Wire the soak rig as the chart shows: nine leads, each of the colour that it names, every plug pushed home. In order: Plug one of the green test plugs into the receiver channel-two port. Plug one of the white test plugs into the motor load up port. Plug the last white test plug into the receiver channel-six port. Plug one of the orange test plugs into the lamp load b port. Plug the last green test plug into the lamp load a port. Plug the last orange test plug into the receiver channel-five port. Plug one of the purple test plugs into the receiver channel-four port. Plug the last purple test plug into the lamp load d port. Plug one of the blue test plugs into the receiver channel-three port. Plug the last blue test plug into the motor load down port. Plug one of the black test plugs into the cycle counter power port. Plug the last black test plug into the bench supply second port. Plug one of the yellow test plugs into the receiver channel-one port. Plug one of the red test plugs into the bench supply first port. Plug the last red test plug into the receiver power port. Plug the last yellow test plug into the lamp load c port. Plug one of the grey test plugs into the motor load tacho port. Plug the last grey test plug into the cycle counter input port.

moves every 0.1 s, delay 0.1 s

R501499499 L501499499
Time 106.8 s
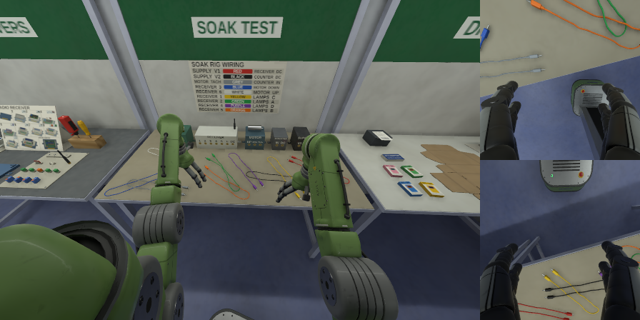C541 R558623339500600500406500533126t518426647i518574647m482574647r482426647e554588266 L444623370500600500594500467126t518574647i518426647m482426647r482574647e453588298 E519541

R501497499 L500497499
R500492498e500493501 L500492498e500493501
R500485498e500486501 L500484498e500486501
R501478498e500479501 L501477498e500479501
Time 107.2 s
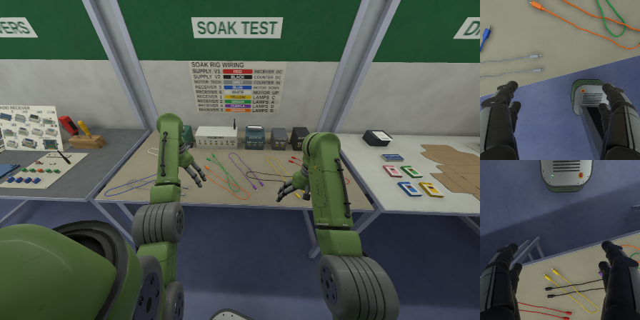C541 R558622338500600500406500533126t518426647i518574647m482574647r482426647e554588266 L444622370500600500594500467126t518574647i518426647m482426647r482574647e453588298 E519541

R501474498e500476502 L501473498e500475501
R501473498e500475502 L501473499e500475502
R500475499e500476502 L501474499e500476502
R500477499e500477501 L501477499e500477501
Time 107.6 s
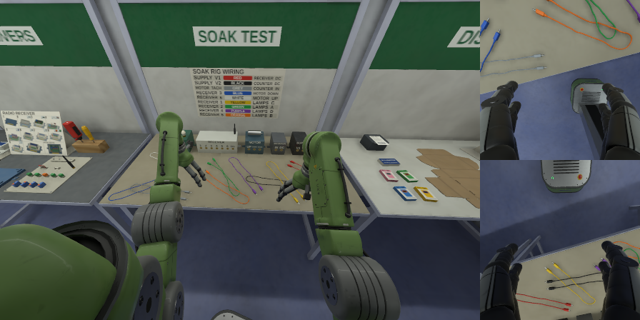C541 R558622339500600500406500533126t518426647i518574647m482574647r482426647e554588267 L444622370500600500594500466126t518574647i518426647m482426647r482574647e453588298 E519541

R500477499e500478501 L500477499e500477501
R501477498e500478501 L500477498e500478501
R501476498e500477501 L500476498e500478501
R501476498e500477501 L501476498e500478501
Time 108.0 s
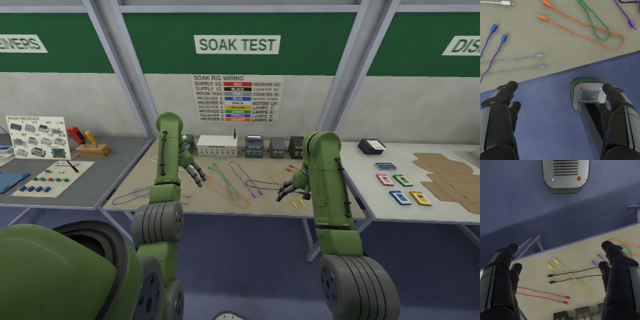C541 R558622338500600500406500533126t518426647i518574647m482574647r482426647e554588266 L444622370500600500594500467126t518574647i518426647m482426647r482574647e453588298 E519541

R501478499e500479502 L501477499e500478501
R500483499e500483502 L501482499e501482501
R500490499e500489501 L501489499e501489501
hold
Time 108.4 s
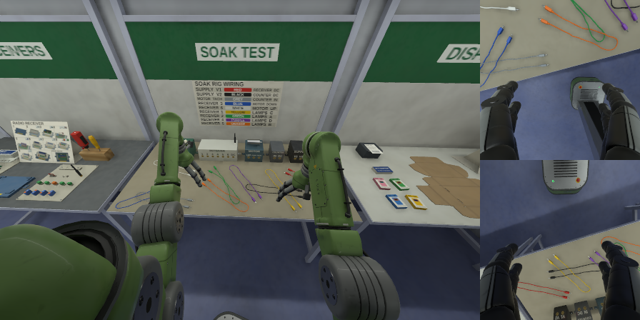C541 R558622339500600500406500533126t518426647i518574647m482574647r482426647e554587267 L444622370500600500594500466126t518574647i518426647m482426647r482574647e453587298 E519541

hold
hold
R501498498 L500498498
hold
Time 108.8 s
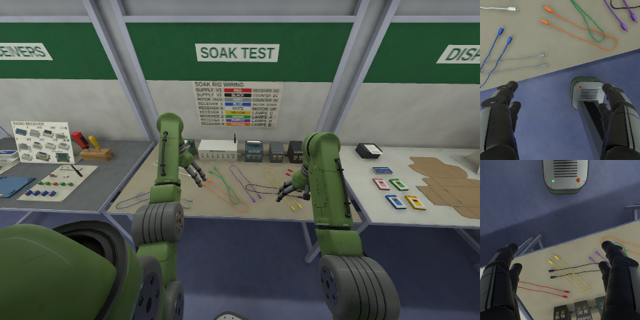C541 R558622339500600500406500533126t518426647i518574647m482574647r482426647e554587266 L444622370500600500594500466126t518574647i518426647m482426647r482574647e453587298 E519541

B501500500
B505502502
B511504505
B518506508
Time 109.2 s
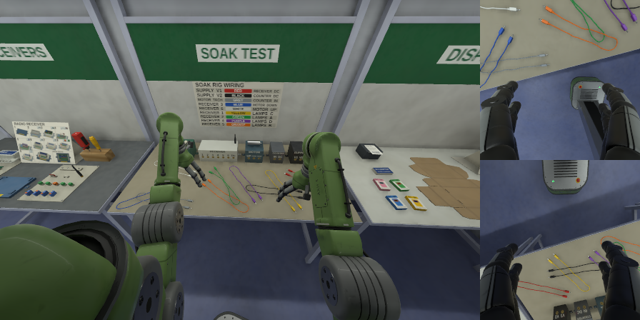C540 R558622339500600500406500533126t518426647i518574647m482574647r482426647e554587267 L444622370500600500594500467126t518574647i518426647m482426647r482574647e453587298 E519541

B525508510
B531510512
B536512514
B541514517
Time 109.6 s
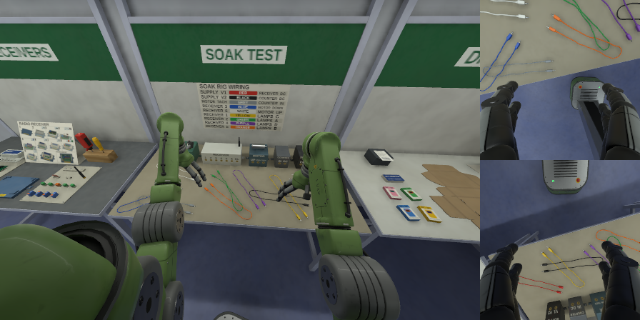C540 R558622339500600500406500533126t518426647i518574647m482574647r482426647e554587267 L444622370500600500594500467126t518574647i518426647m482426647r482574647e453587299 E519541

B546516519
B549517520
B552517521
B554518522
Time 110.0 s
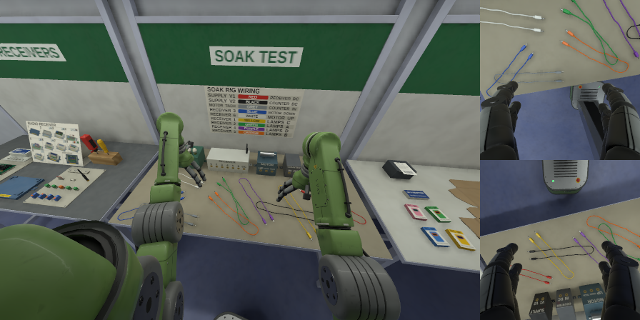C540 R558622339500600500406500533126t518426647i518574647m482574647r482426647e554587267 L444622370500600500594500467126t518574647i518426647m482426647r482574647e453587298 E519541

B556519523
B557520523
B557520523
B556519523
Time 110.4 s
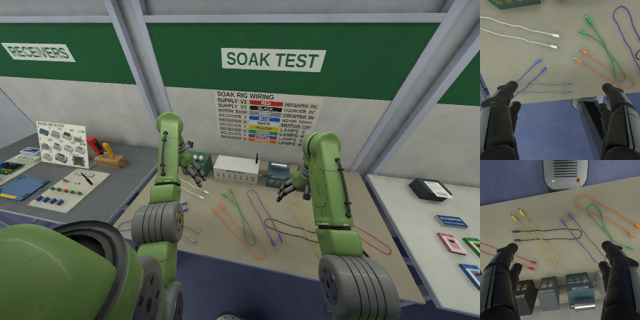C541 R558622339500600500406500533126t518426647i518574647m482574647r482426647e554587263 L444622370500600500594500467126t518574647i518426647m482426647r482574647e453587295 E519541

B555518522
B553518521
B550517520
B546516519
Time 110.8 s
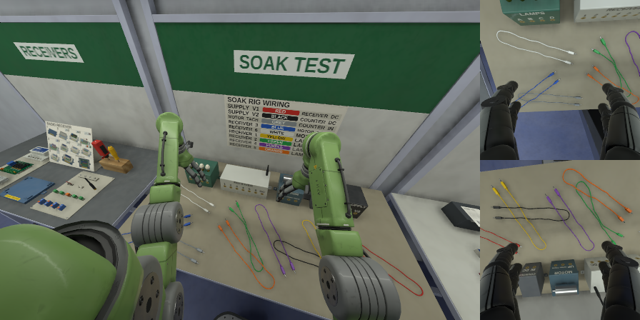C541 R558622338500600500406500533126t518426647i518574647m482574647r482426647e554587266 L444622369500600500594500467126t518574647i518426647m482426647r482574647e453587297 E519541

B541514517
B536512515
B531510513
B526509510
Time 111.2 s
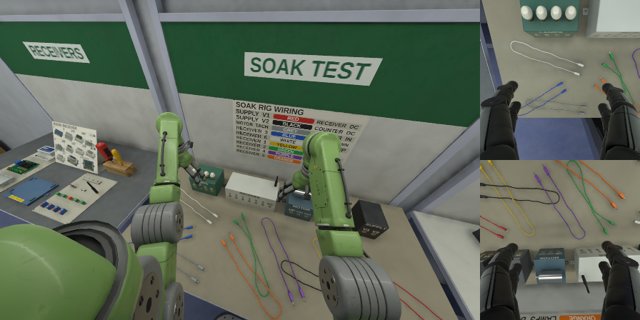C541 R558622338500600499406500533126t518426647i518574647m482574647r482426647e554587263 L444622369500600500594500467126t518574647i518426647m482426647r482574647e454586295 E519541

B520507508
B513504505
B506502503
hold
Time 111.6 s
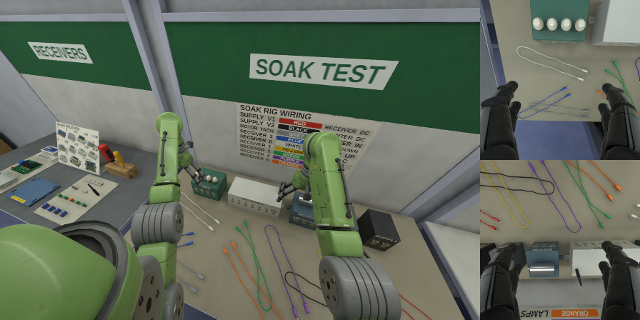C541 R558622338500600499406500533126t518426647i518574647m482574647r482426647e554587264 L444622369500600500594500467126t518574647i518426647m482426647r482574647e453586296 E519541

hold
hold
hold
hold
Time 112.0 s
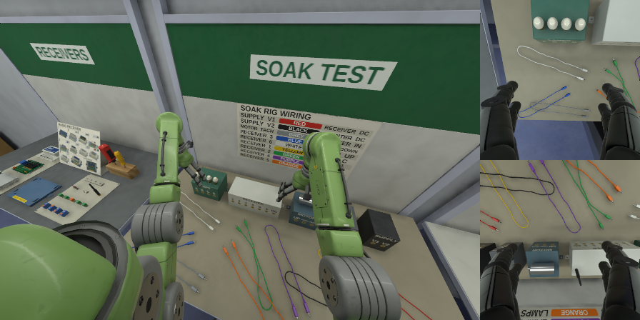C540 R558622339500600500406500533126t518426647i518574647m482574647r482426647e554587267 L444622370500600500594500467126t518574647i518426647m482426647r482574647e453587298 E519541

hold
hold
hold
hold
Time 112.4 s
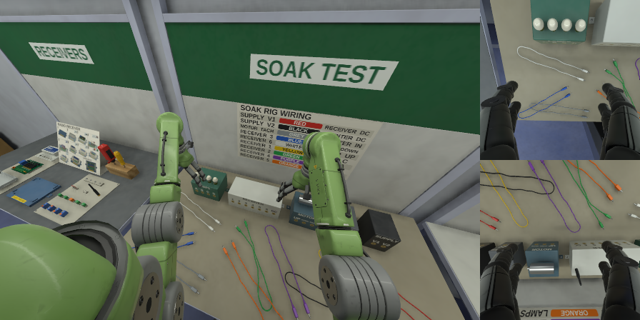C541 R558622338500600500406500533126t518426647i518574647m482574647r482426647e554587266 L444622369500600500594500466126t518574647i518426647m482426647r482574647e453587297 E519541

hold
E496504
E480524
E456552
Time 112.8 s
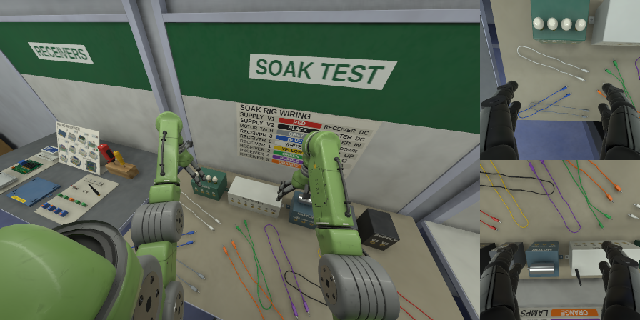C542 R556622340500600500405500531126t518426647i518574647m482574647r482426647e553586268 L441622369500600500595500468126t518574647i518426647m482426647r482574647e452586297 E518542

E435577
E430583
E445565
hold
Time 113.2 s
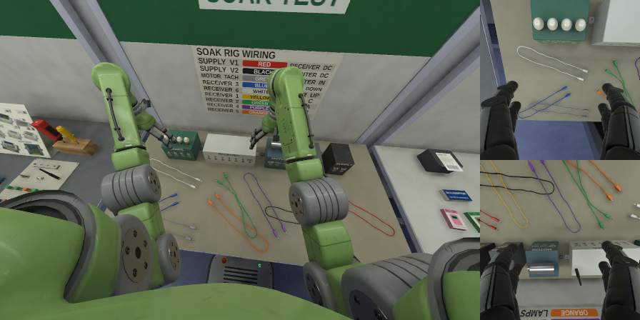C558 R528616355500600500400500509126t518426647i518574647m482574647r482426647e543581284 L411616357500600500600500491126t518574647i518426647m482426647r482574647e437581289 E504558

hold
hold
hold
hold
hold
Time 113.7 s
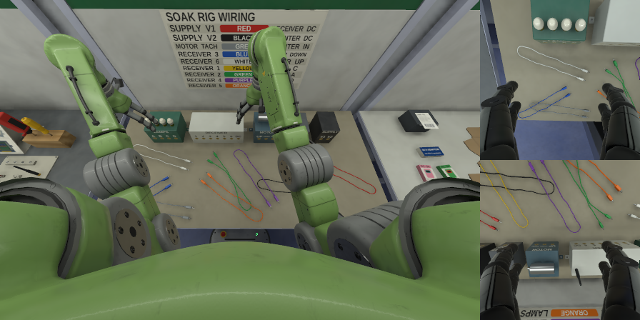C563 R519615359500600500400500501126t518426647i518574647m482574647r482426647e539580289 L402615351500600500600500499126t518574647i518426647m482426647r482574647e433580286 E500563

R503500498 L502499499t500499500i500501500m500501500r500499500
R511506495t500506500i500494500m500494500r500506500 L505502499t500494500i500506500m500506500r500494500
R521515491t500512500i500489500m500489500r500511500 L508506499t500488500i500512500m500512500r500488500
R533525486t500511500i500489500m500489500r500511500 L513509498t500489500i500512500m500512500r500488500
R543530481t500509499i500489499m500489499r500511499 L517511497500501500500t500491500i500511500m500511500r500489500
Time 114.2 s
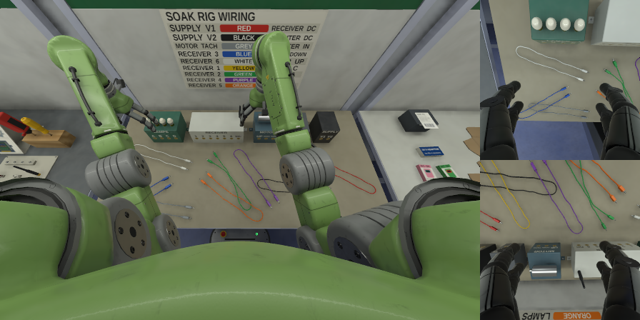C563 R523618357500600500400500501119t518432647i518568647m482568647r482432647e541582287 L403616351500600500600500499119t518568647i518432647m482432647r482568647e434581286 E500563

R547533478t500506500i500489500m500489500r500511500 L521513496500506500500t500494500i500511500m500511500r500489500
R548534478t500505500i500489500m500489500r500511500 L524514495500511500500t500495500i500511500m500511500r500489500
R549535478t500506500i500488500m500488500r500512500 L526516495500516500500t500495500i500511500m500511500r500489500
R549535479t500507500i500489500m500489500r500511500 L525518496500520500500t500493500i500511500m500511500r500489500
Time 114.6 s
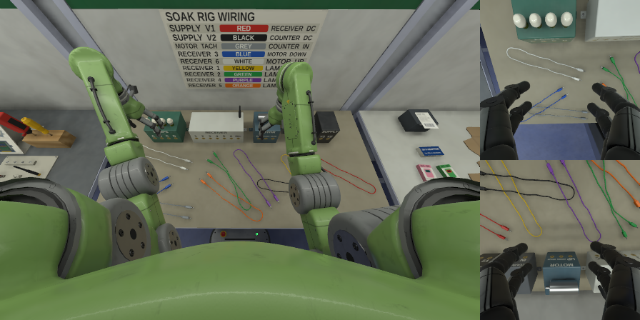C563 R541632349500600500400500501095t518442647i518554647m482554647r482446647e548595277 L411622350500600500600500491095t518557647i518447647m482447647r482553647e438586283 E500563

R548535479t500508500i500489500m500489500r500511500 L523517497500521500500t500492500i500511500m500511500r500489500
R547535479t500508500i500488500m500488500r500512500 L522516497500521499500t500491500i500512500m500512500r500488500
R546534479t500508500i500488500m500488500r500512500 L521515497500521499500t500491500i500512500m500512500r500488500
R544532480t500509500i500488500m500488500r500512500 L521515496500521499500t500491500i500512500m500512500r500488500
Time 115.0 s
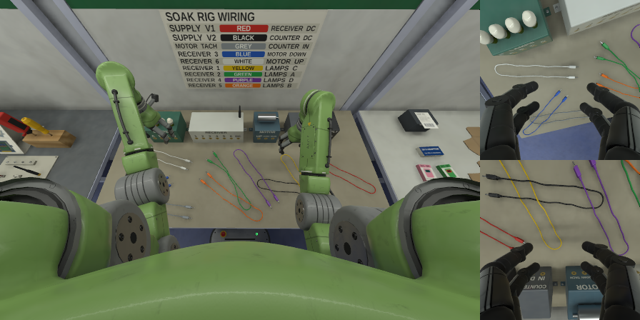C563 R561647340499600500400499501073t518452647i518541647m482541647r482459647e553606267 L421629349500600500592500462073t518548647i518460647m482460647r482540647e442594280 E500563

R536526484t500509500i500488500m500488500r500512500 L520514496500521500500t500492500i500512500m500512500r500488500
R525518488t500511500i500488500m500488500r500512500 L519514497500521500500t500490500i500513500m500513500r500487500
R513509494t500512500i500494500m500494500r500506500 L518514497500521500500t500488500i500506500m500506500r500494500
Rt500512500i500494500m500494500r500506500 L517513497500521499500t500488500i500506500m500506500r500494500
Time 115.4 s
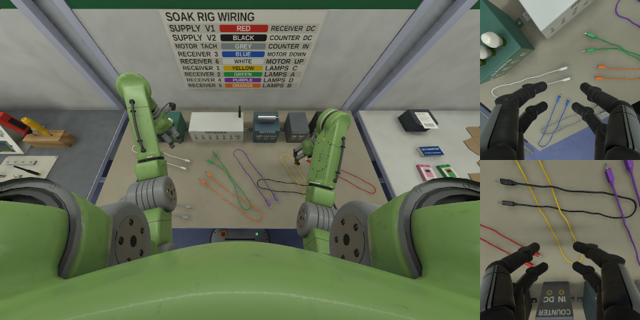C563 R576658334499600500400499501047t518463647i518526647m482526647r482474647e555612262 L429635348500600500576500435048t518537647i518474647m482474647r482526647e445600278 E500563

Rt500512500i500496500m500496500 L517513497500521499500t500487500e506508496
Rt500504499i500492498m500492498r500508498 L517513497500521500500t500496499i500509498m500509498r500491498e506505494
Rt500513495i500478491m500478491r500522491 L518513497500521500500t500487495i500522491m500522491r500478491e506505493
Rt500503500i500501500m500501500r500501500 L518513497500521500500t500497499i500503499m500503499r500497499e505505494
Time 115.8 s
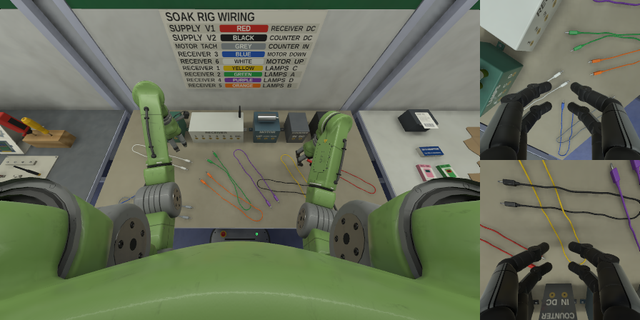C563 R578659333500600500400500501027t518477647i518520647m482520647r482480647e555612261 L436641347500600500553500415027t518523647i518480647m482480647r482520647e448604275 E500563

Rt500509498i500491497m500491497r500509497 L518512497500521500500t500498501i500494502m500494502r500506502
Rt500497502i500511504m500511504r500489504 L518513497500521499500
L518513497500521499500t500501501r500507502e504507496
Rt500496502r500491503 L518513497500521500500e505504495
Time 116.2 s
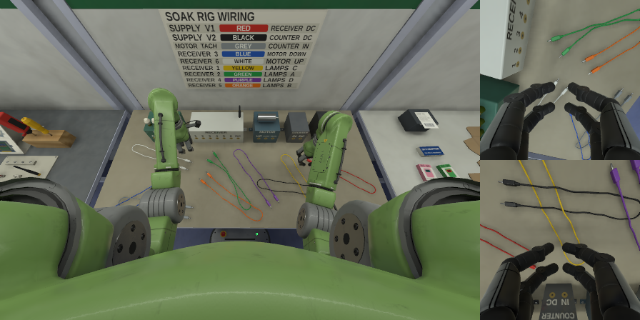C563 R577658333500600500400500501011t518484645i518511644m482511644r482489644e555612262 L444647346500600500524500403021t518519646i518483646m482483646r482517646e450607273 E500563

L518514497500521500500e505504494
Re500499501 L518515496500521500500e504509496
L519515496500521499500
L520516497501521499500
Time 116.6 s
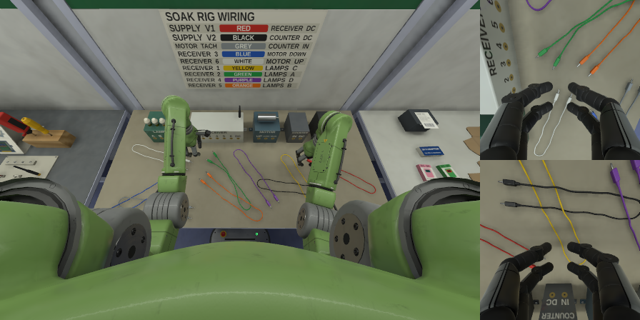C563 R578658333500600500400500501023t518480647i518519646m482519646r482481647e555612261 L453653345500600500490500401023t518520646i518481647m482481647r482520647e452610270 E500563

L520518497501521500500
L520520497500521500500
L518522497500519499500
L515523497500516499500
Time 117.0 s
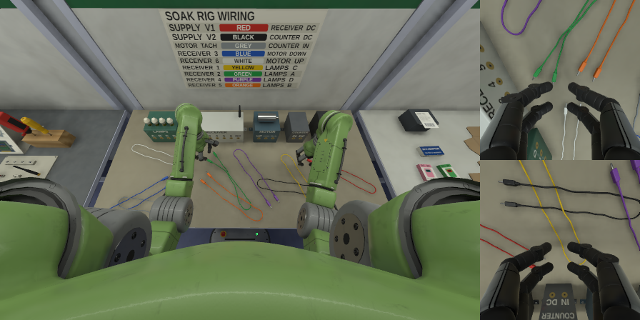C563 R578658333500600500400500501023t518480647i518519646m482519646r482481647e555611261 L460660344500600500463500407023t518520646i518481647m482481647r482520647e454614269 E500563

L510521498500511500500
L506518498500506500500
L503514499
L501510499
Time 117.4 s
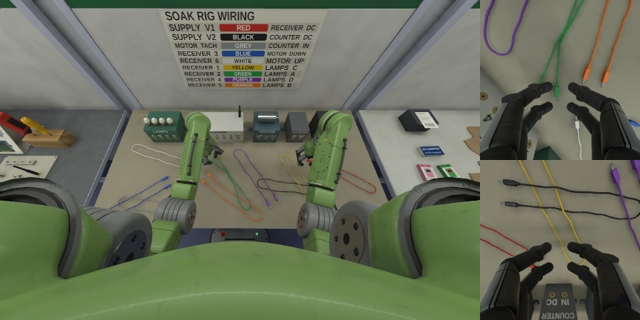C563 R577658333500600500400500501023t518480647i518519646m482519646r482481647e555611261 L465670344500600499448499415023t518520646i518481647m482481647r482520647e454619269 E500563

L499506499501500500500
hold
hold
hold
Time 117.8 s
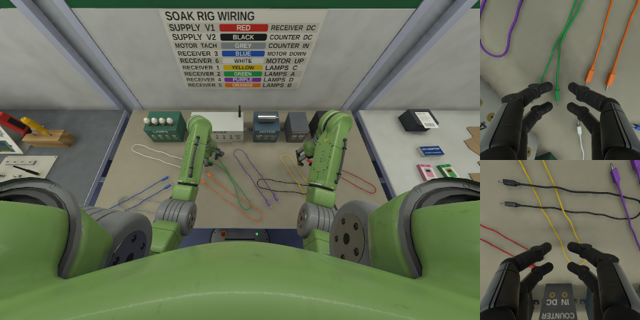C563 R577658333500600500400500501023t518480647i518519646m482519646r482481647e555611261 L465673344500600500447500415023t518520646i518481647m482481647r482520647e454620268 E500563

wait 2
R499499498 L500499499
hold
L500499498
R500499499
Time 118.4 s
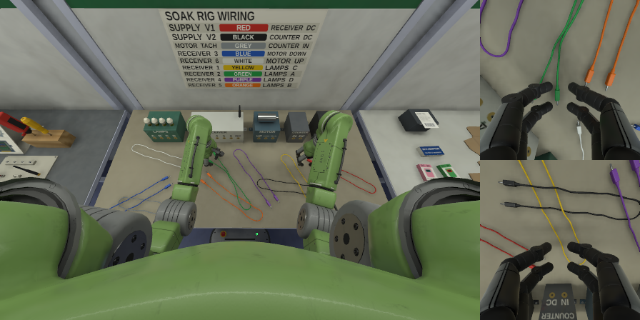C563 R577658333500600500400500501023t518480647i518519646m482519646r482481647e555611261 L465672344500600500447500415023t518520646i518481647m482481647r482520647e454620268 E500563

hold
hold
L500502500
L501504501
L502505501
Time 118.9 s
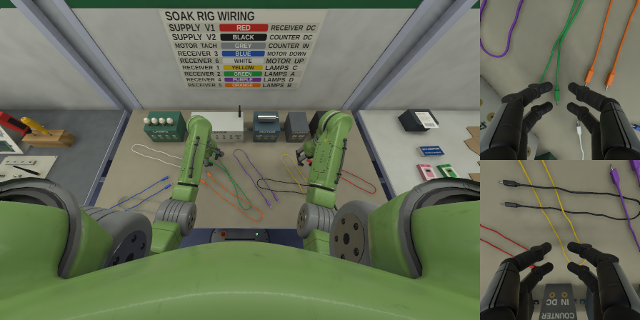C563 R577658333500600500400500501023t518480647i518519646m482519646r482481647e555611261 L465673344500600500447500415023t518520646i518481647m482481647r482520647e454620268 E500563

L502504500500499500500
L501505500
L501505500
L502505500
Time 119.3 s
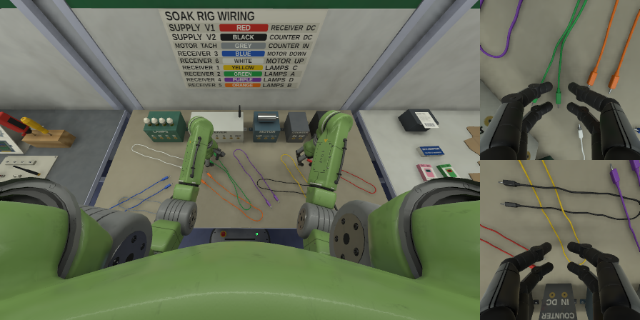C563 R577658333500600500400500501023t518480647i518519646m482519646r482481647e555611261 L466675344500600500448500414023t518520646i518481647m482481647r482520647e455621268 E500563

L501505500
L500505500
L500505499
L500505499
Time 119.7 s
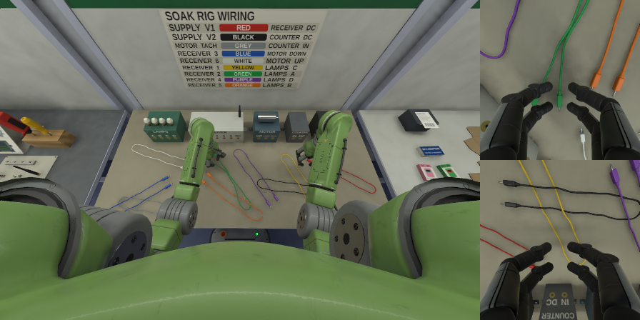C563 R577658333500600500400500501023t518480647i518519646m482519646r482481647e555611261 L467678345500600500448500414023t518520646i518481647m482481647r482520647e455621269 E500563

L500505499
L500505499
L500506499
L499506499
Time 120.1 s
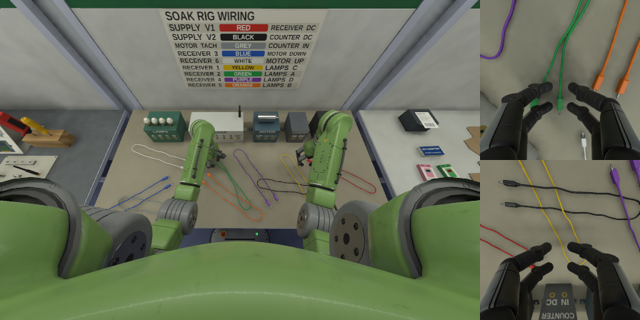C563 R577658333500600500400500501023t518480647i518519646m482519646r482481647e555611261 L467680345500600500448500414023t518520646i518481647m482481647r482520647e455622269 E500563

L500504499
L500502500
L500502499
hold
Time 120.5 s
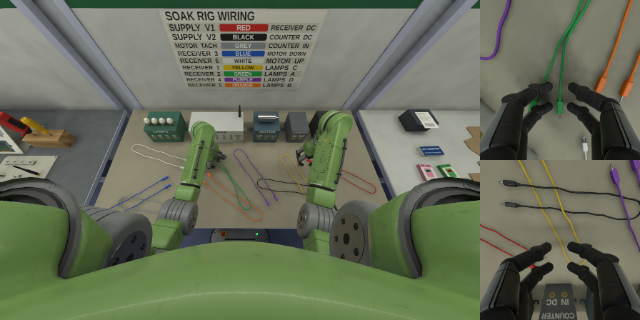C563 R577658333500600500400500501023t518480647i518519646m482519646r482481647e555611261 L467682345500600500448500414023t518520646i518481647m482481647r482520647e455623269 E500563

L500501499
L500502499
L499502499
L499502499
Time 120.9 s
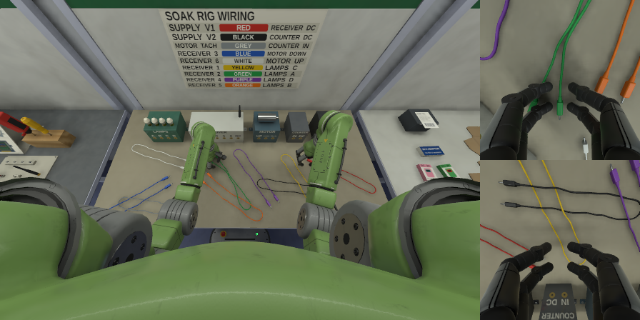C563 R577658333500600500400500501023t518480647i518519646m482519646r482481647e555611261 L467683345500600500448500414023t518520646i518481647m482481647r482520647e455623268 E500563

hold
L500502499
Li500499500m500499500
L500499499
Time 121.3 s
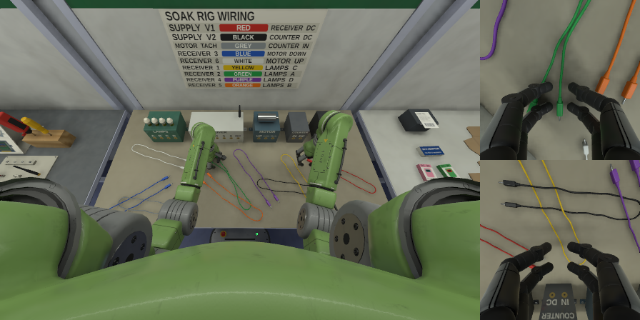C563 R577658333500600500400500501023t518480647i518519646m482519646r482481647e555611261 L467683345500600500448500414023t518520646i518481646m482481646r482520646e455623269 E500563

hold
hold
hold
hold
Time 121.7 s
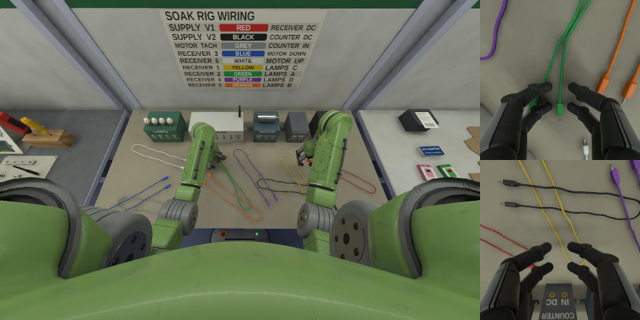C563 R577658333500600500400500501023t518480647i518519646m482519646r482481647e555611261 L467683345500600500448500414024t518520646i518480646m482480646r482520646e455623268 E500563

hold
L499500500500499500500t500498500i500502500m500502500r500497500
L499501500t500495500i500505500m500504500r500495500
Lm500504500
Lt500495500i500505500m500504500r500495500
Lt500495500i500505500m500505500r500495500
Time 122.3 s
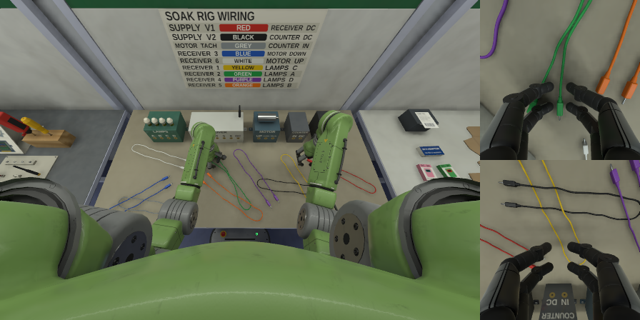C563 R577658333500600500400500501023t518480647i518519646m482519646r482481647e555611261 L467683345500600500449500414016t518516646i518483646m482483646r482518647e455623269 E500563

Lt500495500i500505500r500495500
Lt500495500i500505500m500505500r500494500
Lt500495500i500505500m500505500r500494499
Lt500495500i500505500m500505500r500493499
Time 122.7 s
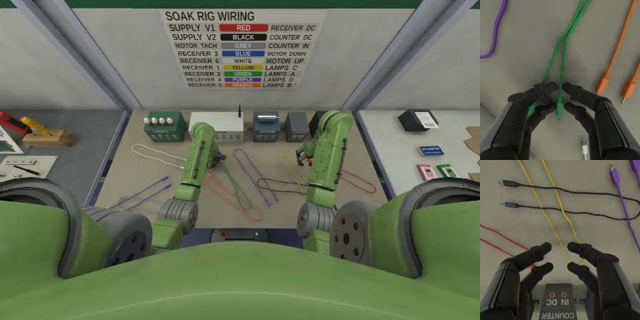C563 R577658333500600500400500501023t518480647i518519646m482519646r482481647e555611262 L467683345500600500449500414005t518510646i518489647m482487647r482515647e455623269 E500563

Lt500495500i500505500m500502500r500493499
Lt500495500i500505500m500500499r500498500
Lt500494499i500506499
Lt500494499i500507499r500499499
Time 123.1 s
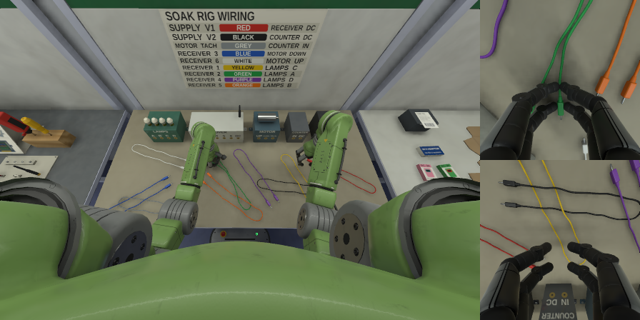C563 R577658333500600500400500501023t518480647i518519646m482519646r482481647e555611262 L467683345500600500449500414000t518506648i518492648m482489647r482514648e455623269 E500563

Lt500492496i500511495m500509497r500489496
Lt500479488i500528483m500527486r500472485
Lt500469479i500541469m500540473r500458472
L499502498t500466476i500545463m500544468r500456467
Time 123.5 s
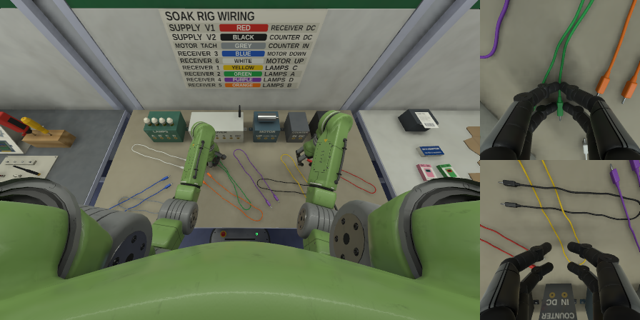C563 R577658333500600500400500501023t518480647i518519646m482519646r482481647e555611261 L467683345500600500449500414000t518505648i518493648m482490646r482511647e455623269 E500563

Li500543465m500543468
L499499498t500470478
L499489499r500457468
L498478500501502500500
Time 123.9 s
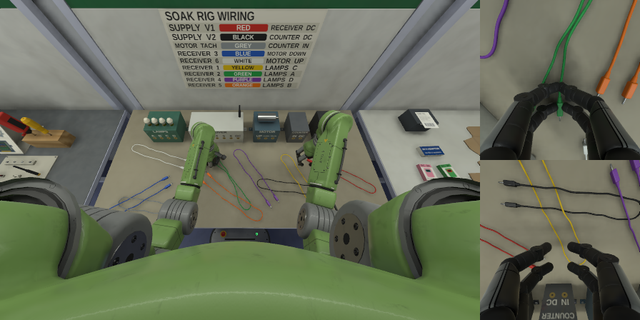C563 R577658333500600500400500501023t518480647i518519646m482519646r482481647e555611261 L466683345500600500449500414000t518502646i518494647m482490646r482510646e455623269 E500563

L494470503500515499500
L489469506498529498500
L485472509497537497500
L483479511497539498500
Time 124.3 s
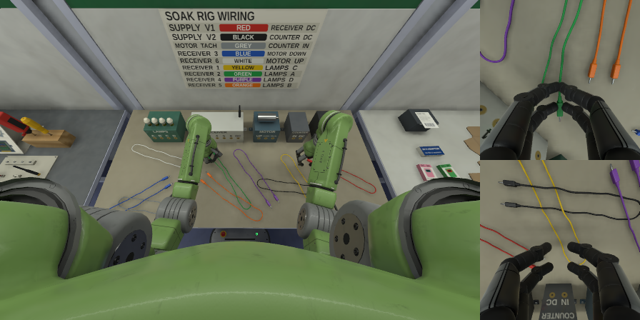C563 R577658333500600500400500501023t518480647i518519646m482519646r482481647e555611261 L464671347502600499427501431000t518502646i518494647m482490646r482510646e454619273 E500563

L481484514497539498500
L480490516496539499500
L481500521497536500500
L485511525498531500500
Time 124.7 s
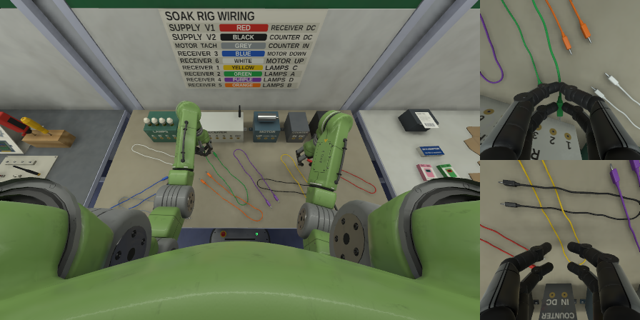C563 R577658333500600500400500501023t518480647i518519646m482519646r482481647e555611261 L456666353502600492402500481000t518502646i518494647m482490646r482510646e452616283 E500563

L491517522499518500500
L496518516500507500500
L499512508
L500504502
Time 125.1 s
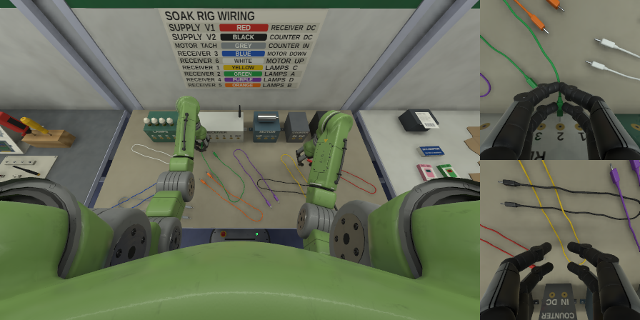C563 R577658333500600500400500501023t518480647i518519646m482519646r482481647e555611261 L452672361501599489400501504000t518502646i518494647m482490646r482510646e452616290 E500563

hold
hold
hold
hold
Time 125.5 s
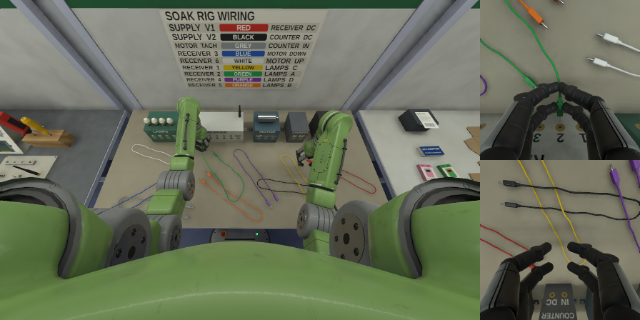C563 R577658333500600500400500501023t518480647i518519646m482519646r482481647e555611261 L452673362500600490400501504000t518502646i518494647m482490646r482510646e452617291 E500563

hold
hold
hold
hold
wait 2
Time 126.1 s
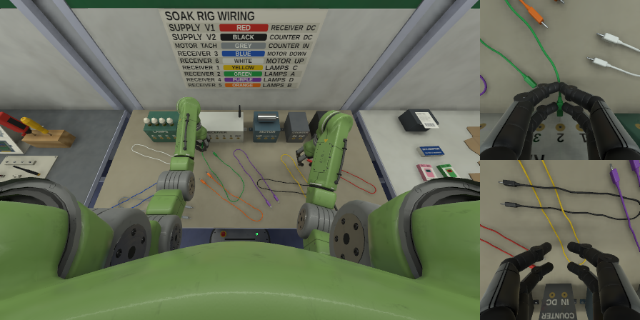C563 R577658333500600500400500501023t518480647i518519646m482519646r482481647e555611261 L452673362500600490400501504000t518502646i518494647m482490646r482510646e452617291 E500563

hold
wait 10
L500500503e500493505
L500500507500499501500e500492508
L500499508
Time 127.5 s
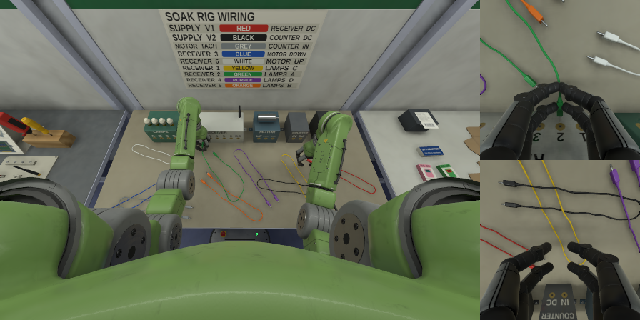C563 R577659333500600500400500501023t518480647i518519646m482519646r482481647e555612261 L452674363500600490400501504000t518502646i518494647m482490646r482510646e452617292 E500563

L500500506
L500499506
L500499506
hold
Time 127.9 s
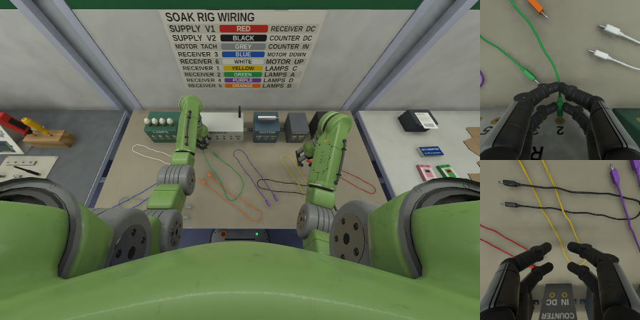C563 R577659333500600500400500501023t518480647i518519646m482519646r482481647e555612261 L452674366499599490400500503000t518502646i518494647m482490646r482510646e452615295 E500563

hold
hold
hold
hold
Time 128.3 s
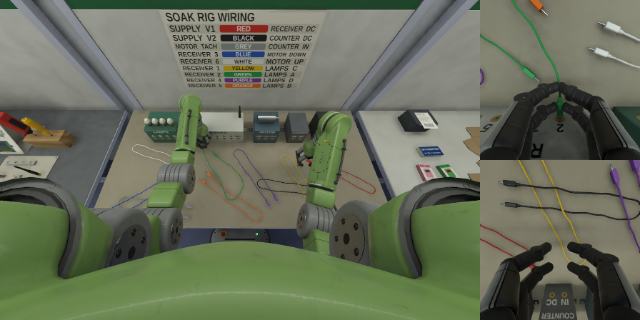C563 R577659333500600500400500501023t518480647i518519646m482519646r482481647e555612261 L453674367499600490400500503000t518502646i518494647m482490646r482510646e452614296 E500563

L499499502
L499498505
L500498508
L500498510
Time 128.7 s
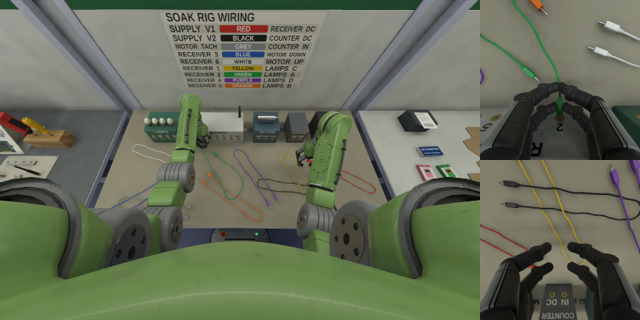C563 R577659333500600500400500501023t518480647i518519646m482519646r482481647e555612261 L452674368499599490400500503000t518502646i518494647m482490646r482510646e452614297 E500563

L500498511
L500499509
L500498508
hold
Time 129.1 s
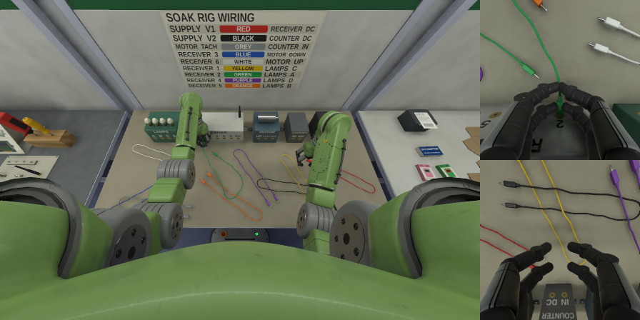C563 R577659334500600500400500501023t518480647i518519646m482519646r482481647e555612262 L452674370499599489400500503000t518502646i518494647m482490646r482510646e452613300 E500563

hold
hold
L500499504t500473481i500540469m500539473r500460472
L500499500t500488491i500523485m500523487r500476487
Lt500507499i500499497m500501498r500498498
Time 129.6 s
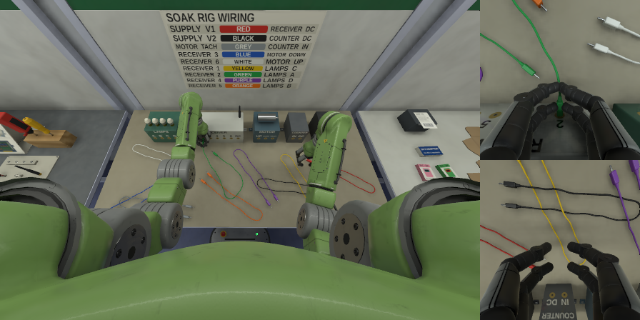C563 R577659334500600500400500501023t518480647i518519646m482519646r482481647e555612262 L452674370499599490400500503000t518503646i518494647m482490646r482510646e452613299 E500563

Lt500514501i500489500m500493501r500506501
L500499501t500512501m500492501r500507500
Lm500493501r500507500
Lm500497500
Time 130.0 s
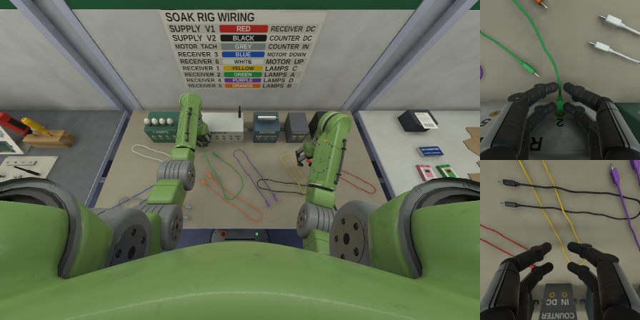C563 R577659333500600500400500501023t518480647i518519646m482519646r482481647e555612261 L452674369499600490400500503012t518514646i518487646m482485646r482514647e452613298 E500563

L499499498r500504500
L499498497t500503500i500496500m500498500r500505500
L499490491i500497500
L497480483500502500500r500501500
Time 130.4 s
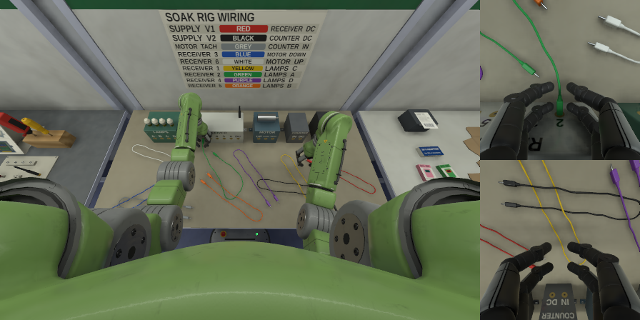C563 R577659333500600500400500501023t518480647i518519646m482519646r482481647e555612261 L452674369499600490400500503019t518518646i518483647m482482646r482520646e452613298 E500563

L491476475501516499500r500499500
L484477470501531499500r500498500
L478485472501540499500
L474493476501542499500
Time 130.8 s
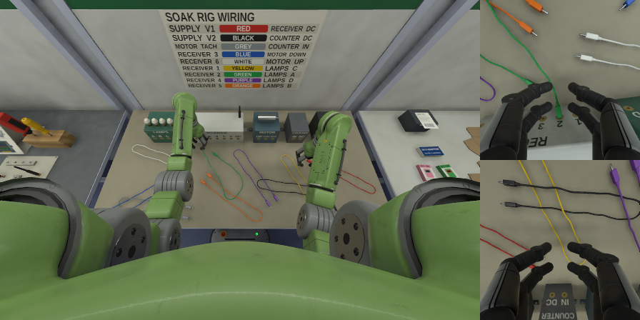C563 R577659333500600500400500501023t518480647i518519646m482519646r482481647e555612261 L449665360498600493403500525024t518520646i518480647m482480647r482521646e451615288 E500563

L474499479501543499500
L475501481501543499500
L476503482501544499500
L476505481501544499500
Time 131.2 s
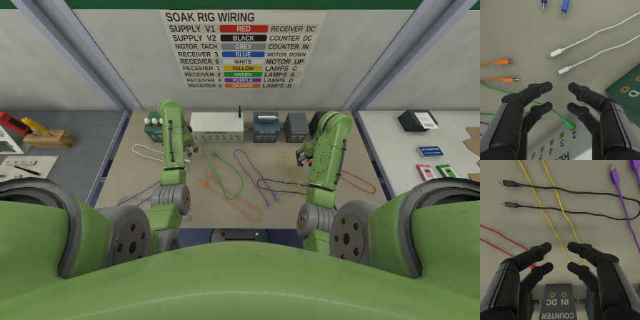C563 R577659333500600500400500501023t518480647i518519646m482519646r482481647e555612261 L437664351497600497442500582024t518520646i518480647m482480647r482520646e448622277 E500563

L476507481500543498500
L476511481500543498500
L476517482500542498500
L479524484500539498500
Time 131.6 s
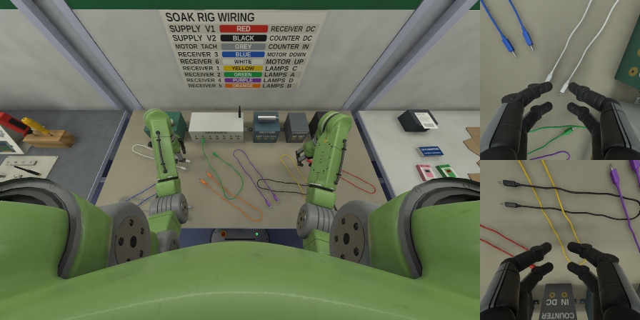C563 R577659333500600500400500501023t518480647i518519646m482519646r482481647e555612261 L427668343499600500501500600024t518520646i518480647m482480647r482520646e445628271 E500563

L486527489500526499500
L493526494500512500500
L498516497500504501500
L500505499
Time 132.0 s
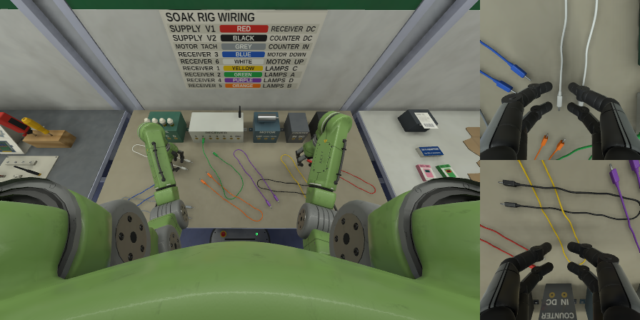C563 R578659333500600500400500501023t518480647i518519646m482519646r482481647e555612261 L422678340501600499532501595024t518520646i518480647m482480647r482520646e445632269 E500563

hold
hold
hold
hold
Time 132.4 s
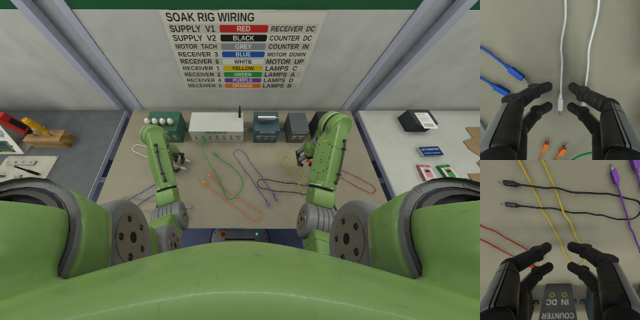C563 R577659333500600500400500501023t518480647i518519646m482519646r482481647e555612261 L421679340500600499533501594024t518520646i518480647m482480647r482520646e445632268 E500563

L502505499t500495500i500505500m500505500r500496500
L504510499501501500500
L504512499i500505500m500505500r500496500
L502510499t500495500i500505500m500505500r500496500
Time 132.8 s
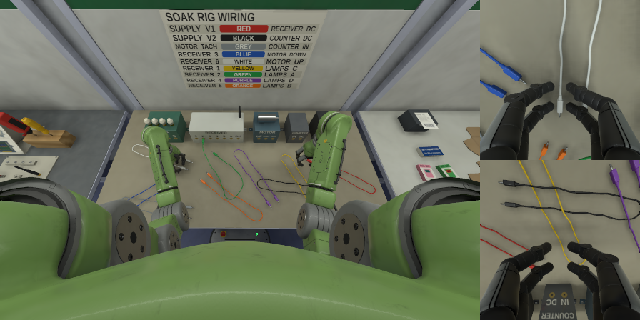C563 R577659333500600500400500501023t518480647i518519646m482519646r482481647e555612261 L423682340500600500534500594016t518516646i518484647m482484647r482517646e446633267 E500563

L501506499i500505500m500505500r500496500
Lt500495500i500505500m500505500r500496500
Lt500495500i500505500m500505500r500496500
Lt500495500i500506500m500506500r500499500
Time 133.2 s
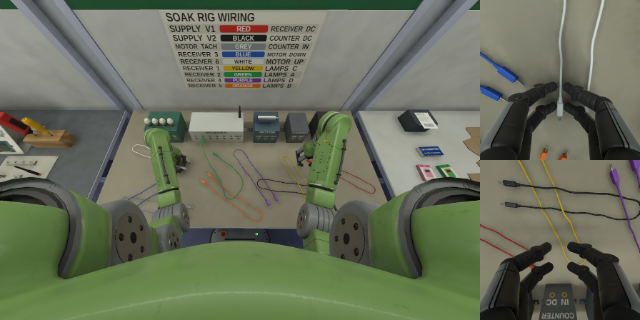C563 R577659333500600500400500501023t518480647i518519646m482519646r482481647e555612261 L423684340500600500534500594004t518510646i518489647m482488647r482513647e446633267 E500563

Lt500495500i500506500m500501500r500501500
Lt500495500i500506500m500501499
Lt500495500i500507499
Lt500494499i500508499
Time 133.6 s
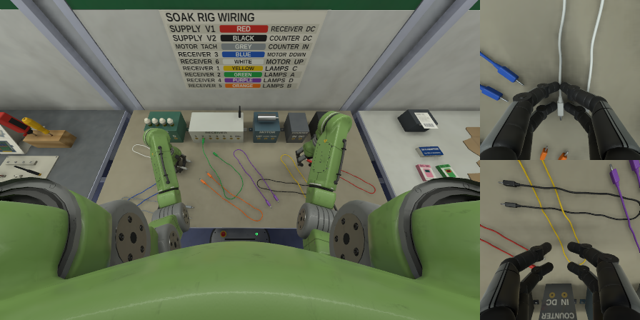C563 R577659333500600500400500501023t518480647i518519646m482519646r482481647e555612261 L423684340500600500534500594000t518506647i518492648m482489647r482515647e446633267 E500563

L500502499t500492496i500513494m500511496r500490496
Lt500480488i500530482m500529485r500472486
Lt500470479i500543466m500541471r500459473
Lt500468477i500545462m500543467r500456469
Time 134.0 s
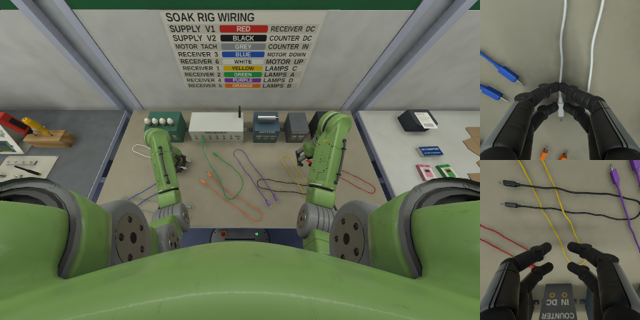C563 R577659333500600500400500501023t518480647i518519646m482519646r482481647e555612262 L423684340500600500534500594000t518504646i518494647m482491646r482513646e446633267 E500563

Lt500469478i500544464
hold
Lr500458470
hold
Li500545463
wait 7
R509501496 L502488499
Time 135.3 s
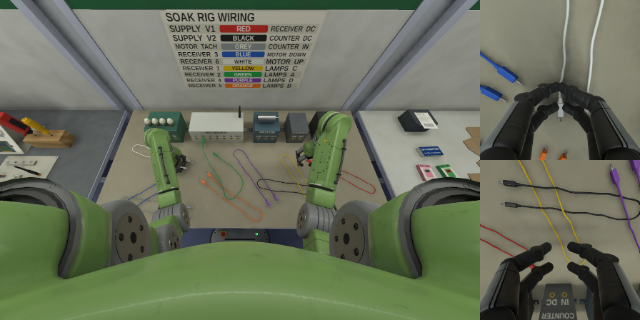C563 R577659333500600500400500501023t518480647i518519646m482519646r482481647e555612261 L423684340500600500534500594000t518503646i518494647m482492646r482512646e446633267 E500563

R517502492 L508475499500498500500
R521503490 L524467499500491500500e504496501
R520502491 L541469497500483500500e509495499
R513501494 L553476497500477500500
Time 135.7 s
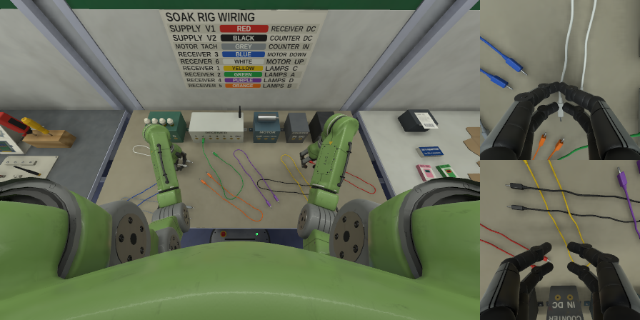C563 R583660331500600500400500501023t518480647i518519646m482519646r482481647e556612260 L427676339500600501529500596000t518503646i518494647m482492646r482512646e447632267 E500563

L559485497499474500500
L561491497499472500500
L561492497499470500500
L561493497499468500500
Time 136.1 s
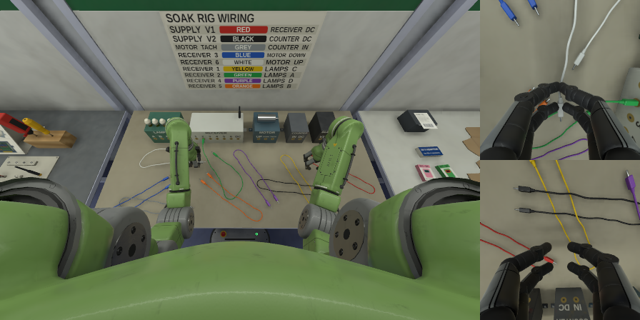C563 R586661330500600500400500501023t518480647i518519646m482519646r482481647e556612260 L450669339498600500493499600000t518503646i518494647m482492646r482512646e451630265 E500563

L562493497499466500500
L562492497499466500500
L562492498499466500500
L561492501500466500500
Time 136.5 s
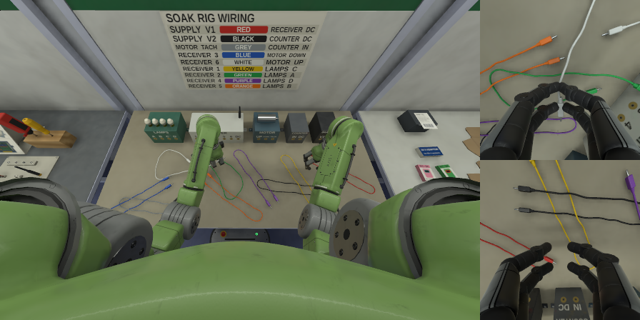C563 R586661329500600500400500501023t518480647i518519646m482519646r482481647e556612260 L476666337497600498449500586000t518503646i518494647m482492646r482512646e457624267 E500563

L561493504500466499500
L559495512499467499500
L557497519499469499500
L554498526499471499500
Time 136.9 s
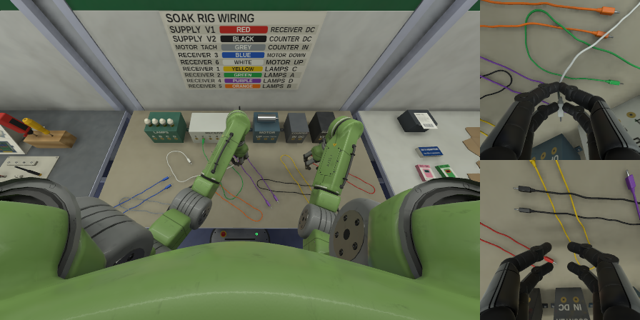C563 R586661330500600500400500501023t518480647i518519646m482519646r482481647e556612260 L501664339497600496414500552000t518503646i518494647m482492646r482512646e467616276 E500563

L552500530500473499500
L544509533500477499500
L534519534501481499500
L519524529501489499500
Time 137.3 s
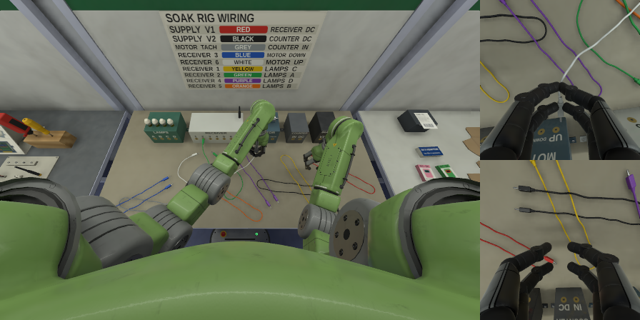C563 R586661329500600500400500501023t518480647i518519646m482519646r482481647e555612260 L524667353499600492401499512000t518503646i518494647m482492646r482512646e483605295 E500563

R499499499 L506523521
L499514510
L498504503
L498500500502500499500
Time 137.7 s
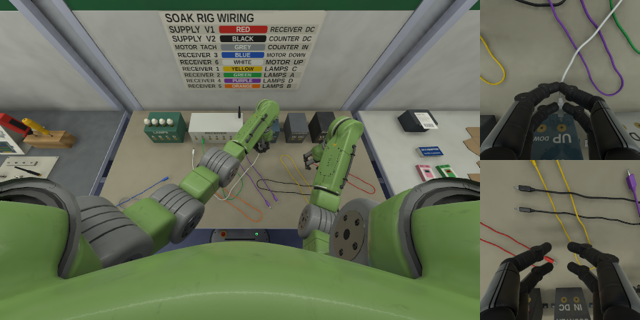C563 R586661329500600500400500501023t518480647i518519646m482519646r482481647e555612259 L528674360499600492400500506000t518503646i518494647m482492646r482512646e486603300 E500563

hold
hold
hold
hold
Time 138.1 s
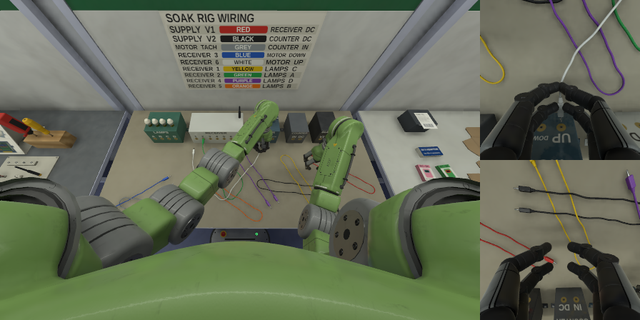C563 R586661329500600500400500501023t518480647i518519646m482519646r482481647e556612260 L528675361500600494400500506000t518503646i518494647m482492646r482512646e486604300 E500563

hold
hold
hold
hold
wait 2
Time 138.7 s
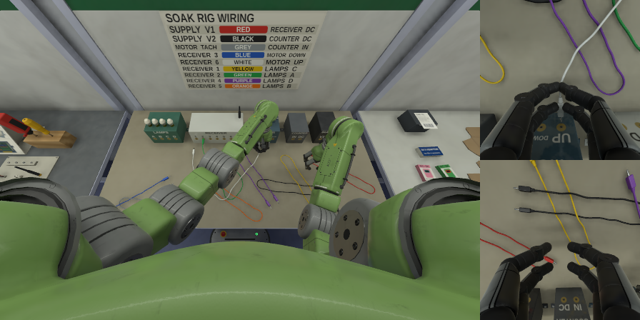C563 R586661329500600500400500501023t518480647i518519646m482519646r482481647e555612260 L528675360500600494400500506000t518503646i518494647m482492646r482512646e486604300 E500563

hold
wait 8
L499499504499499500500
L499499508
L499499508499499499500
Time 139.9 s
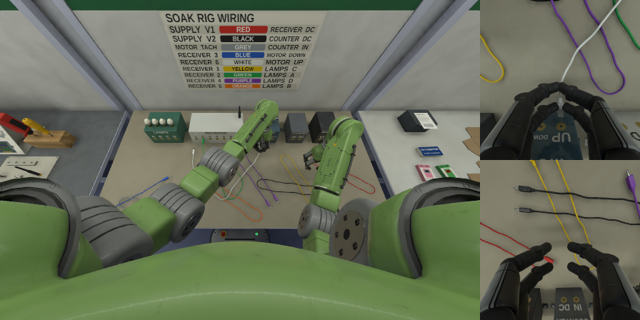C563 R586661329500600500400500501023t518480647i518519646m482519646r482481647e556612260 L528675362500600493400500505000t518503646i518494647m482492646r482512646e486603301 E500563

L499499506
L499499505500500500500
L499499505
L499498504
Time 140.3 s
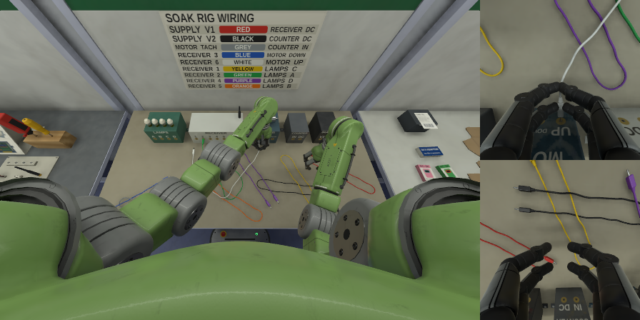C563 R586661329500600500400500501023t518480647i518519646m482519646r482481647e556612260 L528675365500600492400501505000t518503646i518494647m482492646r482512646e487600305 E500563

L499498503
hold
hold
hold
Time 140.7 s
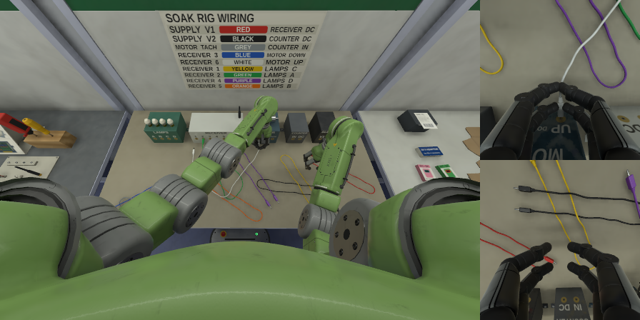C563 R586661329500600500400500501023t518480647i518519646m482519646r482481647e556612260 L528675366500600492400501504000t518503646i518494647m482492646r482512646e487599306 E500563

L499498502
L499498505
L499498507
L499498509
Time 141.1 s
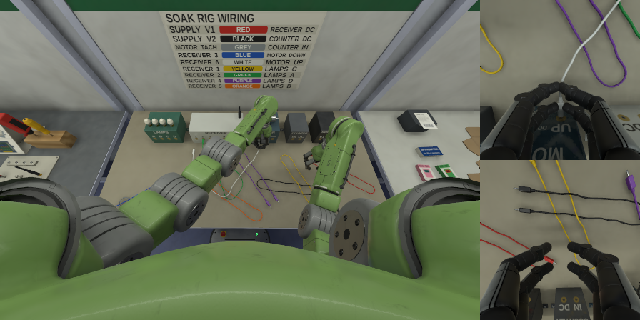C563 R586661330500600500400500501023t518480647i518519646m482519646r482481647e556612260 L528675367500600492400500505000t519503646i518494647m482492646r482512646e488598307 E500563

L499498511
L499498511
Lm500542468
hold
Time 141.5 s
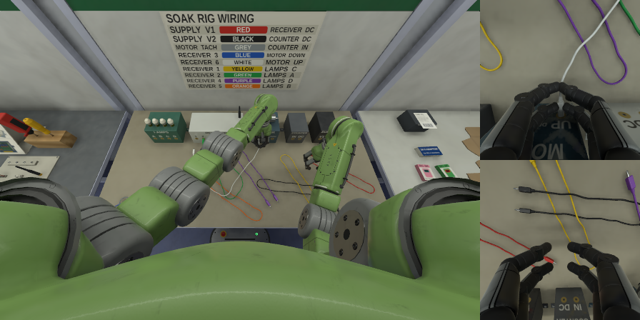C563 R586661330500600500400500501023t518480647i518519646m482519646r482481647e556612261 L528675369500600491400500505000t519503646i518494647m482492646r482512646e489595311 E500563

hold
hold
L499499503t500473481i500541468m500539472r500461474
L499499500t500488492i500523485m500523487r500476488
L499499500t500507499i500499497m500500498r500497498
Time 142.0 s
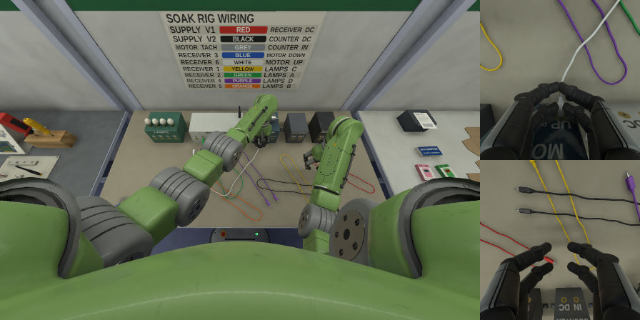C563 R586661330500600500400500501023t518480647i518519646m482519646r482481647e556612261 L528675368500600492400500505000t519503646i518494647m482492646r482512646e488597309 E500563

Lt500514501i500489499m500492501r500505501
Lm500491501r500506501
Lm500491501r500505501
Li500496501m500496501
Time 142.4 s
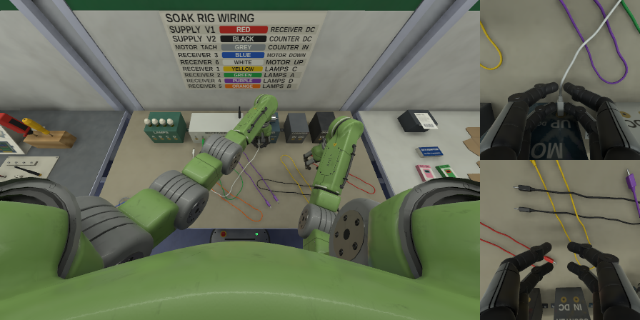C563 R586661329500600500400500501023t518480647i518519646m482519646r482481647e556612260 L528675368500600492400501504011t518514646i518487646m482486646r482515646e488597308 E500563

Lm500499500r500501500
Lm500501500r500499500
hold
L498500498m500501500
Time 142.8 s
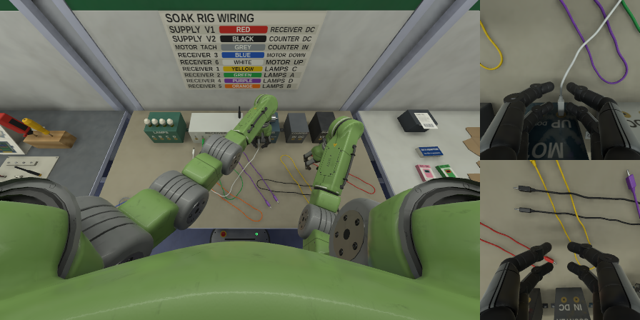C563 R586661329500600500400500501023t518480647i518519646m482519646r482481647e555612260 L528675368500600492400501505018t519517647i518483647m482482647r482518647e488597308 E500563

hold
L498499498
hold
hold
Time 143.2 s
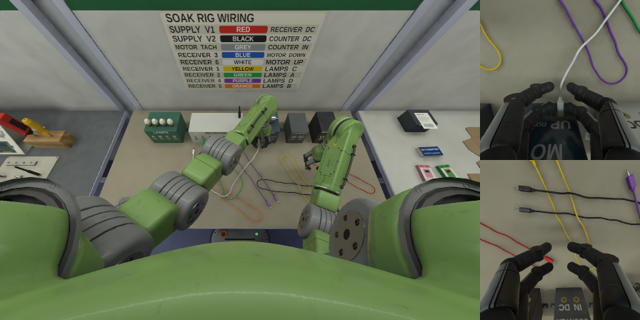C563 R586661329500600500400500501023t518480647i518519646m482519646r482481647e555612260 L528675367500600492400501505018t519517647i518483647m482483647r482517647e488598307 E500563

hold
L497489491t500503500i500497500m500497500r500503500
L492479483
L476476478
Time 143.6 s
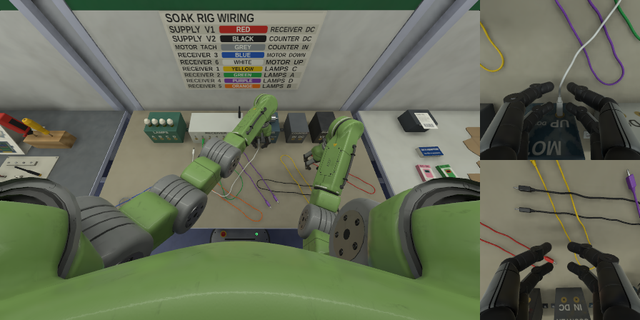C563 R586661329500600500400500501023t518480647i518519646m482519646r482481647e555612259 L527672365500600492400501505021t518518647i518482647m482482647r482518647e487598306 E500563

L458478479501498500500m500499500e471522473
L444485483501497500500
L437492488500497500500
L435497492500497501500
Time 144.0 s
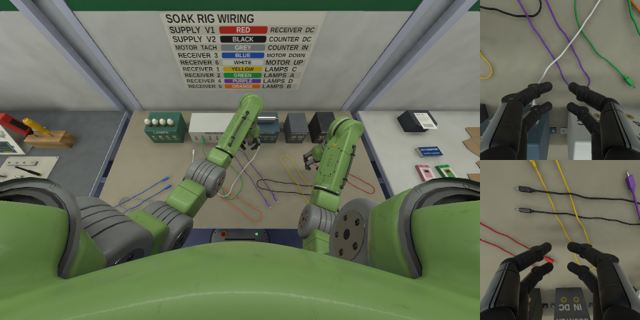C563 R586661329500600500400500501023t518480647i518519646m482519646r482481647e556612260 L510665359501600495400502502024t518520647i518480647m482480647r482520647e476608294 E500563

L436499494500497501500
L436501495501496501500
L435503496501496501500
L435505496501496501500
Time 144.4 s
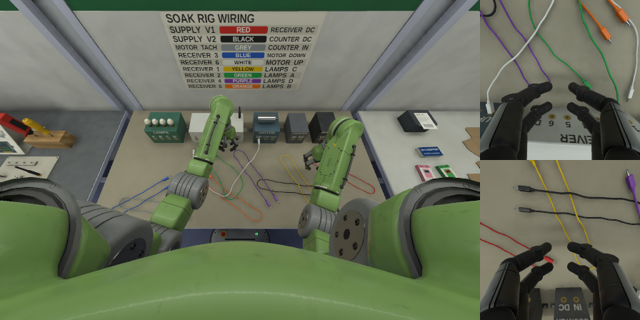C563 R586661329500600500400500501023t518480647i518519646m482519646r482481647e556612260 L483664357502600497400501497024t518520647i518480647m482480647r482520647e463613286 E500563

L436506497501496501500
L436508499502497501500
Re500499501 L437511500502497501500e481512497
L441517500501497501500
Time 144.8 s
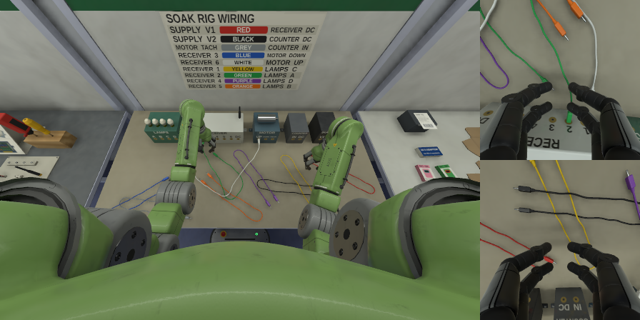C563 R586661329500600500400500501023t518480647i518519646m482519646r482481647e556612260 L456667357502600499400502492024t518520647i518480647m482480647r482520647e454616282 E500563

L448523500501497501500
L466526500
L484526499
L496515499
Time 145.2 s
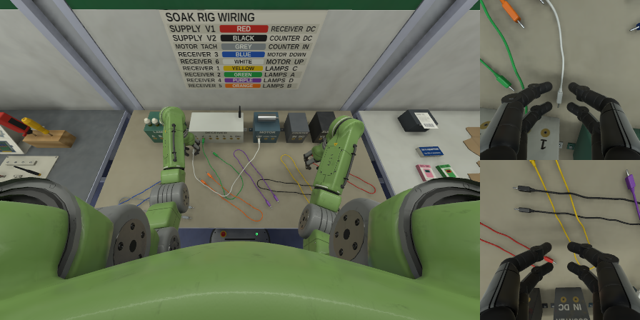C563 R586660329500600500400500501023t518480647i518519646m482519646r482481647e556611260 L438676357502600499401502489024t518520647i518480647m482480647r482520647e448620281 E500563

L499505499
L500500499501500501500
hold
hold
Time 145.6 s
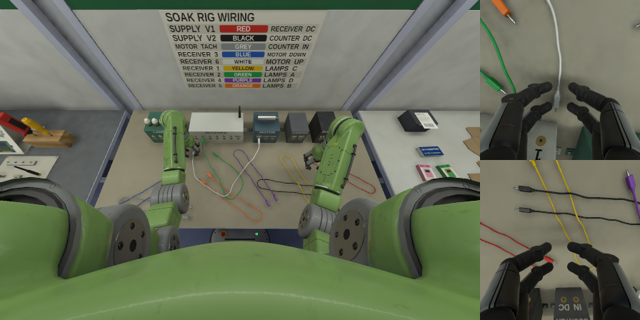C563 R586660329500600500400500501023t518480647i518519646m482519646r482481647e556611260 L437679357500600500401500489024t518520647i518480647m482480647r482520647e447621281 E500563

hold
hold
L501499500
L502499500
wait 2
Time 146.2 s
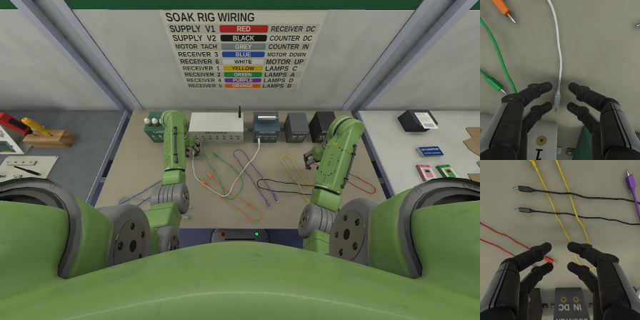C563 R586660329500600500400500501023t518480647i518519646m482519646r482481647e556611260 L438679358500600500401500489024t518520647i518480647m482480647r482520647e447621281 E500563

hold
L501504498500506500500t500495500i500505500m500506500r500495500
L502509498500511500500
L501512498500508500500t500495500i500505500r500495500
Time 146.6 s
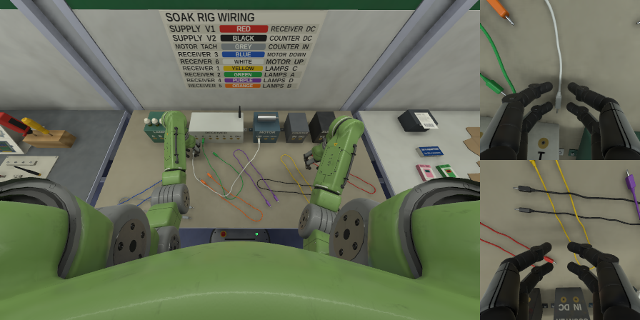C563 R586660329500600500400500501023t518480647i518519646m482519646r482481647e556611260 L438680357500600500400500494020t518518647i518482647m482482647r482518647e448621281 E500563

L500512499t500495500i500506500m500506500r500495500
L500508499t500495500i500505500m500506500r500495500
Lt500495500i500506500m500506500r500495500
Lt500495500i500506500m500501500r500499500
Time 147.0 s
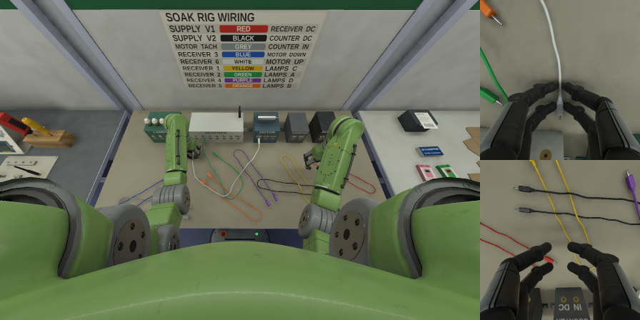C563 R586660329500600500400500501023t518480647i518519646m482519646r482481647e556611260 L438684357500600500400500499007t519511647i518488647m482488647r482513647e448623281 E500563

Lt500495500i500506500
Li500503500m500503499r500497499
Lt500491495i500514493m500517493r500483493
Lt500479488i500531481m500534481r500467482
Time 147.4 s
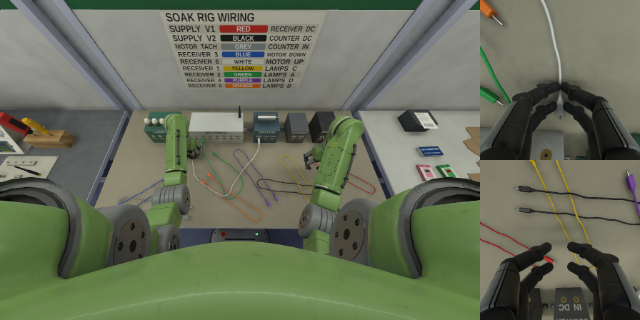C563 R586660330500600500400500501023t518480647i518519646m482519646r482481647e556611260 L438684358500600500400500499000t519507647i518492647m482488647r482513647e448623281 E500563

Lt500470478i500543466m500545466r500455467
Lt500470479m500545466r500455467
Lr500456467
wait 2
L500488498
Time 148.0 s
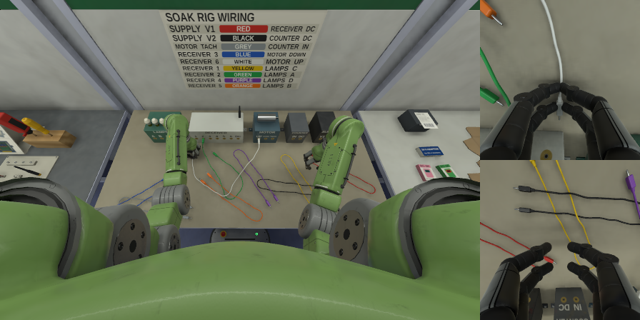C563 R586660329500600500400500501023t518480647i518519646m482519646r482481647e556611260 L438684357500600500400500499000t518504645i518495646m482490646r482510646e448623281 E500563

L504475498
L516464499t500472481
L530462498500501500500
L542467497
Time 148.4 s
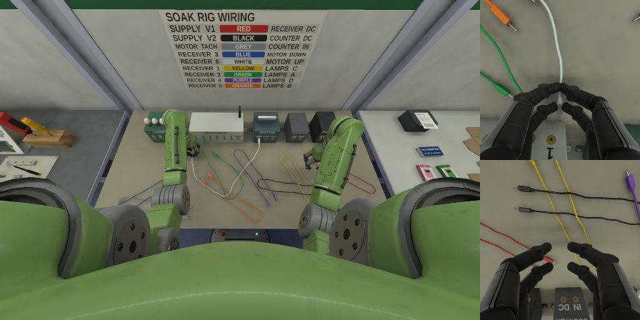C563 R586660329500600500400500501023t518480647i518519646m482519646r482481647e556611260 L443674357500600501400500499000t518504645i518495646m482490646r482510646e450619280 E500563

L551476496
L556483496499501500500
L556488496
L557493497500501499500
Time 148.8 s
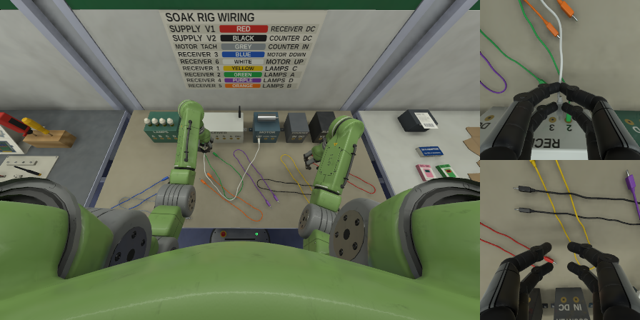C563 R586660329500600500400500501023t518480647i518519646m482519646r482481647e556611260 L464664356499600501400499501000t518504645i518495646m482490646r482510646e456615280 E500563

L556499498
L550511504500501499500
L540522512
L523525516
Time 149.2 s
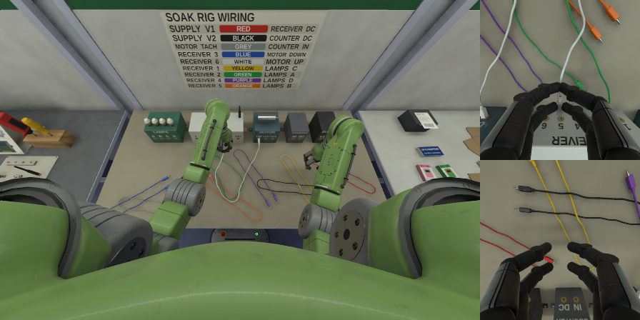C563 R586660330500600500400500501023t518480647i518519646m482519646r482481647e556611260 L484665356499600501400499501000t518504645i518495646m482490646r482510646e462614282 E500563

L509522514
L500513508
L498504502
L498500499
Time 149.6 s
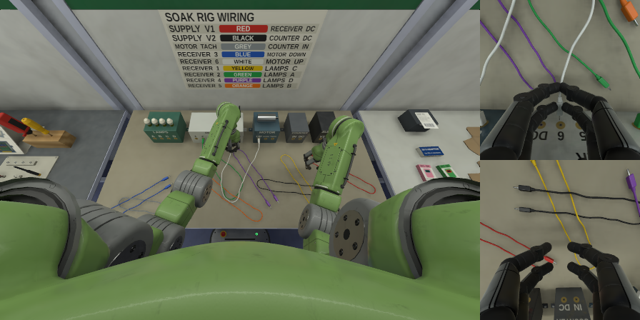C563 R586660329500600500400500501023t518480647i518519646m482519646r482481647e556611259 L491674361500600500400500502000t518504645i518495646m482490646r482510646e465615288 E500563

hold
L499500499501500500500
L499500500
L499500503
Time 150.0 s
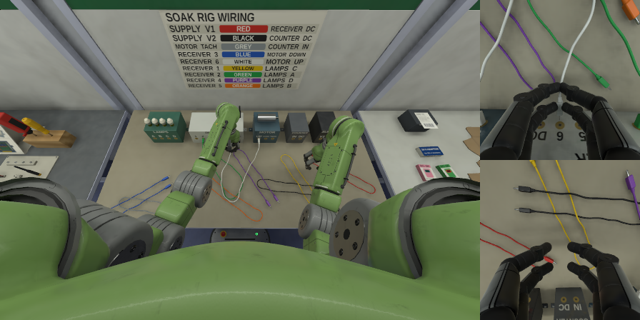C563 R586660329500600500400500501023t518480647i518519646m482519646r482481647e556611260 L490674361500600501400500502000t518504645i518495646m482490646r482510646e465615288 E500563

L498499507
L498499509
L499499507
L500500506
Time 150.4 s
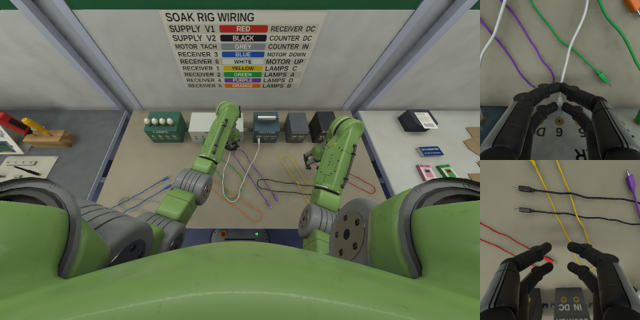C563 R586660329500600500400500501023t518480647i518519646m482519646r482481647e556611260 L490675364500600501400500502000t518504645i518495646m482490646r482510646e466614291 E500563

L500499506500500500500
L499499506
L499499504
hold
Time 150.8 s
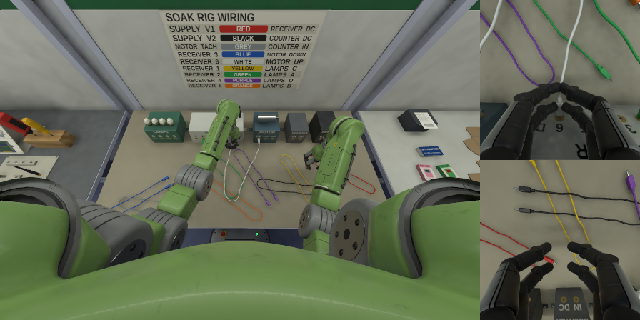C563 R586660330500600500400500501023t518480647i518519646m482519646r482481647e556611260 L490675367500600501400500502000t518504645i518495646m482490646r482510646e466613293 E500563

hold
hold
L499498503
L500498506
L500498508
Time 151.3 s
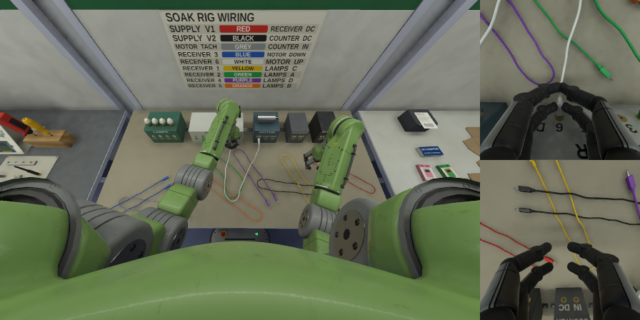C563 R586660330500600500400500501023t518480647i518519646m482519646r482481647e556611260 L490675367500600501400500502000t518504645i518495646m482490646r482510646e466613293 E500563

L499498510
L499498512
L500499510
hold
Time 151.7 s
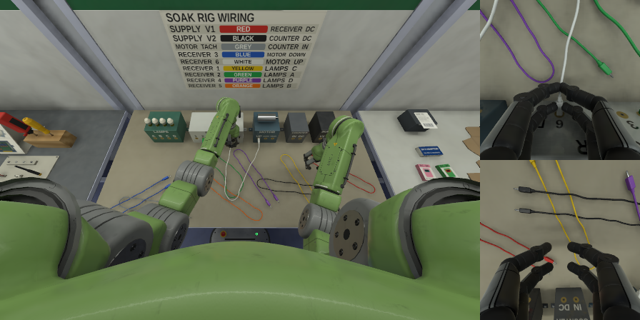C563 R586660330500600500400500501023t518480647i518519646m482519646r482481647e556611261 L490675369500600500400500502000t518504645i518495646m482490646r482510646e467612297 E500563

hold
hold
L500499505t500473481i500540468m500544467r500457468
L500499501t500481488i500530479m500535478r500466479
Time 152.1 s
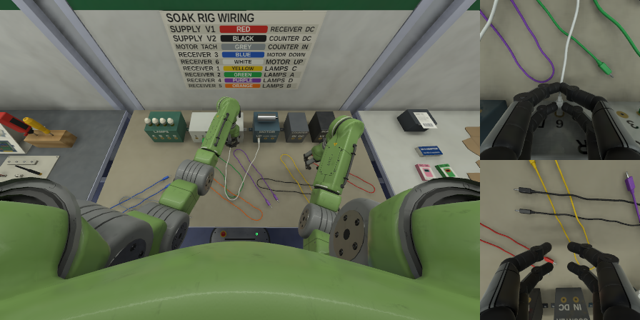C563 R586660330500600500400500501023t518480647i518519646m482519646r482481647e556611262 L490675370500600500400500502000t518504645i518495646m482490646r482510646e467612298 E500563

L500499501t500498497i500508494m500513493r500488493
Lt500511502i500490501m500495500r500505500
Lt500513502i500487501m500493500r500507500
Lt500513502i500485502m500492500r500507501
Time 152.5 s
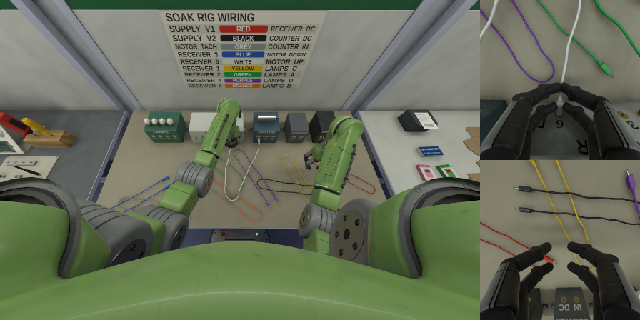C563 R586660330500600500400500501023t518480647i518519646m482519646r482481647e556611260 L490675368500600501400500502000t519507645i518495644m482489646r482512646e466612295 E500563

Lt500506501i500493501m500495500
Lt500501500m500498500r500501500
Lt500498500i500501500
Lm500501500r500499500
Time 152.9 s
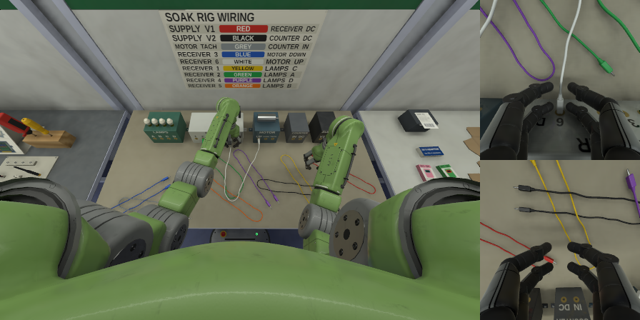C563 R586660329500600500400500501023t518480647i518519646m482519646r482481647e556611260 L490675369500600501400500502020t519518647i518482647m482482646r482518647e466612294 E500563

L499499498
L499500498
hold
hold
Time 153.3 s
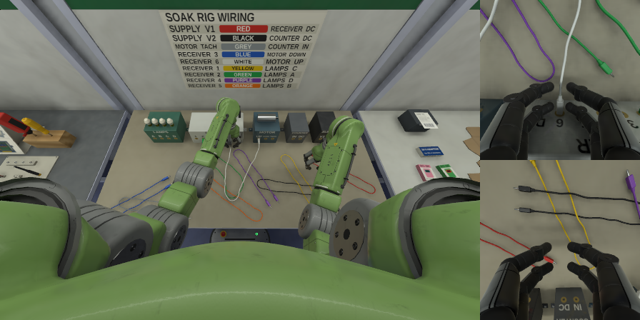C563 R586660329500600500400500501023t518480647i518519646m482519646r482481647e556611260 L490675368500600501400500502018t519517647i518483646m482483646r482517647e466612294 E500563

L499499499
hold
L499494494t500503500i500497500m500497500r500503500
Re500499501 L499485487e498504491
L494477475500496500500e495505481
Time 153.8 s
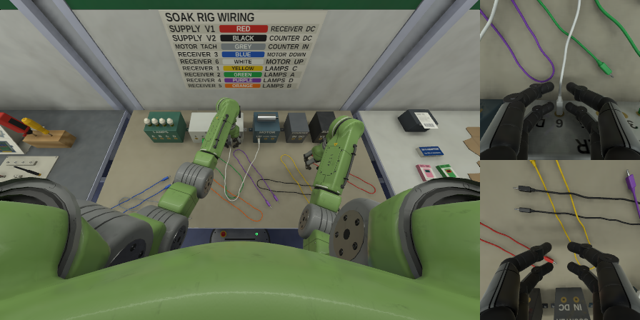C563 R586660329500600500400500501023t518480647i518519646m482519646r482481647e556611260 L490674368500600501400500502019t519517647i518483646m482483646r482517647e466612293 E500563

Re500503501 L487474462499488500500e490505469
L479479452499478500500
L472489447499471500500
L467499446498467500500
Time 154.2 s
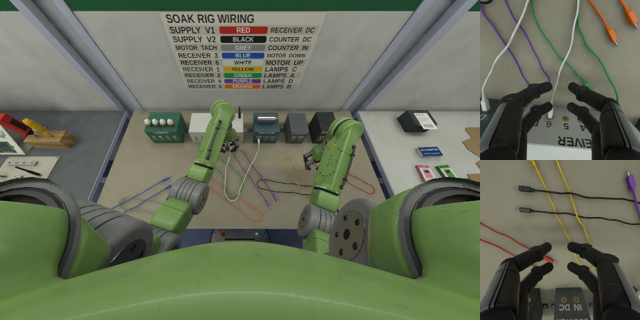C563 R586661329500600500400500501023t518480647i518519646m482519646r482481647e556613260 L485666354500600502401500485024t519520647i518480646m482480646r482520647e462616280 E500563

L466507447498465500500
L468516450498467500500
L472526456498471500500
L480531467499479500500
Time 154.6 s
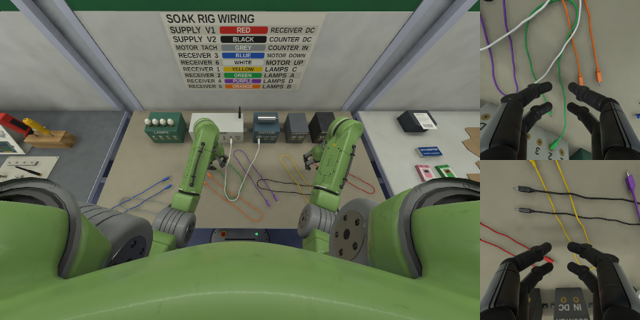C563 R586661330500600500400500501023t518480647i518519646m482519646r482481647e556613260 L472668333500600501419501441024t519520647i518480646m482480646r482520647e454618258 E500563

L489531482499489500500
L496522493
L499511498
hold
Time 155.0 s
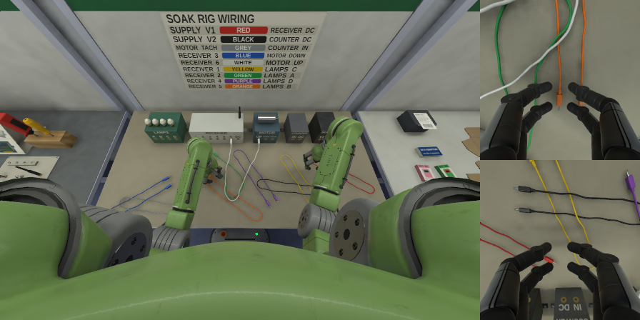C563 R586661330500600500400500501023t518480647i518519646m482519646r482481647e556613261 L466680324501600500432500427024t519520647i518480646m482480646r482520647e452621249 E500563

hold
hold
hold
hold
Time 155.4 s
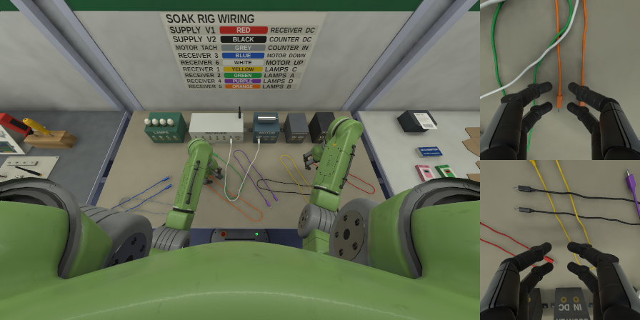C563 R586661330500600500400500501023t518480647i518519646m482519646r482481647e556613260 L466680324500600500432500427024t519520647i518480646m482480646r482520647e452621248 E500563

L500499500
hold
hold
L500500499
hold
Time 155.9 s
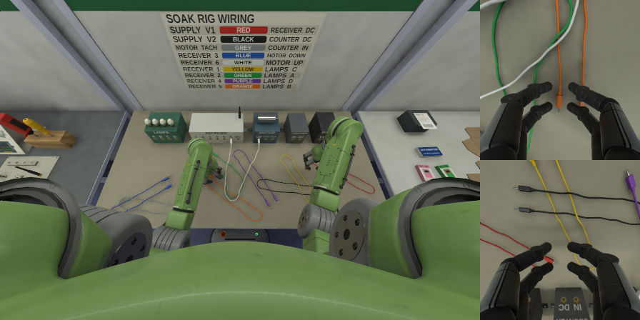C563 R586661330500600500400500501023t518480647i518519646m482519646r482481647e556613260 L467680324500600500432500427024t519520647i518480646m482480646r482520647e452621249 E500563

L500501499t500497500i500502500m500502500r500497500
L500505499501501501500t500495500i500505500m500504500r500495500
L501510498t500495500r500495500
L501512498500501500500t500495500i500505500m500504500r500495500
L500511498500501500500t500495500i500505500m500504500r500495500
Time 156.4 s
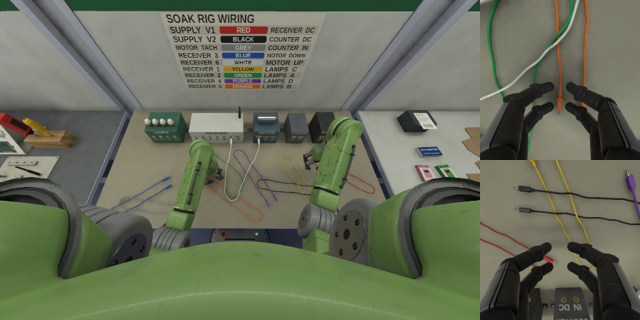C563 R586661330500600500400500501023t518480647i518519646m482519646r482481647e556613260 L467683324500600500431500427015t519515647i518484647m482483646r482516647e452622248 E500563

L499507499t500495500i500505500m500504500r500495500
Lt500495500i500505500m500504500r500495500
Lt500495500i500505500m500504500r500495500
L500501499t500494500i500505500m500499500r500499500
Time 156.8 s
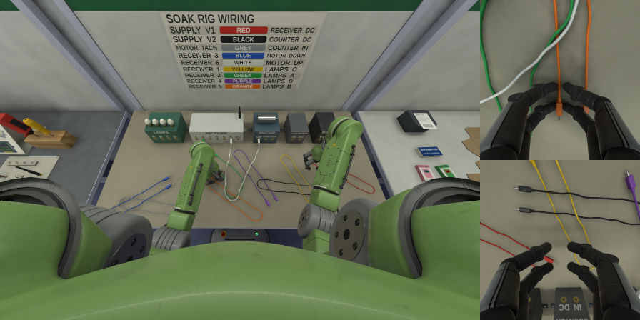C563 R586661330500600500400500501023t518480647i518519646m482519646r482481647e556613261 L467685324499600500431500428006t519511647i518489647m482486647r482512647e452623249 E500563

Lt500494500i500505500
Lt500494500i500506500
Lt500493499i500507499m500501500r500500499
Li500508499m500501500
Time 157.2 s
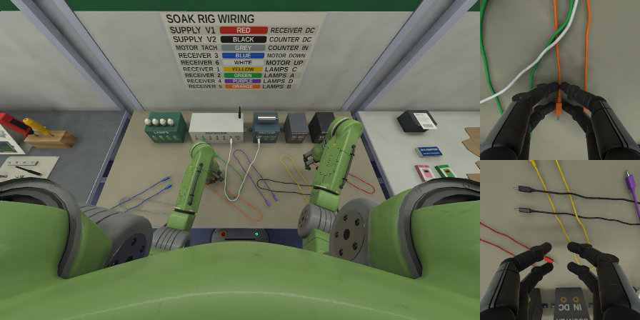C563 R586661330500600500400500501023t518480647i518519646m482519646r482481647e556613261 L467685324499600500430500428000t519507648i518492648m482485647r482511647e452623248 E500563

Lt500489495i500513494m500510496r500489496
Lt500477487i500530482m500528486r500471485
Lt500467477i500543466m500541473r500458471
Lt500465474i500546462m500543469r500457467
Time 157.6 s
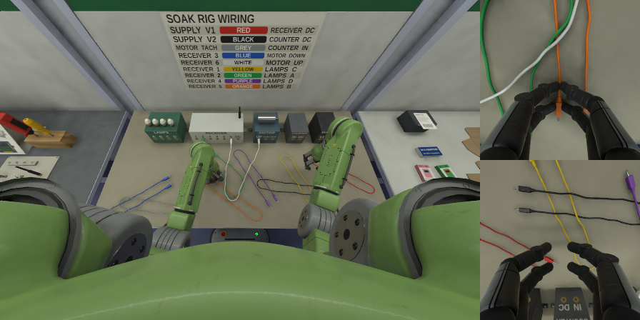C563 R586661330500600500400500501023t518480647i518519646m482519646r482481647e556613261 L467685324500600500430500428000t519505648i518493648m482487646r482509646e452623249 E500563

Lr500458468
Lt500468477i500543464
hold
hold
Li500544464
Lt500467476
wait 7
L498488499
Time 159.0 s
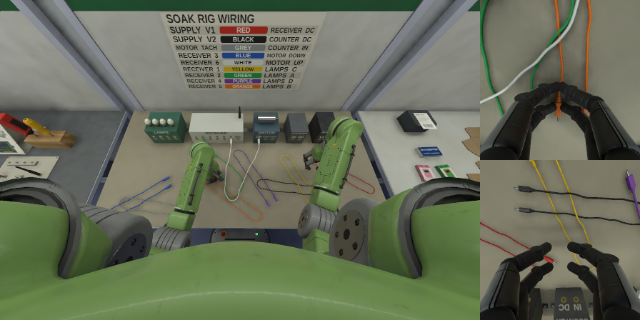C563 R586661330500600500400500501023t518480647i518519646m482519646r482481647e556613261 L467685324500600500431500428000t518503647i518494647m482488646r482508646e451623248 E500563

L496474502500501500500
L486463510500505499500
L474460518499510499500
L463466526499513499500
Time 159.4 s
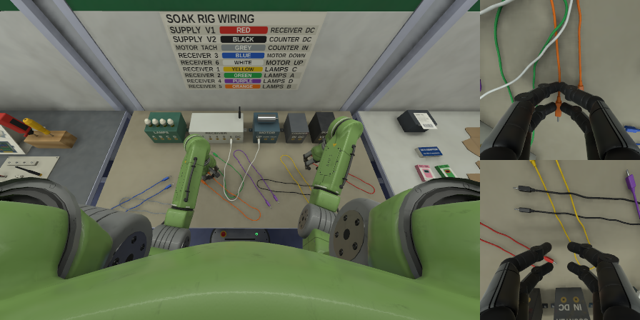C563 R586661330500600500400500501023t518480647i518519646m482519646r482481647e556613261 L461672328501600500426501433000t518503647i518494647m482488646r482508646e452619252 E500563

L456475530498515500500
L450483529498517500500e493496538
Re500501500 L447489527498519499500e488499537
L444494522498519499500
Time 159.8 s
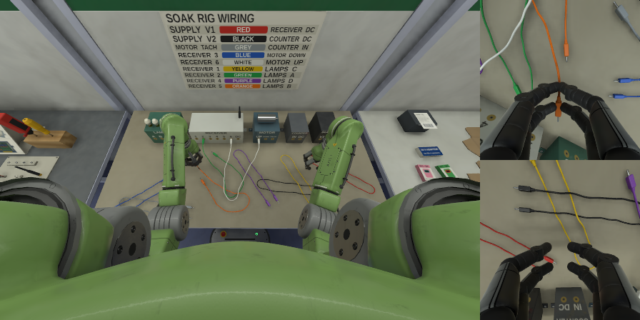C563 R586660330500600500400500501023t518480647i518519646m482519646r482481647e556612260 L442663340502600496412500453000t519503647i518494647m482488646r482508646e449616267 E500563

L443497519499519500500m500542470
L442499518499519500500
L442500517499518501500
L442499516499517501500
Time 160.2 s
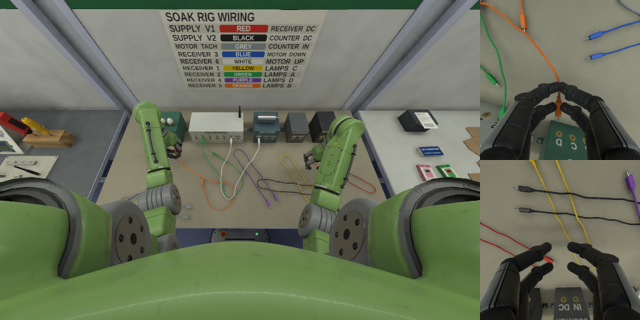C563 R586660329500600500400500501023t518480647i518519646m482519646r482481647e556612260 L418663349503600493402501479000t519503647i518494647m482488646r482508646e440614281 E500563

L444501517499516501500
L451510521499514501500
L461521524499511501500
L478525522500506501500
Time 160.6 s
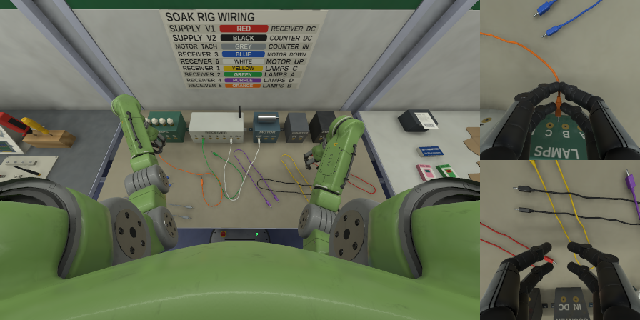C563 R586660329500600500400500501023t518480647i518519646m482519646r482481647e556612260 L399666356502599490400501497000t519503647i518494647m482488646r482508646e432612291 E500563

L492523518
L500514509502501502500
L502505502
hold
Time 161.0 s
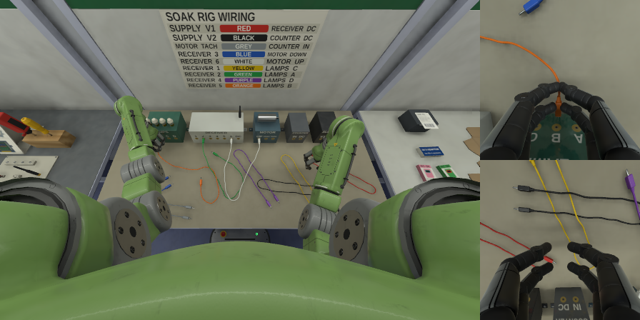C563 R586660329500600500400500501023t518480647i518519646m482519646r482481647e556612259 L395673362501599490400501501000t519503647i518494647m482488646r482508646e428610298 E500563

hold
hold
hold
L501500500
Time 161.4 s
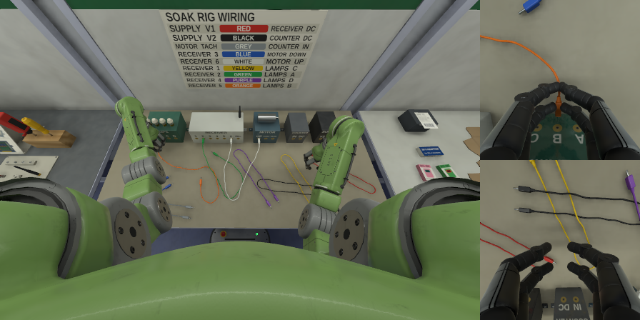C563 R586660329500600500400500501023t518480647i518519646m482519646r482481647e556612260 L395674362500600491400500501000t519503647i518494647m482488646r482508646e428611298 E500563

L501500500
L501499500
hold
L501499499
hold
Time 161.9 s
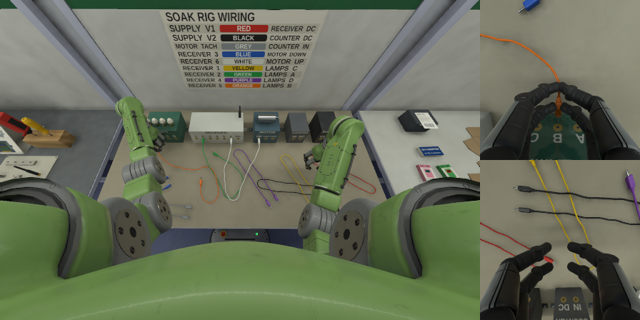C563 R586660329500600500400500501023t518480647i518519646m482519646r482481647e556612260 L395674363500600491400500501000t519503647i518494647m482488646r482508646e428611298 E500563

hold
hold
L500499503499499500500
L501498507499498500500
L501498508
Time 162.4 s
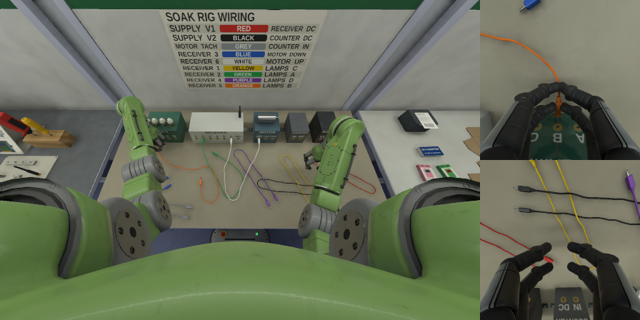C563 R586660329500600500400500501023t518480647i518519646m482519646r482481647e556612260 L395674364500599490400500500000t519503647i518494647m482488646r482508646e428611299 E500563

L501499506
L500499506
L500499506
hold
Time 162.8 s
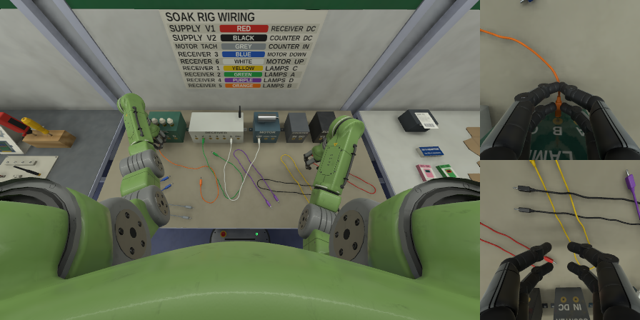C563 R586660329500600500400500501023t518480647i518519646m482519646r482481647e556612260 L395674367500599489400500500000t519503647i518494647m482488646r482508646e427608303 E500563

hold
L501499502
hold
hold
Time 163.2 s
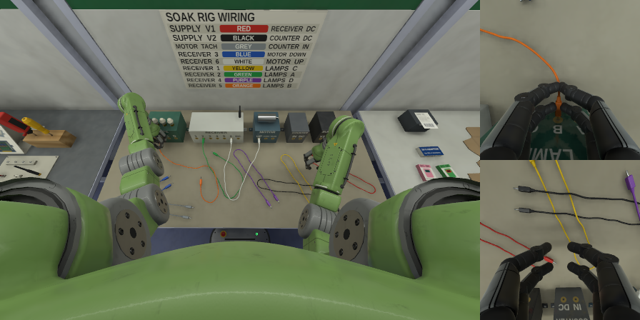C563 R586660330500600500400500501023t518480647i518519646m482519646r482481647e556612260 L395674368500599489400500500000t519503647i518494647m482488646r482508646e427607304 E500563

L500499500
hold
hold
L500498501
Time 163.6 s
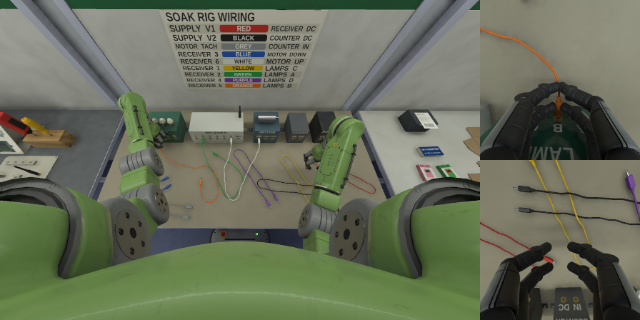C563 R586660329500600500400500501023t518480647i518519646m482519646r482481647e556612260 L395674368500599490400500500000t519503647i518494647m482488646r482508646e427607304 E500563

L500498504
L500498507
L500498510
L501498511
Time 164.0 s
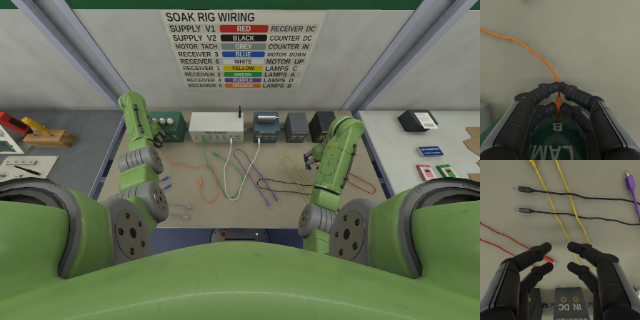C563 R586660330500600500400500501023t518480647i518519646m482519646r482481647e556612261 L395674369500599489400500500000t519503647i518494647m482488646r482508646e426606306 E500563

L501498512
hold
L500497508
hold
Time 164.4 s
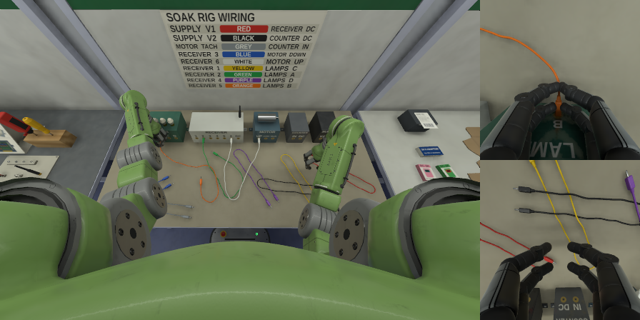C563 R586660330500600500400500501023t518480647i518519646m482519646r482481647e556612261 L395674371500599488400500500000t519503647i518494647m482488646r482508646e426604309 E500563

hold
L500498504
L500499501t500475482i500537472m500536477r500465476
L500499501t500493494i500515490m500518492r500485492
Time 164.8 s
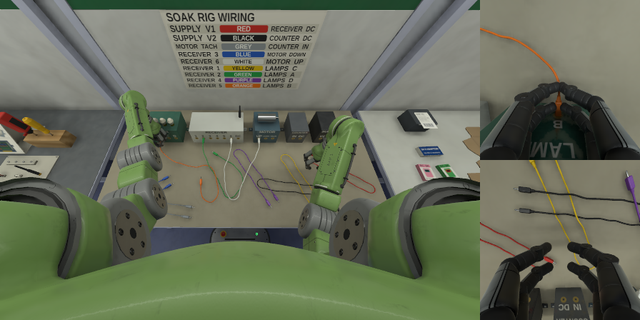C563 R586660330500600500400500501023t518480647i518519646m482519646r482481647e556612261 L395674370500599489400500500000t519503647i518494647m482488646r482508646e426605308 E500563

Lt500510499i500494498m500499500r500505500
Lt500513500i500488500m500495501r500509501
Lm500495501r500510501
Lm500495501r500508501
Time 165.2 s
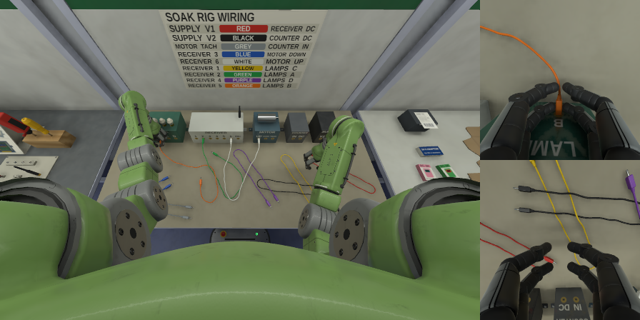C563 R586660330500600500400500501023t518480647i518519646m482519646r482481647e556612260 L395674370500599490400500500010t519513646i518488646m482485646r482513646e426605306 E500563

Li500497500r500505500
L501497498t500503500i500497500m500495500r500505500
L503489491t500503500i500497500m500495499
L507480484500499501500r500501500
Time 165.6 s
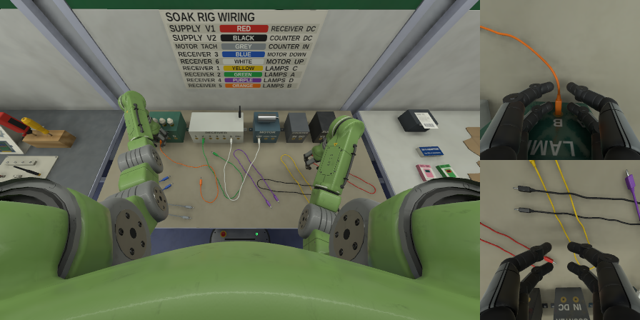C563 R586660329500600500400500501023t518480647i518519646m482519646r482481647e556612260 L395673370500600490400500500020t519518646i518482646m482480647r482521647e426606305 E500563

L523476478500494500500m500499500r500499500
L542477476500487500500m500502500r500498500
L556484480501482500500e528510473
L562492485501479500500m500502500e528511477
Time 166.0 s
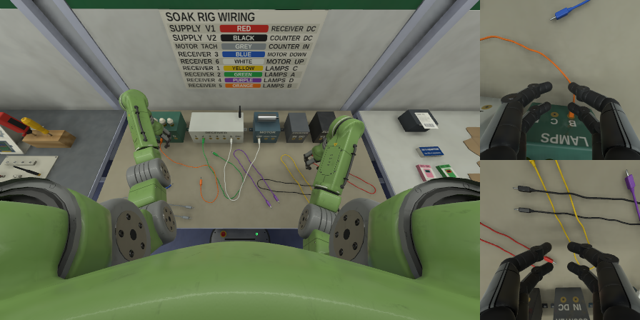C563 R586660329500600500400500501023t518480647i518519646m482519646r482481647e556612260 L407664361500600492401499487024t519520646i518480647m482479646r482521647e433610296 E500563

Re500500501 L565499490501476500500e527506479
L565502492501474500500
L565504493502473500500
L565506493502473500500
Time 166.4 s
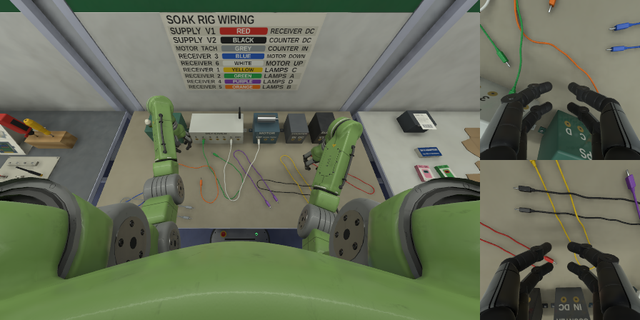C563 R586662329500600500400500501023t518480647i518519646m482519646r482481647e556614260 L433665357501600496411499454024t519520646i518480647m482480646r482520647e444615286 E500563

L565508495502474500500
L564511496502476500500
L561518497501479501500
L553525497501482501500
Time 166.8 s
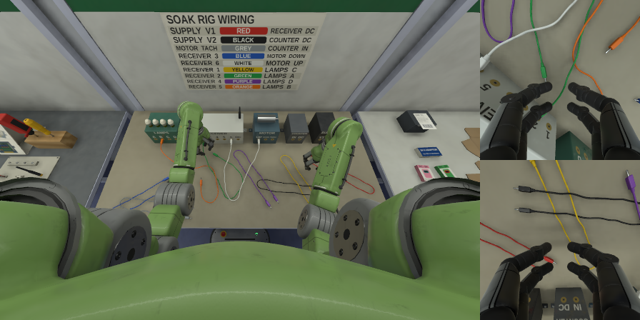C563 R586662329500600500400500501023t518480647i518519646m482519646r482481647e556614260 L460669356500600499433499426024t519520646i518480647m482480646r482520647e453616280 E500563

L535528498501489500500e510510500
L517526499e505511500
Re500498500 L505516499500499499500e501507500
L500506498
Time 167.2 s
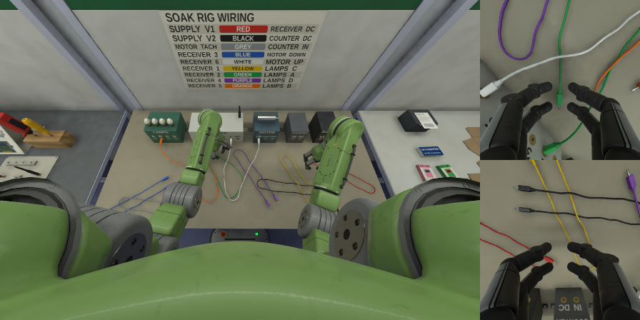C563 R586660329500600500400500501023t518480647i518519646m482519646r482481647e556613260 L473679355499600499444499417024t519520646i518480647m482480646r482520647e458617280 E500563

hold
hold
hold
hold
hold
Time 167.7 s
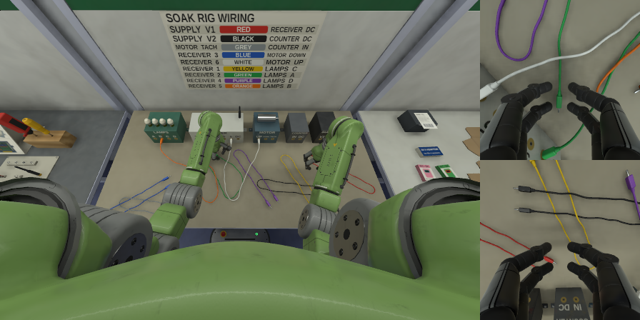C563 R586661329500600500400500501023t518480647i518519646m482519646r482481647e556612260 L473680355499600499444499417024t519520646i518480647m482480646r482520647e458618280 E500563

L499499499
hold
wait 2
L500505499501500500500t500496500i500505500m500505500r500495500
L501511499501501499500
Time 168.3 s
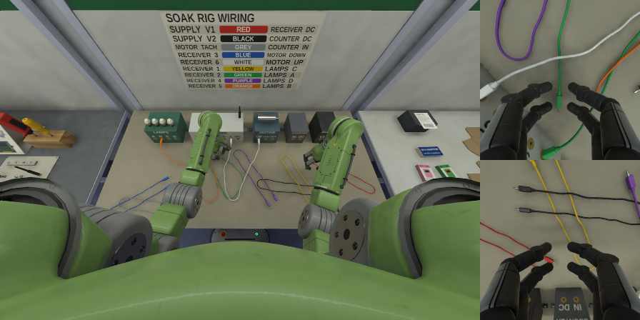C563 R586661329500600500400500501023t518480647i518519646m482519646r482481647e556612260 L473680355499600499444499417024t519520646i518480647m482480646r482520647e458618280 E500563

L501513499t500496500i500505500m500505500r500495500
L500510499t500496500i500505500m500505500r500495500
L499506499t500496500i500505500m500505500r500495500
Lt500496500i500505500m500505500r500495500
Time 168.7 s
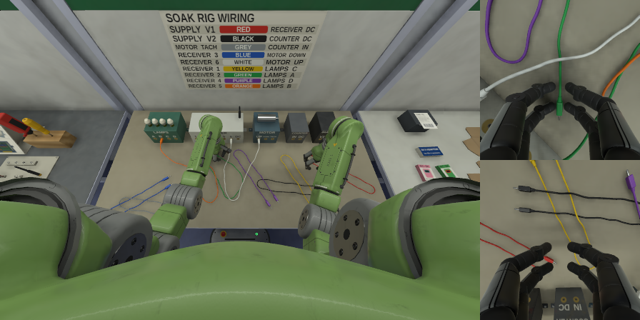C563 R586661329500600500400500501023t518480647i518519646m482519646r482481647e556612260 L473685355500600500443500418012t519514646i518486647m482486647r482514647e458620279 E500563

Lt500496500i500505500m500505500r500495500
L500501499t500496500i500505500m500500499r500499500
Lt500496500i500505500m500500499
Lt500496500i500505500
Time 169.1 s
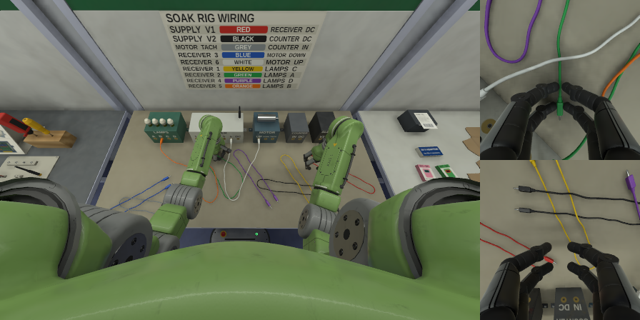C563 R586661330500600500400500501023t518480647i518519646m482519646r482481647e556612260 L473685356500600500443500418001t519509646i518492647m482488647r482513647e458620280 E500563

Lt500496500i500505500
Lt500495500i500506500
Lt500494499i500506499
Lt500497499i500503499r500497499
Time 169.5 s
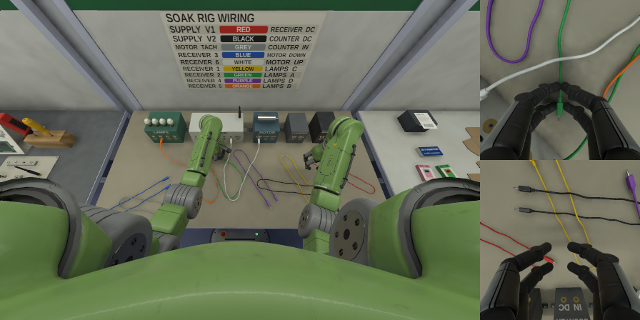C563 R586661330500600500400500501023t518480647i518519646m482519646r482481647e556612260 L473684356500600500443500418000t519507648i518494648m482487646r482513647e458620280 E500563

Lt500485492i500521489m500519492r500479491
Lt500474484i500536475m500534480r500464479
Lt500467476i500546462m500544468r500456467
Lt500468478i500544463m500543469
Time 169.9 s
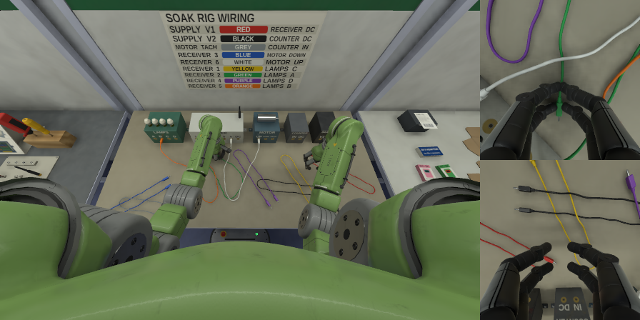C563 R586661329500600500400500501023t518480647i518519646m482519646r482481647e556612260 L473685355501600500443500418000t519504646i518496647m482490646r482510646e458620280 E500563

Lt500469478r500458468
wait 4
L497488498
L492474498500502500500
L477465499500507500500
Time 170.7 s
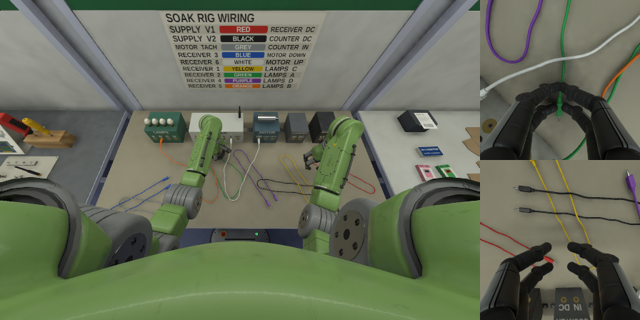C563 R586661329500600500400500501023t518480647i518519646m482519646r482481647e556612260 L473683355500600500443500418000t519504646i518495647m482490646r482510646e457619279 E500563

L460466498499512500500
L447472498499516499500
L440479499499518499500
L438486499498520499500
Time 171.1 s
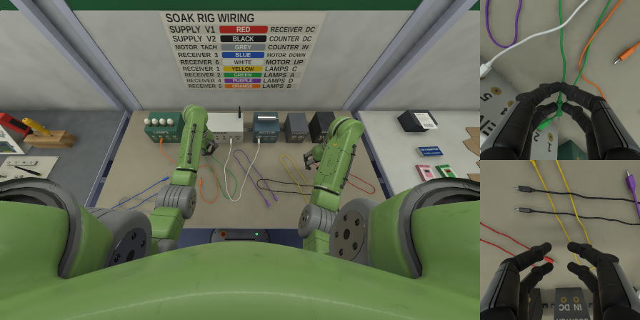C563 R586661329500600500400500501023t518480647i518519646m482519646r482481647e556612260 L458670355501600500431501428000t519504646i518495647m482490646r482510646e453616279 E500563

L438488499498521500500
L438490498498522500500
L438492498498523500500
L437494498499522501500
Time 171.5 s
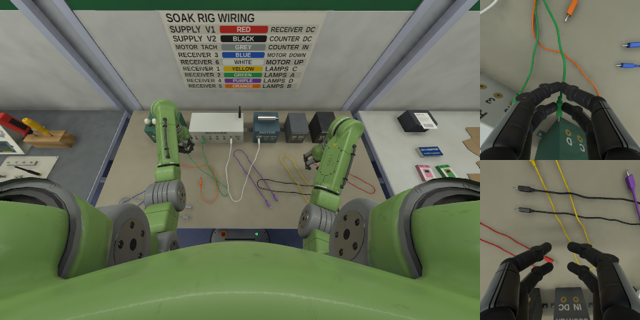C563 R586661329500600500400500501023t518480647i518519646m482519646r482481647e556612260 L433665355503600497413501451000t519504646i518495647m482490646r482510646e445614282 E500563

L437496498499521501500
L438498499499520501500
L439502501499519501500
L443511506499517501500
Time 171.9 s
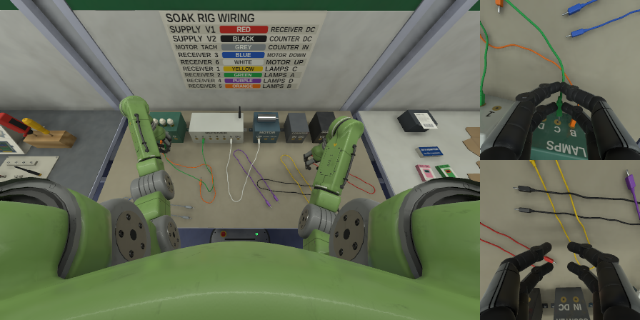C563 R586661329500600500400500501023t518480647i518519646m482519646r482481647e556612260 L406663355502600494402501481000t519504646i518495647m482490646r482510646e435612288 E500563

L450519512499513501500
L469523516500508501500
L487522516
L498514509
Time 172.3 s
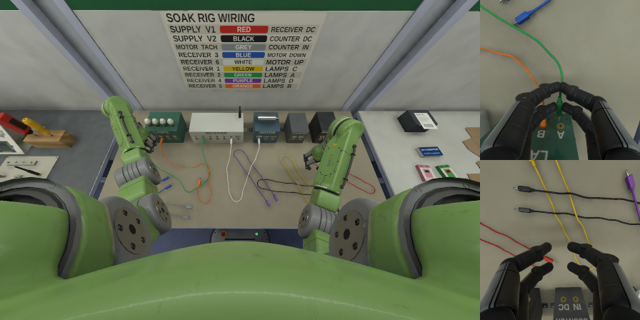C563 R586661329500600500400500501023t518480647i518519646m482519646r482481647e556612260 L387671359501600492400501500000t519504646i518495647m482490646r482510646e424609297 E500563

L501504503
Re500499501 Le502506499
hold
hold
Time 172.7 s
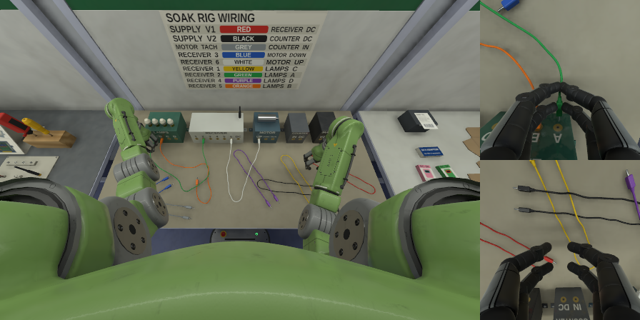C563 R586660329500600500400500501023t518480647i518519646m482519646r482481647e556611260 L386674362500600492400500500000t519504646i518495647m482490646r482510646e423610299 E500563

hold
hold
hold
hold
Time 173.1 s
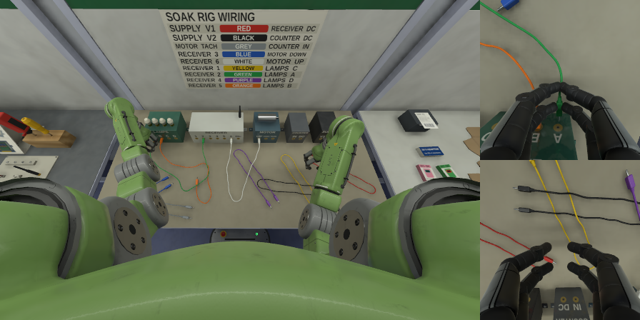C563 R586660329500600500400500501023t518480647i518519646m482519646r482481647e556611260 L386674362500600493400500500000t519504646i518495647m482490646r482510646e424610299 E500563

L501499504501500501500
L502500508
L502500508501500500500
L501499507
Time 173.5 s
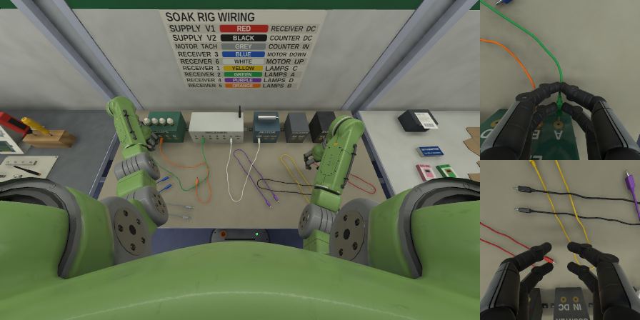C563 R586660329500600500400500501023t518480647i518519646m482519646r482481647e556611260 L386674365499600493400499500000t519504646i518495647m482490646r482510646e423609301 E500563

L500498506
L501499506
L501499504
hold
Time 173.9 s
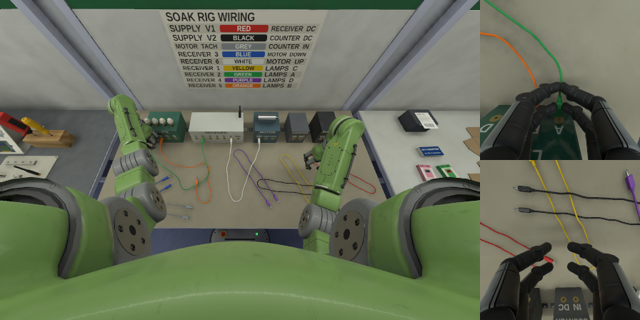C563 R586660329500600500400500501023t518480647i518519646m482519646r482481647e556611260 L386674367500600493400500500000t519504646i518495647m482490646r482510646e423607303 E500563

hold
hold
L500498504
L501498506
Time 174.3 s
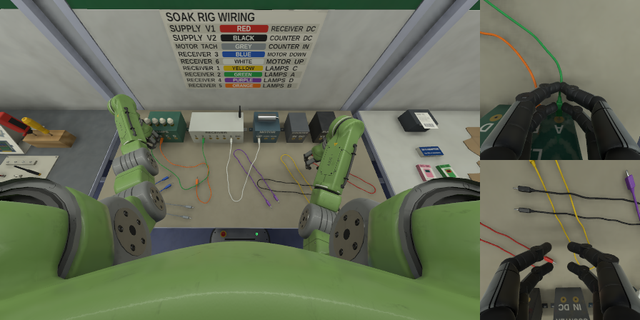C563 R586660330500600500400500501023t518480647i518519646m482519646r482481647e556611260 L386674368500600493400500500000t519504646i518495647m482490646r482510646e423607303 E500563

L501498507
L501498509
L501498510
L501498510
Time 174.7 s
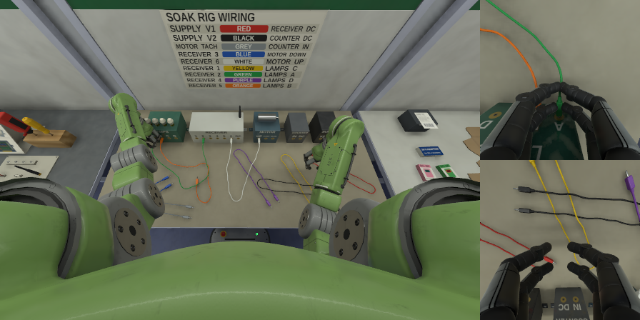C563 R586660330500600500400500501023t518480647i518519646m482519646r482481647e556611261 L386674370500600493400500500000t519504646i518495647m482490646r482510646e422605306 E500563

hold
hold
hold
L500498503t500472481i500541467m500539473r500461472
L500499500t500487491i500523484m500523487r500477487
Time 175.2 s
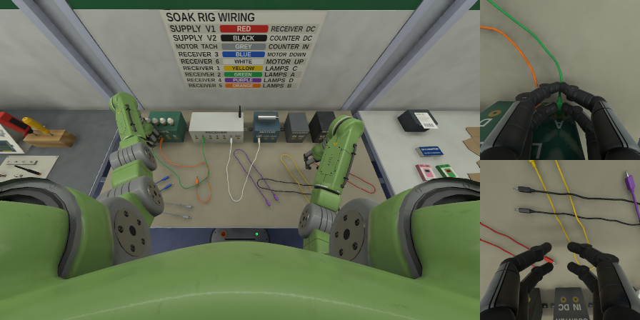C563 R586660330500600500400500501023t518480647i518519646m482519646r482481647e556611261 L386674371500600493400500500000t519504646i518495647m482490646r482510646e422604307 E500563

L500499500t500506499i500498497m500502498r500499498
Lt500512501i500488500m500494501r500507501
Lt500512501i500486500m500493501r500508500
Lt500508501i500489501m500493501r500507501
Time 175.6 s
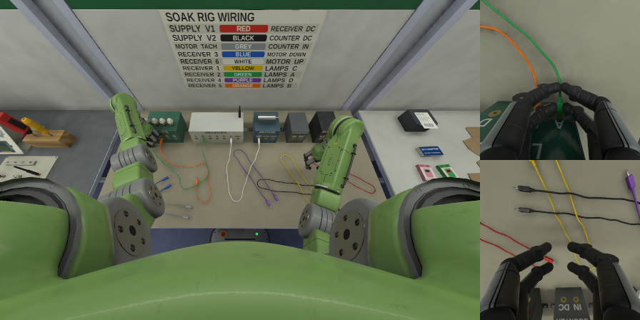C563 R586660329500600500400500501023t518480647i518519646m482519646r482481647e556611260 L386674370500600494400500500006t519512646i518490646m482487646r482513646e422605305 E500563

Li500495500m500497500r500503500
Li500499500
Lm500501500r500499500
hold
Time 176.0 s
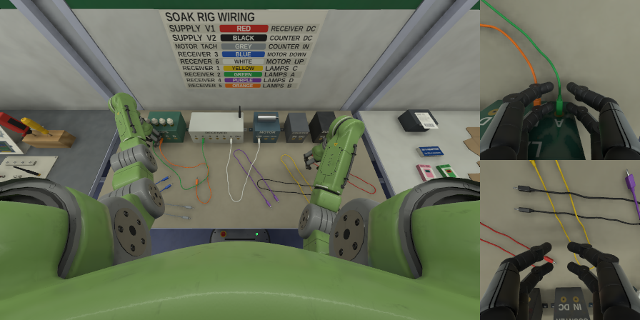C563 R586660329500600500400500501023t518480647i518519646m482519646r482481647e556611260 L386674370500600494400500500019t519517646i518482646m482482646r482518646e422605305 E500563

L501499498
hold
L501499498
hold
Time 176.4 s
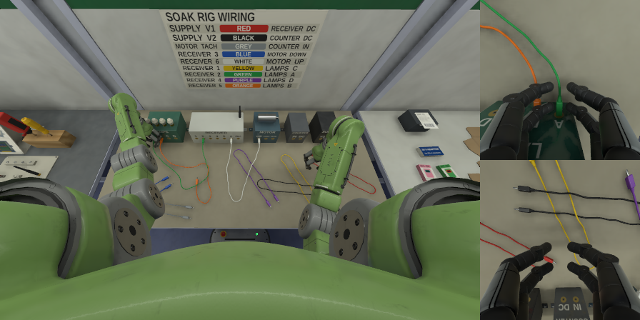C563 R586660329500600500400500501023t518480647i518519646m482519646r482481647e556611260 L386674369500600494400500500019t519517646i518482646m482483646r482517646e422605305 E500563

hold
hold
R487500501 L500489490t500503500i500498500m500497500r500503500
R472501504 L498479480
R455501507 L491476464t500502500
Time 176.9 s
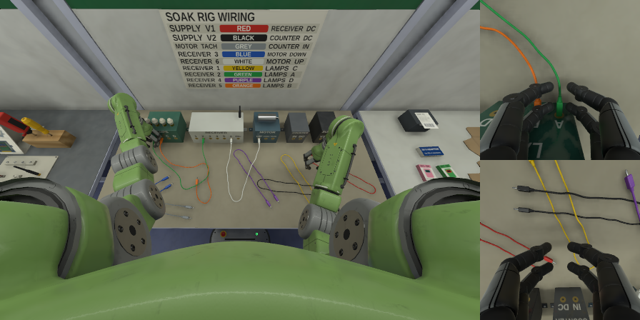C563 R584660330500600500400500501023t518480647i518519646m482519646r482480647e556611259 L386673368500600494400500500020t519518646i518482646m482483646r482518647e422606303 E500563

R444501508 L484477452
R437501509500499500500 L477484444500500499500i500499500
R435502511 L473490442501500499500
R435502512501499501500 L471495441
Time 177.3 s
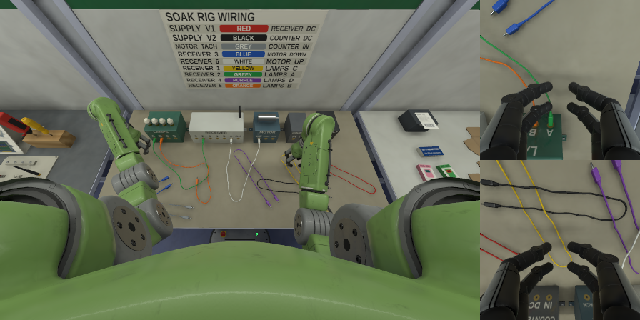C563 R562661334501600499400501501023t518480647i518519646m482519646r482480647e552613259 L380664351499600495400499500024t519520646i518480646m482480646r482520647e423611290 E500563

R435502511501499502500 L471496442500500500500
R435501511500498502500 L471496442500500500500
R435501510 L470496441501500500500
R435502507e481499519 L470496441501500500500
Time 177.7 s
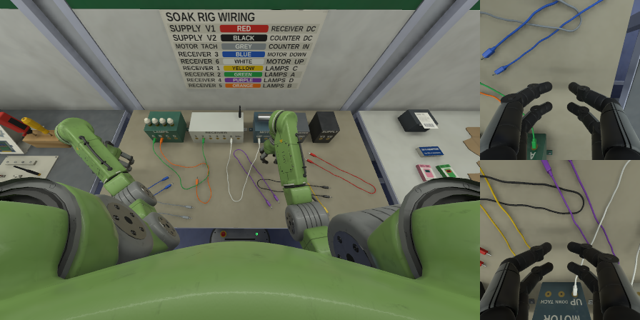C563 R535662339501600499400501499023t518480647i518519646m482519646r482480647e548615265 L367662327500600497400500500024t519520646i518480646m482480646r482520647e422615277 E500563

R435503503501499501500 L471496441
R435503496501498501500 L472496443501500500500
R436503488 L474497446
R438504480 L479497457
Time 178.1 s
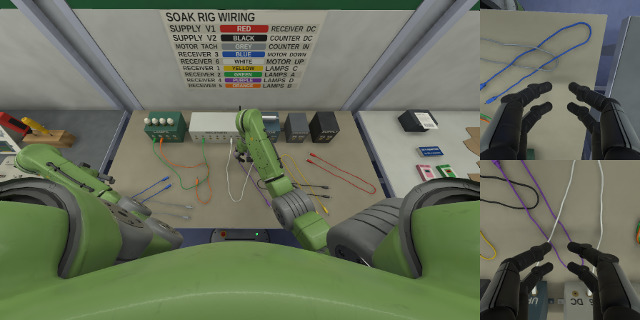C563 R508663341502600499400502497023t518480647i518519646m482519646r482480647e539615272 L354661303500600500400500500024t519520646i518480646m482480646r482520647e420617267 E500563

R440505475500498502500 L485497469
R442505472 L493498483
R442505470
R442506469500499501500
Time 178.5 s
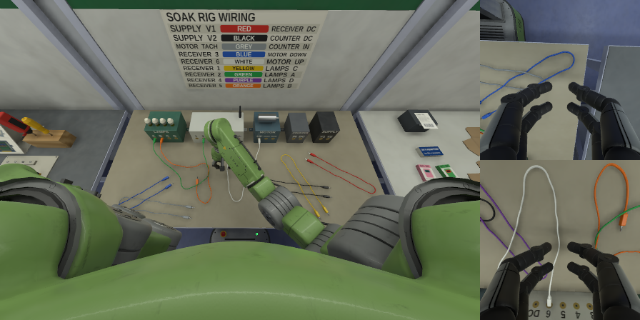C563 R482665332501600500400501495023t518480647i518519646m482519646r482480647e530616274 L347660290500600500400500500024t519520646i518480646m482480646r482520647e417617262 E500563

R442508469e472496499
R445513471500499501500
R451519474 L501499499
R468524482500499502500
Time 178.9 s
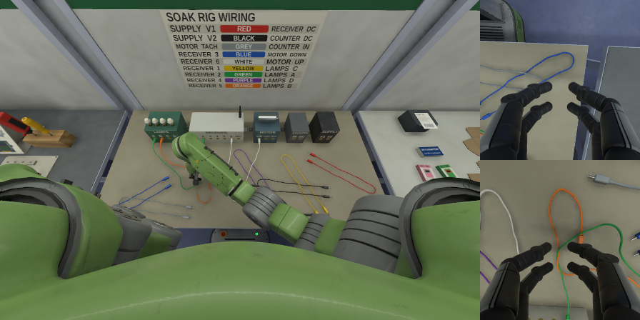C563 R458670320502600500400502494023t518480647i518519646m482519646r482480647e518615273 L347660290500600499400500500024t519520646i518480646m482480646r482520647e417617262 E500563

R485525491
R496516497
R500505499
hold
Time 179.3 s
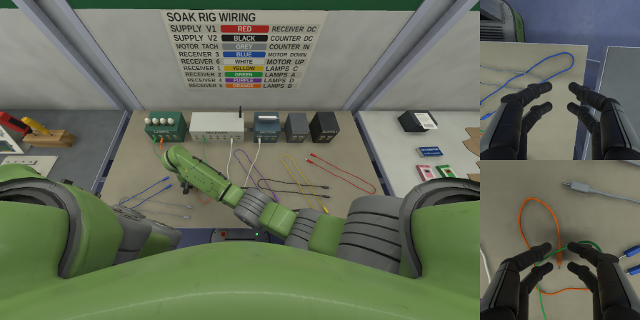C563 R449679315501600499400501493023t518480647i518520646m482520646r482480647e513617273 L348660290500600499400500500024t519520646i518480646m482480646r482520647e418617262 E500563

hold
hold
hold
hold
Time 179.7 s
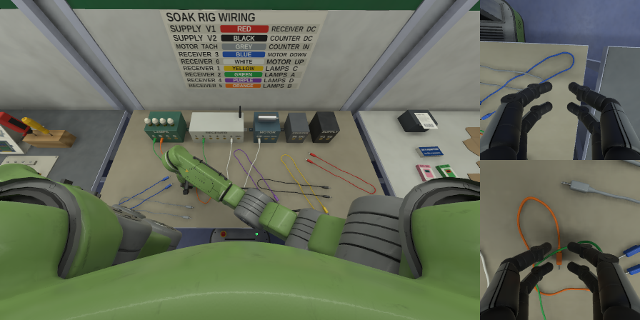C563 R448679315500600500400500493023t518480647i518520646m482520646r482480647e513617273 L348660290500600499400500500024t519520646i518480646m482480646r482520647e417617262 E500563

R502500500 L501499500
hold
hold
hold
R501500502490501499500t500504500i500496500m500496500r500504500
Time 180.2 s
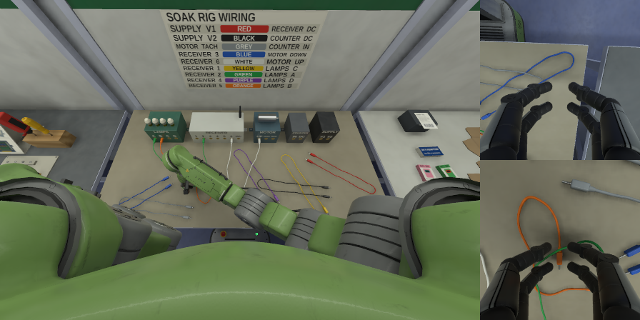C563 R448679315500600499400500493023t518480647i518520646m482520646r482480647e513617273 L348660290500600499400500500024t519520646i518480646m482480646r482520647e417617262 E500563

R501500505480502499500t500508497i500489496m500489496r500512496
R501499509475503499500t500502500i500499500m500499500r500502500
R501501509475502499500t500504499i500495499m500495499r500505498
R501502506480501499500t500512495i500484493m500484493r500517492
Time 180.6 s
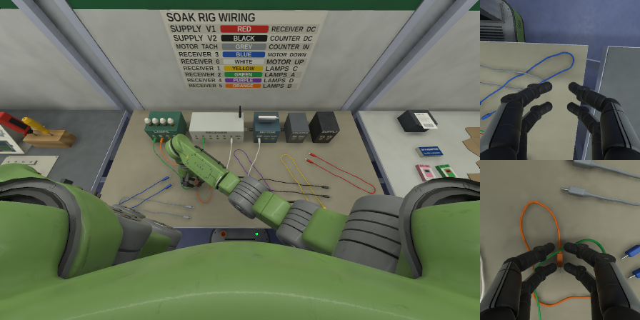C563 R449680317501597476400500495011t518486645i518513644m482513644r482488645e508611283 L347660290500600500400500500024t519520646i518480646m482480646r482520647e417617263 E500563

R501503502488501500500t500501500i500499500m500499500r500502500
R502504499495501500500t500496502i500505503m500505503r500494503e491485513
R502505497r500490505
R503505491r500489505e498497501 Le497507501
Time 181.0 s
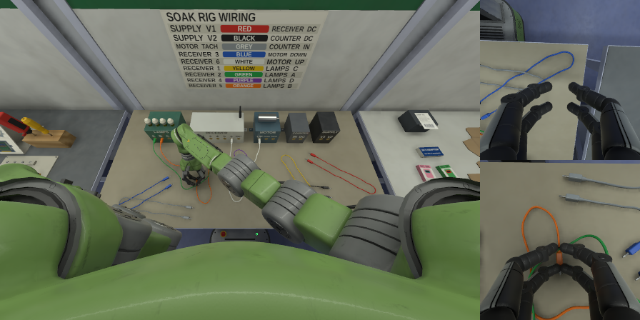C563 R448681318501590457400500497009t518487646i518512645m482512645r482493642e501600294 L348660290500600499400500500024t519520646i518480646m482480646r482520647e417617262 E500563

R504505485r500487506e506513488
R504505486i500501500m500501500r500485506e507515489
Rr500484507e503509495
Rr500483507 L501498499
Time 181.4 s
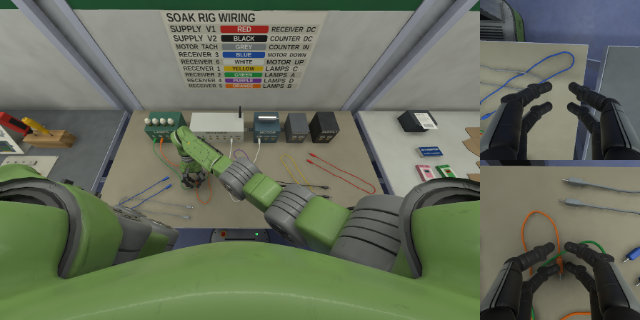C563 R448681315501591458400500497014t518485646i518515647m482515647r482492643e503603291 L348661290500600499400500500024t519520646i518480646m482480646r482520647e417619263 E500563

Rr500482507
Rr500481507
Rr500481507
Rr500494502
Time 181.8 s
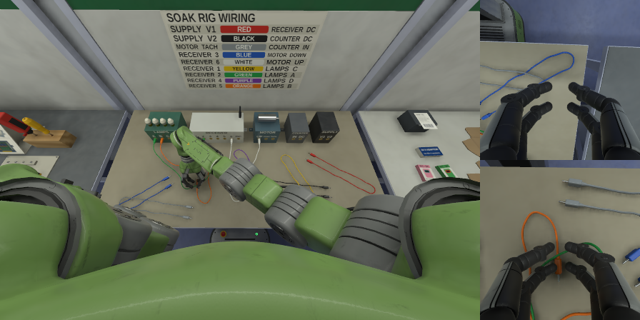C563 R448681315502591458400500497014t518485647i518515647m482515647r482481648e503604291 L348661290500600500400500500024t519520646i518480646m482480646r482520647e417619263 E500563

Rr500499501
Rr500501500
Rr500503500
Rr500504499
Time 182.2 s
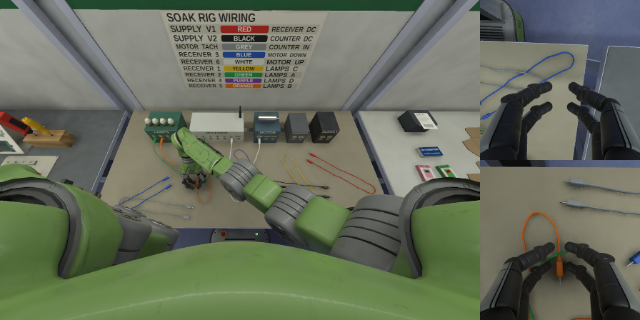C563 R449682314502590457400500497015t518485647i518515647m482515647r482477649e503604291 L348660290500600499400500500024t519520646i518480646m482480646r482520647e417619263 E500563

Rt500498500i500502500m500502500r500503499
R500498500t500495500i500505500m500505500r500500498
R498495501r500500498
R498494502i500503500m500503500r500500498
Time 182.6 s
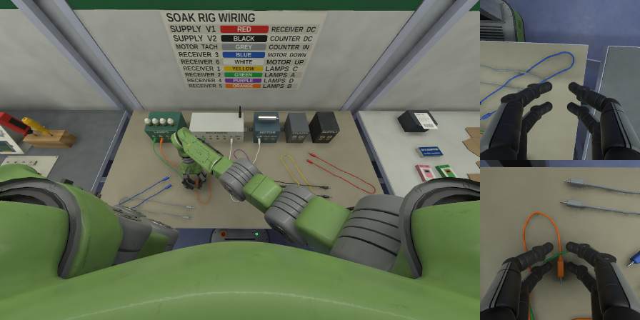C563 R449682314502590457400500497020t518482647i518518647m482518647r482479648e503604291 L348660290500600499400500500024t519520646i518480646m482480646r482520647e417619263 E500563

R500496500r500501499
R501492499r500501500
R501486499
R502483499
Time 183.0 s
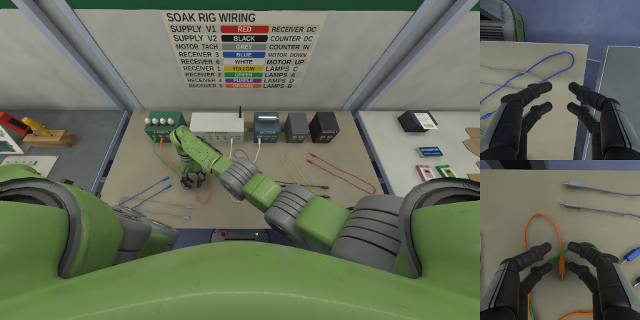C563 R448679315502590457400500497024t518480647i518520647m482520647r482479646e503603291 L348661290500600499400500500024t519520646i518480646m482480646r482520647e417619262 E500563

R502484499
R501489498
hold
hold
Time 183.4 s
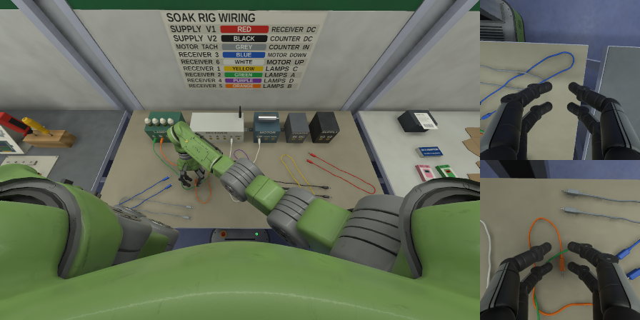C563 R448674315501590457400500497024t518480647i518520647m482520647r482480647e504602291 L348660290500600499400500500024t519520646i518480646m482480646r482520647e417619263 E500563

hold
R501509499500499500500t500505500i500495500m500495500r500505500
R500519500
R499522500500499500500t500505500i500495500m500495500r500505500
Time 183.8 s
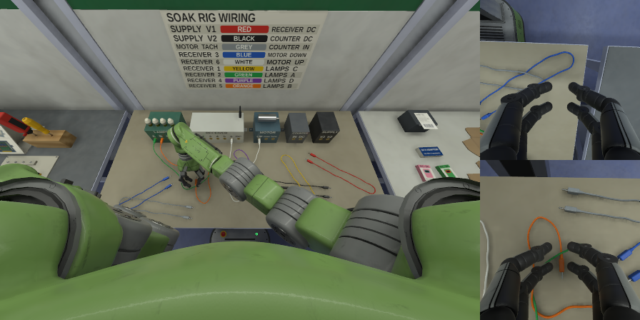C563 R448678315502590457400501496017t518483647i518517647m482517647r482483647e502602292 L348660290500600499400500500024t519520646i518480646m482480646r482520647e417619263 E500563

R500518500500499501500t500505500i500495500m500495500r500505500
R501510499t500505500i500495500m500495500r500505500
Rt500505500i500495500m500495500r500505500
R502501498t500505500i500494500m500495500r500506500
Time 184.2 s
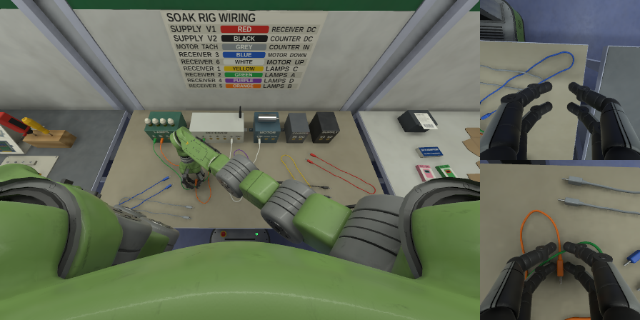C563 R447682315502590457400500495006t518489647i518511647m482512647r482486647e501602293 L348661290500600499400500500024t519520646i518480646m482480646r482520647e417619263 E500563

Rt500505500i500494500m500494500
Rt500505500i500494500m500499499r500502499
Rt500503499i500495498m500492497r500508497
Rt500512493i500481489m500478489r500523489
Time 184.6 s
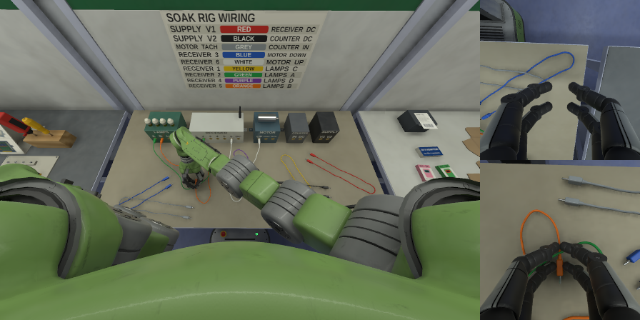C563 R447682315502590457400500495000t518493647i518507647m482511647r482487648e501602293 L347660290500600499400500500024t519520646i518480646m482480646r482520647e417619263 E500563

Rt500506496i500489494m500486494r500516494
Rt500501499i500498498m500495498r500508497
Rt500500499
hold
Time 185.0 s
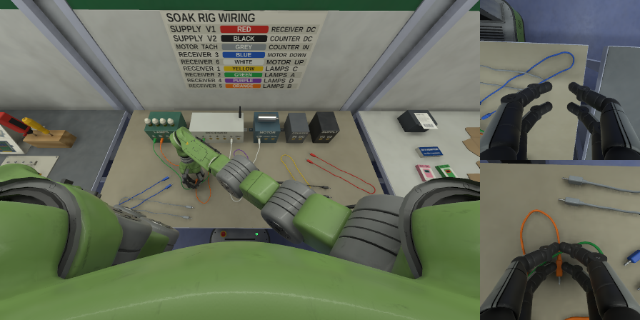C563 R447683315502590457400500495000t518493646i518506646m482510647r482487647e501602293 L347660290500600499400500500024t519520646i518480646m482480646r482520647e417619263 E500563

Ri500498499r500508498
hold
hold
hold
Rt500502500i500497499
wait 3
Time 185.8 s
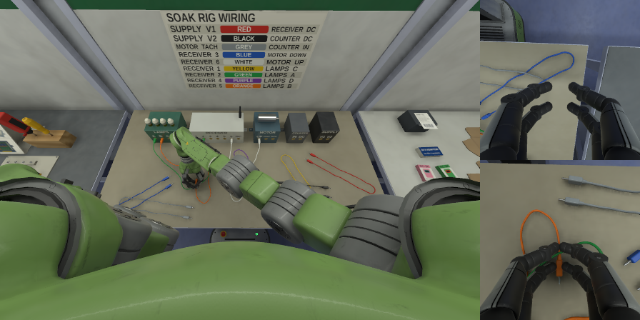C563 R447683315502590457400500495000t518493646i518506646m482510647r482487647e501602293 L347660290500600499400500500024t519520646i518480646m482480646r482520647e417619263 E500563

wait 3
R501501506
R500501513501500500500
R500501515507500501500e501504500
R501502511514500501500e513528481
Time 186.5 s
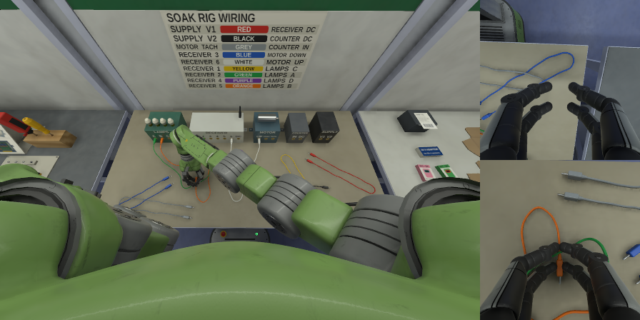C563 R447683319502591458400500495000t518493646i518506646m482510647r482487647e499598296 L347661290500600500400500500024t519520646i518480646m482480646r482520647e417619263 E500563

R502503507519500501500
R502503504521500501500
R502503505522500502500
R502503506520500502500t500503499i500495498m500492497r500509497
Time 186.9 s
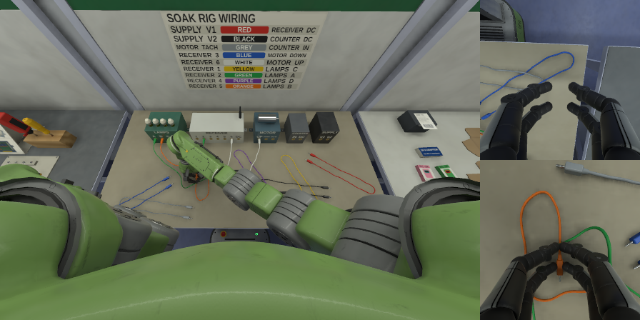C563 R447684323501599484400500495000t518493646i518506646m482511647r482488647e505611286 L348661290500600499400500500024t519520646i518480646m482480646r482520647e417619263 E500563

R501502505513500501500t500504498i500493497m500490496r500511496
R501501503506500500500
hold
hold
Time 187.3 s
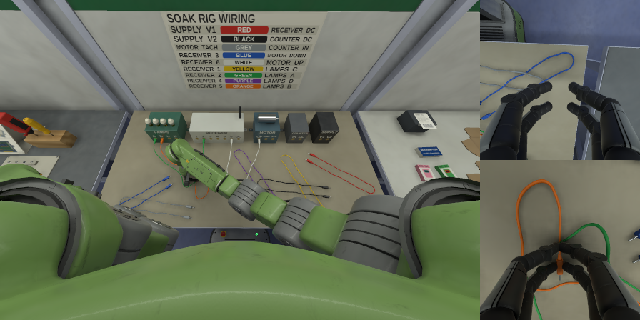C563 R447685325500600499400500495000t519494646i518505645m482511647r482488647e509616280 L347661290500600500400500500024t519520646i518480646m482480646r482520647e417619263 E500563

R502501501
hold
Rt500506497i500492496m500486494r500514494
Rt500515492i500479488m500473486r500527486
R502502500t500525484i500466476m500460473r500540473
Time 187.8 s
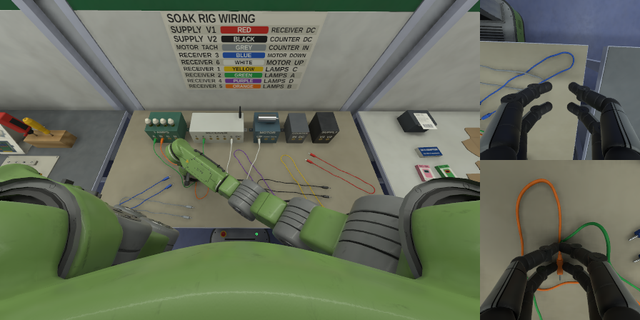C563 R447685325500600499400500495000t519494645i518505645m482510647r482488647e509616280 L348661290500600500400500500024t519520646i518480646m482480646r482520647e417619263 E500563

Rt500529481i500462470m500456467r500544467
Ri500462470
hold
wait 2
R502490501
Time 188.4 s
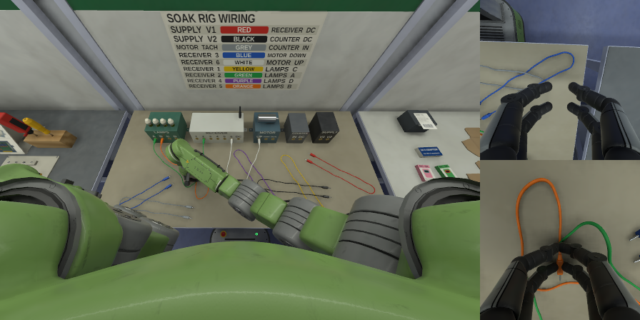C563 R447685325500600499400500495000t519495645i518504644m482510646r482490646e509617280 L348661290500600499400500500024t519520646i518480646m482480646r482520647e417619263 E500563

R504477502
R511466508500500500500
R521462515498501500500
R530465524497501500500
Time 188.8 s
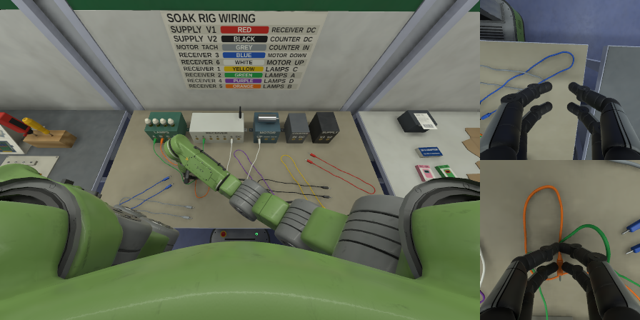C563 R450675328500600499400500495000t519495645i518504644m482509646r482489646e512615280 L348661290500600499400500500024t519520646i518480646m482480646r482520647e417619263 E500563

R536473530497501499500
R539482533496502499500
R526490522
R511496508
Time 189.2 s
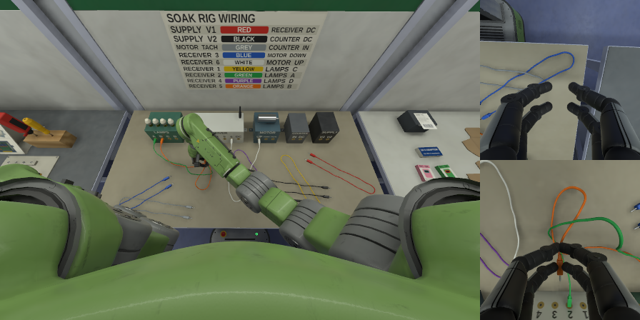C563 R462666338499600495400499497000t519495645i518504644m482509646r482489646e515613286 L348661290500600500400500500024t519520646i518480646m482480646r482520647e417619263 E500563

hold
Rt500527482i500463472m500457468r500543469
Rt500521486i500471479m500464476r500536477
Rt500514491i500479487m500472484r500528484
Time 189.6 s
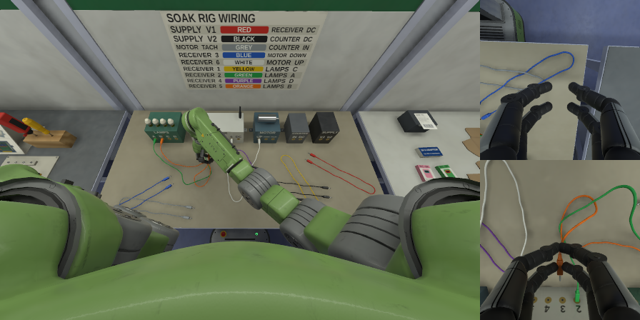C563 R465665340500600494400500498000t519495645i518504644m482509647r482489646e516612287 L348661290500600499400500500024t519520646i518480646m482480646r482520647e417619263 E500563

Rt500507495i500488493m500480490r500520491
Rt500500499i500498499m500490496r500510496
Rt500498500i500503501m500494498r500506498
R501499499t500498500
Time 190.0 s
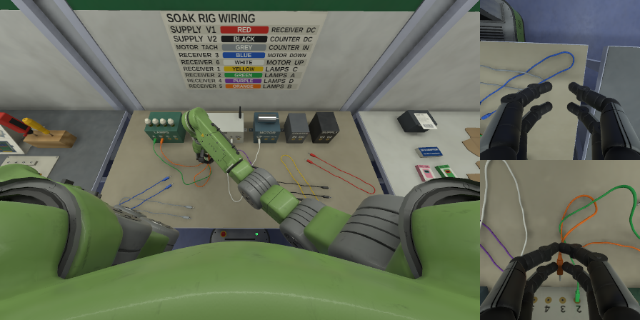C563 R465665340500600494400500498000t519493645i518504644m482510647r482489647e516612287 L348661290500600499400500500024t519520646i518480646m482480646r482520647e417619262 E500563

R502499500
R509498505t500510495i500486493m500478490r500521490
R517498513t500522487i500470480m500463476r500537477
R527500523499501500500t500528481i500464470m500455465r500545466
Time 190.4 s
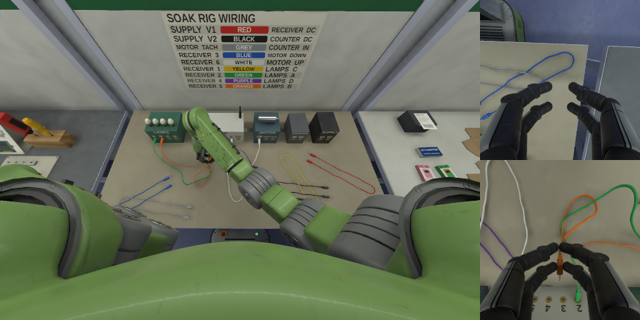C563 R466665341500600494400500498000t519492644i518505644m482510647r482488647e517612287 L348661290500600499400500500024t519520646i518480646m482480646r482520647e417619263 E500563

R533502531497501500500t500522486i500471478m500461473r500539473
R531510535497501500500t500514491i500479486m500469481r500531481
R525518535498501500500t500508496i500488493m500478489r500523489
R515521527499501500500t500501500i500498499m500487495r500513495
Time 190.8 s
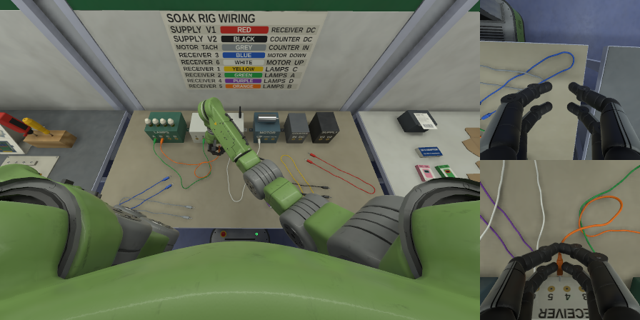C563 R478667353500600490400500499000t519494643i518504643m482509647r482489647e520610295 L347661290500600499400500500024t519520646i518480646m482480646r482520647e417619263 E500563

R507519518t500496501i500505502m500494498r500506498
R502511508t500496501
hold
Rt500509495i500486493m500479489r500522489
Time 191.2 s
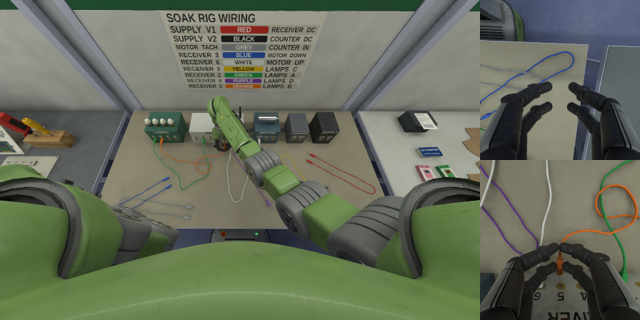C563 R482674362500599489400500500001t519491644i518507645m482511647r482488647e520607301 L347661289500600499400500500024t519520646i518480646m482480646r482520647e417619262 E500563

R501500498t500522488i500470480m500464476r500537477
Rt500527482i500464471m500456466r500545466
Rt500520488i500472480m500461474r500539474
Rt500513492i500480487m500469482r500531482
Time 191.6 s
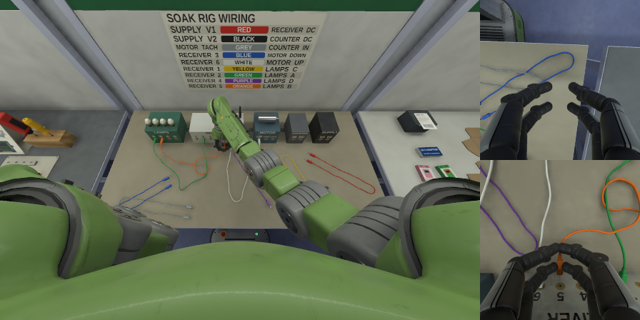C563 R482675362500599489400500500000t519494643i518504643m482509646r482489647e520607302 L347661290500600499400500500024t519520646i518480646m482480646r482520647e417619262 E500563

Rt500506496i500489494m500478489r500522489
Rt500499500i500499500m500487495r500513495
Rt500495502i500506503m500494498r500506498
hold
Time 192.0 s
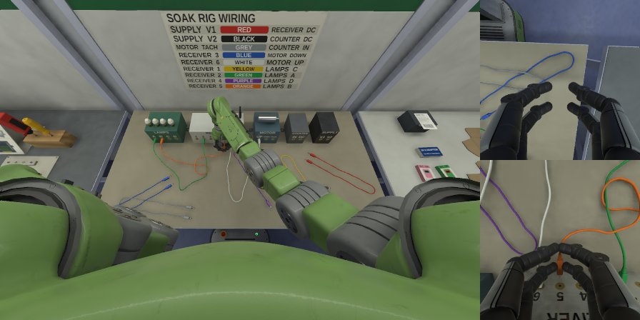C563 R482675362500599489400500500000t519492643i518505643m482510647r482488647e520607301 L347661290500600499400500500024t519520646i518480646m482480646r482520647e417619262 E500563

hold
Rt500511495i500485492m500477489r500523489
R500503497501500500500t500524486i500468478m500462475r500538475
R499512493506500500500t500528482i500463471m500456466r500545466
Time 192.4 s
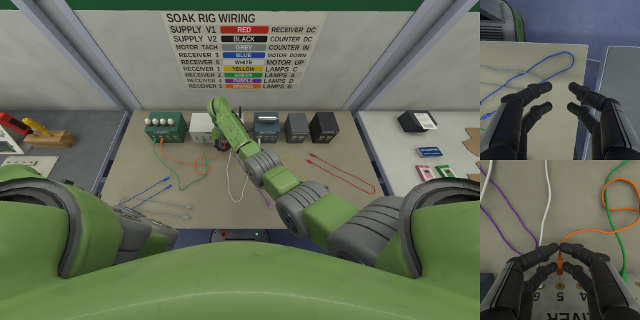C563 R482675362500599490400500500000t519494642i518504643m482510647r482489647e520608301 L347661290500600499400500500024t519520646i518480646m482480646r482520647e417619262 E500563

R499520490509500500500t500521488i500471479m500461473r500540473
R500524491507500500500t500514492i500479487m500468481r500532481
R501521496504500500500t499507496i500488493m500477488r500524488
R501512498t499505498i500490496m500481491r500520491
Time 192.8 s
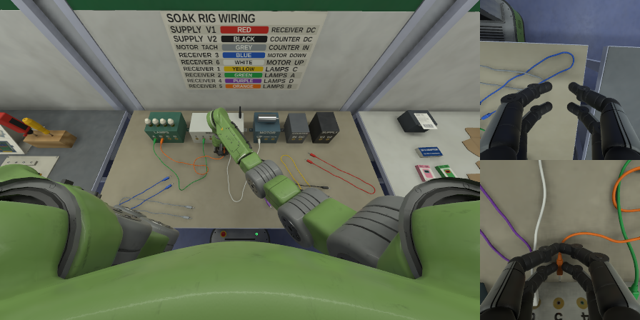C563 R481684360500600499400500500000t519494642i518505643m482509647r482489647e522615295 L347661290500600500400500500024t519520646i518480646m482480646r482520647e417619263 E500563

Rt500517490i500474484m500466478r500535478
Rt500525484i500465473m500456467r500544467
Rt500526484i500464473
Rm500457467
Rt500526484i500464473
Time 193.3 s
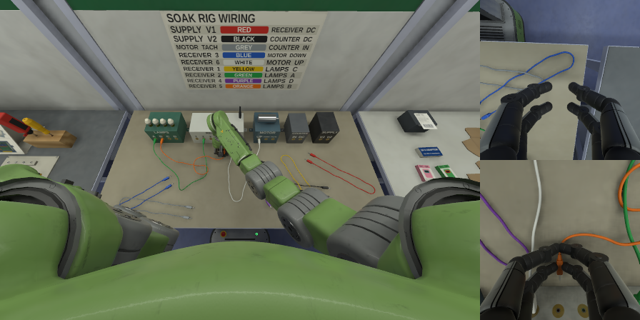C563 R481685360500600500400500500000t519495643i518504643m482509646r482489646e522615294 L347661290500600499400500500024t519520646i518480646m482480646r482520647e417619263 E500563

Ri500463473
hold
Ri500462472
Rt500524485i500464474m500459470r500542470
Rt500514493i500477487m500472483r500529483
Rt500498500i500499499m500494496r500508496
Rt500490503i500510503m500506500r500496500
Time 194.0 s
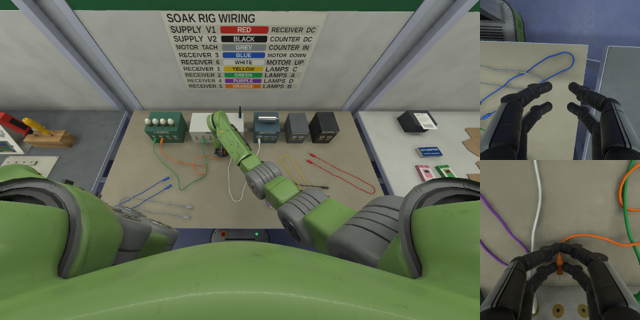C563 R481685360500600500400500500000t519495644i518505644m482509646r482489647e522615294 L347661290500600499400500500024t519520646i518480646m482480646r482520647e417619263 E500563

Rt500490502i500511502m500507500r500495500
Rt500493502i500510502r500495500
Ri500509502r500495500
Ri500508502m500501500
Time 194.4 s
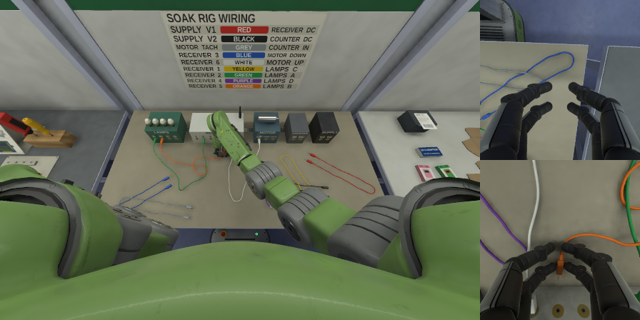C563 R481685360500600500400500500009t519485646i518511645m482515646r482486646e522615294 L347661290500600499400500500024t519520646i518480646m482480646r482520647e417619263 E500563

Ri500508503m500499500r500496501
Ri500508503
Ri500509503
Ri500509503r500498501
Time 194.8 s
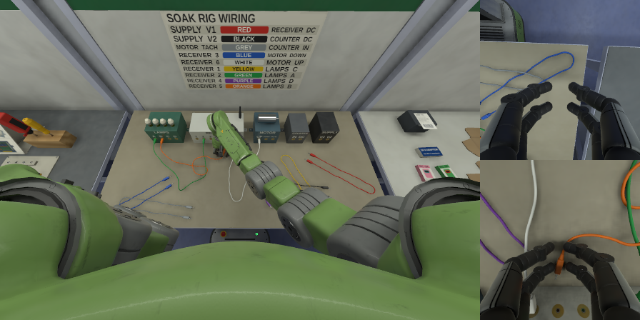C563 R481685360500600500400500499012t519485647i518513645m482516646r482484646e522615295 L347661290500600499400500500024t519520646i518480646m482480646r482520647e417619263 E500563

Ri500509503
Ri500510503
hold
Rt500504500i500501502m500496500r500504500
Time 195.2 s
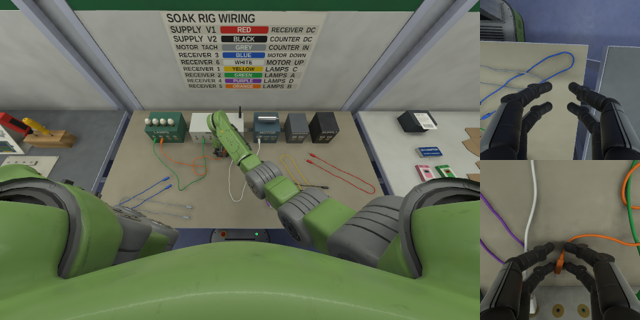C563 R481685360500600500400500499013t519485647i518514645m482515646r482484647e522615295 L347661290500600499400500500024t519520646i518480646m482480646r482520647e417619263 E500563

Rt500505500i500498501r500505500
Rt500505500i500497501m500496500r500505500
Rt500505500i500496501m500495500r500506500
R502502499t500505500m500501500r500501499
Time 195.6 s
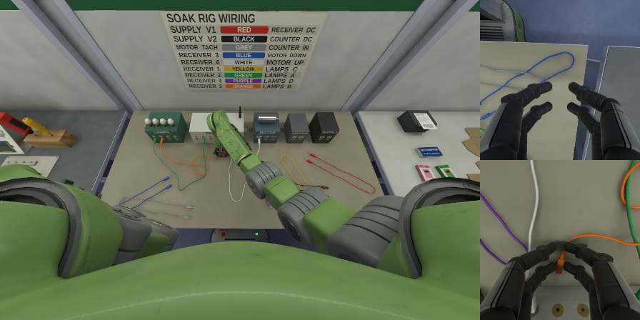C563 R481685360500600500400500500007t519489647i518512646m482513647r482487647e522615295 L347661290500600499400500500024t519520646i518480646m482480646r482520647e417619263 E500563

Rt500505500i500495500m500501500r500500499
Rt500505500i500494500
Rt500505500i500499500
Ri500498500m500498500r500501500
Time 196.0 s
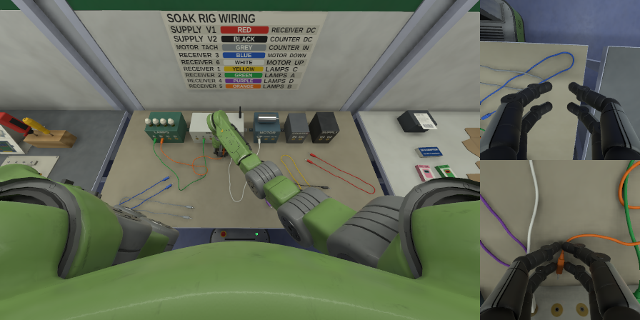C563 R481684360500600500400500500000t519496647i518510647m482514647r482487647e522615295 L348661290500600500400500500024t519520646i518480646m482480646r482520647e417619263 E500563

Rt500507497i500488495m500488496r500512496
Rt500517490i500472486m500473487r500527487
Rt500526481i500459472m500460473r500540474
Rt500529478i500455465m500456467r500543468
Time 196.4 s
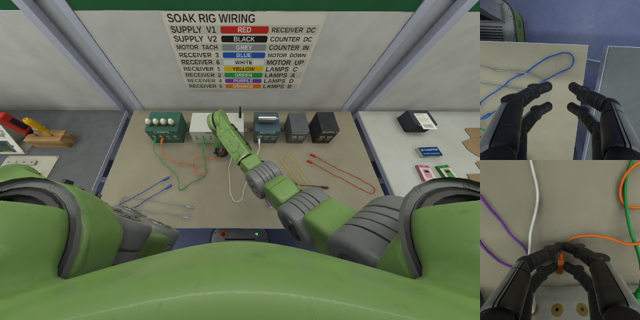C563 R481685360500600499400500500000t519499646i518510647m482511647r482489646e522615295 L348661290500600499400500500024t519520646i518480646m482480646r482520647e417619263 E500563

Ri500455466
Rt500527480m500457468
Rr500542469
hold
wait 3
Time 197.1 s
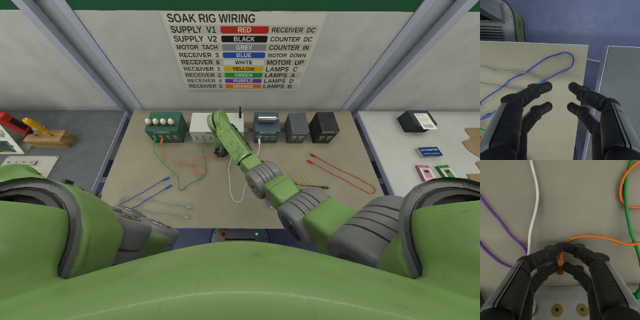C563 R481685360500600500400500500000t519501645i518510646m482511646r482490646e522615295 L348661290500600499400500500024t519520646i518480646m482480646r482520647e417619263 E500563

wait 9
R503492499
R504481498
R503467497497497500500t499527480
R503462495494494500500
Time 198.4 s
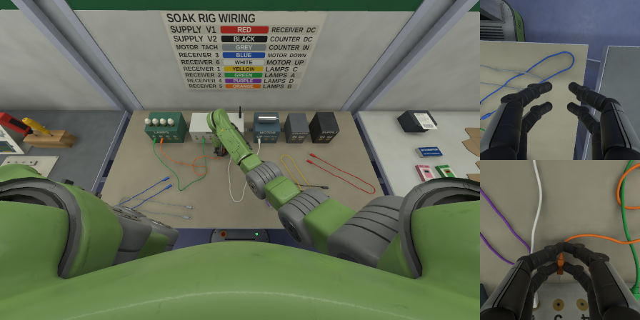C563 R481680359500600499400500499000t519501645i518509646m482511646r482490646e522614294 L348661290500600499400500500024t519520646i518480646m482480646r482520647e417619262 E500563

R502473500493493500500
R503493505493494500500
R503507509495497500500t500524482i500458470m500459472r500539472
R503513510t500518487i500466478m500466479r500532480
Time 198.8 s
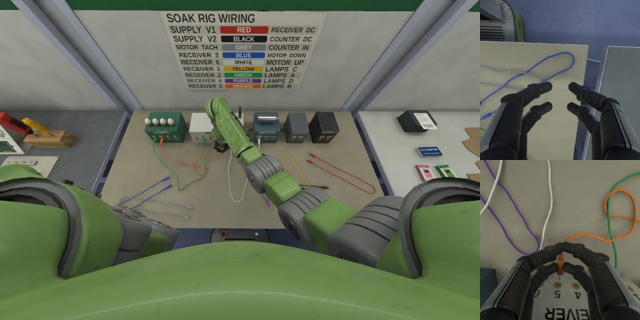C563 R482671360500600491400499491000t518501645i518509646m482511646r482490646e521609299 L347661290500600500400500500024t519520646i518480646m482480646r482520647e417619263 E500563

R502509506t500512492i500475486m500475487r500524487
Rt500505496i500485493m500484493r500515494
Rt500498499i500495498m500494498r500505498
Rt500498500i500497499m500494498
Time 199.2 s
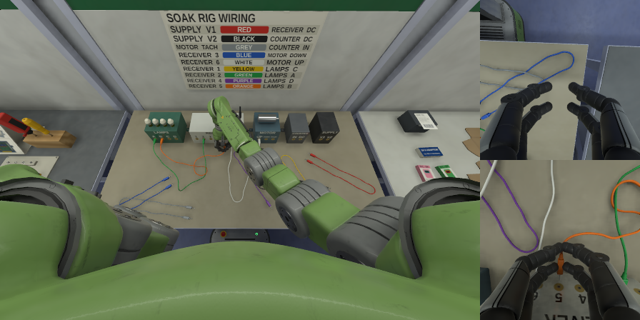C563 R482675362500599489400499491000t518498645i518509646m482511647r482490646e520607302 L348661289500600499400500500024t519520646i518480646m482480646r482520647e417619262 E500563

Rm500494498r500505498
Rr500506498
R496501498501500501500t500501499
R488504495504499501500
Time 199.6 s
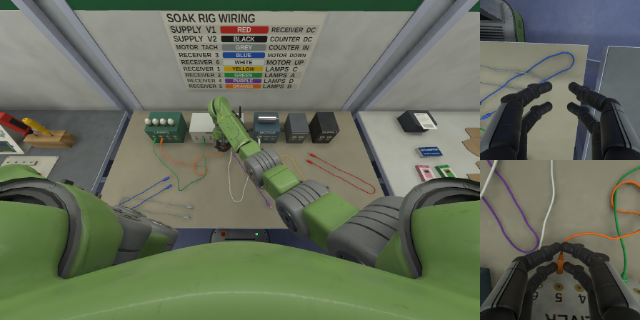C563 R482675362500599489400499491000t518495645i518509646m482512647r482488647e520607302 L347661290500600499400500500024t519520646i518480646m482480646r482520647e417619262 E500563

R482508492506499500500
R480513491508500500500
R483517493507500500500
R491520496
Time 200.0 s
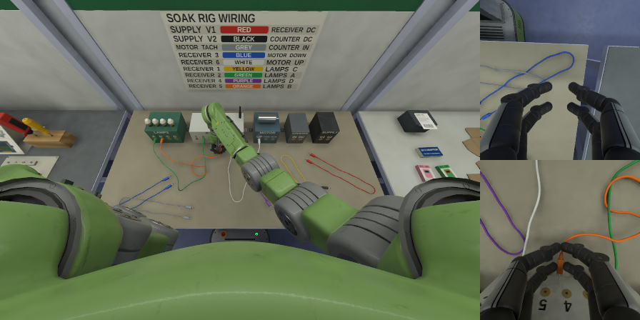C563 R475680360500600498400500490000t518495645i518509646m482512647r482488647e517611297 L347661290500600499400500500024t519520646i518480646m482480646r482520647e417619262 E500563

R497516498t500502500
R500508499501500501500t500503500i500496499
Rt500514493i500480490m500478489r500522489
Rt500525484i500466477m500463476r500537476
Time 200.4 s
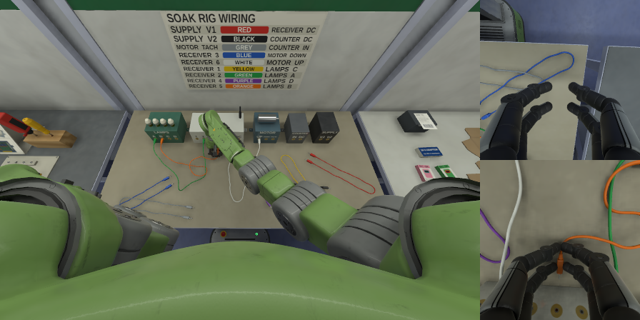C563 R473685360500600500401500490000t518495646i518508646m482511647r482488647e517611297 L348661290500600499400500500024t519520646i518480646m482480646r482520647e417619263 E500563

Rt500530479i500459468m500457467r500544467
Ri500459468m500457468r500543468
hold
hold
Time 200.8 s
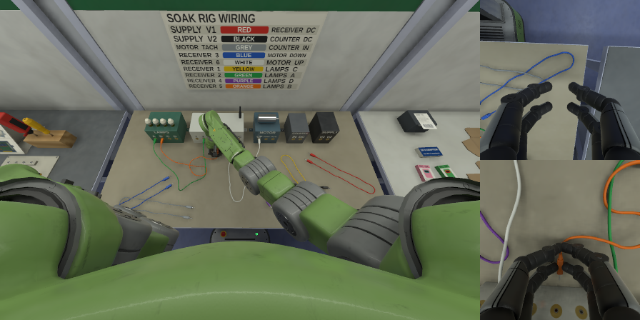C563 R472685360500600500401500490000t518498644i518507645m482510646r482490646e517611297 L348661290500600499400500500024t519520646i518480646m482480646r482520647e417619263 E500563

R503490499t500528481
R504477499500500500500t500529481i500458469
R508464496497502500500
R514459494494503500500i500458468
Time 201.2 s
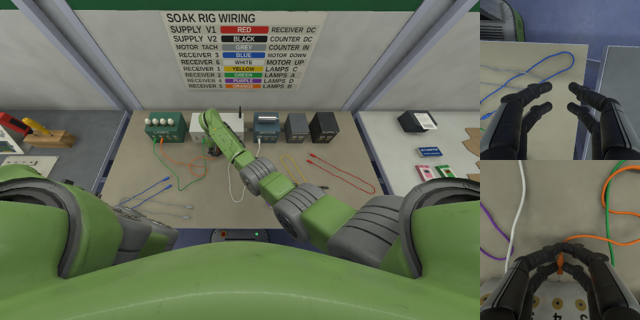C563 R473681360500600500401500490000t518499644i518507645m482510646r482490646e517611296 L348661290500600499400500500024t519520646i518480646m482480646r482520647e417619262 E500563

R521472498494503500500t500528480
R524492504494502499500i500457467
R518509509
R507515511498501500500
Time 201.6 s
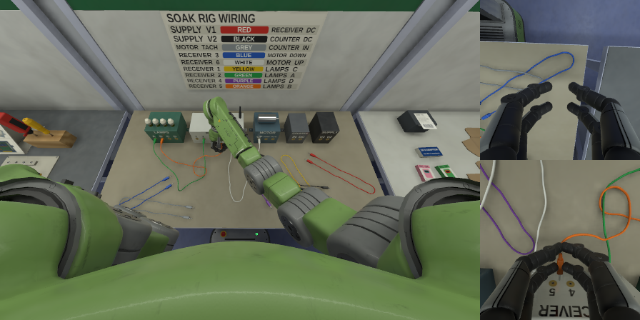C563 R480670359499600493400499494000t518499645i518508646m482510646r482490646e521610298 L347661290500600500400500500024t519520646i518480646m482480646r482520647e417619263 E500563

R502511507t500523485i500463475m500464476r500537476
Rt500517490i500471483m500471484r500529484
R501499499t500510494i500481490m500480490r500520490
Rt500503498i500491496m500489496r500511496
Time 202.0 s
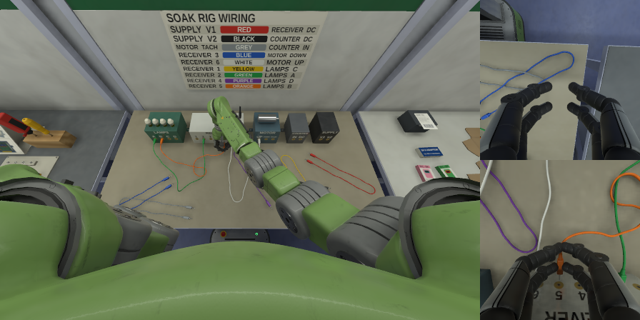C563 R482675362499600490400499495000t518499645i518508646m482510646r482490646e521608301 L348661289500600499400500500024t519520646i518480646m482480646r482520647e417619262 E500563

Rt500499499i500497499m500495498r500505498
R501499499t500499499i500498499
Rr500506498
hold
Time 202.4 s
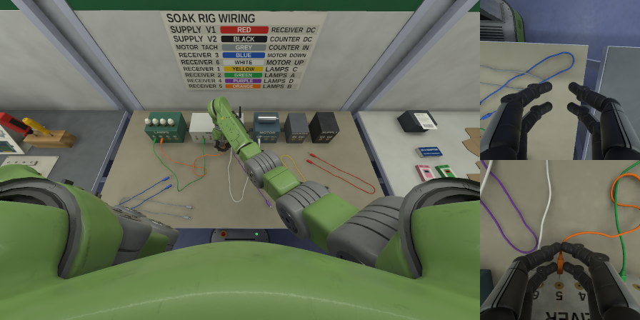C563 R482675363499600491400499495000t518495645i518508646m482511647r482488647e521608301 L347661290500600499400500500024t519520646i518480646m482480646r482520647e417619262 E500563

Rm500494498
hold
hold
hold
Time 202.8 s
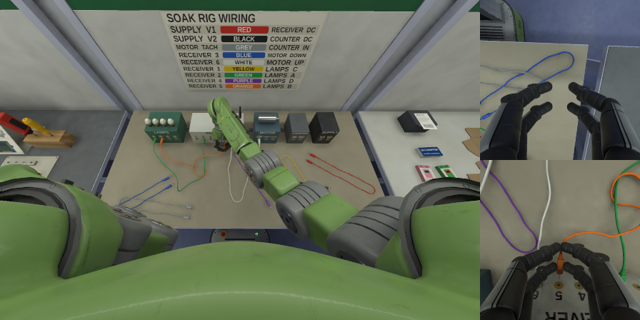C563 R482675362499600491400499495000t518495645i518508646m482512647r482488647e521608301 L347661290500600499400500500024t519520646i518480646m482480646r482520647e417619262 E500563

hold
Rt500502499
Ri500497499
R501499502499499500500
R502500507
R502500509499499499500
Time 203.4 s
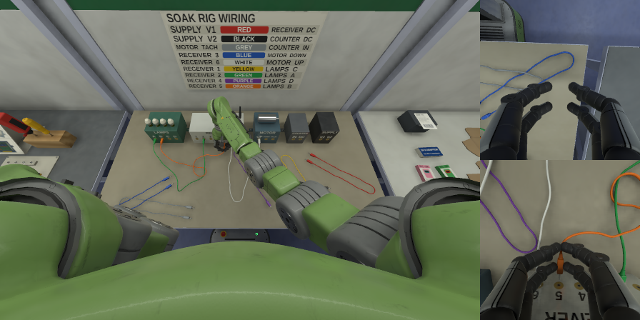C563 R482675363499600490400499494000t518495645i518508646m482512647r482488647e520608302 L347661290500600499400500500024t519520646i518480646m482480646r482520647e417619262 E500563

R502499507
R501498506
R501499505
R501498505
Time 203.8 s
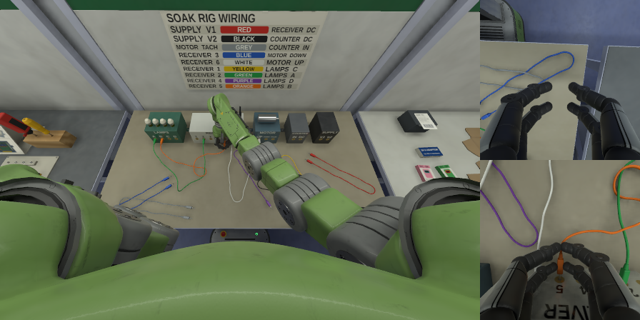C563 R482675366501599489400500493000t518495645i518508646m482512647r482488647e519603306 L347661290500600499400500500024t519520646i518480646m482480646r482520647e417619262 E500563

Rt500502500
hold
hold
R501499502t500503499
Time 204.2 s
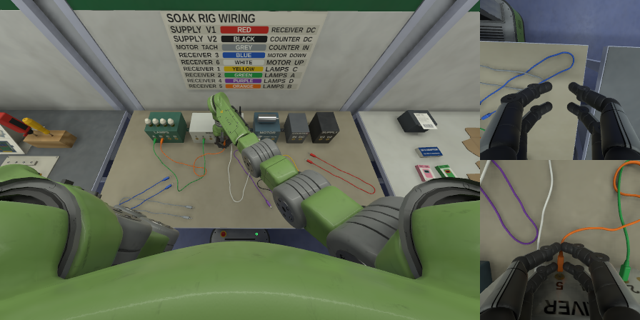C563 R482675368501599489400500493000t518495646i518508646m482512647r482488647e519602307 L347661290500600499400500500024t519520646i518480646m482480646r482520647e417619262 E500563

R501499504i500496499
hold
hold
Rt500502499
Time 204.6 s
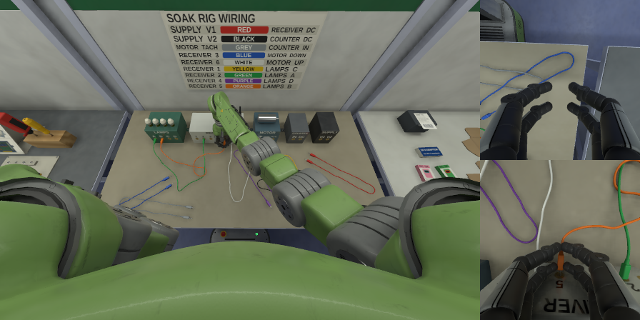C563 R482675369500599489400500494000t518496646i518509647m482512647r482489647e518601308 L347661290500600500400500500024t519520646i518480646m482480646r482520647e417619263 E500563

hold
hold
R501499491501500501500
R499500481502501501500
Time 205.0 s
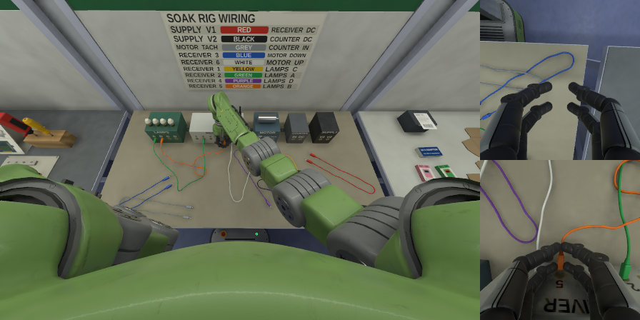C563 R482675369500599490400500494000t518495646i518508647m482512647r482489647e518601308 L347661290500600499400500500024t519520646i518480646m482480646r482520647e417619263 E500563

R497503474503502500500
R494503473503502500500
R491505474503503500500
R489507477504503500500
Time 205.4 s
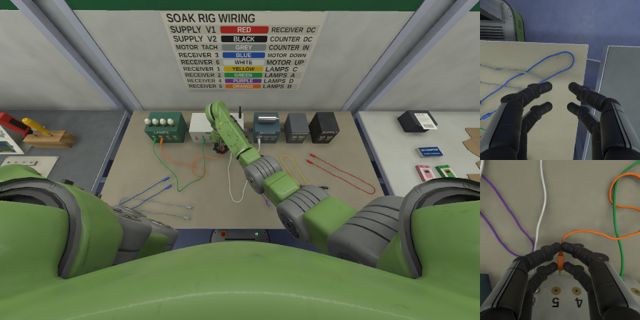C563 R479677358499600495400499497000t518495646i518508647m482512647r482489647e521613295 L347661290500600499400500500024t519520646i518480646m482480646r482520647e417619262 E500563

R488510479504503500500
R489512482503502500500
R492515487
R495516491
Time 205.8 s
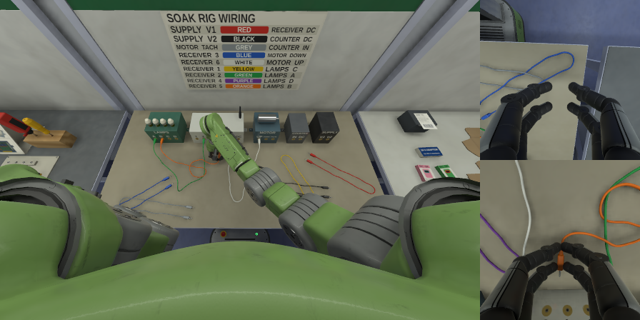C563 R475681351500600499400500500000t518495646i518508647m482512647r482489647e521617290 L347661290500600499400500500024t519520646i518480646m482480646r482520647e417619263 E500563

R498510495
R500504497
Rt500508496i500489494m500486494r500513494
Rt500520489i500472483m500470483r500530483
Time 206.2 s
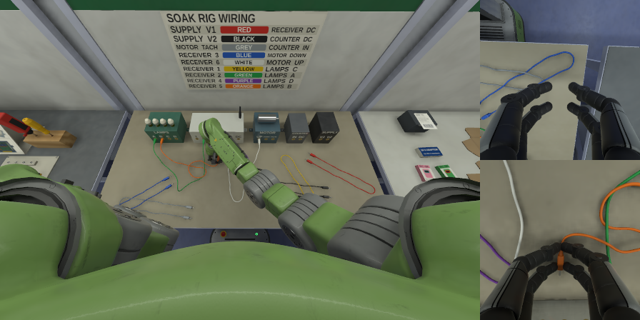C563 R473685350500600499400500500000t518495646i518508646m482512647r482489647e520618288 L347661290500600499400500500024t519520646i518480646m482480646r482520647e417619262 E500563

Rt500530480i500460469m500457469r500543469
Rt500530479i500459468m500457468r500543468
R501499499t500528480m500458469r500542469
Rt500518487i500469479m500468479r500532479
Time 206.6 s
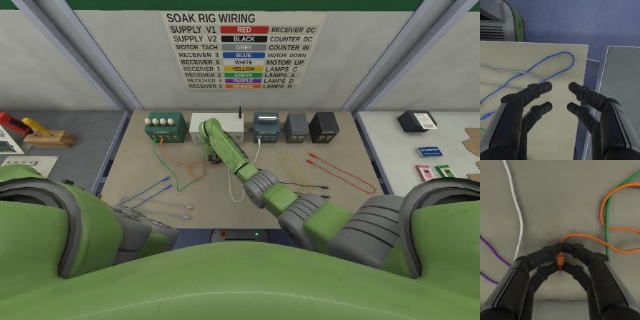C563 R474685350500600499400500500000t518498645i518507646m482510646r482490646e520618288 L347661290500600499400500500024t519520646i518480646m482480646r482520647e417619262 E500563

Rt500498498i500492495m500490494r500510494
Rt500484502i500510501m500508500r500492500
Rt500483503i500513502m500510501r500490501
Rt500487502i500513502m500511501r500489501
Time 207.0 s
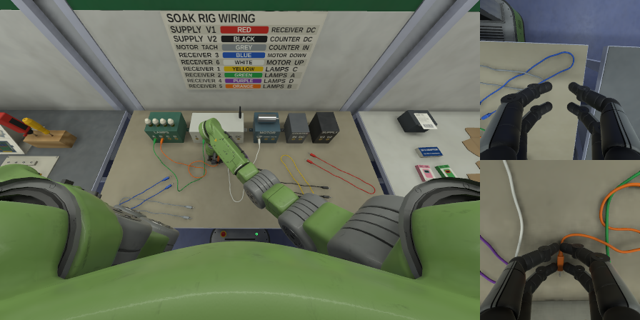C563 R474685350500600499400500500004t518489645i518509645m482513645r482487645e520618288 L347661290500600499400500500024t519520646i518480646m482480646r482520647e417619262 E500563

Ri500508501m500507501r500494501
Ri500505500m500502500r500498500
Rm500499500r500501500
hold
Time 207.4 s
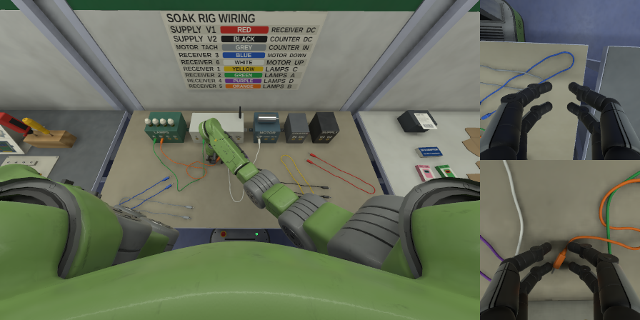C563 R473685350500600499400500500024t518480646i518520646m482521647r482479646e520618288 L347661290500600499400500500024t519520646i518480646m482480646r482520647e417619262 E500563

R501498499i500500501
R501494498501501500500i500499500
R501489496i500499500
R501488491
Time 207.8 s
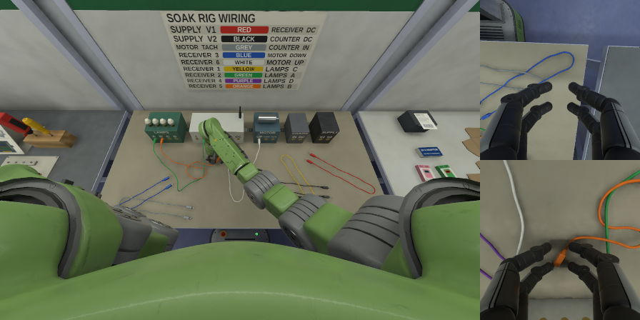C563 R474683349500600500400500501024t518480646i518521647m482520646r482480646e521618288 L347661290500600499400500500024t519520646i518480646m482480646r482520647e417619262 E500563

R501490489
R501495492
hold
R501499499
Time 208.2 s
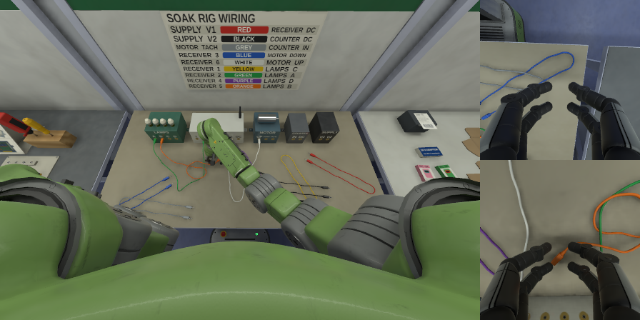C563 R473680346500600500400500501024t518480646i518520647m482520646r482480646e521620286 L347661290500600499400500500024t519520646i518480646m482480646r482520647e417619263 E500563

hold
R501499499500502500500
R500500499500507500500
R499499499501514500500
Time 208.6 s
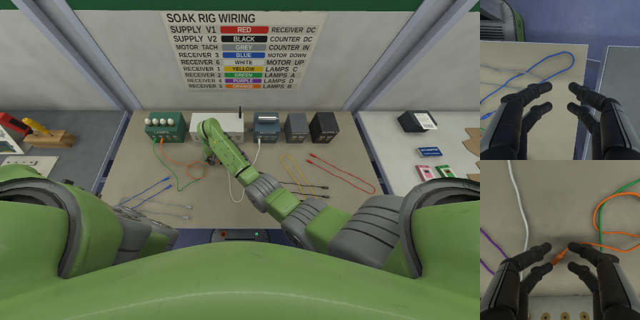C563 R473680346500600500400500506024t518480646i518520647m482520646r482480646e521619285 L347661290500600499400500500024t519520646i518480646m482480646r482520647e417619262 E500563

R498499499500524500500
R497499499500531500500
R497499499500533500500
R497499499500532500500
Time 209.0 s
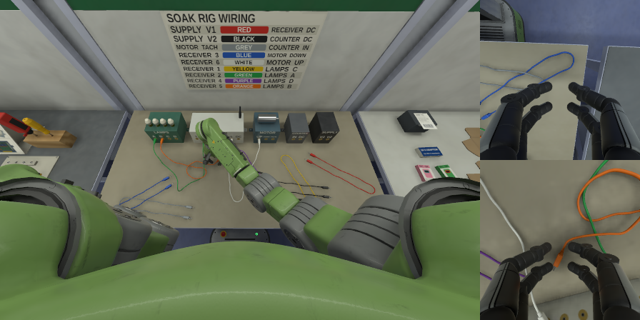C563 R472680346500600500408500539024t518480646i518520647m482520646r482480646e521619286 L347661290500600499400500500024t519520646i518480646m482480646r482520647e417619263 E500563

R498499499500526500500
R499499499500519500500
R499499499500510500500
R500499499
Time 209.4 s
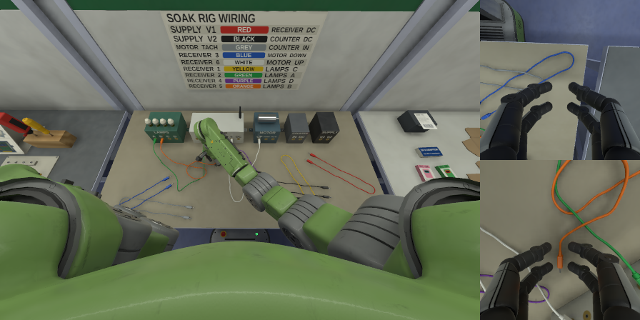C563 R471680346501600500426500568024t518480646i518520647m482520646r482480646e520619286 L348661290500600499400500500024t519520646i518480646m482480646r482520647e417619262 E500563

hold
hold
R502505499500500501500t500505500i500495500m500495500r500505500
R502510499
R502512499501499501500i500495500m500495500
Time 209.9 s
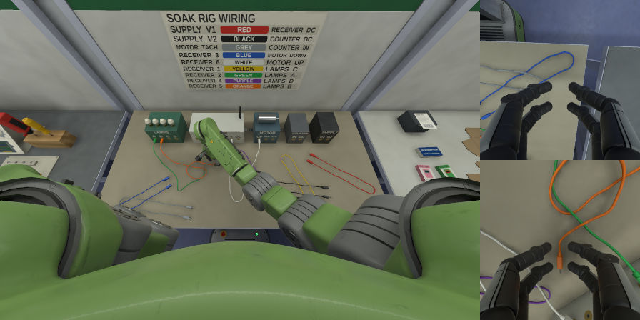C563 R471681346500600500427500568023t518481646i518520647m482519647r482481646e520619286 L348661290500600499400500500024t519520646i518480646m482480646r482520647e417619262 E500563

R501510499t500505500i500495500m500495500r500505500
R501507499i500495500m500495500r500505500
Rt500505500i500495500m500495500r500505500
Rt500505500i500495500m500495500r500505500
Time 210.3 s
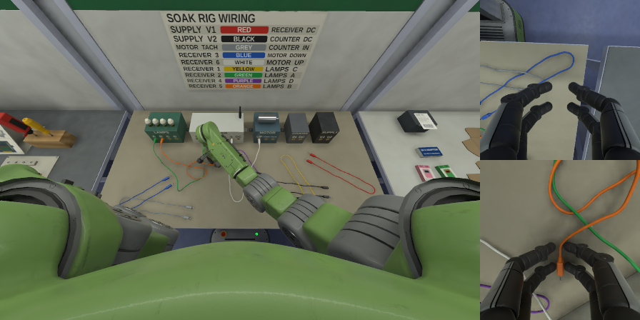C563 R471685347500600500426499568010t518487646i518513647m482513647r482487647e520620286 L347661290500600499400500500024t519520646i518480646m482480646r482520647e417619262 E500563

Rt500505500i500495500m500499500r500501500
Rt500505500i500495500m500500499
Rt500505500i500494500m500500499r500500499
Rt500506499i500493499
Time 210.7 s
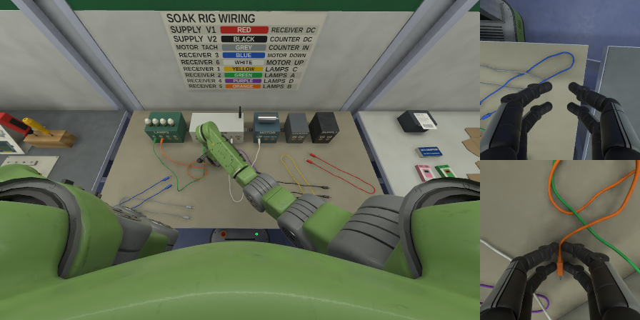C563 R471685347500600501427499568001t518492647i518509647m482512647r482487647e520620286 L347661290500600499400500500024t519520646i518480646m482480646r482520647e417619263 E500563

Rt500507499i500493499
Rt500510495i500487494m500489496r500511496
Rt500522488i500470482m500472486r500529486
Rt500532478i500456466m500459472r500542472
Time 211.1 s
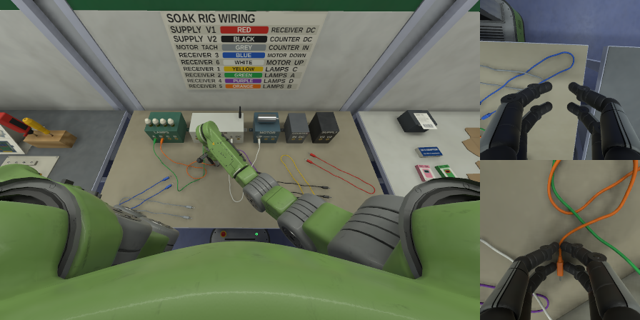C563 R471685347499600501426499568000t518492648i518509648m482512647r482488646e520620286 L347661290500600499400500500024t519520646i518480646m482480646r482520647e417619263 E500563

R502501498t500534476i500454463m500457468r500543469
Ri500457465
Rt500530479i500458466
hold
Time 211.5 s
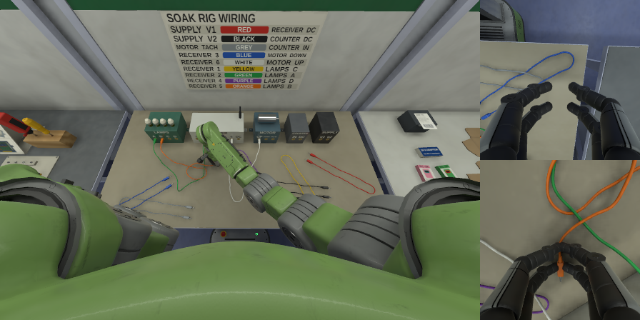C563 R471685346499600500427499568000t518496646i518505646m482510646r482490645e520620286 L348661290500600499400500500024t519520646i518480646m482480646r482520647e417619262 E500563

hold
R501488499
R502476500500498500500
R506467503498486501500
R511465507497473502500
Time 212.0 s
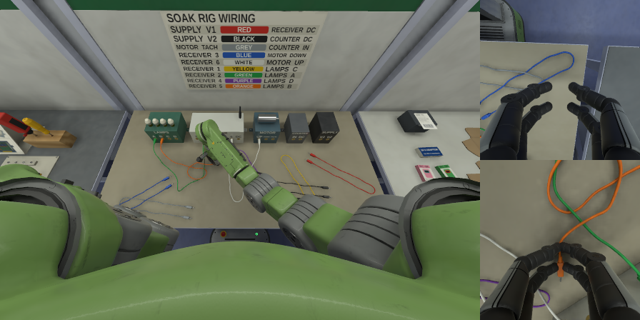C563 R472679347499600500424499565000t518496646i518505646m482510646r482490645e521619286 L348661290500600499400500500024t519520646i518480646m482480646r482520647e417619262 E500563

R517468511496465502500
R520476515495462501500
R520492522495465500500
R517507528496471500500
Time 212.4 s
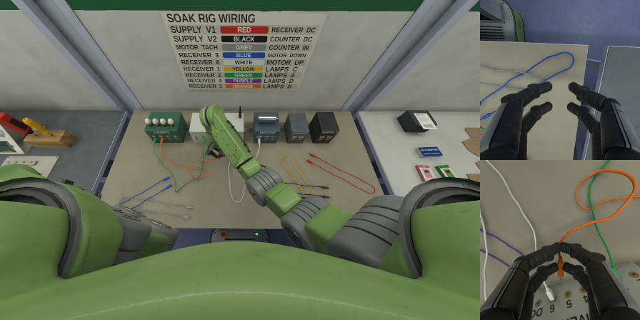C563 R478668352498600494402499521000t518496646i518505646m482510646r482490645e522613293 L347661290500600499400500500024t519520646i518480646m482480646r482520647e417619263 E500563

R511517524498482500500
R505517517
R502511508t500531478
R501503501
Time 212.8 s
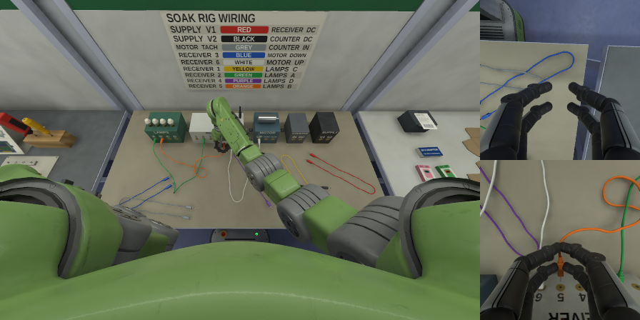C563 R482674361500599490400500500000t518496646i518505646m482510646r482490645e521609300 L347661290500600499400500500024t519520646i518480646m482480646r482520647e417619262 E500563

hold
hold
hold
hold
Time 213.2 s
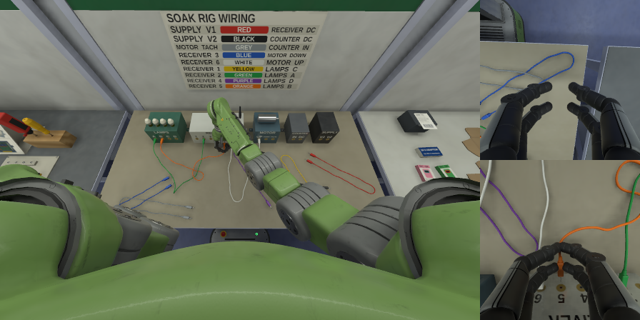C563 R482675361500600491400500500000t518496646i518505646m482510646r482490645e521610300 L347661290500600500400500500024t519520646i518480646m482480646r482520647e417619262 E500563

R500500505
R501500509499500500500
R501499509
R501498506
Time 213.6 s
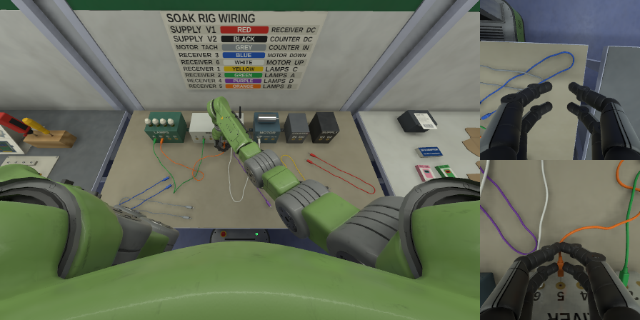C563 R482675364500599490400500500000t518496646i518505646m482510646r482490645e520606303 L347661290500600499400500500024t519520646i518480646m482480646r482520647e417619262 E500563

R501498506
R501499506
hold
hold
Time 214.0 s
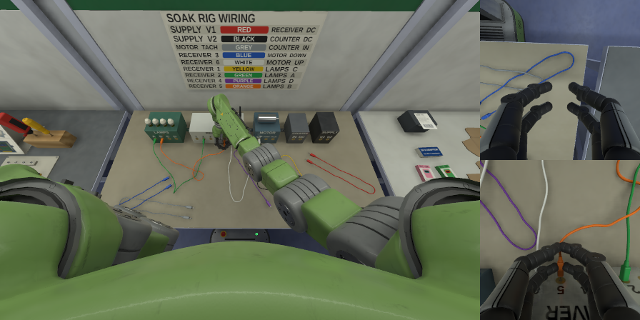C563 R482675366500599489400500500000t518496646i518505647m482510646r482490645e519604306 L347661290500600500400500500024t519520646i518480646m482480646r482520647e417619263 E500563

Ri500457465
hold
hold
R502498504
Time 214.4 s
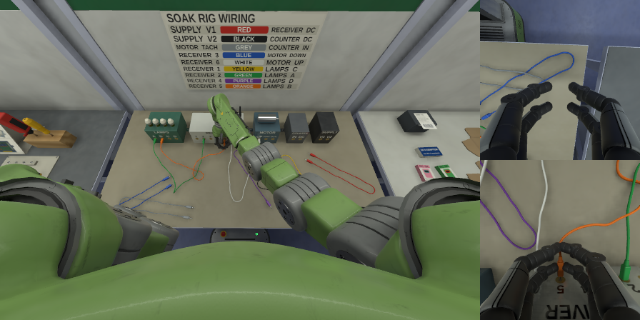C563 R482675366500599489400500500000t518496646i518505646m482510646r482490645e519604306 L347661290500600499400500500024t519520646i518480646m482480646r482520647e417619263 E500563

R502497506
R502498507
R501497510
R501498511
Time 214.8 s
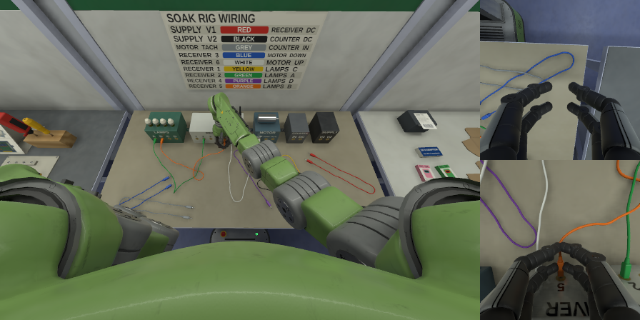C563 R482675367500599489400500500000t518496646i518505647m482510646r482490645e519603307 L347661290500600500400500500024t519520646i518480646m482480646r482520647e417619263 E500563

R502497511
hold
R501497507
hold
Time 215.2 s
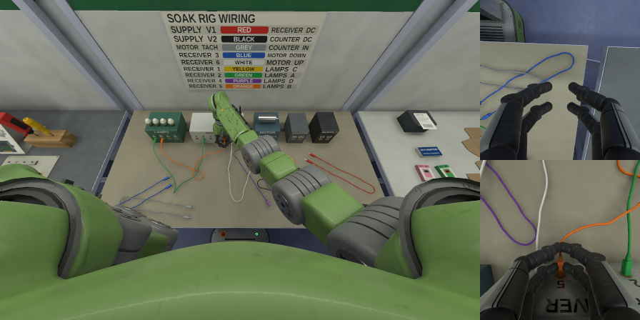C563 R482675369500599488400500500000t518496646i518505646m482510646r482490645e518600310 L347661290500600500400500500024t519520646i518480646m482480646r482520647e417619263 E500563

hold
R501498504t500530479i500458466m500458469r500541470
R501499500t500521486i500468477m500467479r500532480
R501499500t500502496i500491493m500488494r500511494
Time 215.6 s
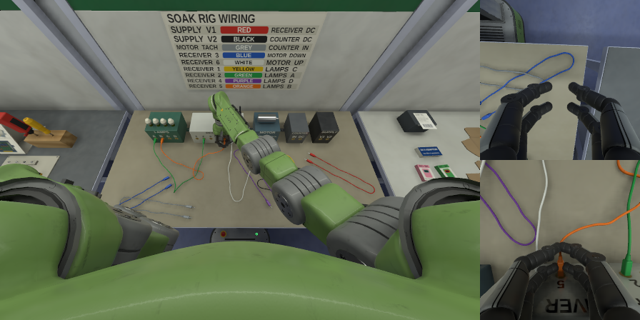C563 R482675369500599489400500500000t518496646i518505646m482510646r482490645e518600310 L347661290500600500400500500024t519520646i518480646m482480646r482520647e417619263 E500563

Rt500489500i500509499m500504500r500495500
Rt500488501i500513501m500507501r500493501
Ri500513502m500507501r500492502
Ri500507502
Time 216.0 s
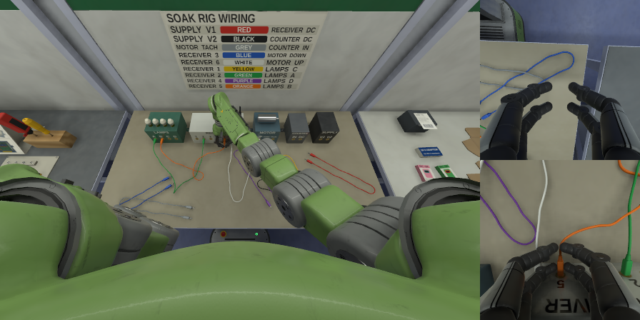C563 R482675369500599490400500500006t518488646i518510645m482514646r482487646e519602308 L347661290500600499400500500024t519520646i518480646m482480646r482520647e417619263 E500563

Rm500502500r500495501
R502497497t500497500i500502500m500502500r500494500 L503499500
R504488490t500497500i500503500m500502500r500494500 L512499507
R510479483r500495500 L524499517500501500500
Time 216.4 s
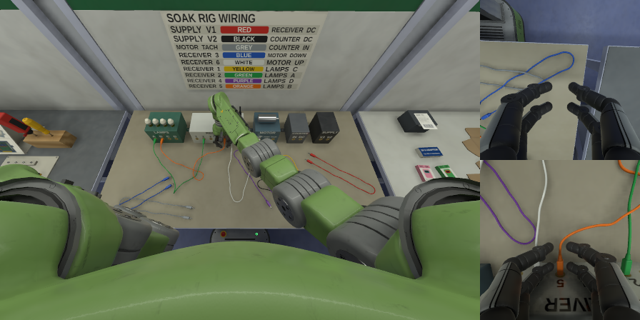C563 R482675368500599490400500500019t518483647i518518647m482518647r482481647e519602307 L348661290500600499400500500024t519520646i518480646m482480646r482520647e417619262 E500563

R528476480r500500499 L537500527500506500500
R548479481500500500500r500503500 L546500534500512500500
R561486486r500503500 L551501538500516500500
R566493491 L553501540500518499500
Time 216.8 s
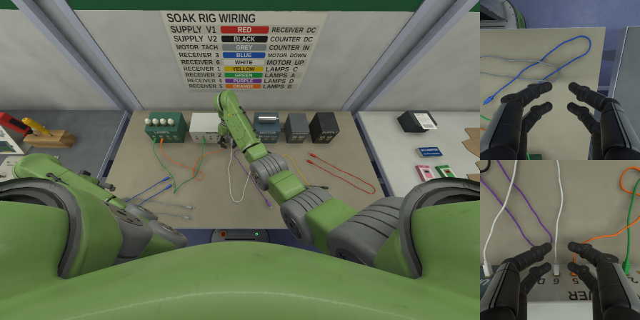C563 R493666362499600491400499500024t518480647i518520647m482520647r482478646e527611298 L361661300499600499400500509024t519520646i518480646m482480646r482520647e426621264 E500563

R568498494500500499500 L552501541501520499500
R568499495 L551502541501522499500
R568499495 L552502540501523499500
R568498496500500499500 L552502539500524499500
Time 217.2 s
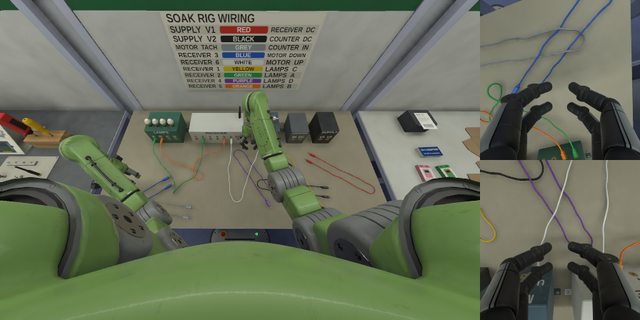C563 R519664359499600492400499500024t518480647i518520647m482520647r482480647e539615290 L383662317499600499407499536024t519520646i518480646m482480646r482520647e435622265 E500563

R568499496 L552501540500525499500
R568499495 L553501540501526499500
R569499495501500499500 L555501538501527499500
R569499495 L556501534501527499500
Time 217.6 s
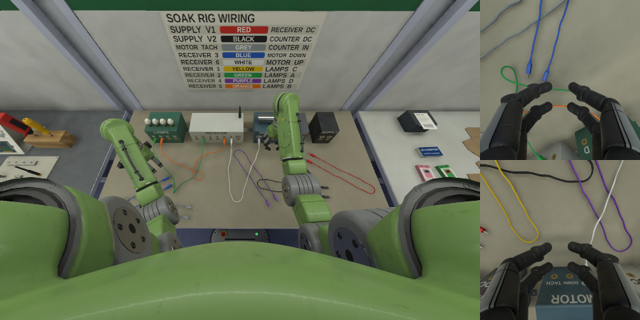C563 R551664357499600493400499500024t518480647i518520647m482520647r482480647e552616285 L407663336499600499429500570024t519520646i518480646m482480646r482520647e442623271 E500563

R568498494 L560501523501528499500
R567498492501500499500e522488499 L563502510501528499500e509503501
R565498485 L564503495500528499500
R562498477 L562503483500529499500
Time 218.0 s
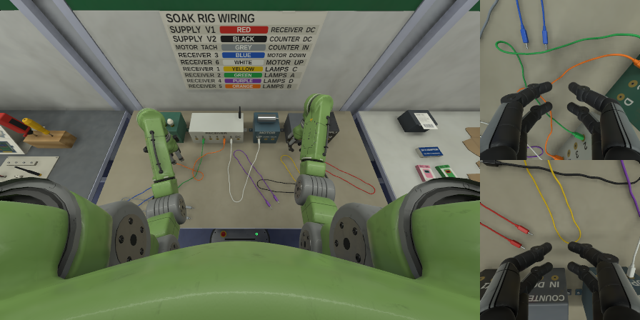C563 R579664354499600494400499500024t518480647i518520647m482520647r482480647e561614283 L433665343499600500462500593024t519520646i518480646m482480646r482520647e448625270 E500563

R557499466501500499500 L561504474500529499500
R552497457 L560503471500528499500
R545498450501500499500 L559503470500528499500
R540498447 L558504470500528499500
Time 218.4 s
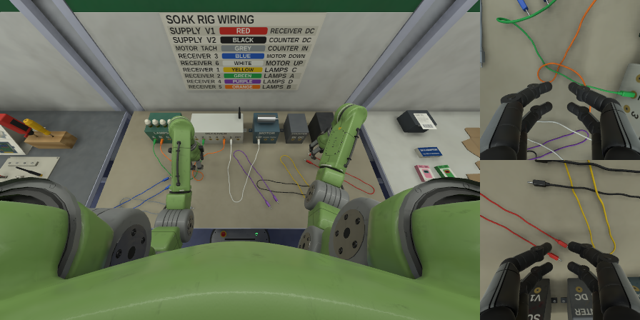C563 R599664341499600496400499500024t518480647i518520647m482520647r482480647e565615276 L455666335498600500497500600024t519520646i518480646m482480646r482520647e452627261 E500563

R538499446501500499500 L558504471499527499500
R538498446 L558504471499527499500
R539498445500500500500 L558504471499526498500
R539499445 L559504471499525498500
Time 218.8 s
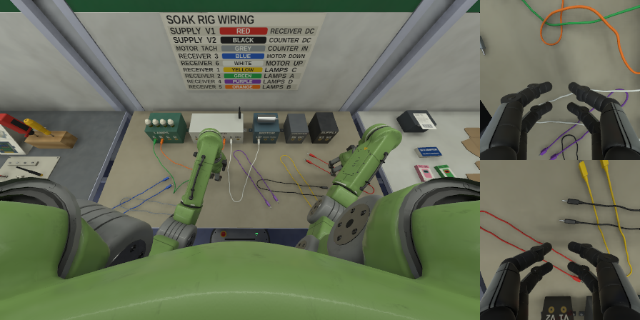C563 R616663320500600498400500500024t518480647i518520647m482520647r482480647e566616265 L479667323498600501536500593024t519520646i518480646m482480646r482520647e454628254 E500563

R538499445 L559504471499524499500
R538499445500500499500 L559504471499523499500
R539498445 L559504470499521498500
R539498445500500499500 L559505471500520498500
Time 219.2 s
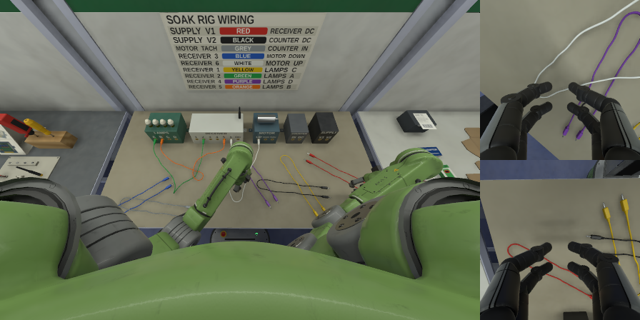C563 R634663294499600499400499500024t518480647i518520647m482520647r482480647e569614257 L507669309499600500569501572024t519520646i518480646m482480646r482520647e458628255 E500563

R539497445500500499500 L556511472500518499500
R538498445e521492491 L550517475499515499500
R538498446e525489490 L534523482499510499500
R535498449500500499500 L517525491500505498500
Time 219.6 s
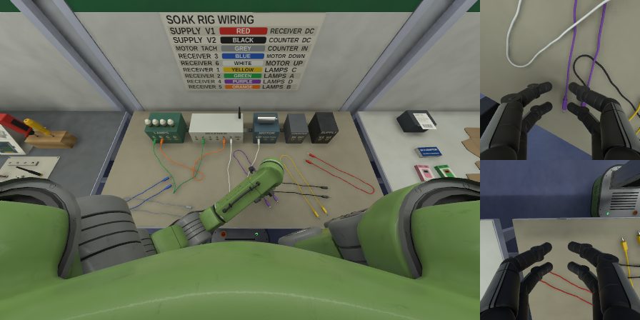C563 R649662274499600500400499500024t518480647i518520647m482520647r482480647e575612254 L527674299498600501583501555024t519520646i518480646m482480646r482520647e465629258 E500563

R528497458 L505517497
R521497469
R511498484
R503499494
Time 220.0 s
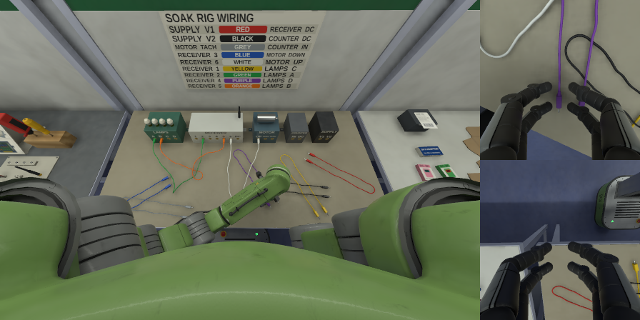C563 R661661256499600500400499500024t518480647i518520647m482520647r482480647e584608250 L531679297500600501586500552024t519520646i518480646m482480646r482520647e466630258 E500563

hold
R499499500500500500500
hold
hold
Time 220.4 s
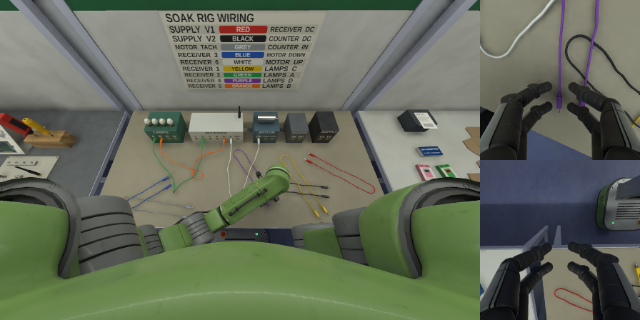C563 R662661255500600500400500500024t518480647i518520647m482520647r482480647e586608250 L532680297500600500586500552024t519520646i518480646m482480646r482520647e466630258 E500563

hold
hold
R498499500 L498500500
R497499500
hold
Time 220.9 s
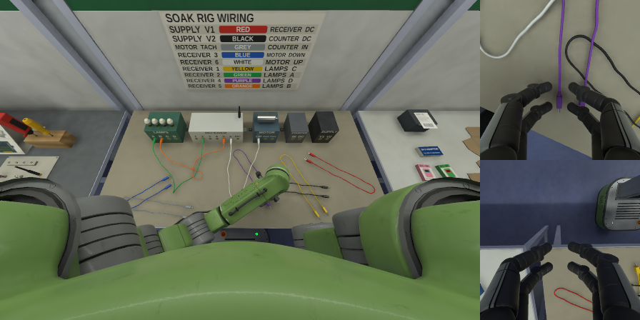C563 R662661255500600500400500500024t518480647i518520647m482520647r482480647e585608250 L531680297500600500586500552024t519520646i518480646m482480646r482520647e466630258 E500563

hold
L499499499
hold
L499503499t500496500i500504500m500505500r500495500
L499508499
L499512499499500500500t500496500i500504500r500495500
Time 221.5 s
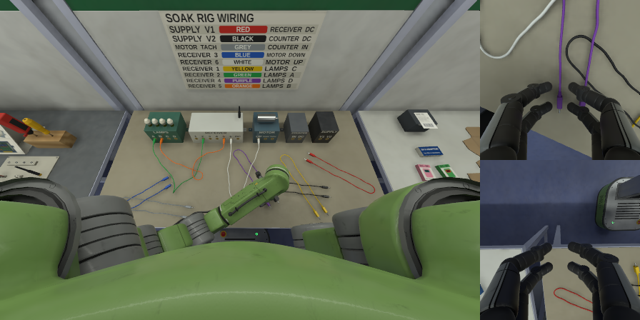C563 R661661255500600500400500500024t518480647i518520647m482520647r482480647e585608250 L531681297500600500586500552021t519518646i518481646m482482647r482518647e465631257 E500563

L499512499t500496500i500505500m500505500r500495500
L499509499500499500500t500496500m500505500r500495500
Lt500496500i500505500m500505500r500495500
Lt500496500i500505500m500505500r500495500
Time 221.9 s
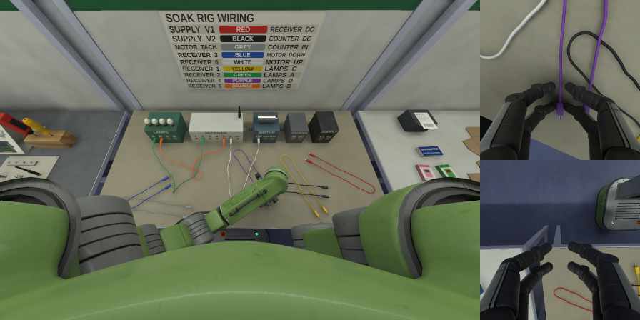C563 R661661255500600500400500500024t518480647i518520647m482520647r482480647e585608250 L531685296500600500585500552012t519514646i518486646m482487647r482513647e465631257 E500563

L498501499t500496500i500505500m500500499r500499500
Lt500496500i500505500m500500499r500500499
Lt500496500i500505500r500500499
Lt500496500i500505500
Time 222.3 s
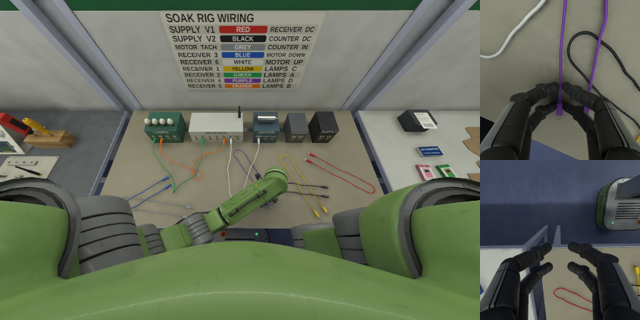C563 R661661255500600500400500500024t518480647i518520647m482520647r482480647e585608250 L531685297500600500585500552002t519509646i518491647m482487647r482513647e465631257 E500563

Lt500495500i500505500
Lt500494500i500506500
Lt500494499i500507499
Lt500492496i500511495m500508497r500492497
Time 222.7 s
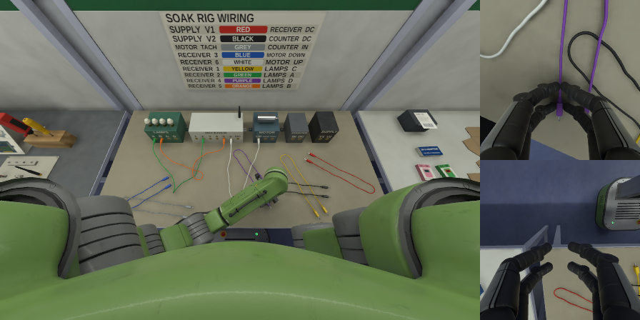C563 R661661255500600500400500500024t518480647i518520647m482520647r482480647e585608250 L531684297500600500585500552000t519507648i518493648m482487646r482513647e465631258 E500563

Lt500480488i500529483m500526487r500474487
L499502500t500469479i500542468m500539474r500460474
Lt500466476i500546462m500542469r500457469
Lt500470478i500544463
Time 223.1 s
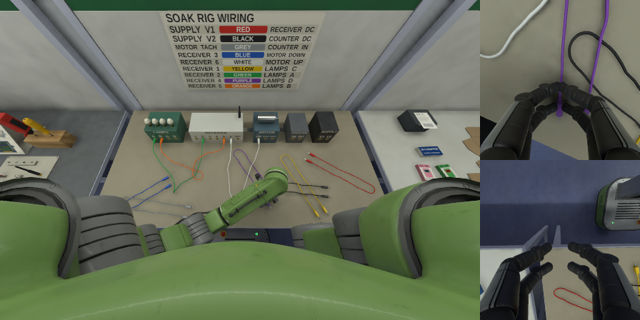C563 R661660255500600500400500500024t518480647i518520647m482520647r482480647e585608250 L531685297500600500585500552000t519503646i518495647m482489646r482510646e465631257 E500563

Lm500542470r500459470
hold
hold
hold
hold
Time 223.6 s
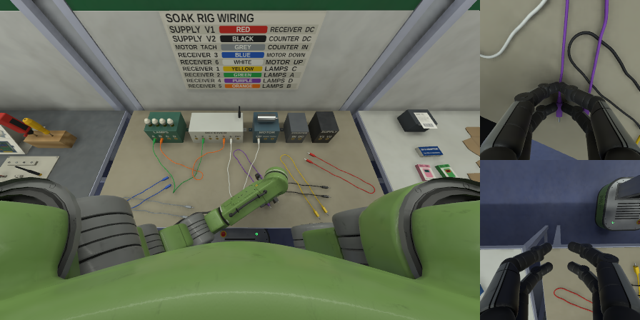C563 R661661255500600500400500500024t518480647i518520647m482520647r482480647e585608250 L531685297500600500585500552000t519503646i518494647m482489645r482509645e465631257 E500563

hold
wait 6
L498489501
L495476504500498500500
L485467513500486500500
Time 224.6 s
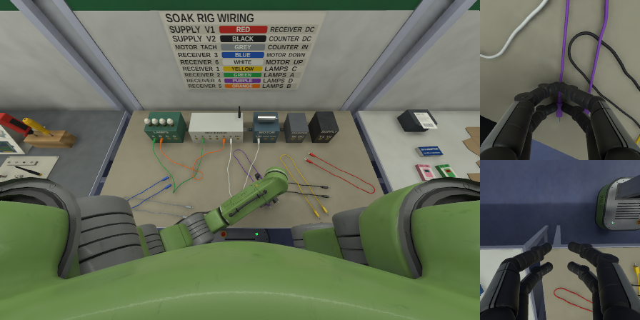C563 R661661255500600500400500500024t518480647i518520647m482520647r482480647e585608250 L531683297500600500585500552000t519503646i518494647m482489645r482509645e465631257 E500563

L474467522500473501500t499470479
L467473529501464502500
L464481532501460502500
L464487532501458502500
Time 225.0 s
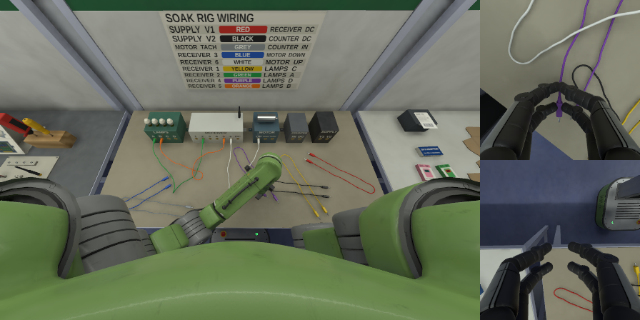C563 R661660255499600500400499500024t518480647i518520647m482520647r482480647e585608250 L522670305499600501563500577000t519503646i518494647m482489645r482509645e464627259 E500563

L466489531501458502500
L468491529501459503500
L469493528500459503500
L469494528500459502500
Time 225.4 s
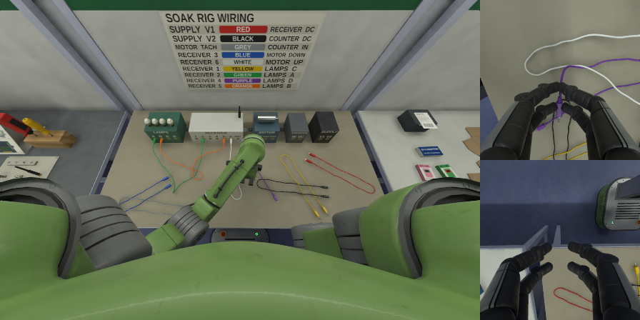C563 R661661255499600500400499500024t518480647i518520647m482520647r482480647e585608250 L507665320496600499501501600000t518503646i518494647m482489645r482509645e462621263 E500563

L468495528500459502500
L468496528500459502500
L468496528500460502500
L468497530500460502500
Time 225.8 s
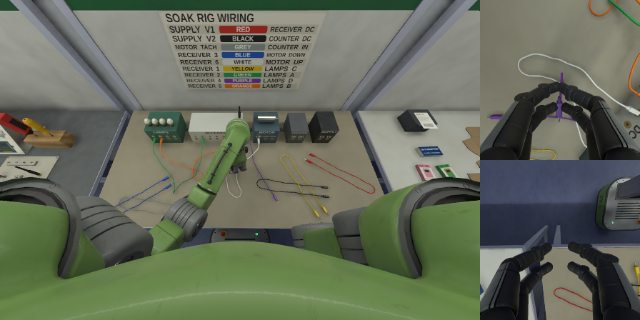C563 R661660255500600500400500500024t518480647i518520647m482520647r482480647e585608250 L495664330495600496450501587000t518503646i518494647m482489645r482509645e461618267 E500563

L466499531499459502500
L465501533499459502500
L464504535499460501500
L467512538500464501500
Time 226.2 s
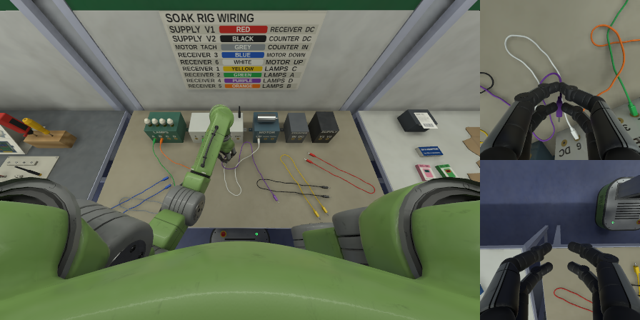C563 R661661255500600500400500500024t518480647i518520647m482520647r482480647e585608250 L480664346497599490407500536000t518503646i518494647m482489645r482509645e460612280 E500563

L472520538500471501500
L483523530500483500500
L493521520
L498513509502500500500
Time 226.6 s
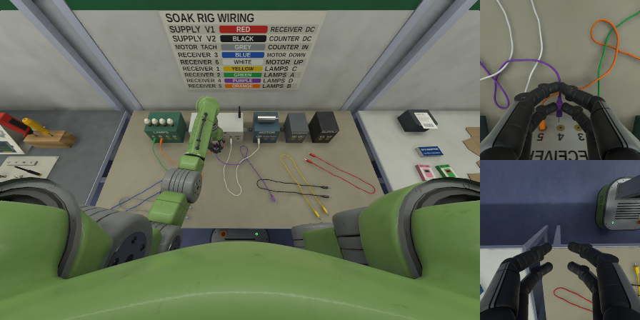C563 R662660255500600500400500500024t518480647i518520647m482520647r482480647e586608249 L471672360500599487400501501000t518503646i518494647m482489645r482509645e458611292 E500563

hold
hold
hold
L500500499
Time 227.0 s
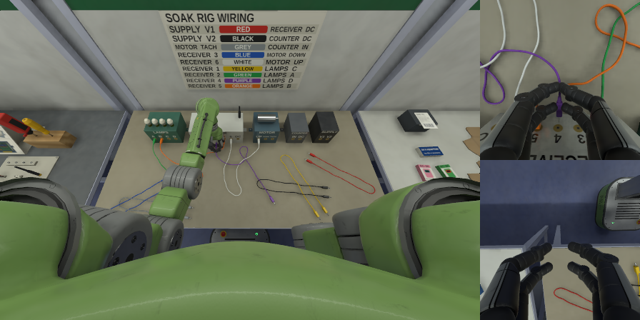C563 R662661255500600500400500500024t518480647i518520647m482520647r482480647e585608250 L470674362500599489400500502000t518503646i518494647m482489645r482509645e458612292 E500563

hold
L500500500
L500500499
L500500499
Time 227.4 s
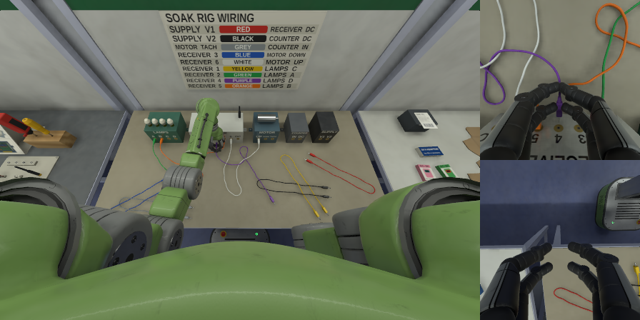C563 R662660255500600500400500500024t518480647i518520647m482520647r482480647e586608249 L471674362500599489400500502000t518503646i518494647m482489645r482509645e458612292 E500563

hold
hold
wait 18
L499499503
L499499507501499500500
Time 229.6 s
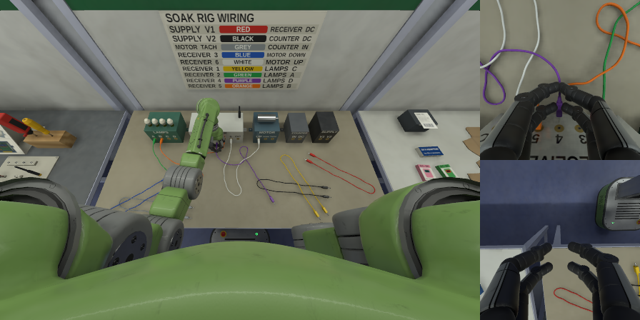C563 R662661255500600500400500500024t518480647i518520647m482520647r482480647e586608250 L471674362500599489400500502000t518503646i518494647m482489645r482509645e458612292 E500563

L499499508
L499500506
L499499506
L499499505
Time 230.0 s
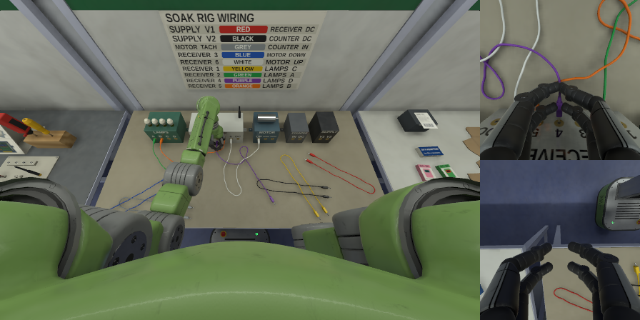C563 R662661255500600500400500500024t518480647i518520647m482520647r482480647e585608249 L471674365500599490400500501000t518503646i518494647m482489645r482509645e458611295 E500563

L499499504
hold
hold
hold
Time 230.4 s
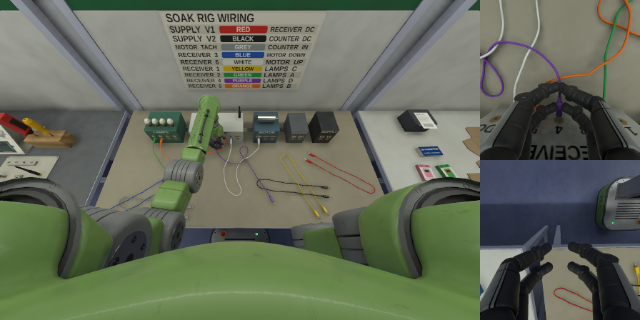C563 R662661255500600500400500500024t518480647i518520647m482520647r482480647e585608250 L471675367500599489400500502000t518503646i518494647m482489645r482509645e459610297 E500563

L500498504
L500498506
L500498508
L499498510
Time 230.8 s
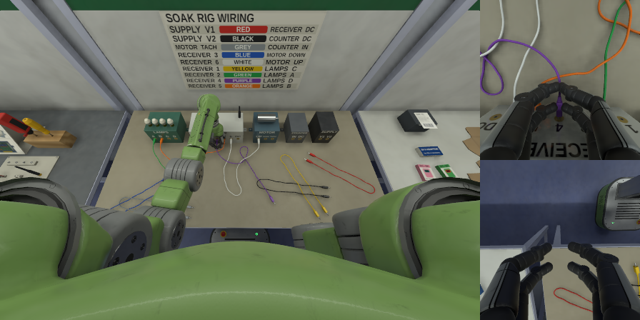C563 R662661255500600500400500500024t518480647i518520647m482520647r482480647e586608250 L471675368500599489400500502000t518503646i518494647m482489645r482509645e459609298 E500563

L499498511
L500498510
L500498508
hold
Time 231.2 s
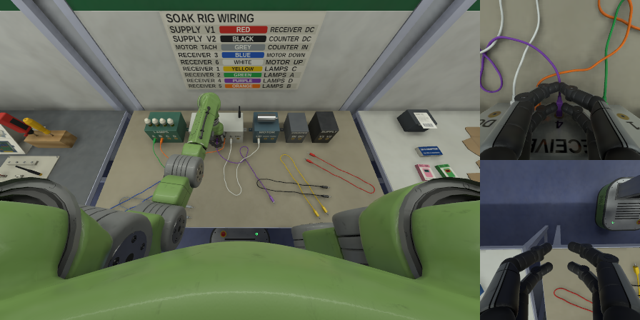C563 R662661255500600500400500500024t518480647i518520647m482520647r482480647e585608251 L471675370500599489400500502000t518503646i518494647m482490645r482510645e459608301 E500563

hold
hold
L499498504i500544464
L499499501t500480486i500534475m500532480r500468480
L500499500t500499496i500510492m500512494r500489494
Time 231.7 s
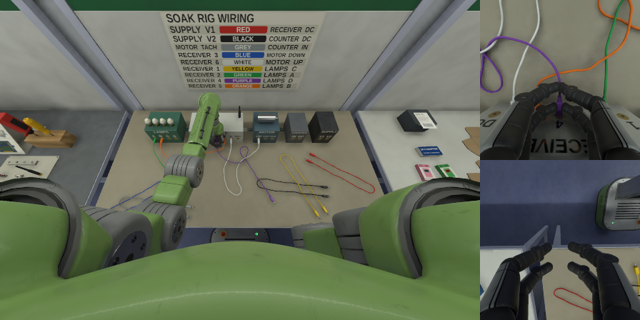C563 R662661255500600500400500500024t518480647i518520647m482520647r482480647e586608250 L471675369500599489400500502000t518503646i518494647m482489645r482509645e459609300 E500563

L500499501t500513501i500492499m500496501r500505501
Lt500513501i500488500m500493501r500507501
Lt500510502i500489501m500493501r500507501
L499500499
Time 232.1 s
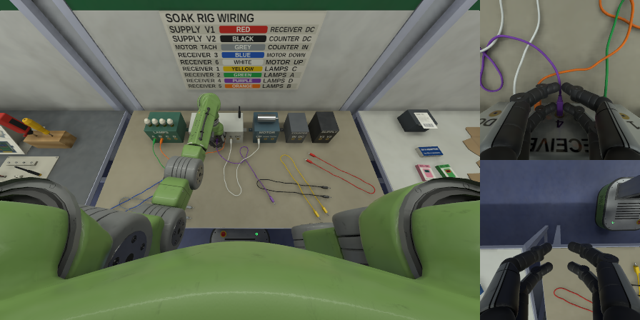C563 R662660255500600500400500500024t518480647i518520647m482520647r482480647e586608250 L471675369500599490400500501012t519515646i518487646m482485646r482515646e459609299 E500563

Lm500498500r500502500
hold
hold
L498499498m500501500r500499500
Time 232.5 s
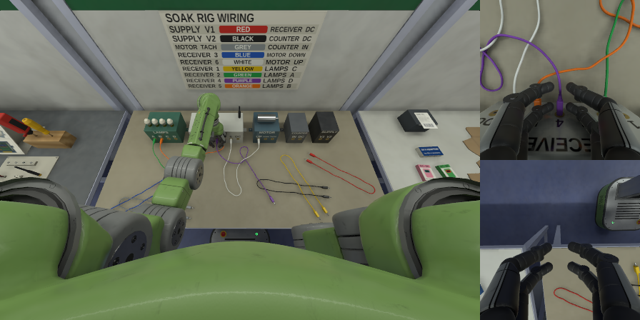C563 R662660255500600500400500500024t518480647i518520647m482520647r482480647e585608249 L471675369500599490400500501018t519517646i518483646m482482646r482518647e459609299 E500563

hold
hold
hold
L501489490t500503500i500497500m500497500r500503500
L504479479500502500500
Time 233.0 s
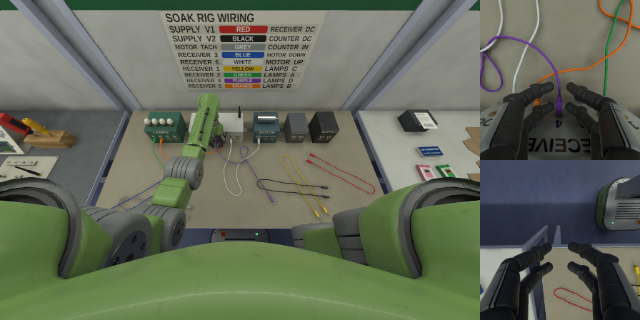C563 R662660255500600500400500500024t518480647i518520647m482520647r482480647e586608249 L471674368500599490400500501018t519517647i518483646m482483646r482517647e459609297 E500563

L516476466500515500500t500503500e505505471
L529478456501529500500e509510465
L538485455501539500500
L541492458500543500500
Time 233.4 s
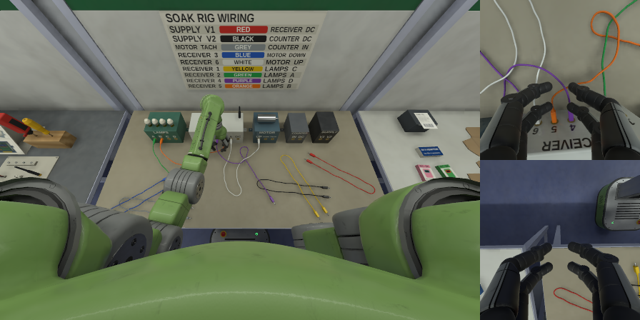C563 R662661254500600500400500500024t518480647i518520647m482520647r482480647e586608249 L477666356498600492402500522024t519520647i518480646m482480646r482520647e461612287 E500563

L539498462500544499500
L538500464500545498500
L536500466500545498500
L535501466500545498500
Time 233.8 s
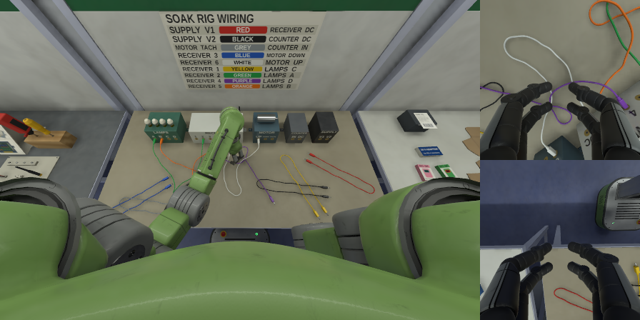C563 R661661255499600500400499500024t518480647i518520647m482520647r482480647e585608250 L493664340495600496434499575024t519520647i518480646m482480646r482520647e463616274 E500563

L535502467500544498500
L535503467500544498500
L535504467499544498500
L535506466499544498500
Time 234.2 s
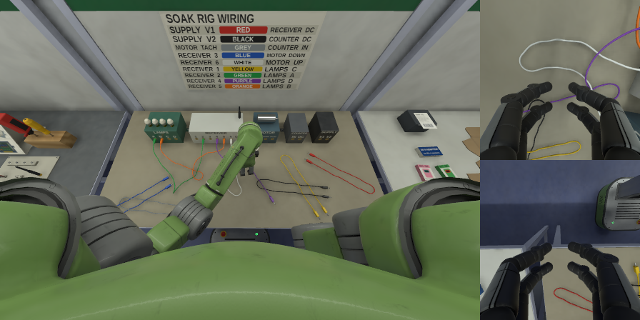C563 R661661255500600500400500500024t518480647i518520647m482520647r482480647e585608250 L509665327495600501493499600024t519520647i518480646m482480646r482520647e465620267 E500563

L537507465499544498500
L539509463499543498500
L540515463498541498500
L538522465498537498500
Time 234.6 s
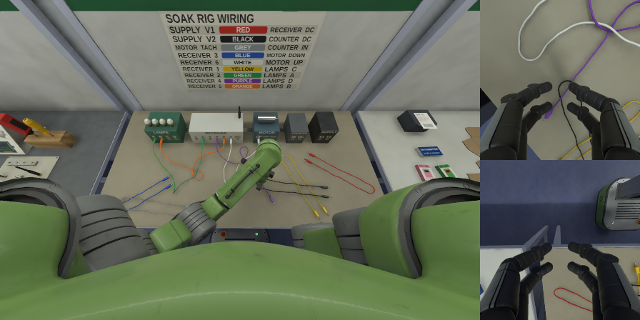C563 R661661255500600500400500500024t518480647i518520647m482520647r482480647e585608250 L525668312498600502554500584024t519520647i518480646m482480646r482520647e468623263 E500563

L526527475499525498500
Re501499500 L512526487500511498500e502513497
L503516496500503498500
L499506499
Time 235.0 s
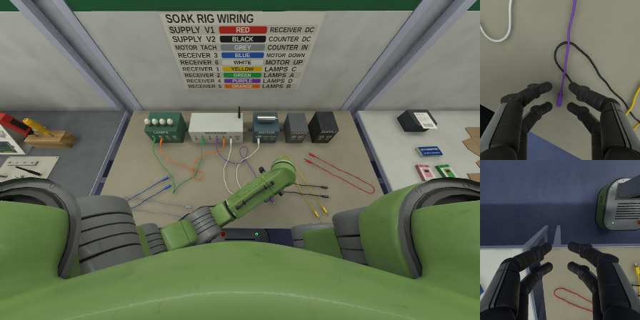C563 R661661255500600500400500500024t518480647i518520647m482520647r482480647e585607250 L536678301499600501582500558024t519520647i518480646m482480646r482520647e471627261 E500563

hold
hold
hold
hold
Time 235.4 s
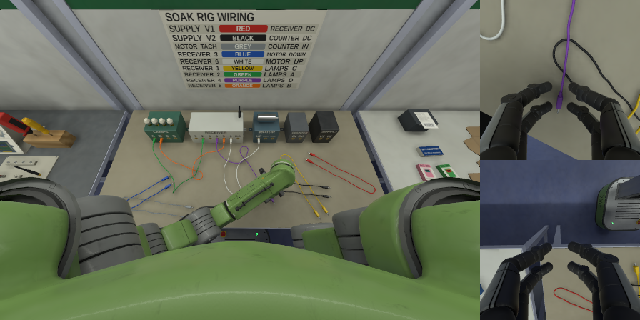C563 R661660255500600500400500500024t518480647i518520647m482520647r482480647e585607250 L536679301500600501582499558024t519520647i518480646m482480646r482520647e471627261 E500563

hold
L499499501
hold
L500500500
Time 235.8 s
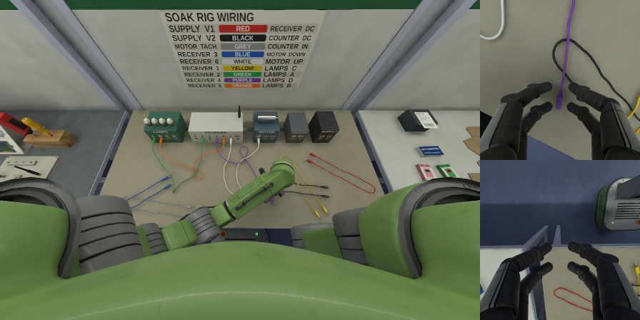C563 R661660255500600500400500500024t518480647i518520647m482520647r482480647e585607250 L536679302500600501582499558024t519520647i518480646m482480646r482520647e471627261 E500563

hold
hold
L498505498499496500500t500495500i500504500m500505500r500495500
L498510497499493501500
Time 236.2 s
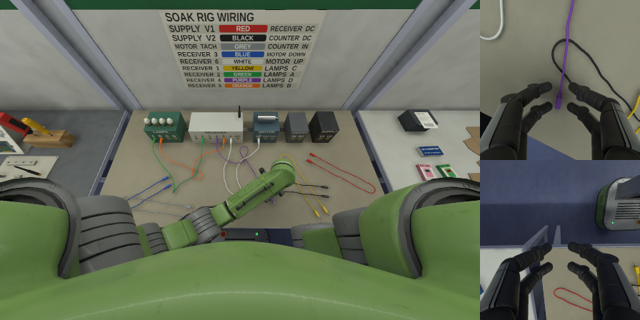C563 R661660255500600500400500500024t518480647i518520647m482520647r482480647e585607250 L536679302500600501582499558024t519520647i518480646m482480646r482520647e471627261 E500563

L498513497500494501500t500495500i500504500r500495500
L499511499500496500500t500495500i500504500m500505500r500495500
L499506499t500495500i500504500m500505500r500495500
Lt500495500i500504500m500505500r500495500
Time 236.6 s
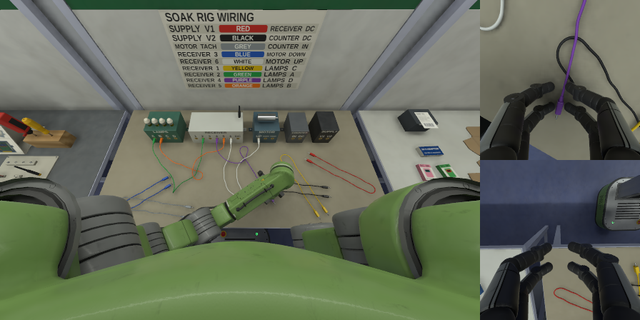C563 R661660255500600500400500500024t518480647i518520647m482520647r482480647e585607250 L536684301499600500577501564014t519514647i518484646m482485647r482515647e471628261 E500563

Lt500495500i500504500m500505500r500495500
Lt500495500i500504500m500500499r500499500
Lt500495500i500505500m500500499
Lt500495500i500505500
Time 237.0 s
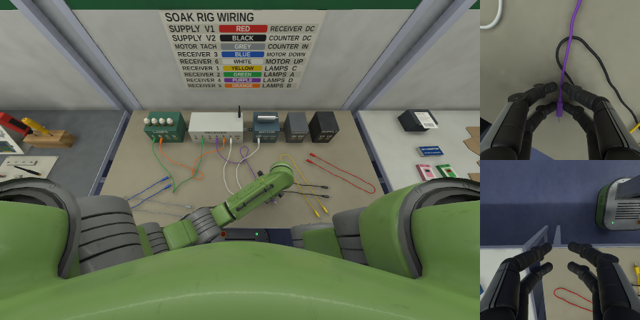C563 R661660255500600500400500500024t518480647i518520647m482520647r482480647e585607250 L536684301500600500576500565003t519508647i518489646m482488647r482513647e471628261 E500563

Lt500495500i500505500
Lt500495500i500505500
Li500506499
Li500507499
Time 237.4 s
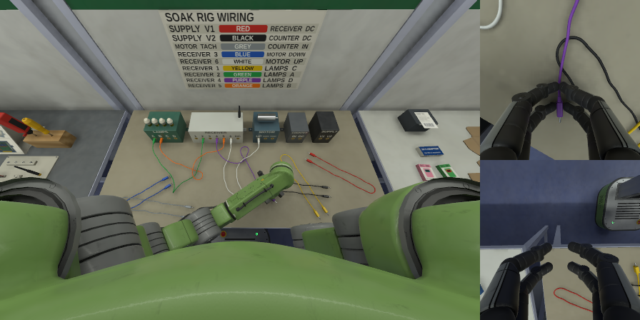C563 R661660255500600500400500500024t518480647i518520647m482520647r482480647e585607250 L536684301500600500576500565000t519505648i518492648m482487647r482513647e471628261 E500563

Li500508498
Lt500485492i500520490m500517493r500481492
Lt500473483i500535476m500533481r500465480
Lt500465474i500545462m500543469r500456467
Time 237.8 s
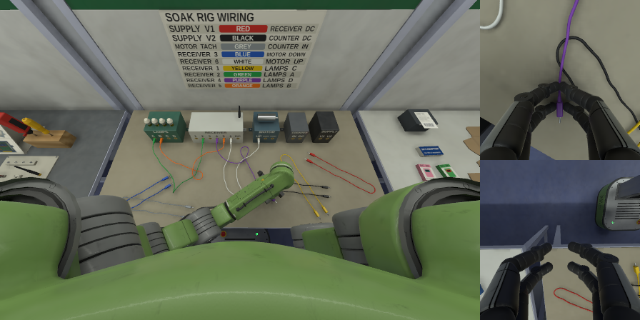C563 R661660255500600500400500500024t518480647i518520647m482520647r482480647e585607250 L536684301500600500576500565000t519504648i518493648m482488646r482511647e471628261 E500563

Lt500466475r500458468
Li500544463
hold
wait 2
L497489500
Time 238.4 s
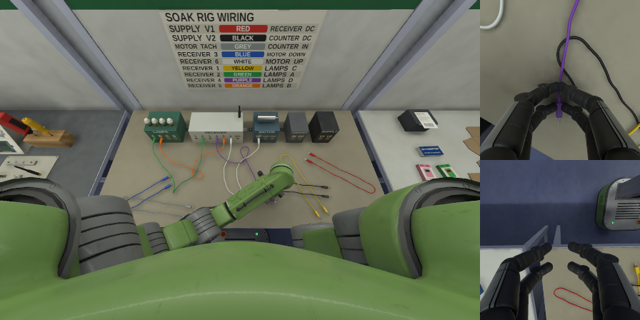C563 R661660255500600500400500500024t518480647i518520647m482520647r482480647e585607250 L536684301499600500576501565000t519503647i518494647m482489646r482509646e471628261 E500563

L492476502500498500500
L478467509500491500500
L463469515500483500500
L452476520501478501500
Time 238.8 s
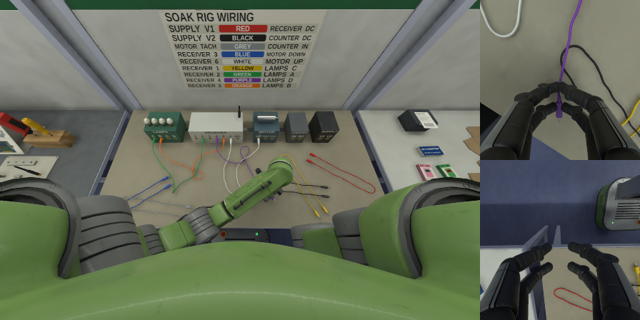C563 R661660255499600500400499500024t518480647i518520647m482520647r482480647e585607250 L532676302499600500573501569000t519503647i518494647m482489646r482509646e469626260 E500563

L446485522501474502500
L444490523500471502500
L444491523500469502500r500459469
L444491523500468503500
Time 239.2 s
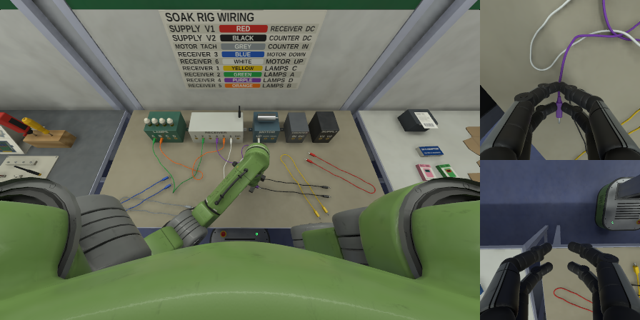C563 R661660255499600500400499500024t518480647i518520647m482520647r482480647e585607250 L512668312499600500544500590000t519503647i518494647m482489646r482509646e460624258 E500563

L444492523501467503500
L443493523501465503500
L443493523500464503500
L443494523499464502500
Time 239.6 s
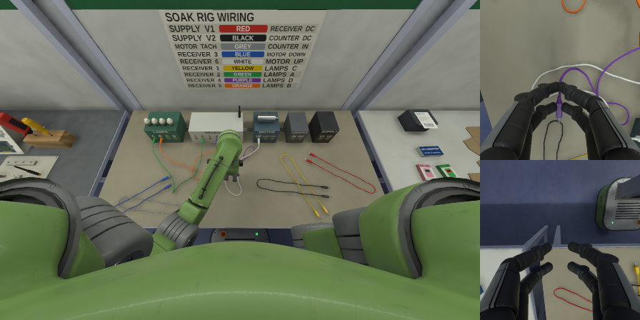C563 R662660255499600500400499500024t518480647i518520647m482520647r482480647e585607250 L489665322497600500497500600000t519502647i518494647m482489646r482509646e455621256 E500563

L443496524500464502500
L443497524500464503500
L443498524499464503500
L443499524499464502500
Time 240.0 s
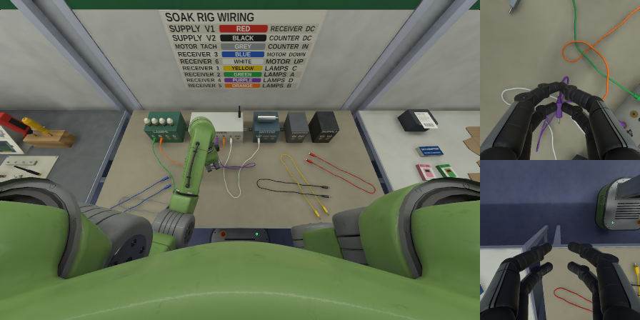C563 R662660255499600500400499500024t518480647i518520647m482520647r482480647e586607250 L465663332496600496448501585000t519502647i518494647m482489646r482509646e454618261 E500563

L443500524500465502500
L443500524500467502500t500470478i500541467m500539473r500461472
L442500524499469502500t500476484i500534476m500532481r500468480
L443501524499471502500t500482489i500525484m500524488r500476487
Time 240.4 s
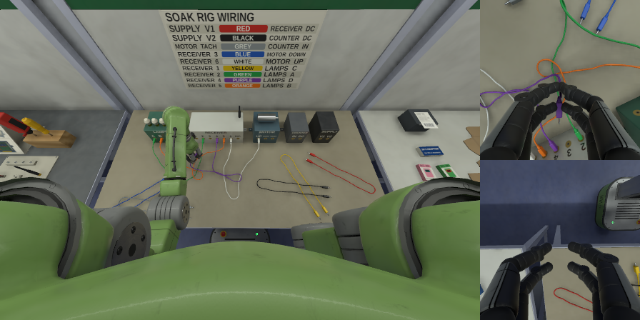C563 R662660255499600500400499500024t518480647i518520647m482520647r482480647e586607250 L439663344497600491411501545000t519502647i518493647m482489646r482509646e448613276 E500563

L444504525499473502500t500490494i500516491m500515494r500485494
L450512528500477501500t500497497i500506497m500505498r500495498
L458520530501481501500t500498498i500504498m500504499r500496499
L473524526501489501500t500498498r500495498
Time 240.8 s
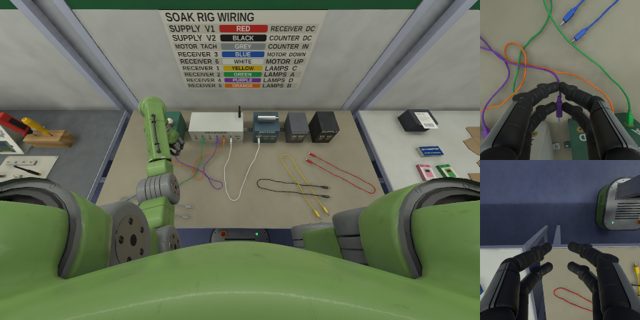C563 R662660255499600500400499500024t518480647i518520647m482520647r482480647e586607250 L421666354500599488401502514000t519503647i518492647m482488646r482510647e441610287 E500563

L488522519m500505498
L497513510i500504498
L500504503t500496498i500505498
Lt500484492i500521488m500521490r500479489
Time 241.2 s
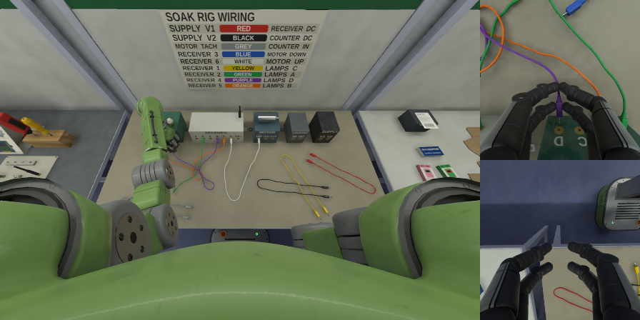C563 R662660254500600500400500500024t518480647i518520647m482520647r482480647e586607249 L414674362501599488400501504000t519505646i518492647m482488647r482511647e437610296 E500563

Lt500473483i500536474m500536477r500464476
Lt500468477i500543465m500543468r500457467
Li500543466m500542470r500458469
L500502499501499500500t500469478
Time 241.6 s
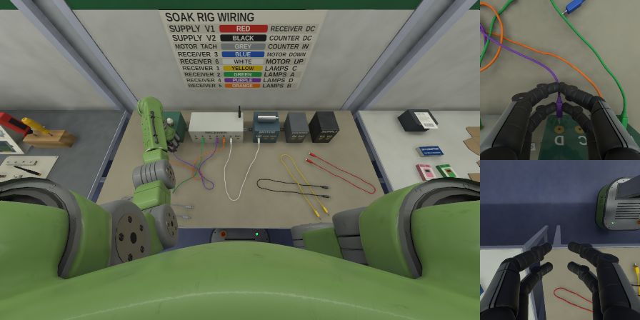C563 R662660255500600500400500500024t518480647i518520647m482520647r482480647e586607250 L414674362500599489400501504000t519502645i518493646m482489645r482510646e436610296 E500563

L502510496505499501500i500544466
L505518493509500501500
L504522493508501500500
L501521496506500500500t499469479
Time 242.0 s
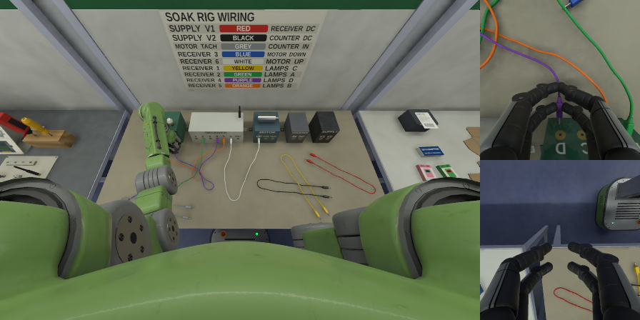C563 R662660254500600500400500500024t518480647i518520647m482520647r482480647e586607249 L415678361499600495400500503000t519501645i518493646m482490645r482510646e438614290 E500563

L500514498i500545466
hold
Lt500469478
hold
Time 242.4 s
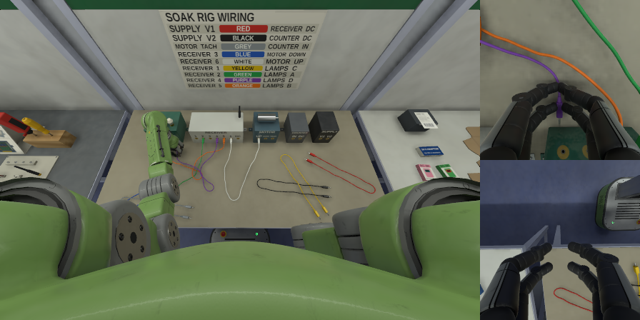C563 R662660255500600500400500500024t518480647i518520647m482520647r482480647e586607250 L415684361499600500400499503000t518501646i518492646m482490645r482510646e439618287 E500563

Li500545465
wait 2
L500492500
L499480499
L498467496497500500500
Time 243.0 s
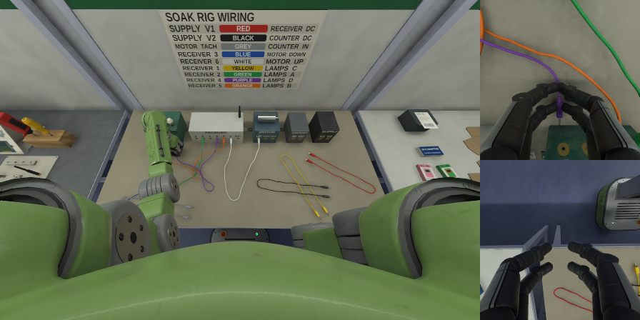C563 R662660255500600500400500500024t518480647i518520647m482520647r482480647e586607250 L416682361499600500400499503000t518501646i518492646m482490645r482510646e439617287 E500563

L498462493493500500500
L496475497492501500500
L495495503492501499500
L496510507
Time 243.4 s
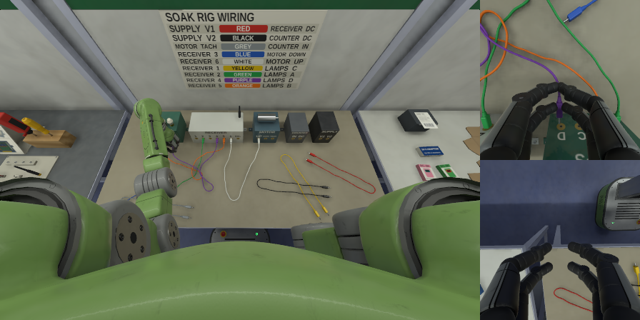C563 R662660255500600500400500500024t518480647i518520647m482520647r482480647e586607250 L414671360499600492400499504000t519501646i518492646m482490645r482510646e438612290 E500563

L498513510
L499510506
hold
hold
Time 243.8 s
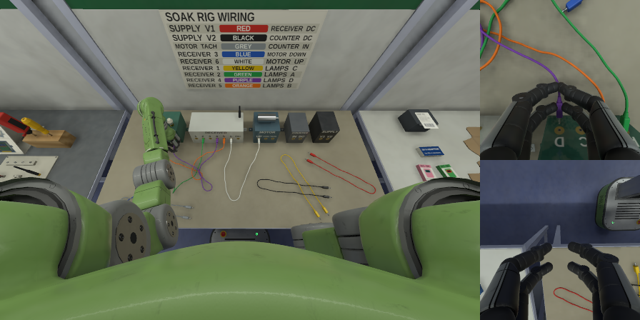C563 R662660254500600500400500500024t518480647i518520647m482520647r482480647e586607249 L414675362500599489400500504000t519501646i518492646m482490645r482510646e437610295 E500563

hold
hold
hold
hold
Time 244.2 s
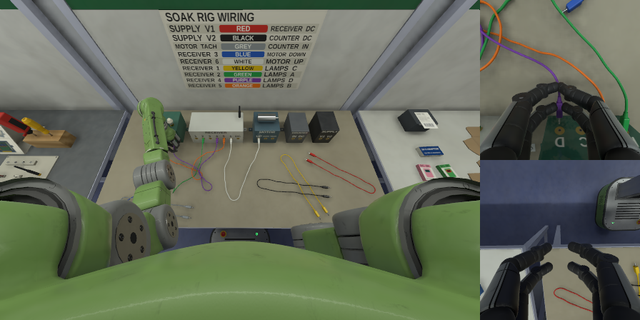C563 R662660255500600500400500500024t518480647i518520647m482520647r482480647e586607250 L414675363500599489400500504000t519501646i518492646m482490645r482510646e437610296 E500563

L499500504
L500499508
L500499508
L499499506
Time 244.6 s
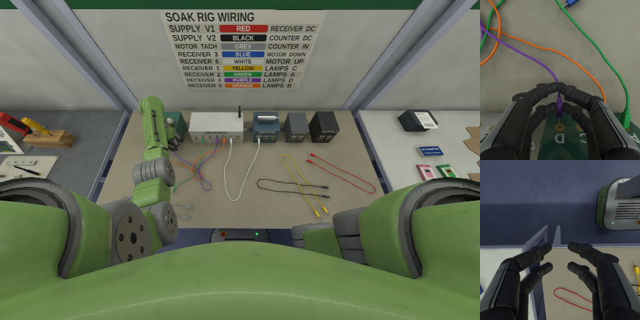C563 R662660255500600500400500500024t518480647i518520647m482520647r482480647e586607249 L414675365500599489400500504000t519501646i518492646m482490645r482510646e436609298 E500563

L499500506
L499499506
L500498505
hold
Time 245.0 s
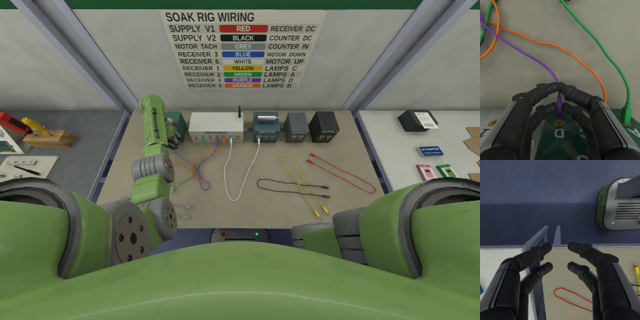C563 R662660255500600500400500500024t518480647i518520647m482520647r482480647e586607250 L414675367500599489400500504000t519501646i518492646m482490645r482510646e436608300 E500563

L499499503
Lt500471480i500543468m500539473r500461472
Lt500477485i500535477m500532481r500468480
Lt500484490i500527485m500523488r500476487
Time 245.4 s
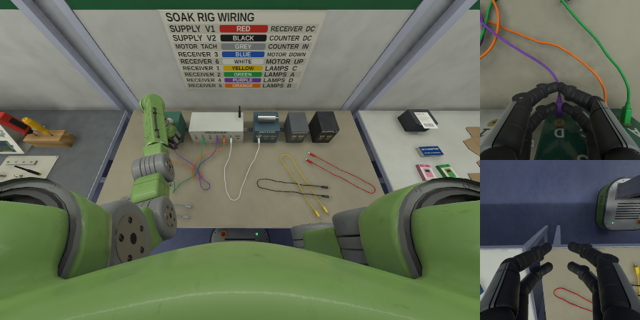C563 R662660255500600500400500500024t518480647i518520647m482520647r482480647e586607250 L414675367500599489400500504000t519501646i518492647m482489645r482510646e436608301 E500563

Lt500491494i500517492m500514494r500485493
L500498502500499500500t500498499i500506498m500505499r500495499
L500497502t500499498i500505498m500504499r500496498
L499496503i500504498r500495498
L499496503
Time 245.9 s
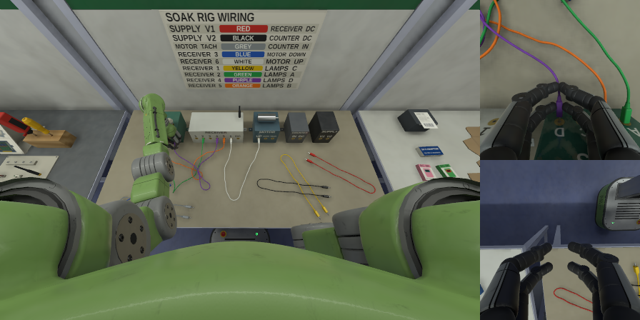C563 R662660255500600500400500500024t518480647i518520647m482520647r482480647e586607250 L414675368500599488400500504000t519504646i518492647m482488647r482511647e436607302 E500563

L500497504
L500498505t500486493i500519490m500520491r500480491
L499498507t500475484i500535476m500535478r500465478
L499499506t500468478i500543465m500543468r500457468
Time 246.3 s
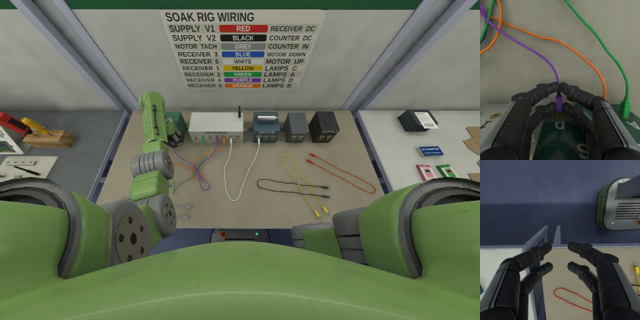C563 R662660255500600500400500500024t518480647i518520647m482520647r482480647e586607250 L414674369500599488400500504000t519504645i518493646m482488646r482510646e435606303 E500563

L500499507i500543466m500541469
Lt500470479r500460469
Lt500470479i500544466
hold
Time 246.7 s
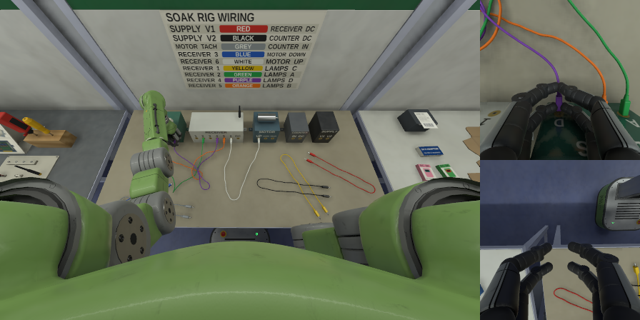C563 R662660255500600500400500500024t518480647i518520647m482520647r482480647e586607251 L414674371500599489400500503000t519501644i518493646m482489646r482508646e435606305 E500563

hold
Lt500470479
hold
Lt500469479i500546465
hold
Li500546465
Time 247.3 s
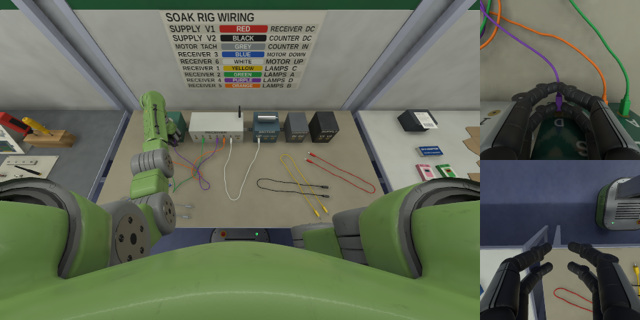C563 R662660255500600500400500500024t518480647i518520647m482520647r482480647e586607250 L414674371500599490400500502000t519500645i518492647m482489646r482509646e435606304 E500563

Li500546465m500542470r500460470
L500499503t499478485i500538474m500535478r500467478
L499499500t499497496i500516491m500516493r500486493
Lt500512501i500497499m500499500r500503500
L499500499499501500500t500514501i500493500m500496501r500506501
L500500494504501500500t500510501m500496500r500506500
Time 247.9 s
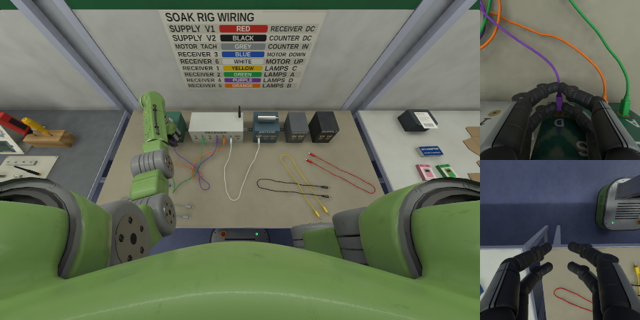C563 R662660255500600500400500500024t518480647i518520647m482520647r482480647e586607250 L414674370500599490400500503000t518505645i518493646m482488646r482510646e435606303 E500563

L500500489509500499500m500497500r500505501
R499499498 L500500488508500499500
Lm500500501r500500501
Lm500501500r500499500
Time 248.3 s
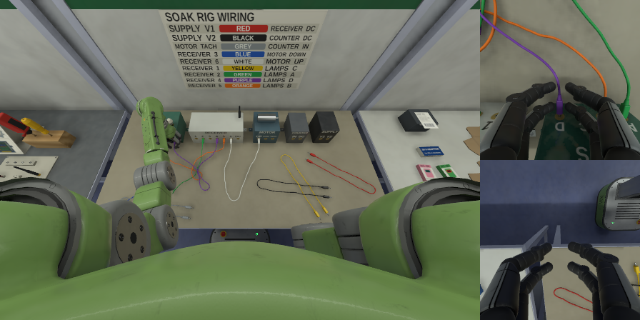C563 R662660254500600500400500500024t518480647i518520647m482520647r482480647e586607249 L414674367500600499400500503014t518515646i518485647m482484646r482516647e437612294 E500563

Lm500501500
hold
hold
hold
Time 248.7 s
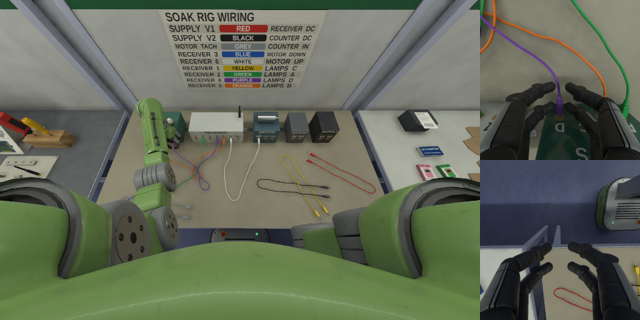C563 R662660255500600500400500500024t518480647i518520647m482520647r482480647e586607249 L414674367500600500400500503014t518515646i518485647m482485647r482516647e437612294 E500563

L500500498
L500500498
hold
hold
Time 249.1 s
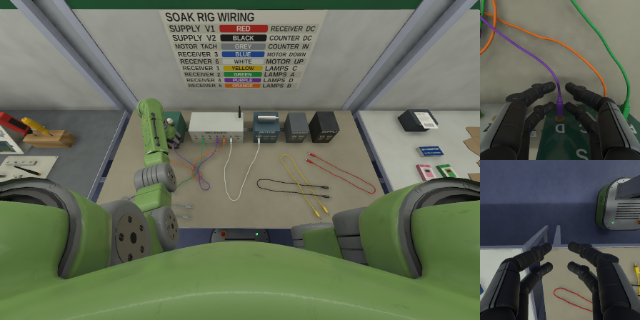C563 R662660255500600500400500500024t518480647i518520647m482520647r482480647e586607250 L414674367500600500400500503014t518515646i518485647m482485647r482516647e437612294 E500563

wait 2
Lt500498500i500503500m500503500r500497500
Lt500495500i500505500m500505500r500494500
Li500505500m500505500
Lt500495500i500506500m500505500r500494500
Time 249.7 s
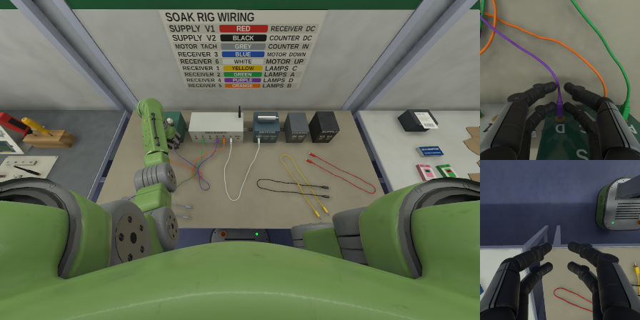C563 R662660255500600500400500500024t518480647i518520647m482520647r482480647e586607250 L414674367500600500400500503006t518511647i518489647m482488647r482512647e437612294 E500563

Lt500495500i500506499m500501499r500499499
Lt500495500i500506500m500500499
Lt500495500i500506500
Lt500495500i500506500
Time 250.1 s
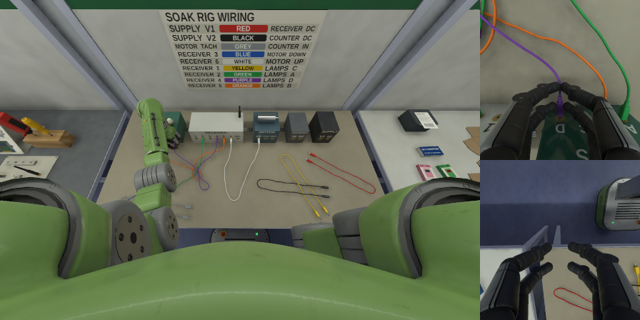C563 R662660255500600500400500500024t518480647i518520647m482520647r482480647e586607249 L414674367500600499400500503000t518507647i518493647m482488647r482513647e437612294 E500563

Lt500494500i500507499
Lt500494497i500511495m500508497r500491497
Lt500481489i500529482m500527487r500472486
Lt500470479i500543466m500540473r500458472
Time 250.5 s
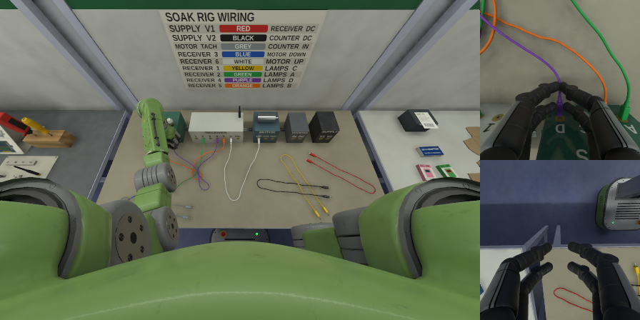C563 R662660255500600500400500500024t518480647i518520647m482520647r482480647e586607249 L414674367500600499400500503000t518505648i518494649m482489646r482512647e437612294 E500563

Lt500467476i500547460m500544468r500455466
L499499501i500547461r500456467
L499499504t500468477
L500499506
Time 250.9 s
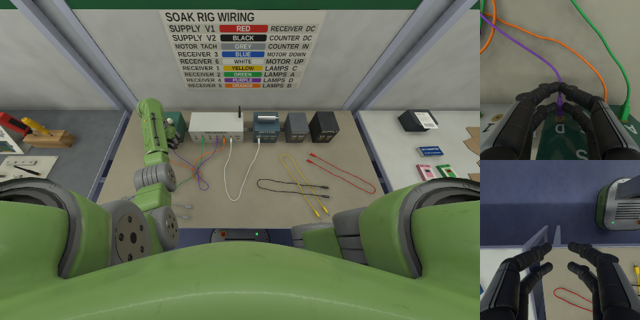C563 R662660255500600500400500500024t518480647i518520647m482520647r482480647e586607250 L414674367500600499400500503000t518503647i518494648m482490646r482510646e437612294 E500563

L500499508
L499498510m500542469
L499498512
L499499513
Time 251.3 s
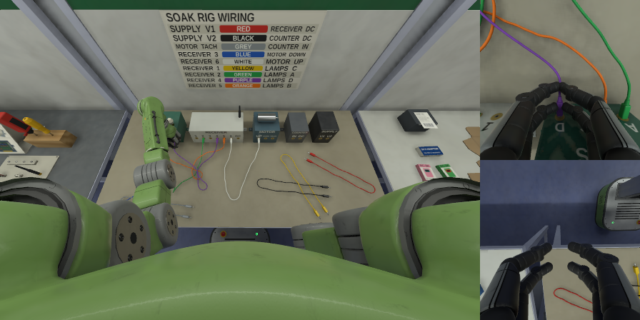C563 R662660255500600500400500500024t518480647i518520647m482520647r482480647e586607251 L414674370500600499400500503000t518503647i518494648m482490646r482510646e436610298 E500563

L500500512
L500499512
hold
hold
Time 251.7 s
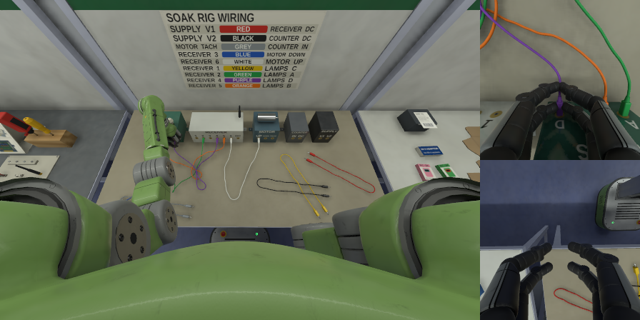C563 R662660256500600501400500500024t518480647i518520647m482520647r482480647e586607252 L414674371500600498400500503000t518503647i518494648m482490646r482510646e436610300 E500563

hold
L499500506t500471480i500544465m500540472r500459471
L499499501t500485490i500527482m500525486r500474485
L499500501t500505498i500501495m500503498r500496497
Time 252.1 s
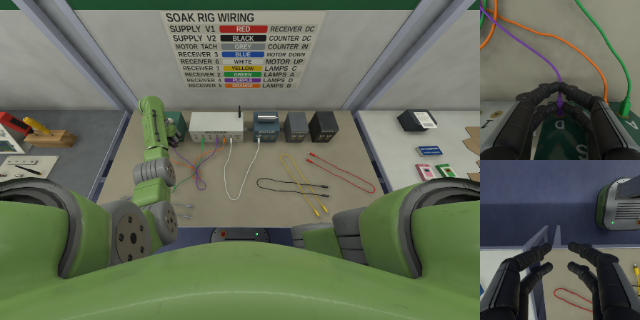C563 R662660255500600500400500500024t518480647i518520647m482520647r482480647e586607251 L414674371500600499400500503000t518504647i518494648m482490646r482510646e436610299 E500563

L500500501t500513500i500489499m500493501r500506500
Lt500514501i500487500m500492501r500507501
Li500485501m500492501r500507500
Lt500503500i500494500m500497500r500504500
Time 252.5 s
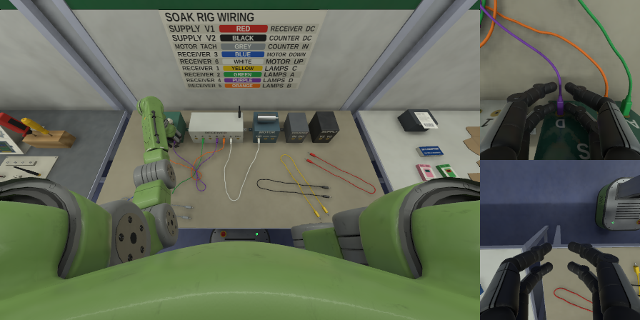C563 R662660255500600500400500500024t518480647i518520647m482520647r482480647e586607249 L414674370500600499400500503019t519518647i518483646m482483647r482517647e437611296 E500563

L499499499i500499500r500501500
L499498498t500502500i500499500m500498500r500502500
L499490491t500502500
L498481482500501500500
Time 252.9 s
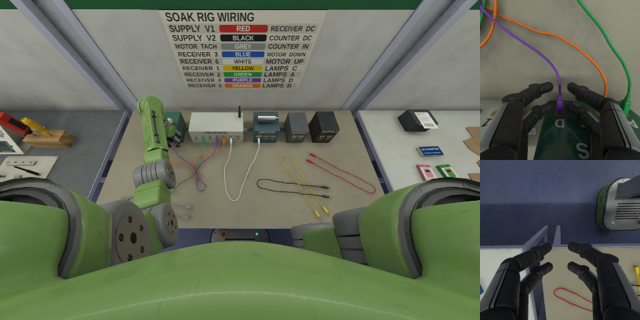C563 R662660254500600500400500500024t518480647i518520647m482520647r482480647e586607249 L414673368500600500400500503023t519519647i518481646m482481647r482519646e437611295 E500563

L495476467500510500500
L491476454500520500500
L487484444500530500500
L484493441499537499500
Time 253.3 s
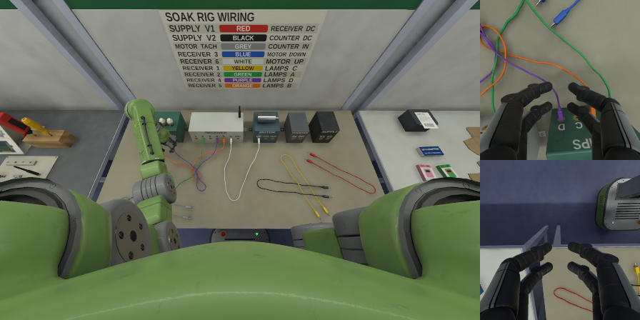C563 R662660254500600500400500500024t518480647i518520647m482520647r482480647e586607249 L412664355499600501402499522024t519520646i518480646m482480647r482520646e438613285 E500563

L483503440499540499500
L482511442499540500500
L484522446499536500500
L487530454499530500500
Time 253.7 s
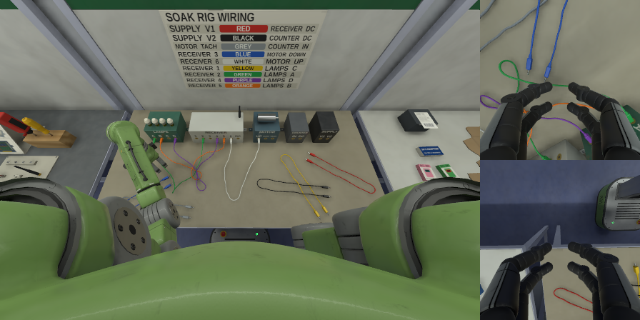C563 R662660255500600500400500500024t518480647i518520647m482520647r482480647e586607250 L404666331500600501429499570024t519520646i518480646m482480647r482520646e441619267 E500563

L492532471499519500500
L496528487
L498516497
L499506499
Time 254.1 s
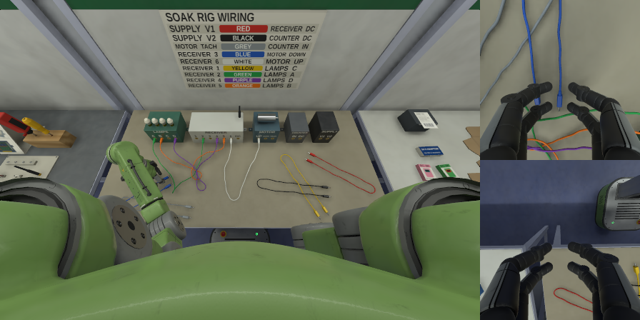C563 R662660255500600500400500500024t518480647i518520647m482520647r482480647e586607250 L402679321501600500447500585024t519520646i518480646m482480647r482520646e445626258 E500563

hold
hold
L501505500500501500500t500498500i500502500m500503500r500498500
L501511500500502501500t500495500i500504500m500505500r500496500
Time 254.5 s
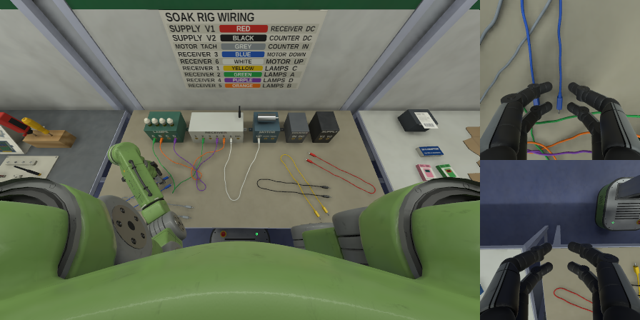C563 R662660255500600500400500500024t518480647i518520647m482520647r482480647e586607250 L401679321500600500447500585024t519520646i518480646m482480647r482520646e445626258 E500563

L501513500500502501500m500505500r500496500
L500511500500501500500t500496500i500504500m500505500r500496500
L500507500t500496500i500504500m500505500r500496500
Lt500496500i500504500m500505500r500496500
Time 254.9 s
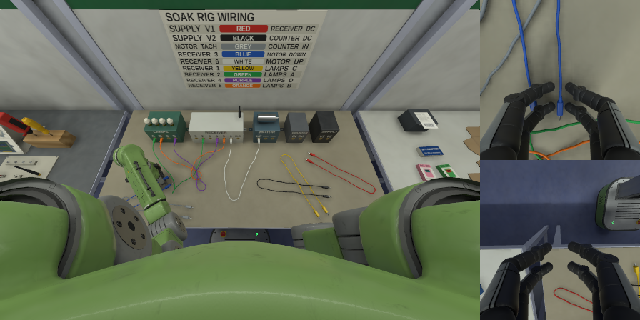C563 R662660255500600500400500500024t518480647i518520647m482520647r482480647e586607250 L402684321500600500449500586013t519514646i518485646m482485647r482515646e445628258 E500563

Lt500496500i500504500m500505500r500496500
Lt500496500i500504500m500506500r500496500
Lt500496500i500504500m500506499r500495500
Lt500496500i500504500m500502499r500501500
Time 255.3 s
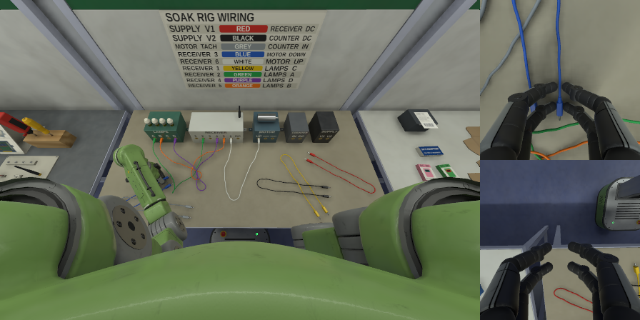C563 R662660255500600500400500500024t518480647i518520647m482520647r482480647e586607250 L402684321500600500449500586005t519509646i518489646m482487647r482512647e445628258 E500563

Lt500496500i500505500r500501500
Lt500496500i500505500
Lt500495500i500505500
Lt500494500i500506500m500501500
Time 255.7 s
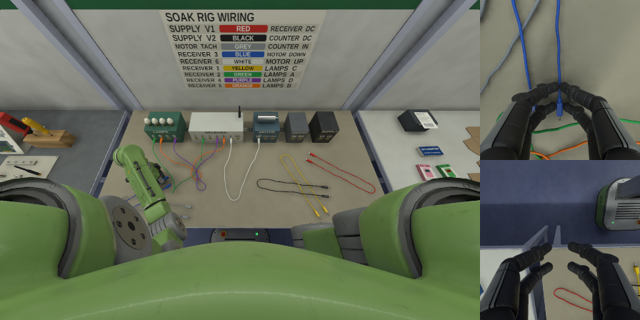C563 R662660255500600500400500500024t518480647i518520647m482520647r482480647e586607250 L402684321500600500449500586000t519506647i518492647m482487647r482513647e445628258 E500563

Li500507499
Li500508499
Lt500485492i500521489m500519492r500481492
Lt500473483i500537476m500535480r500465480
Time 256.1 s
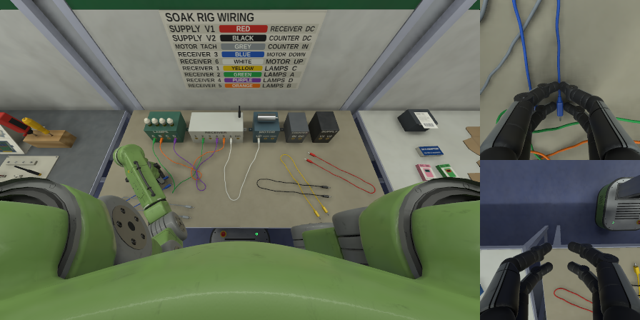C563 R662660255499600500400499500024t518480647i518520647m482520647r482480647e585607250 L402684321499600500449500586000t519505649i518492649m482488647r482513647e445628258 E500563

Lt500466475i500547461m500544467r500455467
Li500546462r500457468
hold
hold
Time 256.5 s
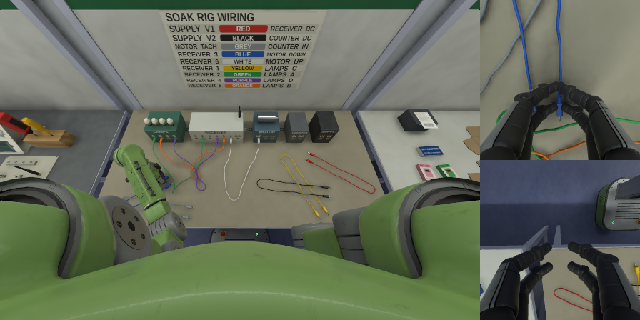C563 R662660255500600500400500500024t518480647i518520647m482520647r482480647e586607250 L402684321499600500448500586000t519502647i518493648m482490646r482510646e445628258 E500563

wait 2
L500489500
L504476502500499500500
L516466510500493500500
L530465517499486500500
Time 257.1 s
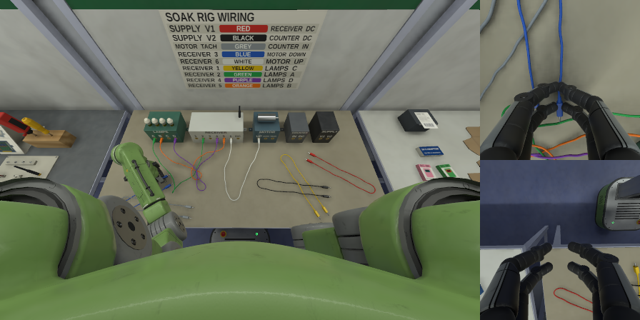C563 R662660255500600500400500500024t518480647i518520647m482520647r482480647e586607250 L403679321499600500448500585000t519502647i518493648m482490646r482510646e445626258 E500563

L541470523499480501500
L547478527499477501500
L550485528499475500500
L551488529498473500500
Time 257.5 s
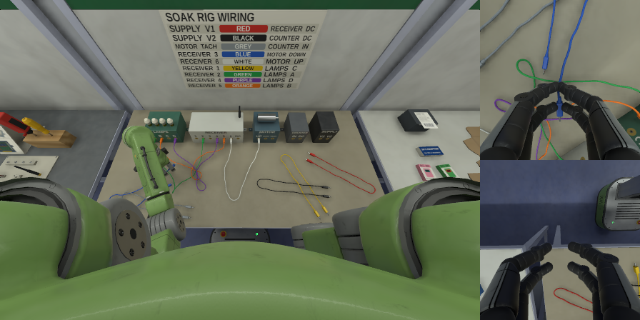C563 R662660255500600500400500500024t518480647i518520647m482520647r482480647e586607250 L418667330497600499428499569000t519502647i518493648m482490646r482510646e447620261 E500563

L551491530498472499500
L551493530499473499500
L551497530499474499500
L550502531499476500500
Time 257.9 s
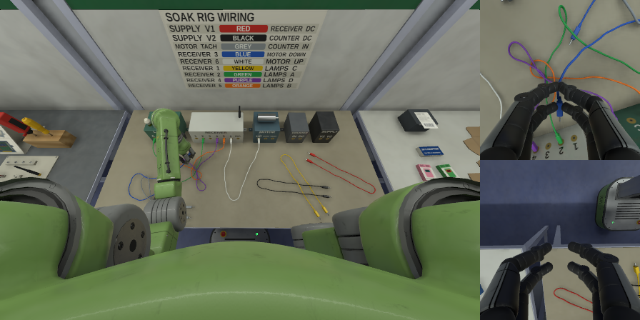C563 R662660255500600500400500500024t518480647i518520647m482520647r482480647e586607250 L440663342498600495407500537000t519502647i518493648m482490646r482510646e449613270 E500563

L544511533499480500500
L535520534500484499500
L520524528501490499500
L507522520
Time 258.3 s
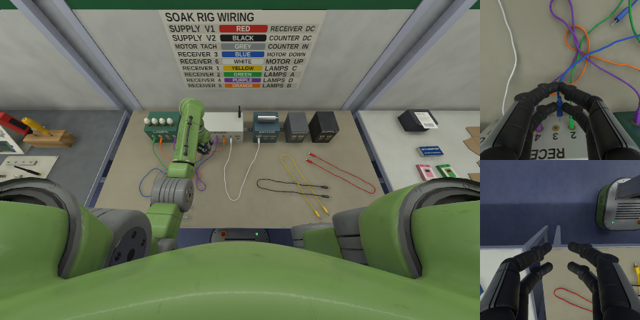C563 R662660255500600500400500500024t518480647i518520647m482520647r482480647e585607250 L459667356499600492400500508000t519502647i518493648m482490646r482510646e454609284 E500563

L500513510
L499504502
hold
hold
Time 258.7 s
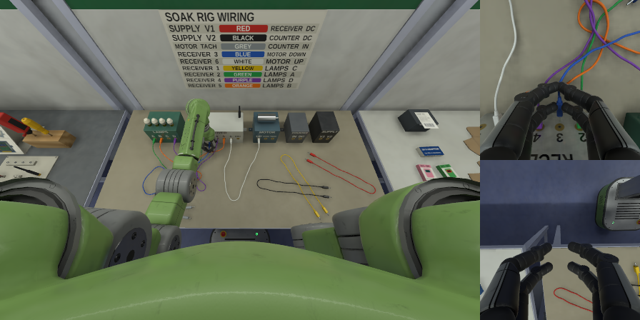C563 R662660254500600500400500500024t518480647i518520647m482520647r482480647e586607249 L461673361500600493400500504000t519502647i518493648m482490646r482510646e455610289 E500563

L499500500
hold
hold
hold
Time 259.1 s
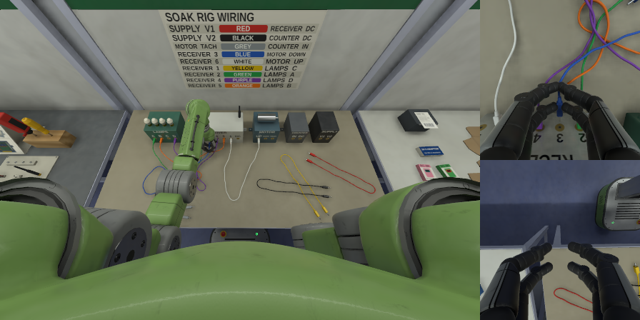C563 R662660255500600500400500500024t518480647i518520647m482520647r482480647e585607250 L461673361500600493400500504000t519502647i518493648m482490646r482510646e455610289 E500563

hold
hold
hold
hold
hold
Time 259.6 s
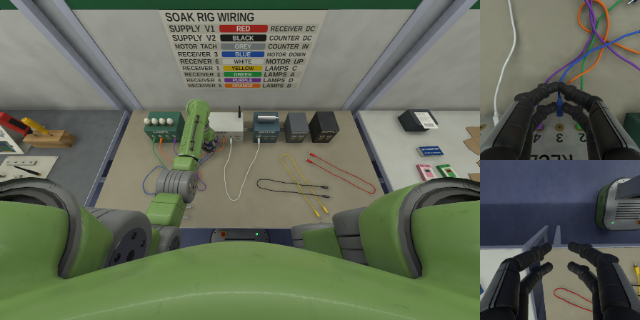C563 R662660255500600500400500500024t518480647i518520647m482520647r482480647e586607250 L461673361500600493400500505000t519502647i518493648m482490646r482510646e455610289 E500563

hold
hold
hold
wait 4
L499500504
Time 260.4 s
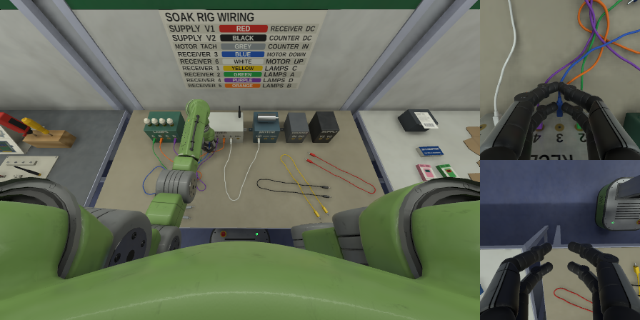C563 R662660255500600500400500500024t518480647i518520647m482520647r482480647e586607250 L461673361500600493400500505000t519502647i518493648m482490646r482510646e455610289 E500563

L500500509499500499500
L500500509
L499500507
L499500506
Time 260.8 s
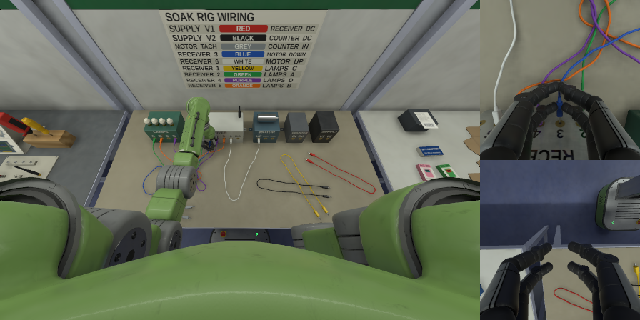C563 R662660255500600500400500500024t518480647i518520647m482520647r482480647e586607249 L461674365500600492400501505000t519502647i518493648m482490646r482510646e455609293 E500563

L499498506
hold
hold
L499499502
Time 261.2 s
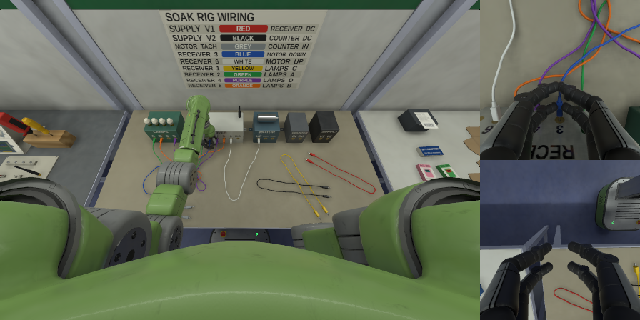C563 R662660255500600500400500500024t518480647i518520647m482520647r482480647e586607250 L461674367500600492400501505000t519502647i518493648m482490646r482510646e455608295 E500563

hold
hold
hold
hold
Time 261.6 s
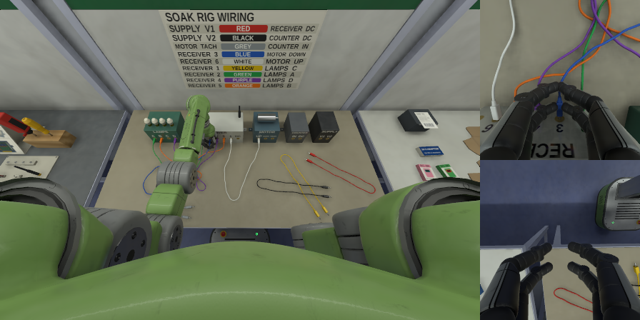C563 R662660255500600500400500500024t518480647i518520647m482520647r482480647e586607250 L461674367500600492400501505000t519502647i518493648m482490646r482510646e455608295 E500563

L500498502
L500498504
L500498507
L500498509
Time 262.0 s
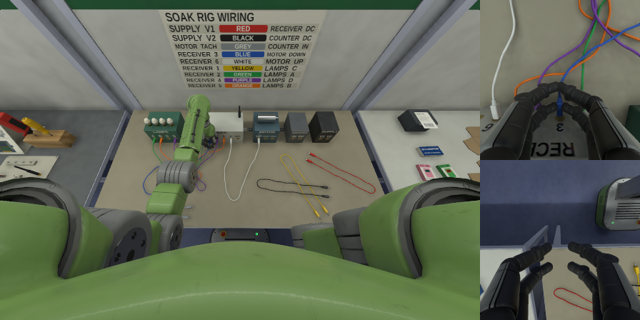C563 R662660255500600500400500500024t518480647i518520647m482520647r482480647e586607250 L461674367500600492400501505000t519502647i518493648m482490646r482510646e455608296 E500563

L500498510501500500500
L499498510
L499499508
hold
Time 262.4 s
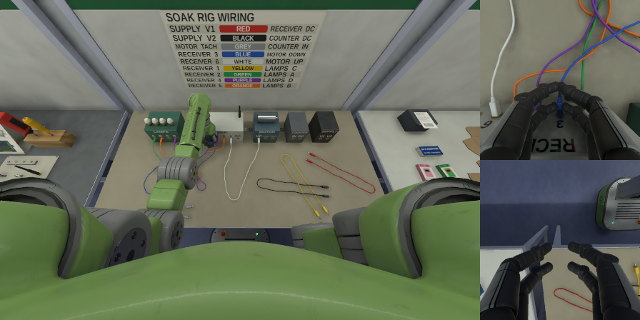C563 R662660255500600500400500500024t518480647i518520647m482520647r482480647e586607250 L461674370500600491400500505000t519502647i518493648m482490646r482510646e455607299 E500563

hold
L499498503t500472480i500543467m500540472r500461473
L499499500t500488490i500525483m500524486r500477487
Lt500508498i500500496m500502498r500499498
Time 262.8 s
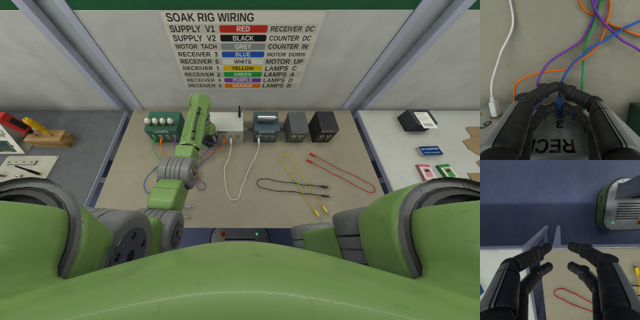C563 R662660255500600500400500500024t518480647i518520647m482520647r482480647e586607251 L461674370500600491400500505000t519502647i518493648m482490646r482510646e455607299 E500563

Lt500515500i500490499m500493500r500507501
Lm500493500r500507501
Lm500493501r500507501
Lm500497501r500503501
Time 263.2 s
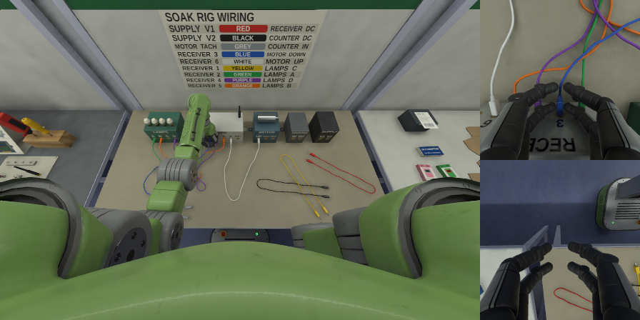C563 R662660255499600500400499500024t518480647i518520647m482520647r482480647e586607250 L461674369500600492400501505012t519515646i518487646m482485646r482515646e455607297 E500563

hold
Lm500501500r500499500
hold
R495499504 L499494494t500503500i500496500m500498500r500502499
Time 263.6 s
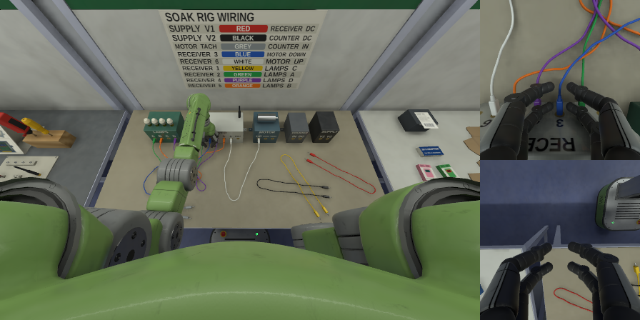C563 R662660254500600500400500500024t518480647i518520647m482520647r482480647e586607249 L461674369500600492400501505018t519517646i518483647m482482647r482518647e455607297 E500563

R487499513 L499485486
R476499524 L499476473503500500500i500497500e499507470
R466499534 L499472459506500500500
R460499541 L498475454506500500500
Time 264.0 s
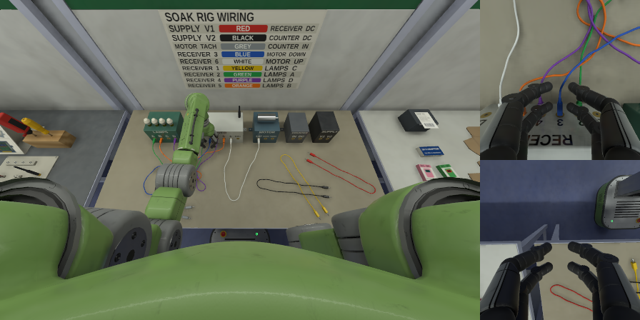C563 R655660262500600500400500500024t518480647i518520647m482520647r482480647e577609251 L461667361500600496400500505024t519520646i518480647m482480647r482520646e454610283 E500563

R457500543 L498482459
R457500545 L499491473500500500500
R457500547
R458501547 L500500498
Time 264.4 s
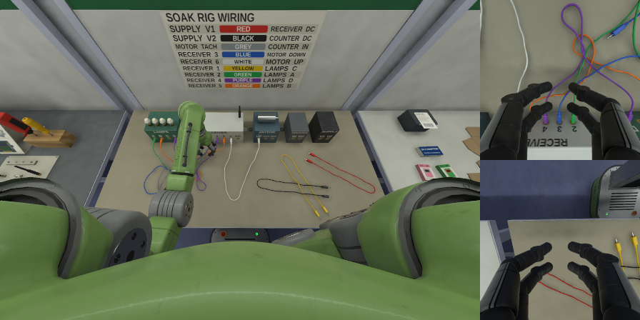C563 R638660281500600500400500500024t518480647i518520647m482520647r482480647e566611255 L461660348500600501400500505024t519520646i518480647m482480647r482520646e454611272 E500563

R457501547 L500500500
R457500546
R457499545
R458499543
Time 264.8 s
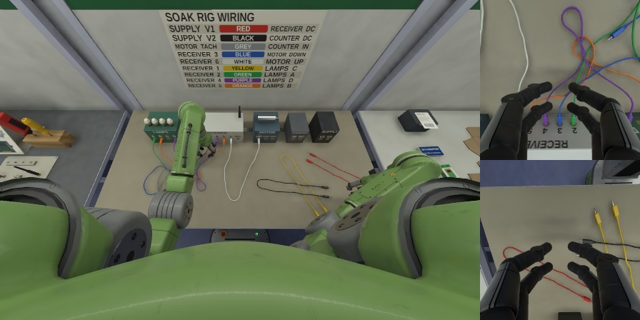C563 R623660298500600499400500500024t518480647i518520647m482520647r482480647e561613254 L461660347500600500400500505024t519520646i518480647m482480647r482520646e454610271 E500563

R459500543
R464500538
R473500530
R483499519
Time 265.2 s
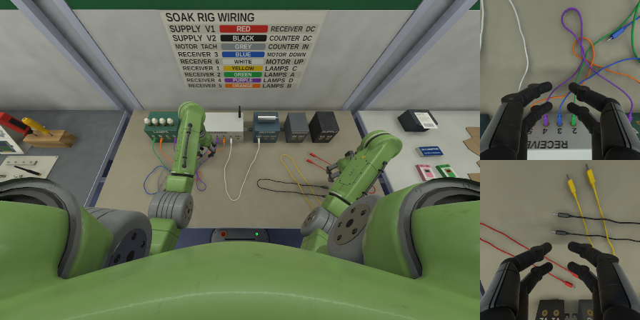C563 R605660318500600499400500500024t518480647i518520647m482520647r482480647e559615259 L461660348500600500400500505024t519520646i518480647m482480647r482520646e454610272 E500563

R492499507
hold
hold
hold
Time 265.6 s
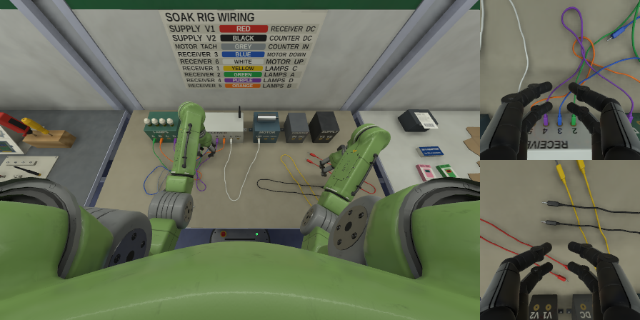C563 R602660321500600500400500500024t518480647i518520647m482520647r482480647e559615259 L461660347500600500400500505024t519520646i518480647m482480647r482520646e454610271 E500563

hold
hold
R500500500
hold
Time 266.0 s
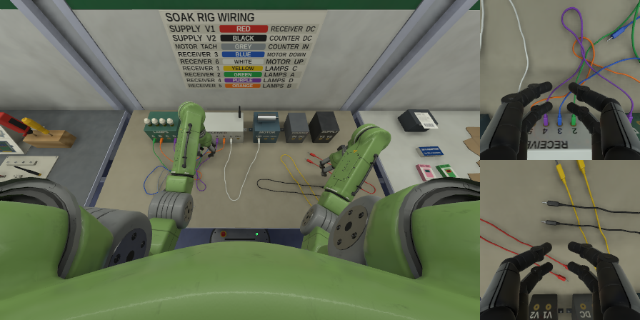C563 R602660321500600500400500500024t518480647i518520647m482520647r482480647e559615260 L461660347500600500400500505024t519520646i518480647m482480647r482520646e454610272 E500563

hold
hold
R500499499 B500497500
B500490500
B500479500
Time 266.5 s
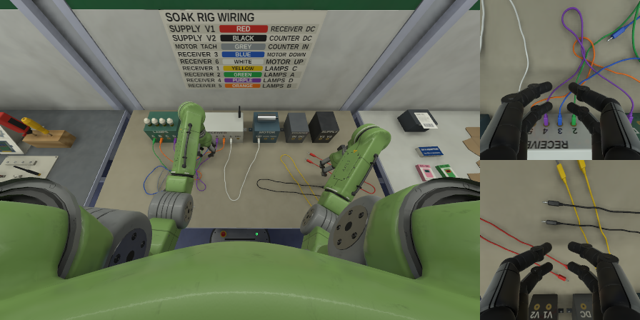C563 R603660321500600500400500500024t518480647i518520647m482520647r482480647e559615260 L461660347500600500400500505024t519520646i518480647m482480647r482520646e454610272 E500563

B499468500
B499459499
B499451499
B500444499
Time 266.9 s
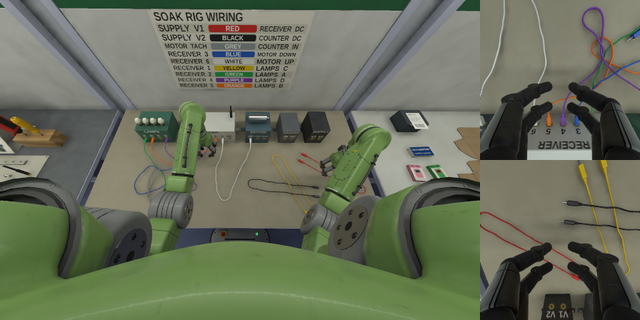C563 R603660321500600500400500500024t518480647i518520647m482520647r482480647e558615260 L462660347500600500400500505024t519520646i518480647m482480647r482520646e453610272 E500563

B499440499
B499440499
B499441500
B500443500
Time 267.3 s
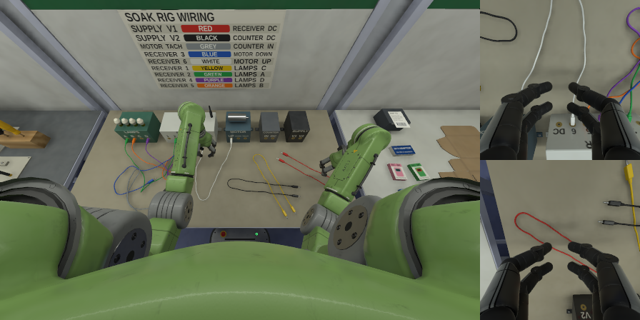C563 R602660321500600500400500500024t518480647i518520647m482520647r482480647e559615260 L461660347500600500400500505024t519520646i518480647m482480647r482520646e453610272 E500563

B499447499
B499454499
B500463499
B500474500
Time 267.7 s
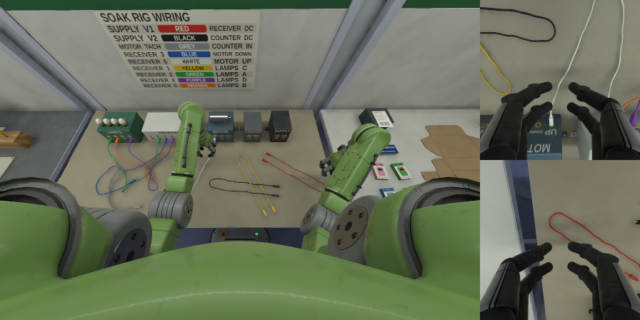C563 R601661321499600500400499500024t518480647i518520647m482520647r482480647e556615260 L460660347499600500400499505024t519520646i518480647m482480647r482520646e450610272 E500563

B500485500
hold
hold
hold
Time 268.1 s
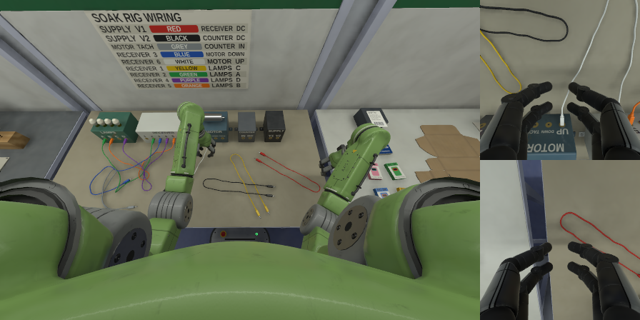C563 R601660321499600500400499500024t518480647i518520647m482520647r482480647e558615260 L460660347500600500400500505024t519520646i518480647m482480647r482520646e453610272 E500563

hold
hold
L490500496
L475500492
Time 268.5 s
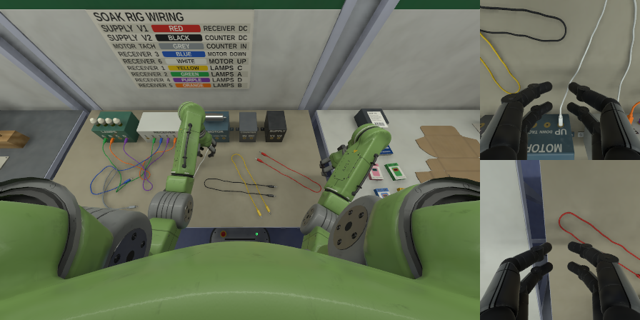C563 R602660321500600500400500500024t518480647i518520647m482520647r482480647e559615260 L461660347500600500400500505024t519520646i518480647m482480647r482520646e454610272 E500563

L459501487500504500500
L448502484500508500500
L442503482500511500500
L440503482500513500500
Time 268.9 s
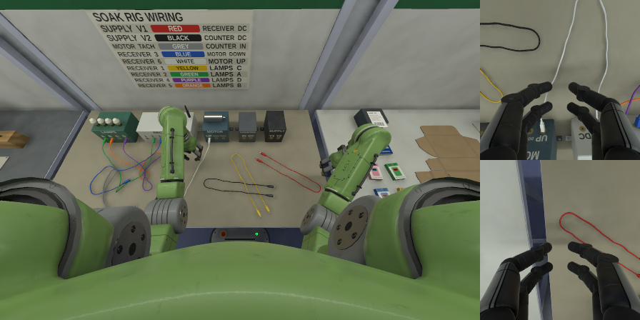C563 R602660321500600500400500500024t518480647i518520647m482520647r482480647e559615260 L443661342500600500401500512024t519520646i518480647m482480647r482520646e450612267 E500563

L440502482500515501500
L441502482500516501500
L441503482500517501500
L440504482500517501500
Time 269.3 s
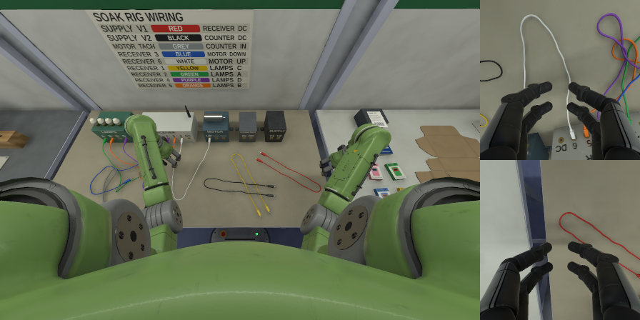C563 R602660321500600500400500500024t518480647i518520647m482520647r482480647e559615260 L418662335501600500406501534024t519520646i518480647m482480647r482520646e446614265 E500563

L440505482500517501500
L440505482500518501500
L440506482500518502500
L440506482500517502500
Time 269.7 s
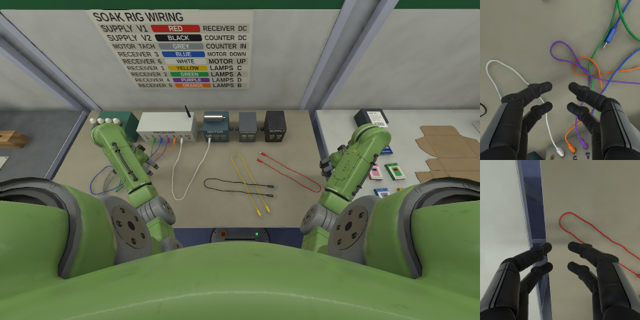C563 R602660321500600500400500500024t518480647i518520647m482520647r482480647e559615260 L393665328501600500417501556024t519520646i518480647m482480647r482520646e439617267 E500563

L441507483500516501500
L442509483500515501500
L445514484501513502500
L452520485501510502500
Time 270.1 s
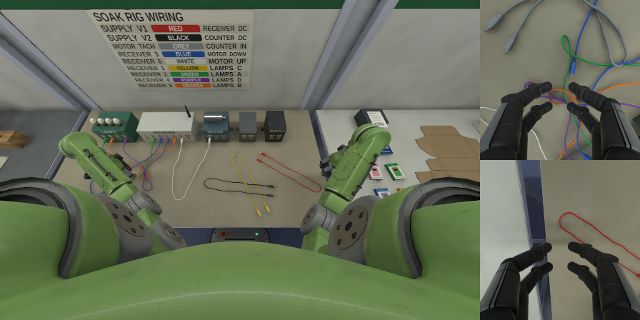C563 R602660321500600500400500500024t518480647i518520647m482520647r482480647e560615260 L366670321501600500434501575024t519520646i518480647m482480647r482520646e424618272 E500563

L469524490500506502500
L486523495500503502500
L496514498
L500505500
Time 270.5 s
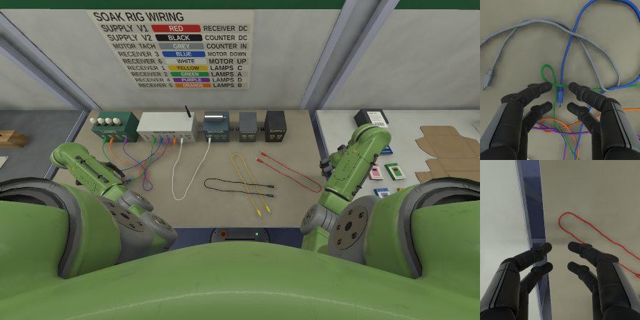C563 R603660321500600500400500500024t518480647i518520647m482520647r482480647e560615260 L357679318501600500438501579025t519520646i518480647m482480647r482520646e419619273 E500563

hold
hold
L500499499
hold
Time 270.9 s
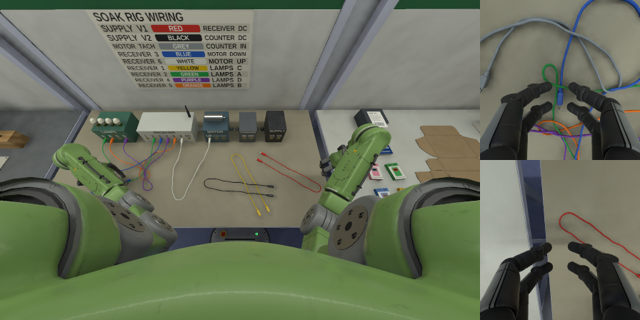C563 R602660321500600500400500500024t518480647i518520647m482520647r482480647e559615260 L357679319500600500438500579025t519520646i518480647m482480647r482520646e419620273 E500563

hold
L501498500
hold
hold
hold
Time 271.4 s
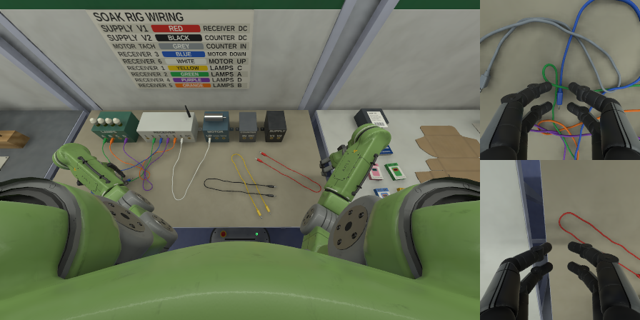C563 R602660321500600500400500500024t518480647i518520647m482520647r482480647e559615260 L357679319500600500438500579025t519520646i518480647m482480647r482520646e419620273 E500563

L507498506503501496500t500495500i500505500m500504500r500496500
L514497514507501491500t500492498i500512496m500513496r500489497e496499502
L519497519510501487500t500499500i500502500m500503500r500499500e493497503
L520498520511501485500t500496499i500506498m500506498r500495499e492495502
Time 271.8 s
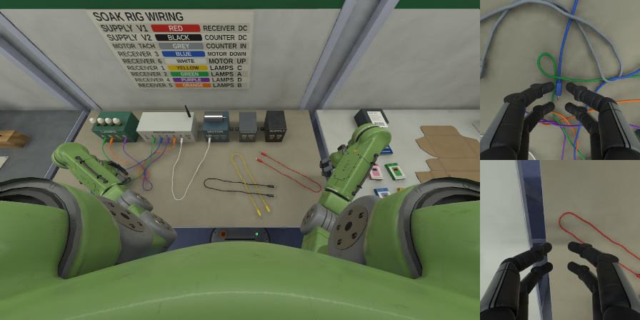C563 R602660321500600500400500500024t518480647i518520647m482520647r482480647e560615260 L362678324511599508439500579012t519515645i518487645m482488645r482513645e418619273 E500563

L519497519511501487500t500488495i500517493m500517492r500483493e493496502
L516498516509501489500t500499500i500503500m500503500r500498500
L511499509t500504502i500494503m500493503r500505503
Lm500490504
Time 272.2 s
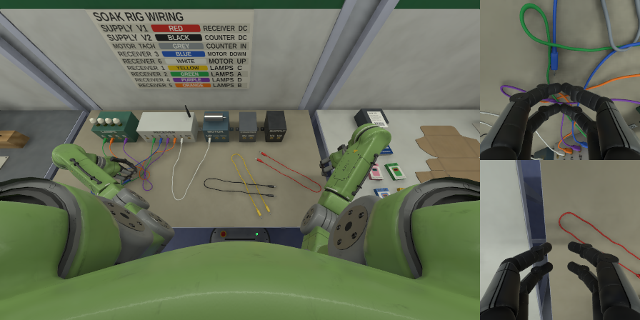C563 R602660321500600500400500500024t518480647i518520647m482520647r482480647e560615260 L369678331525595519440500580001t519510644i518494643m482493644r482509644e416618274 E500563

L501499499501500499500r500505502
hold
L500499499i500499500
L500500499
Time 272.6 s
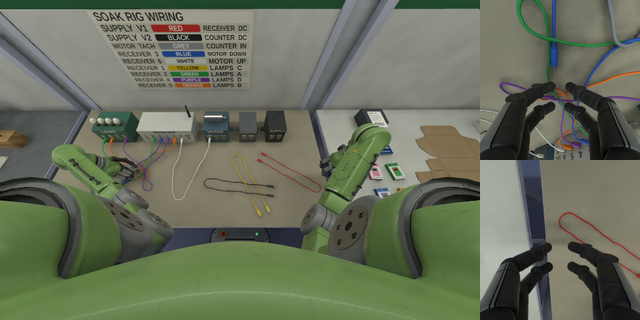C563 R602660321500600500400500500024t518480647i518520647m482520647r482480647e560615260 L369678331526594520440500580015t519515647i518485647m482485647r482515647e416618274 E500563

L500505499
L500510499
L500511499500500501500
L501509499
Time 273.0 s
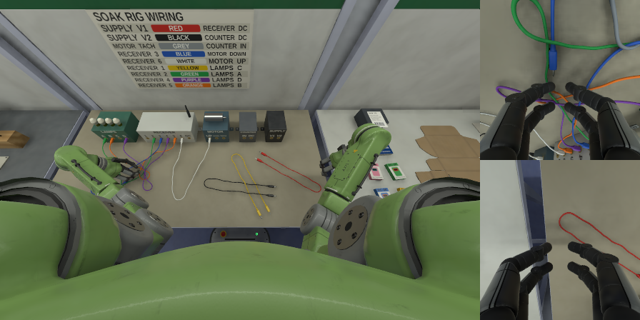C563 R602660321500600500400500500024t518480647i518520647m482520647r482480647e560615260 L369681331526595519440500580015t519515647i518485647m482485647r482515647e415618274 E500563

L501505499
hold
L503500495
L506500492
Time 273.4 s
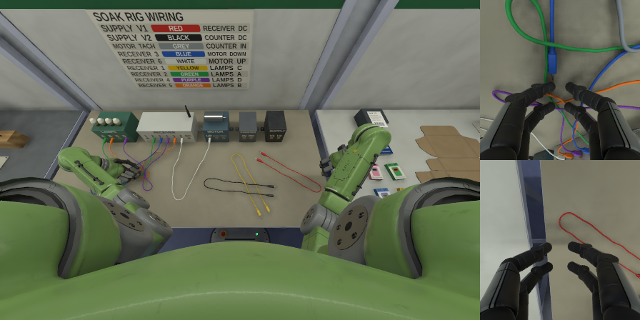C563 R602660321500600500400500500024t518480647i518520647m482520647r482480647e559615260 L369682331526595519440500580015t519515647i518485646m482485647r482515647e416619274 E500563

L508500490
L507500491
L501500494
L493500497t499500500
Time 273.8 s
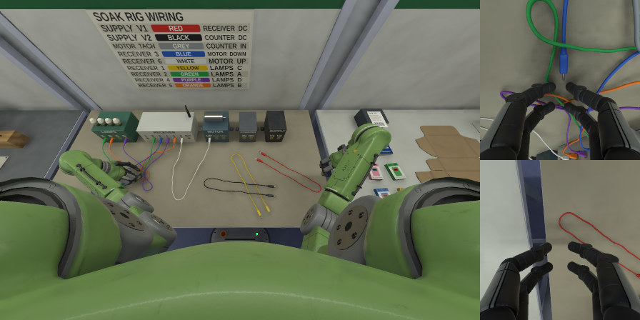C563 R602660321500600500400500500024t518480647i518520647m482520647r482480647e559615260 L371682328525595520440499580015t519516647i518486646m482485647r482515647e419621272 E500563

L488500496i500498501
L486500492
L485500489498500502500
L486500488496500505500t501500500
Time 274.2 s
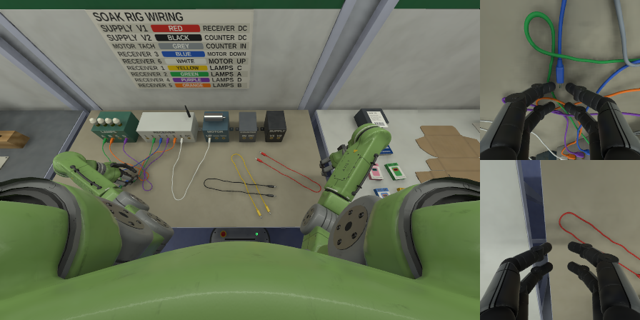C563 R602660321500600500400500500024t518480647i518520647m482520647r482480647e559615260 L365682325525595518440500580015t518516647i518485646m482485647r482515647e415619272 E500563

L487501489493500509500
L488502490491500512500i500498500
L489502490490500514500
L489502489490500513500
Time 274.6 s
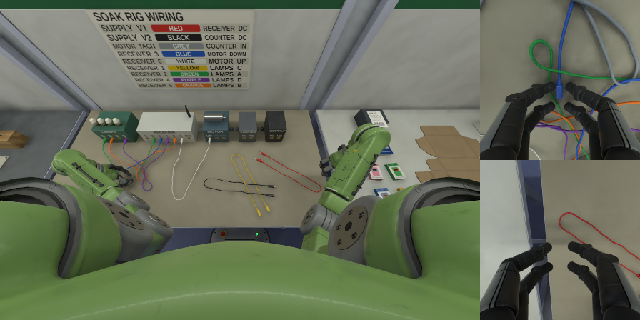C563 R602660321500600500400500500024t518480647i518520647m482520647r482480647e559615260 L360683321512599509440500580014t519515647i518485646m482485647r482515647e416620272 E500563

L488501489493500510500i500497501
L488500490496500506500
L492500493i500497501
Li500497501
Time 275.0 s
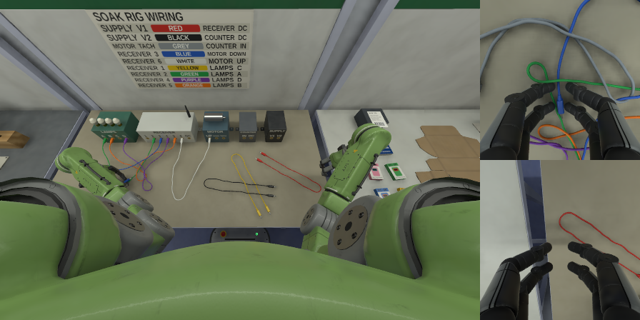C563 R602660321500600500400500500024t518480647i518520647m482520647r482480647e559615260 L355684317500600500440500580015t519515647i518484646m482485647r482515647e418621272 E500563

hold
hold
L500499499504501495500
L498498499507501490500
L496498501506500492500
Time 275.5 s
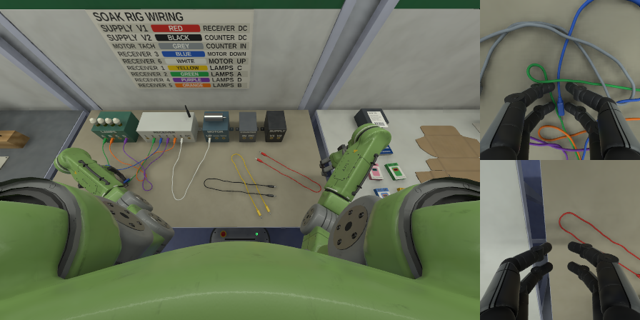C563 R602660321500600500400500500024t518480647i518520647m482520647r482480647e559615260 L355684317503600502440500580015t519515647i518484646m482485647r482515647e417621272 E500563

L495499505
L494499508i500500501
L494500509i500502500
L497501506498500504500i500503500
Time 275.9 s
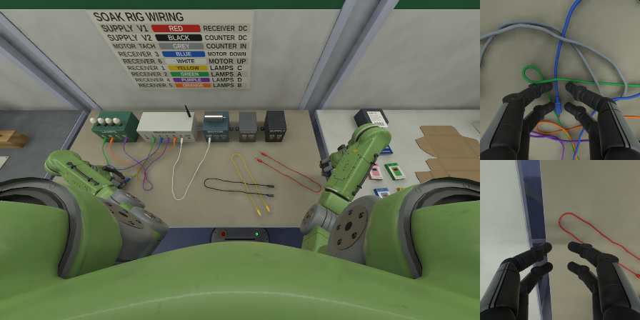C563 R602660321500600500400500500024t518480647i518520647m482520647r482480647e560615260 L353683319510599507440501580019t519515647i518480647m482485647r482515647e412618274 E500563

L500501503495500507500i500504499
L502501500495500507500i500505499
L502501499497500506500i500505499
Li500502499
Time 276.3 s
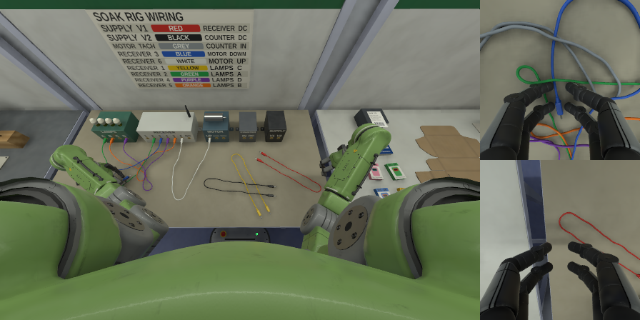C563 R602660321500600500400500500024t518480647i518520647m482520647r482480647e560615260 L352684321503600501440501580017t519516647i518483647m482484647r482515647e413618275 E500563

Li500502499
hold
Li500499500
L501499499500499500500t500497500i500502500m500503500r500497500
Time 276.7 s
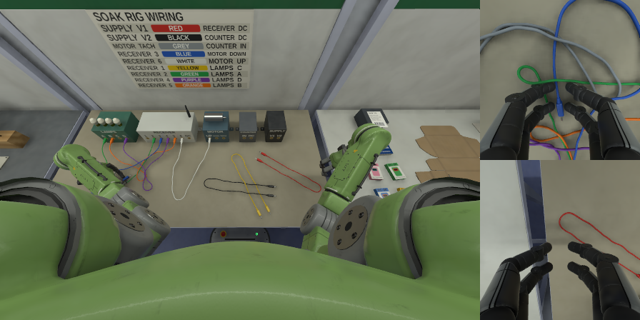C563 R602660321500600500400500500024t518480647i518520647m482520647r482480647e560615260 L352684321500600500440500580014t519516647i518485646m482484647r482515647e415619275 E500563

L502500499500495500500t500495500i500504500m500505500r500494500
L502501499500491500500m500505500
L502501498500493500500t500495500i500505500m500505500r500494500
L502501498499497500500t500495500i500505500m500500499r500499499
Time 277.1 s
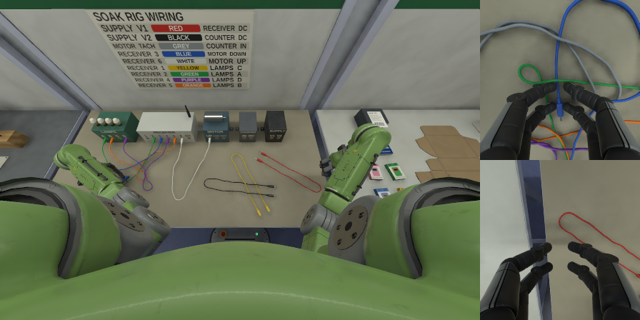C563 R602660321500600500400500500024t518480647i518520647m482520647r482480647e559615260 L352684321500600500434500575007t519511647i518488646m482487647r482512647e415619275 E500563

Lt500495500m500500499
Lt500495500i500505500r500499499
L501501499500500500500t500495500i500505500
Lt500494500i500506500
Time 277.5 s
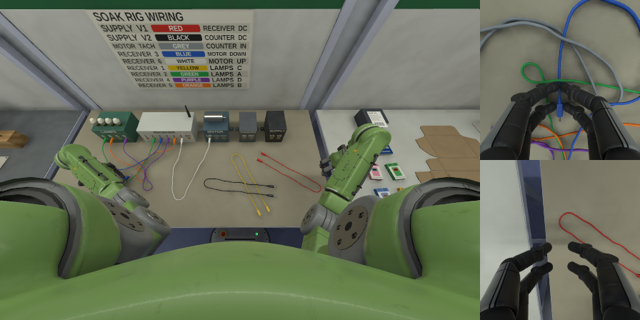C563 R602660321500600500400500500024t518480647i518520647m482520647r482480647e560615260 L353684320500600500433500574000t519507647i518491647m482487647r482513647e415619275 E500563

Lt500494499i500507499r500499500
Li500508499
Lt500490495i500513494m500510496r500489496
Lt500478487i500530482m500528486r500471485
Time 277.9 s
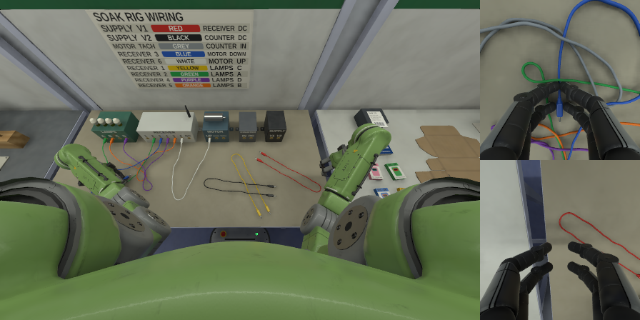C563 R602660321500600500400500500024t518480647i518520647m482520647r482480647e559615260 L352684321499600500433500574000t519505648i518492648m482487647r482513647e415619275 E500563

Lt500467477i500543466m500541473r500459471
L500502499t500467475i500545462m500543469r500457467
Lt500468477i500545463r500458468
hold
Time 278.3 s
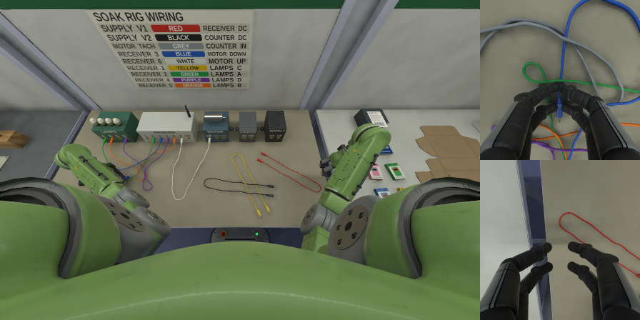C563 R602660321500600500400500500024t518480647i518520647m482520647r482480647e559615260 L353684320500600499433500574000t519502646i518494647m482490646r482510646e415619275 E500563

hold
hold
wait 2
R511496494 L502489499
R525493487 L506477501
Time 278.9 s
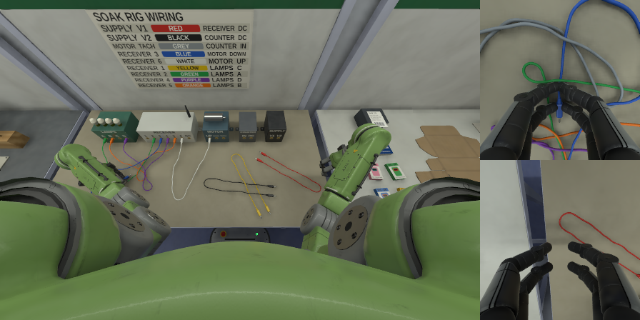C563 R604659321500600500400500500024t518480647i518520647m482520647r482480647e560614260 L353683320500600499433500574000t519502646i518493648m482490646r482510646e415619275 E500563

R541489480 L515470504500498500500
R551487474 L527471506500496500500
R555484470 L535477509500494500500
R554484465 L539483511499493500500
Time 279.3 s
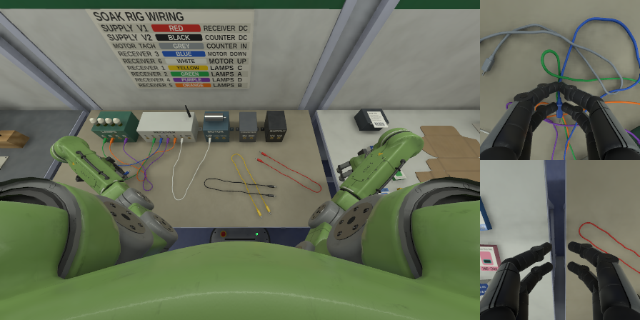C563 R620655312499600500400499500024t518480647i518520647m482520647r482480647e565611261 L361672322499600500430499571000t519502646i518493648m482490646r482510646e420618274 E500563

R546483457 L541489511499493500500
R536482449 L541492512499493499500
R522482442 L541493512499492499500
R511483438e495496482 L541493511499492500500
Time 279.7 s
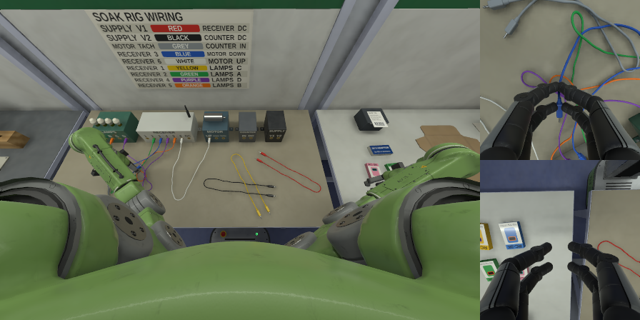C563 R637648293499600501400499500024t518480647i518520647m482520647r482480647e572606259 L377668327498600499423500564000t519502646i518493648m482490646r482510646e428619272 E500563

R504484437499500499500e491499483 L541494511500492500500e511499498
R501486440e491498485 L541494512500491499500e508502499
R500489451e494498489 L541494512499491499500
R500493465e497498493 L541494512499491500500e508498500
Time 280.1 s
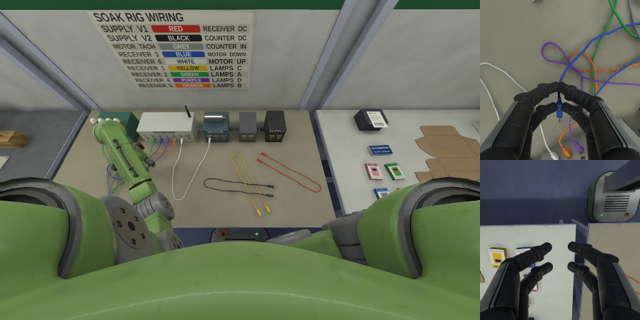C563 R639642269500600501400500500024t518480647i518520647m482520647r482480647e569605252 L395665333498600498415500553000t519502646i518493648m482490646r482510646e436619271 E500563

R500496481 L542495512499491500500
L542496512499491500500
L541496511499491499500
L541497511500491499500
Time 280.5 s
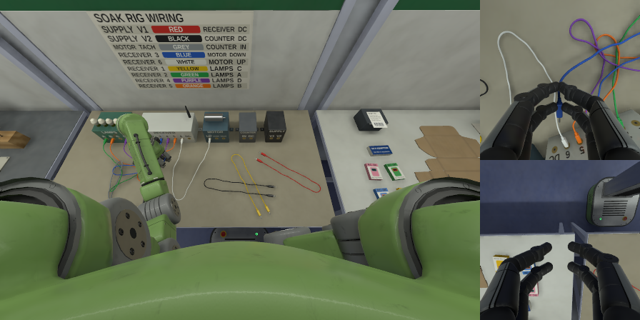C563 R639641262500600500400500500024t518480647i518520647m482520647r482480647e568604250 L412664338497600496409499542000t519502646i518493648m482490646r482510646e442619271 E500563

L541498511500491499500
L541498511499491500500
L540498512499491500500
L541499512499491499500
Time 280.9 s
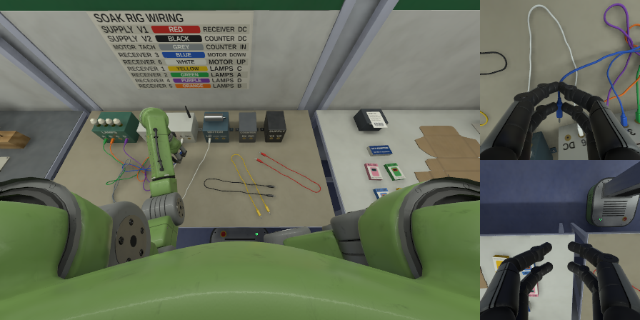C563 R639641262500600500400500500024t518480647i518520647m482520647r482480647e568604250 L430663342497600494404499529000t519502646i518493648m482490646r482510646e446616271 E500563

L541499512500491499500
L541500511500492499500
L540500511500492499500
L540500512499493499500
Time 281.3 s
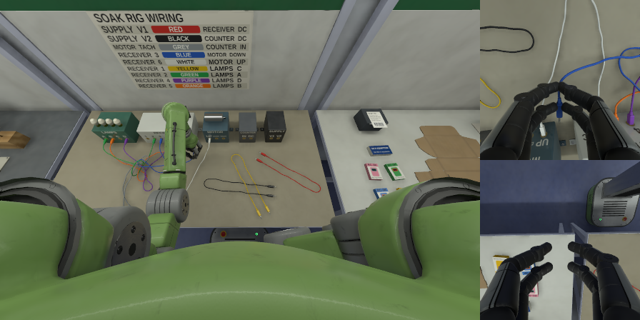C563 R639641262500600500400500500024t518480647i518520647m482520647r482480647e568604250 L447663347498600493401500517000t519502646i518493648m482490646r482510646e450613275 E500563

L540502514500493499500
L538506515500494500500
L534512517500495500500
L528517520500496499500
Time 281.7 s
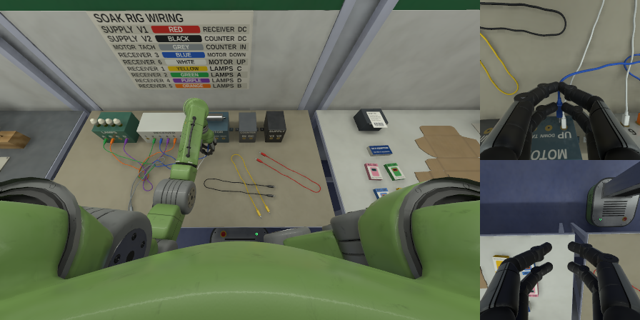C563 R639641262500600500400500500024t518480647i518520647m482520647r482480647e568604250 L464665354499600492400499508000t519502646i518493648m482490646r482510646e455610281 E500563

L517521519500497499500
L507521516
L501513509
hold
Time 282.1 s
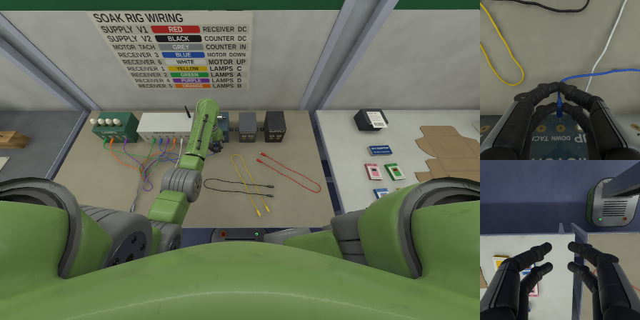C563 R639641262500600500400500500024t518480647i518520647m482520647r482480647e567604250 L470674361499600491400500504000t519502646i518493648m482490646r482510646e458611290 E500563

hold
hold
hold
L499500500
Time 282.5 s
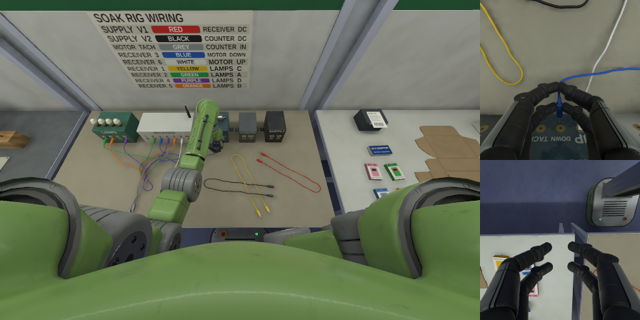C563 R639641262500600500400500500024t518480647i518520647m482520647r482480647e568604250 L470674361500600492400500504000t519502646i518493648m482490646r482510646e458611290 E500563

hold
hold
hold
hold
L499499503
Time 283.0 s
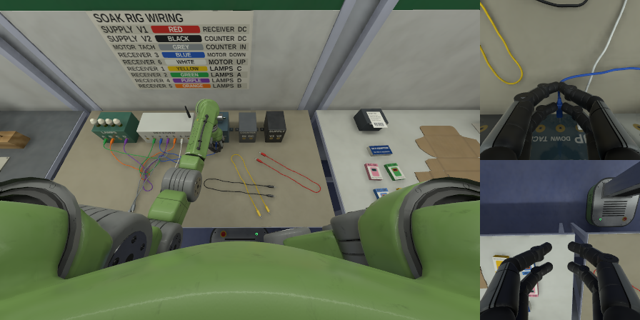C563 R639641262500600500400500500024t518480647i518520647m482520647r482480647e567604250 L470674361500600492400500504000t519502646i518493648m482490646r482510646e458611290 E500563

L499500508501499499500
L499500509
L499500506
L499499506
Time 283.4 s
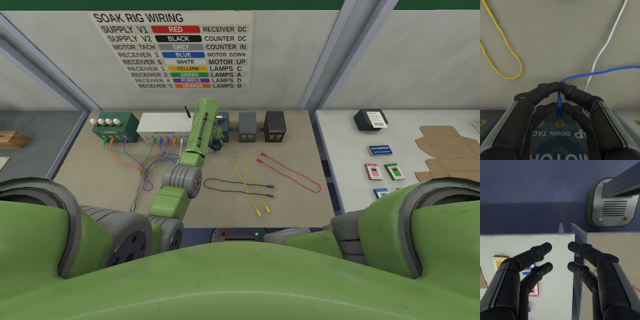C563 R639641262500600500400500500024t518480647i518520647m482520647r482480647e567604250 L470674364500600492400501503000t519502646i518493648m482490646r482510646e458611293 E500563

L499499506
hold
hold
hold
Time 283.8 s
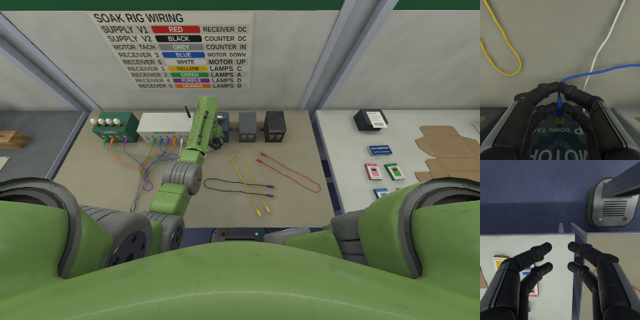C563 R639641262500600500400500500024t518480647i518520647m482520647r482480647e567604250 L470674366500600492400501503000t519502646i518493648m482490646r482510646e458610295 E500563

hold
hold
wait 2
L499499504
L499498506
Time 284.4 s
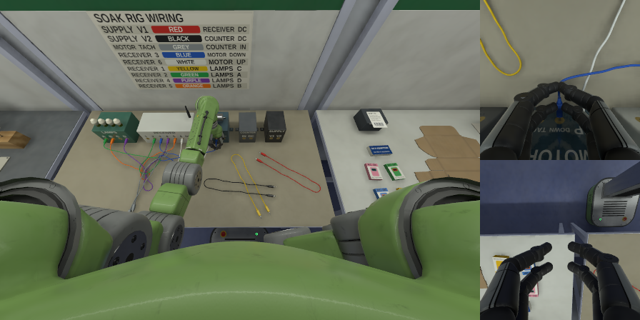C563 R639641262500600500400500500024t518480647i518520647m482520647r482480647e568604250 L470675366500600492400501503000t519502646i518493648m482490646r482510646e458610295 E500563

L499498508500500500500
L500498510
L500498510
L500498510
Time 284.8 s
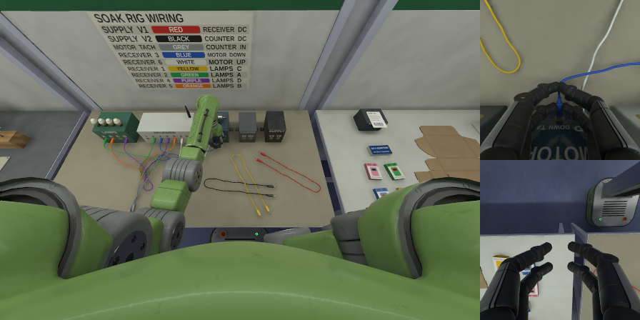C563 R639641262500600500400500500024t518480647i518520647m482520647r482480647e567604251 L470675369500600491400500504000t519502646i518493648m482490646r482510646e459609298 E500563

R498500501 L499498508
hold
hold
hold
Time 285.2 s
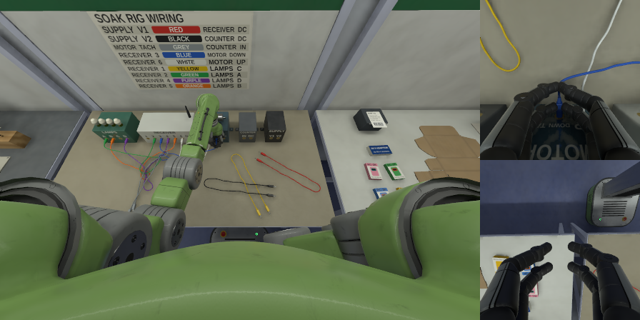C563 R639641262500600500400500500024t518480647i518520647m482520647r482480647e567605251 L470675370500600491400500504000t519502646i518493648m482490646r482510646e459608300 E500563

L500498503t499469477m500541470r500459469
L500498500t499478485i500535475m500532480r500468479
L500499500t500498496i500511492m500512495r500489494
Lt500513499i500492498m500496500r500505500
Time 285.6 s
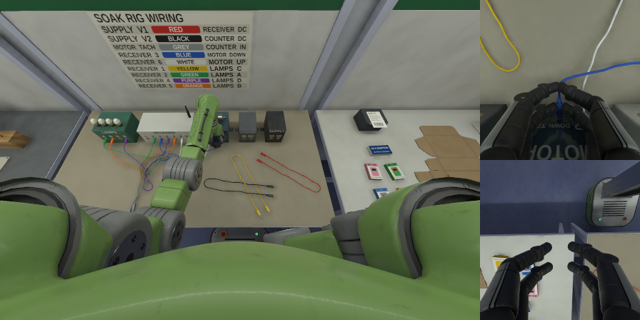C563 R639641262500600500400500500024t518480647i518520647m482520647r482480647e567604250 L470675369500600492400500504000t519503646i518493647m482489646r482510646e459609298 E500563

R500499499 Lt500514500i500489500m500493501r500507501
Lt500513501i500488501m500493501r500507501
Lt500505501i500493501
Li500498500m500498500r500502500
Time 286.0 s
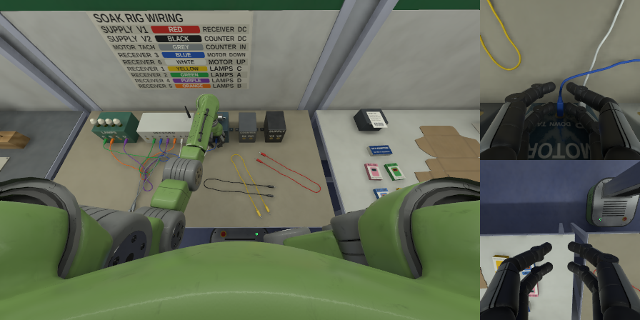C563 R639641262500600500400500500024t518480647i518520647m482520647r482480647e567604250 L470675369500600492400501503019t519518646i518483646m482483647r482517647e458609297 E500563

hold
Lm500501500r500499500
L499499498
hold
hold
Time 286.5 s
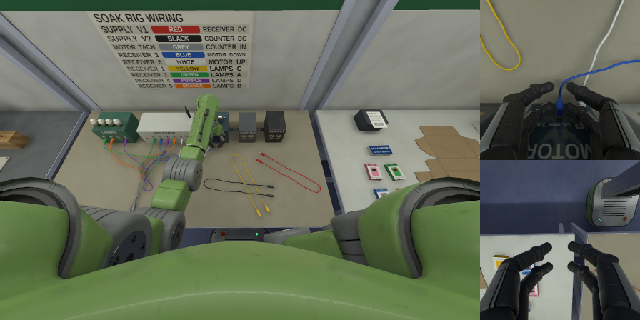C563 R639641262500600500400500500024t518480647i518520647m482520647r482480647e567604250 L470675369500600492400501503019t519517646i518483646m482483647r482517647e458609297 E500563

L499500499
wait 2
L500490491t500503500i500497500m500497500r500503500
L504480480500501500500
L515476468501509500500
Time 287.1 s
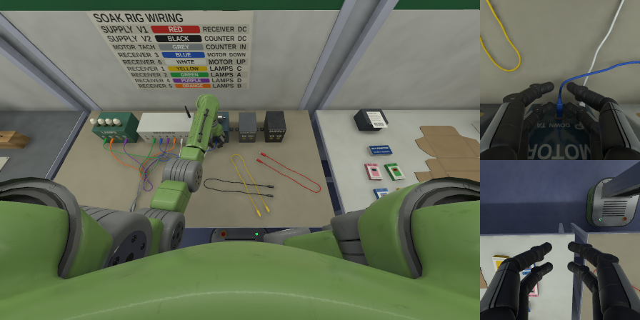C563 R639641262500600500400500500024t518480647i518520647m482520647r482480647e567604250 L470673367500600492400501503020t519518646i518483646m482483647r482517647e458609296 E500563

L528478458501518500500
L538484454500526500500
L544491454500532500500
L547497455500536500500
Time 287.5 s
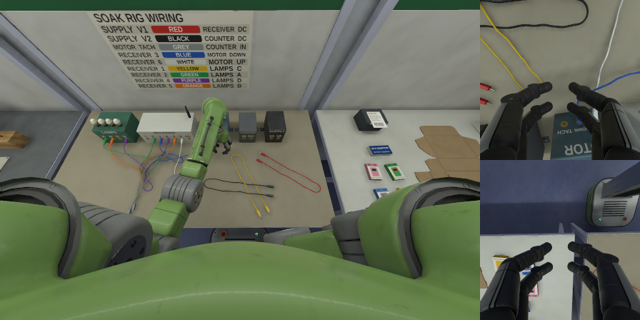C563 R639641262500600500400500500024t518480647i518520647m482520647r482480647e567604250 L480665352499600495403500526025t519520646i518480646m482480647r482520647e461610282 E500563

L548500456500538499500
L548502456500539499500
L548503455500540498500
L547504455500541498500
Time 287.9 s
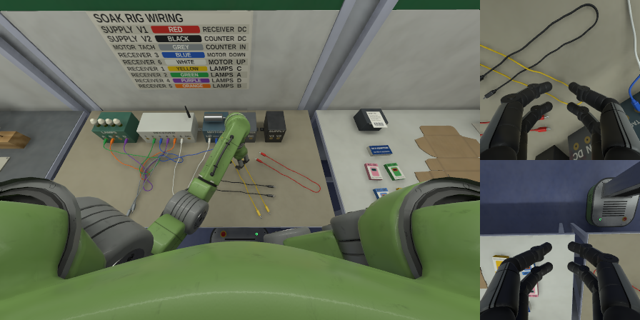C563 R639641262500600500400500500024t518480647i518520647m482520647r482480647e567604250 L500664334496600498430499571025t519520646i518480646m482480647r482520647e464613270 E500563

L547506455500540498500
L547508456500538498500
L547511457500535497500
L544517459499531497500
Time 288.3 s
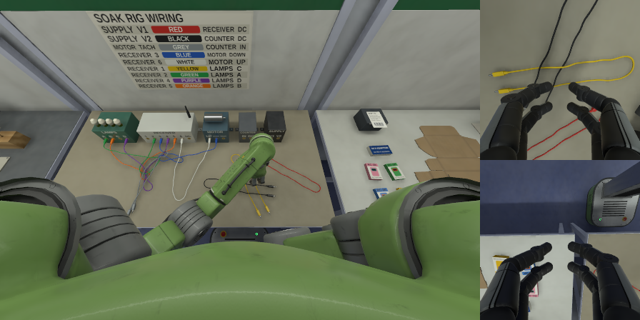C563 R639641262500600500400500500024t518480647i518520647m482520647r482480647e567604250 L520667316497600500479499598025t519520646i518480646m482480647r482520647e466616263 E500563

L539523463499526498500
L525526475499516499500
L512525487500507499500
L503516496
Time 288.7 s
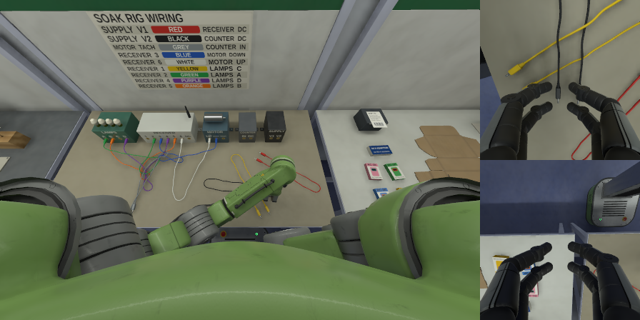C563 R639641262500600500400500500024t518480647i518520647m482520647r482480647e567604250 L536677301499600500516500599025t519520646i518480646m482480647r482520647e471621261 E500563

L500506499
hold
hold
hold
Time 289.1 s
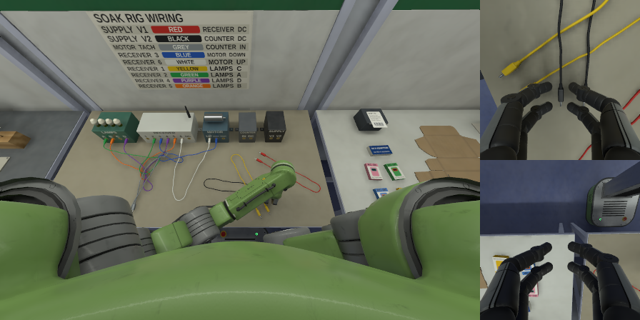C563 R639641262500600500400500500024t518480647i518520647m482520647r482480647e567604250 L536680301500600500517500599025t519520646i518480646m482480647r482520647e471621260 E500563

hold
hold
L500500500
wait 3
L492500502500508499500
L487501504499515499500
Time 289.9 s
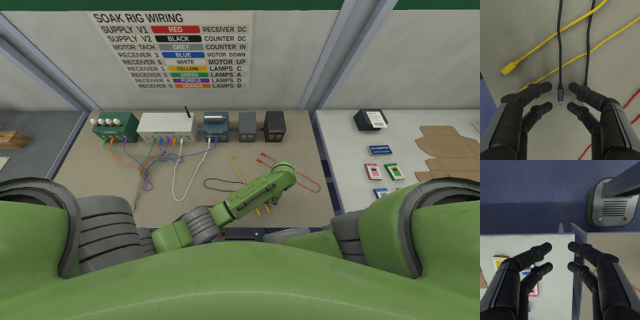C563 R639641262500600500400500500024t518480647i518520647m482520647r482480647e567604250 L536680301500600500518500598025t519520646i518480646m482480647r482520647e470622260 E500563

L489502503499512500500
L496500501500505500500
hold
hold
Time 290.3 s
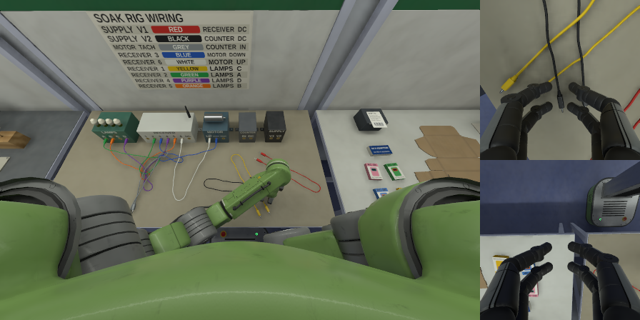C563 R639641262500600500400500500024t518480647i518520647m482520647r482480647e567604250 L533681302500600499531501595025t519520646i518480646m482480647r482520647e469622260 E500563

L499505500501501500500t500497500i500502500m500503500r500497500
L498510500t500495500i500504500m500505500r500495500
L497511500500501500500i500504500m500505500r500495500
L498509500t500495500i500504500m500505500r500494500
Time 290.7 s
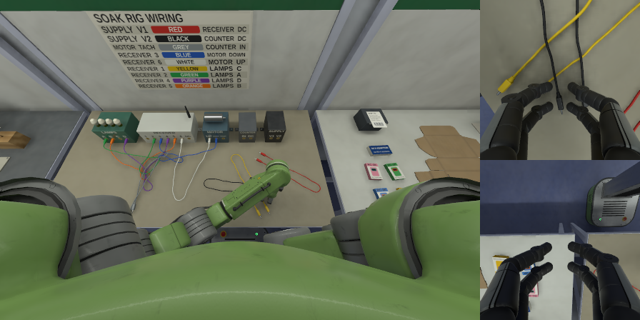C563 R639641262500600500400500500024t518480647i518520647m482520647r482480647e567604250 L533683302500600500532500595021t519518646i518481646m482482647r482518647e468623260 E500563

L499506499t500495500i500505500m500505500r500494500
L499503499t500495500i500500501m500505500r500494500
Lt500495500i500499500m500505500r500494500
Lt500495500m500500499r500499499
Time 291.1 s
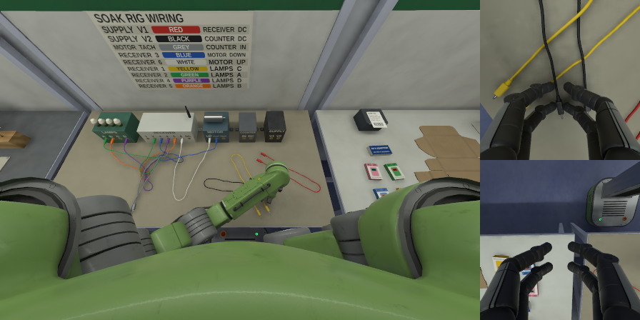C563 R639641262500600500400500500024t518480647i518520647m482520647r482480647e567604251 L533685303500600500533500595012t519512646i518484646m482487647r482512647e469623261 E500563

Lt500495500m500500499r500500499
Lt500495500i500499501
Lt500495500i500498501
Lt500495500
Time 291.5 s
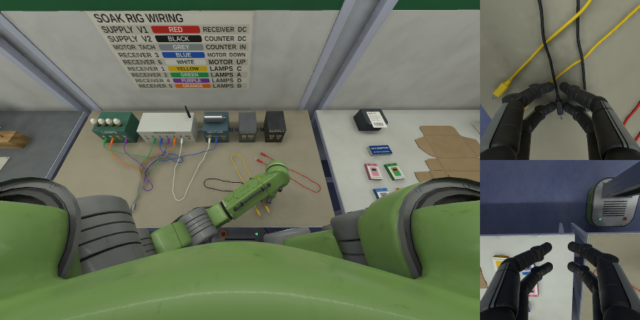C563 R639641262500600500400500500024t518480647i518520647m482520647r482480647e567604251 L533685303500600500533500594007t519506647i518482646m482486647r482512647e469623260 E500563

Lt500498499i500502500m500505498r500495498
Lt500489493i500518493m500520491r500479490
Lt500479486i500533483m500535480r500465479
Lt500473480i500542473m500543469r500457468
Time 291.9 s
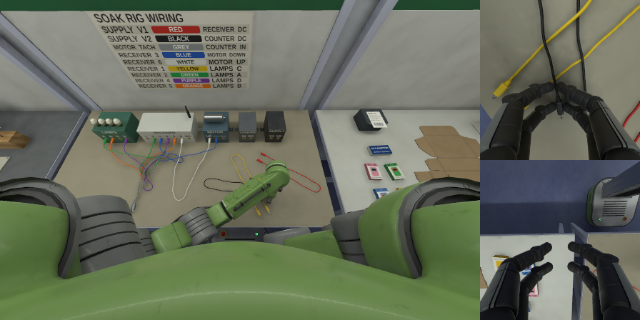C563 R639641262500600500400500500024t518480647i518520647m482520647r482480647e567604251 L533685303500600500533500595000t519499644i518485645m482488646r482510646e469624260 E500563

Lm500543469
Li500538475
Lr500458469
L499499500
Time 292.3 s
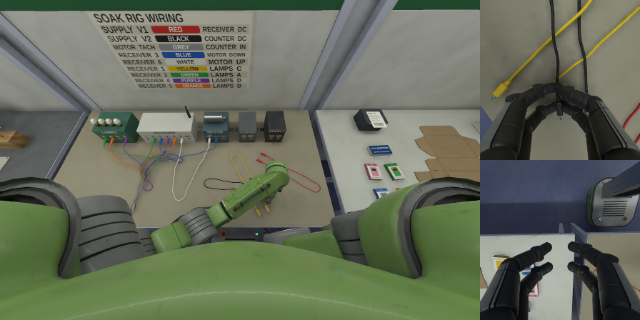C563 R639641262500600500400500500024t518480647i518520647m482520647r482480647e567604250 L533685302500600500533500595000t519497643i518488644m482489646r482509645e468624260 E500563

L498488501
L497475504500497500500
L494465516500484500500
L490463529500470500500
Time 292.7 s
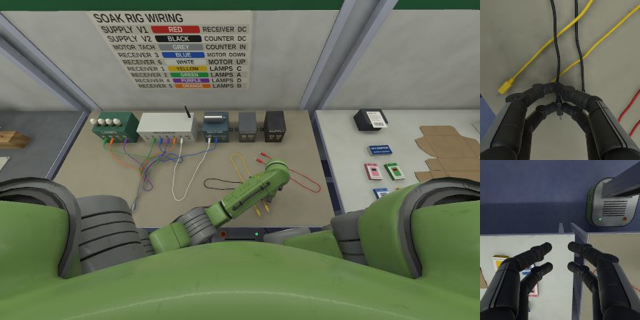C563 R639641262500600500400500500024t518480647i518520647m482520647r482480647e567604250 L532680303500600500531500595000t519497643i518488644m482489646r482509646e468622260 E500563

L487469539500461500500
L485478542500458500500e508489520
L485485543500458500500
L486489541500458501500
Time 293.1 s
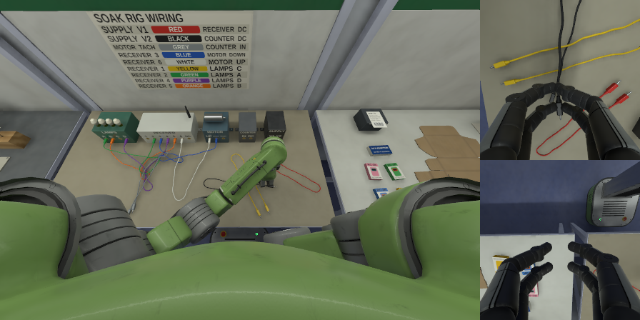C563 R639641262500600500400500500024t518480647i518520647m482520647r482480647e567604251 L528667318501600500480500598000t519497643i518488644m482489646r482509645e471616267 E500563

L486492541501457501500
L485494541501457500500
L484497543501458500500
L485502545501459500500
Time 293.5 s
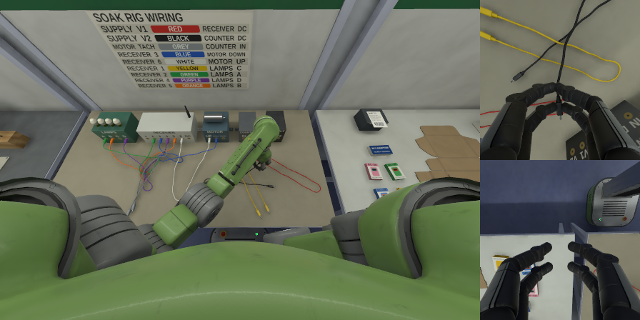C563 R639641262500600500400500500024t518480647i518520647m482520647r482480647e567604250 L522663338500600500422500562000t519497643i518488644m482489646r482509645e474609280 E500563

L486512547501462500500
L488520546501467500500
L493524535501480500500
L497522522
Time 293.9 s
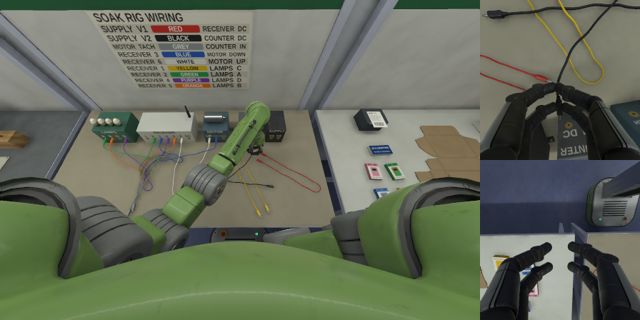C563 R639641262500600500400500500024t518480647i518520647m482520647r482480647e567604250 L517668356499600499402500519000t519497643i518488644m482489646r482509645e477606291 E500563

L499514509
hold
hold
hold
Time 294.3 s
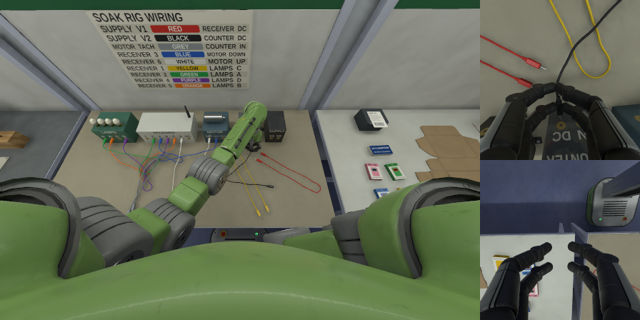C563 R639641262500600500400500500024t518480647i518520647m482520647r482480647e567604250 L516675362499600499401499513000t519497643i518488644m482489646r482509645e478606295 E500563

L500499500501500499500
hold
hold
hold
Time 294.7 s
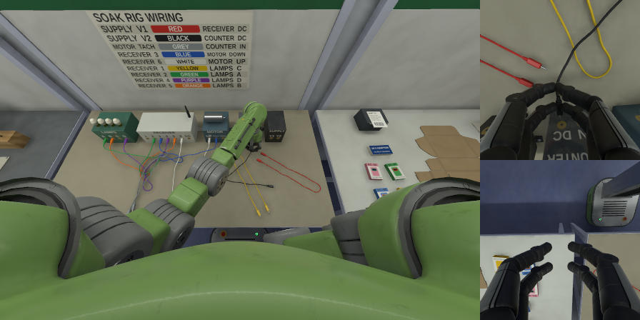C563 R639641262500600500400500500024t518480647i518520647m482520647r482480647e567604250 L517674362500600500401500513000t519497643i518488644m482489646r482509645e478606295 E500563

hold
Lt499476482
Li500538474
L499500499
hold
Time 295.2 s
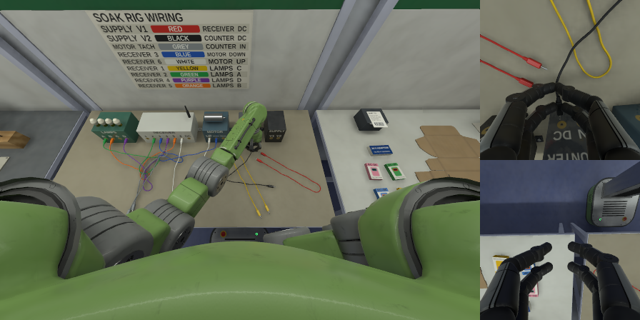C563 R639641262500600500400500500024t518480647i518520647m482520647r482480647e567604250 L517674362500600500401500513000t519497643i518488644m482489646r482509645e478606295 E500563

hold
hold
L499499503498499500500
L499498508496497500500
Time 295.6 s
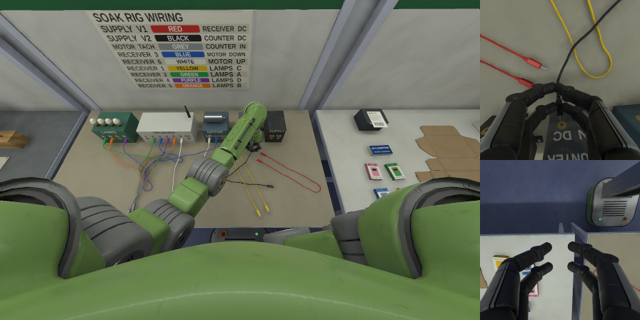C563 R639641262500600500400500500024t518480647i518520647m482520647r482480647e567604250 L516675362500600500401500513000t518497643i518488644m482489646r482509645e478606295 E500563

L499497508
hold
hold
hold
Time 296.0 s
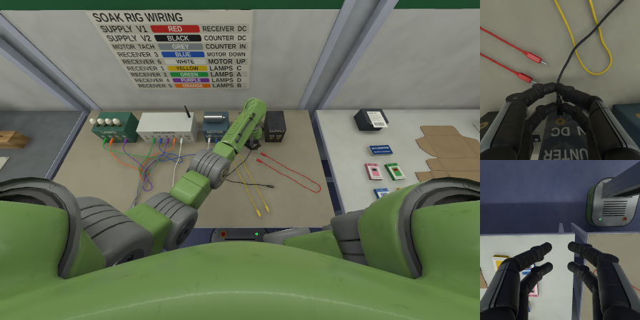C563 R639641262500600500400500500024t518480647i518520647m482520647r482480647e567604250 L516674364500600497401500510000t518497643i518488644m482489646r482509645e479603299 E500563

L499499501
L499499503
L499498505
L498499504
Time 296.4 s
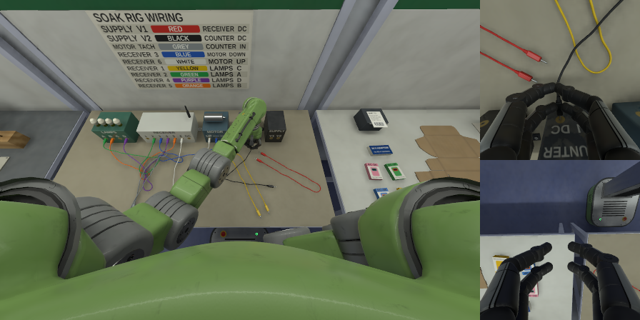C563 R639641262500600500400500500024t518480647i518520647m482520647r482480647e567604250 L516674366500600497401501511000t518497643i518488644m482489646r482509645e479603300 E500563

hold
hold
hold
hold
L499499501
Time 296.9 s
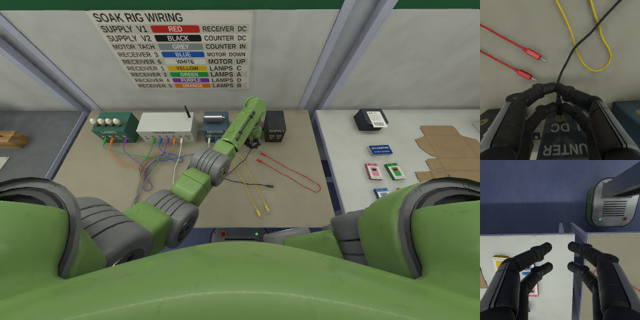C563 R639641262500600500400500500024t518480647i518520647m482520647r482480647e567604250 L516674366500600496401501511000t518497643i518488644m482489646r482509645e479602301 E500563

hold
L499499502
L498499504
L498498507
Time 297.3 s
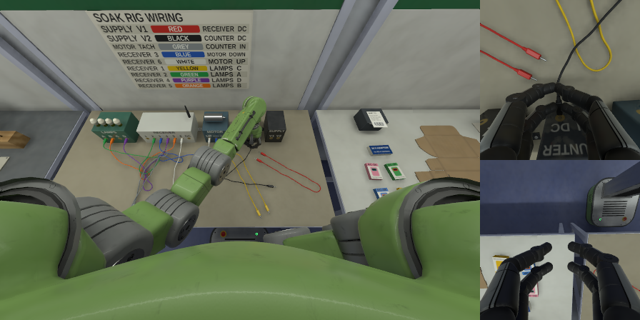C563 R639641262500600500400500500024t518480647i518520647m482520647r482480647e567604250 L516674367500600496401501511000t518497643i518488644m482489646r482509645e480602302 E500563

L498498509
L498498510
L499498510
L499498510
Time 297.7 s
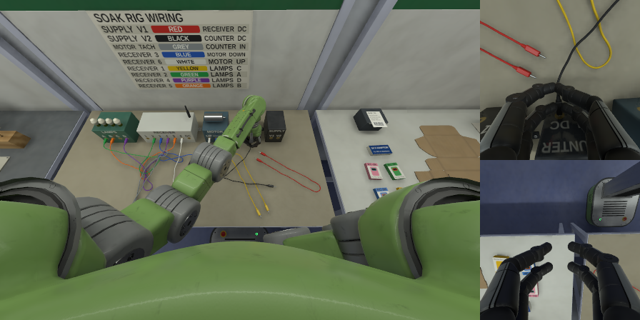C563 R639641262500600500400500500024t518480647i518520647m482520647r482480647e567604251 L516674369500600496401500511000t518497643i518488644m482489646r482509645e480600305 E500563

hold
hold
hold
L498497505
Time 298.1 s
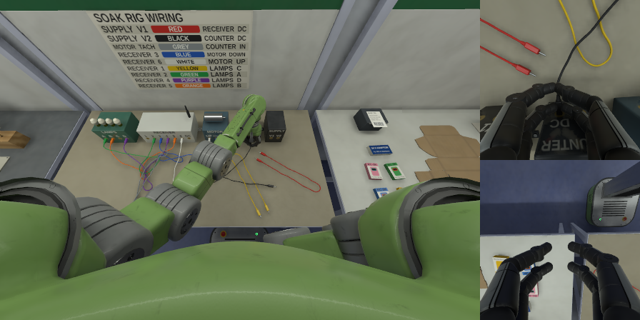C563 R639641262500600500400500500024t518480647i518520647m482520647r482480647e567604251 L516674370500600496401500511000t518497643i518488644m482489646r482509645e481600306 E500563

L498498502t500481486i500534479m500539475r500463475
L499498500t500497496i500519491m500522489r500480489
L499499500t500514502i500501500m500501499r500501499
L499499500t500519503i500495502m500495500r500508501
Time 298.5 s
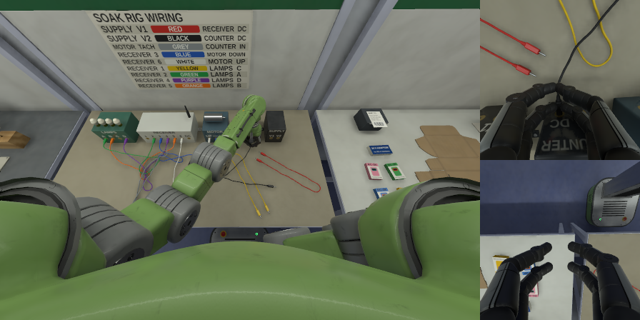C563 R639641262500600500400500500024t518480647i518520647m482520647r482480647e567604250 L516674369500600496401500511000t518500643i518489644m482488646r482509646e480600304 E500563

Lt500515503m500494500r500509501
Lm500495500r500508501
L499499498m500498501r500503501
hold
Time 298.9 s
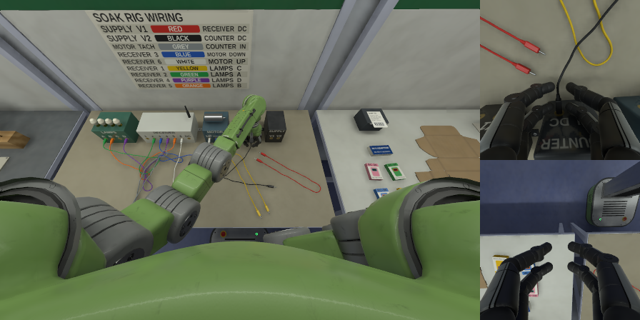C563 R639641262500600500400500500024t518480647i518520647m482520647r482480647e567604250 L516674369500600497401500510017t518517646i518484646m482482646r482518647e480600303 E500563

L499497497t500503500i500496500m500498500r500502500
L499489490
L499481479500503500500
L500477463500517500500
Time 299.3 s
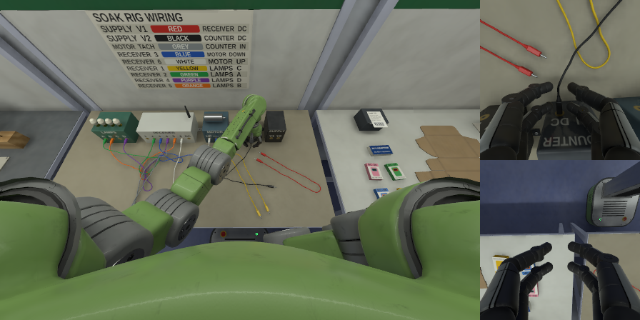C563 R639641262500600500400500500024t518480647i518520647m482520647r482480647e567604250 L516671366500600497401501511023t518519647i518481646m482481646r482519647e480601301 E500563

L501479450500532500500
L502485446500541500500
L502492449499544500500
L502497453499545501500
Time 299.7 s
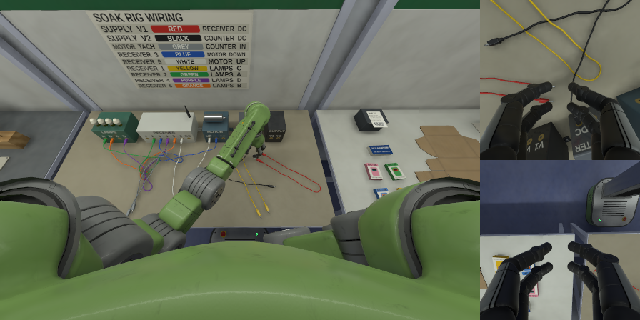C563 R639641262500600500400500500024t518480647i518520647m482520647r482480647e567604251 L517664345500600499420500560024t518520647i518480646m482480646r482520647e474607282 E500563

L502500456499545501500
L502501458499545500500
L501501459499545500500
Re500499500 L501502458499545500500e489515475
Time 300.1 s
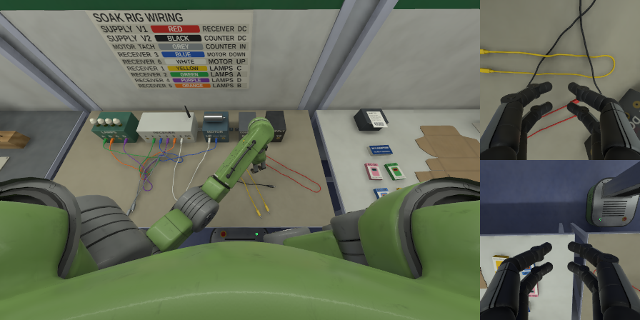C563 R639641262500600500400500500024t518480647i518520647m482520647r482480647e567604250 L518664327498600500473500596024t518520647i518480646m482480646r482520647e469613269 E500563

L502503458499545500500
L502505457499545500500
L502505457499545500500
L501508455499545500500
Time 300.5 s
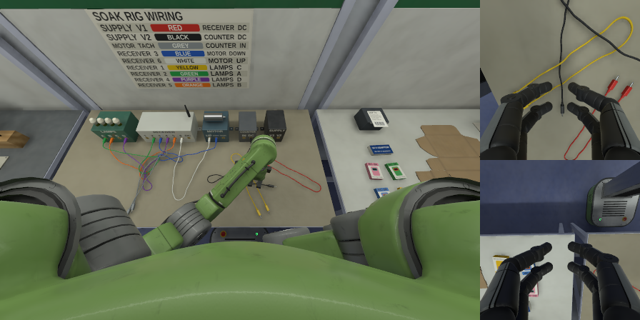C563 R639640262500600500400500500024t518480647i518520647m482520647r482480647e567603250 L519664312499600501529500596024t518520647i518480646m482480646r482520647e465616262 E500563

L502510454499545499500
L502516452499543499500
L501523454499539500500
L500528467499527500500
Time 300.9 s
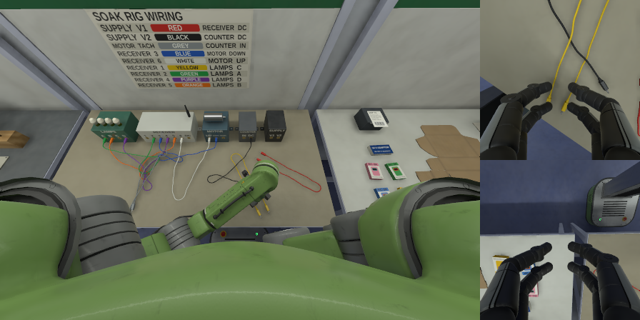C563 R639640262500600500400500500024t518480647i518520647m482520647r482480647e567603251 L520670293500600501580500560024t518520647i518480646m482480646r482520647e457621253 E500563

L500527484499513500500
L500517495
hold
hold
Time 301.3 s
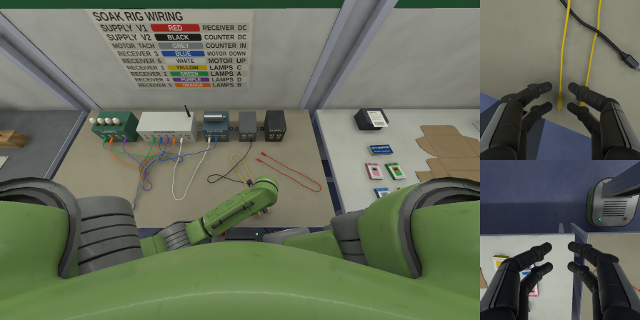C563 R639640262500600500400500500024t518480647i518520647m482520647r482480647e567603250 L520678287499600501590501544024t518520647i518480646m482480646r482520647e453625250 E500563

L499500499
L499501499t500497500i500502500m500502500r500497500
L499505499500501499500t500495500i500504500m500504500r500495500
L499510499i500504500m500504500r500495500
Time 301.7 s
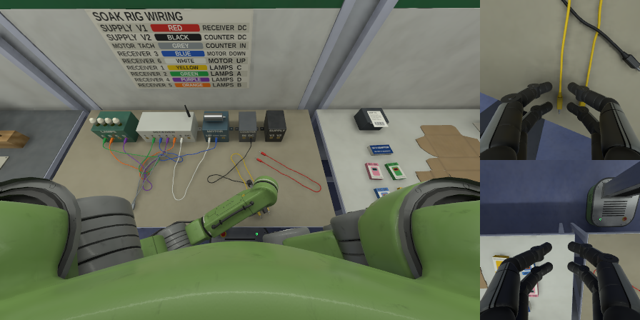C563 R639640262500600500400500500024t518480647i518520647m482520647r482480647e567603251 L520679286499600500590500544022t518518646i518481646m482481646r482519647e453625250 E500563

L499512499t500495500i500504500m500504500r500495500
L499511499t500495500i500504500m500505500r500495500
L499507499t500495500i500504500r500495500
Lt500495500i500504500m500505500r500495500
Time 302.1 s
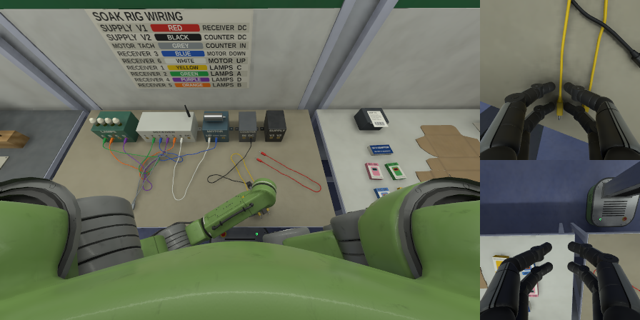C563 R639640262500600500400500500024t518480647i518520647m482520647r482480647e567603250 L520684286500600500590500543010t518512647i518485646m482486646r482513647e453627249 E500563

Lt500495500i500504500m500505500r500495500
L498501499499500500500t500495500i500504500m500500499r500499500
Lt500495500i500504500m500499499
L498502499500500500500t500495500i500505500
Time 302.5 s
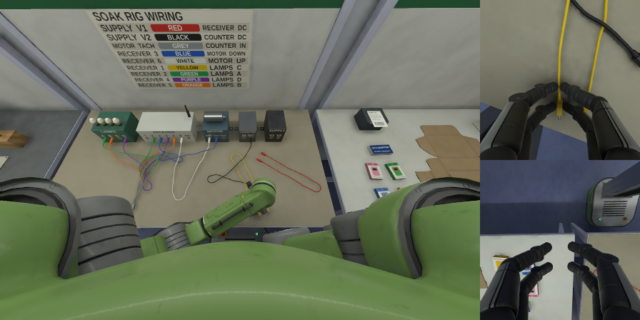C563 R639640262500600500400500500024t518480647i518520647m482520647r482480647e567603251 L520683286501600499590500543000t518506647i518490646m482487647r482512647e453627250 E500563

Lt500495500i500505500
Li500506499
Lt500495499i500507499
Li500508499
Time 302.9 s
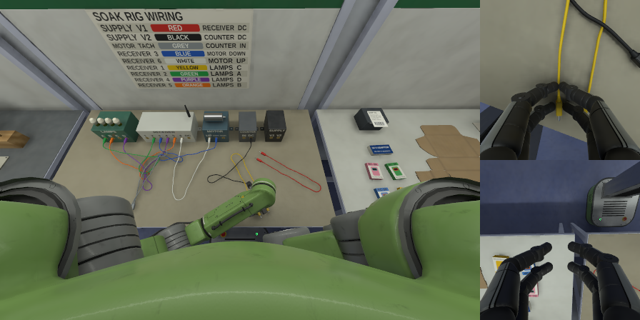C563 R639640262500600500400500500024t518480647i518520647m482520647r482480647e567603251 L520683286501600500590499543000t519505648i518490648m482486646r482512647e452627250 E500563

hold
Li500504498r500498499
Lt500483491i500521489m500517493r500481491
Lt500472482i500536475m500533481r500465479
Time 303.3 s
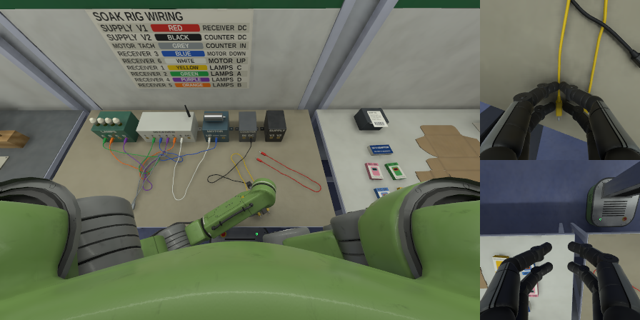C563 R639640262500600500400500500024t518480647i518520647m482520647r482480647e567603251 L520683286500600500590499543000t518504648i518491648m482487646r482510646e452627250 E500563

Lt500465474i500547462m500543470r500457468
Lt500468476i500545464r500459469
hold
Lm500541471
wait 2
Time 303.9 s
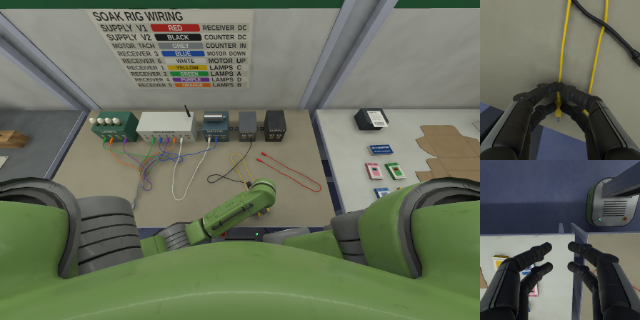C563 R639640262500600500400500500024t518480647i518520647m482520647r482480647e567603251 L520683286500600500590500543000t518501646i518492647m482488645r482508645e452627249 E500563

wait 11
L499499500
L500488501
L503476504500498500500
L513472512500495500500
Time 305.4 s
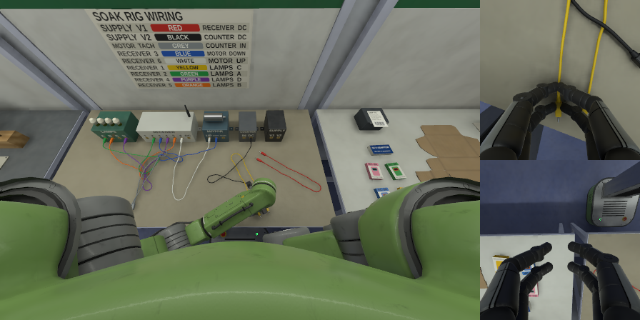C563 R639640262500600500400500500024t518480647i518520647m482520647r482480647e567603250 L520682286500600500590500543000t518501646i518492647m482488645r482508645e453626250 E500563

L523476521500492500500
L530484529500490500500
L532492532500488500500
L534497532500487500500
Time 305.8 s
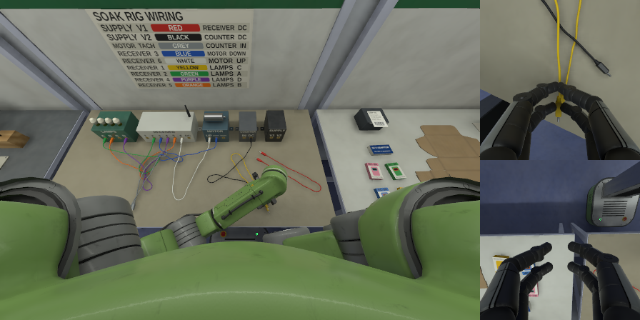C563 R639640262500600500400500500024t518480647i518520647m482520647r482480647e567603251 L531672296500600500584500554000t518501646i518492647m482488645r482508645e467622259 E500563

L533500532500487500500
L533503532501487500500
L533505532501488499500
L532510531501489499500
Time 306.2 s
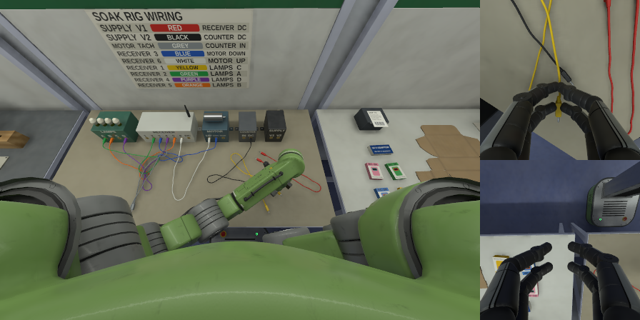C563 R639640262500600500400500500024t518480647i518520647m482520647r482480647e567603250 L543672308499600499574501567000t518501646i518492647m482488645r482508645e479618267 E500563

L528517528501490499500
L519523519501494499500
L509525509502497499500
L502517502
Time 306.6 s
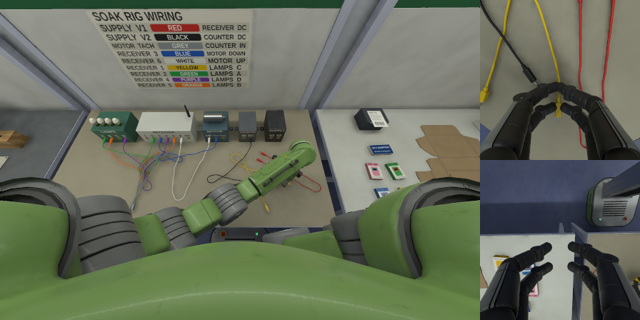C563 R638640262500600500400500500024t518480647i518520647m482520647r482480647e566603250 L555679319499600498564502577000t518501646i518492647m482488645r482508645e492613276 E500563

L500506499
hold
hold
L499500499500500499500
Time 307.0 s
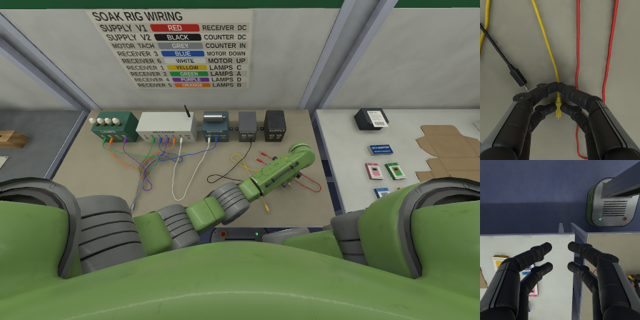C563 R639640262500600500400500500024t518480647i518520647m482520647r482480647e567603250 L556683320499600500563500577000t518501646i518492647m482488645r482508645e493614277 E500563

hold
L499500499
hold
hold
Lt500472480i500543468m500539474r500462473
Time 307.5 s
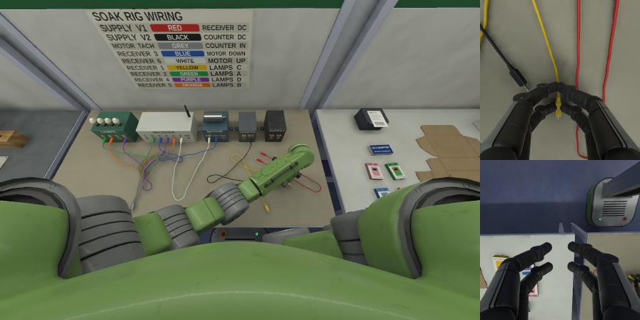C563 R639640262500600500400500500024t518480647i518520647m482520647r482480647e567603250 L556683320500600500563500577000t518501646i518492647m482488645r482508645e492615277 E500563

Lt500488490i500526483m500524487r500478487
Lt500509498i500500496m500502498r500501498
Lt500518500i500488499m500492501r500512501
Lt500516501i500485500m500491501r500512501
Li500487502m500491502r500512502
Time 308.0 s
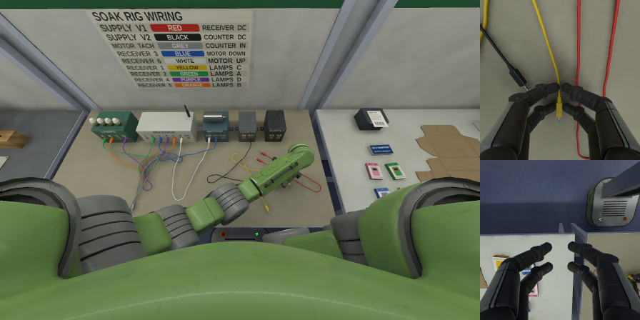C563 R638640262500600500400500500024t518480647i518520647m482520647r482480647e567603250 L556683320500600500563500577009t518513645i518488645m482485645r482514645e492615277 E500563

Li500495501m500496501r500505501
Lm500499500r500501500
Lm500501500r500498500
hold
L499496499
L499489499
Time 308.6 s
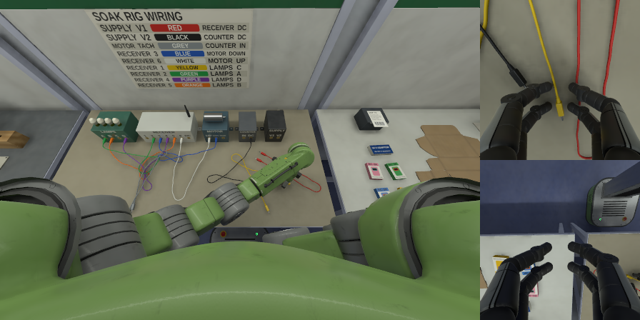C563 R638640262500600500400500500024t518480647i518520647m482520647r482480647e567603250 L556683320500600500563500577025t518520646i518480646m482480647r482520647e492615277 E500563

L499483499
L500481499
L499485499
hold
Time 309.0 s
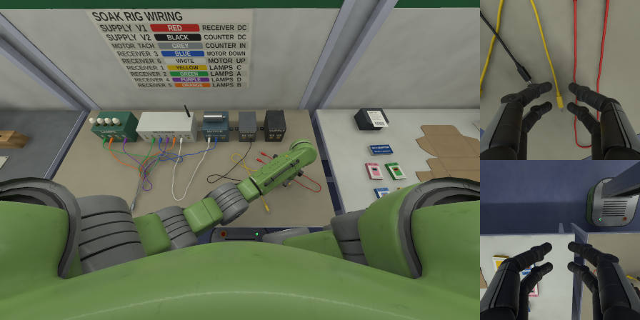C563 R639640262500600500400500500024t518480647i518520647m482520647r482480647e567603250 L556677320500600500563500577025t518520646i518480646m482480647r482520647e492613276 E500563

hold
hold
hold
R495502511 L496487500
R491505525500501500500 L489475501
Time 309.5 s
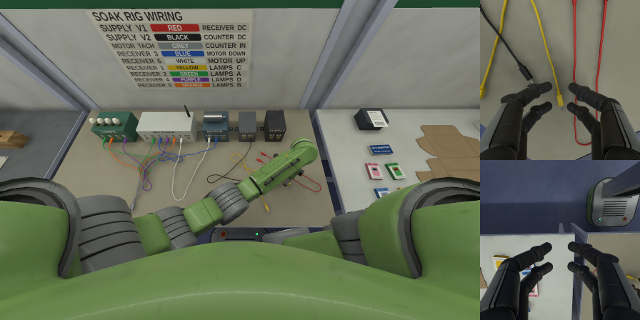C563 R638640262500600500400500500024t518480647i518520647m482520647r482480647e567603250 L556676320500600500563500577025t518520646i518480646m482480647r482520647e492613276 E500563

R486508539500505500500 L471472504
R483510549500511500500 L452477508
R481511556501515500500e499510512 L440484510
R481511558501518499500e500504513 L436490510e465509491
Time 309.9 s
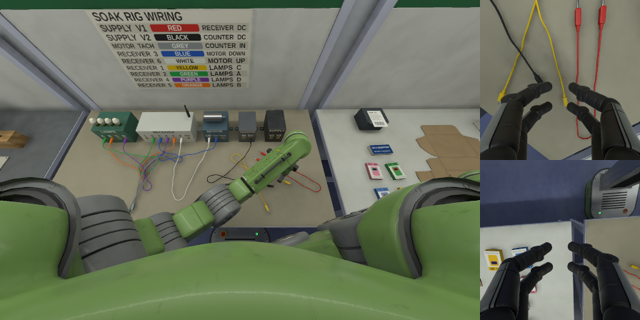C563 R634643277500600499400500508024t518480647i518520647m482520647r482480647e565607253 L545666322501600500563499577024t518520646i518480646m482480647r482520647e484613275 E500563

R481512558501521500500e502501514 L435493510e467510490
R480513558501523500500e504503517 L435495510e469508490
R479513557501524500500e503502510 L435495511e472505489
R474513554502525499500 L435496511
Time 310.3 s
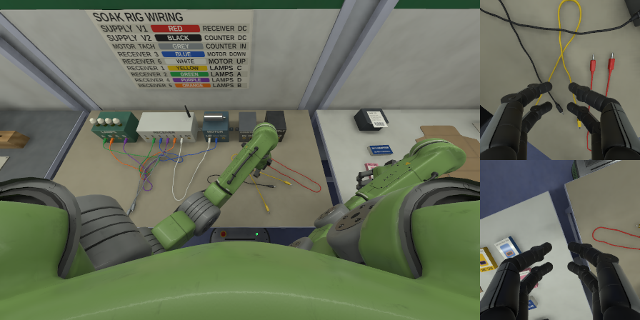C563 R626650305500600499409500540024t518480647i518520647m482520647r482480647e567608261 L516663327501600500563499577024t518520646i518480646m482480647r482520647e466618268 E500563

R463513545502525499500 L435495511
R452513534501526500500 L434496510
R444512517501527500500 L435496509
R439511503502527500500 L439497508
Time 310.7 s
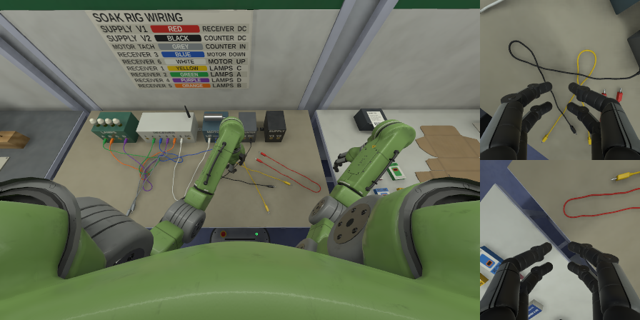C563 R612656321500600499426501567024t518480647i518520647m482520647r482480647e564613265 L492662332501600500563499577024t518520646i518480646m482480647r482520647e459619265 E500563

R437511493502527500500 L450497507
R437510490501527501500 L464497505
R439510489500526501500 L481498502
R439511489500525502500e486508473
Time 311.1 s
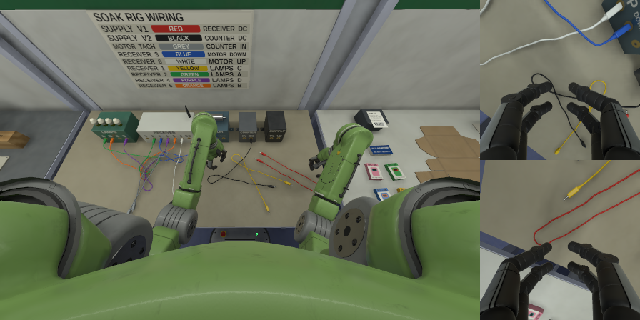C563 R587660321501600500457501591024t518480647i518520647m482520647r482480647e554621255 L473661336501600500563499577024t518520646i518480646m482480647r482520647e455620264 E500563

R439511489500525502500e491504474 L499500500
R438510489500524501500
R438510489500522501500
R439512489500520501500 L500499499
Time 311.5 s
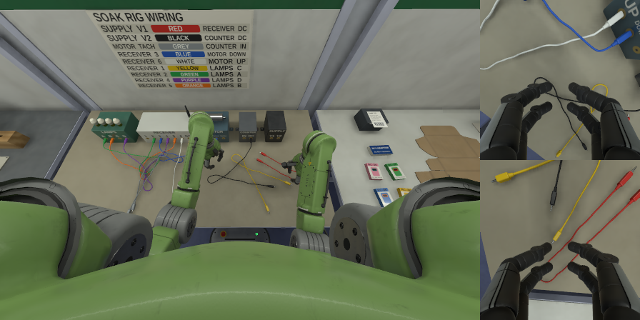C563 R561665318501600500492501600024t518480647i518520647m482520647r482480647e550624245 L471660336500600500563500577024t518520646i518480646m482480647r482520647e455620264 E500563

R443518490500518502500
R450524491501515502500
R466527494501510502500
R483525497
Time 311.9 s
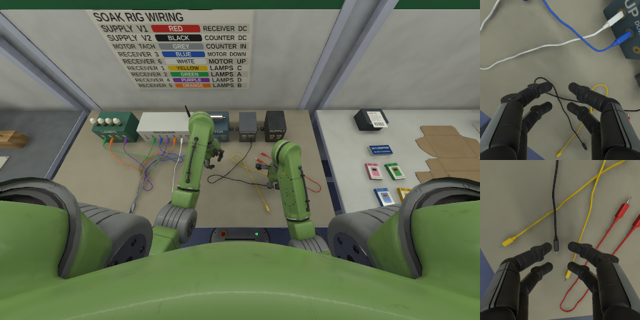C563 R538672314501600500518500598024t518480647i518520647m482520647r482480647e552630242 L471660336500600500563500577024t518520646i518480646m482480647r482520647e455620264 E500563

R495515498
R499505499500501501500
hold
hold
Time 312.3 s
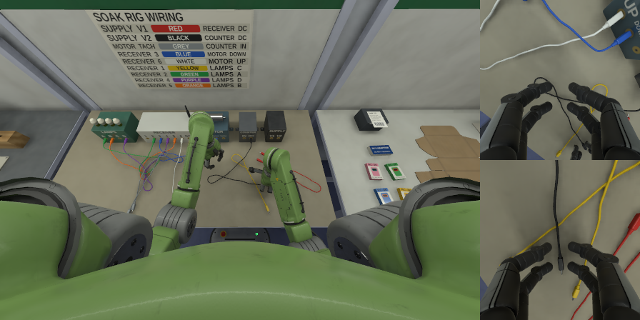C563 R533679313500600500522500597024t518480647i518520647m482520647r482480647e552633241 L471660336500600500563500577024t518520646i518480646m482480647r482520647e455620264 E500563

hold
hold
R501500499
R502500498
hold
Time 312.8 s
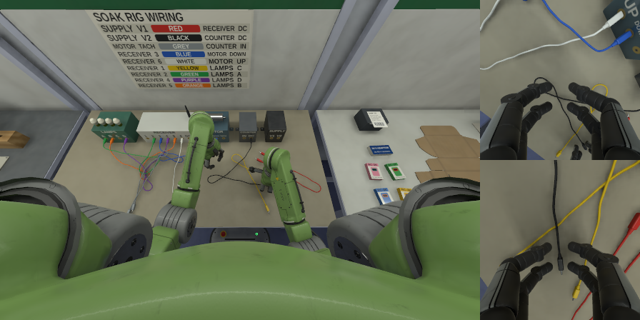C563 R534679313500600500522500597024t518480647i518520647m482520647r482480647e552633240 L471660336500600500563500577024t518520646i518480646m482480647r482520647e455620264 E500563

hold
hold
R501505499500496500500t500505500i500494500m500494500r500505500
R503510499501494500500
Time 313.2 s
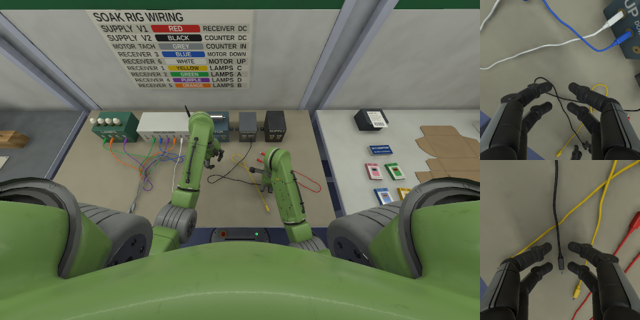C563 R534679313500600500522500598024t518480647i518520647m482520647r482480647e552633240 L471660336500600500563500577024t518520646i518480646m482480647r482520647e455620264 E500563

R502512499501495500500t500505500i500494500m500494500r500505500
R501510499t500505500i500494500m500494500r500506500
R501506499500499500500t500505500i500494500m500494500r500505500
R500502499t500505500i500494500m500494500r500506500
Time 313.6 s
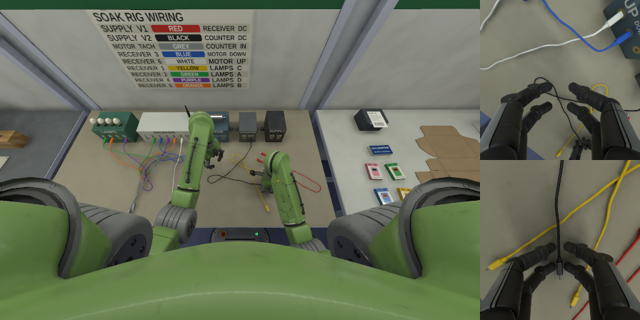C563 R535684313500600500516500599010t518487647i518513647m482513647r482486647e552634239 L471660336500600500563500577024t518520646i518480646m482480647r482520647e455620264 E500563

Rt500505500i500494500m500499500r500501500
Rt500505500i500494499m500499499r500501499
Rt500505500i500494499
Rt500506499i500493499
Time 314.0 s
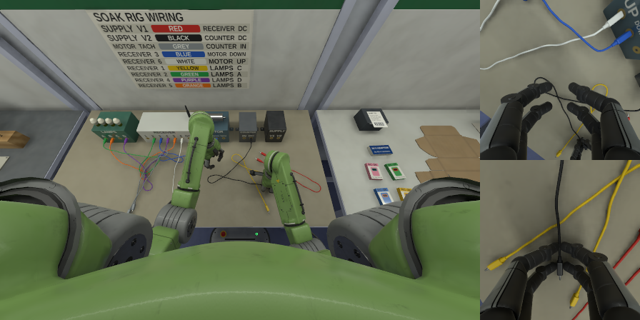C563 R535684313500600500516500599000t518492647i518508647m482512647r482487647e552634239 L471660336500600500563500577024t518520646i518480646m482480647r482520647e455620264 E500563

Rt500507499
Rt500503499i500497499
Rt500515492i500479489m500480491r500519491
Rt500526484i500464476m500465479r500535480
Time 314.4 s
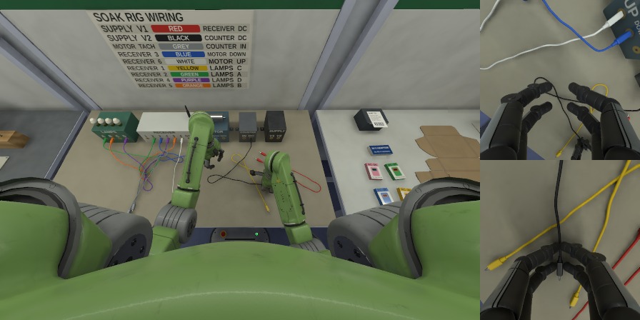C563 R535684313500600501516499599000t518494648i518507648m482512647r482487647e552634239 L471660336500600500563500577024t518520646i518480646m482480647r482520647e455620264 E500563

Rt500534476i500454462m500456467r500544468
R500501498i500455463r500543469
Rt501531477i500457464
Ri500457465
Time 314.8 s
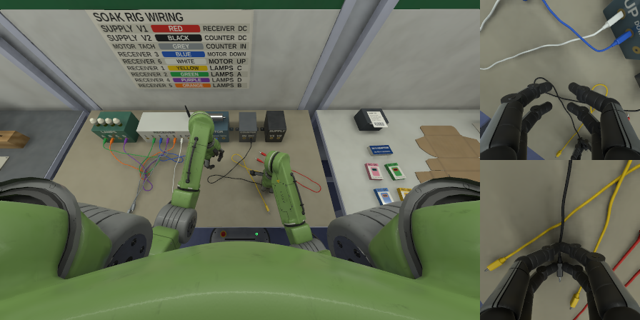C563 R535684313500600500516500599000t518496647i518505646m482509646r482489646e552634239 L471660336500600500563500577024t518520646i518480646m482480647r482520647e455620264 E500563

hold
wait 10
R501488500
R502474503500497500500
R506465512500484501500
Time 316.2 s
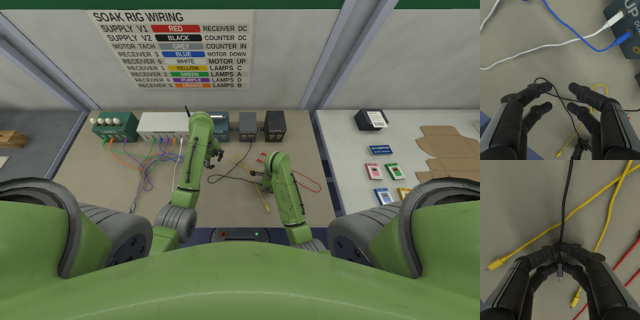C563 R535681313500600500515500599000t518496646i518505647m482509646r482489646e552633240 L471660336500600500563500577024t518520646i518480646m482480647r482520647e455620264 E500563

R511464521500469501500t500531478
R514469529500461502500
R516478532499459502500
R517485533499458502500
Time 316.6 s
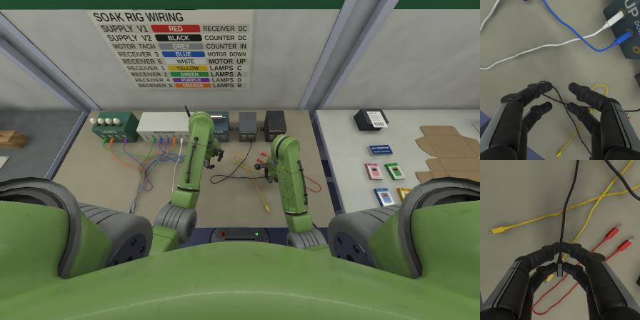C563 R539669321497600500479499598000t518496646i518505647m482509646r482489646e550629249 L471660336500600500563500577024t518520646i518480646m482480647r482520647e455620264 E500563

R517488533499458502500
R516490533499458501500
R516493533499458501500e502477537 Le500501500
R517497535499458501500
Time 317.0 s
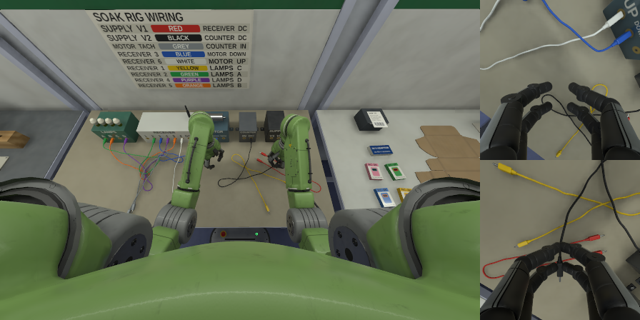C563 R547664337496600495422500562000t518496646i518505647m482509646r482489646e550619268 L471660336500600500563500577024t518520646i518480646m482480647r482520647e455620264 E500563

R517501537499459501500
R515512539498462500500
R512520540499467500500
R507524532500480500500
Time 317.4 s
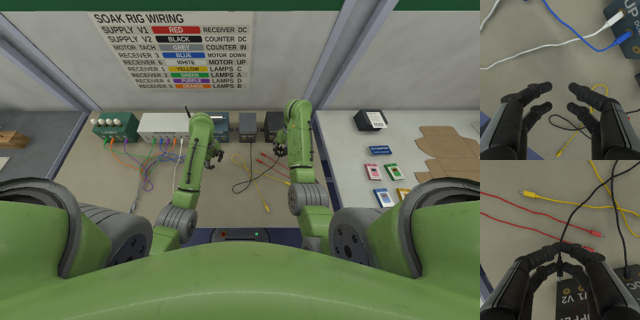C563 R553666351498599490401500516000t518496646i518505647m482509646r482489646e552614281 L471662336500600500563500577024t518520646i518480646m482480647r482520647e455621264 E500563

R503522520
R500514508
hold
R499500499502500500500
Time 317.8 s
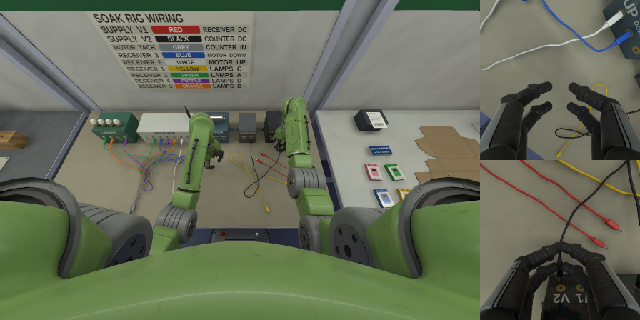C563 R555675360500599488400499499000t518496646i518505647m482509646r482489646e552614290 L471662335500600500563500577024t518520646i518480646m482480647r482520647e455621263 E500563

R499499499
hold
hold
hold
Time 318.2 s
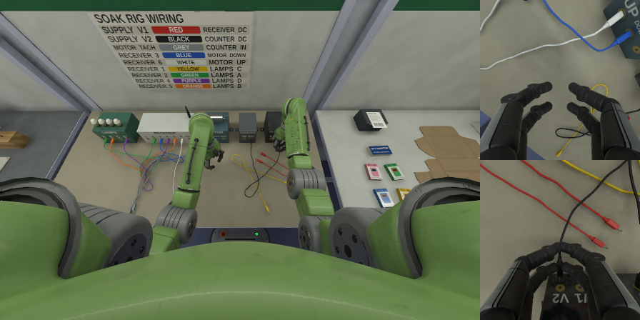C563 R555675361499599490400499499000t518496646i518505647m482509646r482489646e552615290 L471661336500600500563500577024t518520646i518480646m482480647r482520647e455621263 E500563

hold
hold
hold
hold
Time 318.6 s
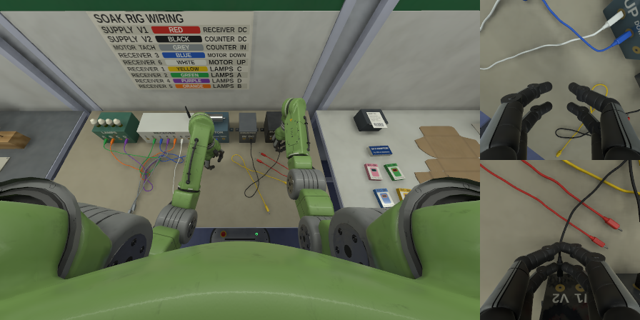C563 R555675361500599490400499499000t518496646i518505647m482509646r482489646e552615290 L471662336500600500563500577024t518520646i518480646m482480647r482520647e455621263 E500563

hold
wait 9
R500500500
R500500504
R500500508
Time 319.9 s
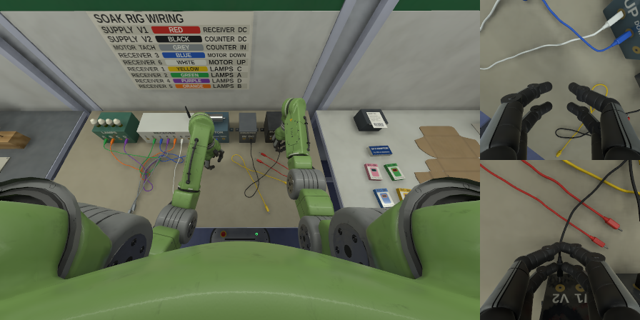C563 R555675361500599490400499499000t518496646i518505647m482509646r482489646e552614291 L471662336500600500563500577024t518520646i518480646m482480647r482520647e455621263 E500563

R500499508
R499499506
R499499505
R500498506501500499500
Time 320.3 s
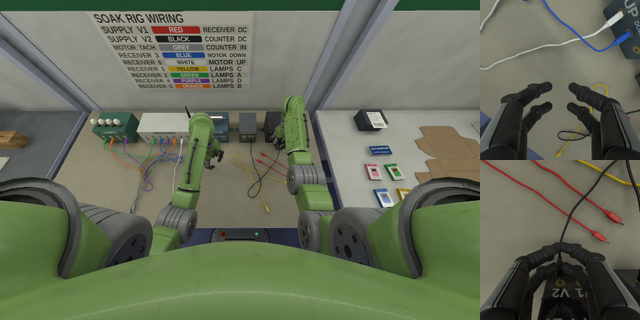C563 R555675364500599489400499499000t518496646i518505647m482509646r482489646e552613294 L471662336500600500563500577024t518520646i518480646m482480647r482520647e455621263 E500563

R500499504
hold
hold
hold
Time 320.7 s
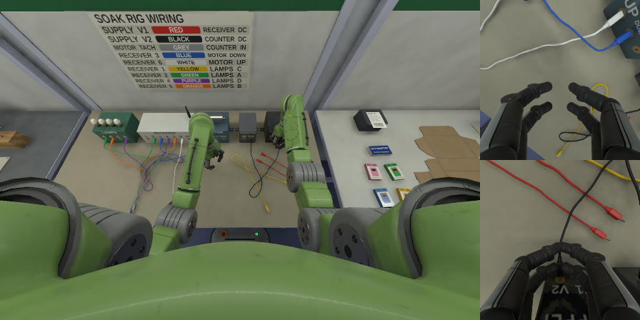C563 R555675366500599490400500499000t518496646i518505647m482509646r482489646e552613296 L471661336500600500563500577024t518520646i518480646m482480647r482520647e455621264 E500563

R501498504
R501498506
R501498507
R501498509
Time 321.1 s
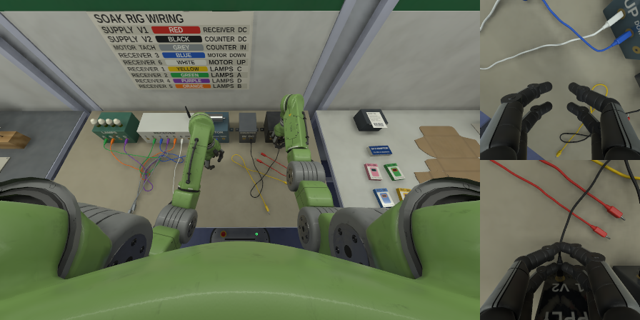C563 R555675367500599489400500499000t518496646i518505647m482509646r482489646e552612297 L471661336500600500563500577024t518520646i518480646m482480647r482520647e455621264 E500563

R501498510
R501498511
hold
hold
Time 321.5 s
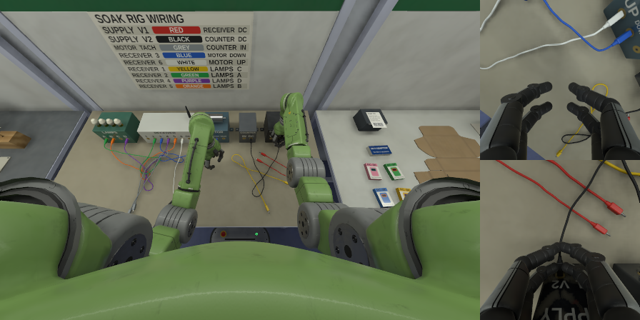C563 R555676369500599489400500499000t518496646i518505647m482510646r482490645e552611300 L471661336500600500563500577024t518520646i518480646m482480647r482520647e455621265 E500563

R501497507
R501497506501500500500i500457465m500458468r500541470
R501498503t500521486i500467477m500467479r500533480
R500499501t500503496i500491493m500488494r500512495
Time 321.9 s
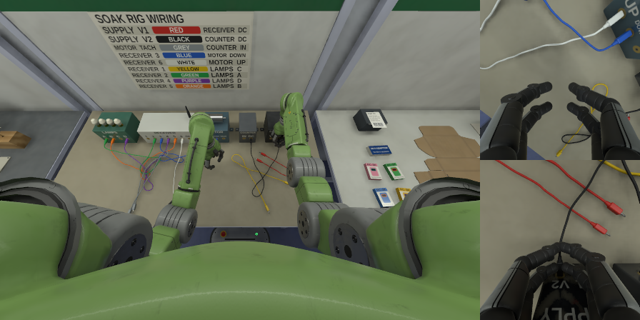C563 R555675369500599489400500499000t518496646i518505647m482510646r482490646e552611300 L471661336500600500563500577024t518520646i518480646m482480647r482520647e455621265 E500563

R500499500t500489500i500509499m500505500r500496500
Rt500488500i500512500m500508500r500493501
Rt500490501m500508500r500493500
Rr500495501
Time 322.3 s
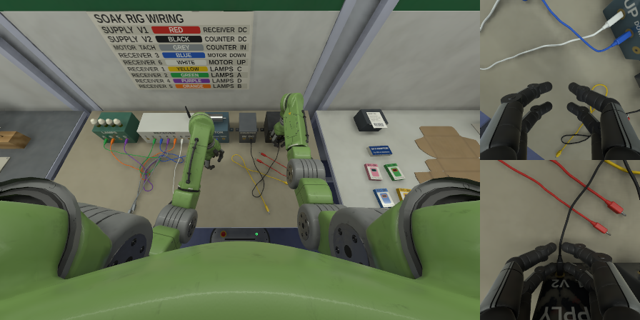C563 R555675369500599490400500499011t518486646i518513646m482515646r482485646e552612298 L471662336500600500563500577024t518520646i518480646m482480647r482520647e455621263 E500563

R500499498r500499501
Rr500501500
Rm500500501
Rm500499500
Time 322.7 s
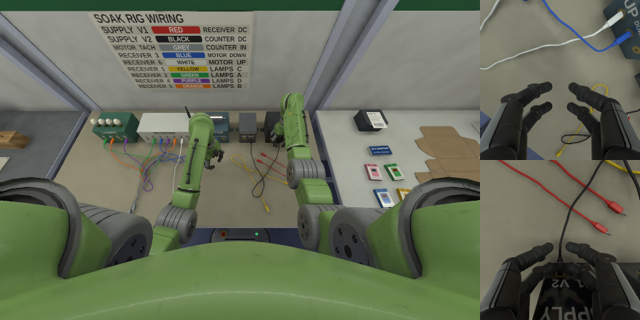C563 R555675368500599490400500499018t518483646i518517646m482519646r482483647e552612298 L471661336500600500563500577024t518520646i518480646m482480647r482520647e455621263 E500563

R500494495t500497500i500503500m500501500r500497500
R501485488
R510476479
R524470471
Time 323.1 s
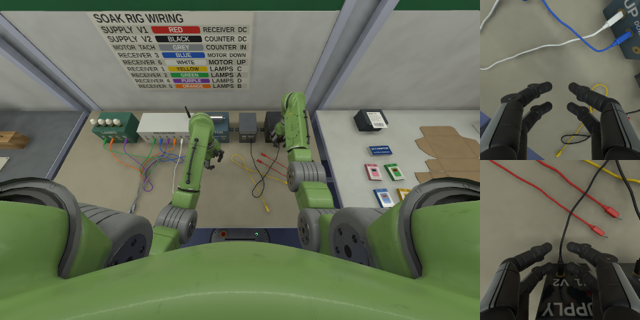C563 R556671365500599490400500499022t518480646i518519646m482519646r482481647e552612295 L471662335500600500563500577024t518520646i518480646m482480647r482520647e455621263 E500563

R538471469501500500500 L507499497
R549477471 L519500495
R555484472500500500500 L535502493
R556487471500500500500 L550503491500498500500
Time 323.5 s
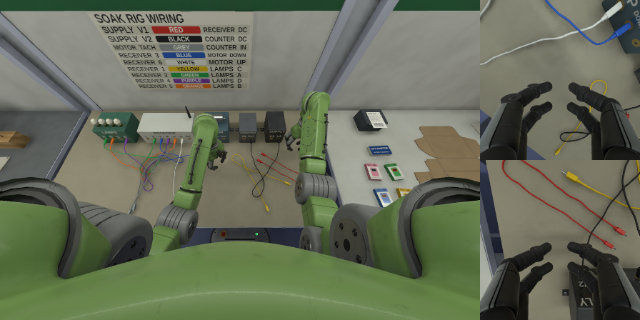C563 R572661354500600492400500499023t518480646i518520646m482520646r482480647e557611285 L476662335500600500563500577024t518520646i518480646m482480647r482520647e456621264 E500563

R555487468 L559503489500496500500
R553487465501500499500 L562503487500496500500
R551487462 L563504487500495499500
R549488458501500499500 L564505486500494499500
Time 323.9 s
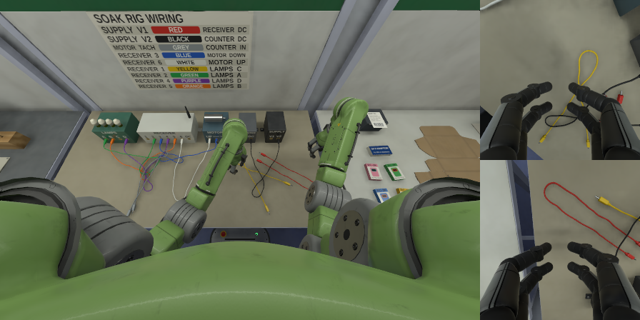C563 R594655340500600495400499499023t518480646i518520646m482520646r482480647e562609276 L500664330499600500560501580024t518520646i518480646m482480647r482520647e461619265 E500563

R546488456501500499500 L563505487500494499500
R543489453 L563506487500494499500
R540488451501500500500 L563507487500494498500
R537488448501500500500 L563509487501495498500e535497511
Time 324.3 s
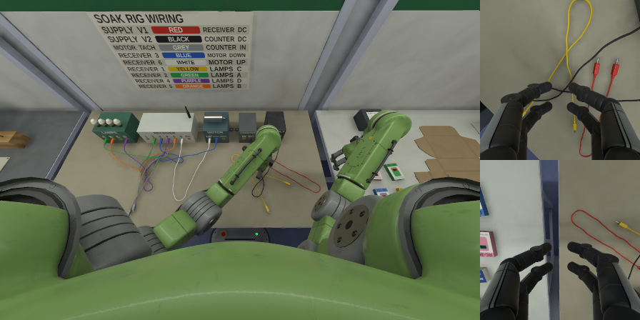C563 R613651322500600497400500499023t518480646i518520646m482520646r482480647e565607267 L527666324498600499552501585024t518520646i518480646m482480647r482520647e472617270 E500563

R534488446e502497482 L560513488501495499500e520499506
R530488444500500499500 L556519488500495499500
R526487443 L543524491
R522488443500500500500 L524526495
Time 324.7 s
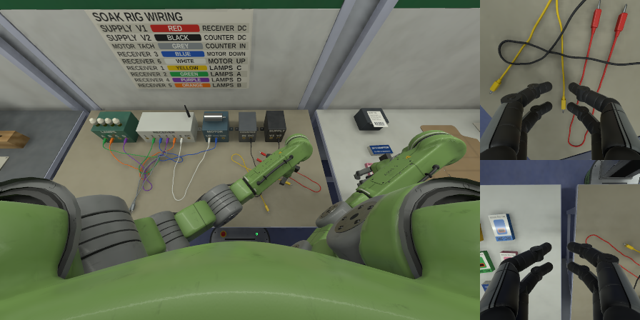C563 R627644300500600500400500499023t518480646i518520646m482520646r482480647e566604259 L551672319498600499546502589024t518520646i518480646m482480647r482520647e487613275 E500563

R517489449500500500500 L508522498501499498500
R512491460
R507494474
R503498488
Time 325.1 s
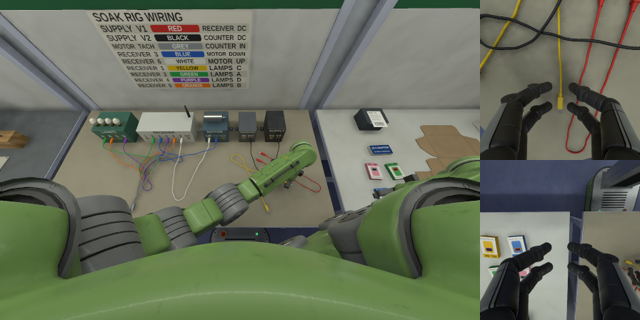C563 R633640281500600500400500499023t518480646i518520646m482520646r482480647e565601254 L555679319499600500545501589024t518520646i518480646m482480647r482520647e492613276 E500563

Re504508501 Le500499500
L500500500
hold
hold
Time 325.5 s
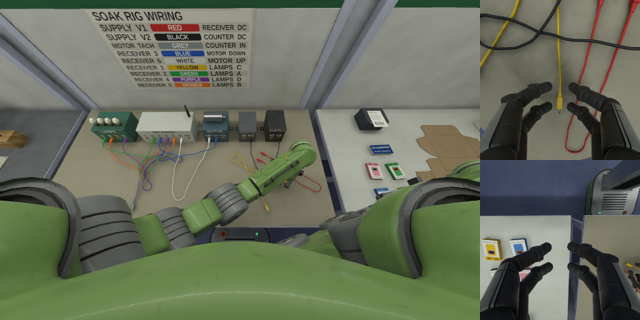C563 R634640280500600500400500499023t518480646i518520646m482520646r482480647e566603254 L556679319500600500545500589024t518520646i518480646m482480647r482520647e491613276 E500563

hold
hold
R498498498 L498499499
hold
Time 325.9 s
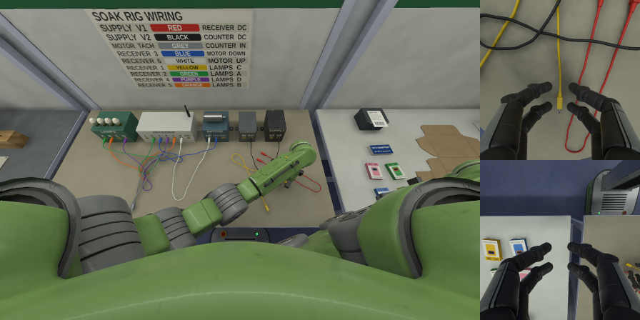C563 R634640280500600500400500499023t518480646i518520646m482520646r482480647e566603254 L556679319500600500545500589024t518520646i518480646m482480647r482520647e492613276 E500563

R498499498
hold
hold
L499505498t500498500i500502500m500503500r500497500
L500511498500501500500t500496500i500505500m500505500r500495500
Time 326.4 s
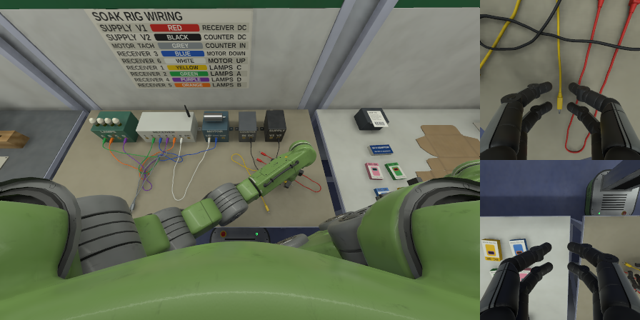C563 R634640279500600500400500499023t518480646i518520646m482520646r482480647e566603254 L555679319500600500545500589024t518520646i518480646m482480647r482519647e491613276 E500563

L500512498t500496500m500505500r500495500
L500510499t500496500i500505500m500505500r500495500
L499506499t500496500i500505500m500505500r500495500
Lt500496500i500505500m500505500r500495500
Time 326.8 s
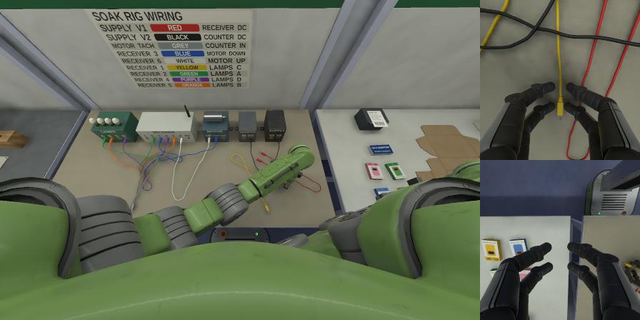C563 R634640279500600500400500499023t518480646i518520646m482520646r482480647e566603254 L556683319500600500546500589014t518515646i518485647m482485647r482514647e492614276 E500563

Lt500496500i500505500m500506500r500495500
Lt500496500i500505500m500506499r500494499
Lt500496500i500505500m500501499r500499499
Lt500496500i500505500r500499499
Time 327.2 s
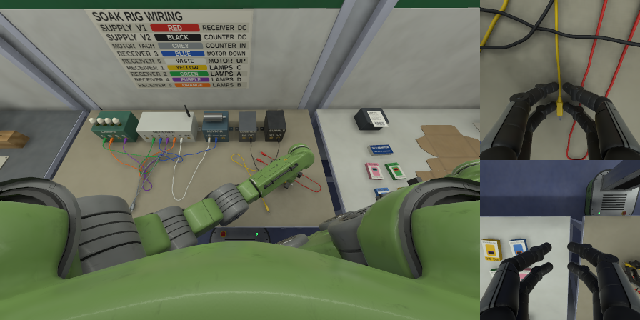C563 R634640279500600500400500499023t518480646i518520646m482520646r482480647e566603254 L556683319500600500546500589004t518510646i518491647m482488647r482512647e492614276 E500563

Lt500496500i500505500
Lt500496500i500505500
Lt500495500i500506500r500499500
Lt500494500i500507500
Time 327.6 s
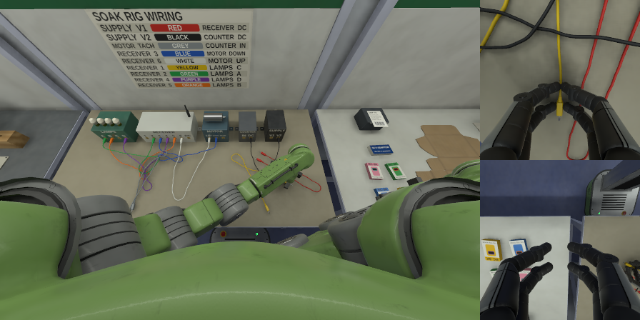C563 R634640279500600500400500499023t518480646i518520646m482520646r482480647e566603254 L556683319500600500546500589000t518507647i518494647m482487647r482513647e492614276 E500563

Lt500493499i500506499
Lt500491496i500513494m500510496r500489496
Lt500478488i500531481m500528486r500471485
Lt500468478i500544465m500542472r500458471
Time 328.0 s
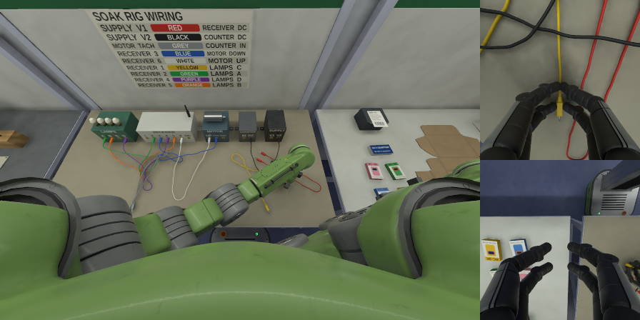C563 R634640279500600500400500499023t518480646i518520646m482520646r482480647e566603254 L556683319500600500546500589000t518505648i518494648m482488646r482511647e492614276 E500563

R499499500 Lt500467476i500547461m500544468r500456467
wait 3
Li500547461
hold
hold
R504500491 L498489498
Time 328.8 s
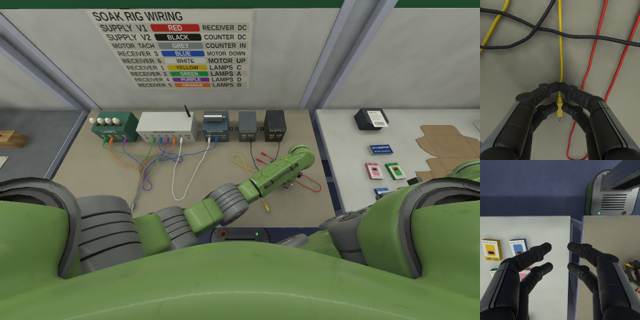C563 R634640280500600500400500499023t518480646i518520646m482520646r482480647e566602254 L556683319500600500546500589000t518503647i518494648m482490646r482510646e492614276 E500563

R511500481 L496476494500499500500
R518499469501500500500 L490471482501496499500
R523498461e516502495 L483475467500493500500
R524498456 L477484458500490501500e474508474
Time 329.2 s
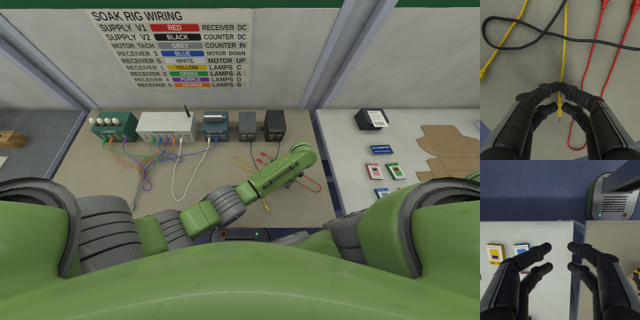C563 R639640270499600500400499499023t518480646i518520646m482520646r482480647e570602251 L553675313500600501543499590000t518503647i518494648m482490646r482510646e486614270 E500563

R523498458 L475493456500489501500e472512474
R519500467 L468499459499489501500
R514499477 L463499466499488501500
R507499488 L456499476499487502500
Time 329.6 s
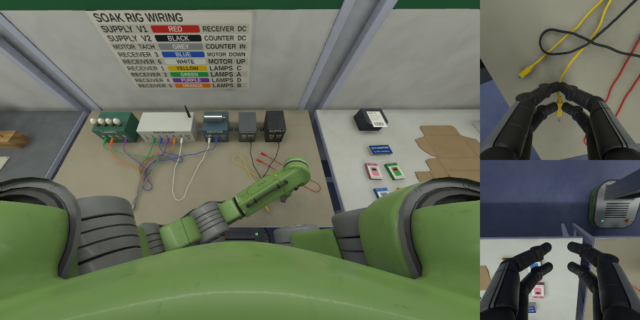C563 R648641257499600501400499499023t518480646i518520646m482520646r482480647e575602250 L543672299500600501530499595000t518503647i518494648m482490646r482510646e476619262 E500563

L452498486499487502500
L449497496499486501500
L449497504499486501500
L450496511499485501500
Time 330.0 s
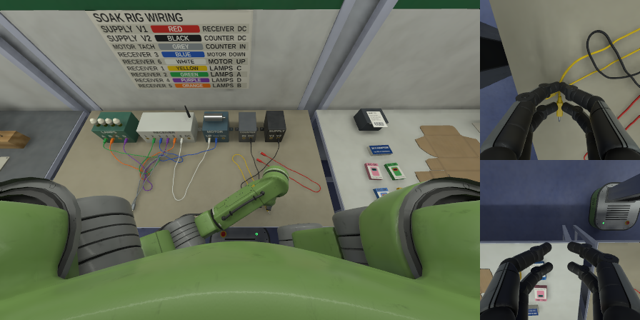C563 R650640253500600500400500499023t518480646i518520646m482520646r482480647e577602249 L522671293499600501509499600000t518503647i518494648m482490646r482510646e456619252 E500563

L452495516500485502500
L453495520500485502500
L454495524500484502500
L455495527500484502500
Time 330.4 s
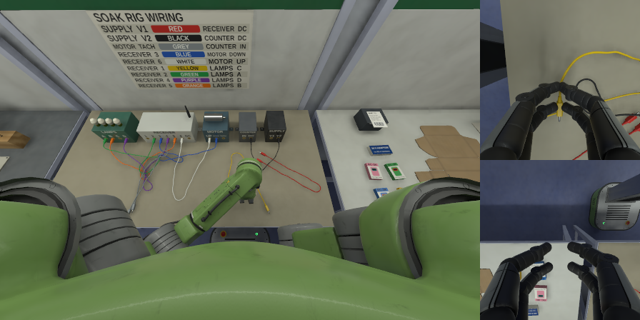C563 R650640253500600500400500499023t518480646i518520646m482520646r482480647e577602249 L505670299498600500490500600000t518503647i518494648m482490646r482510646e450618248 E500563

L457494529500484501500
L458494530500483501500
L459494531500483502500
L459494532500483502500
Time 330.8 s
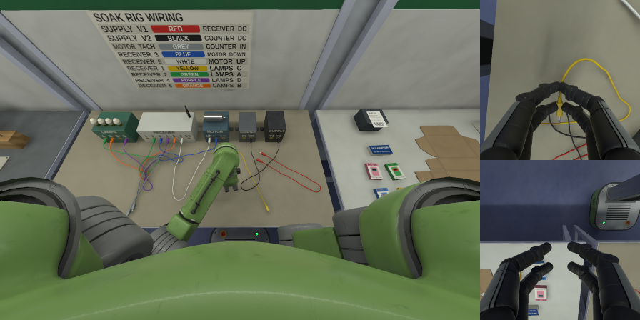C563 R650640253500600500400500499023t518480646i518520646m482520646r482480647e577602249 L487667311498600498467501595000t518503647i518494648m482490646r482510646e450617247 E500563

L458494531500483502500
L458494530501483501500
L457493530501483501500
L456494528500483501500
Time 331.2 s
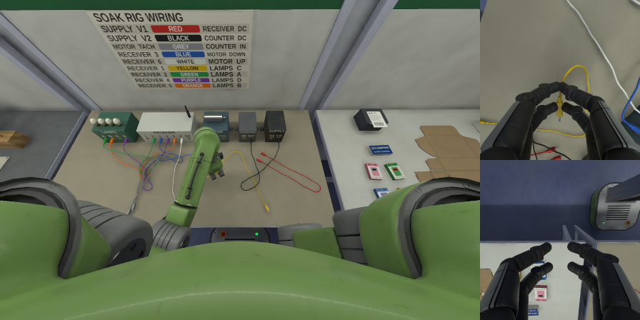C563 R650640253500600500400500499023t518480646i518520646m482520646r482480647e577602249 L471665324497600497446501584000t518503647i518494648m482490646r482510646e452616253 E500563

L454495525500484502500e498499523
L453497522500484502500e495500522
L452497519500484501500t500469477e493499521
Re500499500 L450497516500483501500e491499520
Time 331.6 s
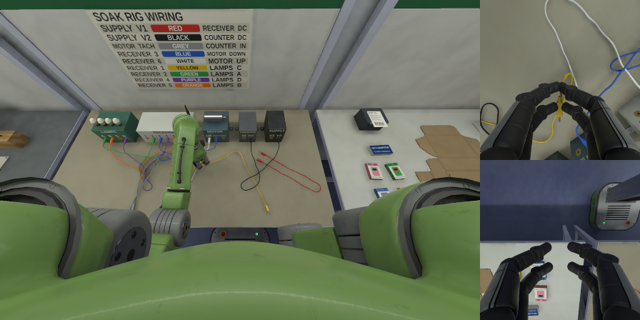C563 R650640253500600500400500499023t518480646i518520646m482520646r482480647e577602249 L453663335497600495428501569000t518503647i518494648m482490646r482510646e452614262 E500563

L449498514500484501500
L449499512500485501500
L449499511500485501500
L448499511500485502500
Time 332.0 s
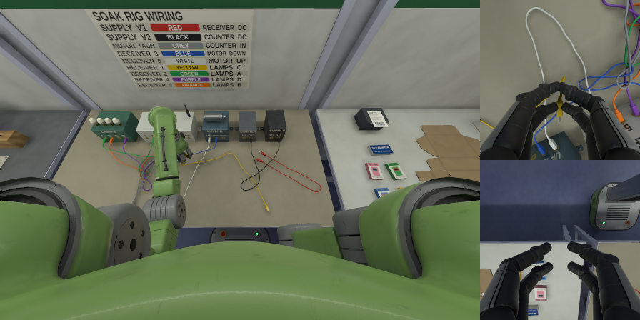C563 R650640253500600500400500499023t518480646i518520646m482520646r482480647e577601249 L432662341498600494414502551000t518503646i518494648m482490646r482510646e447613271 E500563

L449499511500485502500
L449499511500486501500
L449499511500487501500
L449499511500487501500
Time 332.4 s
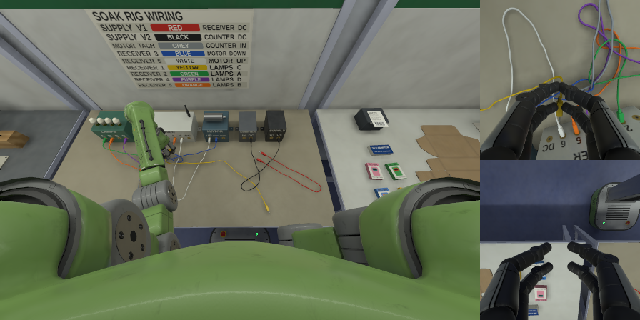C563 R650640253500600500400500499023t518480646i518520646m482520646r482480647e578601249 L412662347499600492405501531000t518503646i518494648m482490646r482510646e439611280 E500563

L448499510501488501500
L449500511501488501500
L451504513500489501500
L455511518500490501500
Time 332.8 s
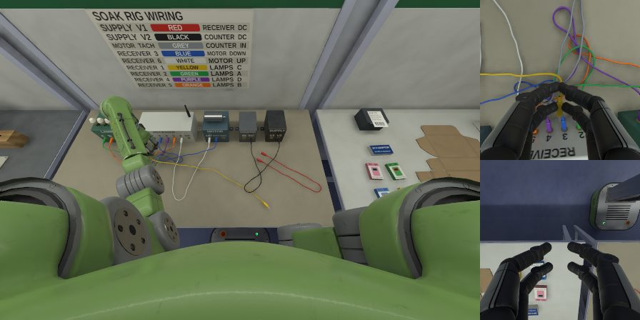C563 R650639253500600500400500499023t518480646i518520646m482520646r482480647e578601249 L391662352500600491401501514000t518503646i518494648m482490646r482510646e428606290 E500563

L462518521501492501500
L476522520501495502500
L489521517
L497513510
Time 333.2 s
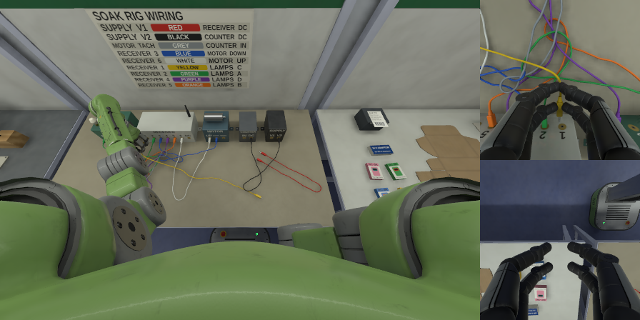C563 R650639253500600500400500499023t518480646i518520646m482520646r482480647e578601249 L376669360501599490400502503000t518503646i518494648m482490646r482510646e417600301 E500563

L499504503
hold
hold
hold
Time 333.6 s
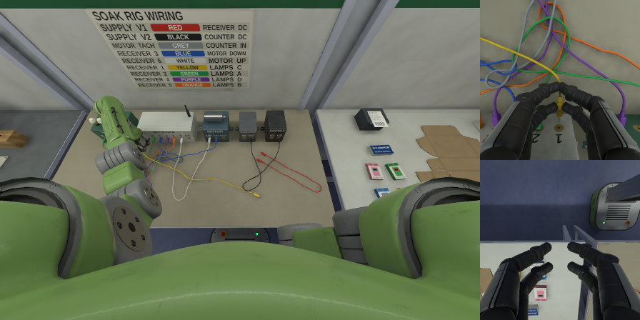C563 R650639253500600500400500499023t518480646i518520646m482520646r482480647e578601249 L375673363500600491400500502000t518503646i518494648m482490646r482510646e416600304 E500563

hold
R500500500 L501500500
R501501500
L501499500
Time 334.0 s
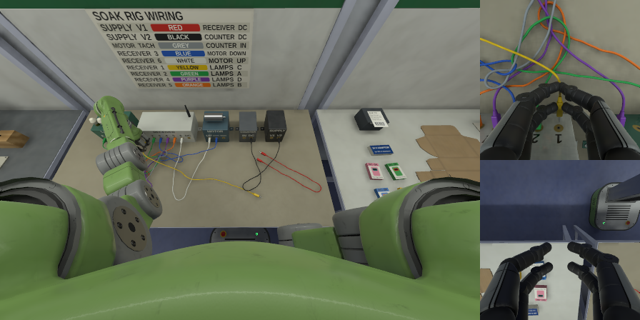C563 R650639253500600500400500499023t518480646i518520646m482520646r482480647e578601249 L375673363500600491400500502000t518503646i518494648m482490646r482510646e416600304 E500563

R501500499
hold
hold
hold
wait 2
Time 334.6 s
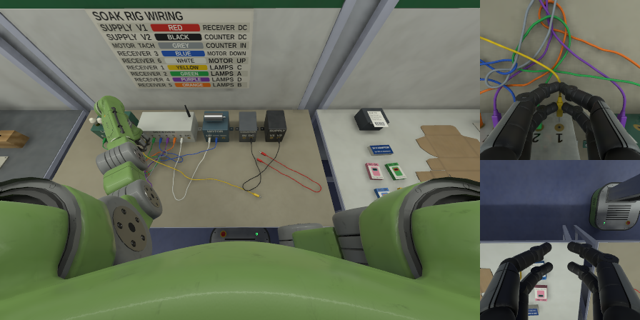C563 R651640253500600500400500499023t518480646i518520646m482520646r482480647e578602249 L375673363500600491400500502000t518503646i518494648m482490646r482510646e416600304 E500563

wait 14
L500499504499499500500
L500499508498499500500
L501499508
L501499506
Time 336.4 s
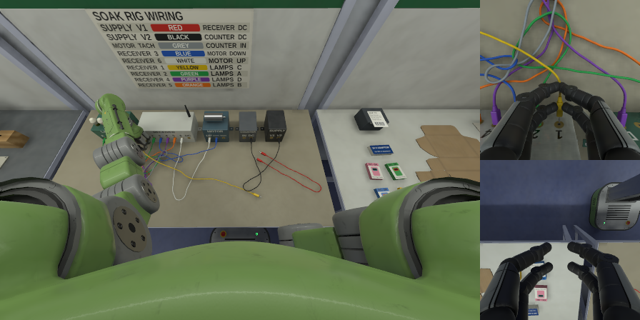C563 R651640253500600500400500499023t518480646i518520646m482520646r482480647e578602249 L376673365500599489400500502000t518503646i518494648m482490646r482510646e415597307 E500563

L500499505
L500498506
hold
hold
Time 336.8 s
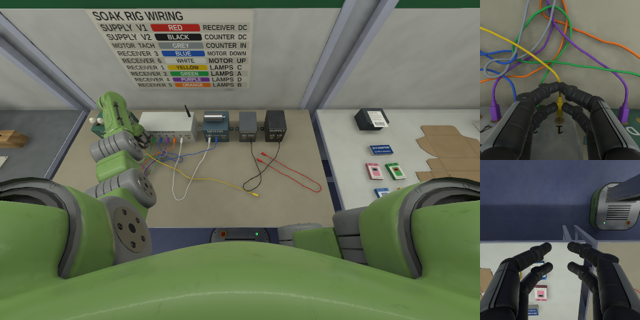C563 R651640253500600500400500499023t518480646i518520646m482520646r482480647e578602249 L376673368500599489400500502000t518503646i518494648m482490646r482510646e415594310 E500563

hold
L500498504
L500498507
L500498509
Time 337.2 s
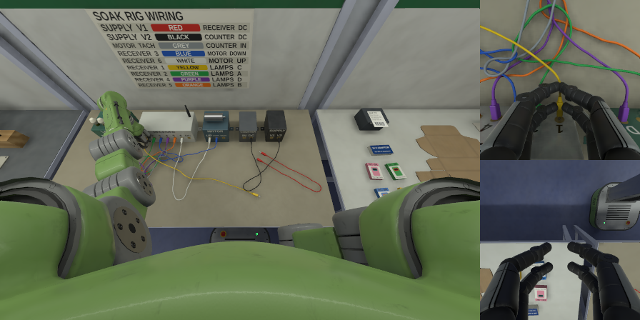C563 R651640253500600500400500499023t518480646i518520646m482520646r482480647e578602249 L376673369500599489400500502000t518503646i518494648m482490646r482510646e414594311 E500563

L500498510
L500498511
L500498511e497481510
L500498508e497486507
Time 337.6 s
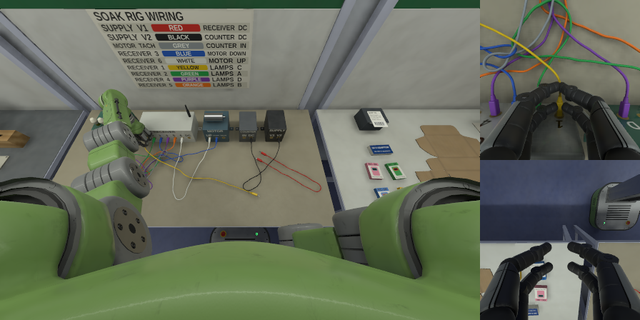C563 R651640254500600500400500499023t518480646i518520646m482520646r482480647e578602250 L376674371500599488400500502000t518503646i518494648m482490646r482510646e412587316 E500563

Le499494503
hold
hold
hold
L500498504t500473481i500543466m500539473r500460472
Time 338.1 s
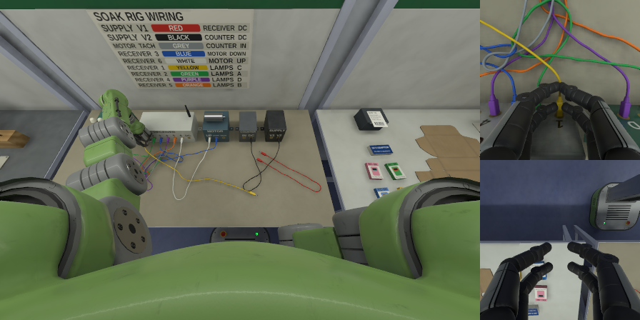C563 R651640254500600501400500499023t518480646i518520646m482520646r482480647e578602250 L376673371500599488400500502000t518503646i518494648m482490646r482510646e412586317 E500563

L500499501t500488491i500525483m500523487r500476486e503510492
L500499500t500507499i500499496m500502498r500498498e503510494
Lt500513501i500489499m500493501r500507501e501504498
Lt500511501i500486500m500492501r500507500
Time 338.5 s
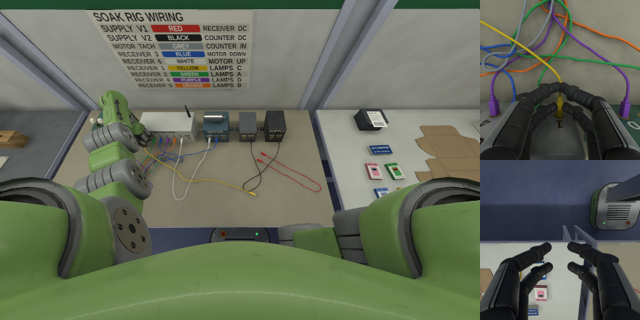C563 R651640254500600500400500499023t518480646i518520646m482520646r482480647e578602249 L376674370500599489400500502000t518506646i518495646m482489646r482511646e413589314 E500563

Li500489501m500493501r500507500
Li500496501r500503500
Lt500501500r500501500
Lr500499500
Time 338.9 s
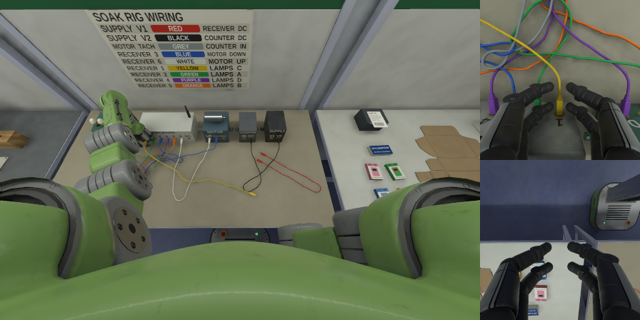C563 R651640253500600500400500499023t518480646i518520646m482520646r482480647e578602249 L376674370500599489400500502018t518516647i518483646m482482647r482518646e413590313 E500563

Lm500501500
L500499498
L501499497m500502500
hold
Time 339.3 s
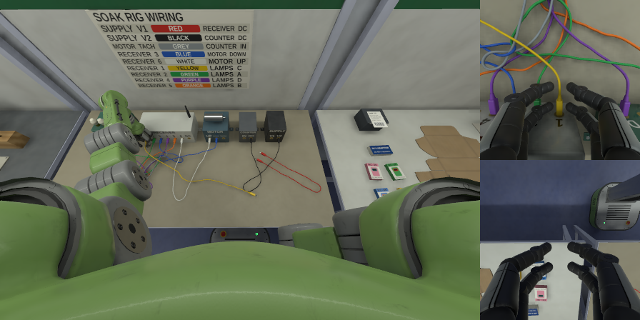C563 R651640253500600500400500499023t518480646i518520646m482520646r482480647e578602249 L376674370500599489400500502018t518517647i518483647m482482647r482517646e413590313 E500563

hold
hold
R495502510 L500491493t500503500i500497500m500497500r500502500
R488504523 L499483485r500503500
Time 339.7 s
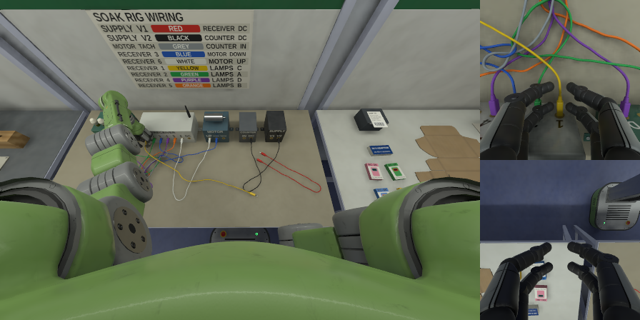C563 R651640253500600500400500499023t518480646i518520646m482520646r482480647e578602249 L376674370500599489400500502018t518517647i518483647m482483647r482517646e414591313 E500563

R482507536500497500500 L498478474502500500500
R478509545500495500500 L496476464503500499500e510523462
R475510551500493500500 L495479456505500499500e510524457
R474510554501491501500 L493483455506500500500
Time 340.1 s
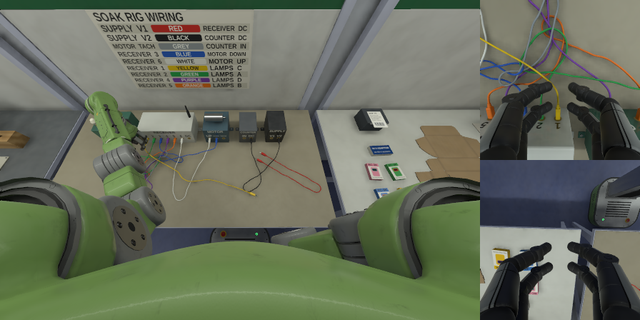C563 R643644270501600499400500494023t518480646i518520646m482520646r482480647e573605252 L374664358500600494400500502024t518520647i518480647m482480647r482520646e417598301 E500563

R474510555501490501500 L494489462505500500500
R474512556501489501500e493506512 L495494472502500499500e503507485
R474511557501489500500 L497497484e501502490
R473511556501488500500e497502515 L499499494500500499500e500500497
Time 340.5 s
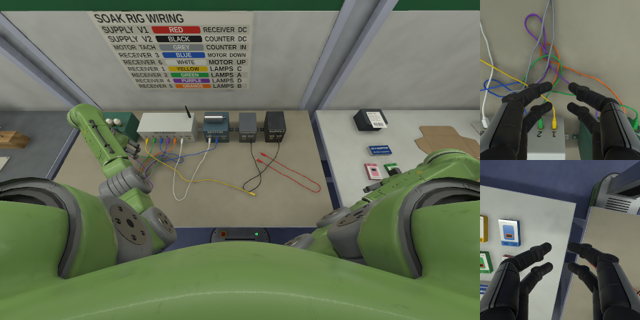C563 R631650297500600499403500477023t518480646i518520646m482520646r482480647e568610259 L372661345500600500400500502024t518520647i518480647m482480647r482520646e421606286 E500563

R473510555501488500500e499502516 Le500500499
R471510554501487501500e500503518
R467511551501487501500
R462511547502487500500
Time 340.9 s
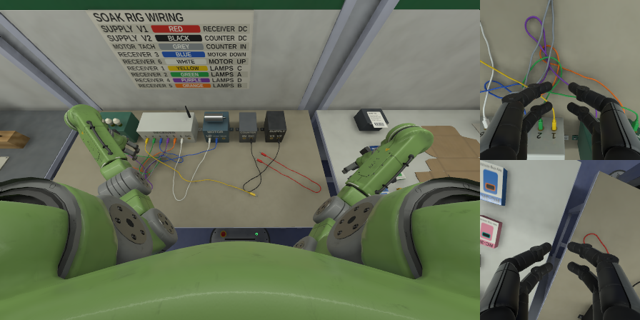C563 R618653320500600499408499460023t518480646i518520646m482520646r482480647e568610266 L372660344500600500400500502024t518520647i518480647m482480647r482520646e421605285 E500563

R456511540502487500500
R449511533501487500500
R445510526501487501500
R442511521501487501500
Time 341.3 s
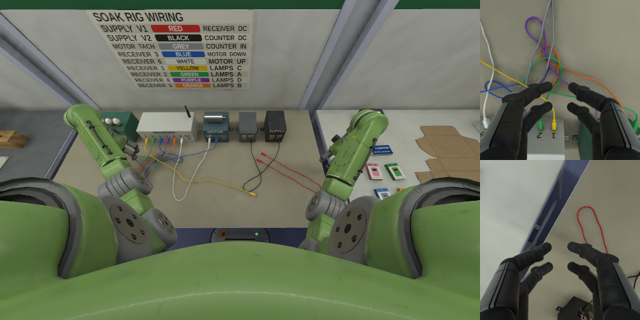C563 R601658334501600499416500446023t518480646i518520646m482520646r482480647e564613269 L372660344500600500400500502024t518520647i518480647m482480647r482520646e421605285 E500563

R442511519501487501500
R442511518501487501500
R441511518501488501500
R441511518501489501500
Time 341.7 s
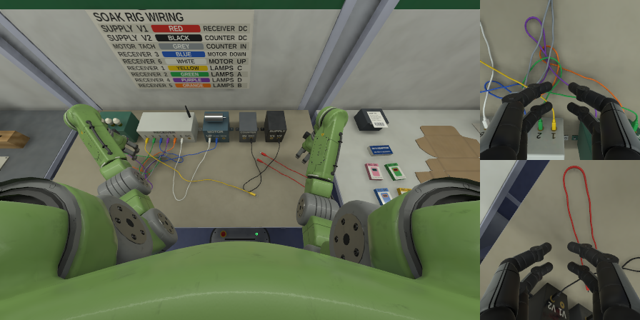C563 R576662342501600500428500431023t518480646i518520646m482520646r482480647e558616269 L372660344500600500400500502024t518520647i518480647m482480647r482520646e421605285 E500563

R442511518500490501500
R442512518500490501500
R446518517501491501500
R452524515501492501500
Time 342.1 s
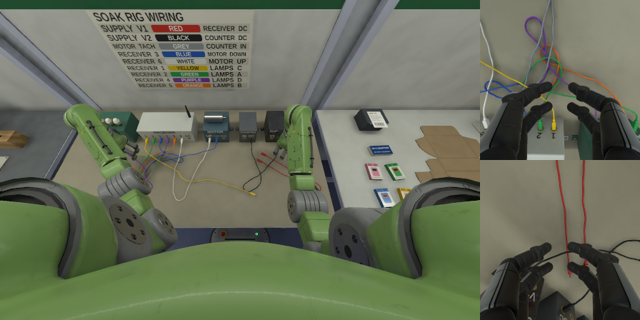C563 R552668350501600499439500421023t518480646i518520646m482520646r482480647e552618274 L372660344500600500400500502024t518520647i518480647m482480647r482520646e421605285 E500563

R468527509
R484525504501498501500
R496516501
R501506500
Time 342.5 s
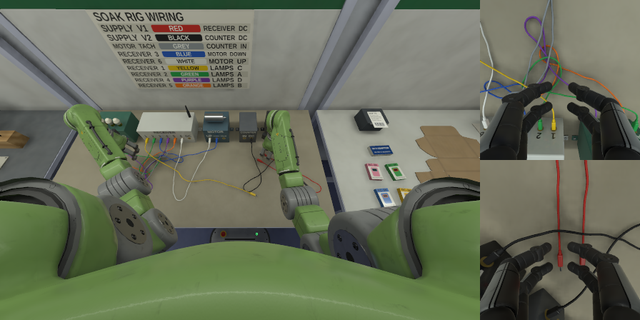C563 R540679354501600499444500417024t518480646i518520646m482520646r482480647e548622278 L372661344500600500400500502024t518520647i518480647m482480647r482520646e421605285 E500563

hold
hold
hold
hold
hold
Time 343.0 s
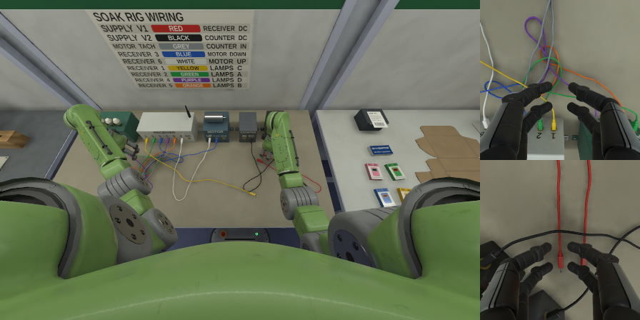C563 R540679354500600500444500417024t518480646i518520646m482520646r482480647e548622277 L372661344501600500400501502024t518520647i518480647m482480647r482520646e421605285 E500563

R502500498 L501499500
hold
hold
hold
R501505499t500505500i500496500m500495500r500505500
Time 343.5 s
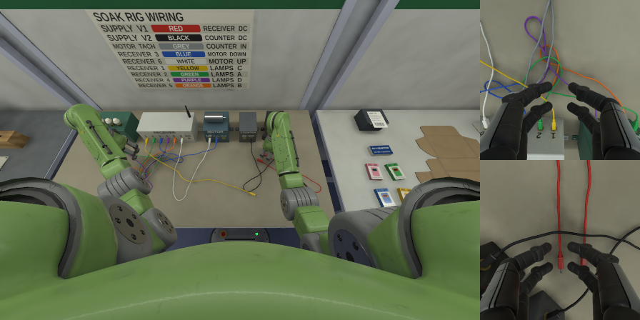C563 R540680354500600500444500417024t518480646i518520646m482520646r482480647e548622277 L372661344501600500400501502024t518520647i518480647m482480647r482520646e421605285 E500563

R501510499500499501500
R501512500i500496500m500495500r500505500
R500510500t500505500i500495500m500495500r500505500
R501505499500500500500m500495500r500505500
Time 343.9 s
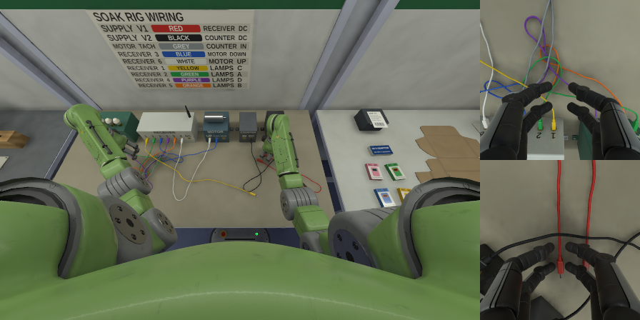C563 R540684354500600500444500417015t518485646i518516646m482515647r482485647e548623277 L372661344501600500400501502024t518520647i518480647m482480647r482520646e421605285 E500563

Rt500505500i500495500m500495500r500505500
R501500499t500505500i500495500m500495500r500505500
Rt500505500i500495500m500500499r500501500
Rt500505500i500495500m500500499r500500499
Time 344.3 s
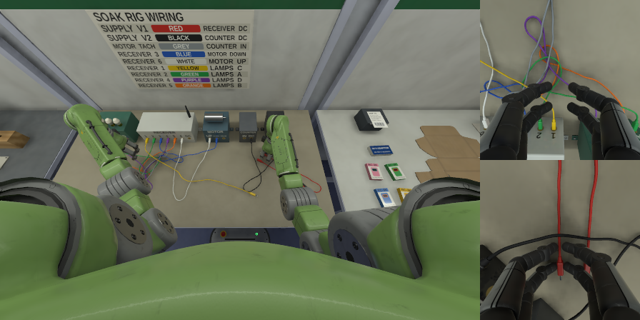C563 R540684354500600500444500417003t518491646i518510647m482512647r482488647e548623277 L372661344501600500400501502024t518520647i518480647m482480647r482520646e421605285 E500563

Rt500505500i500495500r500500499
Rt500505500i500495500
Rt500506500i500494500
Rt500506499i500493499
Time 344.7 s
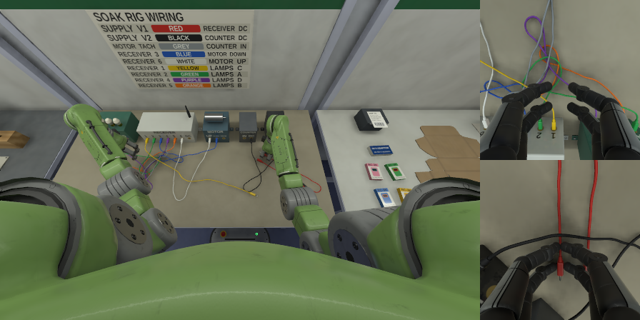C563 R540684354500600500444500417000t518494648i518508648m482513647r482487647e548623278 L372661344501600500400501502024t518520647i518480647m482480647r482520646e421605285 E500563

Rt500503499i500494499
Rt500516492i500478489m500481492r500519492
Rt500527483i500463475m500466480r500535480
Rt500535474i500453461m500457468r500544468
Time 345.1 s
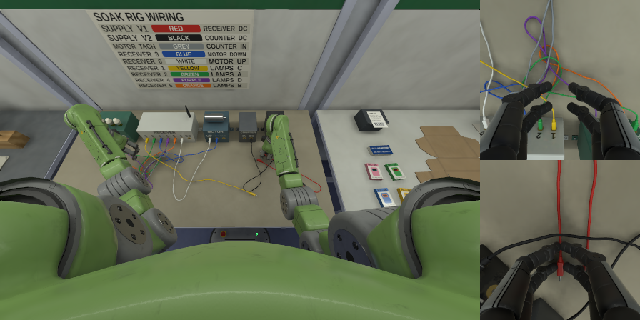C563 R540684354500600500444499417000t518496648i518507648m482511646r482489646e548623278 L372661345501600500400501502024t518520647i518480647m482480647r482520646e421605286 E500563

R501501499t500532476i500455462
Rm500458469r500542469
hold
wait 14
R501488499500501500500
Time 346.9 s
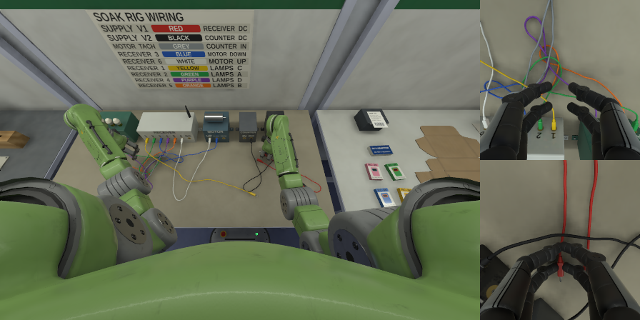C563 R540684354500600500444500417000t518498646i518507648m482510646r482490646e548623278 L372661344501600500400501502024t518520647i518480647m482480647r482520646e421605285 E500563

R502474499500505500500
R503468500499520498500
R505470499497535497500
R507474499496543497500
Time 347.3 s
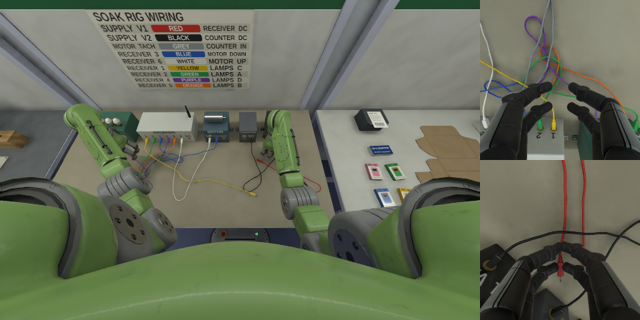C563 R540676354501600499435500424000t518498646i518507648m482510646r482490646e548621278 L372661344501600500400501502024t518520647i518480647m482480647r482520646e421605285 E500563

R510478501495544498500
R513489507495543498500
R514501513495539499500
R510513517497525500500
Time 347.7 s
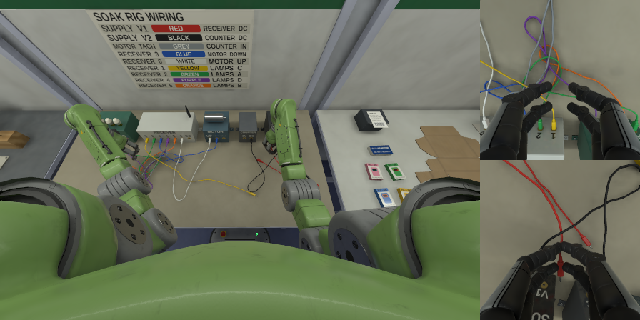C563 R545668356501600491401500484000t518498646i518507648m482510646r482490646e549618287 L372661344501600500400501502024t518520647i518480647m482480647r482520646e421605285 E500563

R504519517499509500500
R501514509
hold
hold
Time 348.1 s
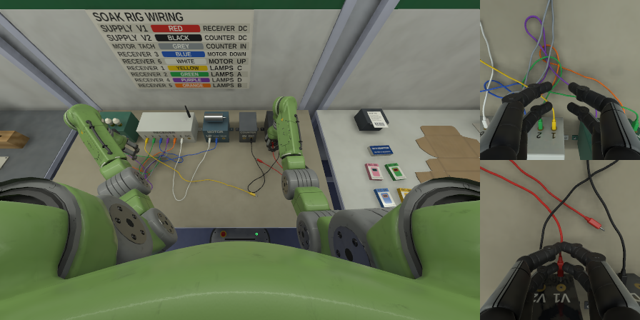C563 R546674361500599488400500499000t518498646i518507648m482510646r482490646e549618291 L372661344500600500400500502024t518520647i518480647m482480647r482520646e421605285 E500563

R501499498501500500500
hold
R501500500
hold
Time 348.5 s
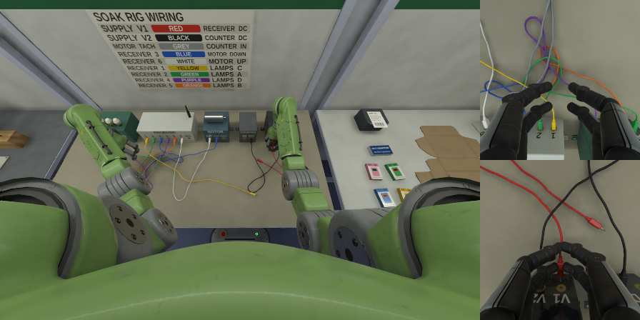C563 R547674361500599489400500499000t518498647i518507648m482510646r482490646e549618291 L372660344501600500400501502024t518520647i518480647m482480647r482520646e421605285 E500563

hold
hold
hold
hold
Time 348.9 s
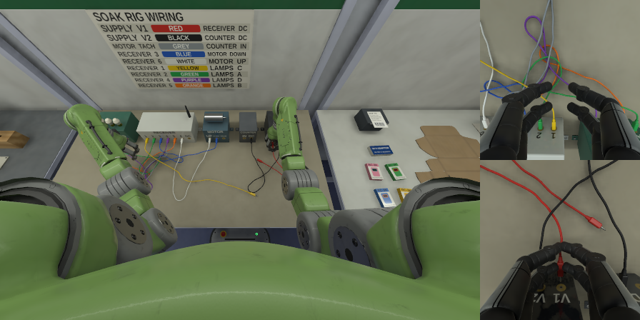C563 R546674361500599489400500499000t518498647i518507648m482510646r482490646e549618291 L372661344501600500400501502024t518520647i518480647m482480647r482520646e421605285 E500563

hold
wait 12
R500500503
R500500507
R500499508
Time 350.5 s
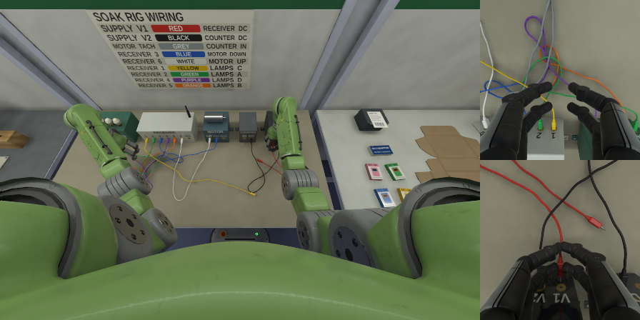C563 R546674363500599489400500499000t518498647i518507648m482510646r482490646e549618293 L372661344501600500400501502024t518520647i518480647m482480647r482520646e421605285 E500563

R501499506
R501500506
R501499506
hold
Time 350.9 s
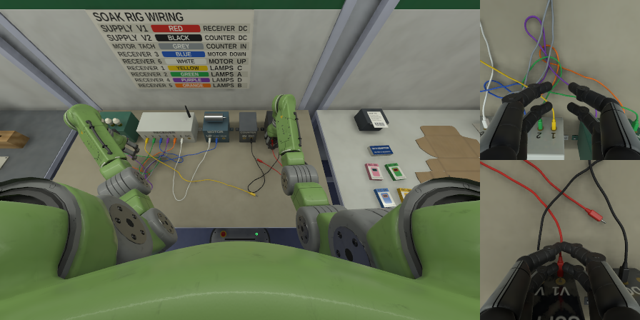C563 R546674365500599489400500499000t518498647i518507648m482510646r482490646e549617295 L372661344501600500400501502024t518520647i518480647m482480647r482520646e421605285 E500563

hold
R501500501
hold
hold
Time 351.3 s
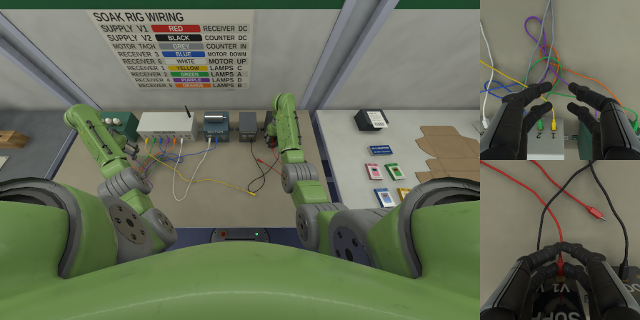C563 R546674366500599489400500499000t518498647i518507648m482510646r482490646e549616296 L372661344501600500400501502024t518520647i518480647m482480647r482520646e421605285 E500563

R501499502
R501499504
R501498507
R501498510
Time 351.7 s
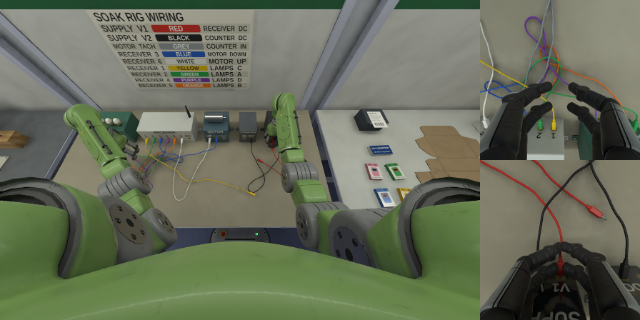C563 R546674367500599489400500499000t518498647i518507648m482510646r482490646e549616297 L372660345501600500400501502024t518520647i518480647m482480647r482520646e421605286 E500563

R501498511
R501499510
hold
hold
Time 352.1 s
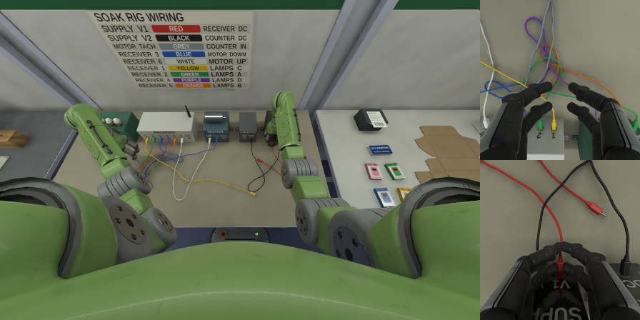C563 R546674369500599488400500499000t518498647i518507648m482510646r482490646e549614300 L372660345501600500400501502024t518520647i518480647m482480647r482520646e421605286 E500563

hold
hold
R501499504t500528480i500458467m500461473r500538473
R501499501t500512491i500475484m500477488r500523488
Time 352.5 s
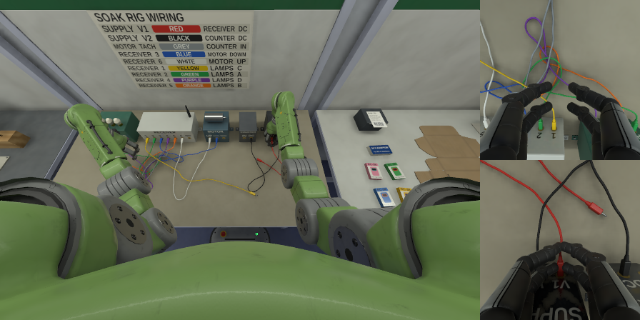C563 R546674370500599489400500499000t518498647i518507648m482510646r482490646e549615300 L372660345501600500400501502024t518520647i518480647m482480647r482520646e421605287 E500563

R501499501t500492498i500500496m500498498r500501498
Rt500486500i500510499m500507501r500493501
Rt500487501m500507501r500493501
Rm500507501r500493501
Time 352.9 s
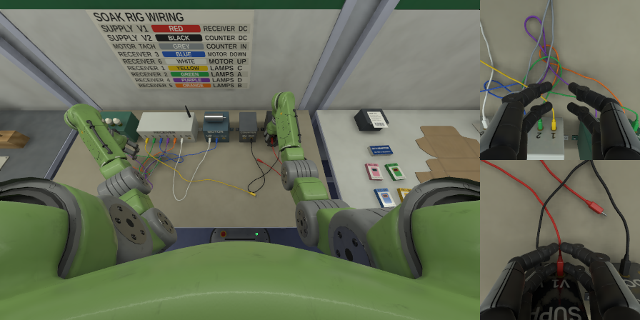C563 R546674369500599489400500499006t518488646i518510646m482513646r482487646e549615298 L372661345501600500400501502024t518520647i518480647m482480647r482520646e421605285 E500563

R501499499t500497501m500503501r500495501
Rr500496500
R502497498t500497500i500504500m500502500r500494500 L504499499
R503488491 L515499499
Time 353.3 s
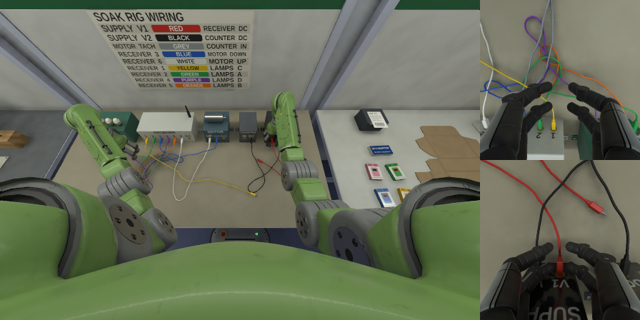C563 R546674368500599490400500499018t518483647i518517647m482518647r482481647e549615298 L372661344501600500400501501024t518520647i518480647m482480647r482520646e421605285 E500563

R507479482 L530500499
R521475471i500501500r500501500 L547500499500497500500
R538476464501500501500 L560500499500493500500
R551483463502500501500r500503500 L566500499500491500500
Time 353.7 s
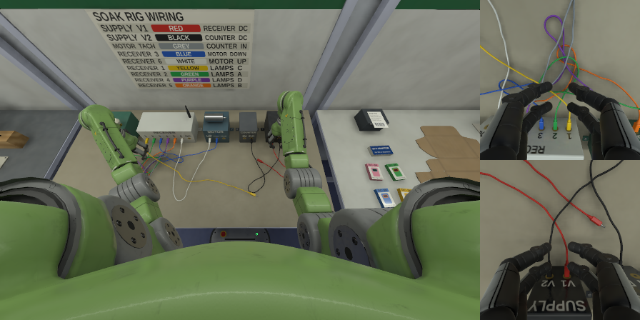C563 R554665358500600491400499499024t518480647i518520647m482520647r482478647e553616287 L390661344500600500400500497024t518520647i518480647m482480647r482520646e432608279 E500563

R558491466503500500500 L568501500500490500500
R561495469502500499500 L568502501500489499500
R561496470502499499500 L567503501500487499500
R559496470502500500500 L567503501500487499500
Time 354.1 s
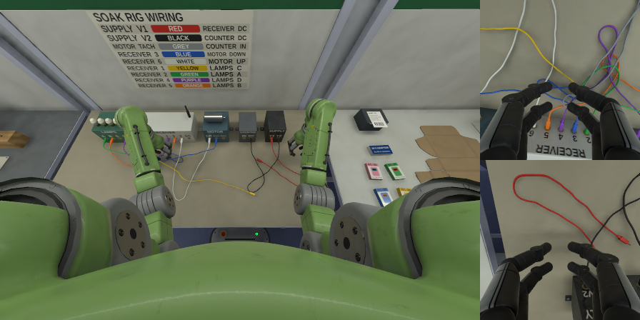C563 R578662345499600496400499498024t518480647i518520647m482520647r482480647e558618276 L418662345499600501402499481024t518520647i518480647m482480647r482520646e443609272 E500563

R556496471502500500500 L567503500499487499500
R546496476502500499500 L567502500500486499500
R534497482 L567502500500485498500
R518499490 L567503501500485498500e513501500
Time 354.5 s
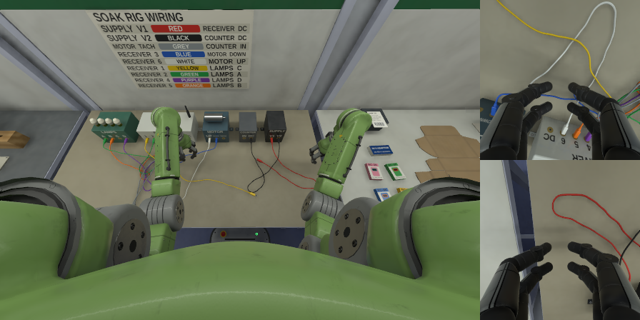C563 R596660336499600499400499499024t518480647i518520647m482520647r482480647e562618271 L442662345498600501407499464024t518520647i518480647m482480647r482520646e449607268 E500563

Re501496499 L567504501500485499500e513504504
L567505501500485499500
L567504501500485498500
L567506500500486499500
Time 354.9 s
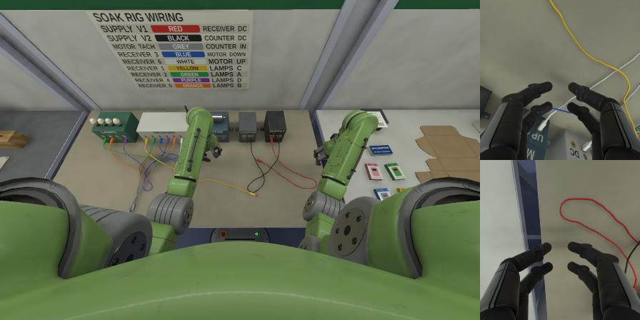C563 R599661335499600499400499498024t518480647i518520647m482520647r482480647e563617270 L474665345499600500418499443024t518520647i518480647m482480647r482520646e457607269 E500563

L567505500500486499500
L567505500500486499500
R500499499 L567504501500487499500
L568505501501488498500
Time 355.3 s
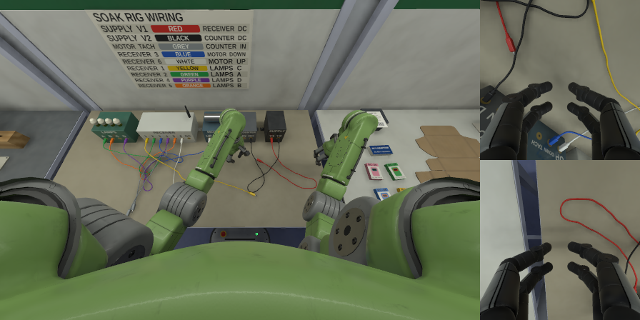C563 R599661335500600499400500499024t518480647i518520647m482520647r482480647e563617270 L498667345498600499429499429024t518520647i518480647m482480647r482520646e463605275 E500563

L567506501501489498500
L563512500501490499500
L557518500501491499500
L539524500
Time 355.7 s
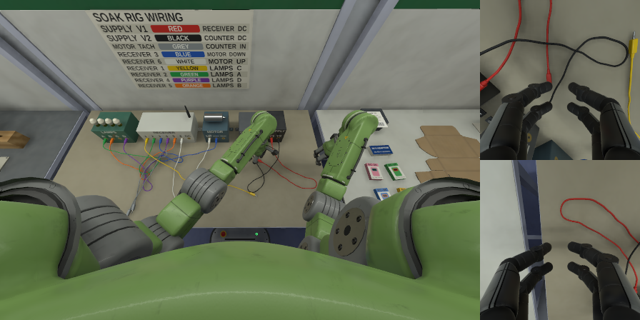C563 R599661335500600499400500499024t518480647i518520647m482520647r482480647e563617270 L525671345498600500441499419024t518520647i518480647m482480647r482520646e477602283 E500563

L519524500500498498500
L506516499
L500506499501499499500
hold
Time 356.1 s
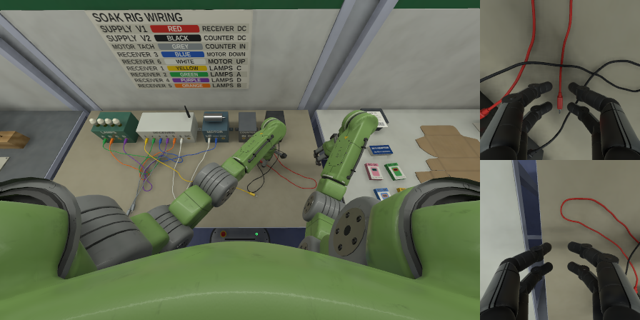C563 R599661335500600499400500499024t518480647i518520647m482520647r482480647e562616270 L533679344499600499444499417024t518520647i518480647m482480647r482520646e484602287 E500563

hold
hold
hold
hold
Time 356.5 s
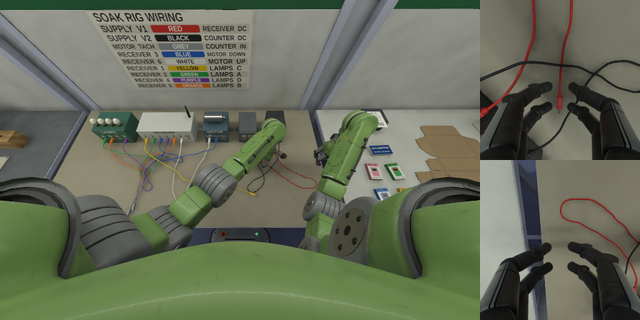C563 R599661335500600499400500499024t518480647i518520647m482520647r482480647e563617270 L533679345499600500444500417024t518520647i518480647m482480647r482520646e484603287 E500563

R498498499 L498499500
R497498499
hold
hold
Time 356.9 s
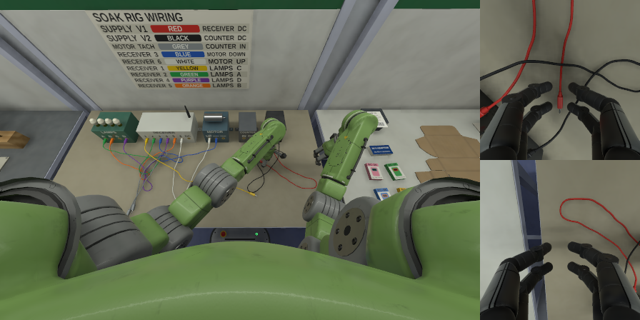C563 R598660335500600499400500499024t518480647i518520647m482520647r482480647e562616270 L533679345500600500444500417024t518520647i518480647m482480647r482520646e484603287 E500563

hold
L499505499t500495500i500506500m500505500r500496500
L499511499500500499500
L499513499t500495500i500506499m500505500r500496500
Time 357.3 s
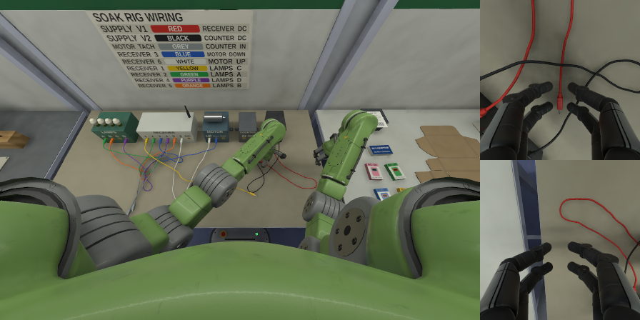C563 R598660335500600499400500499024t518480647i518520647m482520647r482480647e562616270 L533681345500600500444500417019t518518647i518482647m482482647r482519646e484603287 E500563

L499510499t500495500i500506499m500506500r500495500
L499505499t500495500i500506500m500505500
Lt500495500i500505500m500506500r500495500
Lt500495500i500505500m500506500r500495500
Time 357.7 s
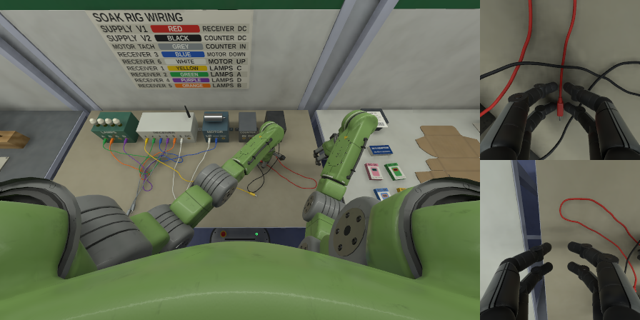C563 R598660335500600499400500499024t518480647i518520647m482520647r482480647e562616270 L533684345500600500444500417005t518510647i518490647m482487647r482513647e484604287 E500563

Lt500495500i500506500m500506500r500495500
Lt500495500i500505500m500502499r500501500
Lt500495500i500506500
Lt500494499i500507499r500500499
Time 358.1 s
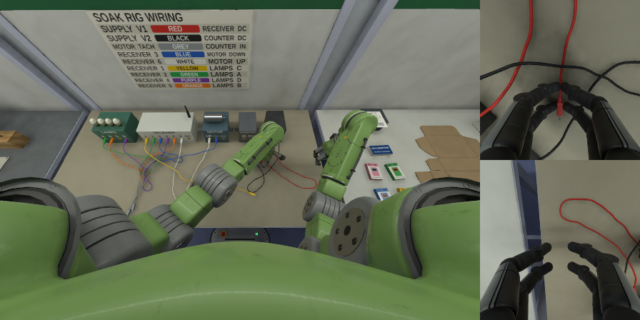C563 R598660335500600499400500499024t518480647i518520647m482520647r482480647e562616270 L533684345500600500444501417000t518507648i518493648m482488647r482513647e484605287 E500563

Lt500493496i500510495m500510496r500490496
Lt500480489i500528483m500528486r500472486
Lt500470480i500541468m500541472r500459473
Lt500468477i500544463m500544466r500456467
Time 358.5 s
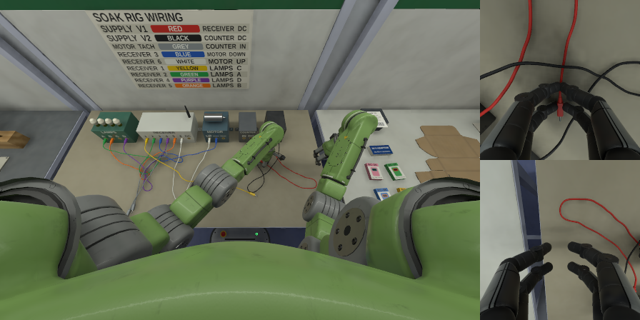C563 R598660335500600499400500499024t518480647i518520647m482520647r482480647e562616270 L533684345501600500444500417000t518504647i518495647m482490646r482511646e484605287 E500563

Li500544464m500544467r500456468
hold
L498501498
Lt500469478
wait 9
L496488498
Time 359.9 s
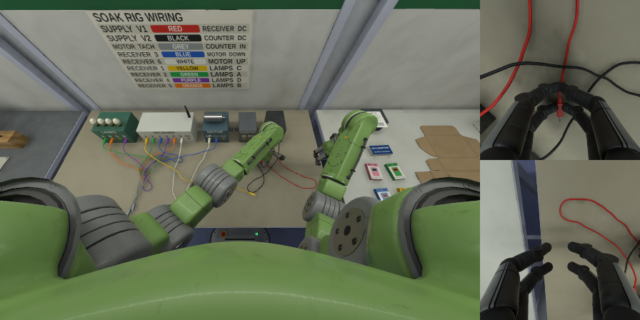C563 R598660335500600499400500499024t518480647i518520647m482520647r482480647e562616270 L533684345501600500444500417000t518504646i518495647m482491646r482511646e484605287 E500563

L491474499500501500500e493497495
L476465501500506500500
L458467502500511500500
L445474504499514500500
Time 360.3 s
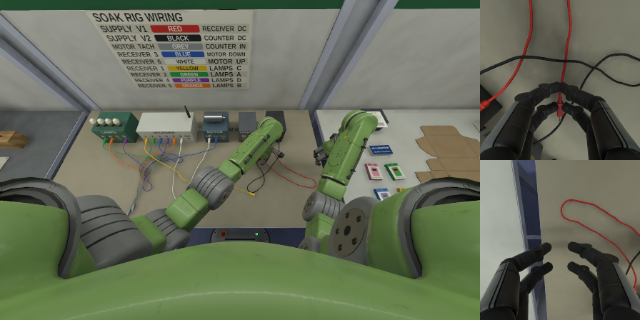C563 R598661335499600499400499499024t518480647i518520647m482520647r482480647e562616270 L528676345501600500442501419000t518504646i518495647m482491646r482511646e480604285 E500563

L439481504499516500500
L437486505499518500500
L437488505498519500500
L437490505498520500500
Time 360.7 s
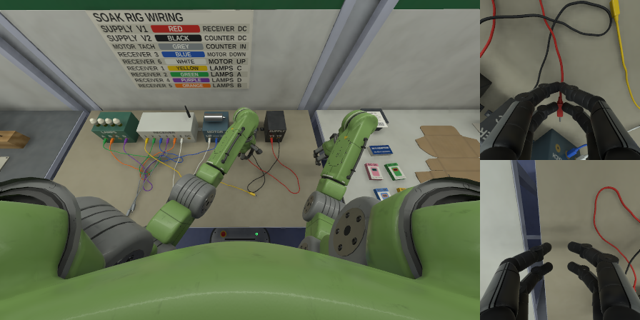C563 R599660335499600499400499499024t518480647i518520647m482520647r482480647e563616270 L502667348502600499423501436000t518504646i518495647m482491646r482511646e465605279 E500563

L437492504499521500500
L437493504499521501500
L437494504499521501500
Re500499501 L436496505499520501500e483507504
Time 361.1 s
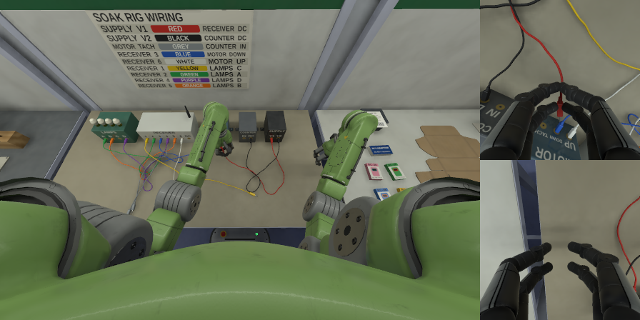C563 R598660335499600499400499499024t518480647i518520647m482520647r482480647e563616270 L479664350502600497409501458000t518504646i518495647m482491646r482511646e459605277 E500563

L436499505499520500500
L436500506499519500500
L438502507499517501500
L442511511499514502500
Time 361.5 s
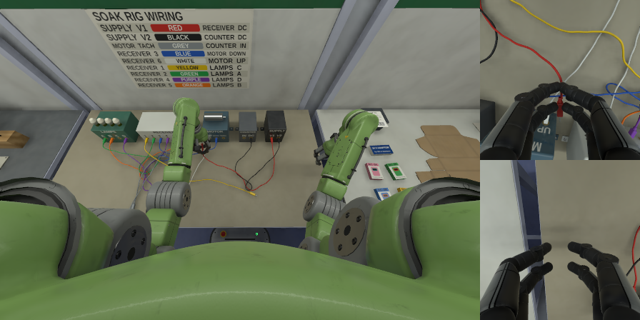C563 R599660335500600499400500499024t518480647i518520647m482520647r482480647e563616270 L453663353502600495401502486000t518503646i518495647m482491646r482511646e452607279 E500563

L450519516500512501500
L468524518500507501500
L486523517
L496514510
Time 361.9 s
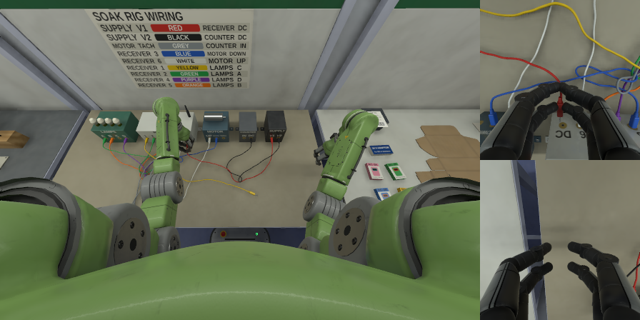C563 R599660335500600499400500499024t518480647i518520647m482520647r482480647e563616270 L434670359501600493400501502000t518503646i518495647m482491646r482511646e445609287 E500563

hold
hold
hold
L500500499
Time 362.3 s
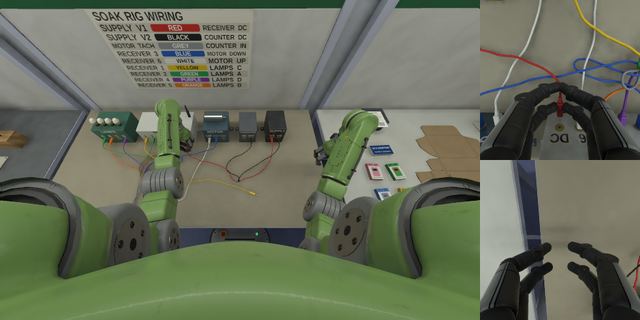C563 R599660334500600499400500499024t518480647i518520647m482520647r482480647e563616269 L432673362500600494400500503000t518503646i518495647m482491646r482511646e445610289 E500563

hold
hold
hold
hold
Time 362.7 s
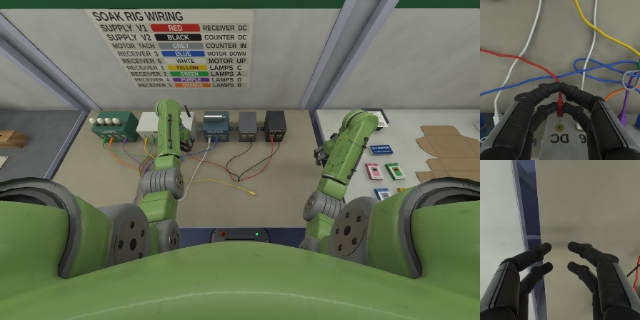C563 R599660335500600499400500499024t518480647i518520647m482520647r482480647e563616270 L433674362500600494400500503000t518503646i518495647m482491646r482511646e445610289 E500563

L500499499
L500499502
L500500507
L500500508
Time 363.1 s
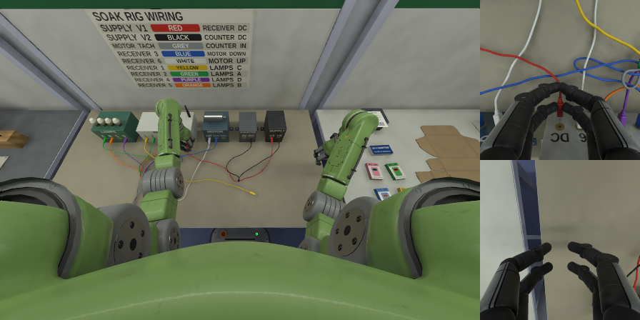C563 R599660335500600499400500499024t518480647i518520647m482520647r482480647e563616270 L433674363500600494400500502000t518503646i518495647m482491646r482511646e445610290 E500563

L500499507
L500500506
L500499506501500500500
L500499505
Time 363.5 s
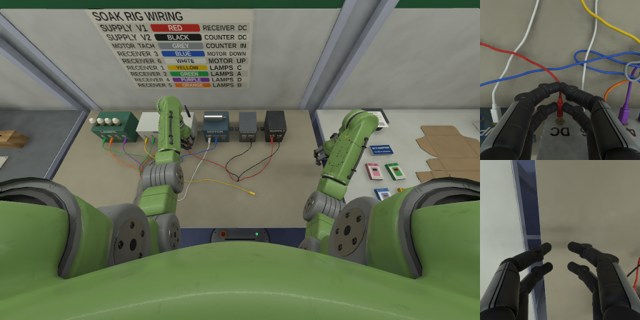C563 R599660335500600499400500499024t518480647i518520647m482520647r482480647e563616269 L433674366500600493400500503000t518503646i518495647m482491646r482511646e445609293 E500563

hold
hold
hold
hold
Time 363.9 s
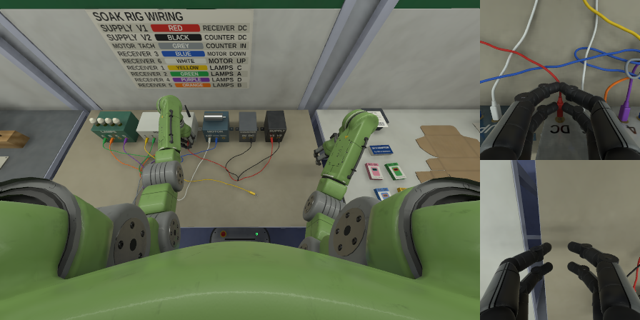C563 R599660335500600499400500499024t518480647i518520647m482520647r482480647e563616270 L433674367500600494400500502000t518503646i518495647m482491646r482511646e444609295 E500563

hold
hold
hold
L500498502
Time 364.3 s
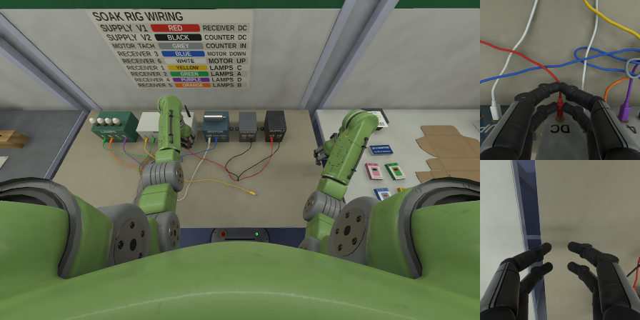C563 R599660335500600499400500499024t518480647i518520647m482520647r482480647e563616270 L433674367500600494400500502000t518503646i518495647m482491646r482511646e444609295 E500563

L500497505
L500497508
L500498510
L501498510
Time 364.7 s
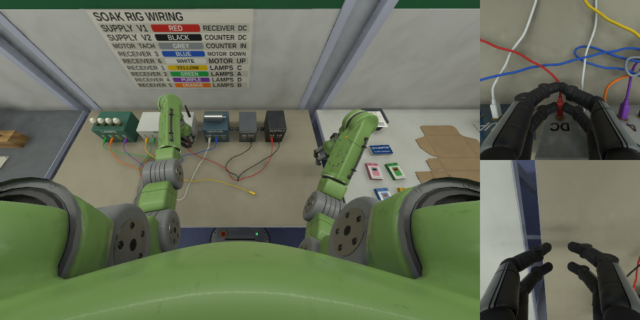C563 R599660335500600499400500499024t518480647i518520647m482520647r482480647e563616270 L433674369500600493400500503000t518503646i518495647m482491646r482511646e444608297 E500563

L500498510
L500498508
hold
hold
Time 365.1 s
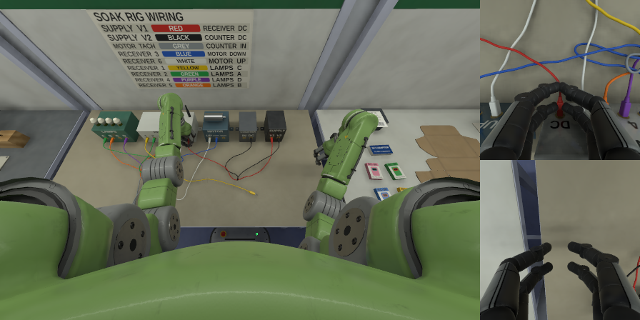C563 R599660335500600499400500499024t518480647i518520647m482520647r482480647e563616271 L433674370500600493400500503000t518503646i518495647m482491646r482511646e444607299 E500563

hold
L500499504t500470479i500544465m500543468r500457470
L500499501t500479486i500533476m500534478r500467479
L500499500t500498496i500510493m500512494r500487494
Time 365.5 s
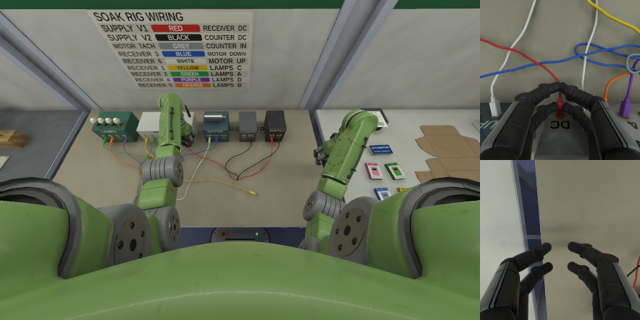C563 R599660335500600499400500499024t518480647i518520647m482520647r482480647e563616271 L433674370500600494400500503000t518504646i518495647m482491646r482511646e444608298 E500563

Lt500512500i500491499m500495500r500504500
Lt500512501i500487500m500492500r500506501
L500499501i500486501m500492500r500507500
Li500492501r500505500
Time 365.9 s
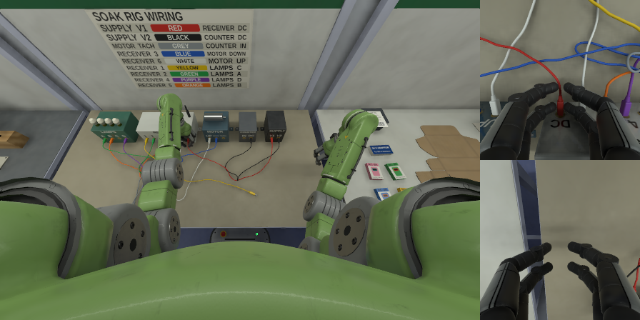C563 R599660335500600499400500499024t518480647i518520647m482520647r482480647e563616270 L433674369500600494400500502012t518514646i518487646m482486646r482515646e444608297 E500563

Li500498500m500498500r500502500
Li500501500r500499500
Lm500501500
hold
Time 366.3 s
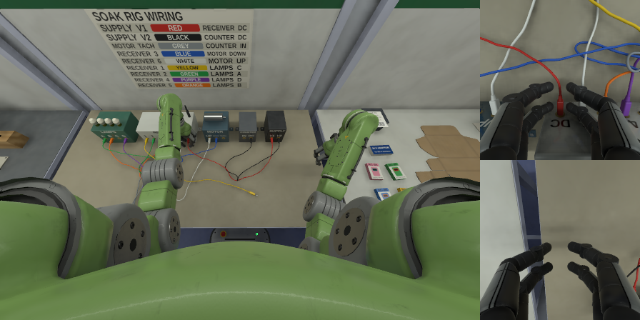C563 R599660335500600499400500499024t518480647i518520647m482520647r482480647e563616269 L433674369500600494400500503018t518517647i518483646m482482646r482517646e444608296 E500563

L500499498
hold
hold
hold
L501491491t500503499i500497500m500497500r500503500
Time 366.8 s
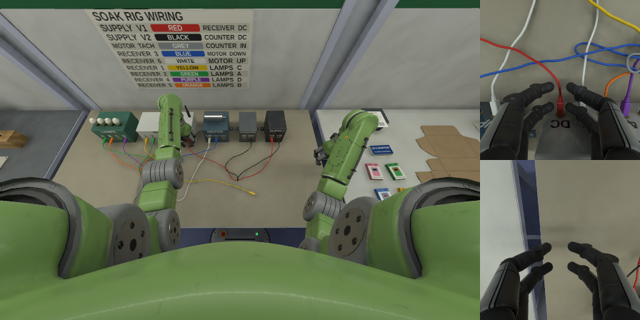C563 R599660335500600499400500499024t518480647i518520647m482520647r482480647e563616269 L433674369500600494400500503018t518517647i518483646m482483646r482517646e444608296 E500563

L504481482500501500500t500503499
L515477471500508500500t500503500
L528478464500517500500
L539485461500525500500
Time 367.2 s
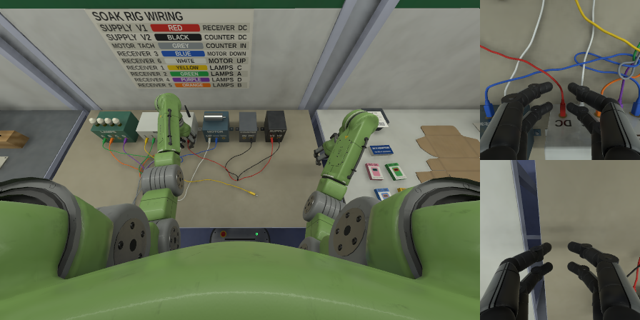C563 R599660334500600499400500499024t518480647i518520647m482520647r482480647e563616269 L437666361499600495401500510024t518520646i518480646m482480646r482519646e448609284 E500563

L546491461500531499500
L549496462499536499500
L550498464499538499500
L550501465500540499500
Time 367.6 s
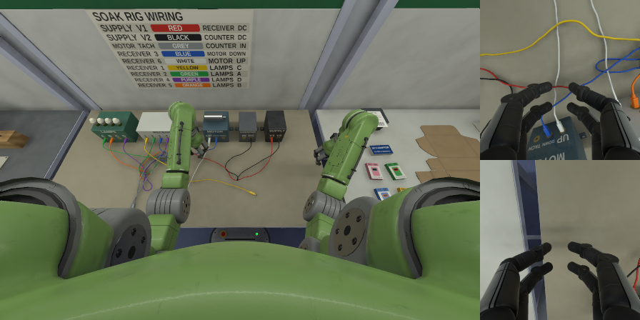C563 R599660335500600499400500499024t518480647i518520647m482520647r482480647e563616270 L453663347497600497412499547024t518520647i518480646m482480646r482520646e452611273 E500563

L549502464500541499500
L548503464499541498500
L548504465499540498500
L549506465499540498500
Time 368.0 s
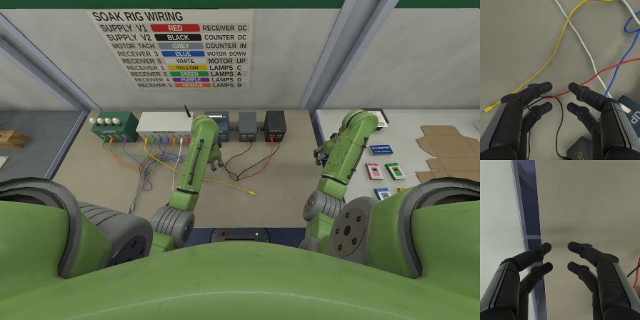C563 R599660335500600499400500499024t518480647i518520647m482520647r482480647e563616270 L474663333497600499452499588024t518520647i518480646m482480646r482520646e455614260 E500563

L549507464499540498500
L549509464499538498500
L549511464499535498500
L546517466499530498500
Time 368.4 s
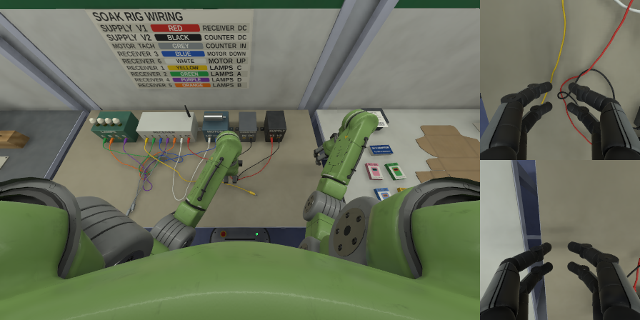C563 R599660335500600499400500499024t518480647i518520647m482520647r482480647e563616270 L494666318498600501507500600024t518520647i518480646m482480646r482520646e455617254 E500563

L540523471499525498500
L525526481499516498500
L511525490500507499500
L503516496
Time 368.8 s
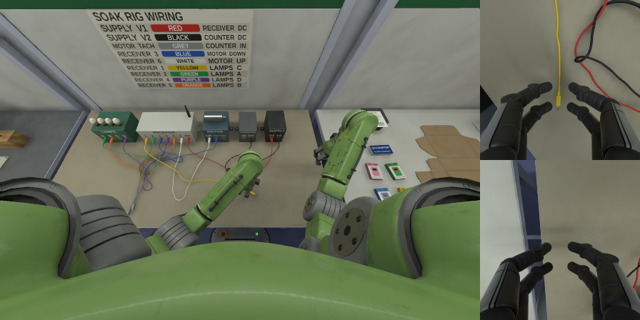C563 R598660335500600499400500499024t518480647i518520647m482520647r482480647e562616270 L510676307499600500542500591024t518520647i518480646m482480646r482520646e456621253 E500563

hold
hold
hold
hold
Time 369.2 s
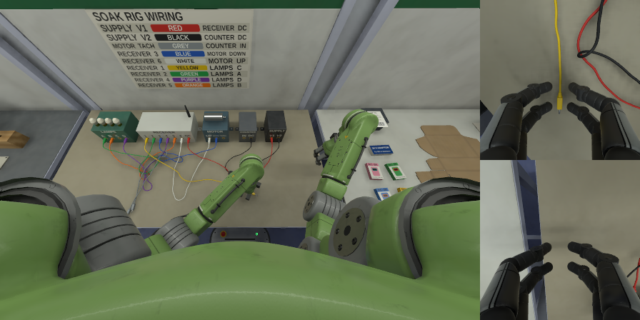C563 R599660335500600499400500499024t518480647i518520647m482520647r482480647e563616270 L511679306500600500542500591024t518520647i518480646m482480646r482520646e456622252 E500563

hold
Le502506502
L499500500
hold
hold
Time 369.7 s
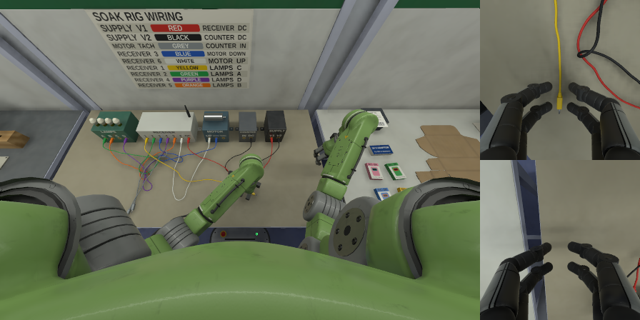C563 R598660335500600499400500499024t518480647i518520647m482520647r482480647e563616270 L511679306500600500542500591024t518520647i518480646m482480646r482520646e456623253 E500563

hold
L500505498t500495500i500504500m500504500r500496500
L500510498499501500500
L500512498t500495500i500504500m500504500r500496500
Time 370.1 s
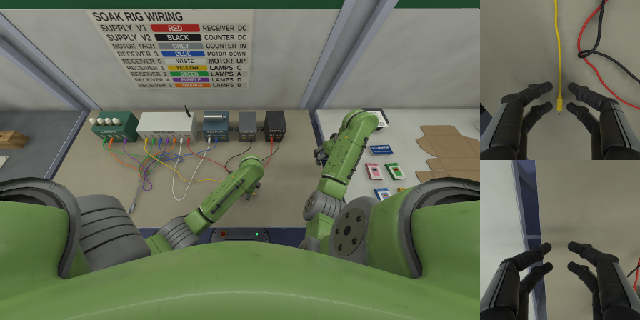C563 R598660335500600499400500499024t518480647i518520647m482520647r482480647e563616270 L511681306500600500542500591020t518518647i518482646m482481646r482518646e456623253 E500563

L500510499t500495500i500504500m500504500r500496500
L500506499t500495500i500504500m500504500r500496500
Lt500495500i500504500m500504500r500496500
Lt500495500i500504500m500505500r500496500
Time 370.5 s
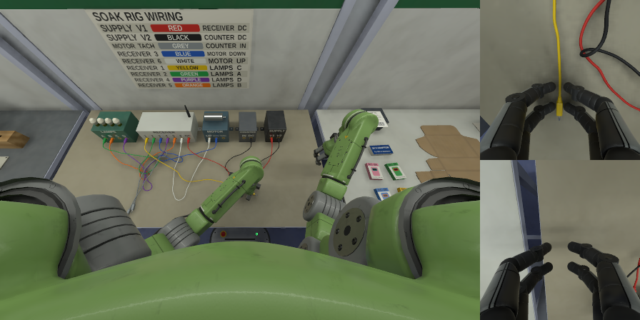C563 R598660335500600499400500499024t518480647i518520647m482520647r482480647e563616270 L511684306500600499543501590010t518512647i518486646m482486646r482514646e456624253 E500563

Lt500495500i500504500m500505500r500496500
Lt500495500i500504500m500499500r500501500
Lt500495500i500505500m500499500
Lt500494500i500505500
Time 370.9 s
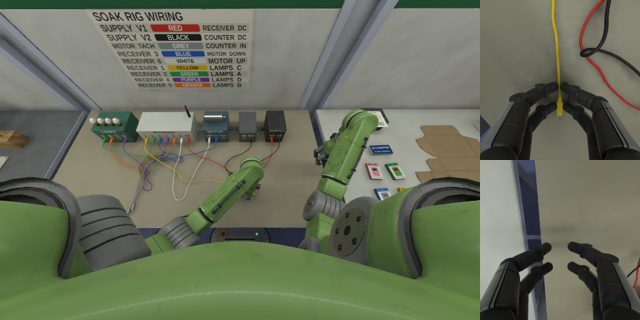C563 R598660335500600499400500499024t518480647i518520647m482520647r482480647e563616270 L511684306500600500543500590002t518507647i518490647m482487647r482513647e456624253 E500563

Li500506500
L498502498t500494499i500507499
Lt500491496i500512495m500509497r500491497
Lt500478487i500529483m500527486r500473487
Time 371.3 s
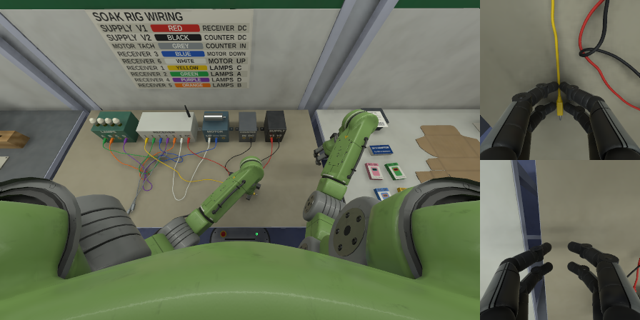C563 R598660335500600499400500499024t518480647i518520647m482520647r482480647e563616270 L511683306500600500543500590000t518506649i518491648m482488647r482513646e456624253 E500563

Lt500467478i500543468m500540473r500460474
Lt500464474i500546463m500543468r500458469
Lt500468477i500543466m500542469
Lr500459470
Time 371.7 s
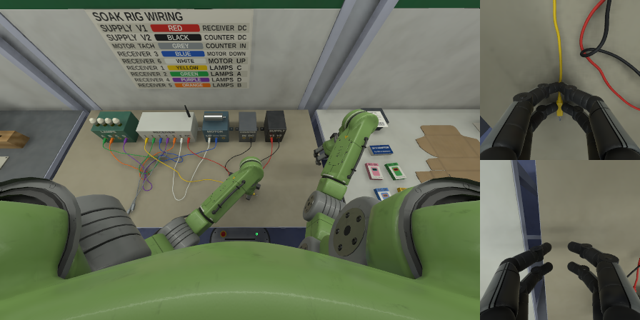C563 R598660335500600499400500499024t518480647i518520647m482520647r482480647e563616270 L511684306500600500543500590000t519502646i518494646m482490646r482510645e456624253 E500563

hold
L499499499
L499488499
L499474499
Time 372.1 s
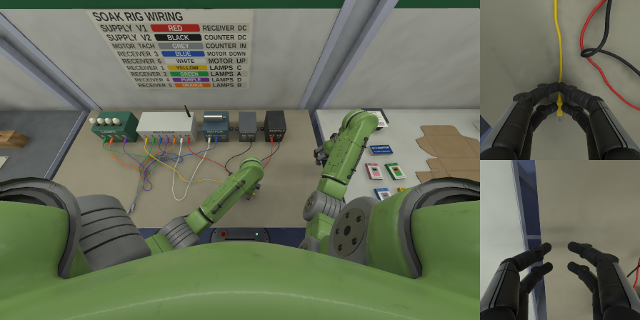C563 R598660335500600499400500499024t518480647i518520647m482520647r482480647e563616270 L511683306500600499543501590000t518502647i518493646m482490646r482510645e456624253 E500563

L500459499
L500451499e504485504
L500455500e505487504
L500467500500500500500
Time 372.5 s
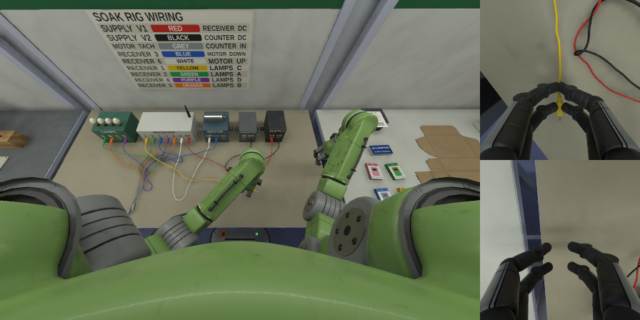C563 R599660335500600499400500499024t518480647i518520647m482520647r482480647e563616270 L511667306500600500543500590000t518502647i518493646m482490646r482510645e456620253 E500563

L500482500
hold
hold
hold
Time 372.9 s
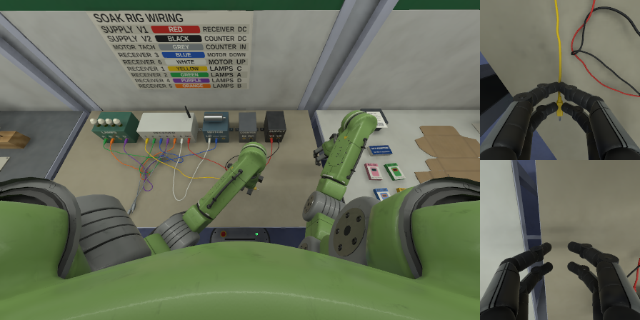C563 R598661335500600499400500499024t518480647i518520647m482520647r482480647e563616270 L511661306500600500543500590000t518502647i518493646m482490646r482510645e457617254 E500563

L499499499
hold
hold
B500503500
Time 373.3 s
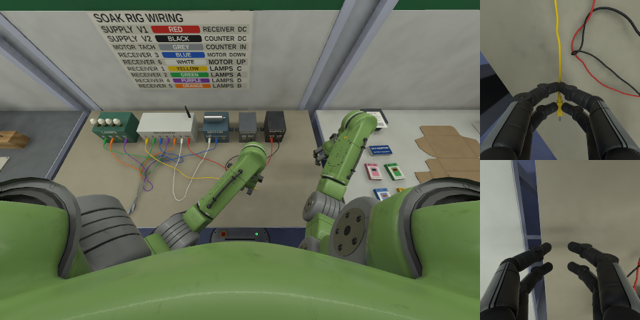C563 R598661335500600499400500499024t518480647i518520647m482520647r482480647e563616270 L511661306500600500543500590000t518502647i518493646m482490646r482510645e457617254 E500563

B499510500
B498520500
B497531500
B497541500
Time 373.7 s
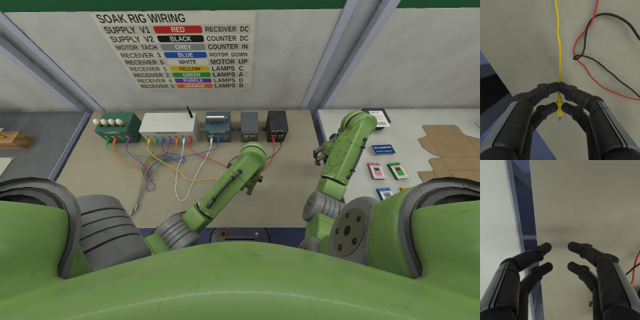C563 R597661335499600499400499499024t518480647i518520647m482520647r482480647e560616270 L510661306500600500543500590000t518502647i518493646m482490646r482510645e454617254 E500563

B496550500
B495556500
B495562499
B495565499
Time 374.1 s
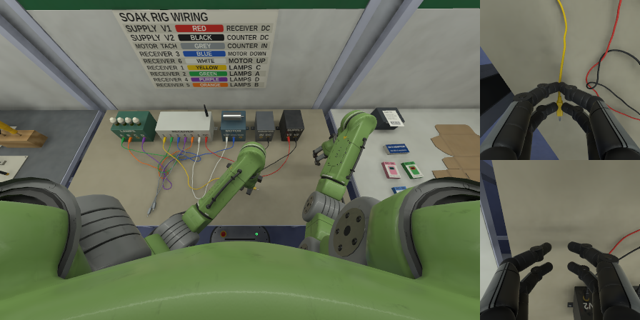C563 R598661335500600499400500499024t518480647i518520647m482520647r482480647e565616270 L511661306500600500543500590000t518503647i518494646m482490646r482510645e460617254 E500563

B494568500
B494568500
B494568500
B494565499
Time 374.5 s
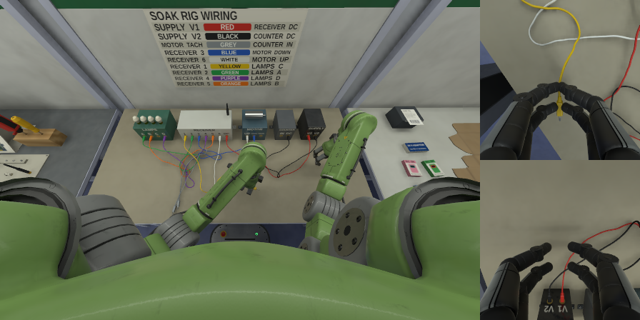C563 R598661335500600499400500499024t518480647i518520647m482520647r482480647e566616270 L511661306500600500543500590000t518503647i518494646m482490646r482510645e461617254 E500563

B495561500
B496554500
B496547500
B497538499
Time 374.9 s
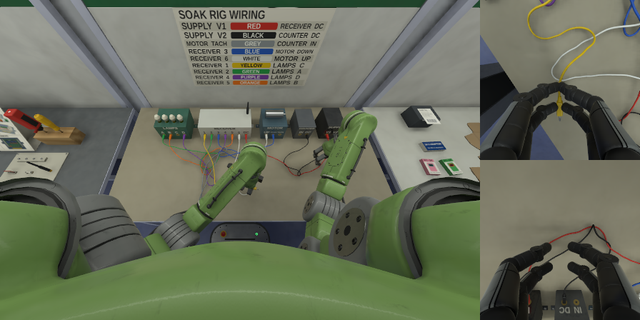C563 R599661335500600499400500499024t518480647i518520647m482520647r482480647e566616270 L512661306500600500543500590000t518503647i518494646m482490646r482510645e461617255 E500563

B498529500
B498519500
B499509500
hold
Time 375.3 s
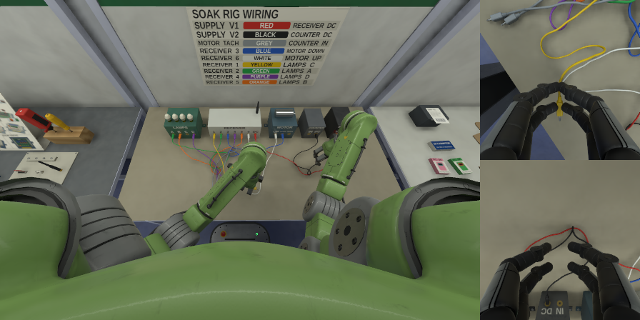C563 R599661335500600499400500499024t518480647i518520647m482520647r482480647e565616270 L512661306500600500543500590000t518503647i518494646m482490646r482510645e459617254 E500563

hold
hold
hold
hold
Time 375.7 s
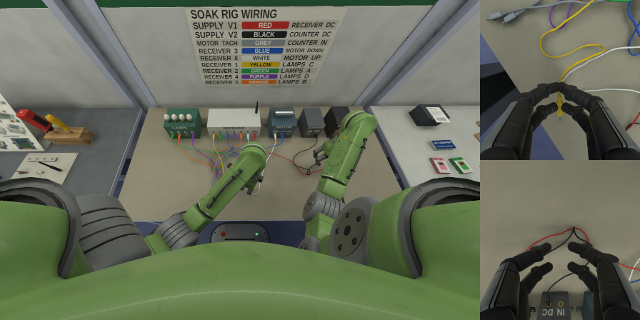C563 R598661335499600499400499499024t518480647i518520647m482520647r482480647e562616270 L511661306500600500543500590000t518503647i518494646m482490646r482510645e456617254 E500563

hold
hold
hold
hold
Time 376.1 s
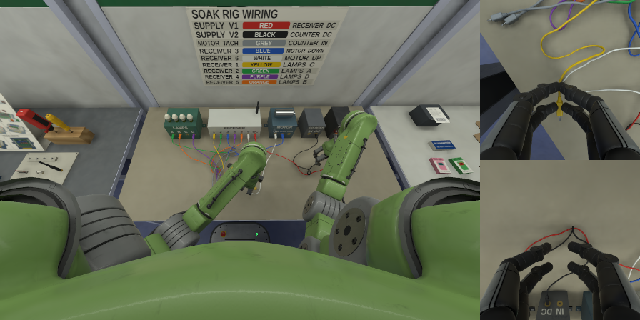C563 R599661335500600499400500499024t518480647i518520647m482520647r482480647e563616270 L511661306500600500543500590000t518503647i518494646m482490646r482510645e458617254 E500563

hold
hold
hold
L487498505500499500500
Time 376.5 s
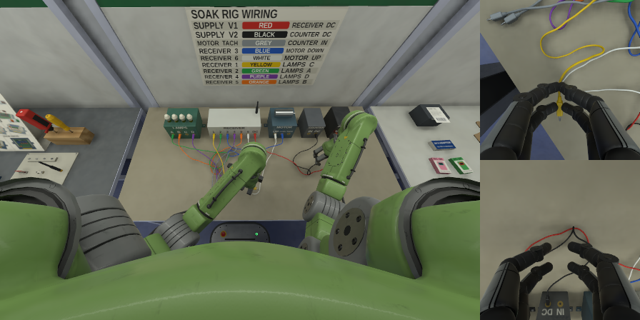C563 R598661335500600499400499499024t518480647i518520647m482520647r482480647e562616270 L511661306500600500543500590000t518503647i518494646m482490646r482510645e457617254 E500563

L475498511500497500500
L465497517500492500500
L459497520500487500500
L455496522501484500500
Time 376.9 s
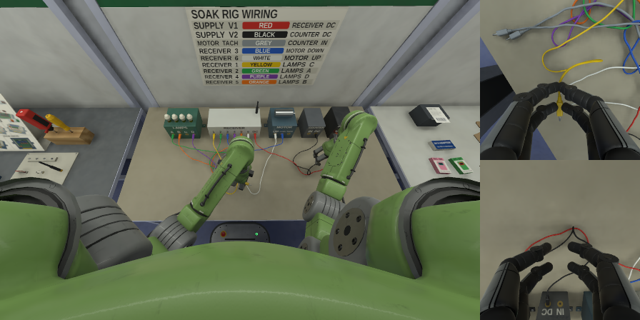C563 R598661335499600499400499499024t518480647i518520647m482520647r482480647e563616270 L500660312500600499536500593000t518503647i518493646m482490646r482510645e455617253 E500563

R497499499 L455497522501482501500
R487499501 L455497522500480501500
R474500503500499500500 L455497522500479501500
R458501505501492500500 L455496522501478501500
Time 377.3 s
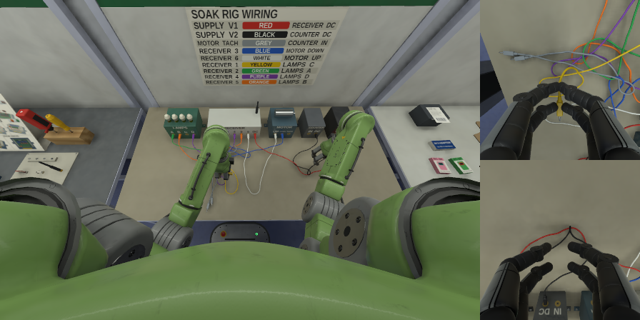C563 R593661336500600499400500498024t518480647i518520647m482520647r482480647e561617269 L479659323501600499505501600000t518503647i518493646m482490646r482510645e453616253 E500563

R446501506501483500500 L456496522501477501500
R439501507502476500500 L455496522500476501500
R437501507502472501500 L455496523501475501500
R438502507502469502500 L456496523501475501500
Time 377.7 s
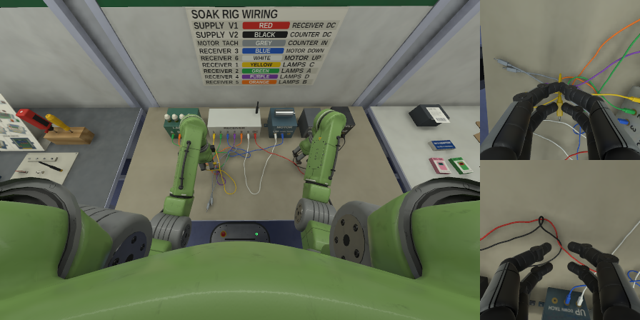C563 R573662339500600501404501473024t518480647i518520647m482520647r482480647e556618266 L463658331501600499476501597000t518502647i518493646m482490646r482510645e453615257 E500563

R438502508502467502500 L456496523501474501500
R438502508502464502500 L456496523500473501500
R438502507502463503500 L456496522500473501500
R438502505502461504500 L455496521501473501500
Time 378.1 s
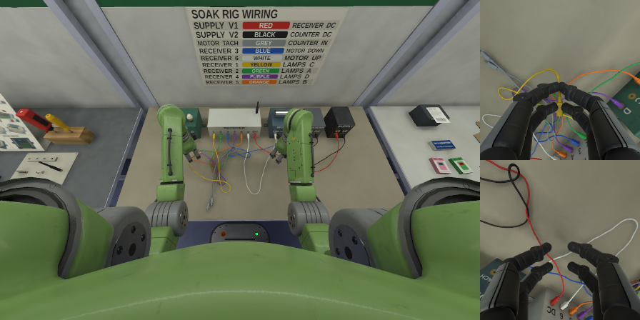C563 R543663343497600503433500426024t518480647i518520647m482520647r482480647e549619266 L443656343501600499438501578000t518502647i518493646m482490646r482510645e450611268 E500563

R438501501502460504500 L454496518501473501500e486497522
R439501493501459504500 L453496514501473501500e485497521
R441502483501459504500 L452495510501473501500e484495518
R447503471501459504500 L451495505501473501500
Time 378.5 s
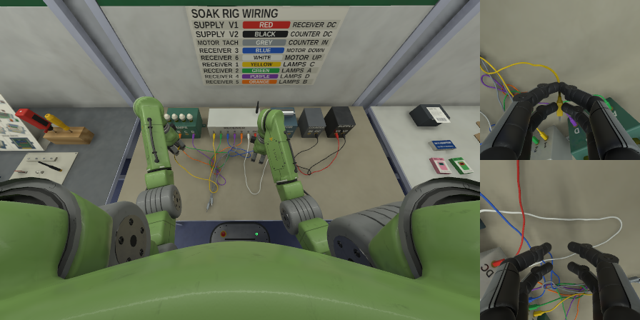C563 R521663342493600501478499402024t518480647i518520647m482520647r482480647e546618268 L426655348501600499415501553000t518502647i518493646m482490646r482510645e445610275 E500563

R452503462500458504500 L451496500500474501500
R456503456499458504500 L452496495500474501500
R459503453499459504500 L452496492501475501500
R461504452498461504500 L452496490501476501500
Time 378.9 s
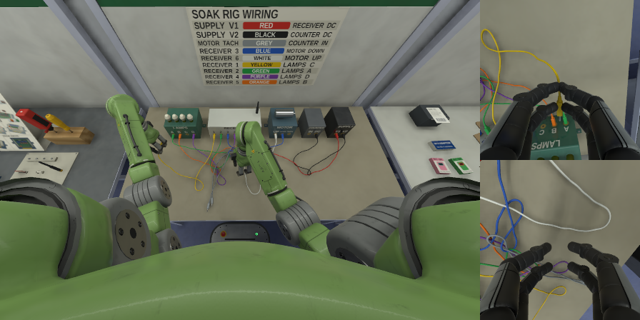C563 R501665326489599495537500407024t518480647i518520647m482520647r482480647e543618263 L405654349501600499402501517000t518502647i518493646m482490646r482510645e438607280 E500563

R461504452498462503500 L452496489500477501500
R461504451498463503500 L453496489500478501500
R460503452497464503500 L453496489500478501500
R460504452497467502500 L453496489500480501500
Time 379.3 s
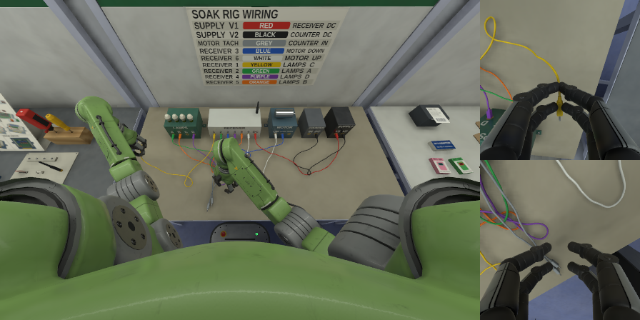C563 R482667304491599486584500446024t518480647i518520647m482520647r482480647e541617258 L382653344501600500402501480000t518502647i518493646m482490646r482510645e426603283 E500563

R461506452497469501500 L452496489500481501500
R463512454498472501500e483498500 L452496489500483501500
R467518460498477502500 L454495489500485502500
R478523473498486502500 L461496490501490502500
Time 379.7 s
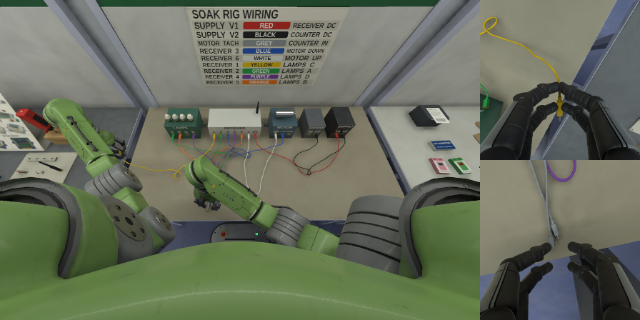C563 R466673285498598481599499483024t518480647i518520647m482520647r482480647e534617257 L361652340501600499410501456000t518502647i518493647m482490646r482510645e415598286 E500563

R490524487499494501500 L471497492
R498515496 L485497496500499501500
R501505499
R502500500 L502498499
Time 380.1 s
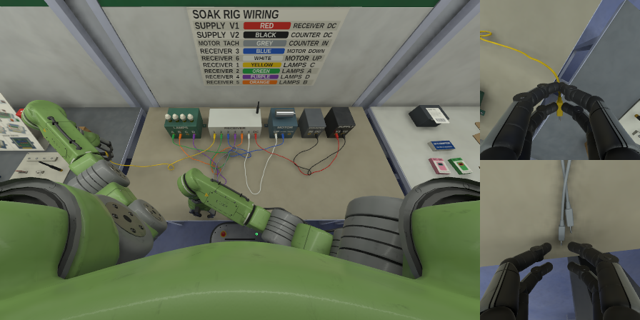C563 R463679282499598480599499488024t518480647i518520647m482520647r482480647e533619257 L353652339501600499412500452000t518502647i518493647m482490646r482510645e411596287 E500563

R502500499500500501500
hold
R500499499
hold
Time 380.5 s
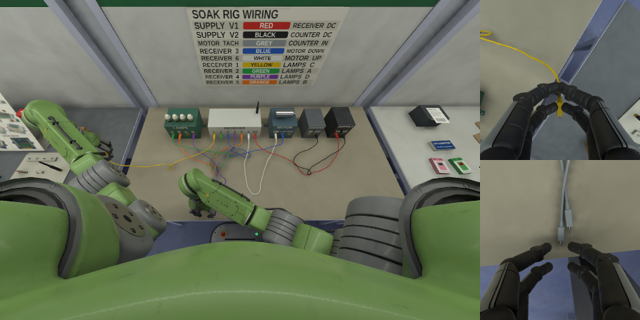C563 R463679282498598480599500488024t518480647i518520647m482520647r482480647e533619257 L353651338500600500412500452000t518502647i518493647m482490646r482510645e410596287 E500563

hold
hold
hold
L502499499
hold
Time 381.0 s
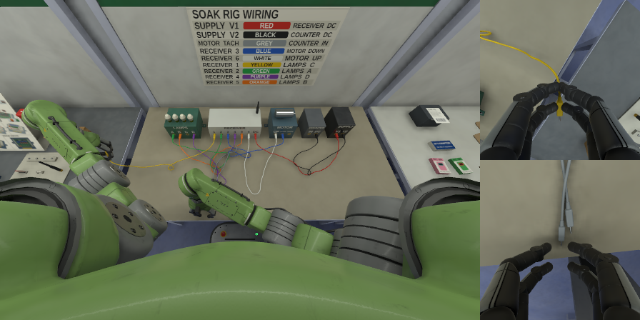C563 R463679282498598480599500488024t518480647i518520647m482520647r482480647e533619257 L353651338500600500412500452000t518502647i518493647m482490646r482510645e410596287 E500563

hold
hold
L501498499
hold
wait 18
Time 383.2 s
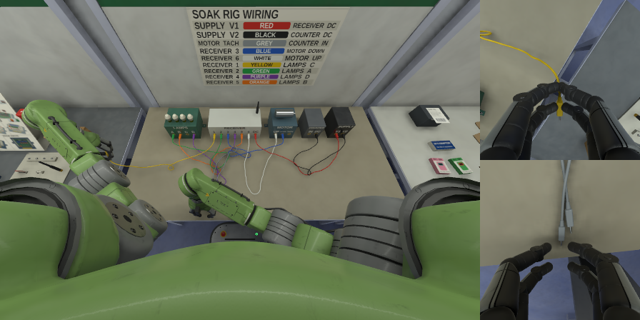C563 R463679282498598480599500488024t518480647i518520647m482520647r482480647e533619257 L353651339500600500412500452000t518502647i518493647m482490646r482510645e410596287 E500563

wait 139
R503505501500503500500t500502500i500498500m500498500r500503500
R504511502500505500500t500505500i500495500m500495500r500505500
R504513502i500495500m500495500r500505500
R502511501500502500500t500505500i500495500m500495500r500505500
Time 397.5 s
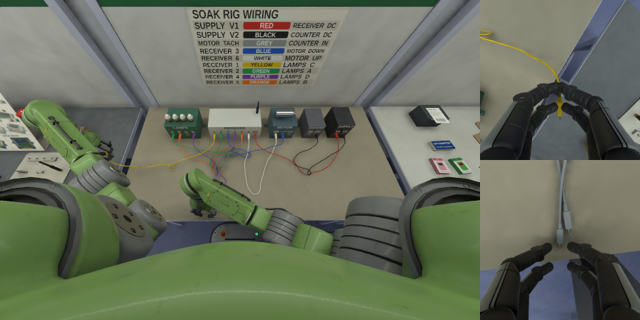C563 R464682282497598480599500485020t518482647i518518647m482518647r482482647e533620257 L354651339500600500412500452000t518502647i518493647m482490646r482510645e410596287 E500563

R501506500t500505500i500495500m500495500r500505500
Rt500505500i500495500m500495500r500505500
Rt500505500i500495500m500495500r500506500
Rt500505500i500494500m500495500r500506500
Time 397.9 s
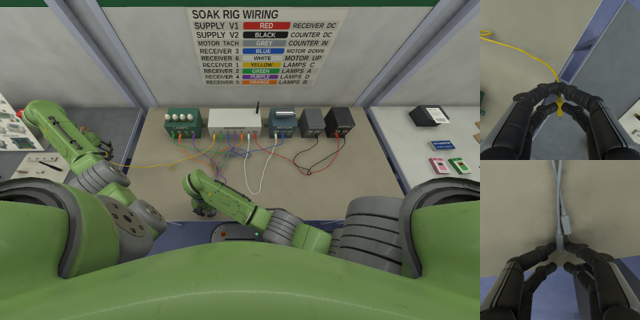C563 R464684283497598480598499483009t518489647i518514647m482512647r482488647e533621258 L353651339500600500412500452000t518502647i518493647m482490646r482510645e410596287 E500563

Rt501500500i500499500m500495500r500506500
Rm500494500r500505500
Rt500513493i500480491m500484491r500516491
Rt500525486i500465479m500469478r500531478
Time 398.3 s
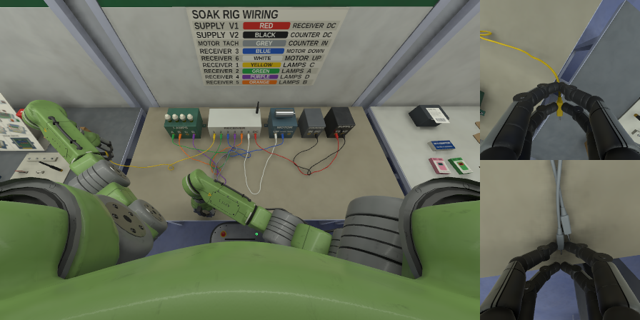C563 R464684283497598480598499483009t519489647i518514647m482507647r482493647e533621258 L353651339500600500412500452000t519502647i518493647m482490646r482510645e410596287 E500563

Rt500532479i500455467m500460466r500541466
Rt500531480i500456468m500461469r500539468
Rt500530481 L501499499
Ri500456469
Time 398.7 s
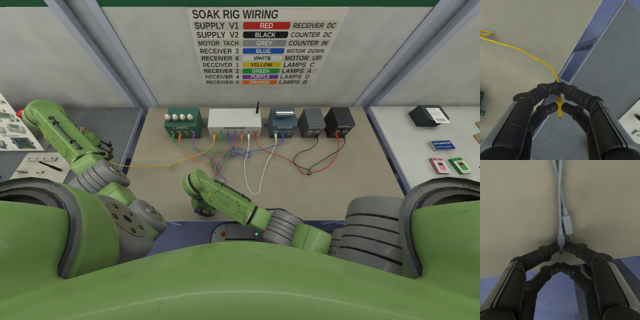C563 R464684283497598480598499483004t519493645i518513646m482505645r482496645e533621257 L353651339500600500412500452000t519502647i518493647m482490646r482510645e410596287 E500563

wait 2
R503491499500498501500
R507482500500497501500
R516480501500495500500t500527483i500458472m500464473r500536472
R526486501500492500500t500528482i501457470m500463472r500537471
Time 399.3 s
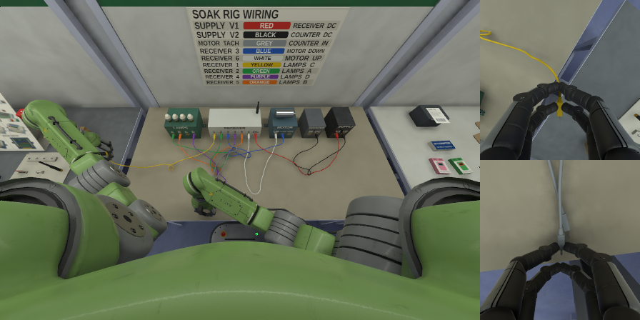C563 R467679283497598480599500487004t519493645i518513646m482505645r482496645e536619256 L354651339500600500412500452000t519502647i518493647m482490646r482510645e411596287 E500563

R531493501500490500500t500529481i501456468m500462470r500539469
R532499501500490499500
R531504502500491499500i501456468
R529508502500492499500
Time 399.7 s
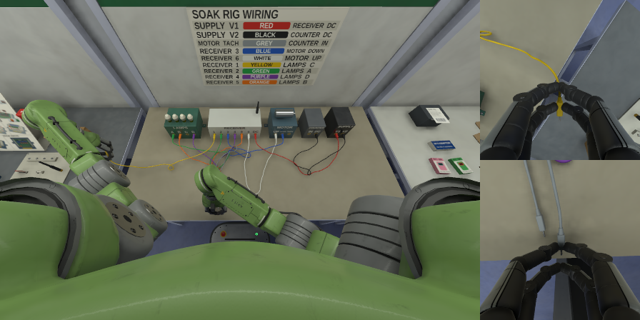C563 R478677284499598480600500499004t519493645i518513646m482505645r482496645e542618254 L353651339500600500412500452000t519502647i518493647m482490646r482510645e410596287 E500563

R522514502500495500500t499527483i501458472m500464473r500536472
R514518500t499521488i501465480m500471481r500529480
R507512499t500515493i501473487m500479488r500521488
R502504499t500513494i501476489m500482490r500518490
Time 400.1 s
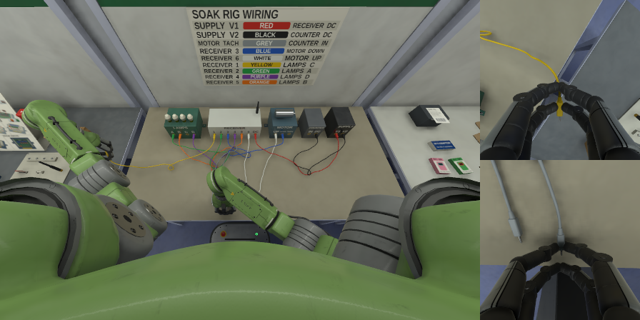C563 R486683285500598480600501505004t518492646i518513646m482505645r482495645e547619250 L353651339500600500412500452000t519502647i518493647m482490646r482510645e410596287 E500563

Ri501476489
Ri501476489
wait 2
R502500499
hold
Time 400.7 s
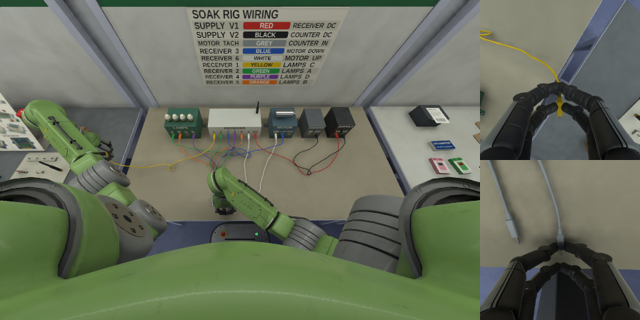C563 R486684285501598480600500505005t518491646i518512647m482505645r482495645e547620250 L353651339500600500412500452000t519502647i518493647m482490646r482510645e410596287 E500563

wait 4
Ri501478489m500482490r500518490
Rt500507497i500489496m500491496r500509496
Rt500499500i500500501m500500501r500500501
Ri500501500m500501500r500499500
Rt500499500i500501500m500501500r500499500
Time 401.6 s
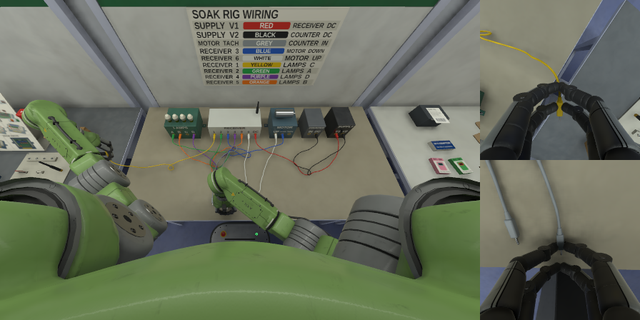C563 R486684285501598480600500505008t518490647i518514648m482507646r482494646e547620250 L353651339500600500412500452000t519502647i518493647m482490646r482510645e410596287 E500563

Rt500499500i500502499m500502499r500498499
Rt500497499i500503499m500503499r500497499
Rt500491499i500509499m500510500r500489500
Rt500492500i500507500m500511501r500489501
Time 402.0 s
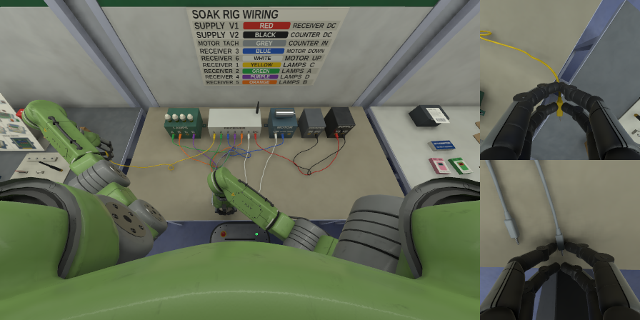C563 R486684285501598480600500505013t518487646i518516647m482509645r482491645e547620250 L353651339500600500412500452000t519502647i518493647m482490646r482510645e410596287 E500563

Ri500504500r500491501
Ri500499500
Rr500498500
Rm500501500
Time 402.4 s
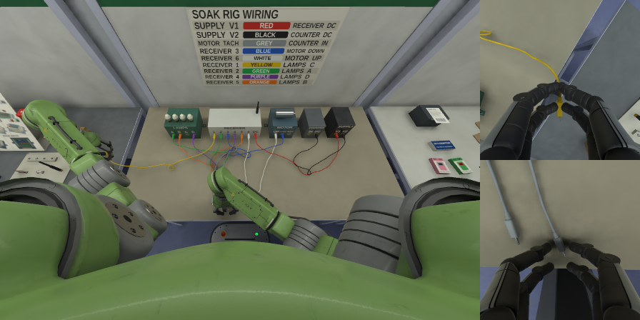C563 R486684285501598480600500505024t518480647i518521646m482519646r482481647e547620250 L353651339500600500412500452000t519502647i518493647m482490646r482510645e410596287 E500563

R501494501501500500500r500499500
R501486503502500500500
R501485510506499500500
R500493519511499500500
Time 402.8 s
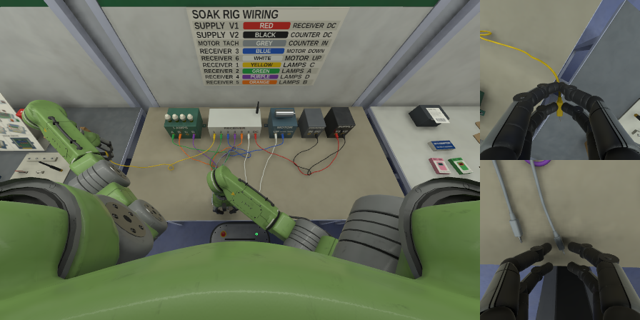C563 R487680287501599484600500505024t518480647i518520646m482520646r482480646e548618250 L353651339500600500412500452000t519502647i518493647m482490646r482510645e410596287 E500563

R499500524513500500500
R499502523512500500500
R499501516508500501500
hold
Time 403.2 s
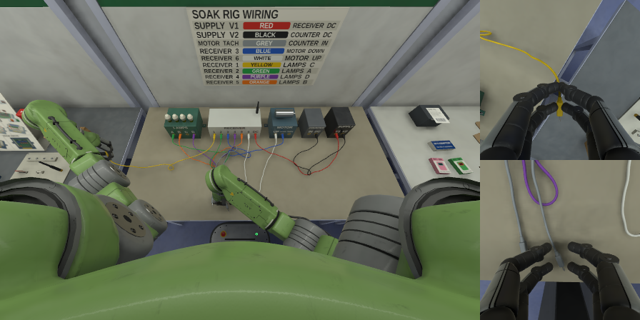C563 R486680296501600499600500505024t518480647i518520646m482520646r482480646e547619250 L353651339500600500412500452000t519502647i518493647m482490646r482510645e410596287 E500563

hold
hold
hold
R501499499
hold
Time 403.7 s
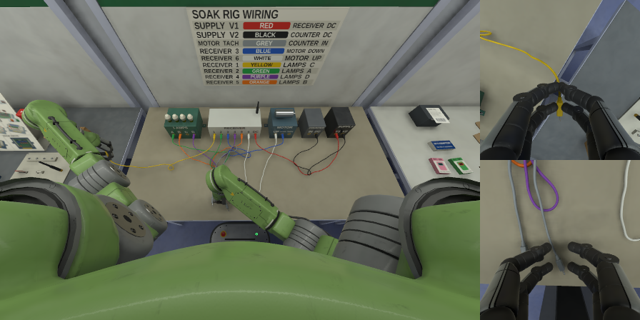C563 R486680297500600500600500505024t518480647i518520646m482520646r482480646e547620250 L353651339500600500412500452000t519502647i518493647m482490646r482510645e410596287 E500563

R501499499500499500500
R500500498500494500500
R499501496501486500500
R498501494501482500500
R498501494500481500500
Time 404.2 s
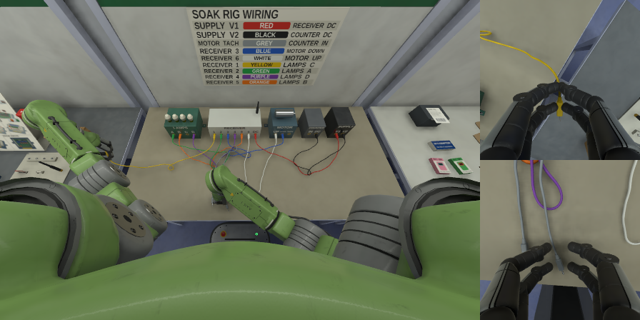C563 R485680296500600500598500519024t518480647i518520646m482520646r482480646e548619250 L353651339500600500412500452000t519502647i518493647m482490646r482510645e410596287 E500563

R498500496500487500500
hold
hold
hold
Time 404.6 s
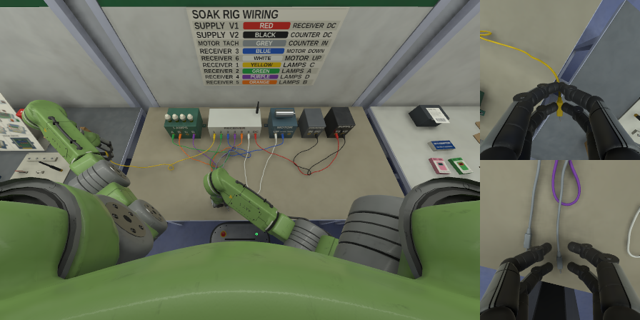C563 R485681295501600501594499533024t518480647i518520646m482520646r482480646e547619250 L353651339500600500412500452000t519502647i518493647m482490646r482510645e410596287 E500563

hold
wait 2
R501505499500498501500t500504500i500496500m500496500r500504500
R500510499499496501500t500505500r500505500
R500511499t500505500i500495500m500496500
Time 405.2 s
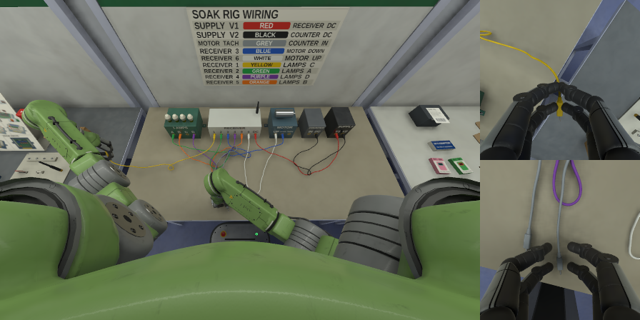C563 R484682295500600500594500535020t518482647i518518646m482518646r482482647e548619250 L353651339500600500412500452000t519502647i518493647m482490646r482510645e410596287 E500563

R501509499500498500500t500505500i500495500m500496500r500505500
R501506499t500505500i500495500m500496500r500505500
Rt500505500i500495500m500496500r500505500
Rt500505500i500495500m500496500r500505500
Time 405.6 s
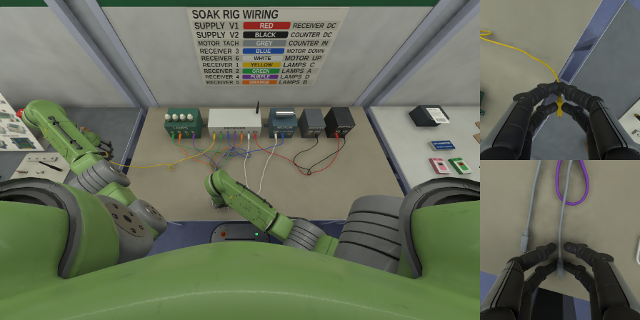C563 R484685295500600500593500537009t518488647i518513647m482514646r482487647e547620250 L353651339500600500412500452000t519502647i518493647m482490646r482510645e410596287 E500563

Rt500505500i500495500m500498500r500505500
Rt500505500i500495500m500501500r500501500
Rt500505500i500495500
Rt500506500i500494500
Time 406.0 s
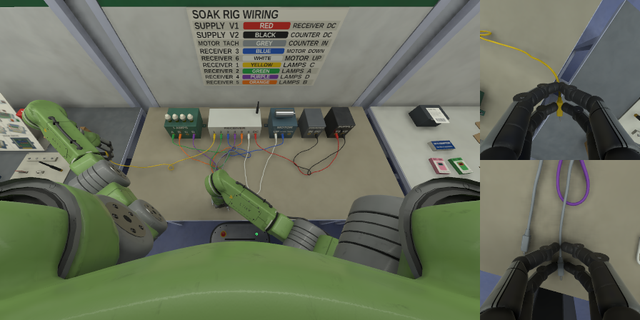C563 R484685295500600500593501537000t518493647i518509647m482514647r482488647e547620250 L353651339500600500412500452000t519502647i518493647m482490646r482510645e410596287 E500563

Rt501507499i500494499r500500499
Ri500492499m500499500
Rt500509496i500488495m500491497r500510497
Rt500521488i500471483m500473487r500527487
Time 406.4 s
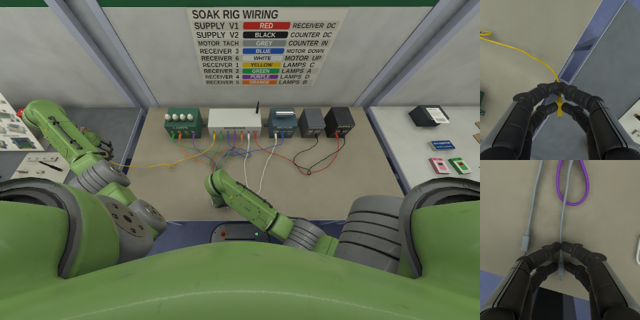C563 R484685295499600500593500537000t518495648i518508648m482514647r482488646e547620250 L353651339500600500412500452000t519502647i518493647m482490646r482510645e410596287 E500563

Rt500532478i500457468m500460473r500540473
Rt500535474i500454462m500456468r500543467
Rt500534475r500542468
hold
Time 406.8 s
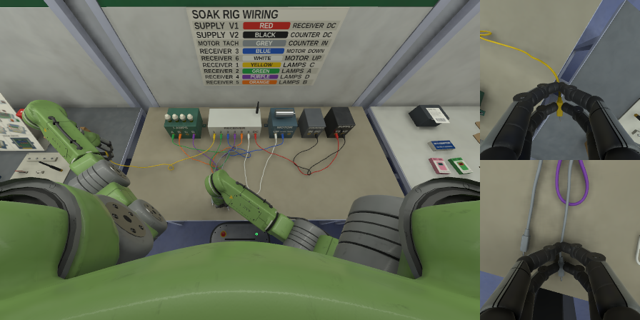C563 R484685295500600500593500537000t518498646i518506647m482512646r482491646e547620250 L353651339500600500412500452000t519502647i518493647m482490646r482510645e410596287 E500563

Rt500531477i500455463m500458469
hold
hold
hold
R503489500
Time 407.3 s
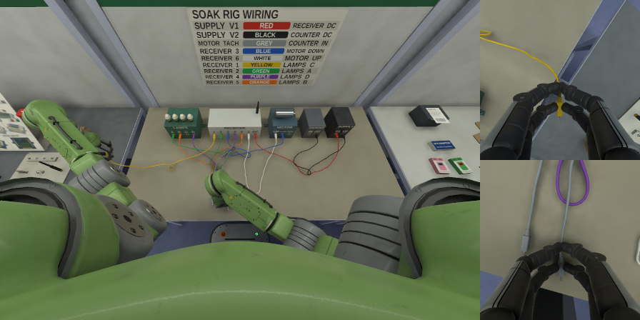C563 R484685295500600500593500537000t518498646i518507647m482511646r482491646e547620250 L353651339500600500412500452000t519502647i518493647m482490646r482510645e410596287 E500563

R506476502500502500500
R513470509500511500500
R523472515500522500500
R529477521500529500500
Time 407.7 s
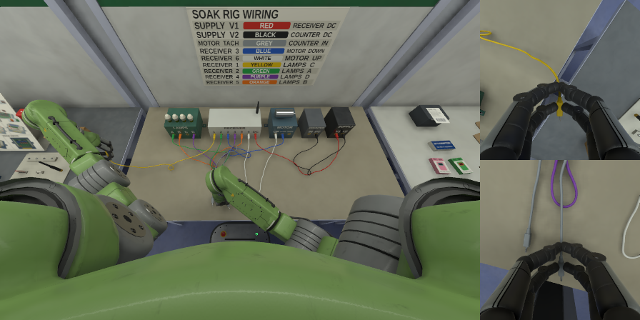C563 R487677296499600500595501531000t518498646i518507648m482512646r482491646e548618249 L353651339500600500412500452000t519502647i518493647m482490646r482510645e410596287 E500563

R532484523501532500500e504493497 Le500501500
R534489525501535499500
R535491526501537499500
R535492526500539499500
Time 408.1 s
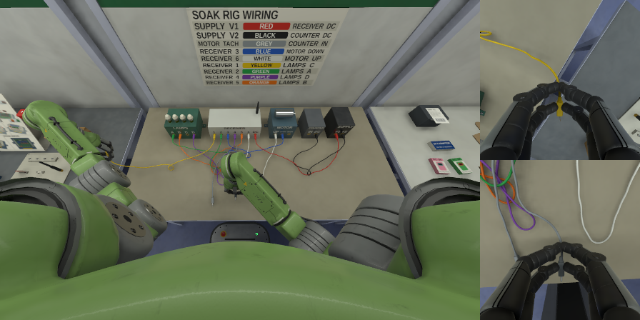C563 R499670306499600501599501487000t518498646i518507648m482512646r482492646e551616248 L353652339500600500412500452000t519502647i518493647m482490646r482510645e410597287 E500563

R535493525501541499500
R534493525501542498500
R534493525501543498500
R533494525501543499500
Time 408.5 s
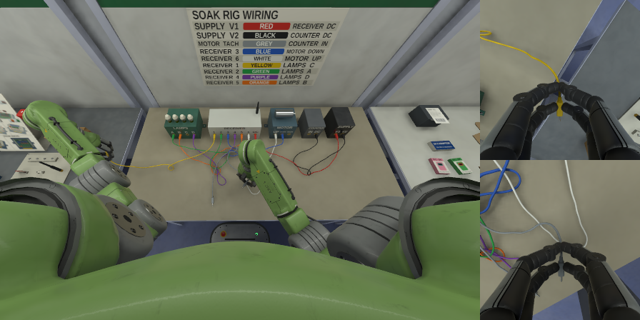C563 R515667318501600501570501429000t518498646i518507648m482512646r482492646e550617250 L353652339500600500412500452000t519502647i518493647m482490646r482510645e410597287 E500563

R533495524500542499500
R533495524500542498500
R533496524500542498500
R533497523500542499500
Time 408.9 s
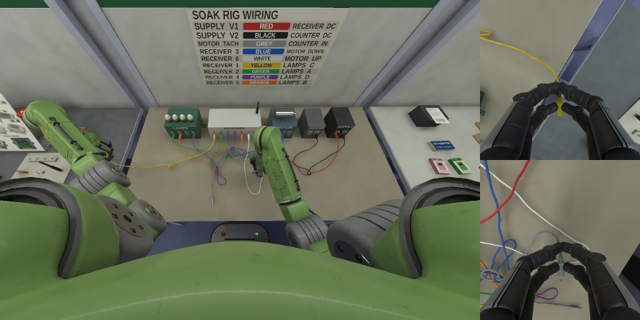C563 R529665328503600500516500401000t518498646i518507648m482512646r482492646e548618257 L353652339500600500412500452000t519502647i518493647m482490646r482510645e410597287 E500563

R533498524500542499500
R533498524500542498500
R534499525500542498500
R534499525500541499500
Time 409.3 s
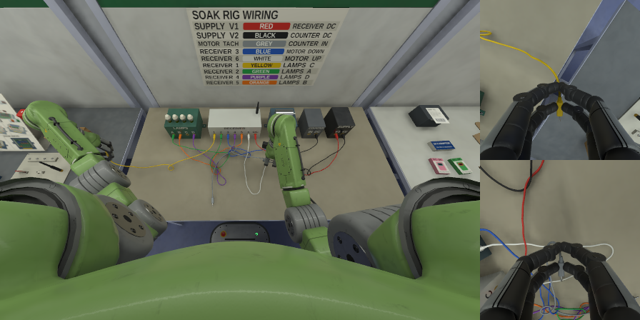C563 R543664339504600497455499410000t518498646i518507648m482512646r482492646e549618267 L353652338500600500412500452000t519502647i518493647m482490646r482510645e410597287 E500563

R535499526500540499500
R535499526500539499500
R535500526500537499500t500528480i500458467m500460473r500539472
R534503526501535499500t500522485i500465476m500467481r500532480
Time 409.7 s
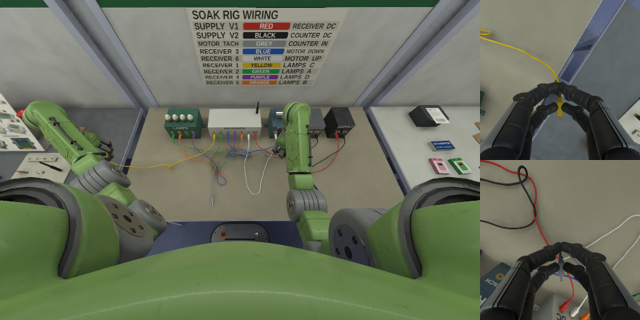C563 R555664348502600495417499444000t518498646i518507648m482512646r482492646e552618276 L353652338500600500412500452000t519502647i518493647m482490646r482510645e410597287 E500563

R532506527501532499500t500516490i500474484m500475488r500524487
R528512528500528499500t500509494i500483491m500484493r500515493
R523517529500522499500t500511494i500482490m500483493r500517493
R514521524501513500500t500523485i500466477m500467480r500532480
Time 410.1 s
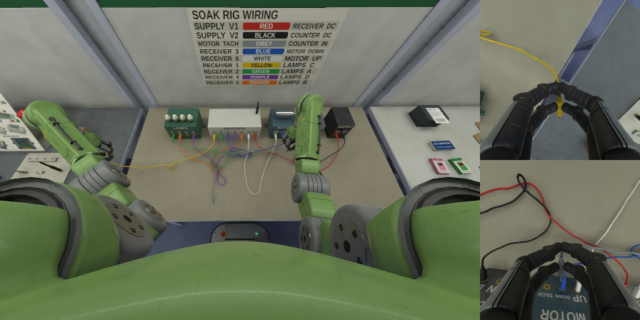C563 R568667360500600493401500489000t518497646i518507647m482512647r482491646e557617289 L353652338500600500412500452000t519502647i518493647m482490646r482510645e410597286 E500563

R507520518t500531477i500456463m500457468r500543467
R502513509t500531477i500456464
R500504502t500531478m500457469r500542468
hold
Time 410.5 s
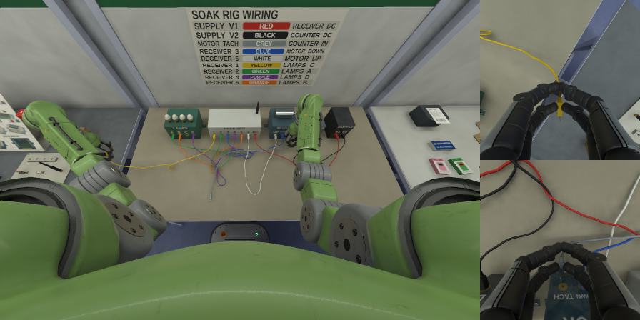C563 R572675368499600493400499501000t518498645i518507647m482512646r482492646e559617296 L353652338500600499412500452000t519502647i518493647m482490646r482510645e410597286 E500563

hold
Rt500531479i500455464
hold
hold
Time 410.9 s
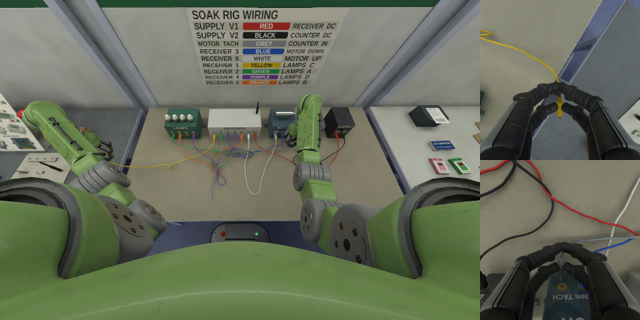C563 R572675368500600494400500500000t518498645i518507647m482512646r482492646e559617296 L353652338500600500412500452000t519502647i518493647m482490646r482510645e410597286 E500563

hold
Rt500531478
hold
hold
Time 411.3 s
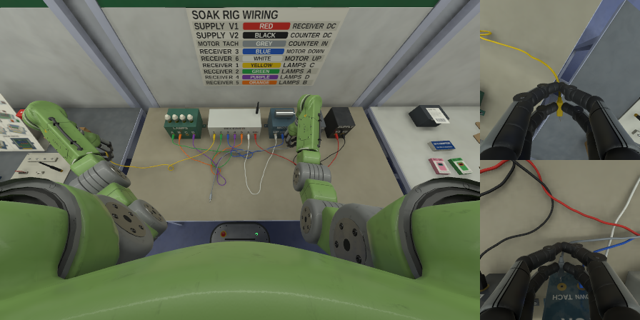C563 R572675368500600494400500500000t518498646i518507647m482512646r482492646e559617296 L353652338500600500412500452000t519502647i518493647m482490646r482510645e410597286 E500563

R501500499
hold
hold
hold
hold
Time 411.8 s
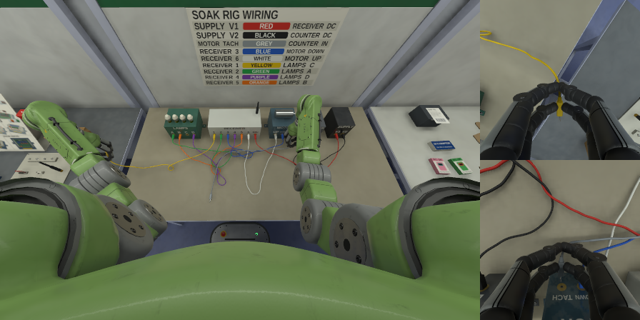C563 R572675368500600494400500500000t518498646i518507647m482512646r482492646e559617296 L353652338500600500412500452000t519502647i518493647m482490646r482510645e410597286 E500563

hold
hold
hold
hold
hold
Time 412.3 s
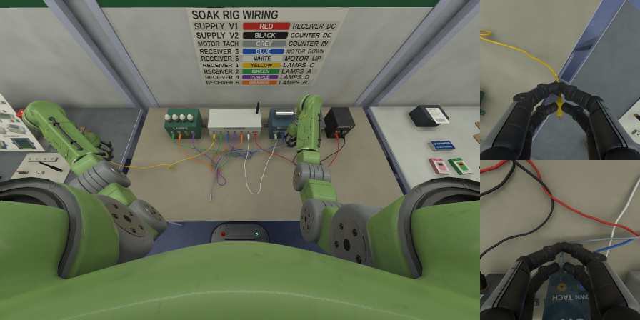C563 R572675368500600494400500500000t518498646i518507647m482512646r482492646e559617296 L353652338500600500412500452000t519502647i518493647m482490646r482510645e410597286 E500563

hold
hold
hold
hold
hold
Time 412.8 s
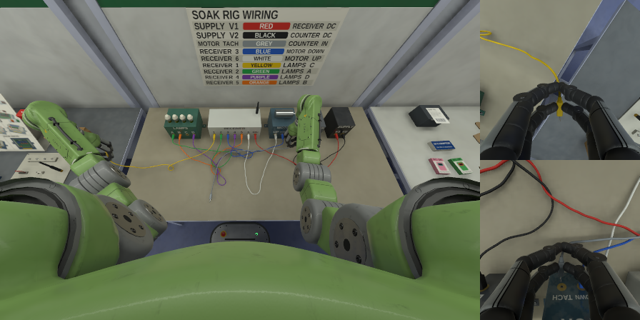C563 R572675368500600494400500500000t518499646i518507647m482512646r482492646e559617296 L353652338500600500412500452000t519502647i518493647m482490646r482510645e410597286 E500563

hold
hold
hold
hold
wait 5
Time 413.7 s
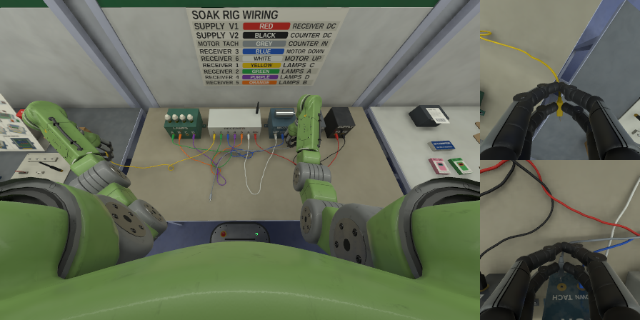C563 R572675368500600494400500500000t518499646i518507647m482512646r482492646e559617296 L353652338500600500412500452000t519502647i518493647m482490646r482510645e410597286 E500563

hold
hold
hold
hold
hold
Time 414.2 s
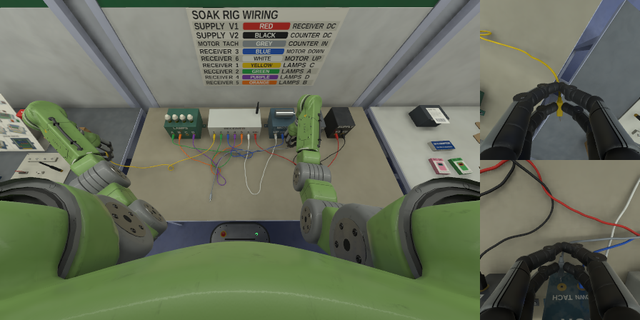C563 R572675368500600494400500500000t518499646i518507647m482512646r482492646e559617296 L353652338500600500412500452000t519502647i518493647m482490646r482510645e410597286 E500563

hold
hold
hold
hold
R501499502499499500500
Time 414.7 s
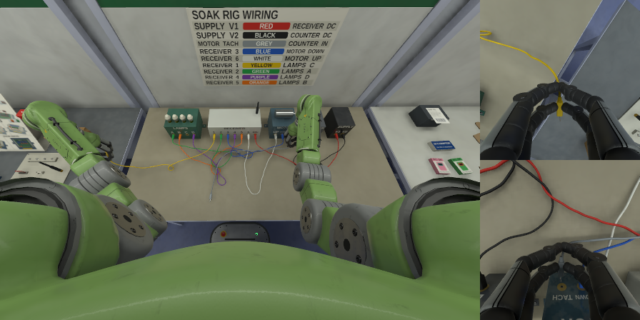C563 R572675368500600494400500500000t518499646i518507647m482512646r482492646e559617296 L353652338500600500412500452000t519502647i518493647m482490646r482510645e410597286 E500563

R501499504498498500500
R501499505498497500500
R502500505498497500500
R502499505
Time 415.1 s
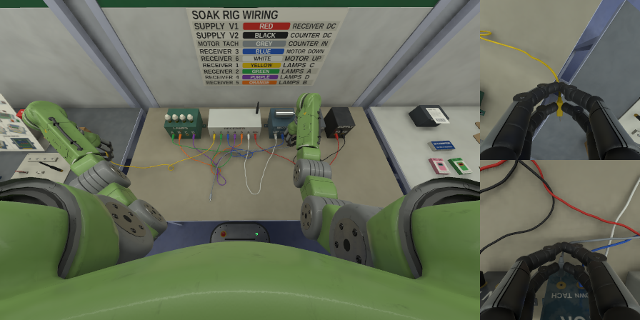C563 R572675370500600491400500497000t518499646i518507647m482512646r482492646e560615299 L353652338500600500412500452000t519502647i518493647m482490646r482510645e410597286 E500563

R501499505
R501499506
R501499506
R501499504
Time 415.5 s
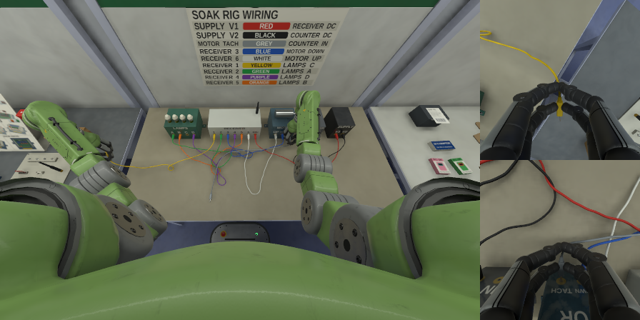C563 R572676373500599490400500496000t518499646i518507647m482512646r482492646e560612303 L353652338500600500412500452000t519502647i518493647m482490646r482510645e410597286 E500563

hold
hold
hold
hold
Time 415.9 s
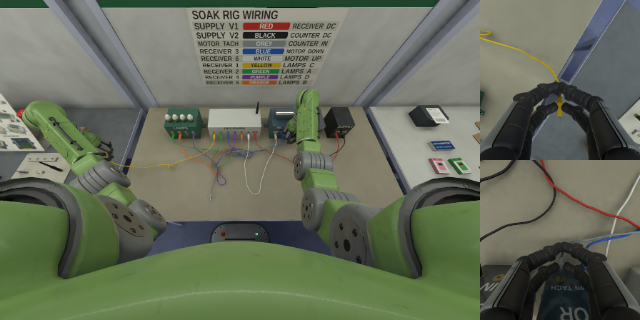C563 R572675374500600490400500496000t518499646i518507647m482512646r482492646e560612303 L353652338500600500412500452000t519502647i518493647m482490646r482510645e410597287 E500563

hold
hold
hold
hold
R502499502
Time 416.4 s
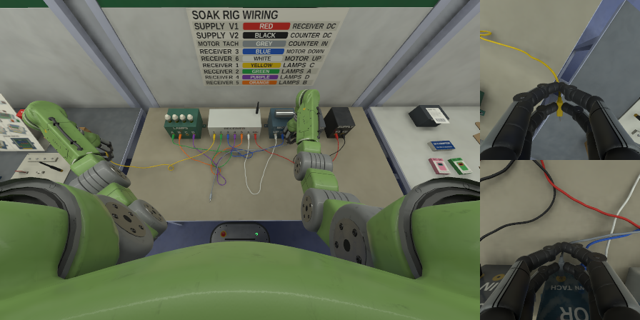C563 R572675374500600490400500496000t518499646i518507647m482512646r482492646e560612303 L353652338500600500412500452000t519502647i518493647m482490646r482510645e410597286 E500563

R502498504
R502498507
R501498510
R501498511
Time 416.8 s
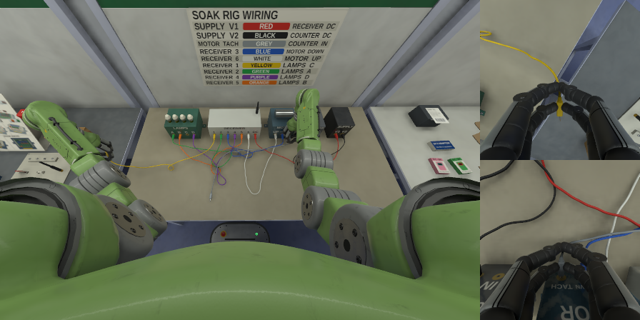C563 R572675375500599490400499496000t518499646i518507647m482512646r482492646e560611305 L353652339500600500412500452000t519502647i518493647m482490646r482510645e410597287 E500563

R502498510
R502498508
hold
hold
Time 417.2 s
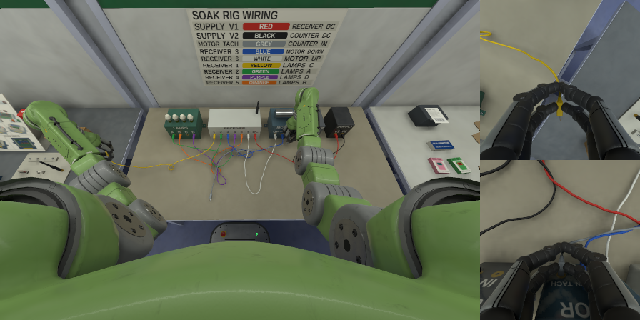C563 R572676377500599489400499496000t518499646i518507647m482512646r482492646e561609308 L353652339500600500412500452000t519502647i518493647m482490646r482510645e410597288 E500563

hold
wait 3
R502499504t500529480i500456466m500459471r500540470
R501499500t500517488i500469479m500470482r500528482
R501499500t500497498i500493495m500491496r500506496
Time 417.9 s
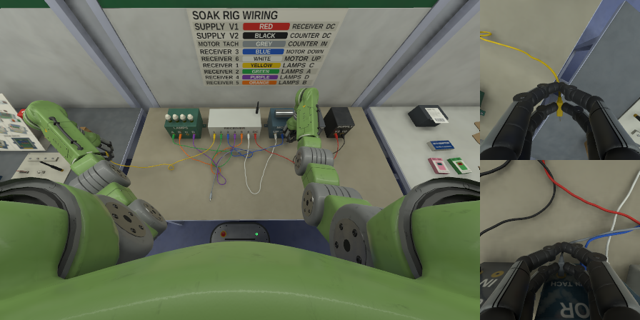C563 R572676376500599490400500496000t518498646i518507647m482512646r482492646e560610307 L353652339500600500412500452000t519502647i518493647m482490646r482510645e410597288 E500563

Rt500485501i500509499m500504500r500492500
Ri500512500m500506501r500491501
Ri500513501m500506501r500491501
R501500498500500500500i500509501r500496501
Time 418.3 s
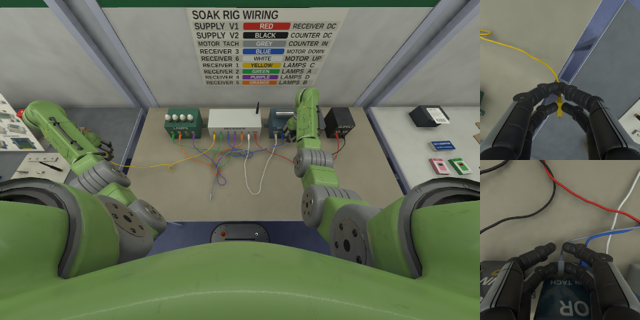C563 R572675376500600490400500496016t518484647i518516646m482517646r482483646e560610305 L353652338500600499412500452000t519502647i518493647m482490646r482510645e410597286 E500563

Ri500502500m500501500
Ri500499500r500501500
Ri500498500m500499500
hold
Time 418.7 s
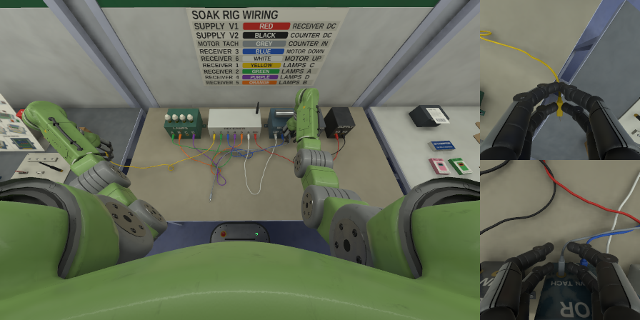C563 R572676376500600490400500496019t518483647i518518646m482518647r482482647e560611305 L353652338500600500412500452000t519502647i518493647m482490646r482510645e410597286 E500563

Ri500499500
hold
hold
R501499498
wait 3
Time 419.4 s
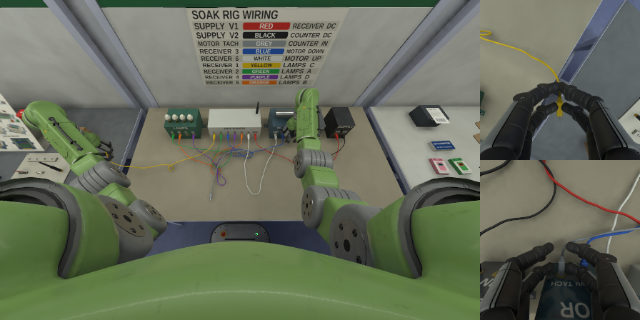C563 R572675375500600490400500496018t518483647i518517646m482517647r482483647e560611305 L353652338500600500412500452000t519502647i518493647m482490646r482510645e410597286 E500563

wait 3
R500498497t500499500
R499489490t500497500i500503500m500503500r500497500
R495480481500498500500
R482477471500488500500
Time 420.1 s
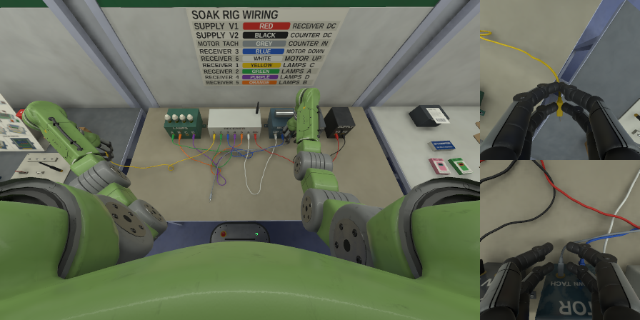C563 R571673373500600491400500496021t518482647i518518646m482518647r482482647e560612303 L353652338500600499412500452000t519502647i518493647m482490646r482510645e410597286 E500563

R466479463500476500500r500499500
R453485460500467500500
R447492462500461501500
R447497466500458501500
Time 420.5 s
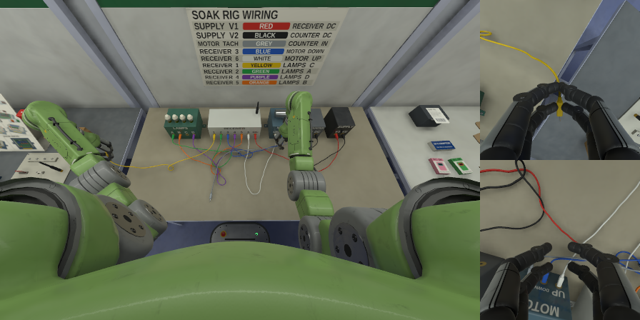C563 R553665357504600494412501453023t518481647i518520646m482520647r482480647e551617285 L353652338500600500412500452000t519502647i518493647m482490646r482510645e410597287 E500563

R449499468500457501500
R451499469500456501500
R453499470500456502500
R454500471499456502500
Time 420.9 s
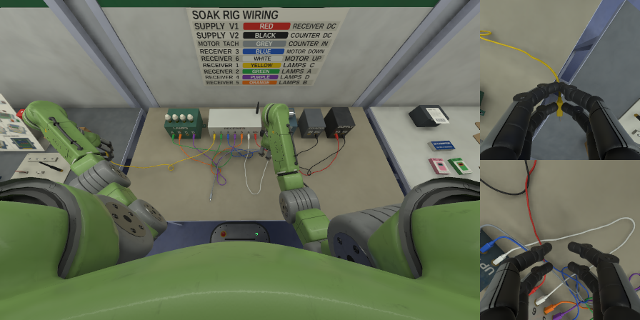C563 R535664346506600497449501414024t518481647i518520646m482520647r482480647e546618275 L353652338500600499412500452000t519502647i518493647m482490646r482510645e410597286 E500563

R455501471499456502500
R455501472500457502500
R455502472500457502500
R456504471499457502500
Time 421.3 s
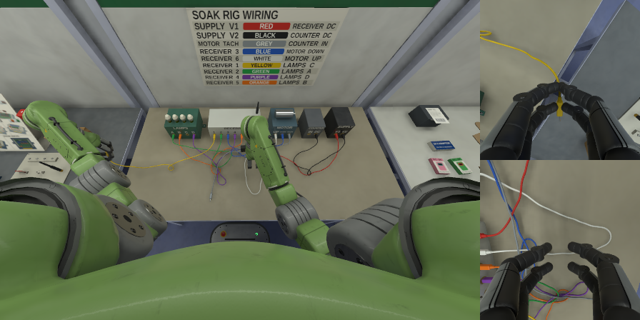C563 R515665335505600501510500400024t518481647i518520646m482520647r482480647e543618266 L353652338500600500412500452000t519502647i518493647m482490646r482510645e410597287 E500563

R455504471499457502500
R454505471499457502500
R452506470498457502500
R449507468498457502500
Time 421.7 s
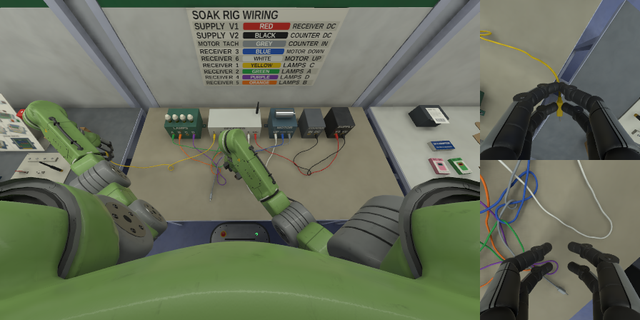C563 R496667324503600502567500426024t518480647i518520646m482520647r482480647e541618262 L353652338500600500412500452000t519502647i518493647m482490646r482510645e410597287 E500563

R447508467498458502500
R449514468499462502500
R454520471499469502500
R469525481499480502500
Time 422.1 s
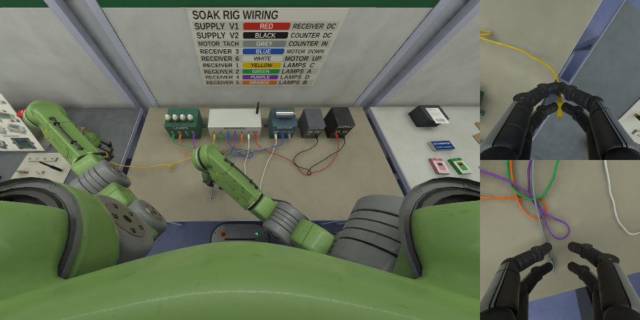C563 R474672311501600501597499474024t518480647i518520646m482520647r482480647e534618262 L353652339500600500412500452000t519502647i518493647m482490646r482510645e410597287 E500563

R485525490499491501500
R497516496500498501500
R501506499
hold
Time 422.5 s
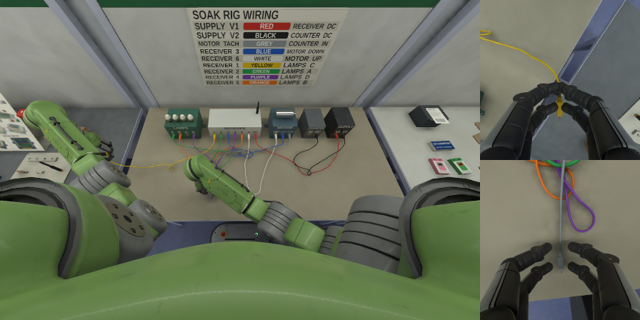C563 R468680307501600500599499488024t518480647i518520646m482520647r482480647e530620262 L354652338500600500412500452000t519502647i518493647m482490646r482510645e411597287 E500563

hold
hold
hold
R500499500
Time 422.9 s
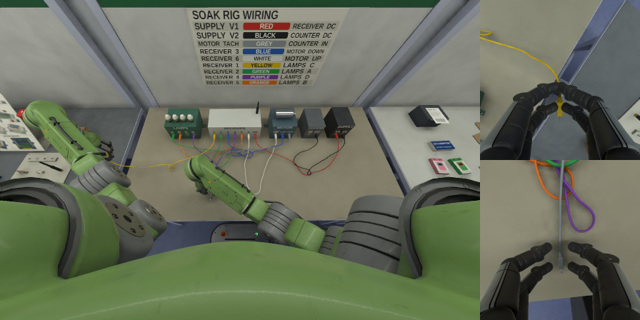C563 R468681307500600500599500487024t518480647i518520646m482520647r482480647e530621262 L353652339500600500412500452000t519502647i518493647m482490646r482510645e410597287 E500563

R500499501
hold
hold
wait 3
R502505498500499501500t500501500i500499500m500499500r500502500
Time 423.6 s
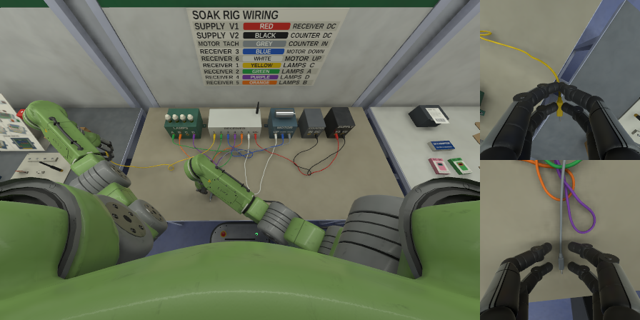C563 R467681307500600500599500487024t518480647i518520646m482520647r482480647e530621262 L354652339500600500412500452000t519502647i518493647m482490646r482510645e410597287 E500563

R503511496500498501500t500505500i500495500m500495500r500505500
R503513496500498500500r500505500
R502510498t500505500i500495500m500495500r500505500
R501506499t500505500i500495500m500495500r500506500
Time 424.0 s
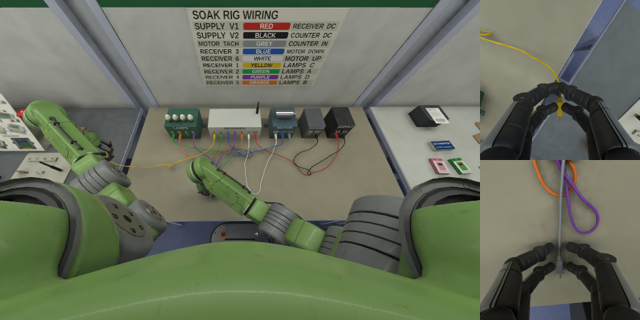C563 R468685307500600500599500489014t518485647i518516646m482516647r482485647e531622262 L353652339500600500412500452000t519502647i518493647m482490646r482510645e410597287 E500563

Rt500505500i500495500m500495500r500505500
Rt500505500i500495500m500495500r500506500
Rt500505500i500495500m500494500r500506500
Rt500505500i500495500m500499499r500502499
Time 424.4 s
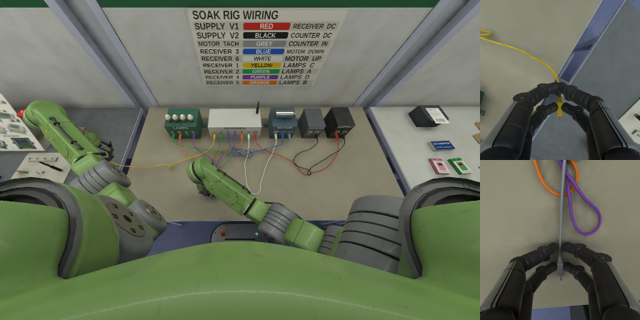C563 R468685307500600500599500489003t518492647i518510647m482512647r482488648e531622262 L354652339500600500412500452000t519502647i518493647m482490646r482510645e410597287 E500563

Rt500505500i500495500m500499499r500501499
Rt500506500i500495500
Rt500507499i500494499
Ri500493499
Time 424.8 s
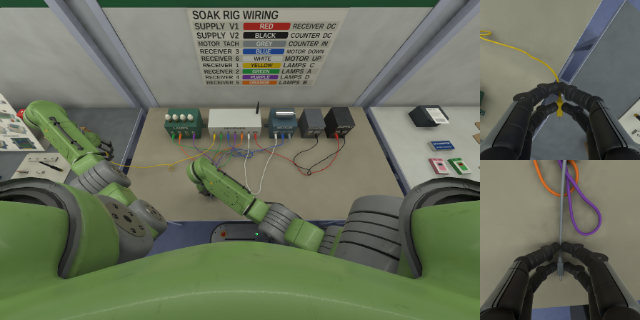C563 R468685307499600500599501489000t518494648i518509648m482513647r482487647e531622262 L354652339500600500412500452000t519502647i518493647m482490646r482510645e410597287 E500563

Rt500504498i500494498
Rt500516492i500479490m500481492r500519492
Rt501527483i500464476m500466480r500535479
Rt501535475i500454463m500456468r500544467
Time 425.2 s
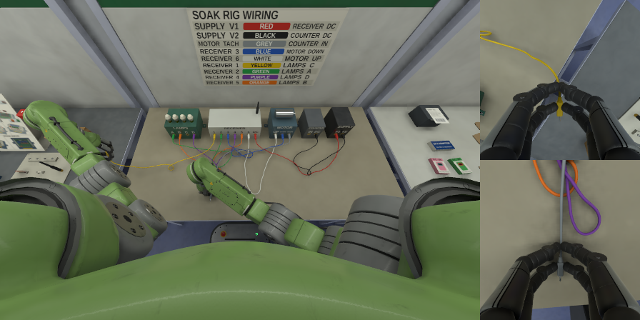C563 R468685307500600500599500489000t518495648i518508648m482511647r482489647e531622262 L353652339500600500412500452000t519502647i518493647m482490646r482510645e410597287 E500563

hold
Rr500542468
Rt500532477i500457465
hold
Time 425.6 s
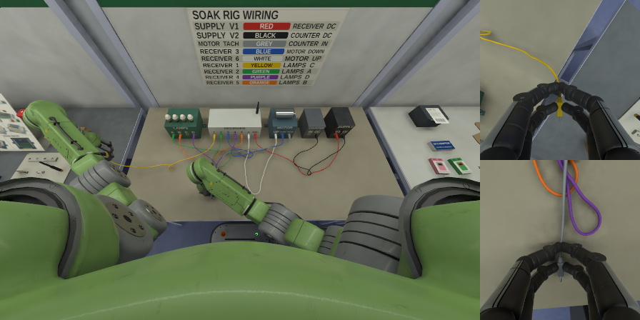C563 R468686307500600500599500489000t519498647i518506647m482510646r482490646e531622262 L353652339500600500412500452000t519502647i518493647m482490646r482510645e410597287 E500563

hold
hold
hold
hold
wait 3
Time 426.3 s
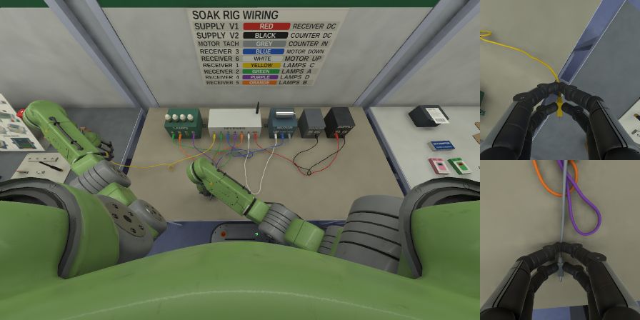C563 R468686307500600500599500489000t519497647i518506647m482510646r482490646e531622262 L353652339500600500412500452000t519502647i518493647m482490646r482510645e410597287 E500563

hold
hold
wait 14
R503488499
R506476501500502500500
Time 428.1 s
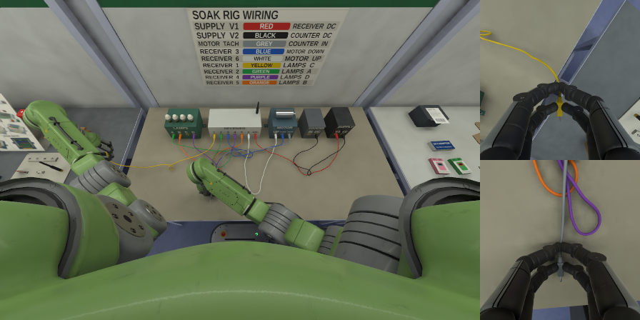C563 R468686307500600500599500489000t519497647i518506647m482510646r482490646e531622262 L353652339500600500412500452000t519502647i518493647m482490646r482510645e410597287 E500563

R515470506500507500500
R525473509500513500500
R533479512500518500500
R537485514500520499500
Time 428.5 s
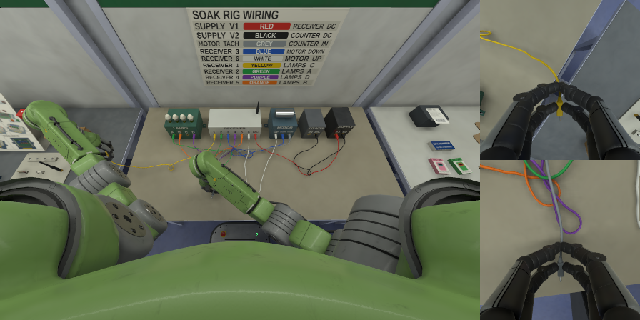C563 R475674309499600500597501477000t519497647i518506647m482510646r482490646e536620260 L354652338500600500412500452000t519502647i518493647m482490646r482510645e411597287 E500563

R540490516500522499500
R540493516501523499500
R540494516501524499500
R540494516501525498500
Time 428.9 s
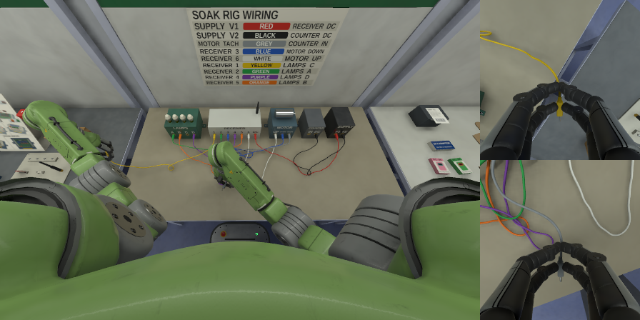C563 R491670316499600501585501447000t518497647i518506647m482510646r482490646e542620258 L353652339500600500412500452000t519502647i518493647m482490646r482510645e410597287 E500563

R540494516500526498500
R540494516500527499500
R540495516501528499500
R540495516501529498500
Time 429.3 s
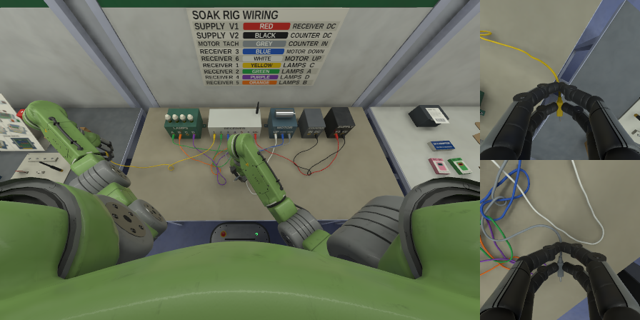C563 R506668322501600501563500422000t518498647i518506647m482510646r482490646e545620257 L353652339500600500412500452000t519502647i518493647m482490646r482510645e410597287 E500563

R540494516500529498500
R539494516500529498500
R539495516500530498500
R540496516501530498500r500542469
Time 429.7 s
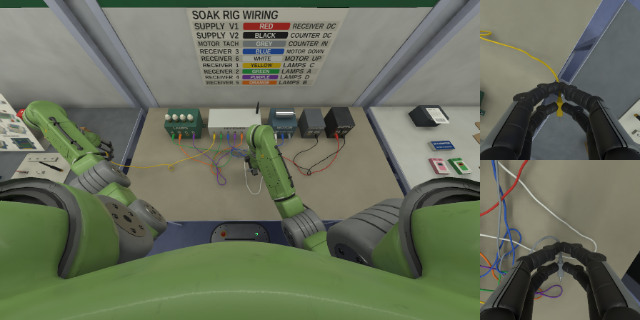C563 R522666329503600501525500403000t518497647i518506647m482510646r482490646e547620258 L353652339500600500412500452000t519502647i518493647m482490646r482510645e410597287 E500563

R540497515500530499500
R540497515500530499500
R540498515500530498500
R540498516500530498500
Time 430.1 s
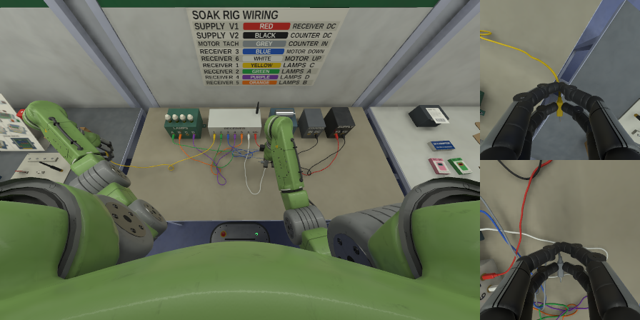C563 R539664336504600499481500402000t518498647i518506647m482510646r482490646e549620262 L353652338500600500412500452000t519502647i518493647m482490646r482510645e410597287 E500563

R540499516500529498500
R540499516500529499500t500529479i500459469m500460472r500539472
R541499516500528499500t500523484i500467477m500467480r500532480
R541499516500528499500t500517489i500475485m500475487r500524487
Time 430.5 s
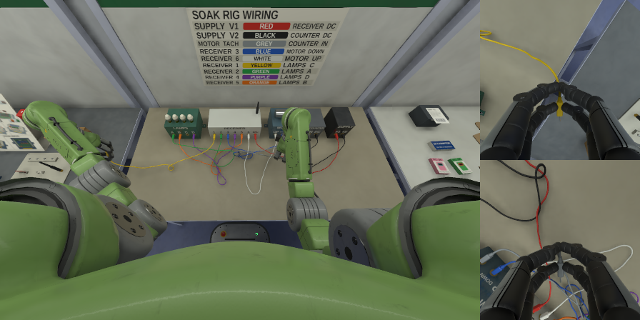C563 R555664343504600496442499419000t518497647i518506647m482510646r482490646e552619270 L353652338500600500412500452000t519502647i518493647m482490646r482510645e410597287 E500563

R540499515500527498500t500510494i500485492m500484493r500515493
R539499515500525498500t500502498i500496498m500494498r500506498
R535499513500522499500t500502498i500497498m500495498r500505498
R529499511500517500500t500502498i500497498
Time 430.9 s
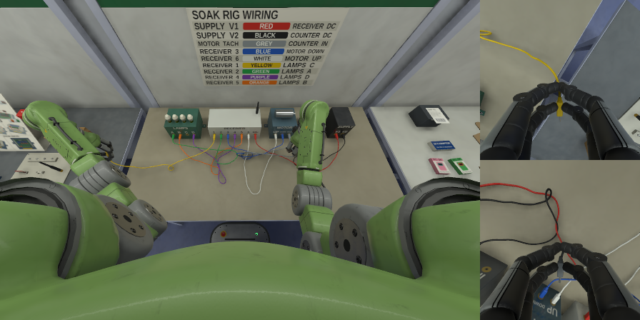C563 R572664349504600494415500447000t518496646i518507647m482511647r482489646e557618279 L353652338500600500412500452000t519502647i518493647m482490646r482510645e410597286 E500563

R517499505500509500500r500506498
R507499501500503499500t500500498
Re499493498
hold
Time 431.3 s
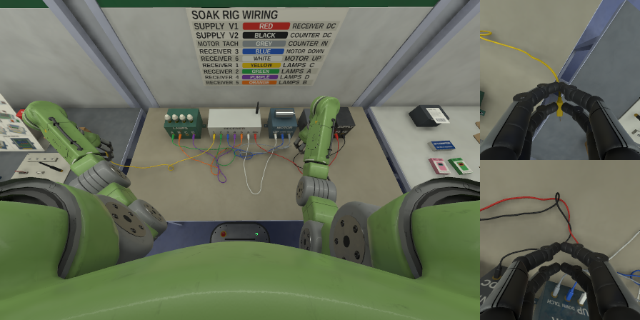C563 R580664352503600492407500462000t518495646i518507646m482507645r482493645e560617283 L353652338500600500412500452000t519502647i518493647m482490646r482510645e410597286 E500563

hold
hold
Rt500497501i500502501m500498501r500502501
Re499496499
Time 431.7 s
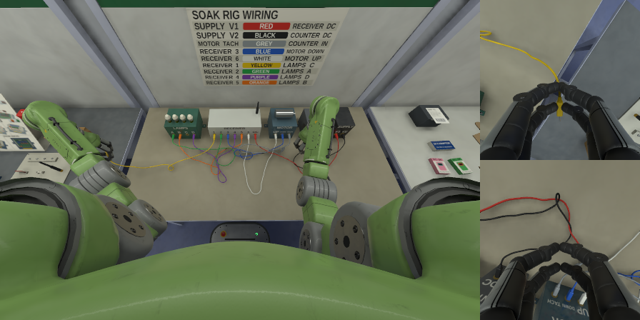C563 R580664352503600492408500462000t518493645i518507646m482507645r482493645e560616283 L353652338500600500412500452000t519502647i518493647m482490646r482510645e410597287 E500563

Rr500503501
Ri500500501m500496500
Rt500501501i500499501 L504499500
Rt500499500i500498500 L515501503
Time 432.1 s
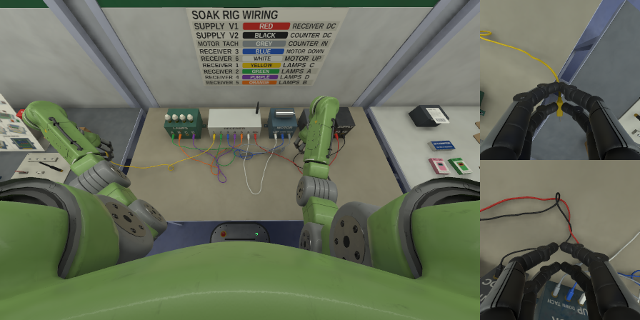C563 R580664352503600493408500462002t518490646i518508647m482508647r482494647e560616283 L353652338500600500412500452000t519502647i518493647m482490646r482510645e410597286 E500563

Rt500510494i500482490m500481489r500521489 L528503508500501500500
R501500499t500522486i500467477m500465476r500536476 L540505512500504500500
Rt500529480i500461467m500457464r500544463 L547507514500507500500
Rt500521487i500469477m500465474r500536473 L550507514500509499500e525513500
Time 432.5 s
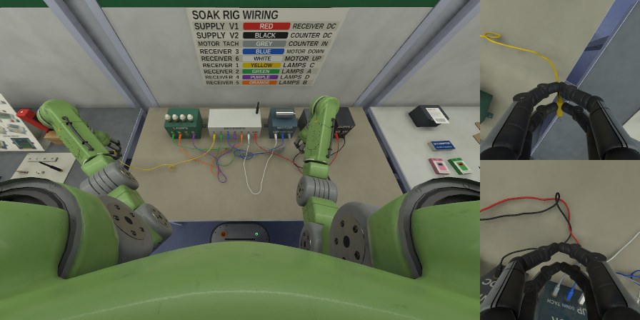C563 R580664352503600492408500462000t518493644i518503645m482505646r482495647e560616283 L363653342500600500411500454000t519502647i518493647m482490646r482510645e416600286 E500563

Rt500514492i500478486m500473483r500527482 L550507514499511499500
Rt500507496i500487493m500482490r500518489 L549507515499512499500
Rt500500499i500497498m500493496r500508495 L549508515499512499500
Rt500495502i500505503m500502501r500497500 L549508515499512499500
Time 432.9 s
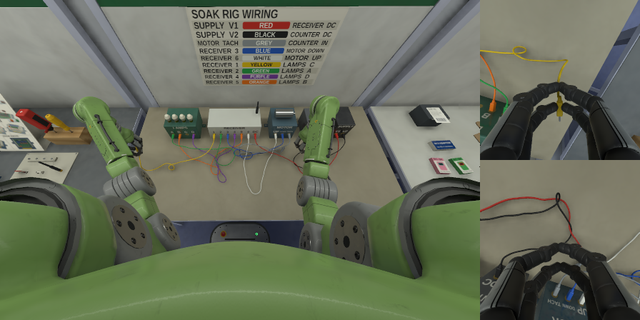C563 R579663352503600493408500462000t518493644i518503644m482505646r482495646e559616283 L384656348500600499405499468000t519502647i518493647m482490646r482510645e427604285 E500563

Rt500495502i500505503m500502501 L549507515499512499500
Rr500498500 L549507515500512499500
Rt500499501i500501501m500501500 L548508515500512499500
Ri500499500m500500499r500501500 L547510516499511499500
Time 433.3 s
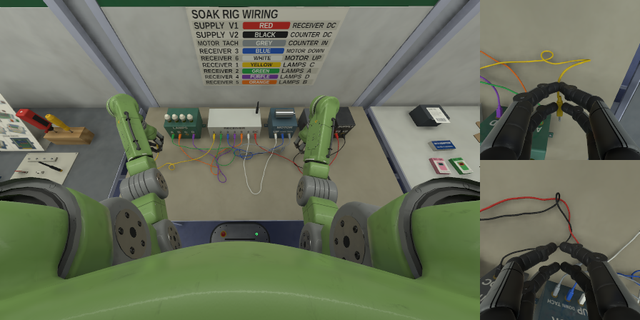C563 R579663352503600492408500462004t518488646i518508647m482508647r482492647e559616283 L407660355500600498401499488000t519502647i518493647m482490646r482510645e437606286 E500563

Rt500502500m500499499 L545513518499510499500
Rt500503500i500498499m500498500r500502500 L541519521500509499500
Rt500503500 L533524523500508499500
Rt500503500m500498500r500502500 L520526521
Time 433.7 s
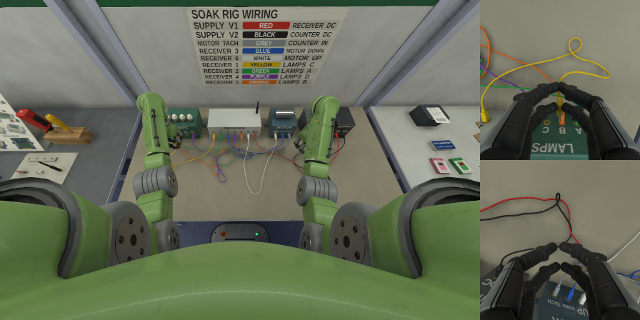C563 R579663352503600493408500462002t518489646i518507647m482508646r482493647e559616283 L423666362500600496400500501000t519502647i518493647m482490646r482510645e442607290 E500563

Rt500503500i500499500 L508523517501501500500
Rt500504500 L501513508
Rt501500500
Rt500512493i500480489m500480489r500520489
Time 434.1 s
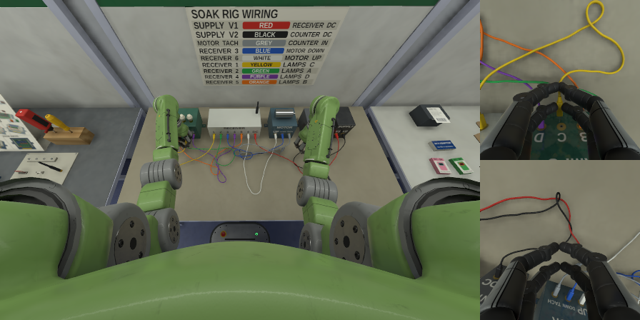C563 R579664352503600492408500462000t518493647i518507647m482507647r482493647e559616283 L429675369500600495400500505000t519502647i518493647m482490646r482510645e443608295 E500563

Rt500524486i500464476m500464476r500536476 L499499499
Rt500525484i500464473m500463473r500537473
Rt500518490i500473483m500472483r500528482
Rt500510494i500482490m500482490r500519490
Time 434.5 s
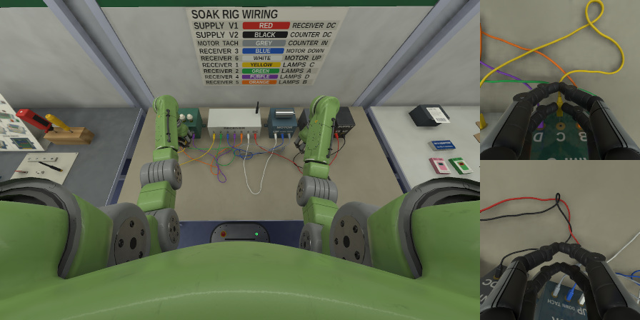C563 R579663352503600493408500462000t519494645i518504646m482505646r482495646e559616283 L429675370500600496400500505000t519502647i518493647m482490646r482510645e443609296 E500563

Rt500503498i500492496m500492496r500508496
Rt500499499i500499499m500498498r500502498 L500499498
Rt500499499m500498498 L499499498
hold
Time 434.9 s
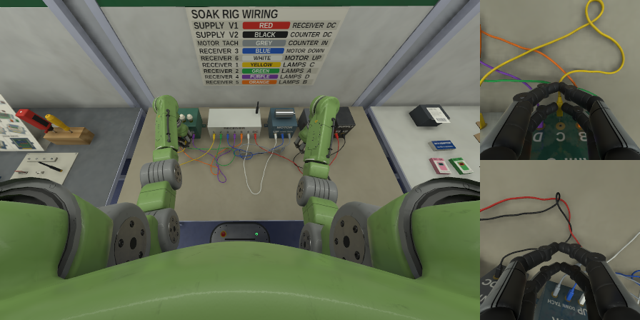C563 R579663352503600492408500462000t519492646i518504646m482506646r482494646e559616283 L429675369500600496400500504000t519502647i518493647m482490646r482510645e443609295 E500563

hold
hold
Rt500502500r500503499 L501499501499500500500
Ri500498499 L501499503498499500500
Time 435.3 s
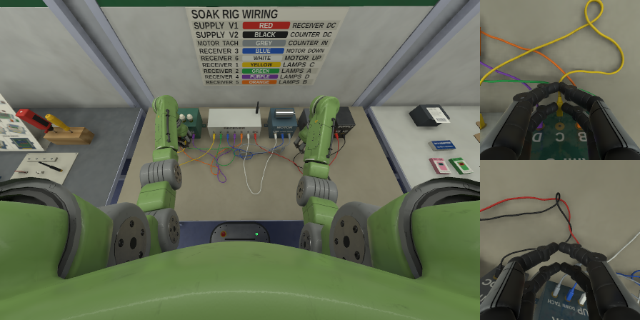C563 R579663352503600493408500462000t519491645i518505646m482507645r482494646e559616283 L428675369500600496400500504000t519502647i518493647m482490646r482510645e443609296 E500563

L501498505497499500500
L500498505497500500500
Ri500497499 L500499505498500500500
Rt500502499 L500499505
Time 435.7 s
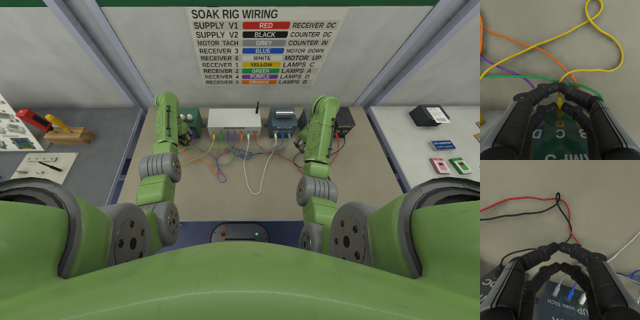C563 R579663352503600493408500462000t519491646i518505646m482507645r482493646e559616283 L429675372500600492400500504000t519502647i518493647m482490646r482510645e442606300 E500563

L500499505
L500499505
L500499504
hold
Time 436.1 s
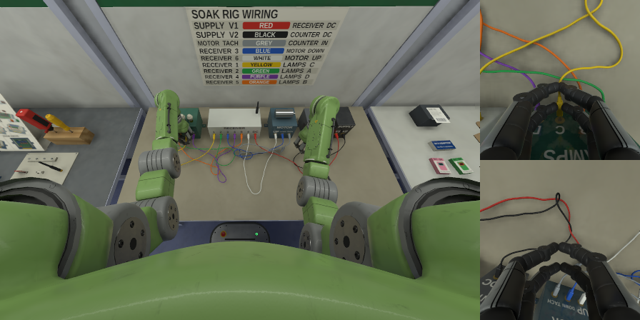C563 R579663352503600493408500462000t519492645i518505646m482507645r482493646e559616283 L429675374500600491400500503000t519502647i518493646m482490646r482510645e442604303 E500563

hold
L500498504
L500498506
L500498507
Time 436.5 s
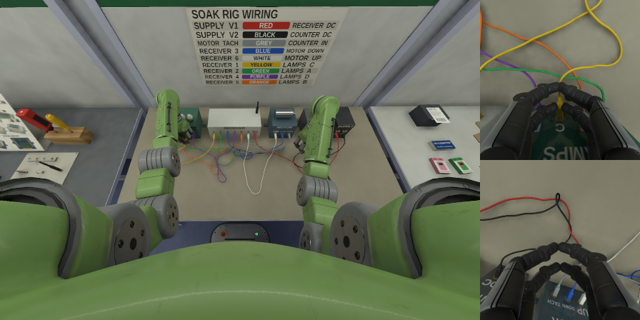C563 R579663352503600493408500462000t519492645i518505646m482507645r482493646e559616283 L429675375500600491400500504000t519502647i518493646m482490646r482510645e442604304 E500563

L500498509
L500497511
L500498511
Rt500502500i500496499
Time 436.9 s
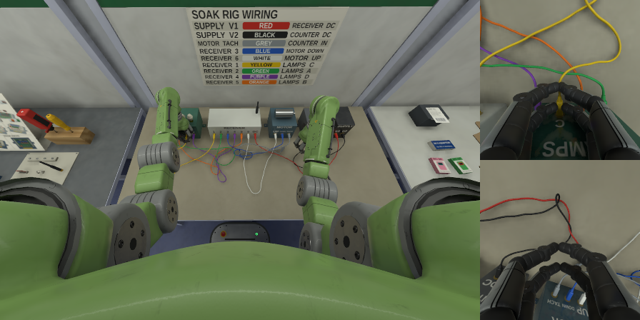C563 R579663353503600493408500462000t519492645i518505646m482507645r482493646e559616284 L428675378500600490400500504000t519502647i518493647m482490646r482510645e441602309 E500563

hold
hold
Rt500503499
Lt500469477i500543466m500541470r500460471
L500498503t500478485i500533478m500532480r500469481
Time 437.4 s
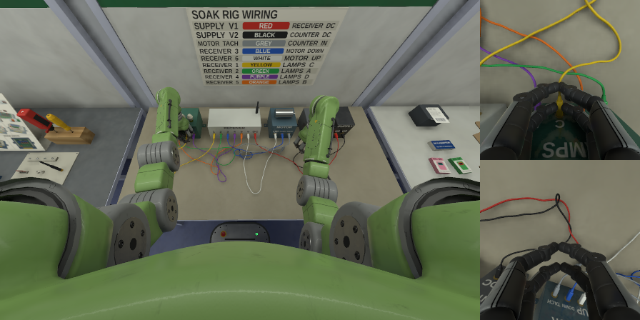C563 R579663353503600493408500462000t519492646i518505646m482507645r482493646e559616285 L428675378500600490400500504000t519502647i518493646m482490646r482510645e441602309 E500563

L500499500t500498495i500510493m500512494r500489494
Lt500513500i500492500m500495501r500505501
Lt500514500i500489500m500493501r500507501
Lt500513501m500492501r500507501
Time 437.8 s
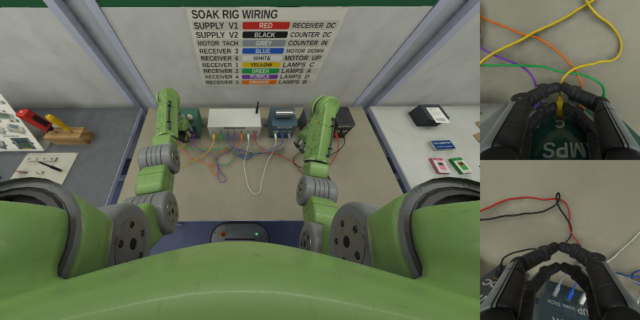C563 R579664353503600492408500462000t519492646i518505646m482507645r482493646e559615284 L429675377500600491400500504001t519509645i518492645m482488646r482513646e442603306 E500563

L500499498t500505501m500495501r500506501
L500498498m500499500
hold
Rr500504499
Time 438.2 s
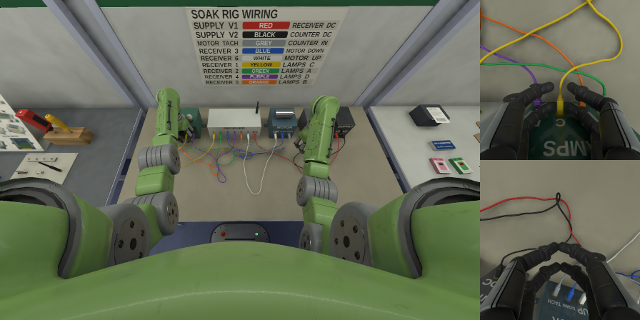C563 R579663352503600493408500462000t519492646i518505646m482507645r482493646e559616283 L429675377500600492400500503019t519518647i518483646m482482647r482519647e442603306 E500563

hold
R496501500500501500500t500501499i500498499m500498499r500502499 L500495495t500503500i500497500m500497500r500501500
R489503501499502499500t500495500i500506500m500506501r500494500 L501486487
R481506503497504499500t500489500i500514500m500513501r500486500 L502479475501500500500
R473509505494506498500t500488501i500516501m500515501r500484501 L504475462502500500500m500499500
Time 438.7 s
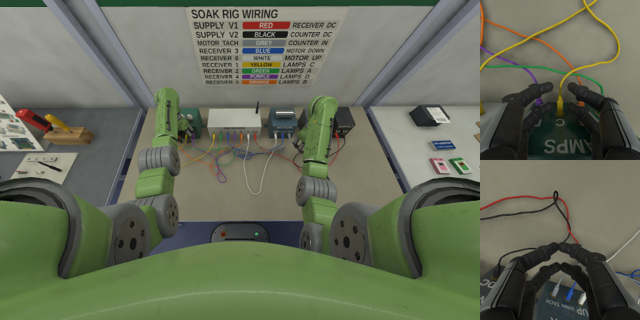C563 R576665353504600491407500464001t519489646i518507646m482509646r482491646e558616284 L429671373500600492400500504023t519520647i518481646m482480647r482520647e442604300 E500563

R469512507493508497500r500488501 L507478452503500500500e508514450
R469515507493508498500t500497500m500505500r500495500e490494520 L509482447504500499500e505510471
R476516505495506499500i500502500r500499500 L509488452503500499500
R486515503498503499500 L507492462503500500500
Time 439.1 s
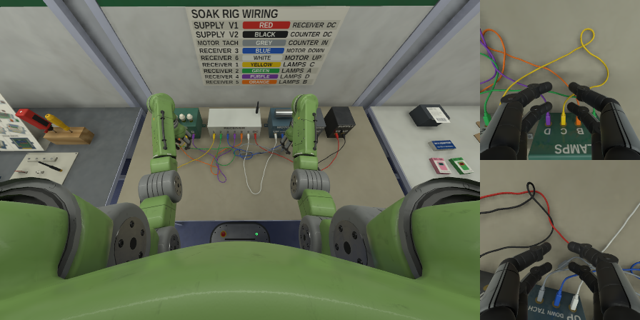C563 R564671356505598480403500474025t519479646i518521647m482522647r482478647e554614292 L431663355500600498400500503025t519520647i518480646m482480647r482520647e446610278 E500563

R494512501m500499500r500501500 L505497475
L503499489
Ri500499500
R501500499
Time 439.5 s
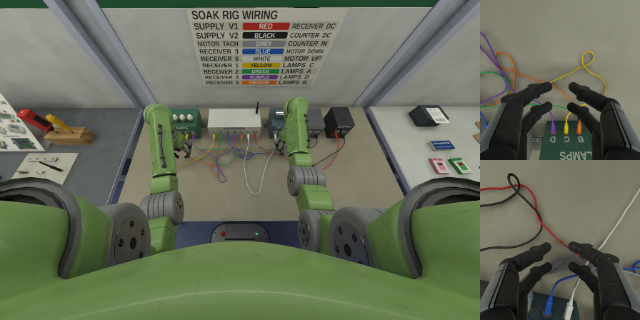C563 R561675357506598479403501475025t519479646i518521647m482521646r482479646e553616293 L433661347500600500400500503025t519520647i518480646m482480647r482520647e447611272 E500563

Rt500501500m500499500r500501500
hold
hold
R500498498
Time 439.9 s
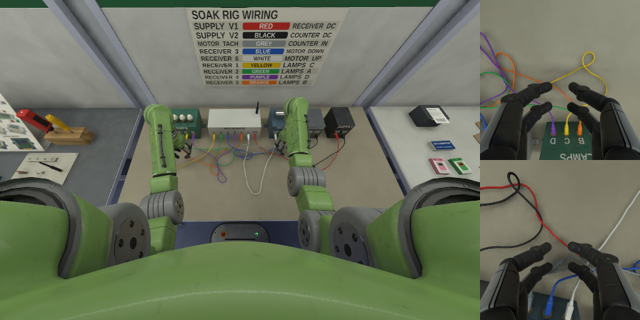C563 R562675357506598479403501475024t519480646i518520647m482520646r482480646e553616292 L433662346500600499400500504025t519520647i518480646m482480647r482520647e447611271 E500563

hold
hold
hold
R499504499496503499500
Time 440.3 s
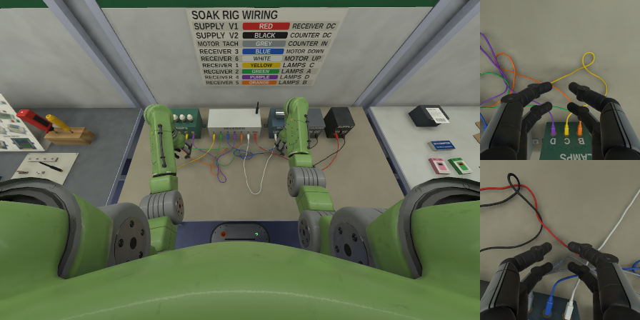C563 R562675356506598479403500475023t519480646i518520647m482520646r482480646e553616292 L433662346500600499400500504025t519520647i518480646m482480647r482520647e447611272 E500563

R499508499492506499500 L500499498
R499511499491508499500
R500511500492509499500
R500510500495509499500
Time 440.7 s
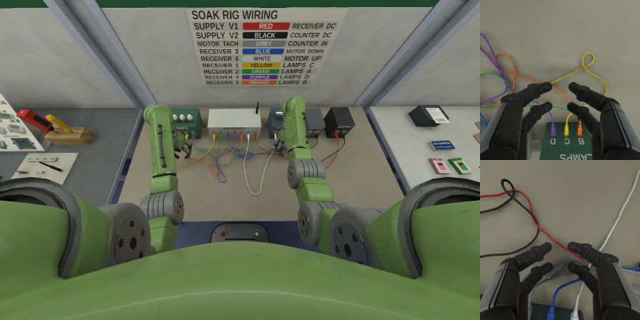C563 R561679356505595469401500484023t519480646i518520647m482520646r482480646e554614298 L433662346500600499400500504025t519520647i518480646m482480647r482520647e447611271 E500563

R500508501499510499500
R500508502501510500500
R500506504501511500500
R500504504500511500500
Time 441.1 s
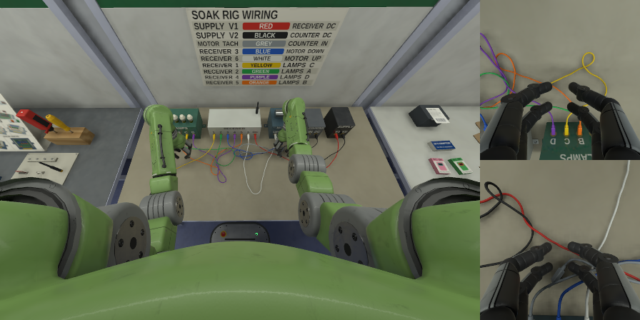C563 R561683357501594466400500499023t519480646i518520647m482520646r482480646e555613302 L433662346500600499400500504025t519520647i518480646m482480647r482520647e447611271 E500563

R500503505500512500500
R500502505501512500500
R500500505501512500500
hold
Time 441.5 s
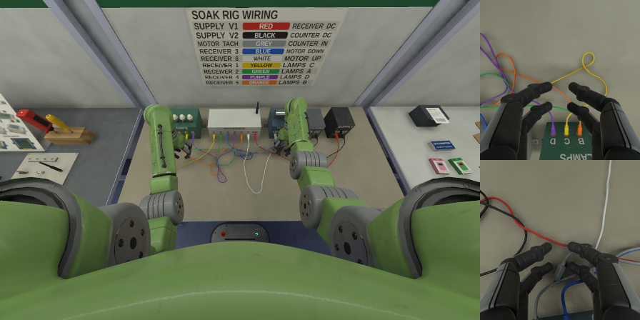C563 R561684360495594466401500516023t519480646i518520647m482520646r482480646e556612305 L433662346500600499400500504025t519520647i518480646m482480647r482520647e447611271 E500563

R500499500500503500500
hold
hold
R501500502501502501500t500502500i500496499m500497500r500502500
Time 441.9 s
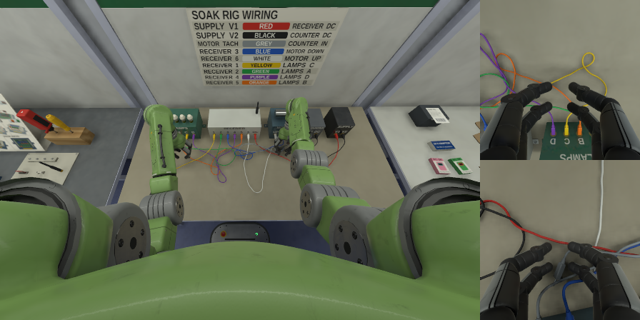C563 R561684360493594466402500520023t519480646i518520647m482520646r482480646e557612306 L433662346500600499400500504025t519520647i518480646m482480647r482520647e447611271 E500563

R501501504501503501500t500504500i500494499m500495500r500505500
R501501503501503500500
Rt500504500i500496500m500495500 L501500500
R501501501t500504501i500496501m500495500r500505500
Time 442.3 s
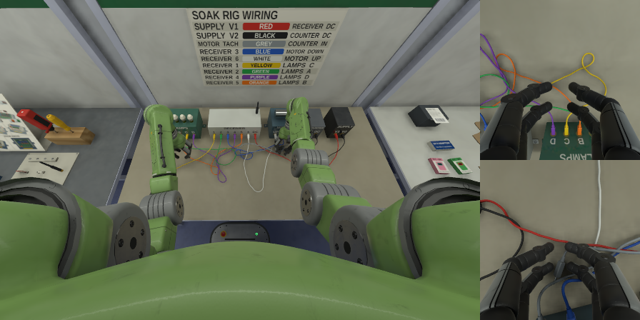C563 R561684362492594467403500523014t519485646i518514646m482518647r482482647e557612307 L433662347500600500400500504025t519520647i518480646m482480647r482520647e448611272 E500563

Rt500504501m500494500r500505500
Rt500504500i500495500m500494500r500505500
Rt500506500i500494500m500494500r500506500
Rt500506500i500494500m500493500r500506500
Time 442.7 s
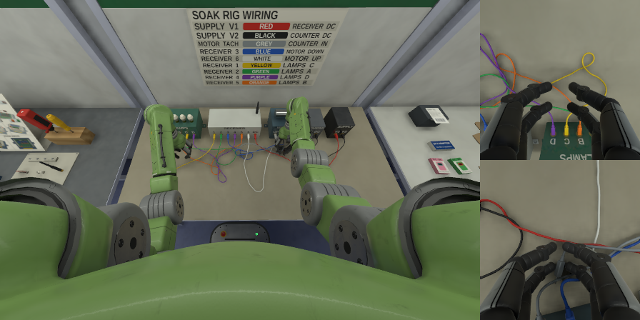C563 R561684362492594468403500523004t519490647i518510647m482516647r482486647e558612307 L433662347500600499400500504025t519520647i518480646m482480647r482520647e448611272 E500563

Rt500505500i500495500m500496499r500501499
Rt500506500i500494500m500498499r500501499
Rt500506499i500493499
Rt500503499i500496498m500495499r500503499
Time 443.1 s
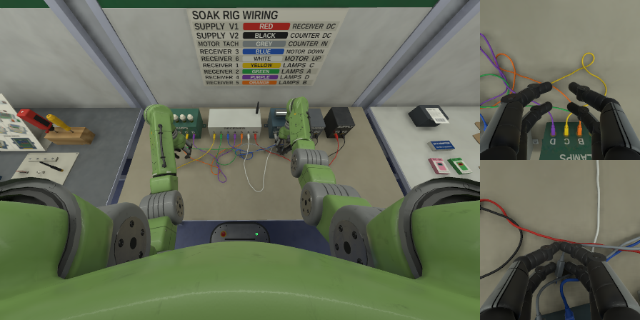C563 R561684362492594468403499523000t519494648i518507648m482515647r482486647e558612307 L433662347500600499400500504025t519520647i518480646m482480647r482520647e448611272 E500563

Rt500511494i500484492m500483494r500516494
Rt500521487i500469480m500467484r500531484
Rt500531478i500457466m500455470r500541471
Rt500532477i500455463m500454467r500542469
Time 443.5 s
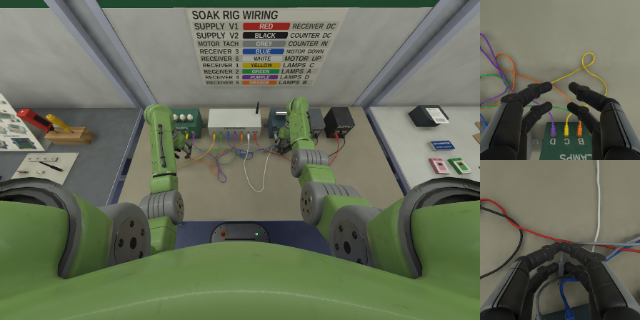C563 R561684362492594468403499523000t519496646i518506647m482513647r482490646e558612307 L433662346500600499400500504025t519520647i518480646m482480647r482520647e448611272 E500563

hold
Rm500456468
hold
hold
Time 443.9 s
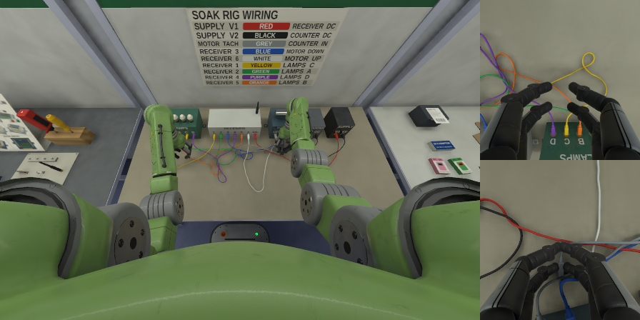C563 R561684362492594468403500523000t519497646i518506647m482512646r482491645e557612306 L433662346500600499400500504025t519520647i518480646m482480647r482520647e448611272 E500563

hold
R501495489
R500490479
R499489472500503500500m500457469
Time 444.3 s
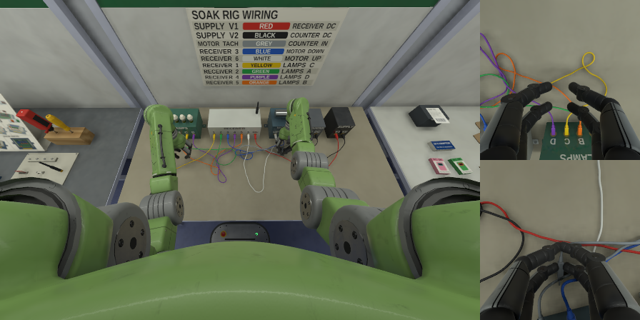C563 R561683359492594468403500523000t519497646i518506647m482511646r482491645e557613304 L433662346500600499400500504025t519520647i518480646m482480647r482520647e447611271 E500563

R498490472499508501500
R498491475499517501500
R498491480499525500500
R497493484499529500500
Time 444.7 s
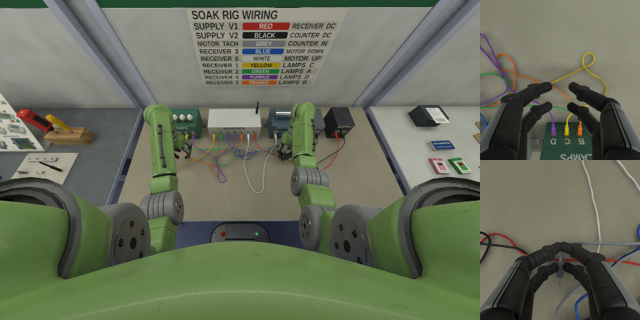C563 R560679349486594470408499540000t519497646i518506647m482511646r482491645e557618293 L433662346500600499400500504025t519520647i518480646m482480647r482520647e447611272 E500563

R497495486499530500500
R497497487499531501500t500530478i500456463
R497498487499530501500t500524483i500462472m500463476r500535477
R498500486500530500500t500518488i500470480m500470484r500528484
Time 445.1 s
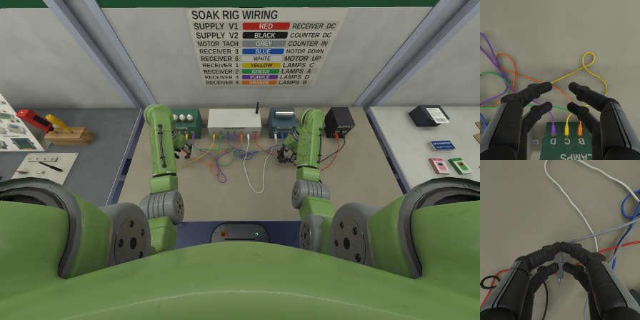C563 R558677343473594480439499579000t519497646i518506647m482511646r482491646e558625281 L433662346500600499400500504025t519520647i518480646m482480647r482520647e447611271 E500563

R498502486500530500500t500511493i500479488m500479491r500519491
R498504486500530501500t500504497i500490495m500488496r500510496
R498507486500528501500t500500498i500497498m500494498r500504498
R499513488500521500500m500494498r500505498
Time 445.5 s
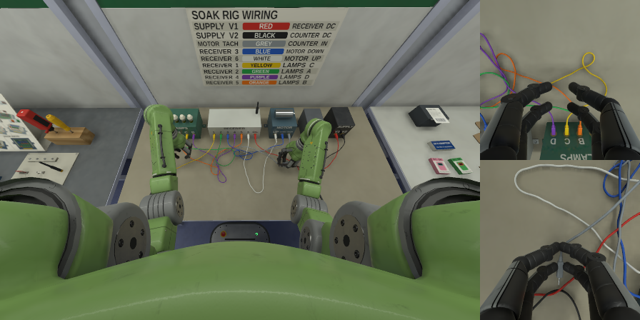C563 R557678339467594492473499596000t519494646i518506647m482512646r482489647e557631272 L433662346500600499400500504025t519520647i518480646m482480647r482520647e447611272 E500563

R499517491499513500500i500497498
R500512495t500502499
Re499493496
R500500499501500500500
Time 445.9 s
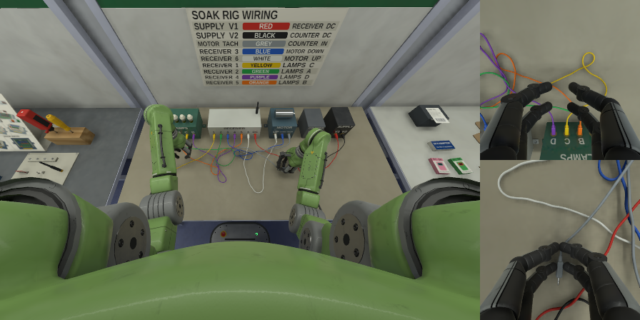C563 R556684336466594496489500599000t519493645i518506646m482512646r482488647e556635265 L433662346500600499400500504025t519520647i518480646m482480647r482520647e447611272 E500563

hold
hold
hold
hold
Ri500497499
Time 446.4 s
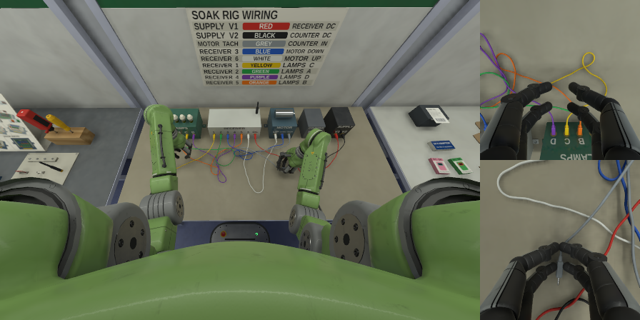C563 R556684336466594497489499599000t519493645i518506646m482512646r482488647e556635265 L433662346500600499400500504025t519520647i518480646m482480647r482520647e447611272 E500563

Rt500497500i500502500m500498499r500503498
Rt500489501i500512501m500504500r500497499
Rt500484501i500518501m500508500r500493500
Ri500515501m500508500r500492500
Rt500494500i500508500m500505500
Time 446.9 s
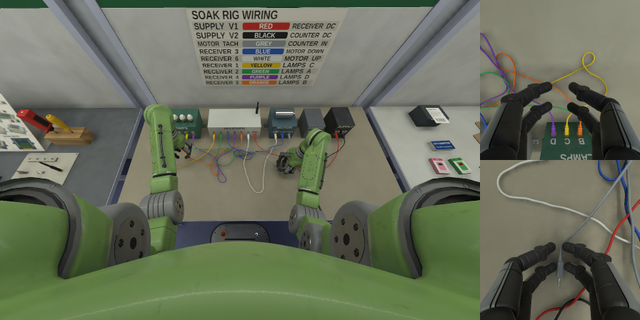C563 R556684336466594497489499599021t519480646i518518647m482517646r482484646e556635265 L433662346500600499400500504025t519520647i518480646m482480647r482520647e447611272 E500563

Rr500497500
Rt500501500i500500499
R500499499500500498500i500499500
R499495499501500491500t500501500
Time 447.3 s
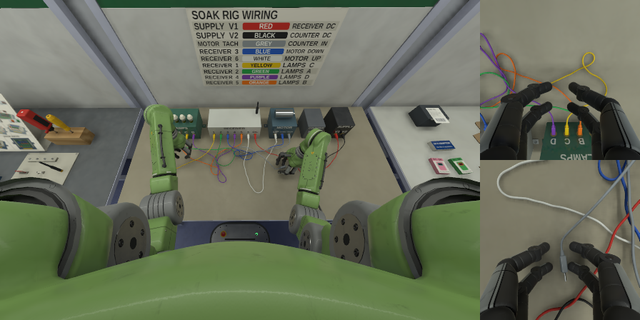C563 R556684336466594497489499599028t519478646i518522647m482520647r482480646e556635265 L433662346500600499400500504025t519520647i518480646m482480647r482520647e447611272 E500563

R497491499502500483500t500501500i500499500
R495491499502500478500i500499500
R495493498502500477500
R497496499502500485500t500501501i500498500
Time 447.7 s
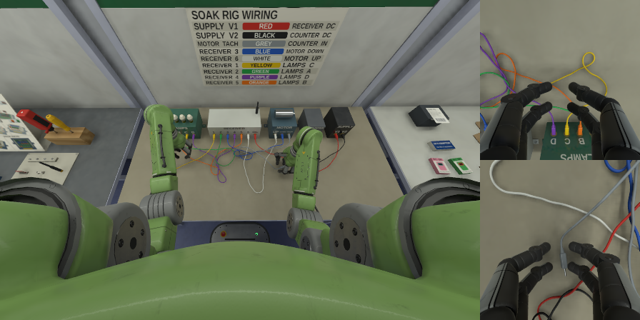C563 R556681336487599498489500599027t519479646i518522647m482520647r482480646e553635262 L433662346500600499400500504025t519520647i518480646m482480647r482520647e447611272 E500563

R499498499501500494500i500499500
hold
hold
hold
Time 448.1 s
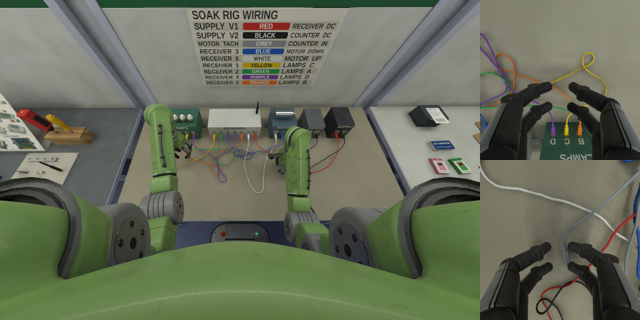C563 R556681336500600500489500599025t519480647i518520647m482520647r482480646e551635261 L433662346500600499400500504025t519520647i518480646m482480647r482520647e447611272 E500563

hold
hold
R500500500
hold
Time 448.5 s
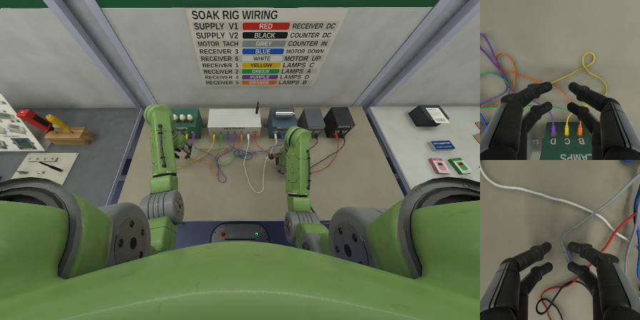C563 R556681336500600500489500599025t519480647i518520647m482520647r482480646e551635261 L433662346500600499400500504025t519520647i518480646m482480647r482520647e447611272 E500563

hold
hold
R495500503500499500500
R491501507
R493501506500499500500
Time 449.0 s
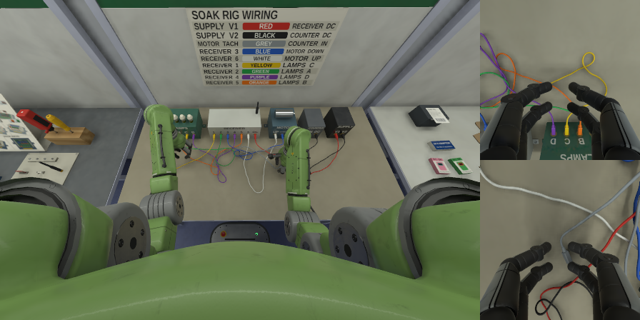C563 R555681337500600500488500599025t519480647i518520647m482520647r482480646e551635262 L433662346500600499400500504025t519520647i518480646m482480647r482520647e447611272 E500563

hold
hold
hold
R500504500501500501500t500504500i500497500m500497500r500503500
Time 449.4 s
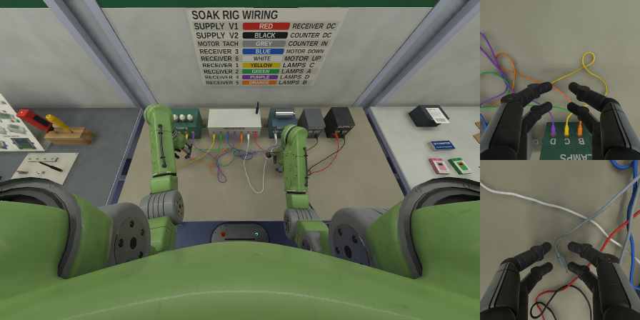C563 R553681338500600499487501599025t519480647i518520647m482520647r482480646e551635263 L433662346500600499400500504025t519520647i518480646m482480647r482520647e447611271 E500563

R499509501t500506500i500494500m500495500r500505500
R499511501t500506500
R500509500t500506500i500494500m500495500r500505500
R500505499t500506500i500494500m500495500r500505500
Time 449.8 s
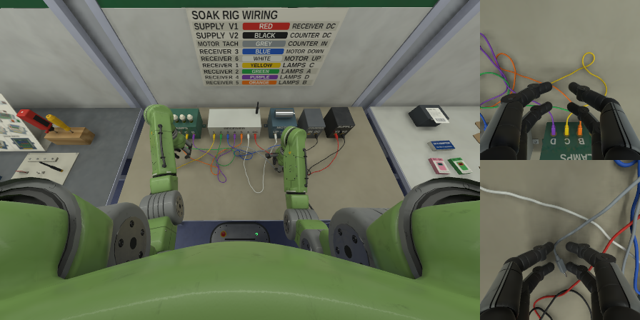C563 R553685339500600500487500599014t519486647i518515647m482516647r482484647e551635263 L433662346500600499400500504025t519520647i518480646m482480647r482520647e447611272 E500563

Rt500506500i500494500m500495500r500505500
Rt500506500i500494500m500495500r500505500
Rt500507500i500494500m500499500r500501500
Rt500507499i500494499m500500499r500500499
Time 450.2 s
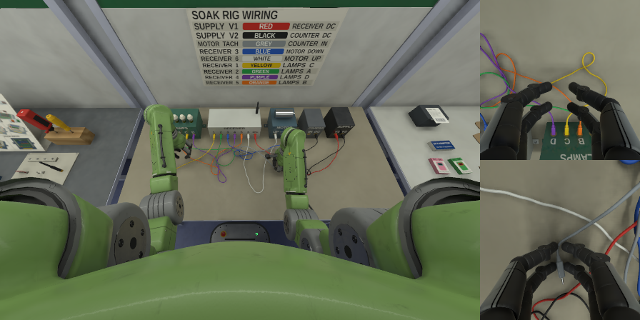C563 R553686339499600500487500599002t519491647i518510647m482512647r482487647e551635263 L433662346500600499400500504025t519520647i518480646m482480647r482520647e447611272 E500563

Rt500507499i500494499
Ri500493499
hold
Rt500515492i500481490m500483493r500517493
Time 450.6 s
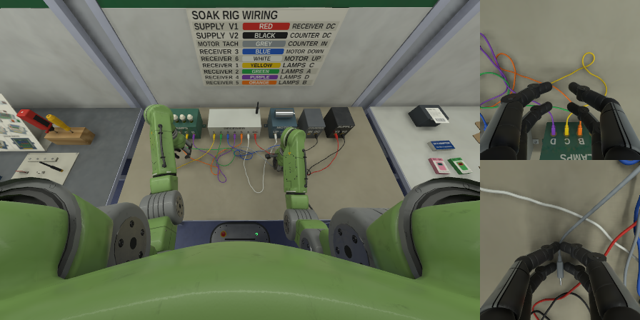C563 R553685339499600500487500599000t519494648i518507648m482513646r482487646e551635263 L433662347500600499400500504025t519520647i518480646m482480647r482520647e447611272 E500563

Rt500527483i500466476m500467481r500533481
Rt500535475i500456462m500457469r500543469
hold
Ri500457464m500459470r500541470
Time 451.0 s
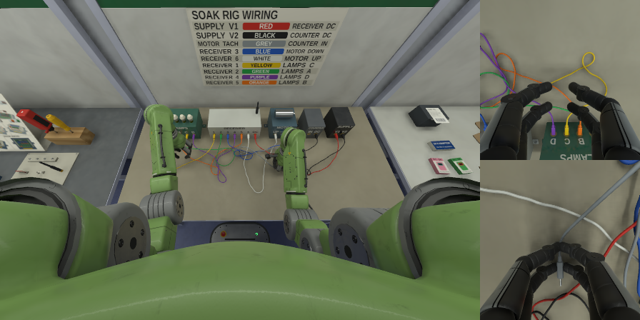C563 R553686339499600500487500599000t519496647i518505647m482510645r482490645e551635263 L433662346500600499400500504025t519520647i518480646m482480647r482520647e447611272 E500563

hold
hold
hold
hold
hold
Rt499533476
hold
hold
hold
hold
hold
hold
hold
hold
hold
hold
hold
hold
hold
hold
hold
hold
hold
Rt500533476
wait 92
R504491501
R509484505500502500500
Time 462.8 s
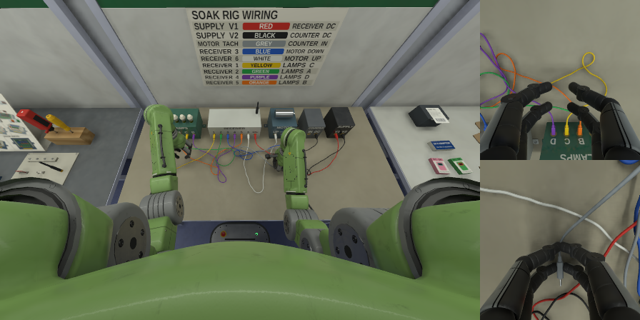C563 R553685339499600500487500599000t519497647i518506647m482510645r482490645e551635263 L433662346500600499400500504025t519520647i518480646m482480647r482520647e447611272 E500563

R517485511501504500500
R523492515500506500500
R527495518500508499500
R527497518500508499500
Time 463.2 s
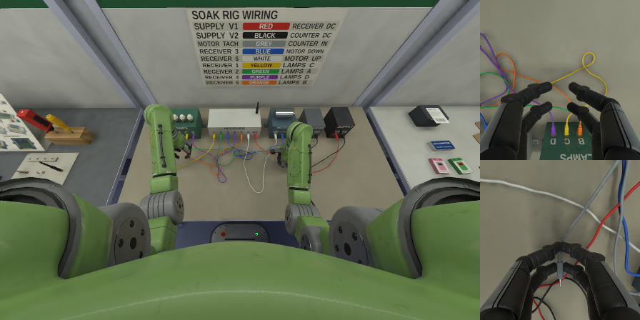C563 R561681344499600500494500600000t519497647i518505647m482510645r482490645e553633270 L433662346500600499400500504025t519520647i518480646m482480647r482520647e447611272 E500563

R525498516500507500500
R521498513500505500500
R513498507
hold
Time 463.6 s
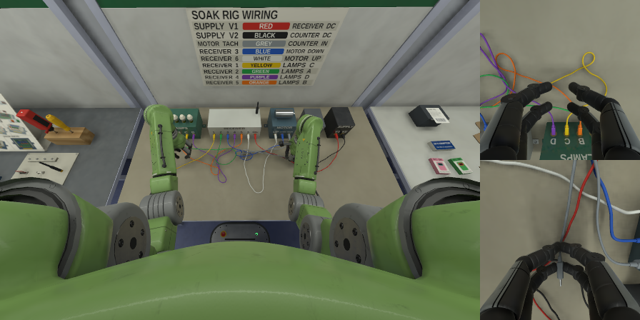C563 R570680350499600500502500600000t519497647i518505647m482510645r482490645e556631275 L433662346500600499400500504025t519520647i518480646m482480647r482520647e447611271 E500563

hold
hold
hold
hold
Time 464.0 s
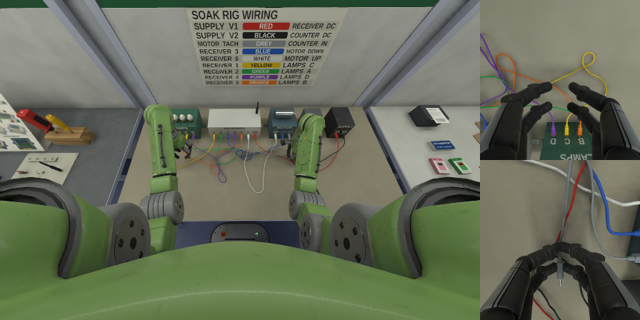C563 R571680351500600500503500600000t519497647i518505647m482510645r482490645e556631276 L433662346500600499400500504025t519520647i518480646m482480647r482520647e447611272 E500563

hold
R501499500
R504499500
R506499499500501500500
R506500499
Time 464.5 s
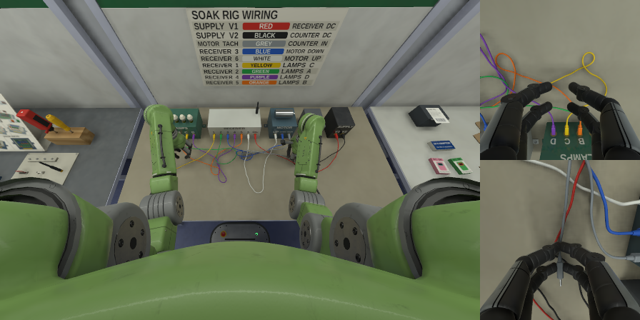C563 R572680351500600500503500600000t519497647i518505647m482510645r482490645e557631277 L433662346500600499400500504025t519520647i518480646m482480647r482520647e447611271 E500563

R506499499
R506499499
R506499499
R506500499
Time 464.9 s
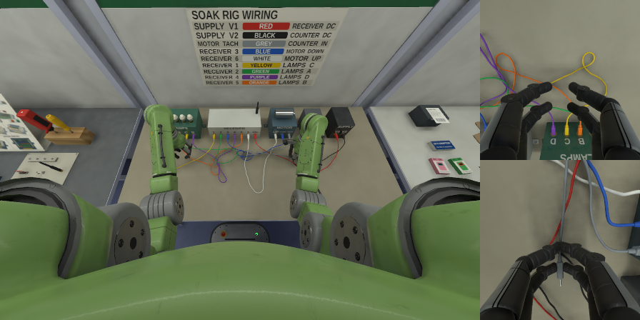C563 R574680351500600500504500600000t519497647i518505647m482510645r482490645e557631277 L433662346500600499400500504025t519520647i518480646m482480647r482520647e447611271 E500563

R506500499
R506499500
R506499500
R506499499
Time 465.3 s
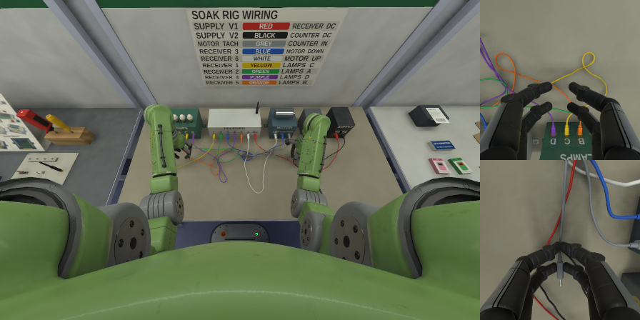C563 R576680351500600500504500600000t519497647i518505647m482510645r482490645e558631277 L433662346500600499400500504025t519520647i518480646m482480647r482520647e447611271 E500563

R506499499
R506499499
R506499499
R506499500
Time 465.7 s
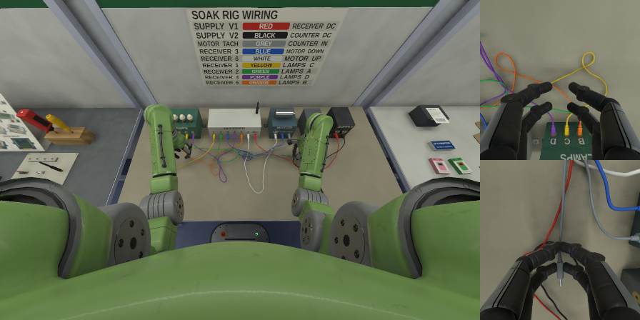C563 R579680351500600500504500600000t519497647i518505647m482510645r482490645e559630278 L433662346500600499400500504025t519520647i518480646m482480647r482520647e447611271 E500563

R507499500
R507500499
R506500499
R506499499
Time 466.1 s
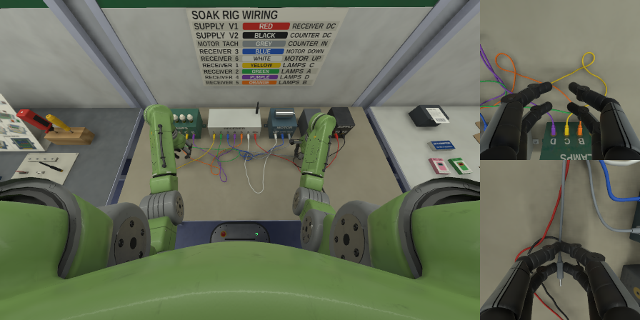C563 R581680351500600500504500600000t519497647i518505647m482510645r482490645e560630278 L433662346500600499400500504025t519520647i518480646m482480647r482520647e447611271 E500563

R506499499
R506499499
R506499500
R506499500
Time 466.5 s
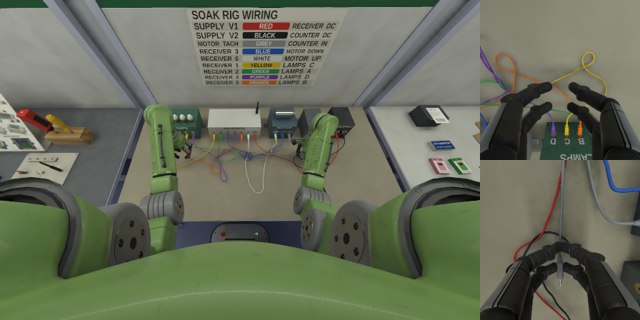C563 R584680351500600500504500600000t519497647i518505647m482510645r482490645e561630279 L433662346500600499400500504025t519520647i518480646m482480647r482520647e447611271 E500563

R506500499
R506500499
R506499499
R506499499
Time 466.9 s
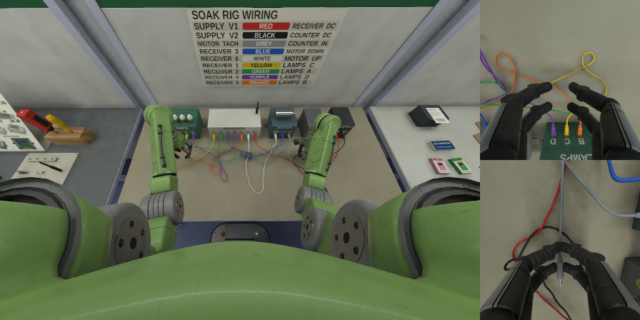C563 R586680351500600500504500600000t519497647i518505647m482510645r482490645e562629279 L433662346500600499400500504025t519520647i518480646m482480647r482520647e447611271 E500563

R507499499
R507499499
R506499500
R506500499
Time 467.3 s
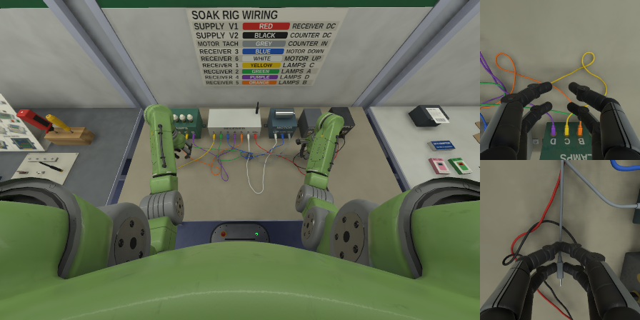C563 R589680351500600500504500600000t519497647i518505647m482510645r482490645e563629280 L433662346500600499400500504025t519520647i518480646m482480647r482520647e447611271 E500563

R506500499
R506499499
R506499500
R507499499
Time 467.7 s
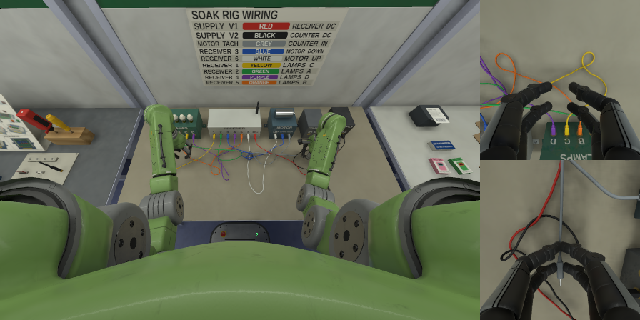C563 R591680352500600500504500600000t519497647i518505647m482510645r482490645e564629281 L433662346500600499400500504025t519520647i518480646m482480647r482520647e447611271 E500563

R507499499
R506499499
R506499500
R506500499
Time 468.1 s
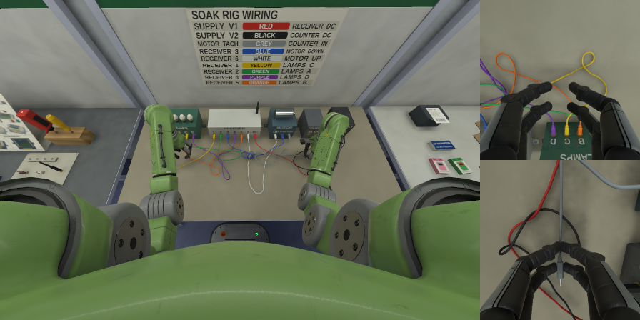C563 R594680352500600500504500600000t519497647i518505647m482510645r482490645e565628281 L433662346500600499400500504025t519520647i518480646m482480647r482520647e447611271 E500563

R506500499
R506499499
R506499500
R506499500
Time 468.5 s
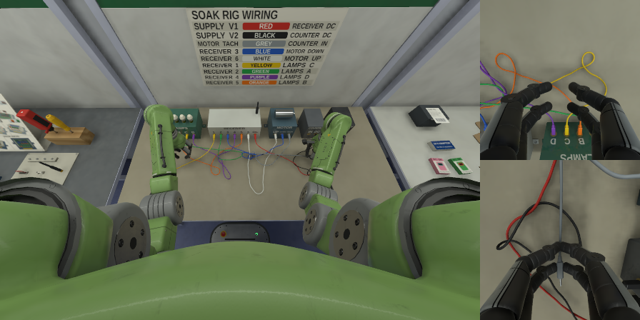C563 R596680352500600500504500600000t519497647i518505647m482510645r482490645e566628282 L433662346500600499400500504025t519520647i518480646m482480647r482520647e447611271 E500563

R506499499
R506499499
R506499499
R506499499
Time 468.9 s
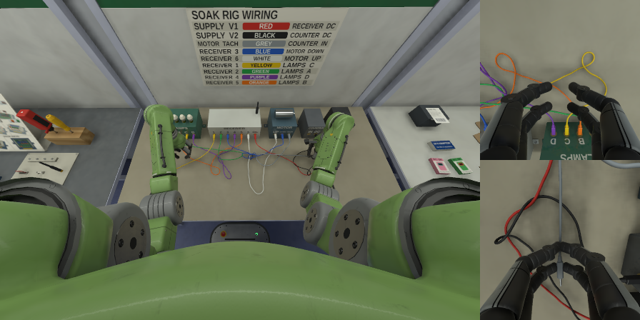C563 R599680352500600500504500600000t519497647i518505647m482510645r482490645e567627282 L433662346500600499400500504025t519520647i518480646m482480647r482520647e447611271 E500563

R506499499
R507499500
R507499500
R506499499
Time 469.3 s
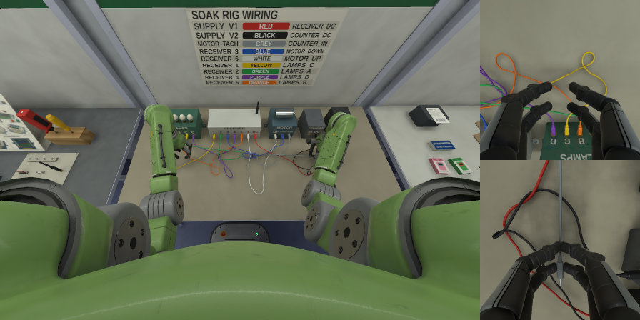C563 R602680352500600500504500600000t519497647i518505647m482510645r482490645e568627283 L433662346500600499400500504025t519520647i518480646m482480647r482520647e447611271 E500563

R506499499
R506499499
R506499499
R506500499
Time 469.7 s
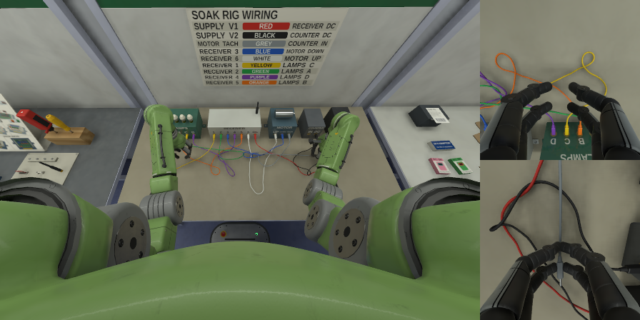C563 R604680352500600500504500600000t519497647i518505647m482510645r482490645e569626284 L433662346500600499400500504025t519520647i518480646m482480647r482520647e447611271 E500563

R506500499
R506499500
R506499500
R506499499
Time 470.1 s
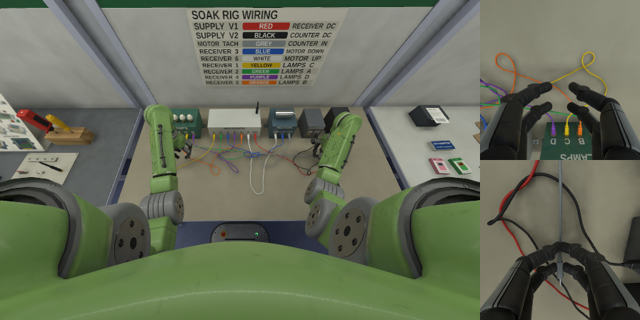C563 R606680352500600500504500600000t519497647i518505647m482510645r482490645e570626284 L433662346500600499400500504025t519520647i518480646m482480647r482520647e447611271 E500563

R506499499
R506499499
R506499499
hold
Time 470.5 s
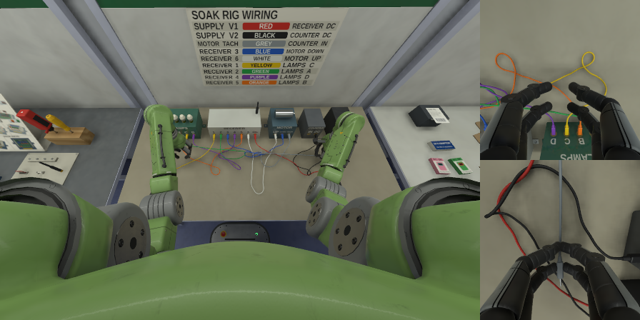C563 R609680352500600500504500600000t519497647i518505647m482510645r482490645e572625285 L433662346500600499400500504025t519520647i518480646m482480647r482520647e447611271 E500563

hold
hold
R491501499
R483502498
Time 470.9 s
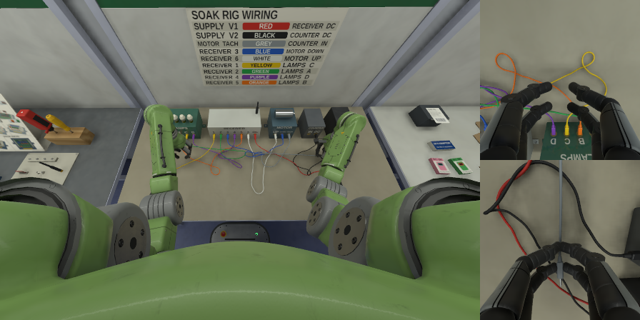C563 R609680352500600500504500600000t519497647i518505647m482510645r482490645e572625285 L433662346500600499400500504025t519520647i518480646m482480647r482520647e447611271 E500563

R478503498
R477504498
R476505498
R477507498
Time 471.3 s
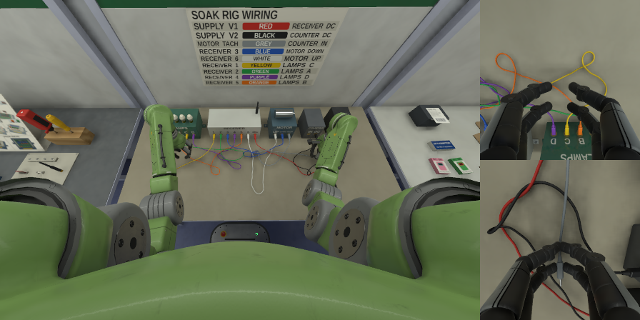C563 R600682352500600500504500600000t519497647i518505647m482510645r482490645e567628282 L433662346500600499400500504025t519520647i518480646m482480647r482520647e447611271 E500563

R480509499
R484511499
R491507499
hold
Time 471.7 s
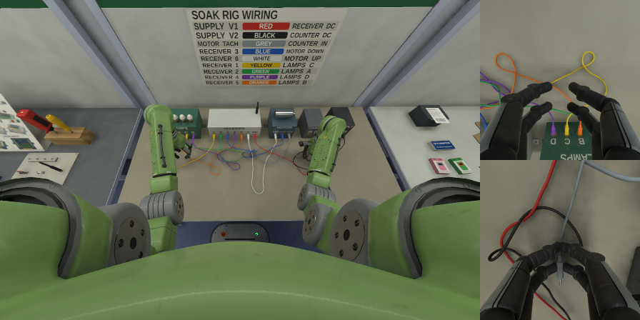C563 R593685352500600500504500600000t519497647i518505647m482510645r482490645e564629281 L433662346500600499400500504025t519520647i518480646m482480647r482520647e447611271 E500563

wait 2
Rt499529479i500460468m500462474r500538474
R499500498t500514490i500477485m500478488r500523488
Rt500495498i500501497m500498499r500503499
Rt500488500i500510499m500506501r500495501
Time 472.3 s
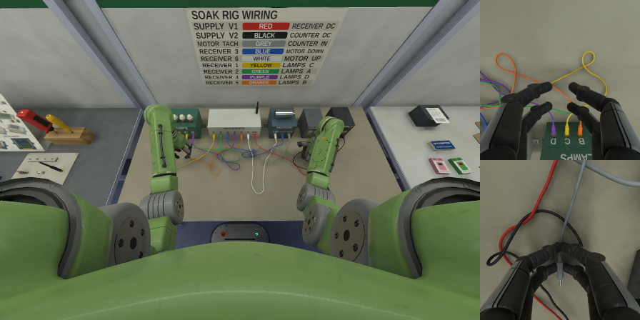C563 R592686352500600500504500600000t519496646i518506647m482510645r482489645e564629280 L433662346500600499400500504025t519520647i518480646m482480647r482520647e447611272 E500563

Rt500489501i500512501m500506501r500494501
Rm500506501r500494501
Ri500504501m500503501r500497501
Rm500501500r500499500
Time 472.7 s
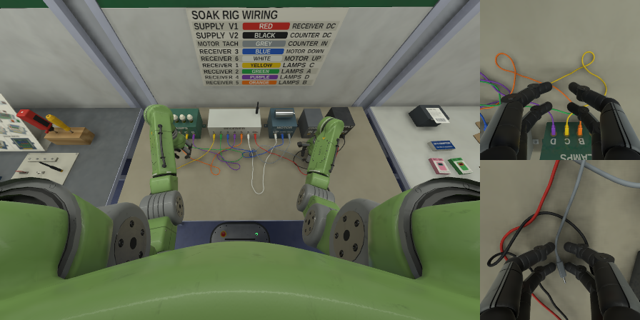C563 R592686352500600500504500600016t519484647i518516647m482516647r482484647e564629280 L433662346500600499400500504025t519520647i518480646m482480647r482520647e447611271 E500563

hold
hold
R500497499500495499500m500499500
R500495499500491499500
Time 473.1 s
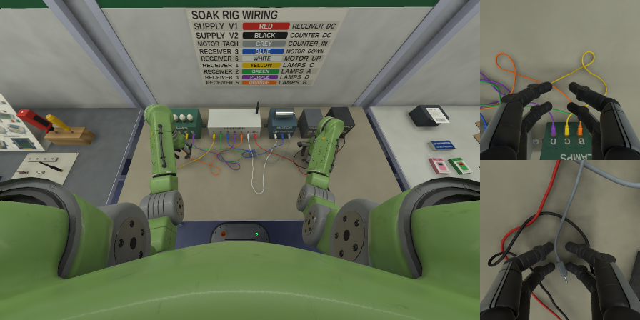C563 R592686352500600500503500600016t519484647i518516647m482517647r482484646e564629280 L433662346500600499400500504025t519520647i518480646m482480647r482520647e447611271 E500563

hold
R499498499500498500500
hold
R500499499
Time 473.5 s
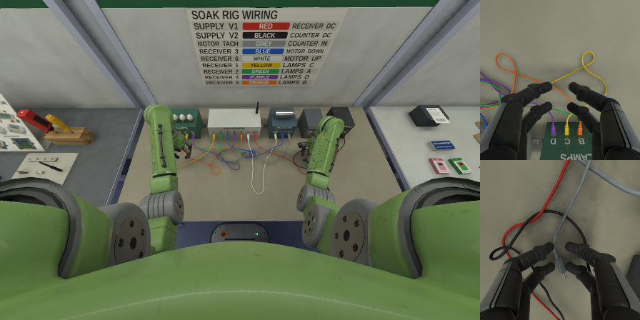C563 R592685352500600500495500600016t519484647i518516647m482516647r482484646e564629280 L433662346500600499400500504025t519520647i518480646m482480647r482520647e447611271 E500563

hold
Rt500503500i500497500m500497500r500502500
R498499498500498500500t500506500i500495500m500495500r500505500
R497499498500496501500i500495500m500495500
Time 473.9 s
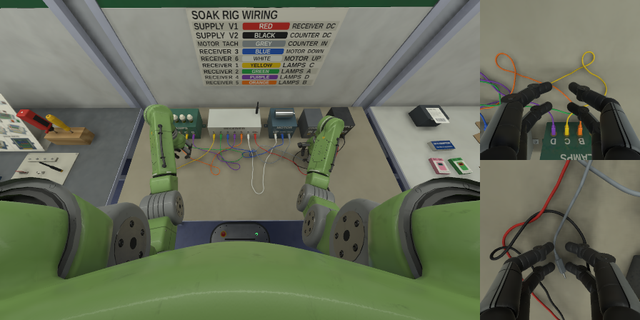C563 R592684352500600500495500600015t519484647i518516647m482516647r482484646e564629280 L433662346500600499400500504025t519520647i518480646m482480647r482520647e447611271 E500563

R497500498t500506500i500495500m500495500r500505500
Rt500506500i500495500m500499500r500502500
Rt500506500i500495500r500500499
Rt500506500i500495500r500500499
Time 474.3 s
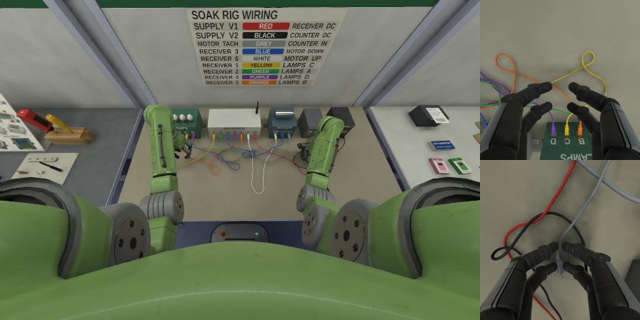C563 R591684351500600500492500600002t519492647i518510647m482512647r482487647e563629280 L433662346500600499400500504025t519520647i518480646m482480647r482520647e447611272 E500563

Rt500506500i500494500
Ri500494499
R500499499i500492499r500499501
Rt500507496i500492496m500493497r500505498
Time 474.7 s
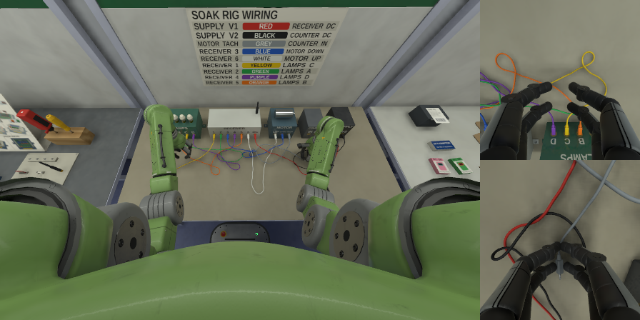C563 R591685351500600500492500600000t519496648i518507648m482512647r482487646e563629280 L433662346500600499400500504025t519520647i518480646m482480647r482520647e447611272 E500563

Rt500510495i500488494m500489496r500509497
Rm500489496r500510497
hold
hold
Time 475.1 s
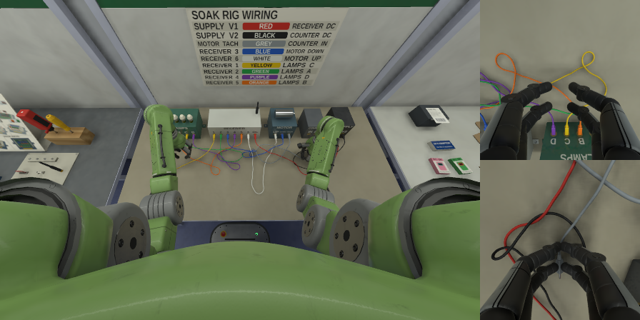C563 R591684351500600500492500600000t519497648i518507648m482508645r482490646e563629280 L433662346500600499400500504025t519520647i518480646m482480647r482520647e447611272 E500563

hold
R500501499
R500503499
R500504499
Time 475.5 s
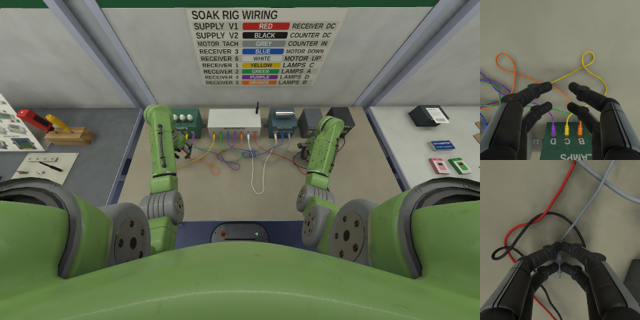C563 R592684351500600500492500600000t519497648i518507648m482508646r482490646e563629280 L433662346500600499400500504025t519520647i518480646m482480647r482520647e447611272 E500563

R500504499500499500500
hold
R500504499
hold
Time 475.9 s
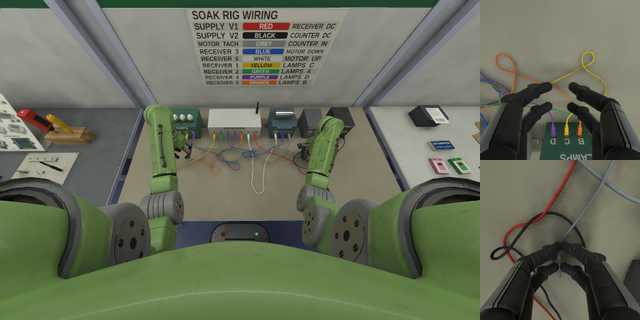C563 R592685352500600500491500600000t519497648i518507648m482507645r482490646e564629280 L433662347500600499400500504025t519520647i518480646m482480647r482520647e448611272 E500563

hold
hold
hold
R500505498
hold
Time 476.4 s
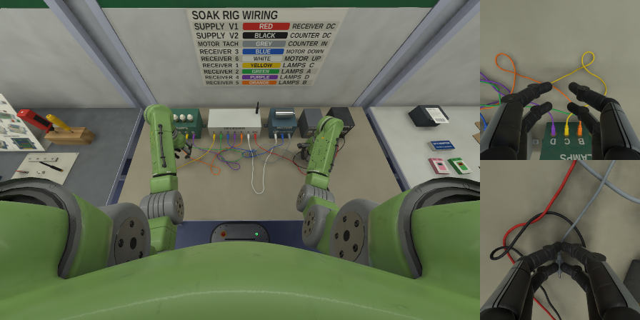C563 R592685352500600500491500600000t519497648i518507648m482507645r482490646e564629280 L433662347500600499400500504025t519520647i518480646m482480647r482520647e448611272 E500563

hold
Rr500506498
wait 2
R500502499t500507496i500489495m500495498r500505498
R500501499t500498498i500498497m500501500r500500499
Rt500489499i500507498m500508501r500494501
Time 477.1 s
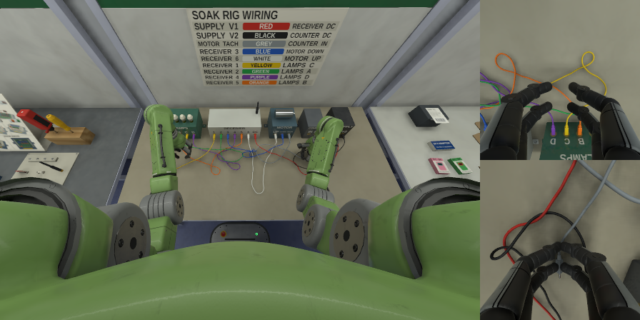C563 R592685352500600500491500600000t519496647i518507647m482508645r482490645e564629280 L433662347500600499400500504025t519520647i518480646m482480647r482520647e447611272 E500563

R500501499t500486499i500511499m500510501r500492501
Rt499486500m500511501r500492502
R500500499501499500500t500494501m500506501r500494502
R500499498504495501500t500499500r500498500
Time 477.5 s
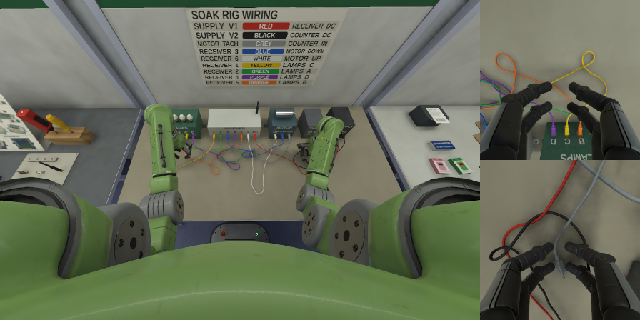C563 R591685351500600500491500600019t518482646i518516646m482517646r482482646e563629280 L433662346500600499400500504025t519520647i518480646m482480647r482520647e447611271 E500563

R500499496507489501500t500501500
R500499496508486501500r500501500
R500499496507487501500m500499500r500501500
R500499497505492501500
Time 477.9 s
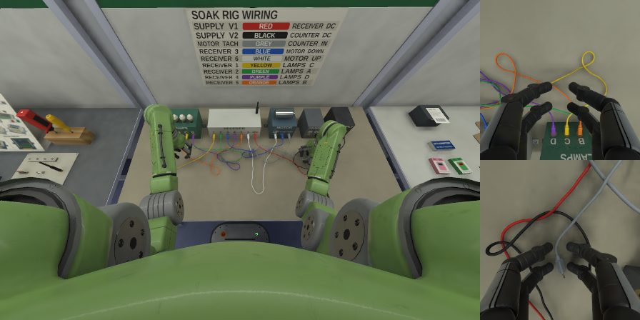C563 R592685351498600509476491597020t518482646i518518647m482519647r482481647e563631276 L433662346500600499400500504025t519520647i518480646m482480647r482520647e447611272 E500563

hold
hold
hold
R499501498499493500500t500505500i500495500m500495500r500505500
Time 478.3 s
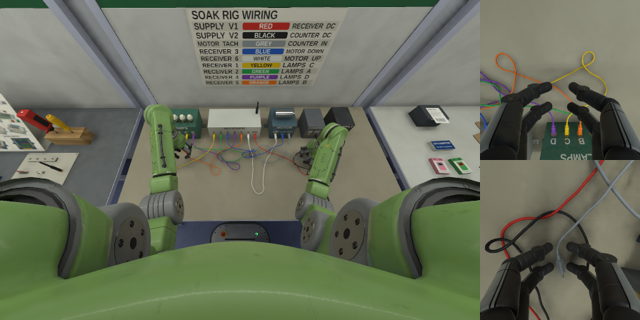C563 R592685351497599512471488595020t518482646i518518647m482518647r482482647e562632273 L433662346500600499400500504025t519520647i518480646m482480647r482520647e447611272 E500563

R499501498498488499500
R499501498498491499500t500505500i500495500m500495500r500505500
Rt500505500i500495500m500494500r500505500
Ri500495500m500499500r500505500
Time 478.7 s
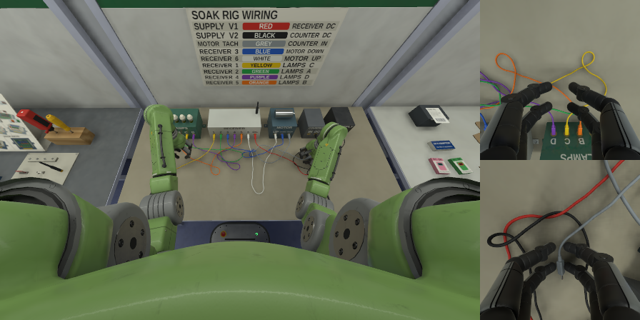C563 R591685350496600509460490591009t518488646i518513647m482514647r482486647e562632274 L433662346500600499400500504025t519520647i518480646m482480647r482520647e447611272 E500563

Rt500505500i500495500r500500499
Rt500505500i500495500r500500499
Rt500505500i500494500
R500500500498500499500t500505500i500493499
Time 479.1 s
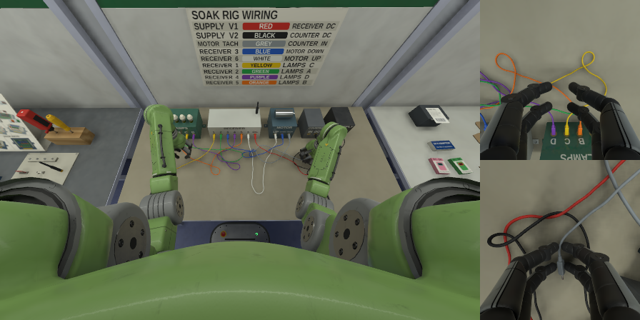C563 R591685350496600509460490591002t518492647i518509647m482514647r482487646e562632274 L433662346500600499400500504025t519520647i518480646m482480647r482520647e447611272 E500563

R499501500496500498500t500506499i500492499
R499501500494500498500t500508496i500487494m500489496r500509497
R499502500494500497500t500521488i500470482m500471485r500526487
R500502500496501498500t500531479i500457467m500458472r500540474
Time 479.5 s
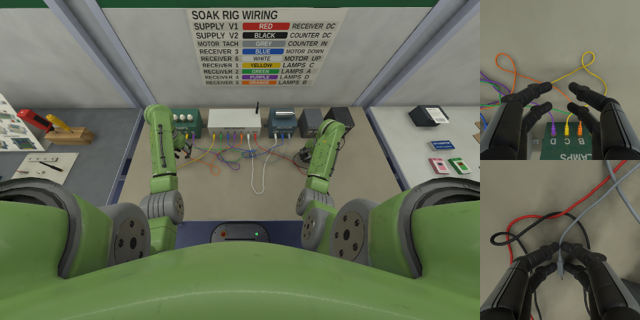C563 R591685350499600502460497592000t518492648i518508648m482512647r482488646e563630277 L433662346500600499400500504025t519520647i518480646m482480647r482520647e447611272 E500563

R500501499t500534477i500454463m500456468r500542470
Rm500457468
Rt501530479i500459467
hold
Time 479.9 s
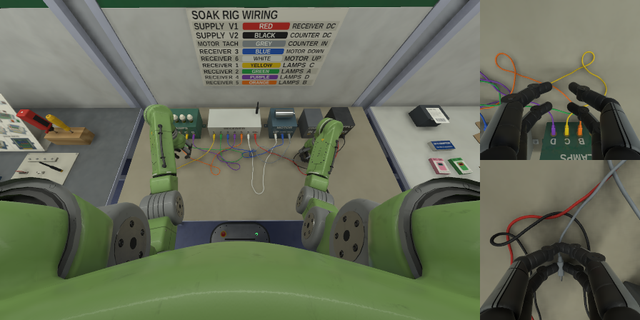C563 R591686350500600500461500592000t518496646i518504646m482511646r482490645e563630279 L433662346500600499400500504025t519520647i518480646m482480647r482520647e447611271 E500563

hold
Ri500458466
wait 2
R500490500500496500500
R501480502500492501500
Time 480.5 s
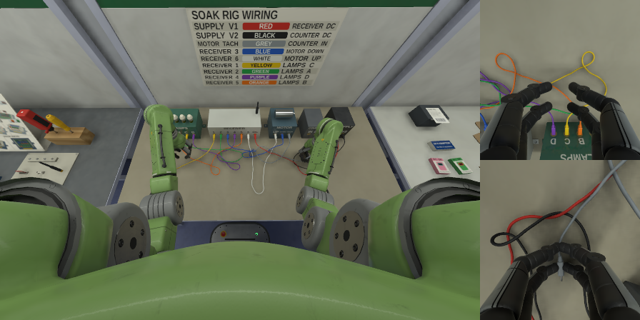C563 R591686350500600500461500592000t518495646i518504646m482511646r482490645e563630279 L433662346500600499400500504025t519520647i518480646m482480647r482520647e447611272 E500563

R504478505499484501500
R506482508499477501500
R507487510498474502500
R507491511498473502500
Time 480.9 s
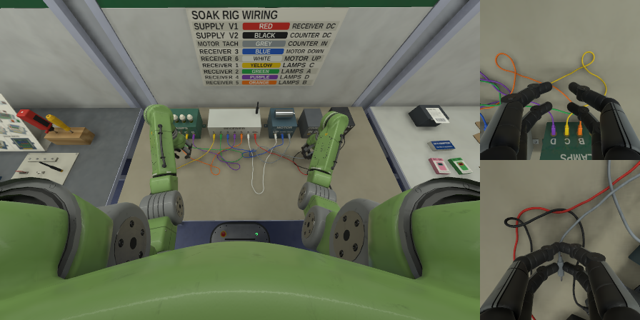C563 R593678352499600499442500581000t519496646i518504646m482511646r482490645e565627282 L433662346500600499400500504025t519520647i518480646m482480647r482520647e447611272 E500563

R508493512498473502500
R507494511498473501500
R507494511498473501500
R507494512498472501500r500540472
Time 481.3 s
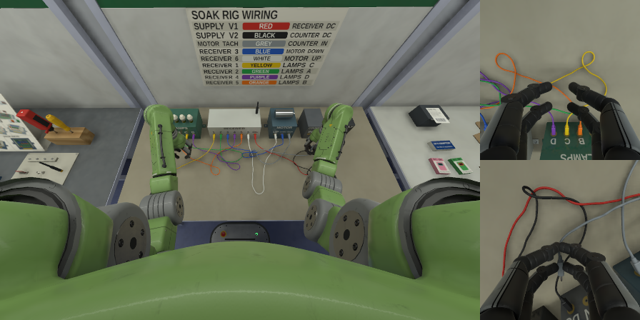C563 R596675358497600494413500548000t519496646i518504646m482511646r482490645e569620291 L433662346500600499400500504025t519520647i518480646m482480647r482520647e447611271 E500563

R507495514498472501500
R505498516498474500500
R503501519499480500500
R502504519499487500500
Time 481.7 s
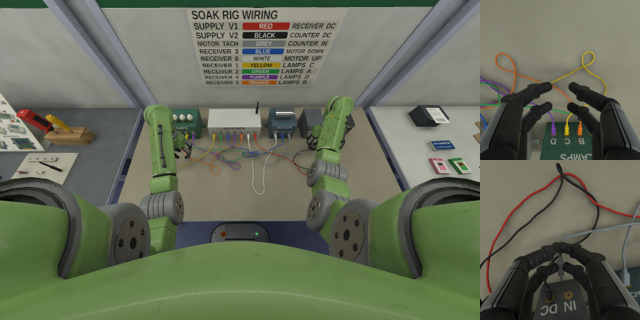C563 R599674363498599490401500516000t519496646i518504646m482511646r482490645e571615298 L433662346500600499400500504025t519520647i518480646m482480647r482520647e447611271 E500563

R501503512500494499500
R500500503501498499500
hold
hold
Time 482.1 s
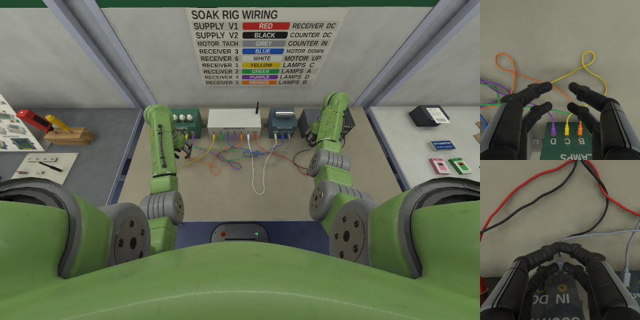C563 R599676368500599489400500503000t519496646i518504646m482511646r482490645e572611303 L433662346500600499400500504025t519520647i518480646m482480647r482520647e447611271 E500563

hold
hold
hold
R500500505501500500500
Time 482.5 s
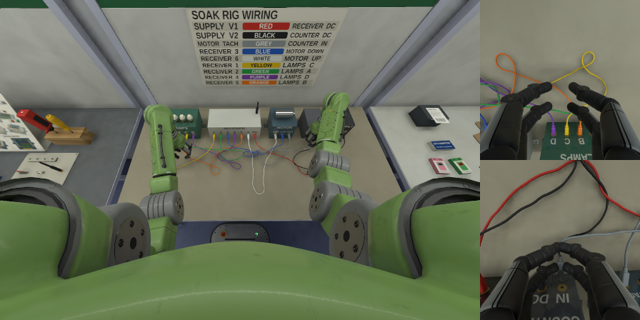C563 R599675369500599489400500504000t519496646i518504646m482511646r482490645e572611303 L433662346500600499400500504025t519520647i518480646m482480647r482520647e447611271 E500563

R499500509503499500500
R499499508
R499500505
R500499506
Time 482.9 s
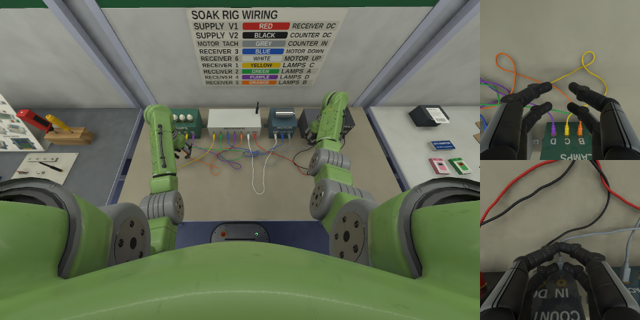C563 R599676372500600492400500503000t519496646i518504646m482511646r482490645e572610305 L433662346500600499400500504025t519520647i518480646m482480647r482520647e447611271 E500563

R500499506
hold
hold
hold
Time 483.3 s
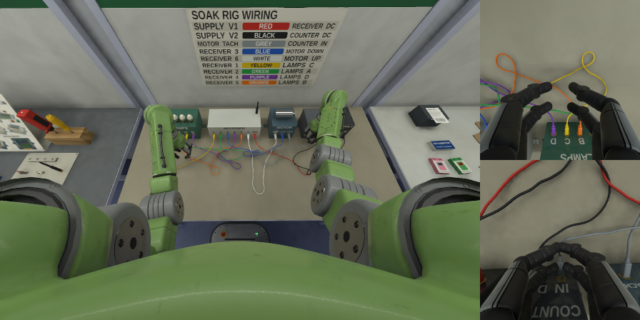C563 R599676374500600492400500503000t519496646i518504646m482511646r482490645e573608307 L433662346500600499400500504025t519520647i518480646m482480647r482520647e447611272 E500563

hold
R500499500
hold
R500498500
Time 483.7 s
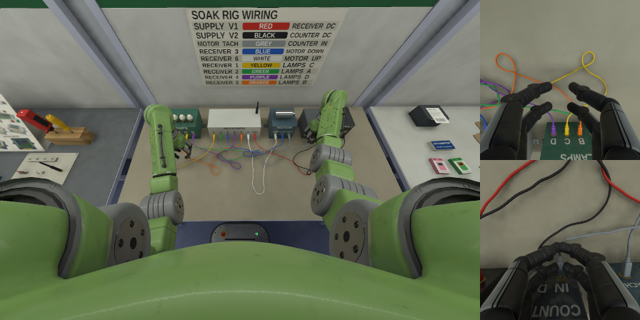C563 R599676374500600492400500503000t519496646i518504646m482511646r482490645e573608307 L433662346500600499400500504025t519520647i518480646m482480647r482520647e447611271 E500563

hold
R500498502
R499498505
R499497508
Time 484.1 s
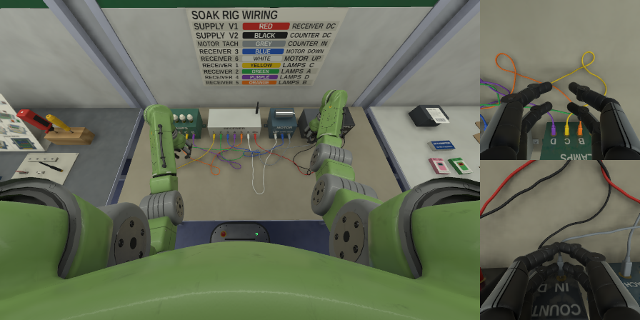C563 R599676375500600491400500503000t519496646i518504646m482510646r482490645e573607308 L433662346500600499400500504025t519520647i518480646m482480647r482520647e447611272 E500563

R500497510
R500497511
R500498509
R500497508
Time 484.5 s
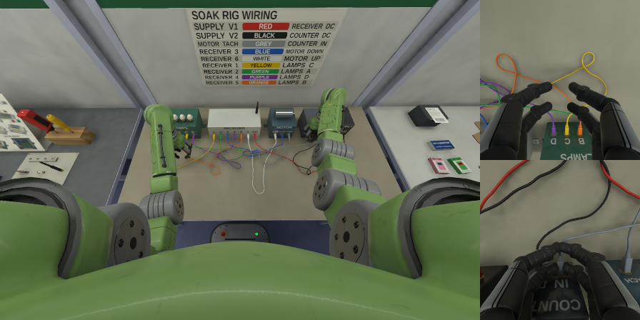C563 R599676377499600491400500503000t519496646i518504646m482510646r482490645e573605311 L433662347500600500400500504025t519520647i518480646m482480647r482520647e447611273 E500563

hold
hold
hold
R500498504t500527481i500462470m500461472r500537475
R500499500t500513492i500479487m500476487r500521489
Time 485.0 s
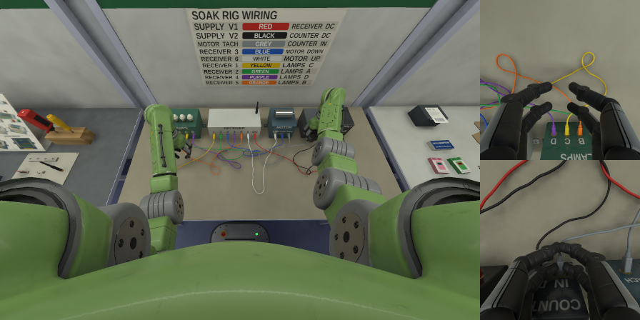C563 R599676377499600491400500503000t519496646i518504646m482510646r482490645e573604312 L433662347500600500400500504025t519520647i518480646m482480647r482520647e447611273 E500563

R500499500t500494499i500503498m500498498r500501499
Rt500488501i500512501m500506501r500493502
Ri500514501m500507500r500492502
Ri500514502m500507501r500493502
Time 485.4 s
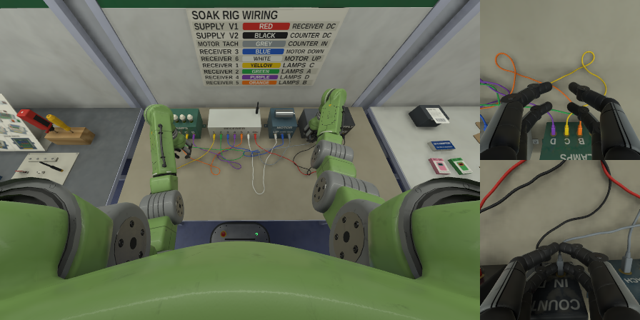C563 R599676376500600492400500503006t519488646i518510645m482513646r482486646e573606309 L433662346500600499400500504025t519520647i518480646m482480647r482520647e447611271 E500563

Ri500506501m500503500r500495501
Ri500501500
Ri500498500m500499500
hold
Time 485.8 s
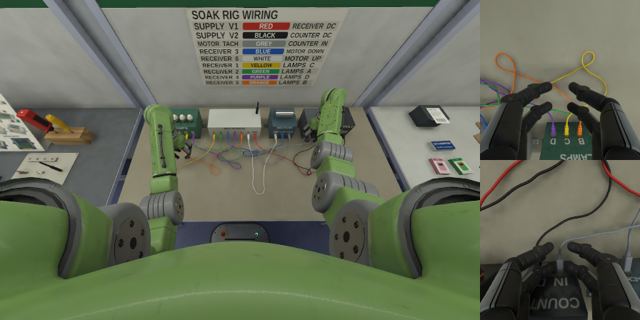C563 R599676376500600492400500503020t519483647i518519647m482518647r482482647e573606309 L433662346500600499400500504025t519520647i518480646m482480647r482520647e447611271 E500563

hold
R500500498i500499500
Rr500499500
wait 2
R500491492t500497500i500503500m500503500r500495501 L500492493
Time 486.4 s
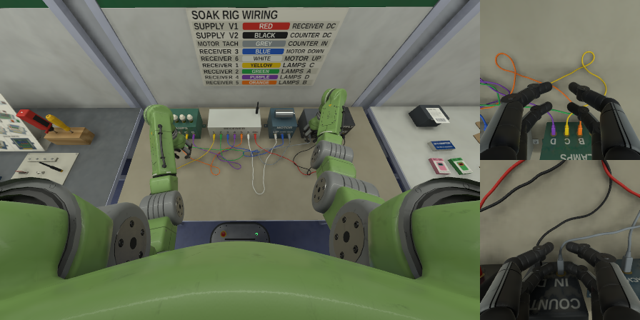C563 R599676376500600492400500503018t519483647i518517647m482517647r482483646e573606309 L433662346500600499400500504025t519520647i518480646m482480647r482520647e447611271 E500563

R500482483 L500484487
R501474472r500498500 L500481483
R500471462 L499483484
R499471455 L499490490
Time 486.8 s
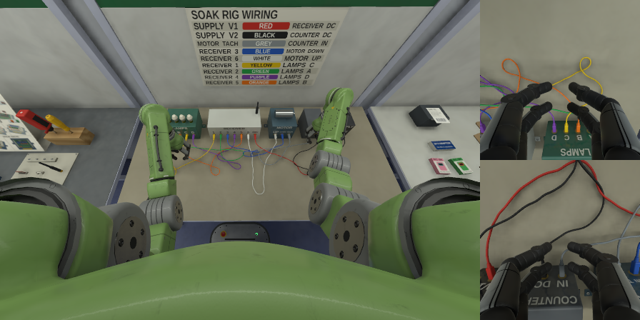C563 R599668368500600493400500503023t519480647i518520647m482520647r482479647e572611302 L433656341500600500400500504025t519520647i518480646m482480647r482520647e448609267 E500563

R499474451r500501500 L499496496
R500477452
R500480455
R500485463
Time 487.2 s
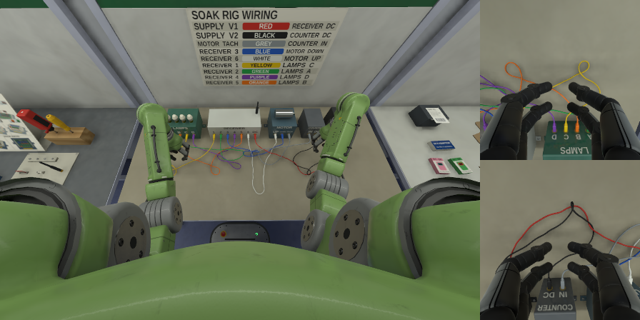C563 R599658349500600493400500503023t519480647i518520647m482520647r482480647e568616287 L433654340500600499400500504025t519520647i518480646m482480647r482520647e448608266 E500563

R500489473
R500494485
hold
hold
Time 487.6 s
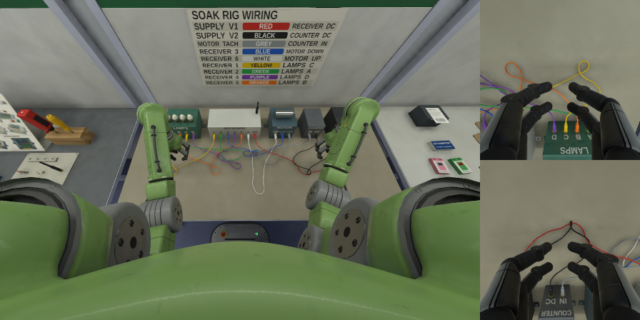C563 R599654339500600492400500503023t519480647i518520647m482520647r482480647e566614278 L433654340500600499400500504025t519520647i518480646m482480647r482520647e448608267 E500563

hold
hold
hold
hold
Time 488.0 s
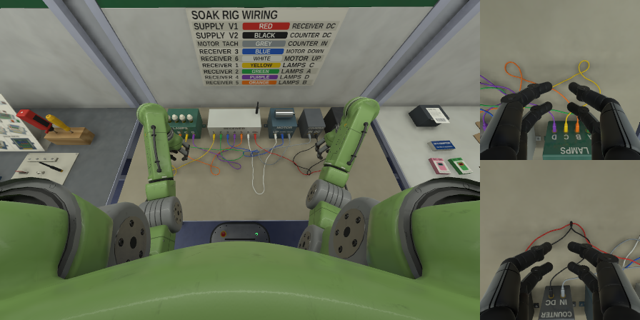C563 R599654339500600492400500503023t519480647i518520647m482520647r482480647e566614278 L433654340500600499400500504025t519520647i518480646m482480647r482520647e448608266 E500563

R499499499
hold
hold
hold
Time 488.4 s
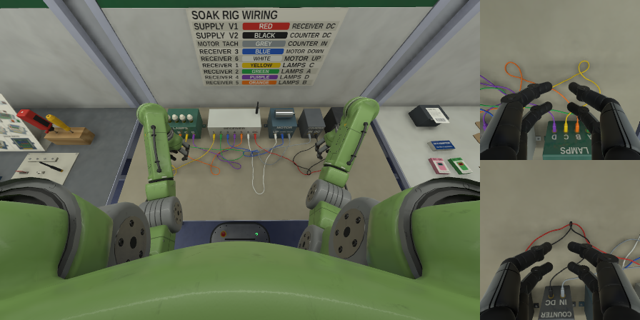C563 R599654339500600492400500503023t519480647i518520647m482520647r482480647e566614278 L433654340500600499400500504025t519520647i518480646m482480647r482520647e448608266 E500563

hold
hold
hold
hold
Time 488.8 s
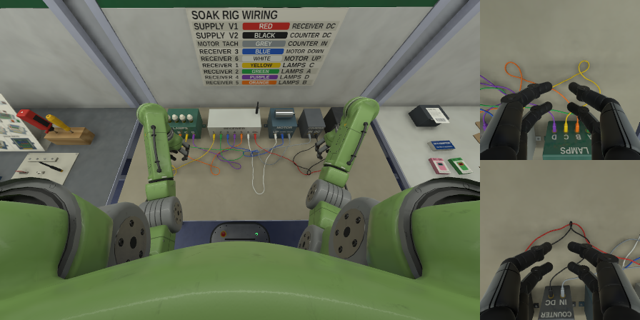C563 R599654339500600492400500503023t519480647i518520647m482520647r482480647e566614278 L433654340500600499400500504025t519520647i518480646m482480647r482520647e448608266 E500563

done
